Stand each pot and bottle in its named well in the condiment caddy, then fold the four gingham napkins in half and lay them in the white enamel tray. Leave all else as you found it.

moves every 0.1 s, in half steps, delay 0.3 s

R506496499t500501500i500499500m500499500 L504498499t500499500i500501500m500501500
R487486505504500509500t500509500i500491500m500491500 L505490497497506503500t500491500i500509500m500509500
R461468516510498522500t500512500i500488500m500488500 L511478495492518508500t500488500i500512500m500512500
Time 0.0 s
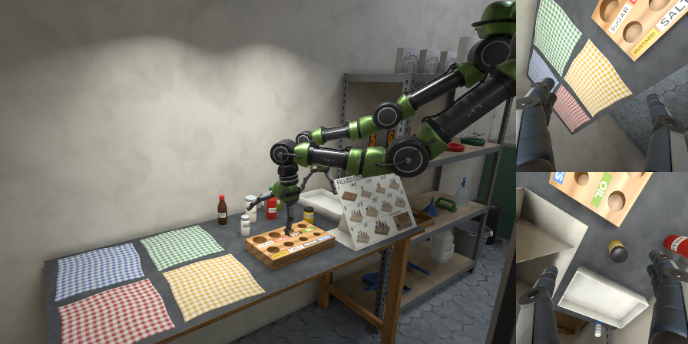C516 R568619592500600500406500535126t500425646i512574647m488574647e628533570 L509611496455588517582548469126t500575645i512426647m488426647e601548461

R439448528515494535500t500511500i500489500m500489500 L517466492487528514500t500489500i500511500m500511500
R426434533517490543500t500510499i500490499m500490499 L520460489485534516500t500489500i500511500m500511500
R424424535519486545500t500511500i500489500m500489500 L522458488483536516500t500497500i500500499m500500499
R428422534519484545500t500511500i500489500m500489500 L522458488481536515500t500490501i500508501m500508501
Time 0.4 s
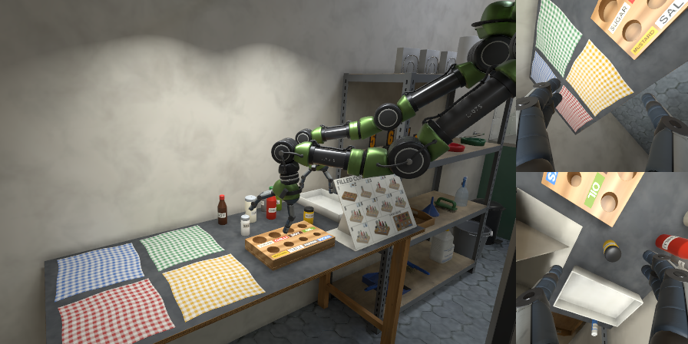C516 R561615595488599505407487533107t500437646i512561647m488561647e630536569 L511608495453587517577550459108t500563646i512438647m488438647e604551461

R440422531520480540500t500512500i500488500m500488500 L522458488481538513500t500497500i500503500m500503500
R451422529524476537500t500502500i500500499m500500499 L522458488481538513500t500497500i500505500m500505500
R467428525527472533500t500510500i500493500m500493500 L523460486479536514500i500499499m500499499
R485434522527468526500t500503500i500496500m500496500 L523458486479536514500t500486500i500510501m500510501
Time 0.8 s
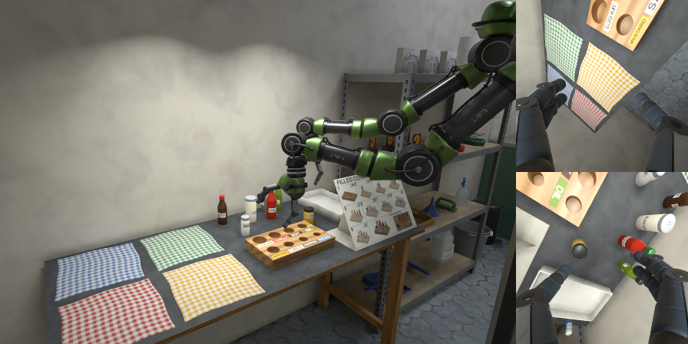C516 R550604601467594512409466524084t500449646i512550647m488550647e634541567 L513602494450585519564551443094t500555646i512444647m488444647e610555460

R503444520530464519500t500504500 L523458486479536514500t500498500i500502500m500502500
R516452517530462513500t500509499i500493500m500493500 L523458486478536512500t500491500i500509500m500509500
R528458514532462506500t500521497i500484499m500484499 L525460485478536512500t500506499i500497499m500497499
R536464512531462501500t500506500i500494500m500494500 L525460485478536512500
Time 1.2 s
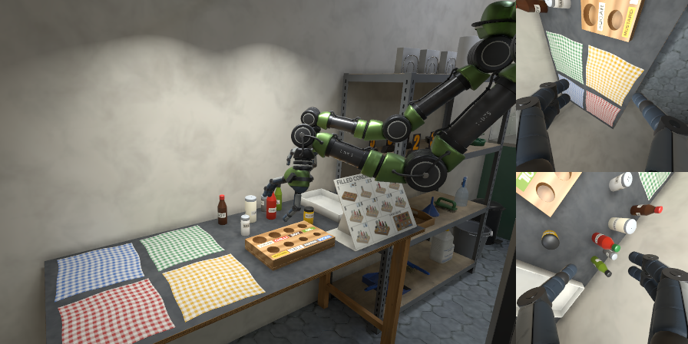C516 R545593605451585517414450503073t500455646i512545647m488545647e639547565 L516596492448583520547547426082t500548646i512450647m488450647e615559459

R543468508532462496500t500493500i500504500m500504500 L525462485478536512500
R549470506531460492500t500487501 L525462485476536510500i500498500m500498500
R554470503529460491500 L527462485476534510500
R558470500528460489500 L527462483476536510500
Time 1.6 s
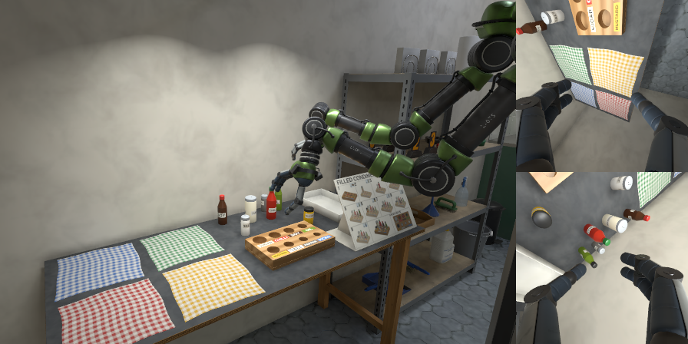C516 R551587607445581521417450473060t500461645i512539647m488539647e645553562 L520589489447582521526539412089t500554645i512447646m488447646e620562458

R559472496526460487500i500501500 L529462483478536510500
R557472490523458486500 L529462483478536510500
R556470484521456486500 L529464483475536508500
R550466479517456487500 L529464483475534508500
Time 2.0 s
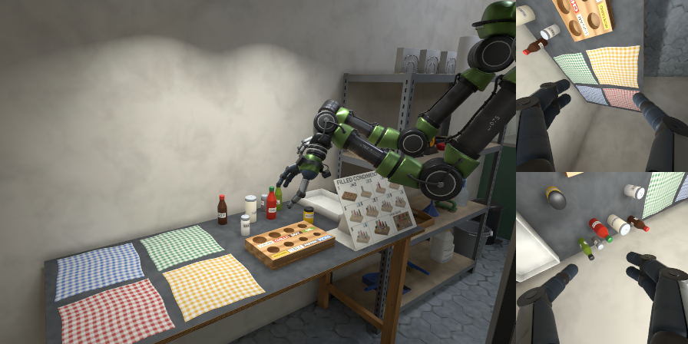C516 R558583607445581520423460451070t500456645i512543647m488543647e653559559 L524584487447582520508529405090t500554645i512447647m488447647e625564457

R548464476516454488500 L529464483475534508500
R547464474514454488500 L531464482477536506500
R549464473512452489500 L531466482476536504500
R552462477514452488500 L530464480476536504500
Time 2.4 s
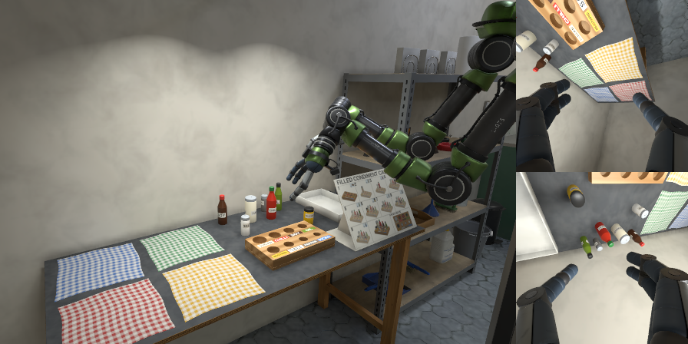C516 R566578604446583516435471430070t500456645i512543647m488543647e659563557 L528578485447582520488516402090t500554645i512447647m488447647e630566455

R555462480516454488500 L532466480476536502500
R558462484516454488500 L532466480476536502500
R559464489517456487500 L534466479475536500500
R560464491519456487500 L534466479475536498500
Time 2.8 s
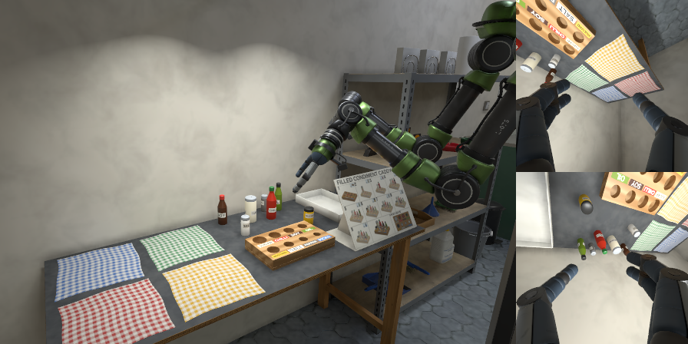C516 R574572601448585508454480414070t500456645i512543647m488543647e665565555 L533573482449584520469503405090t500554645i512447647m488447647e634568453

R561466495519456487500 L534466479475536498500
R561466497521456485500 L534468479476536496500
R562468499521456485500 L534470477476536496500
R560466502521458485500 L534470477478538495500
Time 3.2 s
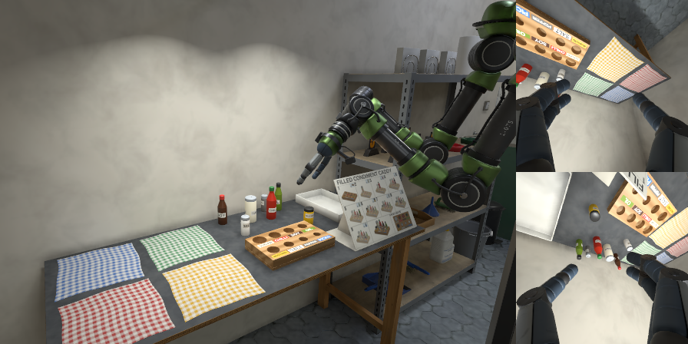C516 R583567599453588505475492403070t500456645i512543647m488543647e670567554 L538568479453587518450491414090t500554645i512447647m488447647e637569452

R557468504523458486500 L534470477478538493500
R553468505523458486500 L535470477480538493500
R549468506523458486500 L535470477479538491500
R546470509523458486500 L537470476479538491500
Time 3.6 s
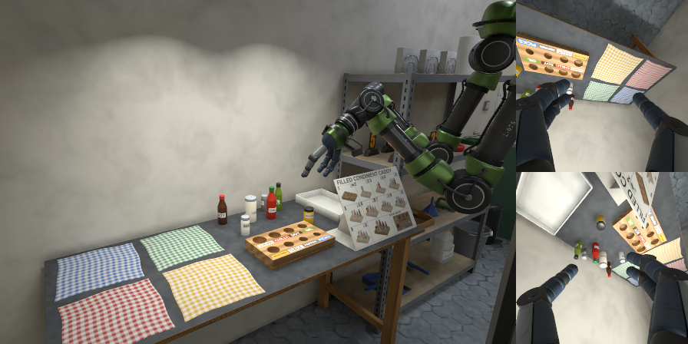C516 R593562599460591505499504400070t500456645i512543647m488543647e674569553 L543563475459590515434482427090t500554645i512447647m488447647e638570450

R541470508523458486500 L537472476481538490500
R535470510524458488500 L537472476481536488500
R529476507520466489500 L530478480485530491500
R518484506
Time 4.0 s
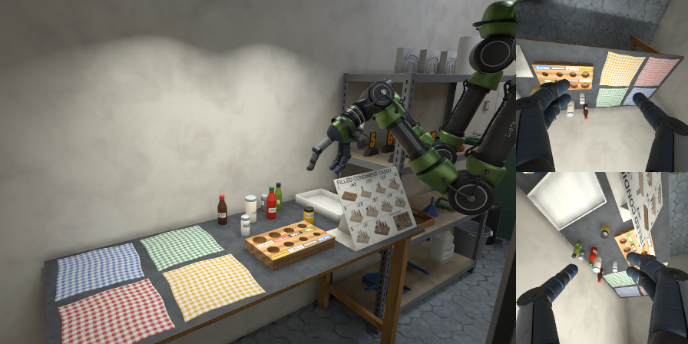C516 R601557601466594508525518405070t500456645i512543647m488543647e678570553 L549558471468594512418479447090t500554645i512447647m488447647e639570449

hold
R504496501502496500500
R502498500 L502498500
hold
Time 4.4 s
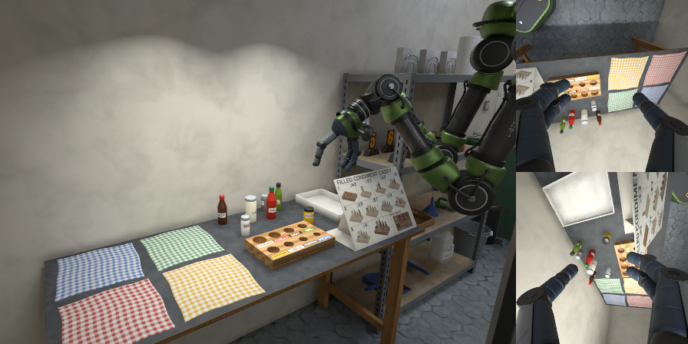C516 R603554602468594511537523410070t500456645i512543647m488543647e679570553 L552556469472595510412479457090t500554645i512447647m488447647e638570449

hold
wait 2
R503498497 L506498499
hold
R503498497
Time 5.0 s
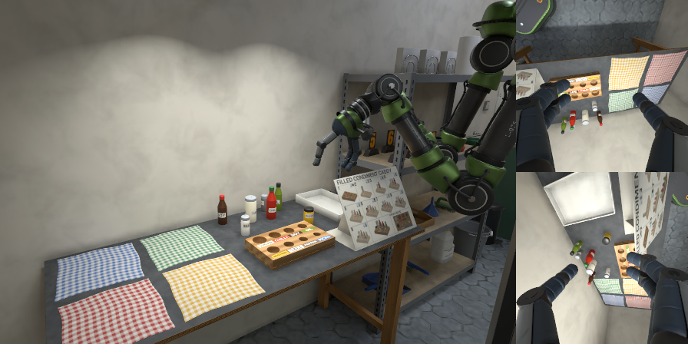C516 R603554602468594511538523410070t500456645i512543647m488543647e679570553 L552556469472595511412479457090t500554645i512447647m488447647e638570449

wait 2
L501498498
B503504496
B508510491
B515517484
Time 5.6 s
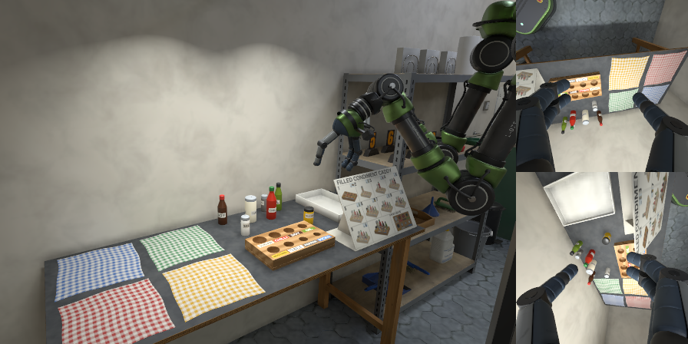C516 R603554602468594511538523410070t500456645i512543647m488543647e679570553 L553556469472595511412479457090t500554645i512447647m488447647e638570449

L495502495499500498500 B520523478
B526529472
B531534467
B535539463
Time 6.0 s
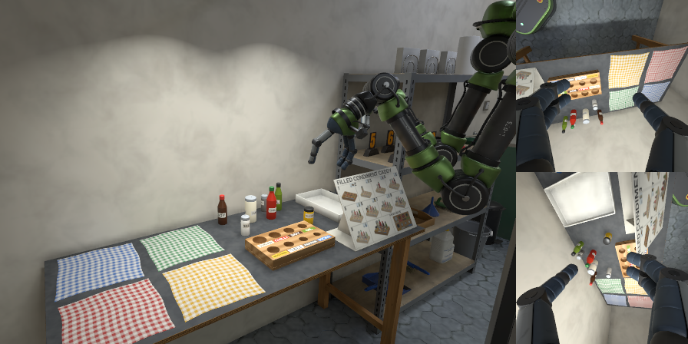C516 R602554602468594512534523409070t500456645i512543647m488543647e675570550 L546555472473595511410479461090t500554645i512447647m488447647e629570447

B539543458
B543546454
B546549451
B547551450
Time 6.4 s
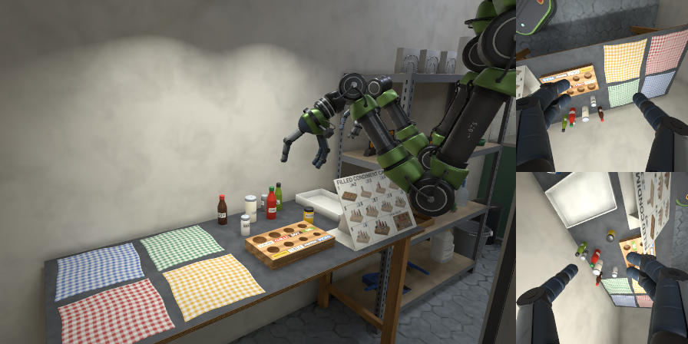C516 R595554602470594515524523406070t500456645i512543647m488543647e663570543 L526556479475596514407479471090t500554645i512447647m488447647e606570446

B549553448
L501500497 B550553447
B550553447
B548552449
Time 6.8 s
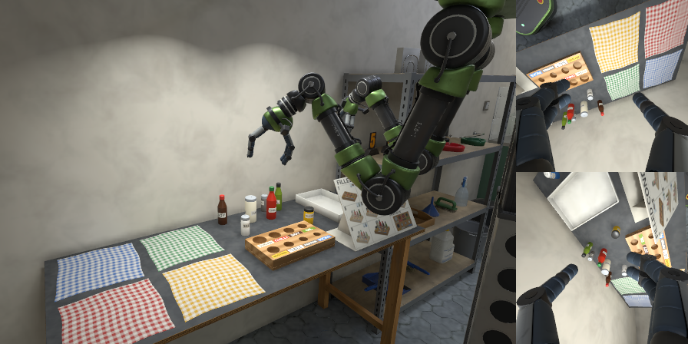C516 R587554604473594520510523403070t500456645i512543647m488543647e645570536 L500556492477596518403479485090t500554645i512447647m488447647e575570448

B547551450
B544548452
B541545456
B537541460
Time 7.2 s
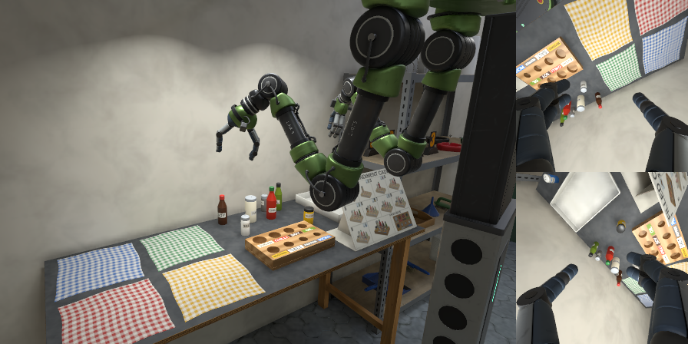C516 R579554607476594524495523403070t500456645i512543647m488543647e627570530 L476556509480596521402480500090t500554645i512447647m488447647e544570454

B534536464
B529531469
B523526475
B517520481
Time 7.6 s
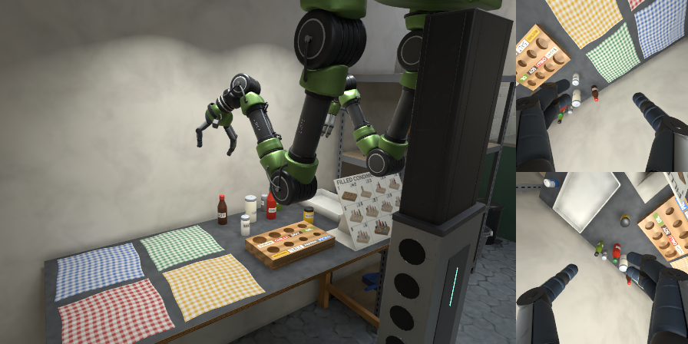C516 R573554610479594526484523404070t500456645i512543647m488543647e611570528 L459556525483596523403480512090t500554645i512447647m488447647e520570463

B512514487
B506507493
hold
hold
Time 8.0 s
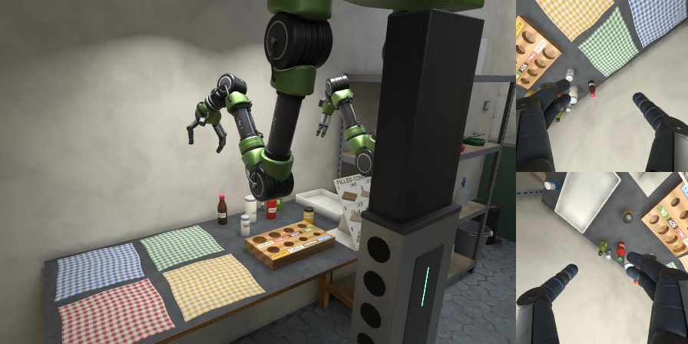C516 R570554612481594528478523405070t500456645i512543647m488543647e604570528 L451556535484596524404480518090t500554645i512447647m488447647e509570468

hold
hold
hold
hold
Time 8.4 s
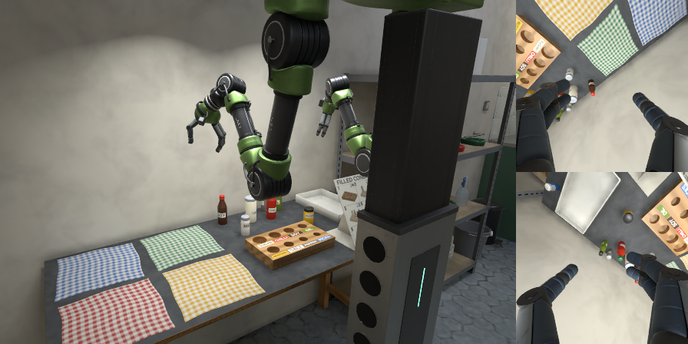C516 R572554612481594528477523405070t500456645i512543647m488543647e603570528 L452556535484596524404479518090t500554645i512447647m488447647e508570468

hold
hold
hold
hold
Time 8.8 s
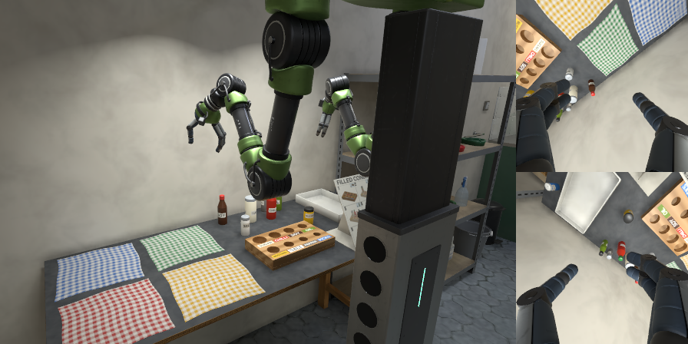C516 R571554612481594528478523405070t500456645i512543647m488543647e603570528 L452556535484596524404480518090t500554645i512447647m488447647e508570468

hold
hold
hold
R500502497 L500502497
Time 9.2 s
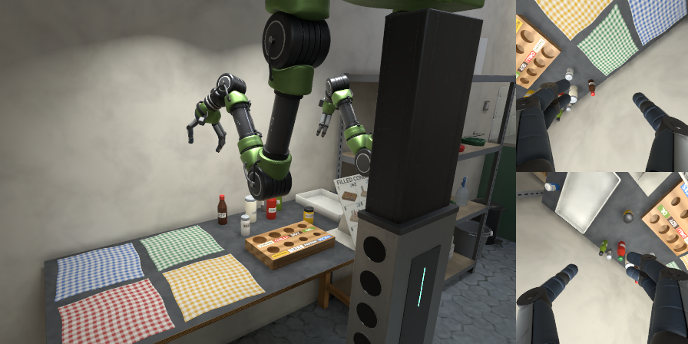C516 R571554612481594528478523405070t500456645i512543647m488543647e603570528 L452556535484596524404479518090t500554645i512447647m488447647e508570468

R503512497e499514502 L503512497e499514502
R503526497e499528502 L503526497e499528502
R503544497e499544502 L503544497e499544502
R501558498e501554498 L501558498e503554497
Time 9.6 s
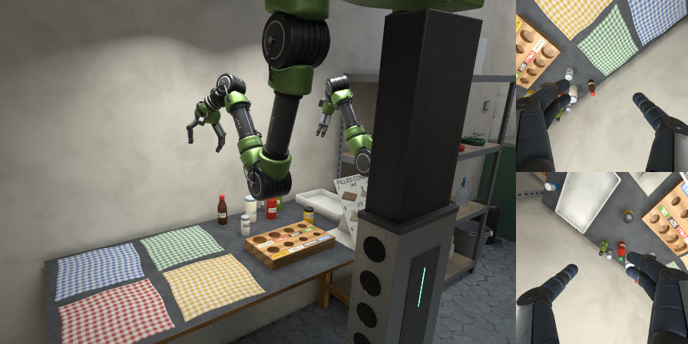C516 R571555612481594528478523405070t500456645i512543647m488543647e603570528 L452556535484596524404479518090t500554645i512447647m488447647e508570468

R500568500e504560493 L501568498e504560493
R501566498e502560494 L501566498e504560495
R500560497e501558498 L500560497e501558498
R501556496e500556500 L500556497e500556500
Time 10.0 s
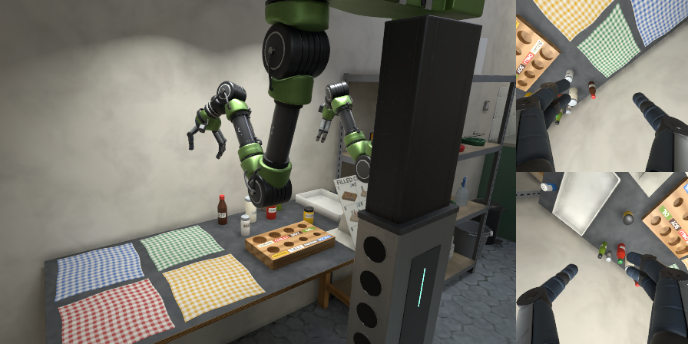C516 R571563612481594527478523405070t500456645i512543647m488543647e604578527 L452565535484596524404480518090t500554645i512447647m488447647e509578468

R500554497e499556502 L500556497e500556500
R501556498e499556502 L501556498e499556502
R501554498e499556502 L501554498e499556502
R501552498e497556503 L501552498e497556503
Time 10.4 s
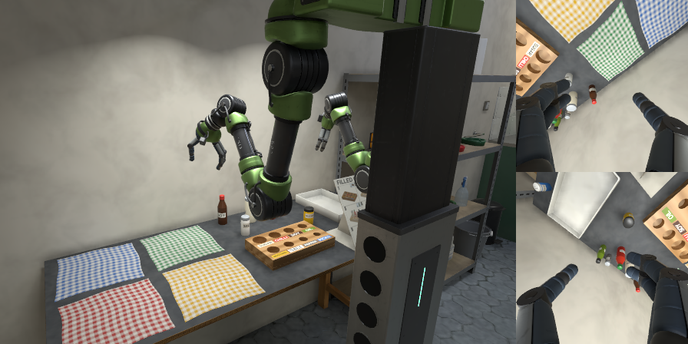C516 R571573612481594528478523405070t500456645i512543647m488543647e604587527 L452575535484596524404479518090t500554645i512447647m488447647e509587467

R501552498e497556503 L501552498e497556503
R501554498e499556502 L501554498e499556502
R501554498e499556502 L501554498e499556502
R501550498e499556504 L501550498e497554503
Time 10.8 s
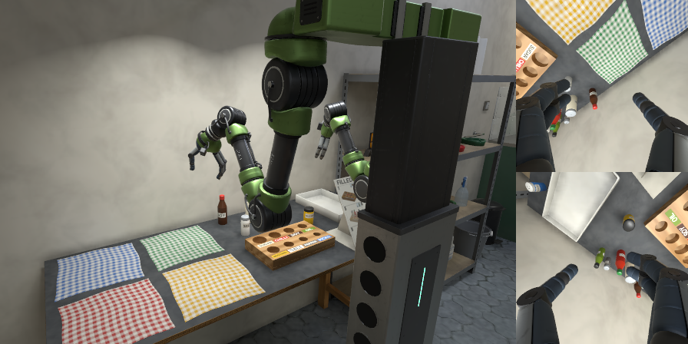C516 R571582612481594528478523405070t500456645i512543647m488543647e604596527 L452583535484596524404479518090t500554645i512447647m488447647e509596467

R503542497e494552510 L503542497e494552510
R503526497e494538510 L500526497e494538510
hold
L500504497
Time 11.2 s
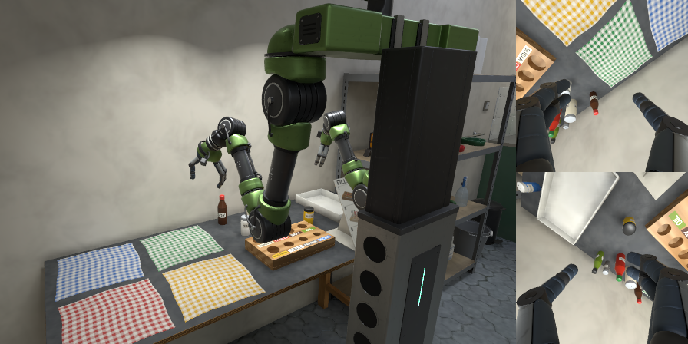C516 R571590612481594528478523405070t500456645i512543647m488543647e604605527 L452592535484596524404479518090t500554645i512447647m488447647e509604468

R500502497
hold
hold
hold
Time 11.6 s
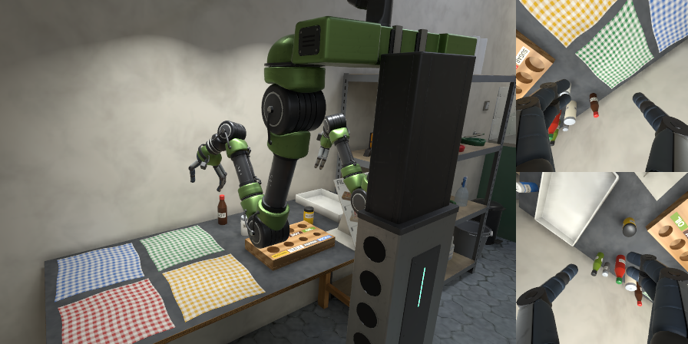C516 R571591612481594528478523405070t500456645i512543647m488543647e603608528 L452593535484596524404479518090t500554645i512447647m488447647e508607468

L516504524498500499500t500496500i500504500m500504500
L532506550497500497500t500492500i500506500m500506500
L547512578494502498500t500497500i500503500m500503500
L556518596493502496500t500491500i500507500m500507500
L562524607491504495500t500501500i500499500m500499500
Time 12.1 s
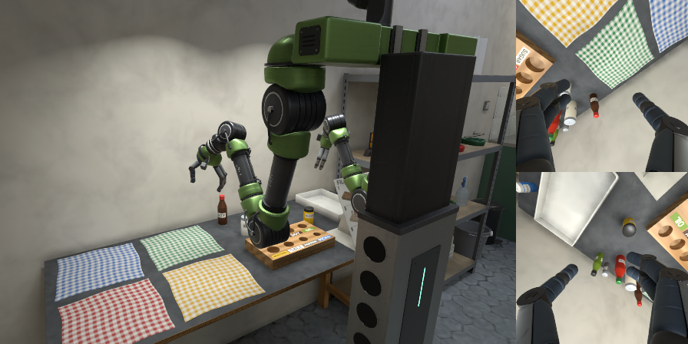C516 R571592612481594528478523405070t500456645i512543647m488543647e603608528 L453594536484596524404480518087t500552645i512449647m488449647e508607470

L566528612491504495500t500502500i500499500m500499500
L564532613491506495500
L564536613491506495500i500499500m500499500
L563542612490506494500
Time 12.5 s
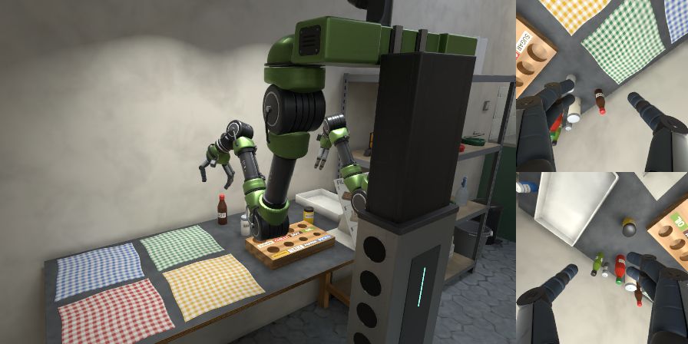C516 R571592612481594528478523405070t500456645i512543647m488543647e603608528 L461597552487597520404483520077t500547645i512453647m488453647e509604479

L563544612491506492500
L560548612491506492500
L558550611491508492500
L557552610490508494500
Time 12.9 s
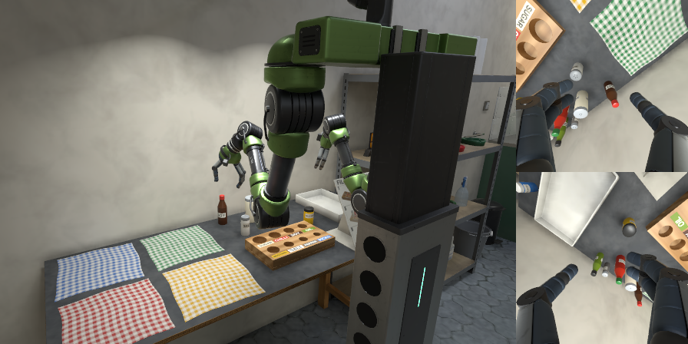C516 R571592612481594528478523405070t500456645i512543647m488543647e603608528 L471603570490598514404487524082t500550645i512451647m488451647e511599490

L554556607490510494500
L550560602490510494500
L547564597491510492500
L540562583492510494500
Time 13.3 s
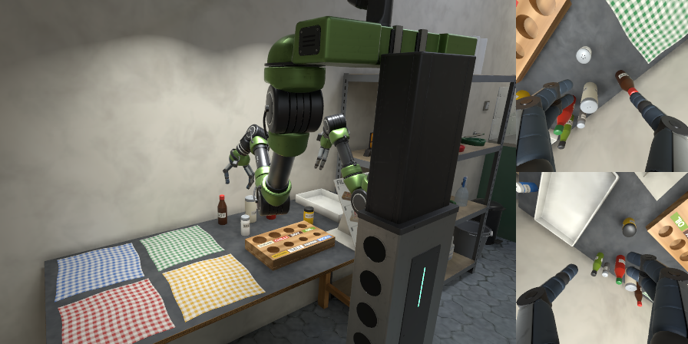C516 R571592612481594528478523405070t500456645i512543647m488543647e603608528 L481612590495600507405493529082t500550645i512451647m488451647e513592502

L533556569494510495500
L526548556495508496500
L520538545495506496500
L514524527
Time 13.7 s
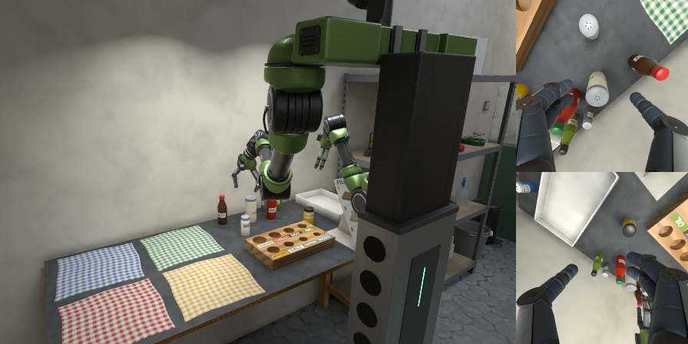C516 R571592612481594528478523405070t500456645i512543647m488543647e603608528 L488621603498600502406497534082t500550645i512451647m488451647e515583512

L507512514
hold
hold
hold
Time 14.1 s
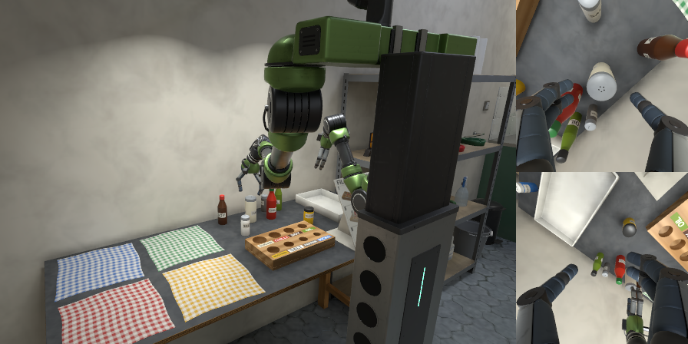C516 R571592612481594528478523405070t500456645i512543647m488543647e603608528 L491627610500600499407500537082t500550645i512451647m488451647e515578518

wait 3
L497498497
hold
hold
L498498496
hold
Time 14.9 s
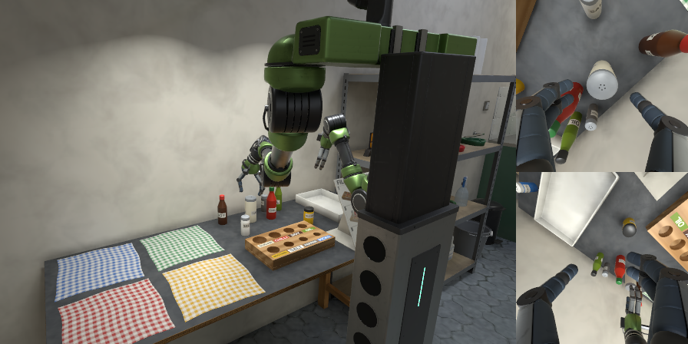C516 R571592612481594527478523405070t500456645i512543647m488543647e603608528 L491628611500600500407500537082t500550645i512451647m488451647e515578518

hold
L500524497
L498548496
L498564496
R500498497 L498564496501502498500
L500554497
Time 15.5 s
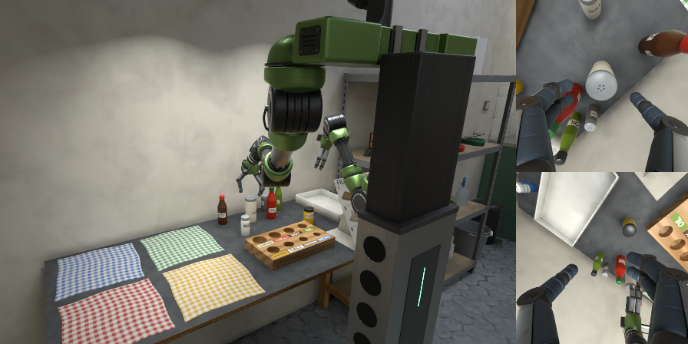C516 R571592612481594528478523405070t500456645i512543647m488543647e603608528 L491632611500600500407500537082t500550645i512451647m488451647e515578518

L498544496
L500528497
hold
L500504497
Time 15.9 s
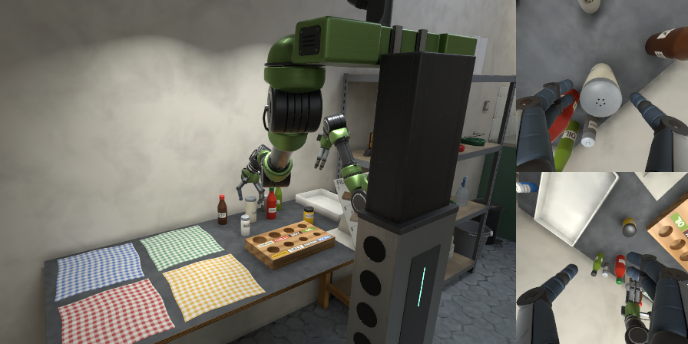C516 R571592612481594527478523405070t500456645i512543647m488543647e603608528 L491640611500600500407501538082t500550645i512451647m488451647e515578518

hold
hold
Lt500495500i500505500m500505500
hold
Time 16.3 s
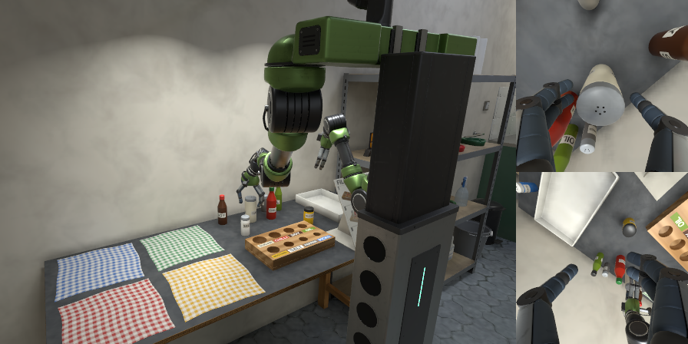C516 R571592612481594527478523405070t500456645i512543647m488543647e603608528 L491642610501600500407500538082t500550645i512451647m488451647e515578518

Lt500495500i500505500m500505500
Lt500495500i500505500m500505500
Lt500495500i500505500m500505500
Lt500495500i500505500m500505500
Lt500495500i500505500m500505500
Lt500495500i500505500m500505500
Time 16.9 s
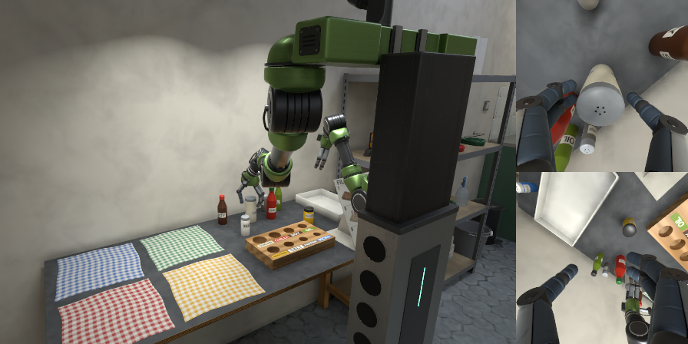C516 R571592612481594527478523405070t500456645i512543647m488543647e603608528 L491642610501600500407500538070t500544645i512457647m488457647e515578518

Lt500495500i500505500m500505500
Lt500495500i500505500m500505500
Lt500495500i500505500m500505500
Lt500495500i500505500m500505500
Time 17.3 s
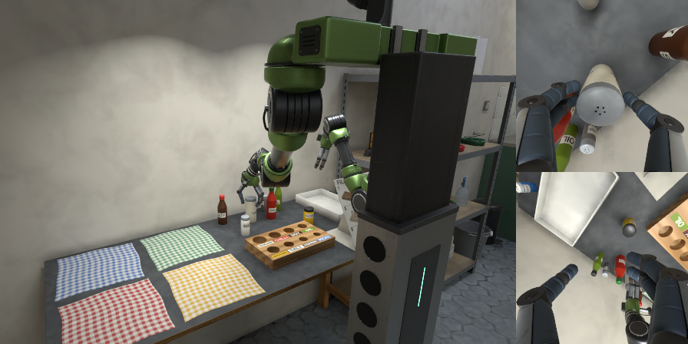C516 R571592612481594527478523405070t500456645i512543647m488543647e603608528 L491642610501600500407500538058t500538645i512463647m488463647e515578518

Lt500498500i500502500m500502500
Lt500491498i500506499m500506499
Lt500485496i500511498m500511498
Lt500483495i500513497m500513497
Lt500483496i500514497m500514497
Li500515497
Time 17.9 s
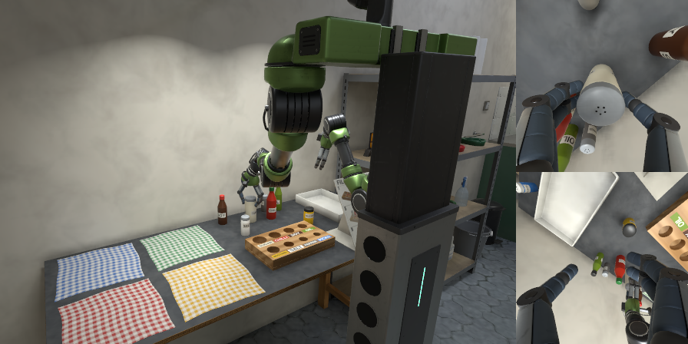C516 R571592612481594527478523405070t500456645i512543647m488543647e603608528 L491642610501600500407500538049t500533645i512466647m488467647e515578518

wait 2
L501476496
L501454496
L502426494
L504406485502502501500
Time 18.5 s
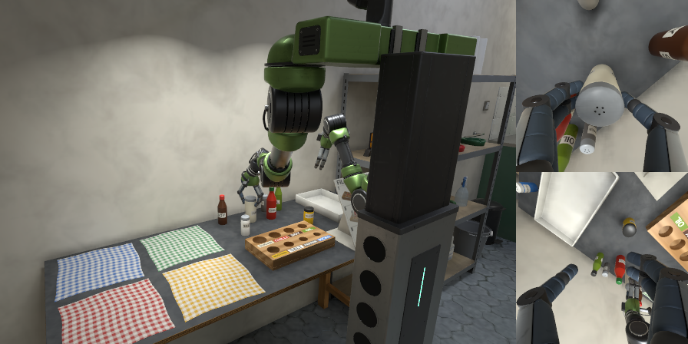C516 R571592612481594527478523405070t500456645i512543647m488543647e603608528 L491642610501600500407500538048t500532645i512467647m488467647e515578518

L509396461500506500500
L514396433500508500500
L517408405500510500500
L519422386500510500500
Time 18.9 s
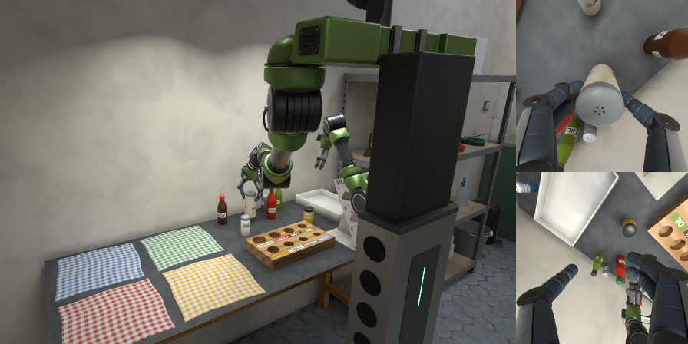C516 R571592612481594527478523405070t500456645i512543647m488543647e603608528 L491632610500600501407500538048t500532645i512467647m488467647e515581515

L520440373500512500500
L522454367498512499500
L521474362497514500500
L520488360497514500500
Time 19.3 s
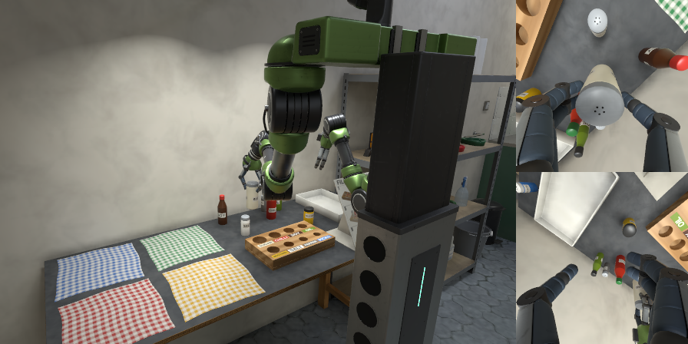C516 R571592612481594527478523405070t500456645i512543647m488543647e603608528 L494618596500600501410500543048t500532645i512467647m488467647e517591504

L518504359497514500500
L518514359498512499500
L517526364498512499500
L518534369498512499500
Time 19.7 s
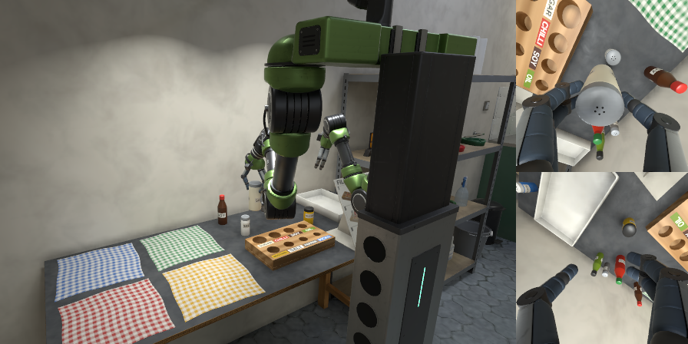C516 R571592612481594527478523405070t500456645i512543647m488543647e603608528 L497613575500600501413500549048t500532645i512467647m488467647e518601488

L515538385499512502500
L513542404499510502500
L511546431500508500500
L507548454
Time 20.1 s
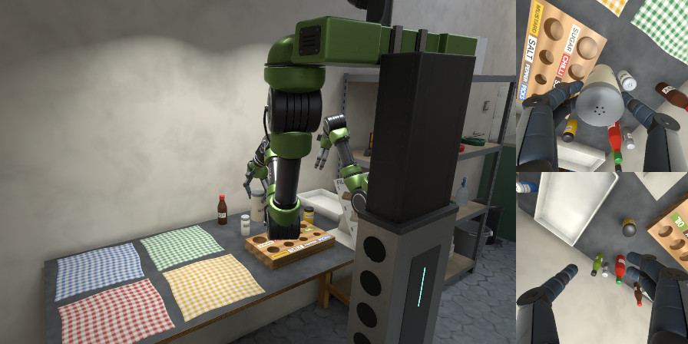C516 R571592612481594527478523405070t500456645i512543647m488543647e603608528 L500618554500600501417500555048t500532645i512467647m488467647e520608468

L506544471498504499500
L503538481
L502526488
hold
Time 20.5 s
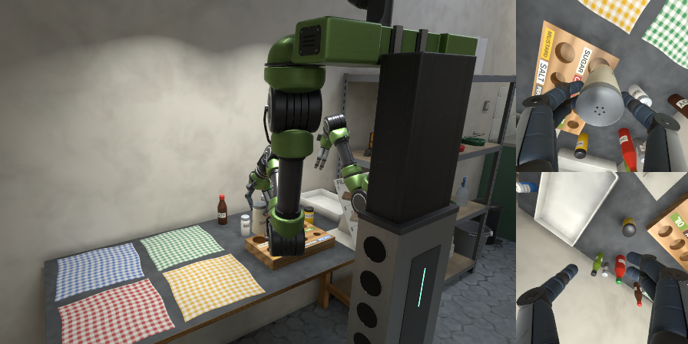C516 R571592612481594528478523405070t500456645i512543647m488543647e603608528 L501626543500600501419500559048t500532645i512467647m488467647e521610455

hold
hold
hold
hold
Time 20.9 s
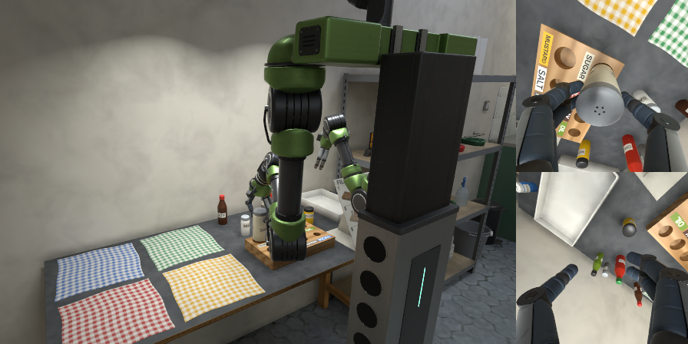C516 R571592612481594528478523405070t500456645i512543647m488543647e603608528 L502630542500600500419500559048t500532645i512467647m488467647e521610453

L501500498
L501502498
L501506498
L500510497
L500514497
L500520497
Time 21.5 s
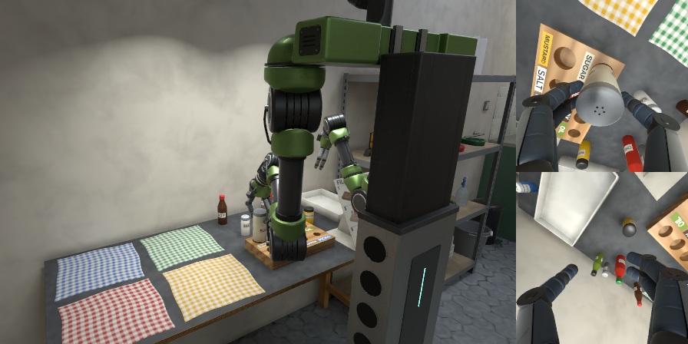C516 R571592612481594528478523405070t500456645i512543647m488543647e603608528 L502631542500600500419500559048t500532645i512467647m488467647e521610453

L501524498
L501526498
L501524498
L500518497
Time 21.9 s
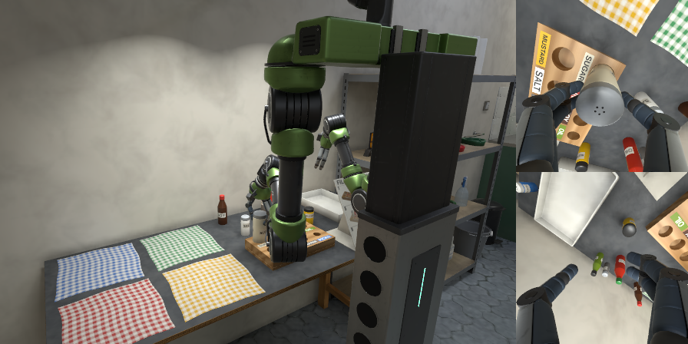C516 R571592612481594528478523405070t500456645i512543647m488543647e603608528 L502633541500600500419500559048t500532645i512467647m488467647e521610451

L500512497
L500506497
hold
hold
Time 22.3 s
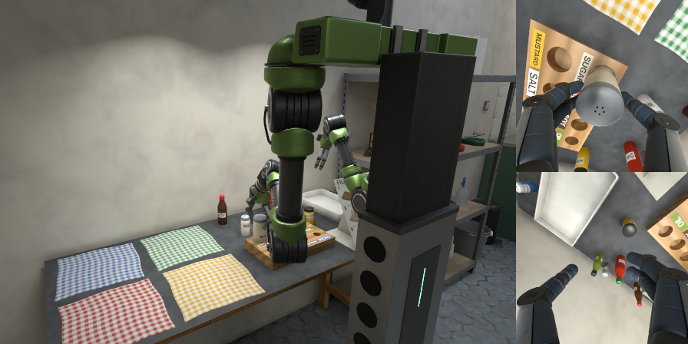C516 R571592612481594528478523405070t500456645i512543647m488543647e603608528 L502637541500600500419500559048t500532645i512467647m488467647e521610450

hold
R472502503497500497500t500504500i500496500m500496500 L501500498t500488498i500511498m500511498
R442506507494498495500t500505500i500495500m500495500 Lt500496499i500504499m500504499
R407516511489498491500t500505500i500495500m500495500 Lt500501500i500499500m500499500
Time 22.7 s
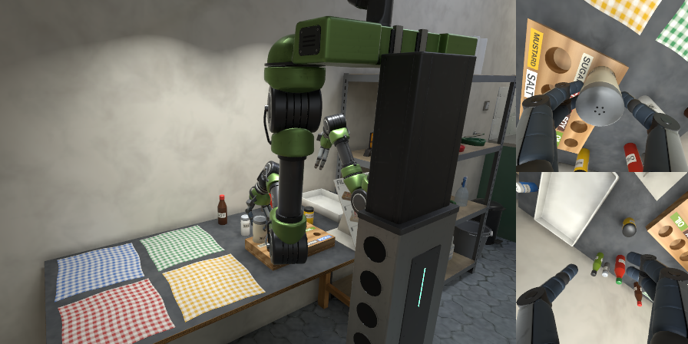C516 R571592612481594528478523405070t500456645i512543647m488543647e603608528 L502638541500600500419500559048t500532645i512467647m488467647e521611450

R386524515486496488500t500505500i500495500m500495500 Lt500502500i500498500m500498500
R374534517485496487500t500505500i500495500m500495500 Lt500503500i500497500m500497500
R371540517485496487500t500509499i500494499m500494499 Lt500503500i500496500m500496500
R372548516485496487500t500502500i500498500m500497500 Lt500512500i500488500m500488500
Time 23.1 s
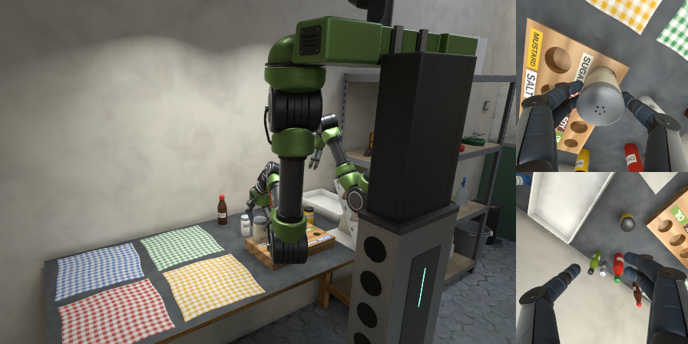C516 R560594614484596523479519404060t500461645i512538647m488538647e597605533 L502638542500600500419500559052t500534645i512465647m488465647e521611450

R374554517485494487500t500508499i500493499m500493499 L500494497t500512500
R377560517482494487500t500498500i500501500m500501500 L500474497502502501500i500492500
R379564517482494487500i500501500 L500450497
R391566516482494487500t500496501m500503501 L496422499502500501500
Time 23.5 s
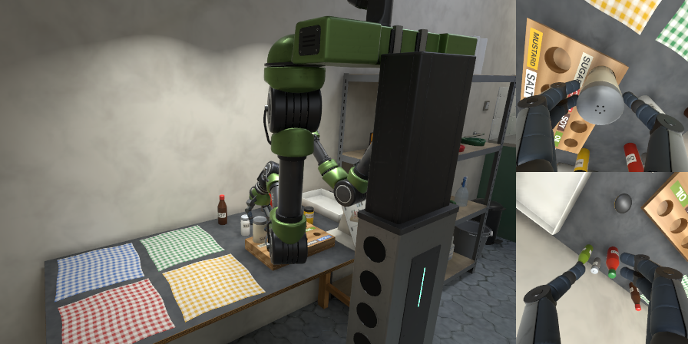C516 R540602617491599514483512402048t500467645i512533646m488533646e586600539 L502638542500600500419500559070t500544645i512456647m488456647e521610450

R406568513485494490500 L486406498500496500500
R435568509490494494500 L453404500500486500500
R462568505493496496500 L421414502500478500500
R483562502 L392432504500470500500
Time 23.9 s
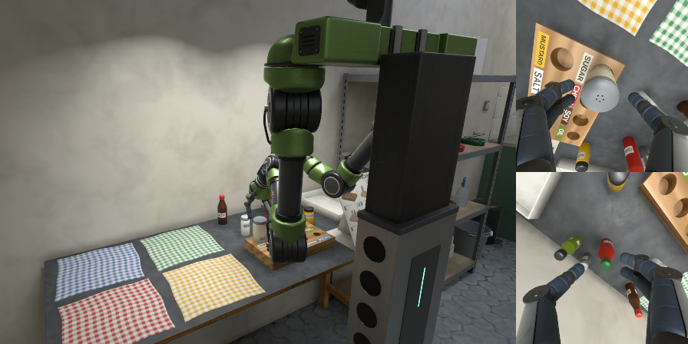C516 R521612619499600503487503401051t500465646i512534646m488534647e575594545 L501628542500600501420499559077t500548645i512453647m488453647e521610453

R493554499 L376446506500466500500
R500544497 L366460511500466500500
R501534498 L364468514500466500500
R501522498 L364474519499468502500
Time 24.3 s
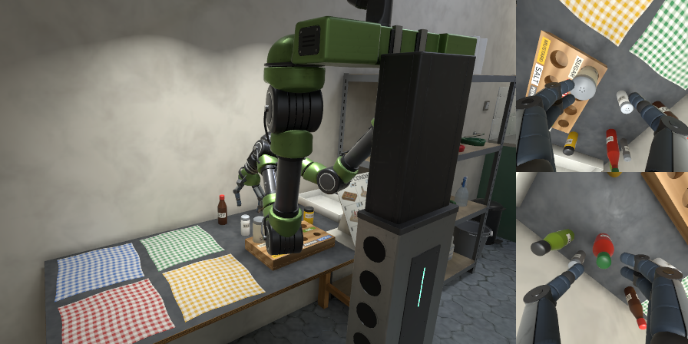C516 R516622620501600500488500401052t500465646i512534646m488534647e574593545 L486616542500600501412500548077t500548645i512453647m488453647e517609464

L368480520499470502500
L378486521500472503500
L397490518500476503500
L430494512
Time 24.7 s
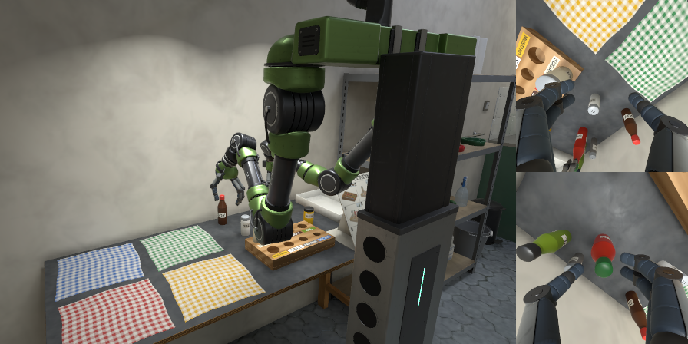C516 R516627620500600500488500401052t500465646i512534646m488534647e575593545 L465612545501600500405501531078t500548645i512453647m488453647e509606474

L462496505
hold
hold
hold
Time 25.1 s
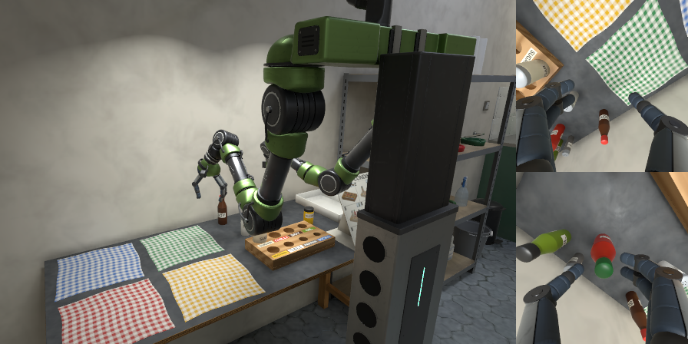C516 R516627620500600500488500401052t500465646i512534646m488534647e575594544 L451611548500600500402500521078t500548645i512453647m488453647e503602480

hold
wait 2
L503498500
R503498500 L506498499
hold
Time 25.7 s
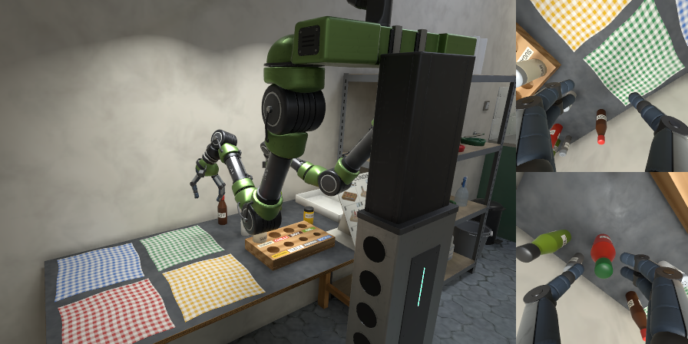C516 R516627620500600500488500401052t500465646i512534646m488534647e575594544 L451611548499600500402499521078t500548645i512453647m488453647e503602480

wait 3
Rt500505500i500495501m500495500
hold
R501498498t500505500i500495500m500495500
Rt500506500i500494500m500494500
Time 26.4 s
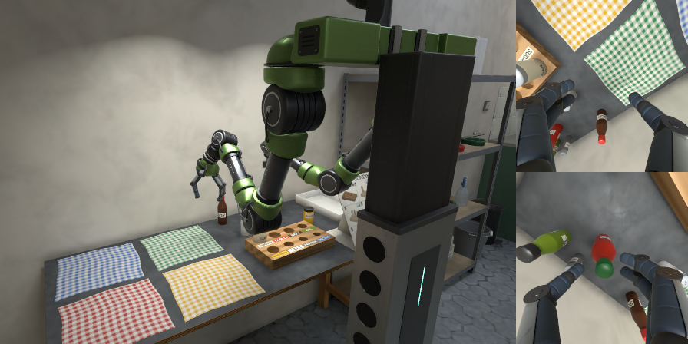C516 R516627620500600500488500401052t500465646i512534646m488534647e575594544 L451611548499600500402499521078t500548645i512453647m488453647e503602480

Rt500506500i500494500m500494500
Rt500506500i500495500m500494500
Rt500506500i500494500m500494500
Rt500506500i500494500m500494500
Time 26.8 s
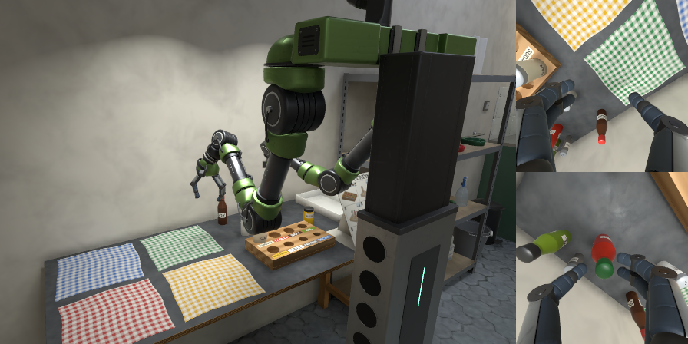C516 R516627620500600500488500401036t500473646i512526647m488527647e575593545 L451611548499600500402499521078t500548645i512453647m488453647e503602480

Rt500506500i500494500m500494500
Rt500506500i500494500m500494500
Rt500506500i500494500m500494500
Rt500506500i500499500m500494500
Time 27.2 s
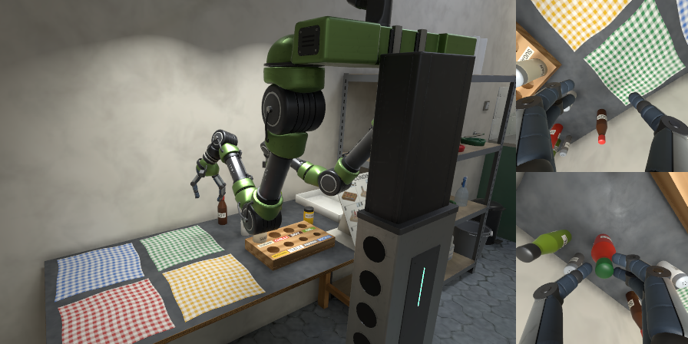C516 R516627620500600500488500401023t500480646i512520647m488520647e575593545 L451611548499600500402499521078t500548645i512453647m488453647e503602480

Rt500504498i500496498m500496498
Rt500510495i500491496m500492496
Rt500515492i500486494m500487494
Rt500516493i500487495
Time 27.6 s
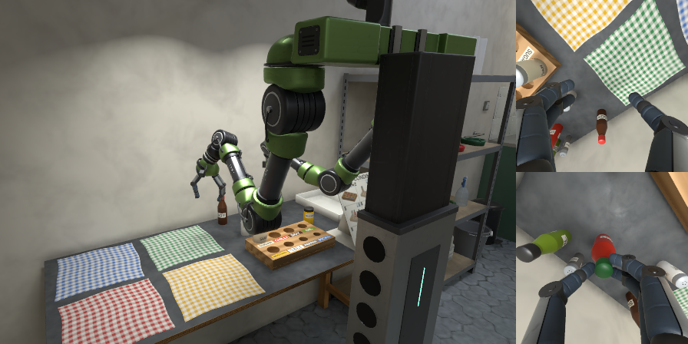C516 R516627620500600500488500401017t500483647i512518648m488517648e575593545 L451611548499600500402499521078t500548645i512453647m488453647e503602480

hold
R501496498
hold
hold
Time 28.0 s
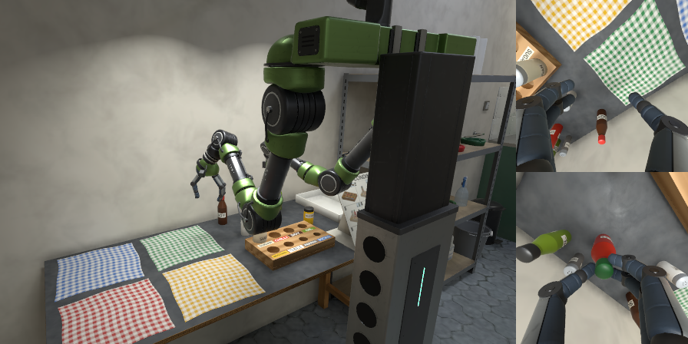C516 R516628620500600500488500401015t500484645i512517646m488516646e575594544 L451611548499600500402499521078t500548645i512453647m488453647e503602480

hold
hold
R501494498
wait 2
R503478497
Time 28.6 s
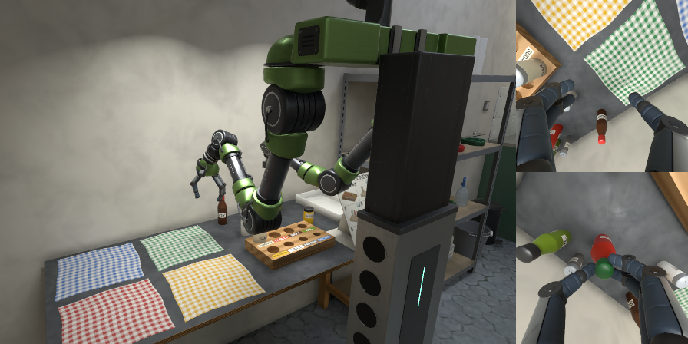C516 R516627620500600500488500401015t500484645i512517646m488516646e575593545 L451611548499600500402499521078t500548645i512453647m488453647e503602480

R502460494
R502438488502498501500
R502424478500494500500
R506422455500490500500
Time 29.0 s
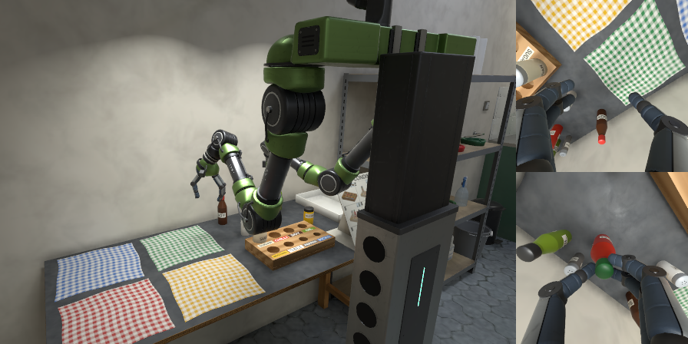C516 R516625620500600500488500401015t500484645i512517646m488516646e574593545 L451611548499600500402499521078t500548645i512453647m488453647e503602480

R508424431500486500500
R509436408500482500500
R510446394500480500500
R509460386498480499500
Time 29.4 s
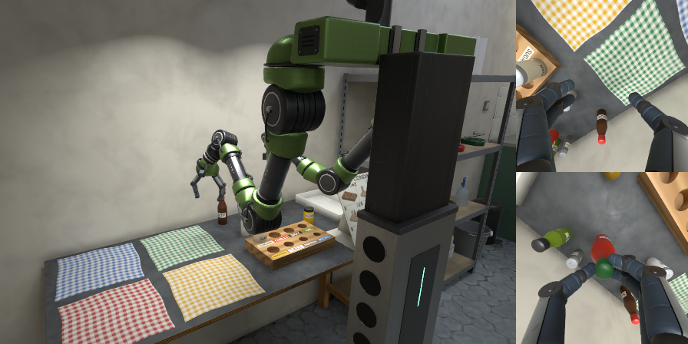C516 R517614615500600500492500400015t500484645i512517646m488516646e574594543 L451611548499600500402499521078t500548645i512453647m488453647e503602480

R509470383498480499500
R506480380498480499500
R505488382500480500500
R503496380500480500500
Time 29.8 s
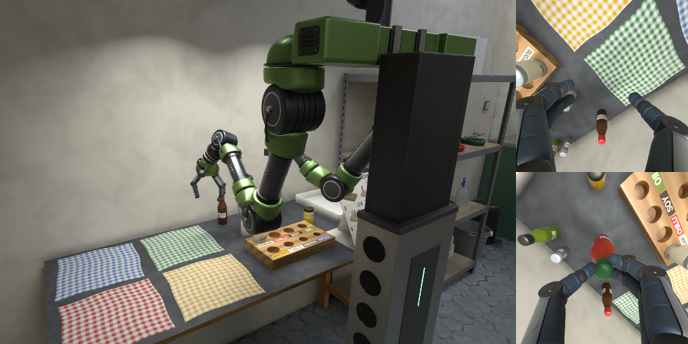C516 R518607598500600501503501400015t500484645i512517646m488516646e576598536 L451611548499600500402499521078t500548645i512453647m488453647e503602480

R502502379498480499500
R502506379498480499500
R501508381498480499500
R498512389499480502500
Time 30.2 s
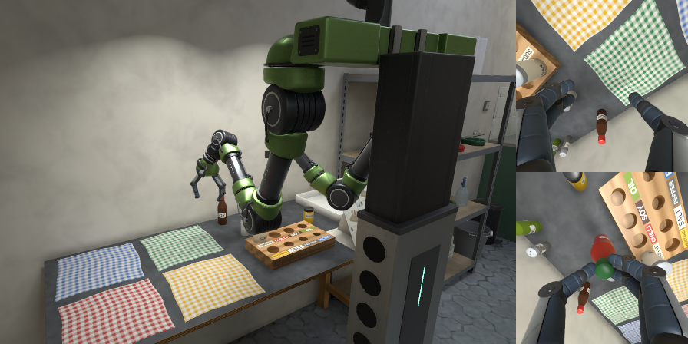C516 R518606579500600501514501401015t500484645i512517646m488516646e580602526 L451611548499600500402499521078t500548645i512453647m488453647e503602480

R497514404499482502500
R497522422499486502500
R497528441498488499500
R498532459498490499500
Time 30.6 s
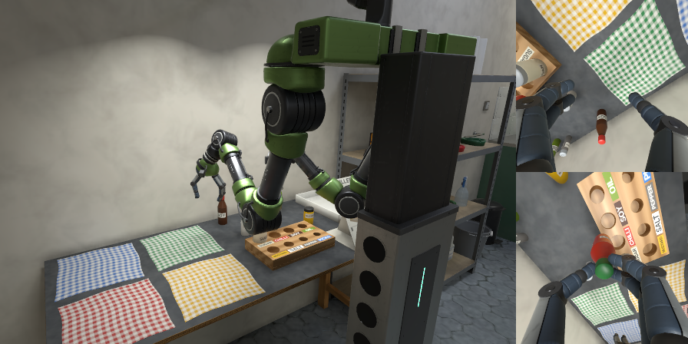C516 R518608560500600501526501403015t500484645i512517646m488516646e585606518 L451611548499600500402499521078t500548645i512453647m488453647e503602480

R499530473
R500522484
hold
hold
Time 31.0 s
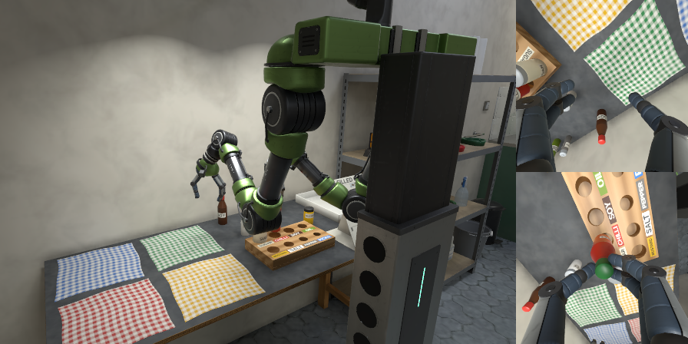C516 R517613554500600500531500405015t500484645i512517646m488516646e589607515 L451611548499600500402499521078t500548645i512453647m488453647e503602480

hold
hold
hold
hold
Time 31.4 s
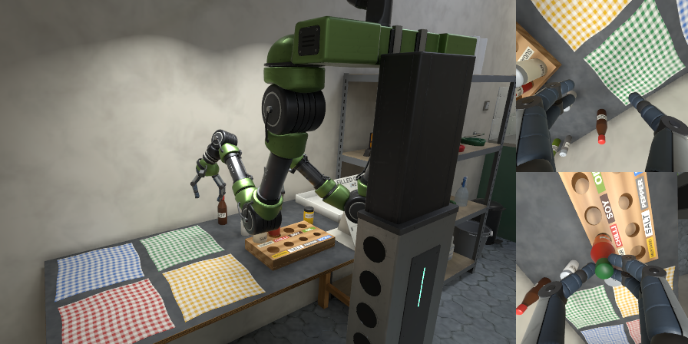C516 R517615553500600500531500405015t500484645i512517646m488516646e590607514 L451611548499600500402499521078t500548645i512453647m488453647e503602480

R503498500
hold
hold
R504500498
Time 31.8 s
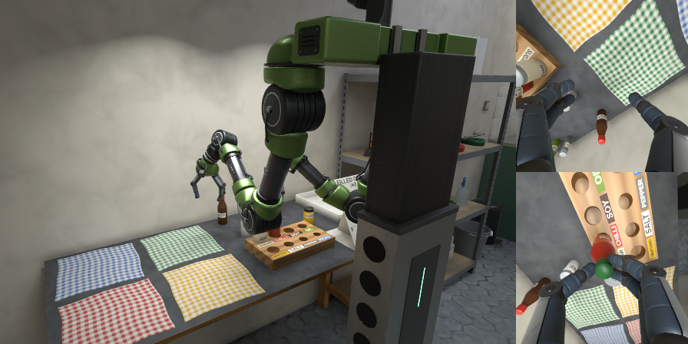C516 R517615553500600500531500405015t500484645i512517646m488516646e590607514 L451611548499600500402499521078t500548645i512453647m488453647e503602480

R504504498
R503506497
R503510497
R503512497
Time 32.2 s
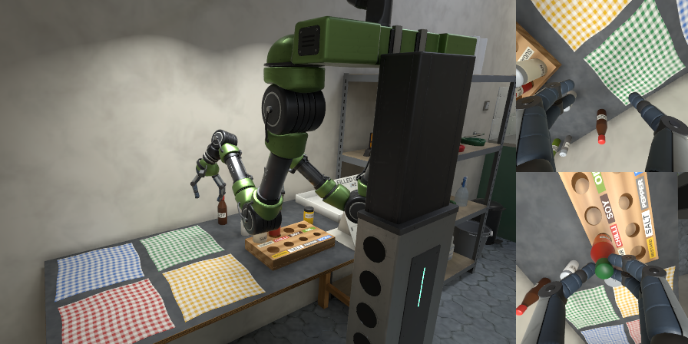C516 R517615553500600500531500405015t500484645i512517646m488516646e591607514 L451611548499600500402499521078t500548645i512453647m488453647e503602480

R503516497
R503520500
R503524500
R503526500
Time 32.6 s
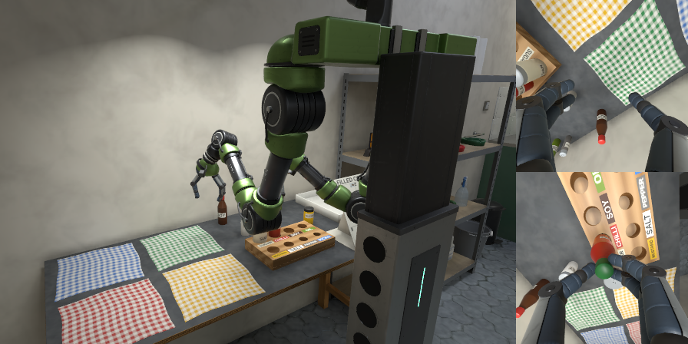C516 R517617553500600500531500405015t500484645i512517646m488516646e592608514 L451611548499600500402499521078t500548645i512453647m488453647e503602480

R501524498
R501520498
R501512498
R501506498
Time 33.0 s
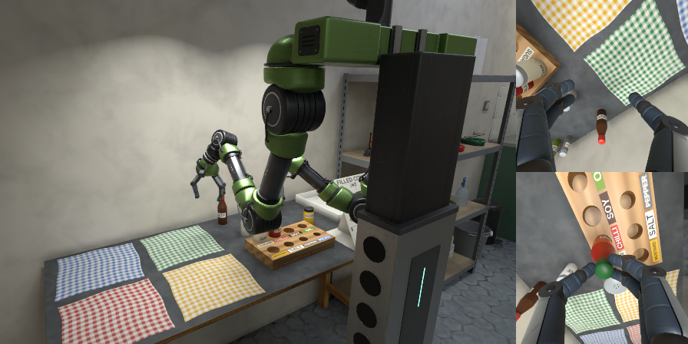C516 R517622553500600500531500405015t500484645i512517646m488516646e594608513 L451611548499600500402499521078t500548645i512453647m488453647e503602480

hold
hold
hold
R503498500t500511496i500490497m500490497 Lt500495501i500504500m500504500
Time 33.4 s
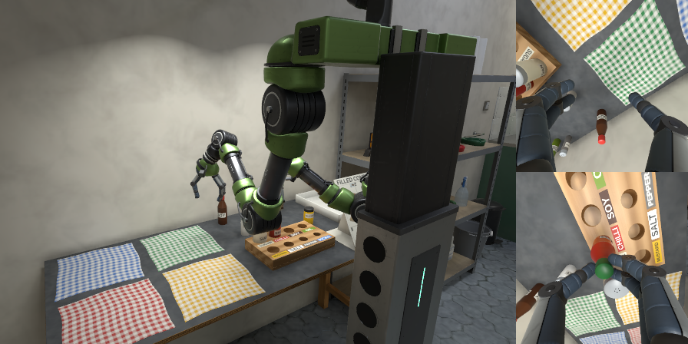C516 R517624553500600500531500405015t500484645i512517646m488516646e595609513 L451611548499600500402499521078t500548645i512453647m488453647e503602480

Rt500504499i500497499m500497499 Lt500487501i500512500m500512500
Rt500499500i500501500m500501500 Lm500512500
Rt500498500i500502500m500502500 Lt500499500i500501500m500501500
Rt500497500i500503500m500503500 Lt500494499i500504500m500505500
Rt500496500i500504500m500504500 Lt500497500i500504500
Rt500487500i500512500m500512500 Lt500494499i500505499
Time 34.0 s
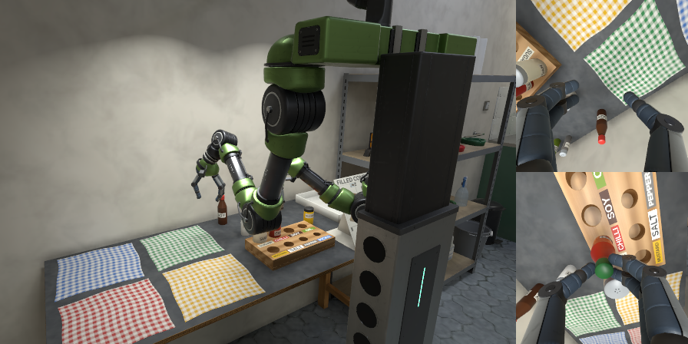C516 R517624553500600500531500405019t500482645i512519647m488518647e595609513 L451611548499600500402499521057t500537646i512463647m488463647e503602480

Rt500485500m500512500 Lt500489498i500509499m500509499
Rt500489500i500509500 Lt500500499i500502500m500502500
Lt500502500
Rt500499500
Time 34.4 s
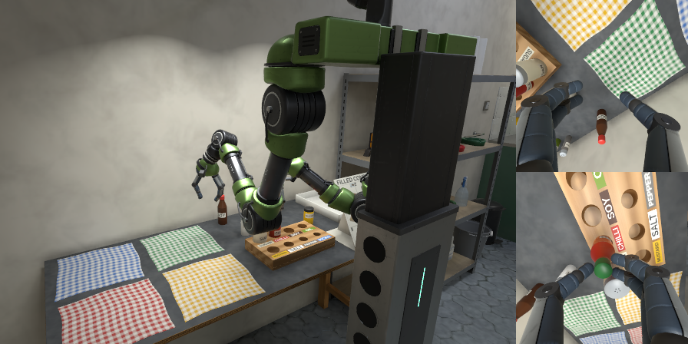C516 R517624553500600500531500405033t500474646i512525647m488525647e595609513 L451611548499600500402499521050t500533645i512466646m488466647e503602480

Lt500503501
Li500499500m500499500
hold
hold
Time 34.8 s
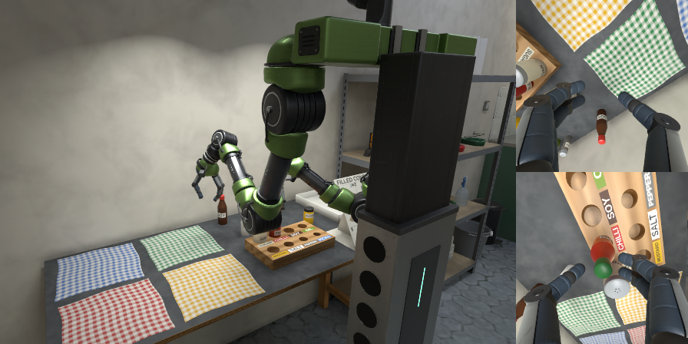C516 R517624553500600500531500405048t500467646i512532647m488532647e595609513 L451611548499600500402499521050t500534646i512467647m488467647e503602480

hold
R501496498
R501474498
R503450500502500501500 L502500504500498500500
R511428515503502503500 L507500526501496498500
R524420533503506503500 L512502554501492498500
R541426560505514504500 L516506584500490500500
R556440583506520505500 L519510605500488500500
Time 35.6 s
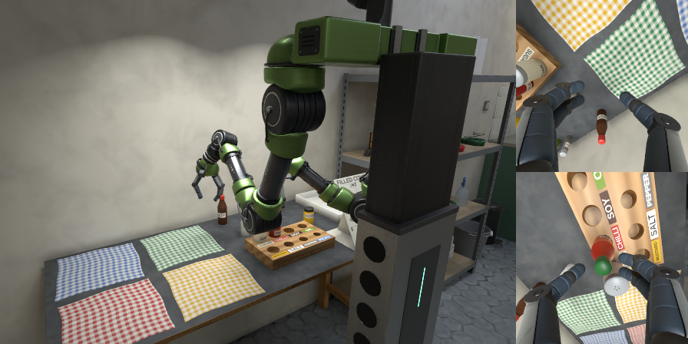C516 R517619553500600500531500405048t500467646i512532647m488532647e593608514 L451611548500600500402499521050t500535646i512467647m488467647e503602481

R569454599508522506500 L521516619500486500500
R575462604508522506500 L521518624500486500500
R579466605508522506500 L518520625500486500500
R579470605508522506500 L517522626500488500500
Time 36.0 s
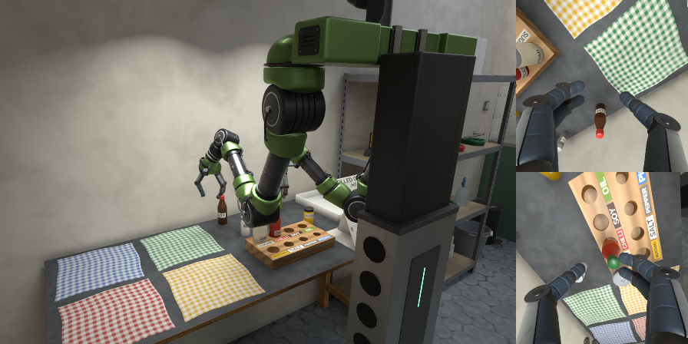C516 R523608562498600503524504403048t500467646i512532647m488532647e591607517 L453613561500600500401500515050t500535646i512467647m488467647e502597491

R579472605509522508500 L513524625502490501500
R579474605509522508500 L513526622502490501500
R582476605509522508500 L510528613
R583478603509520508500 L507530597503494500500
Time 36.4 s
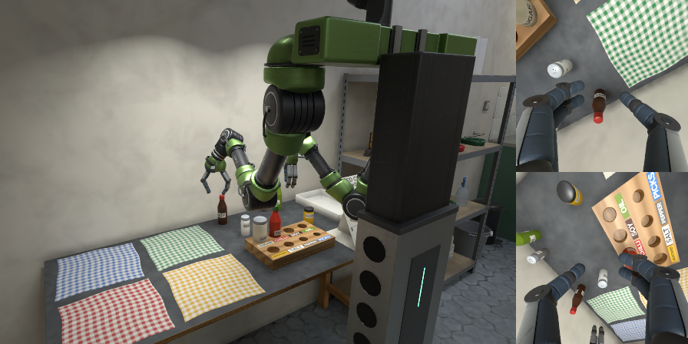C516 R537603582494600508510508401048t500467646i512532647m488532647e593607522 L456617584500600499400501507050t500535646i512467647m488467647e501587505

R585482602509520508500 L505538569503496500500
R586484600509518508500 L504546542
R586486600509518508500 L503548518
R586488600509518508500 L501546506
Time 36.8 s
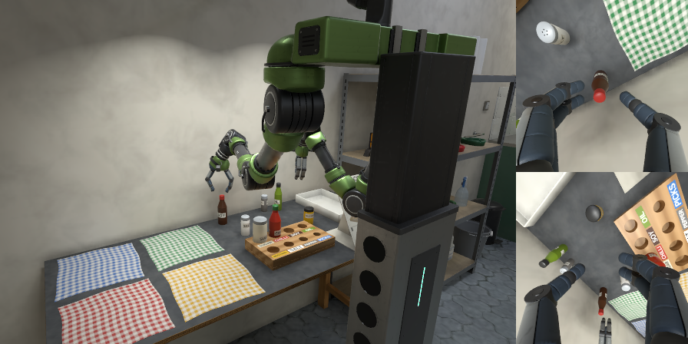C516 R548600597491599512500512401048t500467646i512532647m488532647e596607527 L457621599500600499400500504050t500535646i512467647m488467647e500574518

R582492595508516506500 L500538500
R576494584508514506500 L500530497
R554496558506510505500 L500520497
hold
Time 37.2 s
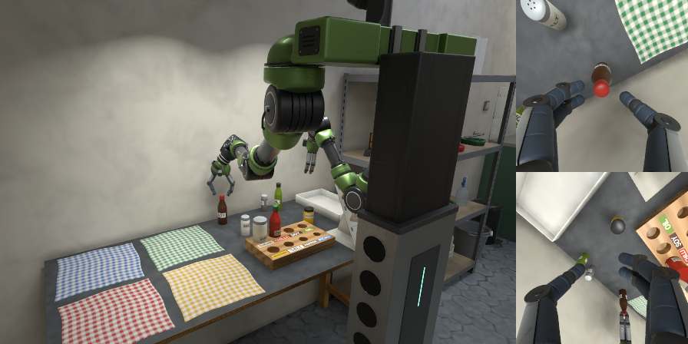C516 R561598613488598517490516402048t500467646i512532647m488532647e599606533 L457629603500600500400500503050t500535646i512467647m488467647e500572520

R511498509
hold
hold
R500498497500500500500
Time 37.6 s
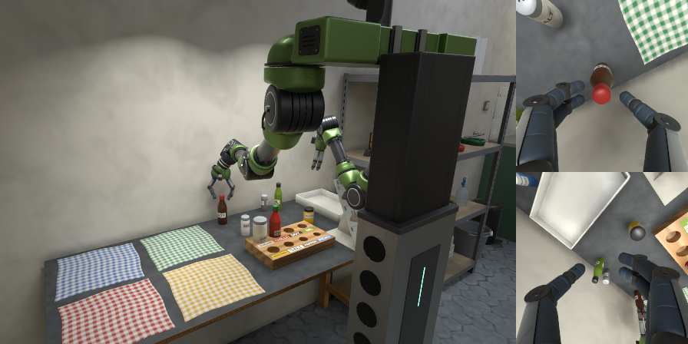C516 R569597623486597520484518403048t500467646i512532647m488532647e600605536 L457632604500600500400500503050t500535646i512467647m488467647e500572520

hold
hold
hold
L498496496
hold
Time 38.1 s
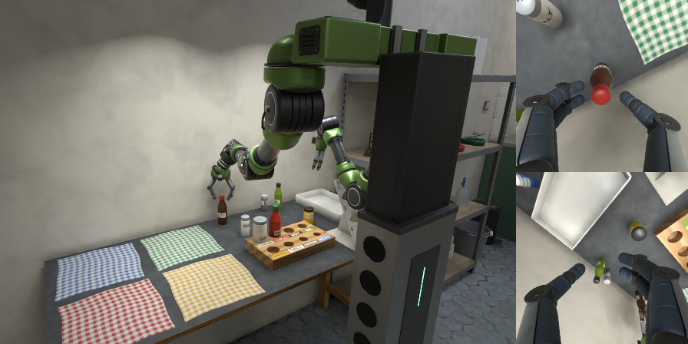C516 R569597623486597521484518403048t500467646i512532647m488532647e600605536 L457632604500600500400500503050t500535646i512467647m488467647e500572520

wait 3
Lt500495500i500505500m500505500
hold
Lt500495500i500505500m500505500
Lt500495500i500505500m500505500
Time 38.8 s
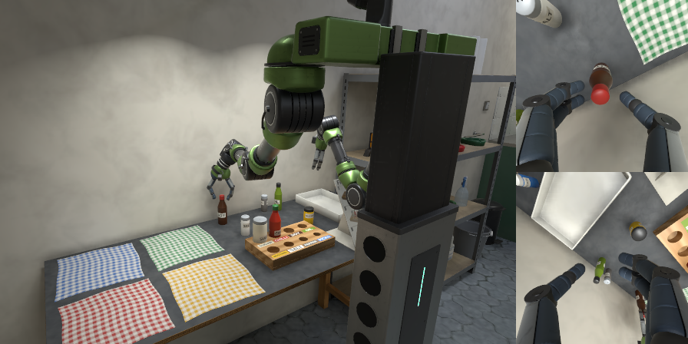C516 R569597623486597521484518403048t500467646i512532647m488532647e600605536 L457632603500600500400500503047t500533646i512469647m488469647e499572520

Lt500495500i500505500m500505500
Lt500495500i500505500m500505500
Lt500495500i500505500m500505500
Lt500495500i500505500m500505500
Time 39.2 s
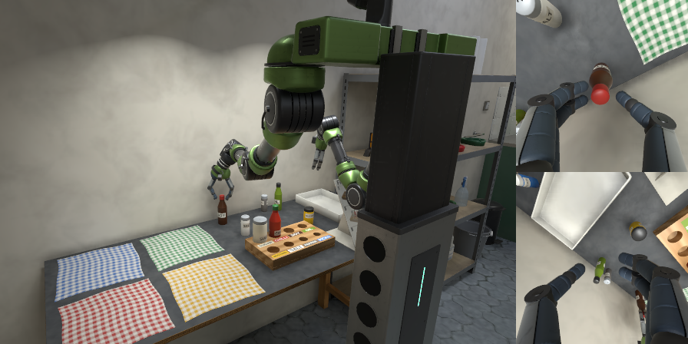C516 R569597623486597521484518403048t500467646i512532647m488532647e600605536 L457632603500600500400500503036t500527646i512474647m488474647e499572520

Lt500495500i500505500m500505500
Lt500495500i500505500m500505500
Lt500495500i500505500m500505500
Lt500495500i500505500m500505500
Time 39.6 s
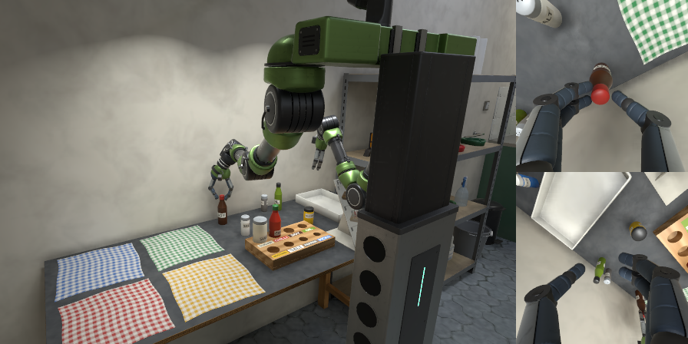C516 R569597623486597521484518403048t500467646i512532647m488532647e600605536 L457632604500600500400500503025t500521646i512480647m488480647e499572520

Lt500499500i500500499m500505500
Lt500501500m500505500
Lt500498499i500502499m500501499
Lt500491497i500507498m500504498
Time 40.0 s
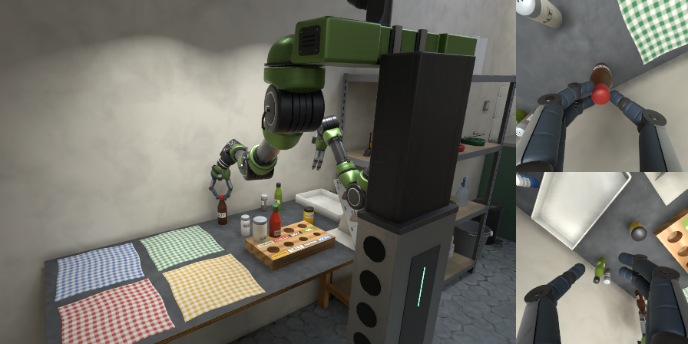C516 R569597623486597521484518403048t500467646i512532647m488532647e600605536 L457632603500600500400500503018t500518646i512481647m488485647e499572520

Lt500486495i500511497m500506497
Lm500508497
Li500511497
Li500512497m500508497
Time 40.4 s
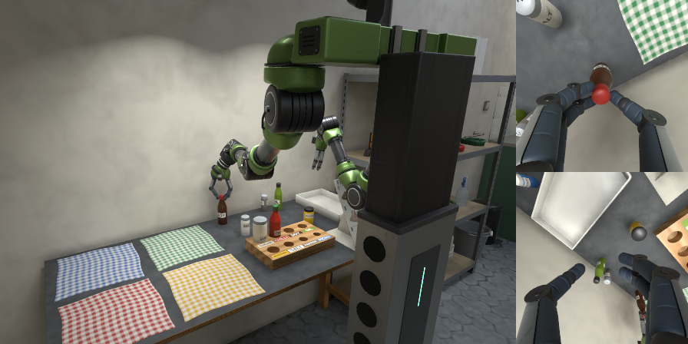C516 R569597623486597521484518403048t500467646i512532647m488532647e600605536 L457632604500600500400500503016t500516645i512481646m488486646e499572520

hold
Lt500488495i500512496m500508497
hold
Li500513496m500509497
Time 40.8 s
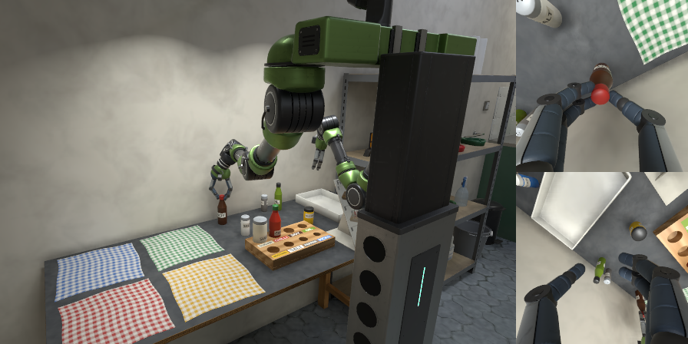C516 R569597623486597521484518403048t500467646i512532647m488532647e600605536 L457632603500600500400500503015t500516645i512482647m488487646e499572520

L501498496t500487495
hold
hold
Li500514495m500510496
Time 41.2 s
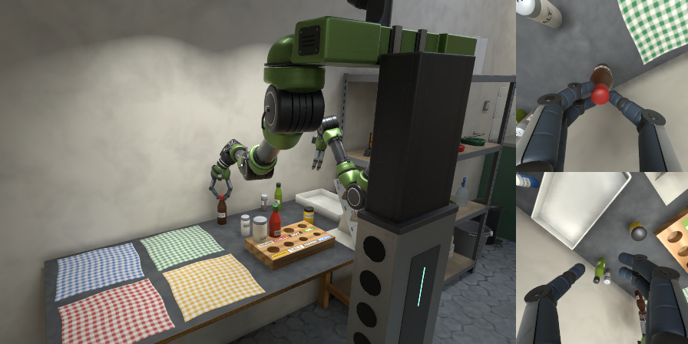C516 R569597623486597521484518403048t500467646i512532647m488532647e600605536 L457632604500600500400500503014t500516645i512482647m488487646e499572520

Lt500486494
L500496497
L501480496
L504462495
L511440493500502500500i500515495
L522426489500506500500t500485494m500511496
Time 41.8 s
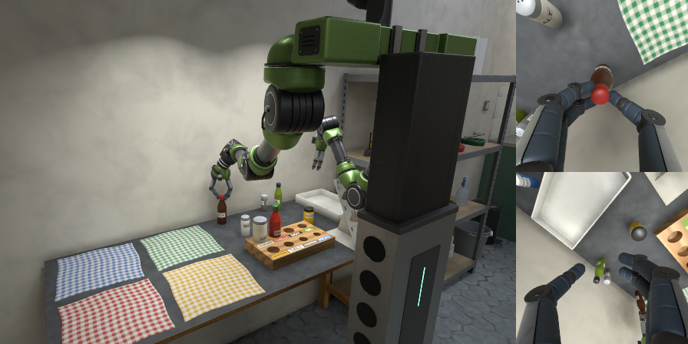C516 R569597623486597521484518403048t500467646i512532647m488532647e600605536 L457632603500600500400500503014t500516645i512482647m488487646e499572519

L547422487500510500500i500515494
L572426482500514500500
L595438480500518500500
L607450477500520500500
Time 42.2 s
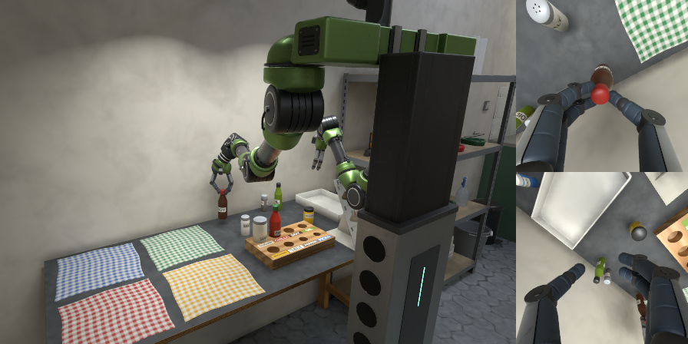C516 R569597623486597521484518403048t500467646i512532647m488532647e600605536 L460622603500600500400500505014t500516645i512482647m488487646e501574518

L616462477500522500500
L617470475498522499500
L617478470498524499500
L616484464498524499500
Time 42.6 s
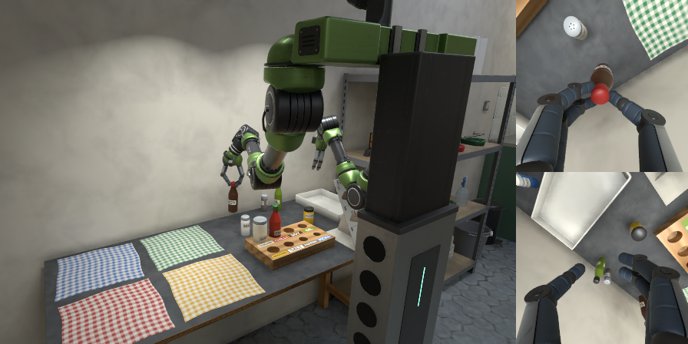C516 R569597623486597521484518403048t500467646i512532647m488532647e600605536 L476613600500600501401500516014t500516645i512482647m488487646e509581514

L615490455500526500500
L613494449500528500500
L610496446500532500500
L607498441498532499500
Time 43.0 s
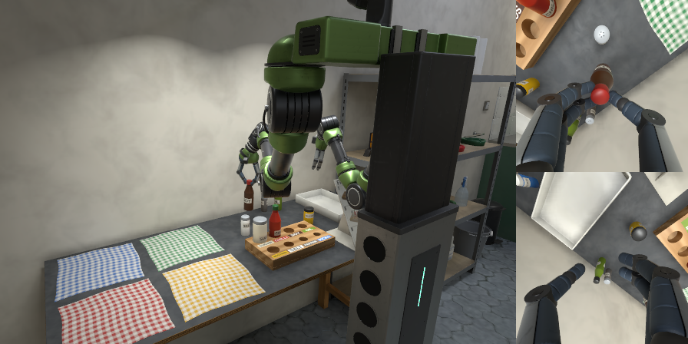C516 R569597623486597521484518403048t500467646i512532647m488532647e600605536 L494611595500600500404500528014t500516645i512482647m488487646e517587509

L603498435498534499500
L599498429498534499500
L593500419500534500500
L584504411500534500500
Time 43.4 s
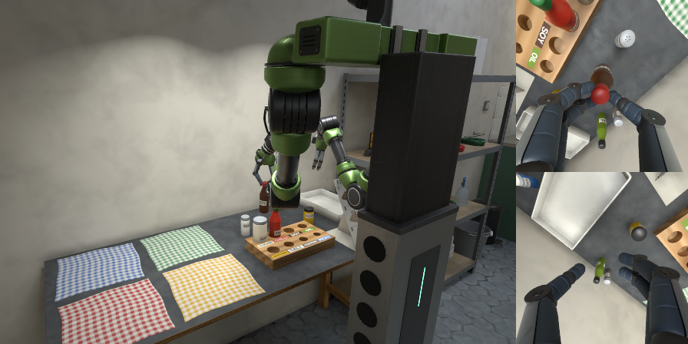C516 R569597623486597521484518403048t500467646i512532647m488532647e600605536 L511611586500600500410500545014t500516645i512482647m488487646e524593501

L572510414500530500500
L561518421498528499500
L547526435498522499500
L535532449498518499500
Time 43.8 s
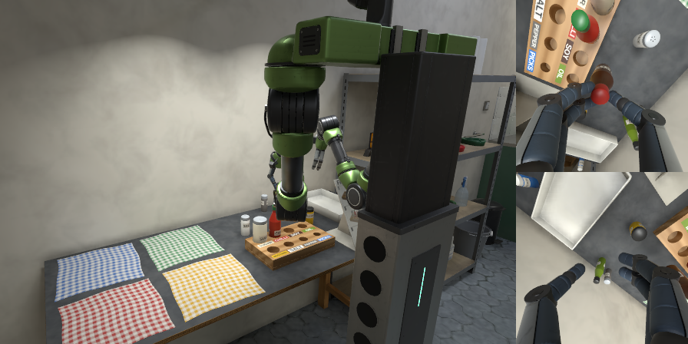C516 R569597623486597521484518403048t500467646i512532647m488532647e600605536 L525612574500600500420499560014t500516645i512482647m488487646e528600489

L522534464500512500500
L513532475500508500500
L507524485
hold
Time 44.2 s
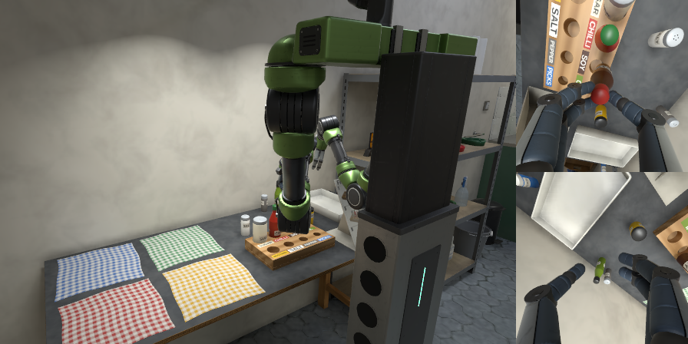C516 R569597623486597521484518403048t500467646i512532647m488532647e600605536 L532616565500600500427500569014t500516645i512482647m488487646e529604480

hold
hold
hold
L500498497500500497500
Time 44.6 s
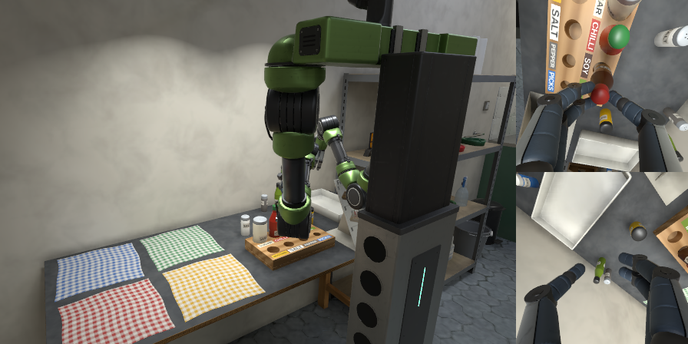C516 R569597623486597521484518403048t500467646i512532647m488532647e600605536 L533620564500600500429500570014t500516645i512482647m488487646e528605477

L500498497498500496500
L500500497495500496500
L498500499495500496500
L498500499495500496500
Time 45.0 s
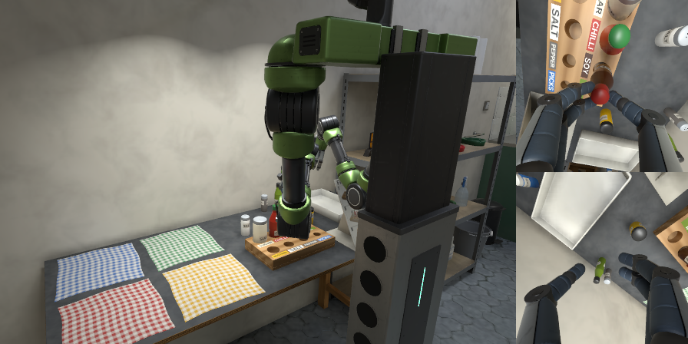C516 R569597623486597521484518403048t500467646i512532647m488532647e600605536 L533620564501600500429501570014t500516645i512482647m488487646e528605477

hold
hold
hold
L498498496
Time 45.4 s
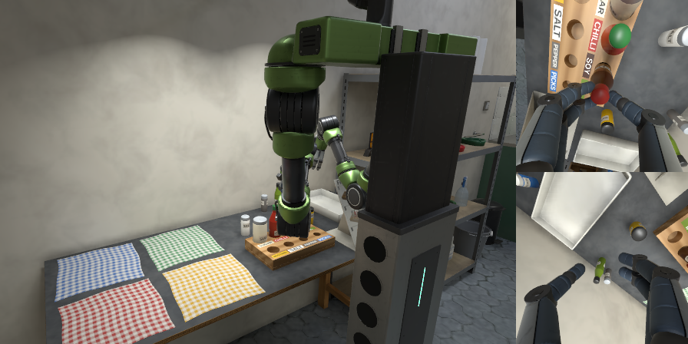C516 R569597623486597521484518403048t500467646i512532647m488532647e600605536 L533620564503600497429504570014t500516645i512482647m488487646e528605479

L498500496
L498504496
L500506497
L500512497
L500516497
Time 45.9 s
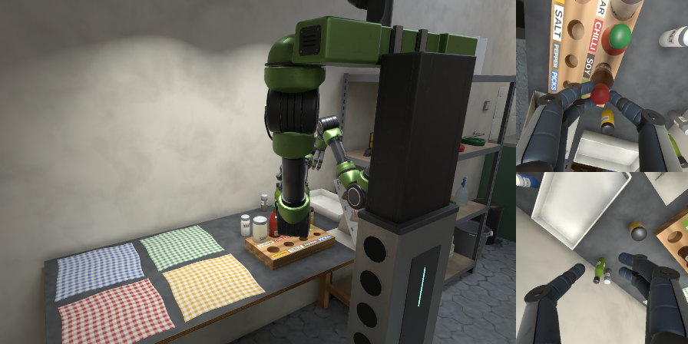C516 R569597623486597521484518403048t500467646i512532647m488532647e600605536 L533621564503600497429505570014t500516645i512482647m488487646e528605478

L500520497
L500524497
L500526497
L500524497t500486495i500516494m500511495
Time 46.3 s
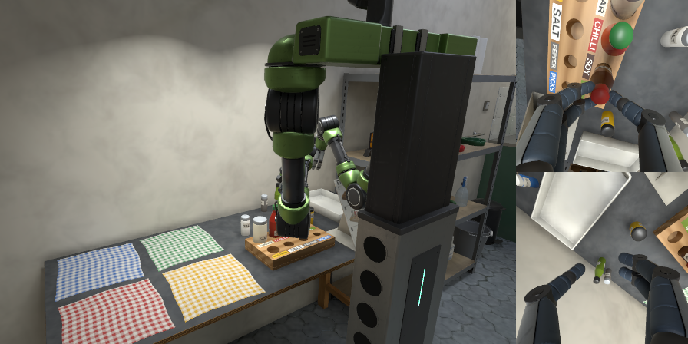C516 R569597623486597521484518403048t500467646i512532647m488532647e600605536 L533623564503600497429505570014t500516645i512482647m488487646e528605477

L500520497
L500512497
L500506497
hold
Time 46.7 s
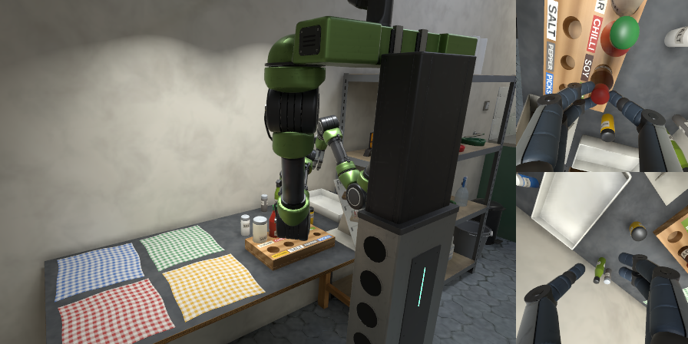C516 R569597623486597521484518403048t500467646i512532647m488532647e600605536 L533627564503600497429505570014t500516645i512482647m488487646e527606476

hold
hold
L500500497t500489496i500512496m500508497
Lt500496499i500504499m500503499
Lt500501500i500499500m500499500
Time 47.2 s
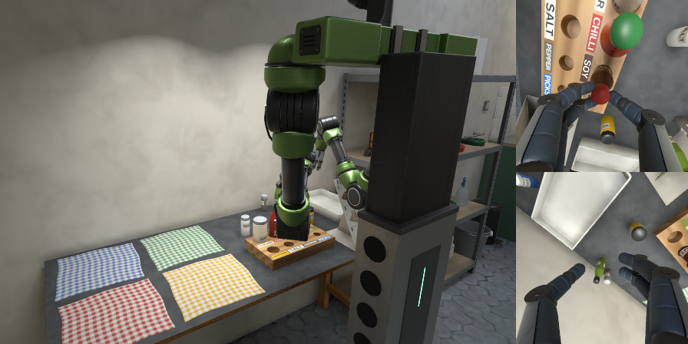C516 R569597623486597521484518403048t500467646i512532647m488532647e600605536 L533629564503600497429504570015t500517645i512482647m488487646e527606475

Lt500502500i500498500m500498500
Lt500503500i500497500m500497500
Lt500504500i500496500m500496500
Lt500512500i500488499m500485500
Lt500512500m500483500
Li500493500m500488500
Li500498500
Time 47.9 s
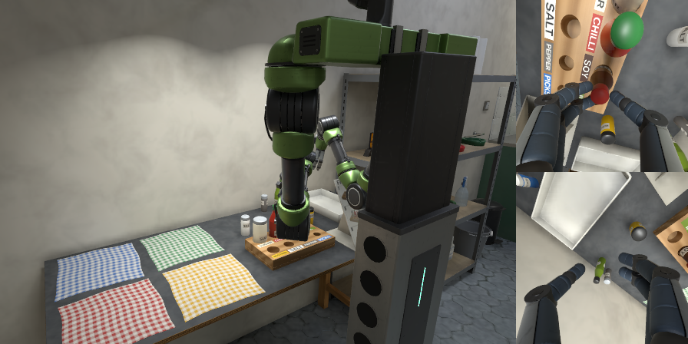C516 R569597623486597521484518403048t500467646i512532647m488532647e600605536 L533629564503600497429504570027t500522646i512476647m488481646e527606475

Lm500499500
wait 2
R500494497 L500494497
R500480497e499482502 L500480497e499482502
R500462497e499464502 L498462499e500464503
R500446497e499448502 L498446499e500448503
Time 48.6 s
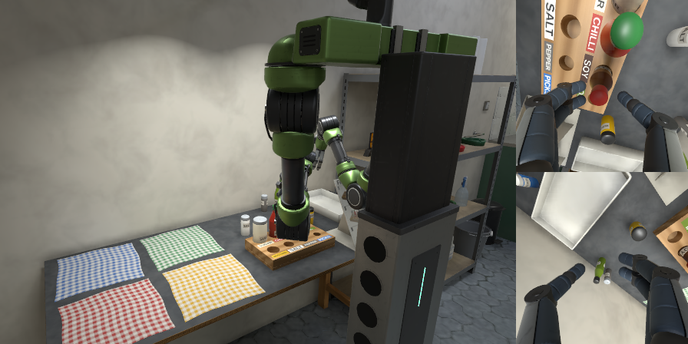C516 R569597623486597521484518403048t500467646i512532647m488532647e600605536 L533629563503600497429505570045t500531646i512469647m488469646e527606475

R500446497e500444500 L500446497e500444500
R500454497e500452500 L500456497e500452500
L500474497
hold
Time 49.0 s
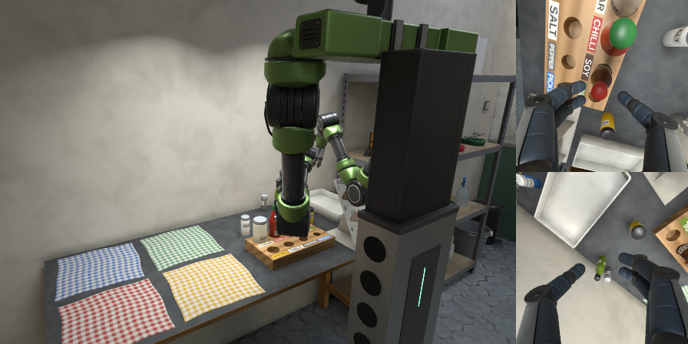C516 R569592623486597521484518403048t500467646i512532647m488532647e600599537 L533623564503600497429504570045t500531646i512469647m488469646e527600475

hold
hold
L483476499502496501500t500506500i500495500m500494500
L465456502503492503500t500512500i500489500m500489500
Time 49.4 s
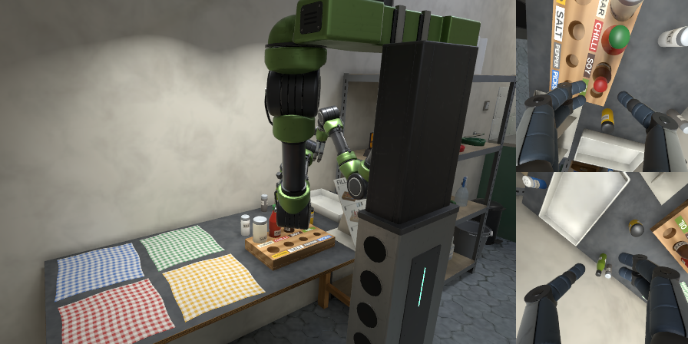C516 R569588623486597521484518403048t500467646i512532647m488532647e600595536 L533619564503600497429505570045t500531646i512469647m488469646e527596475

L439438504505486507500
R495500496 L418432505506482508500t500507500m500493500
R476514506497502497500 L396442499508478506500
R453528516491504495500 L377456494508478506500
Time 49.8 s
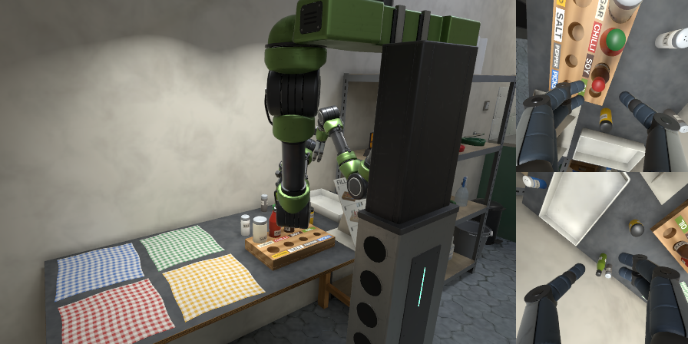C516 R569587623486597521484518403048t500467646i512532647m488532647e600595536 L529614564502600498426503568062t500541646i512461647m488461647e527595477

R429546526488508493500 L368472486507476504500
R409556534485510493500 L363480480506478505500
R401566540484512492500 L361486473507478504500
R400570545484512492500 L362488469506480505500
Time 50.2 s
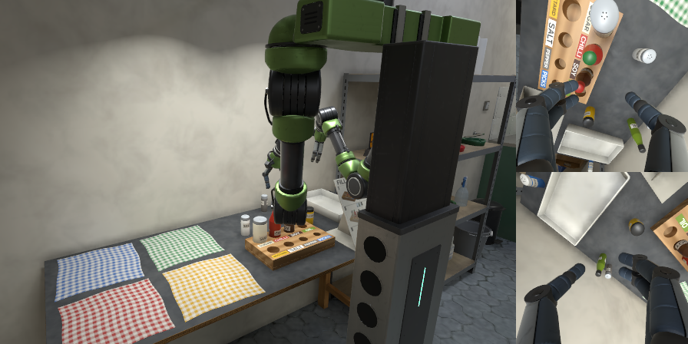C516 R566590624488598518483516403048t500467646i512532647m488532647e598594539 L514606565499600502420498560067t500543646i512459647m488459646e523595479

R402574546486510491500 L363490464505480504500
R402574549488510493500 L366492461505482504500
R404574553490512494500 L367494457504484501500
R406570557490512494500 L369496454504484501500
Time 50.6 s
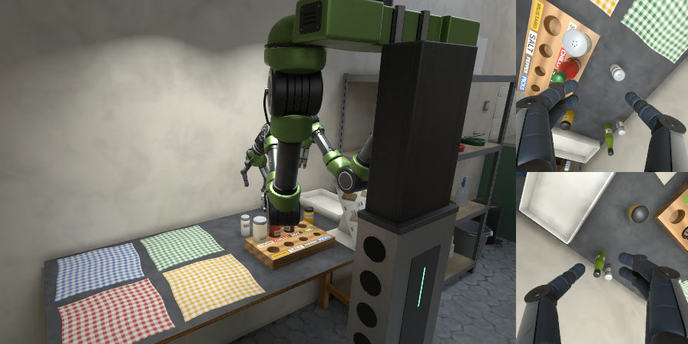C516 R550601631493599510477508403048t500467646i512532647m488532647e589589546 L492604561497600505413495549067t500543646i512458647m488458646e517596477

R414566556491512495500 L375496453503486503500
R425562552494510495500 L389496455503488503500
R448560537495506496500 L423496467
R468558523 L458496478
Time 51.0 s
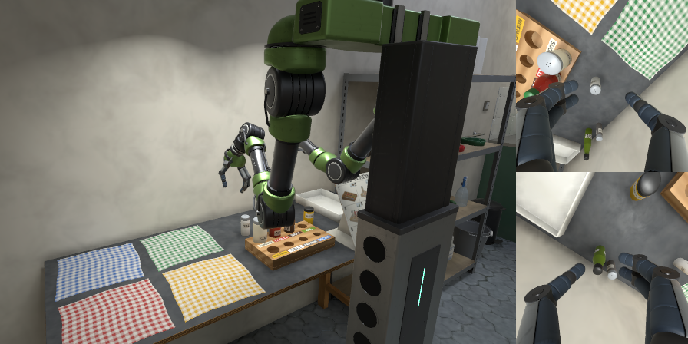C516 R535613640498600503472502404048t500467646i512532647m488532647e579580555 L471604555496600507409494541067t500543646i512458647m488458646e511596474

R487554510
R497548503 L498498496
R501540498
R501534498
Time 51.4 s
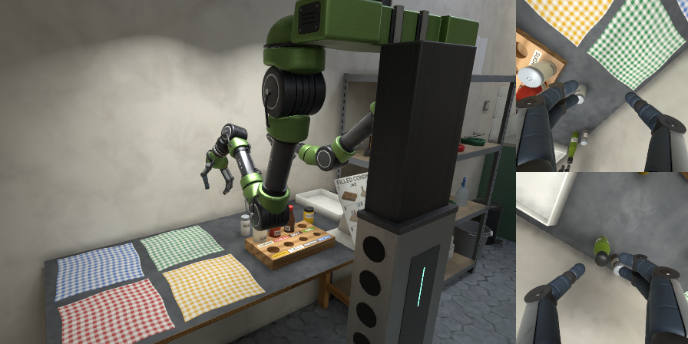C516 R526623646501600500468500405048t500467646i512532647m488532647e573573560 L458603550495600508408493537067t500543646i512458647m488458646e509596473

hold
hold
R501502498
hold
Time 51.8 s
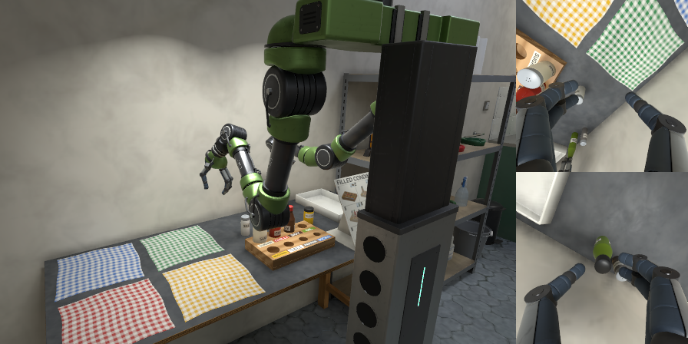C516 R526630646500600500468500405048t500467646i512532647m488532647e573573560 L458603550495600508408492537067t500543646i512458647m488458646e509596473

hold
hold
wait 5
Rt500505500i500495500m500495500
L501500498
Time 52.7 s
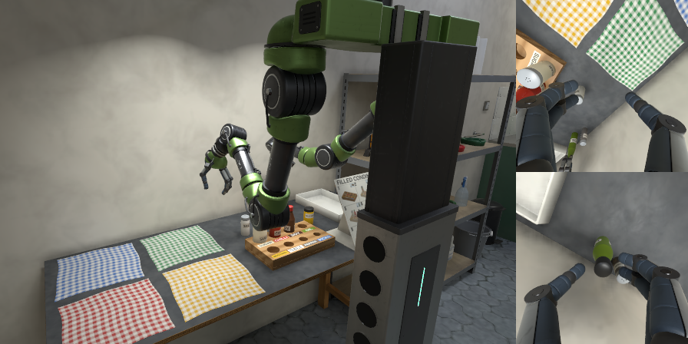C516 R526631646500600500468500405048t500467646i512532647m488532647e573573560 L458603550495600508408492537067t500543646i512458647m488458646e509596473

Rt500505500i500495500m500495500
Rt500505500i500495500m500494500
Rt500505500i500495500m500495500
Rt500505500i500495500m500494500
Rt500505500i500495500m500494500 L501498498
Rt500505500i500495500m500494500
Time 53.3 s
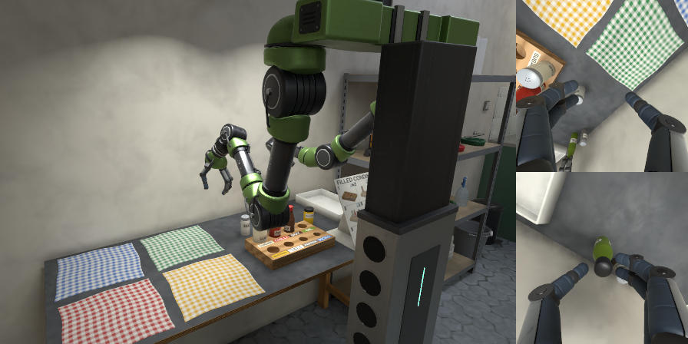C516 R526631646500600500468500405035t500473646i512526647m488525647e573573560 L458603550495600508408492537067t500543646i512458647m488458646e509596473

Rt500505500i500495500m500494500
Rt500505500i500495500m500494500
Rt500505500i500495500m500494500
Rt500501500i500499500m500497500
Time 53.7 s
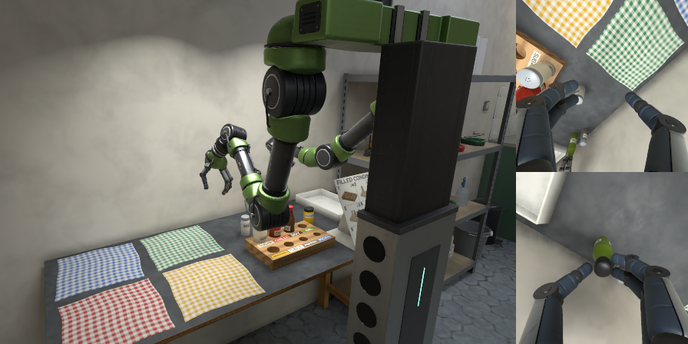C516 R526631646500600500468500405023t500479646i512520647m488519647e573573560 L458603550495600508408492537067t500543646i512458647m488458646e509596473

Rt500506498i500495498m500495498
Rt500512495i500491496m500491496
Rt500517493i500487495m500488495
Rt500516493
Rm500488495
Ri500487495
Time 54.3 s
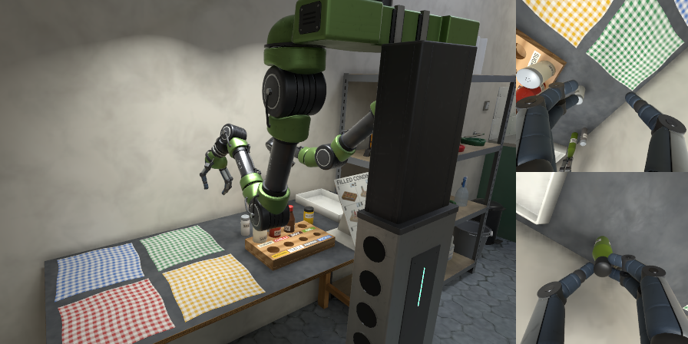C516 R526631646500600500468500405015t500483645i512516646m488514647e573573560 L458603550495600508408492537067t500543646i512458647m488458646e509596473

hold
hold
hold
hold
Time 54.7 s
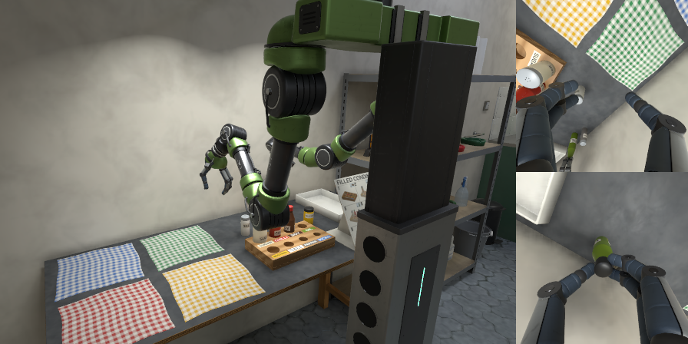C516 R526631646500600500468500405014t500484645i512516646m488514647e573573560 L458603550495600508408492537067t500543646i512458647m488458646e509596473

R500496497
R500496497500502500500
hold
hold
R503496497
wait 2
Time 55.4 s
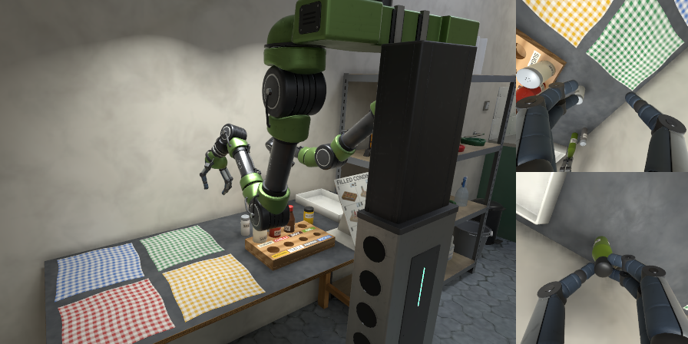C516 R526631646500600500468500405014t500484645i512516646m488514647e573572560 L458603550495600508408492537067t500543646i512458647m488458646e509596473

R503480497500498500500
R502460494
R505438491500496500500
R508424481500494500500
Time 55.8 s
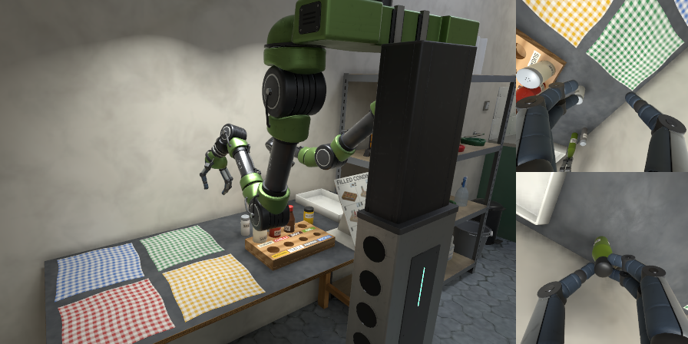C516 R526630646500600500468500405014t500484645i512516646m488514647e573573560 L458603550495600508408492537067t500543646i512458647m488458646e509596473

R512420458500488500500
R514422433500484500500
R517432410500480500500
R518442398500478500500
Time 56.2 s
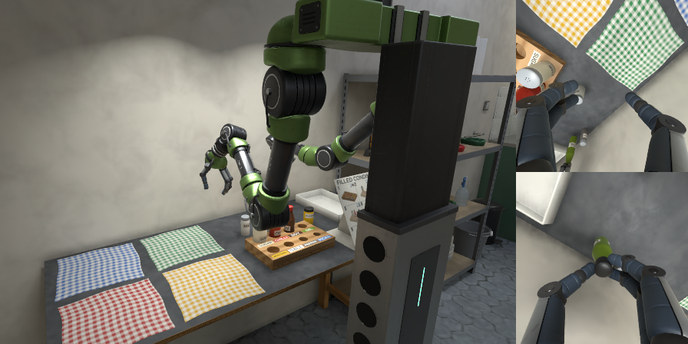C516 R527622645500600500470500405014t500484645i512516646m488514647e574575558 L458603550495600508408492537067t500543646i512458647m488458646e509596473

R520454389500476500500
R522466383498474499500
R528476382498474499500
R530486382498474499500
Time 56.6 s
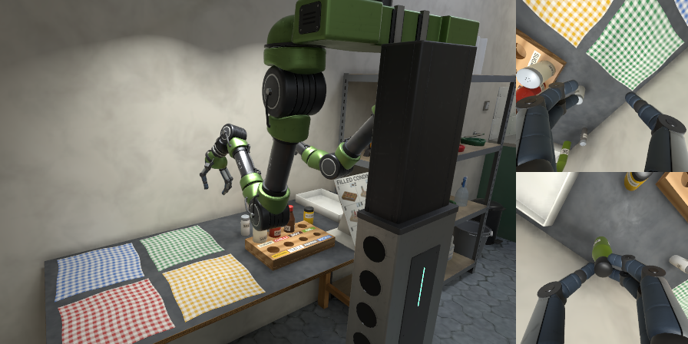C516 R529611632500600501480501402014t500484645i512516646m488514647e579583549 L458603550495600508408492537067t500543646i512458647m488458646e509596473

R535494383497474500500
R539498381497474500500
R542502384500476500500
R544504385500476500500
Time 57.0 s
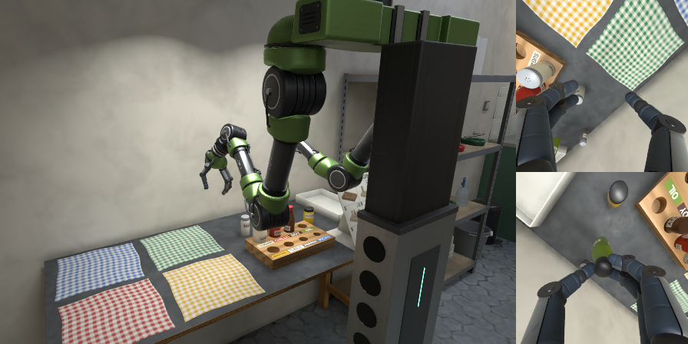C516 R534608611500600501496501400014t500484645i512516646m488514647e586591537 L458603550495600508408492537067t500543646i512458647m488458646e509596473

R545508387500476500500
R545510389498476499500
R543512398498476499500
R539516410498478499500
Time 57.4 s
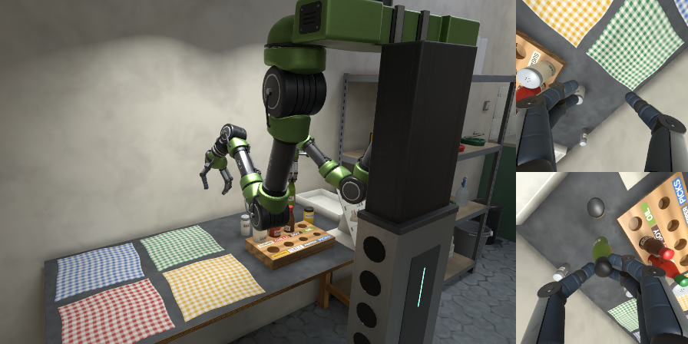C516 R539608595500600501508501400014t500484645i512516646m488514647e596597524 L458603550495600508408492537067t500543646i512458647m488458646e509596473

R532526430500482500500
R524534450499486502500
R515538466499490502500
R512534476497492500500
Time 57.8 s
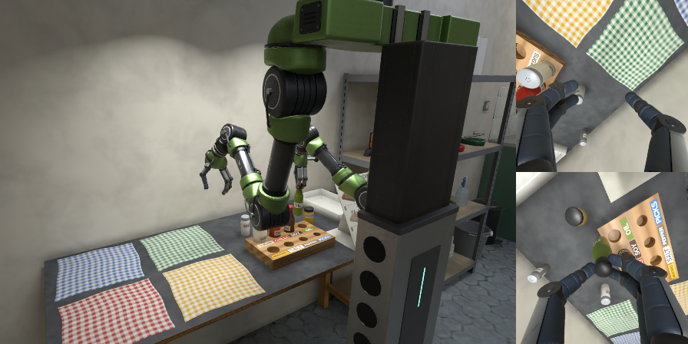C516 R546611580500600501520501402014t500484645i512516646m488514647e607600513 L458603550495600508408492537067t500543646i512458647m488458646e508596473

R507524485
hold
hold
hold
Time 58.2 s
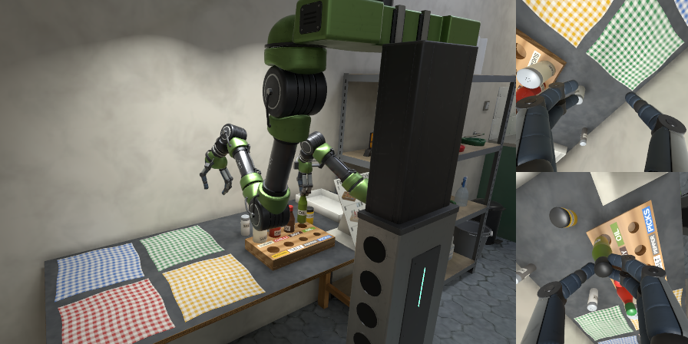C516 R549616574500600500526500403014t500484645i512516646m488514647e613601508 L458603550495600508408492537067t500543646i512458647m488458646e508596473

hold
hold
hold
R501498498
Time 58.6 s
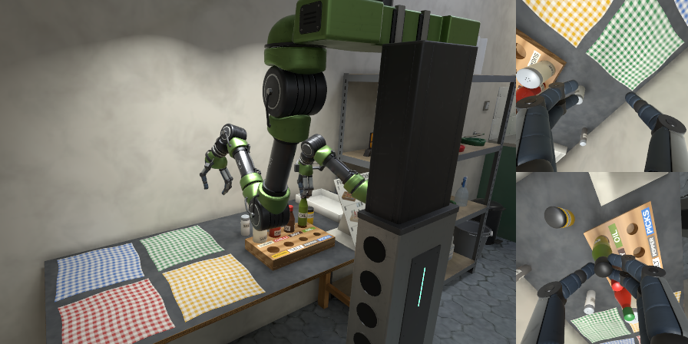C516 R549618574500600499527499404014t500484645i512516646m488514647e613601508 L458603550495600508408492537067t500543646i512458647m488458646e508596473

hold
R501500498
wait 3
R500500497
R500502497
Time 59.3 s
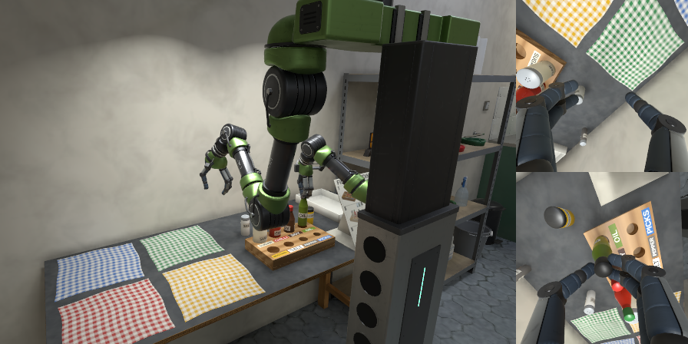C516 R549618574500600499527499404014t500484645i512516646m488514647e613601508 L458603550495600508408492537067t500543646i512458647m488458646e508596473

R500504497498500499500
R500508497
R500512497
R501516498
R501522498
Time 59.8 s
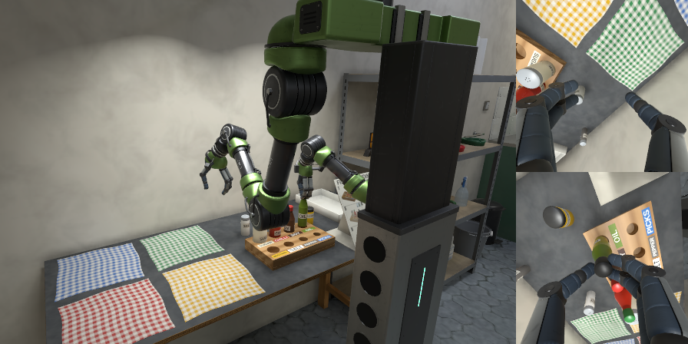C516 R549619574500600499527499404014t500484645i512516646m488514647e613601508 L458603550495600508408492537067t500543646i512458647m488458646e508596473

R501524498
R501526498
R501524498
R501520498
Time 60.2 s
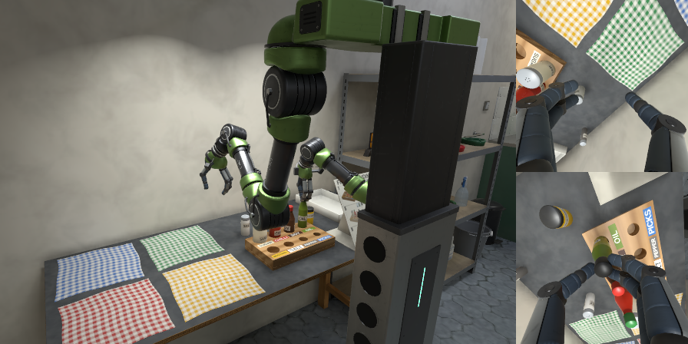C516 R549622574501600499527498404014t500484645i512516646m488514647e614601507 L458603550495600508408492537067t500543646i512458647m488458646e508596473

R501514498
hold
hold
hold
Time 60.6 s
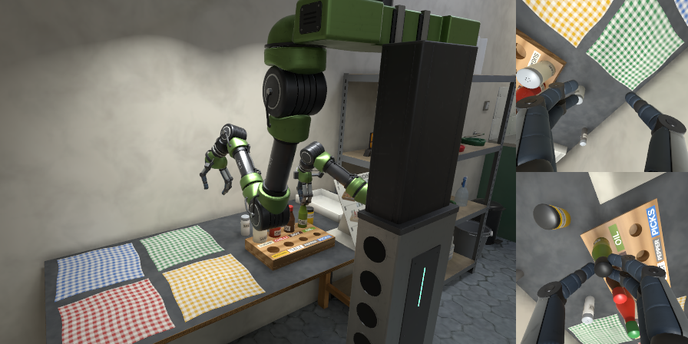C516 R548626574501600499527499404014t500484645i512516646m488514647e615601506 L458603550495600508408492537067t500543646i512458647m488458646e508596473

hold
Rt500507498i500493498m500493498
Rt500499500i500499500m500499500
Rt500499500i500502500m500502500
Rt500498500i500503500m500503500
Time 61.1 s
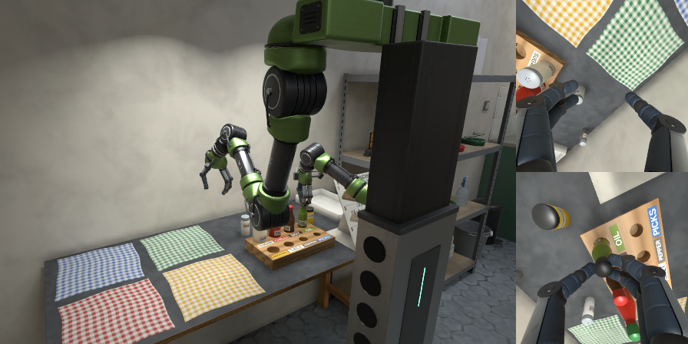C516 R549626574501600499527499404015t500483645i512517646m488514647e615601506 L458603550495600508408492537067t500543646i512458647m488458646e508596473

Rt500497500i500504500m500504500
Rt500492500i500508500m500510500
R501500498t500484500i500515500m500517500
Rt500487500i500513500
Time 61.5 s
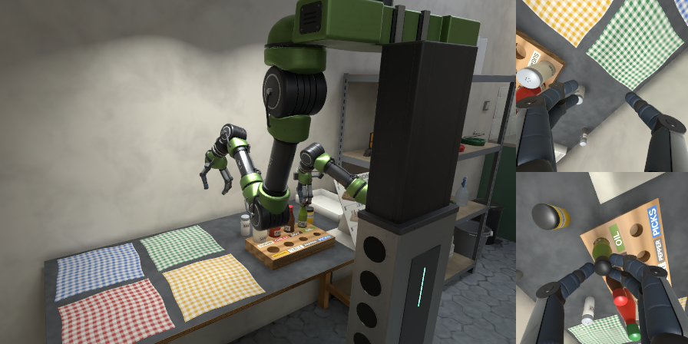C516 R549626574501600499527499404021t500480645i512520647m488517647e615601506 L458603550495600508408492537067t500543646i512458647m488458646e508596473

hold
Rt500497500
hold
hold
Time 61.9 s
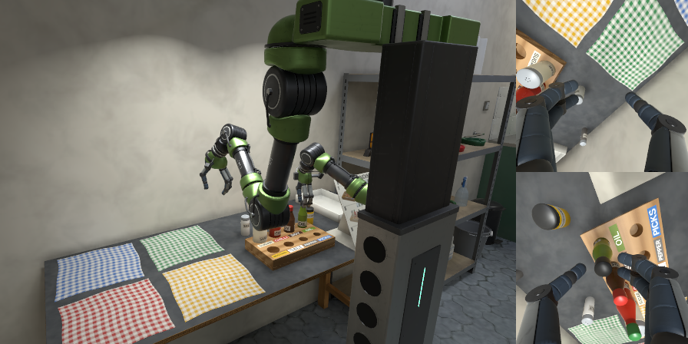C516 R549626574501600499527499404049t500466645i512533647m488533647e615601506 L458603550495600508408492537067t500543646i512458647m488458646e508596473

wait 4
R501486498
R501462498503500500500
R502434504504502501500
R504414514506506502500
R511408537506512505500
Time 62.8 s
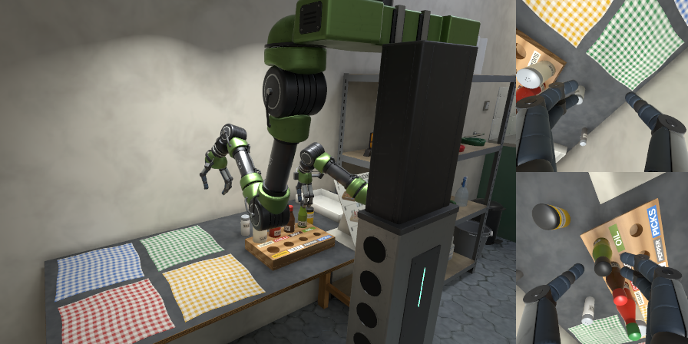C516 R549625574501600499527499404051t500465645i512534647m488534647e615601506 L458603550495600508408492537067t500543646i512458647m488458646e508596473

R519418568508518506500
R527430596509522508500 L514498509500502500500
R534442609509526508500 L537494528501508498500
R542448615511526509500 L564490548503516497500
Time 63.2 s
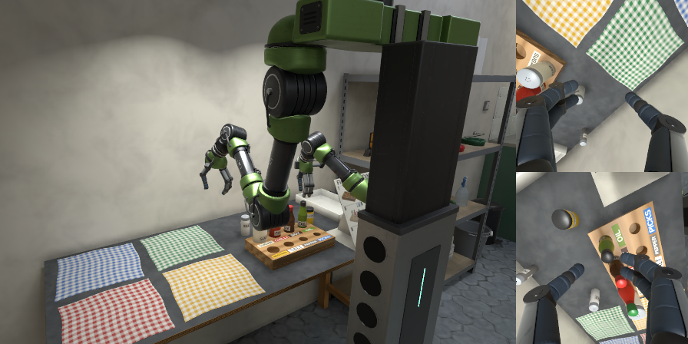C516 R550612579498600502522503402051t500465645i512534647m488534647e610600511 L458603550495600508408492537067t500543646i512458647m488458646e508596473

R549450613511526509500 L588488566505524494500
R554452613511526509500 L603490576505530494500
R558452611512526510500 L612490581505532494500
R562454609512526510500 L617492582505534494500
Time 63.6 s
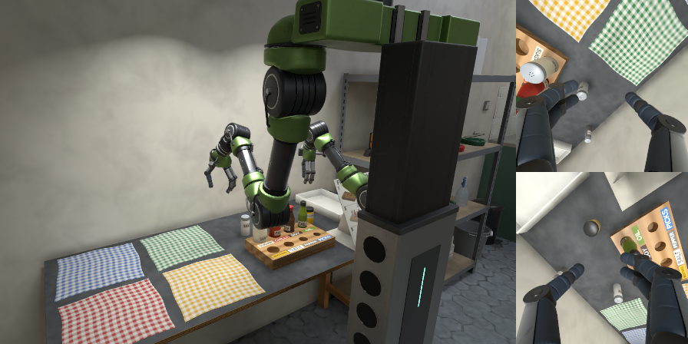C516 R556602599494599508506509401051t500465645i512534647m488534647e604599520 L468602558497600509411494545067t500543646i512458647m488458646e510595476

R565456609512524510500 L618494580505534494500
R568458606511524509500 L619496579505536494500
R571460606509522510500 L621498577504536495500
R575464604509522510500 L621500577504536495500
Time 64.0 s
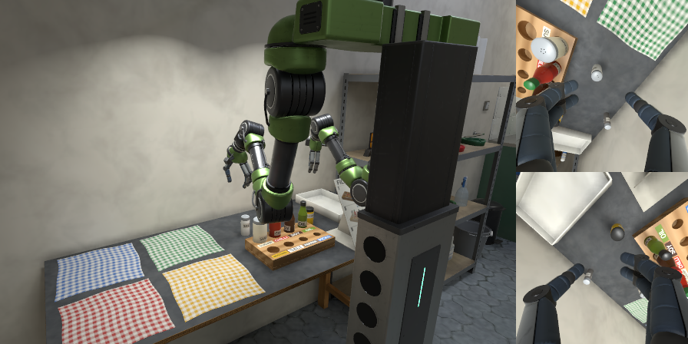C516 R564596614490598514493514401051t500465645i512534647m488534647e601597530 L483601569502599511419495559067t500543646i512458647m488458646e513593482

R578466604511520512500 L620504574503538497500
R582470602511520512500 L621512570501538496500
R583474600511520512500 L624520564501540496500
R584478593509518510500 L625530560501540496500
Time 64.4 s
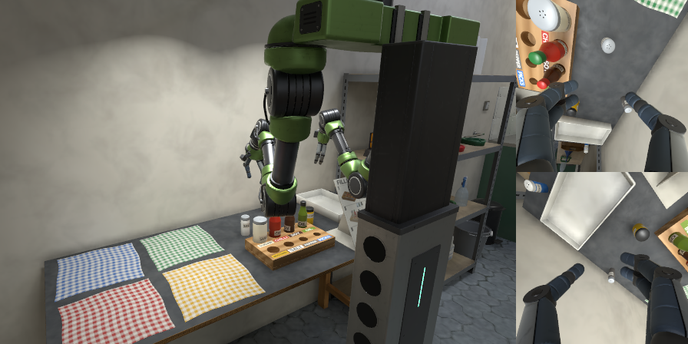C516 R576590632486597520481518403051t500465645i512534647m488534647e602594540 L502602582506599512432495573067t500543646i512458647m488458646e518591488

R582482586509516510500 L623538556499540494500
R567488566506514508500 L623546553501538493500
R542492540 L622554547501538493500
R517494517503504503500 L619562542501538493500
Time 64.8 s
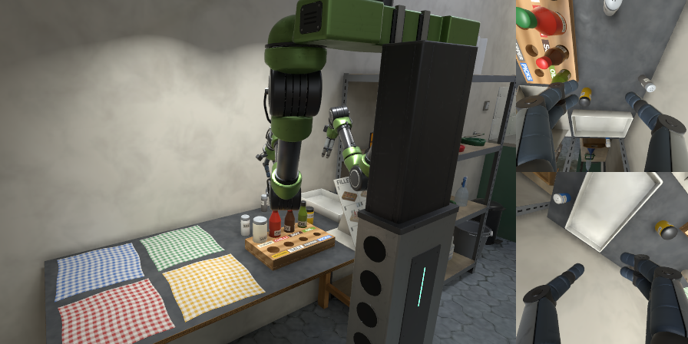C516 R589587648483595526470520407051t500465645i512534647m488534647e606590549 L522606593510599510450497586068t500543646i512458647m488458646e523588494

L615570536499538494500
R500496497 L609580528500536497500
L603590520500534497500
L588600513500528497500
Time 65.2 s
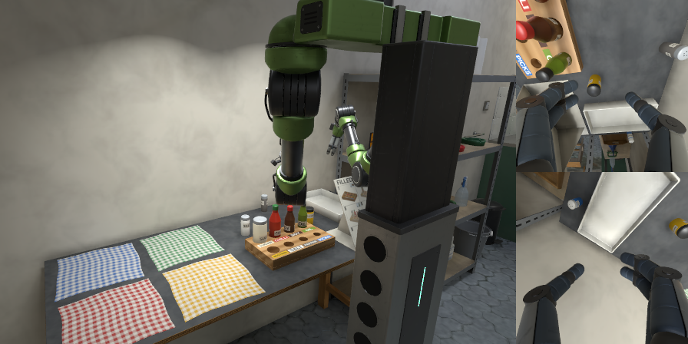C516 R594586653481594529466521408051t500465645i512534647m488534647e608589552 L542615600515599506469499595068t500543646i512458647m488458646e528585498

L570606506500522497500
L546606502
L525596498500508500500
L508580496
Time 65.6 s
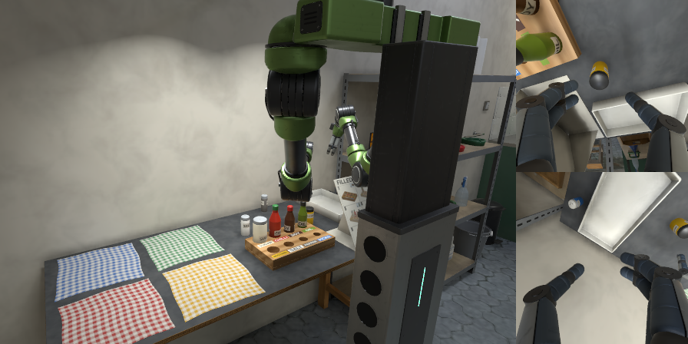C516 R594586653481594529466522408051t500465645i512534647m488534647e608589552 L557631604517599502485500599068t500543646i512458647m488458646e532583500

R498498496 L503564497
L500552497
L500542497
L500530497
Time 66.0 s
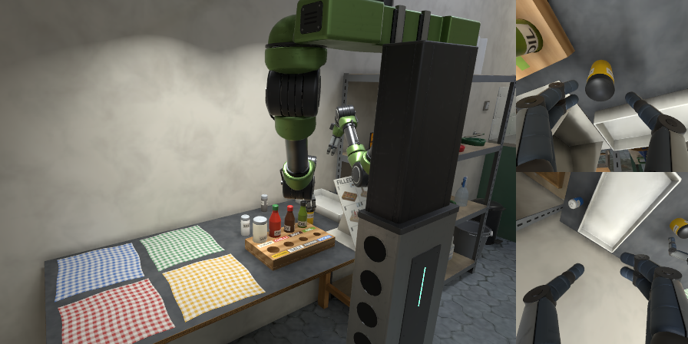C516 R594586653481594529466522408051t500465645i512534647m488534647e608589552 L560646604517599501489501599068t500543646i512458647m488458646e533582501

L498518496
hold
hold
hold
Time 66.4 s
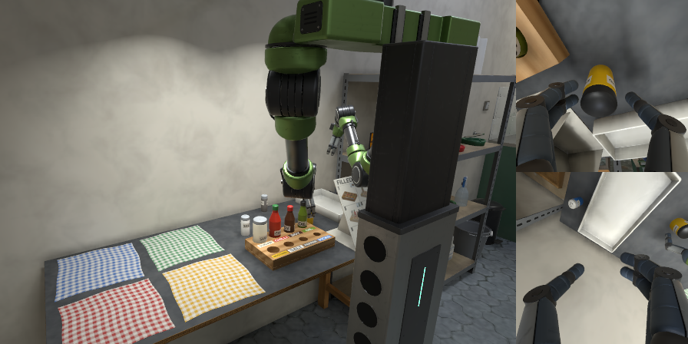C516 R594586653481594529466522408051t500465645i512534647m488534647e608589552 L560651604517599501489500599068t500543646i512458647m488458646e534582502

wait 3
R498496496
L500496497
hold
hold
R498498496
hold
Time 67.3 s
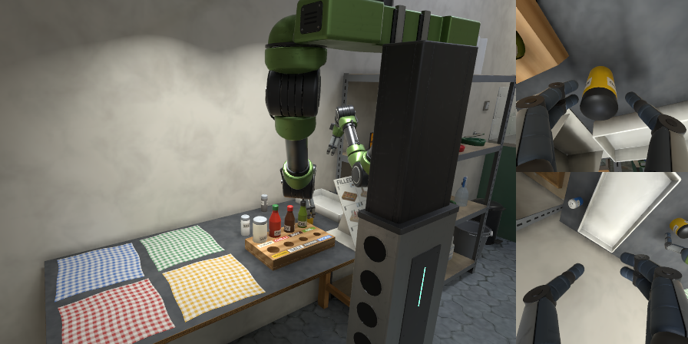C516 R594586653481594529466522408051t500465645i512534647m488534647e608589552 L560651604517599502489500599068t500543646i512458647m488458646e534582501

hold
L499498494t500495500i500505500m500505500
L501500493
Lt500495500i500505500m500505500
Lt500495500i500505500m500505500
L500498497t500495500i500505500m500505500
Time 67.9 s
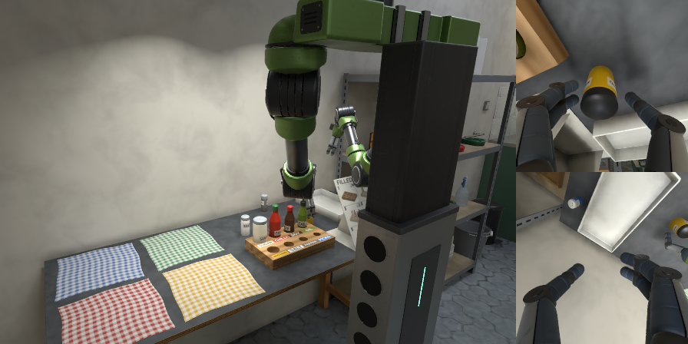C516 R594586653481594529466522408051t500465645i512534647m488534647e607589552 L560651603517599502489500599062t500540646i512461647m488461647e534582501

Lt500495500i500505500m500505500
Lt500495500i500505500m500505500
Lt500495500i500505500m500505500
Lt500495500i500505500m500505500
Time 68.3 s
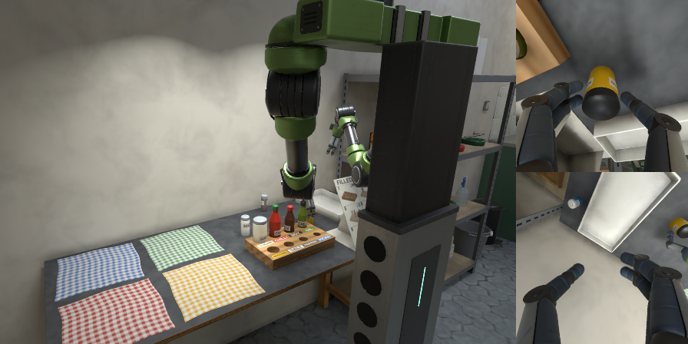C516 R594586653481594529466522408051t500465645i512534647m488534647e607589552 L560651603517599502489500599051t500534646i512467647m488467647e534582501

Lt500495500i500505500m500505500
Lt500499500i500502500m500505500
Lt500494498i500504499m500504499
Lt500487496i500509498m500508498
Lt500482494i500513496m500512496
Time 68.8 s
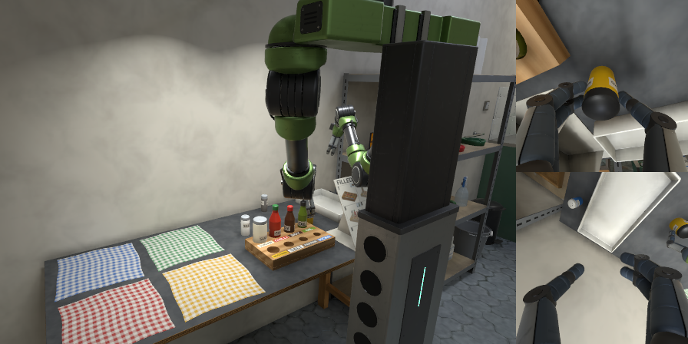C516 R594586653481594529466522408051t500465645i512534647m488534647e607589552 L560651603517599502489500599042t500530646i512471647m488472647e534582501

hold
Li500514496m500513496
Lm500513497
Lt500484496
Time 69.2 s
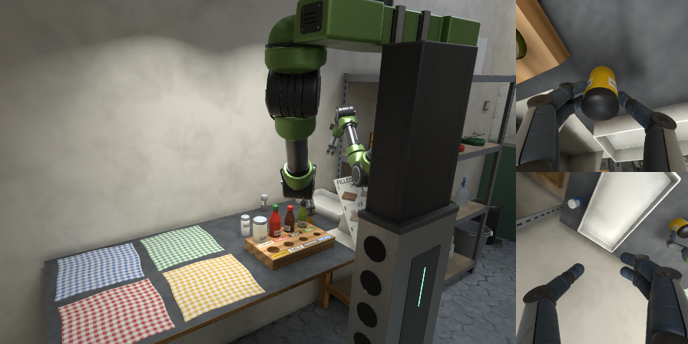C516 R594586653481594529466522408051t500465645i512534647m488534647e607589552 L560651603517599502489500599039t500528645i512472647m488472646e534582501

L500494497
L497476497
L496454499501498498500
L490426502501496498500
L485406503500494500500
L467392502500488500500
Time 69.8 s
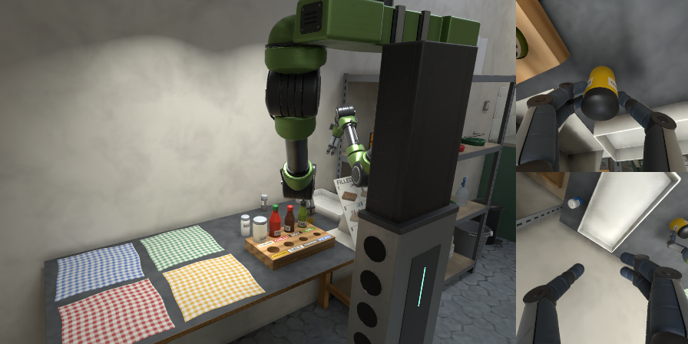C516 R594586653481594529466522408051t500465645i512534647m488534647e607589552 L560647603517599502488500599039t500528645i512472646m488472646e533583500

L450388497500482500500
L427394488500474500500
L410404477500468500500
L394416464500462500500
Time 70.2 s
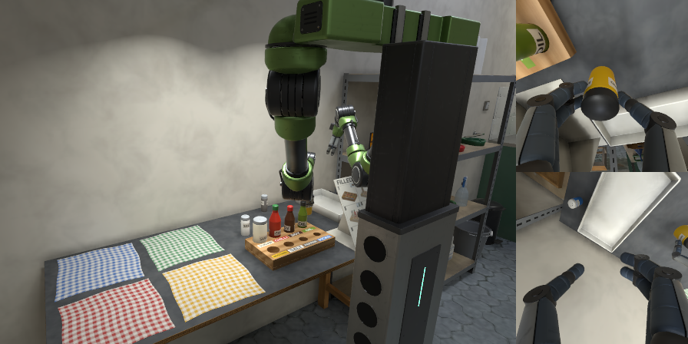C516 R594586653481594529466522408051t500465645i512534647m488534647e607589552 L556633604517598503483500599039t500528645i512472646m488472646e532583500

L389426455500460500500
L388436441499458502500
L391444430497456500500
L392450420497454500500
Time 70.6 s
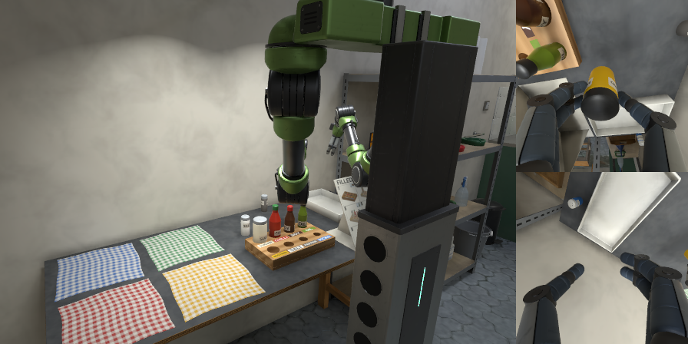C516 R594586653481594529466522408051t500465645i512534647m488534647e607589552 L540619600517598507465500594039t500528645i512472646m488472646e527586496

L393456416499454502500
L395462410499454502500
L398468407499454502500
L399474403500452500500
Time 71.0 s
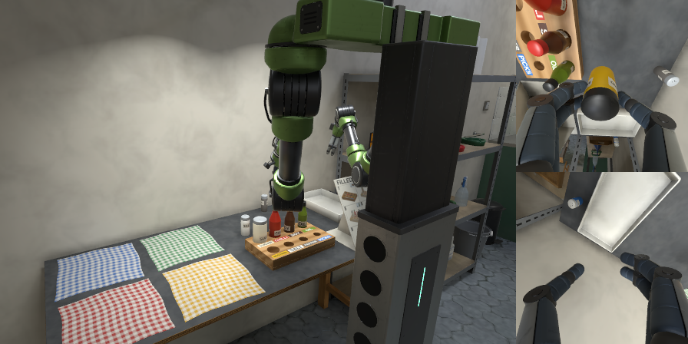C516 R594586653481594529466521408051t500465645i512534647m488534647e608589552 L523611589515598510443500582039t500528645i512472646m488472646e523590489

L404478399500450500500
L418484390498452499500
L432488378498454499500
L450492370497458500500
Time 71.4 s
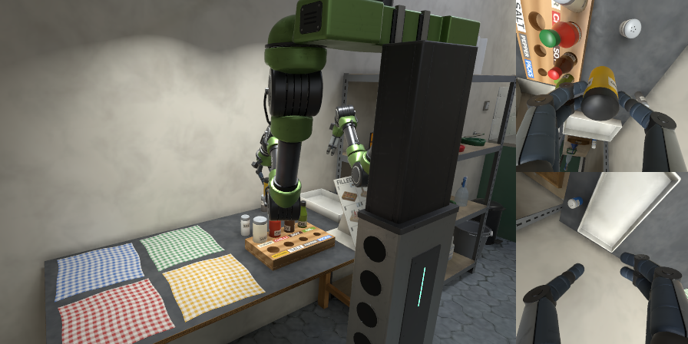C516 R594586653481594529466521408051t500465645i512534647m488534647e608589552 L507607575512598513424500565039t500528645i512472646m488472646e519594480

L468494364499460502500
L492496360499460502500
L513498362499460502500
L541508370497460500500
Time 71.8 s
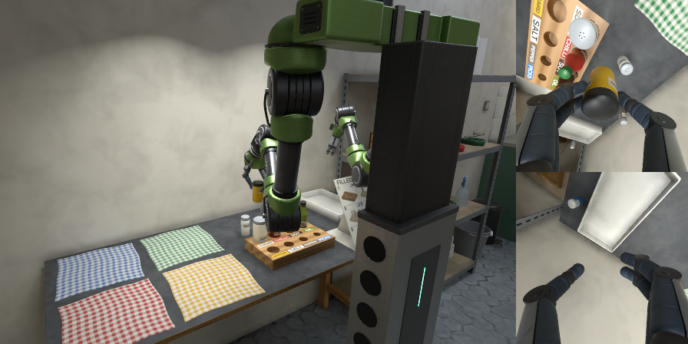C516 R594586653481594529466522408051t500465645i512534647m488534647e608589552 L498605553508598516410501543039t500528645i512472646m488472646e518598467

L565522382498460499500
L577542395498460499500
L578562409498464499500
L562586432499470502500
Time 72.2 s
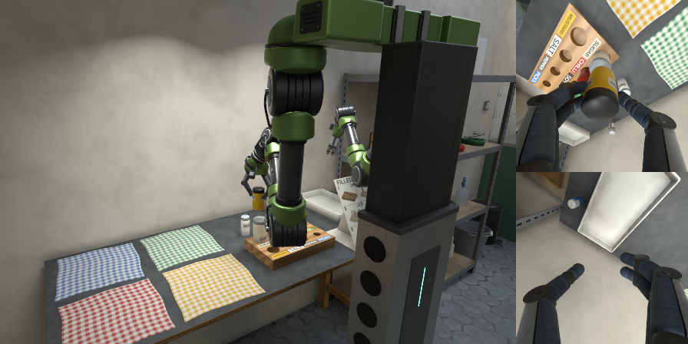C516 R594586653481594529466522408051t500465645i512534647m488534647e608589552 L503606535505598517403501525039t500528645i512472646m488472646e521600451

L540604455499478502500
L520608475500486500500
L509602486498492499500
L504586493
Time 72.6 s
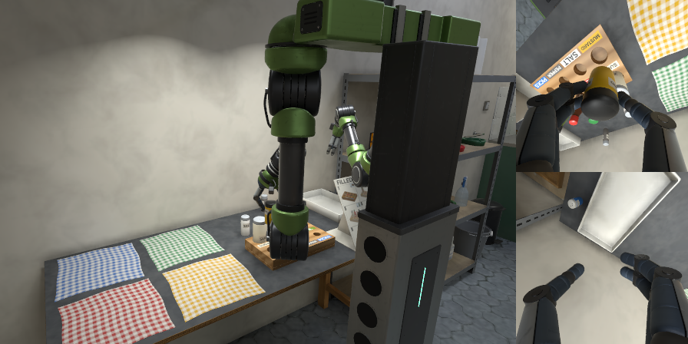C516 R594586653481594529466522408051t500465645i512534647m488534647e607589552 L513618523501598517400500507039t500528645i512472646m488472646e520600435

L502570494
L501556496500498500500
L501544496
L503528497
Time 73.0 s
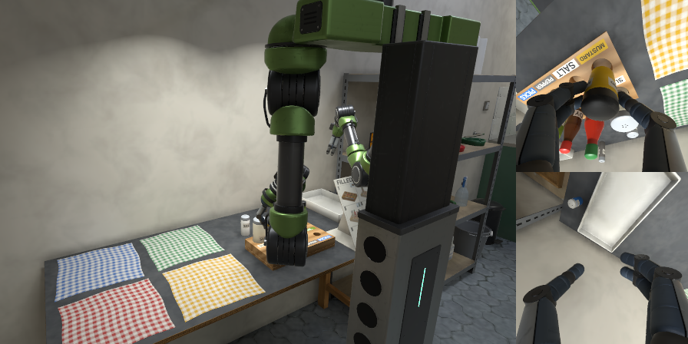C516 R594586653481594529466522408051t500465645i512534647m488534647e607589552 L514634522501599517400501503039t500528645i512472646m488472646e518599429

hold
hold
L500500497
hold
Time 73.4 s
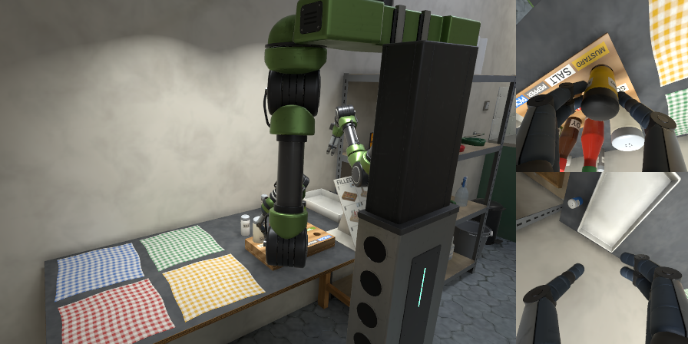C516 R594586653481594529466522408051t500465645i512534647m488534647e607589552 L514639522501599517400501503039t500528645i512472646m488472646e518599428

hold
L498500499
L498502499
L498504499
L498506499
L500510497
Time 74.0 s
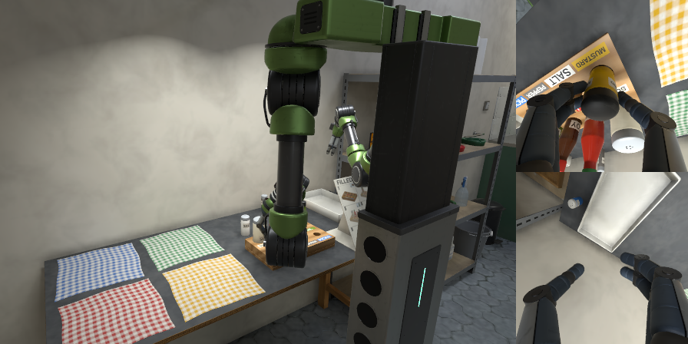C516 R594586653481594529466522408051t500465645i512534647m488534647e607589552 L514639522501599517400501503039t500528645i512472646m488472646e518599428

L500516497
L501522498
L501526498
L500526497
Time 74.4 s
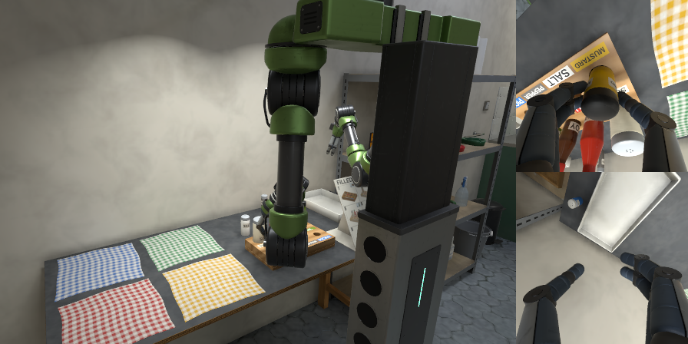C516 R594586653481594529466522408051t500465645i512534647m488534647e607589552 L514641522501599517400501503039t500528645i512472646m488472646e518599428

L500524497
L500520497
L500514497
L500508497
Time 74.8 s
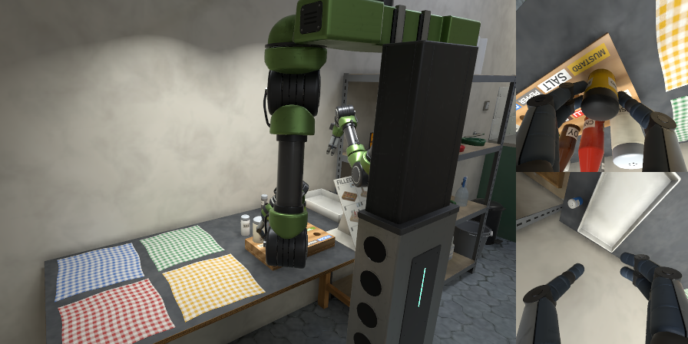C516 R594586653481594529466522408051t500465645i512534647m488534647e607589552 L514645522501599517400501503039t500528645i512472646m488472646e518598427

hold
hold
hold
Lt500489497i500511497m500511497
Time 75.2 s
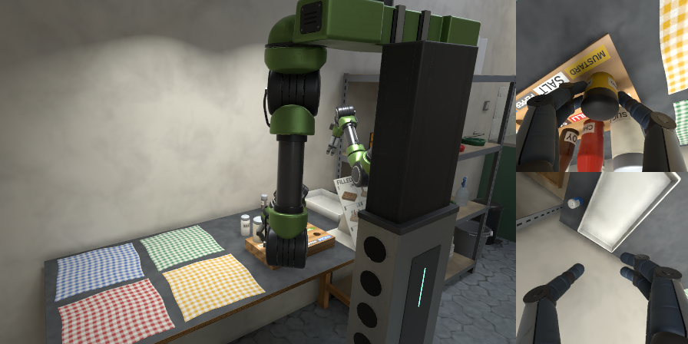C516 R594586653481594529466522408051t500465645i512534647m488534647e607589552 L514647522501599517400501503039t500528645i512472646m488472646e518598427

Lt500496499i500504499m500504499
Lt500501500i500499500m500499500
Lt500502500i500498500m500498500
Lt500503500i500497500m500496500
Lt500504500i500496500m500496500
Lt500511500i500490500m500490500
Lt500509500
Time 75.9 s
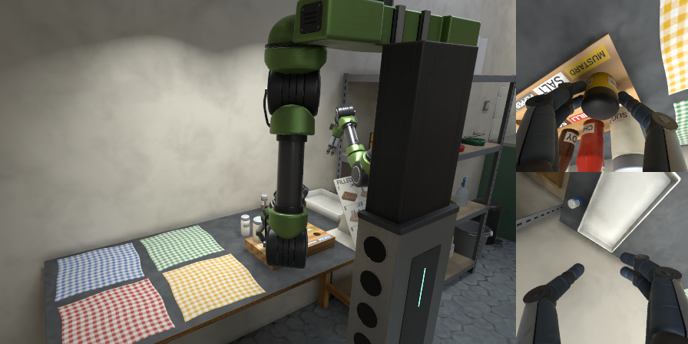C516 R594586653481594529466522408051t500465645i512534647m488534647e607589552 L514647522501599517400501503044t500531645i512470647m488470646e518598427

hold
hold
Li500499500
hold
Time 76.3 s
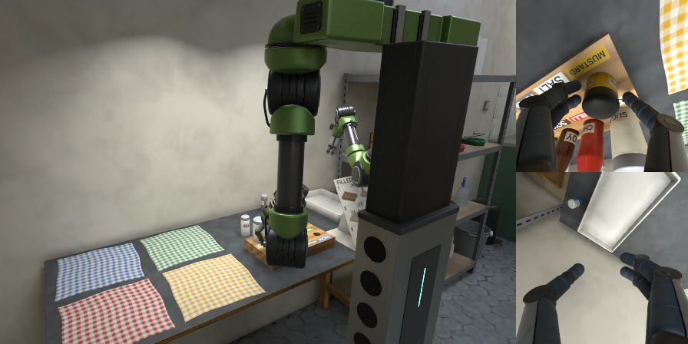C516 R594586653481594529466522408051t500465645i512534647m488534647e607589552 L514647522501599517400501503063t500541645i512460647m488460646e518598427

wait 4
L501496498
L501474498
L500444497
L496412499
L488390498500502500500
L470378501502504501500
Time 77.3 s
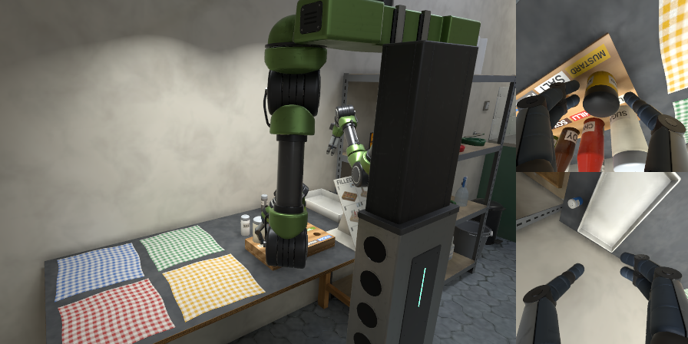C516 R594586653481594529466522408051t500465645i512534647m488534647e607589552 L514644522501599517400501503063t500541645i512460647m488460646e518598427

L451380509502506501500
L435402534502506501500
L426432561500506503500
L424462591
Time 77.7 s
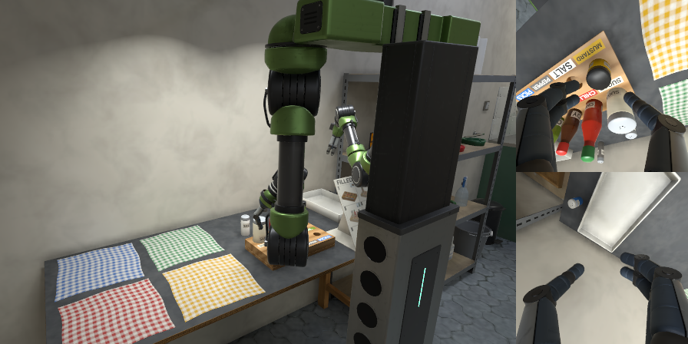C516 R594586653481594529466522408051t500465645i512534647m488534647e607589552 L511626523501598517400500504063t500541645i512460647m488460646e520599431

L426482610499502502500
L430492621499500502500
L435498625497500500500
L443510627497498500500
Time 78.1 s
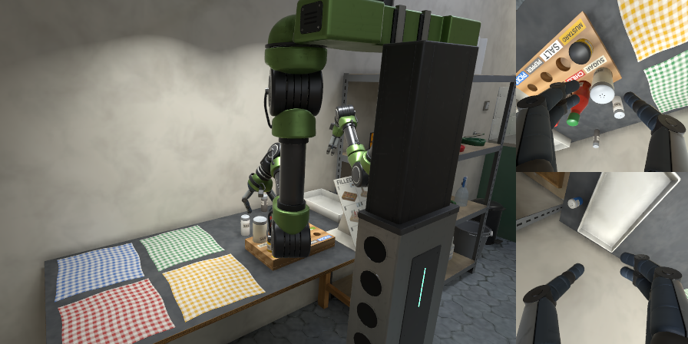C516 R594586653481594529466522408051t500465645i512534647m488534647e607589552 L498618537501599517400500507063t500541645i512460647m488460646e521601446

L452526627
L464546624499496502500
L474564616500494500500
L483582595
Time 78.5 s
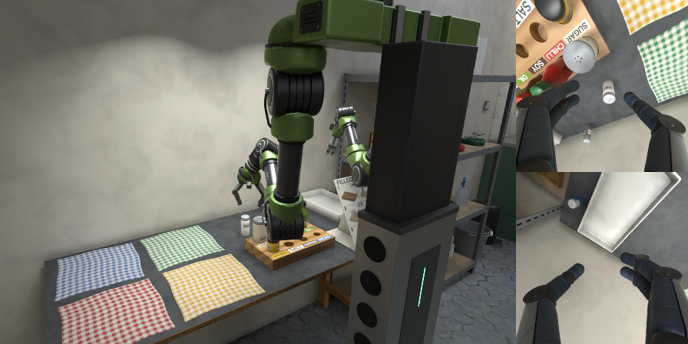C516 R594586653481594529466522408051t500465645i512534647m488534647e607589552 L489620558501599515400500506063t500541645i512460647m488460646e518598467

L491594570500496500500
L495594540
L499586517
L500572503
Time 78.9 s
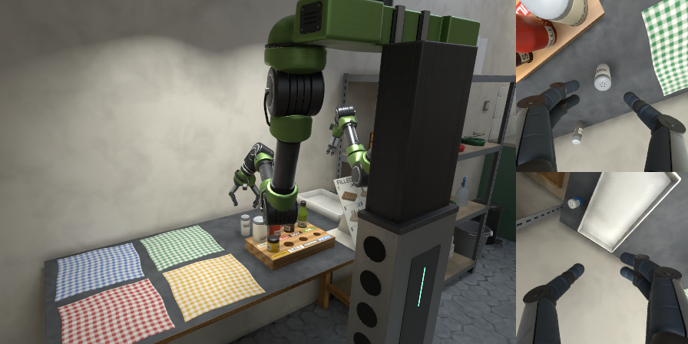C516 R594586653481594529466522408051t500465645i512534647m488534647e607589552 L486631572501599514400500504063t500541645i512460647m488460646e516594480

L501560498
L501548498
L500538497
L500526497
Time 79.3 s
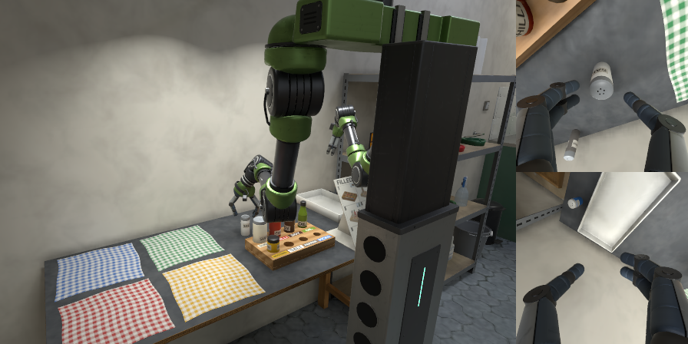C516 R594586653481594529466522408051t500465645i512534647m488534647e608589552 L486643575501599514400500503063t500541645i512460647m488460646e516594481

hold
L500504497
hold
hold
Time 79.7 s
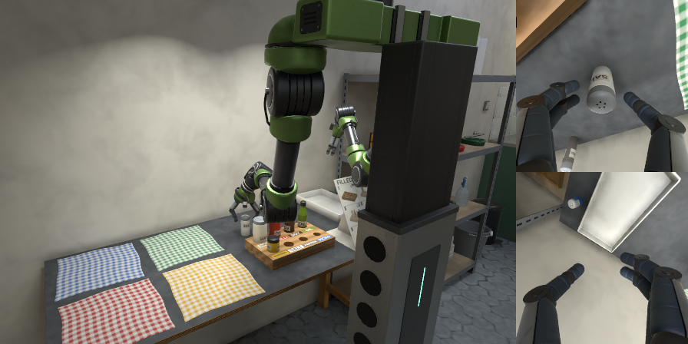C516 R594586653481594529466522408051t500465645i512534647m488534647e608589552 L486648575501599514400500503063t500541645i512460647m488460646e516594480

Lt500495500i500505500m500505500
hold
Lt500495500i500505500m500505500
Lt500495500i500505500m500505500
Lt500495500i500505500m500505500
Lt500495500i500505500m500505500
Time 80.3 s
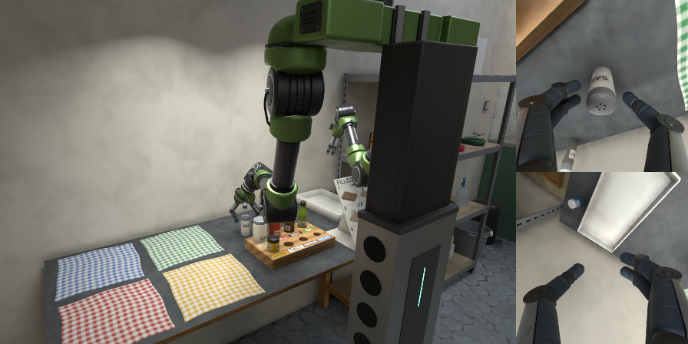C516 R594586653481594529466522408051t500465645i512534647m488534647e608589552 L486649575501599514400500503056t500537645i512464647m488464646e516594480

Lt500496500i500505500m500505500
Lt500496500i500505500m500505500
Lt500496500i500505500m500505500
Lt500496500i500505500m500505500
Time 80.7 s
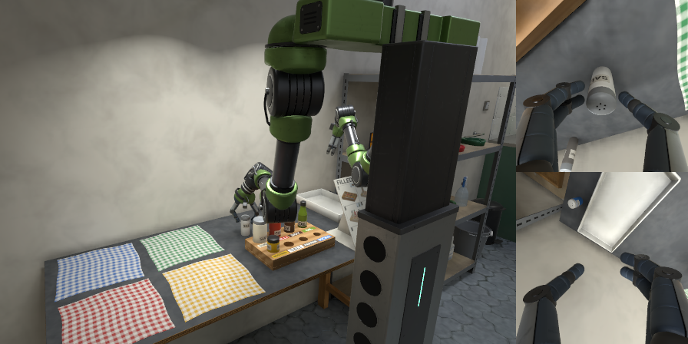C516 R594586653481594529466522408051t500465645i512534647m488534647e608589552 L486648575501599514400500503046t500531645i512469647m488469647e516594480

Lt500496500i500505500m500505500
Lt500496500i500505500m500505500
Lt500501500i500501500m500505500
Lt500499500i500501500m500501500
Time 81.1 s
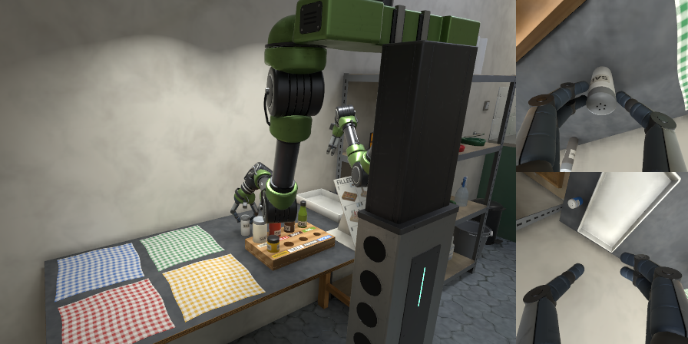C516 R594586653481594529466522408051t500465645i512534647m488534647e608589552 L486648575501599514400500503036t500527645i512474647m488474647e516594480

Lt500493498i500506498m500504498
Lt500486496i500510497m500508497
Lt500482494i500513496m500511496
Lt500484495i500513496m500511497
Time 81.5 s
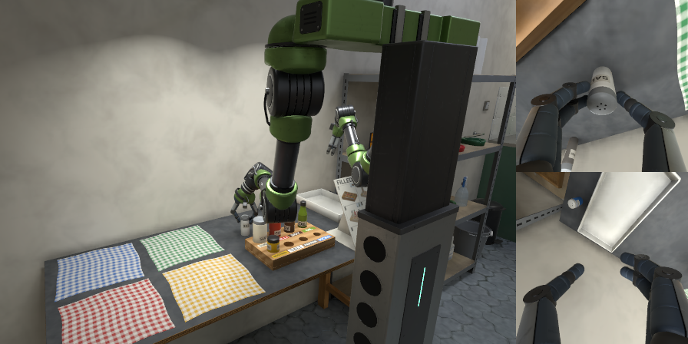C516 R594586653481594529466522408051t500465645i512534647m488534647e608589552 L486648575501599514400500503034t500527646i512475647m488477647e516594480

Lm500512497
Li500514496
hold
hold
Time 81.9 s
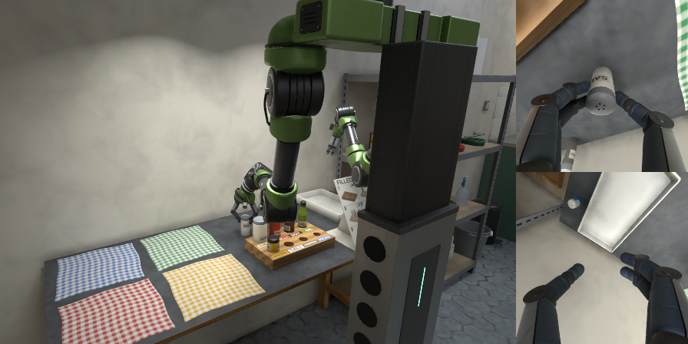C516 R594586653481594529466522408051t500465645i512534647m488534647e608589552 L486649575501599514400500503031t500525645i512476647m488477646e516594480

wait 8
L498478496
L498456496
L498428496
L499408494500504500500
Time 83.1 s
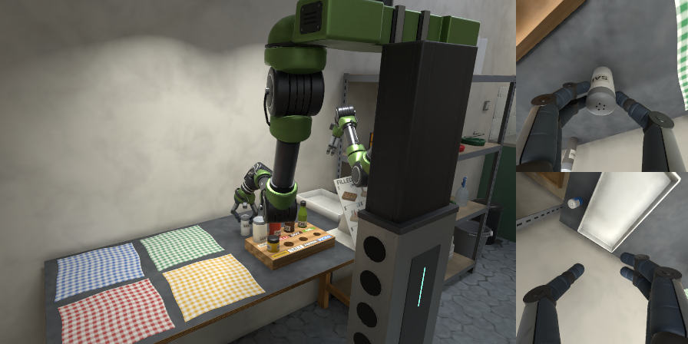C516 R594586653481594529466522408051t500465645i512534647m488534647e608589552 L486649575501599514400500503031t500525645i512476647m488478646e516594480

L501390490500506500500
L500376482500510500500
L501372467500512500500
L503374450500516500500
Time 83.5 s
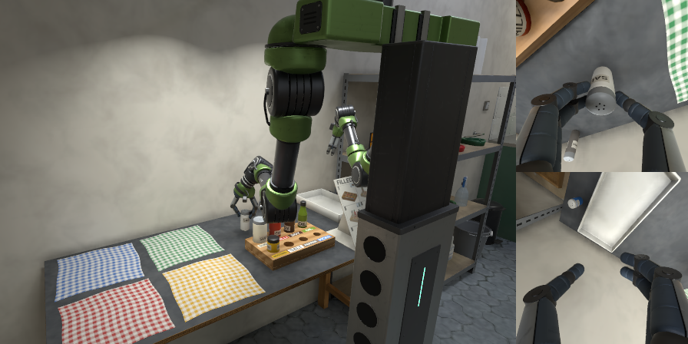C516 R594586653481594529466522408051t500465645i512534647m488534647e608589552 L486638574501599514400500504031t500525645i512476647m488478646e516594481

L511384431500520500500
L519396414500524500500
L534418400500526500500
L547438391498526499500
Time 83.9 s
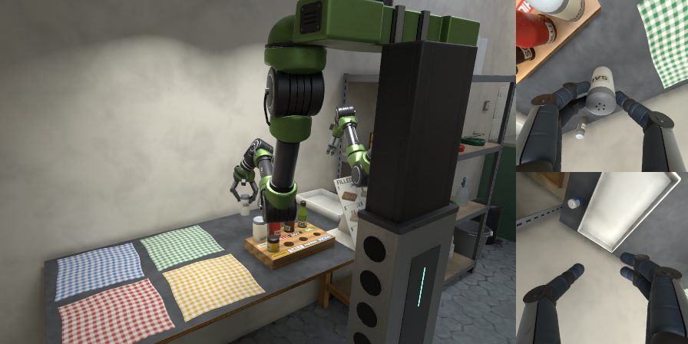C516 R594586653481594529466522408051t500465645i512534647m488534647e608589552 L486618570501599514401500511031t500525645i512476647m488478646e516595479

L560458384498526499500
L569470383498522499500
L578486388500516500500
L587498396
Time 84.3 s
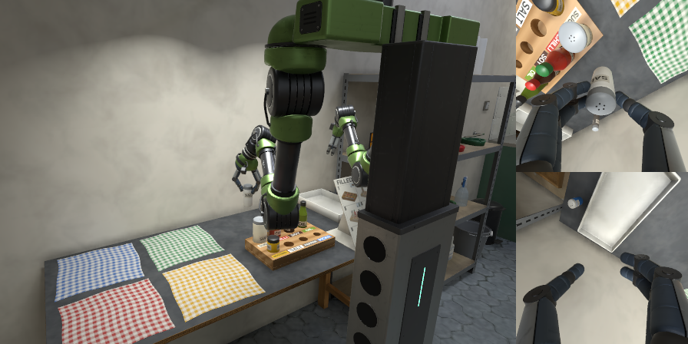C516 R594586653481594529466522408051t500465645i512534647m488534647e608589552 L493604552504599514404500526031t500525645i512476647m488478646e518598469

L600514414
L612528434498502499500
L616546461498500499500
L612564481498498499500
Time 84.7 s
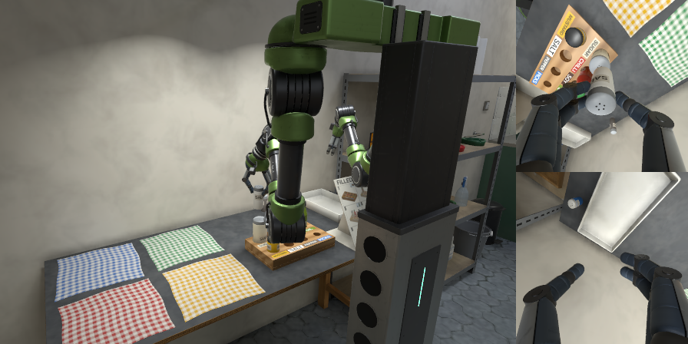C516 R594586653481594529466522408051t500465645i512534647m488534647e608589552 L504603538504599514405499533031t500525645i512476647m488478646e521600453

L597584500498490499500
L575598507498486499500
L548600508500482500500
L527594505501484498500
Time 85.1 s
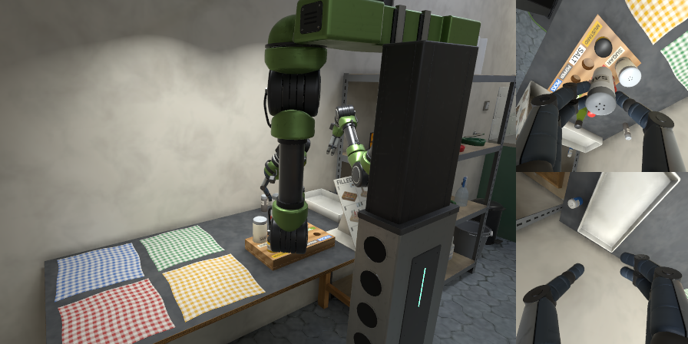C516 R594586653481594529466522408051t500465645i512534647m488534647e607589552 L524612532504599514405500532031t500525645i512476647m488478646e521601446

L513580500501488498500
L504568498501492498500
L501554498501494498500
L500544497
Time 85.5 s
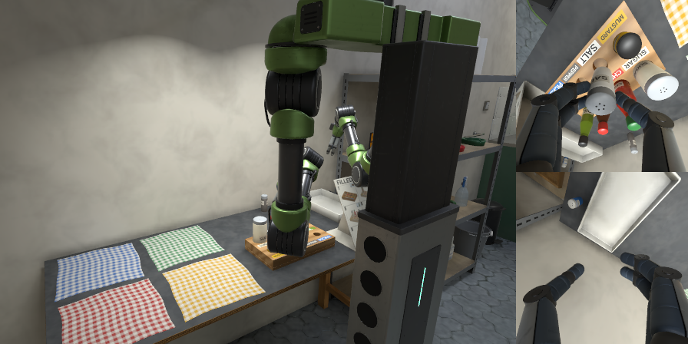C516 R594586653481594529466522408051t500465645i512534647m488534647e607589552 L530626533503599514403499524031t500525645i512476647m488478646e520601444

L500528497500496500500
hold
hold
hold
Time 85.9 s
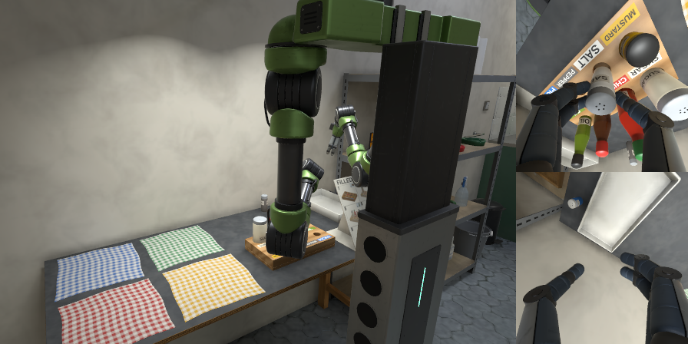C516 R594586653481594529466522408051t500465645i512534647m488534647e607589552 L530635533503599514402500521031t500525645i512476647m488478646e520600442

hold
L500500497500500497500
L500502497
L500506497501500496500
L498508496
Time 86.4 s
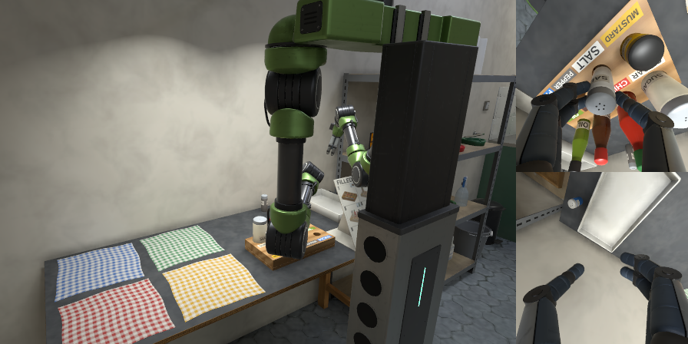C516 R594586653481594529466522408051t500465645i512534647m488534647e607589552 L530636533503599514402500520031t500525645i512476647m488478646e520600442

L498512496
L500516497
L500522497
L500526497
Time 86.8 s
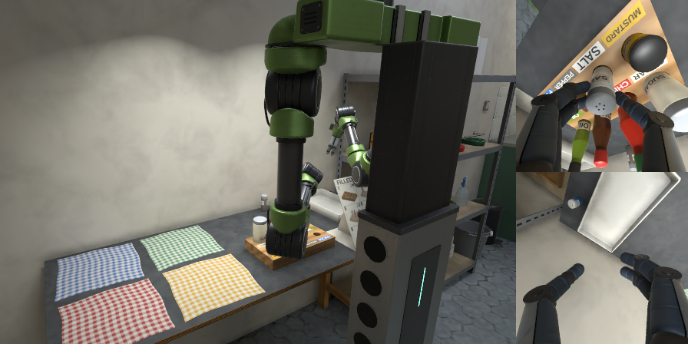C516 R594586653481594529466522408051t500465645i512534647m488534647e607589552 L530637533505599514402502520031t500525645i512476647m488478646e519600441

L500526497
L498526499
L498520499
L498514499
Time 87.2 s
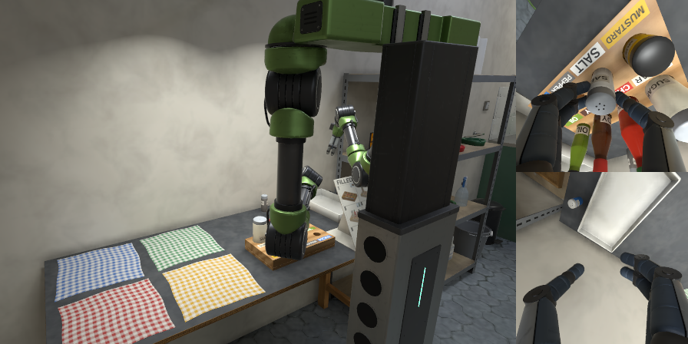C516 R594586653481594529466522408051t500465645i512534647m488534647e607589552 L530642533505599514402502520031t500525645i512476647m488478646e519600440

hold
hold
hold
hold
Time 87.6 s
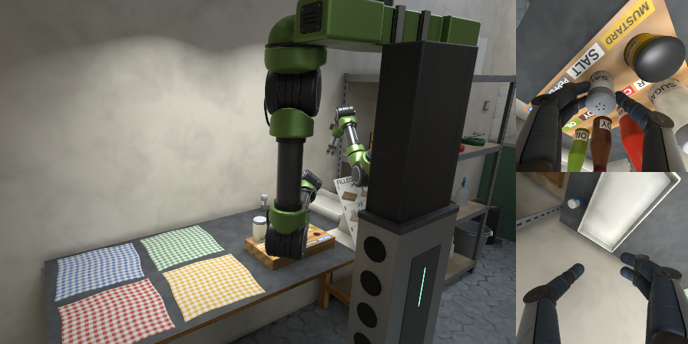C516 R594586653481594529466522408051t500465645i512534647m488534647e607589552 L530644533505599514402502520031t500525645i512476647m488478646e519600440

Lt500493498i500507498m500506498
Lt500499500i500501500m500501500
Lt500502500i500498500m500498500
Lt500502500i500497500m500497500
Lt500503500i500496500m500496500
L500500497t500508500i500492500m500491500
Lt500509500i500491500m500490500
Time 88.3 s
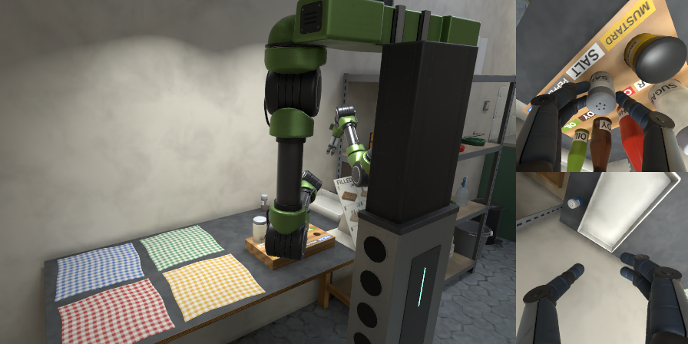C516 R594586653481594529466522408051t500465645i512534647m488534647e607589552 L530645533505599514402502520035t500527645i512474647m488476647e519600440

hold
Lm500495500
hold
hold
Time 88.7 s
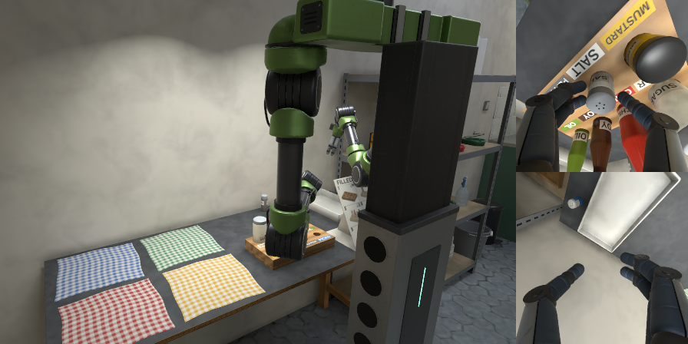C516 R594586653481594529466522408051t500465645i512534647m488534647e607589552 L530645533505599514402502520050t500534645i512467647m488467647e519600440

Lt500501501
R485500493499502502500
R459506484497504500500
R427514475496508502500
R400522466493510502500
R383528462492512504500 L500484497
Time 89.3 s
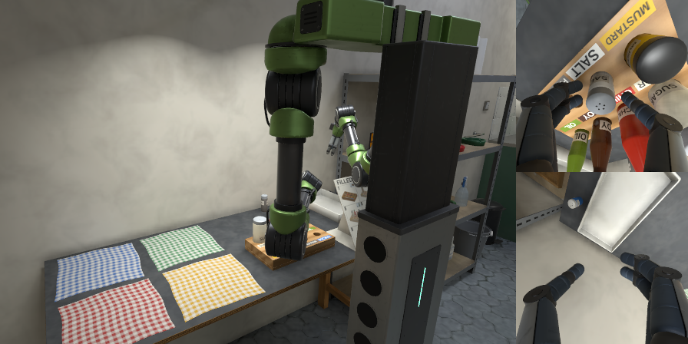C516 R593586653481594529466521409051t500465645i512534647m488534647e607589552 L530645533505599514402502520056t500537646i512464647m488464647e519600440

R376534462492512504500 L500458497
R373540465492514504500 L497428497
R373546467490514502500 L494402495
R374550470490514502500 L475388487500502503500
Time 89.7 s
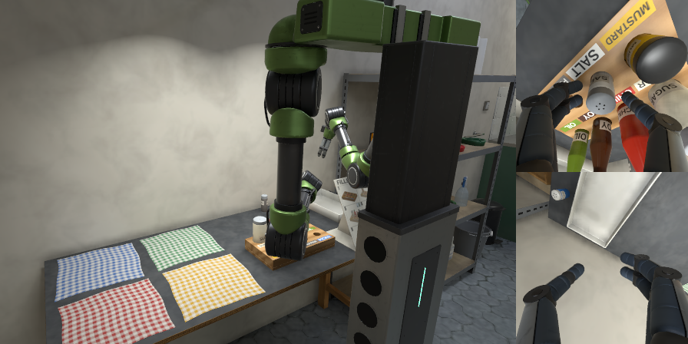C516 R578590648481595526460517410051t500465645i512534647m488534647e600589549 L530644533505599514402502520056t500537646i512464647m488464647e519600440

R374554473490512502500 L450388476502504504500
R377558476490512502500 L422400466501504506500
R377562479490512502500 L400414458501504506500
R378564481490514502500 L386428459501502506500
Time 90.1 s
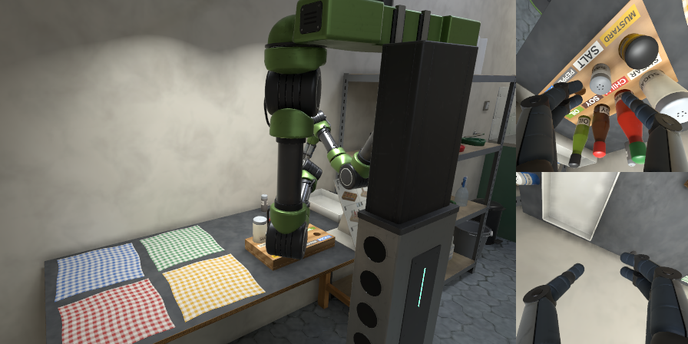C516 R558597643482596523453512412051t500465645i512534647m488534647e592588548 L528629532504599514402501520056t500537646i512464647m488464647e520600442

R378568487490514502500 L377438463501500508500
R381570492490514502500 L371446468
R382572498492514501500 L367452475498500509500
R387576502492514501500 L365458481498498509500
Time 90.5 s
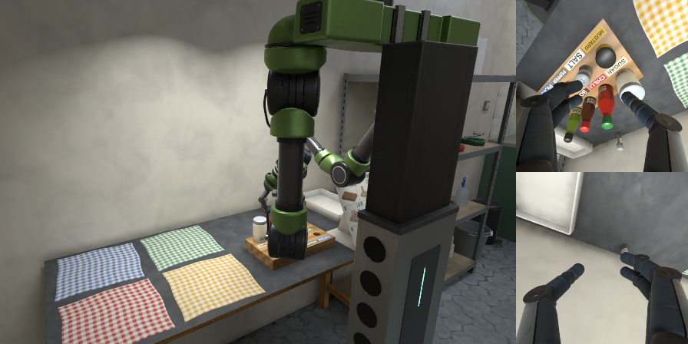C516 R538608640483597519447507415051t500465645i512534647m488534647e583585549 L512615527502599515403499522056t500537646i512464647m488464647e521600438

R391584503493512502500 L362464487498498509500
R409592503493510502500 L361470491498498509500
R435598500 L360476496498498509500
R462596499497504500500 L364482498495498509500
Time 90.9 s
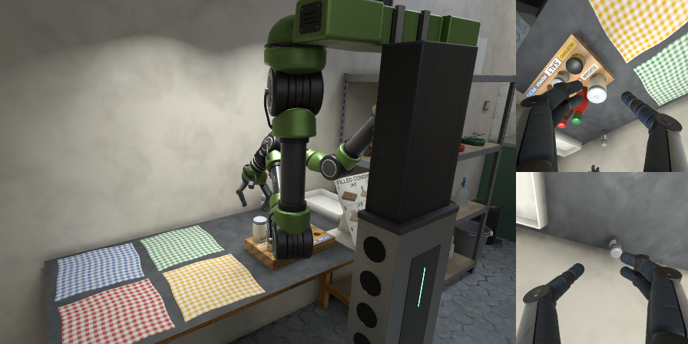C516 R519620641484598515441502420051t500465645i512534647m488534647e572577554 L491608523499599514403496522056t500537646i512464647m488464647e522600441

R483588499 L369488501496498507500
R494574498 L397492502496498507500
R500562497 L435494500
R503550497
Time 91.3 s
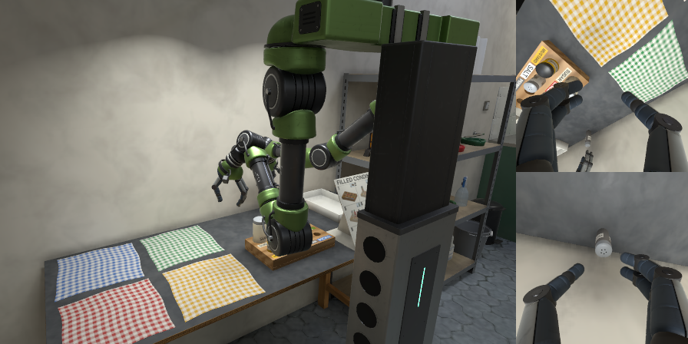C516 R508635641484598513438500422051t500465645i512534647m488534647e565569558 L469604523495599512403492521056t500537646i512464647m488464647e519600450

R503540497
R503526497
hold
hold
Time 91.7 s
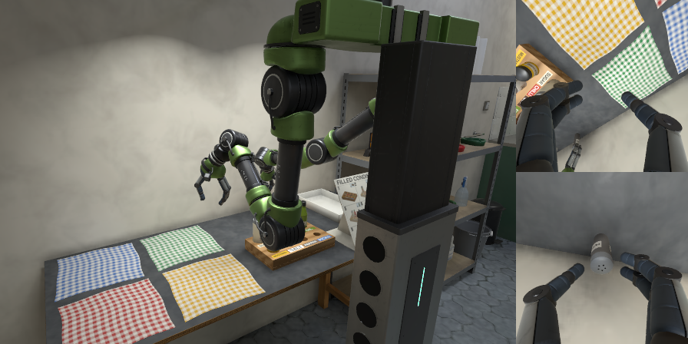C516 R508646641484598513438500422051t500465645i512534647m488534647e563566560 L458604523493599511403491521056t500537646i512464647m488464647e517600453

R504500498
hold
hold
hold
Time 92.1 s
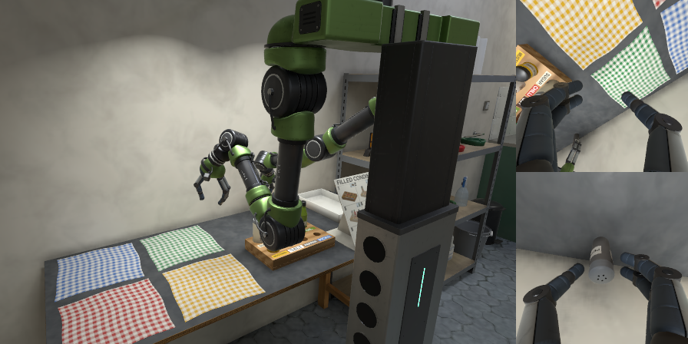C516 R508648641484598513438500422051t500465645i512534647m488534647e562564561 L458604523492599511403490520056t500537646i512464647m488464647e517600453

hold
R505496497 L504500501
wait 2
R504496498
R504498498
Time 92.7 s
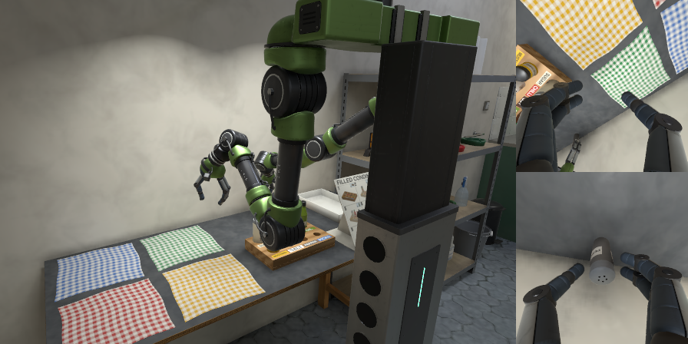C516 R508648641484598513438500422051t500465645i512534647m488534647e563565561 L458604523492599511403490520056t500537646i512464647m488464647e517600453

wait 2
Rt500503500i500496500m500496500
Rt500505500i500495500m500494500
Ri500495500
Rt500505500i500494500m500494500
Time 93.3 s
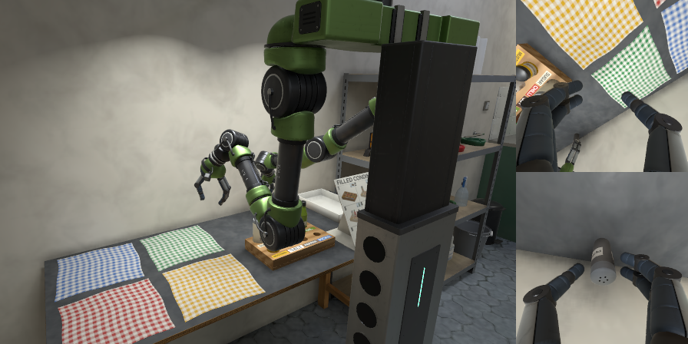C516 R508648641484598513438500422051t500466645i512534647m488534647e563565561 L458604523492599511403490520056t500537646i512464647m488464647e517600453

Rt500505500i500494500m500494500
Rt500505500i500494500m500494500
Rt500505500i500494500m500494500
Rt500505500i500494500m500494500
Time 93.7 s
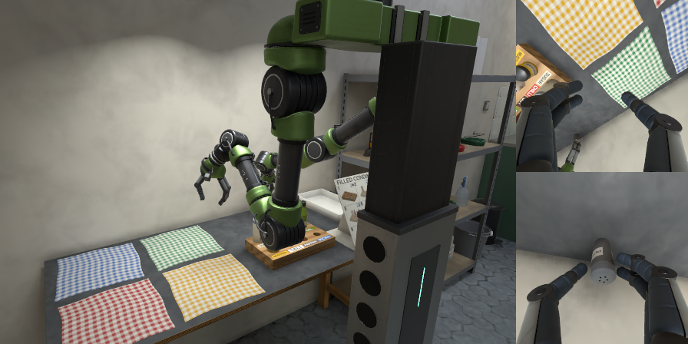C516 R508648641484598513438500422036t500473645i512526647m488526647e563565561 L458604523492599511403490520056t500537646i512464647m488464647e517600453

Rt500505500i500494500m500494500
Rt500500499i500499500m500497500
Rt500506498i500495498m500495498
Rt500512495i500491496m500491496
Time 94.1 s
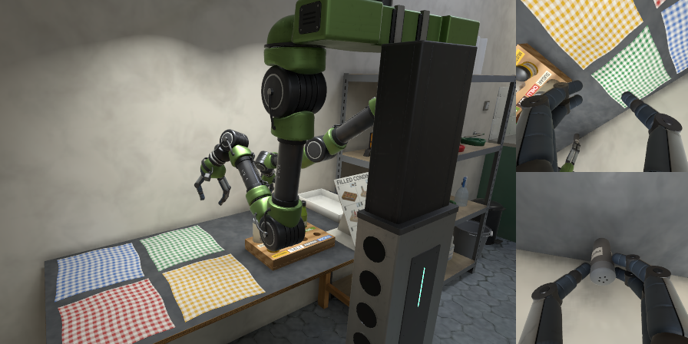C516 R508648641484598513438500422028t500476646i512522647m488521648e563565561 L458604523492599511403490520056t500537646i512464647m488464647e517600453

Rt500518494i500487495m500487495
Ri500488496m500488496
Rt500516495
Rm500488496
hold
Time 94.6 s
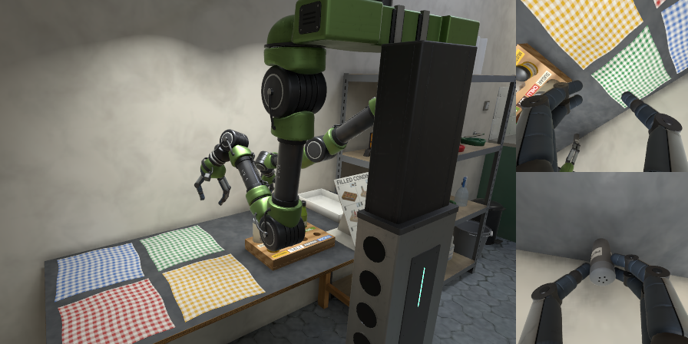C516 R508648641484598513438500422025t500477645i512521646m488519647e563565561 L458604523492599511403490520056t500537646i512464647m488464647e517600453

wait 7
R504476495
R505454494
R507428488500496500500
R511412481500494500500
R517398464500488500500
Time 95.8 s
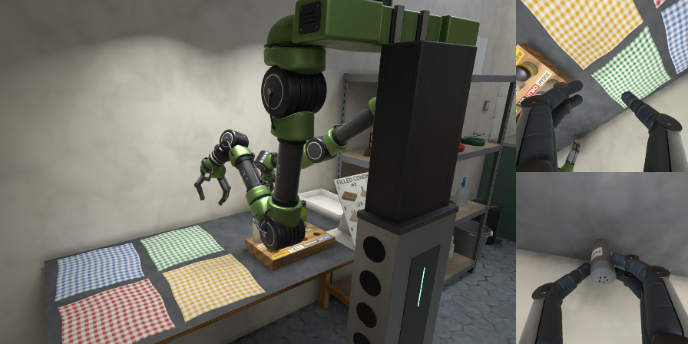C516 R508646641484598513438500422025t500478645i512521646m488520647e564567559 L458604523492599511403490520056t500537646i512464647m488464647e517600453

R521390450500484500500
R526392431500478500500
R532398418500474500500
R538408404500470500500
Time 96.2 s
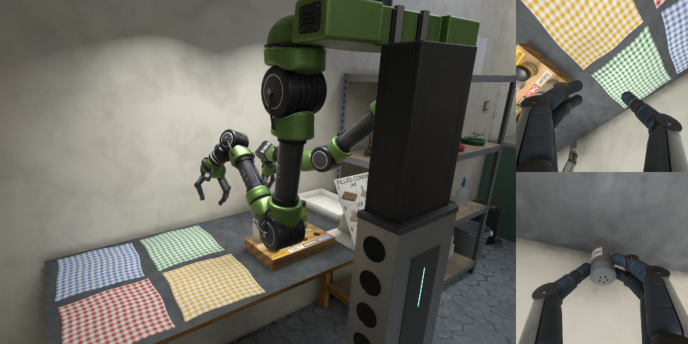C516 R510631637483598512442500419025t500478645i512521646m488520647e570576553 L458604523492599511403490520056t500537646i512464647m488464647e517600453

R542416397500468500500
R543426390498466499500
R545432387498464499500
R548440383498462499500
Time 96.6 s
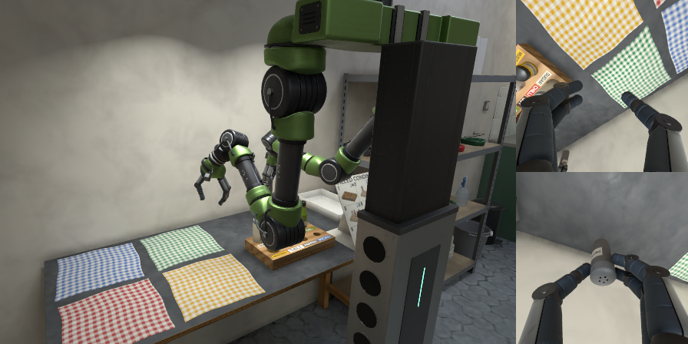C516 R515616623481598510454501411025t500478645i512521646m488520647e577585543 L458604523492599511403490520056t500537646i512464647m488464647e517600453

R553444383500460500500
R555450381500458500500
R557454381499456502500
R557462381498458499500
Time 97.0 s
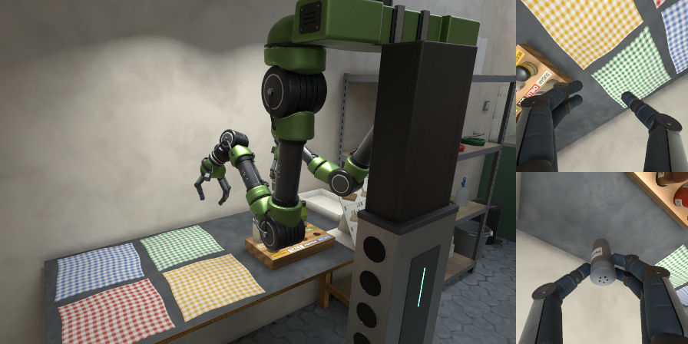C516 R524605603480598506476501403025t500478645i512521646m488520647e585592533 L458604523492599511403490520056t500537646i512464647m488464647e517600453

R559468380498460499500
R557478376498468499500
R555486374499476502500
R552498372499484502500
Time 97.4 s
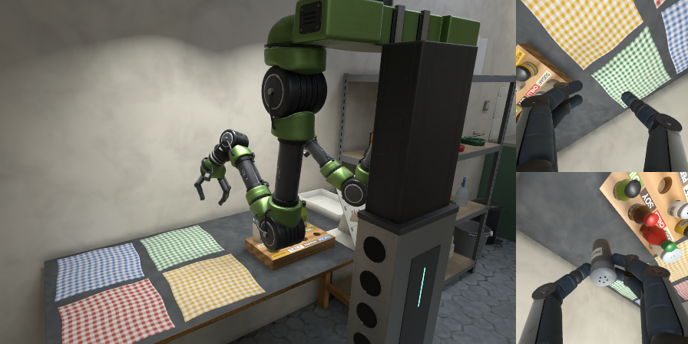C516 R532599584479598501498501400025t500478645i512521646m488520647e595597523 L458604523492599511403490520056t500537646i512464647m488464647e517600453

R548506371499490502500
R544516370498492499500
R541528376
R533556395498502499500
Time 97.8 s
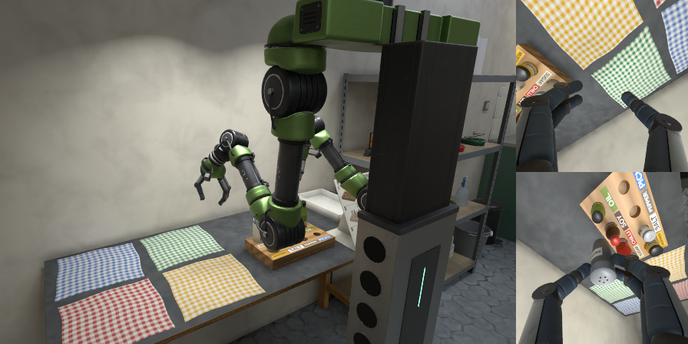C516 R540599566479598499507501400025t500478645i512521646m488520647e607600512 L458604523492599511403490520056t500537646i512464647m488464647e517600454

R525584417498510499500
R516608443499516502500
R509618464499518502500
R505612481499516502500
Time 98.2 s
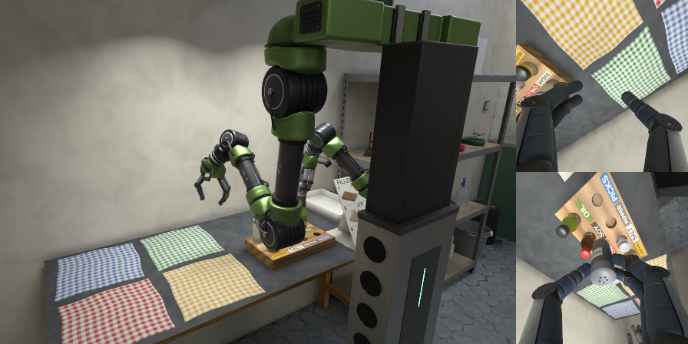C516 R545608547480598499505500400025t500478645i512521646m488520647e623600503 L458604523492599511403490520056t500537646i512464647m488464647e517600454

R505600491500514500500
R504582495500510500500
R503568497
R503554497500504500500
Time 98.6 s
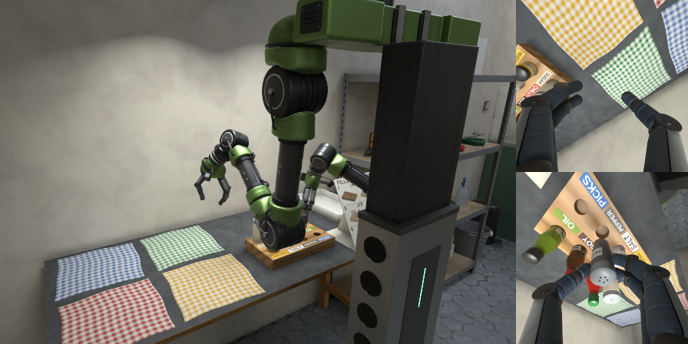C516 R546624544479598501497500400025t500478645i512521646m488520647e634598500 L458604523492599511403490520056t500537646i512464647m488464647e517600454

R503542497500504500500
R501528498
hold
hold
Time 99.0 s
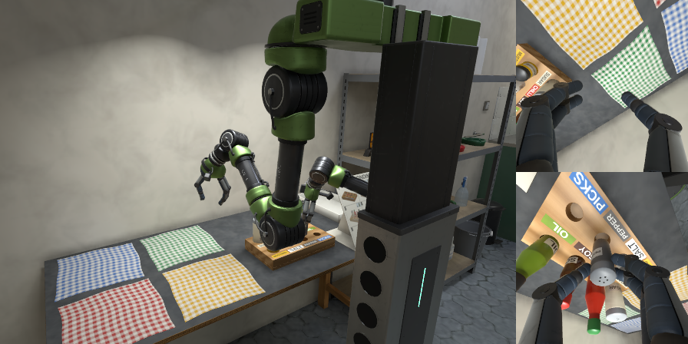C516 R546634544479598501494500400025t500478645i512521646m488520647e637597499 L458604523492599511403490520056t500537646i512464647m488464647e517600454

hold
hold
hold
hold
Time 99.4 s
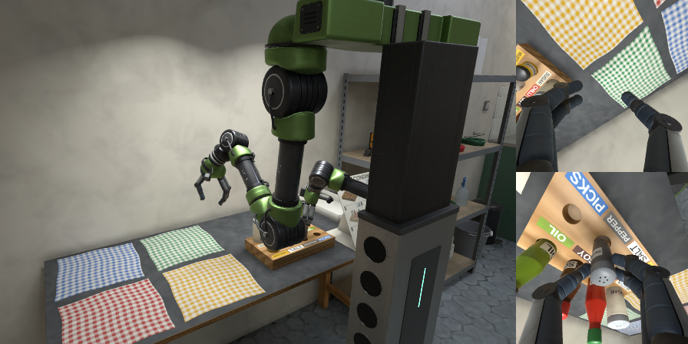C516 R546636544479598501493500400025t500478645i512521646m488520647e637597499 L458604523492599511403490520056t500537646i512464647m488464647e517600454

hold
R498500499
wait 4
R503498497498500499500
R505498497497500497500
R505500497
hold
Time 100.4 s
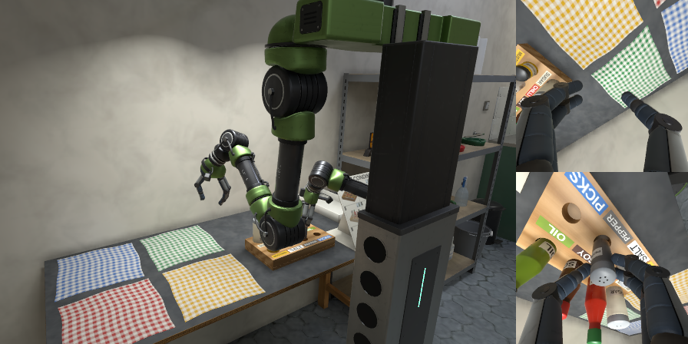C516 R546636544479598501493500400025t500478645i512521646m488520647e637597500 L458604523492599511403490520056t500537646i512464647m488464647e517600454

hold
R501500498
R501504498
R501506498
R501512498
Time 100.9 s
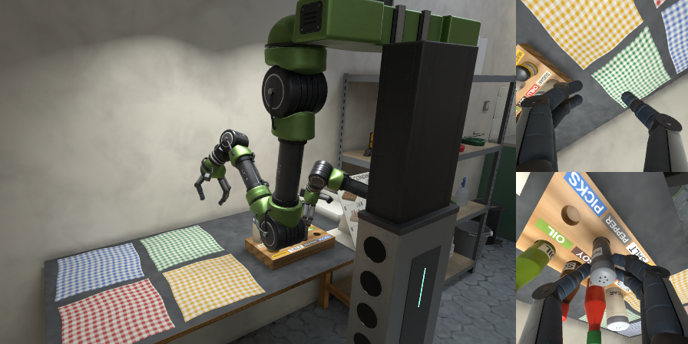C516 R546636544481598500493498400025t500478645i512521646m488520647e636597499 L458604523492599511403490520056t500537646i512464647m488464647e517600454

R501516498
R501522498
R501526498
R501526498
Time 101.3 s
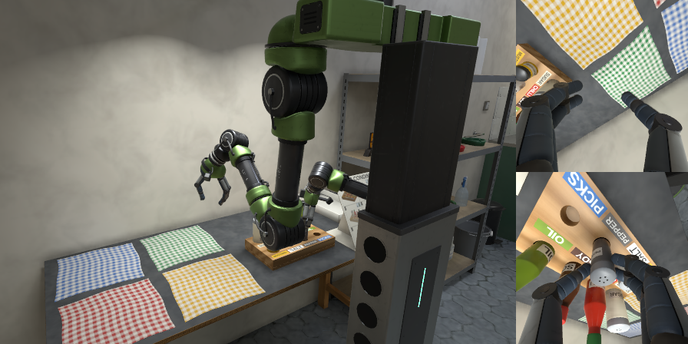C516 R546638544481598500493498400025t500478645i512521646m488520647e637597499 L458604523492599511403490520056t500537646i512464647m488464647e517600454

R501526498
R501520498
R501514498
hold
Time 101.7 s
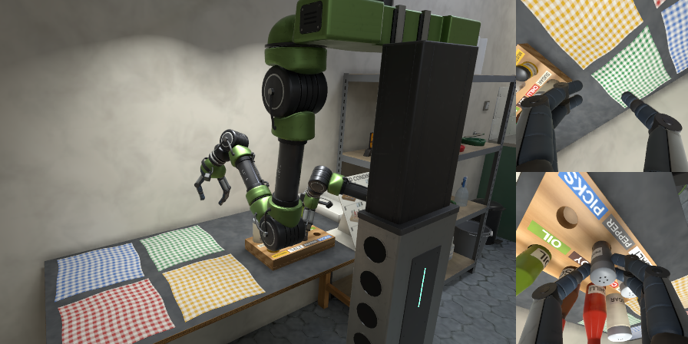C516 R546643544481598500493499400025t500478645i512521646m488520647e637597499 L458604523492599511403490520056t500537646i512464647m488464647e517600454

hold
R501500498
hold
hold
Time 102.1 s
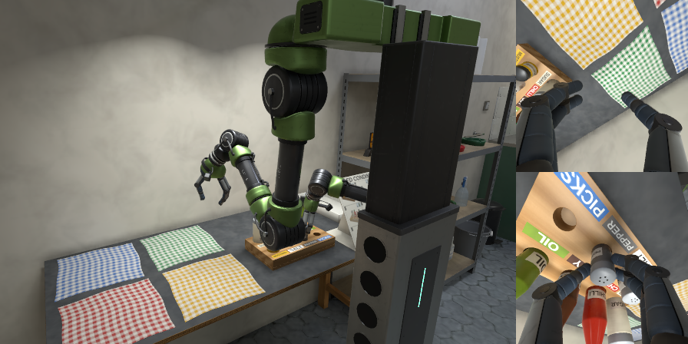C516 R546644544481598500493499400025t500478645i512521646m488520647e638597499 L458604523492599511403490520056t500537646i512464647m488464647e517600454

Rt500507498i500493498m500493498
Rt500499500i500499500m500499500
Rt500499500i500502500m500502500
Rt500498500i500503500m500503500
Rt500497500i500504500m500504500
Rt500492500i500509500m500510500
Rt500491500i500509500m500511500
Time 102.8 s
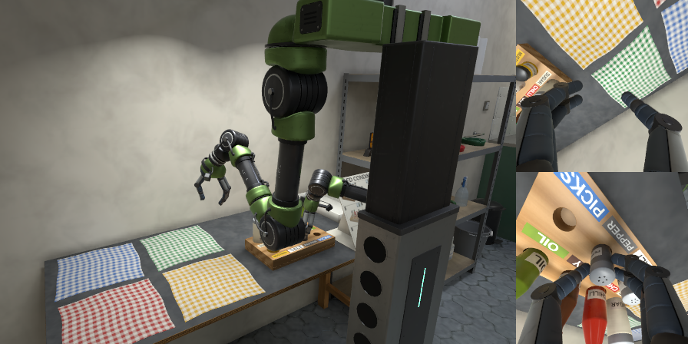C516 R546644544481598500493499400030t500475645i512523647m488522647e638597499 L458604523492599511403490520056t500537646i512464647m488464647e517600454

R501500498
hold
hold
Ri500501500
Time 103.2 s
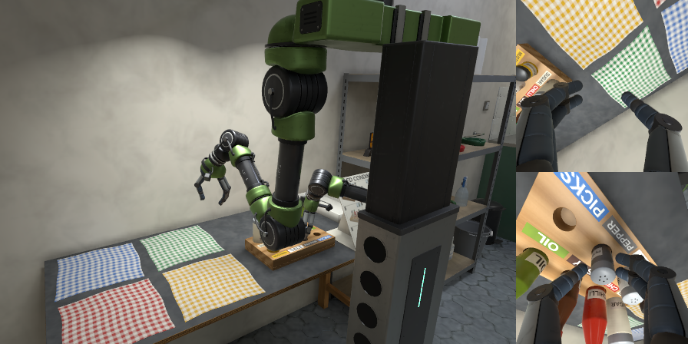C516 R546644544480598500493499400045t500468645i512530647m488531647e637597499 L458604523492599511403490520056t500537646i512464647m488464647e517600454

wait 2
R501472498
R501444498
R500410500
R500390503501496498500
R500376513503492500500
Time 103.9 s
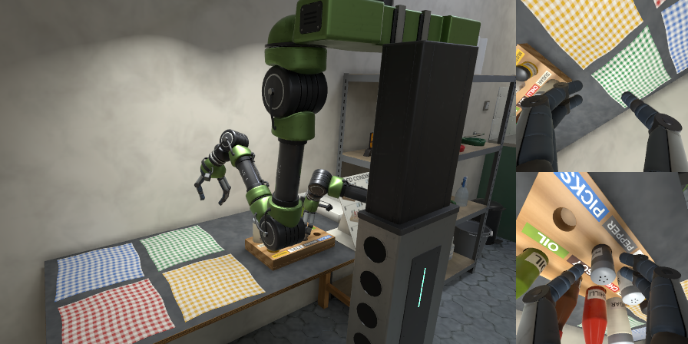C516 R546643544480598500493499400050t500466645i512533647m488533647e637597499 L458604523492599511403490520056t500537646i512464647m488464647e517600454

R502370525506486499500
R500376547509486502500
R499386567509490502500
R497406591509496502500
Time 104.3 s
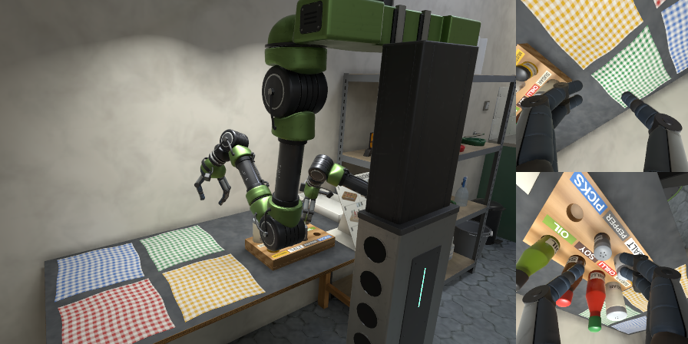C516 R546626545481598500496499400050t500466645i512533647m488533647e632598500 L458604523492599511403490520056t500537646i512464647m488464647e517600454

R496426611509502502500
R497444625507506501500
R496456632506508502500
R501464636506510502500
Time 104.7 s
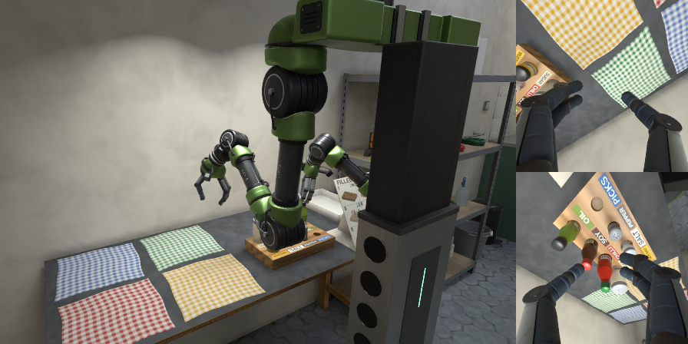C516 R546608556479598503501504400050t500466645i512533647m488533647e620600503 L458604523492599511403490520056t500537646i512464647m488464647e517600454

R507470636506512502500
R517476636507514501500
R526480634507516501500
R538484633507516501500
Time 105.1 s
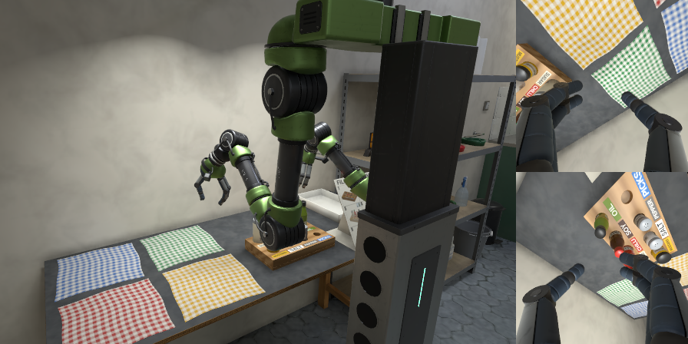C516 R545601577478597507497506400050t500466645i512533647m488533647e607600513 L458604523492599511403490520056t500537646i512464647m488464647e517600454

R547486631507518501500
R557488628506518502500
R562490625504520501500
R568490622504522501500
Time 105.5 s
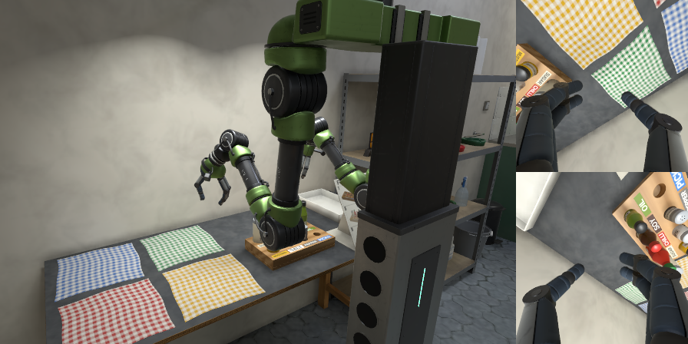C516 R550598602479597512487509401050t500466645i512533647m488533647e601598523 L458604523492599511403490520056t500537646i512464647m488464647e517600453

R572492620504522501500
R577494617504522501500
R581494615504522501500
R584494612502522501500
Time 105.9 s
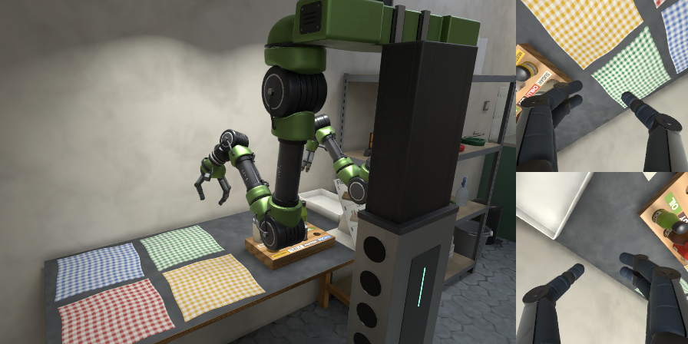C516 R560597622480597516476511403050t500466645i512533647m488533647e599596534 L458604523492599511403490520056t500537646i512464647m488464647e517600453

R588496610500522503500
R591500607500522503500
R593506604499522504500
R596516601497520503500
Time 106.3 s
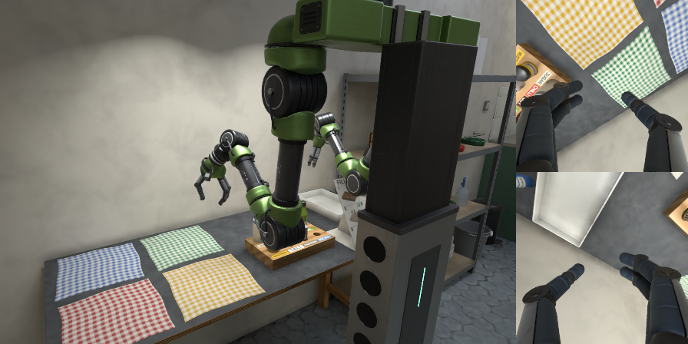C516 R571597638481596519466511407050t500466645i512533647m488533647e601592545 L458604523492599511403490520056t500537646i512464647m488464647e517600453

R597526596496520505500
R598536592496520505500
R598544589496520505500
R596552585496518505500
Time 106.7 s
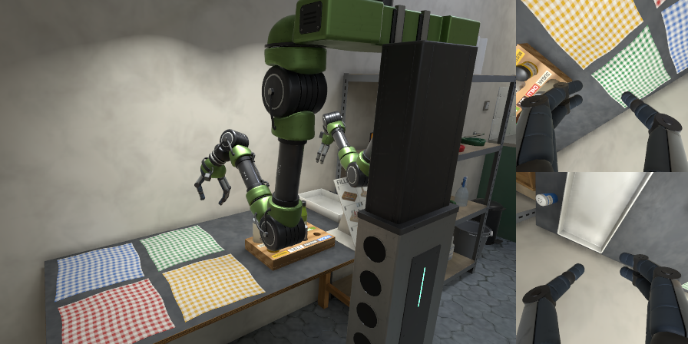C516 R587599657481596519454508411050t500466645i512533647m488533647e604587555 L458604523492599511403490520056t500537646i512464647m488464647e517600453

R593560582496518505500
R588572576496518505500
R580584569496520505500
R571600559497520503500
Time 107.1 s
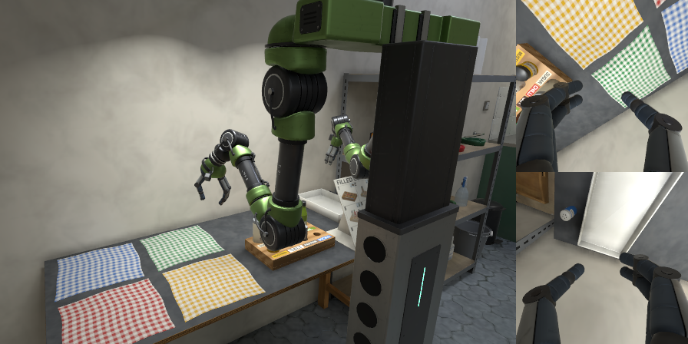C516 R601606669480596518446505416050t500466645i512533647m488533647e610581564 L458604523492599511403490520056t500537646i512464647m488464647e517600453

R560610547497518503500
R543614533499514502500
R529612522
R514600509
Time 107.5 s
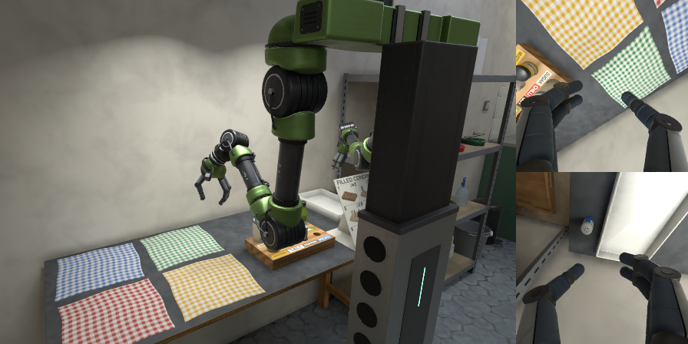C516 R613619681479596517438501422050t500466645i512533647m488533647e614575572 L459604523492599511403490520056t500537646i512464647m488464647e517600453

R504588501
R500570497
R498558496
R500544497
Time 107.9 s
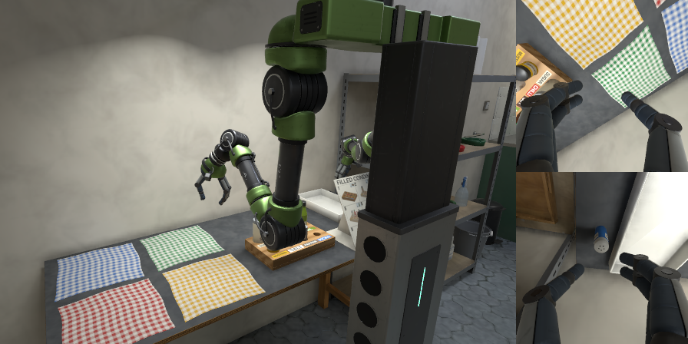C516 R618637685479596518434500425050t500466645i512533647m488533647e616570576 L459604523492599511403490520056t500537646i512464647m488464647e517600453

R500534497500502500500
R501522496
hold
hold
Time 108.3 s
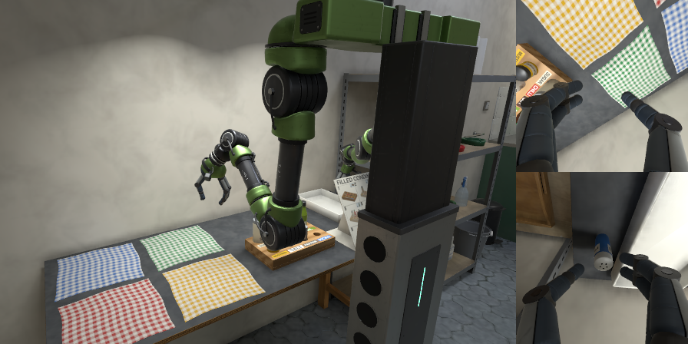C516 R618647685480596518434500425050t500466645i512533647m488533647e616567579 L459604523492599511403490520056t500537646i512464647m488464647e517600453

hold
R498496496
hold
hold
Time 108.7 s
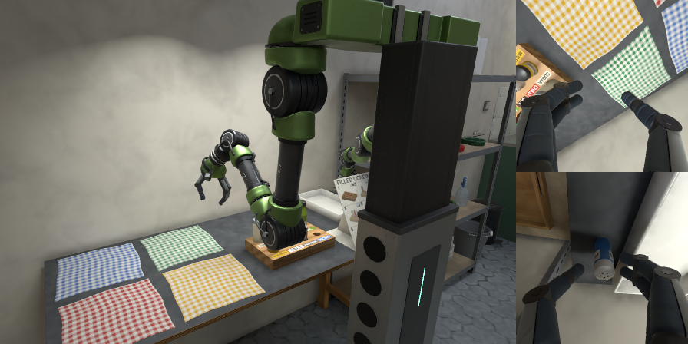C516 R618649685480596518433500425050t500466645i512533647m488533647e616566580 L459604523492599511403490520056t500537646i512464647m488464647e517600453

hold
R498496496
R498494493
hold
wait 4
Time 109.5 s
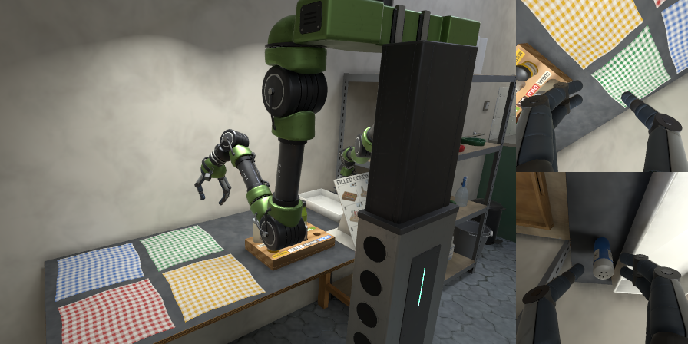C516 R618649685480596518433500425050t500466645i512533647m488533647e616567579 L459604523492599511403490520056t500537646i512464647m488464647e517600453

R501496498t500504501i500495500m500494500
hold
R501496498t500504501i500495500
Rt500505500i500495500m500494500
Rt500506500i500495500m500494500
Rt500506500i500495500m500494500
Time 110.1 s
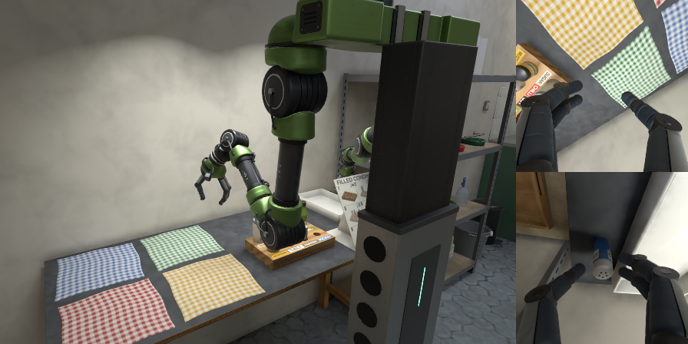C516 R618649685480596518433500425043t500469646i512529647m488529647e616566580 L459604523492599511403490520056t500537646i512464647m488464647e517600453

Rt500506500i500495500m500494500
Rt500506500i500495500m500494500
Rt500506500i500495500m500494500
Rt500506500i500495500m500494500
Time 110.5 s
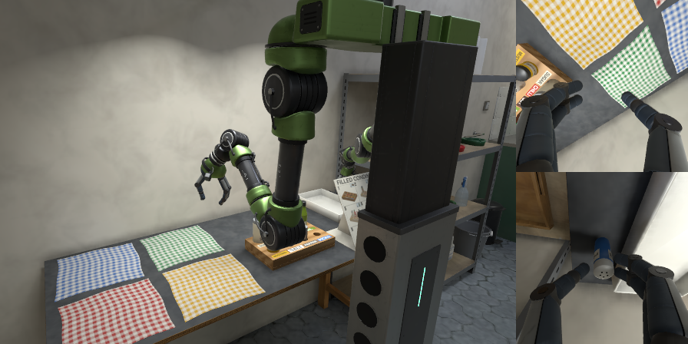C516 R618649685480596518433500425031t500475646i512524647m488523647e616566580 L459604523492599511403490520056t500537646i512464647m488464647e517600453

Rt500501500i500499500m500494500
Rt500504499i500497499m500497499
Rt500509496i500494497m500494497
Rt500514495i500490497m500492496
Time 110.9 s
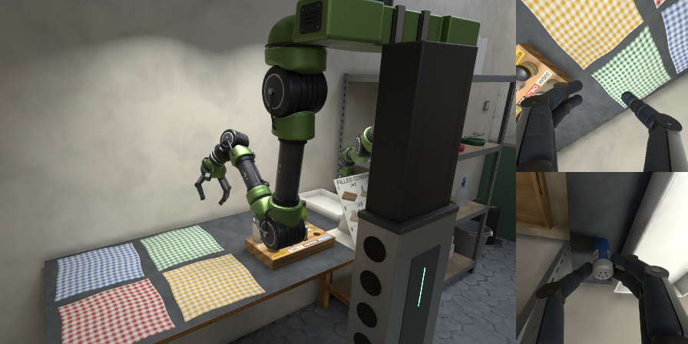C516 R618649685480596518433500425021t500480646i512520647m488517648e616566580 L459604523492599511403490520056t500537646i512464647m488464647e517600453

Rt500511496i500493498m500493497
Rt500509497i500492498
Rt500509497
Rm500492497
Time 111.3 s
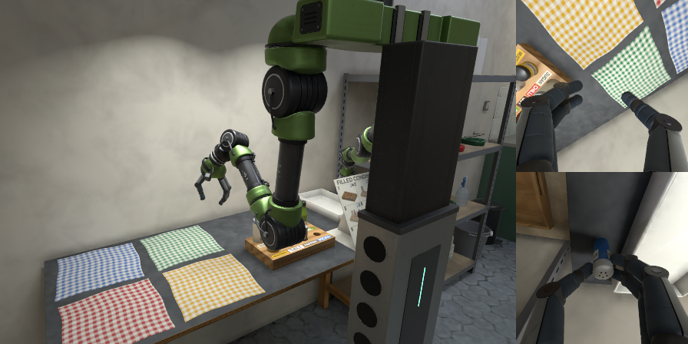C516 R618649685480596518433500425019t500481645i512520646m488517647e616566580 L459604523492599511403490520056t500537646i512464647m488464647e517600453

R500494497t500510496i500491497
R500476497
R500452497
R498424496500498500500m500491497
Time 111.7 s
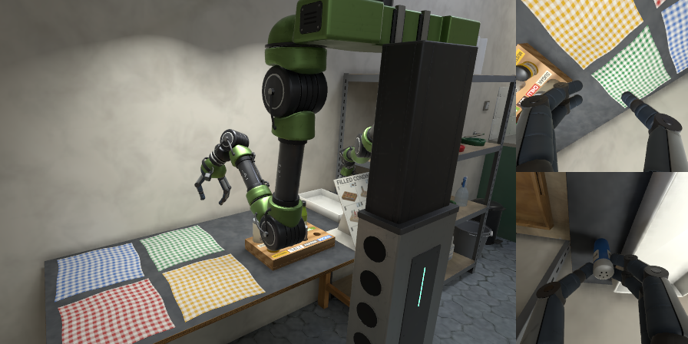C516 R618649685480596518433500425019t500481645i512520647m488517647e616566580 L459604523492599511403490520056t500537646i512464647m488464647e517600453

R497402495t500511496
R492382491500494500500i500490497
R487368487500494500500
R475366474500490500500t500512495i500489496m500490496
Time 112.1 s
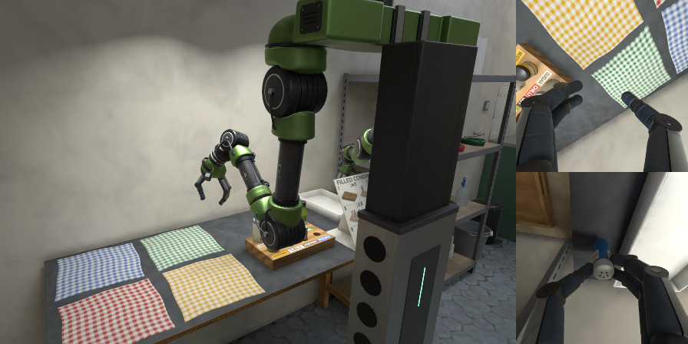C516 R618640685480596518434500425019t500482645i512520647m488517647e616570576 L459604523492599511403490520056t500537646i512464647m488464647e517600453

R462368461500488500500
R446380442500484500500m500489496
R434390432500482500500t500512496
R422408419500478500500
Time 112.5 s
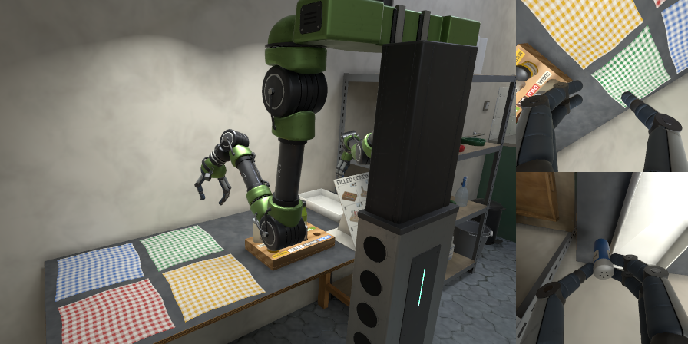C516 R616622683479596517436500423019t500482645i512519646m488517646e615574572 L459604523492599511403490520056t500537646i512464647m488464647e517600453

R411422413500476500500
R406438406500476500500
R400448404497474500500
R400458401497476500500
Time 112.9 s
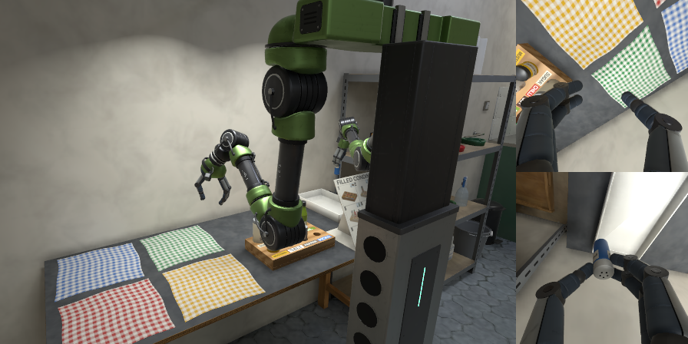C516 R606605673478596516444501417019t500482645i512519646m488516646e611580566 L459604523492599511403490520056t500537646i512464647m488464647e517600453

R399464400497476500500
R398472397499476502500
R399478393499478502500
R403486388500478500500
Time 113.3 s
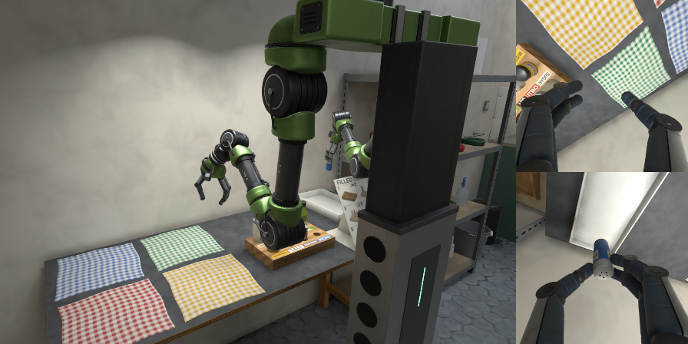C516 R590597658476596512456501410019t500482645i512519646m488516646e606585559 L458604523492599511403490520056t500537646i512464647m488464647e517600453

R409492385500480500500
R414498381500480500500
R421502379499482502500
R428506375499484502500
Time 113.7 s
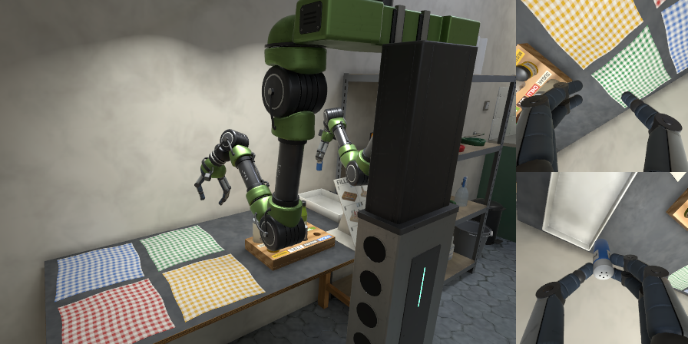C516 R574594641475596510467501406019t500482645i512519646m488516646e601590549 L458604523492599511403490520056t500537646i512464647m488464647e517600453

R433508371499484502500
R438510368497486500500
R444510365498486499500
R452512364498488499500
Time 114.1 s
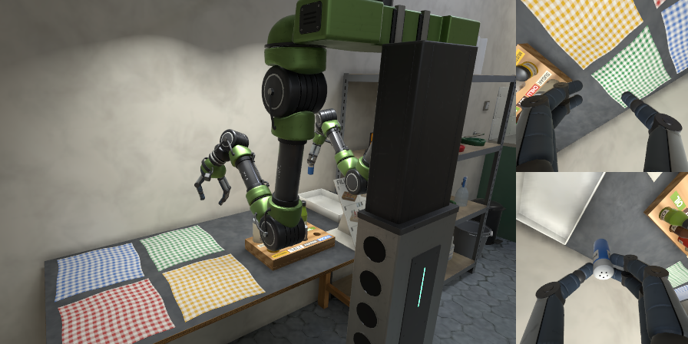C516 R562594622474596507476501403019t500482645i512519646m488516646e600595537 L458604523492599511403490520056t500537646i512464647m488464647e517600453

R460512360
R472514359499498502500
R483514355499504502500
R494516354499514502500
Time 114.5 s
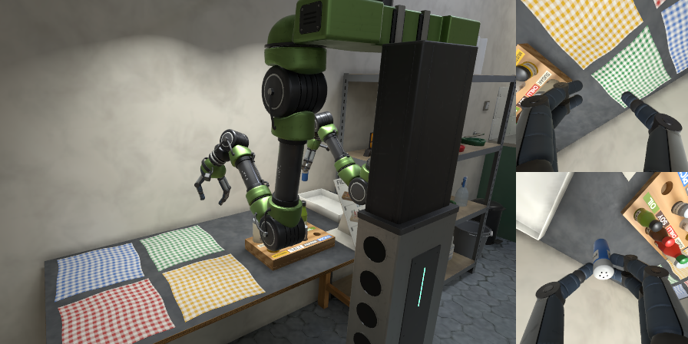C516 R553596601474597505483501401019t500482645i512519646m488516646e602598524 L458604523492599511403490520056t500537646i512464647m488464647e517600453

R504516355499522502500
R516522359499532502500
R528532370499540502500
R543554395500546500500
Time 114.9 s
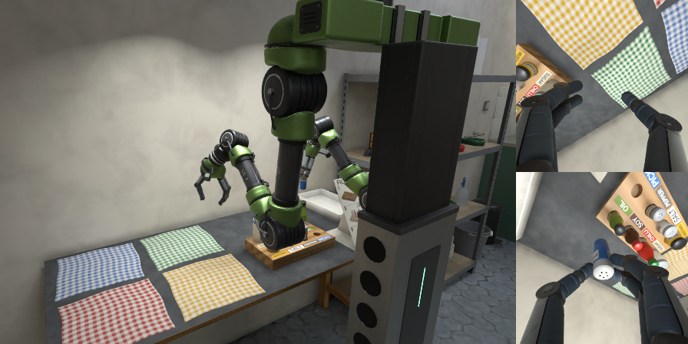C516 R550599579474596506480501402019t500482645i512519646m488516646e610600510 L458604523492599511403490520056t500537646i512464647m488464647e517600454

R554576423498548499500
R557600451498546499500
R551614470500540500500
R538612485500530500500
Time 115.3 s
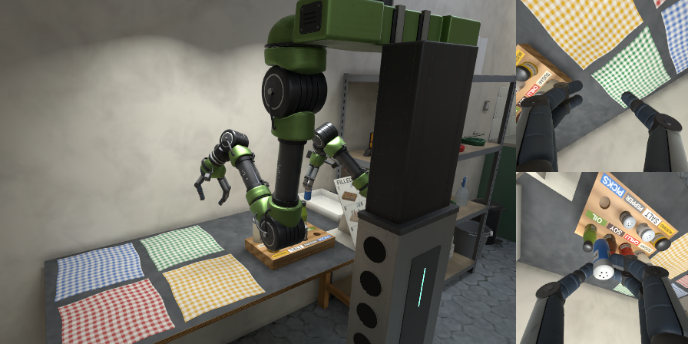C516 R554605559475596512459501409019t500482645i512519646m488516646e625600501 L458604523492599511403490520056t500537646i512464647m488464647e517600454

R525604495500520500500
R514588499499512502500
R508574499
R504558498500504500500
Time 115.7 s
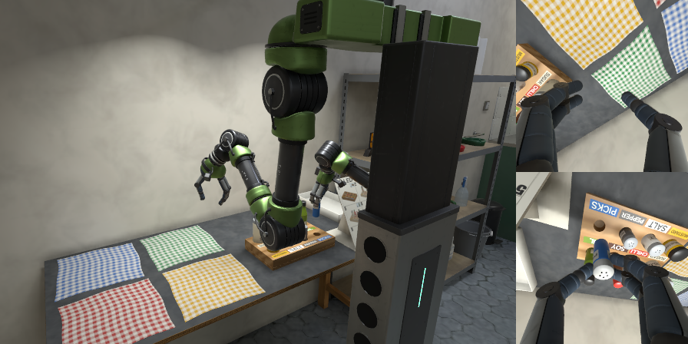C516 R561622554479596516441501419019t500482645i512519646m488516646e637597496 L458604523492599511403490520056t500537646i512464647m488464647e517600454

R503546497
R503528497
R501514498
R501504498
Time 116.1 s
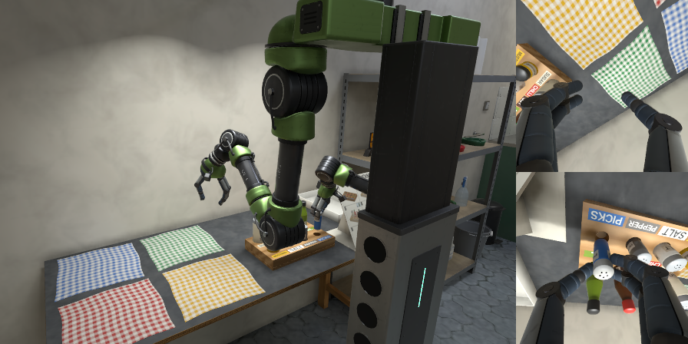C516 R562634555479596517438500422019t500482645i512519646m488516646e640596495 L458604523492599511403490520056t500537646i512464647m488464647e517600454

hold
hold
hold
hold
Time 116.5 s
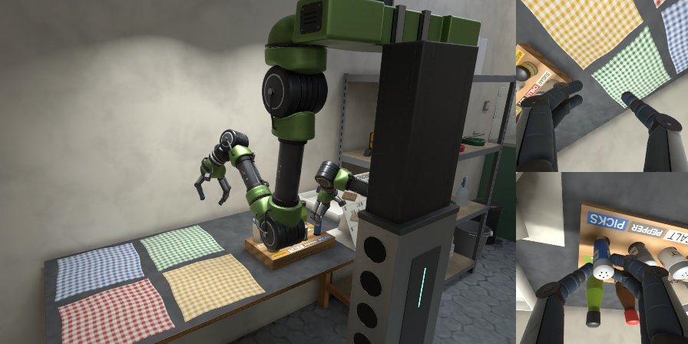C516 R562637555479596517438500422019t500482645i512519646m488516646e640596495 L458604523492599511403490520056t500537646i512464647m488464647e517600454

R503500500
hold
hold
R503500500
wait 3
R500498497496500502500
R498496496492500501500
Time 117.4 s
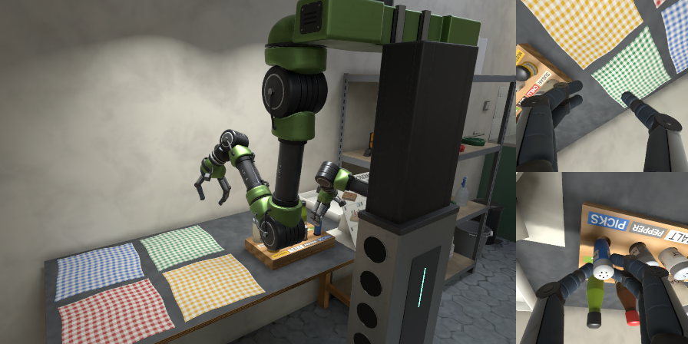C516 R563637555479596517438500422019t500482645i512519646m488516646e640596494 L458604523492599511403490520056t500537646i512464647m488464647e517600454

hold
R498498496
hold
R501502498
R501504498
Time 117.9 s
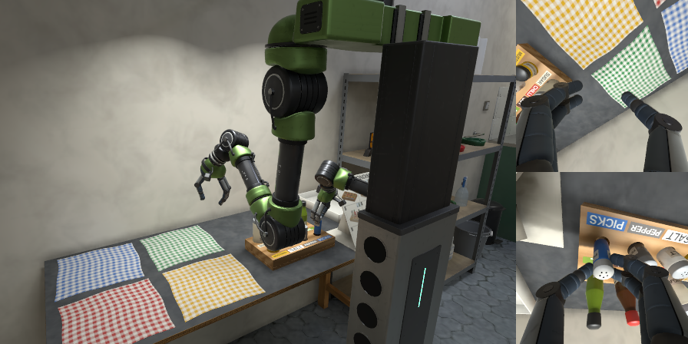C516 R562637555479597514438497422019t500482645i512519646m488516646e639596494 L458604523492599511403490520056t500537646i512464647m488464647e517600454

R501506498
R501512498
R501516498
R501522498
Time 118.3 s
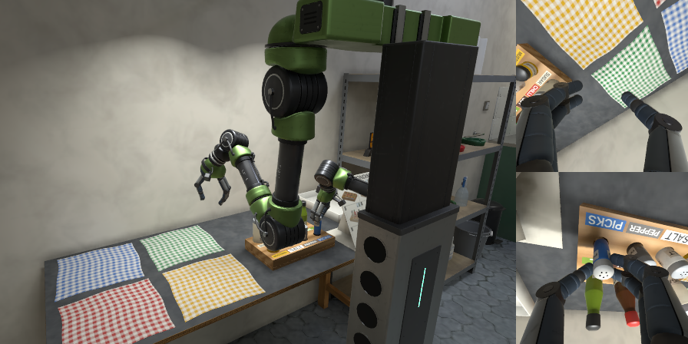C516 R562637555479597513438497422019t500482645i512519646m488516646e639596494 L458604523492599511403490520056t500537646i512464647m488464647e517600454

R501526498
R503528497
R503526497
R501520498
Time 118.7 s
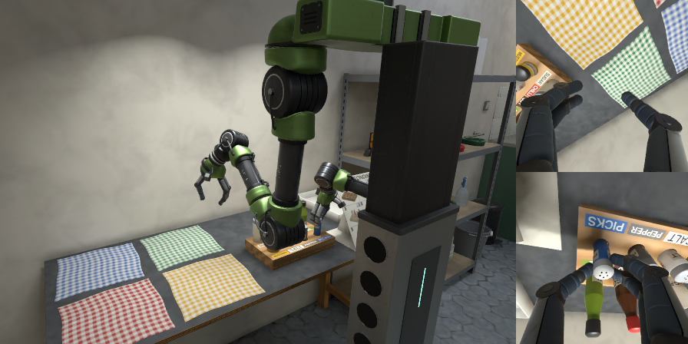C516 R562640555479597513438497422019t500482645i512519646m488516646e639596494 L458604523492599511403490520056t500537646i512464647m488464647e517600454

R501514498
hold
hold
hold
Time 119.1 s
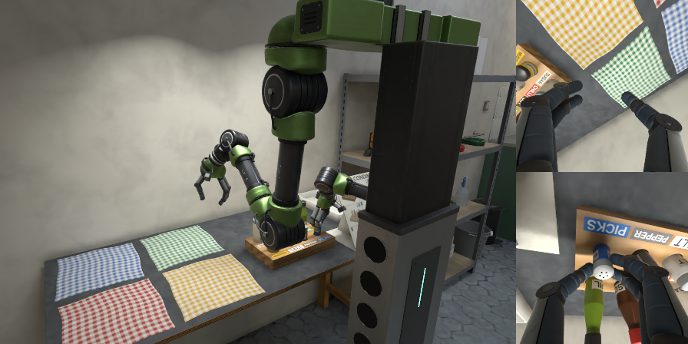C516 R562644554479597513438497422019t500482645i512519646m488516646e640596494 L458604523492599511403490520056t500537646i512464647m488464647e517600454

hold
Rt500506498i500494498m500495498
Rt500501500i500499500m500499500
Rt500498500i500502500m500502500
Rt500497500i500503500m500503500
Rt500497500i500504500m500504500
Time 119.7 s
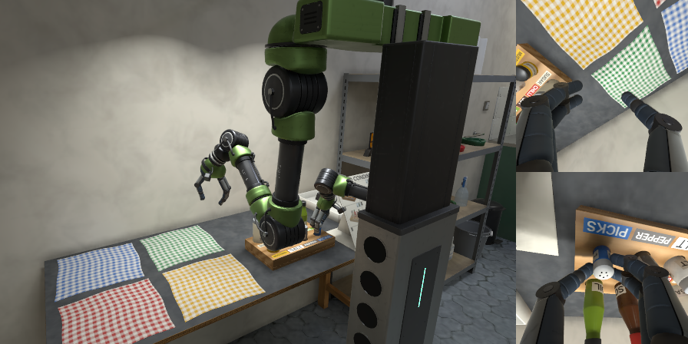C516 R562645554479597513438497422020t500481645i512519646m488517646e640596494 L458604523492599511403490520056t500537646i512464647m488464647e517600454

Rt500492500i500508500m500509500
Rt500489500i500510500m500512500
hold
Rm500507500
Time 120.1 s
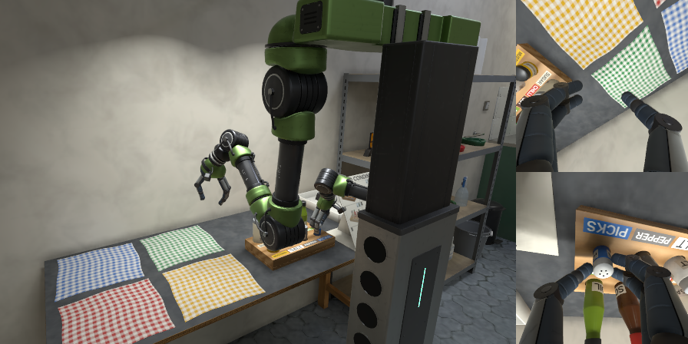C516 R562645554479597513438497422029t500477645i512524647m488521647e640596494 L458604523492599511403490520056t500537646i512464647m488464647e517600454

Rm500503500
Rt500499500
hold
hold
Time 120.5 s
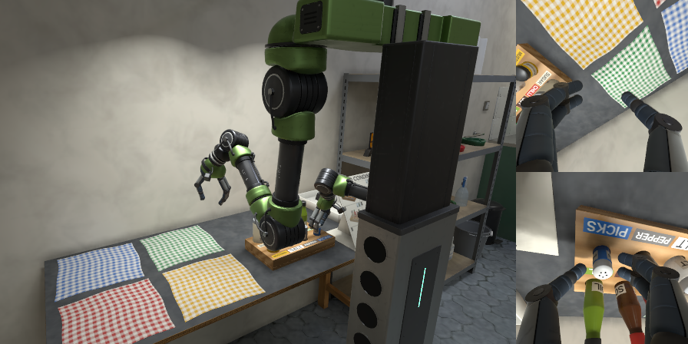C516 R562645554479597513438497422047t500468645i512532647m488531647e640596494 L458604523492599511403490520056t500537646i512464647m488464647e517600454

hold
R501476498t500496500i500504500m500504500 L517500498500506500500
R501448498 L534502500499512502500
R498416499500498500500m500504500 L551504501497520500500
R497398497500494497500 L561504502496524502500
R491394492502480494500 L567506504497526500500
R485398490505468488500 L570506504496528502500
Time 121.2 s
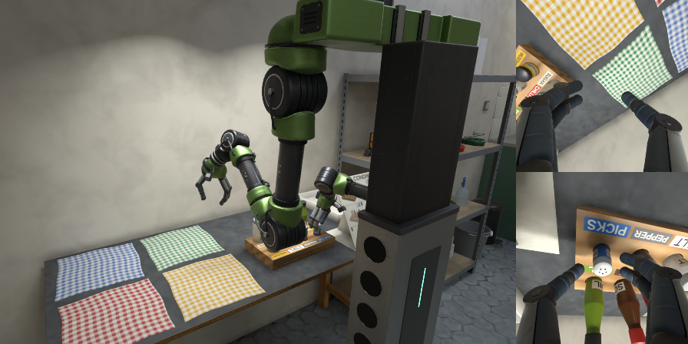C516 R562640555479597513438497422053t500464645i512535647m488534647e639596494 L461604523492599511403490524056t500537646i512464647m488464647e518600452

R479412488504456485500 L571508505497530500500
R477428486506452484500 L574506505497530500500
R476444488504450485500 L574508505496530499500
R476456488504450485500 L574506505497530500500
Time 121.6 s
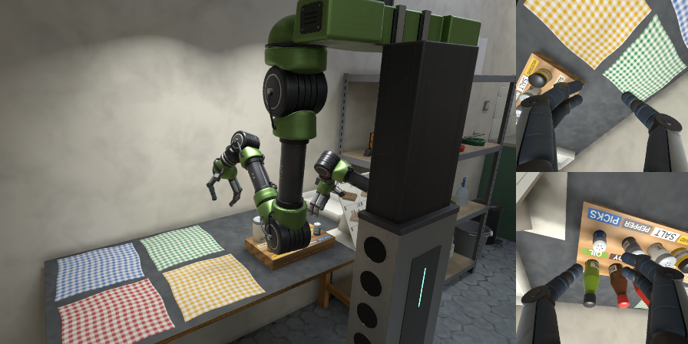C516 R561624554481597512447500415055t500464645i512536647m488536647e635598497 L471605524493599510408490538056t500537646i512464647m488464647e521601447

R476464491503450487500 L574506505496530499500
R477472494503450487500 L574506505497530500500
R475476495502450488500 L571506505497528500500
R476478498502450488500 L568506502497528500500
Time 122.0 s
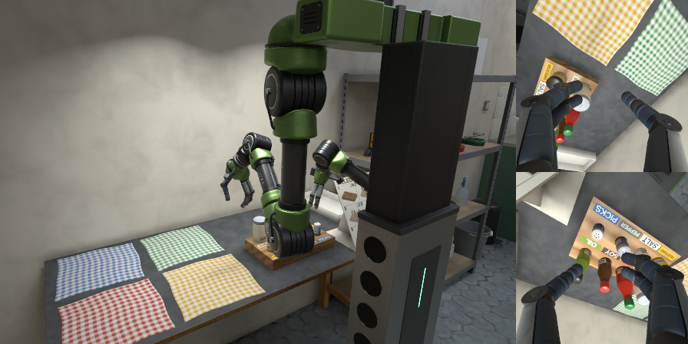C516 R557615552486599510472506404055t500464645i512536647m488536647e631599500 L483606525494599509415490553056t500537646i512464647m488464647e523600442

R474480499502448488500 L563506503497526500500
R475482502503448490500 L557506503496524499500
R472486505502448491500 L550504503497520500500
R472488505502450491500 L546504502498518499500
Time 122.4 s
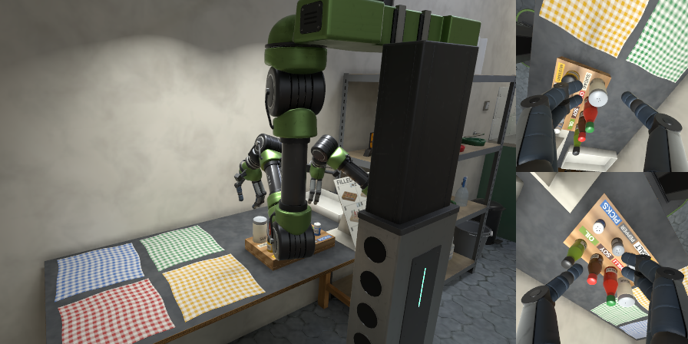C516 R553612551491599508499508400055t500464645i512536647m488536647e628599501 L494607526495600508425491565056t500537646i512464647m488464647e522600439

R472492508499450492500 L541504501498516499500
R472494508499452492500 L536502501498514499500
R481496507499464494500
L513500500
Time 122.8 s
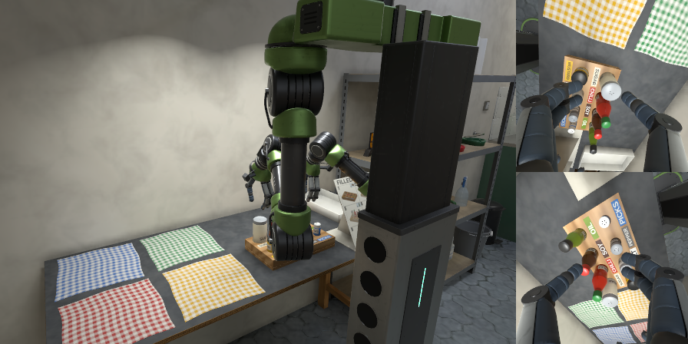C516 R549609552494600507528508404055t500464645i512536647m488536647e624600503 L502608527496600507433492574056t500537646i512464647m488464647e522600437

hold
hold
hold
hold
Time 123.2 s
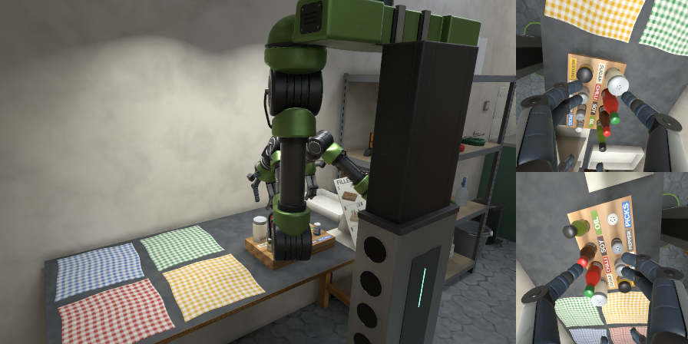C516 R546609554496600506545507411055t500464645i512536647m488536647e622600503 L505609527496600506436493577056t500537646i512464647m488464647e521600437

R501494498 L501494498
R501482498e500484500 L501482498e500484500
R501468498e501468498 L501468498e500468500
R501460498e503458500 L501460498e500458497
R501466496e504464498 L503466497e500464497
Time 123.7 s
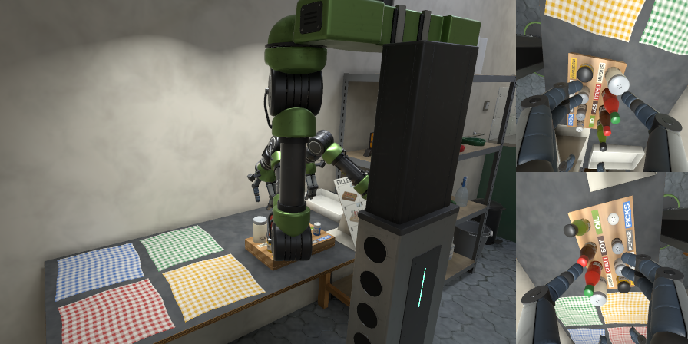C516 R546609554496600506546507411055t500464645i512536647m488536647e621600503 L506608527496600506436493577056t500537646i512464647m488464647e521600437

hold
hold
hold
R500498500
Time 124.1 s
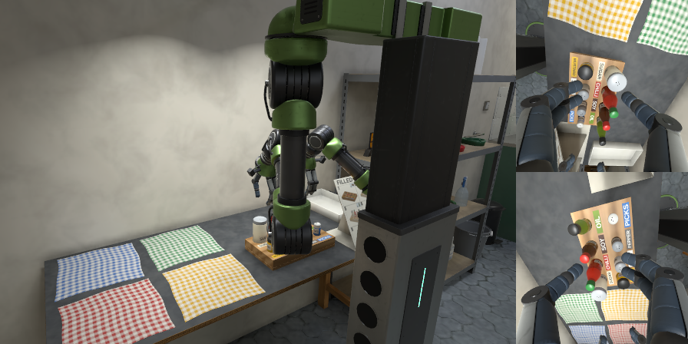C516 R546603553496600506546507411055t500464645i512536647m488536647e622594503 L506603527496600506436493577056t500537646i512464647m488464647e521594437

hold
hold
hold
B500502500
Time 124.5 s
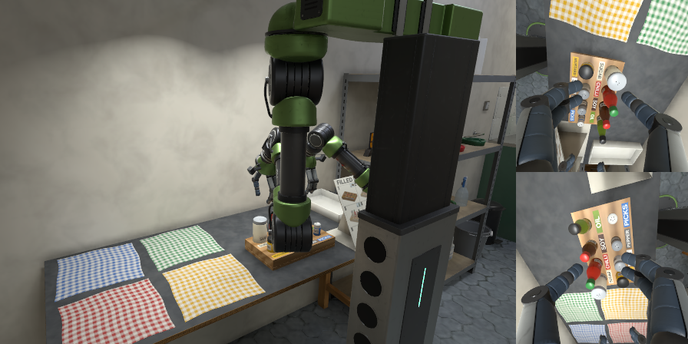C516 R545603553496600506546507411055t500464645i512536647m488536647e622594503 L506602527496600506436493577056t500537646i512464647m488464647e521594437

B499509500
B499519500
B498530500
B497540500
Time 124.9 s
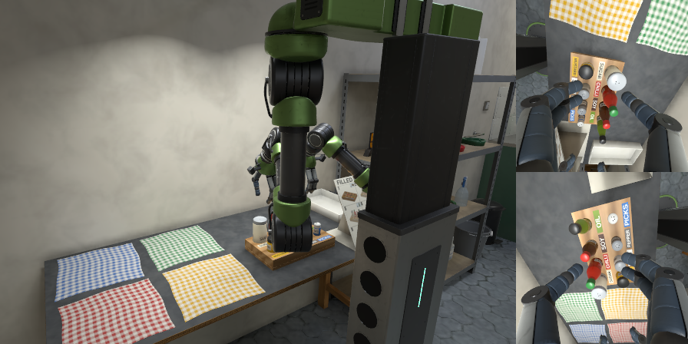C516 R545603553496600505546507411055t500464645i512536647m488536647e620594503 L505602527496600506436493577056t500537646i512464647m488464647e520594436

B496550501
B496557501
B496561500
B496564500
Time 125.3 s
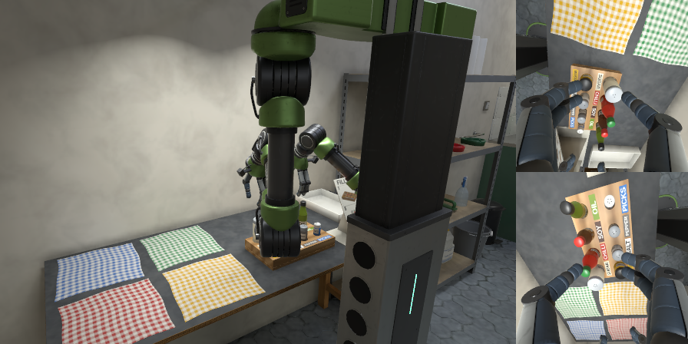C516 R532603543496600506546507411055t500464645i512536647m488536647e608594493 L492602517496600506436493577056t500537646i512464647m488464647e508594426

R503500500 B496566501
B496567501
B495564500
B495560500
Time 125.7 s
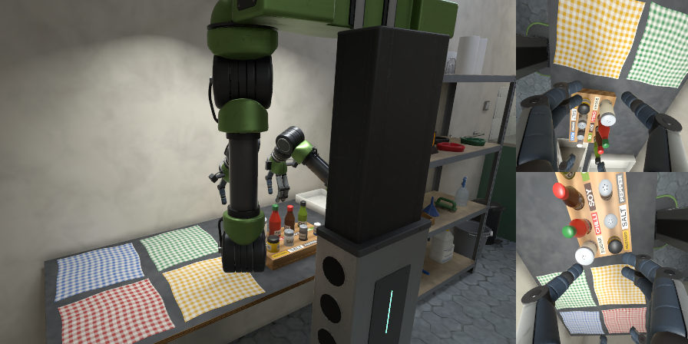C516 R507603525496600506546507411055t500464645i512536647m488536647e586594477 L468602498496600506436493577056t500537646i512464647m488464647e487594411

B496555501
B497548501
B498539500
B498528500
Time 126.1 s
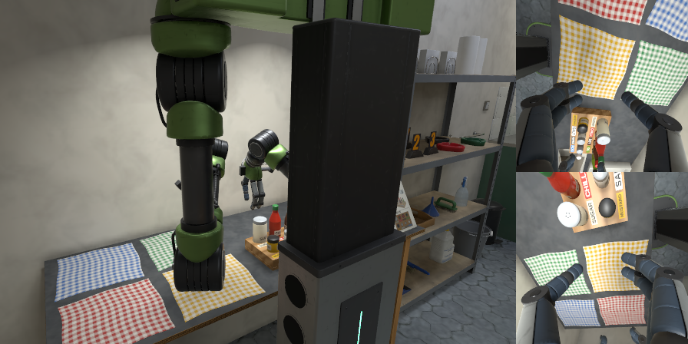C516 R487602509497600506546507411055t500464645i512536647m488536647e566594461 L447602482497600506436493577056t500537646i512464647m488464647e466594395

B499518500
hold
hold
hold
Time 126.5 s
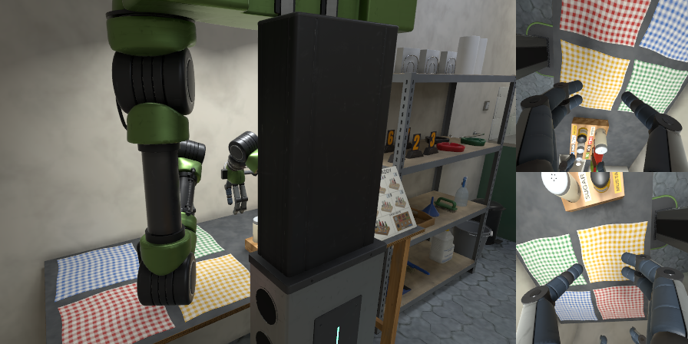C516 R478603503497600506546507411055t500464645i512536647m488536647e556594453 L439602476497600506436493577056t500537646i512464647m488464647e456594387

hold
hold
hold
R499526492498498499500 L500528494498504499500
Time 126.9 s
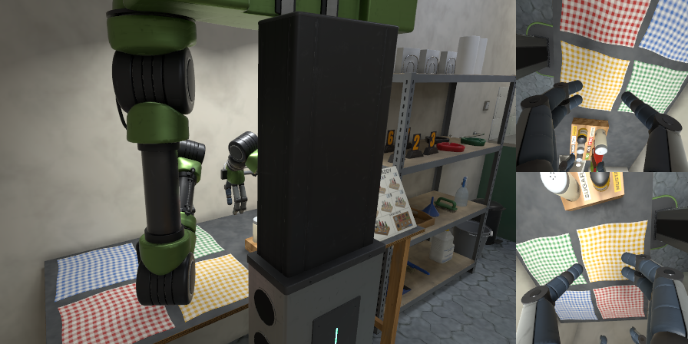C516 R480603504496600506546507411055t500464645i512536647m488536647e555594454 L440602477496600506436493577056t500537646i512464647m488464647e456594387

R505558488497498497500 L504558495497510497500
R507592485495496496500 L508592496494514498500
R507612482495496496500 L508612496494518498500
R507626482495496496500 L507626495494518498500
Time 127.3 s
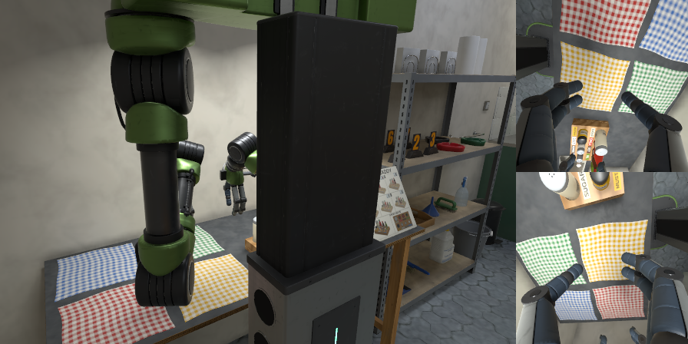C516 R479606503497600505547506412055t500464645i512536647m488536647e557594453 L439606477497600505437494578056t500537646i512464647m488464647e456594385

R505632481494496498500 L505634494495516496500
R506634484496496499500 L504636495497514497500
R503634487496496499500 L504636495497510497500
R505626491 L504626495498508499500
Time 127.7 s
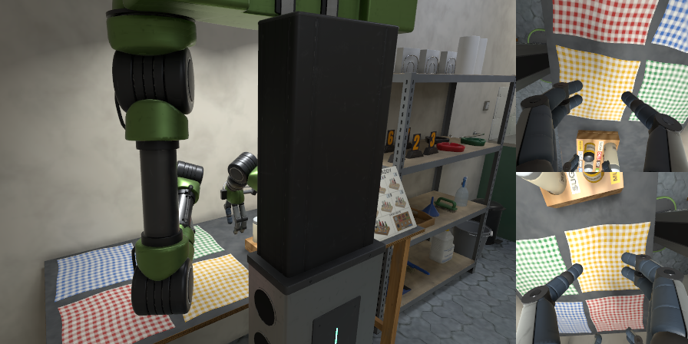C516 R480625500499600502548502413055t500464645i512536647m488536647e564592450 L440624476499600502445498583056t500537646i512464647m488464647e456592378

R504614493 L503614497
R504596495 L501596498
R503580497 L501582498500502500500
R501566498 L501566498
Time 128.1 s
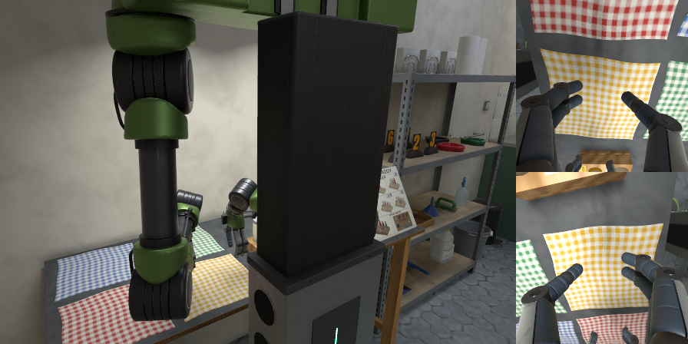C516 R480645499500600500550500413055t500464645i512536647m488536647e568592448 L441645476500600500449500586056t500537646i512464647m488464647e457592375

R501554498 L501552498
R501542498 L501542498
R501534498 L501534498
R501526498 L501526498
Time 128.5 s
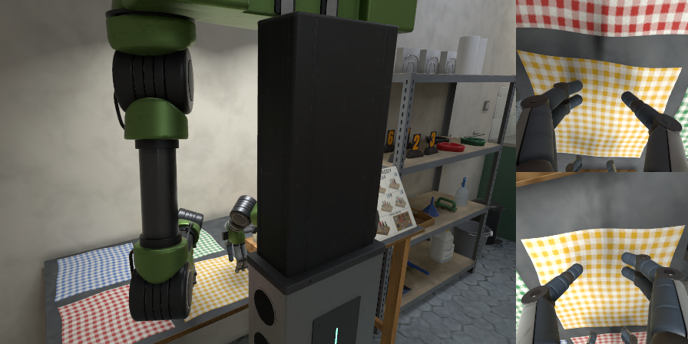C516 R480657498500600500550500413055t500464645i512536647m488536647e568592448 L441657476500600500450500587056t500537646i512464647m488464647e457592375

R501520498 L501520498
R500512500 L500512500
hold
hold
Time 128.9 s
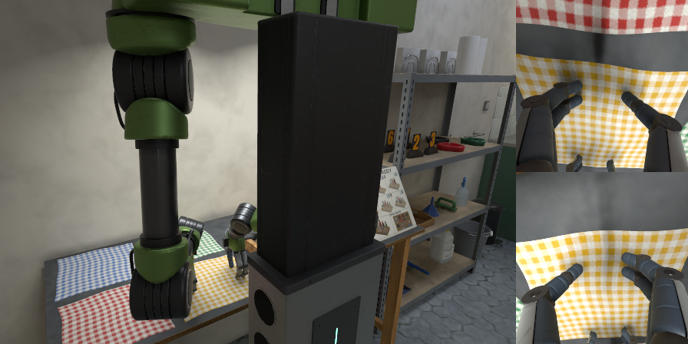C516 R481662498500600500550500413055t500464645i512536647m488536647e567592448 L441662476500600500450500587056t500537646i512464647m488464647e457592376

hold
R501504498 L501506498
R501508498 L501508498
hold
Lt500500499
R500508500
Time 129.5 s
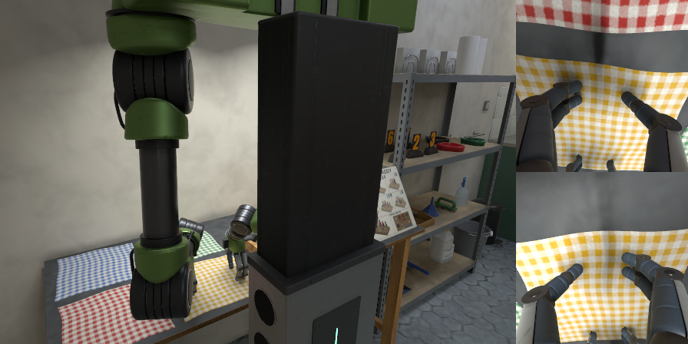C516 R481663498500600500550500413055t500464645i512536646m488536646e567592448 L441663476500600500450500587056t500537646i512464647m488464647e457592376

hold
L498508499
Rt500499501
hold
Rt500504501i500496501m500496501 Lt500496500i500504500m500504500
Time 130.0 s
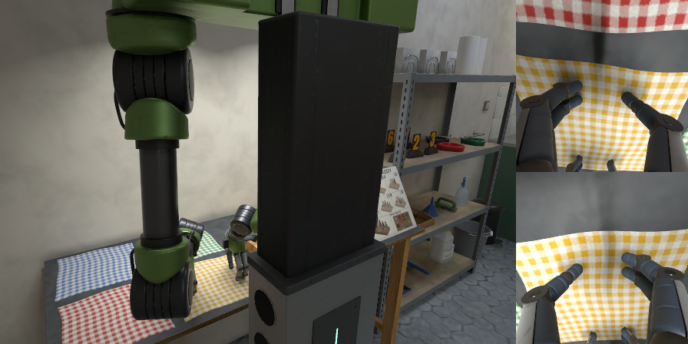C516 R481663498500600500550500413055t500463645i512536646m488536646e567592449 L441663476500600500450500587056t500537645i512464646m488464646e457592376

R501506498t500505500m500495500 Li500505500m500505500
Ri500495500 L501506498
R500506500t500506500i500495500m500495500 L500504500t500496500
R500506500t500505500i500495500m500495500 Lt500496500
Rt500505500i500499500m500495500 Lt500496500i500505500m500505500
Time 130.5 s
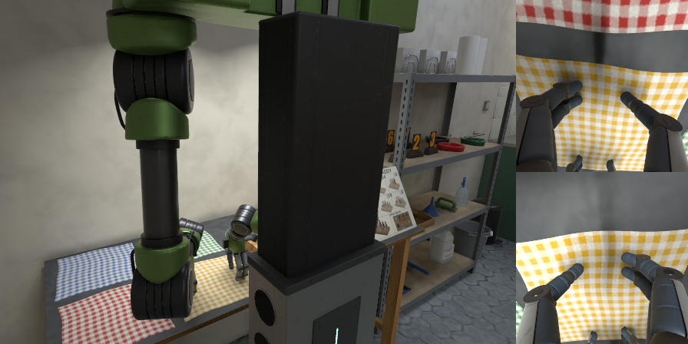C516 R481662498500600500550500413052t500466646i512535647m488534647e567592449 L441663476500600500450501587053t500535645i512465646m488465646e457592376

Rt500500499 Lt500496500i500500501m500500501
Rm500495500 Lt500496500m500499500
Rm500495500 Lt500496500
Rm500495500 Lt500496501i500501500
Lt500496500
Rt500505500i500496500m500496500 Lt500496500i500501500
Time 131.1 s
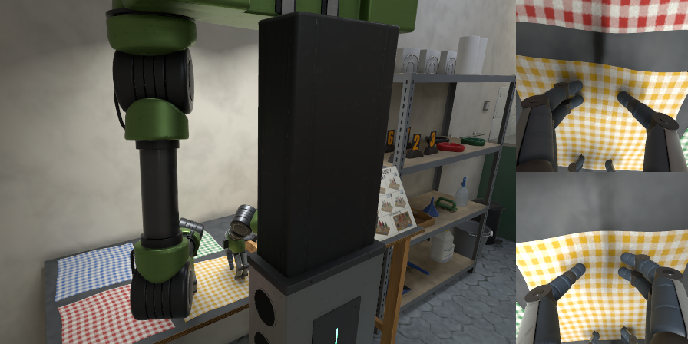C516 R481663498500600500550500413048t500467645i512534646m488530647e567592448 L441663476500600500450500587047t500529645i512464647m488465646e457592376

Rt500515496i500488498m500488497 L500506497t500495500i500501500
Rt500525493i500481496m500481495 Lt500495500
Rt500525491i500478495m500477494 Lt500495500
Rt500519493i500479495m500482495 Lt500495499i500504500m500503500
Rt500491506i500504503m500506504 Lt500485495i500512498m500512498
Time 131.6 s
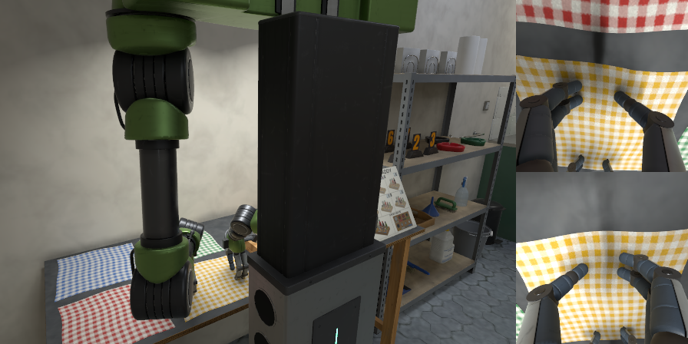C516 R481663498500600500550500413028t500480642i512528645m488521645e567592448 L441663476500600500450500587045t500526646i512463647m488465646e457592376

Rt500490508i500503504m500505505 Lt500476490i500521496m500519496
Rt500491508i500503504m500505505 Lt500476489i500524495m500522495
Lt500483492i500522495m500517496
Rt500501501i500498501m500498501 Lt500514508i500495503m500494503
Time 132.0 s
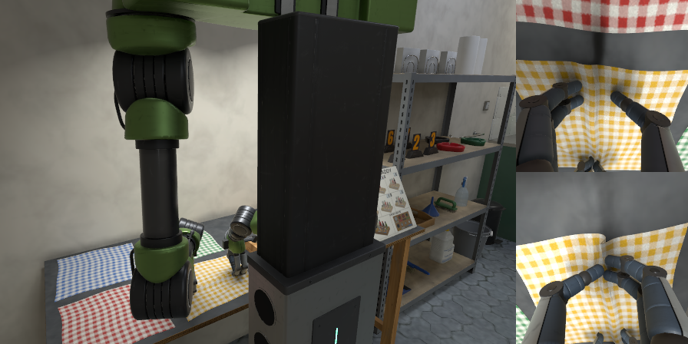C516 R480663499500600500550500413011t500486643i512516644m488513644e567592449 L441663476500600500450500587025t500513642i512468645m488473645e457592376

R500500500t500503501i500497501m500497501 Lt500513510i500497504m500496504
Rt500504501i500496501m500496501 Lt500511509i500497504m500497504
Ri500495500m500495500 Lt500501503
Rt500506500i500494500m500494500 Lt500498501i500502501m500502501
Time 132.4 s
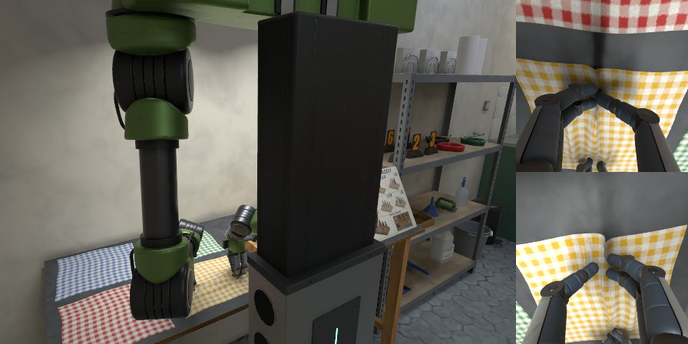C516 R480663499500600500550500413010t500487645i512515646m488512646e567592449 L441663476500600500450500587011t500510643i512482644m488482644e457592376

Rt500506499i500493499m500494499 Lt500497501i500503501m500503501
Rt500506500i500494500m500495500 Lt500496500i500504500m500504500
Rt500506500i500494500m500495500 Lt500495500i500505500m500505500
Rt500501500i500494500m500495500 Lt500500499i500506500m500506500
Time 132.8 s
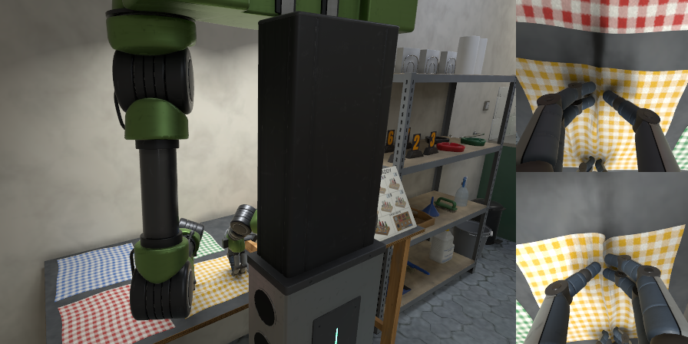C516 R480662499500600500550501413000t500492646i512510647m488505647e567592449 L441663476500600500450500587010t500509646i512483647m488483647e457592376

Ri500494499 Lt500501500i500505500m500505500
Rt500506497i500496498m500496498 Li500505500m500503500
Rt500517492i500489494m500489494 Li500505500m500499500
R501500498t500526486i500483491m500483490 L501502498i500505500m500499500
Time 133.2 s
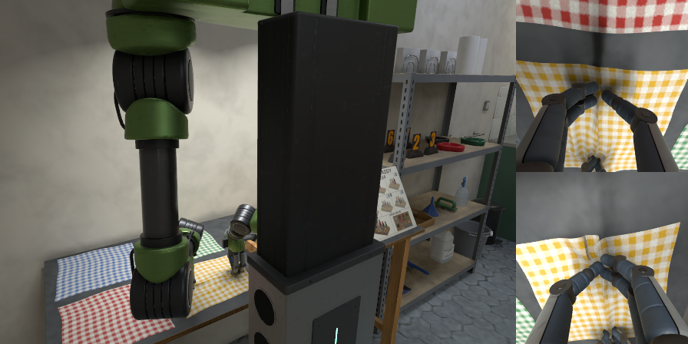C516 R480662499500600500550501413000t500493647i512506648m488502647e567592449 L441663476500600500450500587004t500509645i512488647m488487647e457592376

R501492498t500528483i500480489m500480489 L501496498i500506500
R501486498m500481489 L501490498t500491496i500507497m500507497
R501480498t500523485 L500482500t500482491i500514493m500515494
R500476500 L500476500t500475485i500518489m500521490
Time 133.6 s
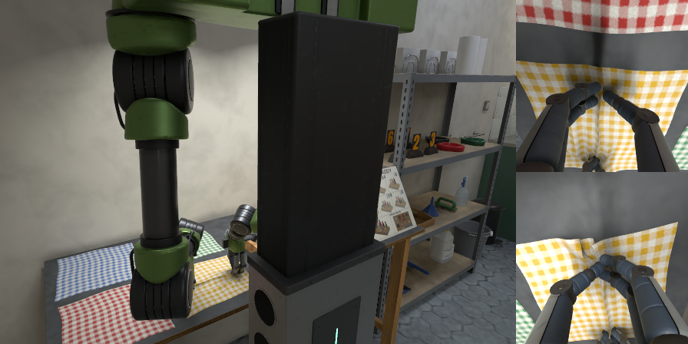C516 R480662498500600500550500413000t500498644i512504646m488500646e567592449 L441662476500600500450500587004t500510646i512491647m488487647e457592376

R500474500 L501474498t500480488i500516491
R501476498 L501476498i500515492m500514493
R501476498 L501476498t500485491m500513494
R501480498 L501480498
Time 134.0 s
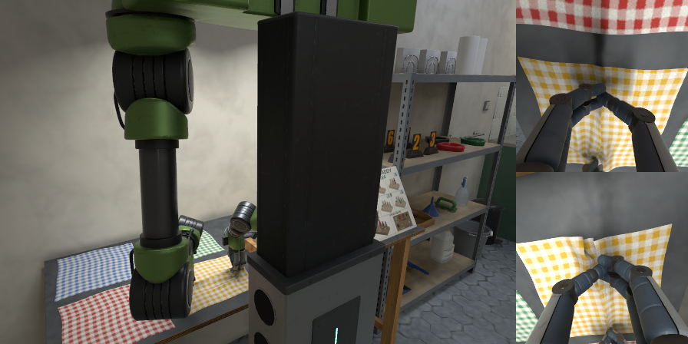C516 R480659499500600500550500413000t500500643i512503646m488500646e567592448 L441659476500600500450500587000t500500641i512497644m488496643e457592375

R501486498
hold
Rt500495502i500502501m500505501
L500498500
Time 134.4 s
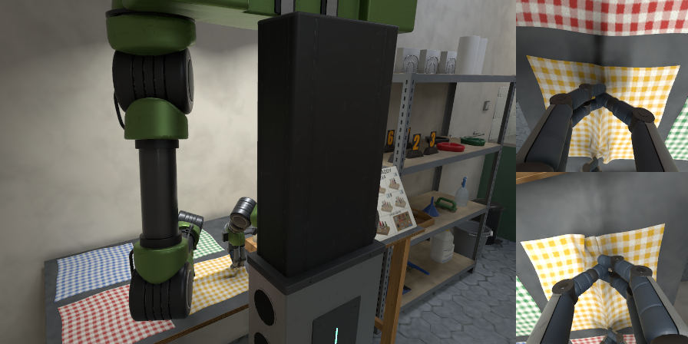C516 R480656498500600500550500413000t500500643i512503646m488499646e568592448 L441656476500600500450500587000t500500641i512497644m488496644e457592375

Rt500497501i500501500m500503500
Rt500505497i500494497m500496497
Rm500495498
Rt500503498i500496498m500498499
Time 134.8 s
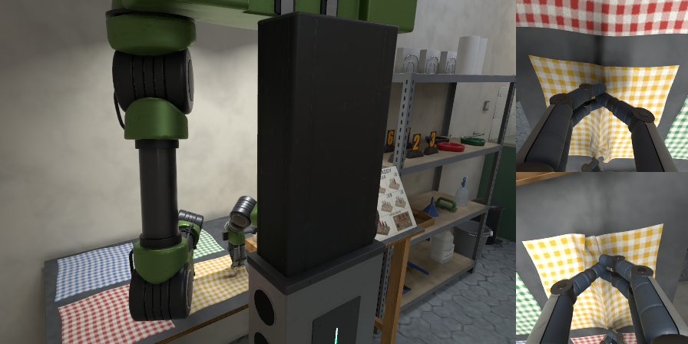C516 R480655498500600500550500413000t500497645i512505646m488503646e568592448 L441656476500600500450500587000t500500641i512497644m488496644e457592375

Rt500498501i500499500m500501501 L498500499
Rt500498500
Rm500501500
Rt500499500m500501500
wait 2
Rt500496501i500503500m500505501 Lt500489494i500510495m500509496
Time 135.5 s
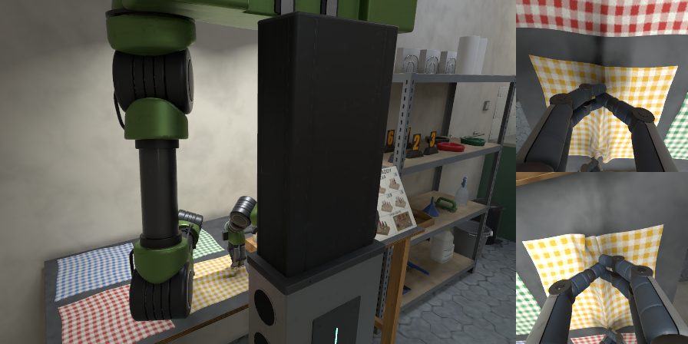C516 R480655498500600500550500413000t500496644i512504646m488502646e568592448 L441656476500600500450500587000t500500641i512497644m488496644e457592375

Rt500476505i500522504m500525505 Lt500513504i500487503m500487503
Rt500455504i500543503m500544504 Lt500539507i500461505m500459505
Rt500453501i500546501m500545502 Lt500554505i500452504m500453504
Rt500463497i500534498m500535498 Li500461501m500462501
Ri500521496m500522496 Lt500528497i500474497m500475497
Rt500491498
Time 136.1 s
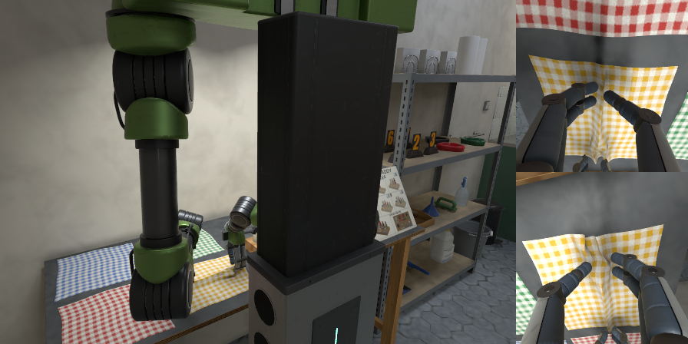C516 R480655498500600500550500413073t500453648i512544650m488543650e568592448 L441656476500600500450500587063t500540648i512461650m488459650e457592375

Rm500505498
Lm500497499
Rt500501500 Lt500501500
hold
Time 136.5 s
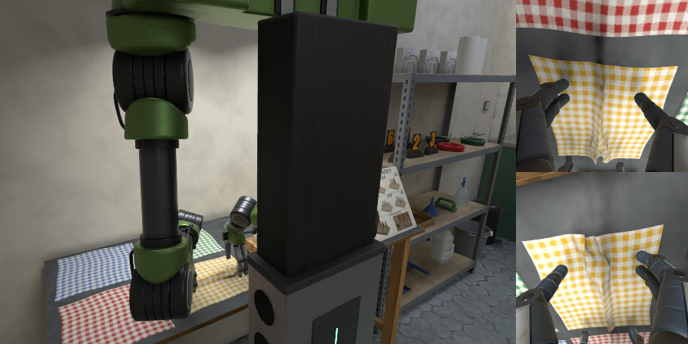C516 R480655498500600500550500413101t500440646i512558647m488558647e568592448 L441656476500600500450500587098t500558646i512443647m488443647e457592375

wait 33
R494502500500498500500t500505500i500494500m500495500 L498504499500498500500t500495500i500505500m500506500
R489504501 L494508498500496500500
R480508502500496500500t500505500i500494500 L491512498500494500500t500495500i500505500m500506500
R477510502500496500500t500505500i500494500m500495500 L491514498500494500500t500495500i500505500m500505500
R477514502500494500500t500505500i500496500m500495500 L494516498t500497500i500502500
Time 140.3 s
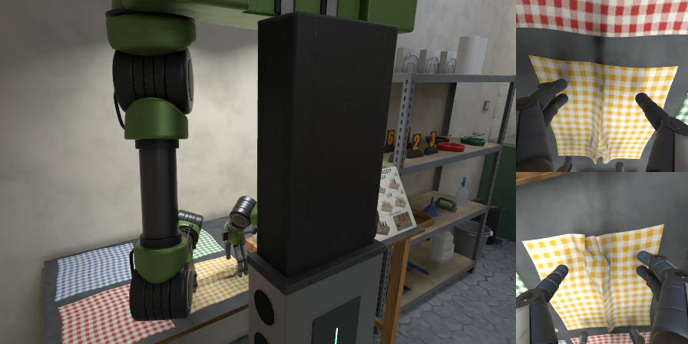C516 R480656499500600500550500414094t500444646i512555646m488555647e567592448 L440656476500600500449500586093t500556645i512446647m488446646e457592375

R480518502t500501500i500499500m500499500 L496516499500496500500t500488500i500509500m500510500
R486518501t500507500i500494500m500495500 L498516499t500496500i500503500m500504500
R492520501t500501500i500499500m500498500 L498514499t500488500i500510500m500509500
R497518500t500506500i500495500m500495500 L500512497t500504500i500498500m500496500
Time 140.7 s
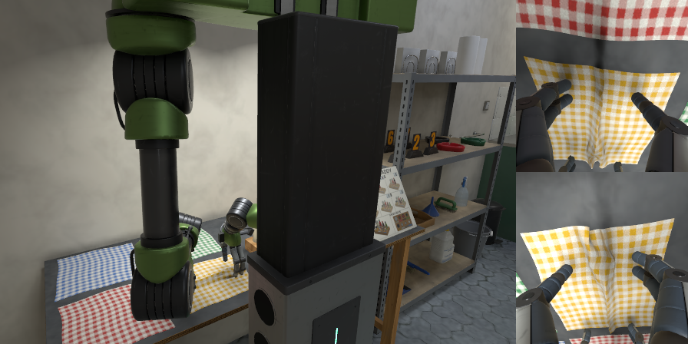C516 R476658499500600500553500415084t500449646i512550646m488551647e564593450 L439659476500600500447500585083t500550646i512450647m488451646e457592376

R501516498t500498500i500502500m500501500 L501510498m500496500
R501514498m500501500 L501510498
R501512498m500501500 L501510498
R501510498 L501508498
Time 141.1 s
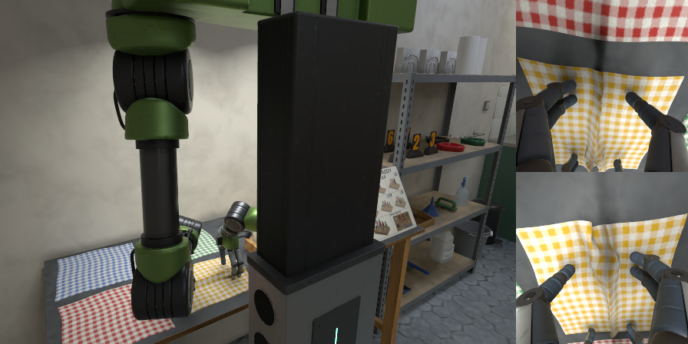C516 R475661499500600500553500415077t500453646i512547646m488548647e563593451 L439661476500600500446500584076t500547646i512453647m488453646e457592376

R501508498 L501506498
hold
hold
hold
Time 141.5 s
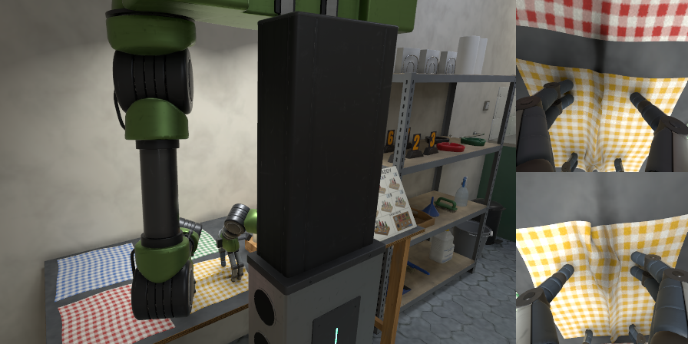C516 R475663499500600500553500415082t500450646i512549646m488549647e563593451 L439663476500600500446500584081t500550646i512451647m488452646e457592376

Rt500508500i500491500m500491500 Lt500492500i500508500m500509500
Rt500512500i500487500m500488500 Lt500488500i500512500m500513500
Rt500512500m500488500 Lt500488500i500512500
Rt500512500i500488500m500488500 Lt500488500i500512500m500512500
Rt500512500i500488500m500488500 L500502500t500488500i500512500m500512500
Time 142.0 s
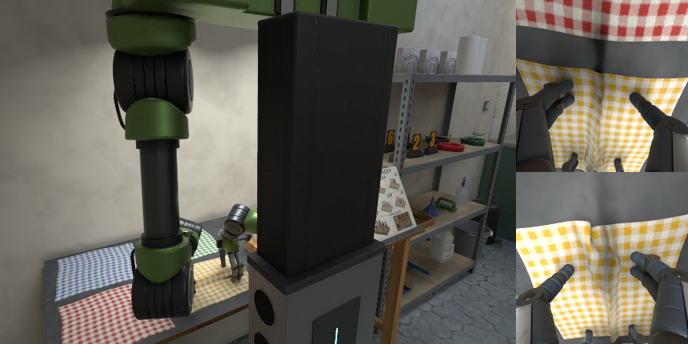C516 R475663499500600500553500415073t500454646i512544646m488545646e563593451 L439663476500600500446500584072t500545646i512455647m488457646e457592376

Rt500512500i500488500m500488500 Lt500488500i500512500m500510500
Rt500501500i500499500m500499500 Lt500495500i500511500m500505500
Rt500512497i500492498m500491498 Lt500494500i500505500m500504500
R501504498t500522493i500484496m500483496 Li500505500
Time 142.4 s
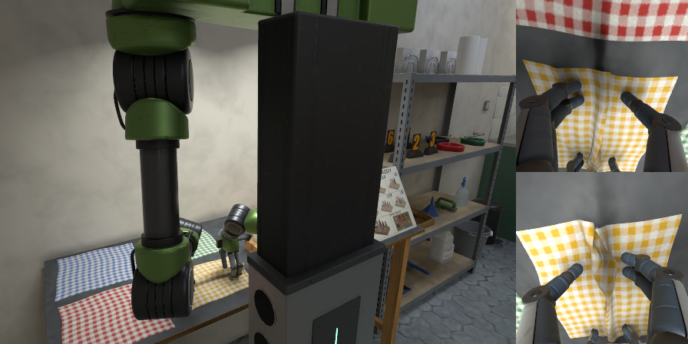C516 R475662499500600500553500415047t500467646i512530647m488533647e563593451 L439662476500600500446500584046t500532646i512467647m488471647e457592376

Rt500529489i500478494m500478494 Lt500494498i500504499m500503499
Rt500522492i500481495m500480495 Lt500484495i500513497m500511497
Rt500510498i500489498m500489498 Lt500477492i500520495m500517495
Rt500498504i500498502m500498502 Lt500482494i500517496
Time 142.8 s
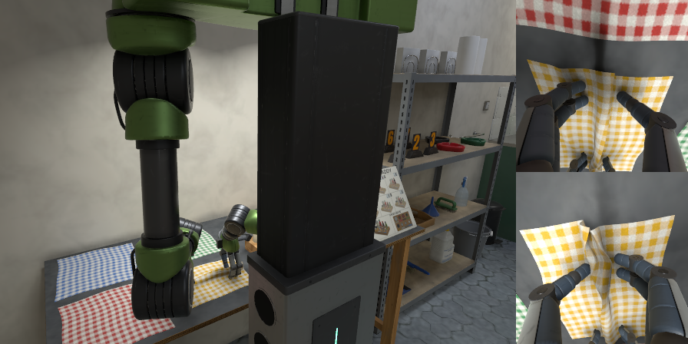C516 R475663499500600500553500415016t500486640i512518643m488520643e563593451 L439662476500600500446500584040t500529646i512469647m488474646e457592376

Rt500494505i500502503m500502503 Lt500493499i500508499m500508499
Rt500494505i500503503m500503503 Lt500501502i500502501m500502501
Rt500495503m500503502 Lt500505504i500498502m500498503
Rt500496503i500502502 Li500498502
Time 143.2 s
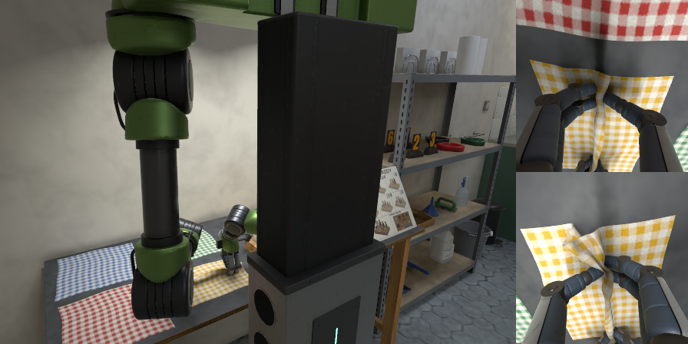C516 R475663499500600500553500415002t500491641i512510644m488512644e563593451 L439663476500600500446500584004t500509640i512486643m488489643e457592376

Ri500502501m500502501 Lt500504503m500498502
Rt500498501 Lt500503502i500498501
Rt500498501i500502501m500502501 Lm500499501
Ri500502501
Rt500497501 Lt500502501i500499501
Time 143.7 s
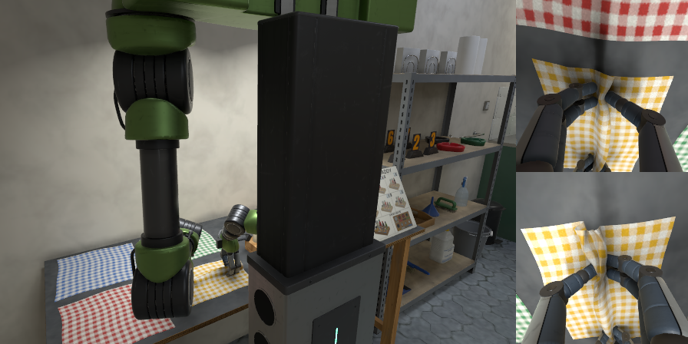C516 R475663499500600500553500415008t500488644i512512645m488514645e563593451 L439663476500600500446500584012t500514644i512484645m488487645e457592376

hold
Ri500502501m500502501 Li500499501
Rt500498501
hold
hold
Rt500498501
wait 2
Rt500501500i500499500m500499500 Lt500498500i500501500m500501500
Rt500505498i500496499m500496499 Lt500494498i500504499m500504499
Rt500510496i500493497m500492497 Lt500490496i500508498m500508498
Rt500510496i500492497 Lt500490496i500508497m500508497
Rm500494498 Lt500493497i500507498m500507498
Rt500504499i500496499m500496499 Lt500495498
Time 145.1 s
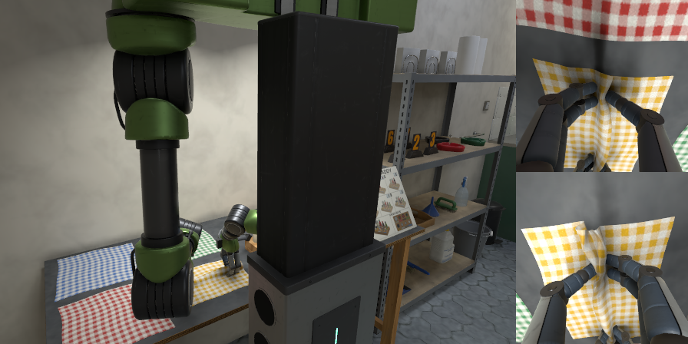C516 R475663499500600500553500415000t500493642i512509644m488510644e563593451 L439663475500600500446500584002t500508642i512488645m488491645e457592376

Li500504499
Rt500504499i500496499 Li500504499m500505498
Ri500495499m500497500 Lt500495499i500504499
Rm500496499 Lm500505498
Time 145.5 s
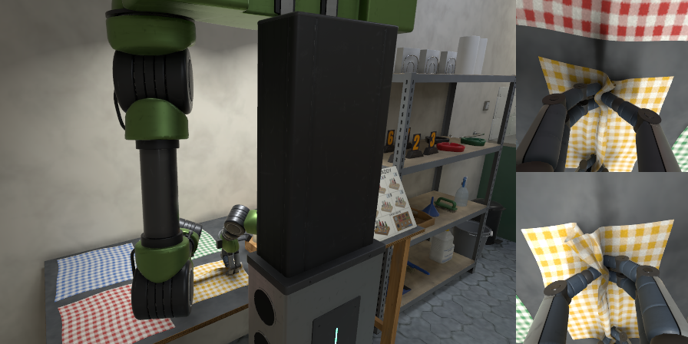C516 R475663499500600500553500415000t500495642i512507644m488508644e563593451 L439663476500600500446500584000t500507642i512491644m488493645e457592376

Rt500505498
Ri500494498m500496499 Lt500494498i500505499m500506498
Rt500506498
Li500506498m500507498
Rm500495499
Rt500506497m500495498 Lt500493497
Ri500493498 Li500506498m500507497
Rt500507497m500495498
hold
hold
R502502501i500493497
Rm500494498
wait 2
R501492498 L501492498
R501482498 L501482498
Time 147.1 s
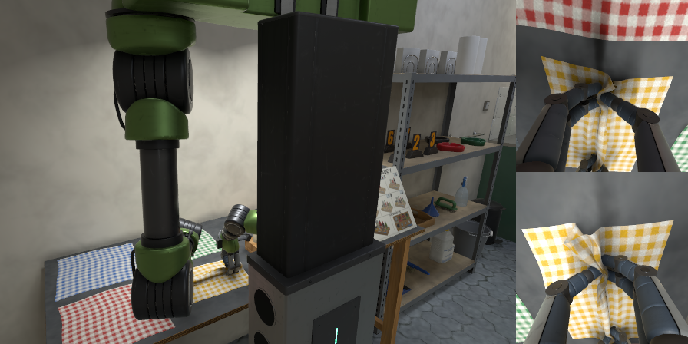C516 R475663499500600500553500415000t500495643i512507645m488507645e563593451 L439663476500600500446500584000t500506643i512491645m488493645e457592376

R503474497 L503472497
R503468497 L503468497m500508497
R504468495 L502466494
R504466495 L501466496
R503468497 L503468497
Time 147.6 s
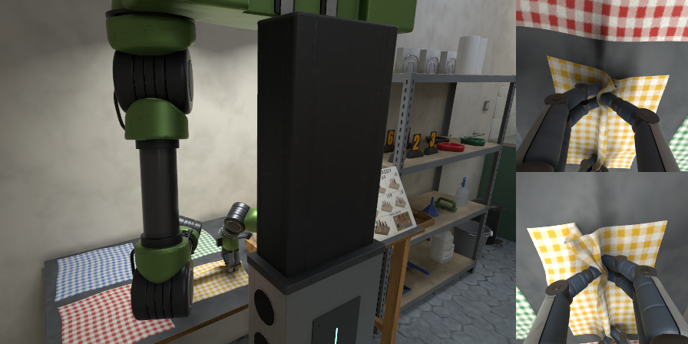C516 R475659499500600500553500415000t500495643i512507645m488507645e563593450 L439659475500600500446500584000t500506643i512491645m488493645e457592376

R503468497 L503468497
R503468497 L503468497
R503470497 L501470496
R503478497 L501478496
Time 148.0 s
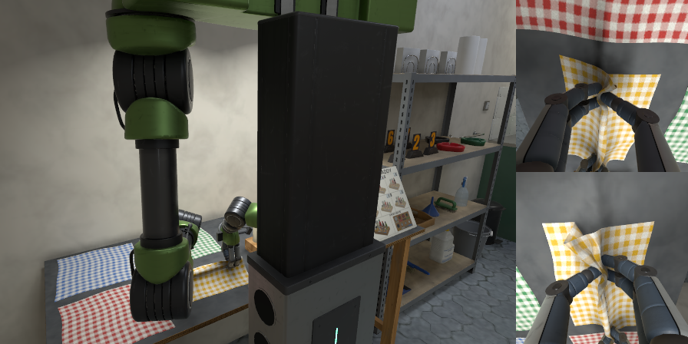C516 R476655499500600500553500415000t500495643i512507645m488507645e564593450 L439654475500600500446500584000t500506643i512492645m488493645e457592375

hold
R501494498
hold
hold
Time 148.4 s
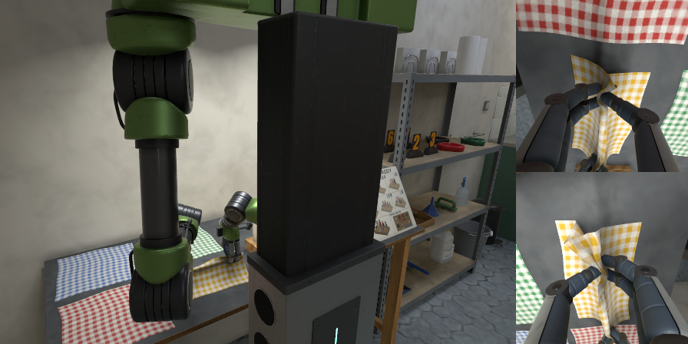C516 R476651498500600500553500415000t500495643i512507645m488507645e565592450 L439651474500600500446500584000t500506643i512492645m488493645e457592374

hold
R503484497 L503484497
R504470493 L505468494
R507456488 L507456488
R511452483 L511452483
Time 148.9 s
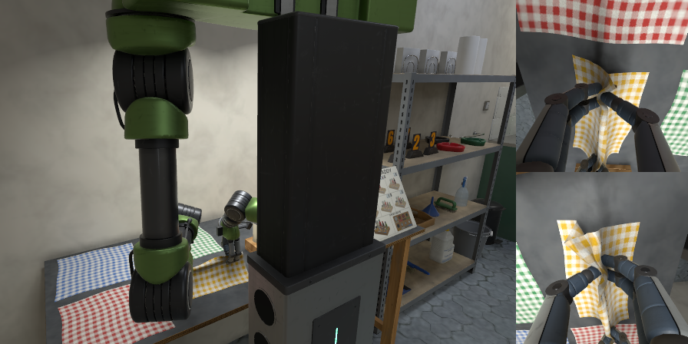C516 R476650498500600500553500415000t500495643i512507645m488507645e565592450 L439650474500600500446500584000t500506643i512492645m488493645e457592374

R515450479 L515452479
R518452476 L516454474
R519456471 L519458471
R521462468 L520462467
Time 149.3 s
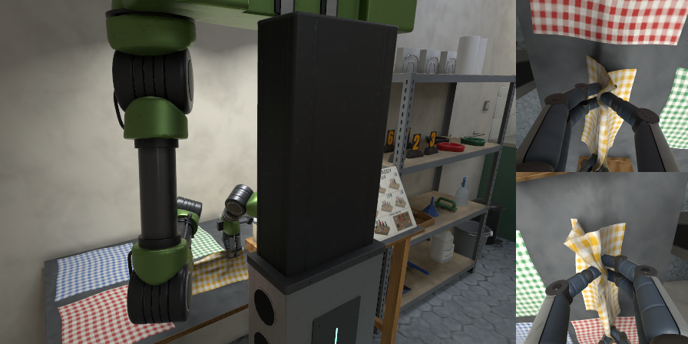C516 R477643496500600500553500415000t500495643i512507645m488507645e567592450 L441643472500600500446500584000t500506643i512492645m488493645e457591372

R521468468 L521468468
R520474470 L520474470
R515484479 L514484478500500500500
L507490488
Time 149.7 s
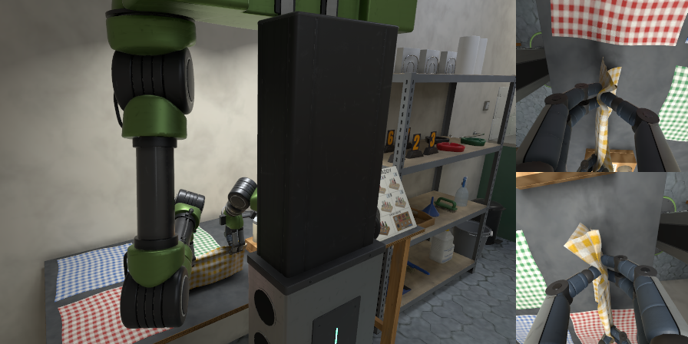C516 R480637492500600500553500415000t500495643i512507645m488507645e571591449 L444637468500600500446500584000t500506643i512492645m488493645e456590367

hold
R501498498 L501498498
hold
hold
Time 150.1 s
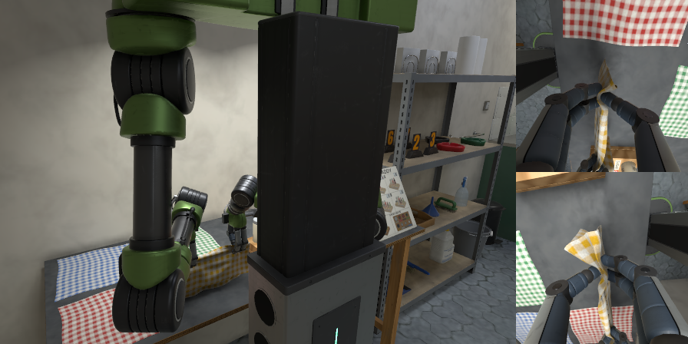C516 R482635489500600500553500415000t500495643i512507645m488507645e573590449 L446635465500600500446500584000t500506643i512492645m488493645e455589365

hold
hold
hold
hold
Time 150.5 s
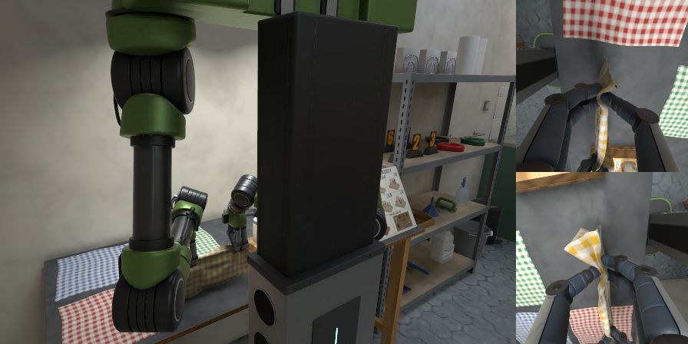C516 R482635489500600500553500415000t500495643i512507645m488507645e573590450 L446635465500600500446500584000t500506643i512492645m488493645e455589365

hold
hold
hold
hold
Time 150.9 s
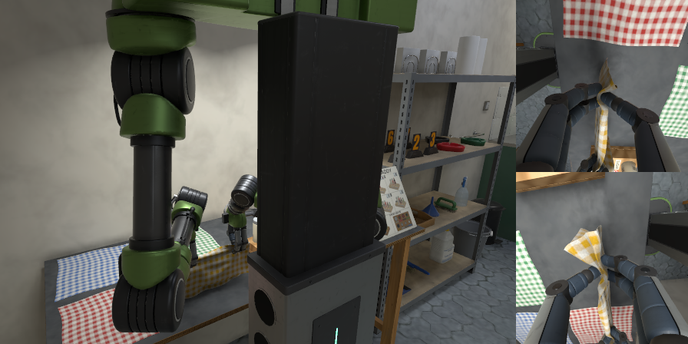C516 R482635489500600500553500415000t500495643i512507645m488507645e573590450 L446635465500600500446500584000t500506643i512492645m488493645e455589365

R494510510497500497500 L494510510497500497500
R486520520493500496500 L486520520494500495500
R479526532491500495500 L479526532490500494500
R476528538488500493500 L475528536488500493500
R474524541486500491500 L474524541486500491500
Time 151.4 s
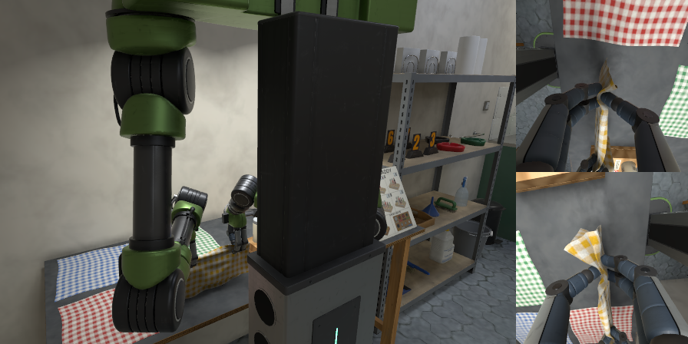C516 R481636490501600499553499415000t500495643i512507645m488507645e571591449 L445636466501600499446502584000t500506643i512492645m488493645e456590367

R472520542485500490500 L472522542486500491500
R471518544485500490500 L471518544485500490500
R471518544485498490500 L471518544483500489500
R472520542483500489500 L472518542483500489500
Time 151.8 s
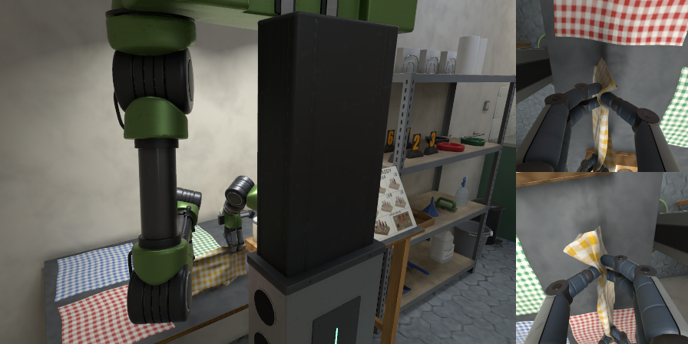C516 R477640496505599491553490416000t500495643i512507645m488507645e562593451 L441640472506599492447510584000t500506643i512492645m488493645e457592377

R472522542482500487500 L472520542482500487500
R474524541480500486500 L474524541481500489500
R475526539480500486500 L473528538479500488500
R476530538481500489500 L476530538482500487500
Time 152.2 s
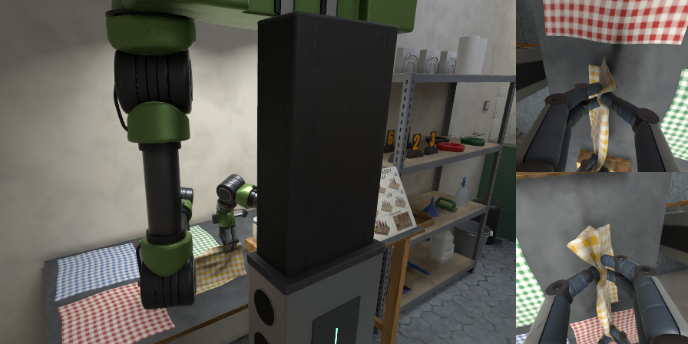C516 R473643502511598484552480417000t500495643i512507645m488507645e550594456 L437643478511598484448520583000t500506643i512492645m488493645e456594390

R478532536481500489500 L476532535482500487500
R479534534482500487500 L479534534482500487500
R479536532483500489500 L479536532482500487500
R480538530483500489500 L480538530483500489500
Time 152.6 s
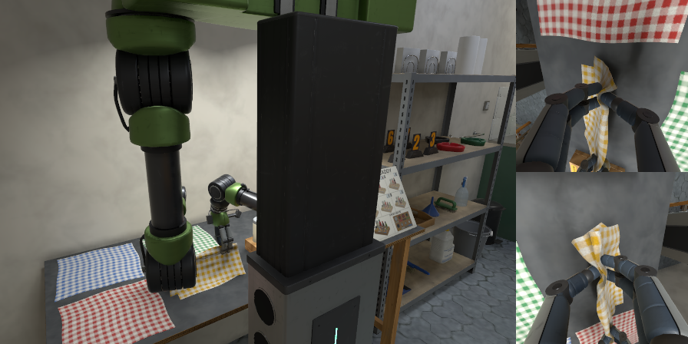C516 R469648508518595473550468420000t500495643i512506645m488507645e539594463 L433648484518595473449533580000t500506643i512492645m488493645e453594403

R481538529485500490500 L481538529485500490500
R484536526486500491500 L484536526488500493500
R488532521490500494500 L488532521490500494500
R493522512 L491522514
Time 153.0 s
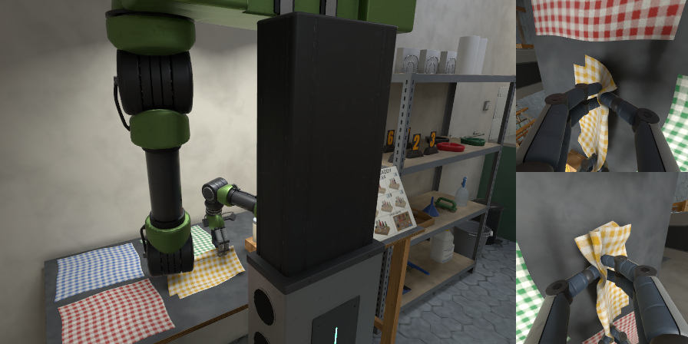C516 R465654514525589463547455424000t500495643i512506645m488507645e530592470 L429654490525589463452545576000t500506643i512492645m488493645e449592415

hold
hold
hold
hold
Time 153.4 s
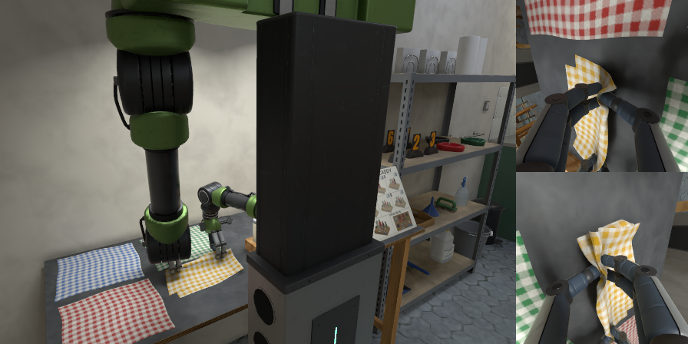C516 R464659517527587458546450427000t500494643i512506645m488507645e525590474 L428659493528587458454550573000t500506643i512492645m488493645e447591421

hold
Rm500495498 Lm500507497
Rt500501499i500499499m500500499 Lt500499499i500501499m500502499
R500498500t500490502i500509501m500509501 Lt500509502i500492501m500492501
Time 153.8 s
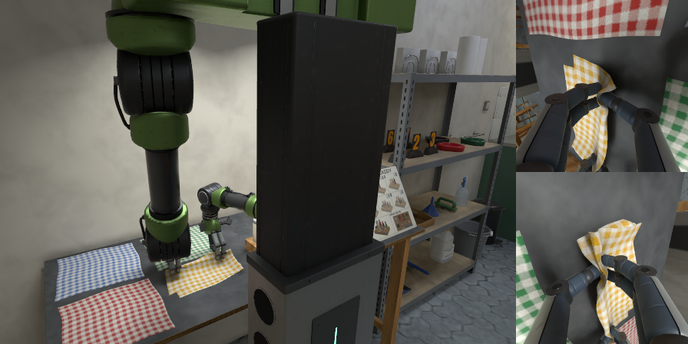C516 R464659517527587458546450426000t500494643i512507645m488507645e525590475 L427659493528587459454550573000t500506643i512491645m488493646e447591422

Rt500482502i500516501m500515501 Lt500517502i500486501m500485501
Rt500482503i500516502m500515502 Lt500517502m500484501
Rt500489501 Li500491501
Ri500504500 Lm500495500
Lt500501500
hold
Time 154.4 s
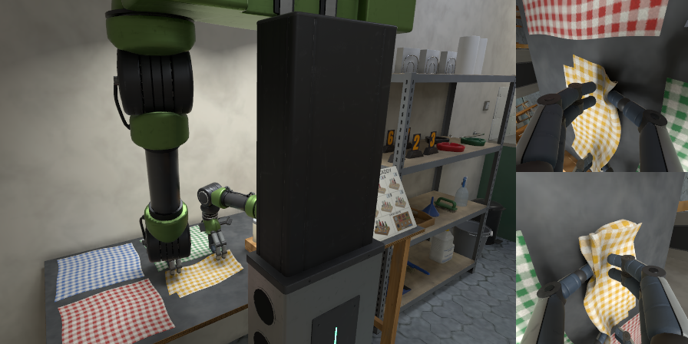C516 R463659517527587458546450426027t500477646i512522647m488521646e525590475 L427659493527587459454550573027t500523645i512479646m488479646e447591422

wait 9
R503498497
hold
hold
R501498498
hold
hold
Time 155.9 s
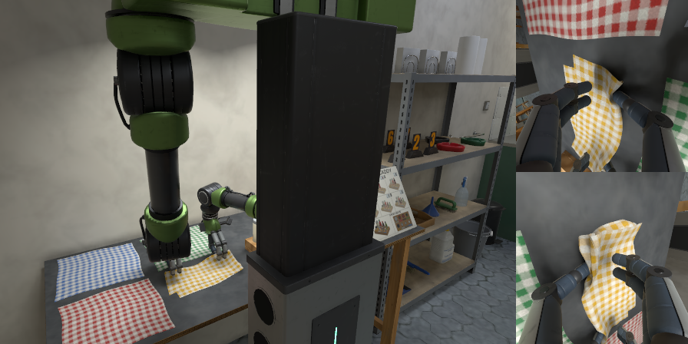C516 R464659517527587458546450426029t500476645i512522646m488523647e525590474 L427659493527587459454550573030t500524645i512477647m488477646e447591422

R495492509t500492500i500509500m500509500 L495492506t500509500i500491500m500491500
R487484518t500483500i500517500m500517500 L489484517t500517500i500482500m500482500
R482474527t500479500i500522500m500521500 L482474527t500521500i500479500m500479500
R480464530m500516500 L480464530i500484500
R480448530506500502500 L480446530506500505500t500508500
R482432527514500509500 L484430526514500509500
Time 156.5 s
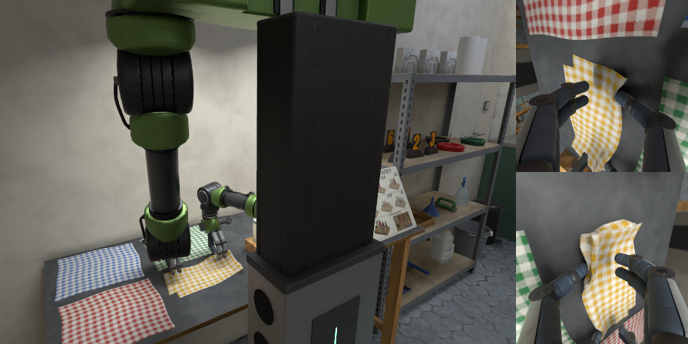C516 R462657518527587459546450426050t500466646i512533647m488533647e523589476 L426658494527587459454550573051t500535645i512467647m488467647e446590424

R487418518524500515500 L489416519523500516500
R495408509530500520500 L495408509530500520500
R503404497536500522500 L503406497535500524500
R509404486538500524500 L509404486536500522500
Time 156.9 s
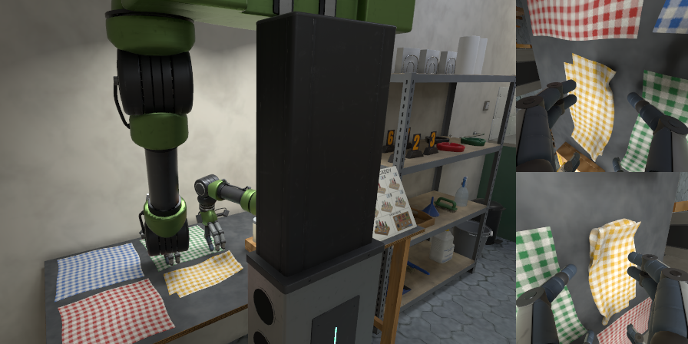C516 R459649523525589462547454425074t500454645i512545646m488545647e522589477 L423649500525589462453545575074t500546645i512455647m488455647e446590425

R515410476536500522500 L515410476533500523500
R520420470530500520500 L520418470530500520500
R516444474520500514500 L516444474521500515500
R511468483 L511468483
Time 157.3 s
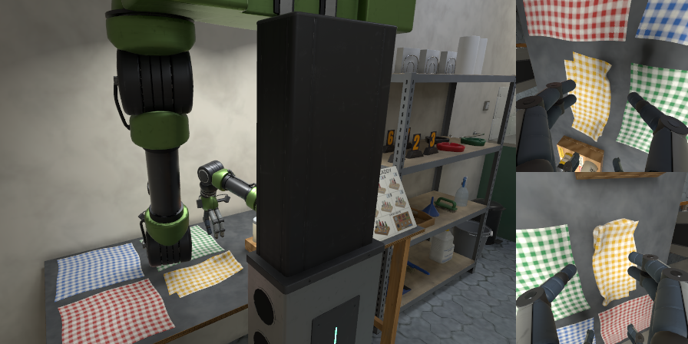C516 R459635524514597480552476418074t500454645i512545646m488545647e531592469 L423635500514597479448525582074t500546645i512455647m488455646e450593414

hold
R501496498502500501500
hold
hold
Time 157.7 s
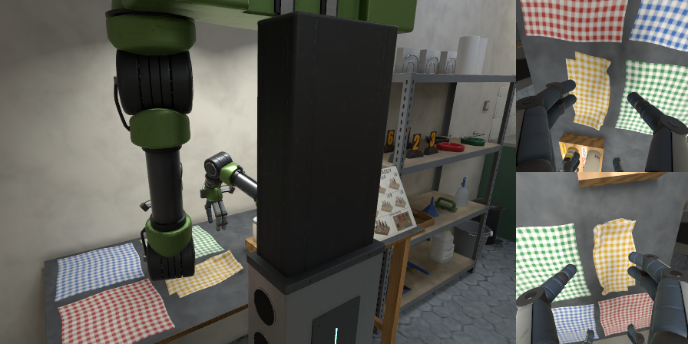C516 R461626520506599491553489416074t500454645i512545646m488545647e536593465 L425626496506599491447511584074t500546645i512455647m488455646e452594407

hold
hold
hold
L501500498
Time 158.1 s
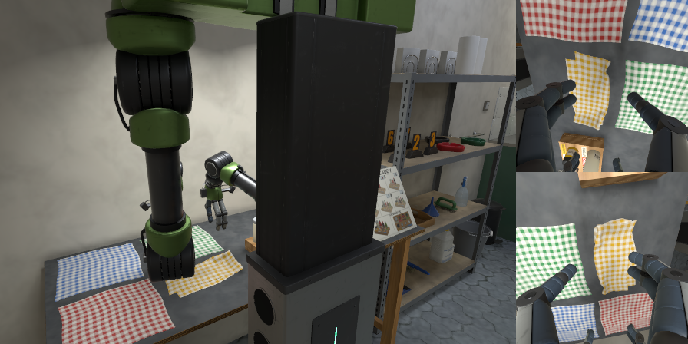C516 R461626521506599491553489416074t500454645i512545646m488545647e536593465 L425626497506599491447511584074t500546645i512455647m488455646e452594407

hold
hold
L503498497
hold
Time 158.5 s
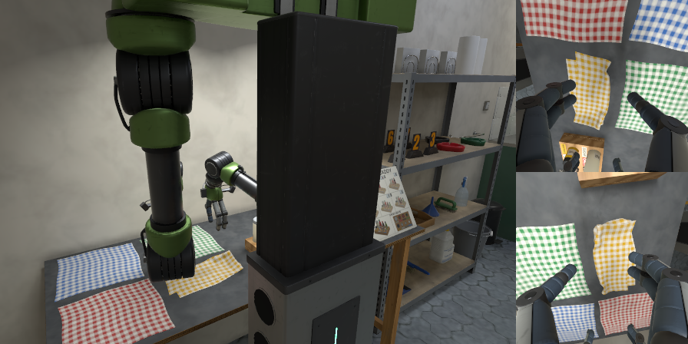C516 R461626520506599491553489416074t500454645i512545646m488545647e536593465 L425626497506599491447511584074t500546645i512455647m488455646e452594407

hold
hold
L513518482504498501500t500491500i500508500m500509500
L525540464507496504500t500488500i500512500m500512500
L538566446510496506500t500488500i500512500m500512500
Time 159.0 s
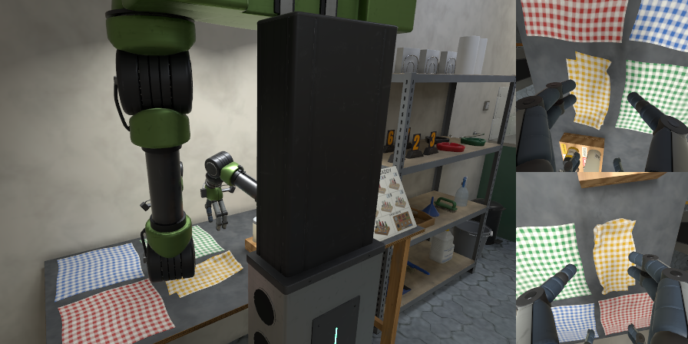C516 R461626520506599491553489416074t500454645i512545646m488545647e536593465 L425626496506599491447511584074t500546645i512455647m488455646e453594407

L543582439512494507500t500488500i500512500m500512500
L540592443512494507500t500488500i500512500m500512500
L534598453510494506500t500497500i500503500m500502500
L523594470t500493499i500506499m500506499
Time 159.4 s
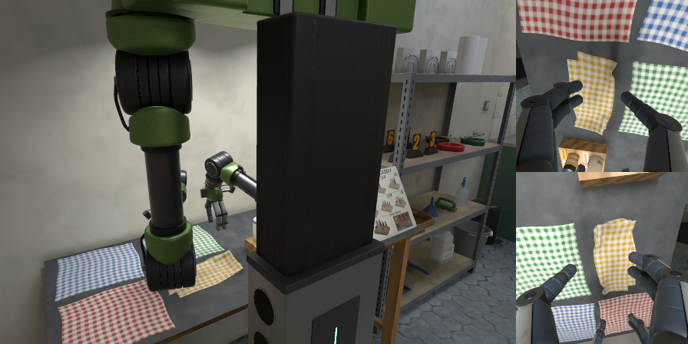C516 R461626520506599491553489416074t500454645i512545646m488545647e536593465 L430634490503600495445506583049t500533645i512467647m488468647e455594395

L513586482t500499500i500502500m500501500
L506572492t500494499i500506499m500505499
L504560495502500501500t500499500i500503500m500502500
L503546497t500497499i500503499m500502499
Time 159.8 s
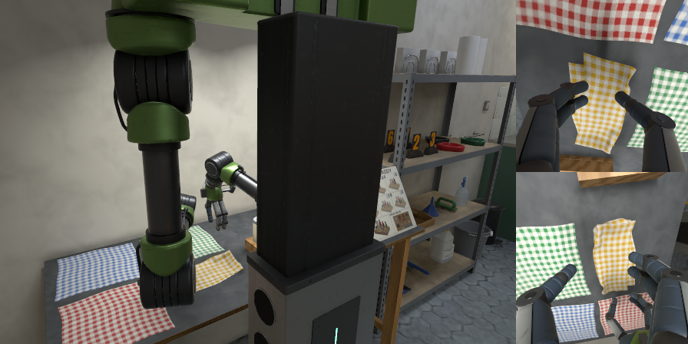C516 R461626520506599491553489416074t500454645i512545646m488545647e536593465 L434649485501600500442501582034t500525645i512474647m488474646e457594385

L503538497t500492498i500506499m500506499
L501530498t500499500i500501500m500501500
L501526498t500496500i500503500m500503500
L500520500t500505502i500497501m500498501
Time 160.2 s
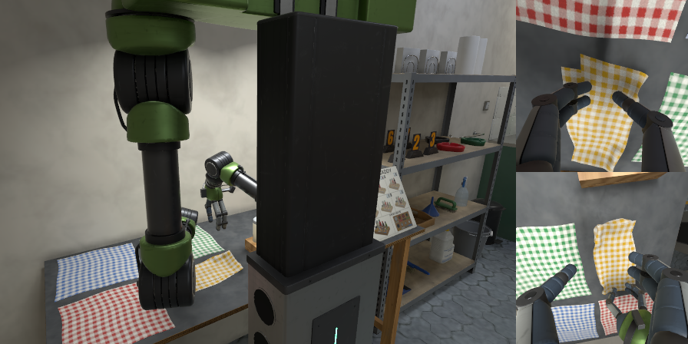C516 R461626520506599491553489416074t500454645i512545646m488545647e536593465 L434659484500600500442500582024t500520644i512479646m488479645e457594385

L501516498
hold
hold
L508502494
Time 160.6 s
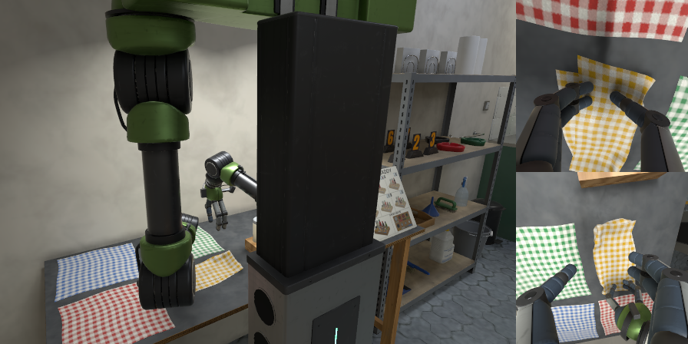C516 R461626520506599491553489416074t500454645i512545646m488545647e536593465 L434662484500600500442500582027t500522645i512478646m488478646e457594385

L513502490t500501500
L519502487i500498500
L520502485
L519502487
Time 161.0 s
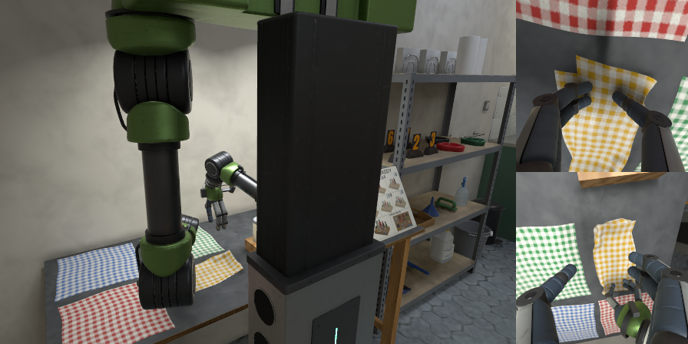C516 R461626520506599491553489416074t500454645i512545646m488545647e536593465 L435662484500600500442500582029t500524646i512478646m488478646e457594385

L519502487i500498501
L517500486i500498501
L516500487m500499501
L516502487
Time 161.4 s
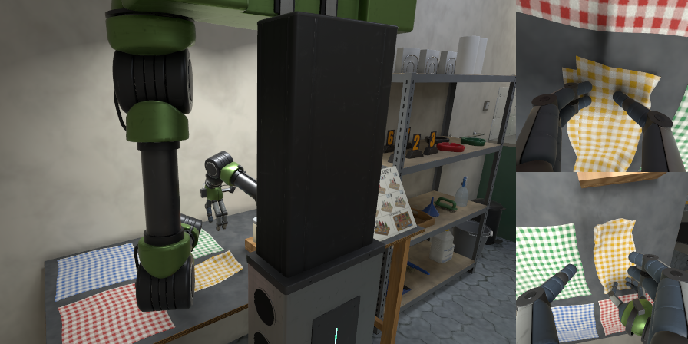C516 R461626520506599491553489416074t500454645i512545646m488545647e536593465 L437662482500600500443500582030t500525646i512478646m488478646e457593383

L515502489i500497501
hold
Lt500499500m500498500
hold
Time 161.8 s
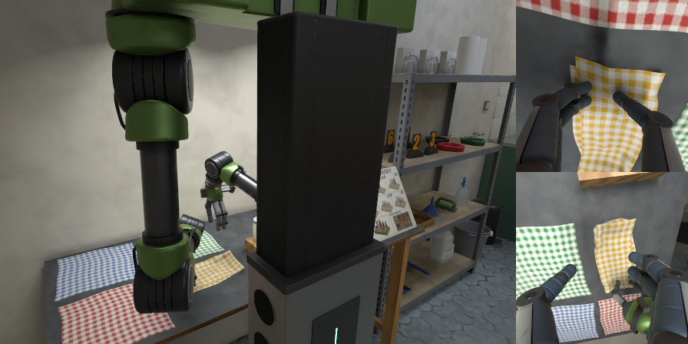C516 R461626520506599491553489416074t500454645i512545646m488545647e536593465 L440662480500600500442500582030t500525646i512478646m488478647e456593381

Lm500497500
hold
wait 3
Rt500509500i500491500m500492500 L503488497
Rt500512500i500488500m500488500 L503474497m500499501
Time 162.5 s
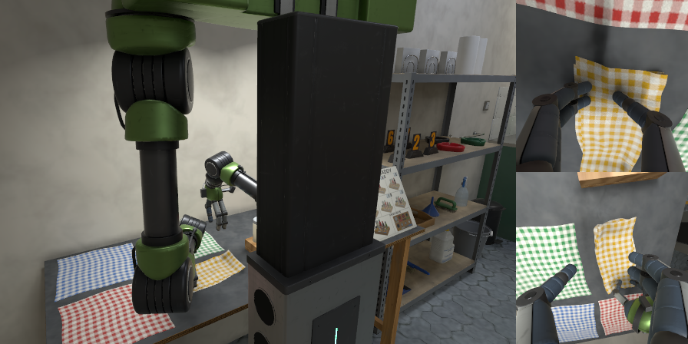C516 R461626520506599491553489416074t500454645i512545646m488545647e536593465 L440662480500600500442500582030t500524645i512478646m488477646e456593380

Rt500503500i500498500m500498500 L501456498i500497501
Rt500505500i500496500m500496500 L501444498i500501500m500501500
Rt500503500i500497500m500496500 L497428497i500502499
R498502496i500496500m500496500 L490416494500498500500
R483518486504496501500t500509498i500493499m500492498 L473404488500494500500
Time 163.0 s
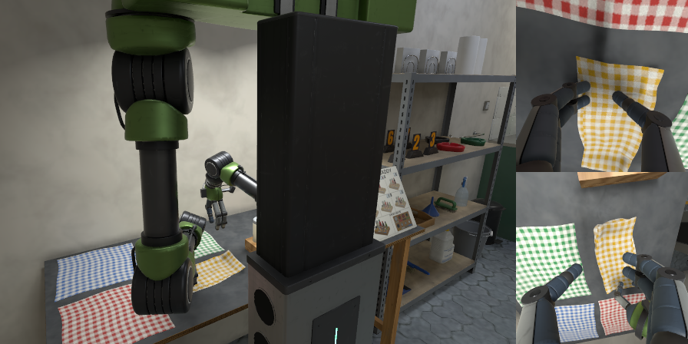C516 R461626520506599491553489416060t500461646i512539646m488538647e536593465 L440657480500600500442500582031t500524645i512475647m488476647e456593380

R465536473507494504500t500502500i500499500m500498500 L454398483500490500500
R448560462510492506500t500506499i500495499m500495499 L438396477500486500500
R441578455511490509500t500497501i500500501m500501501 L427396472500484500500
R444592455511492509500 L421398473500482500500
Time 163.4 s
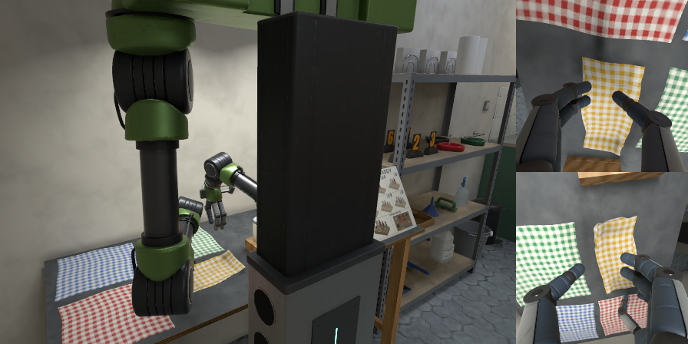C516 R459628519505600493554491416046t500469645i512533646m488532646e536593464 L437643479500600500440500580030t500524645i512477646m488477647e457593378

R454598461509492508500 L417400475500482503500
R468596473m500501500 L414406478503482505500
R482586485 L415412480506484505500
R494574492 L418422483508484506500
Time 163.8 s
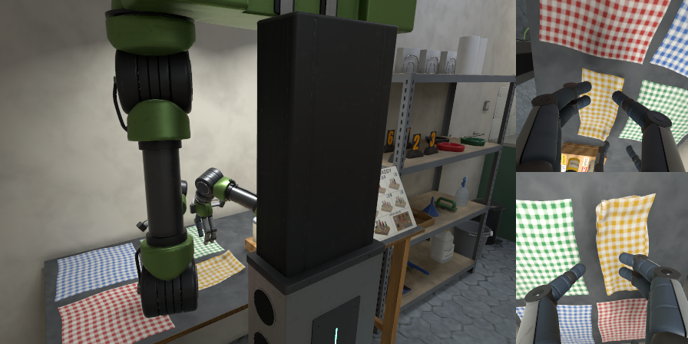C516 R450642513502600499558498419049t500467645i512533647m488532647e537594462 L425627475501600501433500574030t500524645i512477646m488477647e460593381

R498560496 L426436485508486506500
R501550498 L451458490
R501540498 L473476495
R503532500
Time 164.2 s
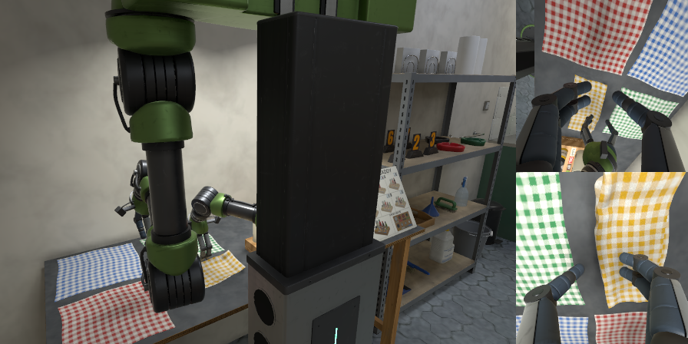C516 R447655511501600500559499419049t500466646i512533647m488533647e536594462 L411614472498600505427495568030t500524645i512477646m488477647e460594386

R503526500502500501500
R501520498 L501498498
R501516498
hold
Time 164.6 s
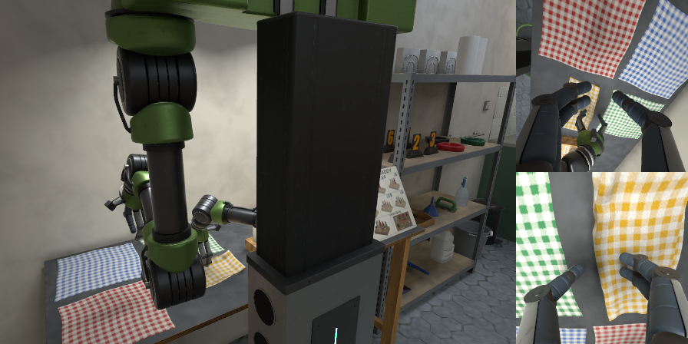C516 R447660511501600500559500419049t500466646i512533647m488533647e536593462 L408612472496600506426493567030t500524645i512477646m488477647e460594388

hold
hold
hold
hold
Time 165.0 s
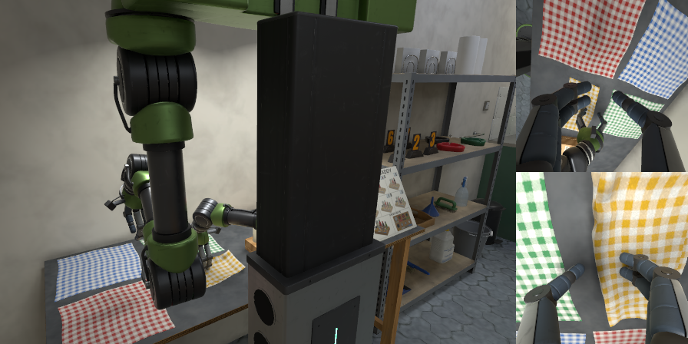C516 R447662511500600500559500419049t500466646i512533647m488533647e536593462 L408612472496600506426493567030t500524645i512477646m488477647e460594388

hold
L502500501
Ri500500499
hold
Rm500501500
hold
Ri500500501 L501498498
hold
R503500497t500505500i500496500m500495500
R505502494i500495500
R506502492t500505500i500495500
R508502491t500505500i500495500m500495500
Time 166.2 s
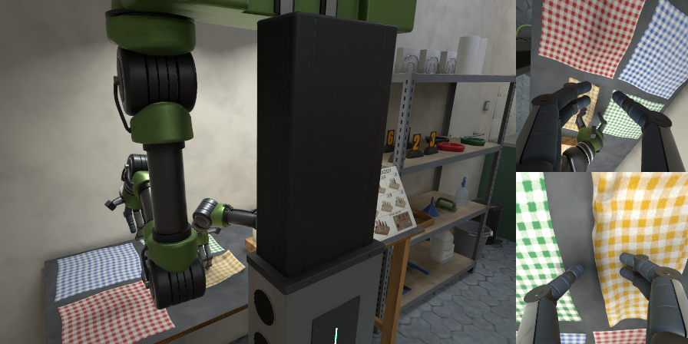C516 R447662511500600500559500419049t500467646i512533647m488533646e536593462 L408612472496600506426493567030t500524645i512477646m488477647e460594388

R508502491t500505500i500495500m500495500
R508500491t500505500i500495500m500496500
R508500491t500505500i500496500m500496500
R508500491t500505500i500496500m500496500
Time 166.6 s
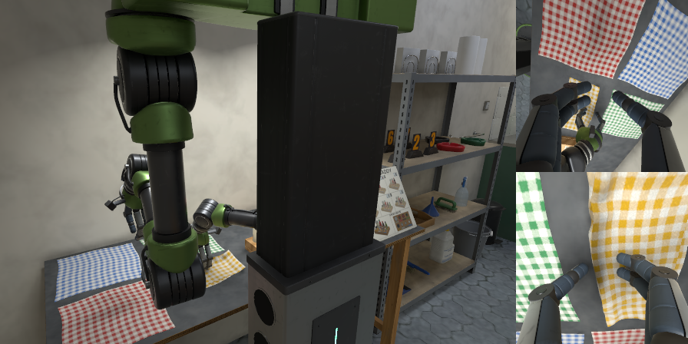C516 R448662510500600500559500419037t500473646i512527646m488527646e537594462 L408612472496600506426493567030t500524645i512477646m488477647e460594388

R508500491t500505500i500496501m500496501
R509500489t500505500i500496501m500496501
R509500489t500505500i500496501m500496501
R509502489t500505500i500495500m500495500
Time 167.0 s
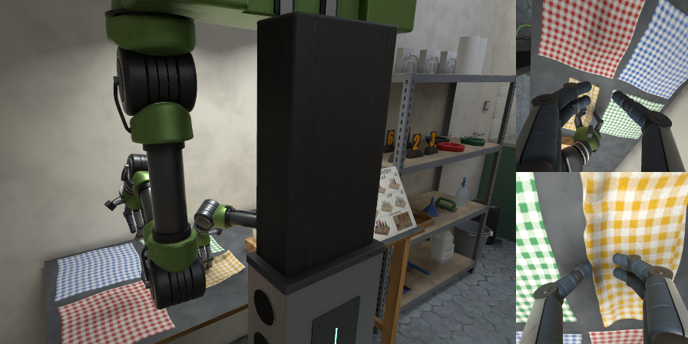C516 R449662508500600500559500419026t500479646i512522646m488522646e538594461 L408612472496600506426493567030t500524645i512477646m488477647e460594388

R509502489t500505500i500495500m500495500
R508502491t500505500i500495500m500495500
R508500491t500505500i500496500m500496500
R508502491t500506499i500496500m500496500
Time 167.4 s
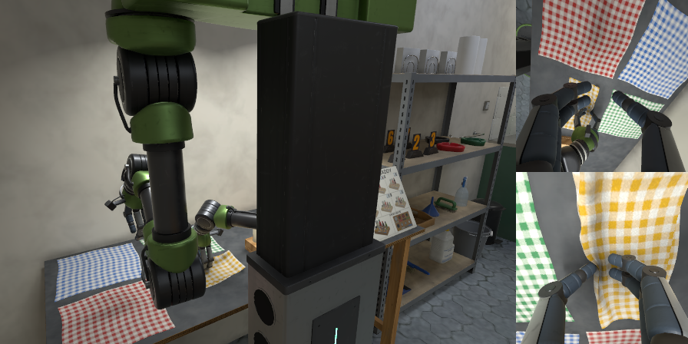C516 R450662507500600500559500419014t500485646i512515646m488515646e539594460 L408612472496600506426493567030t500524645i512477646m488477647e460594388

R508502491t500506499i500496500m500496500
Rt500506500i500496501m500496501
Ri500496500m500496500
Rt500505500i500496500m500496500
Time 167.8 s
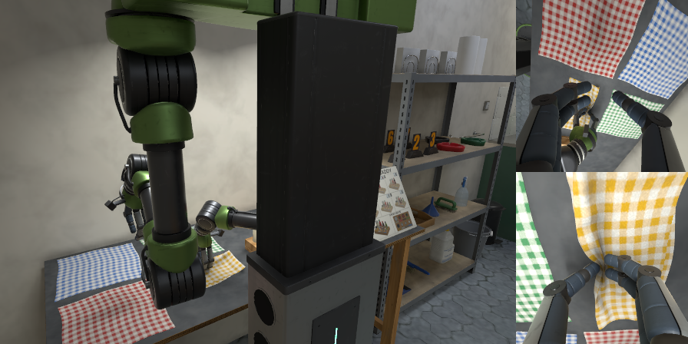C516 R451663506500600501559500419003t500490645i512510646m488510646e541594460 L408612472496600506426493567030t500524645i512477646m488477647e460594388

Rt500503499i500494500m500494500
Rt500502499
Ri500493499m500498499
Rt500507497i500496498m500496498
Rt500512495i500493496m500493496
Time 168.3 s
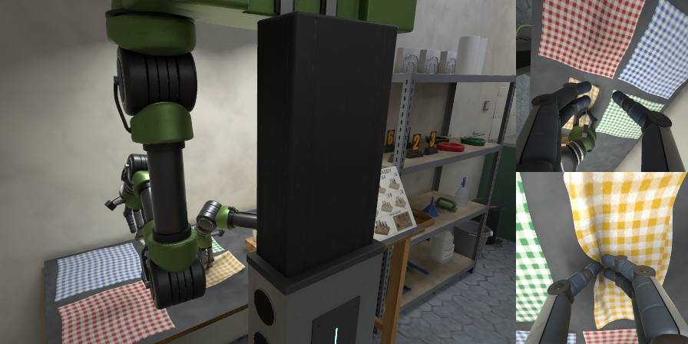C516 R451662505500600501559500419000t500490647i512507648m488507648e541594460 L408612472496600506426493567030t500524645i512477646m488477647e460594388

Rt500517493i500490495m500489495
Rt500517492i500488495m500488495
hold
hold
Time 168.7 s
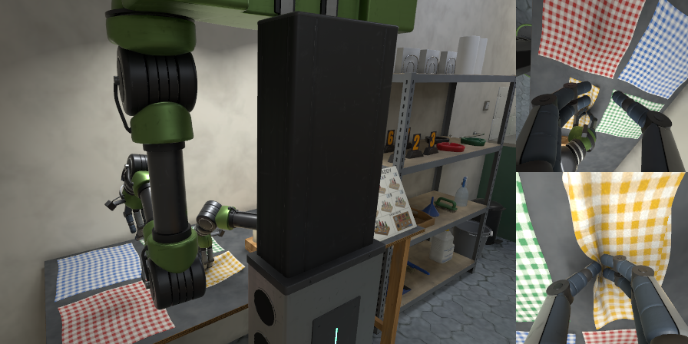C516 R451662506500600501559500419000t500491646i512506647m488507647e541594460 L408612472496600506426493567030t500524645i512477646m488477647e460594388

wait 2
R504494498
R504488498
R505480497
R504474495
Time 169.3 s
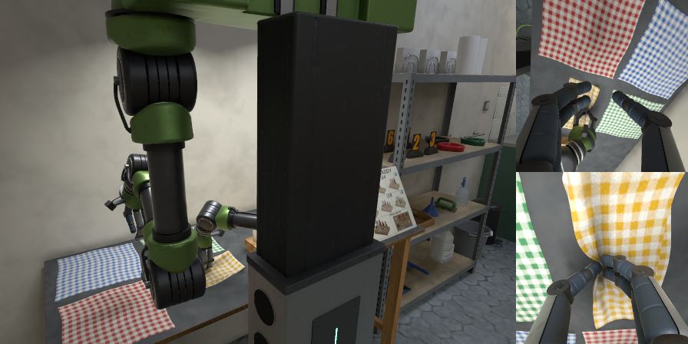C516 R451662505500600500559500419000t500491646i512506647m488508647e541594460 L408612472496600506426493567030t500524645i512477646m488477647e460594388

R504472495
R503472497
R503474497
R503474497
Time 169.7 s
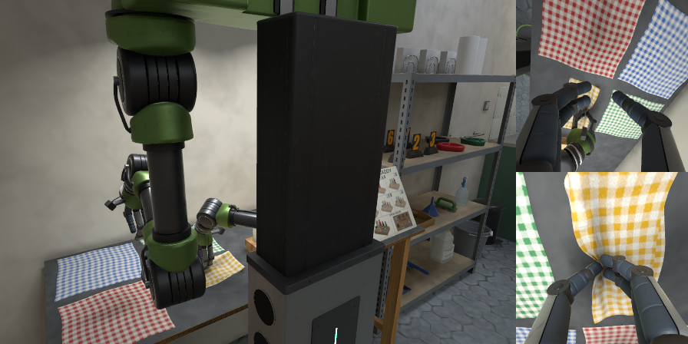C516 R451659505500600500559500419000t500492646i512505647m488508647e542594459 L408612472496600506426493567030t500524645i512477646m488477647e460594388

R503474497
R503474497
hold
hold
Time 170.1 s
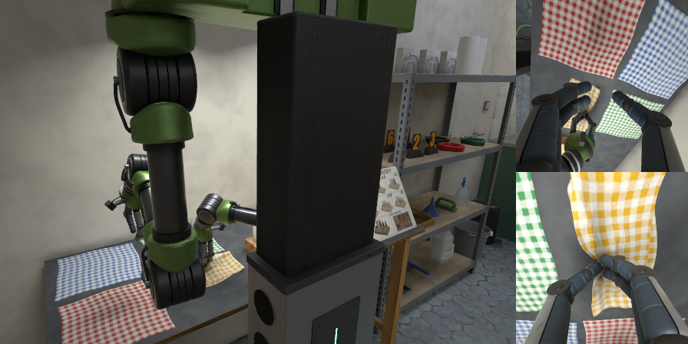C516 R452655505500600500559500419000t500492646i512505647m488508647e543594459 L408612472496600506426493567030t500524645i512477646m488477647e460594388

hold
hold
R501498498
hold
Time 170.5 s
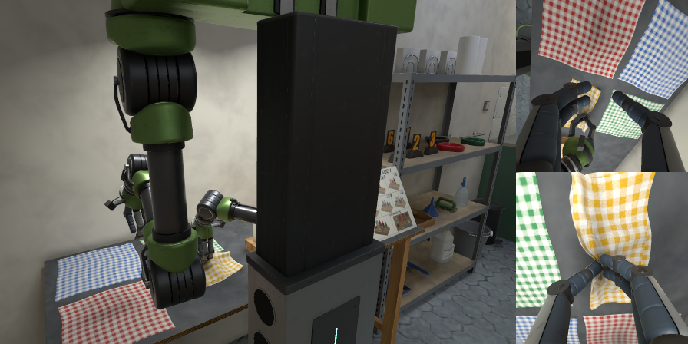C516 R452653505500600500559500419000t500492646i512505647m488508647e543594459 L408612472496600506426493567030t500524645i512477646m488477647e460594388

R501496498
R503484497
R503470497
R504456495
R505448494
R505444494
R505442494
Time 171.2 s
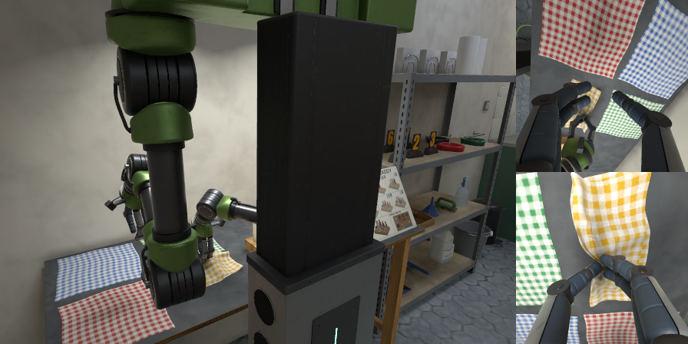C516 R452650504500600500559500419000t500492646i512505647m488508647e543594459 L408612472496600506426493567030t500524645i512477646m488477647e460594388

R505440494
R505440494
R505440494
R505440494
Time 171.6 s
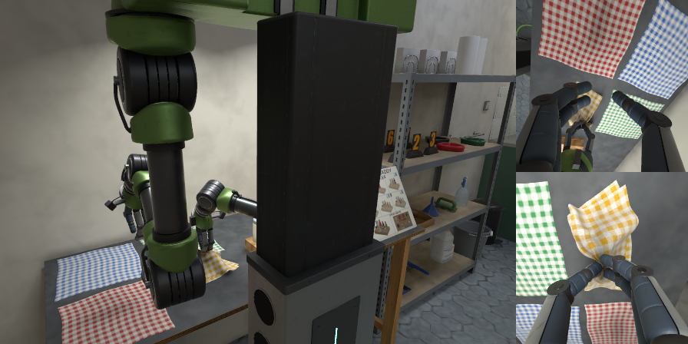C516 R453642503500600500559500419000t500492646i512505647m488508647e543594459 L408612472496600506426493567030t500524645i512477646m488477647e460594388

R504440493
R504440493
R504444495
R504450495497500500500
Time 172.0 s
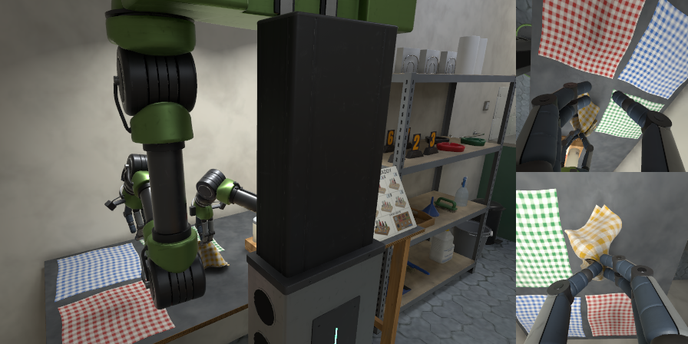C516 R453632503500600500559500419000t500492646i512505647m488508647e543594459 L408612472496600506426493567030t500524645i512477646m488477647e460594388

R503466497
hold
hold
hold
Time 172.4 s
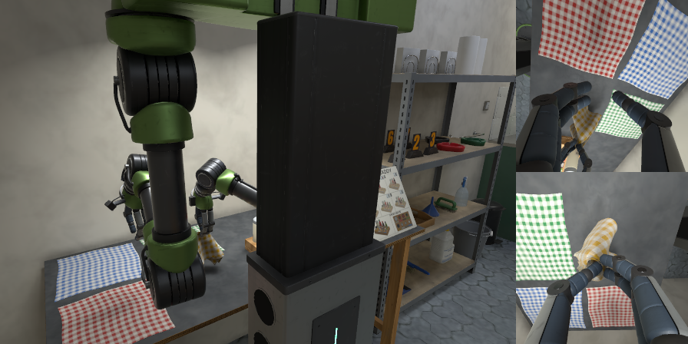C516 R453624502500600500559500419000t500492646i512505647m488508647e541594460 L408612472496600506426493567030t500524645i512477646m488477647e460594388

hold
hold
hold
hold
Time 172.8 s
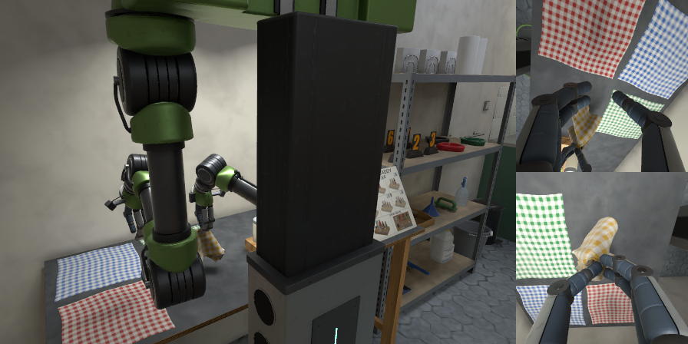C516 R453622502500600499559499419000t500492646i512505647m488508647e541594460 L408612472496600506426493567030t500524645i512477646m488477647e460594388

hold
hold
hold
hold
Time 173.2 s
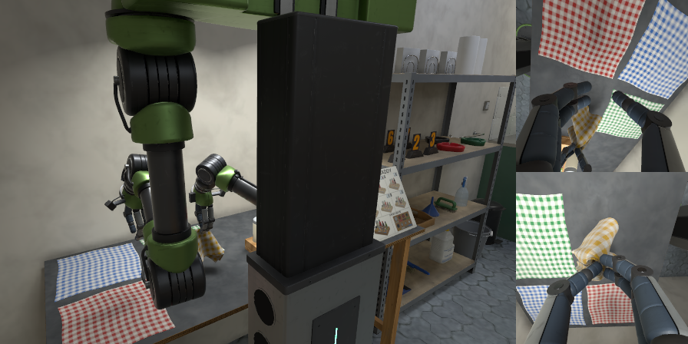C516 R453622502500600499559499419000t500492646i512505647m488508647e541594460 L408612472496600506426493567030t500524645i512477646m488477647e460594388

hold
Lt500505500i500495500m500495500
Lt500514500i500487500m500487500
Lt500522500i500479500m500479500
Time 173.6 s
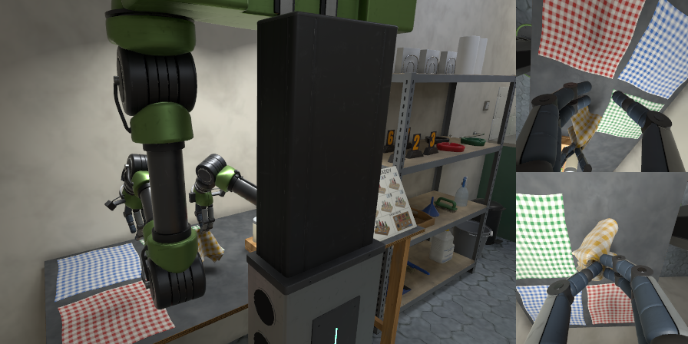C516 R453622502500600499559499419000t500492646i512505647m488508647e541594460 L408612472496600506426493567030t500524645i512477646m488477647e460594388

Lt500521500i500479500m500480500
Lm500486500
hold
hold
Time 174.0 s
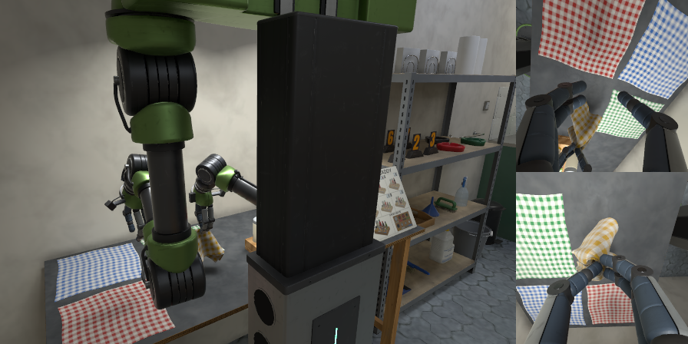C516 R453622502500600499559499419000t500492646i512505647m488508647e541594460 L408612472496600506426493567066t500543646i512459647m488459647e460594388

hold
hold
hold
R509510489503500500500
R517522480
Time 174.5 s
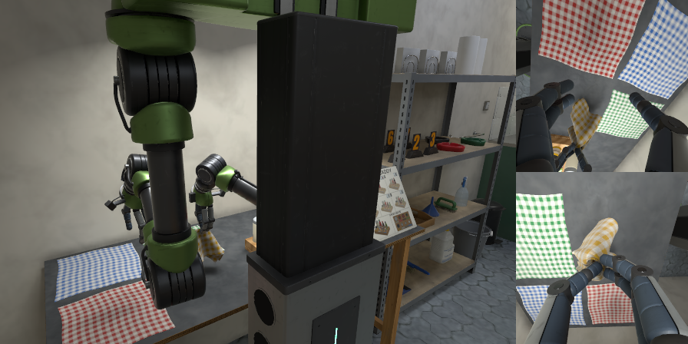C516 R453622502500600499559499419000t500492646i512505647m488508647e541594460 L408612472496600506426493567080t500549646i512452647m488453647e460594388

R523534470
R525540464
R527544462
R528546461
R528546461
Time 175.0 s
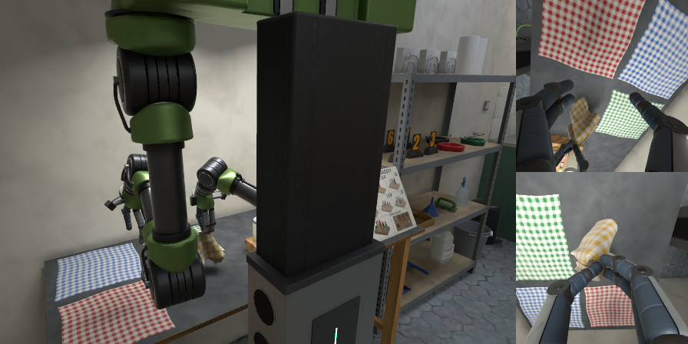C516 R456626499500600500559500419000t500492646i512505647m488508647e545594458 L408612472496600506426493567080t500549646i512452647m488453647e460594388

R526544459
R527544462
R527544462
R527546462
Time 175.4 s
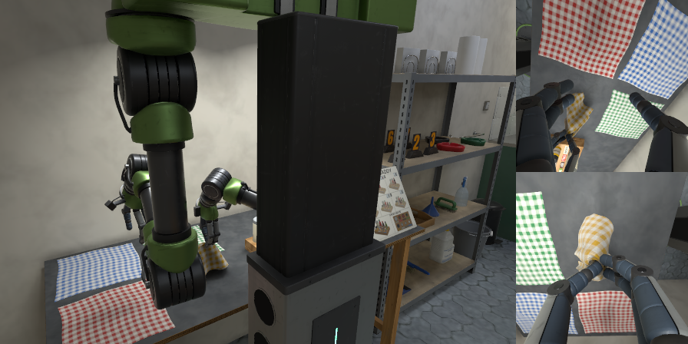C516 R460633493500600500559500419000t500492646i512505647m488508647e552594456 L408612472496600506426493567080t500549646i512452647m488453647e460594388

R527546462
R527546462
R527546462
R525546464
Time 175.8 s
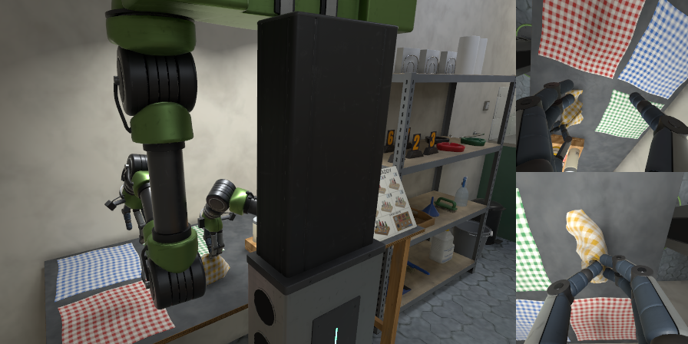C516 R464641487500600500559500419000t500492646i512505647m488508647e558594455 L408612472496600506426493567080t500549646i512452647m488453647e460594388

R524548462
R525548464
R524546465
R521542468
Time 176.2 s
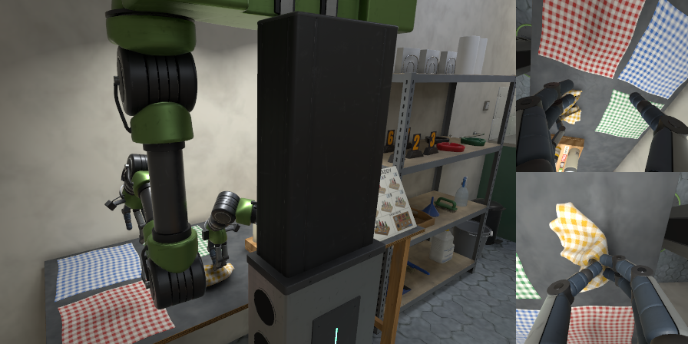C516 R467648482500600500559500419000t500492646i512505647m488508647e564593455 L408612472496600506426493567080t500549646i512452647m488453647e460594388

R518536473
R511524481
hold
R504504495
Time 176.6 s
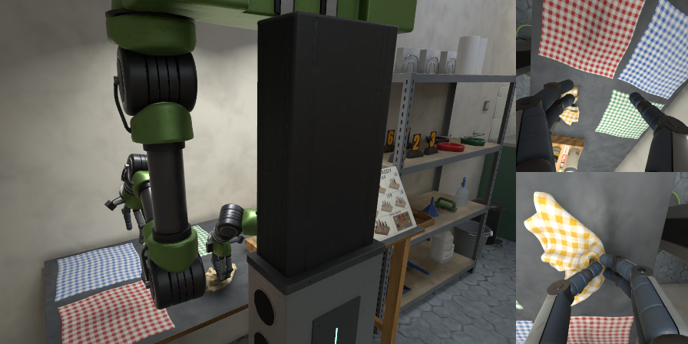C516 R471656476500600501559500419000t500492646i512505647m488508647e567592456 L408612472496600506426493567080t500549646i512452647m488453647e460594388

hold
hold
hold
hold
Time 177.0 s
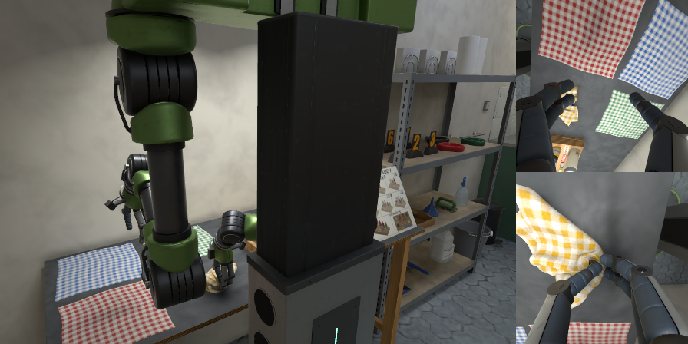C516 R472658475500600500559500419000t500492646i512505647m488508647e568592456 L408612472496600506426493567080t500549646i512452647m488453647e460594388

Rt500513493i500492495m500490495
Rt500502497i500502498m500500498
Rt500489499i500513499m500511499
Rt500484500i500517500m500515499
Rt500483501i500516501m500515500
Rt500491501i500509501m500508501
Rt500497500
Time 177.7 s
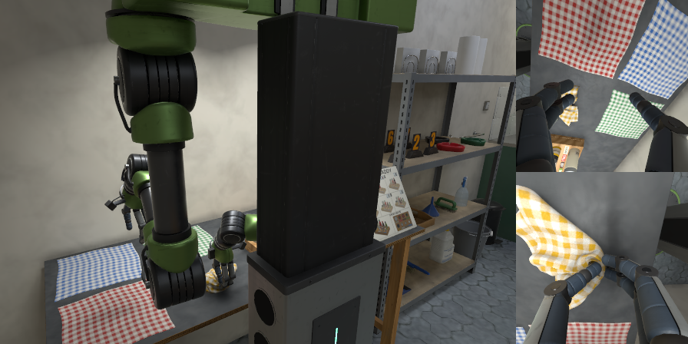C516 R472658475500600500559500419013t500484645i512514646m488515646e568592456 L408612472496600506426493567080t500549646i512452647m488453647e460594388

Rm500501500
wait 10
R504486495t500491500i500509500m500508500
R505472494t500485500i500515500m500515500
R506456490
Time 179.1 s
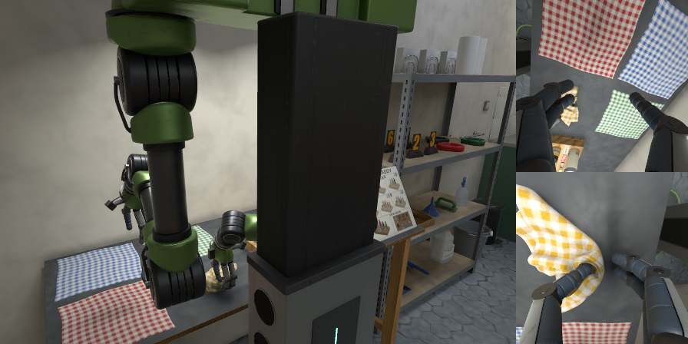C516 R472658475500600500559500419030t500476645i512523647m488523646e568592456 L408612472496600506426493567080t500549646i512452647m488453647e460594388

R506444492
R508428499
R512418513500502500500
R522410536500506500500
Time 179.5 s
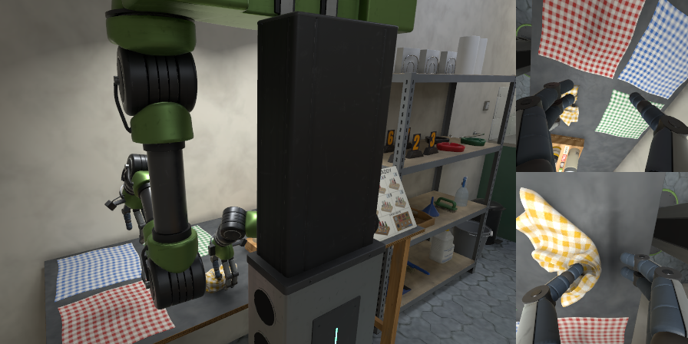C516 R473652474500600500559500419057t500462645i512536647m488537646e569592457 L408612472496600506426493567080t500549646i512452647m488453647e460594388

R532410561500510500500
R540412580500514500500
R542418593500514500500
R536424601500514500500
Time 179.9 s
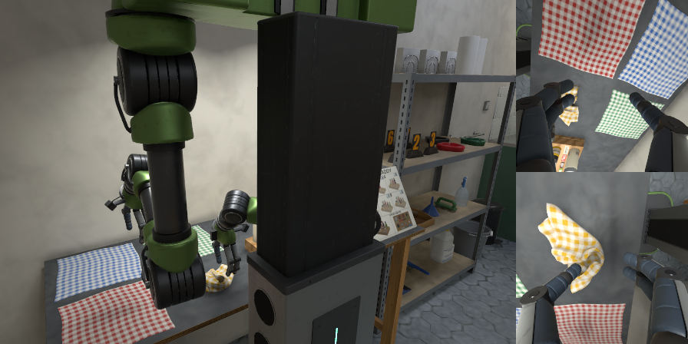C516 R476637480500600500556500417059t500461645i512538647m488538646e571591455 L408612472496600506426493567080t500549646i512452647m488453647e460594388

R529434605500514500500
R520446603503514500500
R515460591503512500500
R510474563
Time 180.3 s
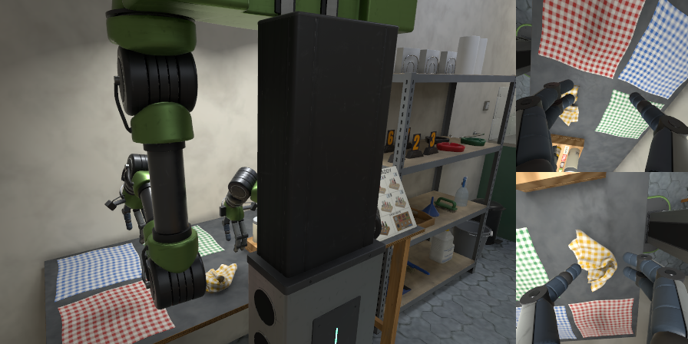C516 R481626493499600499551500414059t500461645i512538647m488538646e568592449 L408612472496600506426493567080t500549646i512452647m488453647e460594388

R506486534
hold
hold
hold
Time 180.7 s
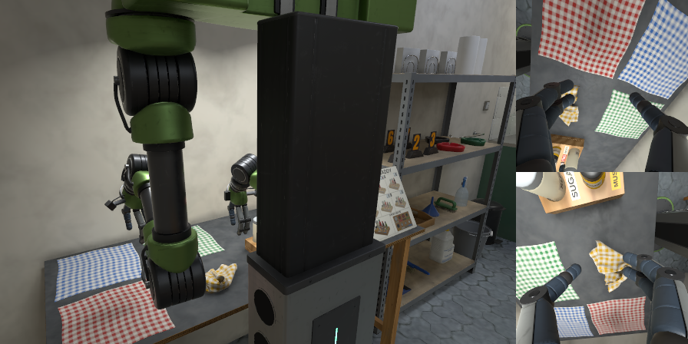C516 R483621506499600500546500411059t500461645i512538647m488538646e562593449 L408612472496600506426493567080t500549646i512452647m488453647e460594388

hold
R494504500t500496500i500504500m500504500 L510500516512486489500t500501500i500499500m500498500
R486508501500502500500t500489500i500511500m500511500 L519502534522472477500
R476512506i500511500 L525504555533456467500
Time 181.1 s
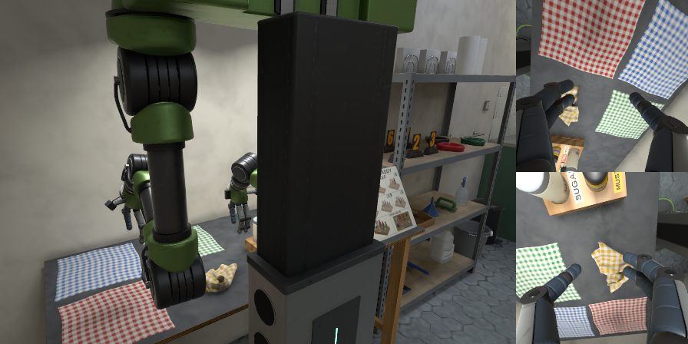C516 R483621506500600500546501411059t500461645i512538647m488538646e562593449 L408612472496600506426493567080t500549646i512452647m488453647e460594388

R470516511500504500500 L523506569539448460500
R466520516 L520502582543440455500
R463524519500504500500 L515498591545436449500
R459524521499504502500 L509490599549430445500
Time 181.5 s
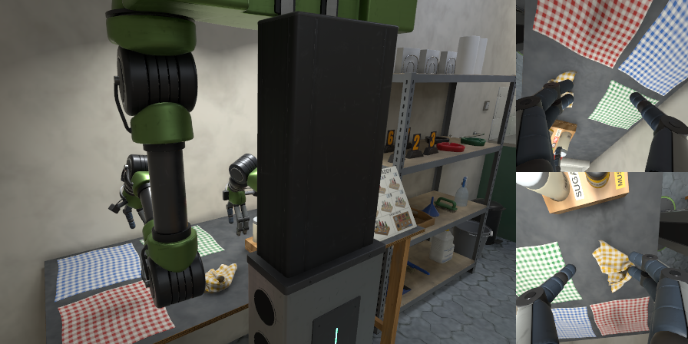C516 R480623507500600500545501411079t500451645i512548647m488548646e559593450 L411612479508598520414497550081t500550646i512452647m488451647e459594390

R458524519499504502500 L500486602552426442500
R454524521500504500500 L489478606554420439500
R454524521500504500500 L477472606555416434500
R449524523500504500500 L462468601556412430500
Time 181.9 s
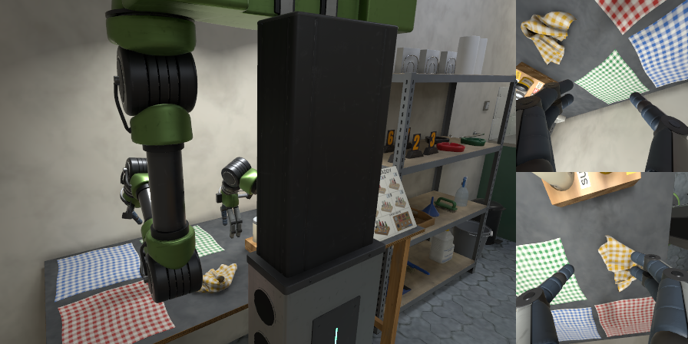C516 R473627510500600500543500410081t500450645i512549647m488548646e554594454 L413612495522584550403515517081t500550646i512452647m488451647e456594394

R449524523500504500500 L449464598556408427500
R447524523500504500500 L434464588557404425500
R447524523500506500500 L420466579557400423500
R445522525 L406472565557398420500
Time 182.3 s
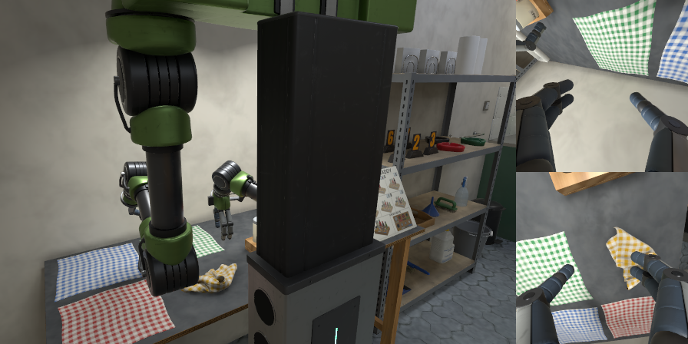C516 R465631514500600500541500409081t500450645i512549647m488548646e547594458 L408607513517556581415550483081t500550646i512452647m488451647e454594399

R444522523499506502500 L397478552557396417500
R444520523 L391490534556394414500
R444520523500504500500 L388502518555392413500
R445518522500504500500 L392516501552390413500
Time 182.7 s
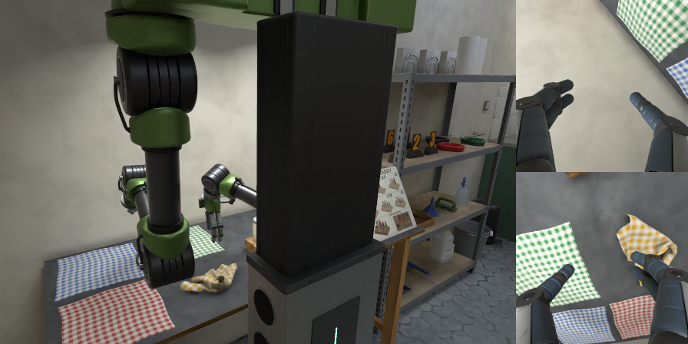C516 R457635518500600499539499408081t500450645i512549647m488549646e538594462 L394601525485527595459586469081t500550646i512452647m488451647e450594405

R445516522500504500500 L398530488551390412500
R445514522500504500500 L410544477549390413500
R446512520500504500500 L422556468548390412500
R448510519500504500500 L439568464545392412500
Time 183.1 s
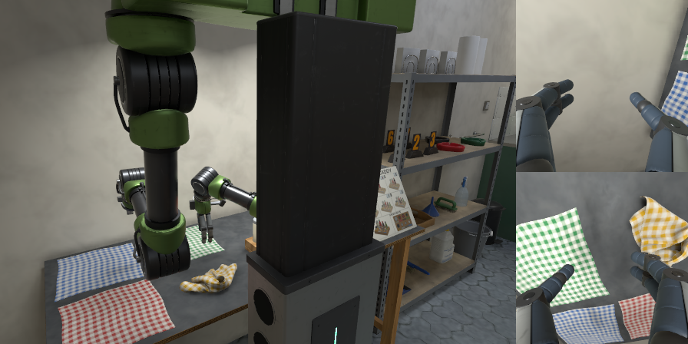C516 R447638522500600499537499407081t500450645i512549647m488549646e530592466 L375603527442518580518598490081t500550646i512452647m488451647e447593411

R448510519500504500500 L455574460545392412500
R450508518500504500500 L475580461542394413500
R452506517500504500500 L494582464541396414500
R456504515 L513580469537398416500
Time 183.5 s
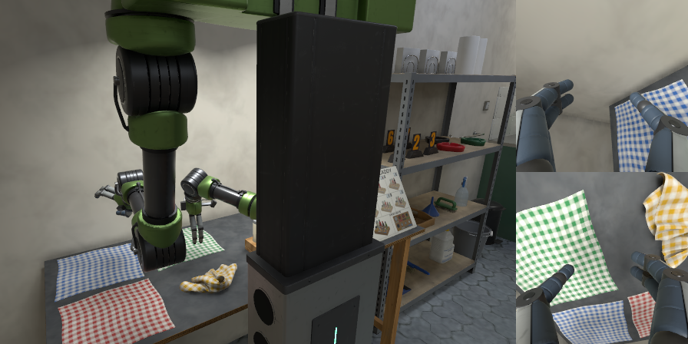C516 R438641525501600498534498406081t500450645i512549647m488549646e522590470 L362615520417541538555572543081t500550646i512452647m488451647e443591417

R457504514502504501500 L526576475534402419500
R458502512 L540570484532406422500
R461500512 L548564493530408424500
R464500512499502502500 L553554503528414427500
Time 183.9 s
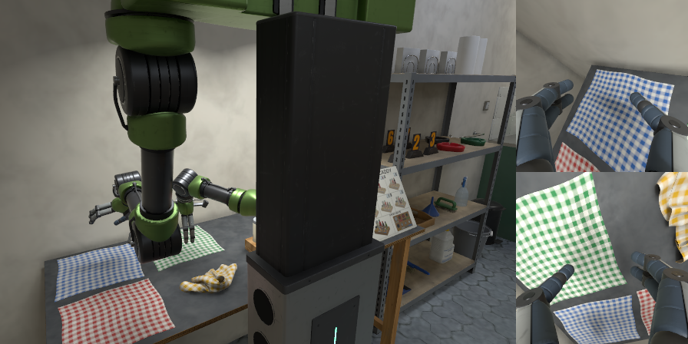C516 R430642528501600498532498405081t500450645i512549647m488549646e514587474 L364628515431572506544535583081t500550646i512452647m488451647e440589422

R465498510 L558544509527418431500
R468498510500504500500 L557534516523424436500
R472498508 L556526521522428440500
R472496508 L552518525519436446500
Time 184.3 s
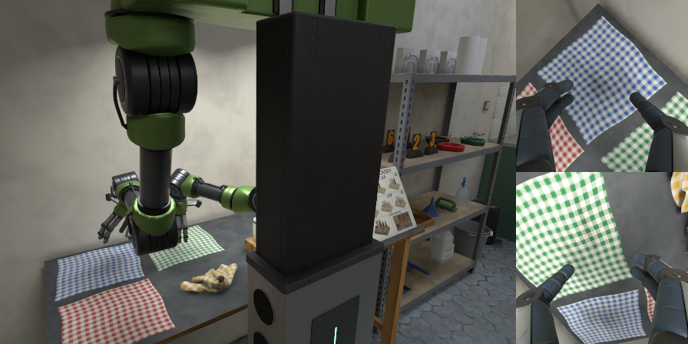C516 R425642530501600498531498405081t500450645i512549647m488549646e508584476 L371637515460592495514512598081t500550646i512452647m488451647e437587427

R475496508 L545510530517444452500
R482494506 L532504521511460468500
L518500513505478481500
L509498505
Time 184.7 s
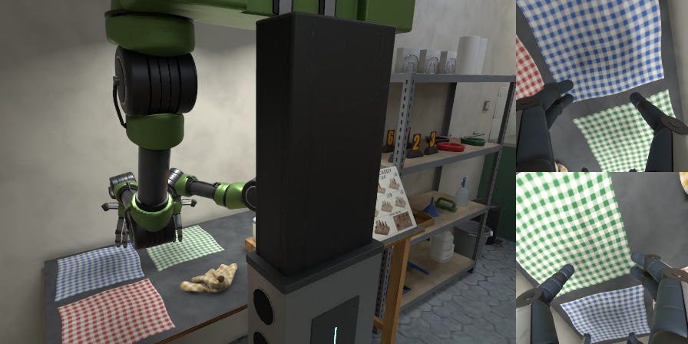C516 R420642531501600498530498405081t500450645i512549647m488549646e503581478 L380641518492600496479502598081t500550646i512452647m488451647e434586430

hold
hold
hold
hold
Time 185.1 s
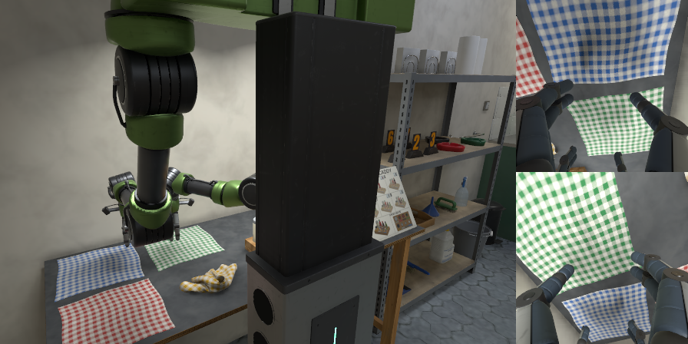C516 R419641532501600498530498405081t500450645i512549647m488549646e502580479 L382641520501600498470502595081t500550646i512452647m488451647e433585431

B501494503
B503484508
B505471515
B506460521
B508450525
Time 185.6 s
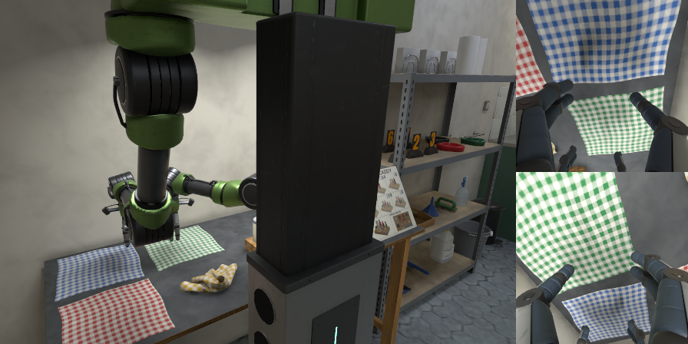C516 R419641532501600499531498405081t500450645i512549647m488549646e503580480 L382641520501600499469502595081t500550646i512452647m488451647e435585432

B510443529
B511438532
B511435534
B512433535
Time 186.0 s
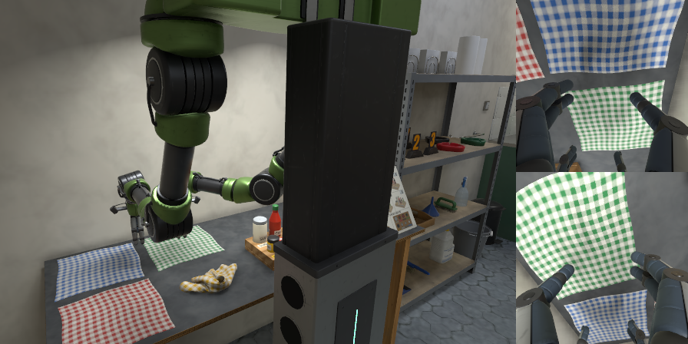C516 R426641540501600499538498407081t500450645i512549647m488549646e513580493 L390641525501600498463502593081t500550646i512452647m488451647e448585441

B512434535
B511438533
B510443530
B509450526
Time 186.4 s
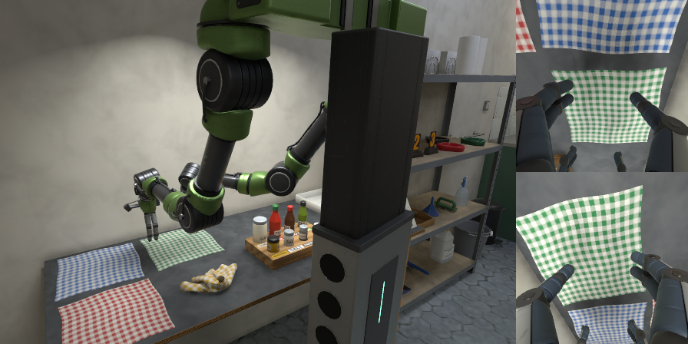C516 R433641550501600499547498412081t500450645i512549647m488549646e524580513 L399641532501600499453502588081t500550646i512452647m488451647e466585453

B507459521
B505470516
B503481510
hold
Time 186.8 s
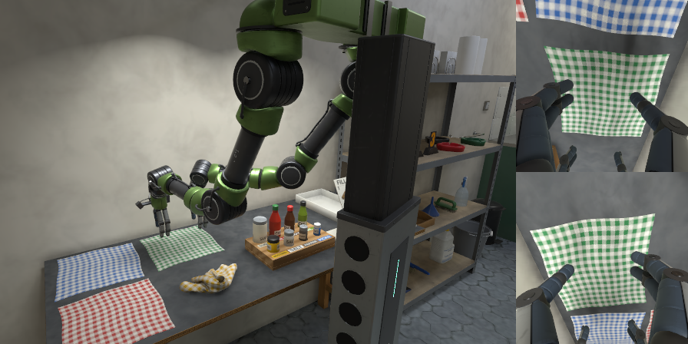C516 R438641559501600498554498416081t500450645i512549647m488549646e532580528 L406641539501600498446502584081t500550646i512452647m488451647e478585465

hold
hold
hold
hold
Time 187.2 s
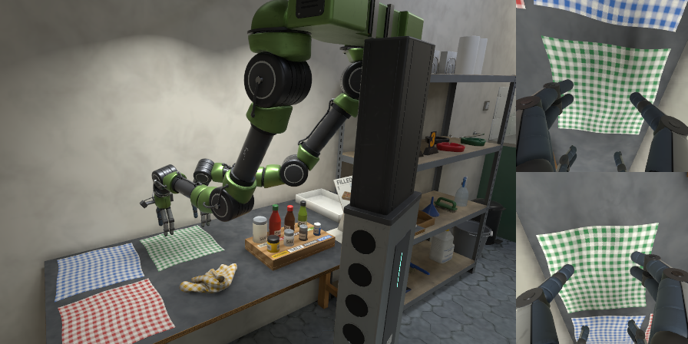C516 R439641561501600499555498417081t500450645i512549647m488549646e533580532 L407641540501600499445502584081t500550646i512452647m488451647e481585467

hold
R499522506 L499522506
R492546506 L493546507
R486564505 L490566507
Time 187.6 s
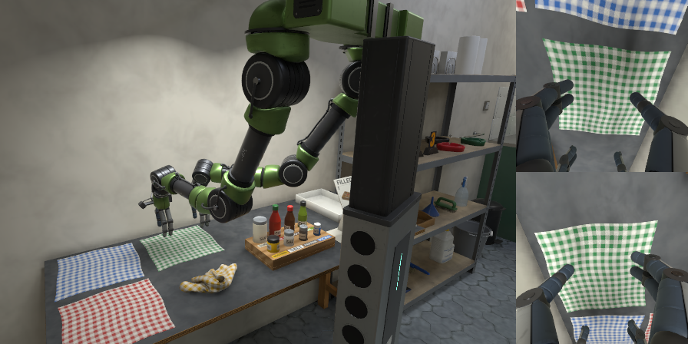C516 R439641560501600499555498417081t500450645i512549647m488549646e533580532 L407641539501600499445502584081t500550646i512452647m488451647e481585467

R486568505498500501500 L490570507
R491564504 L493564504
R498556504 L497556502
R501546502 L500546500
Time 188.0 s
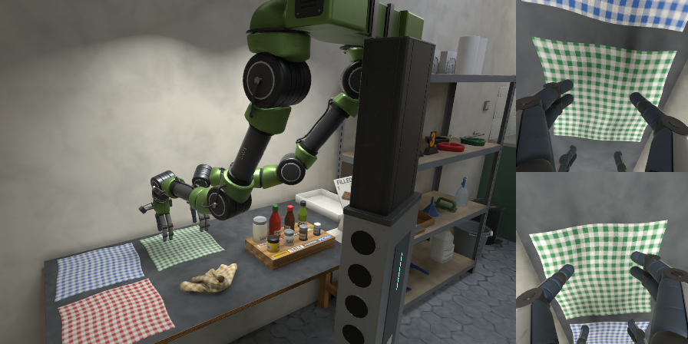C516 R437651561502600498555498417081t500450645i512549647m488549646e530577533 L405651541502600499445502584081t500550646i512452647m488451647e479584469

R503538501 L503538501
R502530499 L503530501
R502526499 L502526499
R502522499 L502522499
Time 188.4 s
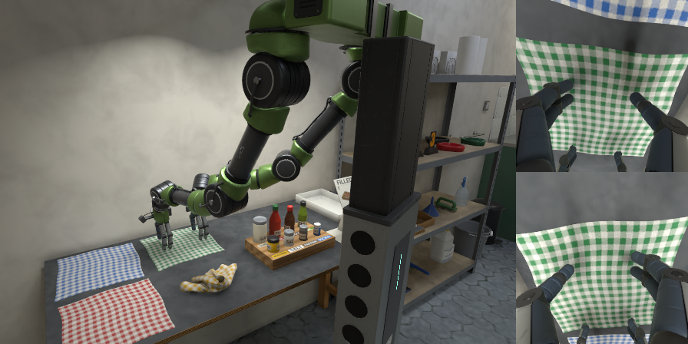C516 R436658562501600498555498417081t500450645i512549647m488549646e527575534 L405658541501600499445502584082t500550646i512452647m488451647e477583471

R503516501 L502518499
R503510501
hold
Rt500499500 L503502501498500501500
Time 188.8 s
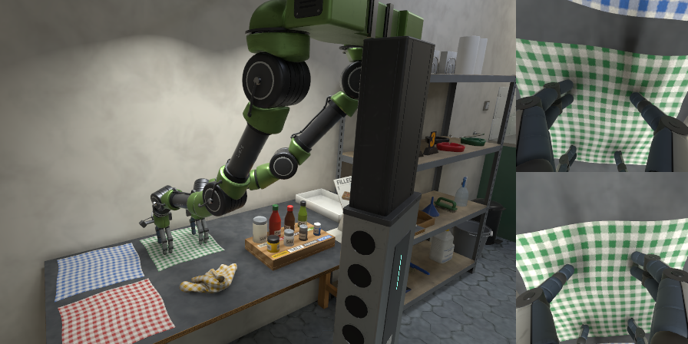C516 R436662562501600498555498417081t500451645i512549647m488549646e524573534 L405663541501600499445502584081t500549646i512452647m488451647e476582471

Lt500501500
hold
hold
R504502499t500505500i500496500m500495500 Lt500496500i500504500m500503500
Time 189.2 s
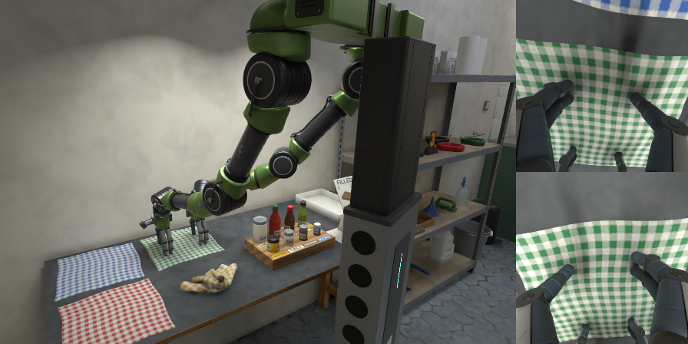C516 R436663562500600499555499417081t500451645i512549647m488549646e524573534 L405663541501600499445501584081t500549646i512452647m488451647e476582472

Rt500513500i500488500m500487500 Lt500488500i500512500m500511500
Li500512500
Rt500513500i500488500m500489500 Lt500488500i500512500m500511500
Rt500498500i500495500m500495500 Lt500495500i500505500m500510500
Ri500495500m500496500 Lt500495500i500504500m500505500
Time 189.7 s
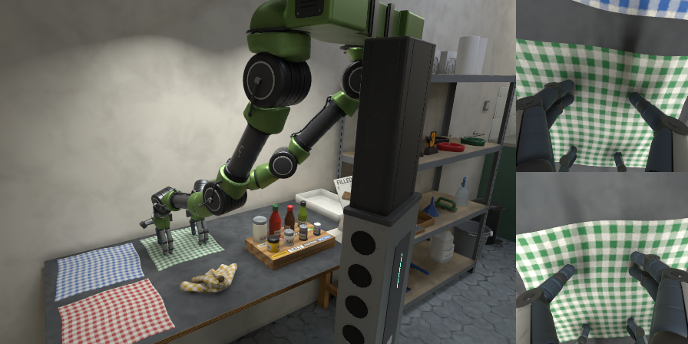C516 R436663562500600499555499417071t500455645i512544647m488541646e524573534 L404663541500600499445501584072t500545646i512458647m488455647e476582472

Rt500503500i500498500m500499500 Lt500495500m500505500
Rt500509499i500495499m500496499 Lm500505500
Rt500515499i500492499m500492499 L503502498t500497500i500502500m500503500
Rt500516498i500490499m500491499 Lt500492499i500506499m500507499
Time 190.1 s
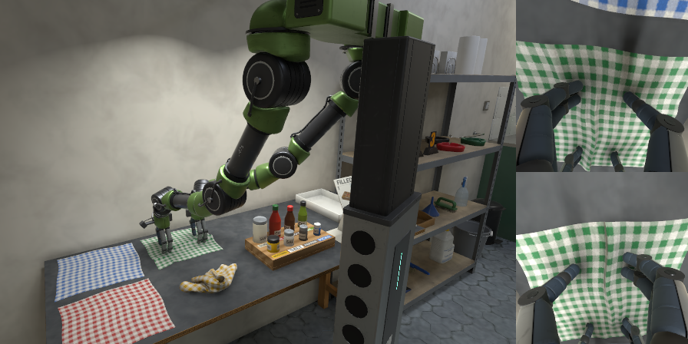C516 R436663561500600499555499417060t500457645i512536647m488534646e524573534 L405663541500600499445501584058t500539646i512466647m488463647e476582472

Rt500515498i500491499m500491499 Lt500487497i500510498m500510498
Ri500493499m500493499 Lt500485497i500511498m500512498
Rt500505500m500495500 Li500508499
Rt500501501i500496500 Lt500496500
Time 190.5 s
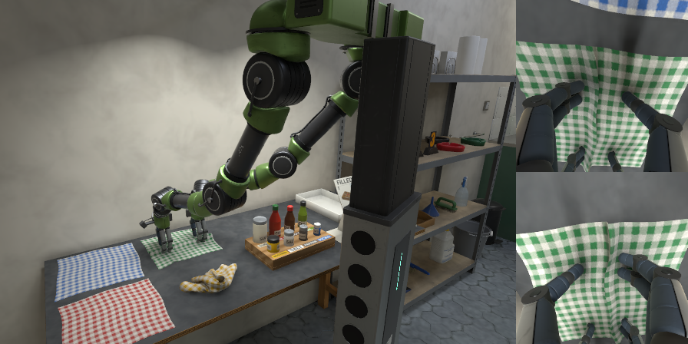C516 R436663562500600498555498417041t500469644i512529646m488527646e524573534 L404663541500600499445501584051t500535645i512469646m488466647e476582472

R503500501t500499502m500499501 Lt500500501i500502501m500504500
Ri500499501
Lt500502502
Lm500500501
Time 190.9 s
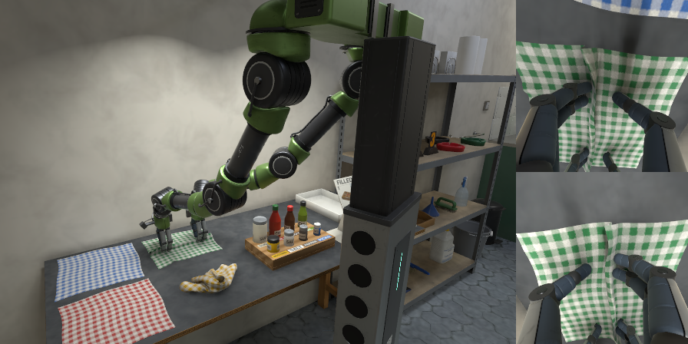C516 R436663561501600498555498417028t500477643i512524645m488521645e524573534 L405663541501600498445502584030t500523643i512478645m488474645e476582472

Rm500499500
Lm500500501
Rt500498501
Lm500501500
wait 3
Rt500500501i500498500m500498500 Lt500500501i500502500m500502500
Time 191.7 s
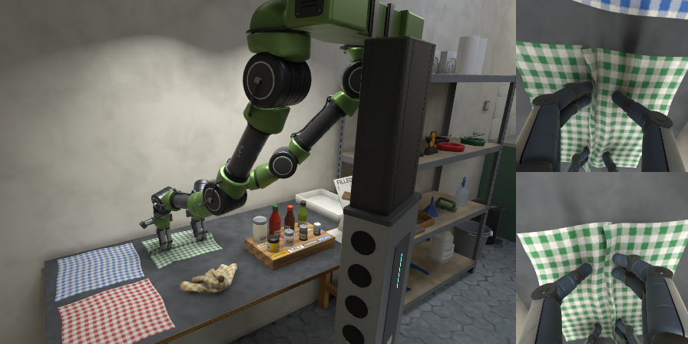C516 R436663561501600498555498417028t500477644i512523646m488521646e524573534 L405663541501600498445502584028t500523644i512479646m488476646e476582472

Rt500504499i500495499m500495499 Lt500496499i500506499m500506499
Rt500509497i500491498m500491498 Lt500491497i500509498m500509498
Rt500511497i500490498m500491498 Lt500489497i500510498m500510498
Rt500510497m500493498 Lm500508498
Rt500507499i500494499m500494499 Lt500494499i500506499m500507499
Rt500505499i500494499m500495499 Lt500495499i500505499m500506499
Rm500495499 Lt500495499i500505499
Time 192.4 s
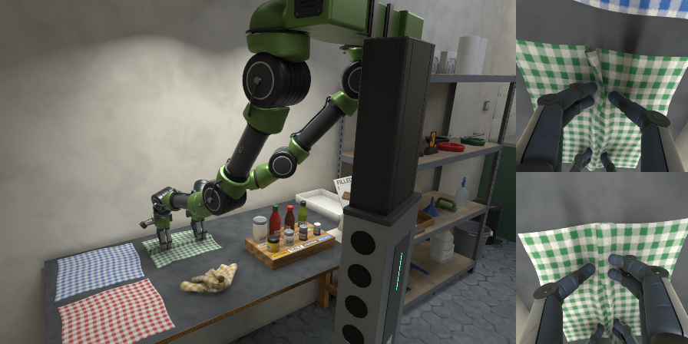C516 R436663562501600498555498417011t500485642i512515645m488513644e524573534 L405663541501600498445502584011t500514642i512488644m488484645e476582472

Rt500504499i500496499m500495499 Li500504499m500504499
Rt500503499i500496499m500496499 Lt500496499i500504499m500504499
Rt500503500m500496500 Lm500504499
Rt500503500i500497500
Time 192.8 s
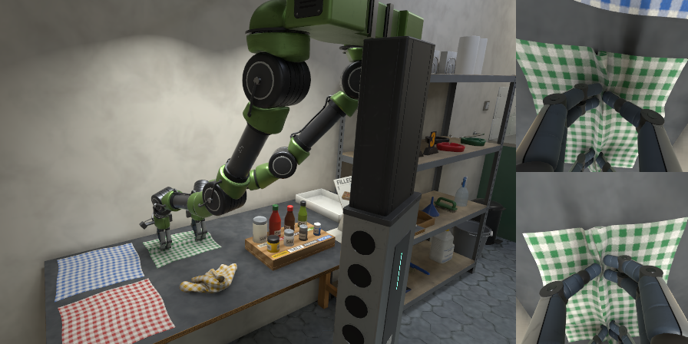C516 R436663561501600498555498417000t500491641i512509644m488508643e524573534 L405663541501600498445502584000t500509641i512493643m488490644e476582472

Ri500497500m500496499 Lt500497499i500504499
Rt500505499i500496500m500495499 Lm500503499
Rt500505498i500496499 L502500499t500496499
Rm500494498 Li500504499
Rt500506498i500495499 Lm500504499
hold
Lt500495499i500505499
Rt500507497i500495498m500493498
L502500499t500495498m500504499
R503490501 L503490498t500494498i500506498m500505499
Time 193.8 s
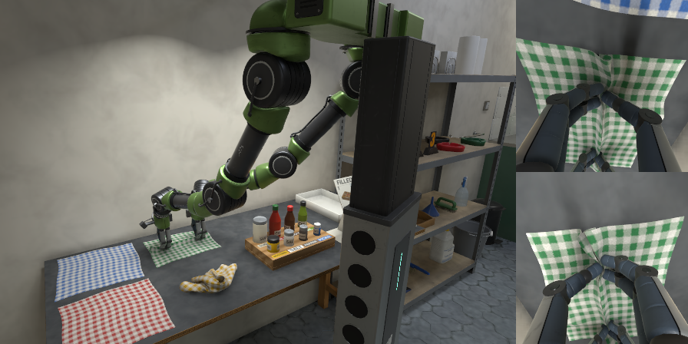C516 R436663561501600498555498417000t500492643i512507645m488506645e524573534 L405663541501600498445502584000t500508642i512494645m488492644e476582472

R503478501503502501500i500494498m500493497 L503476498503500501500
R504462499 L503462498
R504450499504502502500t500507497m500493497 L502450499t500494497m500506498
R504440499 L503442498501500502500t500493497i500507497
R504434499 L502434499501500502500
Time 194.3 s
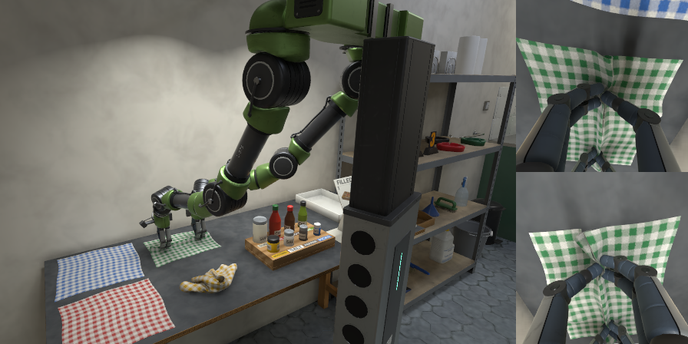C516 R436661562501600499555498416000t500492643i512505645m488506645e525574534 L405660541501600499445501584000t500507643i512494645m488493645e477583471

R505426497 L502426496
R504420492m500493497 L503418493
R506410484500502500500 L504408485500502500500
R509400474500504500500 L506400477500504500500
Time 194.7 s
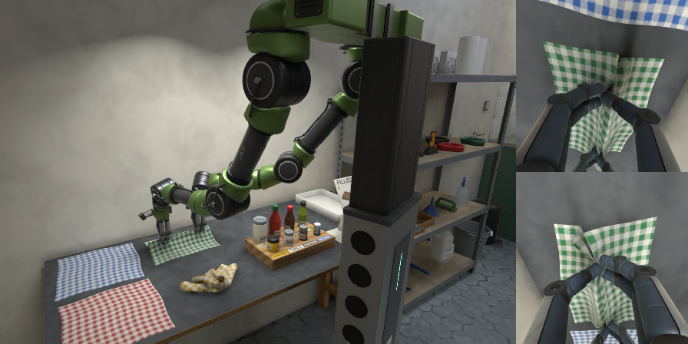C516 R436651561500600500554500416000t500492643i512505645m488505645e530577533 L405651541500600500445500584000t500507643i512494645m488493645e479584469

R514394457500506500500 L509394463500506500500
R517390440500508500500 L511392449500508500500
R522396422500510500500 L514394435500512500500
R525404408499512498500 L515402422500514500500
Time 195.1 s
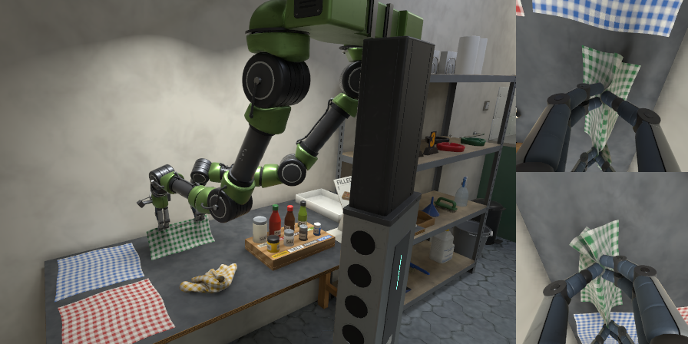C516 R437634557499600500552500415000t500492643i512505645m488505645e533579531 L406634537500600500447500585000t500507643i512494645m488493645e481585466

R526414396499514498500 L517414411500514500500
R526424388499514498500 L517424404500514500500
R527436383499516498500 L518436398500516500500
R527446380499516498500 L519444396500516500500
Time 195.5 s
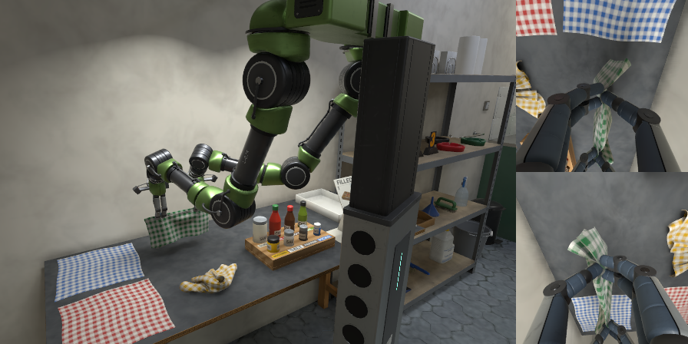C516 R440620545500600500548500412000t500492643i512505645m488505645e534580526 L407620527499600501452499588000t500507643i512494645m488493645e483588461

R527456380496516498500 L518456398500516500500
R526464386497514499500t500507497 L516464402502516499500
R523472395497514499500 L516474409502514499500
R521480406499512498500 L516480419500512500500
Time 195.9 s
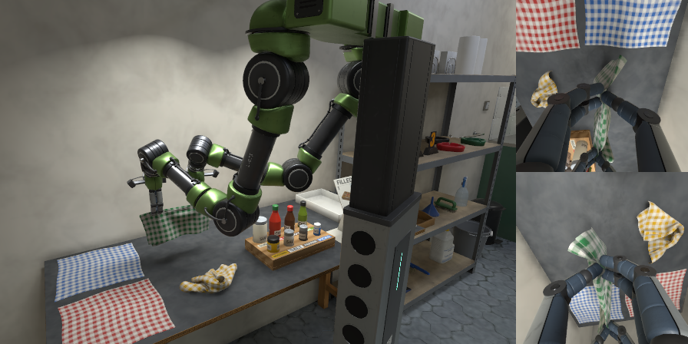C516 R444611526500600500540500408000t500492643i512505645m488505645e534580519 L410611511499600501459498591000t500507643i512494645m488493645e486590454

R518486416499512498500 L514486428500510500500
R517490426499510498500 L512488436500510500500
R516492434497508499500 L512492443500510500500
R514494442497508499500 L511494452500508500500
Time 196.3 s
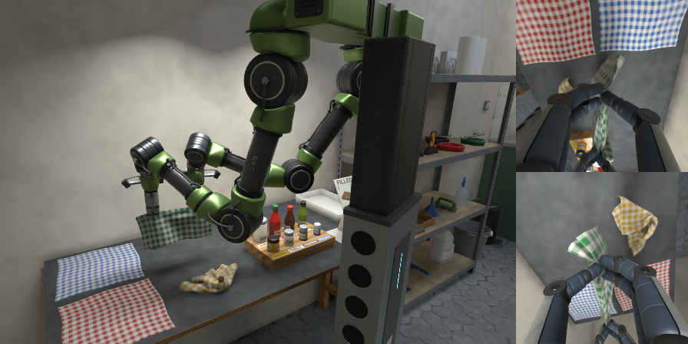C516 R447608510500600499533499406000t500492643i512505645m488505645e533579512 L412607497499600502466498594000t500507643i512494645m488493645e489591449

R512496458 L510496464500506500500
hold
R506498491
hold
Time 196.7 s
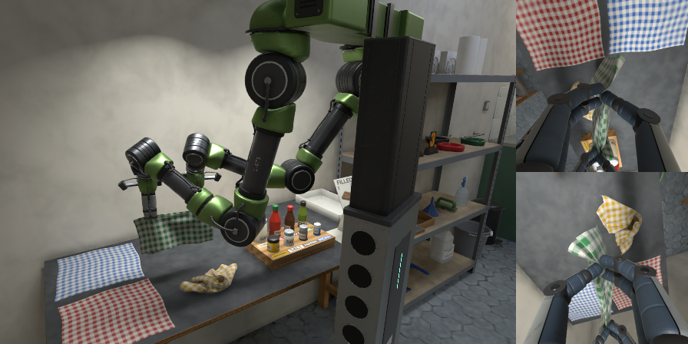C516 R449607500500600498529498404000t500492643i512505645m488505645e532578508 L413607489499600503470497595000t500507643i512494645m488493645e491592447

hold
hold
hold
hold
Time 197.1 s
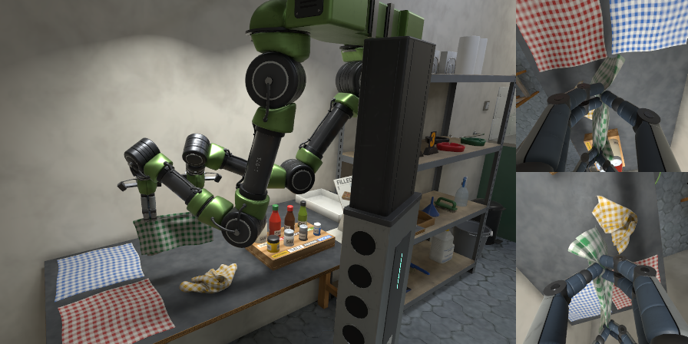C516 R449607499501600497529497404000t500492643i512505645m488505645e532578508 L413606488500600503471497596000t500507643i512494645m488494645e492592446

hold
hold
hold
hold
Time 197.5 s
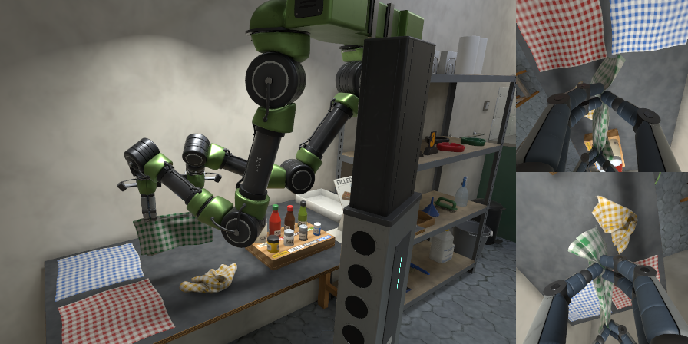C516 R449607499501600497529497404000t500492643i512505645m488505645e532578508 L413606488500600503471497596000t500507643i512494645m488494645e492592446

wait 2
B500500497
B501498490
B503494480
R504498502 B504491471
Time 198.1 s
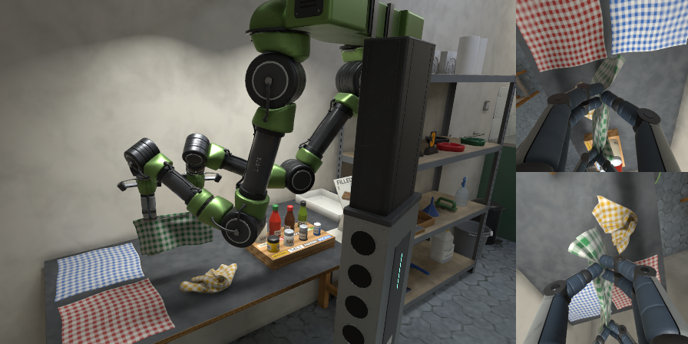C516 R449607499501600497528497404000t500492643i512505645m488505645e532578508 L413606488500600503471497596000t500507643i512494645m488494645e491592447

B504489463
B505487455
B506484447
B507482440
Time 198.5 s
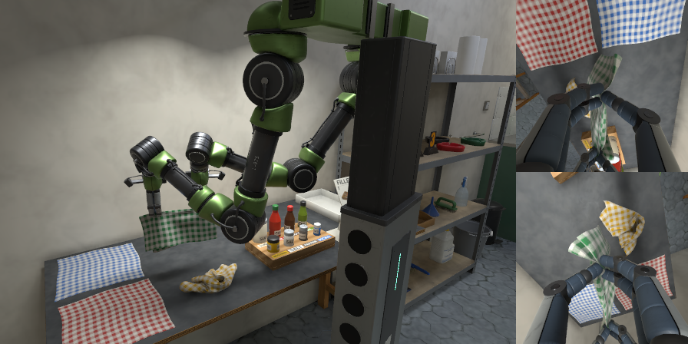C516 R454607514501600497519497402000t500492643i512505645m488505645e537578513 L417607506500600503480497598000t500507643i512494645m488494645e491592455

B507480433
B508479428
B509477424
B509476420
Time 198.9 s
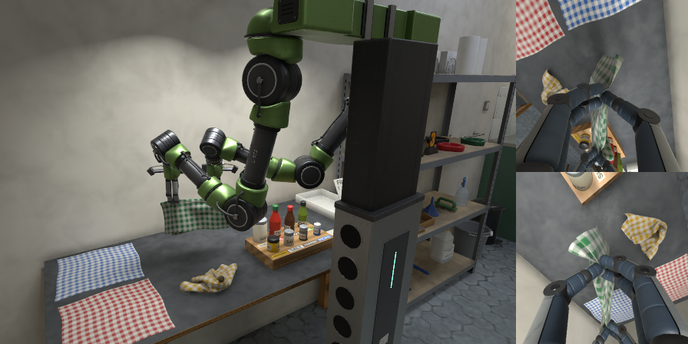C516 R467607540500600497501497400000t500493643i512505645m488505645e547578524 L429607539500600503499497600000t500507643i512494645m488494645e493592475

L503498500 B509475417
B509475415
B509474415
B508474415
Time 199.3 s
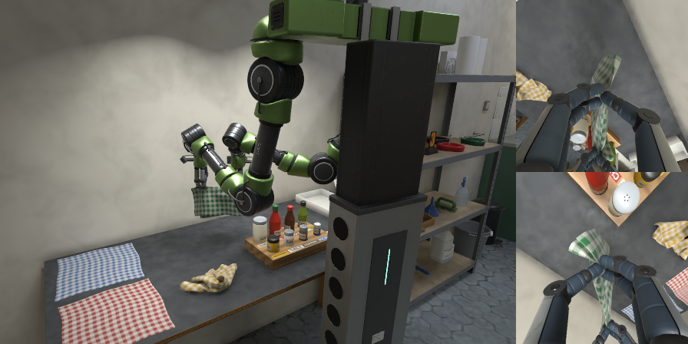C516 R490607571499600497478497403000t500493643i512505645m488505645e565578536 L454607579501600502522497598000t500507643i512494645m488494645e500592501

B508475416
B509476418
B509477422
B508478426
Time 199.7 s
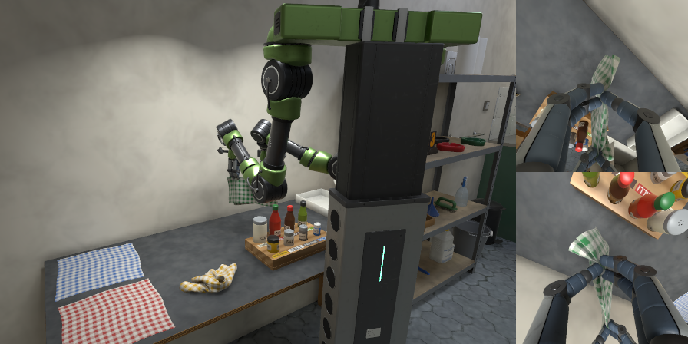C516 R522607595499600498454497411000t500493643i512505645m488505645e586578543 L489607612502600502545497589000t500507643i512494645m488494645e515592525

B507480431
B507481437
B507483443
B506485450
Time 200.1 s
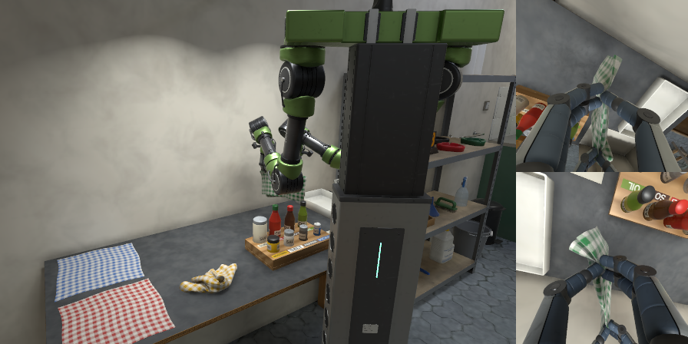C516 R550607609498600498438497421000t500493643i512505645m488505645e605578546 L520607631502600502561497579000t500507643i512494645m488494645e532592543

B505488458
B504491467
B503493476
B501496485
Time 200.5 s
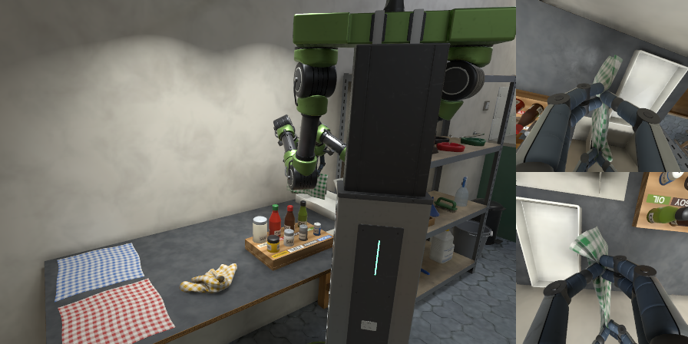C516 R574607615498600498427497431000t500493643i512505645m488505645e619578545 L548607642502600502572497569000t500507643i512494645m488494645e546592554

hold
hold
hold
hold
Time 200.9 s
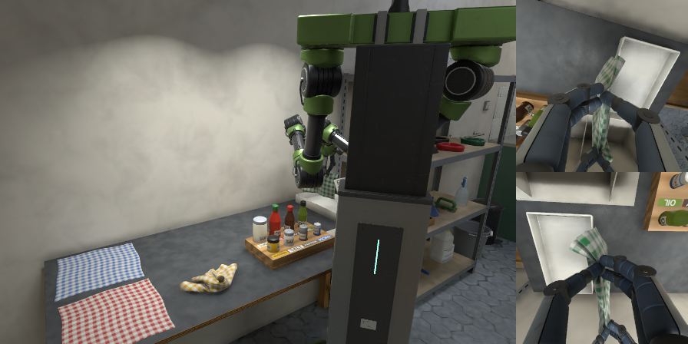C516 R581607616498600498424497435000t500493643i512505645m488505645e623578544 L557606644502600502576497565000t500507643i512494645m488494645e551592556

hold
hold
hold
hold
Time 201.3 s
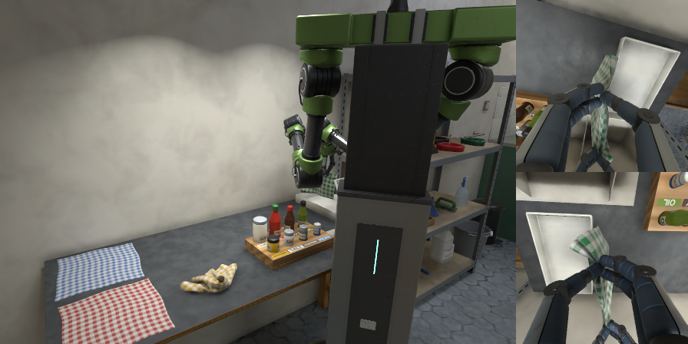C516 R581607616498600498424497435000t500493643i512505645m488505645e623578544 L556607644502600501576497565000t500507643i512494645m488494645e550592556

hold
hold
L502498498
hold
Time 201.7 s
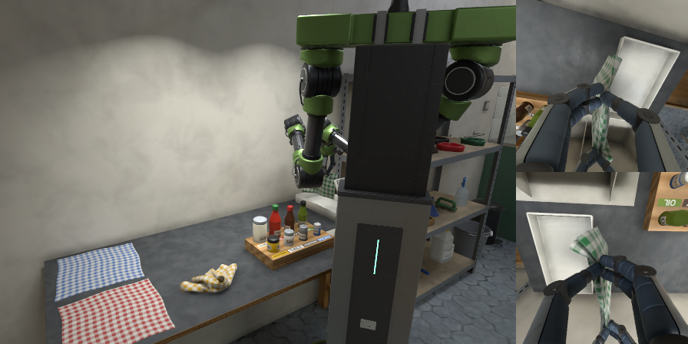C516 R581607616498600498424497435000t500493643i512505645m488505645e623578544 L556606644502600502576497565000t500507643i512494645m488494645e550592556

hold
hold
hold
hold
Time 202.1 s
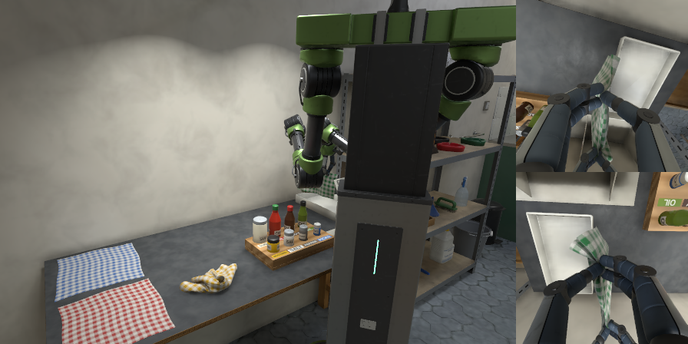C516 R581607616498600498424497435000t500493643i512505645m488505645e623578544 L556607644502600502576497565000t500507643i512494645m488494645e550592556

hold
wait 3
R498520500 L498520500
R494540501498500502500 L495542505502502500500
R491562504498504502500 L494562509502504500500
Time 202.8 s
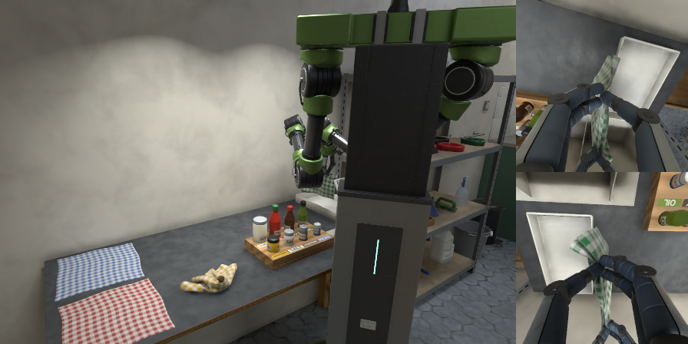C516 R581607616498600498424497435000t500493643i512505645m488505645e623578544 L556606644502600502576497565000t500507643i512494645m488494645e550592556

R489572506499506504500 L494572511502506500500
R487576506497508505500 L496576513502508500500
R489578506497510505500 L499578514500510500500
R495576509495512507500 L507576519500512502500
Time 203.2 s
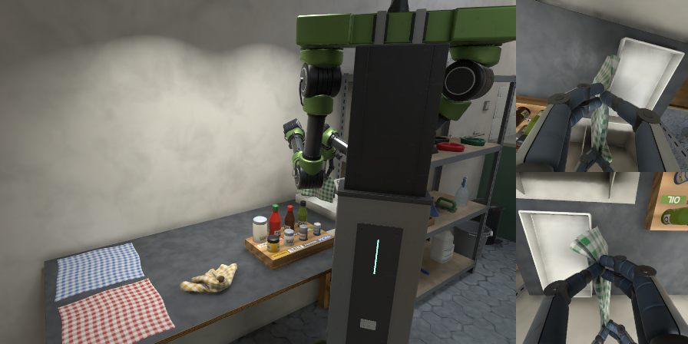C516 R580615617497600497423496436000t500493643i512505645m488505645e623578544 L555614646503600502577497564000t500507643i512494645m488494645e550592554

R504572513494514509500 L516572524498514502500
R518564519492512514500 L532564529497512507500
R533556525492510514500 L542554533495510509500
R548544532494508511500 L556542539494506511500
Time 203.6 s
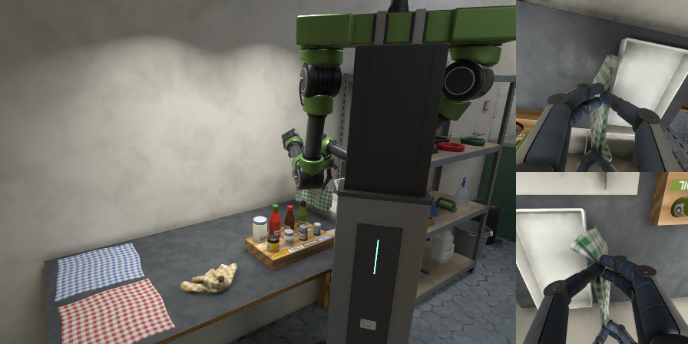C516 R578627619494600495420492441000t500493643i512505645m488505645e623577545 L556627649502600501581497559000t500507643i512494645m488494645e551592554

R557534537494506509500 L564532539492504512500
R564528537495502509500 L566526541490502514500
R566524539495502509500 L566526541491502516500
R566528539495500509500 L566528541491502518500
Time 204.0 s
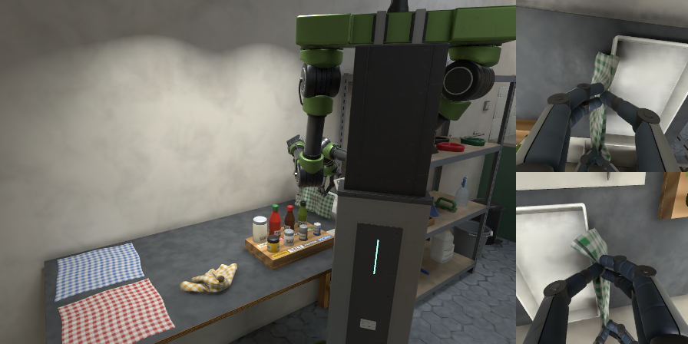C516 R584635624487599491418484445000t500493643i512505645m488505645e627577548 L563635655497600498583504556000t500507643i512494645m488494645e552591561

R564532539495500509500 L566532539489500518500
R562538538495500509500 L564536539489500520500
R559540534495500509500 L559538536489500518500
R543530523 L543528525492500514500
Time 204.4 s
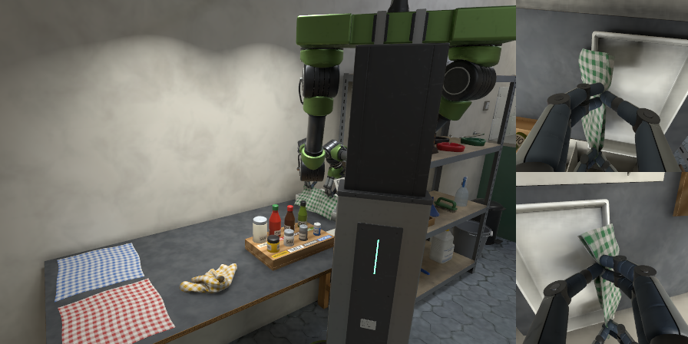C516 R594640631482598488418478446000t500493643i512505645m488505645e632577552 L573640662488599492583515554000t500507643i512494645m488494645e556588571

L524516512
R511506502498500502500
hold
R501498496
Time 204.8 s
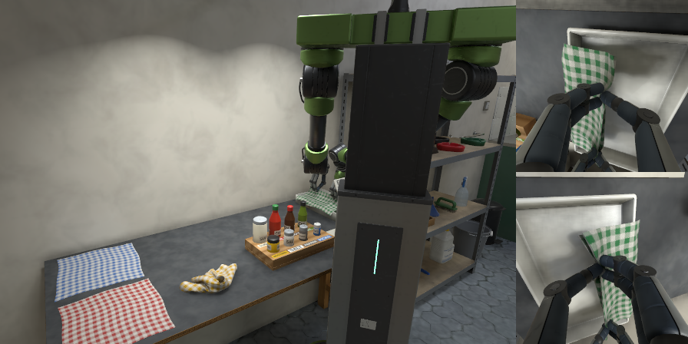C516 R601645635478597486419474447000t500493643i512505645m488505645e635576555 L581645667479597486581525553000t500507643i512494645m488494645e561583579

hold
R502498498
hold
L502496500
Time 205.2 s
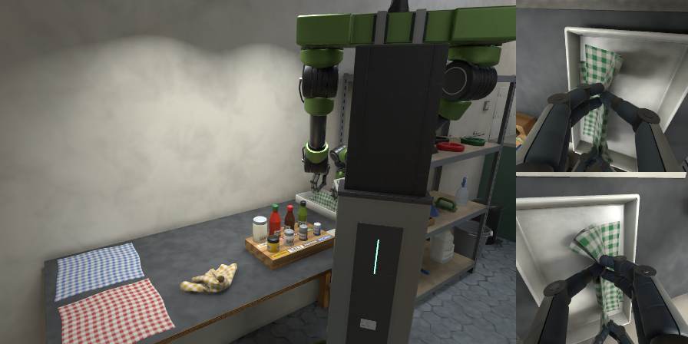C516 R601645635478596485420473447000t500493643i512505645m488505645e635575556 L581645666479597486581525553000t500507643i512494645m488494645e561583580

R504498497 L504496499
hold
hold
R502498498
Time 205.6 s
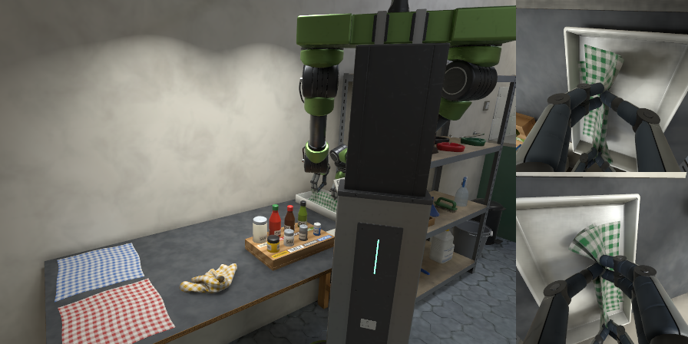C516 R601645635478596485420473447000t500493643i512505645m488505645e635575556 L581645667479597486581525553000t500507643i512494645m488494645e561583580

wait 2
R516514507498500502500 L516516507499500504500
R531532517497500505500 L529532517495500509500
R543544523497500507500 L541544525494500511500
R545548525 L543546527
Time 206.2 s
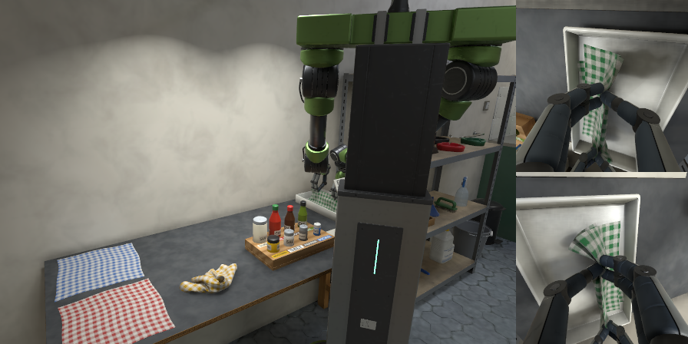C516 R602646636478596485420473447000t500493643i512505645m488505645e635575556 L582646667479597486581525553000t500507643i512494645m488494645e562583580

R540544521 L539542524
R536536518502500500500 L534536518502500500500
R529530513504500497500 L527530514503500495500
R524524510503500495500 L522524510505500495500
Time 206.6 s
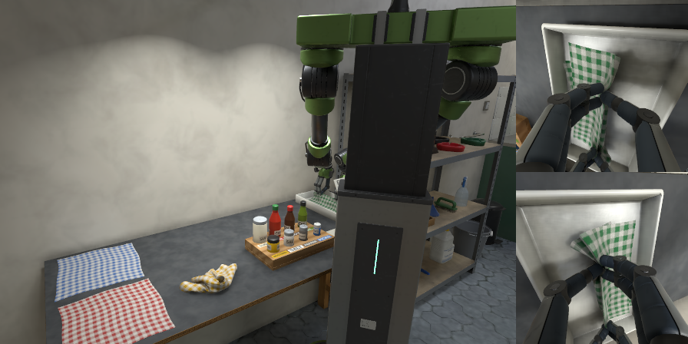C516 R609654640475595483420470447000t500493643i512505645m488505645e637572561 L588654672474595483579531552000t500507643i512494645m488494645e567577589

R516516507503500495500
L509508503
hold
hold
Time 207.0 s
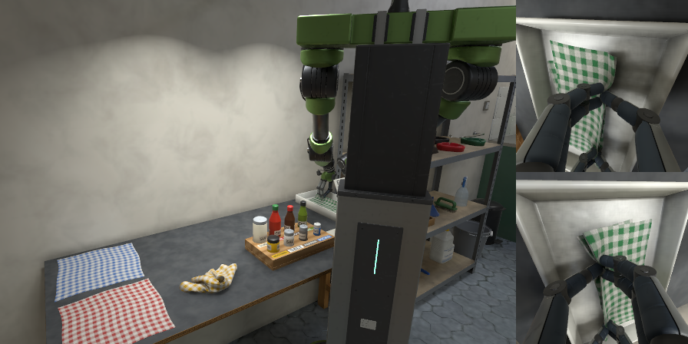C516 R612658642477596484420472447000t500493643i512505645m488505645e638570564 L592658674476596485580528553000t500507643i512494645m488494645e569573593

hold
hold
hold
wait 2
L499496496
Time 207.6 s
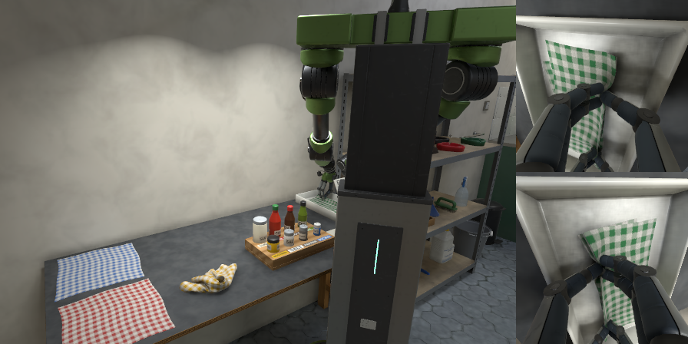C516 R612658643477596485420473447000t500493643i512505645m488505645e637569565 L592658674476596485580528553000t500507643i512494645m488494645e569573593

hold
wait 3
R506476499505502493500 L504478499506500489500
R510456500510502486500 L509458503511502480500
R512438500515502479500 L511440502517502471500
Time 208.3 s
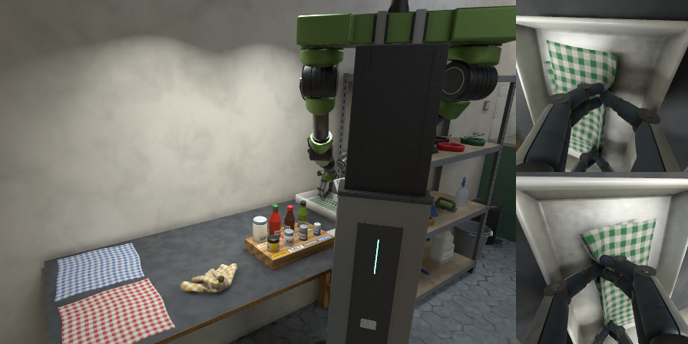C516 R612658643477596485420473447000t500493643i512505645m488505645e637569565 L592658674476596485580528553000t500507643i512494645m488494645e569573593

R514434500516500477500 L511434502519502470500
R510450500513500481500 L508450501514500477500
hold
hold
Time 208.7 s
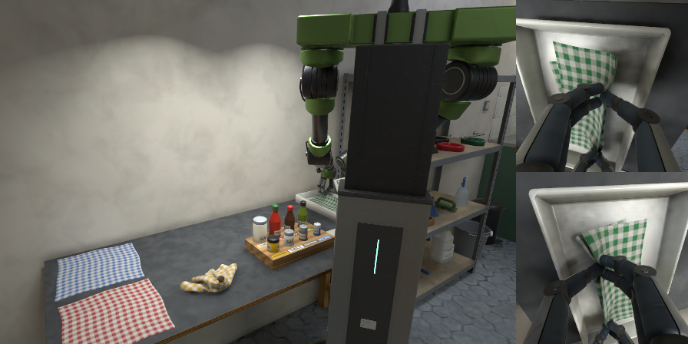C516 R614651643486599491417483446000t500493643i512505645m488505645e637573559 L593651675489599492583514554000t500507643i512494645m488494645e565579586

hold
R504498497
L502496498
hold
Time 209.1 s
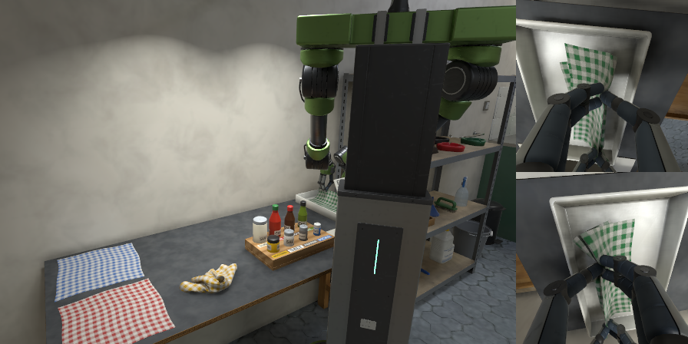C516 R615647644491599495417489446000t500493643i512505645m488505645e637574558 L594648675494600496584507554000t500507643i512494645m488494645e564580584

hold
hold
R502498498
R502490498e499488504 L502490498e501490504
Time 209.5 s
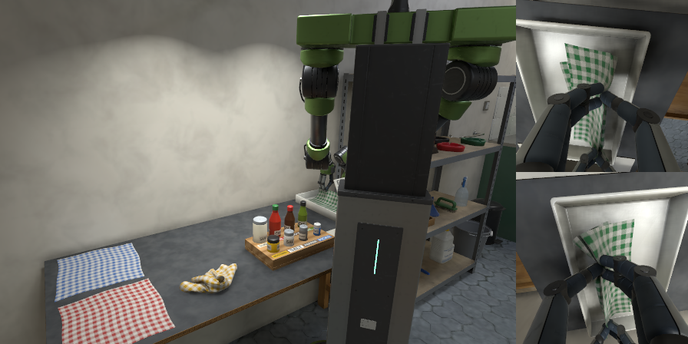C516 R615647644491599495417489446000t500493643i512505645m488505645e637575558 L594647675494600496584507554000t500507643i512494645m488494645e564580584

R502474498e499472504 L502474498e500474502
R502454498e499456504 L500454498e500458502
R501438496e500446502 L500438498e500448502
R501430496e500444502 L500430498e500442502
R501436496e498442502 L502434498e501442504
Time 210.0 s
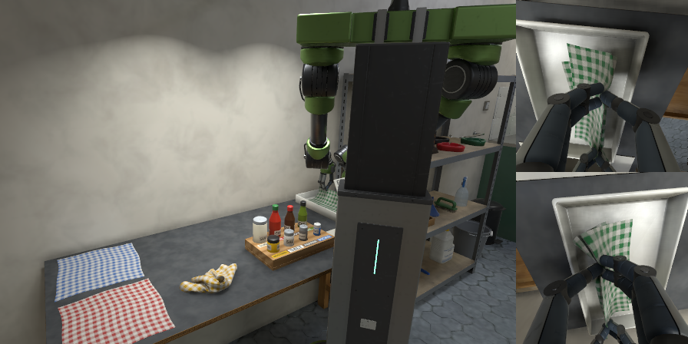C516 R615644644491599494417489446000t500493643i512505645m488505645e637572558 L594645675494600496584507554000t500507643i512494645m488494645e564578584

R502440498e499440504 L502440498e501442504
R502444498e499440504 L502444498e501442504
R502444498e499440504 L502444498e501442504
R502448498e499440504 L500448498e501442504
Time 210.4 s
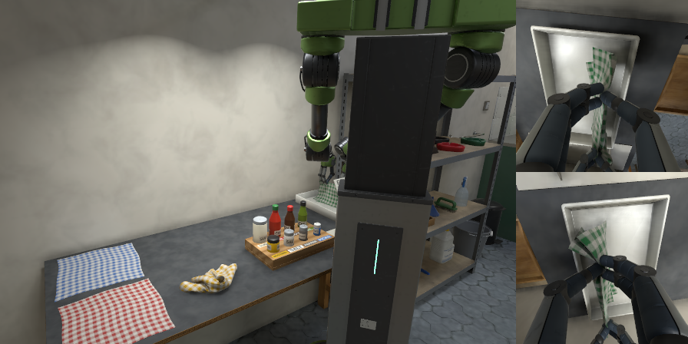C516 R615633644491599494417489446000t500493643i512505645m488505645e637563557 L594633675494600496584507554000t500507643i512494645m488494645e564569584

R501462496e499444506 L500460498e501446506
hold
L502490498
hold
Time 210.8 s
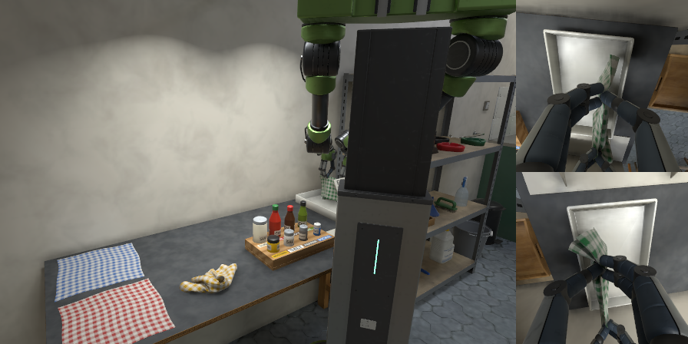C516 R615626644491599494417489446000t500493643i512505645m488505645e637555558 L594626675494600496584507554000t500507643i512494645m488494645e564560584

hold
hold
hold
hold
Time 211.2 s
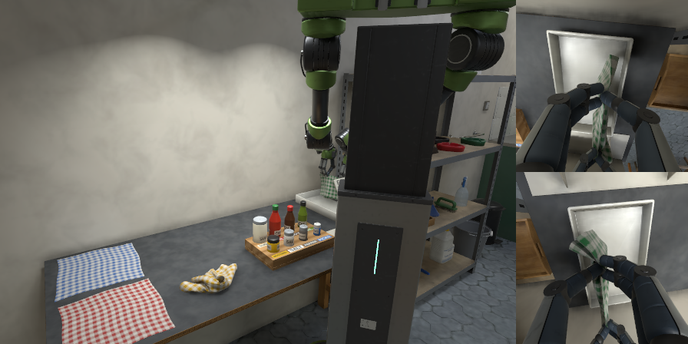C516 R615625644491599494417489446000t500493643i512505645m488505645e637552558 L594626675494600495584507554000t500507643i512494645m488494645e564558584

hold
hold
hold
R504496497 L504498497 B500500501
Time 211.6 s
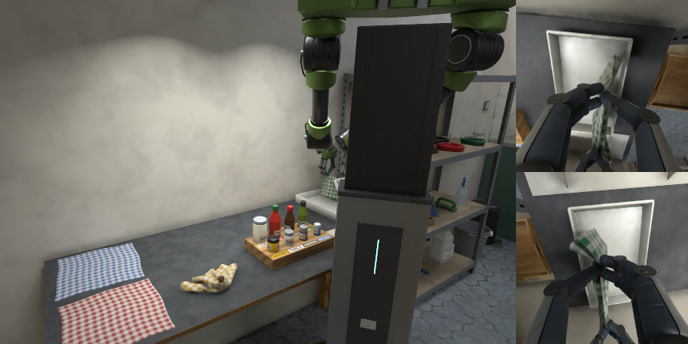C516 R615625644491599494417489446000t500493643i512505645m488505645e637552558 L594626675494600496584507554000t500507643i512494645m488494645e564558584

R508496497500502500500 L506496497 B501499502
R509498494 L509496496502502500500 B501499504
R513498494500504500500 L515496495502504500500 B502498507
R517498491500504500500 L519498495 B502498509
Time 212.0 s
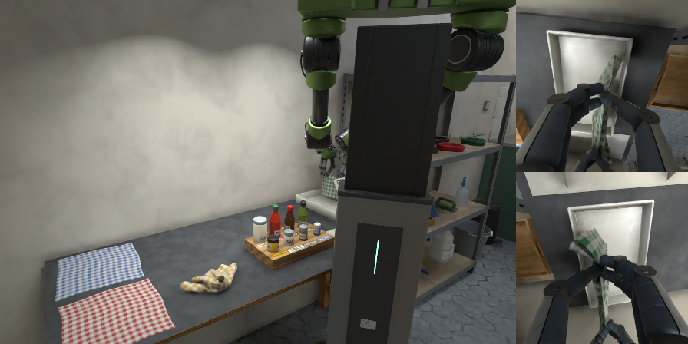C516 R615625644491599494417489446000t500493643i512505645m488505645e637552558 L594625675495600496583507555000t500507643i512494645m488494645e564558584

R518498489500506500500 L523498494500506500500 B502497510
R522498488500506500500 L527498494500506500500 B503497512
R524498486502506500500 L531498493500508500500 B503497514
R528498486500508500500 L535498493500508500500 B504497516
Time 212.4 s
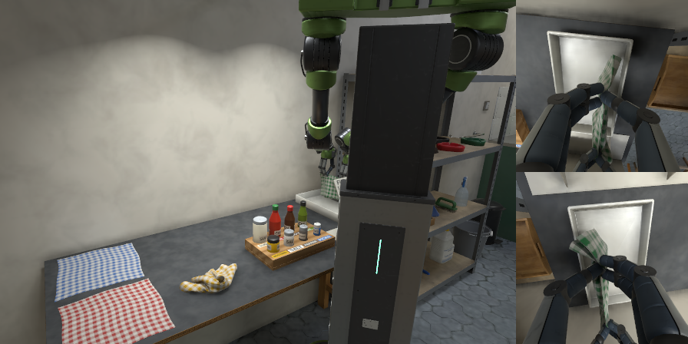C516 R615625644491599494417489446000t500493643i512505645m488505645e638553558 L594626675495600496583507555000t500507643i512494645m488494645e564558583

R530500486500508500500 L539498493500508500500 B504496517
R532498484500510500500 L541496493500508500500 B505495518
R537500484500510500500 L547498491500510500500 B505495519
R539498482500510500500 L551498491500510500500 B505495521
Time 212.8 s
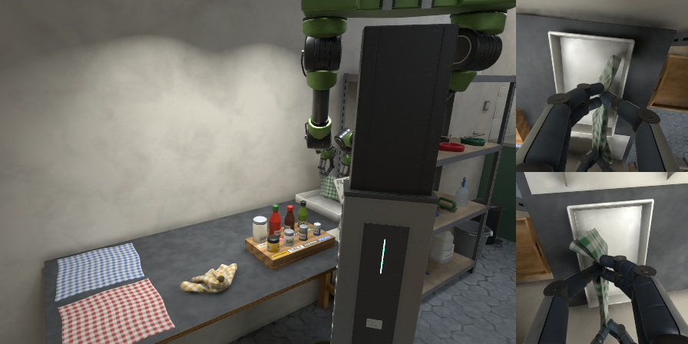C516 R614625644491599495417489445000t500493643i512505645m488505645e639556559 L593626675495600496583507555000t500507643i512494645m488494645e564558583

R541498481500512500500 L551498490500512500500 B505495522
R541498479500512500500 L553496489500512500500 B505495523
R543498480500512500500 L554496490500512500500 B506494523
R543498481500512500500 L556498488500512500500 B506494524
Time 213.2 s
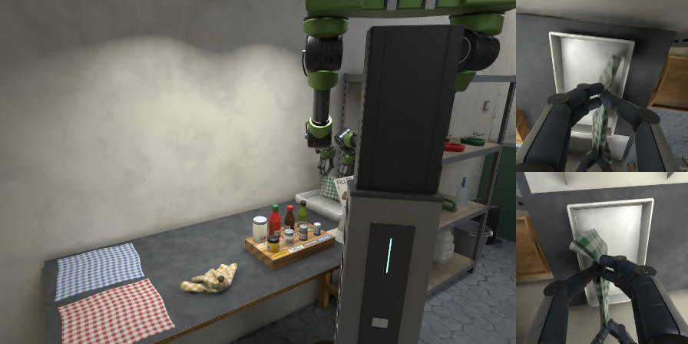C516 R614625644491599494417489445000t500493643i512505645m488505645e641558560 L593626675495600496583507556000t500507643i512494645m488494645e564557583

R544498480500512500500 L558498489500512500500 B506494525
R546498480500514498500 L560498490502512500500 B506494525
R547498479500514498500 L560498490502514500500 B506494525
R545498480500514500500 L561498489500514500500 B506494525
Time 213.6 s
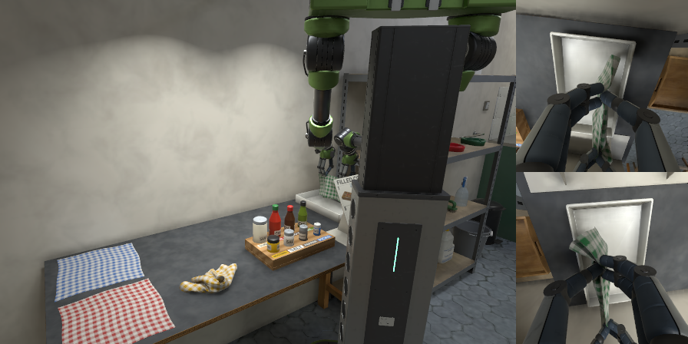C516 R613625644491599494418489444000t500493643i512505645m488505645e644561561 L592625675494600496583507556000t500507643i512494645m488494645e565556583

R546500477500512500500 L559498488500514500500 B506494525
R544498479500512500500 L557498489500512500500 B506494525
R544500480500512500500 L557498490500512500500 B506494524
R543498481500512500500 L556498490500512500500 B506494523
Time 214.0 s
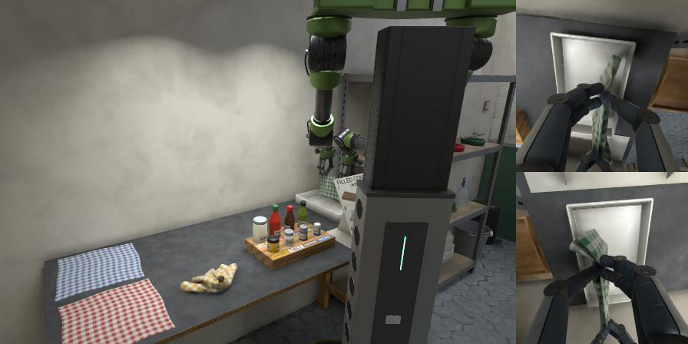C516 R613625644491599495417489445000t500493643i512505645m488505645e647563562 L592625675494600496583507556000t500507643i512494645m488494645e566555583

R543500480500512500500 L556498491500512500500 B506495522
R541498482500512500500 L552498492500512500500 B506495522
R538500482500512500500 L550498490500510498500 B505495521
R535498484500510500500 L547498490500510498500 B504495520
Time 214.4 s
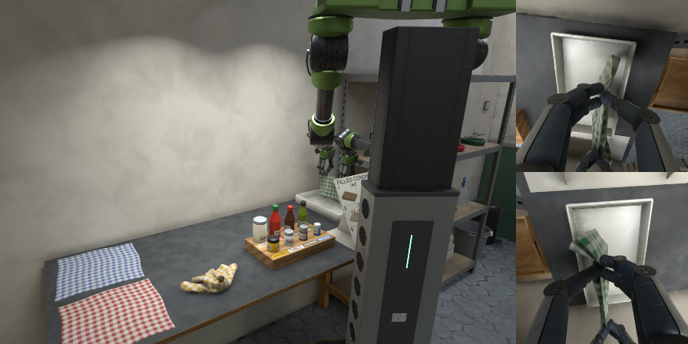C516 R613625644491599495418489444000t500493643i512505645m488505645e649566563 L592626675494600496583507556000t500507643i512494645m488494645e566554583

R534498484500510500500 L545498491500510498500 B504496518
R532498484500508500500 L541496492500510500500 B504496516
R528498486500508500500 L536496494500508500500 B504496515
R526500488500508498500 L532498495500506500500 B503497514
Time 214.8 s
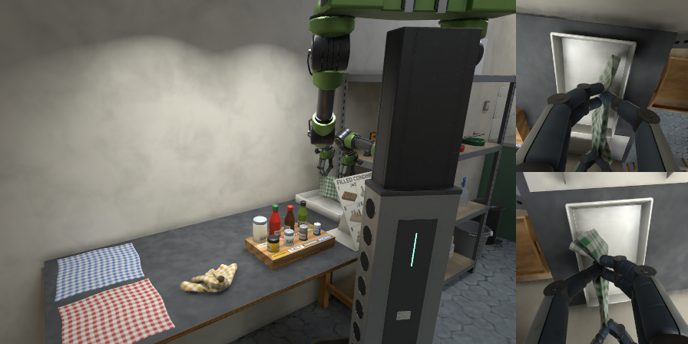C516 R613625644491599495418489444000t500493643i512505645m488505645e651567564 L592626675495600496583507556000t500507643i512494645m488494645e567553583

R523498489 L528498495500506500500 B503497512
R519498491500506500500 L524498494 B503498509
R515498490 L521498493502506501500 B502498508
R513500491500504500500 L516498494 B501499506
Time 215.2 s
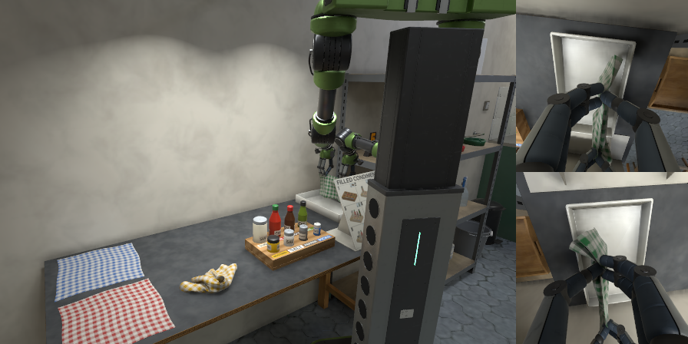C516 R613625644491599495417490445000t500493643i512505645m488505645e652568565 L592625675495600496583507556000t500507643i512494645m488494645e568552583

L510498495 B501499504
R506498495
L502498499
hold
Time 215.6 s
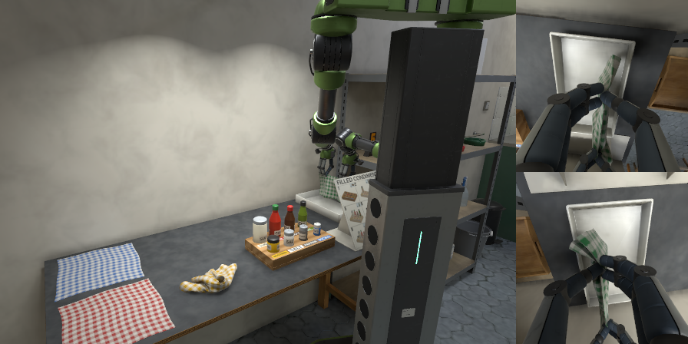C516 R614625644491599495417490445000t500493643i512505645m488505645e653569565 L593625675494600496583507555000t500507643i512494645m488494645e568552583

hold
hold
hold
hold
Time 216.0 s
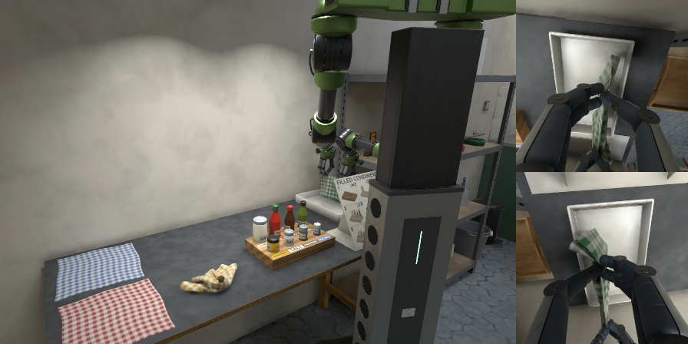C516 R614625644491599495417490445000t500493643i512505645m488505645e653569566 L593625675494600496583507555000t500507643i512494645m488494645e568552583

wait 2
R519496506504500495500 L520494504504500495500
R538492511505500489500 L538490511507500492500
R558490517509500484500 L559488517510500486500
R569490520511500482500 L571490521511500482500
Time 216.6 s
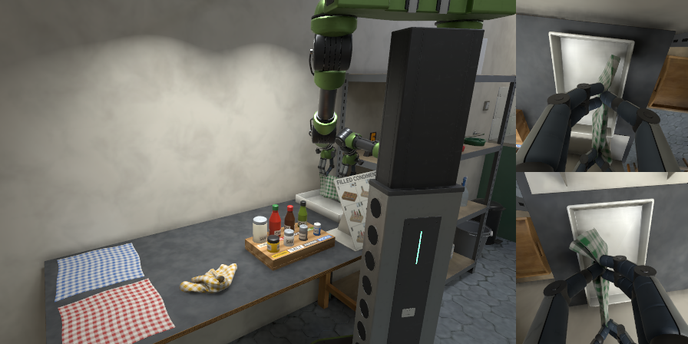C516 R614625644491600495417490445000t500493643i512505645m488505645e653569566 L593625675495600497583506555000t500507643i512494645m488494645e568552583

R577492523512502481500 L577492523513500479500
R577496523514502479500 L577494523514500479500
R571504521512502481500 L571502521514500481500
R561512518511500482500 L561510518511500482500
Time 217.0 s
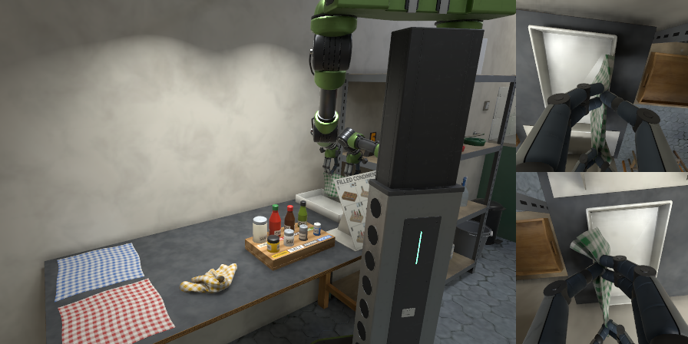C516 R624624648500600500417500445000t500493643i512505645m488505645e655569564 L604624679503600502583496555000t500507643i512494645m488494645e571551585

R543524510511500484500 L540524512511500484500
R524534505508500488500 L522532504508500488500
R509538498507500490500 L507538498507500492500
R501534496 L499534496504500493500
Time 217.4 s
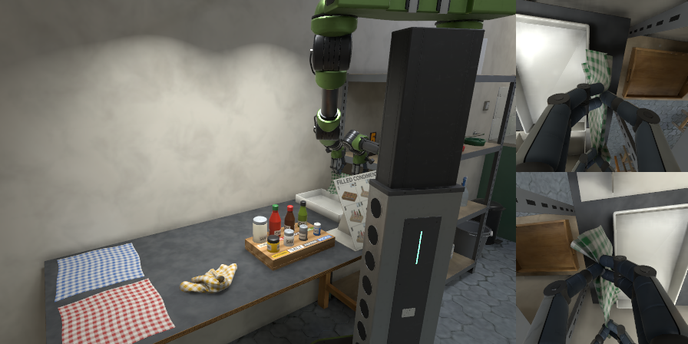C516 R635625651510599506417512446000t500493643i512505645m488505645e657570563 L614625683513599509582484554000t500507643i512494645m488494645e574548587

R497524495 L497522497
hold
L499502498
hold
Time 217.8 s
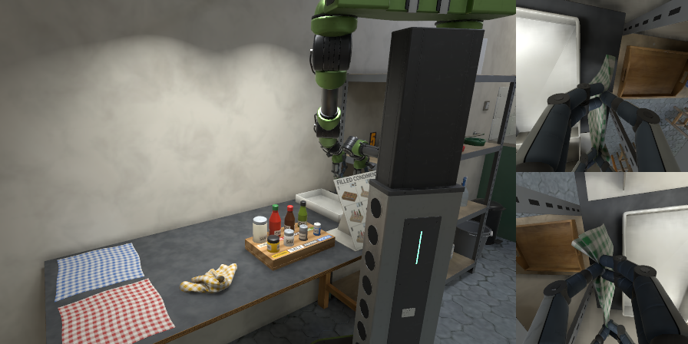C516 R636631651514599509418517446000t500493643i512505645m488505645e657570562 L615631683517598511582480554000t500507643i512494645m488494645e574547589

hold
hold
hold
hold
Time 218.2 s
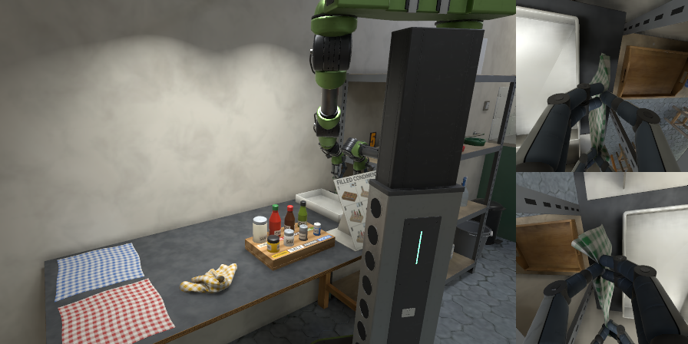C516 R636632651514598510418517446000t500493643i512505645m488505645e657570562 L615632683518598511582479554000t500507643i512494645m488494645e573546589

R501498498
hold
hold
hold
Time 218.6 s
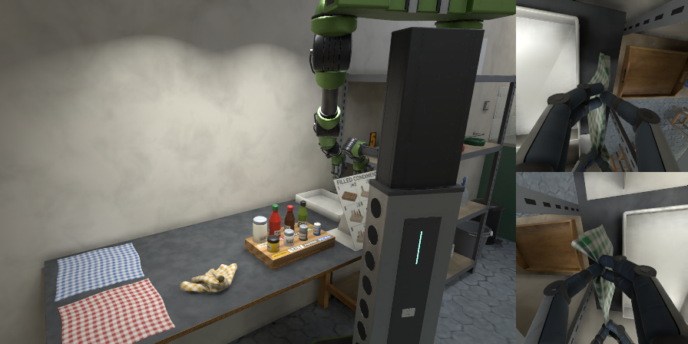C516 R636632651514599510418517446000t500493643i512505645m488505645e657570562 L615632683518598511582479554000t500507643i512494645m488494645e574546589

hold
hold
hold
hold
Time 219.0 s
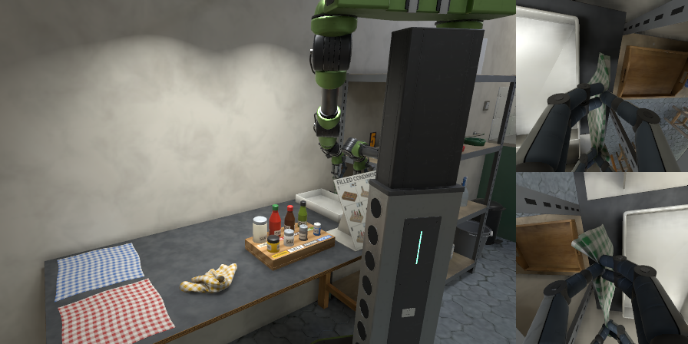C516 R636632651514599510418517446000t500493643i512505645m488505645e657570562 L615632683518598511582479554000t500507643i512494645m488494645e574546589

hold
R488506492 L488506492
R475516486 L475514486502500501500
R462524480 L462522480
R454528478 L453524476
R450526477 L449526475
R449526475 L447526474499500502500
R449524475498500501500 L447524476
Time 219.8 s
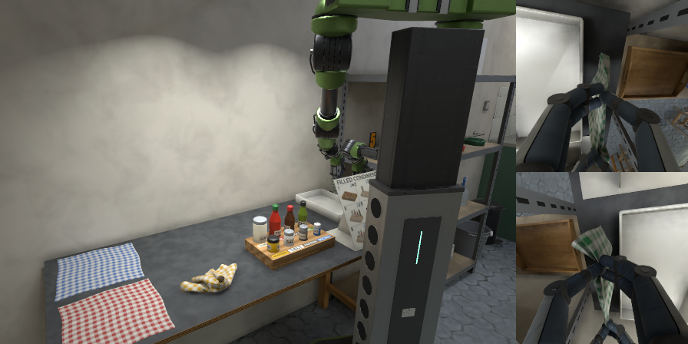C516 R631635649514598510418517446000t500493643i512505645m488505645e656570563 L611635681517598512582479554000t500507643i512494645m488494645e571549587

R449526475 L449524477499500504500
R449526475 L449526475
R449528475499500502500 L449526475
R449528475 L449526475
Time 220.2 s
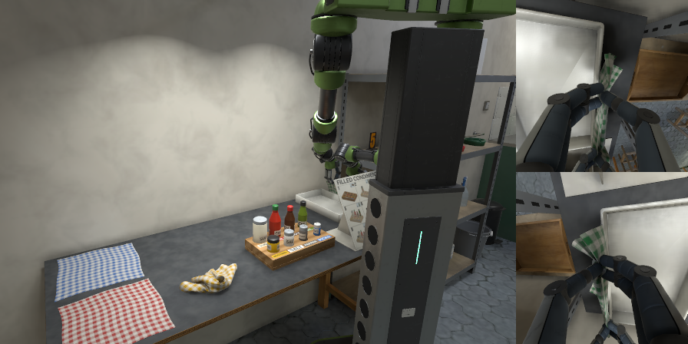C516 R624639646514599509418517446000t500493643i512505645m488505645e652569564 L603639678517598512582480554000t500507643i512494645m488494645e567553583

R450528473 L450528473
R452528473500500500500 L452528473501500498500
R452530471 L452532471
R457534471503500497500 L452532471503500497500
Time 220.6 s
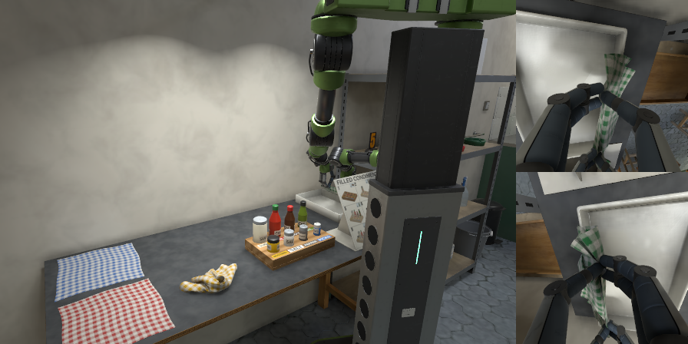C516 R616643643514599509417516446000t500493643i512505645m488505645e648568566 L595643674516598511582481554000t500507643i512494645m488494645e564555579

R457534471 L454534472504500495500
R458536471504500495500 L457536471504500493500
R460536472 L458536473504500493500
R464534473503500497500 L464534475504500493500
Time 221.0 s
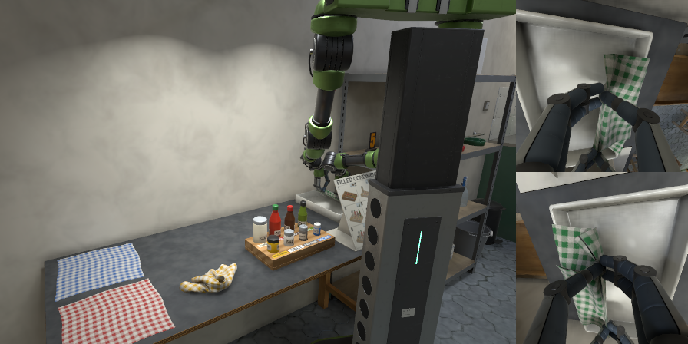C516 R608648639515598509418518446000t500493643i512505645m488505645e643566568 L588648670517598512582479554000t500507643i512494645m488494645e561558576

R467532476503500497500 L467530478
R473528479 L473526479503500497500
R476522483 L476522483
R485514487 L485514487
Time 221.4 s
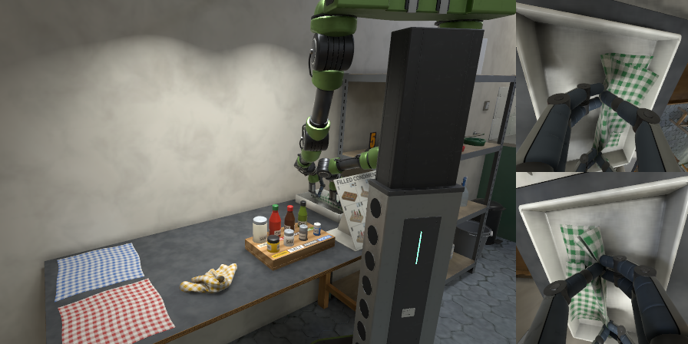C516 R602654634517598511418520446000t500493643i512505645m488505645e636563570 L581654666521597514581475553000t500507643i512494645m488494645e557558576

hold
hold
hold
hold
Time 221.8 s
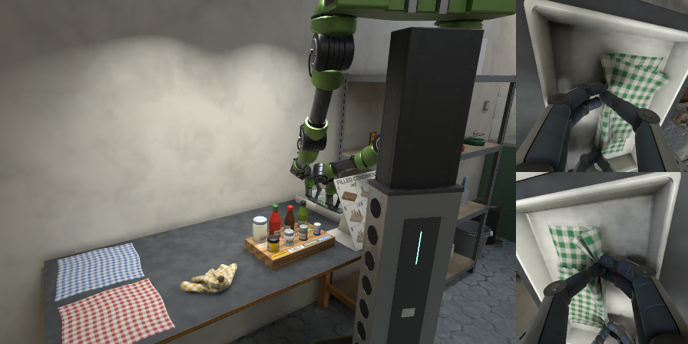C516 R598658632518598512418522447000t500493643i512505645m488505645e632561572 L578658664522596515581473553000t500507643i512494645m488494645e556558576

hold
Rt500502499i500500499m500498499 Lt500499499i500502499m500500499
Rt500493502i500508501m500508501 Lt500508502i500493501m500492501
Rt500487503i500514502m500514502 Lt500514503i500487502m500487502
Rt500486503i500514502m500515501 Lt500514503i500486502m500487502
Rt500491501i500509501m500510500 Lt500509502
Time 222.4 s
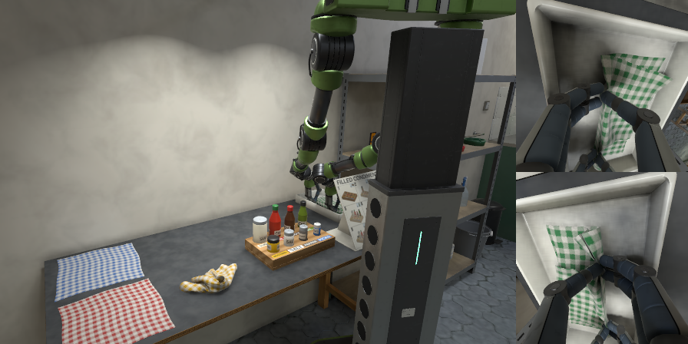C516 R598658632518598512418521447000t500492643i512507645m488506645e632561572 L577658664522596515581473553000t500508643i512494645m488492644e556558576

Rm500504500 Lm500496501
Rt500499500 Lt500501500m500499500
hold
hold
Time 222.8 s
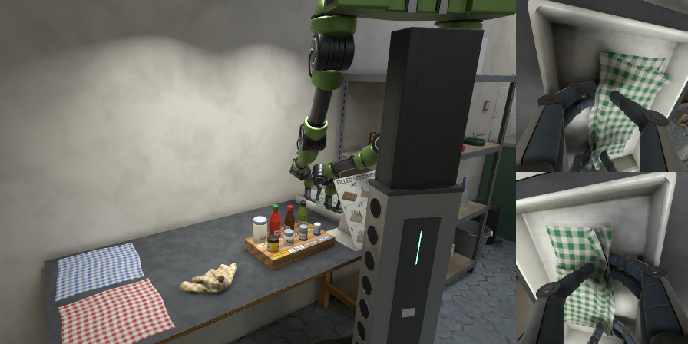C516 R598658632518598512418521447024t500479645i512520646m488520646e632561572 L577658664522596515581473553024t500521646i512480647m488480647e556558576

R497486495499498502500 L496486493499500502500
R492474491497498503500 L491474489497502503500
R489460488493498508500 L487458486494502507500
R489450488489500516500 L487448486492502512500
R494440492486500521500 L493438490489500516500
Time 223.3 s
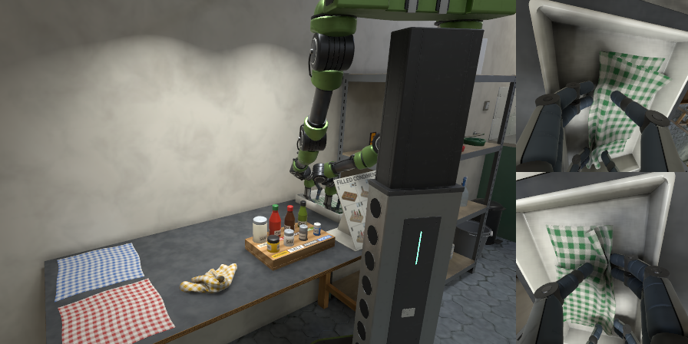C516 R598657632517598511418521446024t500479645i512520646m488520646e633561571 L577657663521597514581474553024t500521645i512480647m488480646e556559574

R501434496484500525500 L499434496488500519500
R510436501485500523500 L510436501488498519500
R519444506489500518500 L517444505489498518500
R517462505493500510500 L518462503
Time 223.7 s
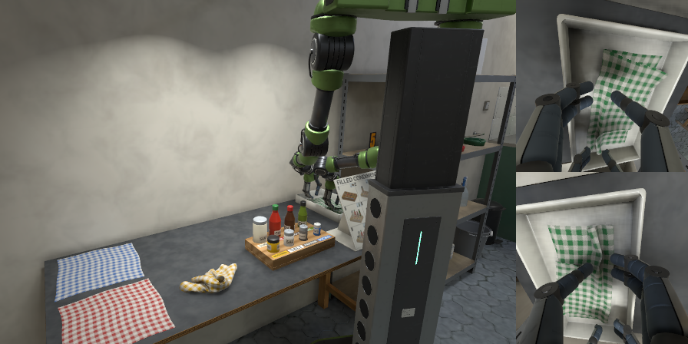C516 R596648630508600505417509445024t500479645i512520646m488520646e640565567 L575648661515598509583483553024t500521645i512480647m488480646e557563567

hold
hold
L501496498
hold
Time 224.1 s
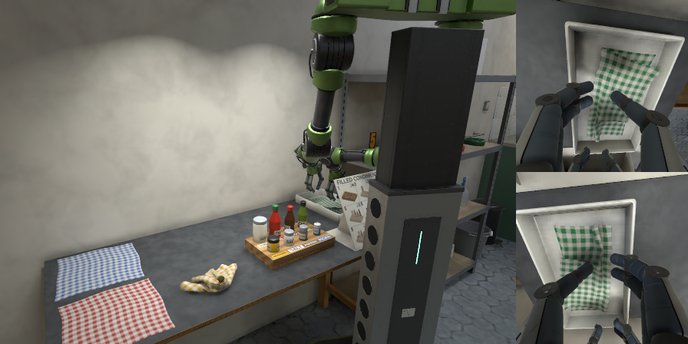C516 R598641631500600500417500445024t500479645i512520646m488520646e646567565 L577641662507600505583491555024t500521645i512480647m488480646e559563567

hold
hold
hold
R510474501500496500500t500491500i500509500m500509500 L511494505499500504500
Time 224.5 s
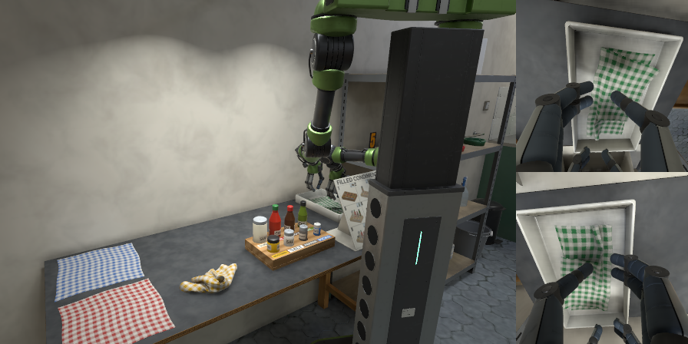C516 R598641631500600499417500445024t500479645i512520646m488520646e646567564 L577641662507600504583492555024t500521645i512480647m488480646e559563567

R521448506502490501500t500483500i500517500m500517500 L519490512500500508500
R531418509501482502500 L528484519499502510500
R538398513501474502500 L533482522499502512500
R538386513500466500500 L534480525498500514500
R537382517500460500500 L536480525496500513500
R531388515501456498500 L534480525497500512500
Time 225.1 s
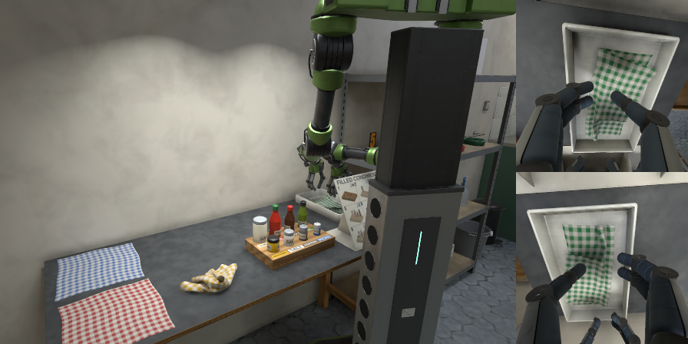C516 R601633632499600500420500440053t500464646i512534647m488534647e650569561 L580640664503600504584495554024t500521645i512480647m488480646e561562569

R527398516501454498500 L533480524497500512500
R521410514502452499500 L529484521499500510500
R514418515502452501500 L528484519499500510500
R511426514502452501500 L525486516499500510500
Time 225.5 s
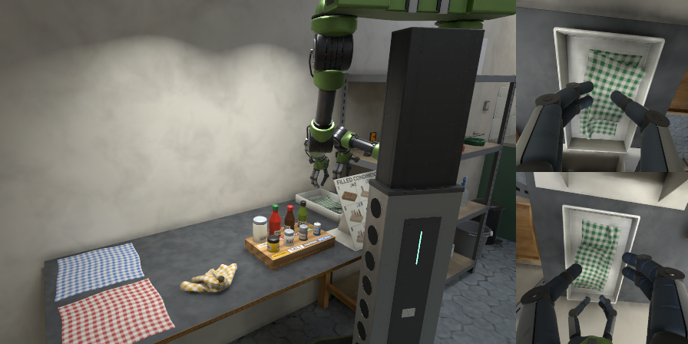C516 R606615635499600500435499424057t500462645i512537646m488537646e654570559 L585637668496600502584502554024t500521645i512480647m488480646e564558575

R509434513500452500500 L523486513500500508500
R505440512501452498500 L519488512500500508500
R503448511500456500500 L518488511498500506500
R500462506500468500500
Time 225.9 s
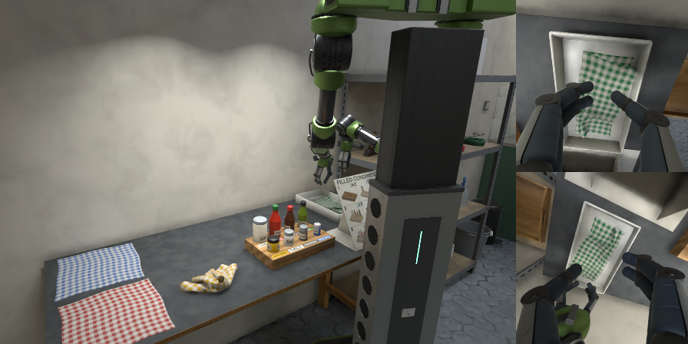C516 R608602638499600500457500410057t500462645i512537646m488537646e656570559 L589635672491600501584507554024t500521645i512480647m488480646e567555579

L507494504499500502500
hold
hold
R501498498
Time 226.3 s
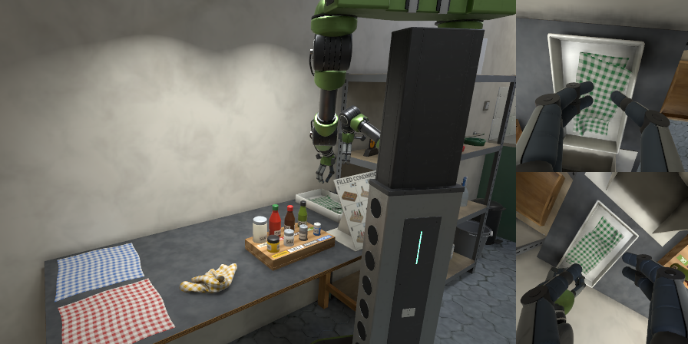C516 R609595639499600500479500402057t500462645i512537646m488537646e656570559 L592633674488599500583510554024t500521645i512480647m488480646e569553582

hold
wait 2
R499500498 L499498498
hold
R497500497 L497498497
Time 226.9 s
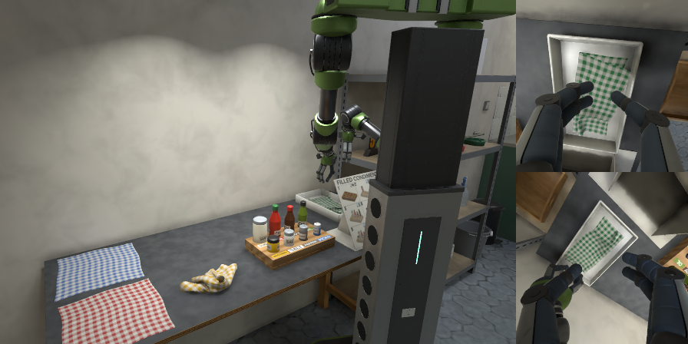C516 R609594640499600500479500402057t500462645i512537646m488537646e656570559 L592633674487599500583511554024t500521645i512480647m488480646e569553582

hold
hold
hold
L501500496
hold
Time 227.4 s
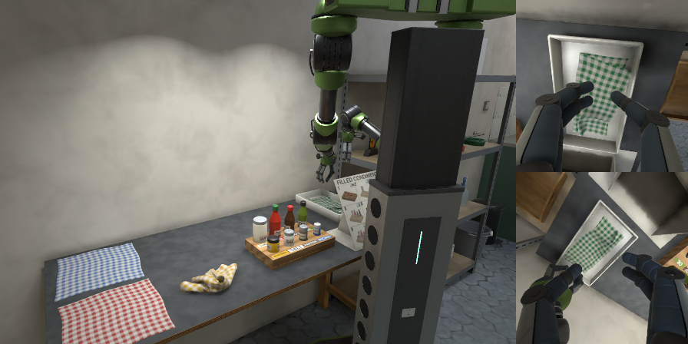C516 R609594640499600500479500402057t500462645i512537646m488537646e656570559 L591633674487599500583510554024t500521645i512480647m488480646e569553582

R501502498 L501504496
R501514496e499516502 L501514498e501512504
R501532496e499534502 L501530498e501530504
R501552496e500550500 L501550498e500546506
R501566498e502556499 L501564498e502550509
R501566498e500556500 L499564498e502550509
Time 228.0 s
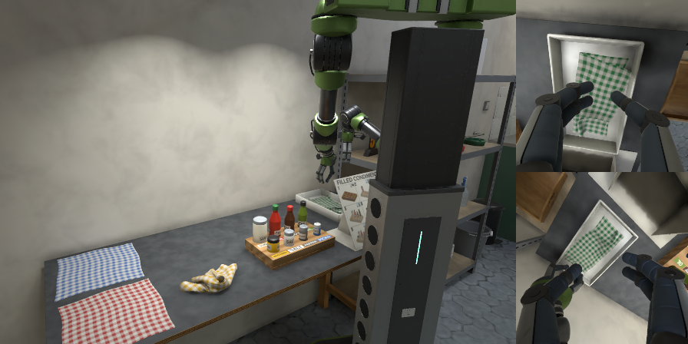C516 R609596639499600500479500402057t500462645i512537646m488537646e656572559 L591635674487599500583511554024t500521645i512480647m488480646e569555582

R501562498e500556500 L498560499e500550506
R501554498e499556502 L499554498e501552504
R501552498e499556502 L501552498e501552504
R501550498e497556503 L501548498e501554502
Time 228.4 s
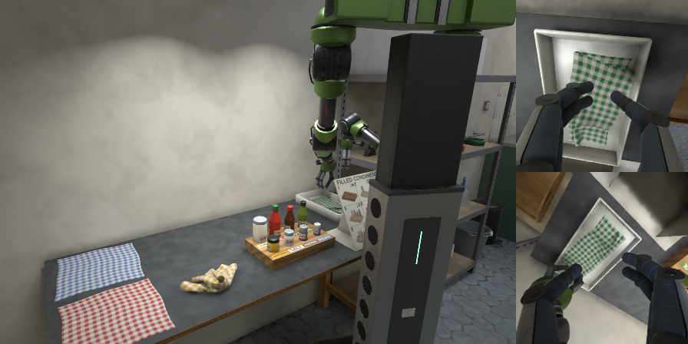C516 R609606639499600500479500402057t500462645i512537646m488537646e656581559 L591645674487599500583511554024t500521645i512480647m488480646e569563582

R499540498e496554505 L501540498e500556500
R499526498e496538505 Le500540500
hold
R501502498
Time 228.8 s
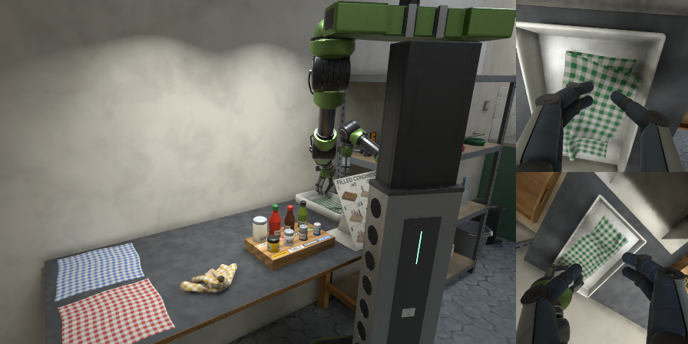C516 R609614639499600500479500402057t500462645i512537646m488537646e656590559 L591653674487599500583511554024t500521645i512480647m488480646e569572582

hold
hold
hold
hold
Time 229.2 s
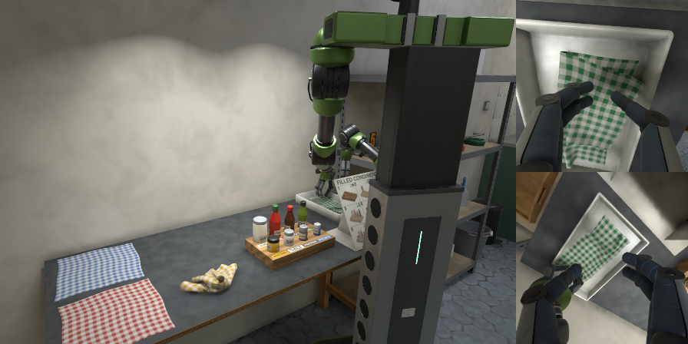C516 R609616639499600500479500402057t500462645i512537646m488537646e656592559 L591655674487599500583510554024t500521645i512480647m488480646e569575581

L501510498
L501520498
L499526498
L501524498
L501520498
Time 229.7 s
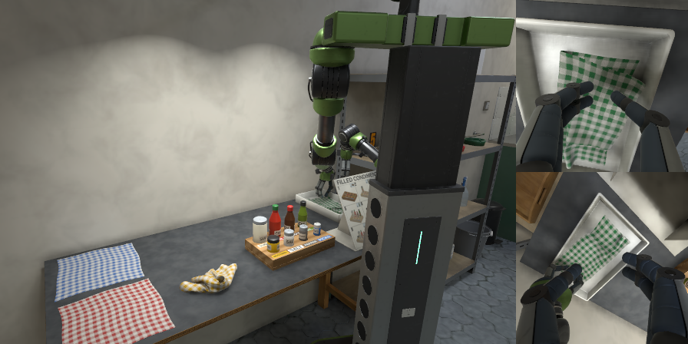C516 R609617639499600500479500402057t500462645i512537646m488537646e656592559 L591656674487599500583511554024t500521645i512480647m488480646e569575582

L501516498
L501510498
L499506498
hold
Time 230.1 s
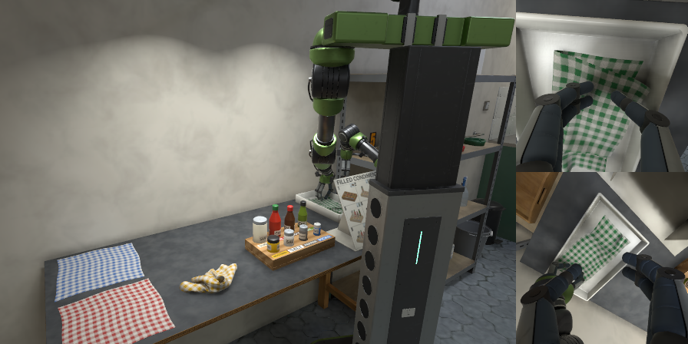C516 R609617639499600500479500402057t500462645i512537646m488537646e656592559 L591660674487599500583511554024t500521645i512480647m488480646e570574584

hold
hold
L492504498t500502501
L488502499
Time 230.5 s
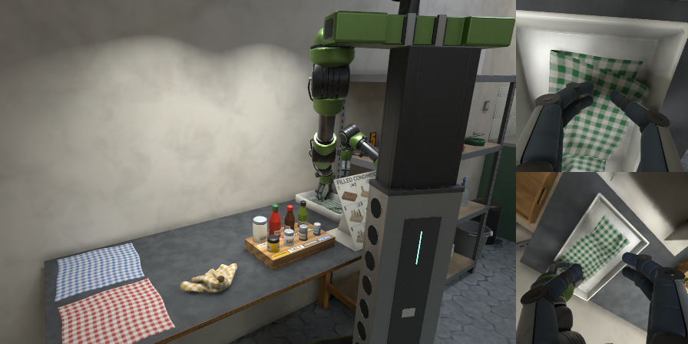C516 R609617639499600500479500402057t500462645i512537646m488537646e656592559 L592661674488599501583510554023t500520645i512480647m488480646e570573584

L483502501
L480502503
L478504504t500502501
L478504504
L478504504t500503501
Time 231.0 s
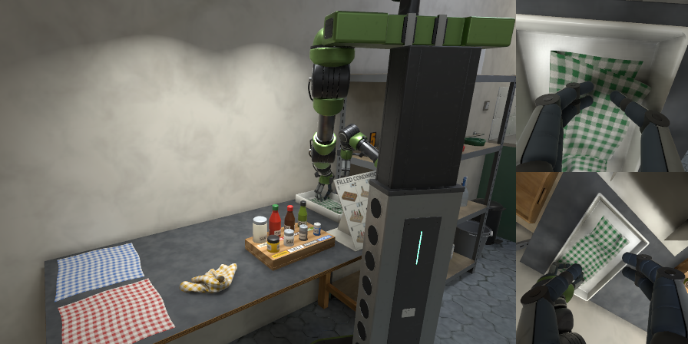C516 R609617639499600500479500402057t500462645i512537646m488537646e656592559 L590661675488599501583510554023t500520645i512480647m488480646e569573585

L480504503
hold
hold
Lt500502501
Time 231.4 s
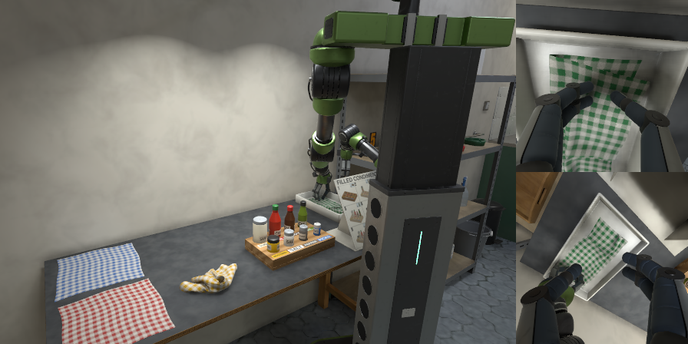C516 R609616639499600500479500402057t500462645i512537646m488537646e656592559 L587661676488599501583510554024t500521645i512480647m488480646e568572586

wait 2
L497490495
L497476495
L497458495t500501501
L497440495500498500500t500499500
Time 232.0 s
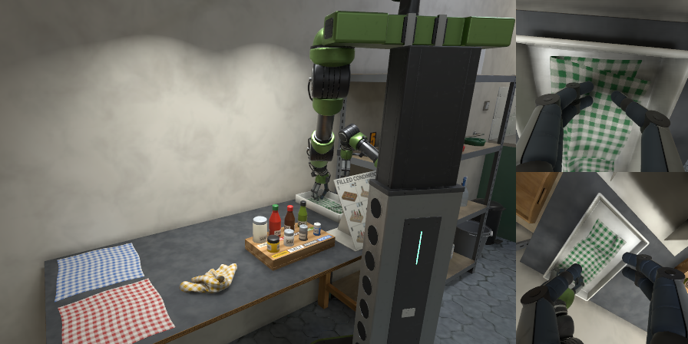C516 R609617639499600500479500402057t500462645i512537646m488537646e656592559 L586660676488599501583510554025t500522645i512480647m488480646e567572586

L489424486501494498500
L481414478501488496500t500498499
L466402465500482492500
L455396454500476492500
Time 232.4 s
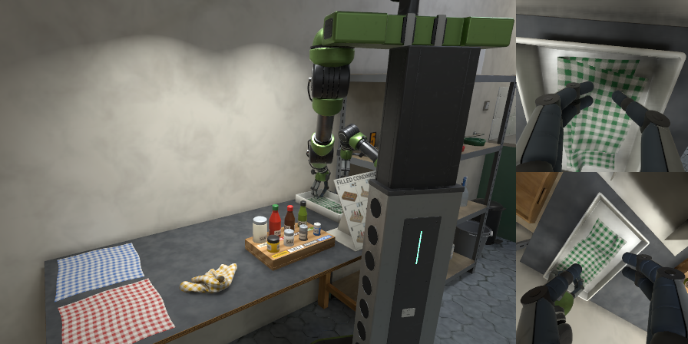C516 R609617640499600500479500402057t500462645i512537646m488537646e656592559 L585654676488599500583510555026t500523646i512480647m488480646e566575582

L444396442501470490500
L439398432502466492500
L433406424502462492500
L432412418502458494500
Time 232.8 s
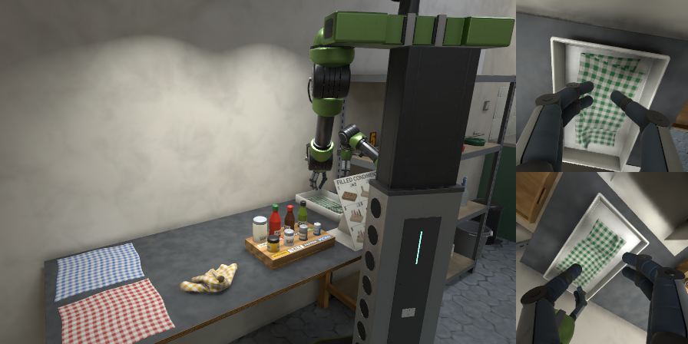C516 R609617639499600500479500402057t500462645i512537646m488537646e656592559 L579637670492600500576506564024t500521645i512480647m488480646e563582572

L430422413500454494500
L430430411499452496500
L430440411499450496500
L432450411499450498500
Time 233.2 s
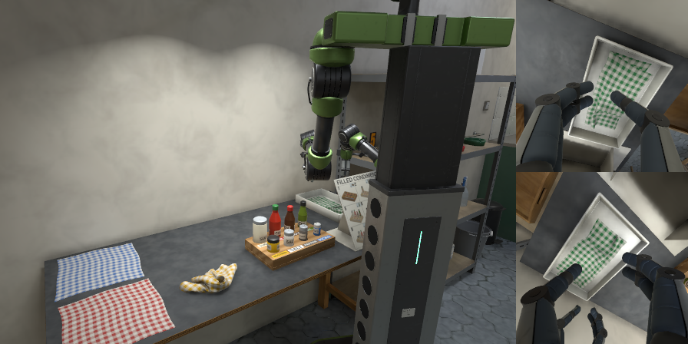C516 R609617639499600500479500402057t500462645i512537646m488537646e656592559 L569623658496600501561502579024t500521645i512480647m488480646e559588559

L439460417499454498500
L445470425498460499500
L454478436500466500500
L463484449500472500500
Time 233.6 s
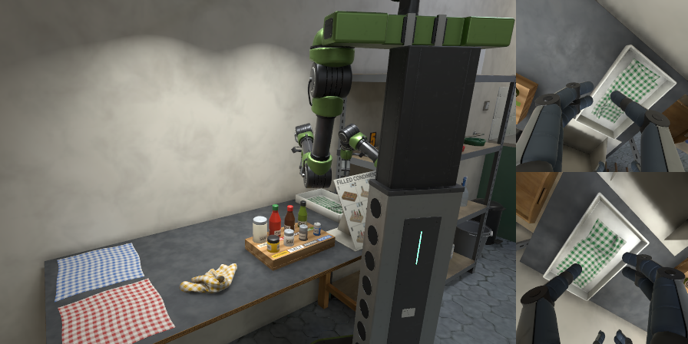C516 R609617639499600500479500402057t500462645i512537646m488537646e656592559 L559615645499600500540501591024t500521645i512480647m488480646e558592548

L475490465500480500500
hold
hold
hold
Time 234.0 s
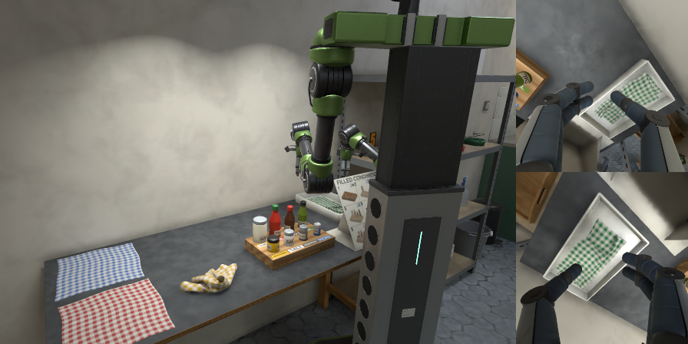C516 R609617639499600500479500402057t500462645i512537646m488537646e656592559 L552612636499600500523500597024t500521645i512480647m488480646e557593541

hold
hold
B498506504
B493515510
B487526518
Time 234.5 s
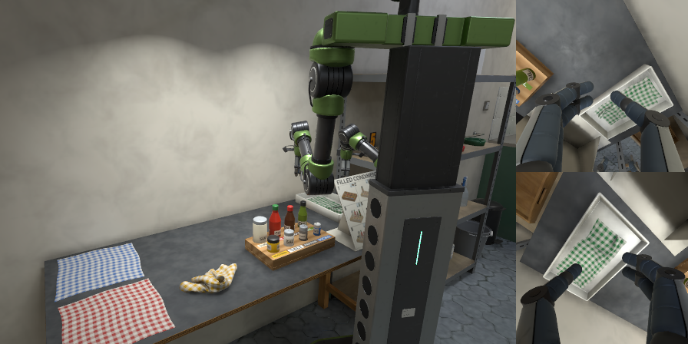C516 R609617639499600500479500402057t500462645i512537646m488537646e656592559 L551611634499600500520501598024t500521645i512480647m488480646e557593540

B482536525
B478546531
B475553535
B472557538
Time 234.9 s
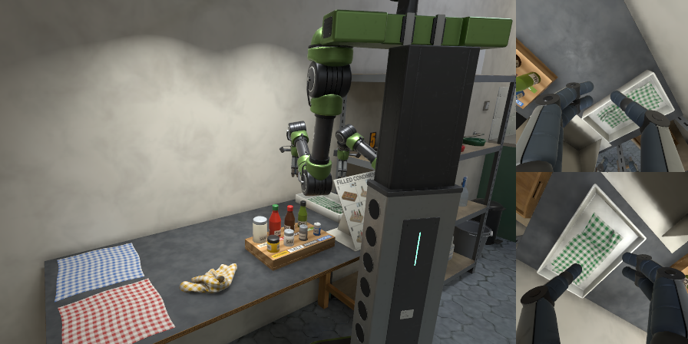C516 R599617635499600499483499401057t500462645i512537646m488537646e645592555 L541611628499600499516501599024t500521645i512480647m488480646e548593531

B471559541
B470560542
B471559541
B472556538
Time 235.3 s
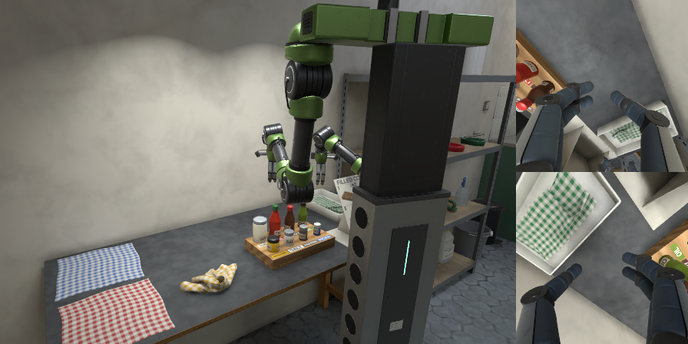C516 R565617617500600500493500400057t500462645i512537646m488537646e620592542 L508611604499600499506501600024t500521645i512480647m488480646e526593508

B475551535
L504498500 B478544530
B483535524
B488524517
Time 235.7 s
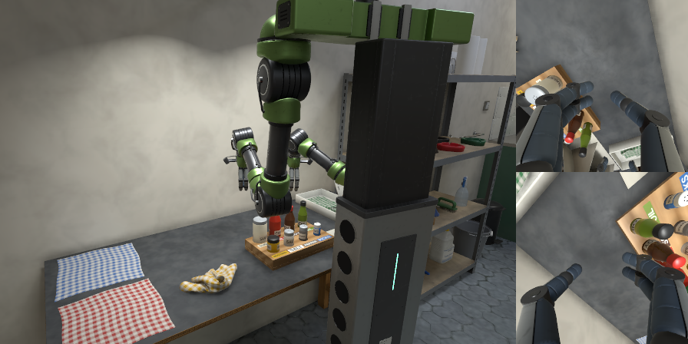C516 R532616593500600500505500400057t500462645i512537646m488537646e596592526 L477611574500600500494500600024t500521645i512480647m488480646e506593482

B494513510
B499506505
B502509507
B503519513
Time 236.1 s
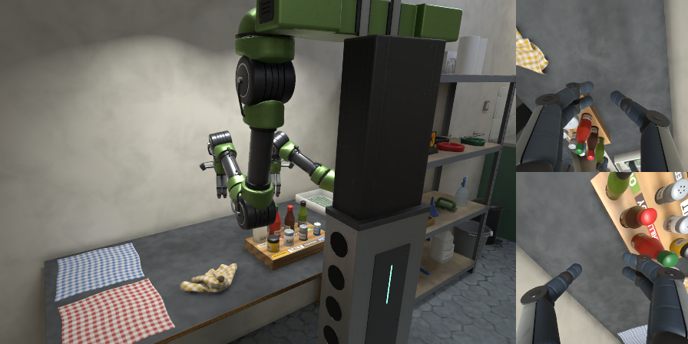C516 R515616579500600500512500401057t500462645i512537646m488537646e585592518 L461611555500600500488500599024t500521645i512480647m488480646e498593468

B505531522
B506542529
B507551535
B507557539
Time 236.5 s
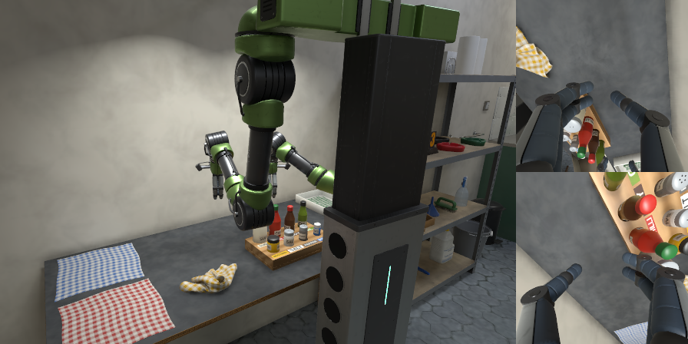C516 R506617576499600499515499401057t500462645i512537646m488537646e576592517 L453611551499600499484501599024t500521645i512480647m488480646e491593464

R501498498 B508561543
B508563545
B508564545
B508562544
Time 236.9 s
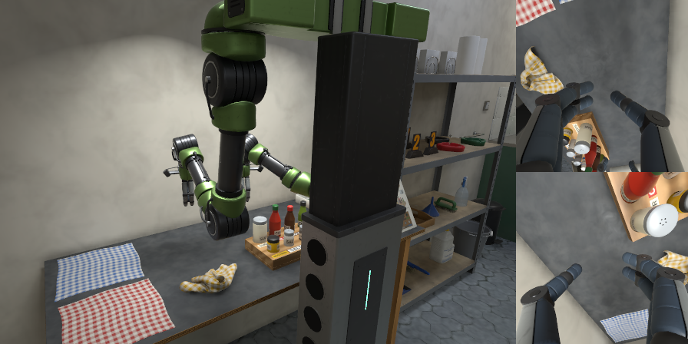C516 R470617559500600500526500404057t500462645i512537646m488537646e549592509 L421611528500600499473501596024t500521645i512480647m488480646e470593447

B508559541
B507553538
B506546532
B506537526
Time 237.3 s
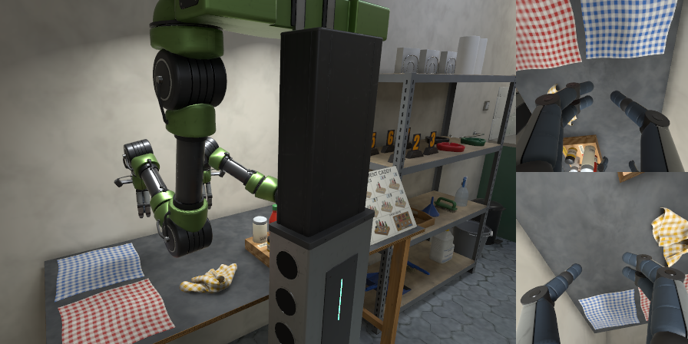C516 R438617539500600500537500407057t500462645i512537646m488537646e519592497 L393611503500600499462501593024t500521645i512480647m488480646e448593425

B505526519
B502515511
hold
hold
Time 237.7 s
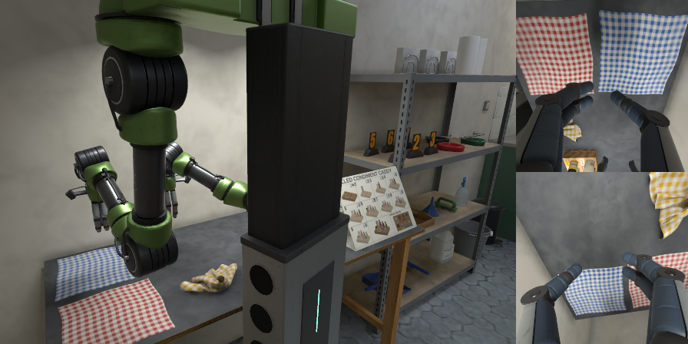C516 R415616520500600500545500411057t500462645i512537646m488537646e501592488 L373611480500600500454500589024t500521645i512480647m488480646e436593410

hold
hold
hold
hold
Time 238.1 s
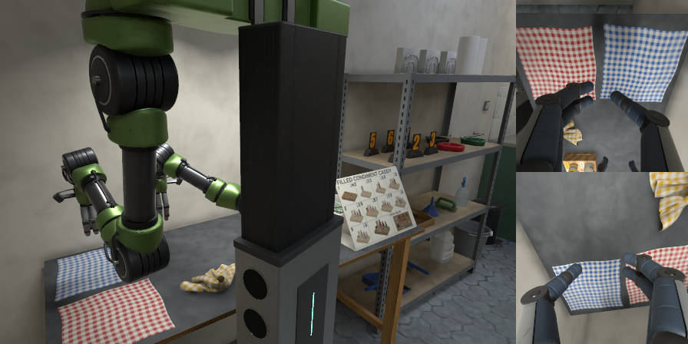C516 R413616519500600500546500411057t500462645i512537646m488537646e500592487 L371611478500600499453501588024t500521645i512480647m488480646e436593409

hold
hold
hold
R477506501 L480508513t500503500i500498499m500497500
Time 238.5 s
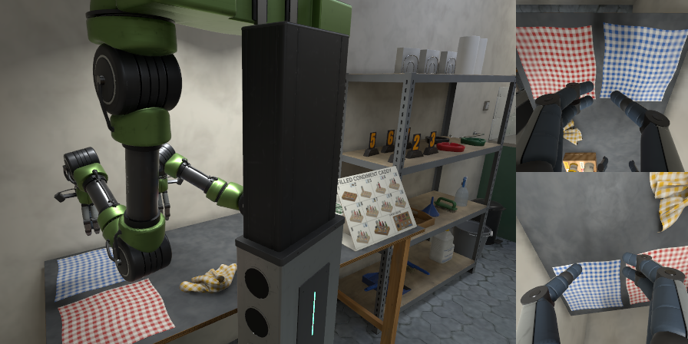C516 R412617518500600500546500411057t500462645i512537646m488537646e499592487 L371611478500600499453501588024t500521645i512480647m488480646e436593409

R448516502500498500500 L453520527t500511500i500489499m500489500
R416528501 L424534542500498500500t500517500i500483500m500483500
R399540501499496498500 L406546550t500514500
R392552501 L399558554499496498500
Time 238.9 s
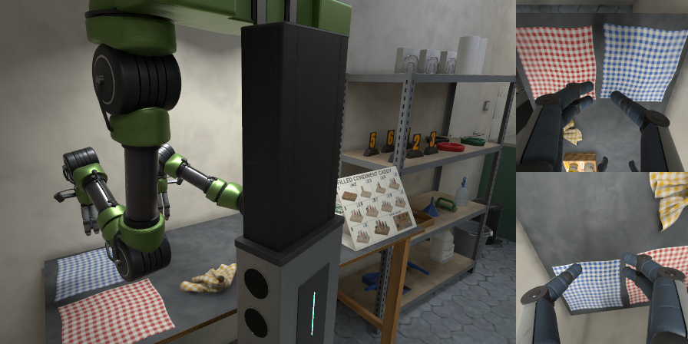C516 R409617519500600500546500411057t500462645i512537646m488537646e497592487 L368612479500600499453501588030t500524645i512477646m488477646e434593411

R392560501 L400568556
R396572500498498501500 L408578553i500499500
R405580502 L414586549
R418592500498496501500 L424598542501498502500
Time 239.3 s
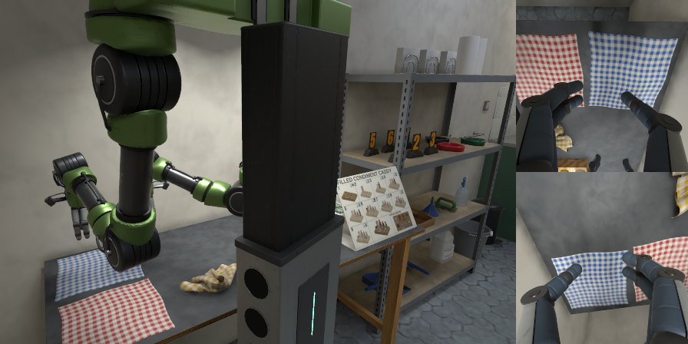C516 R395624519501600499548499412057t500462645i512537646m488537646e484588489 L355620487501600498452502588057t500537645i512464647m488464646e424589419

R435602501 L437608536
R457602500 L456612525
R477596499 L474608515
R493584500 L489594505
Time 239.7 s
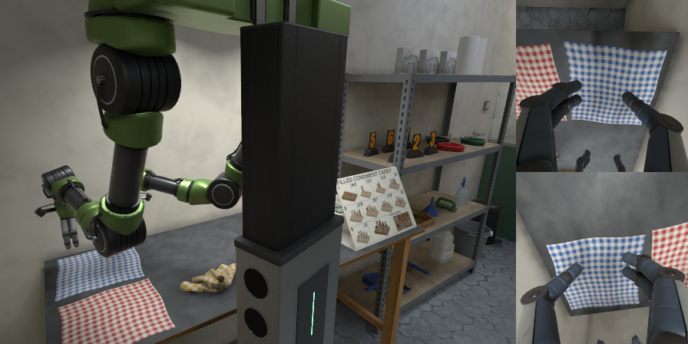C516 R380637519502600498549498413057t500462645i512537646m488537646e472582490 L341634494501600498451502587058t500538645i512463647m488463646e414585426

R499570498 L498580501
R504558499 L502564499
R503546501 L503554501
R503538501 L502544499
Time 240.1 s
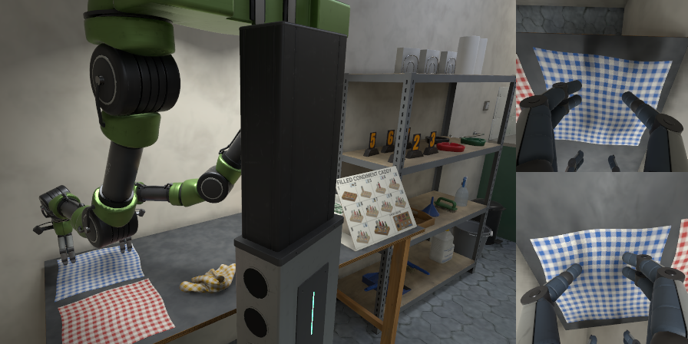C516 R375653519501600498549498413057t500462645i512537646m488537646e467578491 L336652497501600498451502587058t500538645i512463647m488463646e411582428

R503530501 L503534501
R503524501 L503526501
R503518498 L503520501
hold
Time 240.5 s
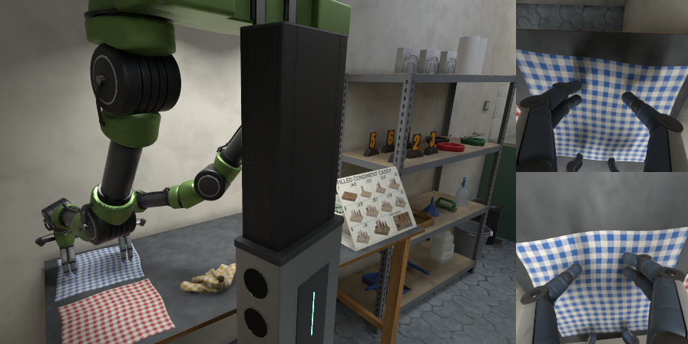C516 R375660519501600498549498413057t500462645i512537646m488537646e465577492 L336659497501600498451502587058t500538645i512463647m488463646e409581429

hold
R504504499
hold
hold
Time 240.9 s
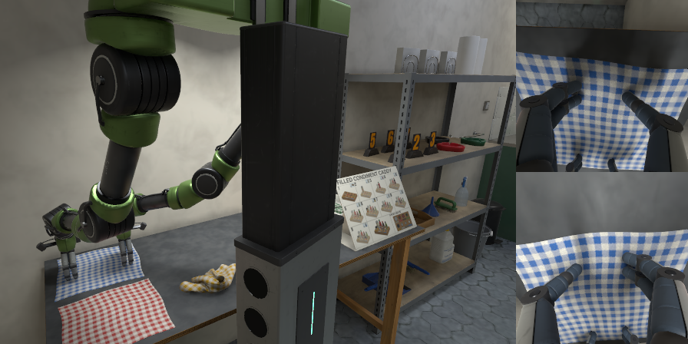C516 R375662519501600498549498413058t500462645i512537646m488537646e464576492 L336662497501600499451501587058t500538645i512463647m488463646e408581430

hold
Rt500505500i500495500m500495500 Lt500495500i500505500m500505500
R502502499
Ri500495500m500495500 Li500505500
R503502498t500505500i500495500m500495500 Lt500495500i500505500m500505500
Ri500495500m500495500 Lt500495500i500505500m500505500
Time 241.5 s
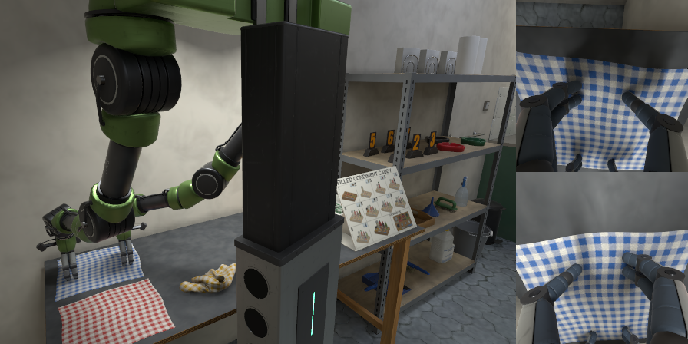C516 R375662520500600499549499413054t500463645i512534646m488534647e463576492 L336663497500600499451501587053t500536645i512466647m488466646e408581430

Rt500505500i500495500m500495500 Lt500495500i500506500m500505500
Ri500495500m500495500 Lt500495500i500506500m500505500
Rt500505500i500495500m500495500 Lt500495500i500506500m500505500
Rt500499500i500495500m500495500 Lt500495500i500506500m500505500
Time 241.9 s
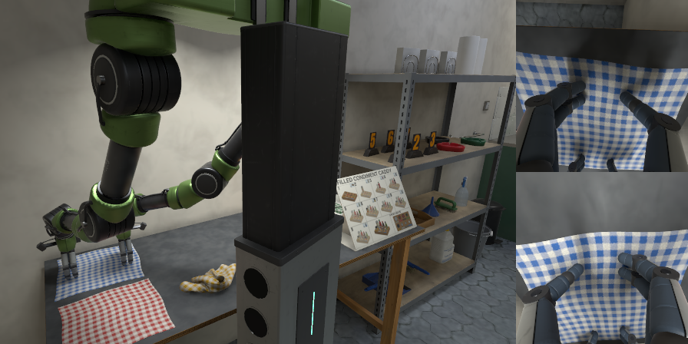C516 R375662520500600499549499413046t500465645i512529647m488529647e463576492 L336662497500600499451501587045t500533646i512471647m488471646e408581430

Rt500499500i500495500m500495500 Lt500495500i500506500m500505500
Ri500495500m500495500 Lt500494500i500506500m500505500
Ri500495500m500495500 Li500506500m500505500
Ri500495500m500495500 Lt500494500i500506500m500505500
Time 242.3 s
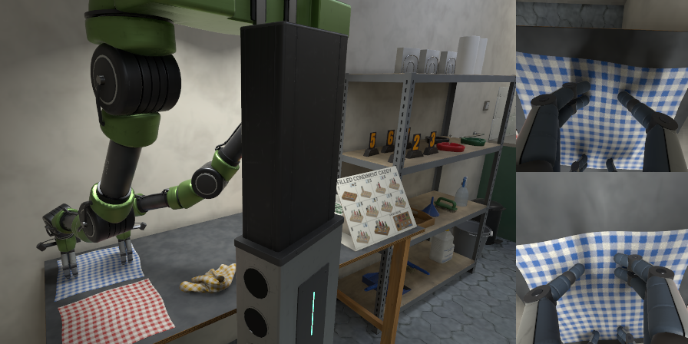C516 R375662520500600499549499413040t500465645i512523646m488523647e463576492 L336662497500600499451501587036t500530646i512478647m488477646e408581430

Ri500495500m500495500 Lt500494499i500506499m500505500
Ri500495500m500495500 Lt500494499i500506499m500505500
Ri500495500m500495500 Lt500494500i500506500m500505500
Ri500495500m500495500 Lt500495500m500505500
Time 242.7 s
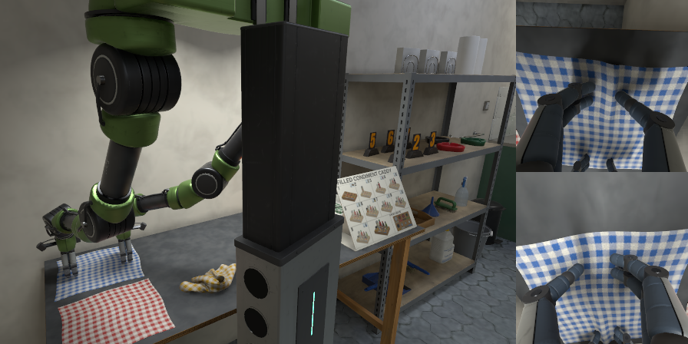C516 R375662519500600499549499413036t500465645i512518646m488518647e463576492 L336662497500600499451501587027t500527646i512484647m488482646e408581430

Ri500495500m500495500 Lt500495500i500504500m500505500
Ri500495500m500495500 Lt500494500i500505500m500505500
Ri500495500m500495500 Lt500494500i500505500m500505500
Ri500495500m500494500 Lt500494499i500505500m500505500
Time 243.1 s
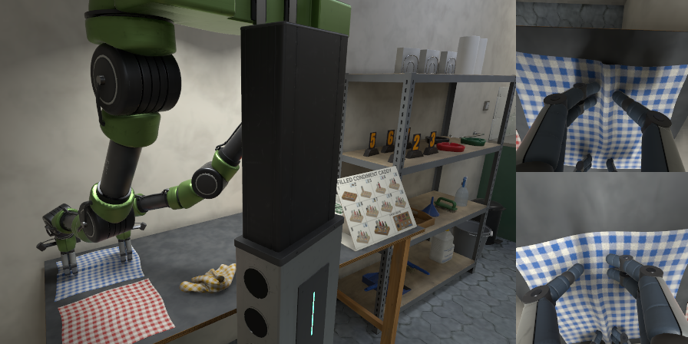C516 R375662519500600499549499413031t500465645i512513647m488513647e463576492 L336662497500600499451501587017t500523646i512490647m488487647e408581430

Ri500495500 Lt500499499i500505500m500505500
Ri500495500m500499499 Li500506500m500505500
Ri500495500 Lm500505500
Ri500499500m500497499 Lm500505500
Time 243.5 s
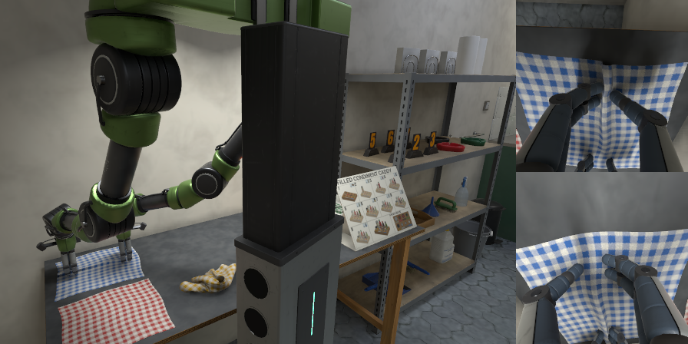C516 R375662519501600498550498413027t500464645i512507647m488510647e463576492 L336662497500600499451501587008t500519646i512495647m488493647e408581430

Rt500505499i500497498m500494498 Lt500494498i500505497m500503498
Rt500511498i500493496m500491497 Lt500489497i500508496m500506497
Rt500514497i500491495m500490496 Lt500486495i500511494m500508495
Rm500492497
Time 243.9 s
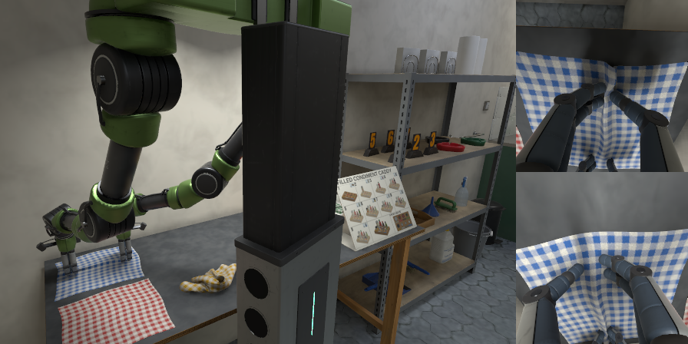C516 R375662519501600498549498413024t500465645i512504647m488508646e463576492 L336662497501600499451502587005t500520645i512497648m488498647e408581430

Rt500509498i500494498m500494498
Rt500506499i500495499m500495499 Lt500491497
Rt500505500m500496500
Rt500504500i500497500m500496500
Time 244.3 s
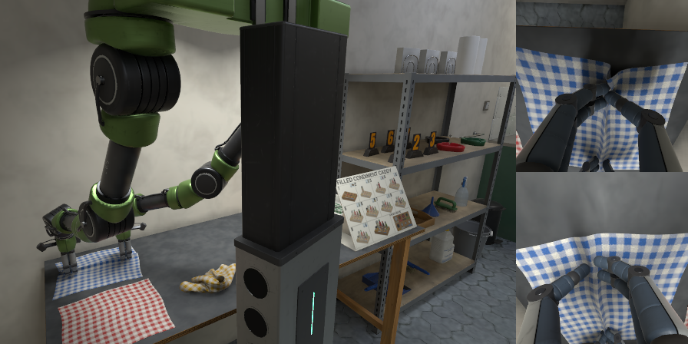C516 R375663519501600498549498413003t500477643i512496642m488498643e463576492 L336663497501600499451502587000t500513644i512501645m488501644e408581430

Rt500504500m500496499
Rt500504499m500496499
Rt500504499
Rt500504499
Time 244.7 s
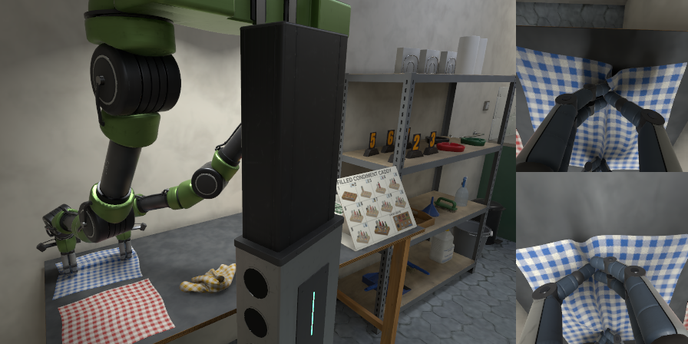C516 R375663519501600498550498413000t500482643i512493643m488494643e463576492 L336663497501600499451502587000t500513644i512501645m488501644e408581430

hold
Rt500504499
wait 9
R503494501t500502499i500502500m500501500 L502494499t500494498i500504498m500502499
R503492501t500493502i500519504m500519504 L502490499t500505500i500488501m500487502
R504488499t500482502i500537504m500538504 L502488499t500518502i500476502m500471503
R504488499t500478503i500539503m500541503 L502488499t500522502i500471502m500467502
Ri500529500 L504490499500498500500i500473501
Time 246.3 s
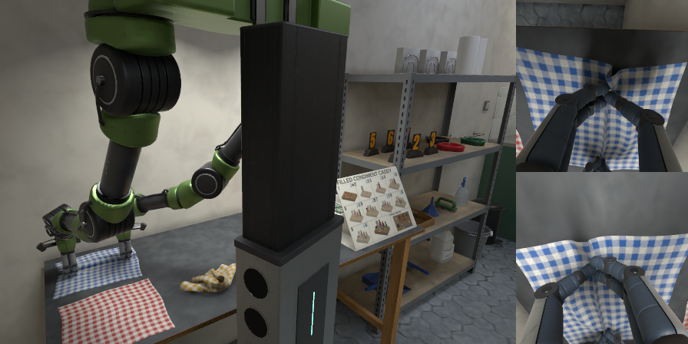C516 R375662519501600498550498413000t500482643i512496644m488497644e464576492 L336662497501600499451502587000t500513644i512500645m488499645e409581430

R502494499500498500500i500517499 L504494499497496499500t500509500
Ri500508500
hold
L502498499500500500500
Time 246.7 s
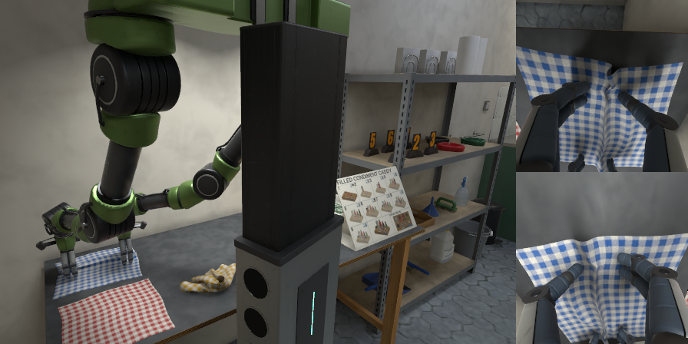C516 R375661519501600498550498413056t500462646i512534646m488535647e464577491 L336661497501600498450502587048t500534646i512470647m488468647e409581430

Ri500501500 L503498498
hold
hold
L503496498
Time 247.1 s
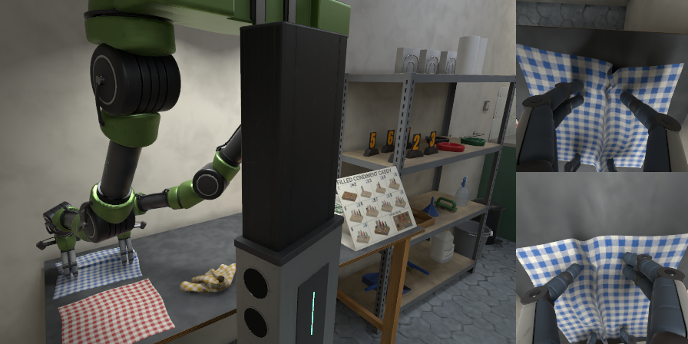C516 R375661519501600498550498414059t500461646i512538647m488537647e464577491 L336661497501600498449503586052t500535645i512466647m488466647e409581430

hold
L503498498
hold
L503498498
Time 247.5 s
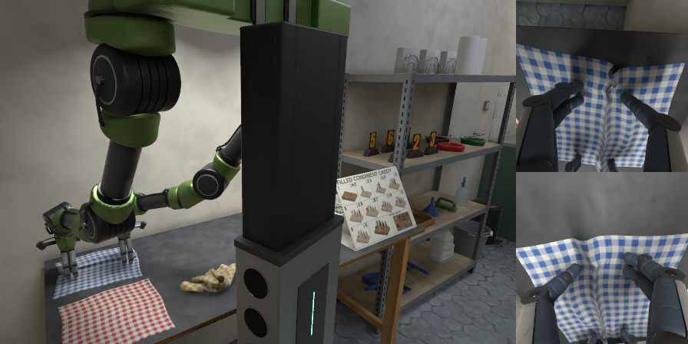C516 R375661519501600498550498414060t500461646i512538647m488537647e464577491 L336661497501600498449503586052t500535645i512466647m488466647e409581430

R504498499
hold
R504498499 L503498498
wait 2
R503502501 L503502498
R503504501 L503504498
R503506501 L502508499
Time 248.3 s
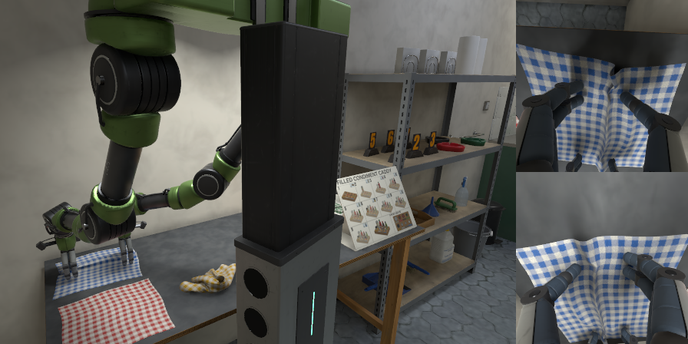C516 R375661519501600498550498414060t500461646i512538647m488537647e465577491 L336661496501600498449502586052t500535645i512466647m488466647e410582429

R503506501 L502506499
R502504499 L503504501
hold
hold
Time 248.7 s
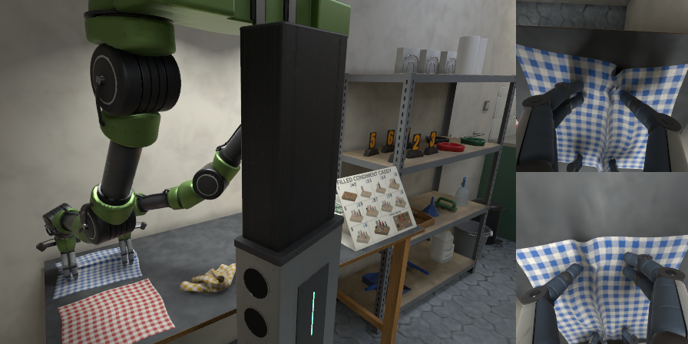C516 R375662519501600498550498414060t500461646i512538647m488537647e464577492 L336662496501600498450502586052t500535645i512466647m488466647e409581429

hold
Rt500504500i500496500m500495500 Lt500496500i500505500m500504500
Rt500512500i500488500m500489500 Lt500490500m500505500
Rt500504499i500497499m500497499 Lt500493500i500506500m500505500
Rt500503500i500498500m500497500 Lt500495500i500506500m500505500
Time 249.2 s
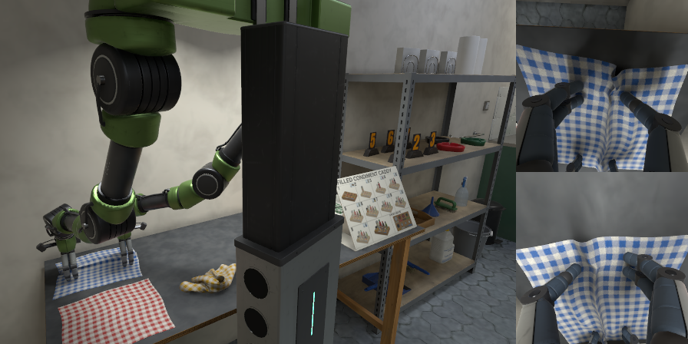C516 R375662519501600499550498413059t500461646i512538647m488537647e464576492 L336662496501600498449502586051t500535645i512467647m488467647e409581429

R506502498t500505500i500495500m500495500 Lt500495500i500506500m500506500
Rt500505500i500495500m500495500 Lt500497499i500502499m500502499
Ri500495500 Lt500492499i500504499m500505499
Rt500505500i500497500m500498500 Lt500499500i500502500m500501500
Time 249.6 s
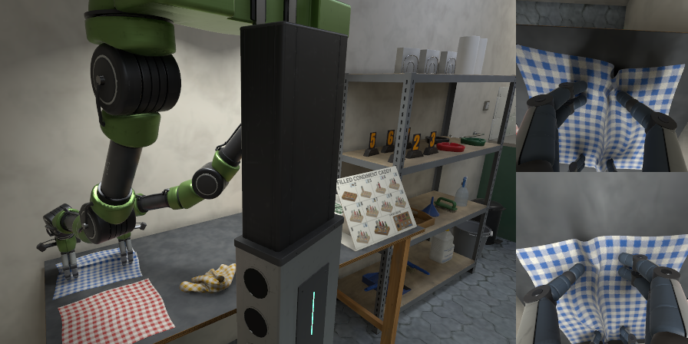C516 R375662519501600499550498414049t500466645i512532646m488531647e464576492 L336662496501600498449502586040t500530646i512473647m488472647e409581429

Rt500505499i500497499m500496499 L502500499t500495499i500505499m500505499
Rt500503500i500499500m500499500 Lt500501500i500499500m500499500
Rt500504499i500497499m500497499 Lt500499500i500499500m500500501
Rt500508498i500494499m500494499 Lt500500501m500499501
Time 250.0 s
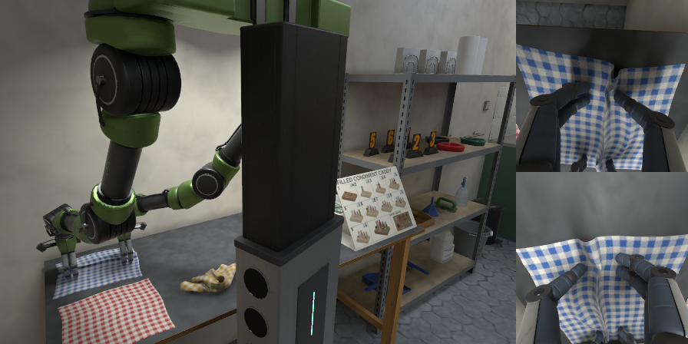C516 R375662519501600499550498414041t500469646i512527647m488527647e464576492 L337663496501600498449502586033t500526645i512476646m488476646e409581429

Rt500502500i500499500m500499500
Rt500506499i500497500m500496499
Rt500499501i500504501m500504501
Rt500499501i500503501
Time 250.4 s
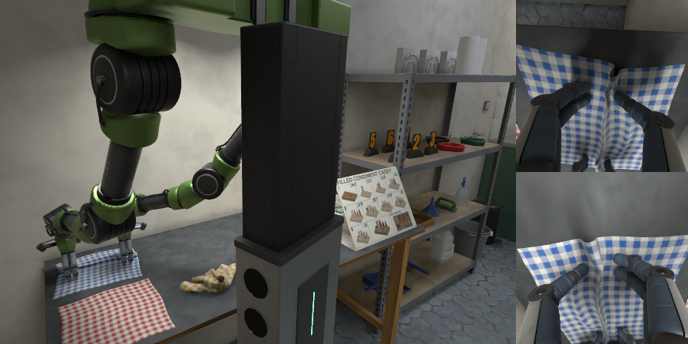C516 R375663519501600498550498414031t500474644i512522646m488522646e464576492 L336662496501600498450502586032t500525645i512476646m488476647e409581429

hold
Rt500498501
Rt500498501 Lt500499500
hold
Rt500498501
R505502494 L504500495
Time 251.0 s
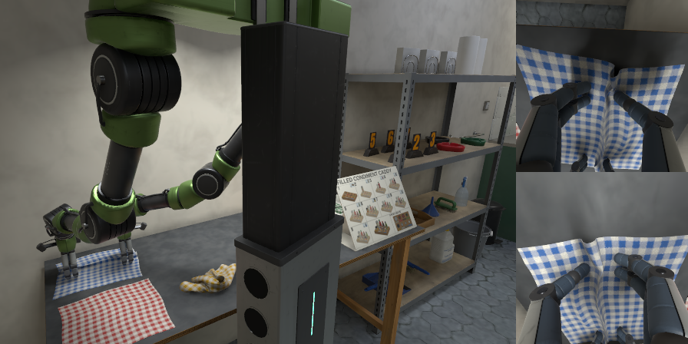C516 R375662519501600498550498414034t500474645i512525647m488525647e464576492 L336662496501600498450502586032t500525646i512476646m488476647e409581429

R509502489t500497501 L505500494
R513502484 L508500490
R515502483 L508502490
R513506487500500500500 L508504490500500500500
R510508490t500503500 L505504494501500502500t500498500
Rt500505499
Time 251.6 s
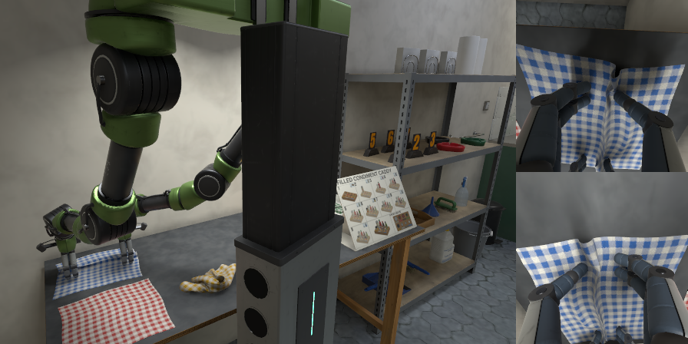C516 R376662518501600499550499413040t500469646i512525647m488525647e466578491 L337662495501600498450502586033t500526646i512476646m488476647e410582429

Rt500507499 L505506497
Rt500508499 Lt500497500
Rt500509499 L505504497499500498500
Rt500510499 Lt500496500
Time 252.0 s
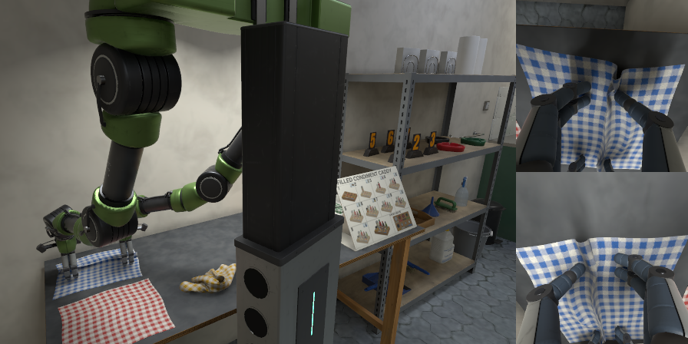C516 R377662517500600500550500413040t500468646i512526647m488525647e467578490 L337662495500600499449500586033t500526646i512476646m488476647e411583428

Rt500510498 Lt500496499
Rt500510498
hold
Rm500501500 Lt500496499
Ri500502500
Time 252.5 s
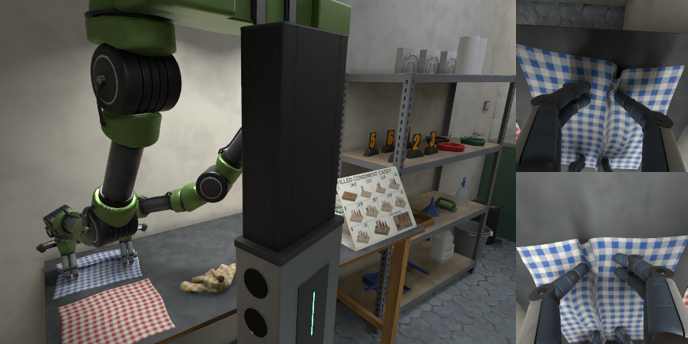C516 R377663517500600499550499413033t500475645i512525646m488525647e467579490 L337663495500600499449501586032t500525646i512476646m488476647e411583428

Rt500502499m500502500 Lm500499500
Rt500501500m500503500
hold
R505504497501498502500t500499501i500503501m500503501 L503502498500500500500
R505502497504498502500 L504502495503500501500t500498500
Rt500498501 L504502495504500502500
R505502497503500501500t500498501i500503501 Lm500498500
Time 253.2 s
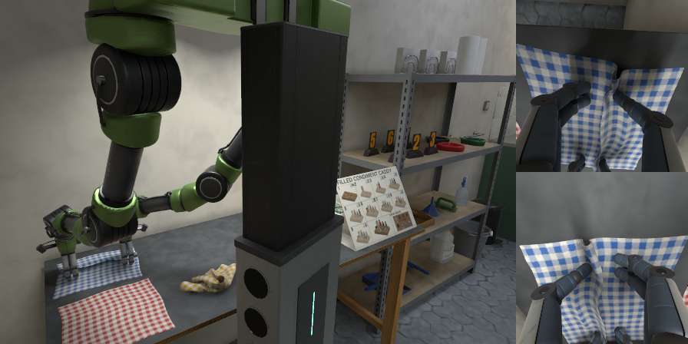C516 R377663517500600499550499413032t500477645i512525646m488526646e467579490 L337663495500600499449501586031t500525645i512476646m488477647e411583428

Rt500497500 L503500498
R504502499t500497500i500504501m500503501
Rt500497500 Lt500501500i500498501m500497501
Lt500502500m500497501
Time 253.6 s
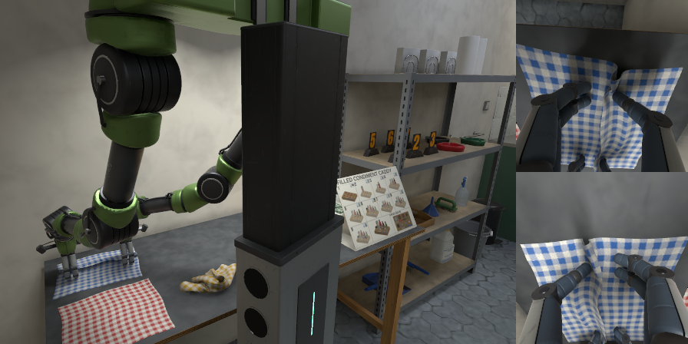C516 R377663516499600501551501414032t500476645i512525646m488525646e468579490 L337663495500600501449499586029t500523645i512477646m488478646e412583427

Rt500501500i500503501m500502501 Lt500499500i500499501
Rt500505500i500497501m500496501 Lt500496500i500504500m500503500
Ri500496500m500496500 Lm500504500
Rt500505500i500495500m500495500 Li500504500
Rt500501500i500499500m500499500 Li500500501m500500501
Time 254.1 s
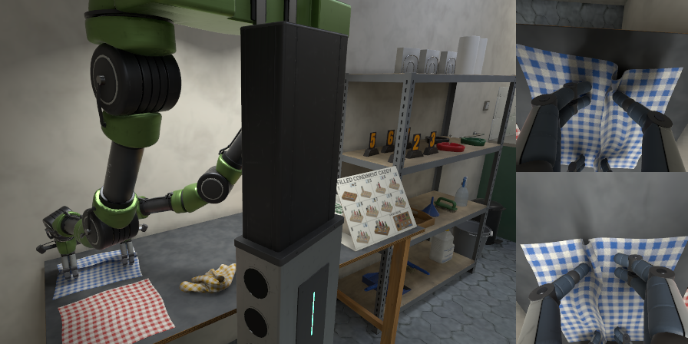C516 R377662517499600501550501414035t500473645i512525646m488525646e468579490 L337663495499600501449499586029t500523645i512477646m488477646e412583427

Rt500505499i500495499m500495499 Lt500495498i500504499m500504499
Rt500510497i500491498m500491498 Lt500490497i500508498m500508498
Rt500512496i500489497m500489497 Lt500488496i500510497m500510497
Rt500510496i500490497m500489497 Lt500490497i500509498
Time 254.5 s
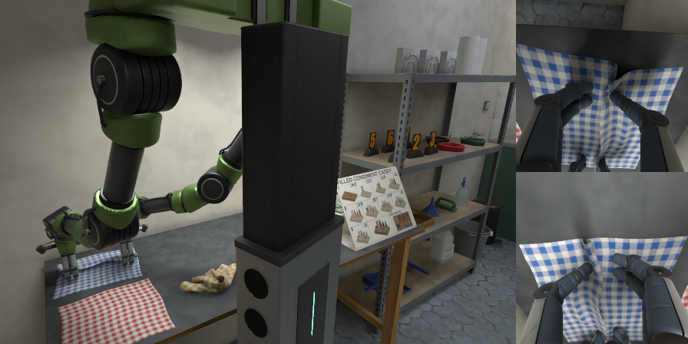C516 R377662516500600501551501414027t500478645i512523647m488523647e468579490 L338663494500600501449499586024t500520645i512479647m488479647e412583427

Rt500506498m500492498 Lt500495499
Rt500500501i500498500m500497500 Lt500510504i500494503m500495503
Rt500498502i500501501m500500501 Lt500512504i500493503m500494503
Rt500496502i500503502m500502501
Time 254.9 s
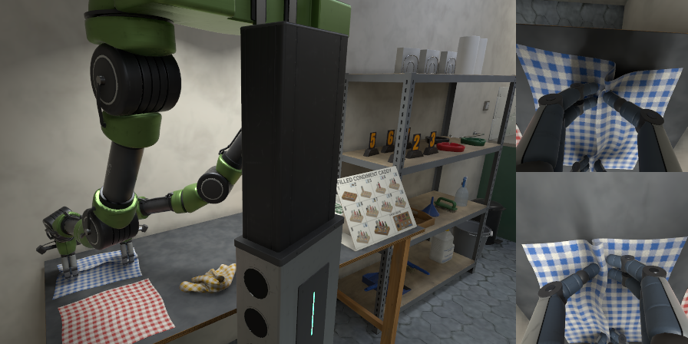C516 R377663517500600501551501414005t500490641i512512644m488513644e468579490 L337663495500600501449499586002t500507641i512489644m488488644e412583427

Rt500497502 Li500495501m500496501
Rt500497501m500502501
Rt500498501i500502501 L502498499i500496501m500497501
Rt500497501m500502501 Li500496501m500496501
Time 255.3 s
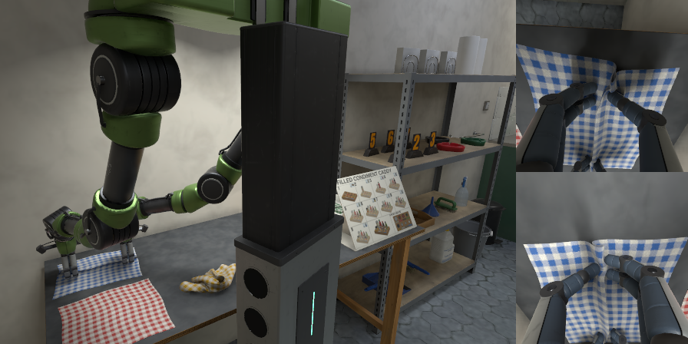C516 R377663517500600501551501414009t500487643i512513645m488513645e468579490 L337663495499600501449499586017t500518645i512484646m488484646e412584427

Ri500502501 Li500498501m500498501
Rt500501500i500499500m500499500 Lt500496500i500504500m500504500
Rt500506498i500496499m500496499 L503500501i500505500
Rt500510496i500493498m500493498 Lt500496500i500505500m500505500
Ri500493498m500493498 Lt500496500i500506500m500505500
Rt500507497m500494498 Lt500496500m500505500
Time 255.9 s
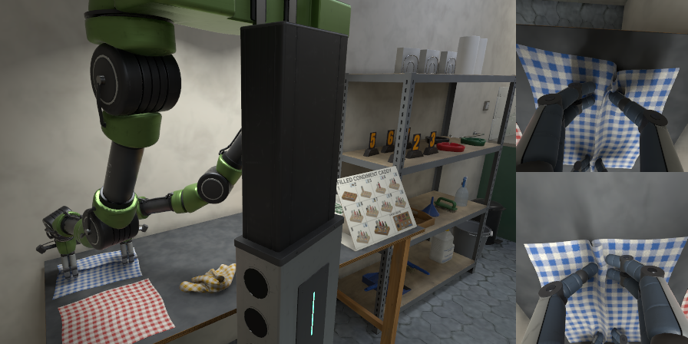C516 R377663516500600501551501414009t500487644i512513645m488513645e468579490 L337662494500600501449499586015t500516645i512484647m488484647e412584426

Rt500505499i500496499 L501502502t500496500i500501499m500505500
Ri500496499m500495499 Lt500496500i500501499m500505500
Lt500496500m500505500
Rt500505498i500495498m500494498 Lt500496500m500506500
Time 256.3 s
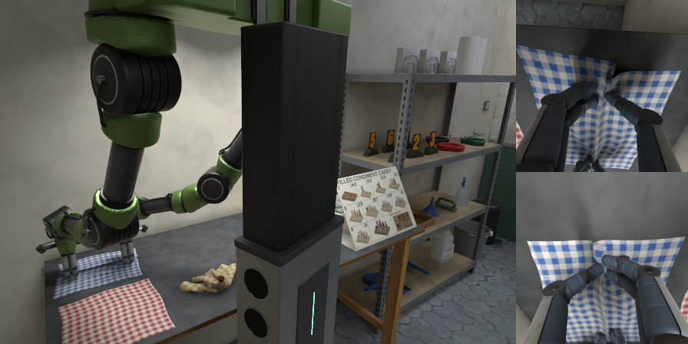C516 R377663516500600501551501414000t500493641i512509644m488509644e468579490 L338662494499600501449499586008t500512645i512485648m488490647e412583427

Ri500494498 Lt500495500i500501500m500504499
Rm500494498 Lt500495500m500501499
Lt500495500m500501499
Lt500497500m500502499
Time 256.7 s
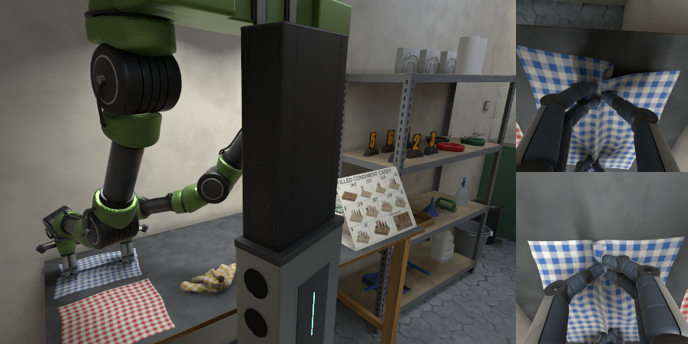C516 R377663516499600501551501414000t500494642i512509645m488509645e468579490 L338662494500600501449499586002t500507645i512485647m488492648e412583427

Lt500495498i500505499m500507498
Lt500491495i500509497m500512496
Lt500488493i500511496m500514495
hold
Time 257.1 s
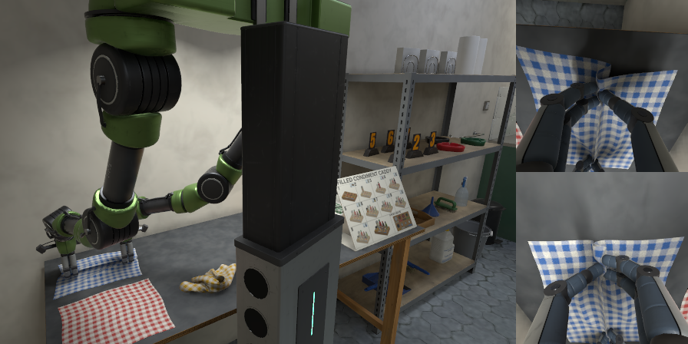C516 R377663516500600501551501414000t500494642i512508645m488509645e468579490 L337662495500600501449499586000t500504646i512486647m488491647e412583427

Rt500506498m500494498
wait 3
Rm500493498
hold
hold
Ri500493498m500493497
hold
hold
Rt500507497
R503498501 L501498502
R503486501500502500500 L501488502500502500500
R503472501500506500500m500493497 L501474502500504500500
R503458501 L503460501498504501500
R504448499499504498500 L503448498
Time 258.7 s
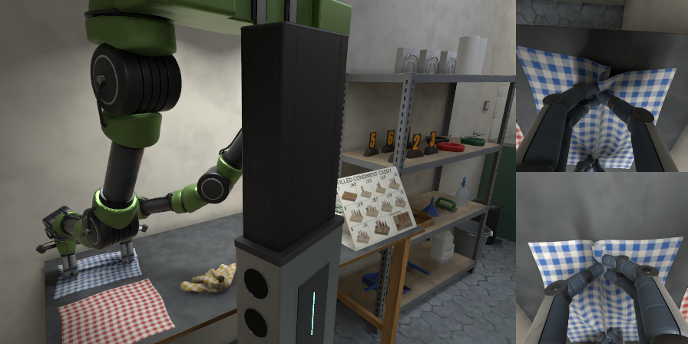C516 R377662516500600501550501414000t500494643i512508645m488508645e468579490 L337662494500600501450499586000t500503645i512489646m488492647e412583427

R504440499 L503440498
R504434499 L503432498500502500500
R506428498 L504424499
R511420495500502500500 L509418499499504498500
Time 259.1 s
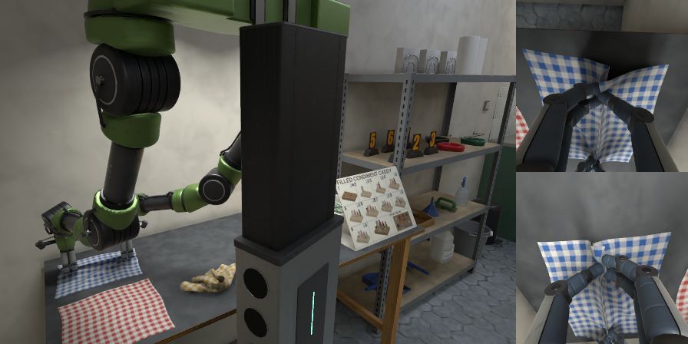C516 R377657517500600501548501412000t500494643i512508645m488508645e470581489 L338657495499600500451499587000t500503645i512490646m488493647e413584425

R519410492500504500500 L516410499500506500500
R535406488498508501500 L529408500500508500500
R565418489500514500500 L554418512500514500500
R595434494500520500500 L580432525498520501500
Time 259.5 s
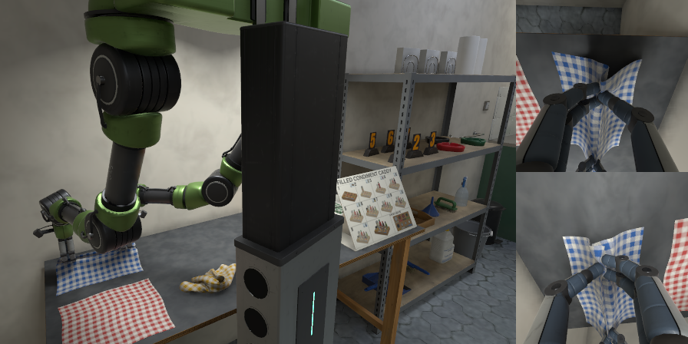C516 R378643516500600501547501412000t500494643i512508645m488508645e473582489 L338643494500600500453500588000t500503645i512490646m488493647e415585424

R618454502499524498500 L604452538497524499500
R629468512499526498500 L615466548500526500500
R633478518499526498500 L619478554499526498500
R631484522499526498500 L619486557500524500500
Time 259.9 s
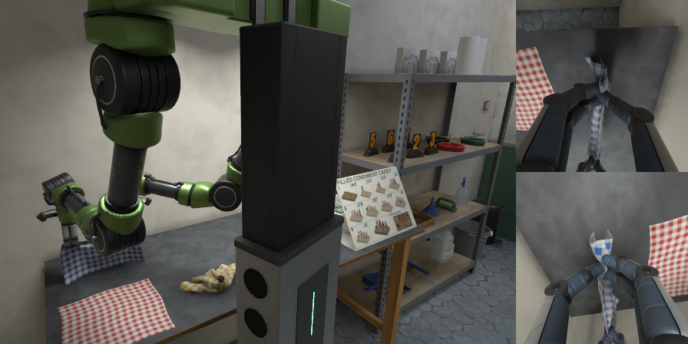C516 R388633515499600501541501409000t500494643i512508645m488508645e483587487 L346633496499600500459499591000t500503645i512490646m488493647e420587423

R623488520500524500500 L612490554500522500500
R613492520500520500500 L604492550500520500500
R602496518502518499500 L594494545502518499500
R591496516501516497500 L584496542502516499500
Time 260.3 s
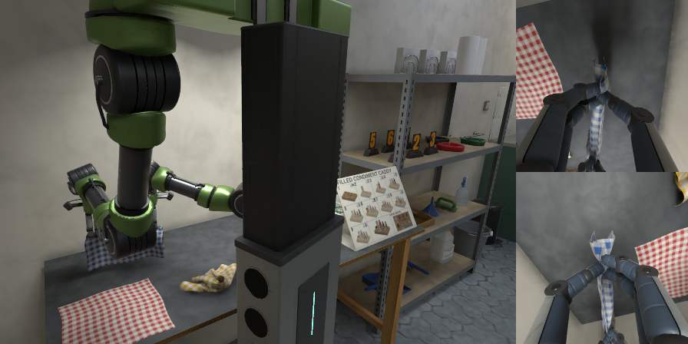C516 R408629517500600500528500404000t500494643i512508645m488508645e498592486 L365629505499600500472500596000t500503645i512490645m488492647e426589423

R579498514501514497500 L575498536501514497500
R569498513499512498500 L566498533499514498500
R561500512500512500500 L558498528500512500500
R553498510500510500500 L550498524500510500500
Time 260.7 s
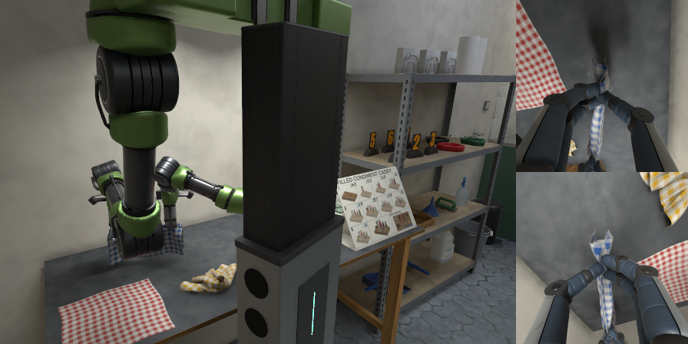C516 R425628521500600500517500401000t500494643i512508645m488508645e510594485 L381628513499600500483500598000t500503645i512490645m488492647e430589424

R535498505 L535498515
hold
hold
L502500499
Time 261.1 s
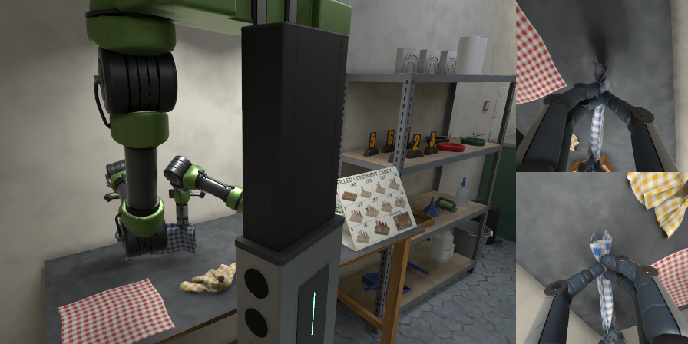C516 R433628523500600500512500401000t500494643i512508645m488508645e517594483 L388628517499600500488500599000t500503645i512490645m488492647e432589425

hold
hold
hold
hold
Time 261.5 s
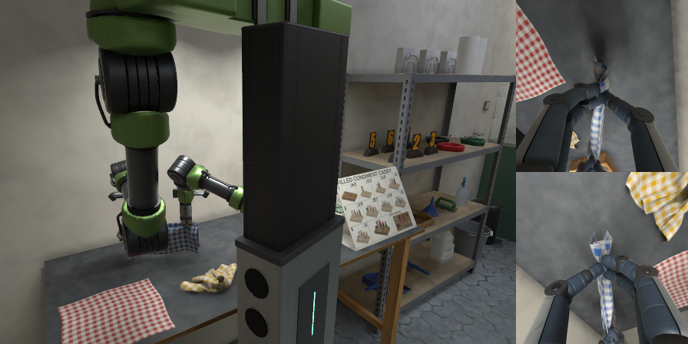C516 R435628523500600500511500401000t500494643i512508645m488508645e517594483 L390628518500600500489500599000t500503645i512490645m488493647e432589426

hold
hold
hold
hold
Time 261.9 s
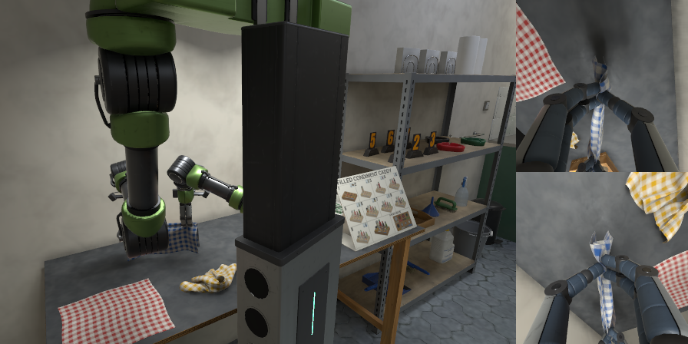C516 R435628523500600500511500401000t500494643i512508645m488508645e517594483 L390628518500600500489500599000t500503645i512490645m488493647e432589426

R502494499 L502492499
R503482498e498482501 L502480499e498482501
R502464499e498464501 L502462499e498464501
R502444499e498448501 L502446499e498448501
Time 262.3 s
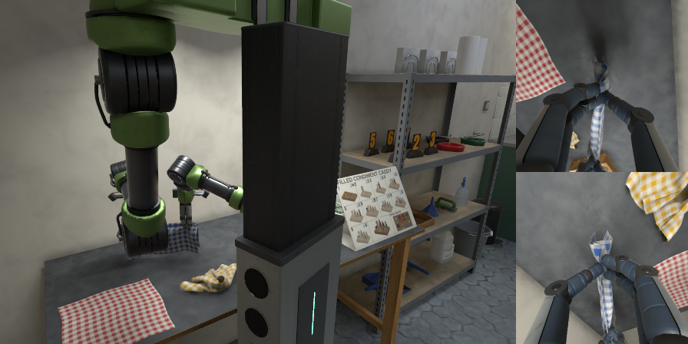C516 R435628523500600500511500401000t500494643i512508645m488508645e517594483 L390628518500600500489500599000t500503645i512490645m488493647e432589426

R502432499e496442501 L502432499e498442504
R502432499e496442501 L501432497e498442501
R502434499e496442501 L501434497e498442501
R501438497e496442501 L501440497e498442501
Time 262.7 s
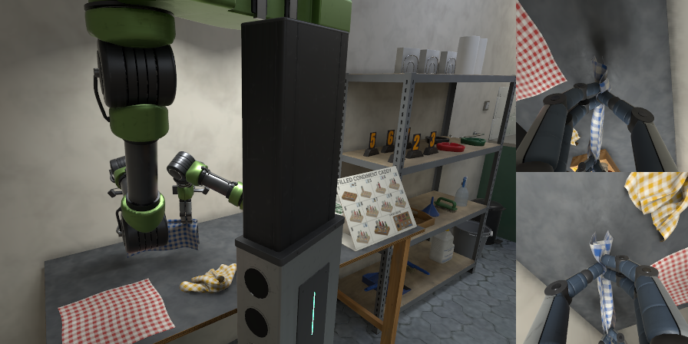C516 R435621523500600500511500401000t500494643i512508645m488508645e517588483 L390621518500600500489500599000t500503645i512490645m488493647e432583426

R501442497e498442501 L502442499e498442501
R501444497e498442501 L502444499e498442501
R502446499e500442500 L502444499e498442501
R502452499e500442500 L502452499e500442500
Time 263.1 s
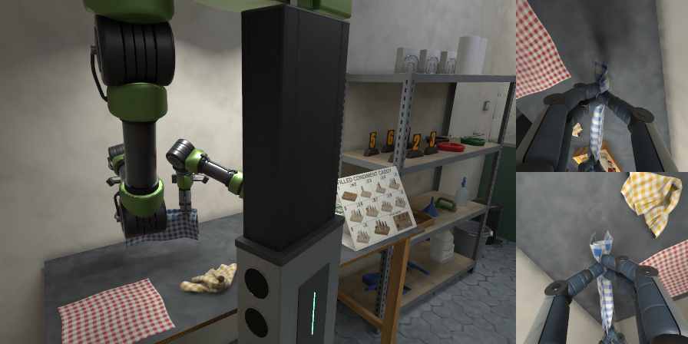C516 R435612523500600500511500401000t500494643i512508645m488508645e517579483 L390612518500600500489500599000t500503645i512490645m488493647e432574426

R502466499e502454499 L501466497e499454498
hold
hold
hold
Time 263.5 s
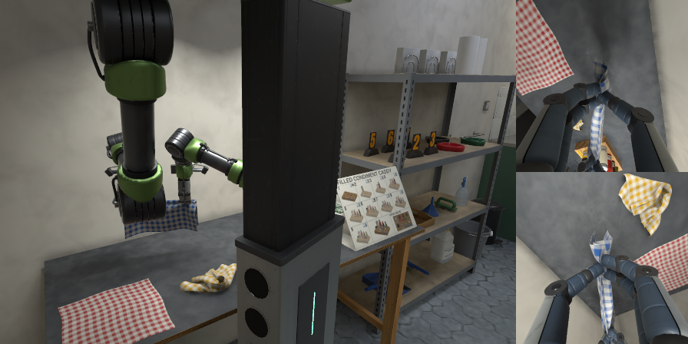C516 R435603523500600500511500401000t500494643i512508645m488508645e517570483 L390603518500600500489500599000t500503645i512490645m488493647e432565426

hold
hold
hold
hold
R503498498 B500499499
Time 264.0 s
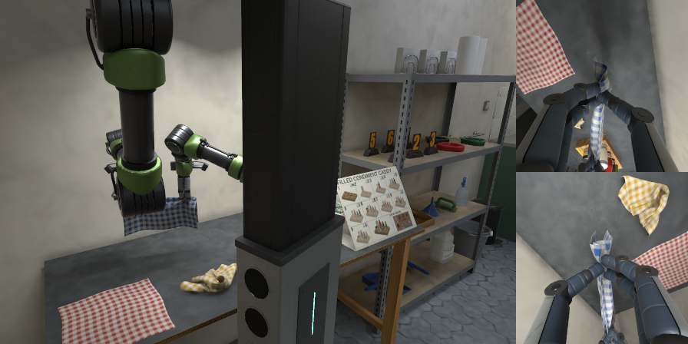C516 R435603523500600500511500401000t500494643i512508645m488508645e517568483 L390603518500600500489500599000t500503645i512490645m488493647e432564425

L502498499 B501494496
B502487491
B503480486
B504474482
B505468478
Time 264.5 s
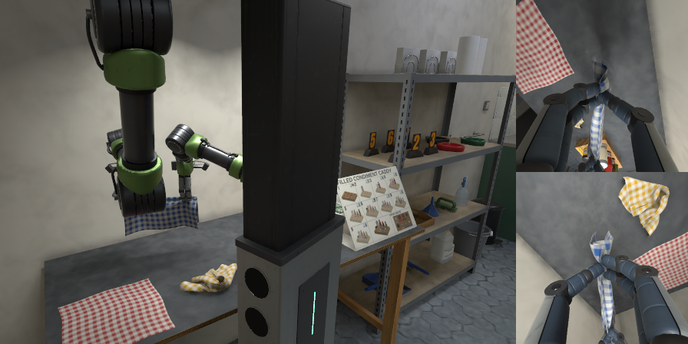C516 R438602526500600500509500400000t500494643i512508645m488508645e519568485 L392603522500600500490500600000t500503645i512490645m488493647e433564428

B506462473
B506456469
B507451465
B507446462
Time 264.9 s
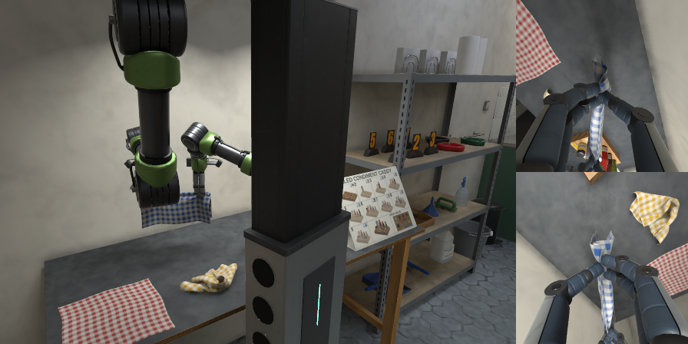C516 R450602540500600500504500400000t500494643i512508645m488508645e530568494 L405603539500600500496500600000t500503645i512490645m488493647e440564443

B508442459
B508439457
B508436455
B508433453
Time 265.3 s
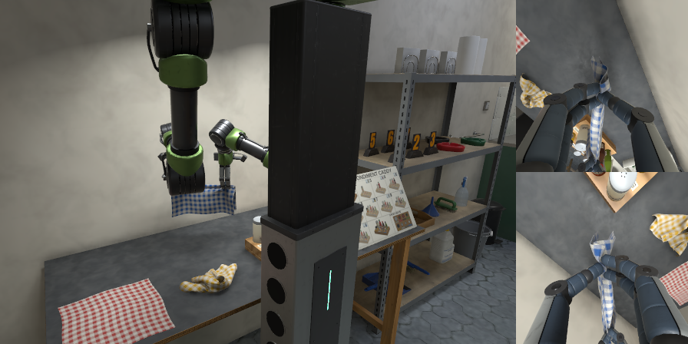C516 R479602566500600500491500400000t500494643i512508645m488508645e550568509 L434603570500600500509500600000t500503645i512490645m488493647e455564468

B508430451
B508429450
B509429450
B509430450
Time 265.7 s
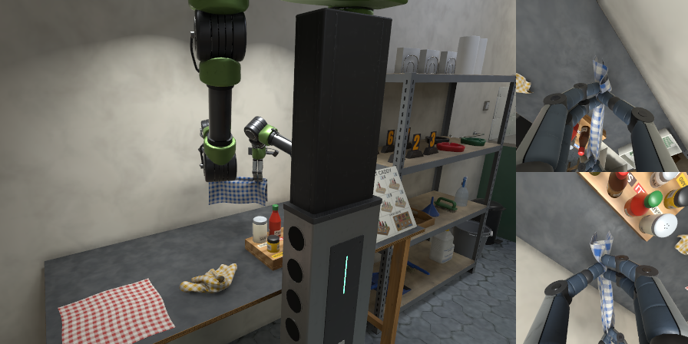C516 R515602590500600500477500403000t500494643i512508645m488508645e577568524 L471603601500600500523500597000t500503645i512490645m488493647e477564496

B509430450
B508431451
B508433453
B508436455
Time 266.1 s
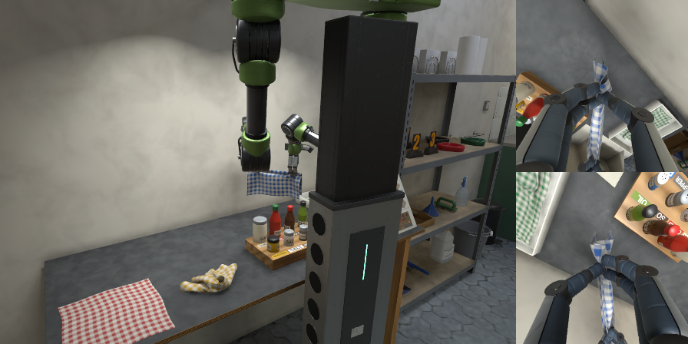C516 R556603611500600500463500407000t500494643i512508645m488508645e607568535 L514603628500600500537500593000t500503645i512490645m488492647e505564523

B508439457
B507443460
B507448463
B507453466
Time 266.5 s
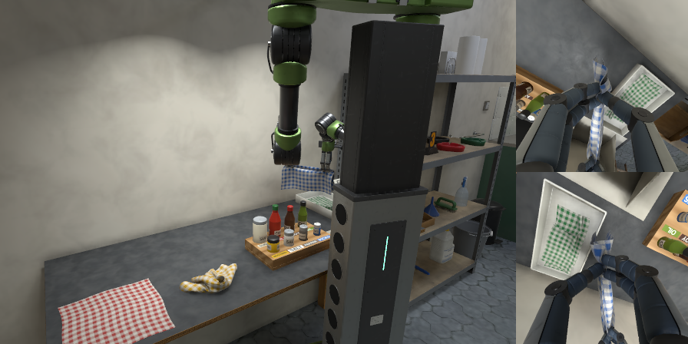C516 R591602622500600500453500412000t500494643i512508645m488508645e636568542 L551603644499600500547500588000t500503645i512490645m488492647e533564543

B506458470
B505463474
B504469478
B504475482
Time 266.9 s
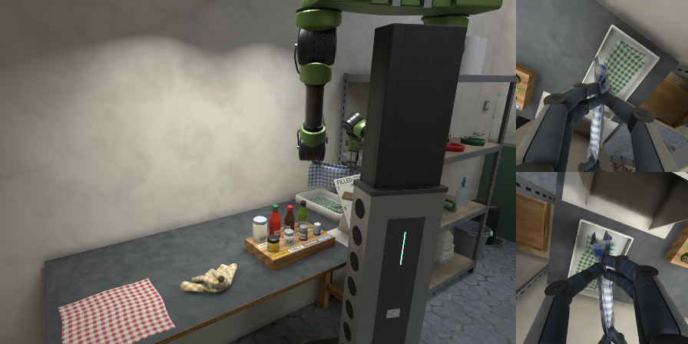C516 R622603629499600500444500417000t500494643i512508645m488508645e659568545 L584603654499600500556500583000t500503645i512490645m488492647e556564556

B503482487
B502489492
hold
hold
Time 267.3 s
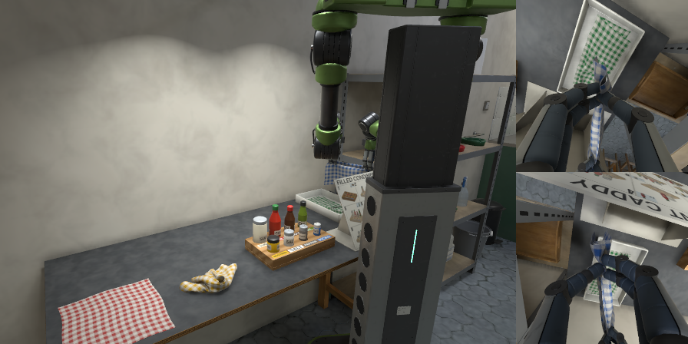C516 R639602631499600500440500420000t500494643i512508645m488508645e671568545 L603603658499600500560500580000t500503645i512490645m488492647e569564562

hold
hold
hold
hold
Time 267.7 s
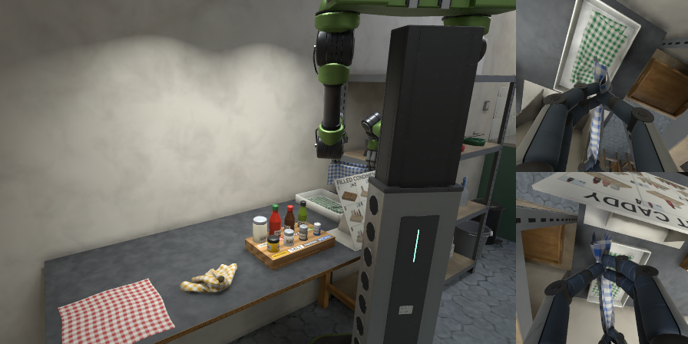C516 R639602631500600500439500421000t500494643i512508645m488508645e672568545 L603603659500600500561500580000t500503645i512490645m488492647e570564563

hold
hold
hold
hold
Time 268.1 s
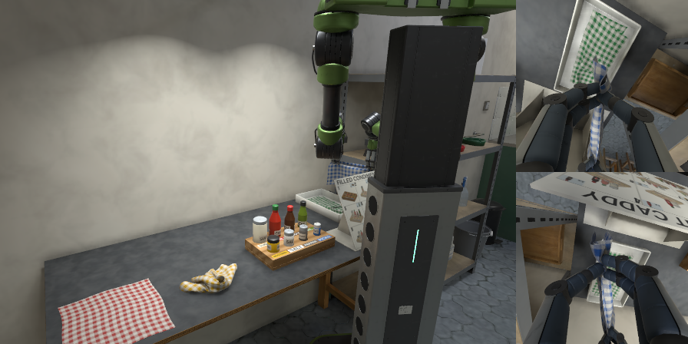C516 R640602631500600500439500421000t500494643i512508645m488508645e672568545 L604603659500600500561500580000t500503645i512490645m488492647e570564563

hold
hold
hold
hold
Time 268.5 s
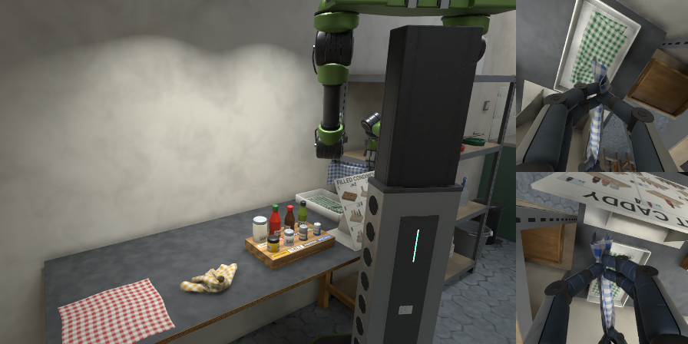C516 R640602631500600500439500421000t500494643i512508645m488508645e672568545 L604603659500600500561500580000t500503645i512490645m488492647e570564563

hold
R503508515500506500500 L508506522500506498500
R505516534500510498500 L517514546502512498500
R508528551503516497500 L524526571505516497500
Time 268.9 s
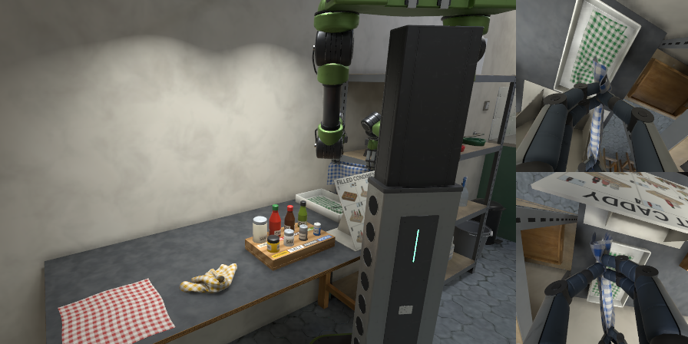C516 R640602631500600500439500421000t500494643i512508645m488508645e672568545 L604603659500600500561500580000t500503645i512490645m488492647e570564563

R506536559505520497500 L528534582505520495500
R504546556507524495500 L527544583508522493500
R501552553508524493500 L526550579508524491500
R494558546508526491500 L523556572510526490500
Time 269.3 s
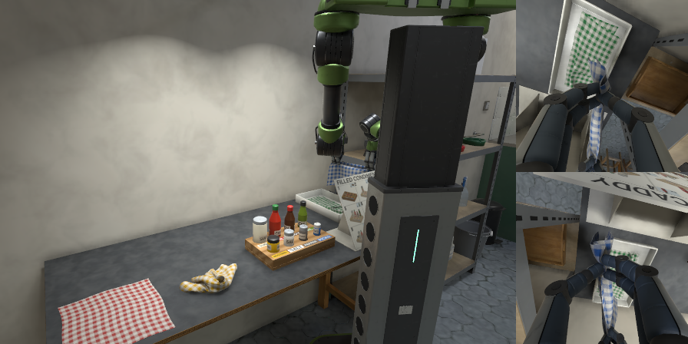C516 R641606637501600501434501425000t500494643i512508645m488508645e669568550 L607606668501600501566498575000t500503645i512490645m488492647e572560571

R488562538510528490500 L520562568511528488500
R484566529511528488500 L518564559511528488500
R483566523511526488500 L514566548511526486500
R487564514509518488500 L508562530511518488500
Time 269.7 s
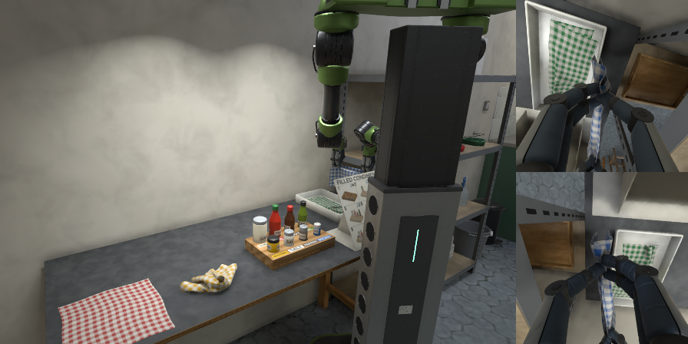C516 R640615646505600504424507435000t500494643i512508645m488508645e666567556 L611615680506600505576492564000t500503645i512490645m488492647e574554582

R491558506508510490500 L501560515508510490500
R494552499 L500552502508504491500
R497544495505502495500 L498544498
R499530496 L497528495
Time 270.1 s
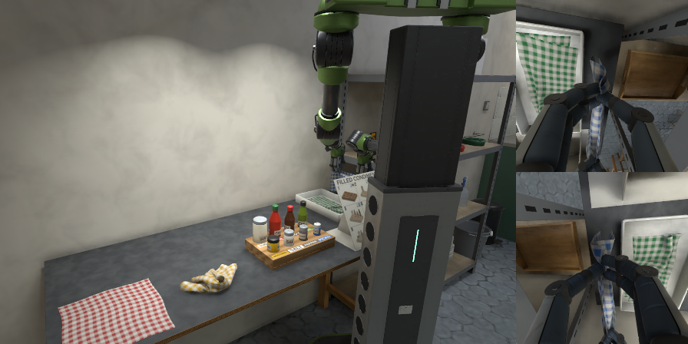C516 R638626649513599508418515445000t500494643i512508645m488508645e662566561 L613626687514599509582484555000t500503645i512490645m488493647e574548591

L498514498
L498504498
hold
hold
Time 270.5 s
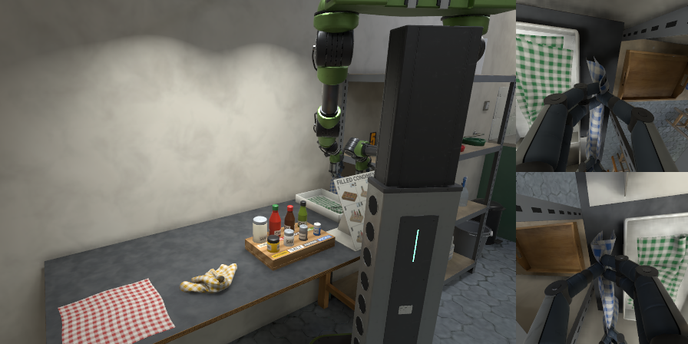C516 R638632649515598510418518446000t500494643i512508645m488508645e661566562 L613632687516598511582481554000t500503645i512490645m488493647e574547593

hold
hold
hold
L501496496
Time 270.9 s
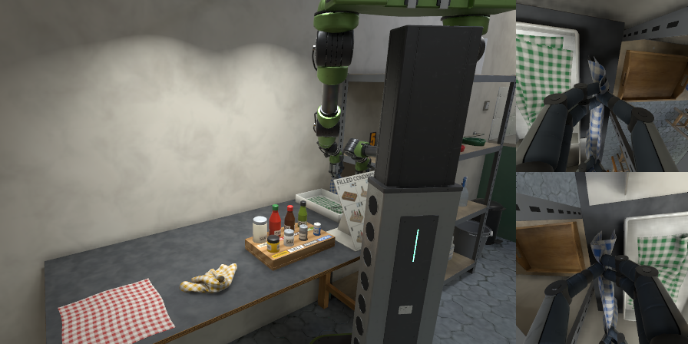C516 R638632649515598510418518446000t500494643i512508645m488508645e661566562 L613632687516598511582481554000t500503645i512490645m488493647e574547593

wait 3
R488506491 L488504491500500498500
R475516484500498500500 L475514484
R462524478 L462522478
R454526474 L454526474
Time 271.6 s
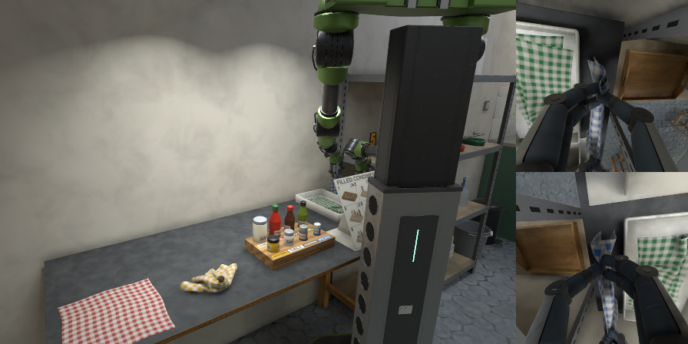C516 R637632649515598510418518446000t500494643i512508645m488508645e661566562 L612632687516598511582480554000t500503645i512490645m488493647e574547593

R451526473 L451526473
R449524473 L449524473
R449524473498500502500 L449524473500500502500
R449524471 L449524473
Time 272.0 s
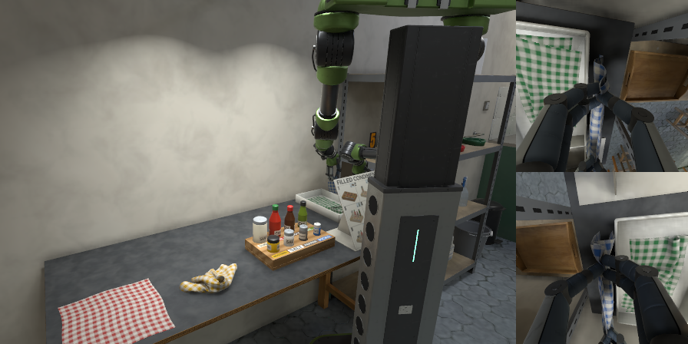C516 R631636646515598510418518445000t500494643i512508645m488508645e659566562 L606636684517598511582480554000t500503645i512490645m488493647e571550589

R449524471 L449524473
R449524473500500502500 L449526473500500502500
R449526473 L449526473
R451528473 L449526471500500500500
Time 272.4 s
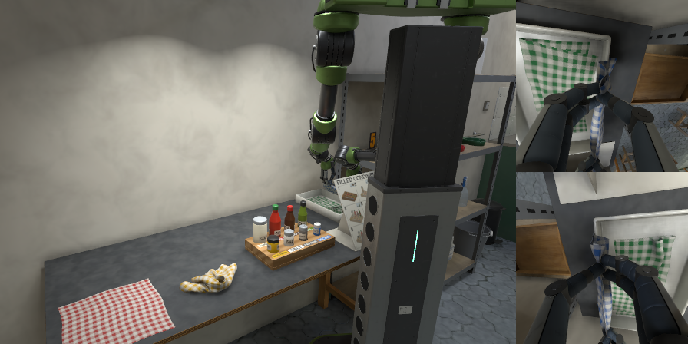C516 R622641641515598509418517445000t500494643i512508645m488508645e655565564 L597640679516598511582481554000t500503645i512490645m488493647e567553585

R451528471500500500500 L451526473
R451528471 L451530471502500498500
R453530470503500497500 L451532471503500497500
R453532470503500495500 L453532470503500495500
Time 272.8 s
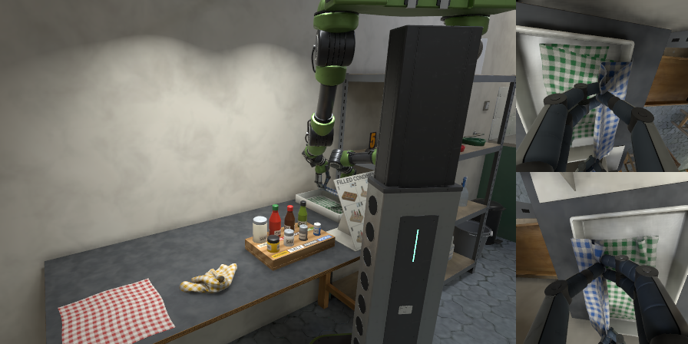C516 R614645637515599509418517445000t500494643i512508645m488508645e651563565 L589645675516598510582481554000t500503645i512490645m488493647e564555582

R455534470505500495500 L455532470503500495500
R457534470503500495500 L457532470503500495500
R461532471503500497500 L461532473
R467530474503500497500 L466530476503500497500
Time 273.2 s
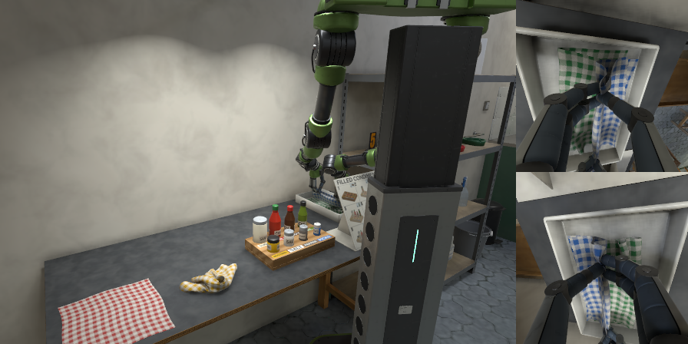C516 R607650633517598511418520446000t500494643i512508645m488508645e644561568 L582650671519598512582478554000t500503645i512490645m488493647e561557579

R472526478 L472528478
R477522483 L477522483502500498500
R486514487 L486514487
R493508492 L493506492
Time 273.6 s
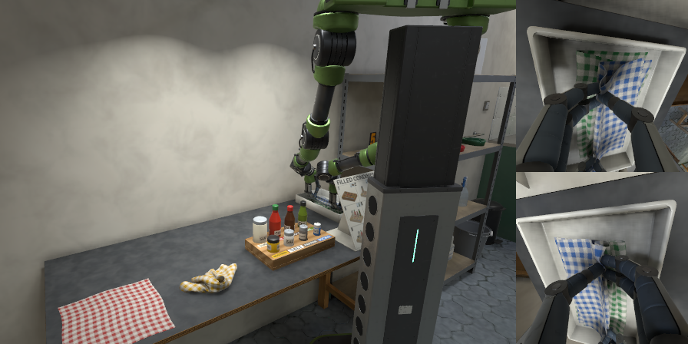C516 R601655629519597513419523446000t500494643i512508645m488508645e635557571 L577655667521597513581475553000t500503645i512491645m488493647e558557579

hold
hold
hold
hold
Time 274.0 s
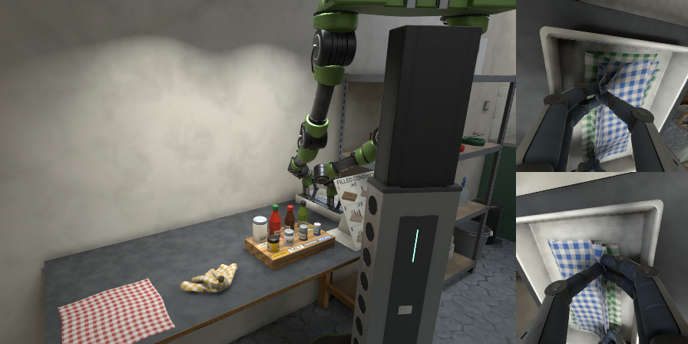C516 R599657628519597513419523446000t500494643i512508645m488508645e631554572 L575657666521597514581475553000t500503645i512491645m488493647e557557579

hold
hold
R505496497 L502498498
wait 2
R502498498 L502498498
hold
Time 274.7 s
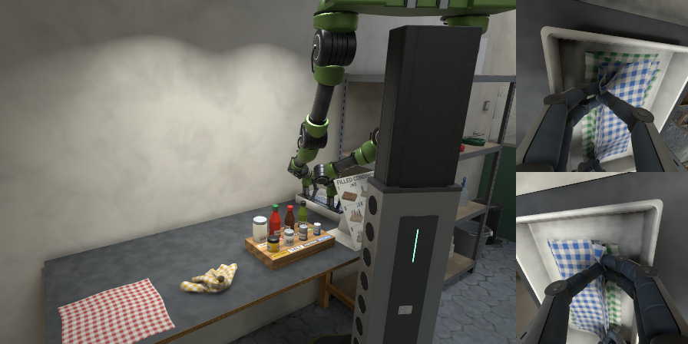C516 R599657628519597513419523446000t500494643i512508645m488508645e631554572 L575657666521597514581475553000t500503645i512491645m488493647e557557579

hold
hold
hold
Rt500501499i500498498m500498498 Lt500496497i500502499m500506496
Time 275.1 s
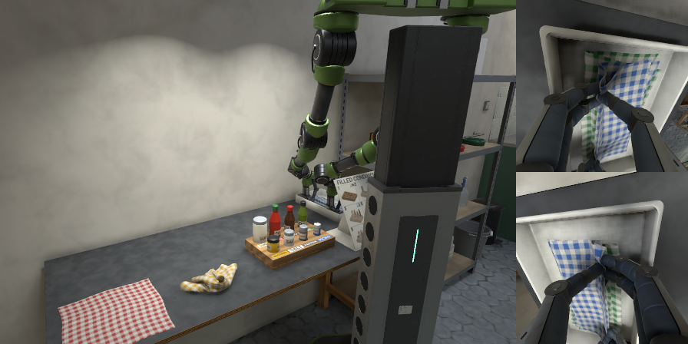C516 R599657628519597513419523446000t500494643i512508645m488508645e631554572 L575657666521597514581475553000t500503645i512491645m488493647e557557580

Rt500492501i500506500m500506500 Lt500508500i500495501m500496499
Rt500486503i500511501m500511501 Lt500517501i500490501m500488499
Rt500485503i500512502m500513502 Lt500518502i500489502m500487500
Rt500491502m500508502
Rm500504501 Lt500505500i500497500
Li500499500
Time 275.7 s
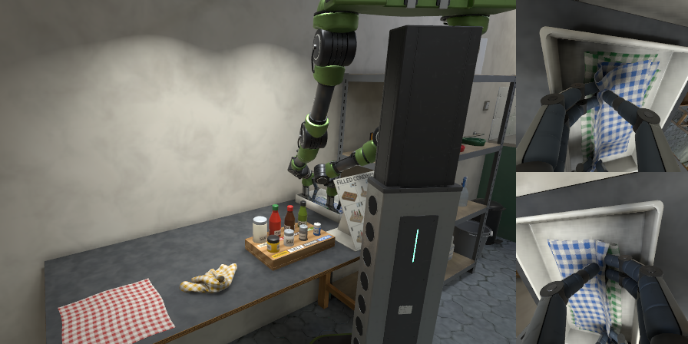C516 R599657628519597513419523446016t500483645i512516646m488516646e631554572 L575657666521597514581475553016t500516645i512483646m488485646e557556580

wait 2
R497488497500502500500 L497486495500500502500
R493476494499502504500 L494474491497500503500
R490462492497502505500 L488460487496500507500
R488454487494500509500 L485452485494498509500
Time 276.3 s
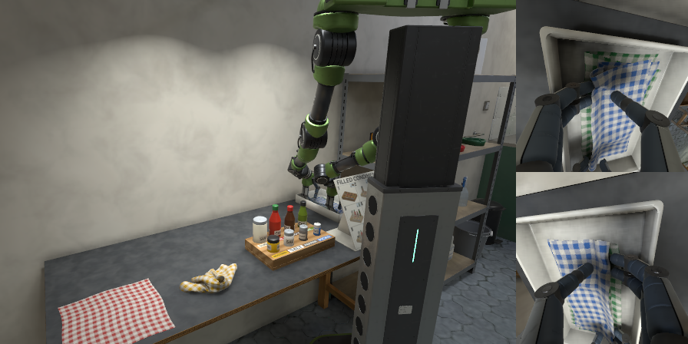C516 R599657628519597513419523446024t500479645i512520647m488520647e631554572 L575657666521597514581475553025t500521645i512480647m488480647e557557579

R484444486491498512500 L479444481491496512500
R485438485491494514500 L476436479491492514500
R488428487491486514500 L469426475488486516500
R492420490491478514500 L464418470488478516500
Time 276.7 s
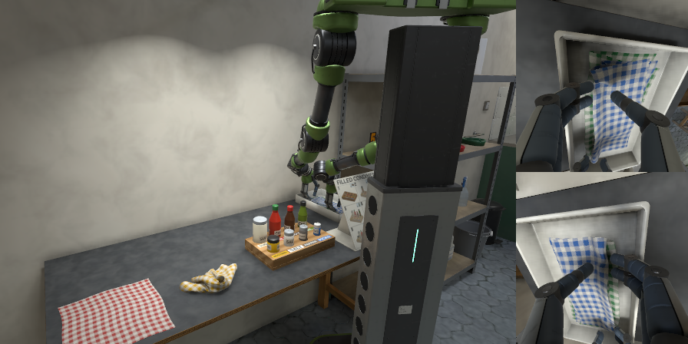C516 R597652627516598511418519446024t500479645i512520647m488520647e637558568 L572652665518598512582479554025t500521645i512480647m488480647e558561571

R495414493492468510500 L457414462489468514500
R499412496492462509500 L454412456489462512500
R497414497492458507500 L449414450492458509500
R494416499493456505500 L448416448492456507500
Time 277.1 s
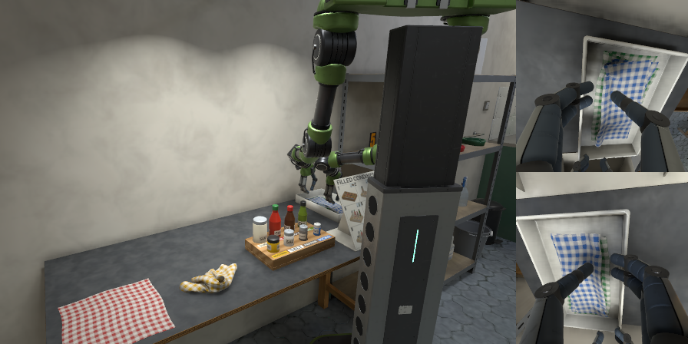C516 R595640625508600506421510439024t500479645i512520647m488520647e646563563 L567640661509599507578489561025t500521645i512480647m488480647e559564562

R492420500495454505500 L447420444493454505500
R489424502495454503500 L447424444495454505500
R487430503497454503500 L449430440495454503500
R485434505498454502500 L451436441495454503500
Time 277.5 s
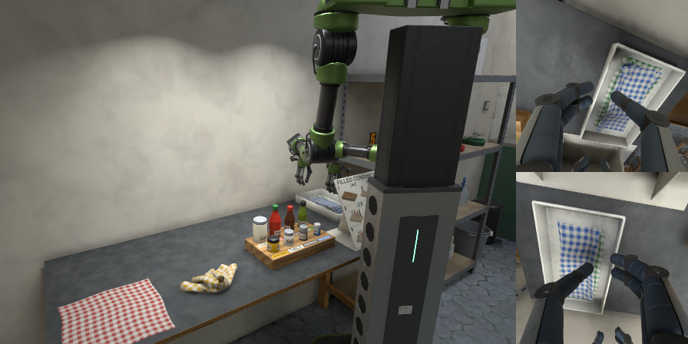C516 R594627625503600503437504423024t500479645i512520647m488520647e652565559 L559627653503600504563495578025t500521645i512480647m488480647e560567551

R485440505498454502500 L454440439496454501500
R482444506498454502500 L456446439496454501500
R480452506498456502500 L459452442498456502500
R482460506498462500500 L466460448498462502500
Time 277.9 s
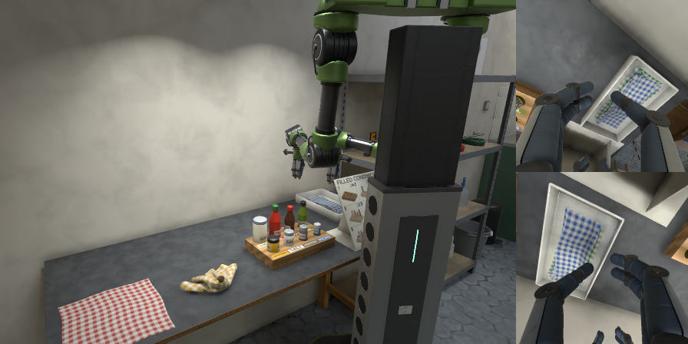C516 R591616625501600501458502409024t500479645i512520647m488520647e654566558 L550616644501600502541498591025t500521645i512480647m488480647e561568542

R487472505500474500500 L477472462500474502500
R493484503
L498494491500494500500
R500498498500498500500 L501498496
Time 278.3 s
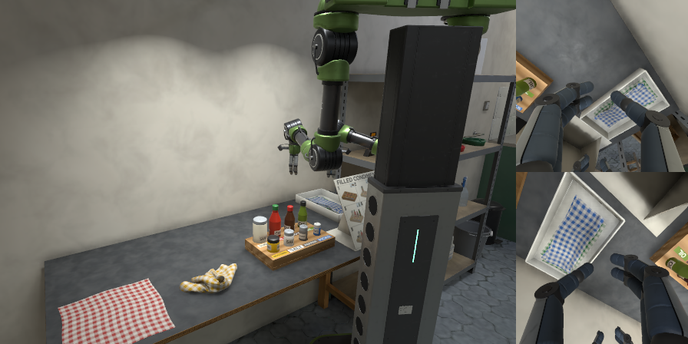C516 R588609627501600500480500402024t500479645i512520647m488520647e653565558 L544609635501600500519499598025t500521645i512480647m488480647e562568535

hold
hold
hold
B499503502
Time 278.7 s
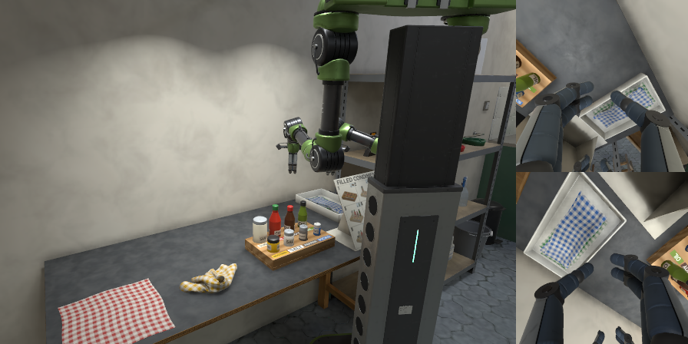C516 R587607627501600500484500401024t500479645i512520647m488520647e653565559 L543608634501600500515499599025t500521645i512480647m488480647e562568534

B497509506
B494516510
B491522513
B488528517
B486534522
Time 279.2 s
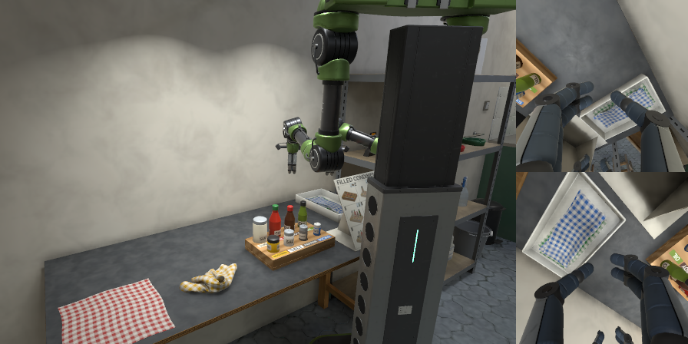C516 R584607626500600500486500401024t500479645i512520647m488520647e649565558 L539607632500600500513500599025t500521645i512480647m488480647e559568532

B484539525
B482543528
B480548531
B478552534
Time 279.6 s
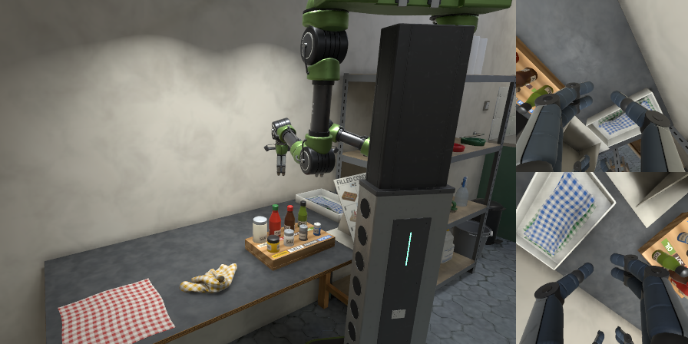C516 R567607617500600500491500400024t500479645i512520647m488520647e634565552 L522608621500600500509500600025t500521645i512480647m488480647e545568521

B476556536
B474560539
B473563541
B472564542
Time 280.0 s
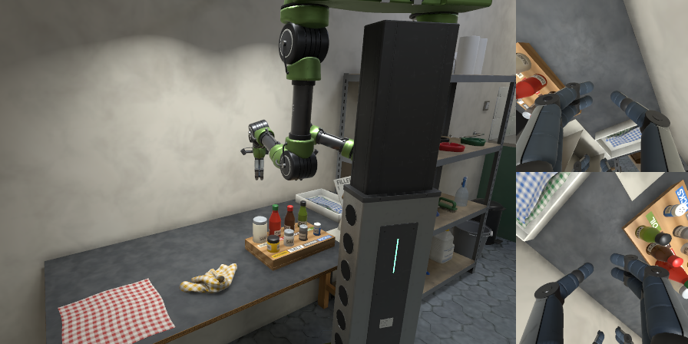C516 R539607602500600500500500400024t500479645i512520647m488520647e611565542 L493608601500600500499500600025t500521645i512480647m488480647e525568503

B471565542
B471566543
B471566543
B472566543
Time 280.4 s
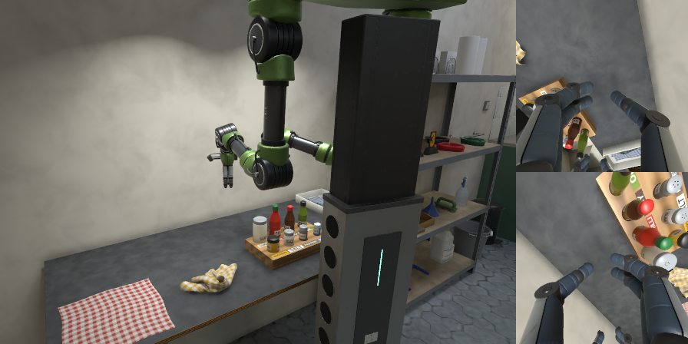C516 R504607576501600500512500401024t500479645i512520647m488520647e583565526 L459608571501600501487499599025t500521645i512480647m488480647e503568476

B472565542
B473564541
B473562540
B475559538
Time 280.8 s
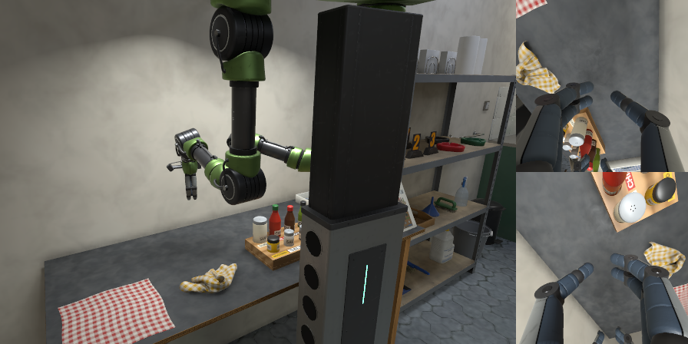C516 R471607546500600501525500403024t500479645i512520647m488520647e556565506 L428608535501600501475499597025t500521645i512480647m488480647e483568447

B476555536
B478551534
B480547531
B482543527
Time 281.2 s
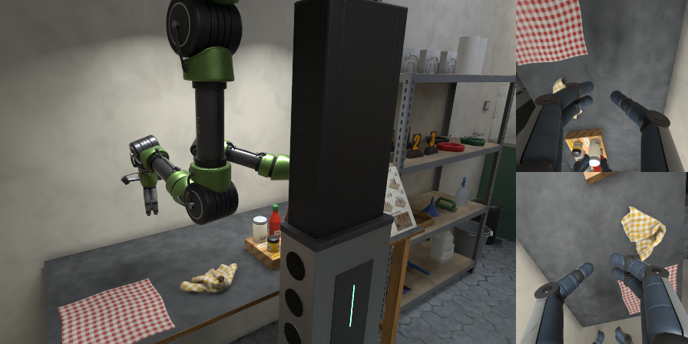C516 R445607515501600501535500407024t500479645i512520647m488520647e534565486 L403608499501600501464499593025t500521645i512480647m488480647e468568419

B484538524
B487532521
B490526517
B492520513
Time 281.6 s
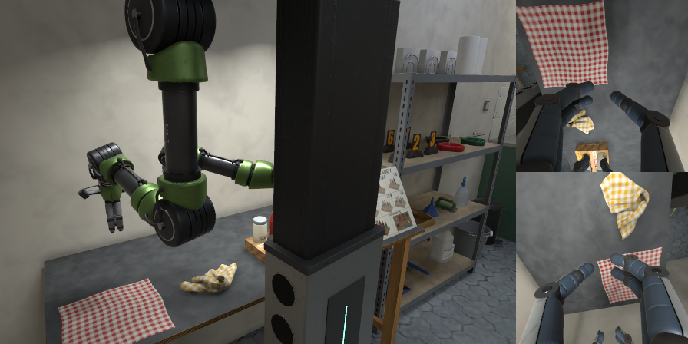C516 R428607490500600501544500410024t500479645i512520647m488520647e520565469 L387608470500600501456499590025t500521645i512480647m488480647e460568397

B494514509
B497507505
hold
hold
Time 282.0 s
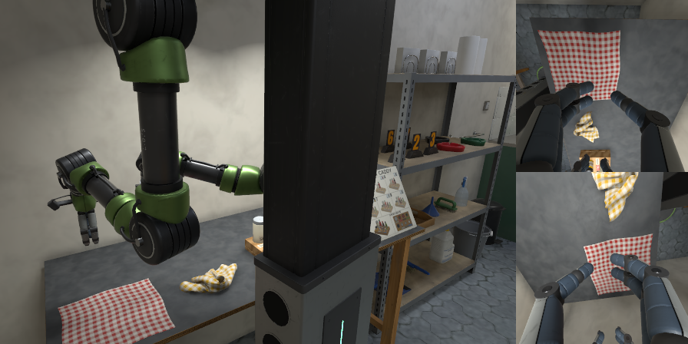C516 R419607475500600501548500412024t500479645i512520647m488520647e513565461 L380608453500600501452499587025t500521645i512480647m488480647e456568386

hold
hold
hold
hold
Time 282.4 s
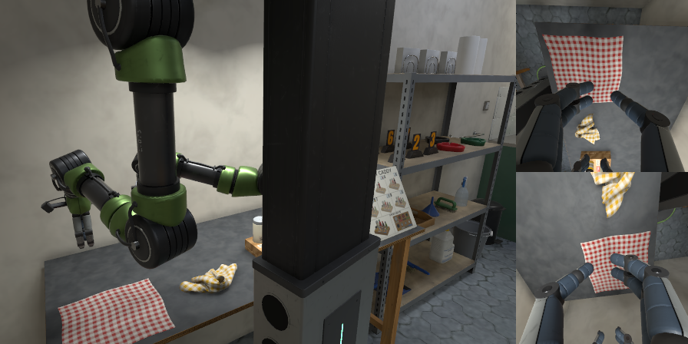C516 R419607474500600501548500412024t500479645i512520647m488520647e513565460 L380608452500600501451499587025t500521645i512480647m488480647e456568385

hold
hold
hold
R500522484500498500500t500496500i500504500m500504500 L501520483500498500500t500504500i500495500m500496500
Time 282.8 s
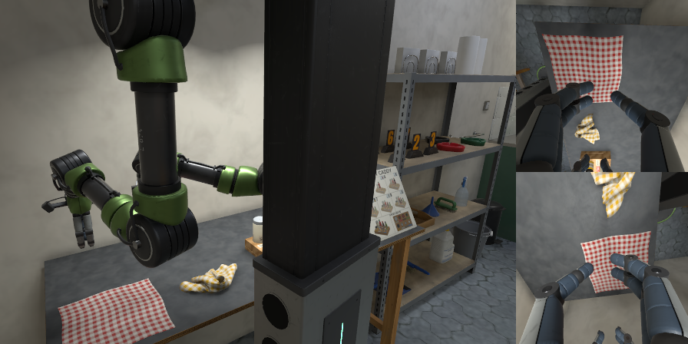C516 R419607474500600501548500412024t500479645i512520647m488520647e513565460 L379608452500600501451499587025t500521645i512480647m488480647e456568385

R496546467500494500500t500487500i500512500m500512500 L499544462500494500500t500513500i500487500m500487500
R490576448500492500500t500480500i500520500m500520500 L498572439497492500500t500521500i500479500m500480500
R486594441497490500500t500478500i500522500m500522500 L496590427497490500500t500522500i500478500m500478500
R487608438497490500500 L496606427497490500500
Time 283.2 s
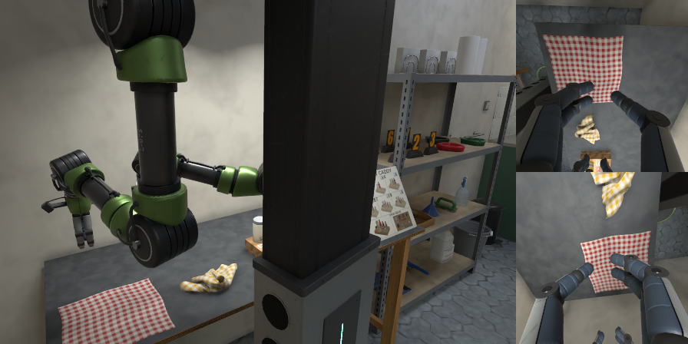C516 R419609473500600501548500413027t500477646i512522647m488522647e513565460 L379609451500600501451499587028t500523645i512478647m488478647e457568384

R489618444497490500500 L496614433498492501500
R491624452498492501500 L496622443498492501500
R493626464498494501500 L498624454
R496620474i500501500 L500622466498496501500
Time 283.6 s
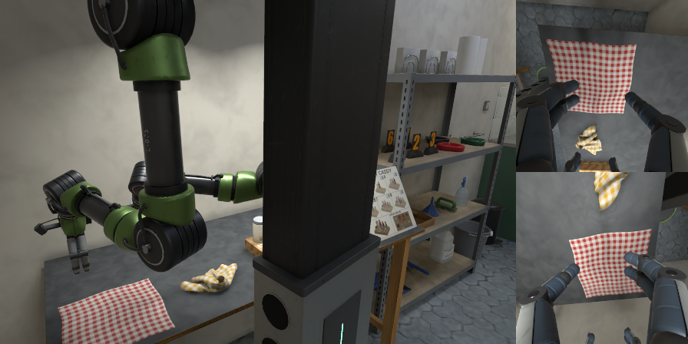C516 R416626463501600500554499416073t500454646i512544647m488544647e511565458 L378626439501600500446501584074t500546646i512455647m488455647e462568382

R500608484498496501500 L502612477
R504594492 L502596490
R503578497 L503580495
R504564499 L502564499
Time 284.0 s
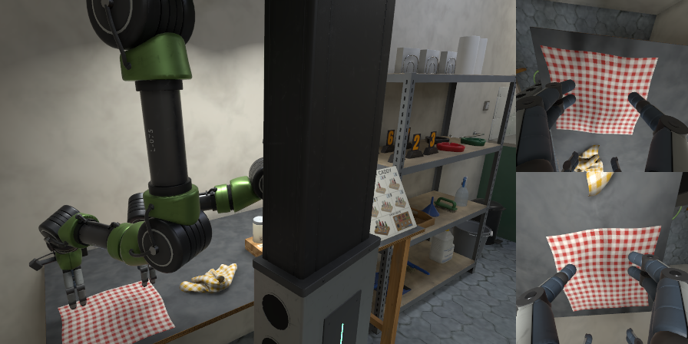C516 R415646458501600499556499417075t500453646i512545647m488545647e505563456 L378645433501600499444501583076t500547645i512454647m488454647e462568382

R502550499 L504552499
R503540500 L503540500
R502532499 L503532500
R504526499 L502526499
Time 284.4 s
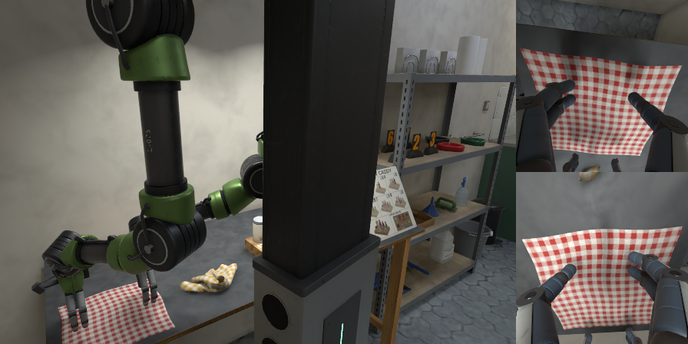C516 R415656458501600499557499418075t500453646i512546647m488545647e500561455 L378656432501600499444501583076t500547645i512454647m488454647e459568384

R503520500 L503520500
L503514500
R503506500
Rt500499500 L503502500
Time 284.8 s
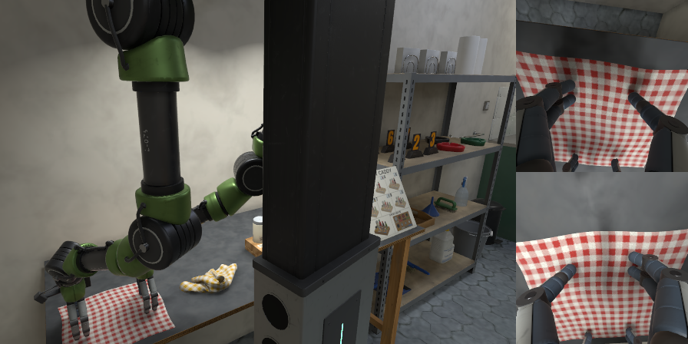C516 R415662458501600499557499418075t500453646i512546647m488545647e496559454 L378662432501600499444501583076t500547645i512454647m488454647e457568385

Rm500501500
hold
hold
Rt500508500i500492500m500492500 Lt500492500i500508500m500508500
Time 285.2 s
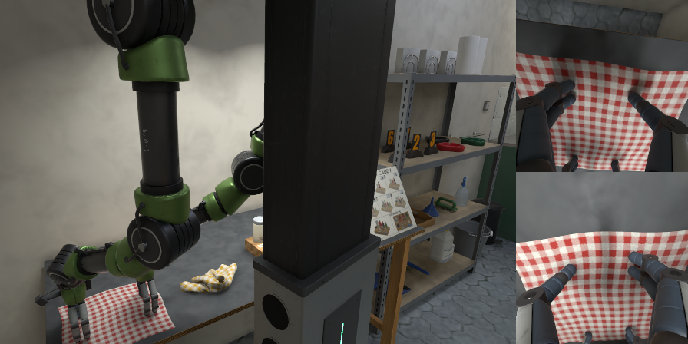C516 R415663458501600499557499418075t500453645i512546647m488546647e495559454 L377663432500600499444501583076t500547645i512454647m488454647e457568385

Rt500512500i500488500m500488500 Lt500488500i500512500m500512500
Lt500488500
Rt500501500i500499500m500499500 Lt500495500i500511500m500511500
Rt500507499i500496499m500496499 Lt500495500i500505500m500505500
Rt500512498i500492499m500492499 Lt500495500i500505500m500505500
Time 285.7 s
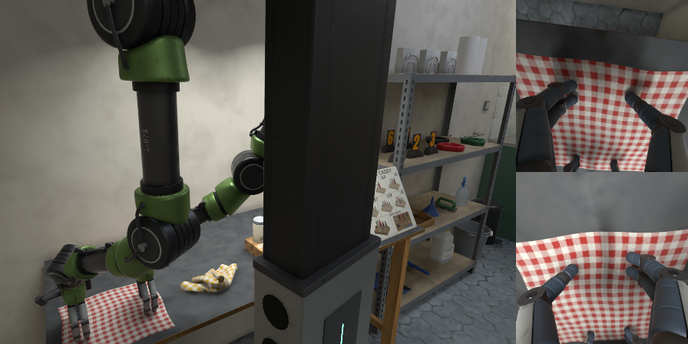C516 R415662458500600499557499418060t500460646i512538647m488538647e495559454 L378663432500600499444501583060t500538645i512461647m488462647e457568385

Rt500516498i500489499m500489499 Li500505500
Rt500514498i500489499m500489499
Rt500511498i500488498m500489498 Li500503499
Rt500506499i500490499m500491499 Lt500492499i500507499m500507499
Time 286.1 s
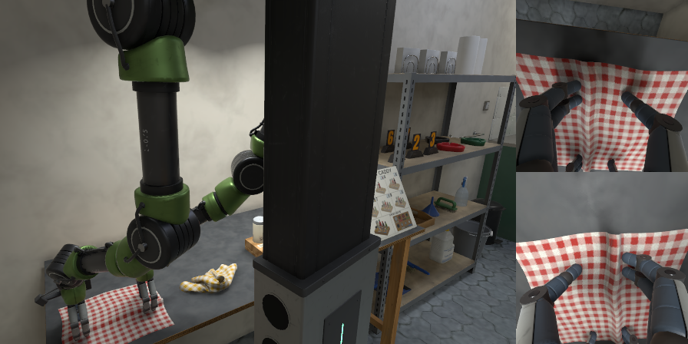C516 R415663458501600499557499418049t500468644i512535646m488534646e495559454 L377663432500600499444501583055t500536646i512463647m488465647e457568385

Rt500491502i500503501m500504501 Lt500487497i500510498m500511498
Rt500489503i500507502m500508502 Lt500486497i500510499m500512498
Ri500507502m500509502 Li500508499m500510499
Rt500493502i500507502m500508502 Lt500497500i500504500
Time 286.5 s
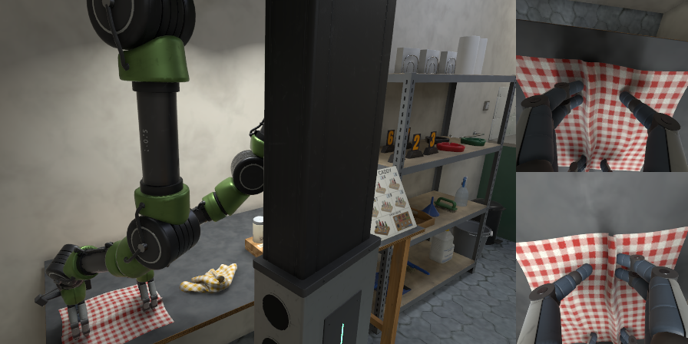C516 R415663458501600499557499418036t500474644i512528645m488527645e495559454 L378663432500600499444501583040t500527644i512471646m488469646e457568385

R503498500t500494501i500506501 L503498500
Rt500494501m500506501 Lt500499501i500502500m500505500
R503500500 Li500502500
Rt500497500 Lt500498500i500502500m500504500
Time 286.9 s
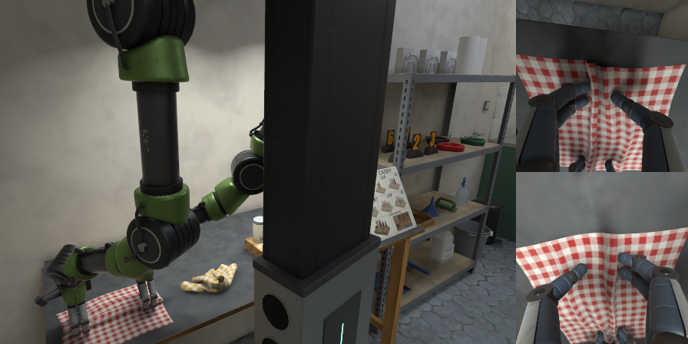C516 R415662458501600499557499418046t500468645i512532647m488532647e495559454 L378663432501600499444501583029t500521643i512476645m488475645e457568385

Rm500503500 Lt500498500i500502500m500504500
Ri500501500
Rm500502500 Lt500500501m500502500
Ri500499500m500501500 Li500500501
Rt500500501 Lt500501501
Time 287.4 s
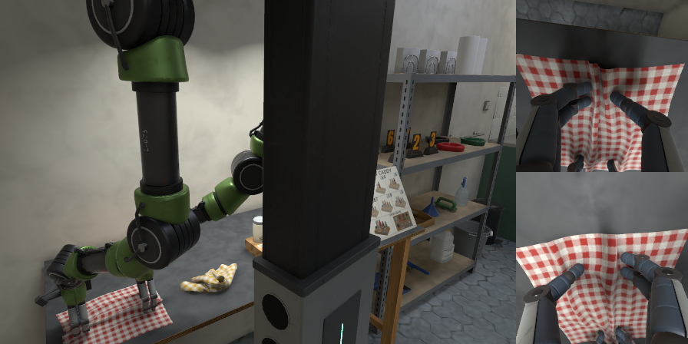C516 R414662458501600499557499418053t500465646i512534647m488535647e495559454 L378663432500600499444501583023t500519644i512479645m488479646e457568385

Rt500501500m500499500
R503502500i500499500 Lm500500501
R503504500499500498500t500502500i500498500m500498500
hold
Rm500497500
Rt500502500
Rt500503500
Rm500498499
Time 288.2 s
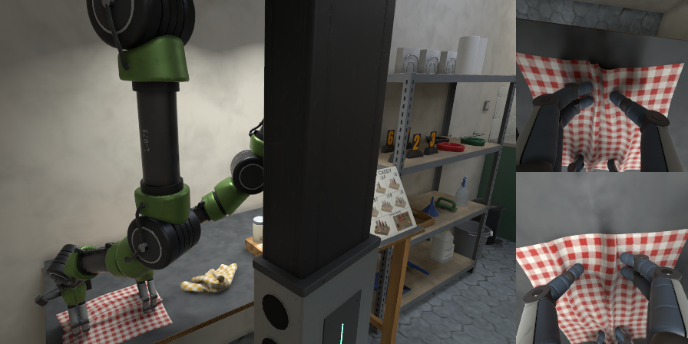C516 R414662458501600499557499418050t500465646i512533647m488533647e495558454 L378663432500600499444501583023t500519645i512479646m488480646e457568385

Ri500499499
Rt500505500i500495500m500495500
Rt500506500i500494500m500495500
Ri500495500 Lt500501501
Ri500496500m500496500
Rt500506500
hold
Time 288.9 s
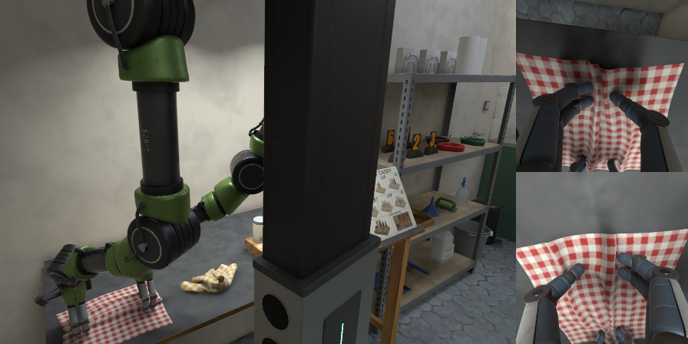C516 R414662458501600499557499418045t500466646i512529647m488528647e495558454 L378663432500600499444501583023t500519645i512478646m488480646e457568385

hold
Rt500506499 Li500501500m500501500
hold
Rt500504499i500498500m500498500
Rt500508498i500494499m500494499
Rt500513497i500490498m500491498 Lt500501500
Rt500514496i500489497m500491497
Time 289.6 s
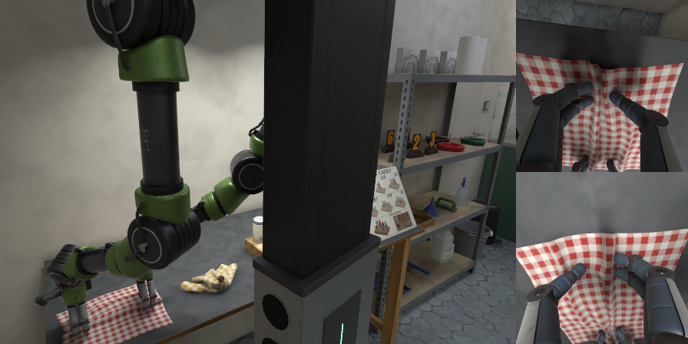C516 R414662458501600499557499418039t500469646i512525647m488525646e495558454 L378663432500600499444501583023t500519645i512479646m488480647e457568385

Rt500509498i500490498m500493498
Rt500503500m500496500
Rt500499501i500499500m500499501
Rt500498502i500500501
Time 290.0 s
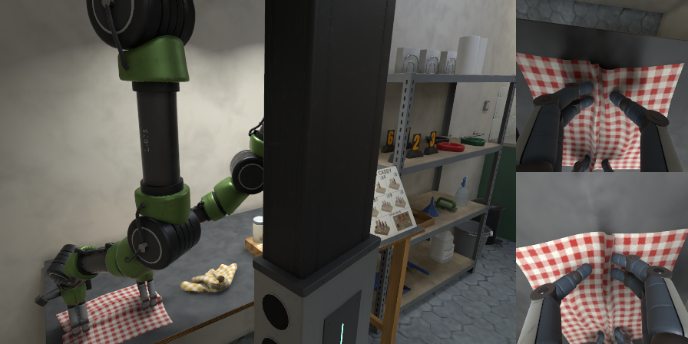C516 R415663458501600499557498418017t500482642i512516645m488516644e495558454 L378663432500600499444501583023t500520645i512479646m488481647e457568385

Rt500497501m500501501
Rt500497501i500501501
Rt500497501i500501501m500501501 L502502499499500498500
R503500500495500497500m500502501 L501502502495500497500
R501502502490500495500t500497502 L501502502490500495500
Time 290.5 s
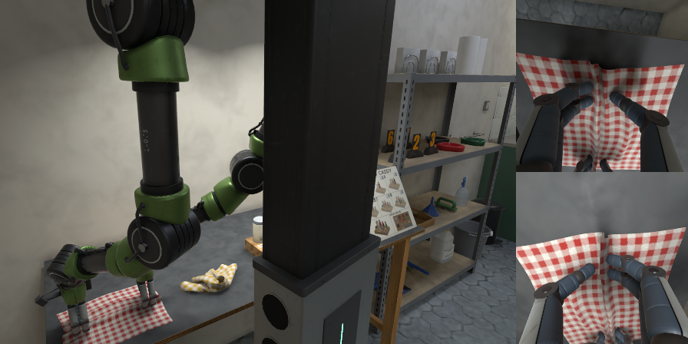C516 R415663458501600499557498418016t500481643i512515645m488515645e495558454 L378663432500600499444501583023t500519645i512479646m488480647e457568385

R501502502490500495500 L501502502490500495500
hold
hold
hold
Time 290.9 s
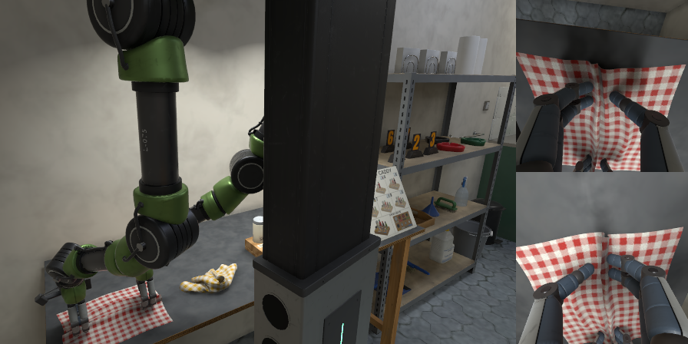C516 R414663458503600495556494418018t500481644i512515646m488516646e494558455 L378663433502600496444505583022t500519645i512479646m488481646e456568385

Rt500497501
hold
Rt500498501m500499500 Lt500500501i500501500m500501500
Rt500502499i500497499m500496499 Lt500496499i500504499m500504499
Rt500507498i500493498m500493498 L503504497t500491497i500507498m500507497
Rt500509497i500491497m500491497 Lt500489496i500509497m500509497
Lm500507498
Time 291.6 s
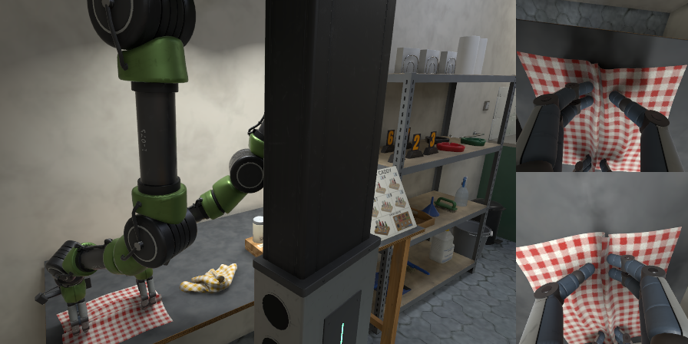C516 R414663458504600495556493418017t500481644i512515646m488516646e494558455 L378662433503600495444506583021t500519645i512480646m488481646e455568386

Rt500506499i500495499m500495499 Lt500494498i500505499m500505499
Rt500504499i500496499m500496499 Li500504500m500504500
Rt500504500 Lt500497500i500504500m500503500
Rt500504499i500496499m500496499 Lm500503500
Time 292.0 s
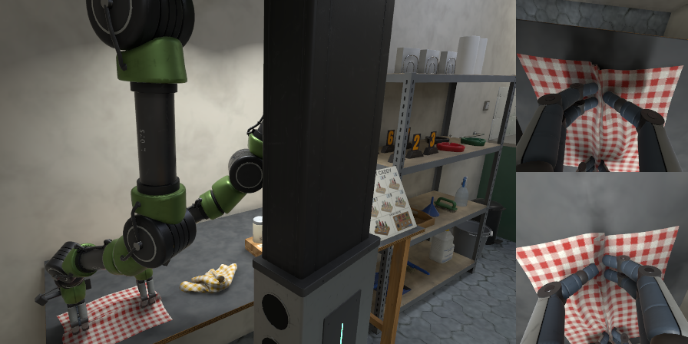C516 R414663458504600494557493418001t500490641i512507643m488507643e493558455 L378663432504600494444507583002t500508641i512488643m488490644e455568386

Lt500497499i500504499m500503499
Lt500496499m500504499
Rt500504499m500496499 Li500504499
Ri500497499
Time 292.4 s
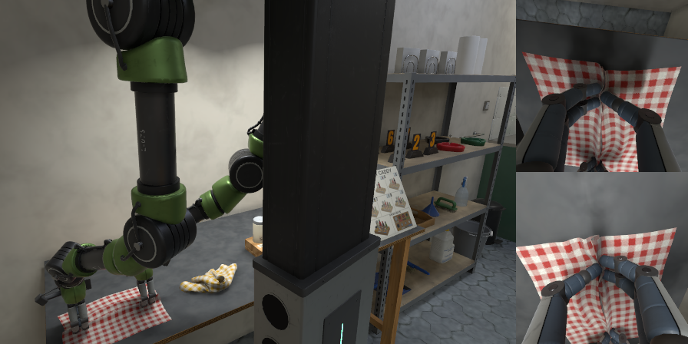C516 R414663458504600494557493418000t500492642i512505643m488506643e493558455 L378663432503600494444507583000t500507641i512491644m488492644e455568386

Lt500495499m500505499
Ri500496499m500495499 Li500504499
Lt500495498i500505499
Rt500505498 Lt500494498m500506498
Ri500495499 Li500506498
R503500500m500495498
Lm500507498
Rt500506498 Li500506498
R503498500m500495498 L503498500t500493497
R503488500 L503488500
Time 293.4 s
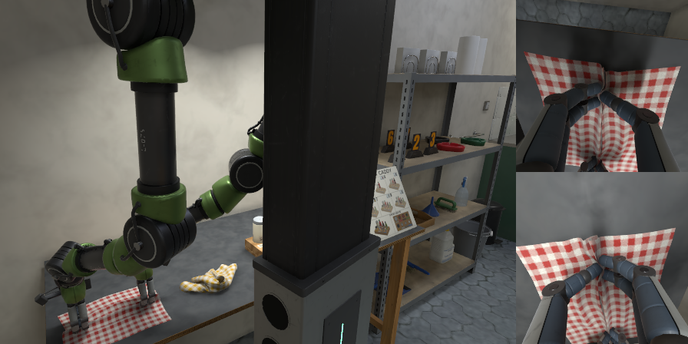C516 R414663458504600494557493418000t500492642i512504644m488505644e493558455 L378663432504600494444507583000t500506643i512491645m488492645e455568386

R503474500503500500500i500495498 L503474500503498500500i500506498m500507497
R503460500m500494498 L502460499504498502500i500506498m500507497
R504450499504500502500 L502450499
R504442499504500505500 L502442499503500503500t500493497
R504436499504500505500t500506497i500495498 L503434500503500503500
R504428502505500503500 L504428502505500503500
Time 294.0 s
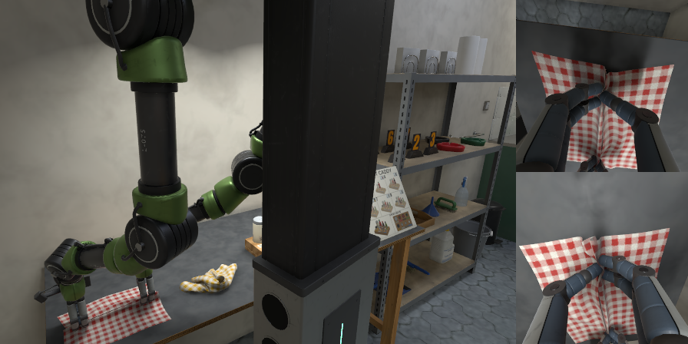C516 R414658458504600495557494418000t500492643i512504644m488504644e498560456 L378658432503600496443505582000t500505643i512492645m488493645e458568384

R505420503505502503500 L502418506505502503500
R510410505505504503500 L506410510505504503500
R515402508504508502500 L507400518505508503500
R521392516504510502500 L513392531503512503500
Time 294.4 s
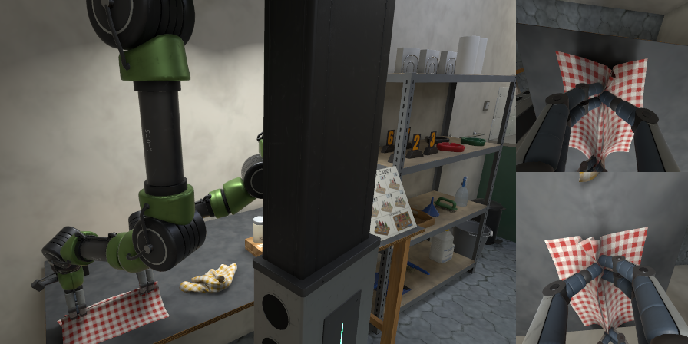C516 R415647458501600498556497417000t500492643i512504644m488504645e505563456 L378647433502600498443502582000t500505643i512492645m488493645e462568382

R529386525501514502500 L516386544501514502500
R535386536500518500500 L521384558500518500500
R542390543500520500500 L524388569500520500500
R545396551500522500500 L530394579500522500500
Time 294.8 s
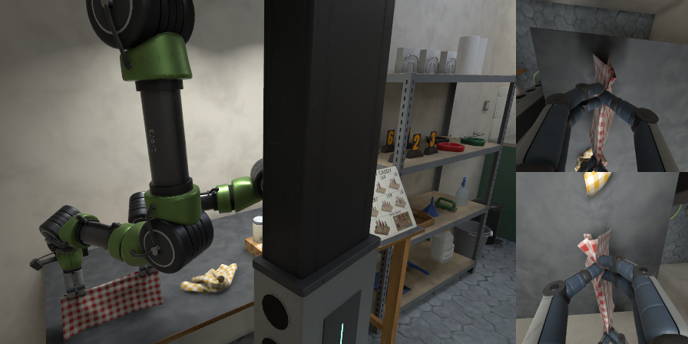C516 R417631460500600500552500415000t500492643i512504644m488504644e511565457 L379631437500600500448500585000t500505643i512492645m488493645e464568381

R549402555502522499500 L534402587500522500500
R553410560502524499500 L538410594500524500500
R554418564500524497500 L541418601502524499500
R557426567499526498500 L544424604500526497500
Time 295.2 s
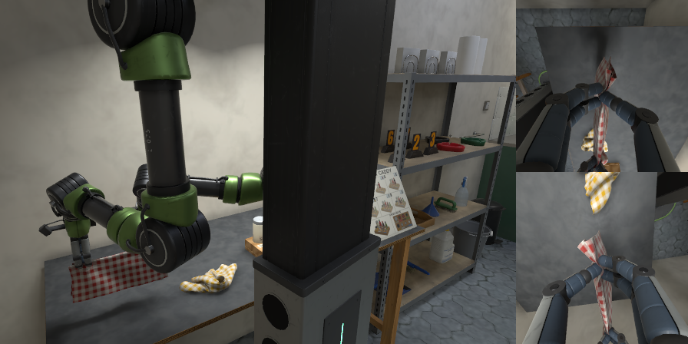C516 R422616466499600500544500410000t500492643i512504644m488504644e517566459 L382616447499600500457500590000t500505643i512492645m488493645e460568382

R557432570500526500500 L545430609500526497500
R558438572500526500500 L547438612500526500500
R559444573502528499500 L549444616500526500500
R560450575502528499500 L551450616500528500500
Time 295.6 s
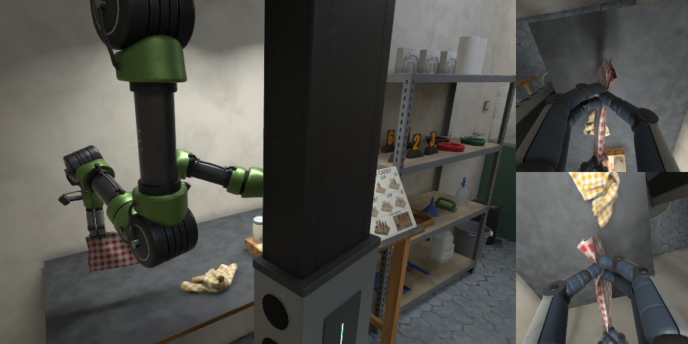C516 R432602478500600499530500404000t500492643i512504644m488504644e521567461 L389602465500600500471500596000t500505643i512492645m488493645e453568388

R559454576502528499500 L553452618502528499500
R557460577502528499500 L553458618502528499500
R556464576502528499500 L554462619502528499500
R556468576500528500500 L554468619500528500500
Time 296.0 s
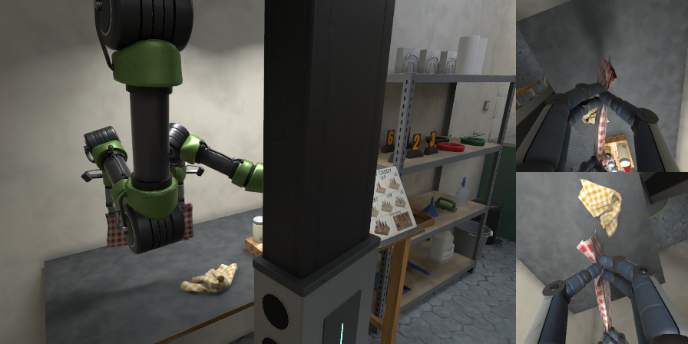C516 R440595488500600500517500401000t500492643i512504644m488504644e524568462 L395595481500600499483500599000t500505643i512492645m488493645e446567399

R555472574500526500500 L554472617500526500500
R552478571500524500500 L552476611502526499500
R548482566502524499500 L550480602502524499500
R542486559502522499500 L546484592503522500500
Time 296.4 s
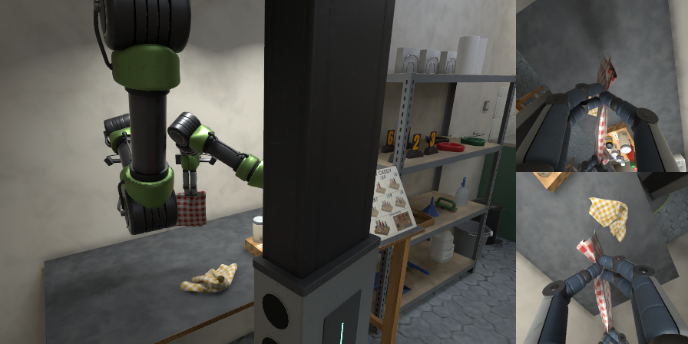C516 R448589501500600500501500400000t500492643i512504644m488504644e525568464 L404589500500600499498501600000t500505643i512492645m488493645e442563413

R537488553502520499500 L541488583503518500500
R533490545502516499500 L538490573503516500500
R529492541502514499500 L533492564500516500500
R525494536502514499500 L529494556500514500500m500507497
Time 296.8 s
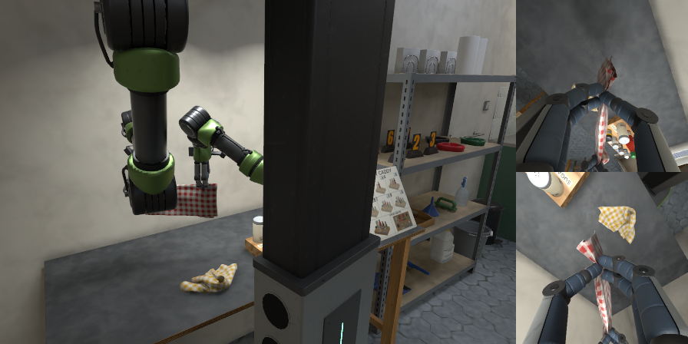C516 R455586511500600500489500401000t500492643i512504644m488504644e526568465 L411586516500600500511500599000t500505643i512492645m488493645e440558424

R523496530500512500500 L524494547500512500500
R517498520 L517496533
hold
R504498502
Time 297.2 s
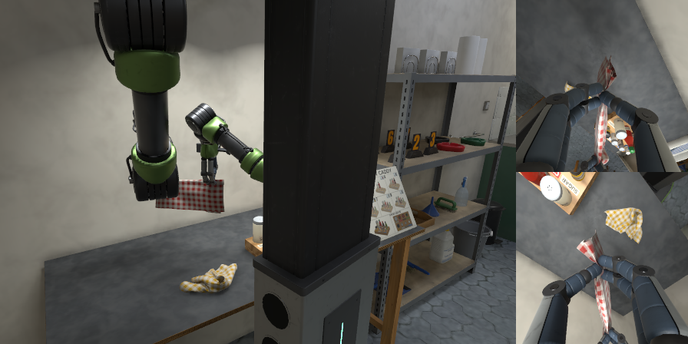C516 R460585519500600500480500402000t500492643i512504644m488504644e526568466 L417585528500600500520501598000t500505643i512492645m488493645e440554432

hold
hold
hold
hold
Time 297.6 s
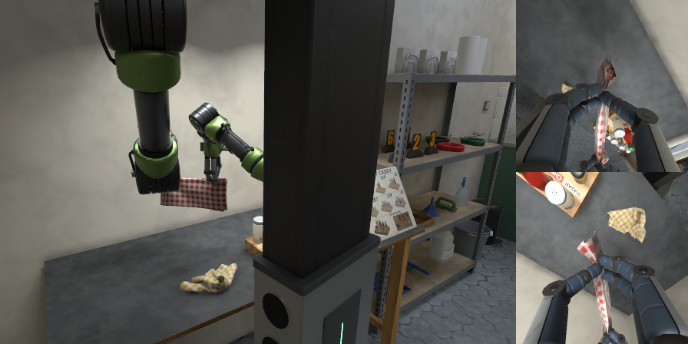C516 R461585520500600500478500402000t500492643i512504644m488504644e526568467 L418585530500600500522500598000t500505643i512492645m488493645e440553434

R500500497 L500500497
R497500497
hold
hold
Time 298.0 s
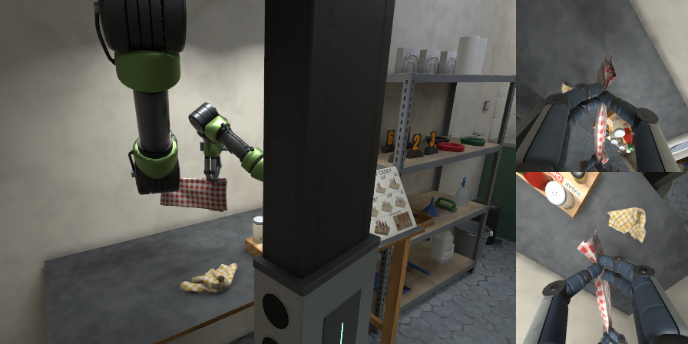C516 R461585520500600500478500402000t500492643i512504644m488504644e526568467 L418585530500600500522500598000t500505643i512492645m488493645e440553434

R500498497
hold
hold
hold
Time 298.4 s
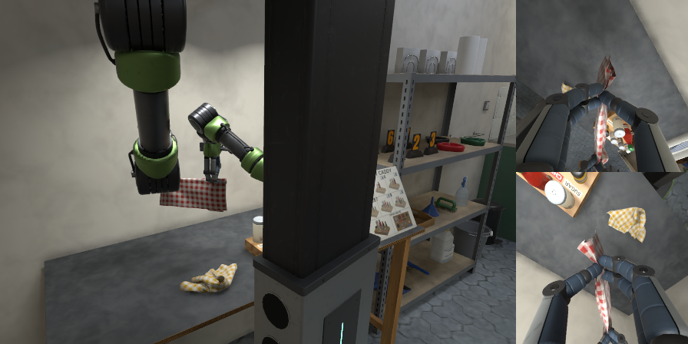C516 R461585520500600500478500402000t500492643i512504644m488504644e525568467 L418585530500600500522500598000t500505643i512492645m488493645e440553434

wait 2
B501498499
B503493496
B505486491
B507479487
B510472483
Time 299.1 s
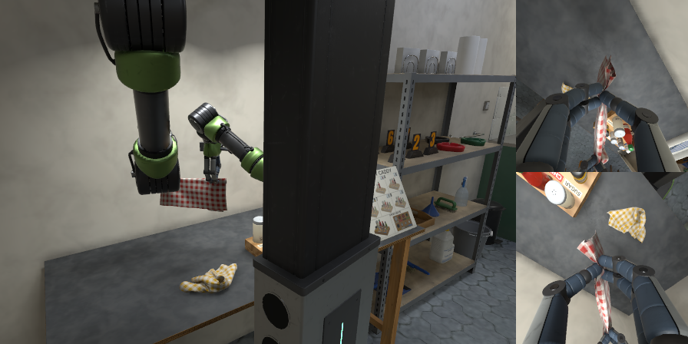C516 R462585521500600500478500402000t500492643i512504644m488504644e526568468 L418585531500600500522500597000t500505643i512492645m488493645e441553435

L507500505 B512466479
B514460475
B516455472
B517450469
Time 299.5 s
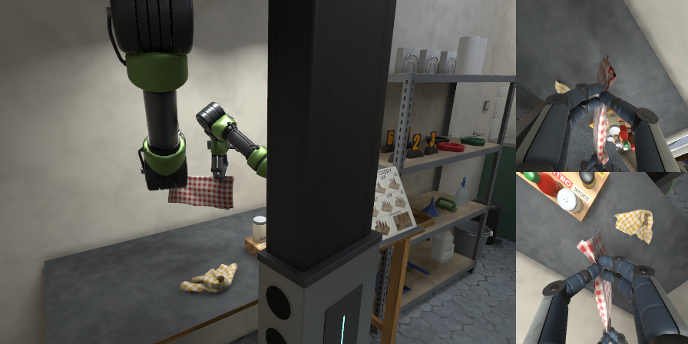C516 R470585531501600500474500403000t500492643i512504644m488504644e534568477 L427585543500600500526500597000t500505643i512492645m488493645e447553449

B518446467
B520442464
B521438461
B522435459
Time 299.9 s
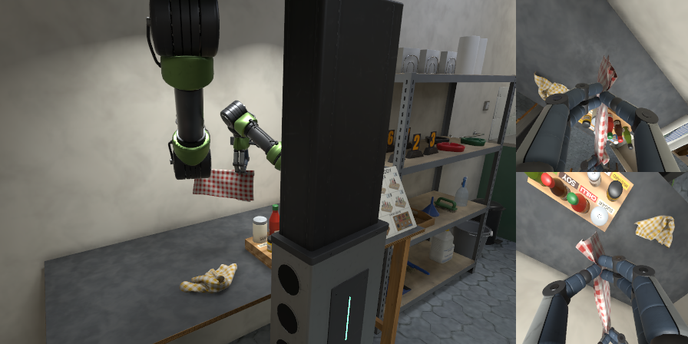C516 R491585553500600500466500406000t500492643i512504644m488504644e551568494 L449585568500600500534500594000t500505643i512492645m488493645e462553473

B523432459
B523431458
B523430457
B523430456
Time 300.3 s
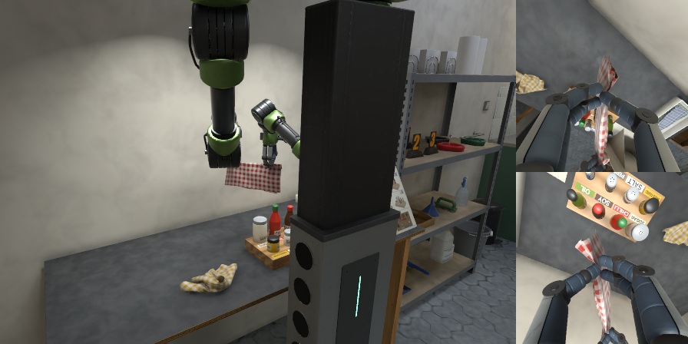C516 R525585581500600500454500411000t500492643i512504644m488504644e574568513 L486585602500600500546500589000t500505643i512492645m488493645e484553503

B523431457
B522432458
B522434459
B522436461
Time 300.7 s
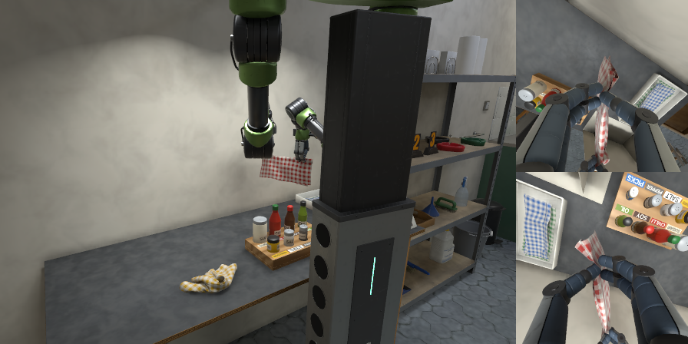C516 R558585602500600499445500417000t500492643i512504644m488504644e603568531 L521585627500600500556500583000t500505643i512492645m488493645e511553532

B521440463
B519443465
B517448467
B516452470
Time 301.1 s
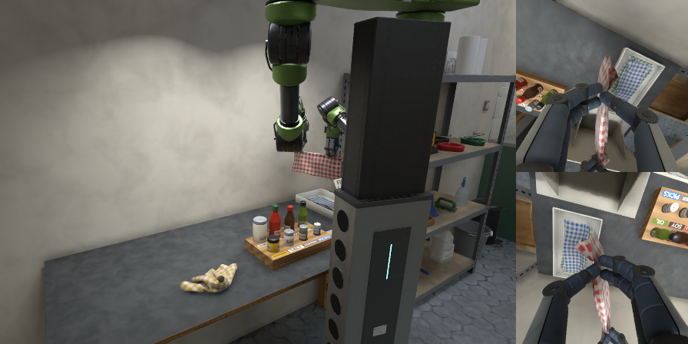C516 R600585622500600499434500425000t500492643i512504644m488504644e630568544 L566585652500600500566501575000t500505643i512492645m488493645e540553556

B515458474
B513464478
B511470481
B509476485
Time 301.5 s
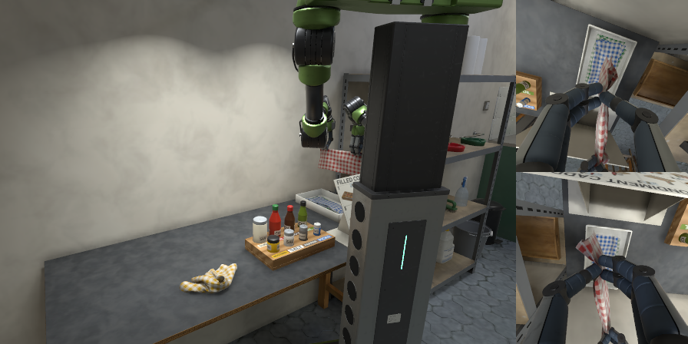C516 R629585632500600500428500431000t500492642i512504645m488504644e652568552 L598585664500600500572501569000t500505643i512492645m488493645e563553572

B506483489
B504490493
hold
hold
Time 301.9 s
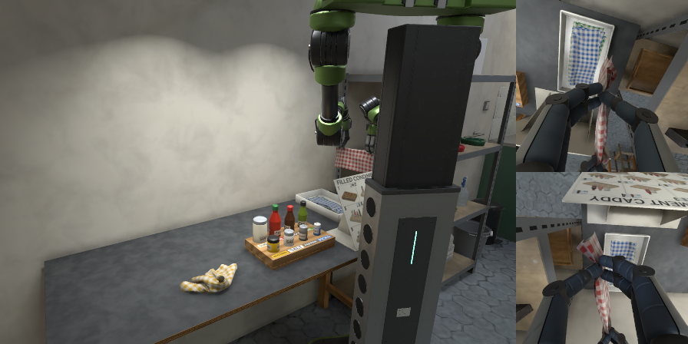C516 R643585637500600499425499434000t500492642i512504645m488504644e664568555 L614585670500600500575501566000t500505643i512492645m488493645e576553579

hold
hold
hold
hold
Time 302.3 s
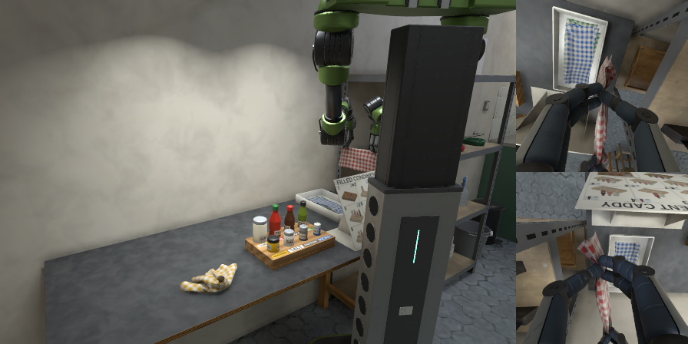C516 R645585637500600500424500435000t500492642i512504645m488504644e665568555 L616585670500600500576500565000t500505643i512492645m488493645e577553580

hold
hold
hold
hold
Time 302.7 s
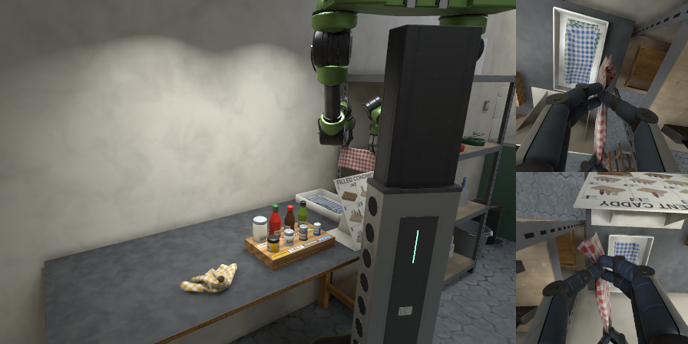C516 R645585637500600499424500435000t500492642i512504645m488504644e665568555 L616585671500600500576500565000t500505643i512492645m488493645e577553580

hold
hold
R498522510500502500500 L499522512500502498500
R495548521502504499500 L500546527503504497500
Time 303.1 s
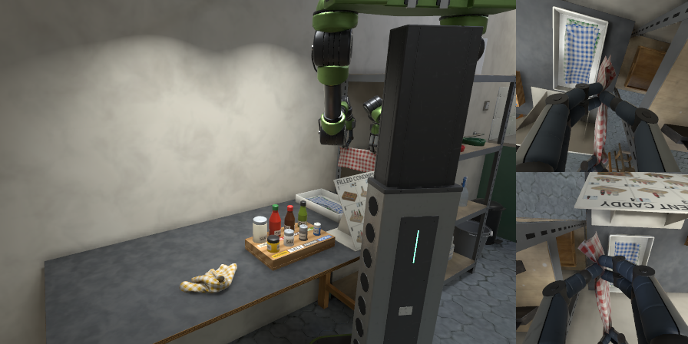C516 R645585637500600500424500435000t500492642i512504645m488504644e665568555 L616585671500600500576500565000t500505643i512492645m488493645e577553580

R492574533503508497500 L498574543505506495500
R489590540505508495500 L497590549506508493500
R483600539506510493500 L495600550508510492500
R479606536508510494500 L491606547508510492500
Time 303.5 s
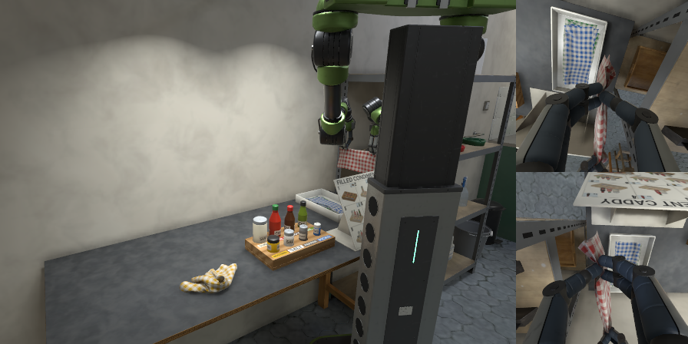C516 R645589639500600500423500436000t500492642i512504645m488504644e665568556 L616589673501600500577499564000t500505643i512492645m488493645e577553581

R474608531508510492500 L487608540509510490500
R472608524511512490500 L484606535509510488500
R473600518511510488500 L483598527509510488500
R476590513509508488500 L485590521511508488500
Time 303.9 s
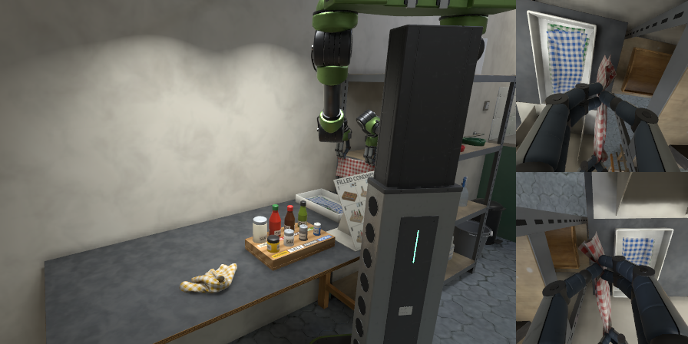C516 R643605646504600502420505440000t500492642i512504645m488504644e663567558 L616605681505600503580494560000t500505643i512492645m488493645e576550586

R482578506509506490500 L489578512509506490500
R490568500506502491500 L493568504508502492500
R495558497506502493500 L496556499506500491500
R497546497505500495500 L497546497506500493500
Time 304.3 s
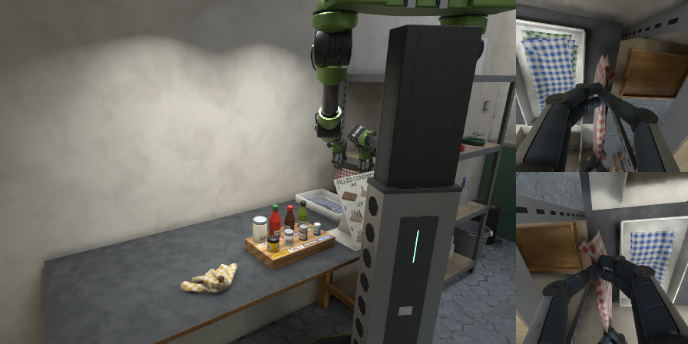C516 R639621649511599507418513445000t500492642i512504645m488504644e661566561 L614621686512599507582486555000t500505643i512492645m488493645e574546591

R499530498 L497528495
L497514495
hold
hold
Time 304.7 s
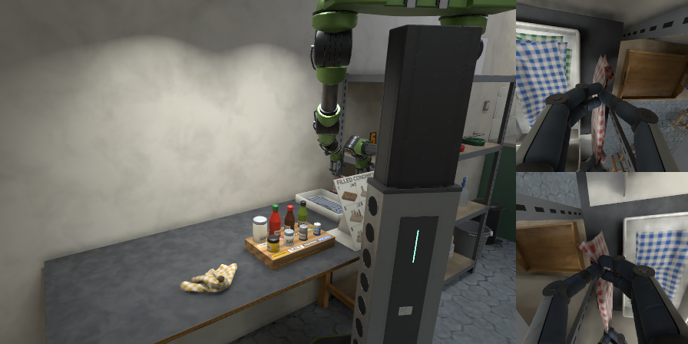C516 R638630649515598510418518446000t500492642i512504645m488504644e660566561 L613631687516598510582481554000t500505643i512492645m488493645e574543594

hold
hold
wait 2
L501496496
hold
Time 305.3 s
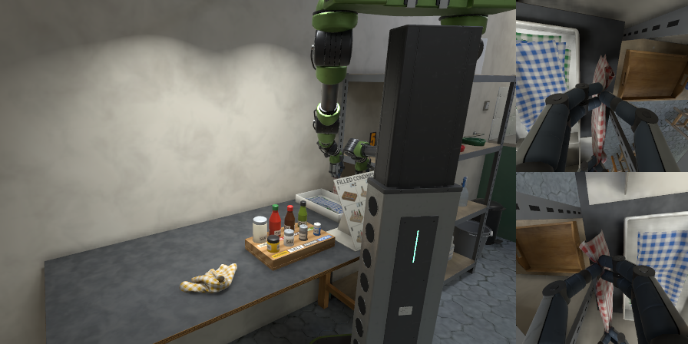C516 R638632649515598510418518446000t500492642i512504645m488504644e660566561 L613632687517598511582480554000t500505643i512492645m488493645e574543594

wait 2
R488508491 L488506491
R475516484 L475514484
R462524477 L462522477
R455526473 L455524473
R449524472 L449524472
R447522471498500501500 L445522471
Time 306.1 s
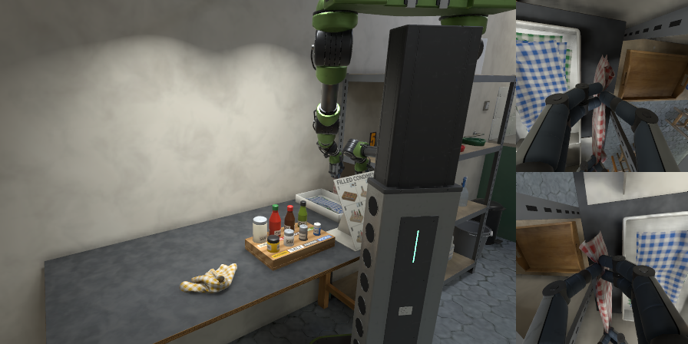C516 R636633648515598510418518446000t500492642i512504645m488504644e659566561 L611633686516598511582480554000t500505643i512492645m488493645e572545592

R447520471 L445520471500500502500
R445520471 L445518471
R447520471 L447518471
R447522471 L447522471500500502500
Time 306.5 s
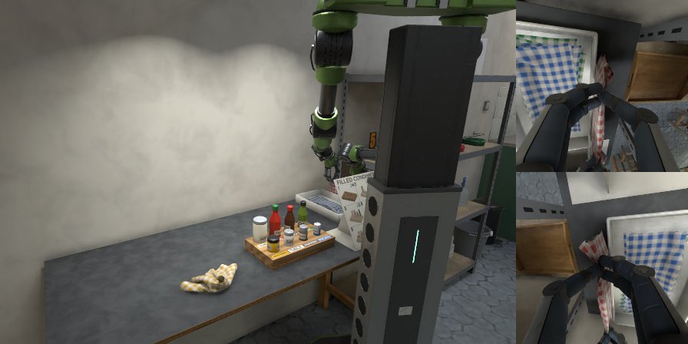C516 R628637644515598510418518446000t500492642i512504645m488504644e656565562 L603637682517598511582480554000t500505643i512492645m488493645e568550588

R447522471 L447522471
R447524471 L447524471
R450524470 L448524469
R450524470500500500500 L450526468500500498500
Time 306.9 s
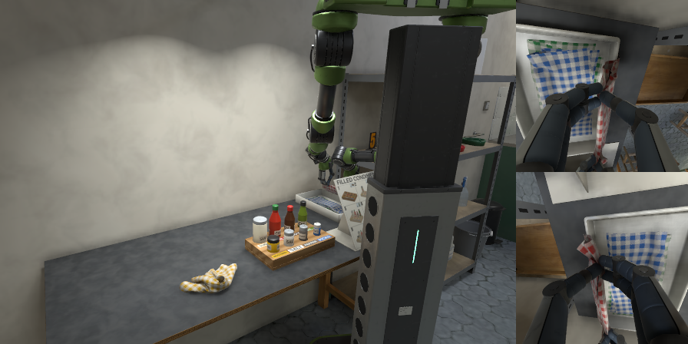C516 R619641640515598509418517446000t500492642i512504645m488504644e652564564 L595641677516598510582481554000t500505643i512492645m488493645e565553583

R450524468502500499500 L448522467503500497500
R450524468503500495500 L450522468503500495500
R450524466503500495500 L450522468503500495500
R452524466503500495500 L452526468503500495500
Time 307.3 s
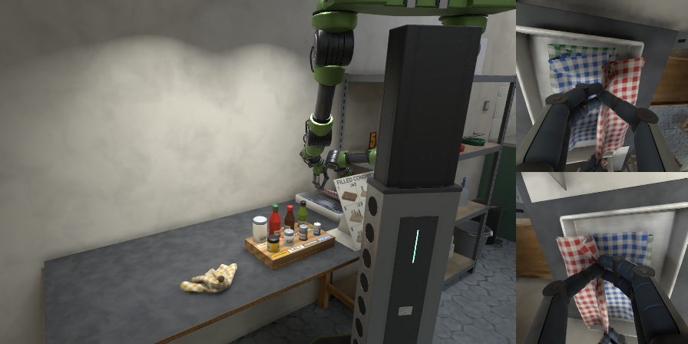C516 R610646635515598510418518446000t500492642i512504645m488504644e647563565 L585645672516598511582481554000t500505643i512492645m488493645e561556579

R458526470503500495500 L458526470503500495500
R463526475 L463528473
R472526479 L471526477503500497500
R477524482502500499500 L477524482
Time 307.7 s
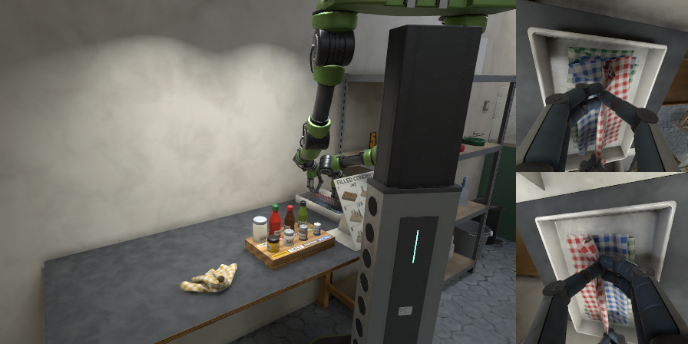C516 R602650630518598512418522446000t500492642i512504645m488504644e639560567 L578649668519597513581477553000t500505643i512492645m488493645e558558575

R487516487 L486516489
hold
R499502496
hold
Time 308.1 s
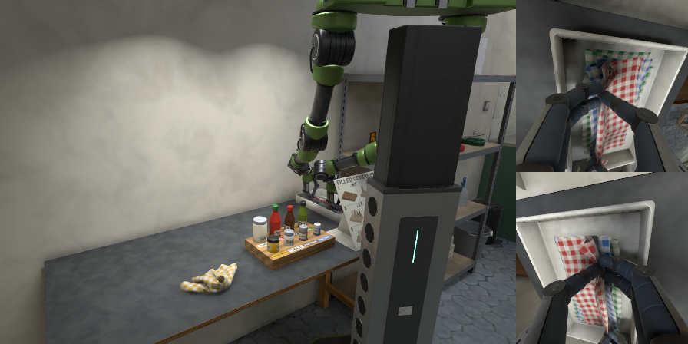C516 R598654627520597513419524447000t500492642i512504645m488504644e632556570 L573653665521597514581475553000t500505643i512492645m488493645e556558575

hold
hold
hold
hold
R502498499
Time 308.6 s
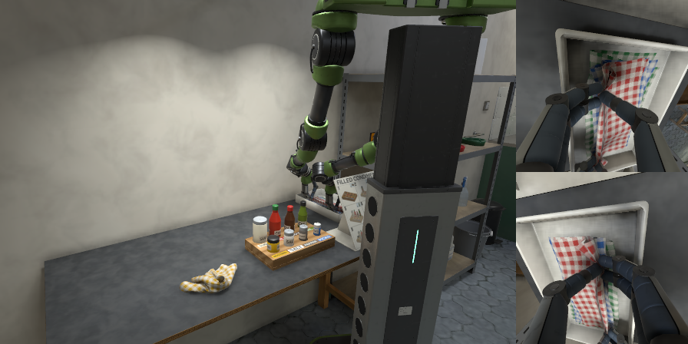C516 R597654627520597513419524447000t500492642i512504645m488504644e632556570 L573654665521597514581475553000t500505643i512492645m488493645e556558575

R504498499 L502498499
hold
hold
hold
R503498497
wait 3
Rt500505498i500496498m500497498 Lt500495498i500505498m500506498
Rt500498500i500504500m500504500 Lt500503501i500498500m500499500
Rt500491503i500512502m500512502 Lt500512502i500491501m500491501
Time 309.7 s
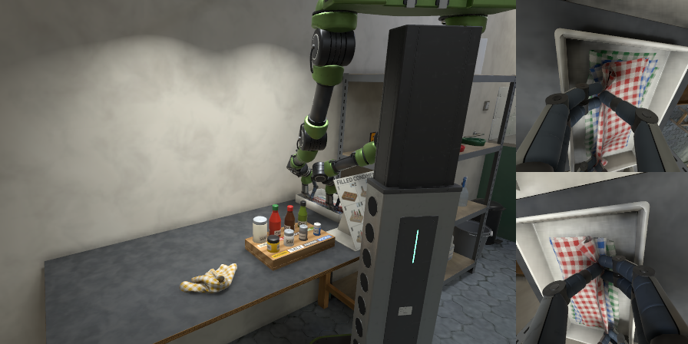C516 R598654627520597513419524447000t500492642i512504645m488504644e632556570 L573654665521597514581475553000t500505643i512492645m488493645e556558575

Rt500488503i500515502m500514502 Lt500515502i500489501m500488501
Rm500512502 Lt500513502
Lt500506501i500495501
hold
hold
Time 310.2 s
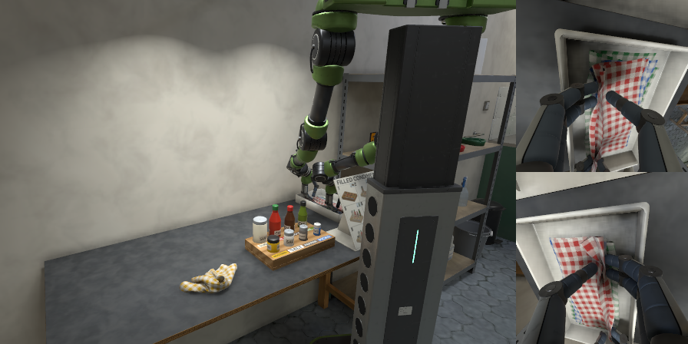C516 R598654627520597513419524447017t500482645i512517646m488516646e632556570 L573654665521597514581475553018t500518645i512483646m488483646e556558575

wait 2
R495488495494500507500 L496488493496500507500
R487476493490500516500 L490478489491500514500
R482464488485500521500 L483464484487498522500
R481454485484498525500 L478454480484496523500
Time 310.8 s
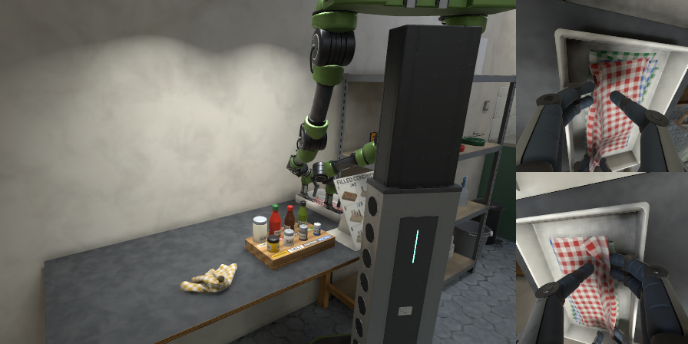C516 R597654627519597512419523446022t500480645i512519647m488519647e633557569 L573654665520597513581476553022t500520645i512481647m488481647e556558575

R483444486487492520500 L471442477487492522500
R487432487490486516500 L467432474490486516500
R494420492494476509500 L462420469491476510500
R499410496495468505500 L458412461494466507500
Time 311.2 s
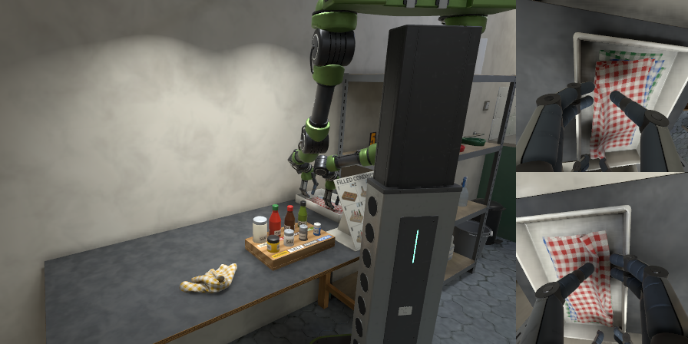C516 R594648625508600505417509444022t500480645i512519647m488519647e640561566 L569648662509599506582489556022t500520645i512481647m488481647e557561569

R500406498497460503500 L453406454495458505500
R500408500497454503500 L450406449495454505500
R498412501497452503500 L449410445495452503500
R495416503498450501500 L450416443495450503500
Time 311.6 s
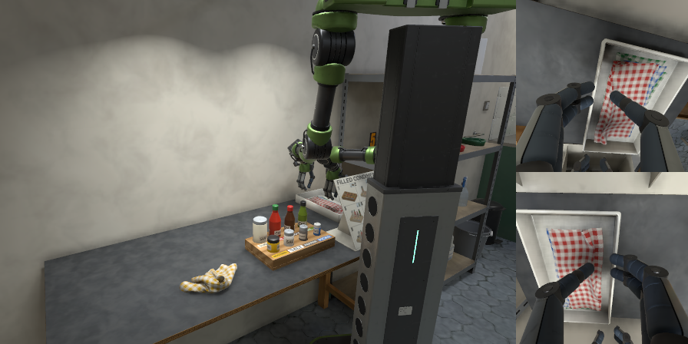C516 R593634624503600502427503432022t500480645i512519647m488519647e647564561 L562635657504600503573495568022t500520645i512481647m488481647e558565558

R492422506498450501500 L448422441497450503500
R490426506498450501500 L450426439497450503500
R486434509498450501500 L453432438498450501500
R484438509500452502500 L455438438498452501500
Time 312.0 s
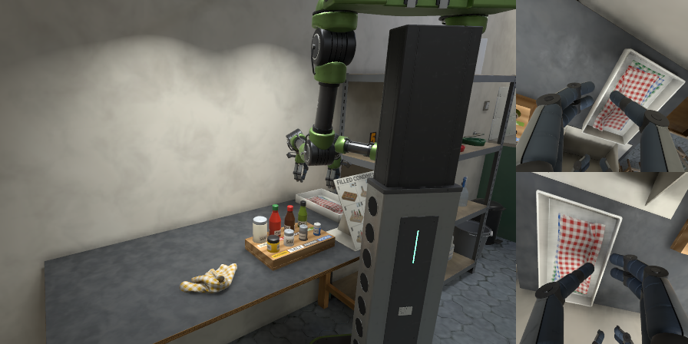C516 R592621625501600501447501415022t500480645i512519647m488519647e652565558 L554621648501600502552498585022t500520645i512481647m488481647e558567547

R481446510500454502500 L459446439498454501500
R482454508500458500500 L463456446498458501500
R487470505500470500500 L477470460498470500500
hold
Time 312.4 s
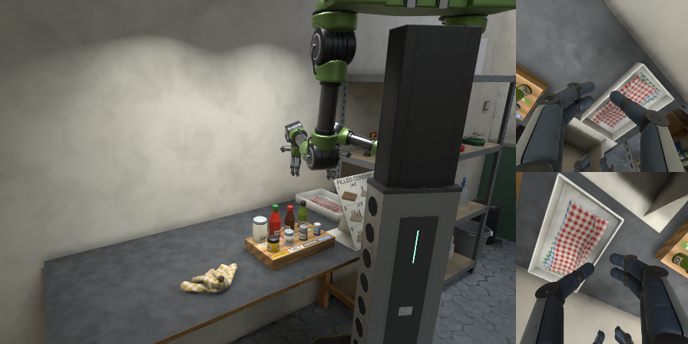C516 R589611626500600500472500404022t500480645i512519647m488519647e653566557 L546611639500600501528499596022t500520645i512481647m488481647e559568537

hold
L500496498500498502500
hold
R502498499 L502498499
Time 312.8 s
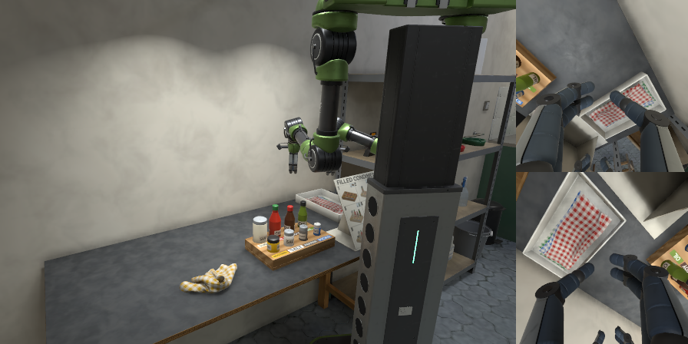C516 R587608627500600500484500401022t500480645i512519647m488519647e652566558 L543608634501600500515500599022t500520645i512481647m488481647e560568534

hold
hold
hold
B499502503
B496508511
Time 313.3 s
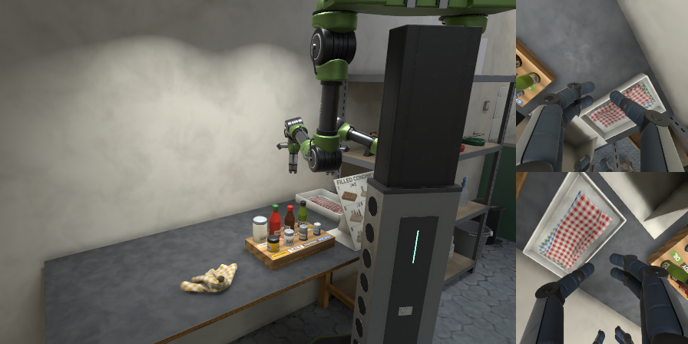C516 R587607627500600500485500401022t500480645i512519647m488519647e652566558 L543607634500600500515500599022t500520645i512481647m488481647e560568534

B492518522
B488527534
B483535546
B479542556
B476549564
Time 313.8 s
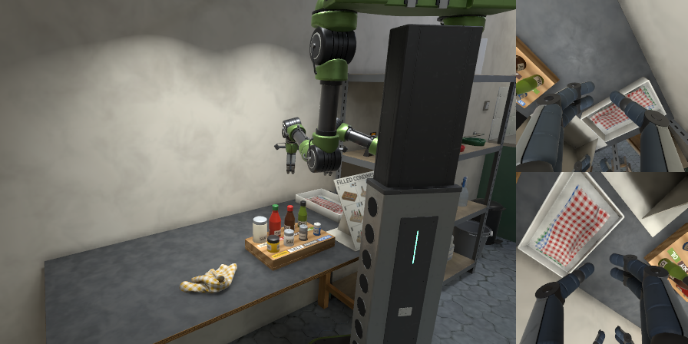C516 R577608623499600499490499400022t500480645i512519647m488519647e644566556 L532607626499600500509500600022t500520645i512481647m488481647e553568526

B473554571
B471557576
B469558579
B469559581
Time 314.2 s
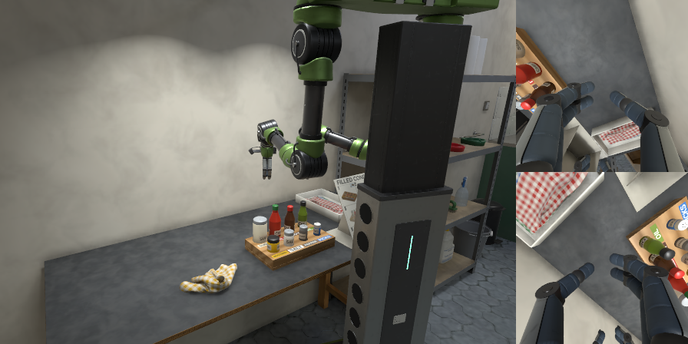C516 R544607604500600500506500400022t500480645i512519647m488519647e619566548 L500608601500600500494500600022t500520645i512481647m488481647e535568502

B469559580
B470557577
B472554572
B475549567
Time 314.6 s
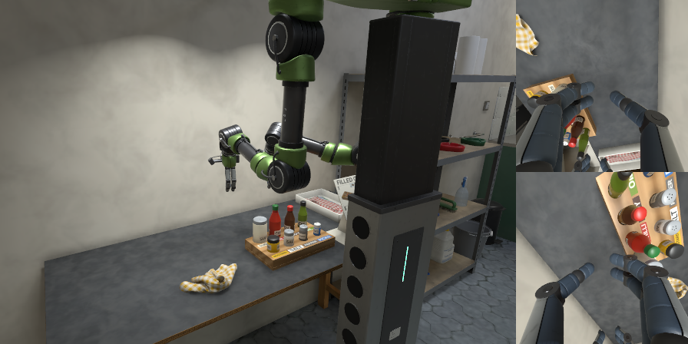C516 R504607568500600500529500404022t500480645i512519647m488519647e589566531 L461608555500600500471500596022t500520645i512481647m488481647e518568467

B479544559
B482537549
B486529538
B490520527
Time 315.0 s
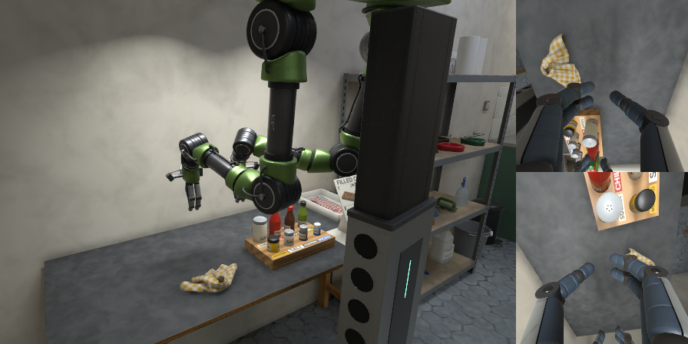C516 R473607524500600500549500413022t500480645i512519647m488519647e568566511 L435608502500600500450500587022t500520645i512481647m488481647e511568435

B495510514
hold
hold
hold
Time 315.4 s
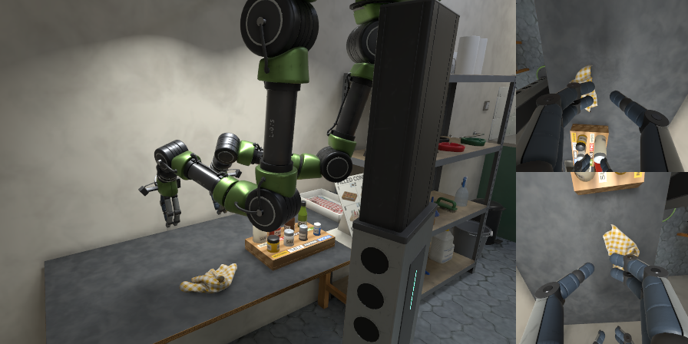C516 R465607507500600500556500417022t500480645i512519647m488519647e560566501 L429608481500600500443500582022t500520645i512481647m488481647e510568420

hold
hold
hold
hold
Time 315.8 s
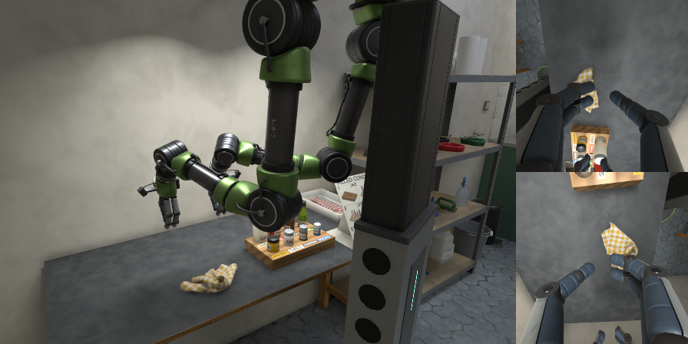C516 R466608508500600500556500417022t500480645i512519647m488519647e560566501 L429607483500600500443500582022t500520645i512481647m488481647e510568421

hold
hold
hold
hold
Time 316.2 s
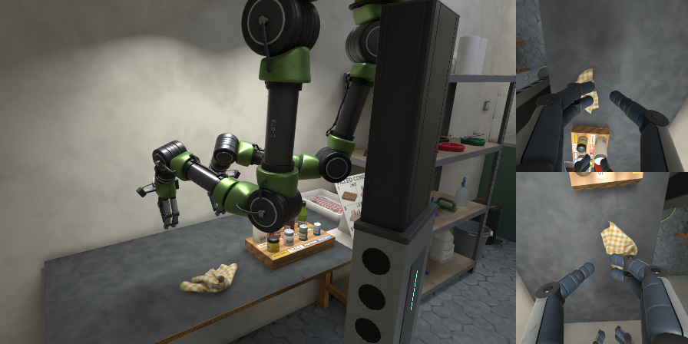C516 R465607507500600500557500418022t500480645i512519647m488519647e560566501 L429608481500600500443500582022t500520645i512481647m488481647e510568420

hold
hold
R503526501503496501500 L509510496500504500500t500509500i500491500m500492500
R502554503505492504500 L517524493500510500500t500513500i500487500m500487500
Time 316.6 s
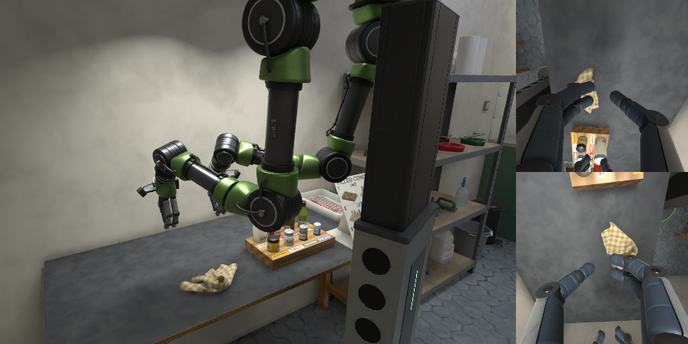C516 R465607508500600500556500417022t500480645i512519647m488519647e560566501 L429608482500600500443500582022t500520645i512481647m488481647e510568421

R502588503508488504500 L525538491500514500500
R501606504509486506500 L528546488500516500500m500493500
R502618503509488506500 L533554488500518500500
R502624503506488506500 L532560486500520500500
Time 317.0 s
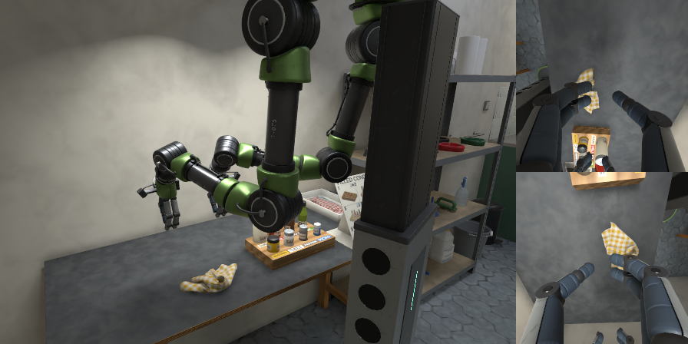C516 R465612508500600501558501419022t500480645i512519647m488519647e562566501 L430610481500600500445500584039t500529645i512473647m488473647e512568419

R502626503505490504500 L532566486500522500500
R501624502505492504500 L528568488500522500500
R503612501 L524570489500522500500
R504600499 L519570489500520500500
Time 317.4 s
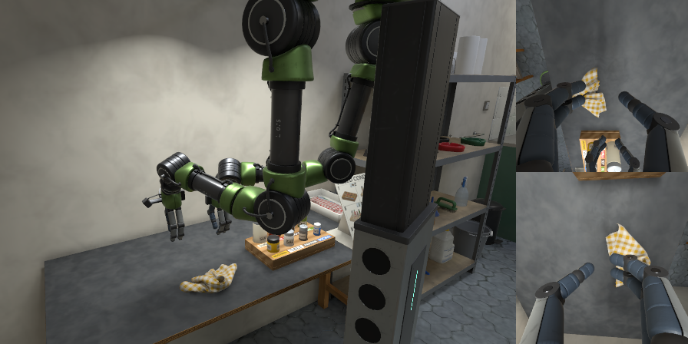C516 R465633509497600506564507424022t500480645i512519647m488519647e563566501 L435620479500600500455500590048t500533645i512468647m488468647e516568417

R504582499 L515566490500518500500
R503568501 L512560489500516500500
R503556501 L509554492501514502500
R503546501 L507548493501512502500
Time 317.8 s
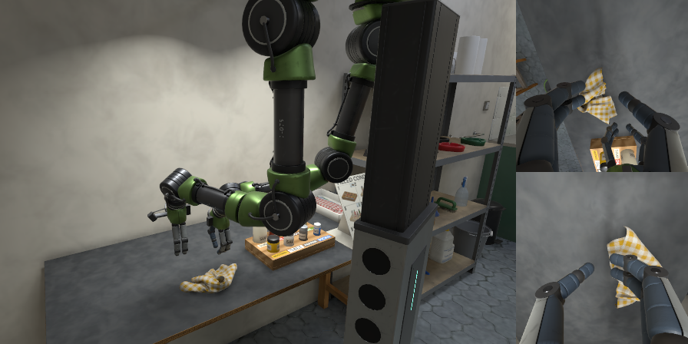C516 R465650509496600508566509425022t500480645i512519647m488519647e559565501 L438631478500600500466500594048t500533645i512468647m488468647e517568416

R503536501 L507544496500510500500
R503530501 L505538497500510500500
R502524499 L503534498500508500500
R502520499 L503528498500506500500
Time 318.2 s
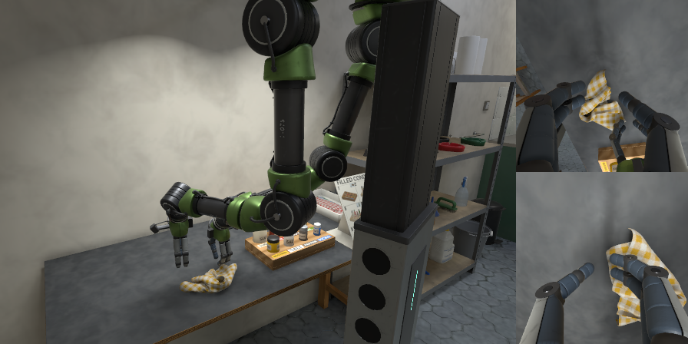C516 R465658509495600508566509425022t500480645i512519647m488519647e555564500 L439638476500600500472500596048t500533645i512468647m488468647e517568416

L503520498
hold
hold
hold
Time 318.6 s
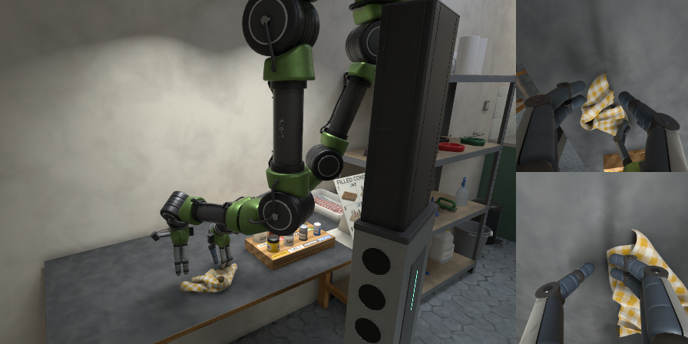C516 R465662509495600507566509425022t500480645i512519646m488519646e553563500 L439644476500600500476500597048t500533645i512468647m488468647e516568417

hold
R495502503i500501501
R490502507m500501501
R482502509
R477502513
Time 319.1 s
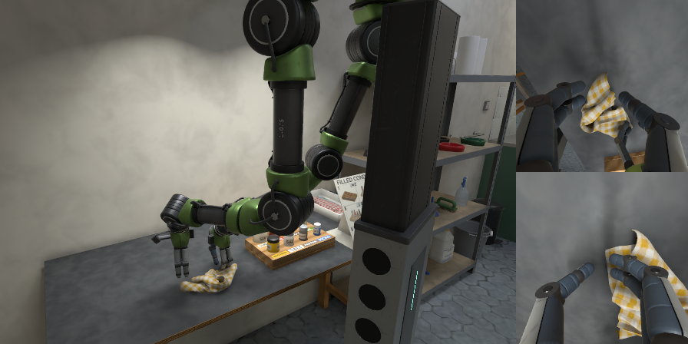C516 R465662509495600507566509425021t500480645i512519646m488519646e552563500 L439645476500600500477500597048t500533645i512468647m488468647e516568417

R473504513
R472504516i500498500m500497500
R468504517m500495500
R469504518m500492500
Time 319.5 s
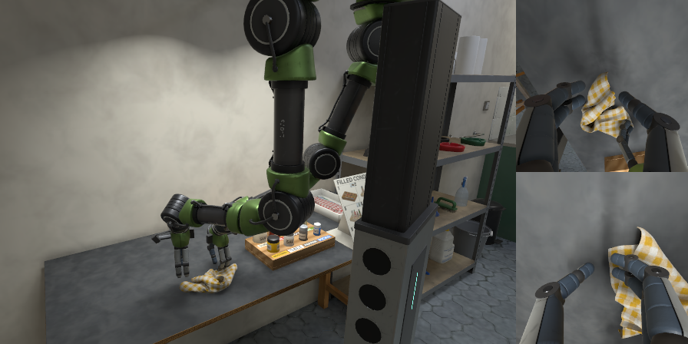C516 R463662510496600507566508425024t500480645i512521647m488523647e549562500 L440645476500600500477500597048t500533645i512468647m488468647e516568417

R468504517m500490499
R472506516m500489499
R476506514m500489498
R480504513m500490499
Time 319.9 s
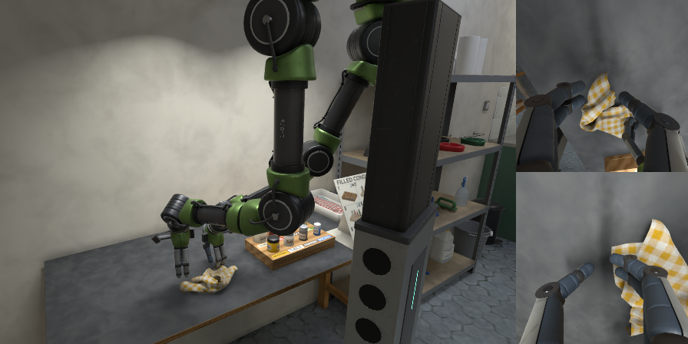C516 R458662512496600506566508425025t500480645i512519647m488526647e543559501 L440645476500600500477500597048t500533645i512468647m488468647e516568417

R488504511m500494499
Rm500499500
Ri500495499m500504500
Ri500493499m500505500
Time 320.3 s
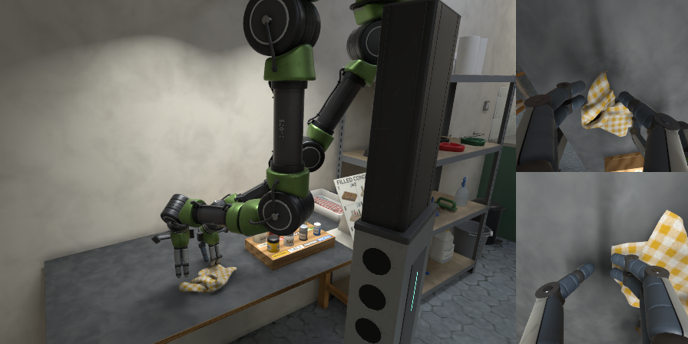C516 R454662514496600507566508425021t500480645i512523647m488515646e537556501 L440645476500600500477500597048t500533645i512468647m488468647e516568417

Ri500492499
Ri500491499
R498500501t500494500i500495499m500506500
R498490501t500486500i500505500m500514501
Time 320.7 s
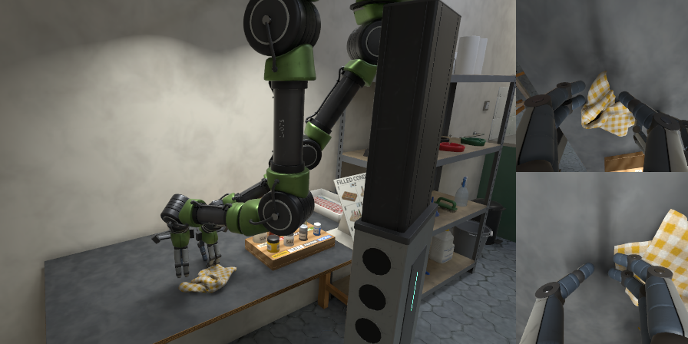C516 R454662514496600507566508425023t500480645i512524647m488517646e536556501 L440645476500600500477500597048t500533645i512468647m488468647e516568417

R501478502i500508500
R506462501i500510500m500510500
R515452497498498501500
R533446492497496499500
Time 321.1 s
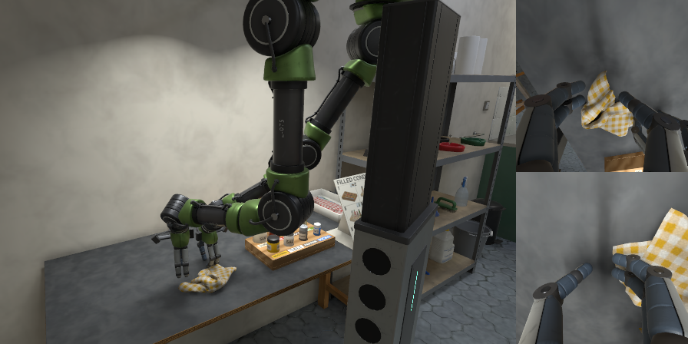C516 R453661515496600507566508425040t500470646i512526647m488528647e537557501 L439645476500600500477500597048t500533645i512468647m488468647e516568417

R552448487494494499500
R570456480493492497500i500501500
R582466475492490496500
R583478469492488496500
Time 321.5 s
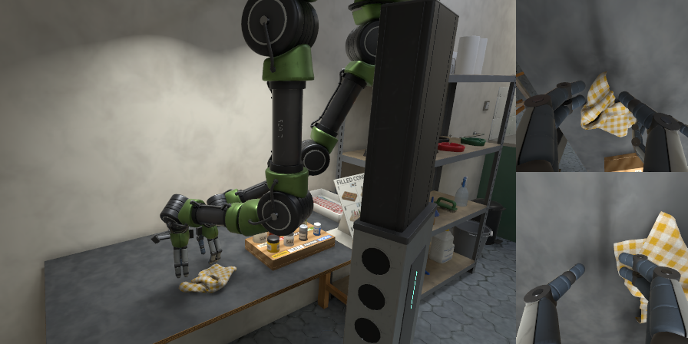C516 R455655514496600506566508426049t500466645i512532646m488533646e549562502 L439645476500600500477500597048t500533645i512468647m488468647e516568417

R574486467494486494500
R563494468495486496500
R549496470496488498500
R534498480
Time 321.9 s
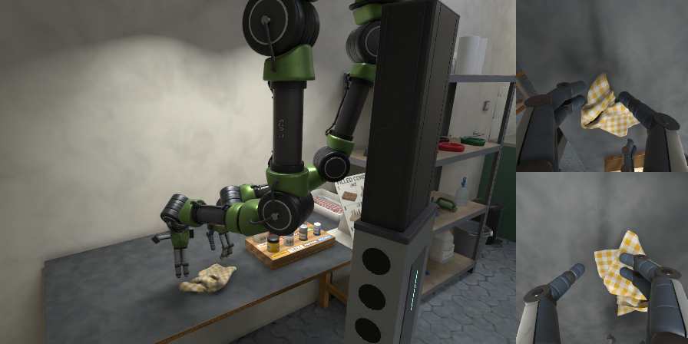C516 R467649510497600502570504429049t500466645i512533646m488533646e565567502 L439645476500600500477500597048t500533645i512468647m488468647e516568417

hold
hold
R503500498
hold
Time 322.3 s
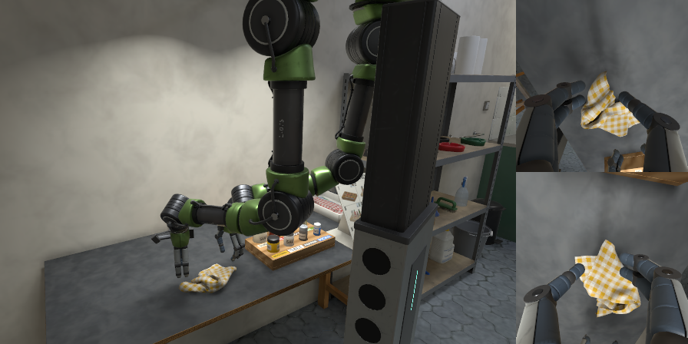C516 R475649506498600500575501433049t500466645i512533646m488533646e571568502 L439645476500600500477500597048t500533645i512468647m488468647e516568417

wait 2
R511518498502502499500 L506524501
R518534498501506497500 L510548501501502502500
R522548497 L510564501
R518548498499506498500 L509564499
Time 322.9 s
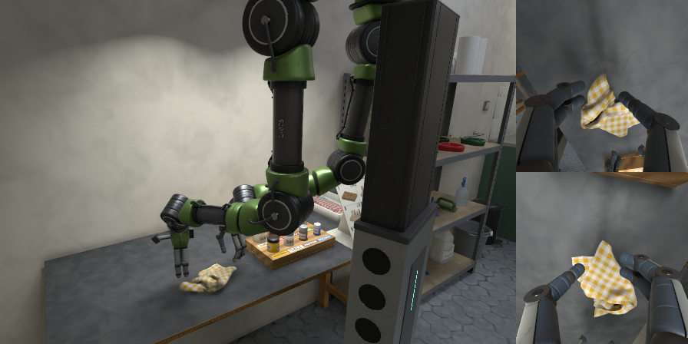C516 R476649505499600500575501433049t500466645i512533646m488533646e571568502 L439645476500600500477500597048t500533645i512468647m488468647e516568417

R512544499 L504556499
R507538500 L504546499500500500500
R503530501 L503538501
R503524501 L502532499
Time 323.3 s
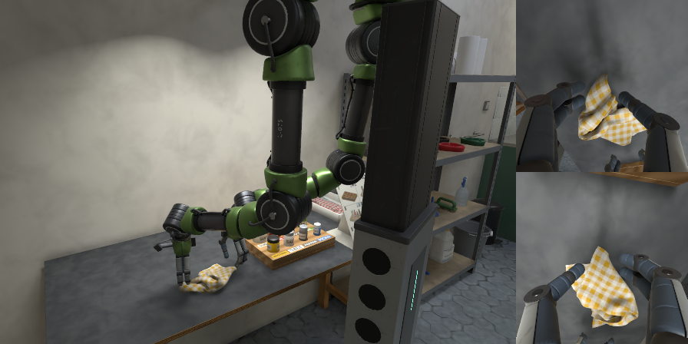C516 R478656505500600500573500431049t500466645i512533646m488533646e570568502 L441654476500600500477500597048t500533645i512468647m488468647e514568418

R502520499 L502526499
R503518501 L502520499
hold
hold
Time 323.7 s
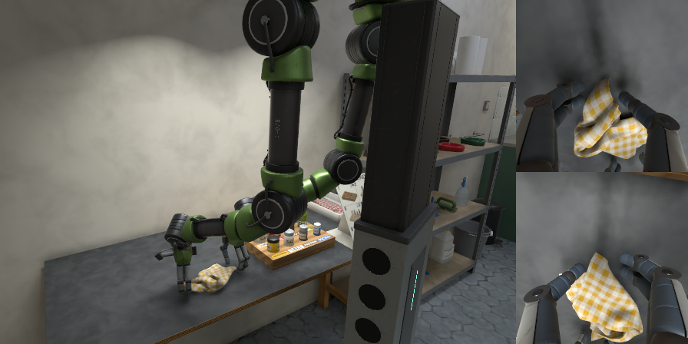C516 R478662505500600500572500431049t500466645i512533646m488533646e568567502 L441661476500600500477500597048t500533645i512468647m488468647e512568419

hold
hold
Rt500505500i500495500m500495500 Lt500495500i500505500m500505500
R502502499
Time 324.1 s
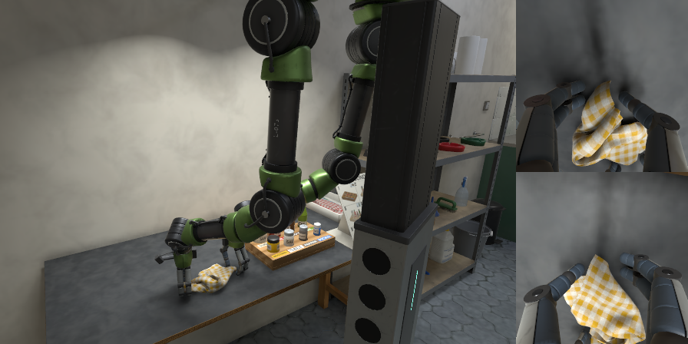C516 R478663505500600500572500431049t500466645i512533646m488533646e567567502 L441663476500600500477500597048t500533645i512468647m488468647e511568420

L503500501500500500500t500495500
Rt500505500i500495500m500495500 Lt500495500i500505500m500505500
Rt500505500i500495500m500495500 Lt500495500i500505500m500505500
Rt500505500 Lt500495500i500505500m500505500
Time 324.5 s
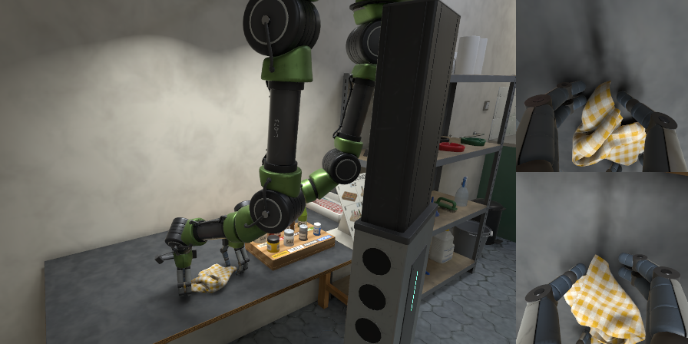C516 R478663505500600500572500431044t500469645i512531646m488530646e567567502 L441663476500600500477500597041t500529645i512469647m488472647e511568420

R504502499499500498500t500505500i500495500m500496500 Lt500495500i500505500m500505500
Rt500505500i500495500m500496500 Lt500495500i500506500m500505500
Rt500506500i500495500m500496500 Lt500495500m500505500
Ri500495500m500496500 Lt500495500i500506499m500505500
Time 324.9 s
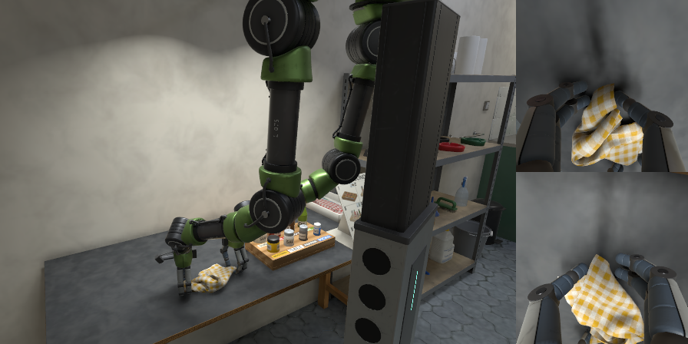C516 R478663505500600500572500431037t500471646i512526646m488525646e567567502 L441663476500600500477500597032t500524645i512471647m488477647e511568420

Rt500506499i500495500m500496500 Lt500495500i500506499m500505500
Rt500506499i500495500m500496500 Lt500495500i500506499m500505500
Rt500506499i500495500m500496500 Lt500495500i500505500m500505500
Rt500505500i500495500m500496500 Lt500495500i500504500m500505500
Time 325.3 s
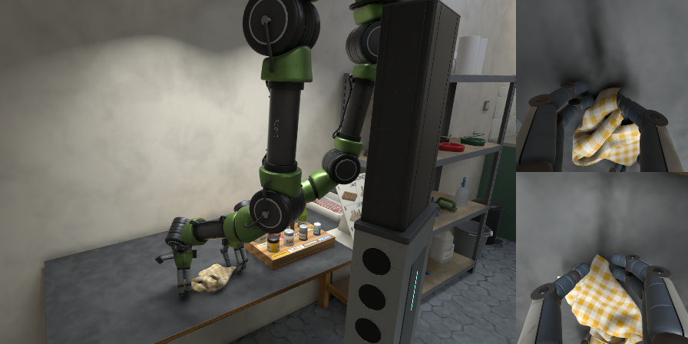C516 R478662505500600500572500431028t500475646i512520646m488520646e567567502 L441663476500600500477500597020t500517645i512476646m488483647e511568420

Rt500505500i500495500m500496500 Lt500495500i500504500m500505500
Rt500505500i500495500m500496500 Lt500494500i500505500m500505500
Rt500506499i500495500m500496500 Lt500494500m500505500
Rt500506499i500495500m500496500 Lt500494500i500504500m500505500
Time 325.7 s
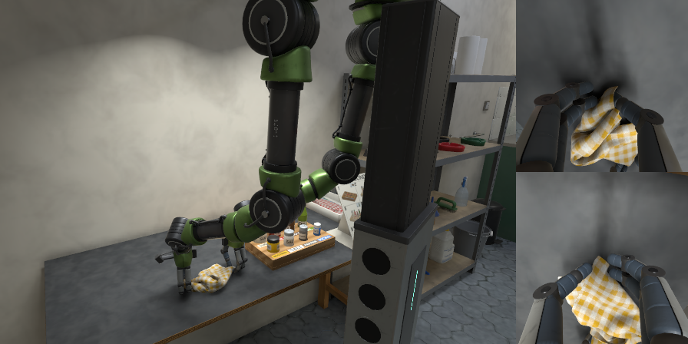C516 R478662505500600500572500431021t500478646i512515646m488516646e567567502 L441663476500600500477500597012t500514646i512480646m488488647e511568420

Rt500506500i500495500m500496500 Lt500494499i500505500m500505500
Ri500495500m500496500 Lt500493499i500505500m500506500
Rt500505500i500495500m500495500 Lt500493499i500505500m500506500
Rt500506499i500495500m500495500 Li500505500
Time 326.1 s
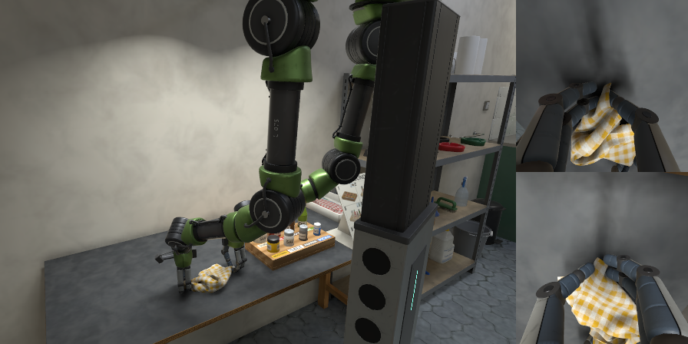C516 R478662505500600500572500431012t500482646i512509647m488512646e567567502 L441662476500600500477500597002t500509646i512485646m488493647e511568420

Rt500507499i500495500m500495500 Lt500495499i500505500m500505499
Ri500495500m500495500 Lt500498499i500505500m500503499
Rt500506500m500495500 Li500506500
Rt500506500m500495500 Li500506500
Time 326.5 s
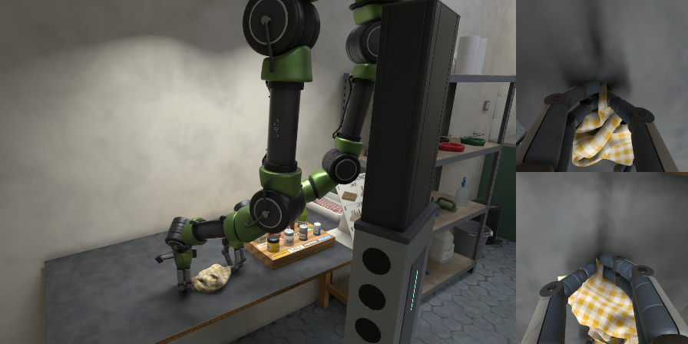C516 R478662505500600500572500431003t500485646i512504647m488507647e567567502 L441662476500600500477500597000t500506647i512490647m488495648e511568419

Rt500506500m500496500 Lt500497499i500507499
Rt500507499 Li500503498m500504498
Rt500508498 Lt500491496i500507497m500508497
Rt500509498 Lt500486494i500510495m500512495
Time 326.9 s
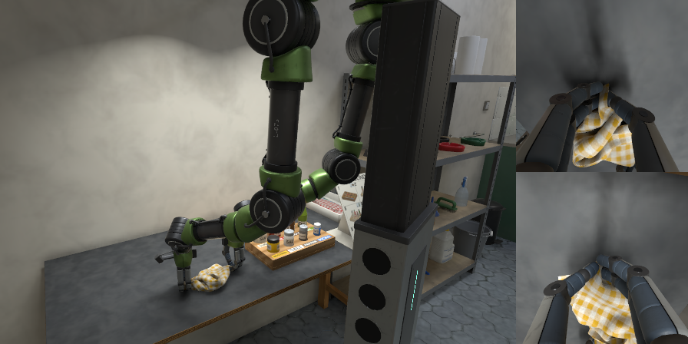C516 R478662505500600500572500431000t500489647i512502647m488503648e567567502 L441662476500600500477500597000t500507647i512494647m488495648e511568419

Lt500484492i500512495m500514494
Rt500508496i500495497m500494497 Li500511495
Rt500513494i500491496m500490495
Rt500517492i500488494m500487494 Lm500513494
hold
Rm500488494
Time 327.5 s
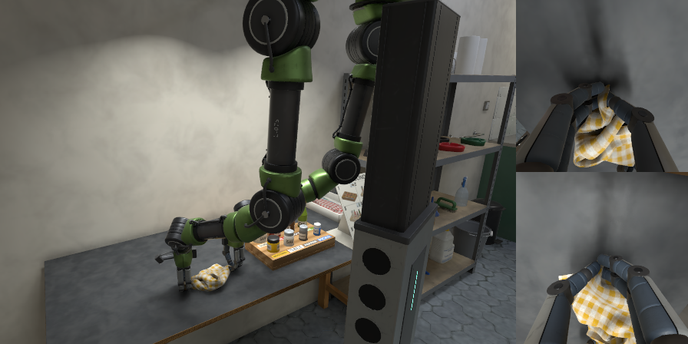C516 R478662505500600500572500431000t500490647i512502647m488503648e567567502 L441662476500600500477500597000t500505646i512495647m488496648e511568419

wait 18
R506496498 L502494499
R506488498 L502486499
R503478501 L501478502
R499470503 L499470503
R499466503 L501466504
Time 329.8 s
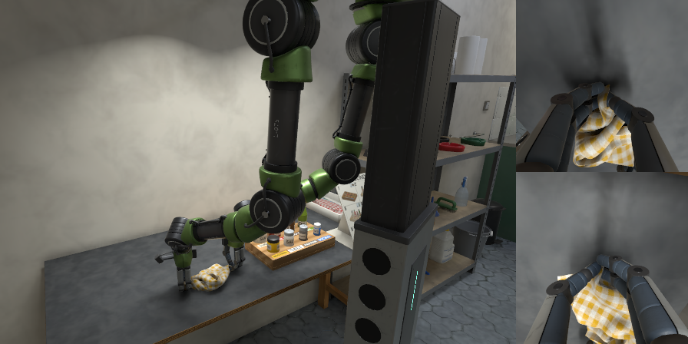C516 R478662505501600500572499431000t500491646i512501647m488502647e568567502 L441662476500600500477500597000t500505646i512495647m488496648e512568419

R501464504 L499462506
R499460506 L499460506
R497458507 L499458506
R498468504 L499468503
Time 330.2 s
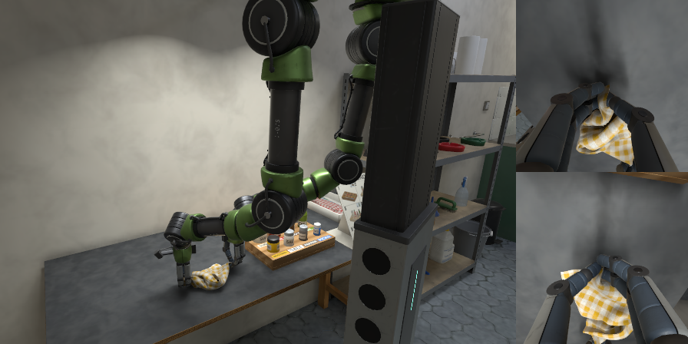C516 R478656506501600500572499431000t500491646i512501647m488502647e570567502 L440656477500600500477500597000t500505646i512495647m488496648e513568418

L501480502
hold
hold
hold
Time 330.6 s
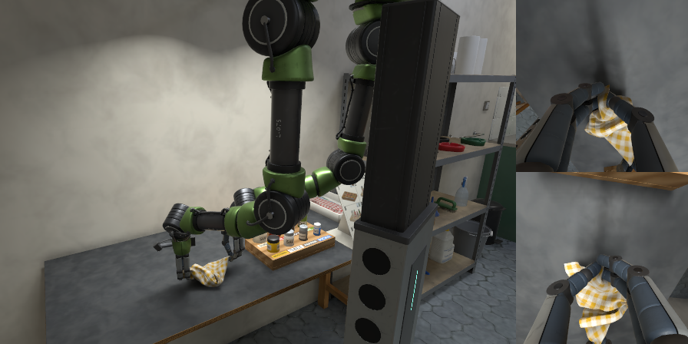C516 R478652506501600500572499431000t500491646i512501647m488502647e571568502 L440652477500600500477500597000t500505646i512495647m488496648e514568418

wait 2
R502486499 L500486500500498500500
R502472499501502502500 L500472500500496500500
R502458499501504502500 L497458499500494500500
R501452502 L496450501500494500500
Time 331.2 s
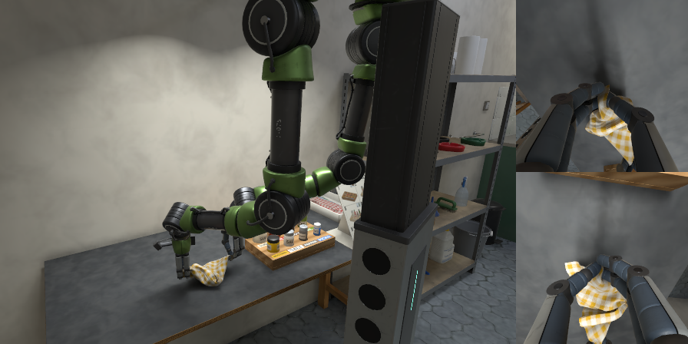C516 R477651506501600500572499431000t500491646i512501647m488502647e571568502 L440651477500600500477500597000t500505646i512495647m488496648e514568418

R499444503500504500500 L492442503500492500500
R498438504500506500500 L491436504500492500500
R496428505500506500500 L487428509500490500500
R494422506500508500500 L483422511500490500500
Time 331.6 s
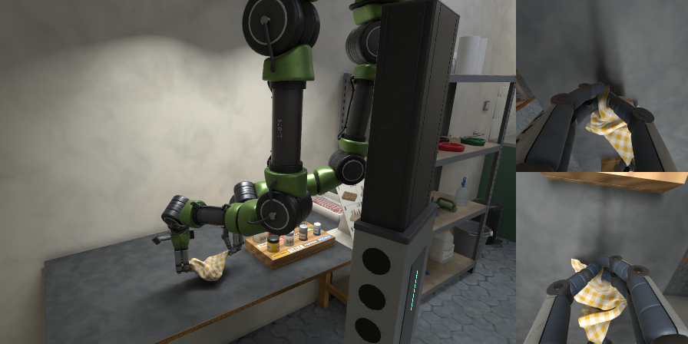C516 R477644506500600500571500430000t500491646i512501647m488502647e573568503 L439644477500600500474500597000t500505646i512495647m488496648e515568417

R491416508500508500500 L480416513500490500500
R488414511500508500500 L477414515500490500500
R481412518500508500500 L470414520500490500500
R478414524 L466416525500490500500
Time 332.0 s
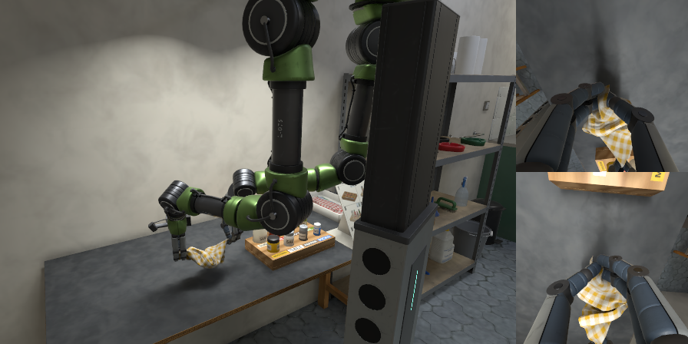C516 R476633507500600500568500427000t500491646i512501647m488502647e574568503 L436633479500600500469500595000t500505646i512495647m488496648e515568417

R471418532500506500500 L462420530498490501500
R466422535500506500500 L460422534500492500500
R463426539500508500500 L458426538500492500500
R460428541 L456428542500492500500
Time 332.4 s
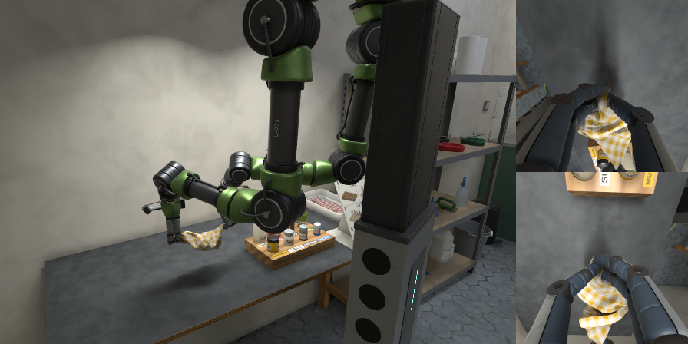C516 R473619511500600500565500424000t500491646i512501647m488502647e570568503 L431619483500600500464500593000t500505646i512495647m488496648e510568420

R459432544502506499500 L452430544
R457434548500506500500 L452434544500494500500
R456436549500506500500 L451436545500492500500
R456438549500506500500 L450438548500492500500
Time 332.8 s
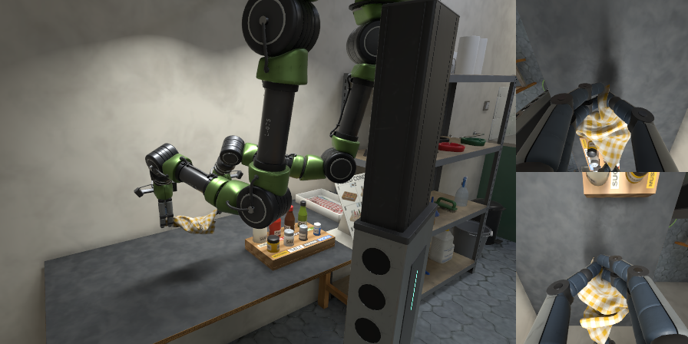C516 R466608517500600500563500422000t500491646i512501647m488502647e563566504 L424608489500600500460500592000t500505646i512495647m488496648e502568426

R456440549501506502500 L448440549500492500500
R456444549501506502500 L448444549501492502500
R457450548501506502500 L452450547
R461456545 L455456544501494502500
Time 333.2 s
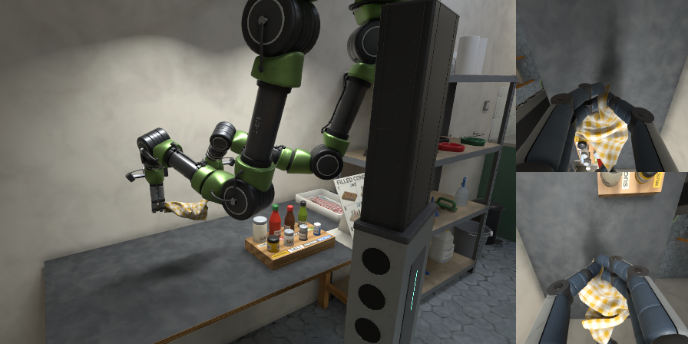C516 R459598525500600500560500420000t500491646i512501647m488502647e553564505 L415599496500600500456501590000t500505646i512495647m488496648e492565433

R464464540500504500500 L459462539
R469470537500504500500 L464468536500494500500
R472474533 L468472531
R476478528 L473476528500496500500
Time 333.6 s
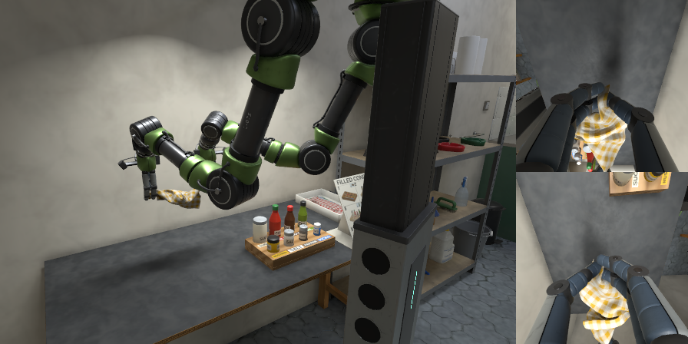C516 R451591533500600500558500418000t500491646i512501647m488502647e545560508 L406591504500600500453500588000t500505646i512495647m488496648e483562440

R484484520 L483484518
R492490510
hold
L503496501
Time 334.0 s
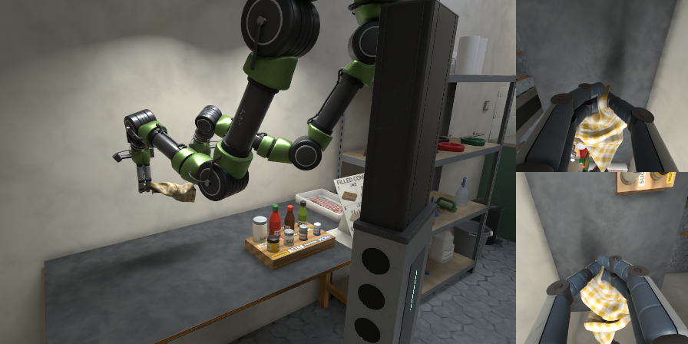C516 R447588537500600500557500418000t500491646i512501647m488502647e539557510 L402588508500600500451500587000t500505646i512495647m488496648e478559444

hold
hold
hold
hold
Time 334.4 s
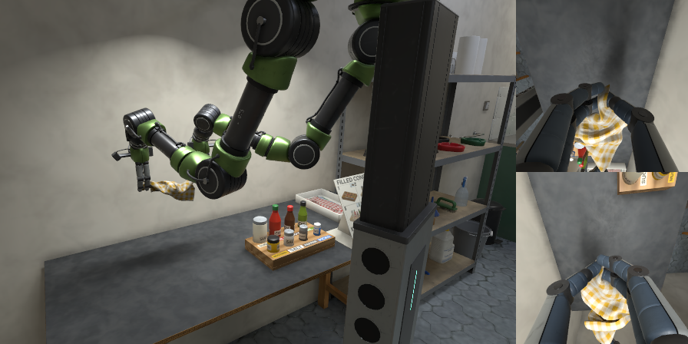C516 R447587537500600500557500418000t500491646i512501647m488502647e539557510 L402588508500600500451500587000t500505646i512495647m488496648e477558444

hold
R506498501 L498498497
R508498502 L493498493
R509498503 L489498491
R509500503 L488498489
R509500503 L488498489
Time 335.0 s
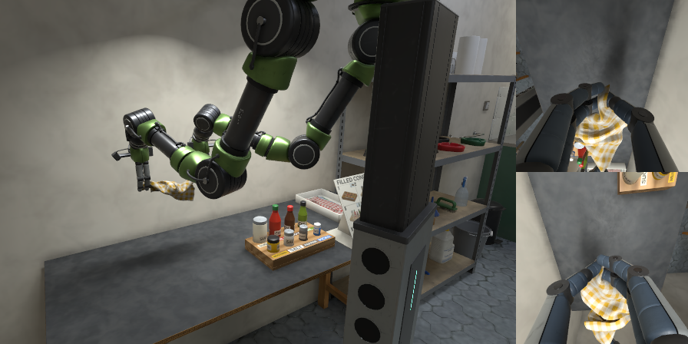C516 R447587538500600500557500418000t500491646i512501647m488502647e539557510 L402588508500600500451500587000t500505646i512495647m488496648e477558445

R509500503 L488498489
L490498492
R507498503
hold
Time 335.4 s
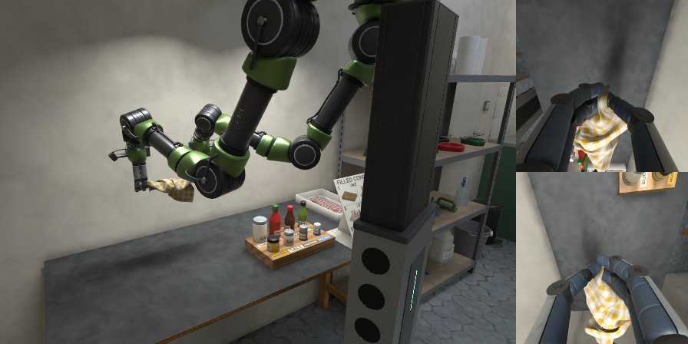C516 R448587538499600500557500418000t500491646i512501647m488502647e540558510 L399588507500600500451500587000t500505646i512495647m488496648e476558444

hold
hold
hold
hold
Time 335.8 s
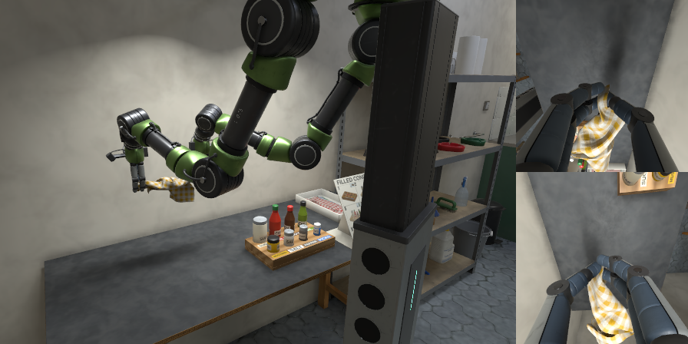C516 R448587538499600500557500418000t500491646i512501647m488502647e540558510 L398588506501600500451500587000t500505646i512495647m488496648e475557444

hold
hold
hold
hold
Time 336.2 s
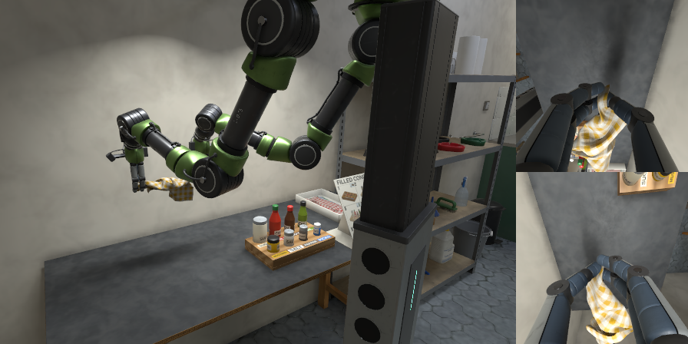C516 R448587538499600500557500418000t500491646i512501647m488502647e540558510 L398588506501600500451500587000t500505646i512495647m488496648e475557444

hold
hold
hold
hold
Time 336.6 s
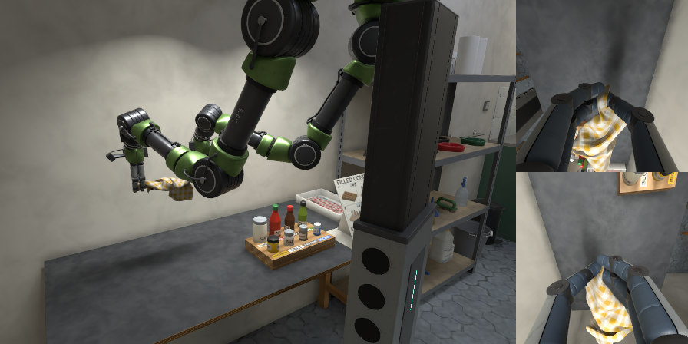C516 R448587538499600500557500418000t500491646i512501647m488502647e540558510 L398588506501600500451500587000t500505646i512495647m488496648e475557444

hold
hold
hold
hold
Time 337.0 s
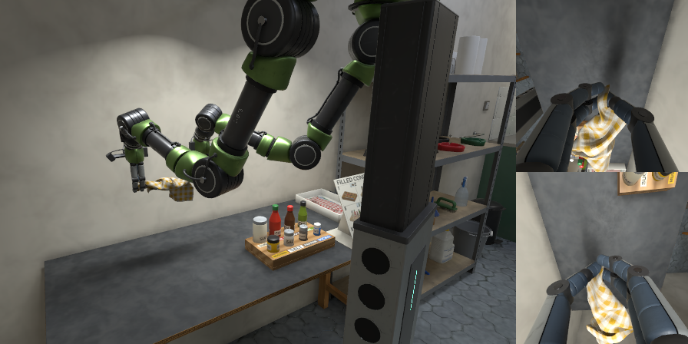C516 R448587538499600500557500418000t500491646i512501647m488502647e540558510 L398588506501600500451500587000t500505646i512495647m488496648e475557444

hold
hold
hold
R508500502499502498500 L502498496498500501500
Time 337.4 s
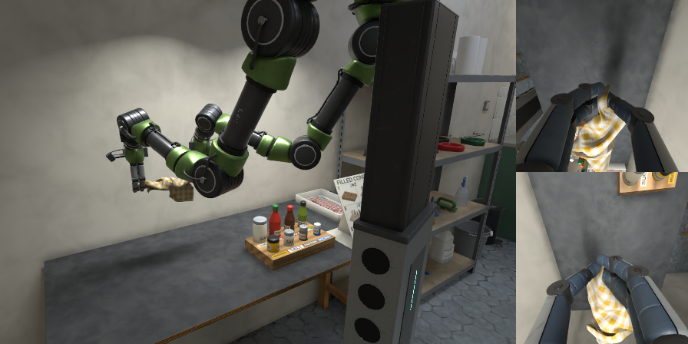C516 R448587538499600500557500418000t500491646i512501647m488502647e540558510 L398588506501600500451500587000t500505646i512495647m488496648e475557444

R512504497490502492500 L506500491489500495500
R515506490481502486500 L510502486479500490500
R516508484472500480500 L514506481472500483500
R517508482468500478500 L514506478468498481500
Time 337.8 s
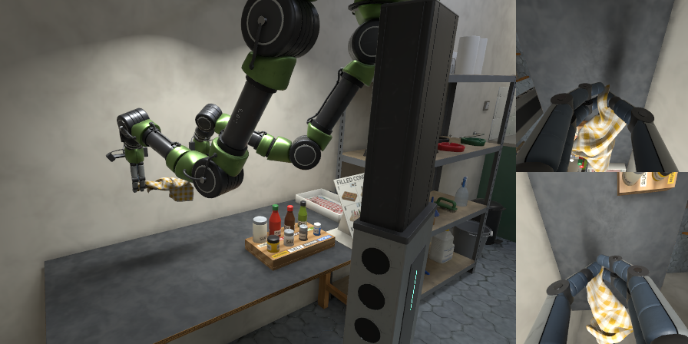C516 R448587538500600499557499418000t500491646i512501647m488502647e540558511 L399588506501600499451501587000t500505646i512495647m488496648e475557444

R518510481467500476500 L516508477467498479500
R518510481466502477500 L516506477465498480500
R518510481466502477500 L518508476464500478500
R519510478466502477500 L519506478464500478500
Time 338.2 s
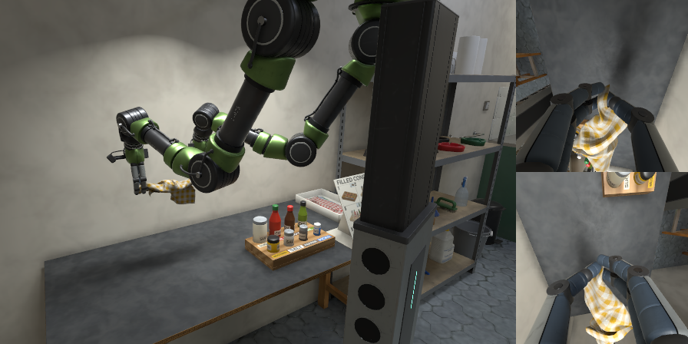C516 R450589535511598483556480419000t500491646i512501647m488502647e535555513 L401589503511598484452520586000t500505646i512495647m488496648e471554448

R519510478466500477500 L519508478466500477500
R517510479466500477500 L519508478467500479500
R517510479466500477500 L519508478467500479500
R517510479466500477500 L519508478465500480500
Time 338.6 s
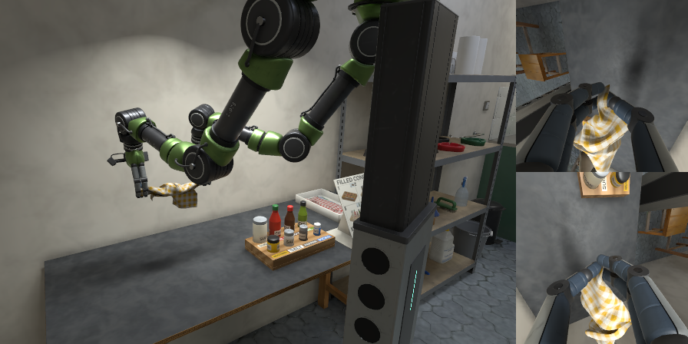C516 R452591531522591466551459424000t500491646i512501647m488502647e531552516 L404591499522591466456541580000t500505646i512495647m488496648e467550453

R519510478466500477500 L519508478465500480500
R518510476466500477500 L519510478465500480500
R518510476466500477500 L521510477467500479500
R516510477468502478500 L520508480468500481500
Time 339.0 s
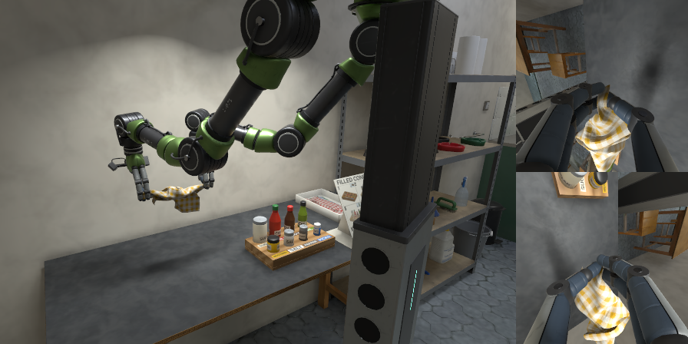C516 R455592527534579448544438435000t500491646i512501647m488502647e527549519 L407592495534579448462562569000t500505646i512495647m488496648e463546457

R513506484477500484500 L515504483476500485500
L511502491
hold
hold
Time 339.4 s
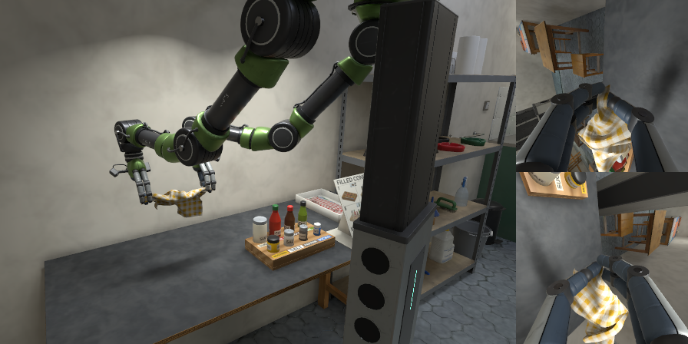C516 R457594523541566437537425445000t500491646i512501647m488502647e523545522 L409594492540566437469575559000t500505646i512495647m488496648e460541462

hold
hold
hold
hold
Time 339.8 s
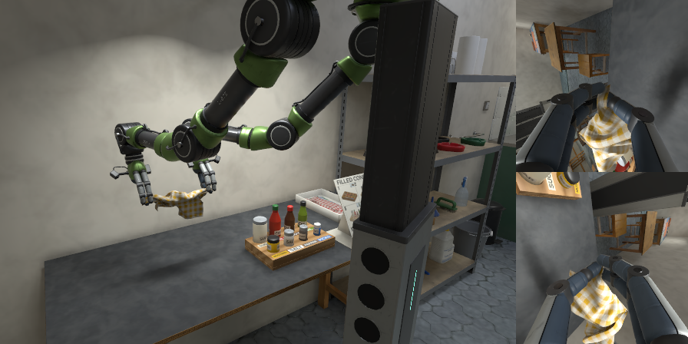C516 R457594523542564436536423447000t500491646i512501647m488502647e523544523 L410594492541564436470577557000t500505646i512495647m488496648e459540462

hold
hold
hold
hold
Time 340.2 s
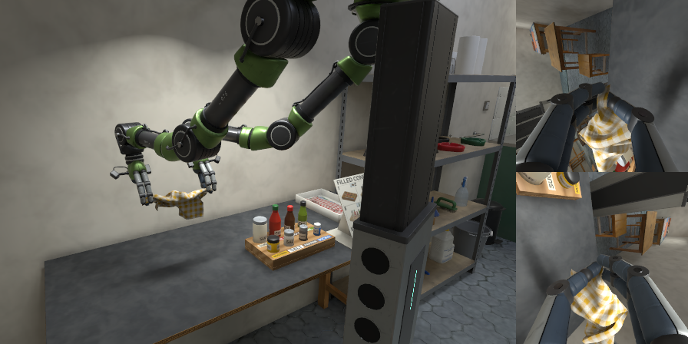C516 R457594523542564436536423447000t500491646i512501647m488502647e523544523 L410594492541564436470577557000t500505646i512495647m488496648e459540462

hold
hold
R520510472496502498500 L521508474498500497500
R537520444493502497500 L539518447496500493500
R552530420491500494500 L556528425493500493500
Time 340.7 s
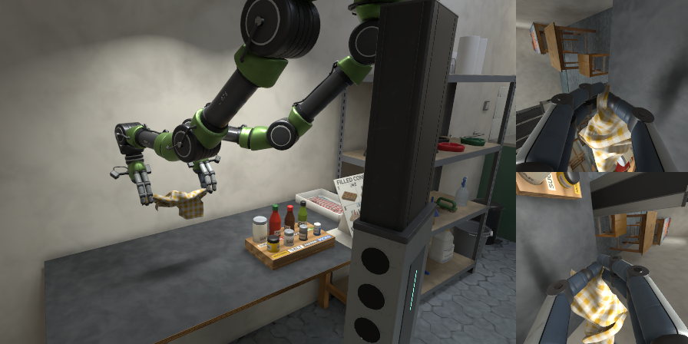C516 R457594523542564436536423447000t500491646i512501647m488502647e523544523 L410594492541564436470576557000t500505646i512495647m488496648e459540462

R556530410489500495500 L562530416491500494500
R557532409491500494500 L565530414491500494500
R551524421492500496500 L557524426492500496500
R514484481 L518484483
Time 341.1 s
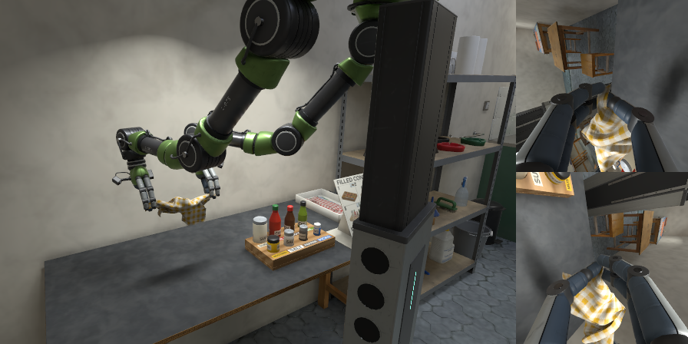C516 R463598513543561434534421450000t500491646i512501647m488502647e529550518 L416597482543561434473579555000t500505646i512495647m488497648e466548456

R481452532 L483454533496500498500
R502494499 L503496498
R554574419 L555574420
R577602389 L577600389
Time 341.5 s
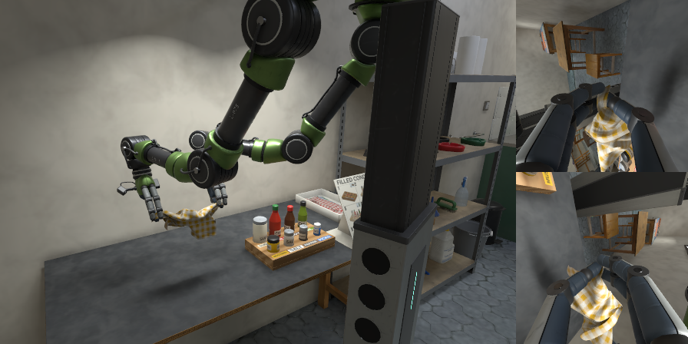C516 R467597506544558432533419452000t500491646i512501647m488502647e532553516 L421597476545558432474581552000t500505646i512496647m488497648e469552452

R541538446500500500500 L540536445
R483456535 L482454534
R434404604 L433404605
R444430590 L443430591
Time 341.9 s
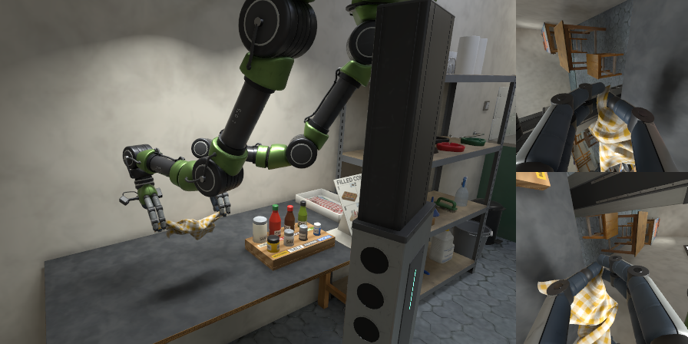C516 R474607496545557432532418452000t500491646i512501647m488502647e540558511 L428607466545557432475582552000t500505646i512496647m488497648e478559444

R503514498 L503514498
R571594397 L571594397
R571576400 L572576399
R522502476 L523500473
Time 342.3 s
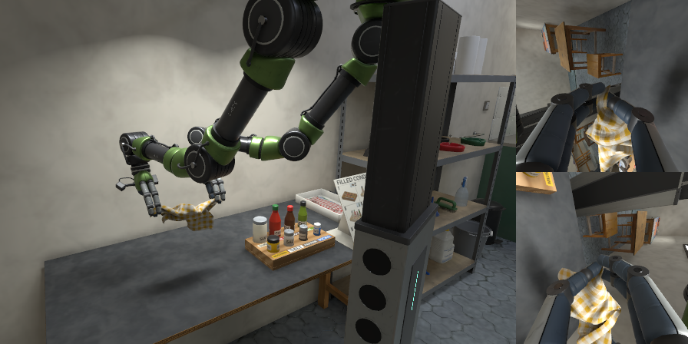C516 R466598507545557431532418453000t500491646i512501647m488502647e531552516 L420598478545557431475582552000t500505646i512496646m488497648e469551453

R461428567 L459426565
R424404617 L424402617
R462464562 L461462560
R531552456 L531550456
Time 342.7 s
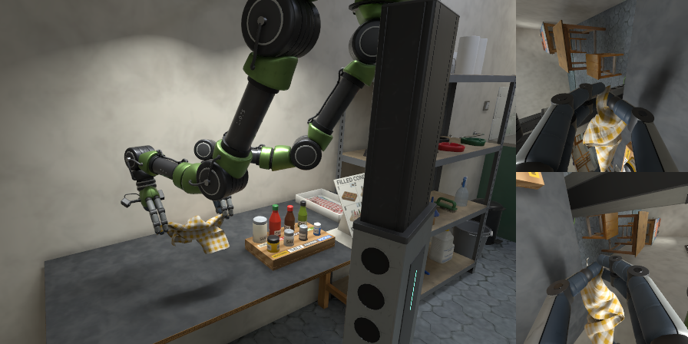C516 R473603498544558432533419452000t500491646i512501647m488502647e537556512 L427603468545558432474581552000t500504646i512496646m488497647e475556447

R580600385 L581600384
R558548421 L557548424
R508480497 L508480497
R476456543 L476456543
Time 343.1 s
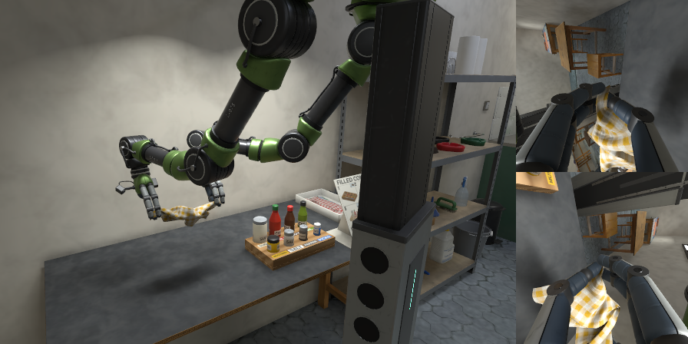C516 R472607498545557431532418453000t500491646i512501647m488502647e537556512 L426606468545557431475582551000t500504646i512496646m488497647e475557447

L472472545
hold
R497496509
hold
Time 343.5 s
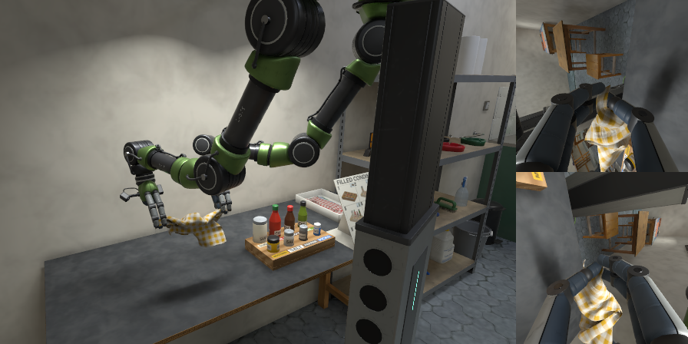C516 R471602500544558431532418452000t500491646i512501647m488502647e536555513 L425602470545558432474581552000t500504645i512496647m488497647e474555448

hold
hold
hold
R499500503
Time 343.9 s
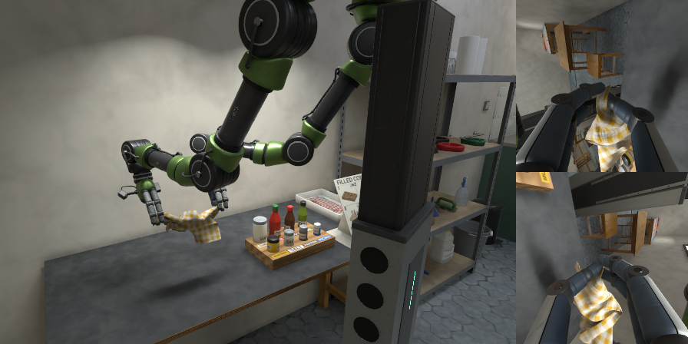C516 R470602502545557431532418452000t500491646i512501647m488502647e536555513 L424602472545557432475582552000t500504645i512496647m488497647e474556448

L499500503
R503500501
hold
hold
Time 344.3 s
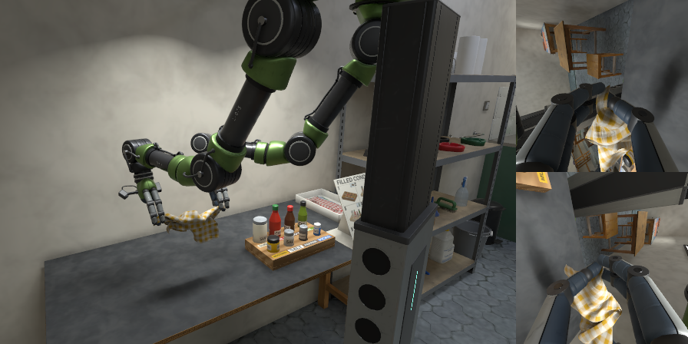C516 R470602501545557431532418452000t500491646i512501647m488502647e536555513 L424602471545557432475582552000t500504645i512496647m488497647e473555448

hold
hold
hold
hold
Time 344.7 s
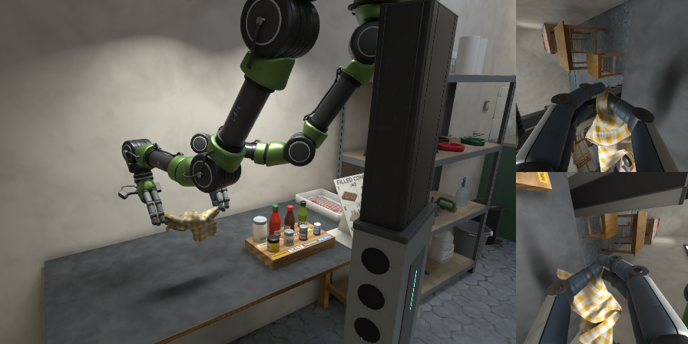C516 R471602501545557431532418452000t500491646i512501647m488502647e536555513 L425602471545557432475582552000t500504645i512496647m488497647e474556448

hold
hold
hold
hold
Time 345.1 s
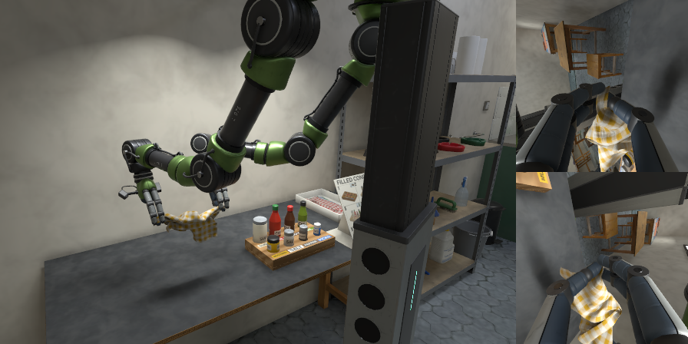C516 R470602501545557431532418452000t500491646i512501647m488502647e536555513 L424602471545557432475582552000t500504645i512496647m488497647e473555448

hold
hold
hold
hold
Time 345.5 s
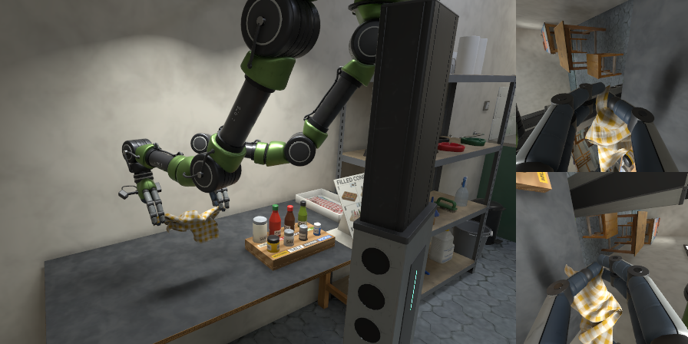C516 R470602501545557431532418452000t500491646i512501647m488502647e536555513 L425602471545557432475582552000t500504645i512496647m488497647e474555448

hold
hold
hold
hold
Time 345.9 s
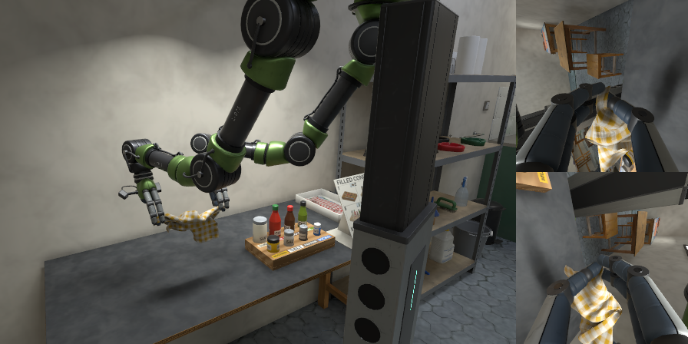C516 R470602501545557431532418452000t500491646i512501647m488502647e536555513 L424602471545557432475582552000t500504645i512496647m488497647e473555448

hold
hold
hold
hold
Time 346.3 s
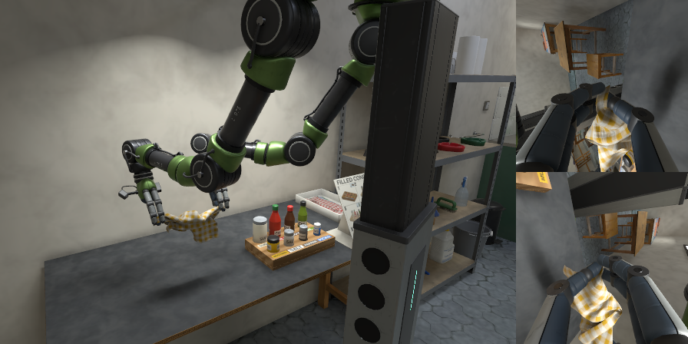C516 R470602501545557431532418452000t500491646i512501647m488502647e536555513 L425602471545557432475582552000t500504645i512496647m488497647e474555448

hold
hold
hold
hold
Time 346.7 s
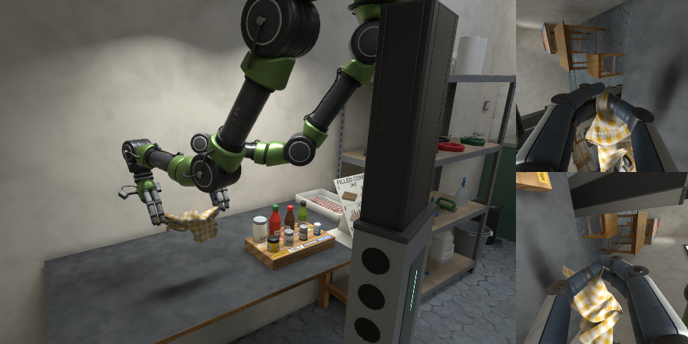C516 R470602501545557431532418452000t500491646i512501647m488502647e536555513 L425602471545557432475582552000t500504645i512496647m488497647e474555448

hold
hold
hold
hold
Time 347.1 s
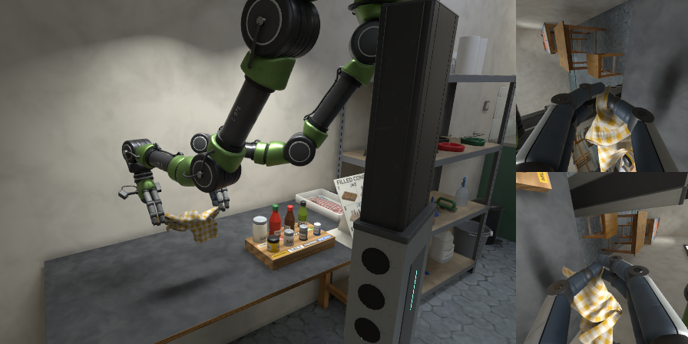C516 R470602501545557431532418452000t500491646i512501647m488502647e536555513 L425602471545557432475582552000t500504645i512496647m488497647e474555448

hold
hold
hold
hold
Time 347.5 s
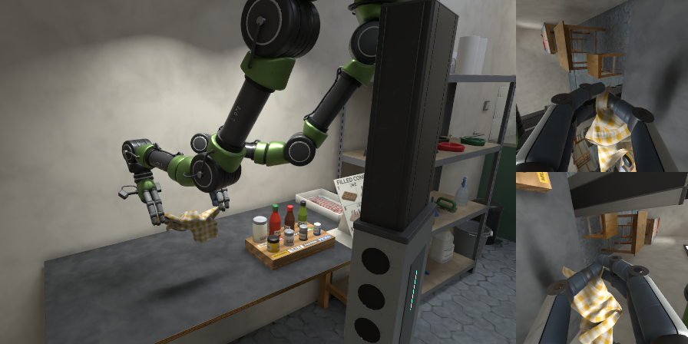C516 R470602501545557431532418452000t500491646i512501647m488502647e536555513 L425602471545557432475582552000t500504645i512496647m488497647e474555448

hold
hold
hold
hold
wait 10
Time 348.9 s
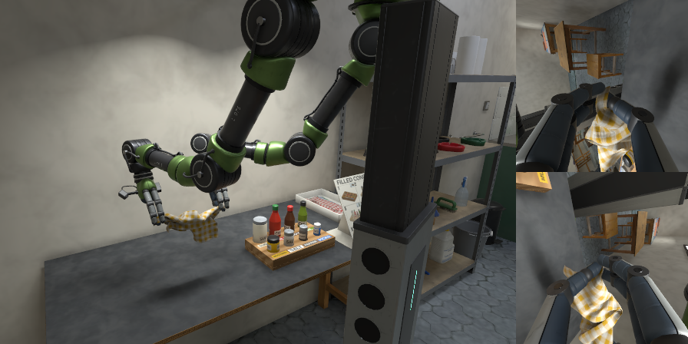C516 R470602501545557431532418452000t500491646i512501647m488502647e536555513 L425602471545557432475582552000t500504645i512496647m488497647e474555448

hold
hold
hold
hold
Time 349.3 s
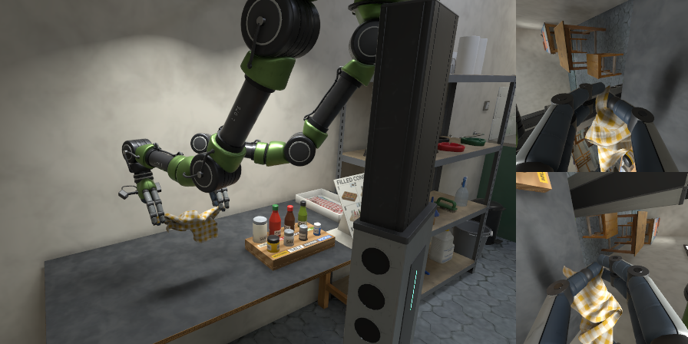C516 R470602501545557431532418452000t500491646i512501647m488502647e536555513 L425602471545557432475582552000t500504645i512496647m488497647e474555448

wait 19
R494502499504504514500 L503482505512500507500
R486506497511508527500 L503468508523500516500
R481510496515512538500 L505454511532500522500
R479510494516514542500 L508450512535500524500
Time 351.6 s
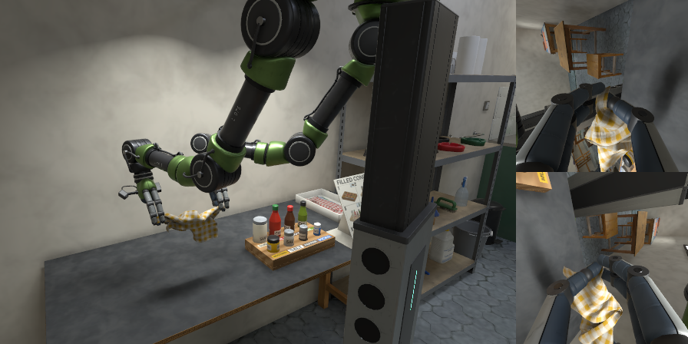C516 R470602501545557431532418452000t500491646i512501647m488502647e537556513 L425602471545558432475582552000t500504645i512496647m488497647e474556448

R479510494515516545500 L508448512537500523500
R478512496515516545500 L506448513537500523500
R475512495515516545500 L506448513537500523500
R475512495515516545500 L504448514537498523500
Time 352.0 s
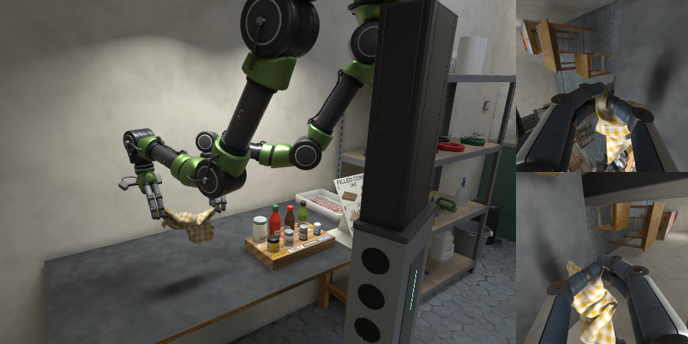C516 R467604501528570434544430444000t500491646i512501647m488502647e545560511 L425596473537573443466568564000t500504645i512495647m488497647e479559443

R477512494515514545500 L503450512537498523500
R478514496515514545500 L505450511537500523500
R479514494515514545500 L505450511537500526500
R478514496514516546500 L508450512537500526500
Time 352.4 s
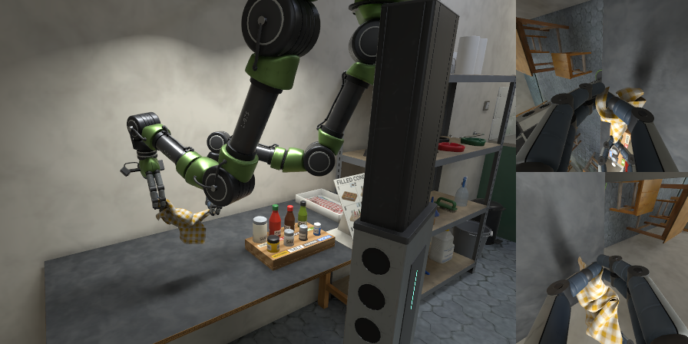C516 R461606500501580440555449434000t500491646i512501647m488502647e555564508 L425587476526589462457546578000t500504645i512495647m488497648e484562438

R478514493514516546500 L506452513537500526500
R478514496514516546500 L506452513537500523500
R477514494513516544500 L506452513537500523500
R477514494511516546500 L505452511537500523500
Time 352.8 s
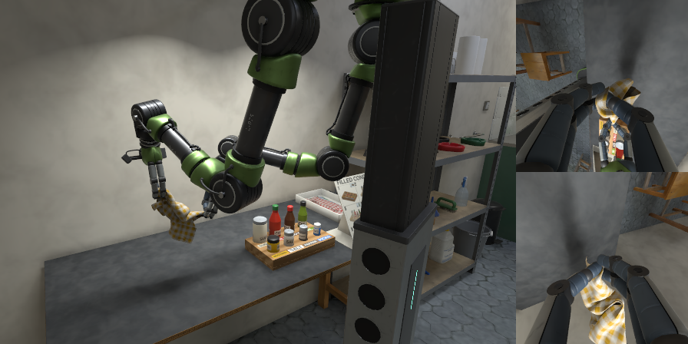C516 R457609499480582446559466427000t500491646i512501647m488502647e565567506 L425581478514597478453526584000t500503645i512495647m488497648e489565434

R477514494511514546500 L505452511537500523500
R478514493511514546500 L505456511534500523500
R487510494509510532500 L506466508525500517500
hold
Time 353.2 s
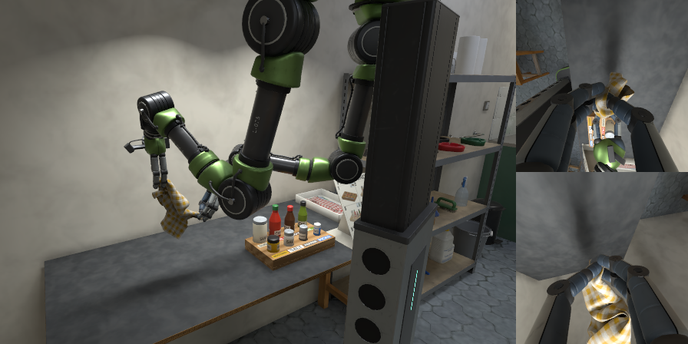C516 R452611499456578455558486420000t500492646i512502647m488502647e574568504 L425573481501600498451502587000t500503645i512495647m488497648e495566429

R499502498
hold
hold
hold
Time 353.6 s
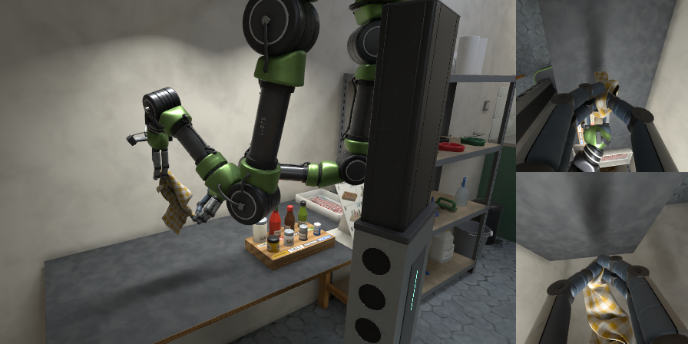C516 R450612498442571461555499416000t500492646i512502647m488502647e578568504 L425568482493599511451486586000t500503645i512495647m488496648e498567427

hold
hold
hold
hold
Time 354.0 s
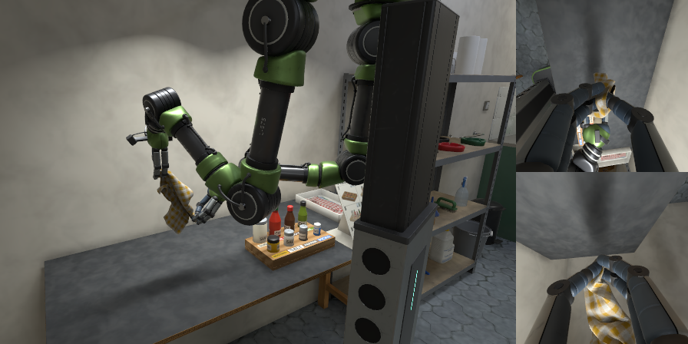C516 R449613498441571461555500416000t500492646i512502647m488502647e578568504 L425568482492599512451486586000t500503645i512495647m488496648e498567427

hold
hold
hold
L502498499
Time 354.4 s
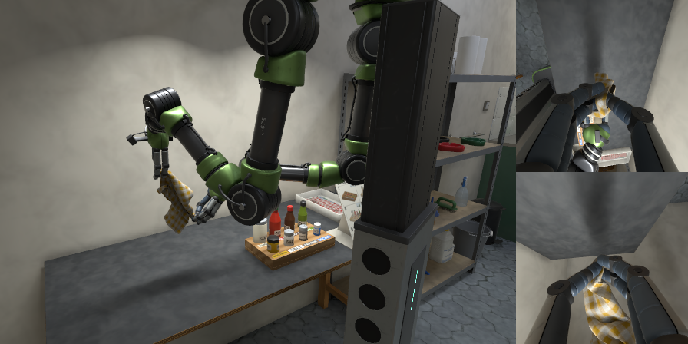C516 R449613498441571461555500416000t500492646i512502647m488502647e578568504 L425568482492599512451486586000t500503645i512495647m488496648e498567427

hold
hold
hold
hold
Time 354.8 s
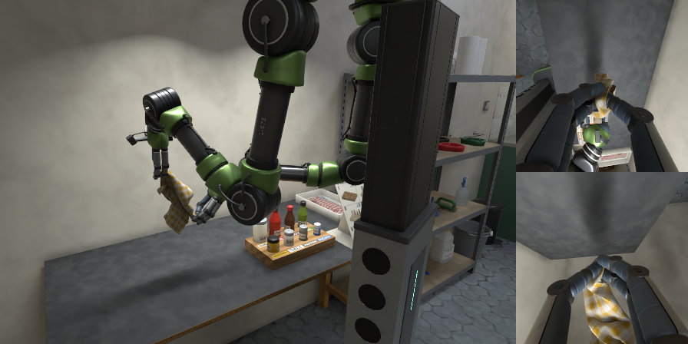C516 R449613498441571461555500416000t500492646i512502647m488502647e578568504 L425568482492599512451486586000t500503645i512495647m488496648e498567427

hold
hold
hold
hold
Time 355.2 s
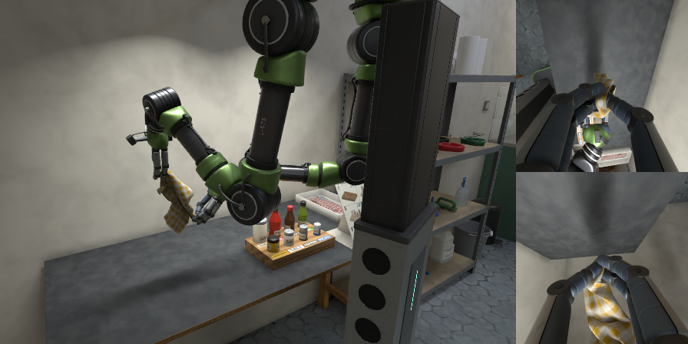C516 R449613498441571461555500416000t500492646i512502647m488502647e578568504 L425568482492599512451486586000t500503645i512495647m488497648e498567427

hold
hold
hold
hold
hold
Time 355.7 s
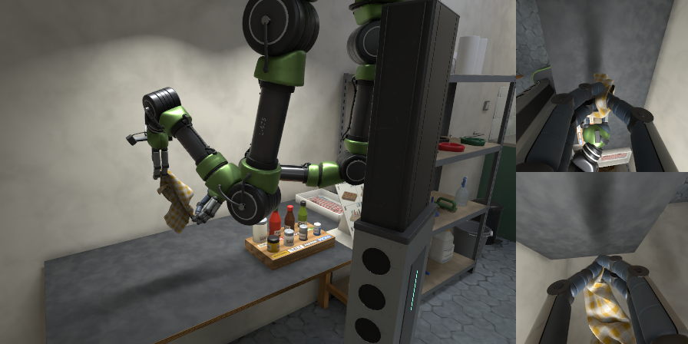C516 R449613498441571461555500416000t500492646i512502647m488502647e578568504 L425568482492599512452486586000t500503645i512495647m488496648e498567427

hold
hold
hold
hold
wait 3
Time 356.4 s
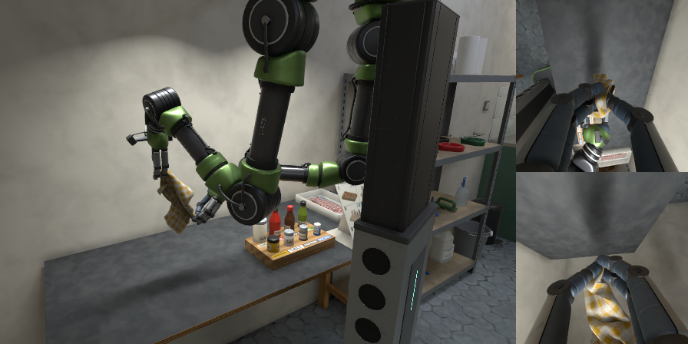C516 R449613498441571461555500416000t500492646i512502647m488502647e578568504 L425568482492599512451486586000t500503645i512495647m488496648e498567427

hold
hold
hold
hold
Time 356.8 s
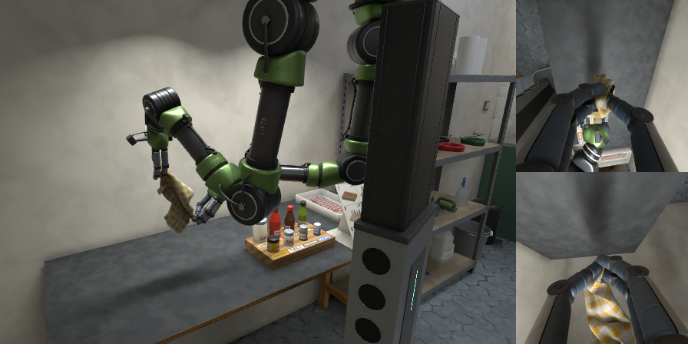C516 R449613498441571461555500416000t500492646i512502647m488502647e578568504 L425568482492599512452486586000t500503645i512495647m488496648e498567427

Rt500509494i500495496m500494496
Rt500494498i500511499m500510499
Rt500482499i500519499m500523499
Rt500479500i500525500m500525500
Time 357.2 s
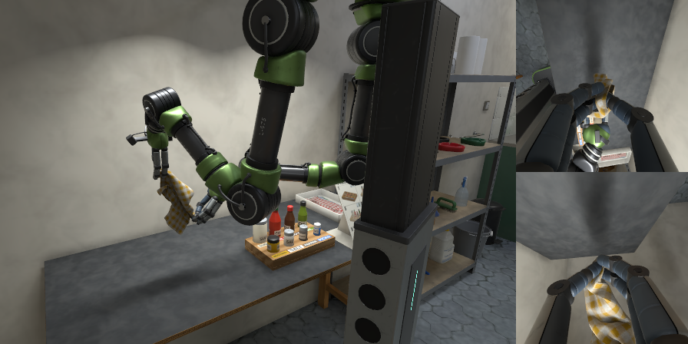C516 R449613498441571461555500416000t500492646i512502647m488502647e578568504 L425568482492599512451486586000t500503645i512495647m488496648e498567427

Rt500483501i500520501m500520501
Rt500492500m500510500
Rt500498500i500505500
Rm500501500
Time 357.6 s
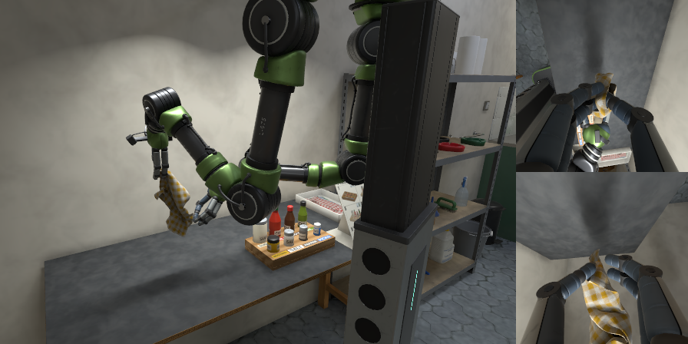C516 R449613498441571461555500416029t500475645i512520646m488522646e578568504 L425568482492599512451486586000t500503645i512495647m488497648e498567427

hold
hold
hold
hold
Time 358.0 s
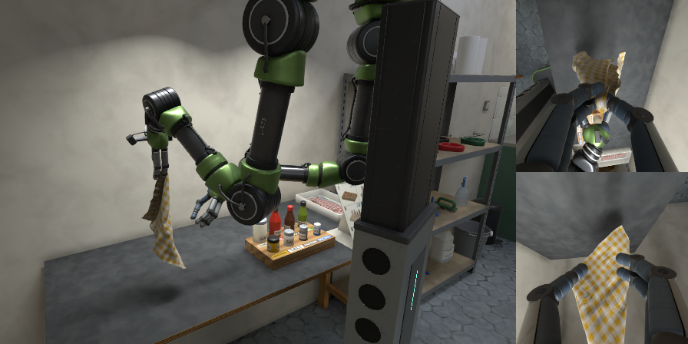C516 R449613498441571461555500416040t500471645i512528647m488528646e578568504 L425568482492599512451486586000t500503645i512495647m488497648e498567427

hold
R501498502
hold
hold
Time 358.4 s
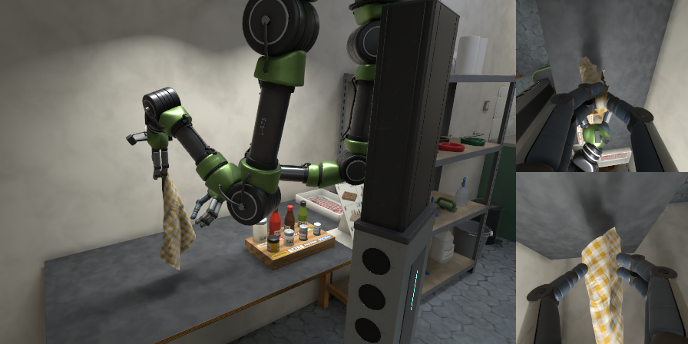C516 R449613498441571461555500416040t500471645i512528646m488528647e578568504 L425568482492599512451486586000t500503645i512495647m488497648e498567427

hold
hold
hold
hold
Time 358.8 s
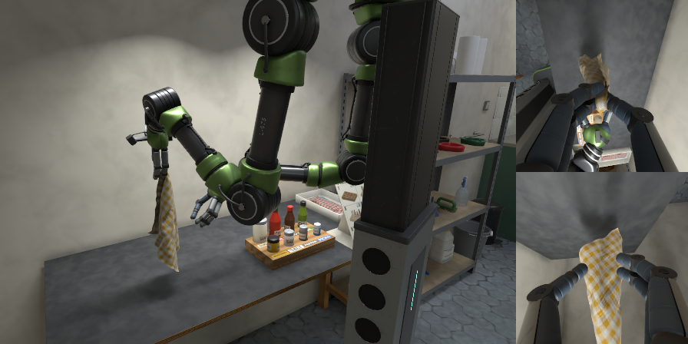C516 R449613499441571461555500416040t500471645i512528646m488528647e578568504 L425568482492599512451486586000t500503645i512494647m488497648e498567427

hold
hold
hold
hold
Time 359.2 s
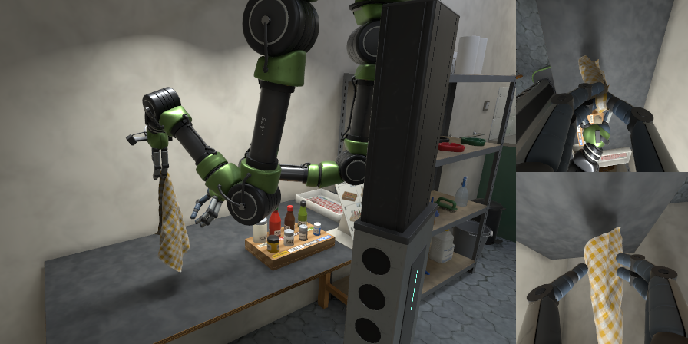C516 R449613499441571461555500416040t500471645i512528646m488528647e578568504 L425568482492599512451486586000t500503644i512494647m488497648e498567427

hold
hold
hold
hold
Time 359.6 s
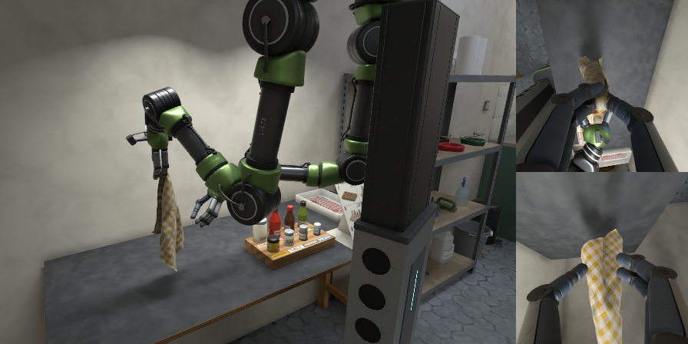C516 R449612499441571461555500416040t500471645i512528646m488528647e578568504 L425568482492599512451486586000t500503644i512494647m488497648e498567427

hold
hold
hold
hold
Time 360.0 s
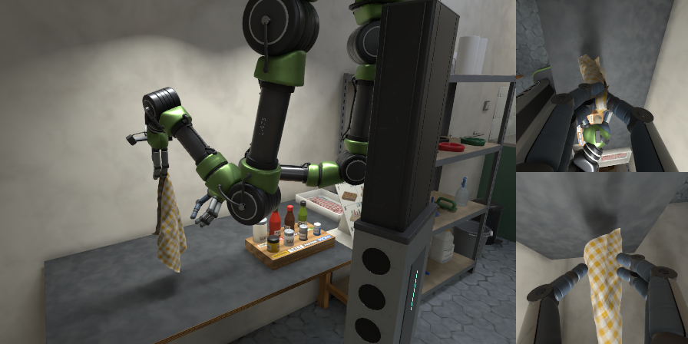C516 R449613499441571461555500416040t500471645i512528646m488528647e578568504 L425568482492599512452486586000t500503644i512494647m488497648e498567427

hold
hold
hold
hold
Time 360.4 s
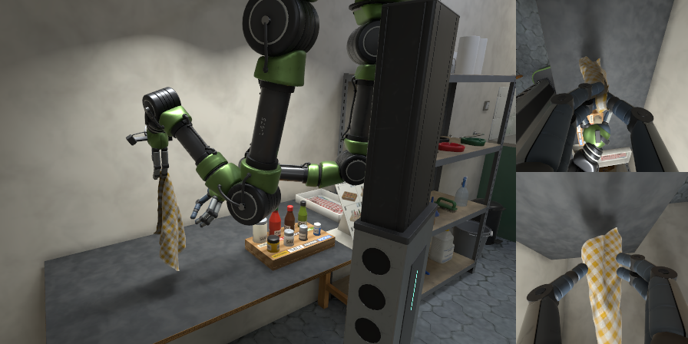C516 R449613499441571461555500416040t500471645i512528646m488528647e578568504 L425568482492599512451486586000t500502644i512494647m488497648e498567427

hold
hold
hold
hold
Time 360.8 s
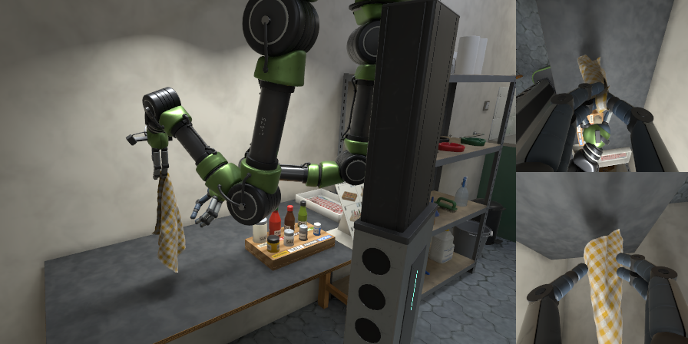C516 R449613499441571461555500416040t500471645i512528646m488528647e578568504 L425568482492599512451486586000t500502644i512494647m488497648e498567427

hold
R504498499 L502498496
R518490505503500498500 L499502484
R534482511506500494500 L495506467499498498500
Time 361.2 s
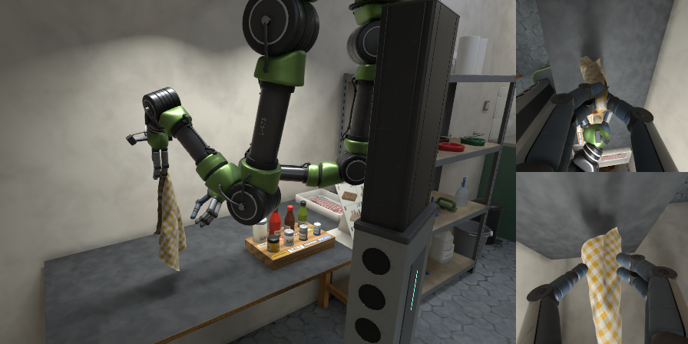C516 R449613499441571461555500416040t500471645i512528646m488528647e578568504 L425568482492599512452486586000t500502644i512494647m488497648e498567427

R553472518508500490500 L491510451497498499500
R565466522510500486500 L488514438496498498500
R574462525511500483500 L486518428496498498500
R581462528511500483500 L482524423493498497500
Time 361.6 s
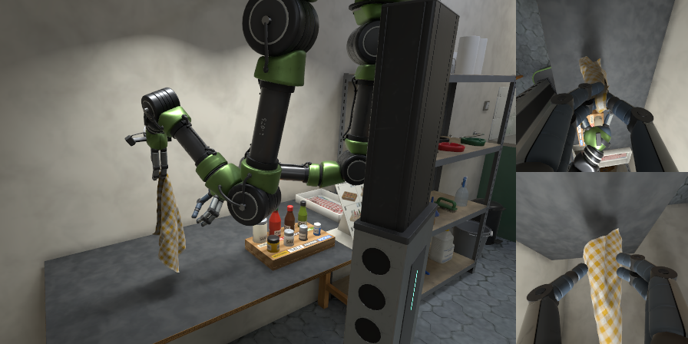C516 R452611500443573462555500416040t500471645i512528646m488528647e581568504 L424569480493599511451487586000t500502644i512494647m488497648e499567426

R585462530511500483500 L480530420492498496500
R588466531512500482500 L478534421492498496500
R589466532512500482500 L480534427492500496500
R589468532511500483500 L482534433492500496500
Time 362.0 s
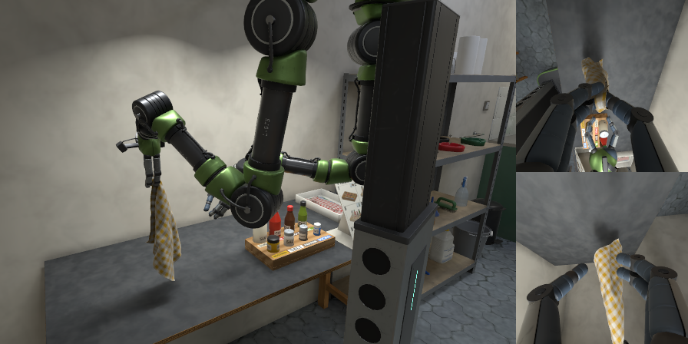C516 R465605505450580467555500416040t500471645i512528646m488528647e589568503 L421573467494599508450490586000t500502644i512494647m488497648e500568423

R590470534509502482500 L484532443492500496500
R590474534508502483500 L485532452492500496500
R588476535508504483500 L488528460493500497500
R584478533506506484500 L490526466493500497500
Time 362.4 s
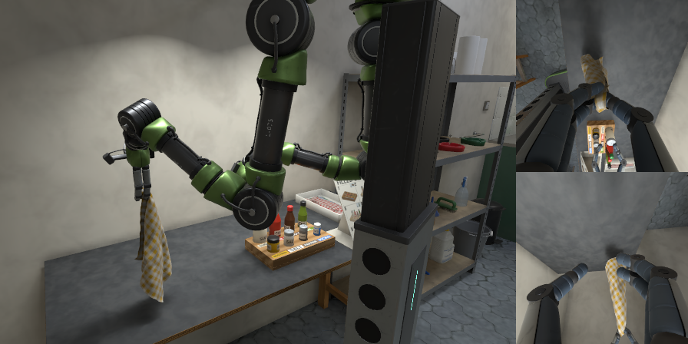C516 R477601509456586472555500416040t500471645i512528646m488528647e597567502 L418578457497600505450494586000t500503644i512494647m488497648e501568422

R579480532506506484500 L491522472
R571482527506506487500 L494520477496500498500
R563486526505506489500 L499522491
R555488521503506491500 L504526507
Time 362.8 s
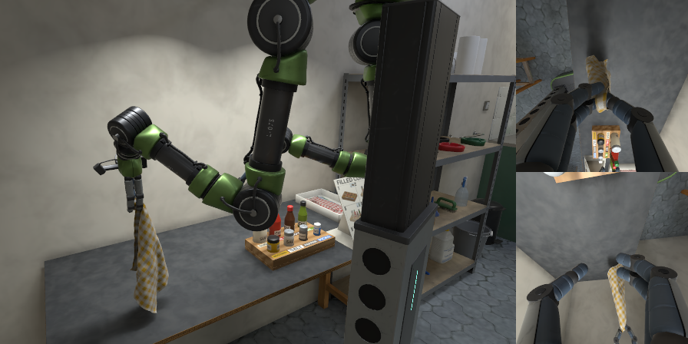C516 R491597515464590476552499415040t500471645i512528646m488528647e604566500 L416583450499600501450498586000t500503644i512494647m488497648e500568421

R547492519503506491500 L511530519
R539494515 L514534529
R528496510 L518540534
L520544537
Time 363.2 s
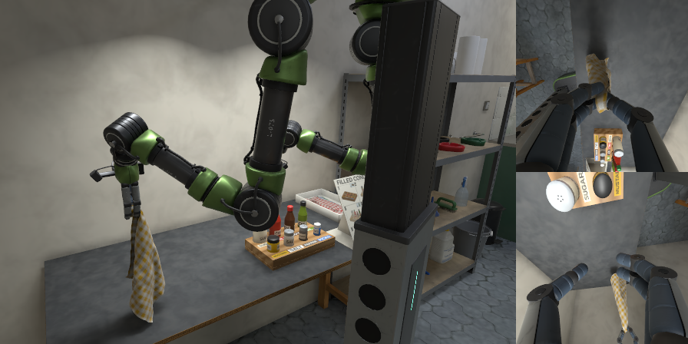C516 R501595519469593480550498413040t500471645i512528646m488528647e609565498 L415587449500600500449500586000t500503644i512494647m488497648e502568421

L520548542
L522548543
R502498499 L523548545
L521548546
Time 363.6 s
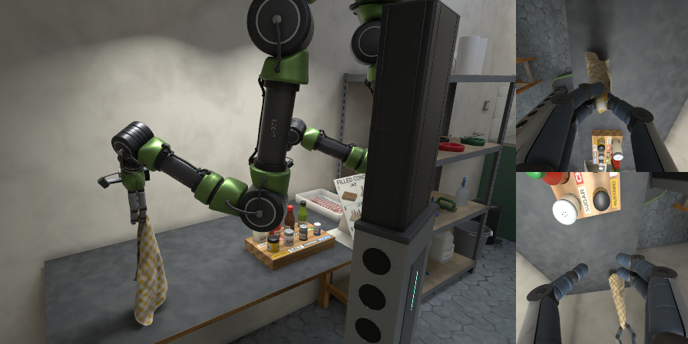C516 R505594521470594481548497413040t500471645i512528646m488528647e611564497 L417593455500600500450500586000t500503644i512494647m488497648e505568421

L521546546
L521548546500502500500
L521546546
L521546546500504500500
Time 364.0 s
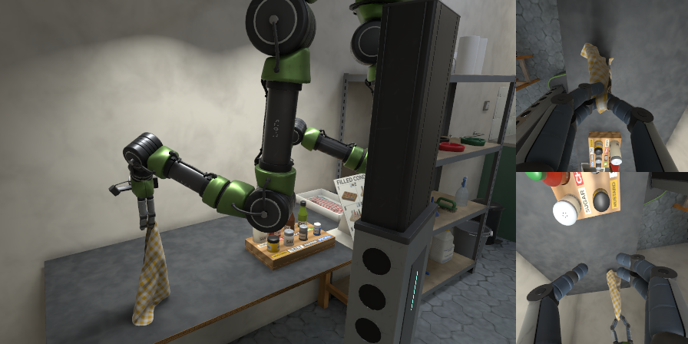C516 R505594521471594481548497413040t500471645i512528646m488528647e611564497 L421602463500600500450500586000t500503644i512494647m488497648e509568420

L522544548
L522544548501504502500
L520544549501504502500
L520544549501506502500
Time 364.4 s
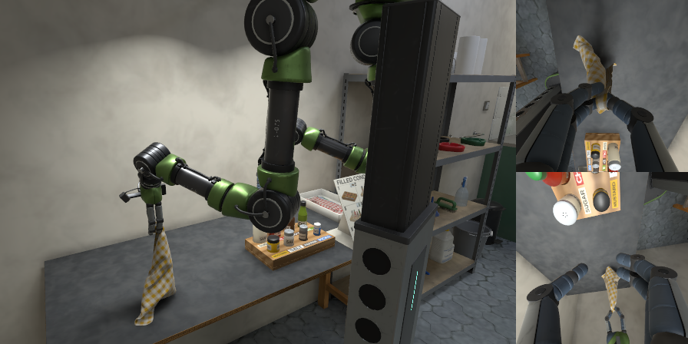C516 R505594521471594481548497413040t500471645i512528646m488528647e611564497 L423609469500600499451500587000t500503644i512495647m488497648e510568420

L522544551502506499500
L522542548502506499500
L521538546
L519534543500504500500
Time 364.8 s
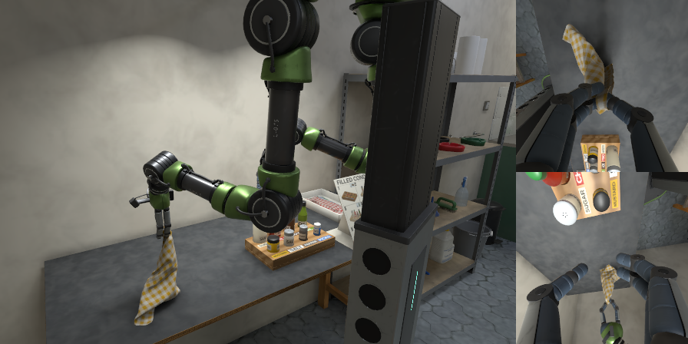C516 R505594521471594481548497413040t500471645i512528646m488528647e611564497 L426616477499600500453500588000t500503644i512495647m488497648e510568420

L515530538500504500500
L514524532500506500500
L510516522
hold
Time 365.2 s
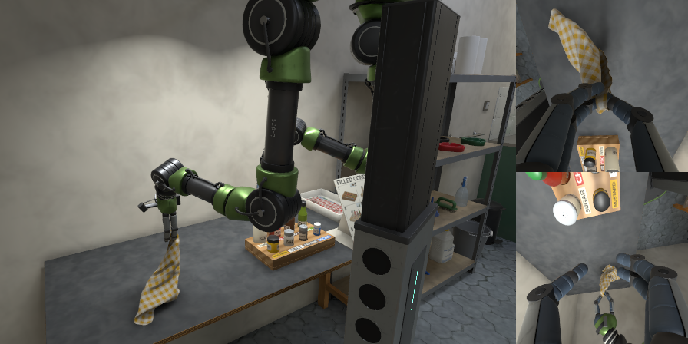C516 R505594521471594481548497413040t500471645i512528646m488528647e611564497 L429622485500600500455500589000t500503644i512495647m488497648e509568421

hold
hold
hold
hold
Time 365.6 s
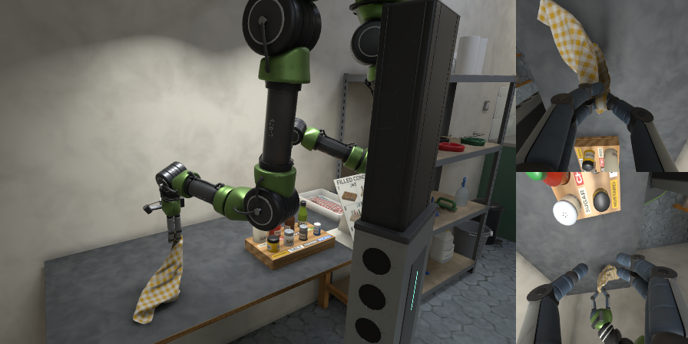C516 R505594521471594481548497413040t500471645i512528646m488528647e611564497 L431625489500600500457500590000t500503644i512495647m488496648e508568422

hold
L500500500
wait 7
L509510506
L519522514
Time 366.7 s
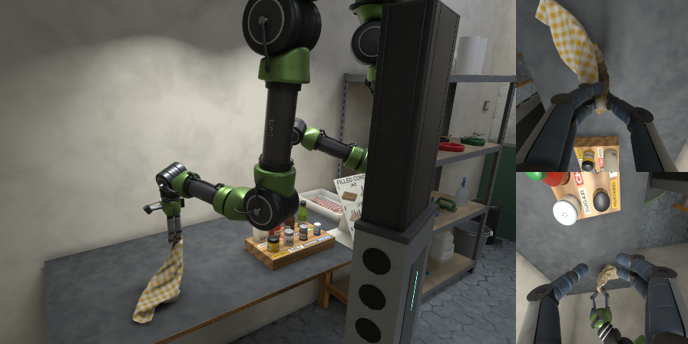C516 R505594521471594481548497413040t500471645i512528646m488528647e611564497 L430625489500600500457500590000t500503644i512495647m488496648e508568422

L529534522501502502500
L535542524
L538548528501504502500
L539552529
L538554532
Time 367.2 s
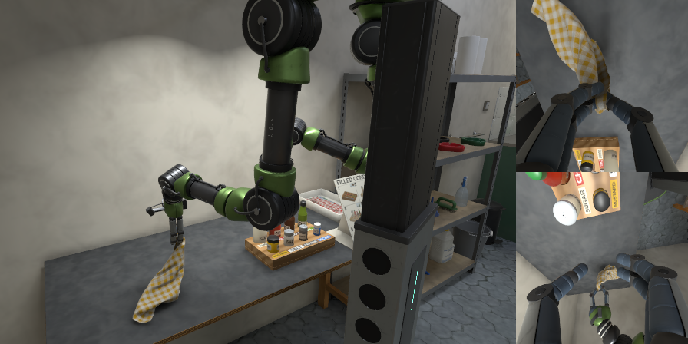C516 R505594521471594481548497413040t500471645i512528646m488528647e611564497 L433629491500600500458500591000t500503644i512495647m488496648e509568422

L538556532500502500500
L538556532502504499500
L537556531
L535556532502504499500
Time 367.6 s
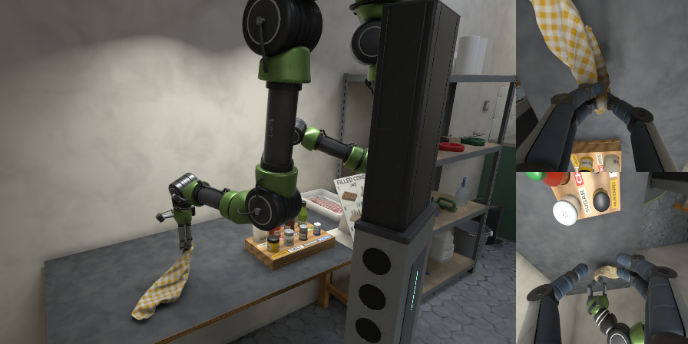C516 R505594521471594481548497413040t500471645i512528646m488528647e611564497 L439637496499600500459500591000t500503644i512495647m488496648e509568422

L534558530500504500500
L532554529
L529552526501504502500
L527546523
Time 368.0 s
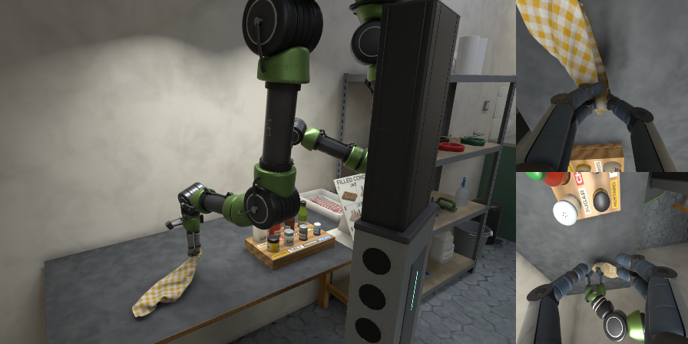C516 R505594521471594481548497413040t500471645i512528646m488528647e611564497 L444646501500600500461500592000t500503644i512495647m488496648e508568424

L523542521
L519536518500502500500
L516530513
L511520509
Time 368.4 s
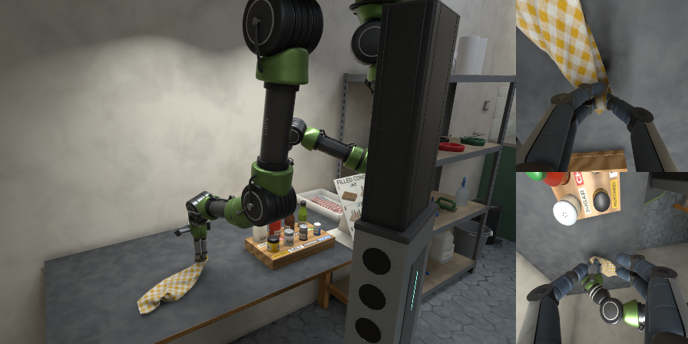C516 R505594521471594481548497413040t500471645i512528646m488528647e611564497 L449655506500600500462500593000t500503644i512495647m488496648e506568427

hold
hold
hold
hold
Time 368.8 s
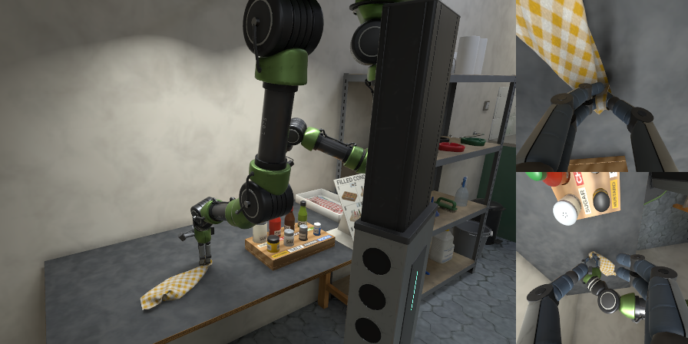C516 R505594521471594481548497413040t500471645i512528646m488528647e611564497 L451660508500600500463500593000t500503644i512495647m488496648e505568429

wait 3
Lt500493496i500507496m500509495
Lt500506499i500496498m500496498
Lt500520501i500484500m500484499
Lt500523502i500481500m500483499
Lt500521502i500482501m500480500
Lt500510500i500491500m500488500
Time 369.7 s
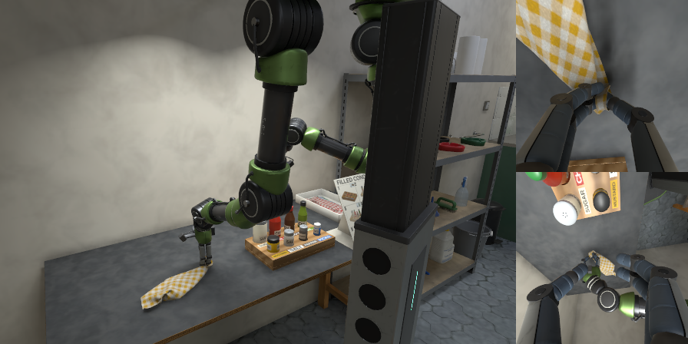C516 R505594521471594481548497413040t500471645i512528646m488528647e611564497 L451660508500600500463500593000t500504643i512493646m488495647e505568429

hold
Lm500498500
hold
Lt500499500
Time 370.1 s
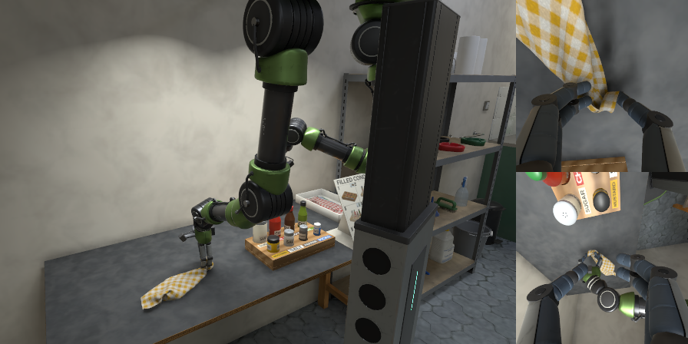C516 R505594521471594481548497413040t500471645i512528646m488528647e611564497 L451660508500600500463500593035t500527646i512475647m488475646e505568429

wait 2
L499472496t500506500i500494500m500495500
L496444493502498499500t500508500i500492500m500493500
L484414484502494499500m500493500
L471402471502490499500
L453406454500486500500
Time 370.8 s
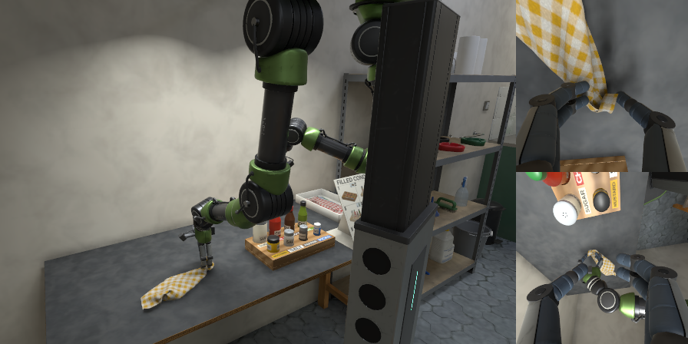C516 R505594521471594481548497413040t500471645i512528646m488528647e611564497 L451657508500600500463500593043t500531645i512471647m488471647e506568428

L436418439500484500500
L421436428498482501500
L410450423498484501500
L406464421498484501500
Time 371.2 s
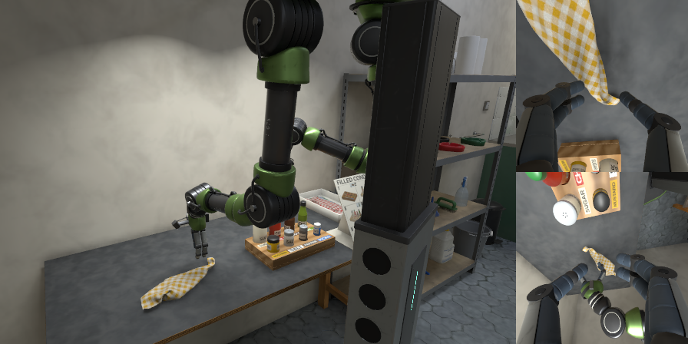C516 R505594521470594481548497413040t500471645i512528646m488528647e611564497 L445642502500600501457499590050t500534645i512467647m488467646e508568423

L407472425500486500500
L415482434500490500500
L426488443500492500500
L440492453498494501500
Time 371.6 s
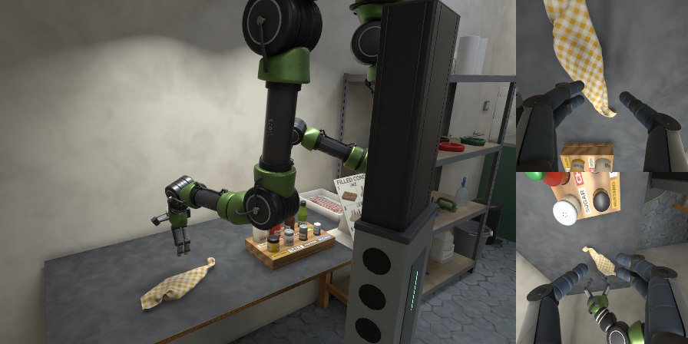C516 R505594521471594481548497413040t500471645i512528646m488528647e611564497 L430635490500600501449499586050t500534645i512467647m488467646e507568423

L451494463
L469496475
L483498485500498500500
hold
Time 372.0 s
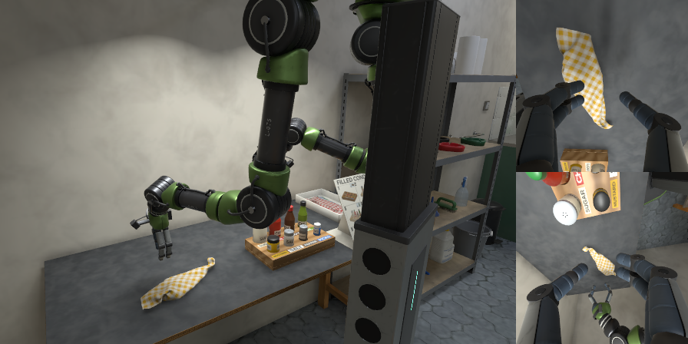C516 R505594521471594481548497413040t500471645i512528646m488528647e611564497 L419634482500600501446499584050t500534645i512467647m488467646e503568424

L499498498
hold
hold
R477512494505494497500 L499504491498498501500t500495500i500505500m500505500
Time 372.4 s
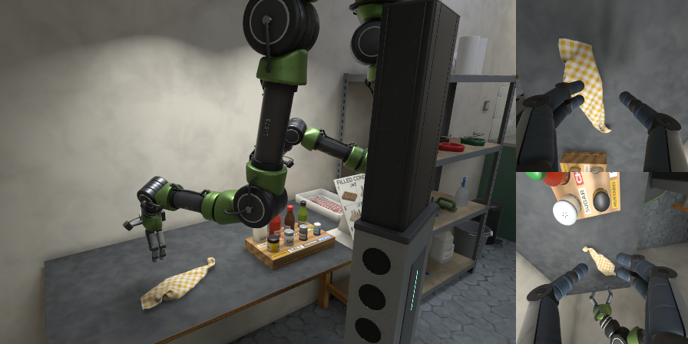C516 R505594521471594481548497413040t500471645i512528646m488528647e611564497 L417634481500600501445500584050t500534645i512467647m488467646e502568425

R452528489508488494500 L495510482497496499500
R424546483513480494500 L492516474496492498500i500505500m500505500
R406558478514476493500 L490520471496490498500i500502500m500501500
R398570477518472491500 L489524469496490498500t500494499i500505499m500505499
R398576477517472489500 L491526468496488498500t500498500i500502500m500502500
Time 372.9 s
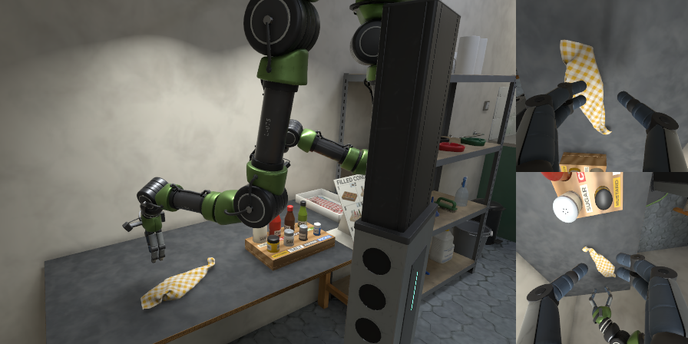C516 R499598520474595483553499415040t500471645i512528646m488528647e605566500 L416635479500600500444501583042t500530645i512471647m488471647e502568425

R401584477516472487500 L491530468496488498500t500494499i500506499m500506499
R405588479516472487500 L492534469496488498500t500502500i500499500m500499500
R406592481516472484500 L492534474496488498500
R408594484516474480500 L494534477497488499500t500503501
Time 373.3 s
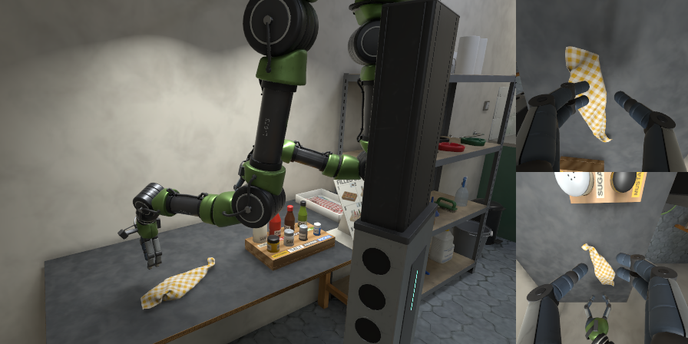C516 R483610516482598488565503424040t500471645i512528646m488528647e590568503 L414639474502600498439503579035t500526645i512474646m488474646e501568425

R412598484513474479500 L497534481497490499500m500499501
R418602485512476478500 L497532485497492499500
R432606488509478482500 L498530487497492499500
R447608489507480486500 L498526489
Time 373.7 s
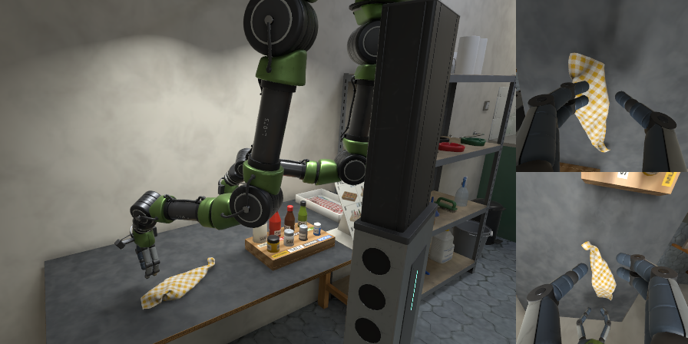C516 R468625514493600494576501435040t500471645i512528646m488528647e571568504 L413645470503600496434505575038t500528645i512473646m488473646e500567425

R468602492504484492500 L500524493499494498500
R484592494502488499500 L499522496500494500500
R496578493501492502500 L501520497500494500500
R499562496501494504500 L502520496
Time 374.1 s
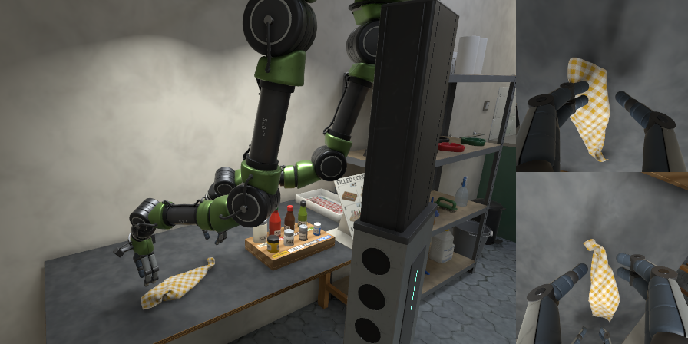C516 R458642512503600498583496444040t500471645i512528646m488528647e555564503 L412650468504600495431507572038t500528646i512473646m488473647e498567425

R501540497
hold
hold
R503500501500500500500
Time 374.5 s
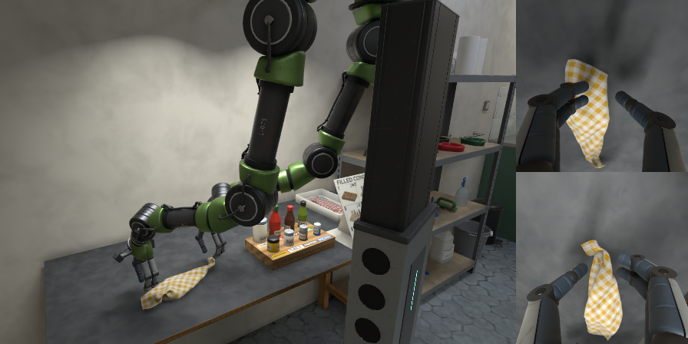C516 R457653511503600499585497447040t500471645i512528646m488528647e550562503 L412653467505600495429507570038t500528646i512473646m488473647e497567426

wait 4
L503498501
L504498502
hold
hold
hold
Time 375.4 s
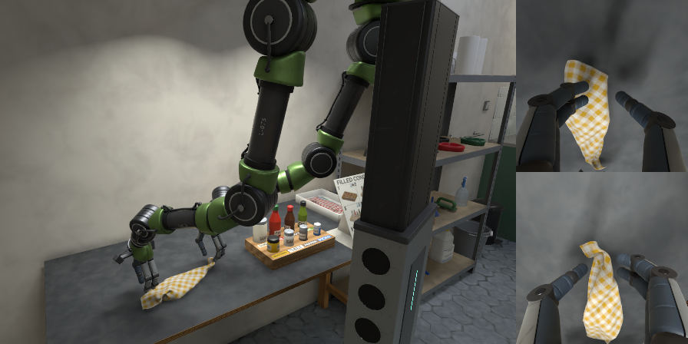C516 R457654511502600499585497447040t500471645i512528646m488528647e550562503 L412654468504600495429507570038t500528646i512473646m488473647e497567426

R503512501 L503510501
R502524499 L502522499
R502530499 L502530499499498498500
R502530499 L502532499
R504528499 L502526499
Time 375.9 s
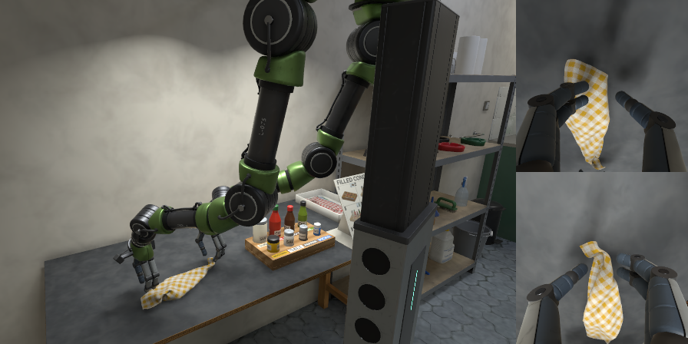C516 R457655511503600499585497447040t500471645i512528646m488528647e549562503 L412654468504600495429507570038t500528646i512473646m488473647e496567426

R504524499499500503500 L503524501
R502518499 L504518499
R502514499 L503516501
R503510501
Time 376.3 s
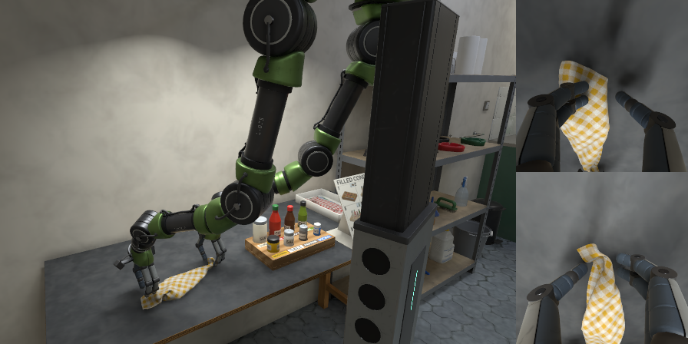C516 R457660511503600499585497447040t500471645i512528646m488528647e546561503 L412659468505600495429508570038t500528646i512473646m488473647e494566427

hold
hold
hold
hold
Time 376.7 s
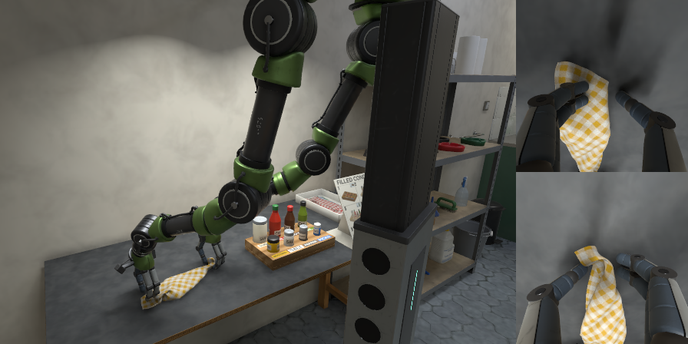C516 R457662511501600499585498447040t500471645i512528646m488528647e544560503 L412662468505600495429508570038t500528646i512473646m488473647e493566428

Rt500500501
Rt500504500i500495500m500495500 Lt500495500i500504500m500506500
hold
Rt500505500m500495500 Lt500495500i500504500m500506500
Rt500505500i500495500m500495500 Lt500495500i500504500m500506500
Ri500495500m500495500 Lt500495500i500504500m500506500
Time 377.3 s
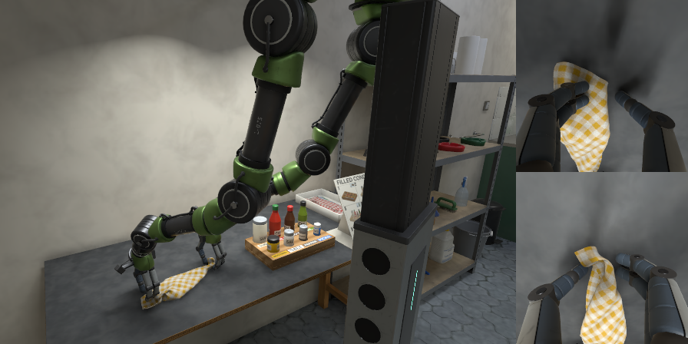C516 R457662511501600499585499447034t500473645i512525646m488525647e544560503 L412662468505600495429507570030t500524646i512476646m488478647e493566428

Rt500505500m500495500 Lt500495500i500504500m500506500
Rt500505500i500495500m500495500 Lt500495500i500504501m500506500
Rt500505500i500495500m500495500 Lt500495500i500504501m500506500
Rt500505500i500495500m500495500 Lt500495500i500505500m500506500
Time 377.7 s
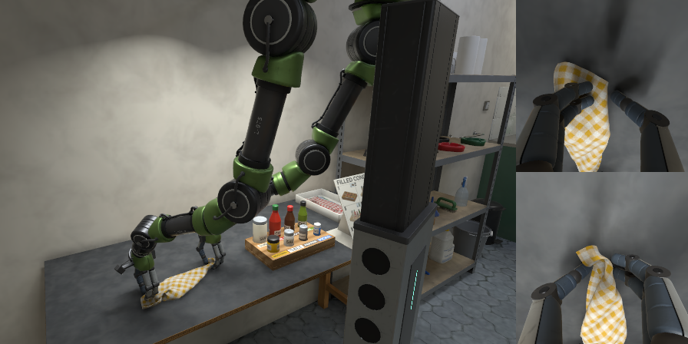C516 R457662511501600499585499447026t500477646i512520646m488519647e544560503 L412662468505600495429508570020t500519646i512480646m488484647e493566428

Rt500506500i500495500m500495500 Lt500495500i500506500m500506500
Rt500506500i500495500m500495500 Lt500495500i500506500m500506500
Rt500506500i500495500m500495500 Lt500495500i500506500m500506500
Rt500507499i500495500m500495500 Lt500495500i500506500m500506500
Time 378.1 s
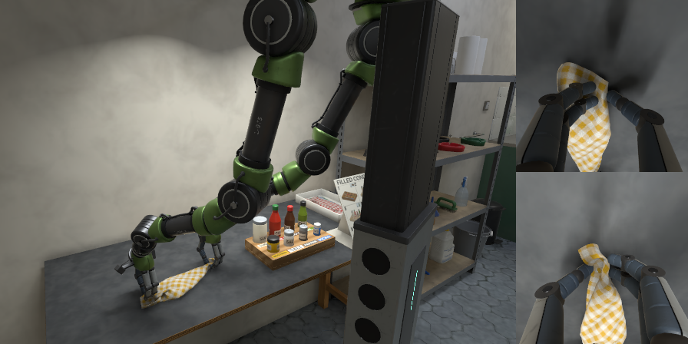C516 R457662511501600499585499447018t500480646i512515647m488515647e544560503 L412662468505600495429508570009t500514646i512485647m488490647e493566428

Rt500507499i500495500m500495500 Lt500495500i500506499m500507499
Rt500507499i500495500m500495500 Lt500495500i500506499
Rt500506500i500495500m500495500 Lt500494500i500506500
Rt500505500i500495500m500494500 Lt500497499i500505500
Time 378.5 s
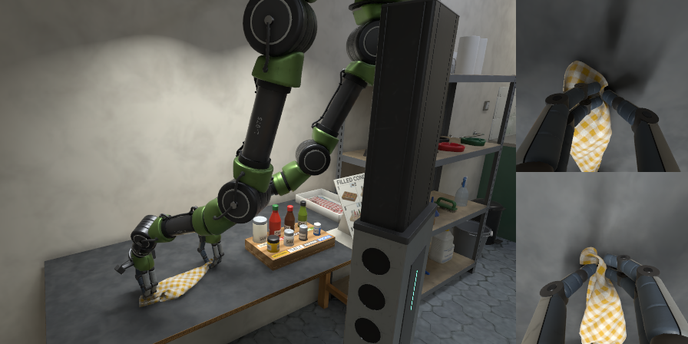C516 R457662511501600499585499447006t500486646i512510647m488509647e544560503 L412662468505600495429508570000t500508646i512491647m488496648e493566428

Rt500506500i500494500m500494500 Lt500498499i500506500
Rt500507499i500494499m500494499 Lt500493497i500504498m500507497
Rt500504499i500497499m500496499 Lt500488495i500507496m500510496
Rt500510496i500493497m500491496 Lt500483492i500510494m500513494
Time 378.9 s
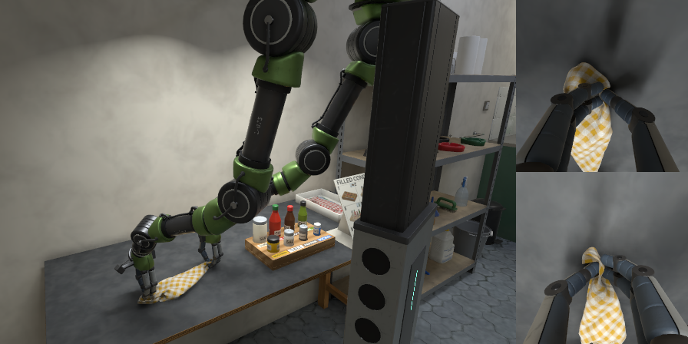C516 R457662511501600499585499447000t500489647i512505648m488506648e544560503 L412662468505600495429508570000t500509647i512495648m488496648e493566428

Rt500515493i500489495m500487494 Lt500483491i500511494m500514493
Rt500517492i500487494m500485493 Lt500483492
hold
hold
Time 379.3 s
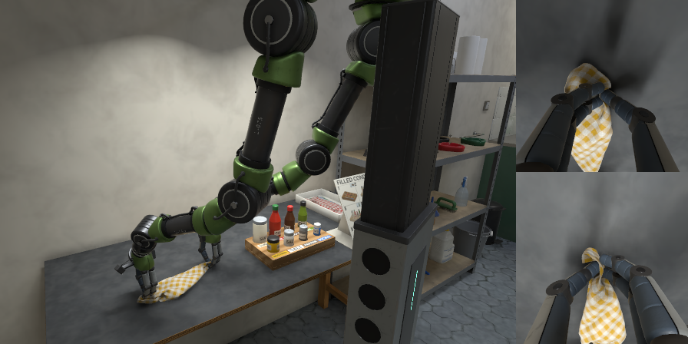C516 R456662511501600499585499447000t500490647i512505648m488505648e544560503 L412662468505600495429508570000t500507646i512495647m488496648e493566428

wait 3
L503486501t500488494i500507497m500510495
L503476501t500505499i500491500m500492499
L501466502t500525500i500475501m500473500
L501466504t500531500i500469500m500468499
L499472506t500527500i500473500
L499480506i500485499m500485499
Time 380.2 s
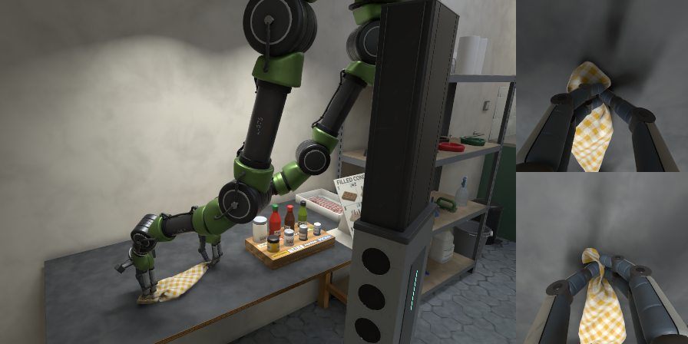C516 R456662511501600499585499447000t500490647i512505648m488505648e544560503 L412659468505600495429507570007t500512646i512488647m488489647e494566427

hold
L499492503
hold
hold
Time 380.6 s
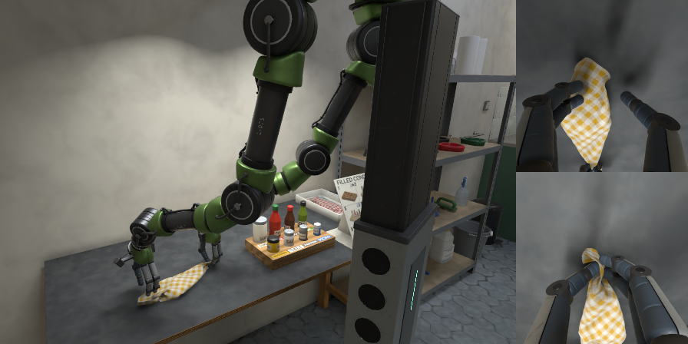C516 R456662511501600499585499447000t500490647i512505648m488505648e544560503 L412656468505600495429508570058t500538646i512463647m488464647e495567427

hold
hold
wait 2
L509500489501504502500t500508500i500492500m500492500
L514500478505508504500
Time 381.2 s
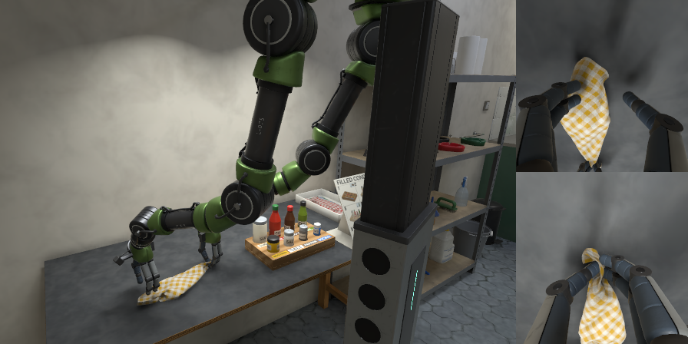C516 R456662511501600499585499447000t500490647i512505648m488505648e544560503 L411656469505600495429508570060t500539646i512462647m488462647e495567427

L519504468506512506500
L520508465507514507500
L517518472506512506500
L511524481505510504500
L508526490502508503500
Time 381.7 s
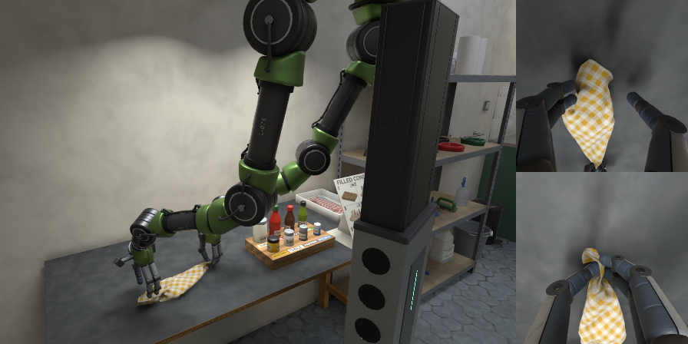C516 R456662511501600499585499447000t500490647i512505648m488505648e544560503 L413656465503600497432505573074t500546646i512455647m488455647e499567424

R504502499 L504526495
L502520499
L502518499500502500500
hold
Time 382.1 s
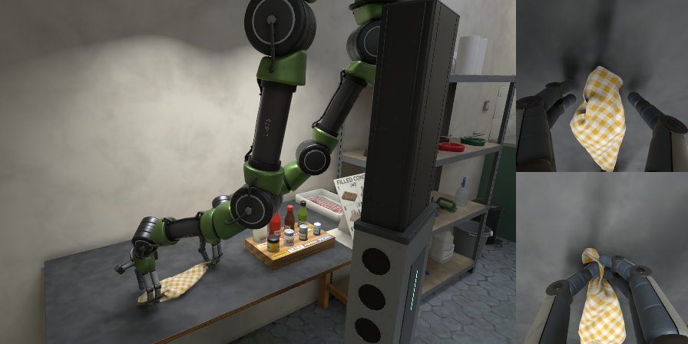C516 R457662511501600499585499447000t500490647i512505648m488505648e544560503 L415660462501600499436501577075t500547646i512455647m488454647e500568424

hold
L503500501
hold
hold
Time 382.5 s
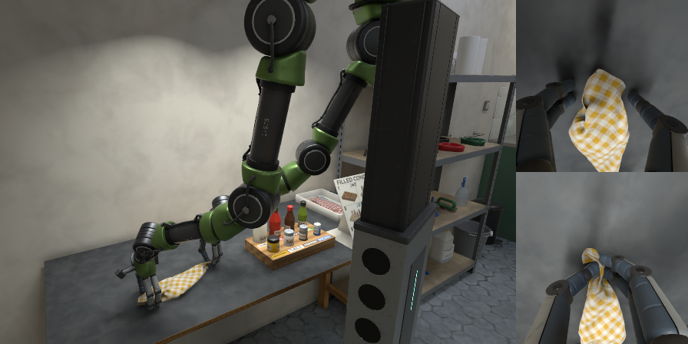C516 R457662511501600499585499447000t500490647i512505648m488505648e544560503 L415663462501600499437501578075t500547646i512455647m488454647e498567424

Lt500496500i500505500m500505500
hold
L503502501500500500500i500505500
Lt500496500i500505500m500505500
Lt500495500i500505500m500505500
Li500505500
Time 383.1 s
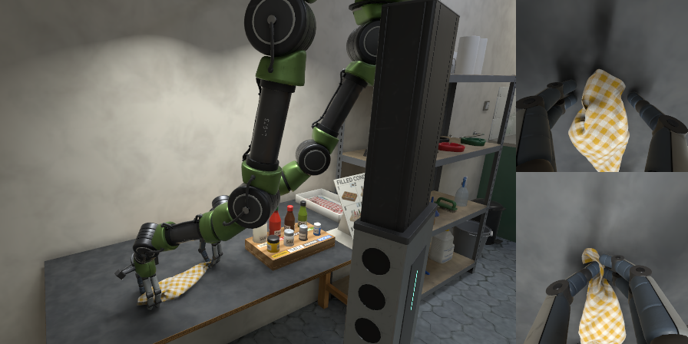C516 R457662511501600499585499447000t500490647i512505648m488505648e544560503 L415663462500600499437501578070t500545646i512459647m488458647e498567424

Lt500495500i500505500
Lt500495500i500505500m500505500
Li500505500
Lt500495500i500505500m500505500
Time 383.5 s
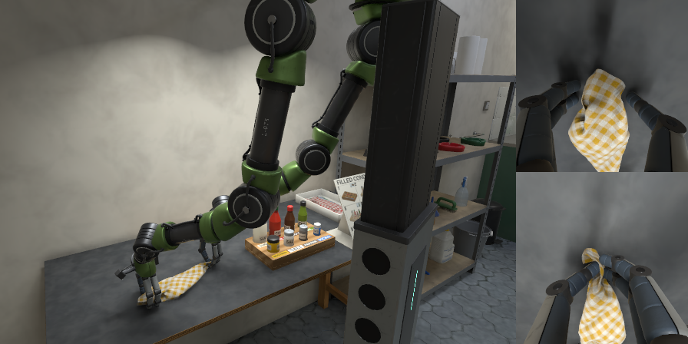C516 R457662511501600499585499447000t500490647i512505648m488505648e544560503 L415663462500600499437501578064t500543646i512464647m488459647e498567424

Lt500495500i500505500m500505500
Li500505500
Lt500495500i500505500m500505500
Lt500495500i500505500m500505500
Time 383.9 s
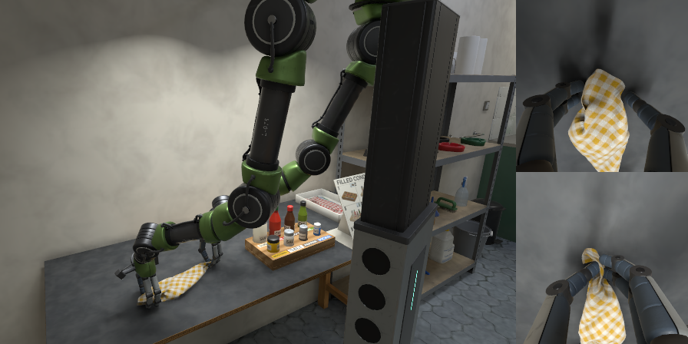C516 R457662511501600499585499447000t500490647i512505648m488505648e544560503 L415663462500600499437501578059t500541646i512468647m488461647e498567424

Li500505500
Lt500495500i500505500m500505500
Lt500495500i500505500m500505500
Lt500495500i500505500m500506500
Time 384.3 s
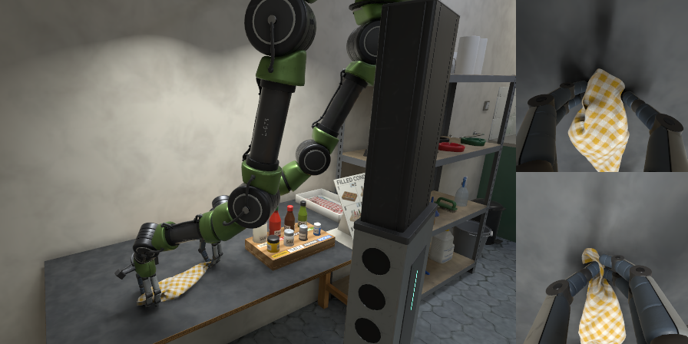C516 R457662511501600499585499447000t500490647i512505648m488505648e544560503 L415663462500600499437501578052t500538646i512474647m488463647e498567424

Lt500495500i500505500
Lt500495500i500505500m500506500
Lt500494500i500505500
Li500505500m500506500
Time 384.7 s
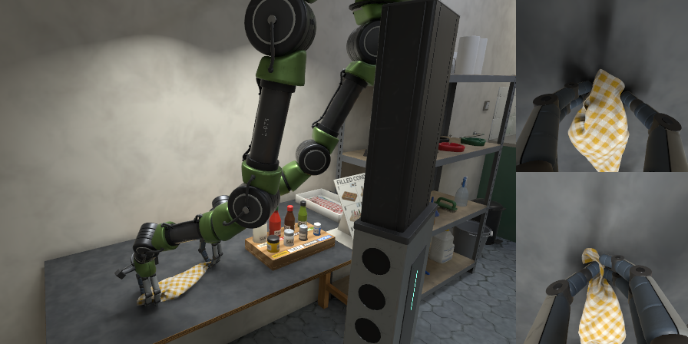C516 R457662511501600499585499447000t500490647i512505648m488505648e544560503 L415663462500600499437501578047t500536646i512479647m488465647e498567424

Lt500494499i500505500m500506499
Lt500494499i500506500m500506499
Lt500494500i500506500m500506500
Lt500495500i500506500m500505500
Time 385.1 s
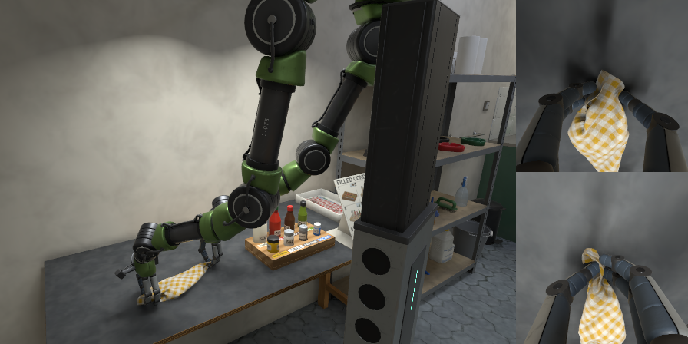C516 R457662511501600499585499447000t500490647i512505648m488505648e544560503 L414662462500600500437501578039t500533646i512485647m488469647e498567424

Lt500495500i500506500m500505500
Lt500494500i500507500m500506500
Lt500494500i500507499m500506500
Lt500494500i500508499m500505500
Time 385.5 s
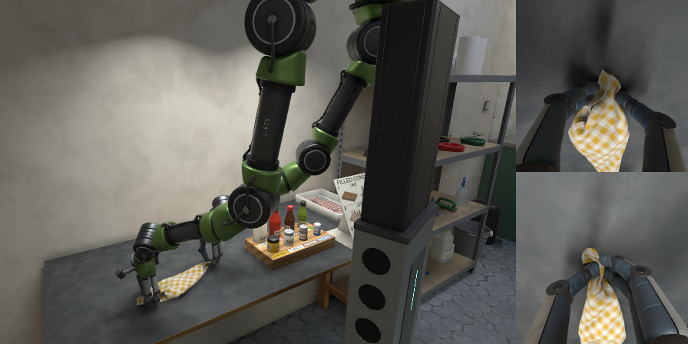C516 R457662511501600499585499447000t500490647i512505648m488505648e544560503 L415662462500600499437501577029t500528646i512489647m488475647e499567424

Lt500494500i500508499m500506500
Lt500494500i500508499m500506500
Lt500494500i500509499m500506500
Lt500494500i500509498m500506500
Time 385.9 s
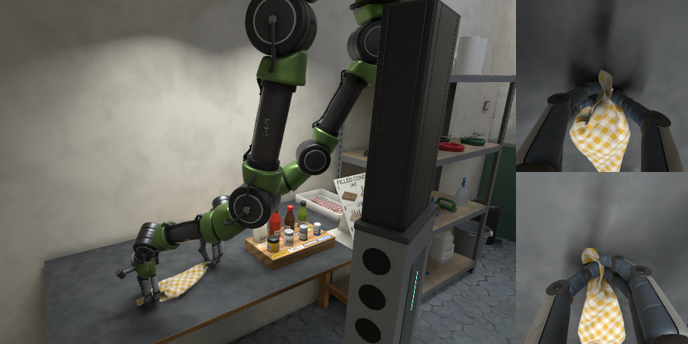C516 R457662511501600499585499447000t500490647i512505648m488505648e544560503 L415662462501600499437501577018t500521646i512491648m488481647e499567424

Lt500494500m500506500
Lt500494500m500506500
Lt500494500m500506500
Lt500494500m500506500
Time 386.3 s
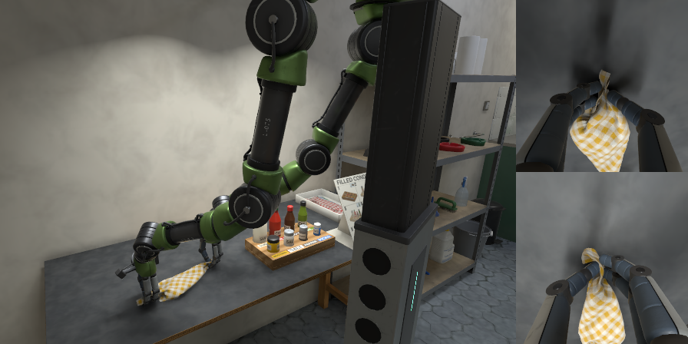C516 R457662511501600499585499447000t500490647i512505648m488505648e544560503 L415662462501600498437502577008t500514646i512491649m488488647e499567424

Lt500494499m500506499
Lt500493499m500507499
Lt500493497i500510496m500506497
Lt500488494i500515494m500510495
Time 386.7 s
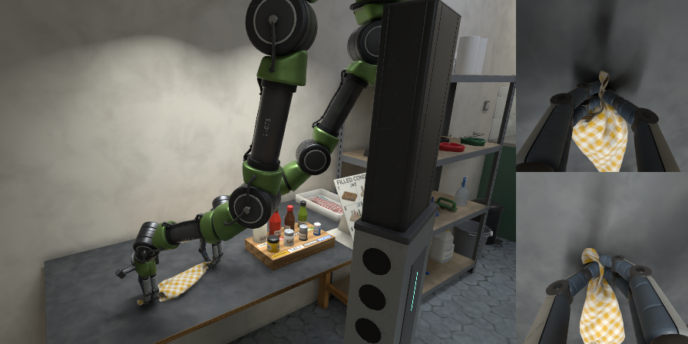C516 R457662511501600499585499447000t500490647i512505648m488505648e544560503 L415662462501600498437502577000t500510647i512491649m488493648e499567424

Lt500483491i500519492m500514493
Lt500484492
hold
hold
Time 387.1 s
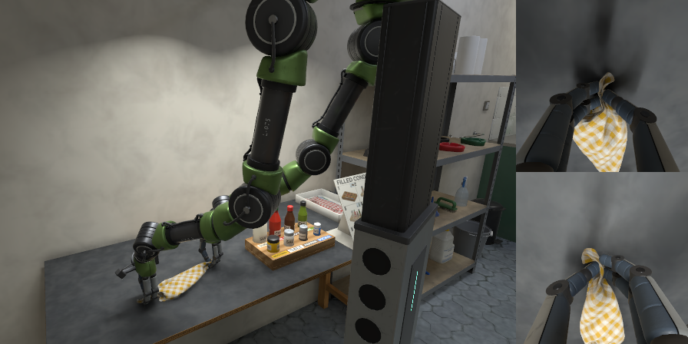C516 R457662511501600499585499447000t500490647i512505648m488505648e544560503 L415662462501600498437502577000t500508646i512491649m488494648e499567424

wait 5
R503490501 L501494502
R503476501500502500500 L501480502503500501500
R502462499 L503464501503502501500
R505450497501504502500 L504452499504502502500
R507442496 L509442496
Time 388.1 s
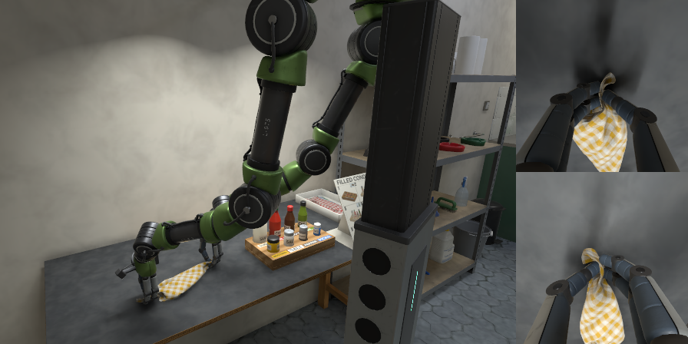C516 R457661511501600499585498447000t500490647i512505648m488505648e545561503 L415662462501600499437501578000t500509646i512492649m488494648e499568424

R510436493501504502500 L509436496503502501500
R510428493501506502500 L511430495
R513424491500506500500 L513426494500504500500
R520420487500506500500 L519422489500504500500
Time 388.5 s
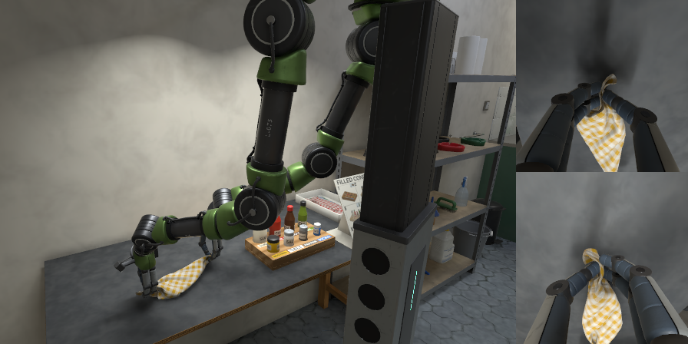C516 R457653511500600499584499445000t500490647i512505648m488505648e551563503 L415654462500600501438499578000t500509646i512493649m488494648e504568422

R527418482500506500500 L526418485500504500500
R535418477500508500500 L531418482500504500500
R540420473500508500500 L536418478500504500500
R543422471499508498500 L538420475500506500500
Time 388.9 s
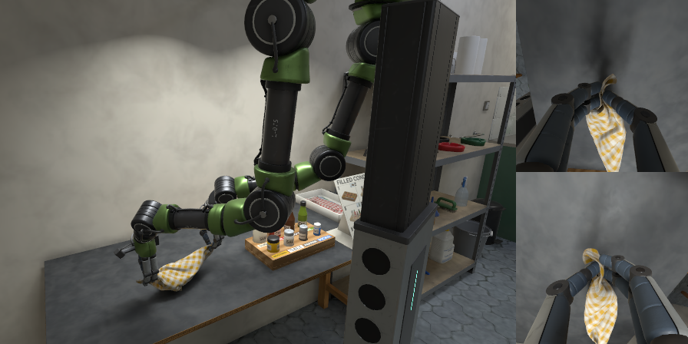C516 R460641509500600500582500443000t500490647i512505648m488505648e558565503 L418642461500600501439499579000t500509646i512493649m488494648e509568420

R543424471499508498500 L540422473
R542424470 L540422473500504500500
R543424471500506500500 L540424473500504500500
R543424471500506500500 L541422471
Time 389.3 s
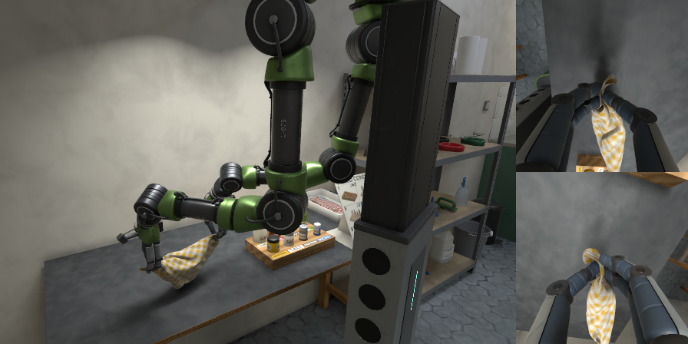C516 R466628505500600499579500439000t500490647i512505648m488505648e565567502 L423629457500600501441499581000t500509646i512493649m488494648e517568418

R545424470502508499500 L543424471499504498500
R544426468 L543426471
R544430468500506500500 L543430471499504498500
R542436470499506498500 L539436472
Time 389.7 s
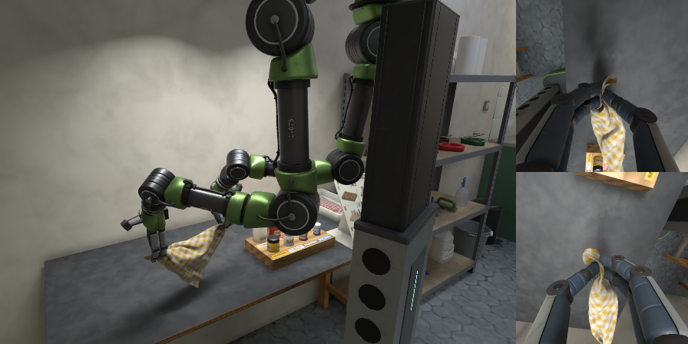C516 R473615499500600500577500436000t500490647i512505648m488505648e571568502 L430615452500600501443499582000t500509646i512493649m488494648e523568416

R540442473 L537444473
R537450476499504498500 L532450476500502500500
R533456478500504500500 L532456479
R530460480 L528460481500502500500
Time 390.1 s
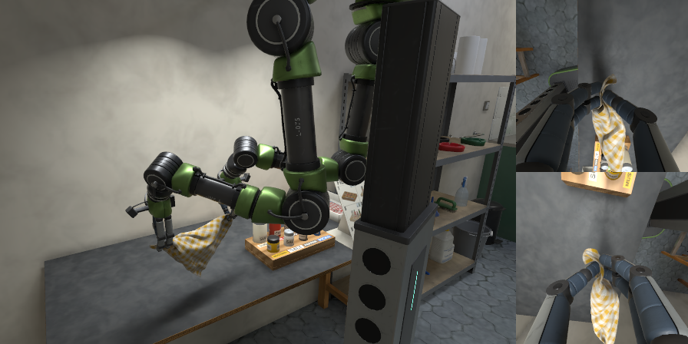C516 R478606495500600500575500434000t500490647i512505648m488505648e574568502 L435606448500600501444499583000t500509646i512493649m488494648e528567416

R526466481 L525466483
R518476488 L518476488
hold
hold
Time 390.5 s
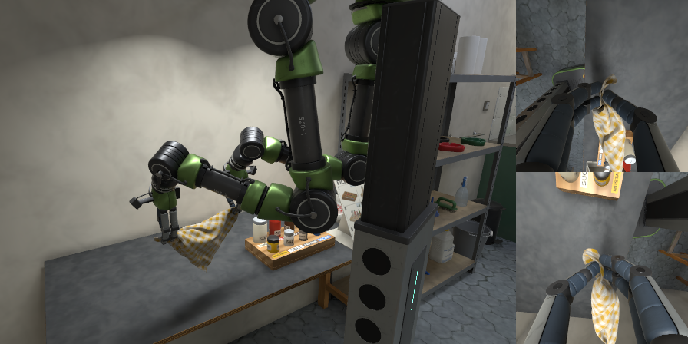C516 R483599492500600500574500433000t500490647i512505648m488505648e576568502 L439600445500600501445499583000t500509646i512493649m488494648e532566416

hold
hold
hold
R502500499500502500500
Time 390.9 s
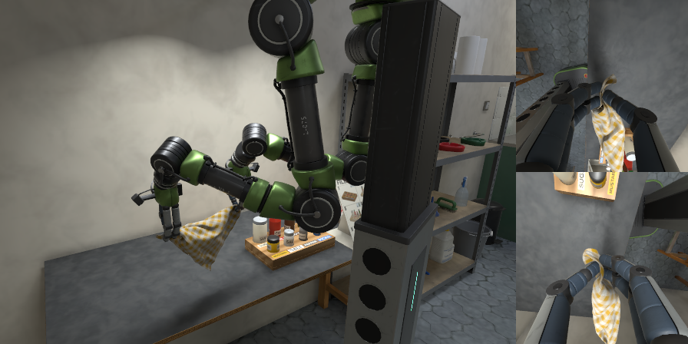C516 R484598491500600500574499433000t500490647i512505648m488505648e576568502 L441599444500600501445499583000t500509646i512493649m488494648e533566416

hold
hold
R503498501500500500500
hold
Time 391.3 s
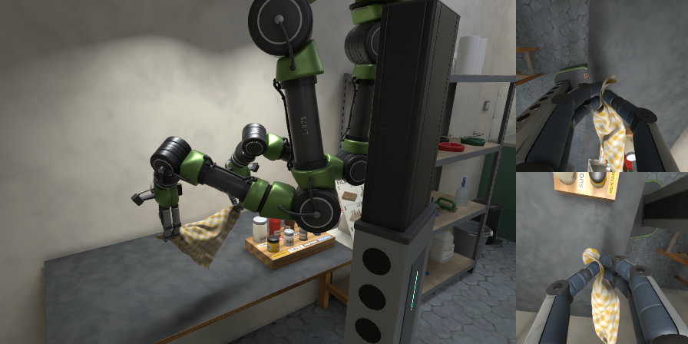C516 R484598491501600500574499432000t500490647i512505648m488505648e576568502 L441599444500600501445499583000t500509646i512493649m488494648e533566416

R503506501e500508500 L503506501e500508500
R504522499e500522500 L503522501e500522500
R504542499e503540501 L504540499e502538499
R502558499e503550501 L503558498e503550501
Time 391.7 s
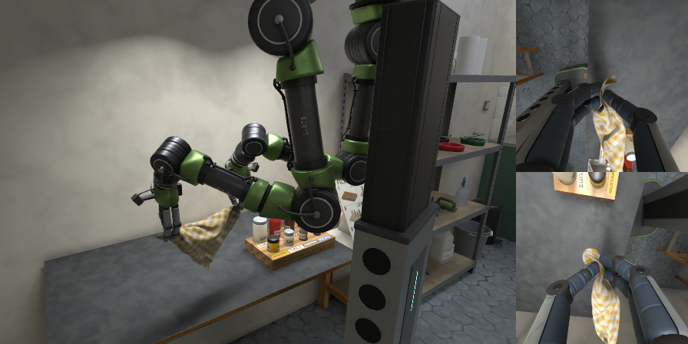C516 R484598491501600500574499432000t500490647i512505648m488505648e576568502 L441599444500600501445499583000t500509646i512493649m488494648e533566416

R502564499e503556501 L502564499e503554501
R502564499e503556501 L502564499e502556499
R503558501e503556501 L502558499e500556500
R503556501e500556500 L503554501e500556500
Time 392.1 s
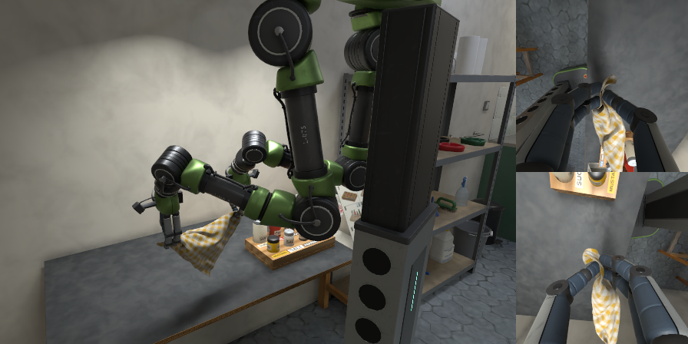C516 R484607491501600500574499432000t500490647i512505648m488505648e576575502 L441608444500600501445499583000t500509646i512493649m488494648e533573416

R503552501e500556500 L503552501e500556500
R503544501e497556499 L503544501e497556499
R502530499e496544498 L502528499e496546501
R502514499
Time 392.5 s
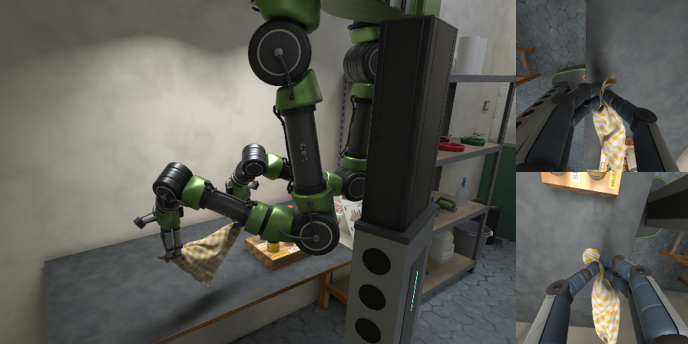C516 R484616491501600500574499432000t500490647i512505648m488505648e576584502 L441617444500600501445499583000t500509646i512493649m488494648e533582416

hold
hold
hold
hold
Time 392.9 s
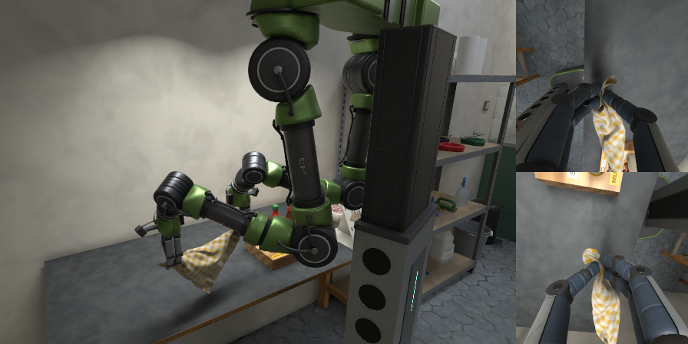C516 R484619491501600500574499432000t500490647i512505648m488505648e576589502 L440620444500600501445499583000t500509646i512493649m488494648e532587416

R493508504500498500500 L498508501
R484518508500496500500 L493518500500498500500
R472528512500494500500 L488526501500496500500
R464534514501494502500 L483532499498494501500
R456538517501492502500 L479538502498492501500
R451544520501492502500 L477542501498490501500
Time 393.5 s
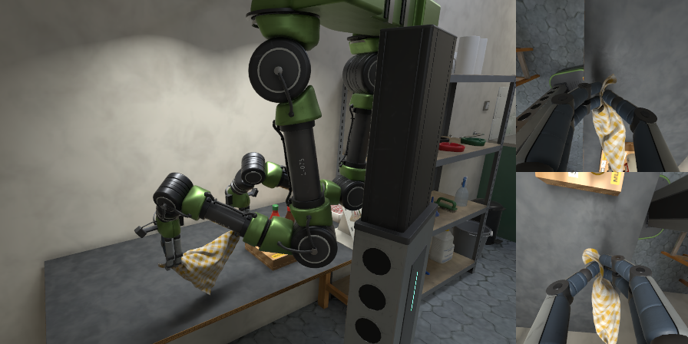C516 R483620492501600500574499433000t500490647i512505648m488505648e575589501 L440621444500600501445499583000t500509646i512493649m488494648e532587416

R447546521501490502500 L475544502500490500500
R442546522501490502500 L472544502500490500500
R442546522501490502500 L471544503500490500500
R442546522499490503500 L469544501498490501500
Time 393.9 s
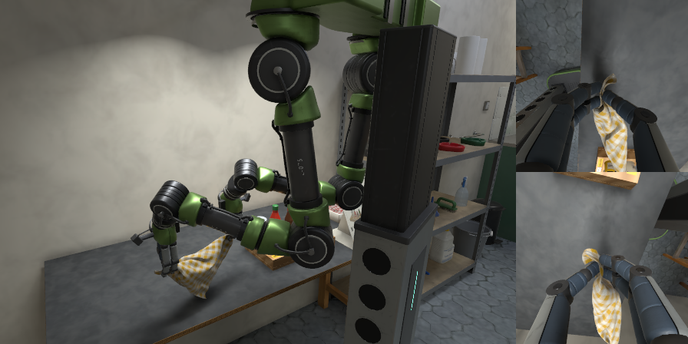C516 R475627494501600500577500436000t500490647i512505648m488505648e570589501 L436627444500600500441500581000t500509646i512493649m488494648e530588416

R442546522498490501500 L471544503498490501500
R441544520498490501500 L471544503499490503500
R441544520500492500500 L469544504501490502500
R441544520501492502500 L468544502501490502500
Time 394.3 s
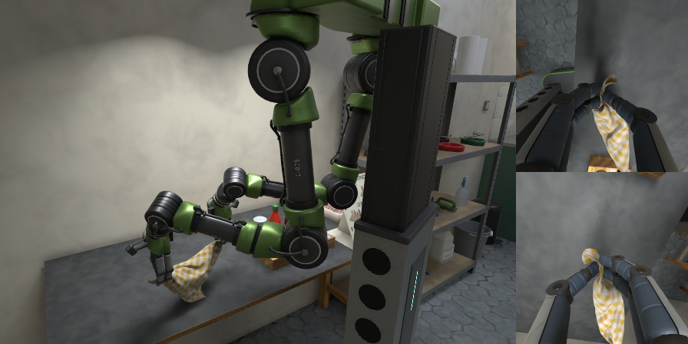C516 R464635498500600500581500441000t500490647i512505648m488505648e564588501 L431636445501600500436501577000t500509646i512493649m488494648e526588417

R440542521501492502500 L468542502500490500500
R440542521501490502500 L466542503500490500500
R438542519501490502500 L466540503500490500500
R440542521499490503500 L464540504500490500500
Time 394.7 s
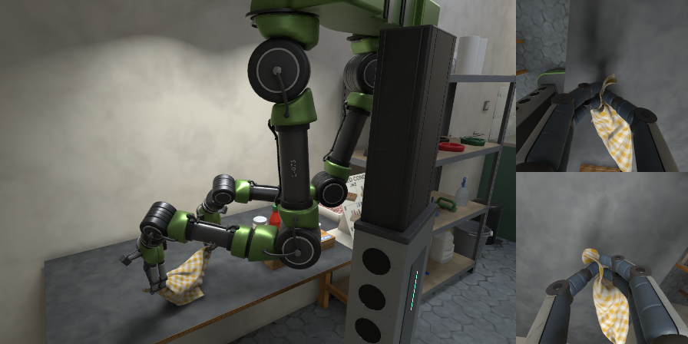C516 R456642501501600500583499445000t500490647i512505648m488505648e555585501 L426642445500600500432500574000t500509646i512493649m488494648e522589418

R438540519499490503500 L464540504498490501500
R438540519498490501500 L463540505499490503500
R440538518500492500500 L464538507499490503500
R442536517500492500500 L466536506501490502500
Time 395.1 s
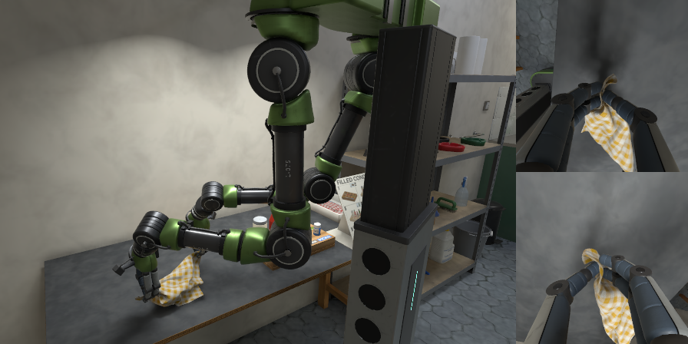C516 R446649504500600500586500449000t500490647i512505648m488505648e545582501 L420649446501600500428500570000t500509646i512493649m488494648e517590418

R448530515501492502500 L468532507500492500500
R456526513 L472528504500492500500
R462522511499494503500 L476522504500494500500
R468518509 L481518503501494502500
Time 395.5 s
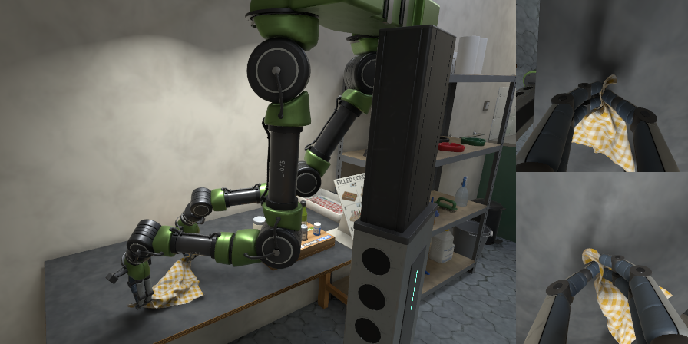C516 R436655507501600500589499453000t500490647i512505648m488505648e533575502 L414655447500600500425500566000t500509646i512493649m488494648e511590419

hold
R491504504500498500500 L496506501
hold
hold
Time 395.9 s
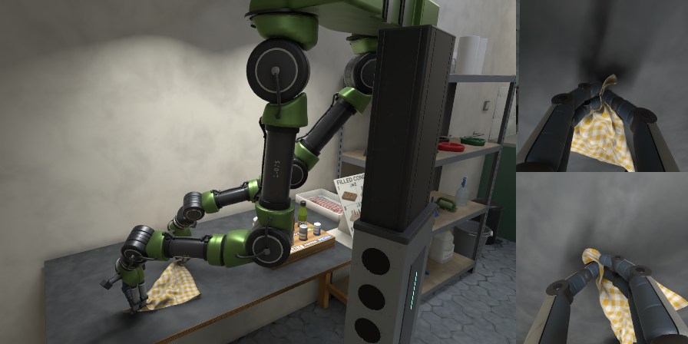C516 R429659509500600500590500456000t500490647i512505648m488505648e524569503 L410659447500600500423500563000t500509646i512493649m488494648e507590420

hold
hold
hold
hold
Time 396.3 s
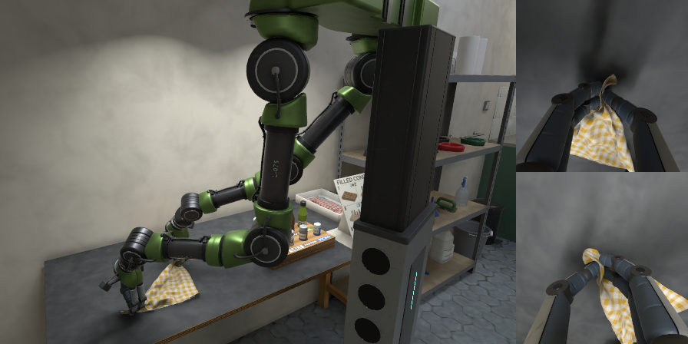C516 R428659509500600500590500457000t500490647i512505648m488505648e523568503 L409660447500600500422500563000t500509646i512493649m488494648e507590420

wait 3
Rt500514493i500490495m500489494 Lt500486493i500514493m500511495
Rt500503496i500501497m500500497 Lt500498497i500502497m500500498
Rt500489499i500515499m500515499 Lt500512499i500487498m500486499
Rt500483499i500521499m500521499 Lt500518499i500481498m500481499
Rt500482501i500520501m500520500 Lt500519500i500480499m500481500
Rt500490500i500512500m500512500 Lt500511500i500488500m500489500
Ri500505500m500505500 Lt500504500i500496500
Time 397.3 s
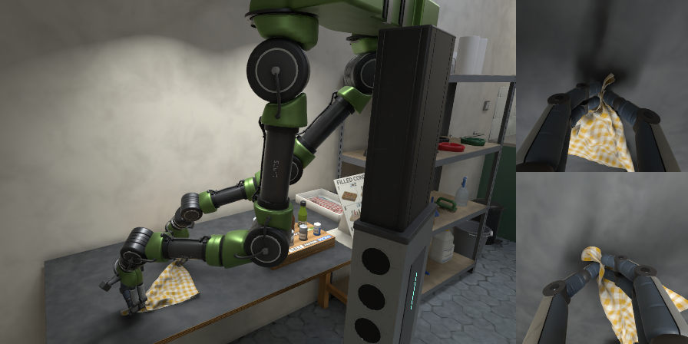C516 R428659509500600500590500457015t500483645i512515646m488514647e523568503 L409660447500600500422500563015t500517645i512485647m488485646e507590420

Ri500501500
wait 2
R503494501 L503494501
R503484501e498484501 L503484501e496486501
R504466499e498466501 L503466501e496468501
R504446499e500450500 L503446501e496452501
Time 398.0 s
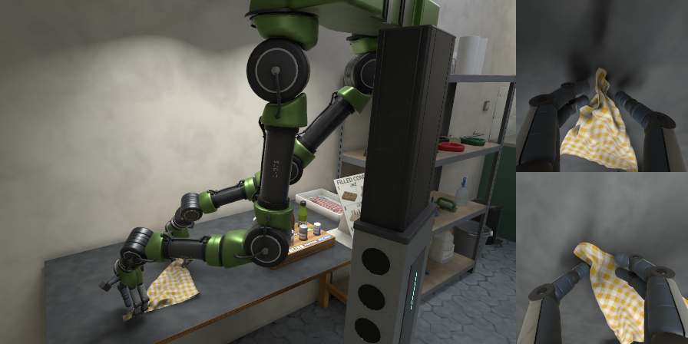C516 R428659509500600500590500457036t500473645i512526647m488526647e523568503 L409660447500600500422500563037t500528645i512474647m488474647e507590420

R504432499e503446501 L503432501e496442501
R503428501e503444501 L503428501e497442499
R503436501e500442500 L503436501e496442501
R503440501e497442499 L503440501e496444501
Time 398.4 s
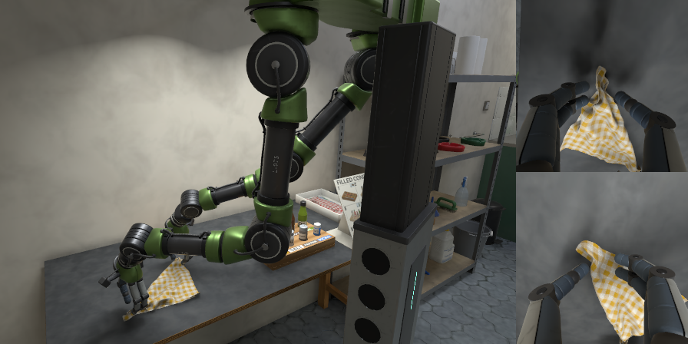C516 R428653509500600500590500457036t500473645i512526647m488526647e524563503 L409653447500600500422500563037t500528645i512474647m488474647e507584420

R503444501e496442501 L503444501e496444501
R503448501e493440500 L503448501e496444501
R503460501e488440501 L503462501e494450502
hold
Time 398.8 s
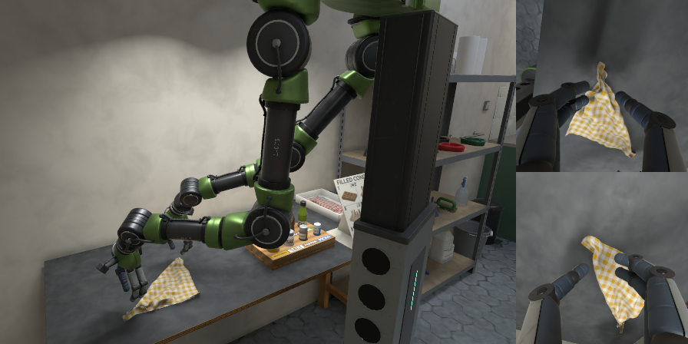C516 R428644509500600500590500457036t500473645i512526647m488526647e524554503 L409644447500600500422500563037t500528645i512474647m488474647e507575420

hold
hold
hold
hold
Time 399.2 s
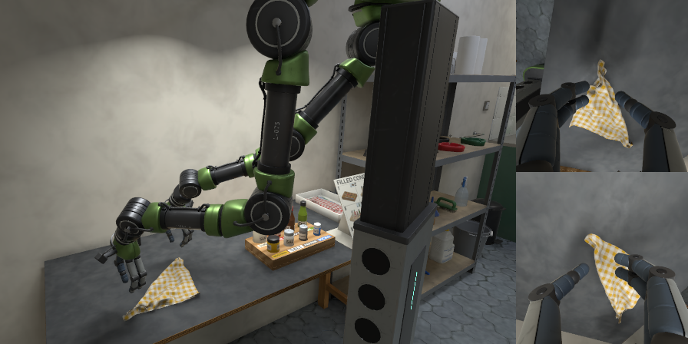C516 R428638509500600500590500457036t500473645i512526647m488526647e523547503 L409639447500600500422500563037t500528645i512474647m488474647e507568420

R504498499 B504506498
B511516493
L499498498 B520528488
L492504498499500498500 B527538484
B532546482
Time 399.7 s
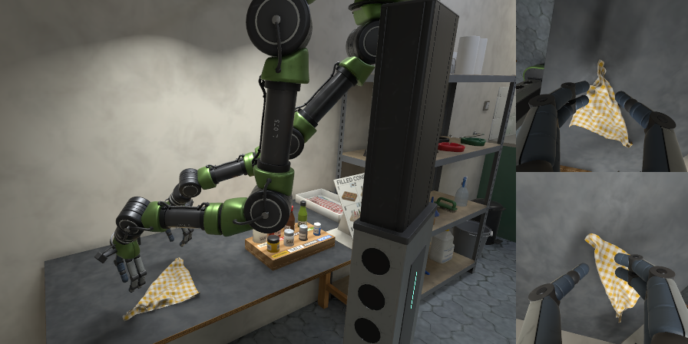C516 R427638510500600500590500456036t500473645i512526647m488526647e521547502 L407638448499600500423499563037t500528645i512474647m488474647e504568420

B535550480
L499500498 B536550480
B534547480
B529540483
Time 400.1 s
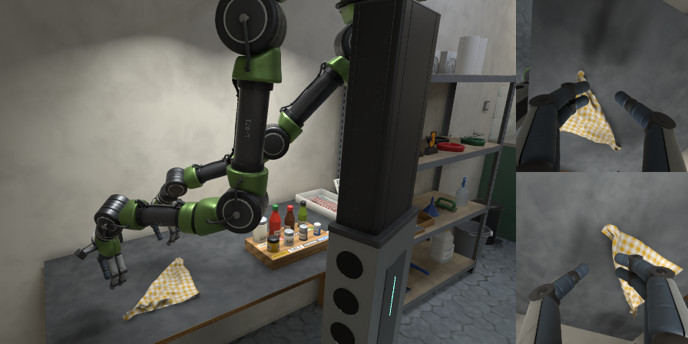C516 R407638511500600500588500452036t500473645i512526647m488526647e502547499 L385639450500600500426500567037t500528645i512474647m488474647e481568418

B522531486
B514520491
B506509496
hold
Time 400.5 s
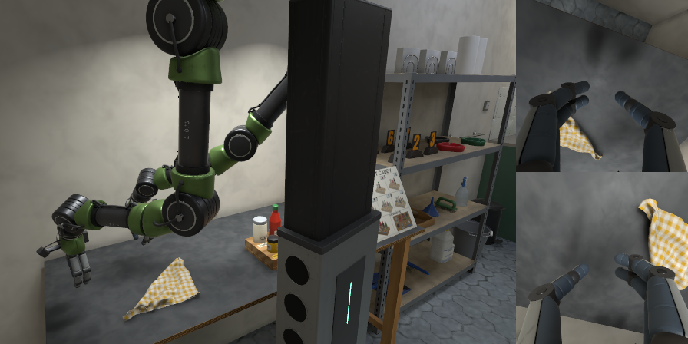C516 R389639514501600500585500447036t500473645i512526647m488526647e485548497 L364639454500600500429501571037t500528645i512474647m488474647e459568417

hold
hold
hold
hold
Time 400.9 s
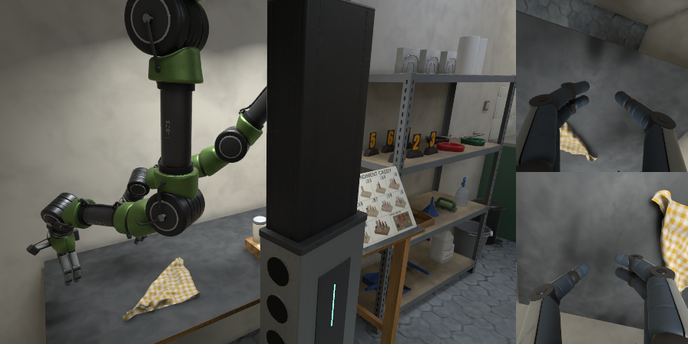C516 R388638514500600500585500447036t500473645i512526647m488526647e483548497 L362638455500600500430500571037t500528645i512474647m488474647e457568416

hold
hold
hold
hold
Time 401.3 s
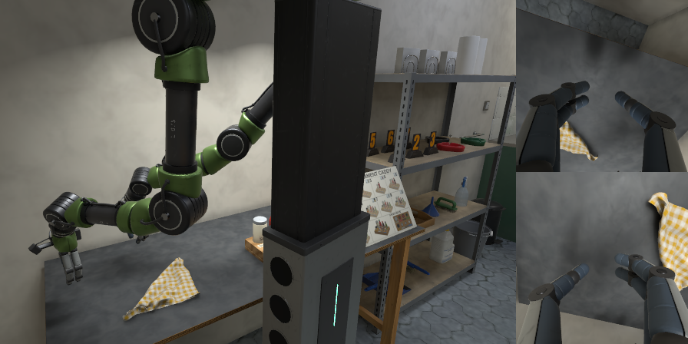C516 R388638514500600500585500447036t500473645i512526647m488526647e482547497 L362639455500600500430500571037t500528645i512474647m488474647e456568417

hold
hold
hold
R517492504500502500500t500495500i500505500m500505500 L528498502500514500500t500498500i500502500m500502500
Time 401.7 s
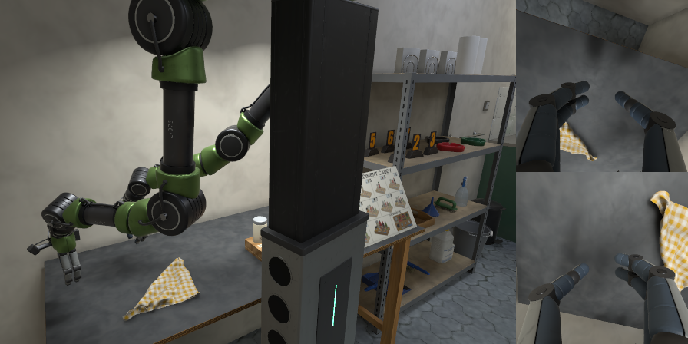C516 R388638514500600500585500447036t500473645i512526647m488526647e482547497 L362638455500600500430500571037t500528645i512474647m488474647e456568417

R535484507500504500500t500487500i500513500m500513500 L556496505500526500500t500497499i500503499m500503499
R552476509500506500500t500481500i500519500m500519500 L583496508500538500500t500498500i500502500m500502500
R560472509500508500500i500516500 L594494509500544500500t500497499i500503499m500503499
R560472509500508500500t500491500 L597494509500546500500t500500501i500500501m500500501
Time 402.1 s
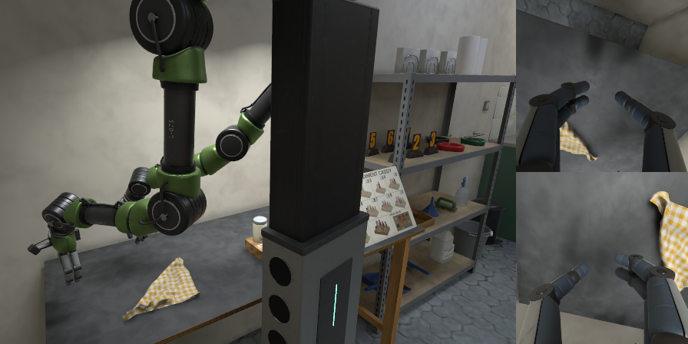C516 R389638514500600500584500446040t500470645i512528647m488528647e485550497 L363638455500600500432500573035t500527645i512475647m488474647e458568416

R557474512500508500500 L593496510500546500500t500497500i500503500m500503500
R554476512500508500500 L589498509500546500500t500502501i500499501m500499501
R554478512500508500500 L587498510502546499500t500501500i500499500
R554478512500508500500 L587498510502546499500
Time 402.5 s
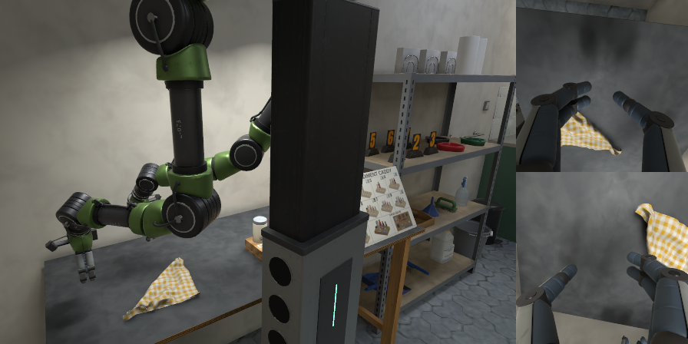C516 R397634516500600500582500443074t500454645i512545647m488545647e496557496 L377638456500600499451500587031t500525645i512477646m488476646e468568413

R556478510500508500500 L586498511502546499500
R556478510500508500500 L584498510500546500500
R556480510 L582498510500546500500
R554482512500506500500 L579498509500546500500
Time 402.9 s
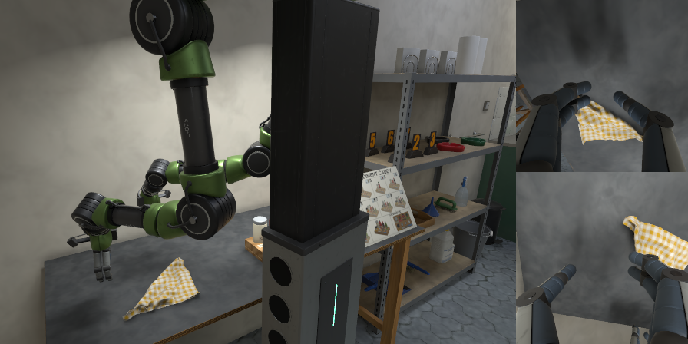C516 R405630518500600500579500439075t500453645i512546647m488545647e505561495 L391638458500600500474500597032t500525645i512476647m488476647e476567409

R554482512500506500500 L577500511502546499500
R553482510500508500500 L573498512502546499500
R553484510500508500500 L573500512502546499500
R555486509500508500500 L573500512500546500500
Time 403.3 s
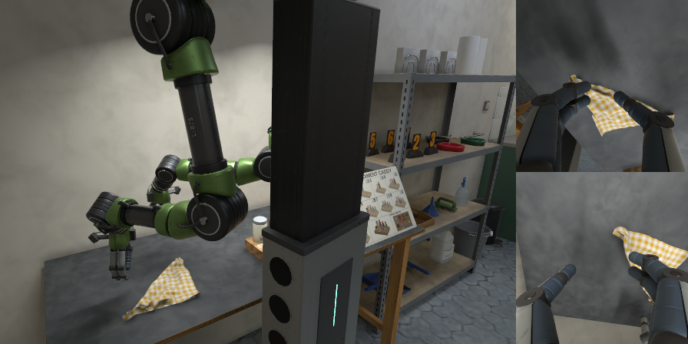C516 R414627520500600500577500437075t500453645i512546647m488545647e514564495 L403637460499600499499501600032t500525645i512476647m488476647e481566405

R553486510500508500500 L573502512500546500500
R553486510 L571502513500546500500
R553486510500506500500 L570504511500546497500
R553488510500506500500 L567506511500546497500
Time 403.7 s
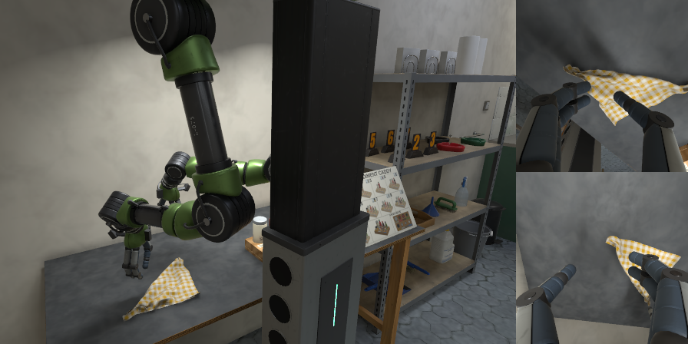C516 R422625521500600500575500433075t500453645i512546647m488545647e521566494 L415638462499600500525500597032t500525645i512476647m488476647e484564401

R552488509502508499500 L567506511502546499500
R552490509500508497500 L564508511500546500500
R552488509 L564508511500546500500
R552488509500506500500 L559510511500546500500
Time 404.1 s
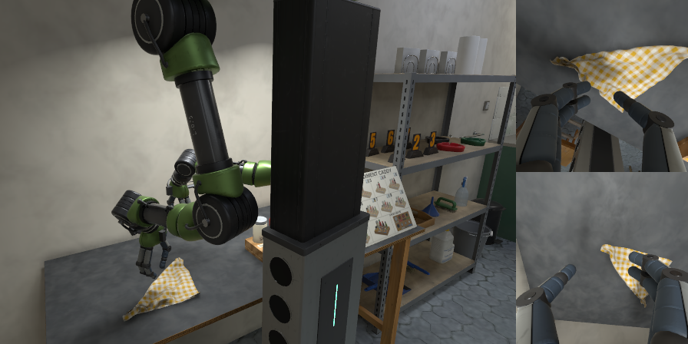C516 R430623523499600500572500431075t500453645i512546647m488545647e529568493 L425638464500600500548500588032t500525645i512476647m488476647e484564397

R551490507500506500500 L559510511500546500500
R549490508500508500500 L556510510502546499500
R548492507 L553512510502546499500
R546490508500506500500 L547512510500546497500
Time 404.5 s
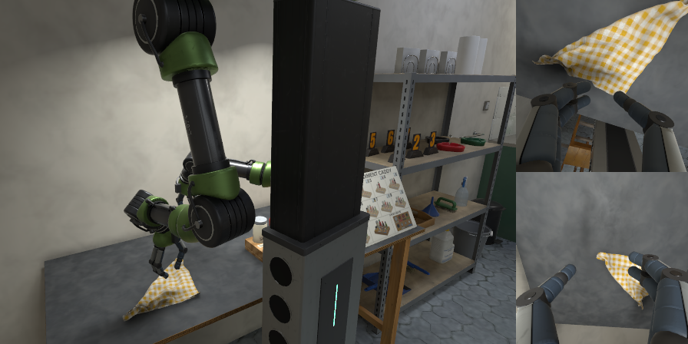C516 R438621524500600500570500428075t500453645i512546647m488545647e535568492 L435640466499600500569501573032t500525645i512476647m488476647e481563393

R545492507500506500500 L543514508499546498500
R542492506500506500500 L541520508500546500500
R542494506500506500500 L538526507500546500500
R539494506500506500500 L535532507500546500500
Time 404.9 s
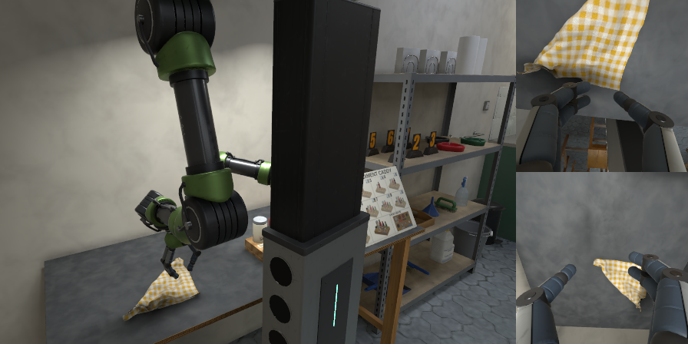C516 R445620526500600500567500426075t500453645i512546647m488545647e541568491 L443642467500600500585500553032t500525645i512476647m488476647e478564391

R539494506500506500500 L531538505500546500500
R536494506500506500500 L528538505500544500500
R532496504502506499500 L524536503500540500500
R523496502 L517526501
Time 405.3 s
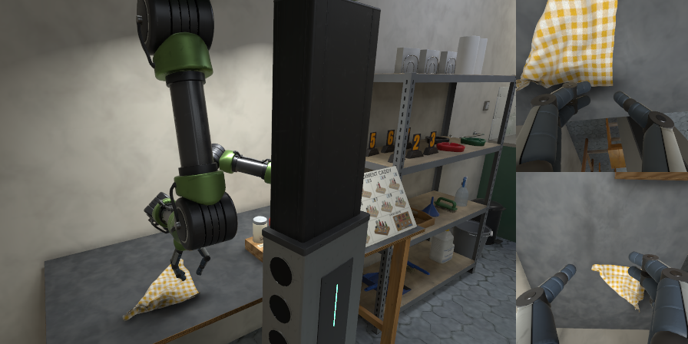C516 R452619527500600500564500423075t500453645i512546647m488545647e546568489 L449646469500600500595500530032t500525645i512476647m488476647e473565393

hold
L504506499500506497500
hold
R502500499
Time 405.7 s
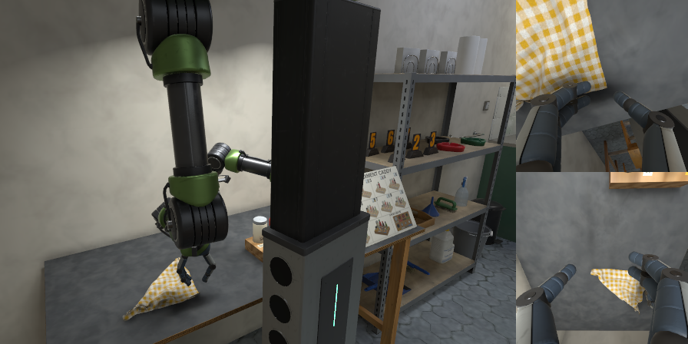C516 R456619528500600500562500422075t500453645i512546647m488545647e549568488 L452652469499600500599501511032t500525645i512476647m488476647e470566395

L500500500500500500500
hold
hold
hold
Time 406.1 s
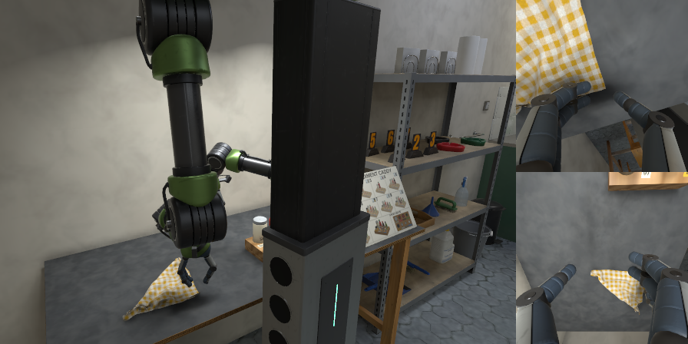C516 R456619528500600500562500422075t500453645i512546647m488545647e549568488 L452652470501600500600499509032t500525645i512476647m488476647e470566395

L499500498
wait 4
L503514500499500508500
L503528500500500516500
L504538499500500518500
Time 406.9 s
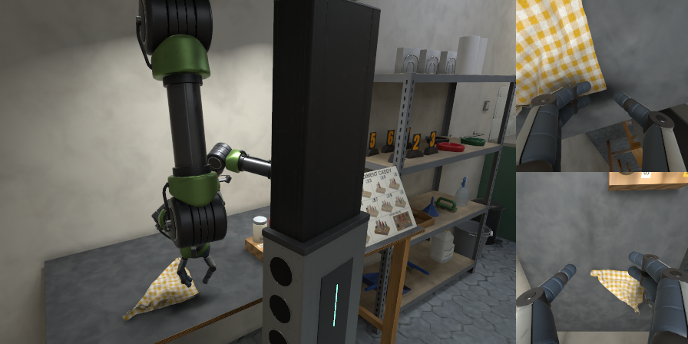C516 R456619528500600500562500422075t500453645i512546647m488545647e549568488 L452652470500600500600500509032t500525645i512476647m488476647e470566396

L504540499500500516500
L503536497
L502530499500500506500
L502524499
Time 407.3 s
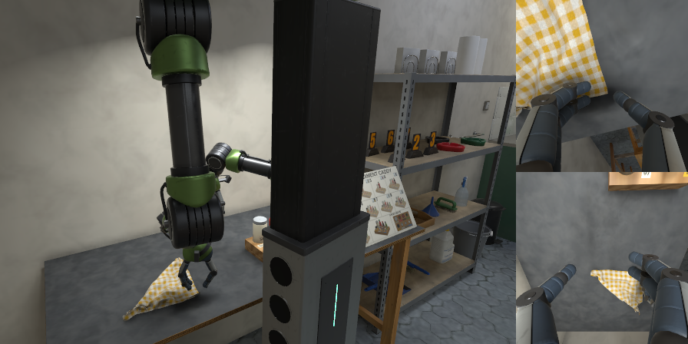C516 R456619528500600500562500422075t500453645i512546647m488545647e549568488 L452657470492600499599508509032t500525645i512476647m488476647e468566395

L500518500500500503500
L502512499
hold
hold
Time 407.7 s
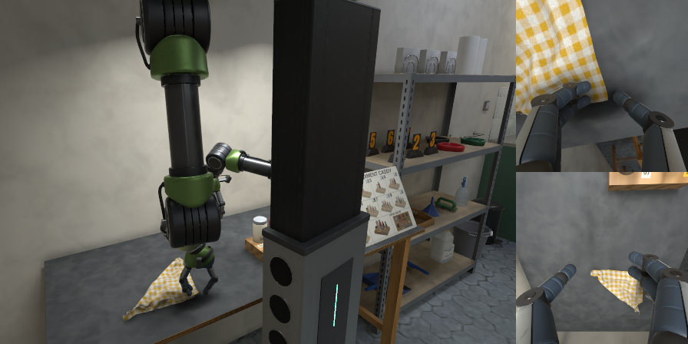C516 R456619528500600500562500422075t500453645i512546647m488545647e549568488 L452662469490599499599510509032t500525645i512476647m488476647e467566396

Lt500500501
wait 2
Lt500496501i500505500m500506500
Lt500496500
Lt500495500i500505500m500506500
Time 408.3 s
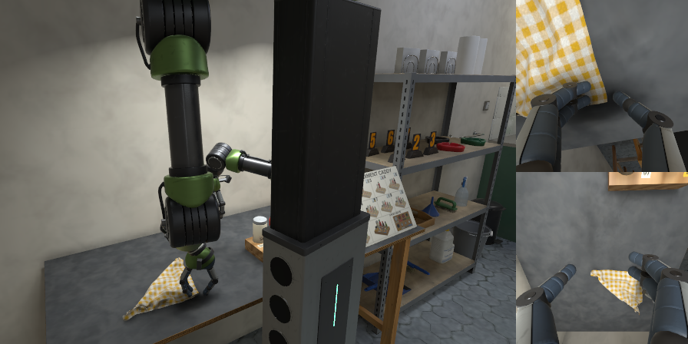C516 R457619528500600500562500422075t500453645i512546647m488545647e549568488 L452662470490599499599510509032t500525645i512476647m488476647e467566396

Lt500494500i500505500m500506500
Li500505500m500506500
Lt500494500i500505500m500506500
Lt500494500i500505500m500506500
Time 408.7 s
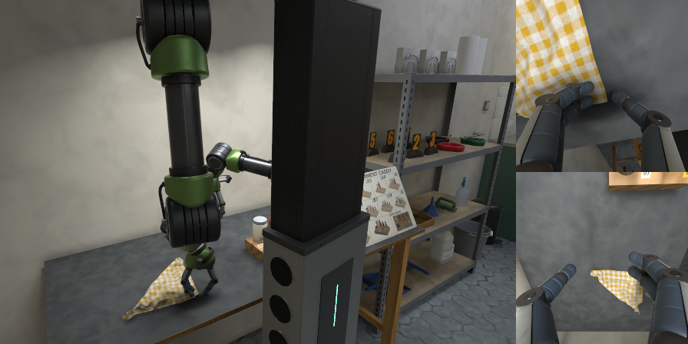C516 R457619528500600500562500422075t500453645i512546647m488545647e549568488 L453662470490599499599510509024t500522646i512481647m488482647e467566396

Lt500494500i500505500m500506500
L499504498t500494499i500505500m500506499
Lt500493499i500505500m500506499
Li500505500m500506500
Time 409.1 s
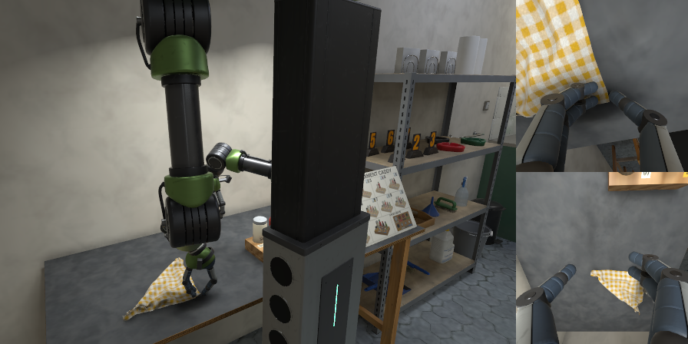C516 R457619528500600500562500422075t500453645i512546647m488545647e549568488 L453662470490599499599510509012t500518646i512488647m488490647e467566396

Lt500495500i500505500m500505500
Lt500495500i500505500m500505500
Lt500495500i500505500m500504500
Lt500495500i500506500
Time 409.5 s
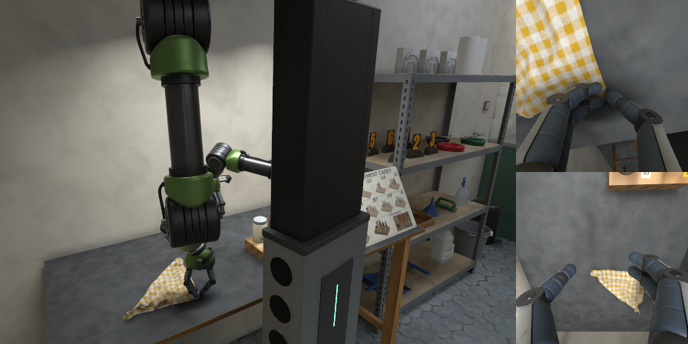C516 R456619528500600500562500422075t500453645i512546647m488545647e549568488 L452662470490599499599510509001t500512645i512493647m488496647e467566396

Lt500495500
Lt500494499
Lt500493499
Lt500493499
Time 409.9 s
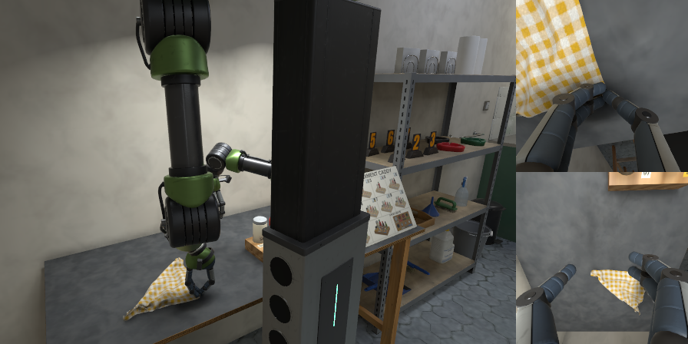C516 R457619528500600500562500422075t500453645i512546647m488545647e549568488 L453662470490599499599510509000t500508646i512498647m488498648e467566396

Lt500493497i500506497m500506497
Lt500489494i500509495m500510495
Lt500485492i500512494m500513494
hold
Lm500512494
hold
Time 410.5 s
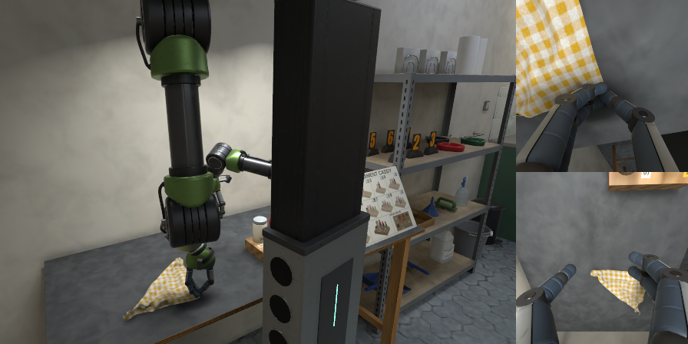C516 R457619528500600500562500422075t500453645i512546647m488545647e549568488 L452662470489599499599511509000t500506646i512499647m488498647e467566396

hold
L502492499
L502482499
L502474499
L500470500
L502470499
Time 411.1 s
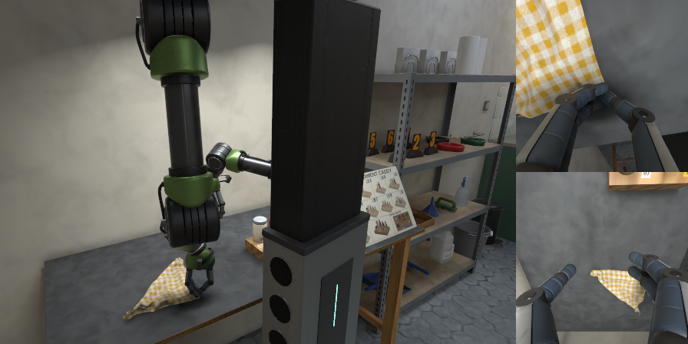C516 R456619528500600500562500422075t500453645i512546647m488545647e549568488 L452662469489599499599511509000t500505645i512500647m488499647e467566396

L500470500
hold
L502488499
hold
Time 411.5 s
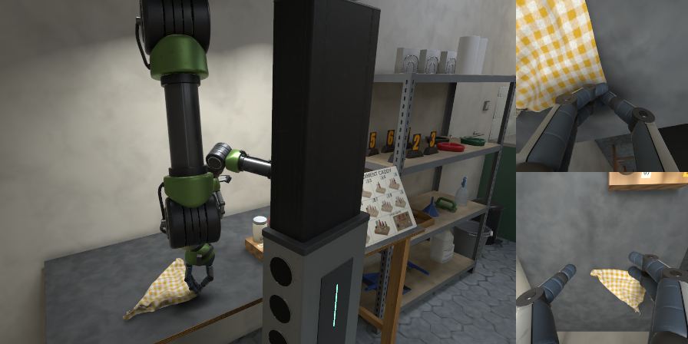C516 R456619528500600500562500422075t500453645i512546647m488545647e549568488 L452658470489599499599511509000t500505645i512500647m488499647e468566394

hold
hold
hold
hold
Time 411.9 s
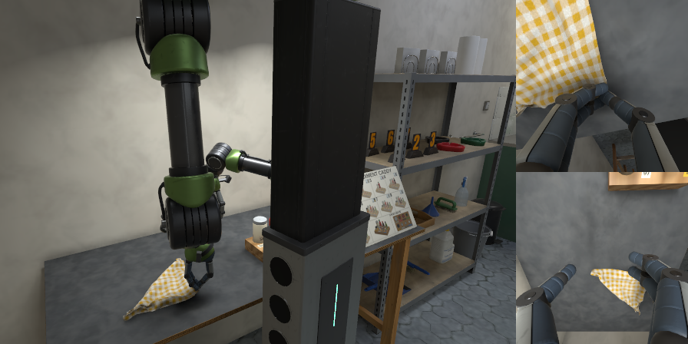C516 R456619528500600500562500422075t500453645i512546647m488545647e549568488 L452656470489599499599511509000t500505645i512500647m488499647e468566393

L497492500
L493484501502498499500
L487476503500496497500
L484472503500494497500
L480470504502492496500
L475468505502492496500
L470466505502488496500
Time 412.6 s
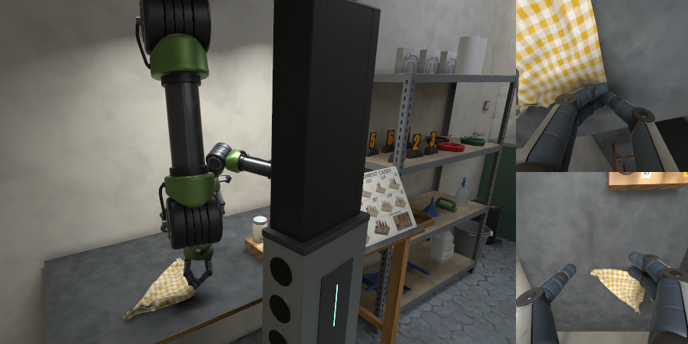C516 R456619528500600500562500422075t500453645i512546647m488545647e549568488 L451653470490600499599510510000t500505645i512500647m488499647e469566394

L462464508500486494500
L457462508500482494500
L451462510500480494500
L448464510500478494500
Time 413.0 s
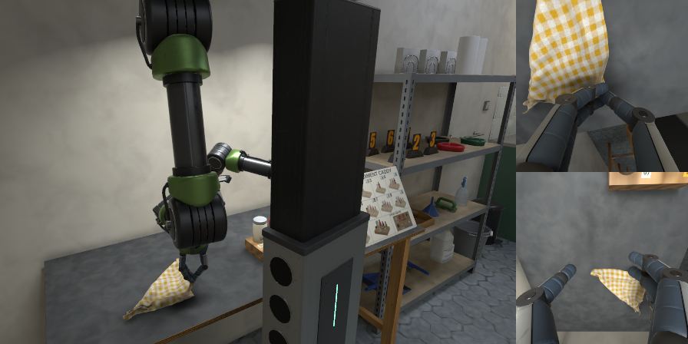C516 R456619528500600500562500422075t500453645i512546647m488545647e549568488 L446647471493600500598507517000t500505645i512500647m488499647e471566395

L444468511500476494500
L447472511502476496500
L449476511502476496500
L454482510502478496500
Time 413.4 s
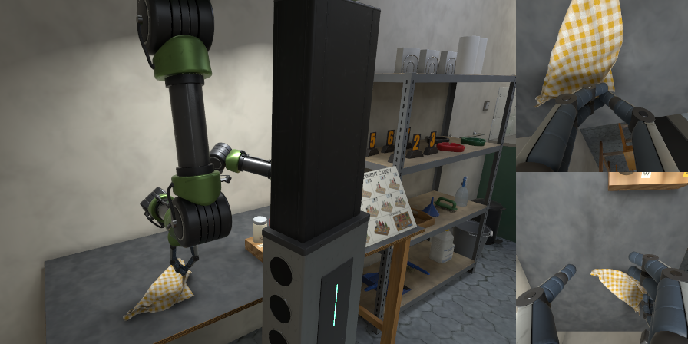C516 R456619528500600500562500422075t500453645i512546647m488545647e549568488 L439642472496600499596504526000t500505645i512500647m488499647e471566399

L460486508500480497500
L473492505
L486494502500492500500
hold
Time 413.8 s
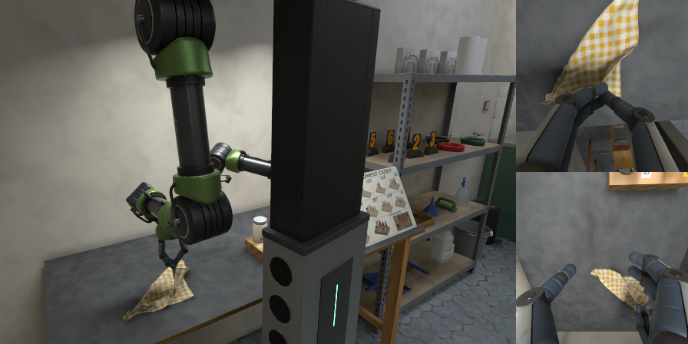C516 R456619528500600500562500422075t500453645i512546647m488545647e549568488 L430639475499600500592500540000t500505645i512500647m488499647e470567404

hold
hold
L502500499
hold
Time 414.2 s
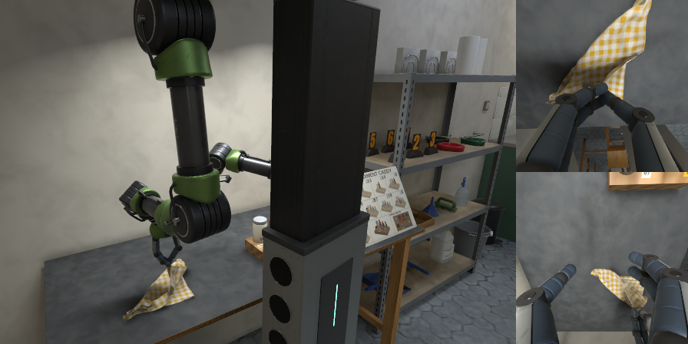C516 R456619528500600500562500422075t500453645i512546647m488545647e549568488 L428638475500600500590500543000t500505645i512500647m488499647e470567405

L496496501500498500500
L486488502500494500500
L474482504502488499500
L465476506502484499500
L458474507500480500500
L450472509500478500500
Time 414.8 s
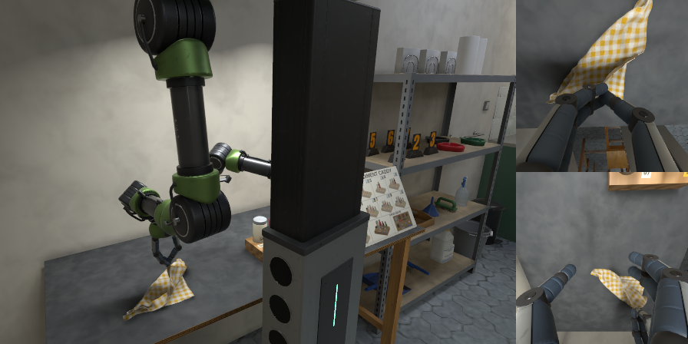C516 R456619528500600500562500422075t500453645i512546647m488545647e549568488 L427637475500600500590500544000t500505645i512500647m488499647e470567406

L444474508500476500500
L440476509500474500500
L435480510500472500500
L432484513500472500500
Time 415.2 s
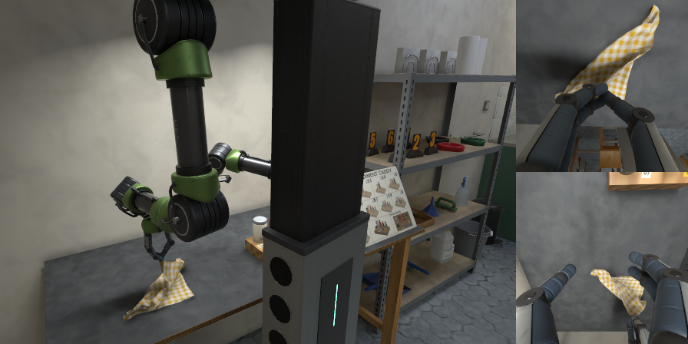C516 R456619528500600500562500422075t500453645i512546647m488545647e549568488 L420633476500600500584500554000t500505645i512500647m488499647e467568409

L429490513500472500500
L431498511498472501500
L431504511498472501500
L432510513500474500500
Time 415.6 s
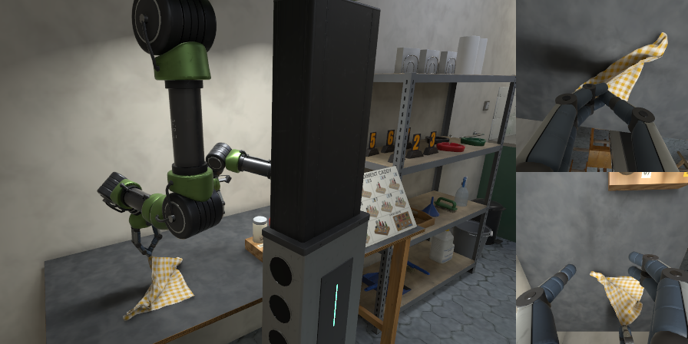C516 R456619528500600500562500422075t500453645i512546647m488545647e549568488 L410631478501600500575499566000t500505645i512500647m488499647e462568414

L432514513501474502500
L434518514501476502500
L434522512501476502500
L435524513500476500500
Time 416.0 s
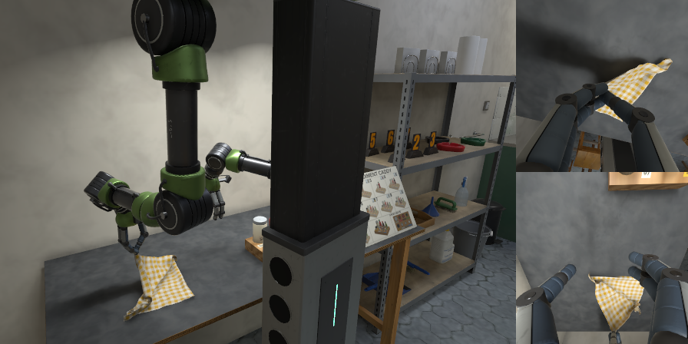C516 R456619528500600500562500422075t500453645i512546647m488545647e550568488 L398631480501600500565499576000t500505645i512500647m488499647e456568418

L435526513500476500500
L438528513498476501500
L438532513498476501500
L439534512500474503500
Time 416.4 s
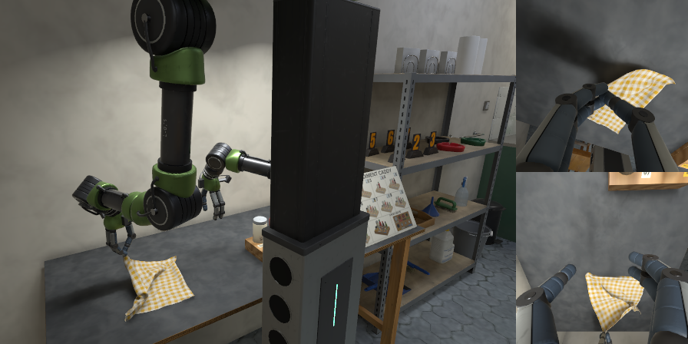C516 R456619528500600500562500422075t500453645i512546647m488545647e550568488 L388635483501600500554499584000t500505645i512500647m488499647e449568422

L441536511501474502500
L444540511501476502500
L448542510501476502500
L451546510500478500500
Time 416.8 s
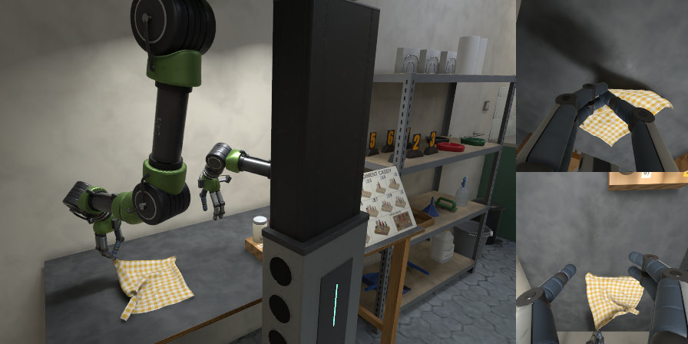C516 R456619528500600500562500422075t500453645i512546647m488545647e550568488 L378641485501600500542500591000t500505645i512500647m488499647e442566426

L455546509500480500500
L461546510500482500500
L467542507500484503500
L471538506500486503500
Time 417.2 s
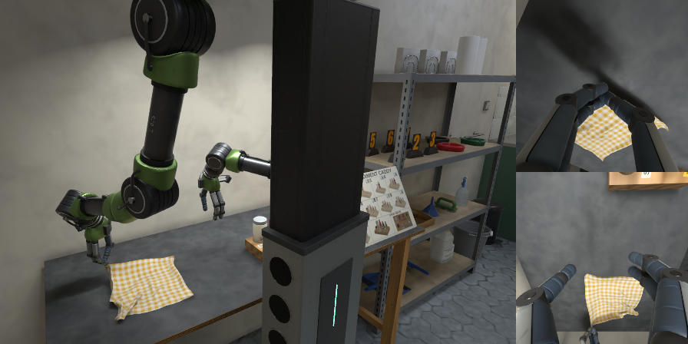C516 R456619528500600500562500422075t500453645i512546647m488545647e550568488 L369648487501600500530500595000t500505645i512500647m488499647e433563430

L475534505500488503500
L480532504500490500500
L483528504500490500500
L484524503500492500500
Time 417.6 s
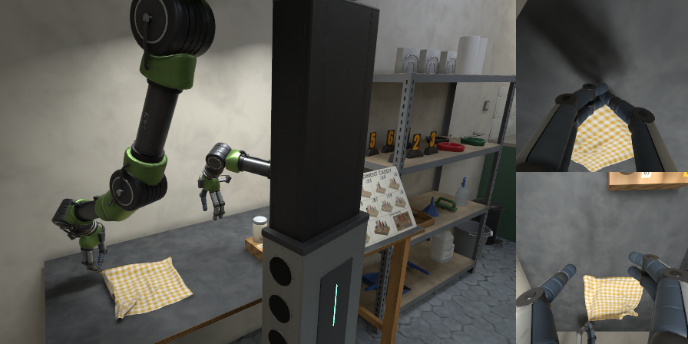C516 R456619528500600500562500422075t500453645i512546647m488545647e550568488 L363655488501600500522500598000t500505645i512500647m488499647e426560434

L488518502501494502500
L496510501501496502500
L500504500
hold
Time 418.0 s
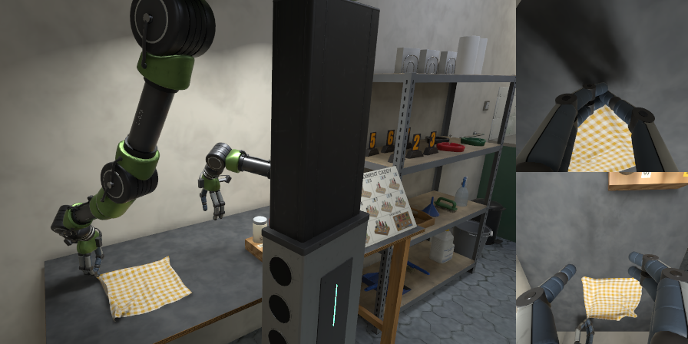C516 R456619528500600500562500422075t500453645i512546647m488545647e550568488 L360659489501600500517500599000t500505645i512500647m488499647e420557437

hold
hold
hold
hold
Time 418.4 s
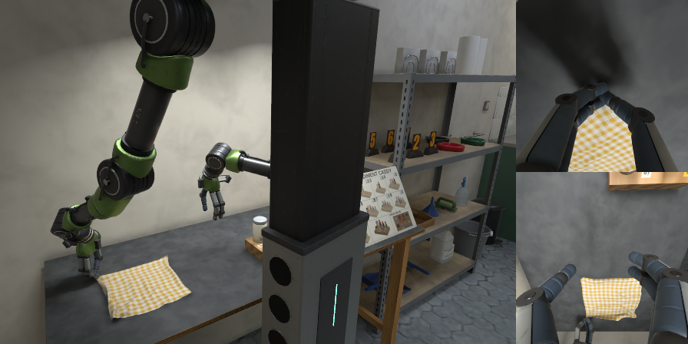C516 R456619528500600500562500422075t500453645i512546647m488545647e550568488 L359661489500600500515500599000t500505645i512500647m488499647e420557437

hold
L504496499
hold
hold
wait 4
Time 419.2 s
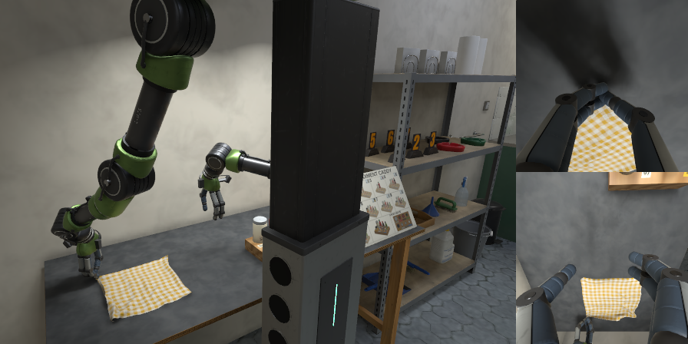C516 R456619528500600500562500422075t500453645i512546647m488545647e550568488 L360660489500600500515500599000t500505645i512500647m488499647e420557437

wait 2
Lt500488494i500510495m500510495
Lt500495496i500502497m500503497
L502498499t500507499i500490499m500491499
Lt500514500i500483500m500484500
Lt500515501m500483500
Lt500510501i500489501m500488501
Lm500495500
hold
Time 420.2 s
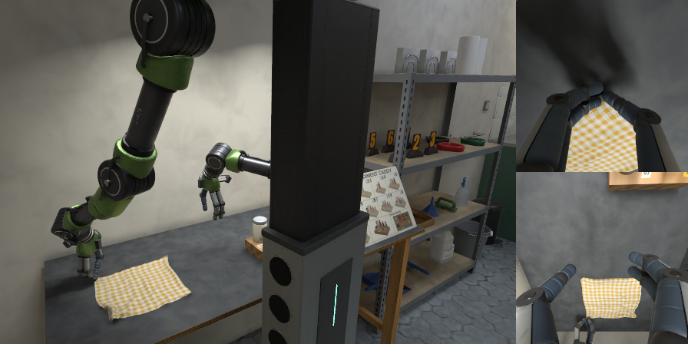C516 R456619528500600500562500422075t500453645i512546647m488545647e550568488 L360660489500600500515500599012t500516645i512487646m488487646e420557437

hold
Lt500499500
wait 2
R488506486 L502482499500496500500t500506500i500494500m500494500
R474512472498502501500 L502466496500494500500t500514500i500486500m500486500
R457520455 L503452495500490500500t500522500i500478500m500478500
R448524447498504501500 L506448492500484500500t500523500i500477500m500477500
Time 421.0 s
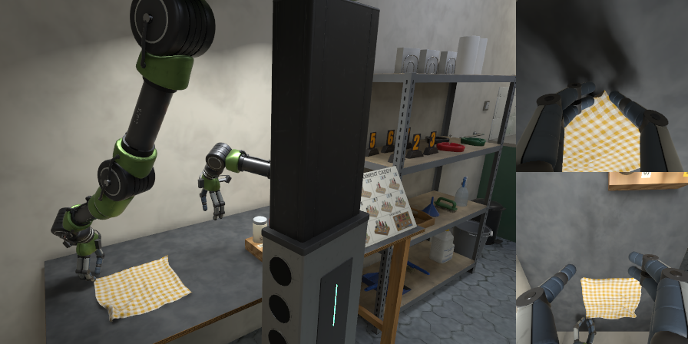C516 R456619528500600500562500422075t500453645i512546647m488545647e550568488 L360660489500600500515500599020t500519645i512482646m488482646e421557437

R439532437 L512450487498478501500
R435538432500504500500 L523452481497472500500
R432542429500504500500 L535458473497466500500
R433544431 L545462467499460498500
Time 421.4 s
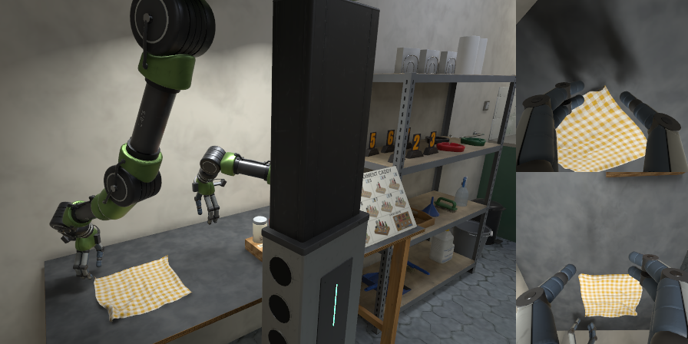C516 R449622521500600500561500421075t500453645i512546647m488545647e544568490 L360654488500600500509500600065t500542646i512460647m488460647e428561433

R437544435498504501500 L553470460500458500500
R441546437497504500500 L557476456500458500500
R445548439497504500500 L561484454498458501500
R448550442498504501500 L562492455498458501500
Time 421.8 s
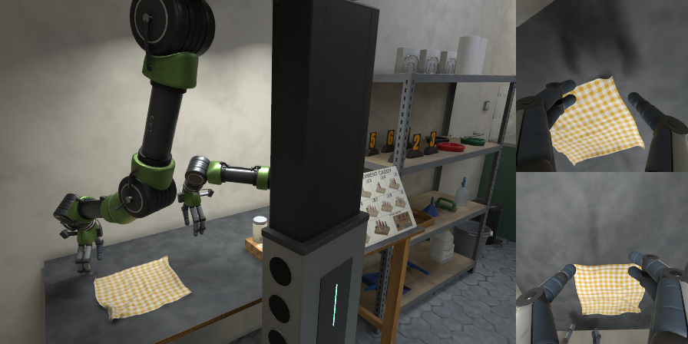C516 R439629510500600500559500419075t500453645i512546647m488545647e534568491 L365647484500600499491501600075t500547645i512455647m488455646e440566426

R453550445498504501500 L560500457500460500500
R459550451500504500500 L559504458500464500500
R467544458500504500500 L553506460500468500500
R472540464 L548508464500472500500
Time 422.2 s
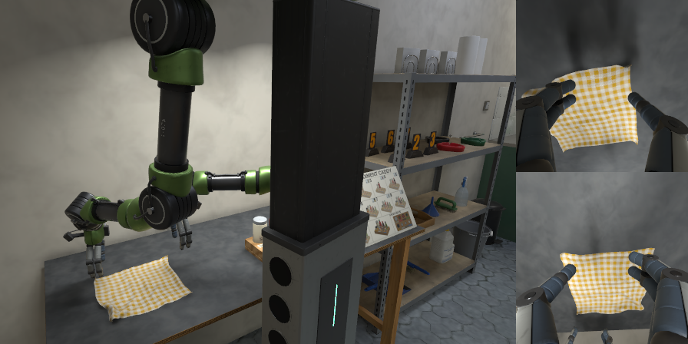C516 R429638500501600499557499418075t500453645i512546647m488545647e524567490 L375645476500600499465501594075t500547645i512455647m488455646e454568419

R480534470 L542508469500476500500
R484530475498502501500 L536508475500480500500
L527506482500486500500
R495510491
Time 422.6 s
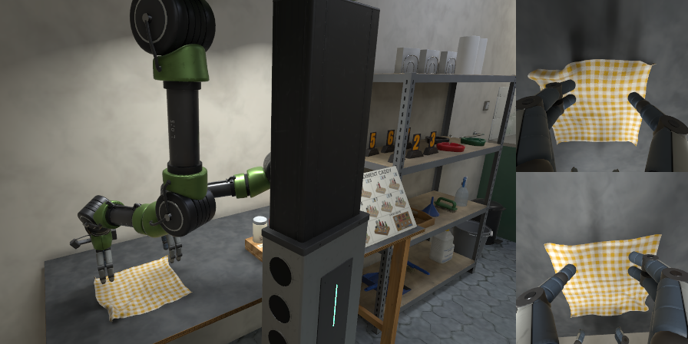C516 R424644494501600499556499417075t500453645i512546647m488545647e515565488 L382646471501600499452501588075t500547645i512455647m488455646e464568413

hold
hold
hold
hold
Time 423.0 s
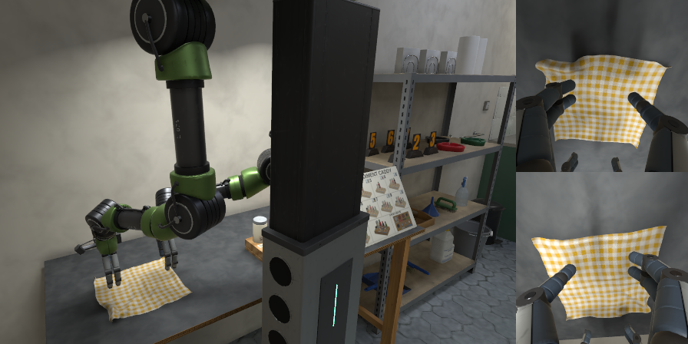C516 R422647492501600498555498417075t500453645i512546647m488545647e513564487 L386647468501600499445501584075t500547645i512455647m488455646e467568411

R497518500503498500500 L502520496498496501500
R493538501503494500500 L499540493498494501500
R490554501 L499554493498494501500
R496556501 L499554496
R498550501 L500548497
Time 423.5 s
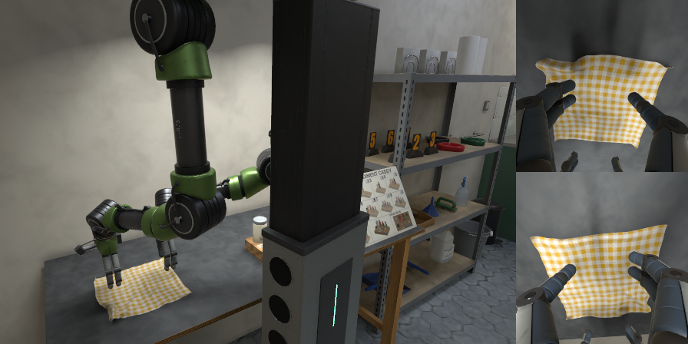C516 R421649492500600499556499417075t500453645i512546647m488545647e511563487 L386649468501600499444501583075t500547645i512455647m488455646e466568412

R503542500 L502540499
R503534500 L504532499
R504528499 L503526500
R503522500 L503522500
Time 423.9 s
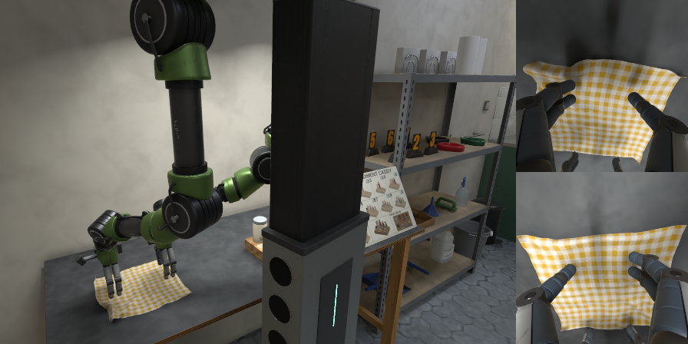C516 R420657492501600500557499418075t500453645i512546647m488545647e506561486 L385657467501600498443502582075t500547645i512455647m488455646e464568413

R502518499 L501518502
L503512500
hold
hold
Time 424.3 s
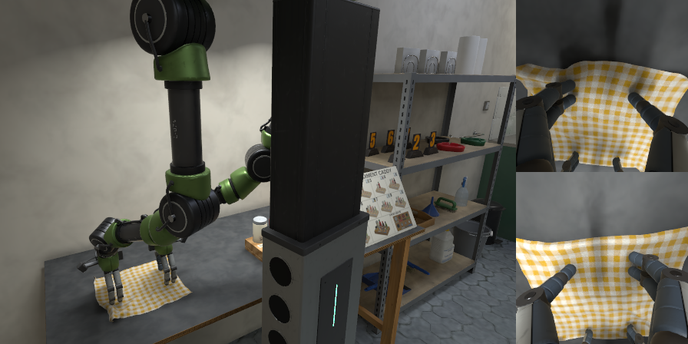C516 R420662492501600500557499418075t500453645i512546647m488545647e502560486 L385662467500600499443501582075t500547645i512455647m488455646e462568414

hold
hold
R503504500499500498500 L502502499499500498500
R501504502496500498500m500501500 L502502499497500497500t500501500
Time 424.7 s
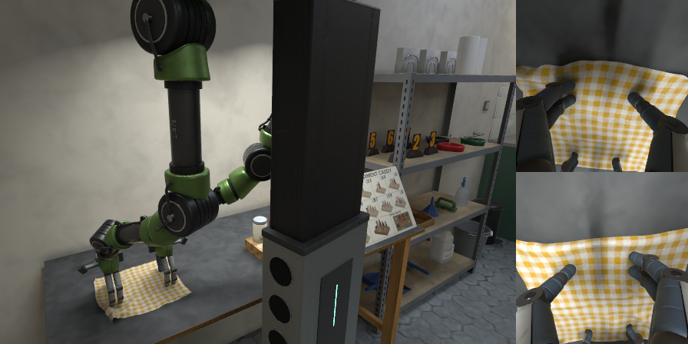C516 R420663492500600500557499418075t500453645i512546646m488546646e502560486 L385663467500600499442501582075t500547645i512454647m488455646e462568414

hold
L503502500496500498500
Rt500499501
Lt500502501
Rt500498501
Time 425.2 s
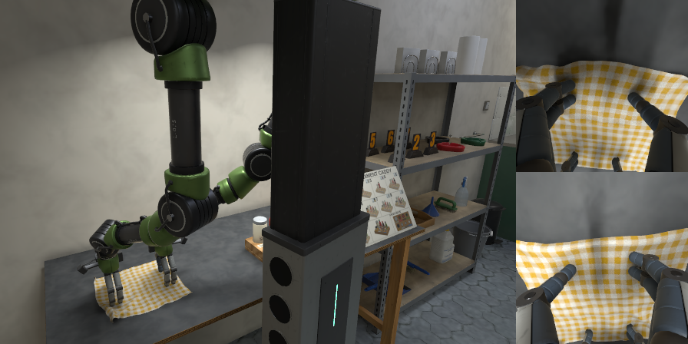C516 R420663492501600499557499418075t500454645i512546647m488546646e501560486 L385663467501600499442502582075t500547645i512454647m488455646e462568415

L503504497
hold
Rt500503500i500496500m500496500 Lt500497500i500504500m500505500
Rt500511500i500488500m500488500 Lt500489500i500512500m500512500
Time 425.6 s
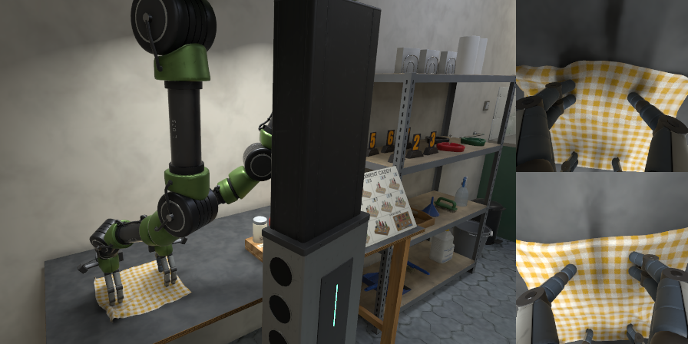C516 R420662492501600499557499418075t500454646i512546647m488546646e502560486 L385662467500600498442502582075t500547646i512454647m488455646e462568414

Rt500512500i500488500m500488500 Li500512500m500512500
Rt500508500i500490500m500489500 Lt500493500i500510500m500505500
Ri500498500m500498500 Lt500502500m500505500
Rt500513498i500494499m500495499 Lt500495500
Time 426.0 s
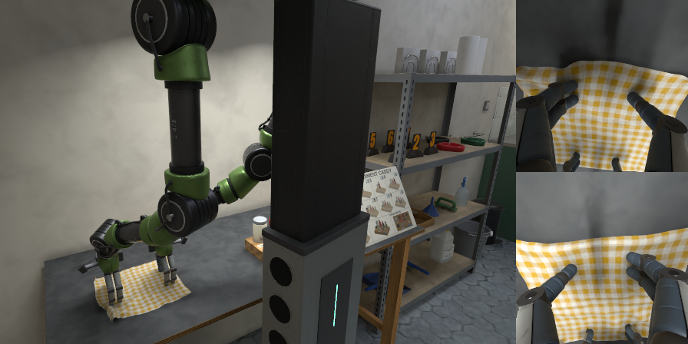C516 R419662492500600499557499418064t500456646i512538647m488538646e501560486 L385662468500600498443502582064t500544646i512463647m488463646e462568415

Rt500518497i500491498m500492498 Lt500489499i500506499m500508499
Lt500483497i500509498m500510498
Rt500514498i500491499m500491499 Lt500483497i500509498m500509498
Lt500485498i500509499m500509499
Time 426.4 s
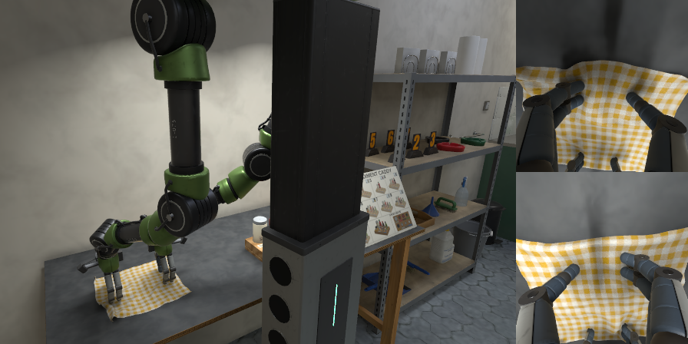C516 R419663492500600499557499418050t500464645i512531646m488531646e501560486 L385662467500600498443502582058t500543646i512468646m488468646e462568414

Rt500504501m500496501 Lt500491500
Ri500499501 Lt500496500
R506502498t500501501 Lt500499501i500502501m500502501
Rt500500501
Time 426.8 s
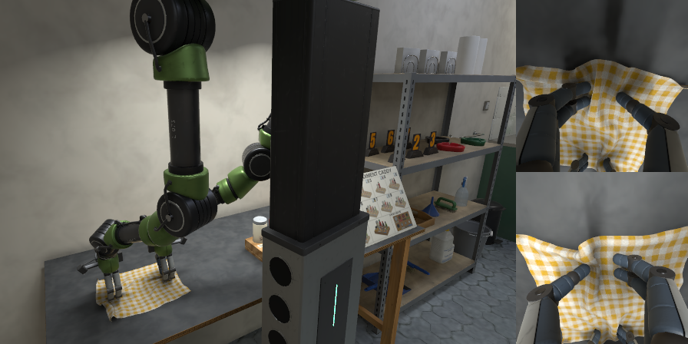C516 R419663492501600498557498418030t500475643i512522645m488523645e501560486 L385663467501600498442502582031t500526643i512478645m488479645e462568415

Lt500500501i500500501m500500501
Rt500500501m500501501
R506504498i500501501 Lt500501501
R509504495t500500501 L505502496
R512504490 L508504494
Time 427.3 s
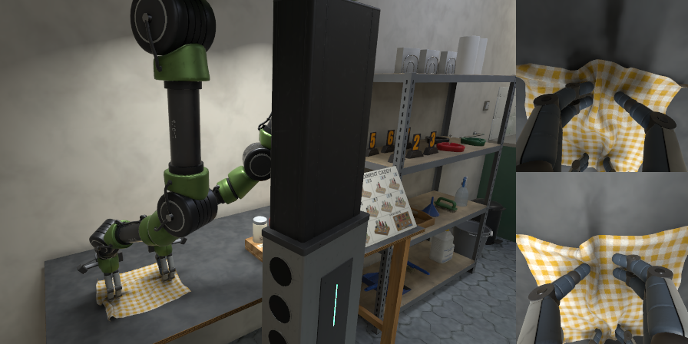C516 R419663492501600498557498418031t500474645i512523646m488523646e501560486 L385663467501600498442502582029t500526644i512480646m488480646e462568415

R515504484 L509504492
R516504481 L509504489
R517506480 L511504488
R519506482 L511504488
R517506486503500500500 L511504488502500499500i500499500
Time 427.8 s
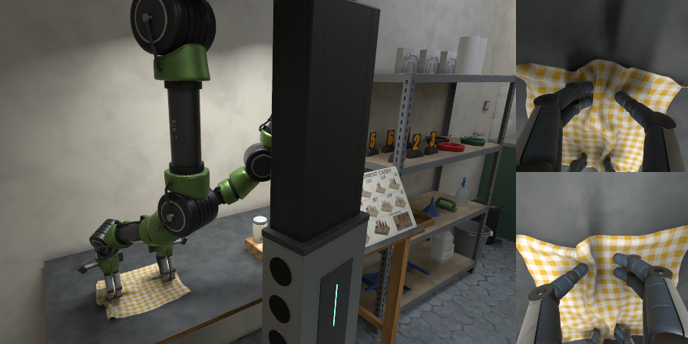C516 R420662490500600499557499418036t500470646i512524647m488524647e503560486 L385663467500600498442502582031t500528645i512480646m488480646e462568414

R514506488504500502500t500497500i500508500m500508500 L509506492504500502500m500499501
R510506494504500502500t500496500 L508506494t500497500
R507506496t500496499i500509500m500508500
Ri500508500m500507500 L506504495
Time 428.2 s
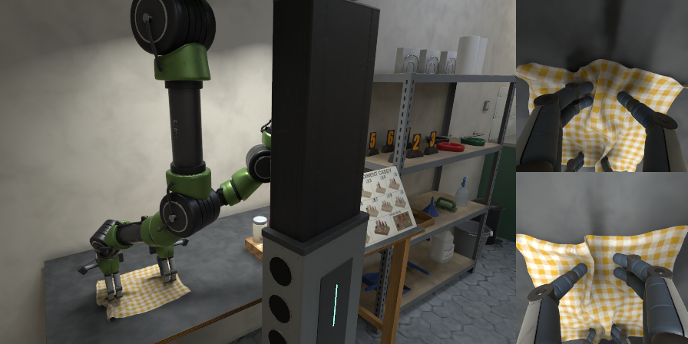C516 R422662488500600500557500418038t500469646i512524647m488524647e505561485 L386663466500600499442501582034t500531646i512479646m488480646e464568413

Ri500509501m500508501
Ri500509501m500509501
Rt500501501i500509502m500509502
Rt500503501i500501502m500500502 Lt500496499i500501500m500501500
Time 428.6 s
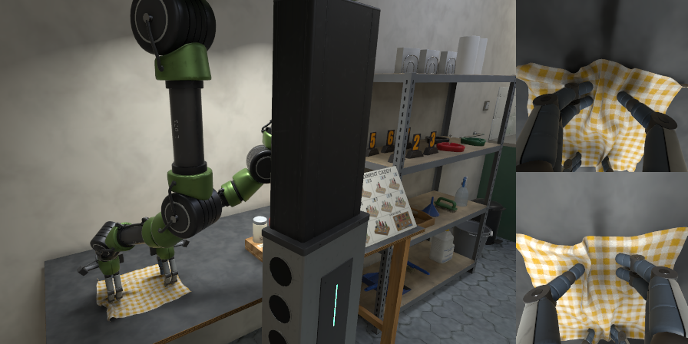C516 R422663488499600501557501418045t500466645i512528645m488528645e505561485 L386663466499600500442499582034t500531646i512479646m488480646e464568413

Rt500511500i500492501m500494501 Lt500492498i500504499m500503499
R506506498499500498500t500502500i500500501m500500501 L505506496497500497500t500487497i500508498m500507498
Rt500508498i500495499m500495499 Lt500486497i500509498m500508498
Rt500512497i500490498m500490498 Lt500489497i500508498m500508498
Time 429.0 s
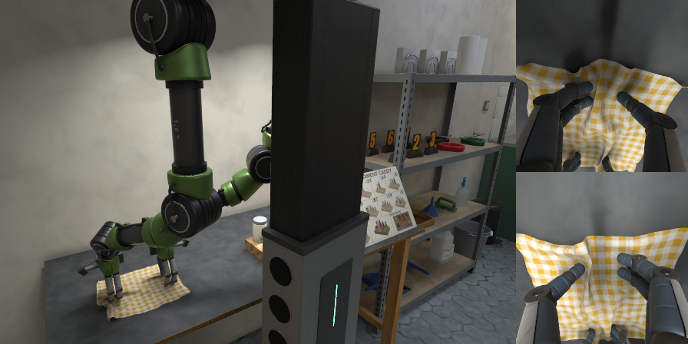C516 R422662488499600500557501418040t500470646i512527646m488527646e505561485 L386663465499600500442500582029t500527645i512481646m488481646e464568413

R504506502t500514497i500489498m500489498 L503502500t500492498i500506499m500507498
Rt500510497 Lm500506499
Rt500507498i500492498m500488498 Lt500500501i500501501m500503500
Rt500505499i500494499m500487498 Lt500503502i500499501m500501501
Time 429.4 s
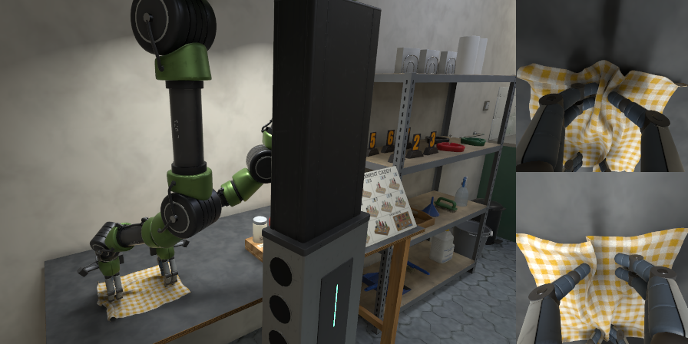C516 R422663487500600500558500418023t500482643i512519645m488525645e505561485 L387663465501600499442501582008t500514642i512490644m488488644e464568413

Lt500504502i500498501m500500501
Rt500503500i500496500m500491499 Lt500504502i500498501m500499501
Rt500500501i500499501m500495500 Lt500504502m500499501
Rt500499501m500498500 Lt500505502i500498501
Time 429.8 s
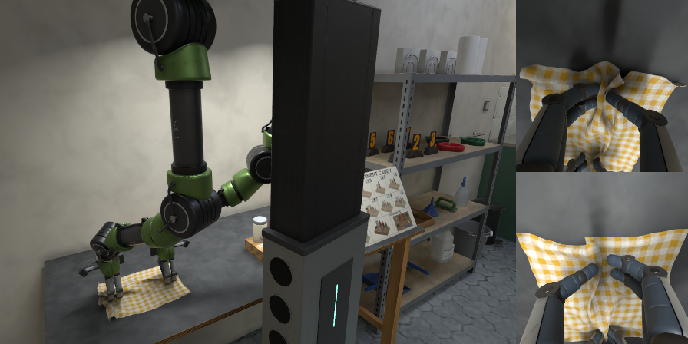C516 R423663487500600499558500418010t500487642i512513644m488516644e505561485 L387663465501600499442501582009t500515643i512489644m488489645e464568413

Rt500497502i500502501m500499501 Li500498501m500499501
Rt500496502i500502501m500500501
hold
Ri500502501m500500501
Rt500496502i500502501 Li500498501
hold
Rt500501500i500499500m500498500 Lt500500501i500501500m500501500
Rt500505498i500496499m500494499 Lt500496499i500505499m500505499
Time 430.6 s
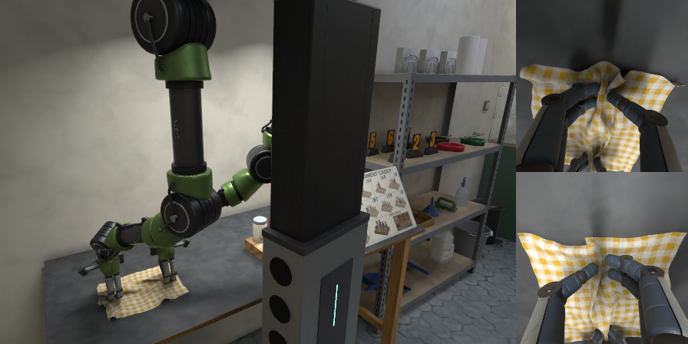C516 R422663488500600500558500418011t500485644i512513645m488515645e505561485 L387663465500600499442501582011t500516644i512488645m488488645e464568413

Rt500508497i500493498m500492498 Lt500492497i500508497m500508497
Lt500492497
Rt500505499m500491498 Lt500493497i500506498m500506498
Rt500503499i500497499 Lt500495499
Rt500503500m500493499
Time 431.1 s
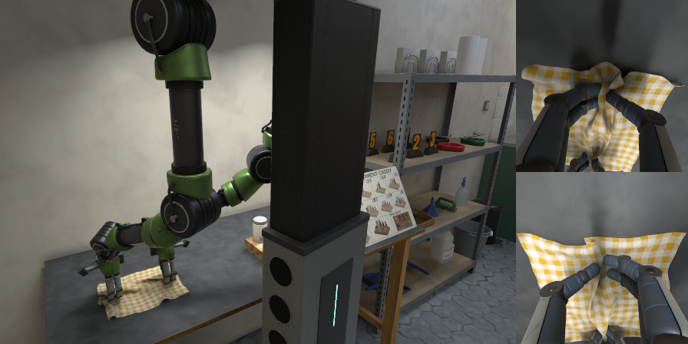C516 R423663487500600500558500418000t500492641i512508644m488511644e505561485 L387663465501600499442501582000t500511642i512494643m488494643e464568413

Ri500496499 Lm500504499
Rt500503499m500495499 Lt500495498i500504499m500505498
Rt500504499
Ri500496499 Lt500494498
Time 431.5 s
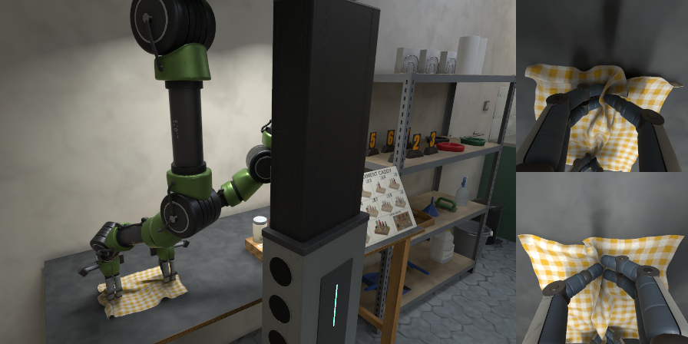C516 R422663488500600500558500418000t500494642i512507644m488507644e505561485 L387663465501600499442501582000t500511642i512495644m488494644e464568413

R503496500500504500500m500495499 L502496499498504501500m500506498
R503490500500510500500i500495499 L502488499500510500500
R503482500500510500500t500505498m500494498 L502478499500510500500
R502474499500508500500 L502472499i500504499m500506498
R504468499i500495498 L504468499
R504464499 L504464499501502502500i500505499
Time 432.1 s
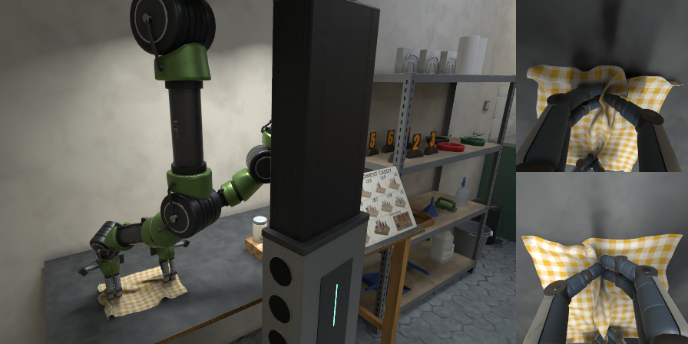C516 R422662488500600500554500416000t500494642i512506644m488506645e505561485 L386661465500600499446501584000t500511643i512495644m488494644e464568413

R503462500t500506498 L503462500t500493498m500506498
R503462500m500494498 L503462500
R503470500 L501470502i500505498m500507498
R503482500 Lt500492497
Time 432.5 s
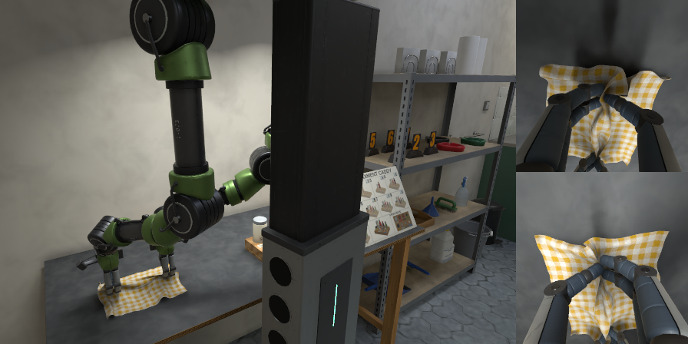C516 R423657488500600500553500415000t500494642i512506644m488506645e508562485 L387657465500600499447501585000t500511643i512496644m488494645e466568412

Ri500494498 L503492500i500506498
Lm500508497
hold
Rt500507497
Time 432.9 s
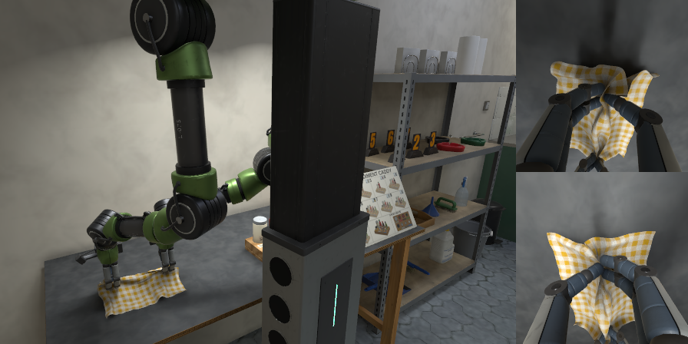C516 R423653488500600500553500415000t500494643i512506645m488506645e510563486 L387653465500600500447500585000t500511644i512496645m488494646e467568411

Lt500491497
R503498500 Lt500491496i500506497
R503490500m500493497 L503490500
R503476500501502502500 L503476500i500507497
R504464499 L501462502500502500500
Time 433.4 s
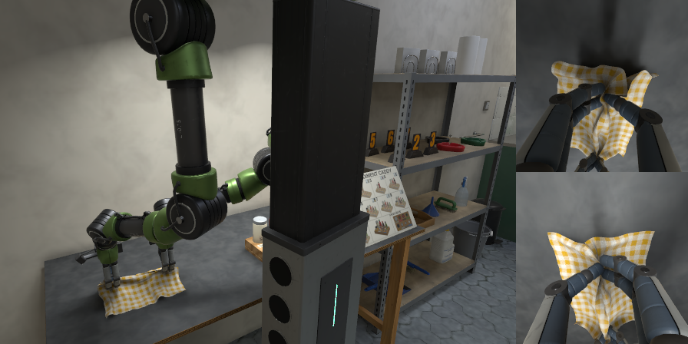C516 R422653488500600500553500415000t500494643i512505645m488506645e510563486 L387653465500600500447500585000t500511644i512496645m488495646e467568411

R503454497 L501452502
R506446498500502500500 L501444502
R503438497 L501438502500502500500
R503430497500504500500 L501430502501504502500
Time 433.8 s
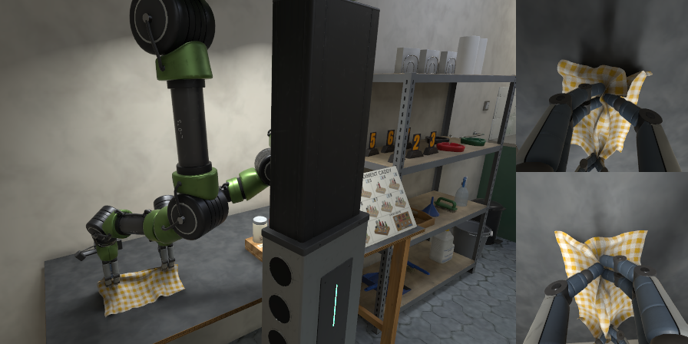C516 R423648488500600500552501415000t500494643i512505645m488506645e512564486 L387648465500600500447500585000t500510644i512496645m488495646e469568411

R505422496500506500500 L500422503500506500500
R509414498500508500500 L502412509500508500500
R513404502500510500500 L504404517500512500500
R519400513500512500500 L512400529500514500500
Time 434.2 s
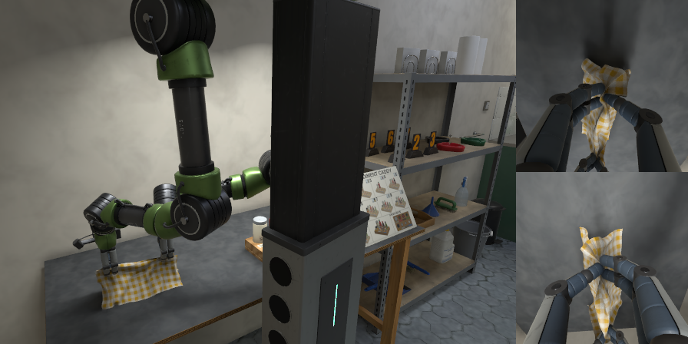C516 R423637487500600500550501414000t500494643i512505645m488506645e515565486 L386637466500600500449500586000t500510644i512496645m488495646e470568410

R527402522502514499500 L516402541500514500500
R533408532502516499500 L521406553500516500500
R538412539500518500500 L526412562500516500500
R542418546500518500500 L530418569500518500500
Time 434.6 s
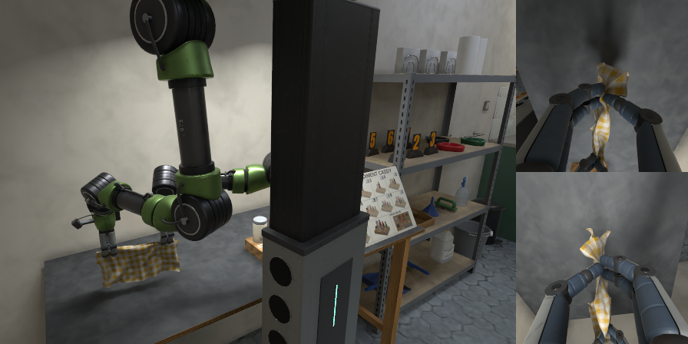C516 R426622489500600501545501411000t500494643i512505645m488506645e519566487 L388622470499600500456500590000t500510644i512496645m488495646e470568410

R544424549500518500500 L533424577500518500500
R547430555500518500500 L537430581500518500500
R548438559500518500500 L540436584502518499500
R550442562502518499500 L541442586502518499500
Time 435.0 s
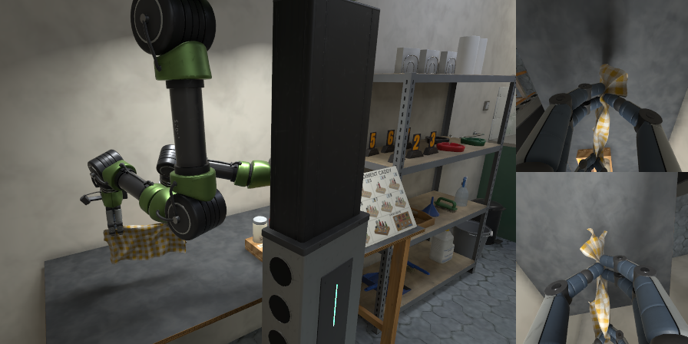C516 R431610495499600500537501407000t500494643i512505645m488506645e523567488 L391610480499600500463500593000t500510644i512496645m488495646e466568411

R549446564502518499500 L541446589502518499500
R552452564502518499500 L544450592500518500500
R550456565500518500500 L545454593500518500500
R551460567500518500500 L546458595500518500500
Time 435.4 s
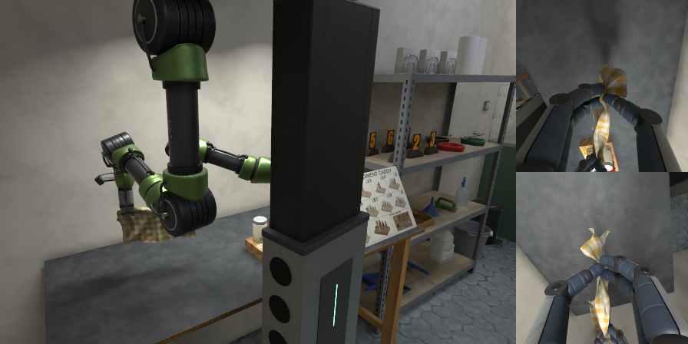C516 R438601505499600501528501404000t500494643i512505645m488505645e527567490 L397601493500600500473500596000t500510644i512496645m488495646e460568416

R551462567500518500500 L546462595500518500500
R553466568500520500500 L546466595500518500500
R550468568500520500500 L547468596502518499500
R551472569502518499500 L549472595502518499500
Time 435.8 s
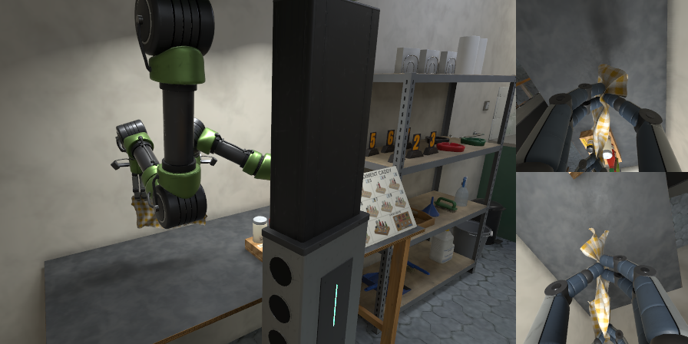C516 R446594516499600500518500402000t500494643i512505645m488505645e530568491 L404594508499600500482500598000t500510644i512496645m488495646e454568425

R551476569502518499500 L550474596502520499500
R551478569502518499500 L549478595500520500500
R550480568500518500500 L549480595500518500500
R546484563500518500500 L545484590500516500500
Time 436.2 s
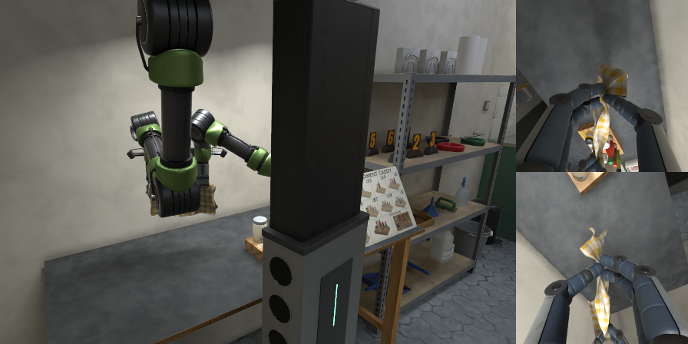C516 R453589527499600500508500400000t500494643i512505645m488505645e533568492 L411590524499600500492500600000t500510644i512496645m488495646e450566435

R543486560500516500500 L543486584502516499500
R540490553502514499500 L539488574502514499500
R536490548502512499500 L536490567502514499500
R529494541502512499500 L531492558503512500500
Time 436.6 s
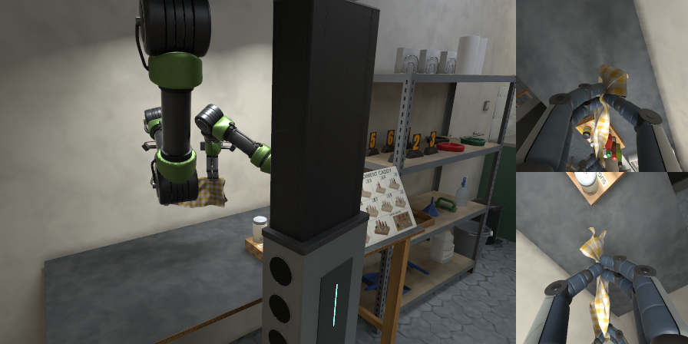C516 R461587537499600500498500400000t500494643i512505645m488505645e534568493 L418587539499600499502501600000t500510644i512496645m488495646e448562446

R525494536502510499500 L528494552501510502500
R519496526502508499500 L521496537
L512496521500504500500
R507498505
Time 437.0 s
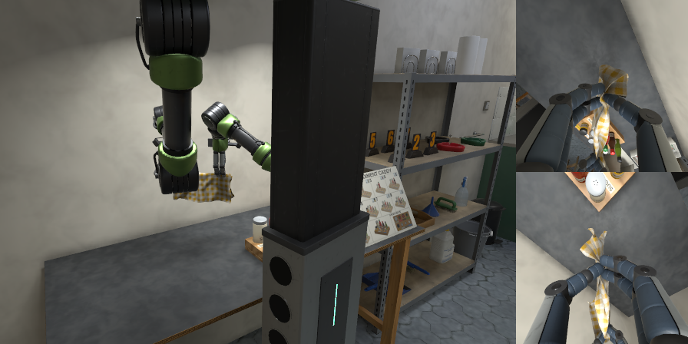C516 R466586545500600500491500400000t500494643i512505645m488505645e534568494 L424586550499600500509500600000t500510644i512496645m488495646e448559454

L502498499
hold
hold
hold
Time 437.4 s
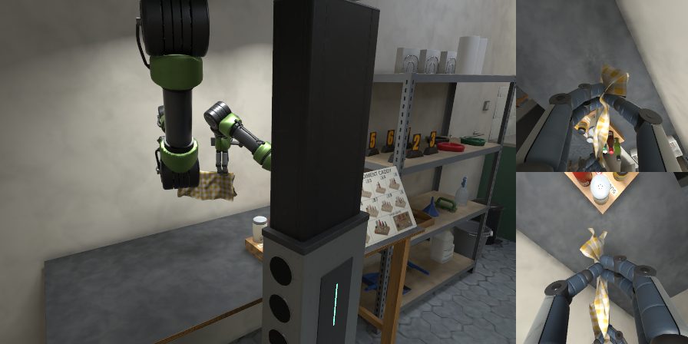C516 R467586547500600501489501401000t500494643i512505645m488505645e534568494 L425586552500600500511500599000t500510644i512496645m488495646e448558456

hold
R500498497
L500500497
hold
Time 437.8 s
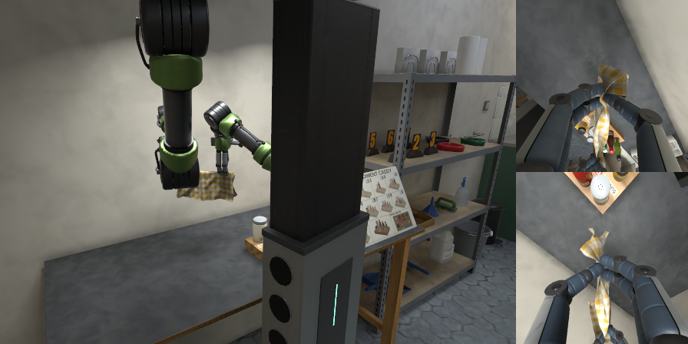C516 R467586547500600501489501401000t500494643i512505645m488505645e534568494 L425586552500600500511500599000t500510644i512496645m488495646e448558456

hold
R500500497
L500498497
hold
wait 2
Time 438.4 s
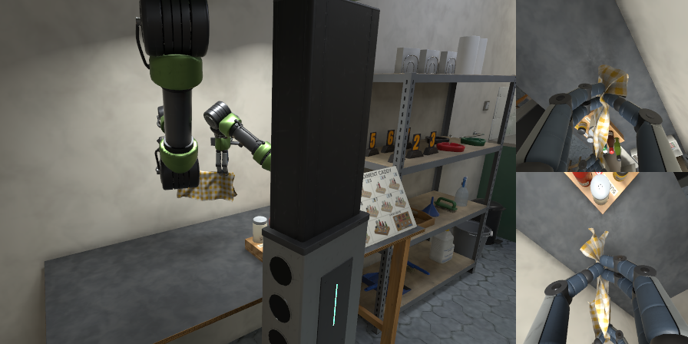C516 R467586547500600501489501401000t500494643i512505645m488505645e534568494 L425586552500600500511500599000t500510644i512496645m488495646e448558456

B501498498
B502492494
B503485489
B505477484
B507470479
B508463474
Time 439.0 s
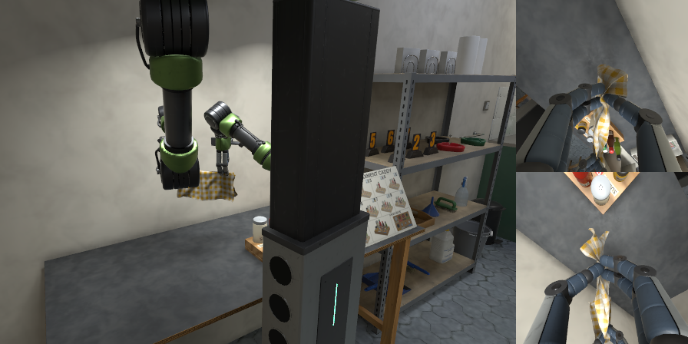C516 R469585549501600501488501401000t500494643i512505645m488505645e537568496 L427586555500600500512500599000t500510644i512496645m488495646e450558460

R506500503499500501500 B509457470
B510451466
B511446462
B512442459
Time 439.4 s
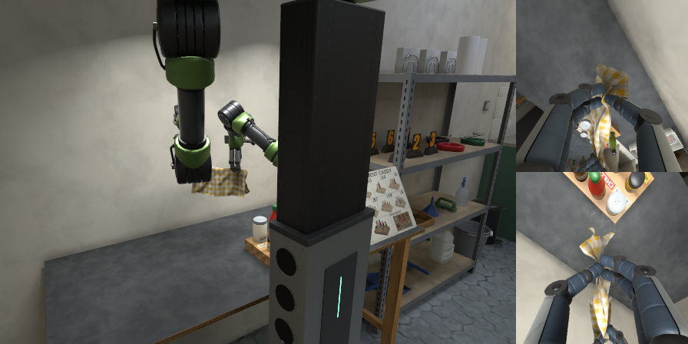C516 R487586565500600501480501402000t500494643i512505645m488505645e550568507 L445586574500600500519500598000t500510644i512496645m488495646e460558477

B513438457
B513435454
B513433452
B513431451
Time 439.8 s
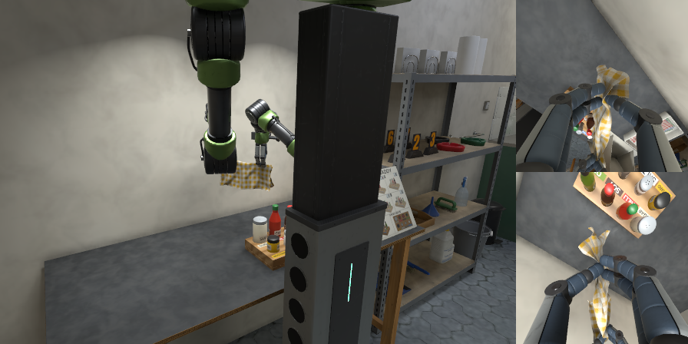C516 R512586584500600500471500404000t500494643i512505645m488505645e572568522 L472586597500600500529500596000t500510644i512496645m488495646e479558502

B513431452
B513431452
B513433452
B513434453
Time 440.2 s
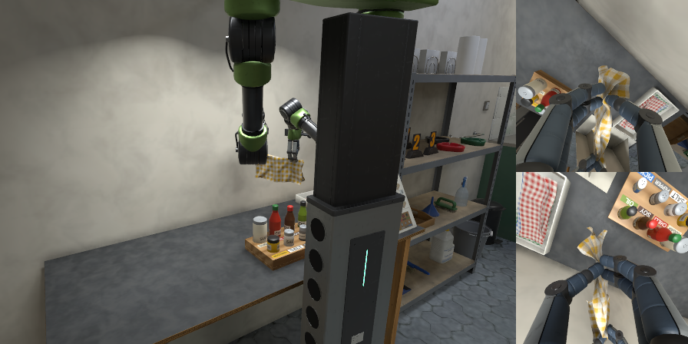C516 R550586606500600500458500409000t500494643i512505645m488505645e601568536 L512586625500600500542500591000t500510644i512496645m488495646e507558530

B513437456
B512441458
B511445461
B510450465
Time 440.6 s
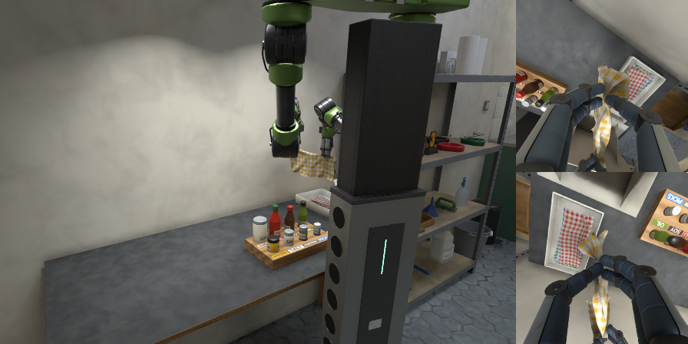C516 R591586622500600500446500416000t500494643i512505645m488505645e631568546 L556586646499600500554501584000t500510644i512496645m488495646e536558552

B510456469
B508462473
B507468477
B505475482
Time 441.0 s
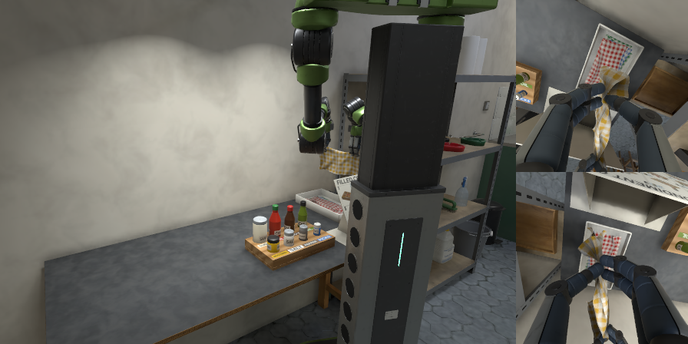C516 R625586631500600500437500423000t500494643i512505645m488505645e654568550 L592586658499600500563501577000t500510644i512496645m488495646e561558567

B504483487
B503490493
hold
hold
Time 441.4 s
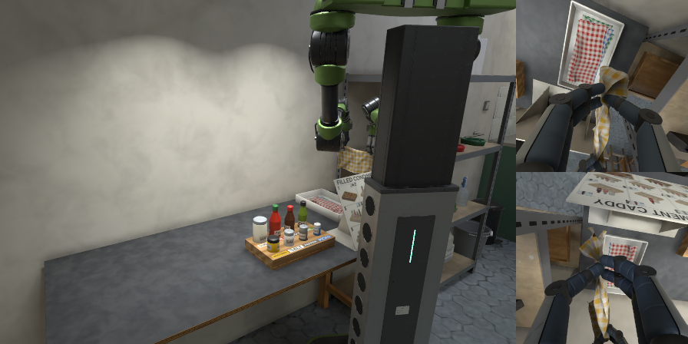C516 R645586635500600500432500427000t500494643i512505645m488505645e667568552 L614586664499600500568501573000t500510644i512496645m488495646e575558573

hold
hold
hold
hold
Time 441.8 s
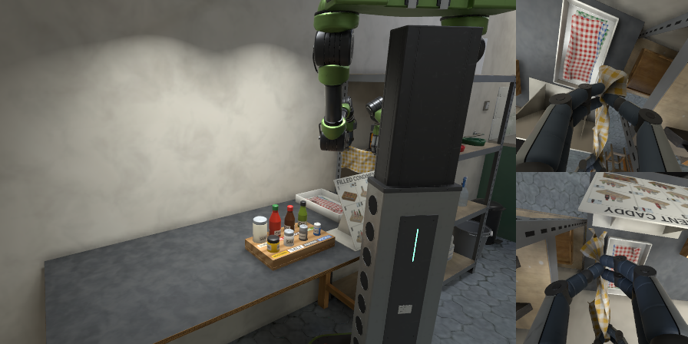C516 R645586635500600500431500427000t500494643i512505645m488505645e668568552 L615586664500600500569500573000t500510644i512496645m488495646e576558574

hold
hold
hold
hold
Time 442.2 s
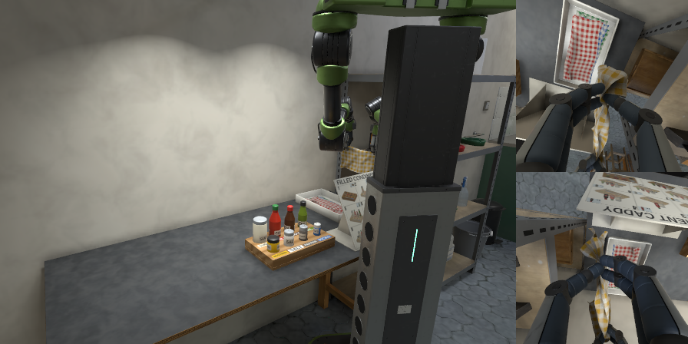C516 R646586635500600500431500427000t500494643i512506645m488505645e668568552 L615586664499600500569500573000t500510644i512496645m488495646e576558574

hold
hold
hold
R498516510500506500500 L503514515500506498500
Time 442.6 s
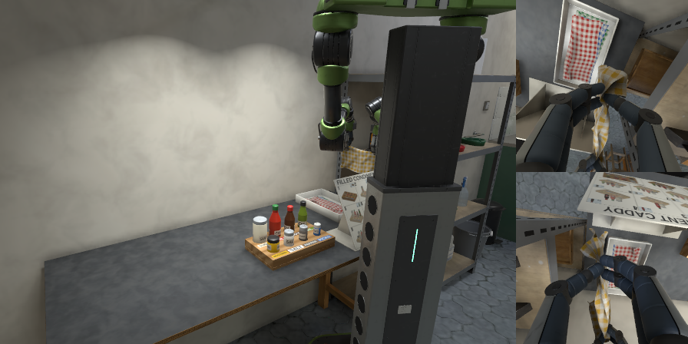C516 R646586635500600500431500427000t500494643i512505645m488505645e668568552 L615586664500600500569500573000t500510644i512496645m488495646e576558574

R495534523500512500500 L505532534502512498500
R490556537502516498500 L505552552503516497500
R488568546503518497500 L505568562505518495500
R484580546505518495500 L504578564506518493500
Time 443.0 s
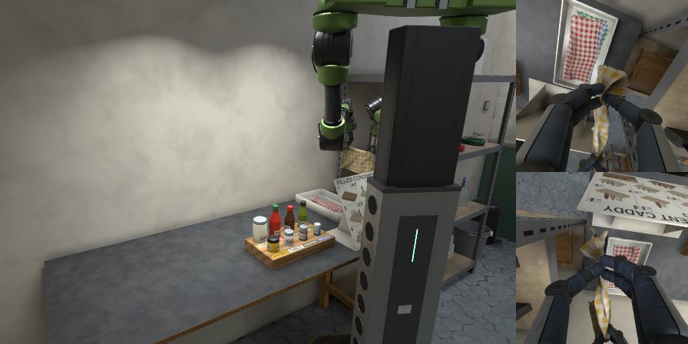C516 R646588636500600500430500429000t500494643i512506645m488505645e667568553 L616588666500600500570500571000t500510643i512496645m488495646e576558576

R482584543505518495500 L501586562508518493500
R478590536508518493500 L496590554508516492500
R475594531508516493500 L492594545508516490500
R472594526508514492500 L488594536508514490500
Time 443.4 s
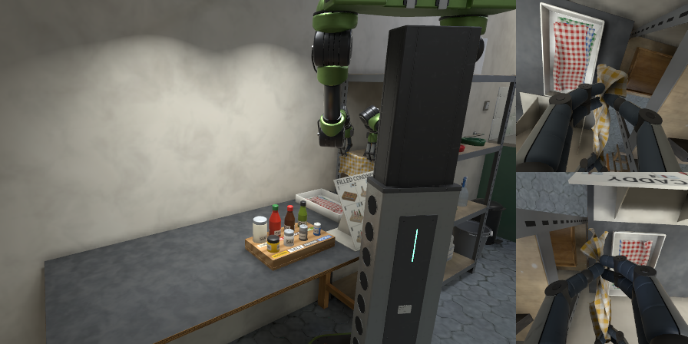C516 R644599644502600502423503436000t500494643i512506645m488505645e665568557 L617600677503600502577497564000t500510643i512496645m488495646e576554582

R471592520508512490500 L485590531509512488500
R477586513508508490500 L487584522508508490500
R482576508508506490500 L487576513508506490500
R489566504506504491500 L490566506508502492500
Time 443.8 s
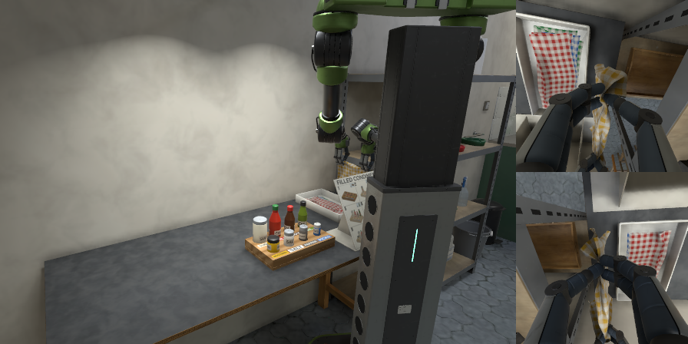C516 R640615649507600505418509443000t500494643i512506645m488505645e663567560 L615615684508600505582490557000t500510643i512496645m488495646e575551587

R494558499506502493500 L494558499506502491500
R497550497505500495500 L497548497506500493500
R499542496 L498540498506500493500
R498528498503500497500 L498526498
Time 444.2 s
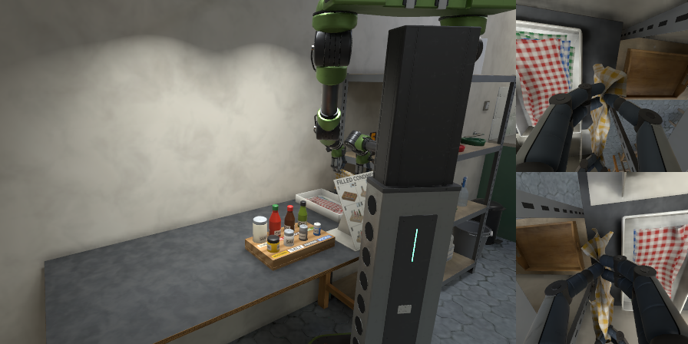C516 R637627650513599508417516446000t500494643i512506645m488505645e661566562 L614627686514599509582483554000t500510643i512496645m488495646e574549590

R498514498
hold
R501500496500500500500
hold
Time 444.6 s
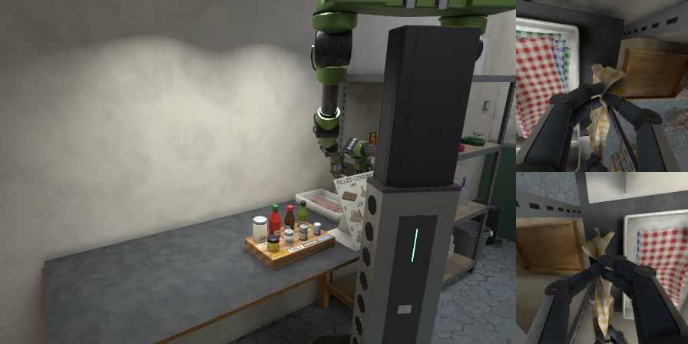C516 R637632650515598510418518446000t500494643i512506645m488505645e660566563 L614632686517598511582480554000t500510643i512496645m488495646e573548591

L501498496
hold
hold
hold
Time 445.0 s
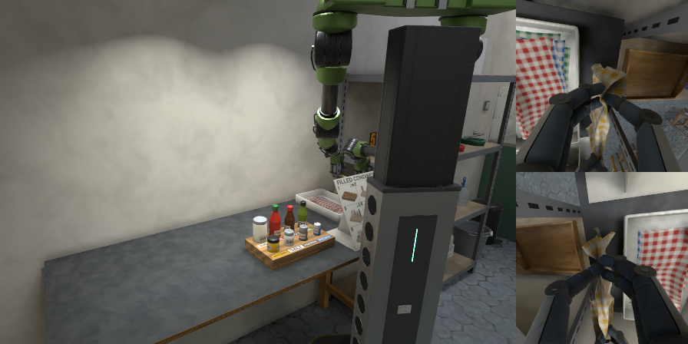C516 R637632650515598510418518446000t500494643i512506645m488505645e660566563 L614632686517598511582480554000t500510643i512496645m488495646e573548591

R487508493 L488506491
R474516486 L475516484
R460524479 L460524477500500498500
R452526475500500502500 L453526473
R447524472 L447522472
R445520471497500503500 L445520469500500500500
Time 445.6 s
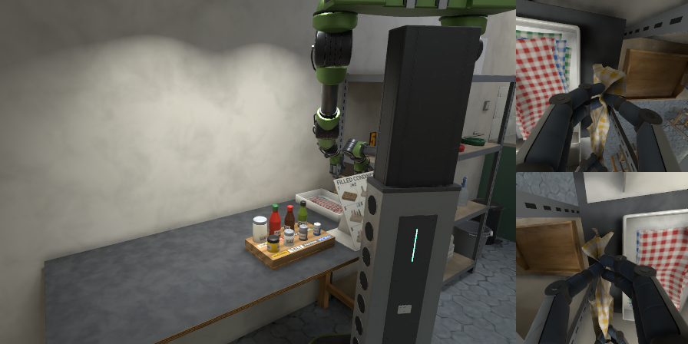C516 R635633649515598510418518446000t500494643i512506645m488505645e659566563 L612633685517598511582480554000t500510643i512496645m488495646e572550590

R443516471497500503500 L445516471
R445516471497500503500 L443518469500500502500
R445518471497500503500 L445520469
R445522471 L445522471500500500500
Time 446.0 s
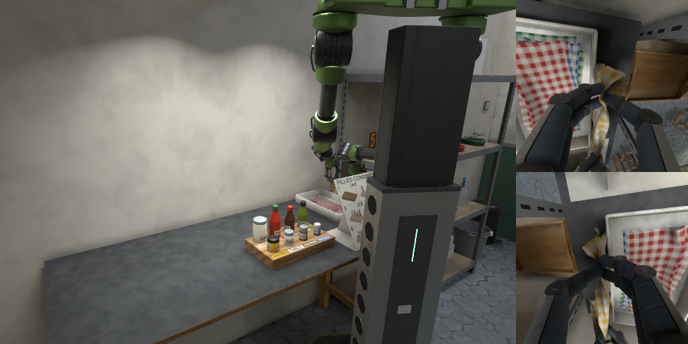C516 R627637645514599509418517446000t500494643i512506645m488505645e656565564 L604637681518598511582479554000t500510643i512496645m488495646e568553585

R447526472 L447526472
R449528472 L447526472502500498500
R449528470502500500500 L447528470503500497500
R450526468502500498500 L448526468503500495500
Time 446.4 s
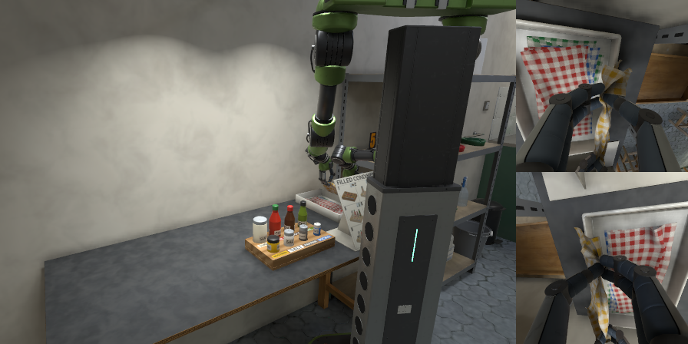C516 R618641641512599508417515446000t500494643i512506645m488505645e652564566 L595641676517598511582479554000t500510643i512496645m488495645e564556580

R450526466503500497500 L448524468506500493500
R450524466503500495500 L450526466506500491500
R456526470 L456526470
R461526473503500497500 L463528471503500495500
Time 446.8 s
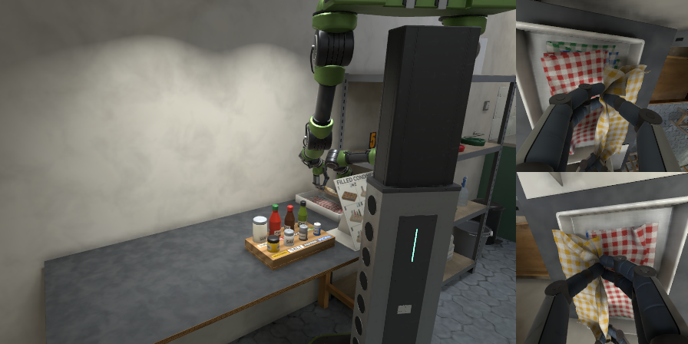C516 R610645637513599509417516446000t500494643i512506645m488505645e647563567 L586645672519597512581477553000t500510643i512496645m488495646e561559576

R470528477 L470528477503500497500
R477524483 L475524482
R487516487 L486516489
R493508492500500500500
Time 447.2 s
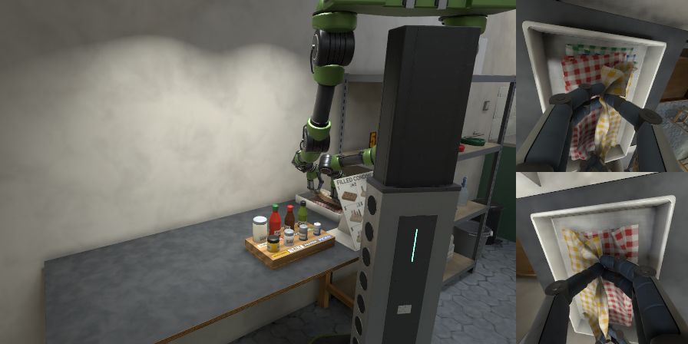C516 R602650632516598510418519446000t500494643i512506645m488505645e640560569 L579650667523596515580472553000t500510643i512496645m488495645e558560573

hold
hold
hold
hold
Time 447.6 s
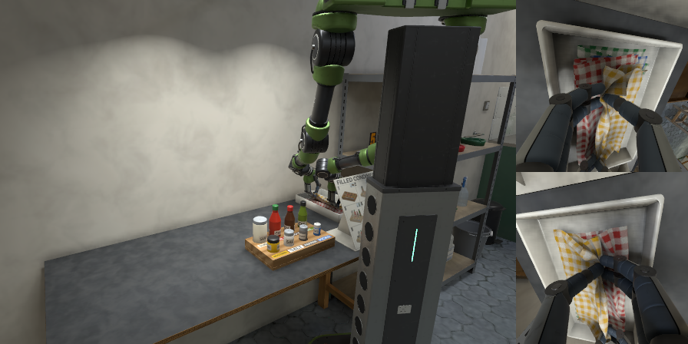C516 R600652630516598511418519446000t500494643i512506645m488505645e637559570 L577653666524596516580471553000t500510643i512496645m488495646e557560574

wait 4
Rt500505498i500495498m500496498 Lt500493497i500505498m500505497
Rt500497500i500503500m500503500 Lt500500499i500497500m500498500
Rt500489502i500511501m500511501 L502498498t500507501i500488501m500489501
Rt500486503i500513502m500513502 Lt500510502i500486501m500486501
Ri500511502m500511502 L502498498500500498500i500487501m500487501
Ri500506501m500506501 Li500493501m500493501
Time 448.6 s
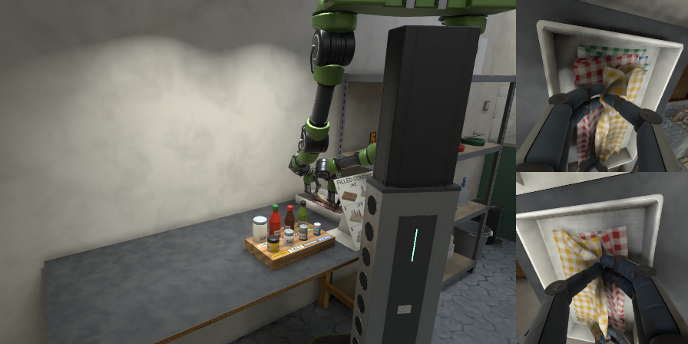C516 R600652630516598510418519446000t500491643i512508645m488508645e637559570 L577653666524596516580472553001t500511643i512493645m488493646e557560574

hold
hold
hold
hold
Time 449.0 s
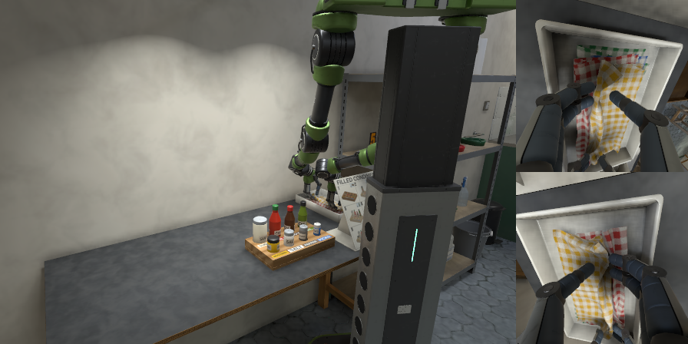C516 R600652630516598510418519446021t500480646i512519647m488519647e637559570 L577653666525596516580471553022t500520645i512481647m488481647e557560574

hold
hold
R502498498
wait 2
R499496496497500503500 L497494493499500506500
R493492492496500507500 L492490490496500509500
R488490489493500511500 L487488487493500513500
R485488486493500513500 L483488486490500516500
R483490484490500516500 L481490484488500518500
R479490483488500518500 L477488483488500518500
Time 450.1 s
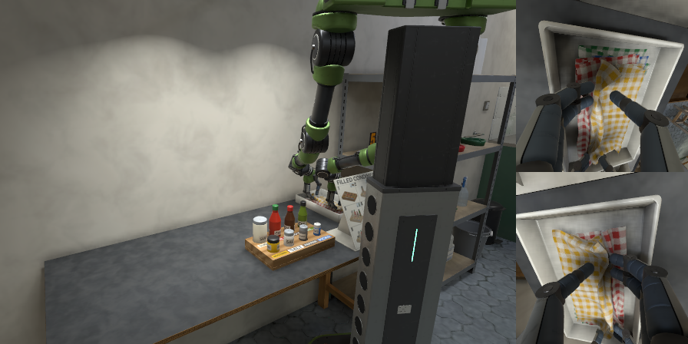C516 R599652630514599509418517446022t500480646i512519647m488519647e639559569 L576652665522596515581474553022t500520645i512481647m488481647e558560572

R477488483488500518500 L475486482488500518500
R477486483488498516500 L475484482490498516500
R479480483491498514500 L476478480493496515500
R481472484493494511500 L476474480493494511500
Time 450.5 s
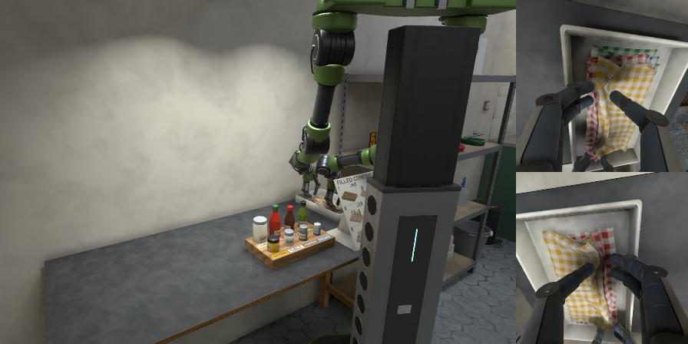C516 R595650627504600503417505445022t500480646i512519647m488519647e641561568 L572650662512599508583486554022t500520645i512481647m488481647e558561570

R487466487497492505500 L476466480496492507500
R492462490500488502500 L478460481497490503500
R497460493500488500500 L482458482500486502500
R500460498500486500500 L485458484500486500500
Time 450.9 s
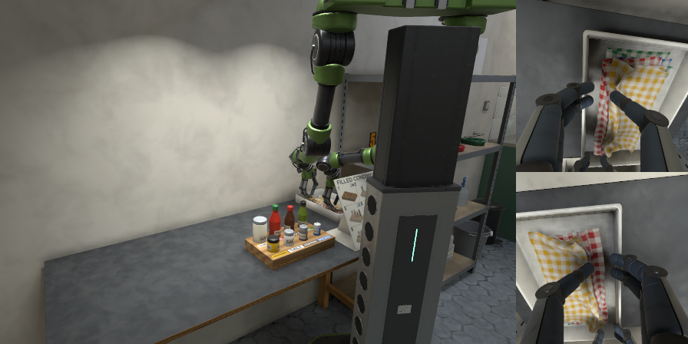C516 R592647625498600499417498444022t500480646i512519647m488519647e644562566 L568647660506600504582493556022t500520645i512481647m488481647e558563566

R504470499 L490470490
L497482493500494500500
hold
hold
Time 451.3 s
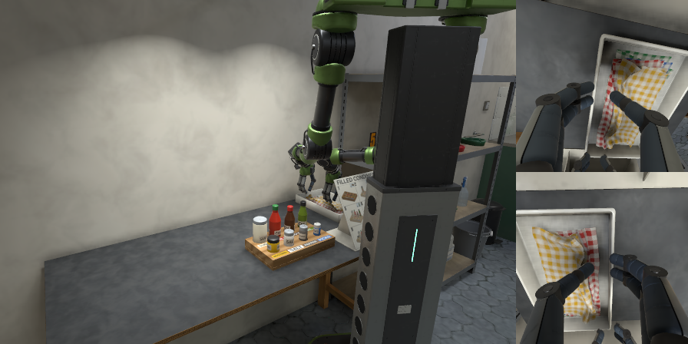C516 R591641624498600498422498438022t500480646i512519647m488519647e646563564 L565641657504600504578494562022t500520645i512481647m488481647e558565560

hold
hold
R500484498502494500500t500492500i500508500m500508500 L495484495500494502500t500509500i500492500m500492500
R500466498502488498500t500483500i500516500m500516500 L488468489498488502500t500517500i500483500m500483500
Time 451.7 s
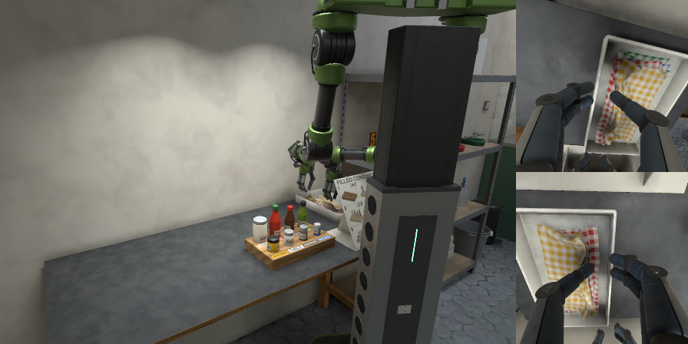C516 R592640624498600498422498437022t500480646i512519647m488519647e646563564 L565640657504600504577494563022t500520645i512481647m488481647e558565560

R500450498502480498500t500476500i500524500m500524500 L481450484498482502500t500524500i500476500m500476500
R500440498502476498500t500479500i500521500m500521500 L476440478498478502500t500520500i500479500m500479500
R500432500500470498500 L470432471498472502500m500487499
R498426502500466498500 L463426465498466502500
R496424501500460498500 L454424457498460502500
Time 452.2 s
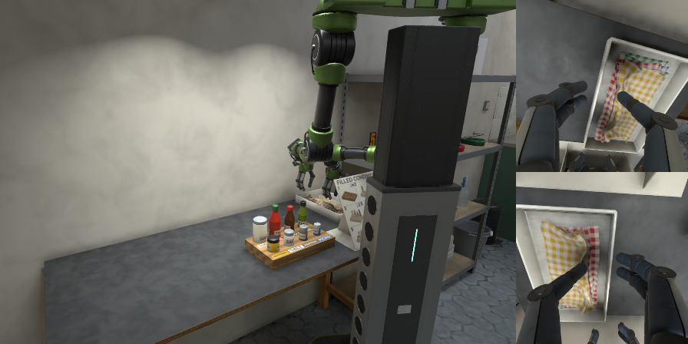C516 R592635624499600499427499432057t500462646i512536647m488536647e648564562 L563635656504600503573495568058t500538646i512463647m488463647e559566556

R496424499500456500500 L449422452497454503500
R494424499500452500500 L445424445497452503500
R490424498500452500500 L444424440495452503500
R487426495500452500500 L441424434495452503500
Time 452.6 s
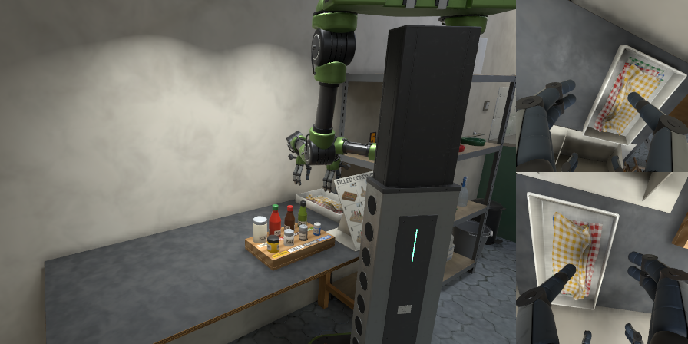C516 R591622625500600499444499417075t500453646i512546647m488545647e651565560 L555622649502600503557497582076t500547646i512454647m488454646e559567548

R481426494502454500500 L437424433496454501500
R478430489502458500500 L439430431498458502500
R475436484502464500500 L443438434498464502500
R475446482502470500500 L450446438498470502500
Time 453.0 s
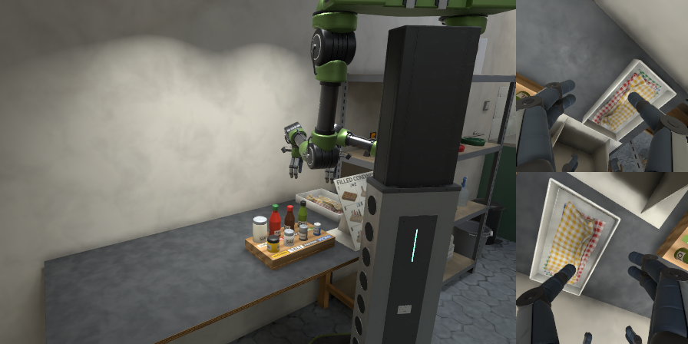C516 R589612625500600499464499407076t500453646i512546647m488545647e653566558 L547612641500600501536499593076t500547646i512454647m488454646e560568539

R478454481500476500500 L455454445498476502500
R480462481500480500500 L462462451498480502500
R482468482500484500500 L468468458500484502500
R489480487 L478478471
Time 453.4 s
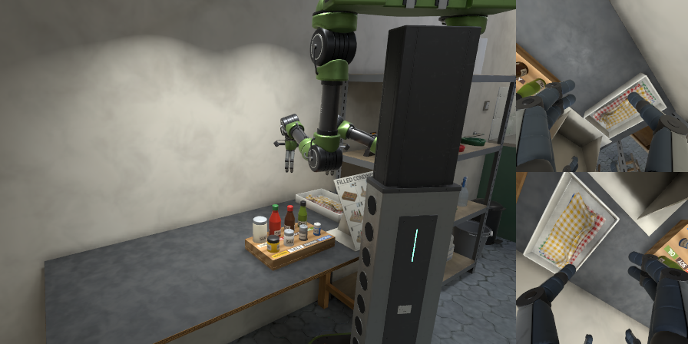C516 R585602623500600500483500401076t500453646i512546647m488545647e652566558 L538602631500600501517499599076t500547646i512454647m488454646e562568533

hold
hold
hold
hold
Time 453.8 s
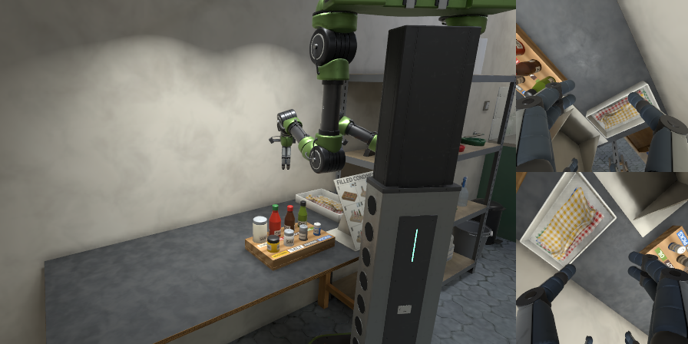C516 R582598620500600500492500400076t500453646i512546647m488545647e651565558 L533598625500600500509500600076t500547646i512454647m488454646e563568531

R510480500503500503500t500495500i500505500m500505500 L510486500t500504500i500496500m500496500
R520462502505500503500t500487500i500513500m500514500 L518472500504500501500t500513500i500488500m500487500
R532444505509500504500t500479500i500521500m500521500 L527456500505500503500t500521500i500480500m500479500
R542434505512500503500t500480500i500519500m500519500 L531448499507500504500t500522501i500477500m500479501
R554426508516500503500i500515499m500515499 L535444500509500506500t500514500
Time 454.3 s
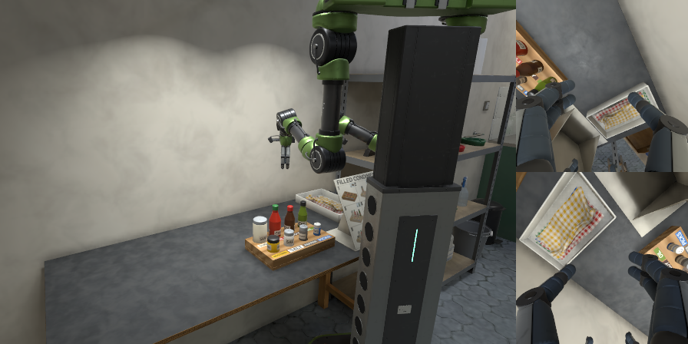C516 R582596620500600501492501400080t500450646i512548647m488548647e652566558 L533597625500600500508500600079t500549646i512452647m488453646e562568531

R561424510518500504500t500491499i500510499m500510499 L539442500509500506500t500509499i500491499m500491499
R572426510518500504500 L539444500511500507500m500496499
R576430509518498502500m500502500 L537448500511500507500
R576438507518498502500 L533454499509500506500i500499500
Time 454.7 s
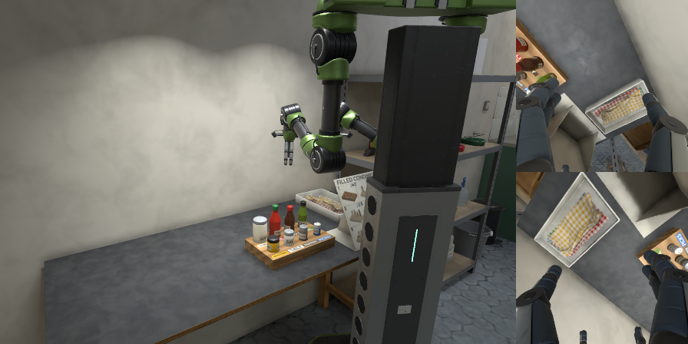C516 R590585622497600509492509401126t500428646i512572647m488572647e655567556 L538588625497600505508496600126t500572646i512427647m488429647e563568530

R574446506518498500500 L529462498509500506500m500499500
R567458505516498500500 L525468497507500504500
R560466505515498499500 L521476497507500504500
R552474503513496499500 L517480498505500503500
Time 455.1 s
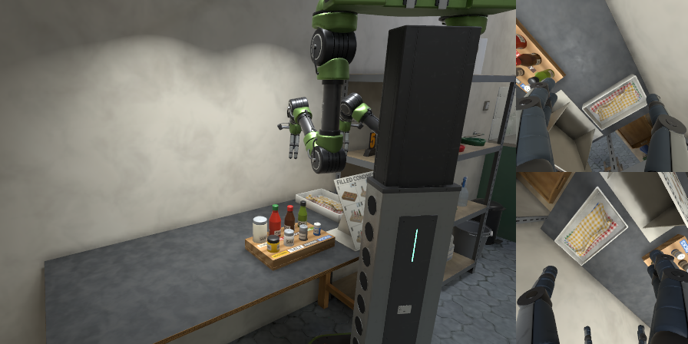C516 R600575624496598517493517402126t500425645i512575646m488574647e662568552 L542581626494599509509491599126t500575645i512426646m488427646e563568529

R543480501511498498500 L513484499505500503500
R531486501508498500500
hold
L503496497
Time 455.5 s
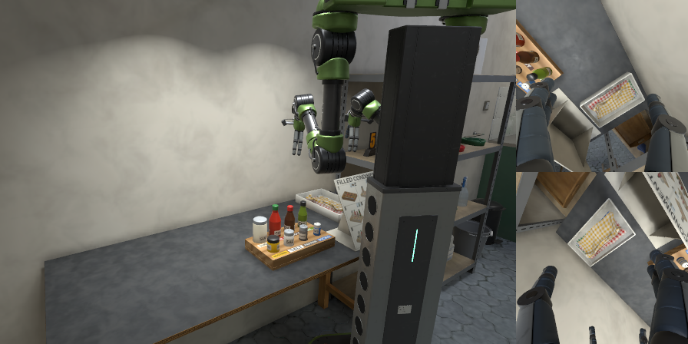C516 R610570625496597525494525403126t500425645i512574646m488574647e667568549 L546577626491599513509487599126t500575645i512426647m488426646e562568528

hold
hold
hold
hold
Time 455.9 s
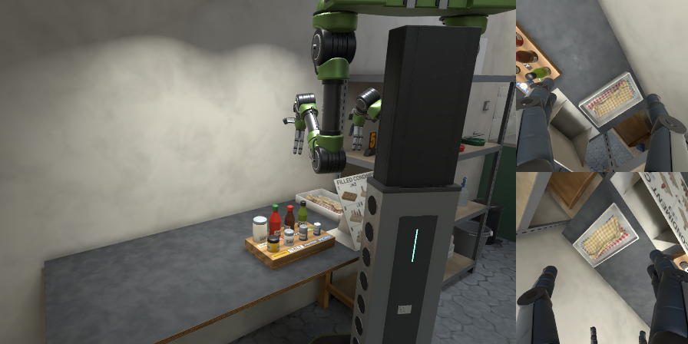C516 R612569625495596527495527404126t500425645i512574646m488574647e669568547 L546576626491599514509486599126t500575645i512426647m488426646e562568527

hold
hold
hold
hold
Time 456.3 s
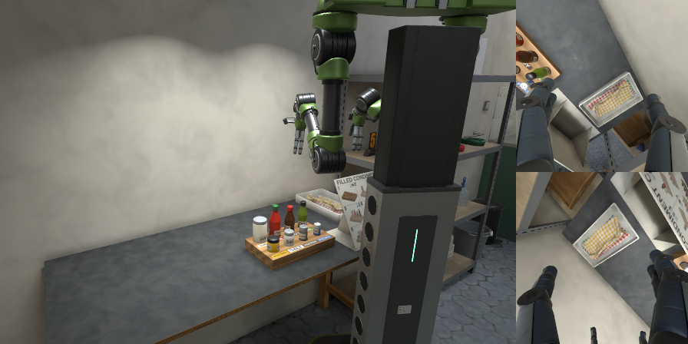C516 R612569625496596527495527404126t500425645i512574646m488574647e669568547 L546576626491599514509486599126t500575645i512426647m488426646e562568527

hold
hold
hold
hold
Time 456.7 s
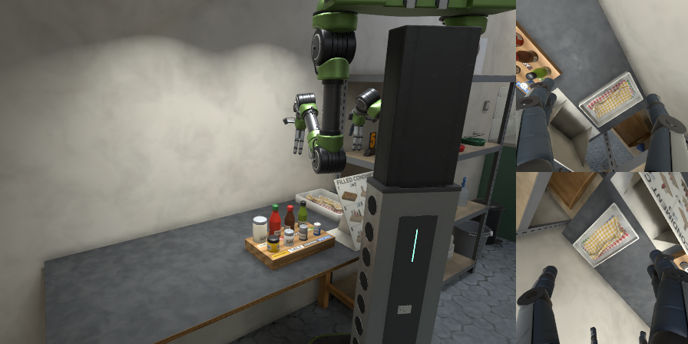C516 R612569625496596527495527404126t500425645i512574646m488574647e669568547 L546576625491599514509487599126t500575645i512426647m488426646e562568527

done
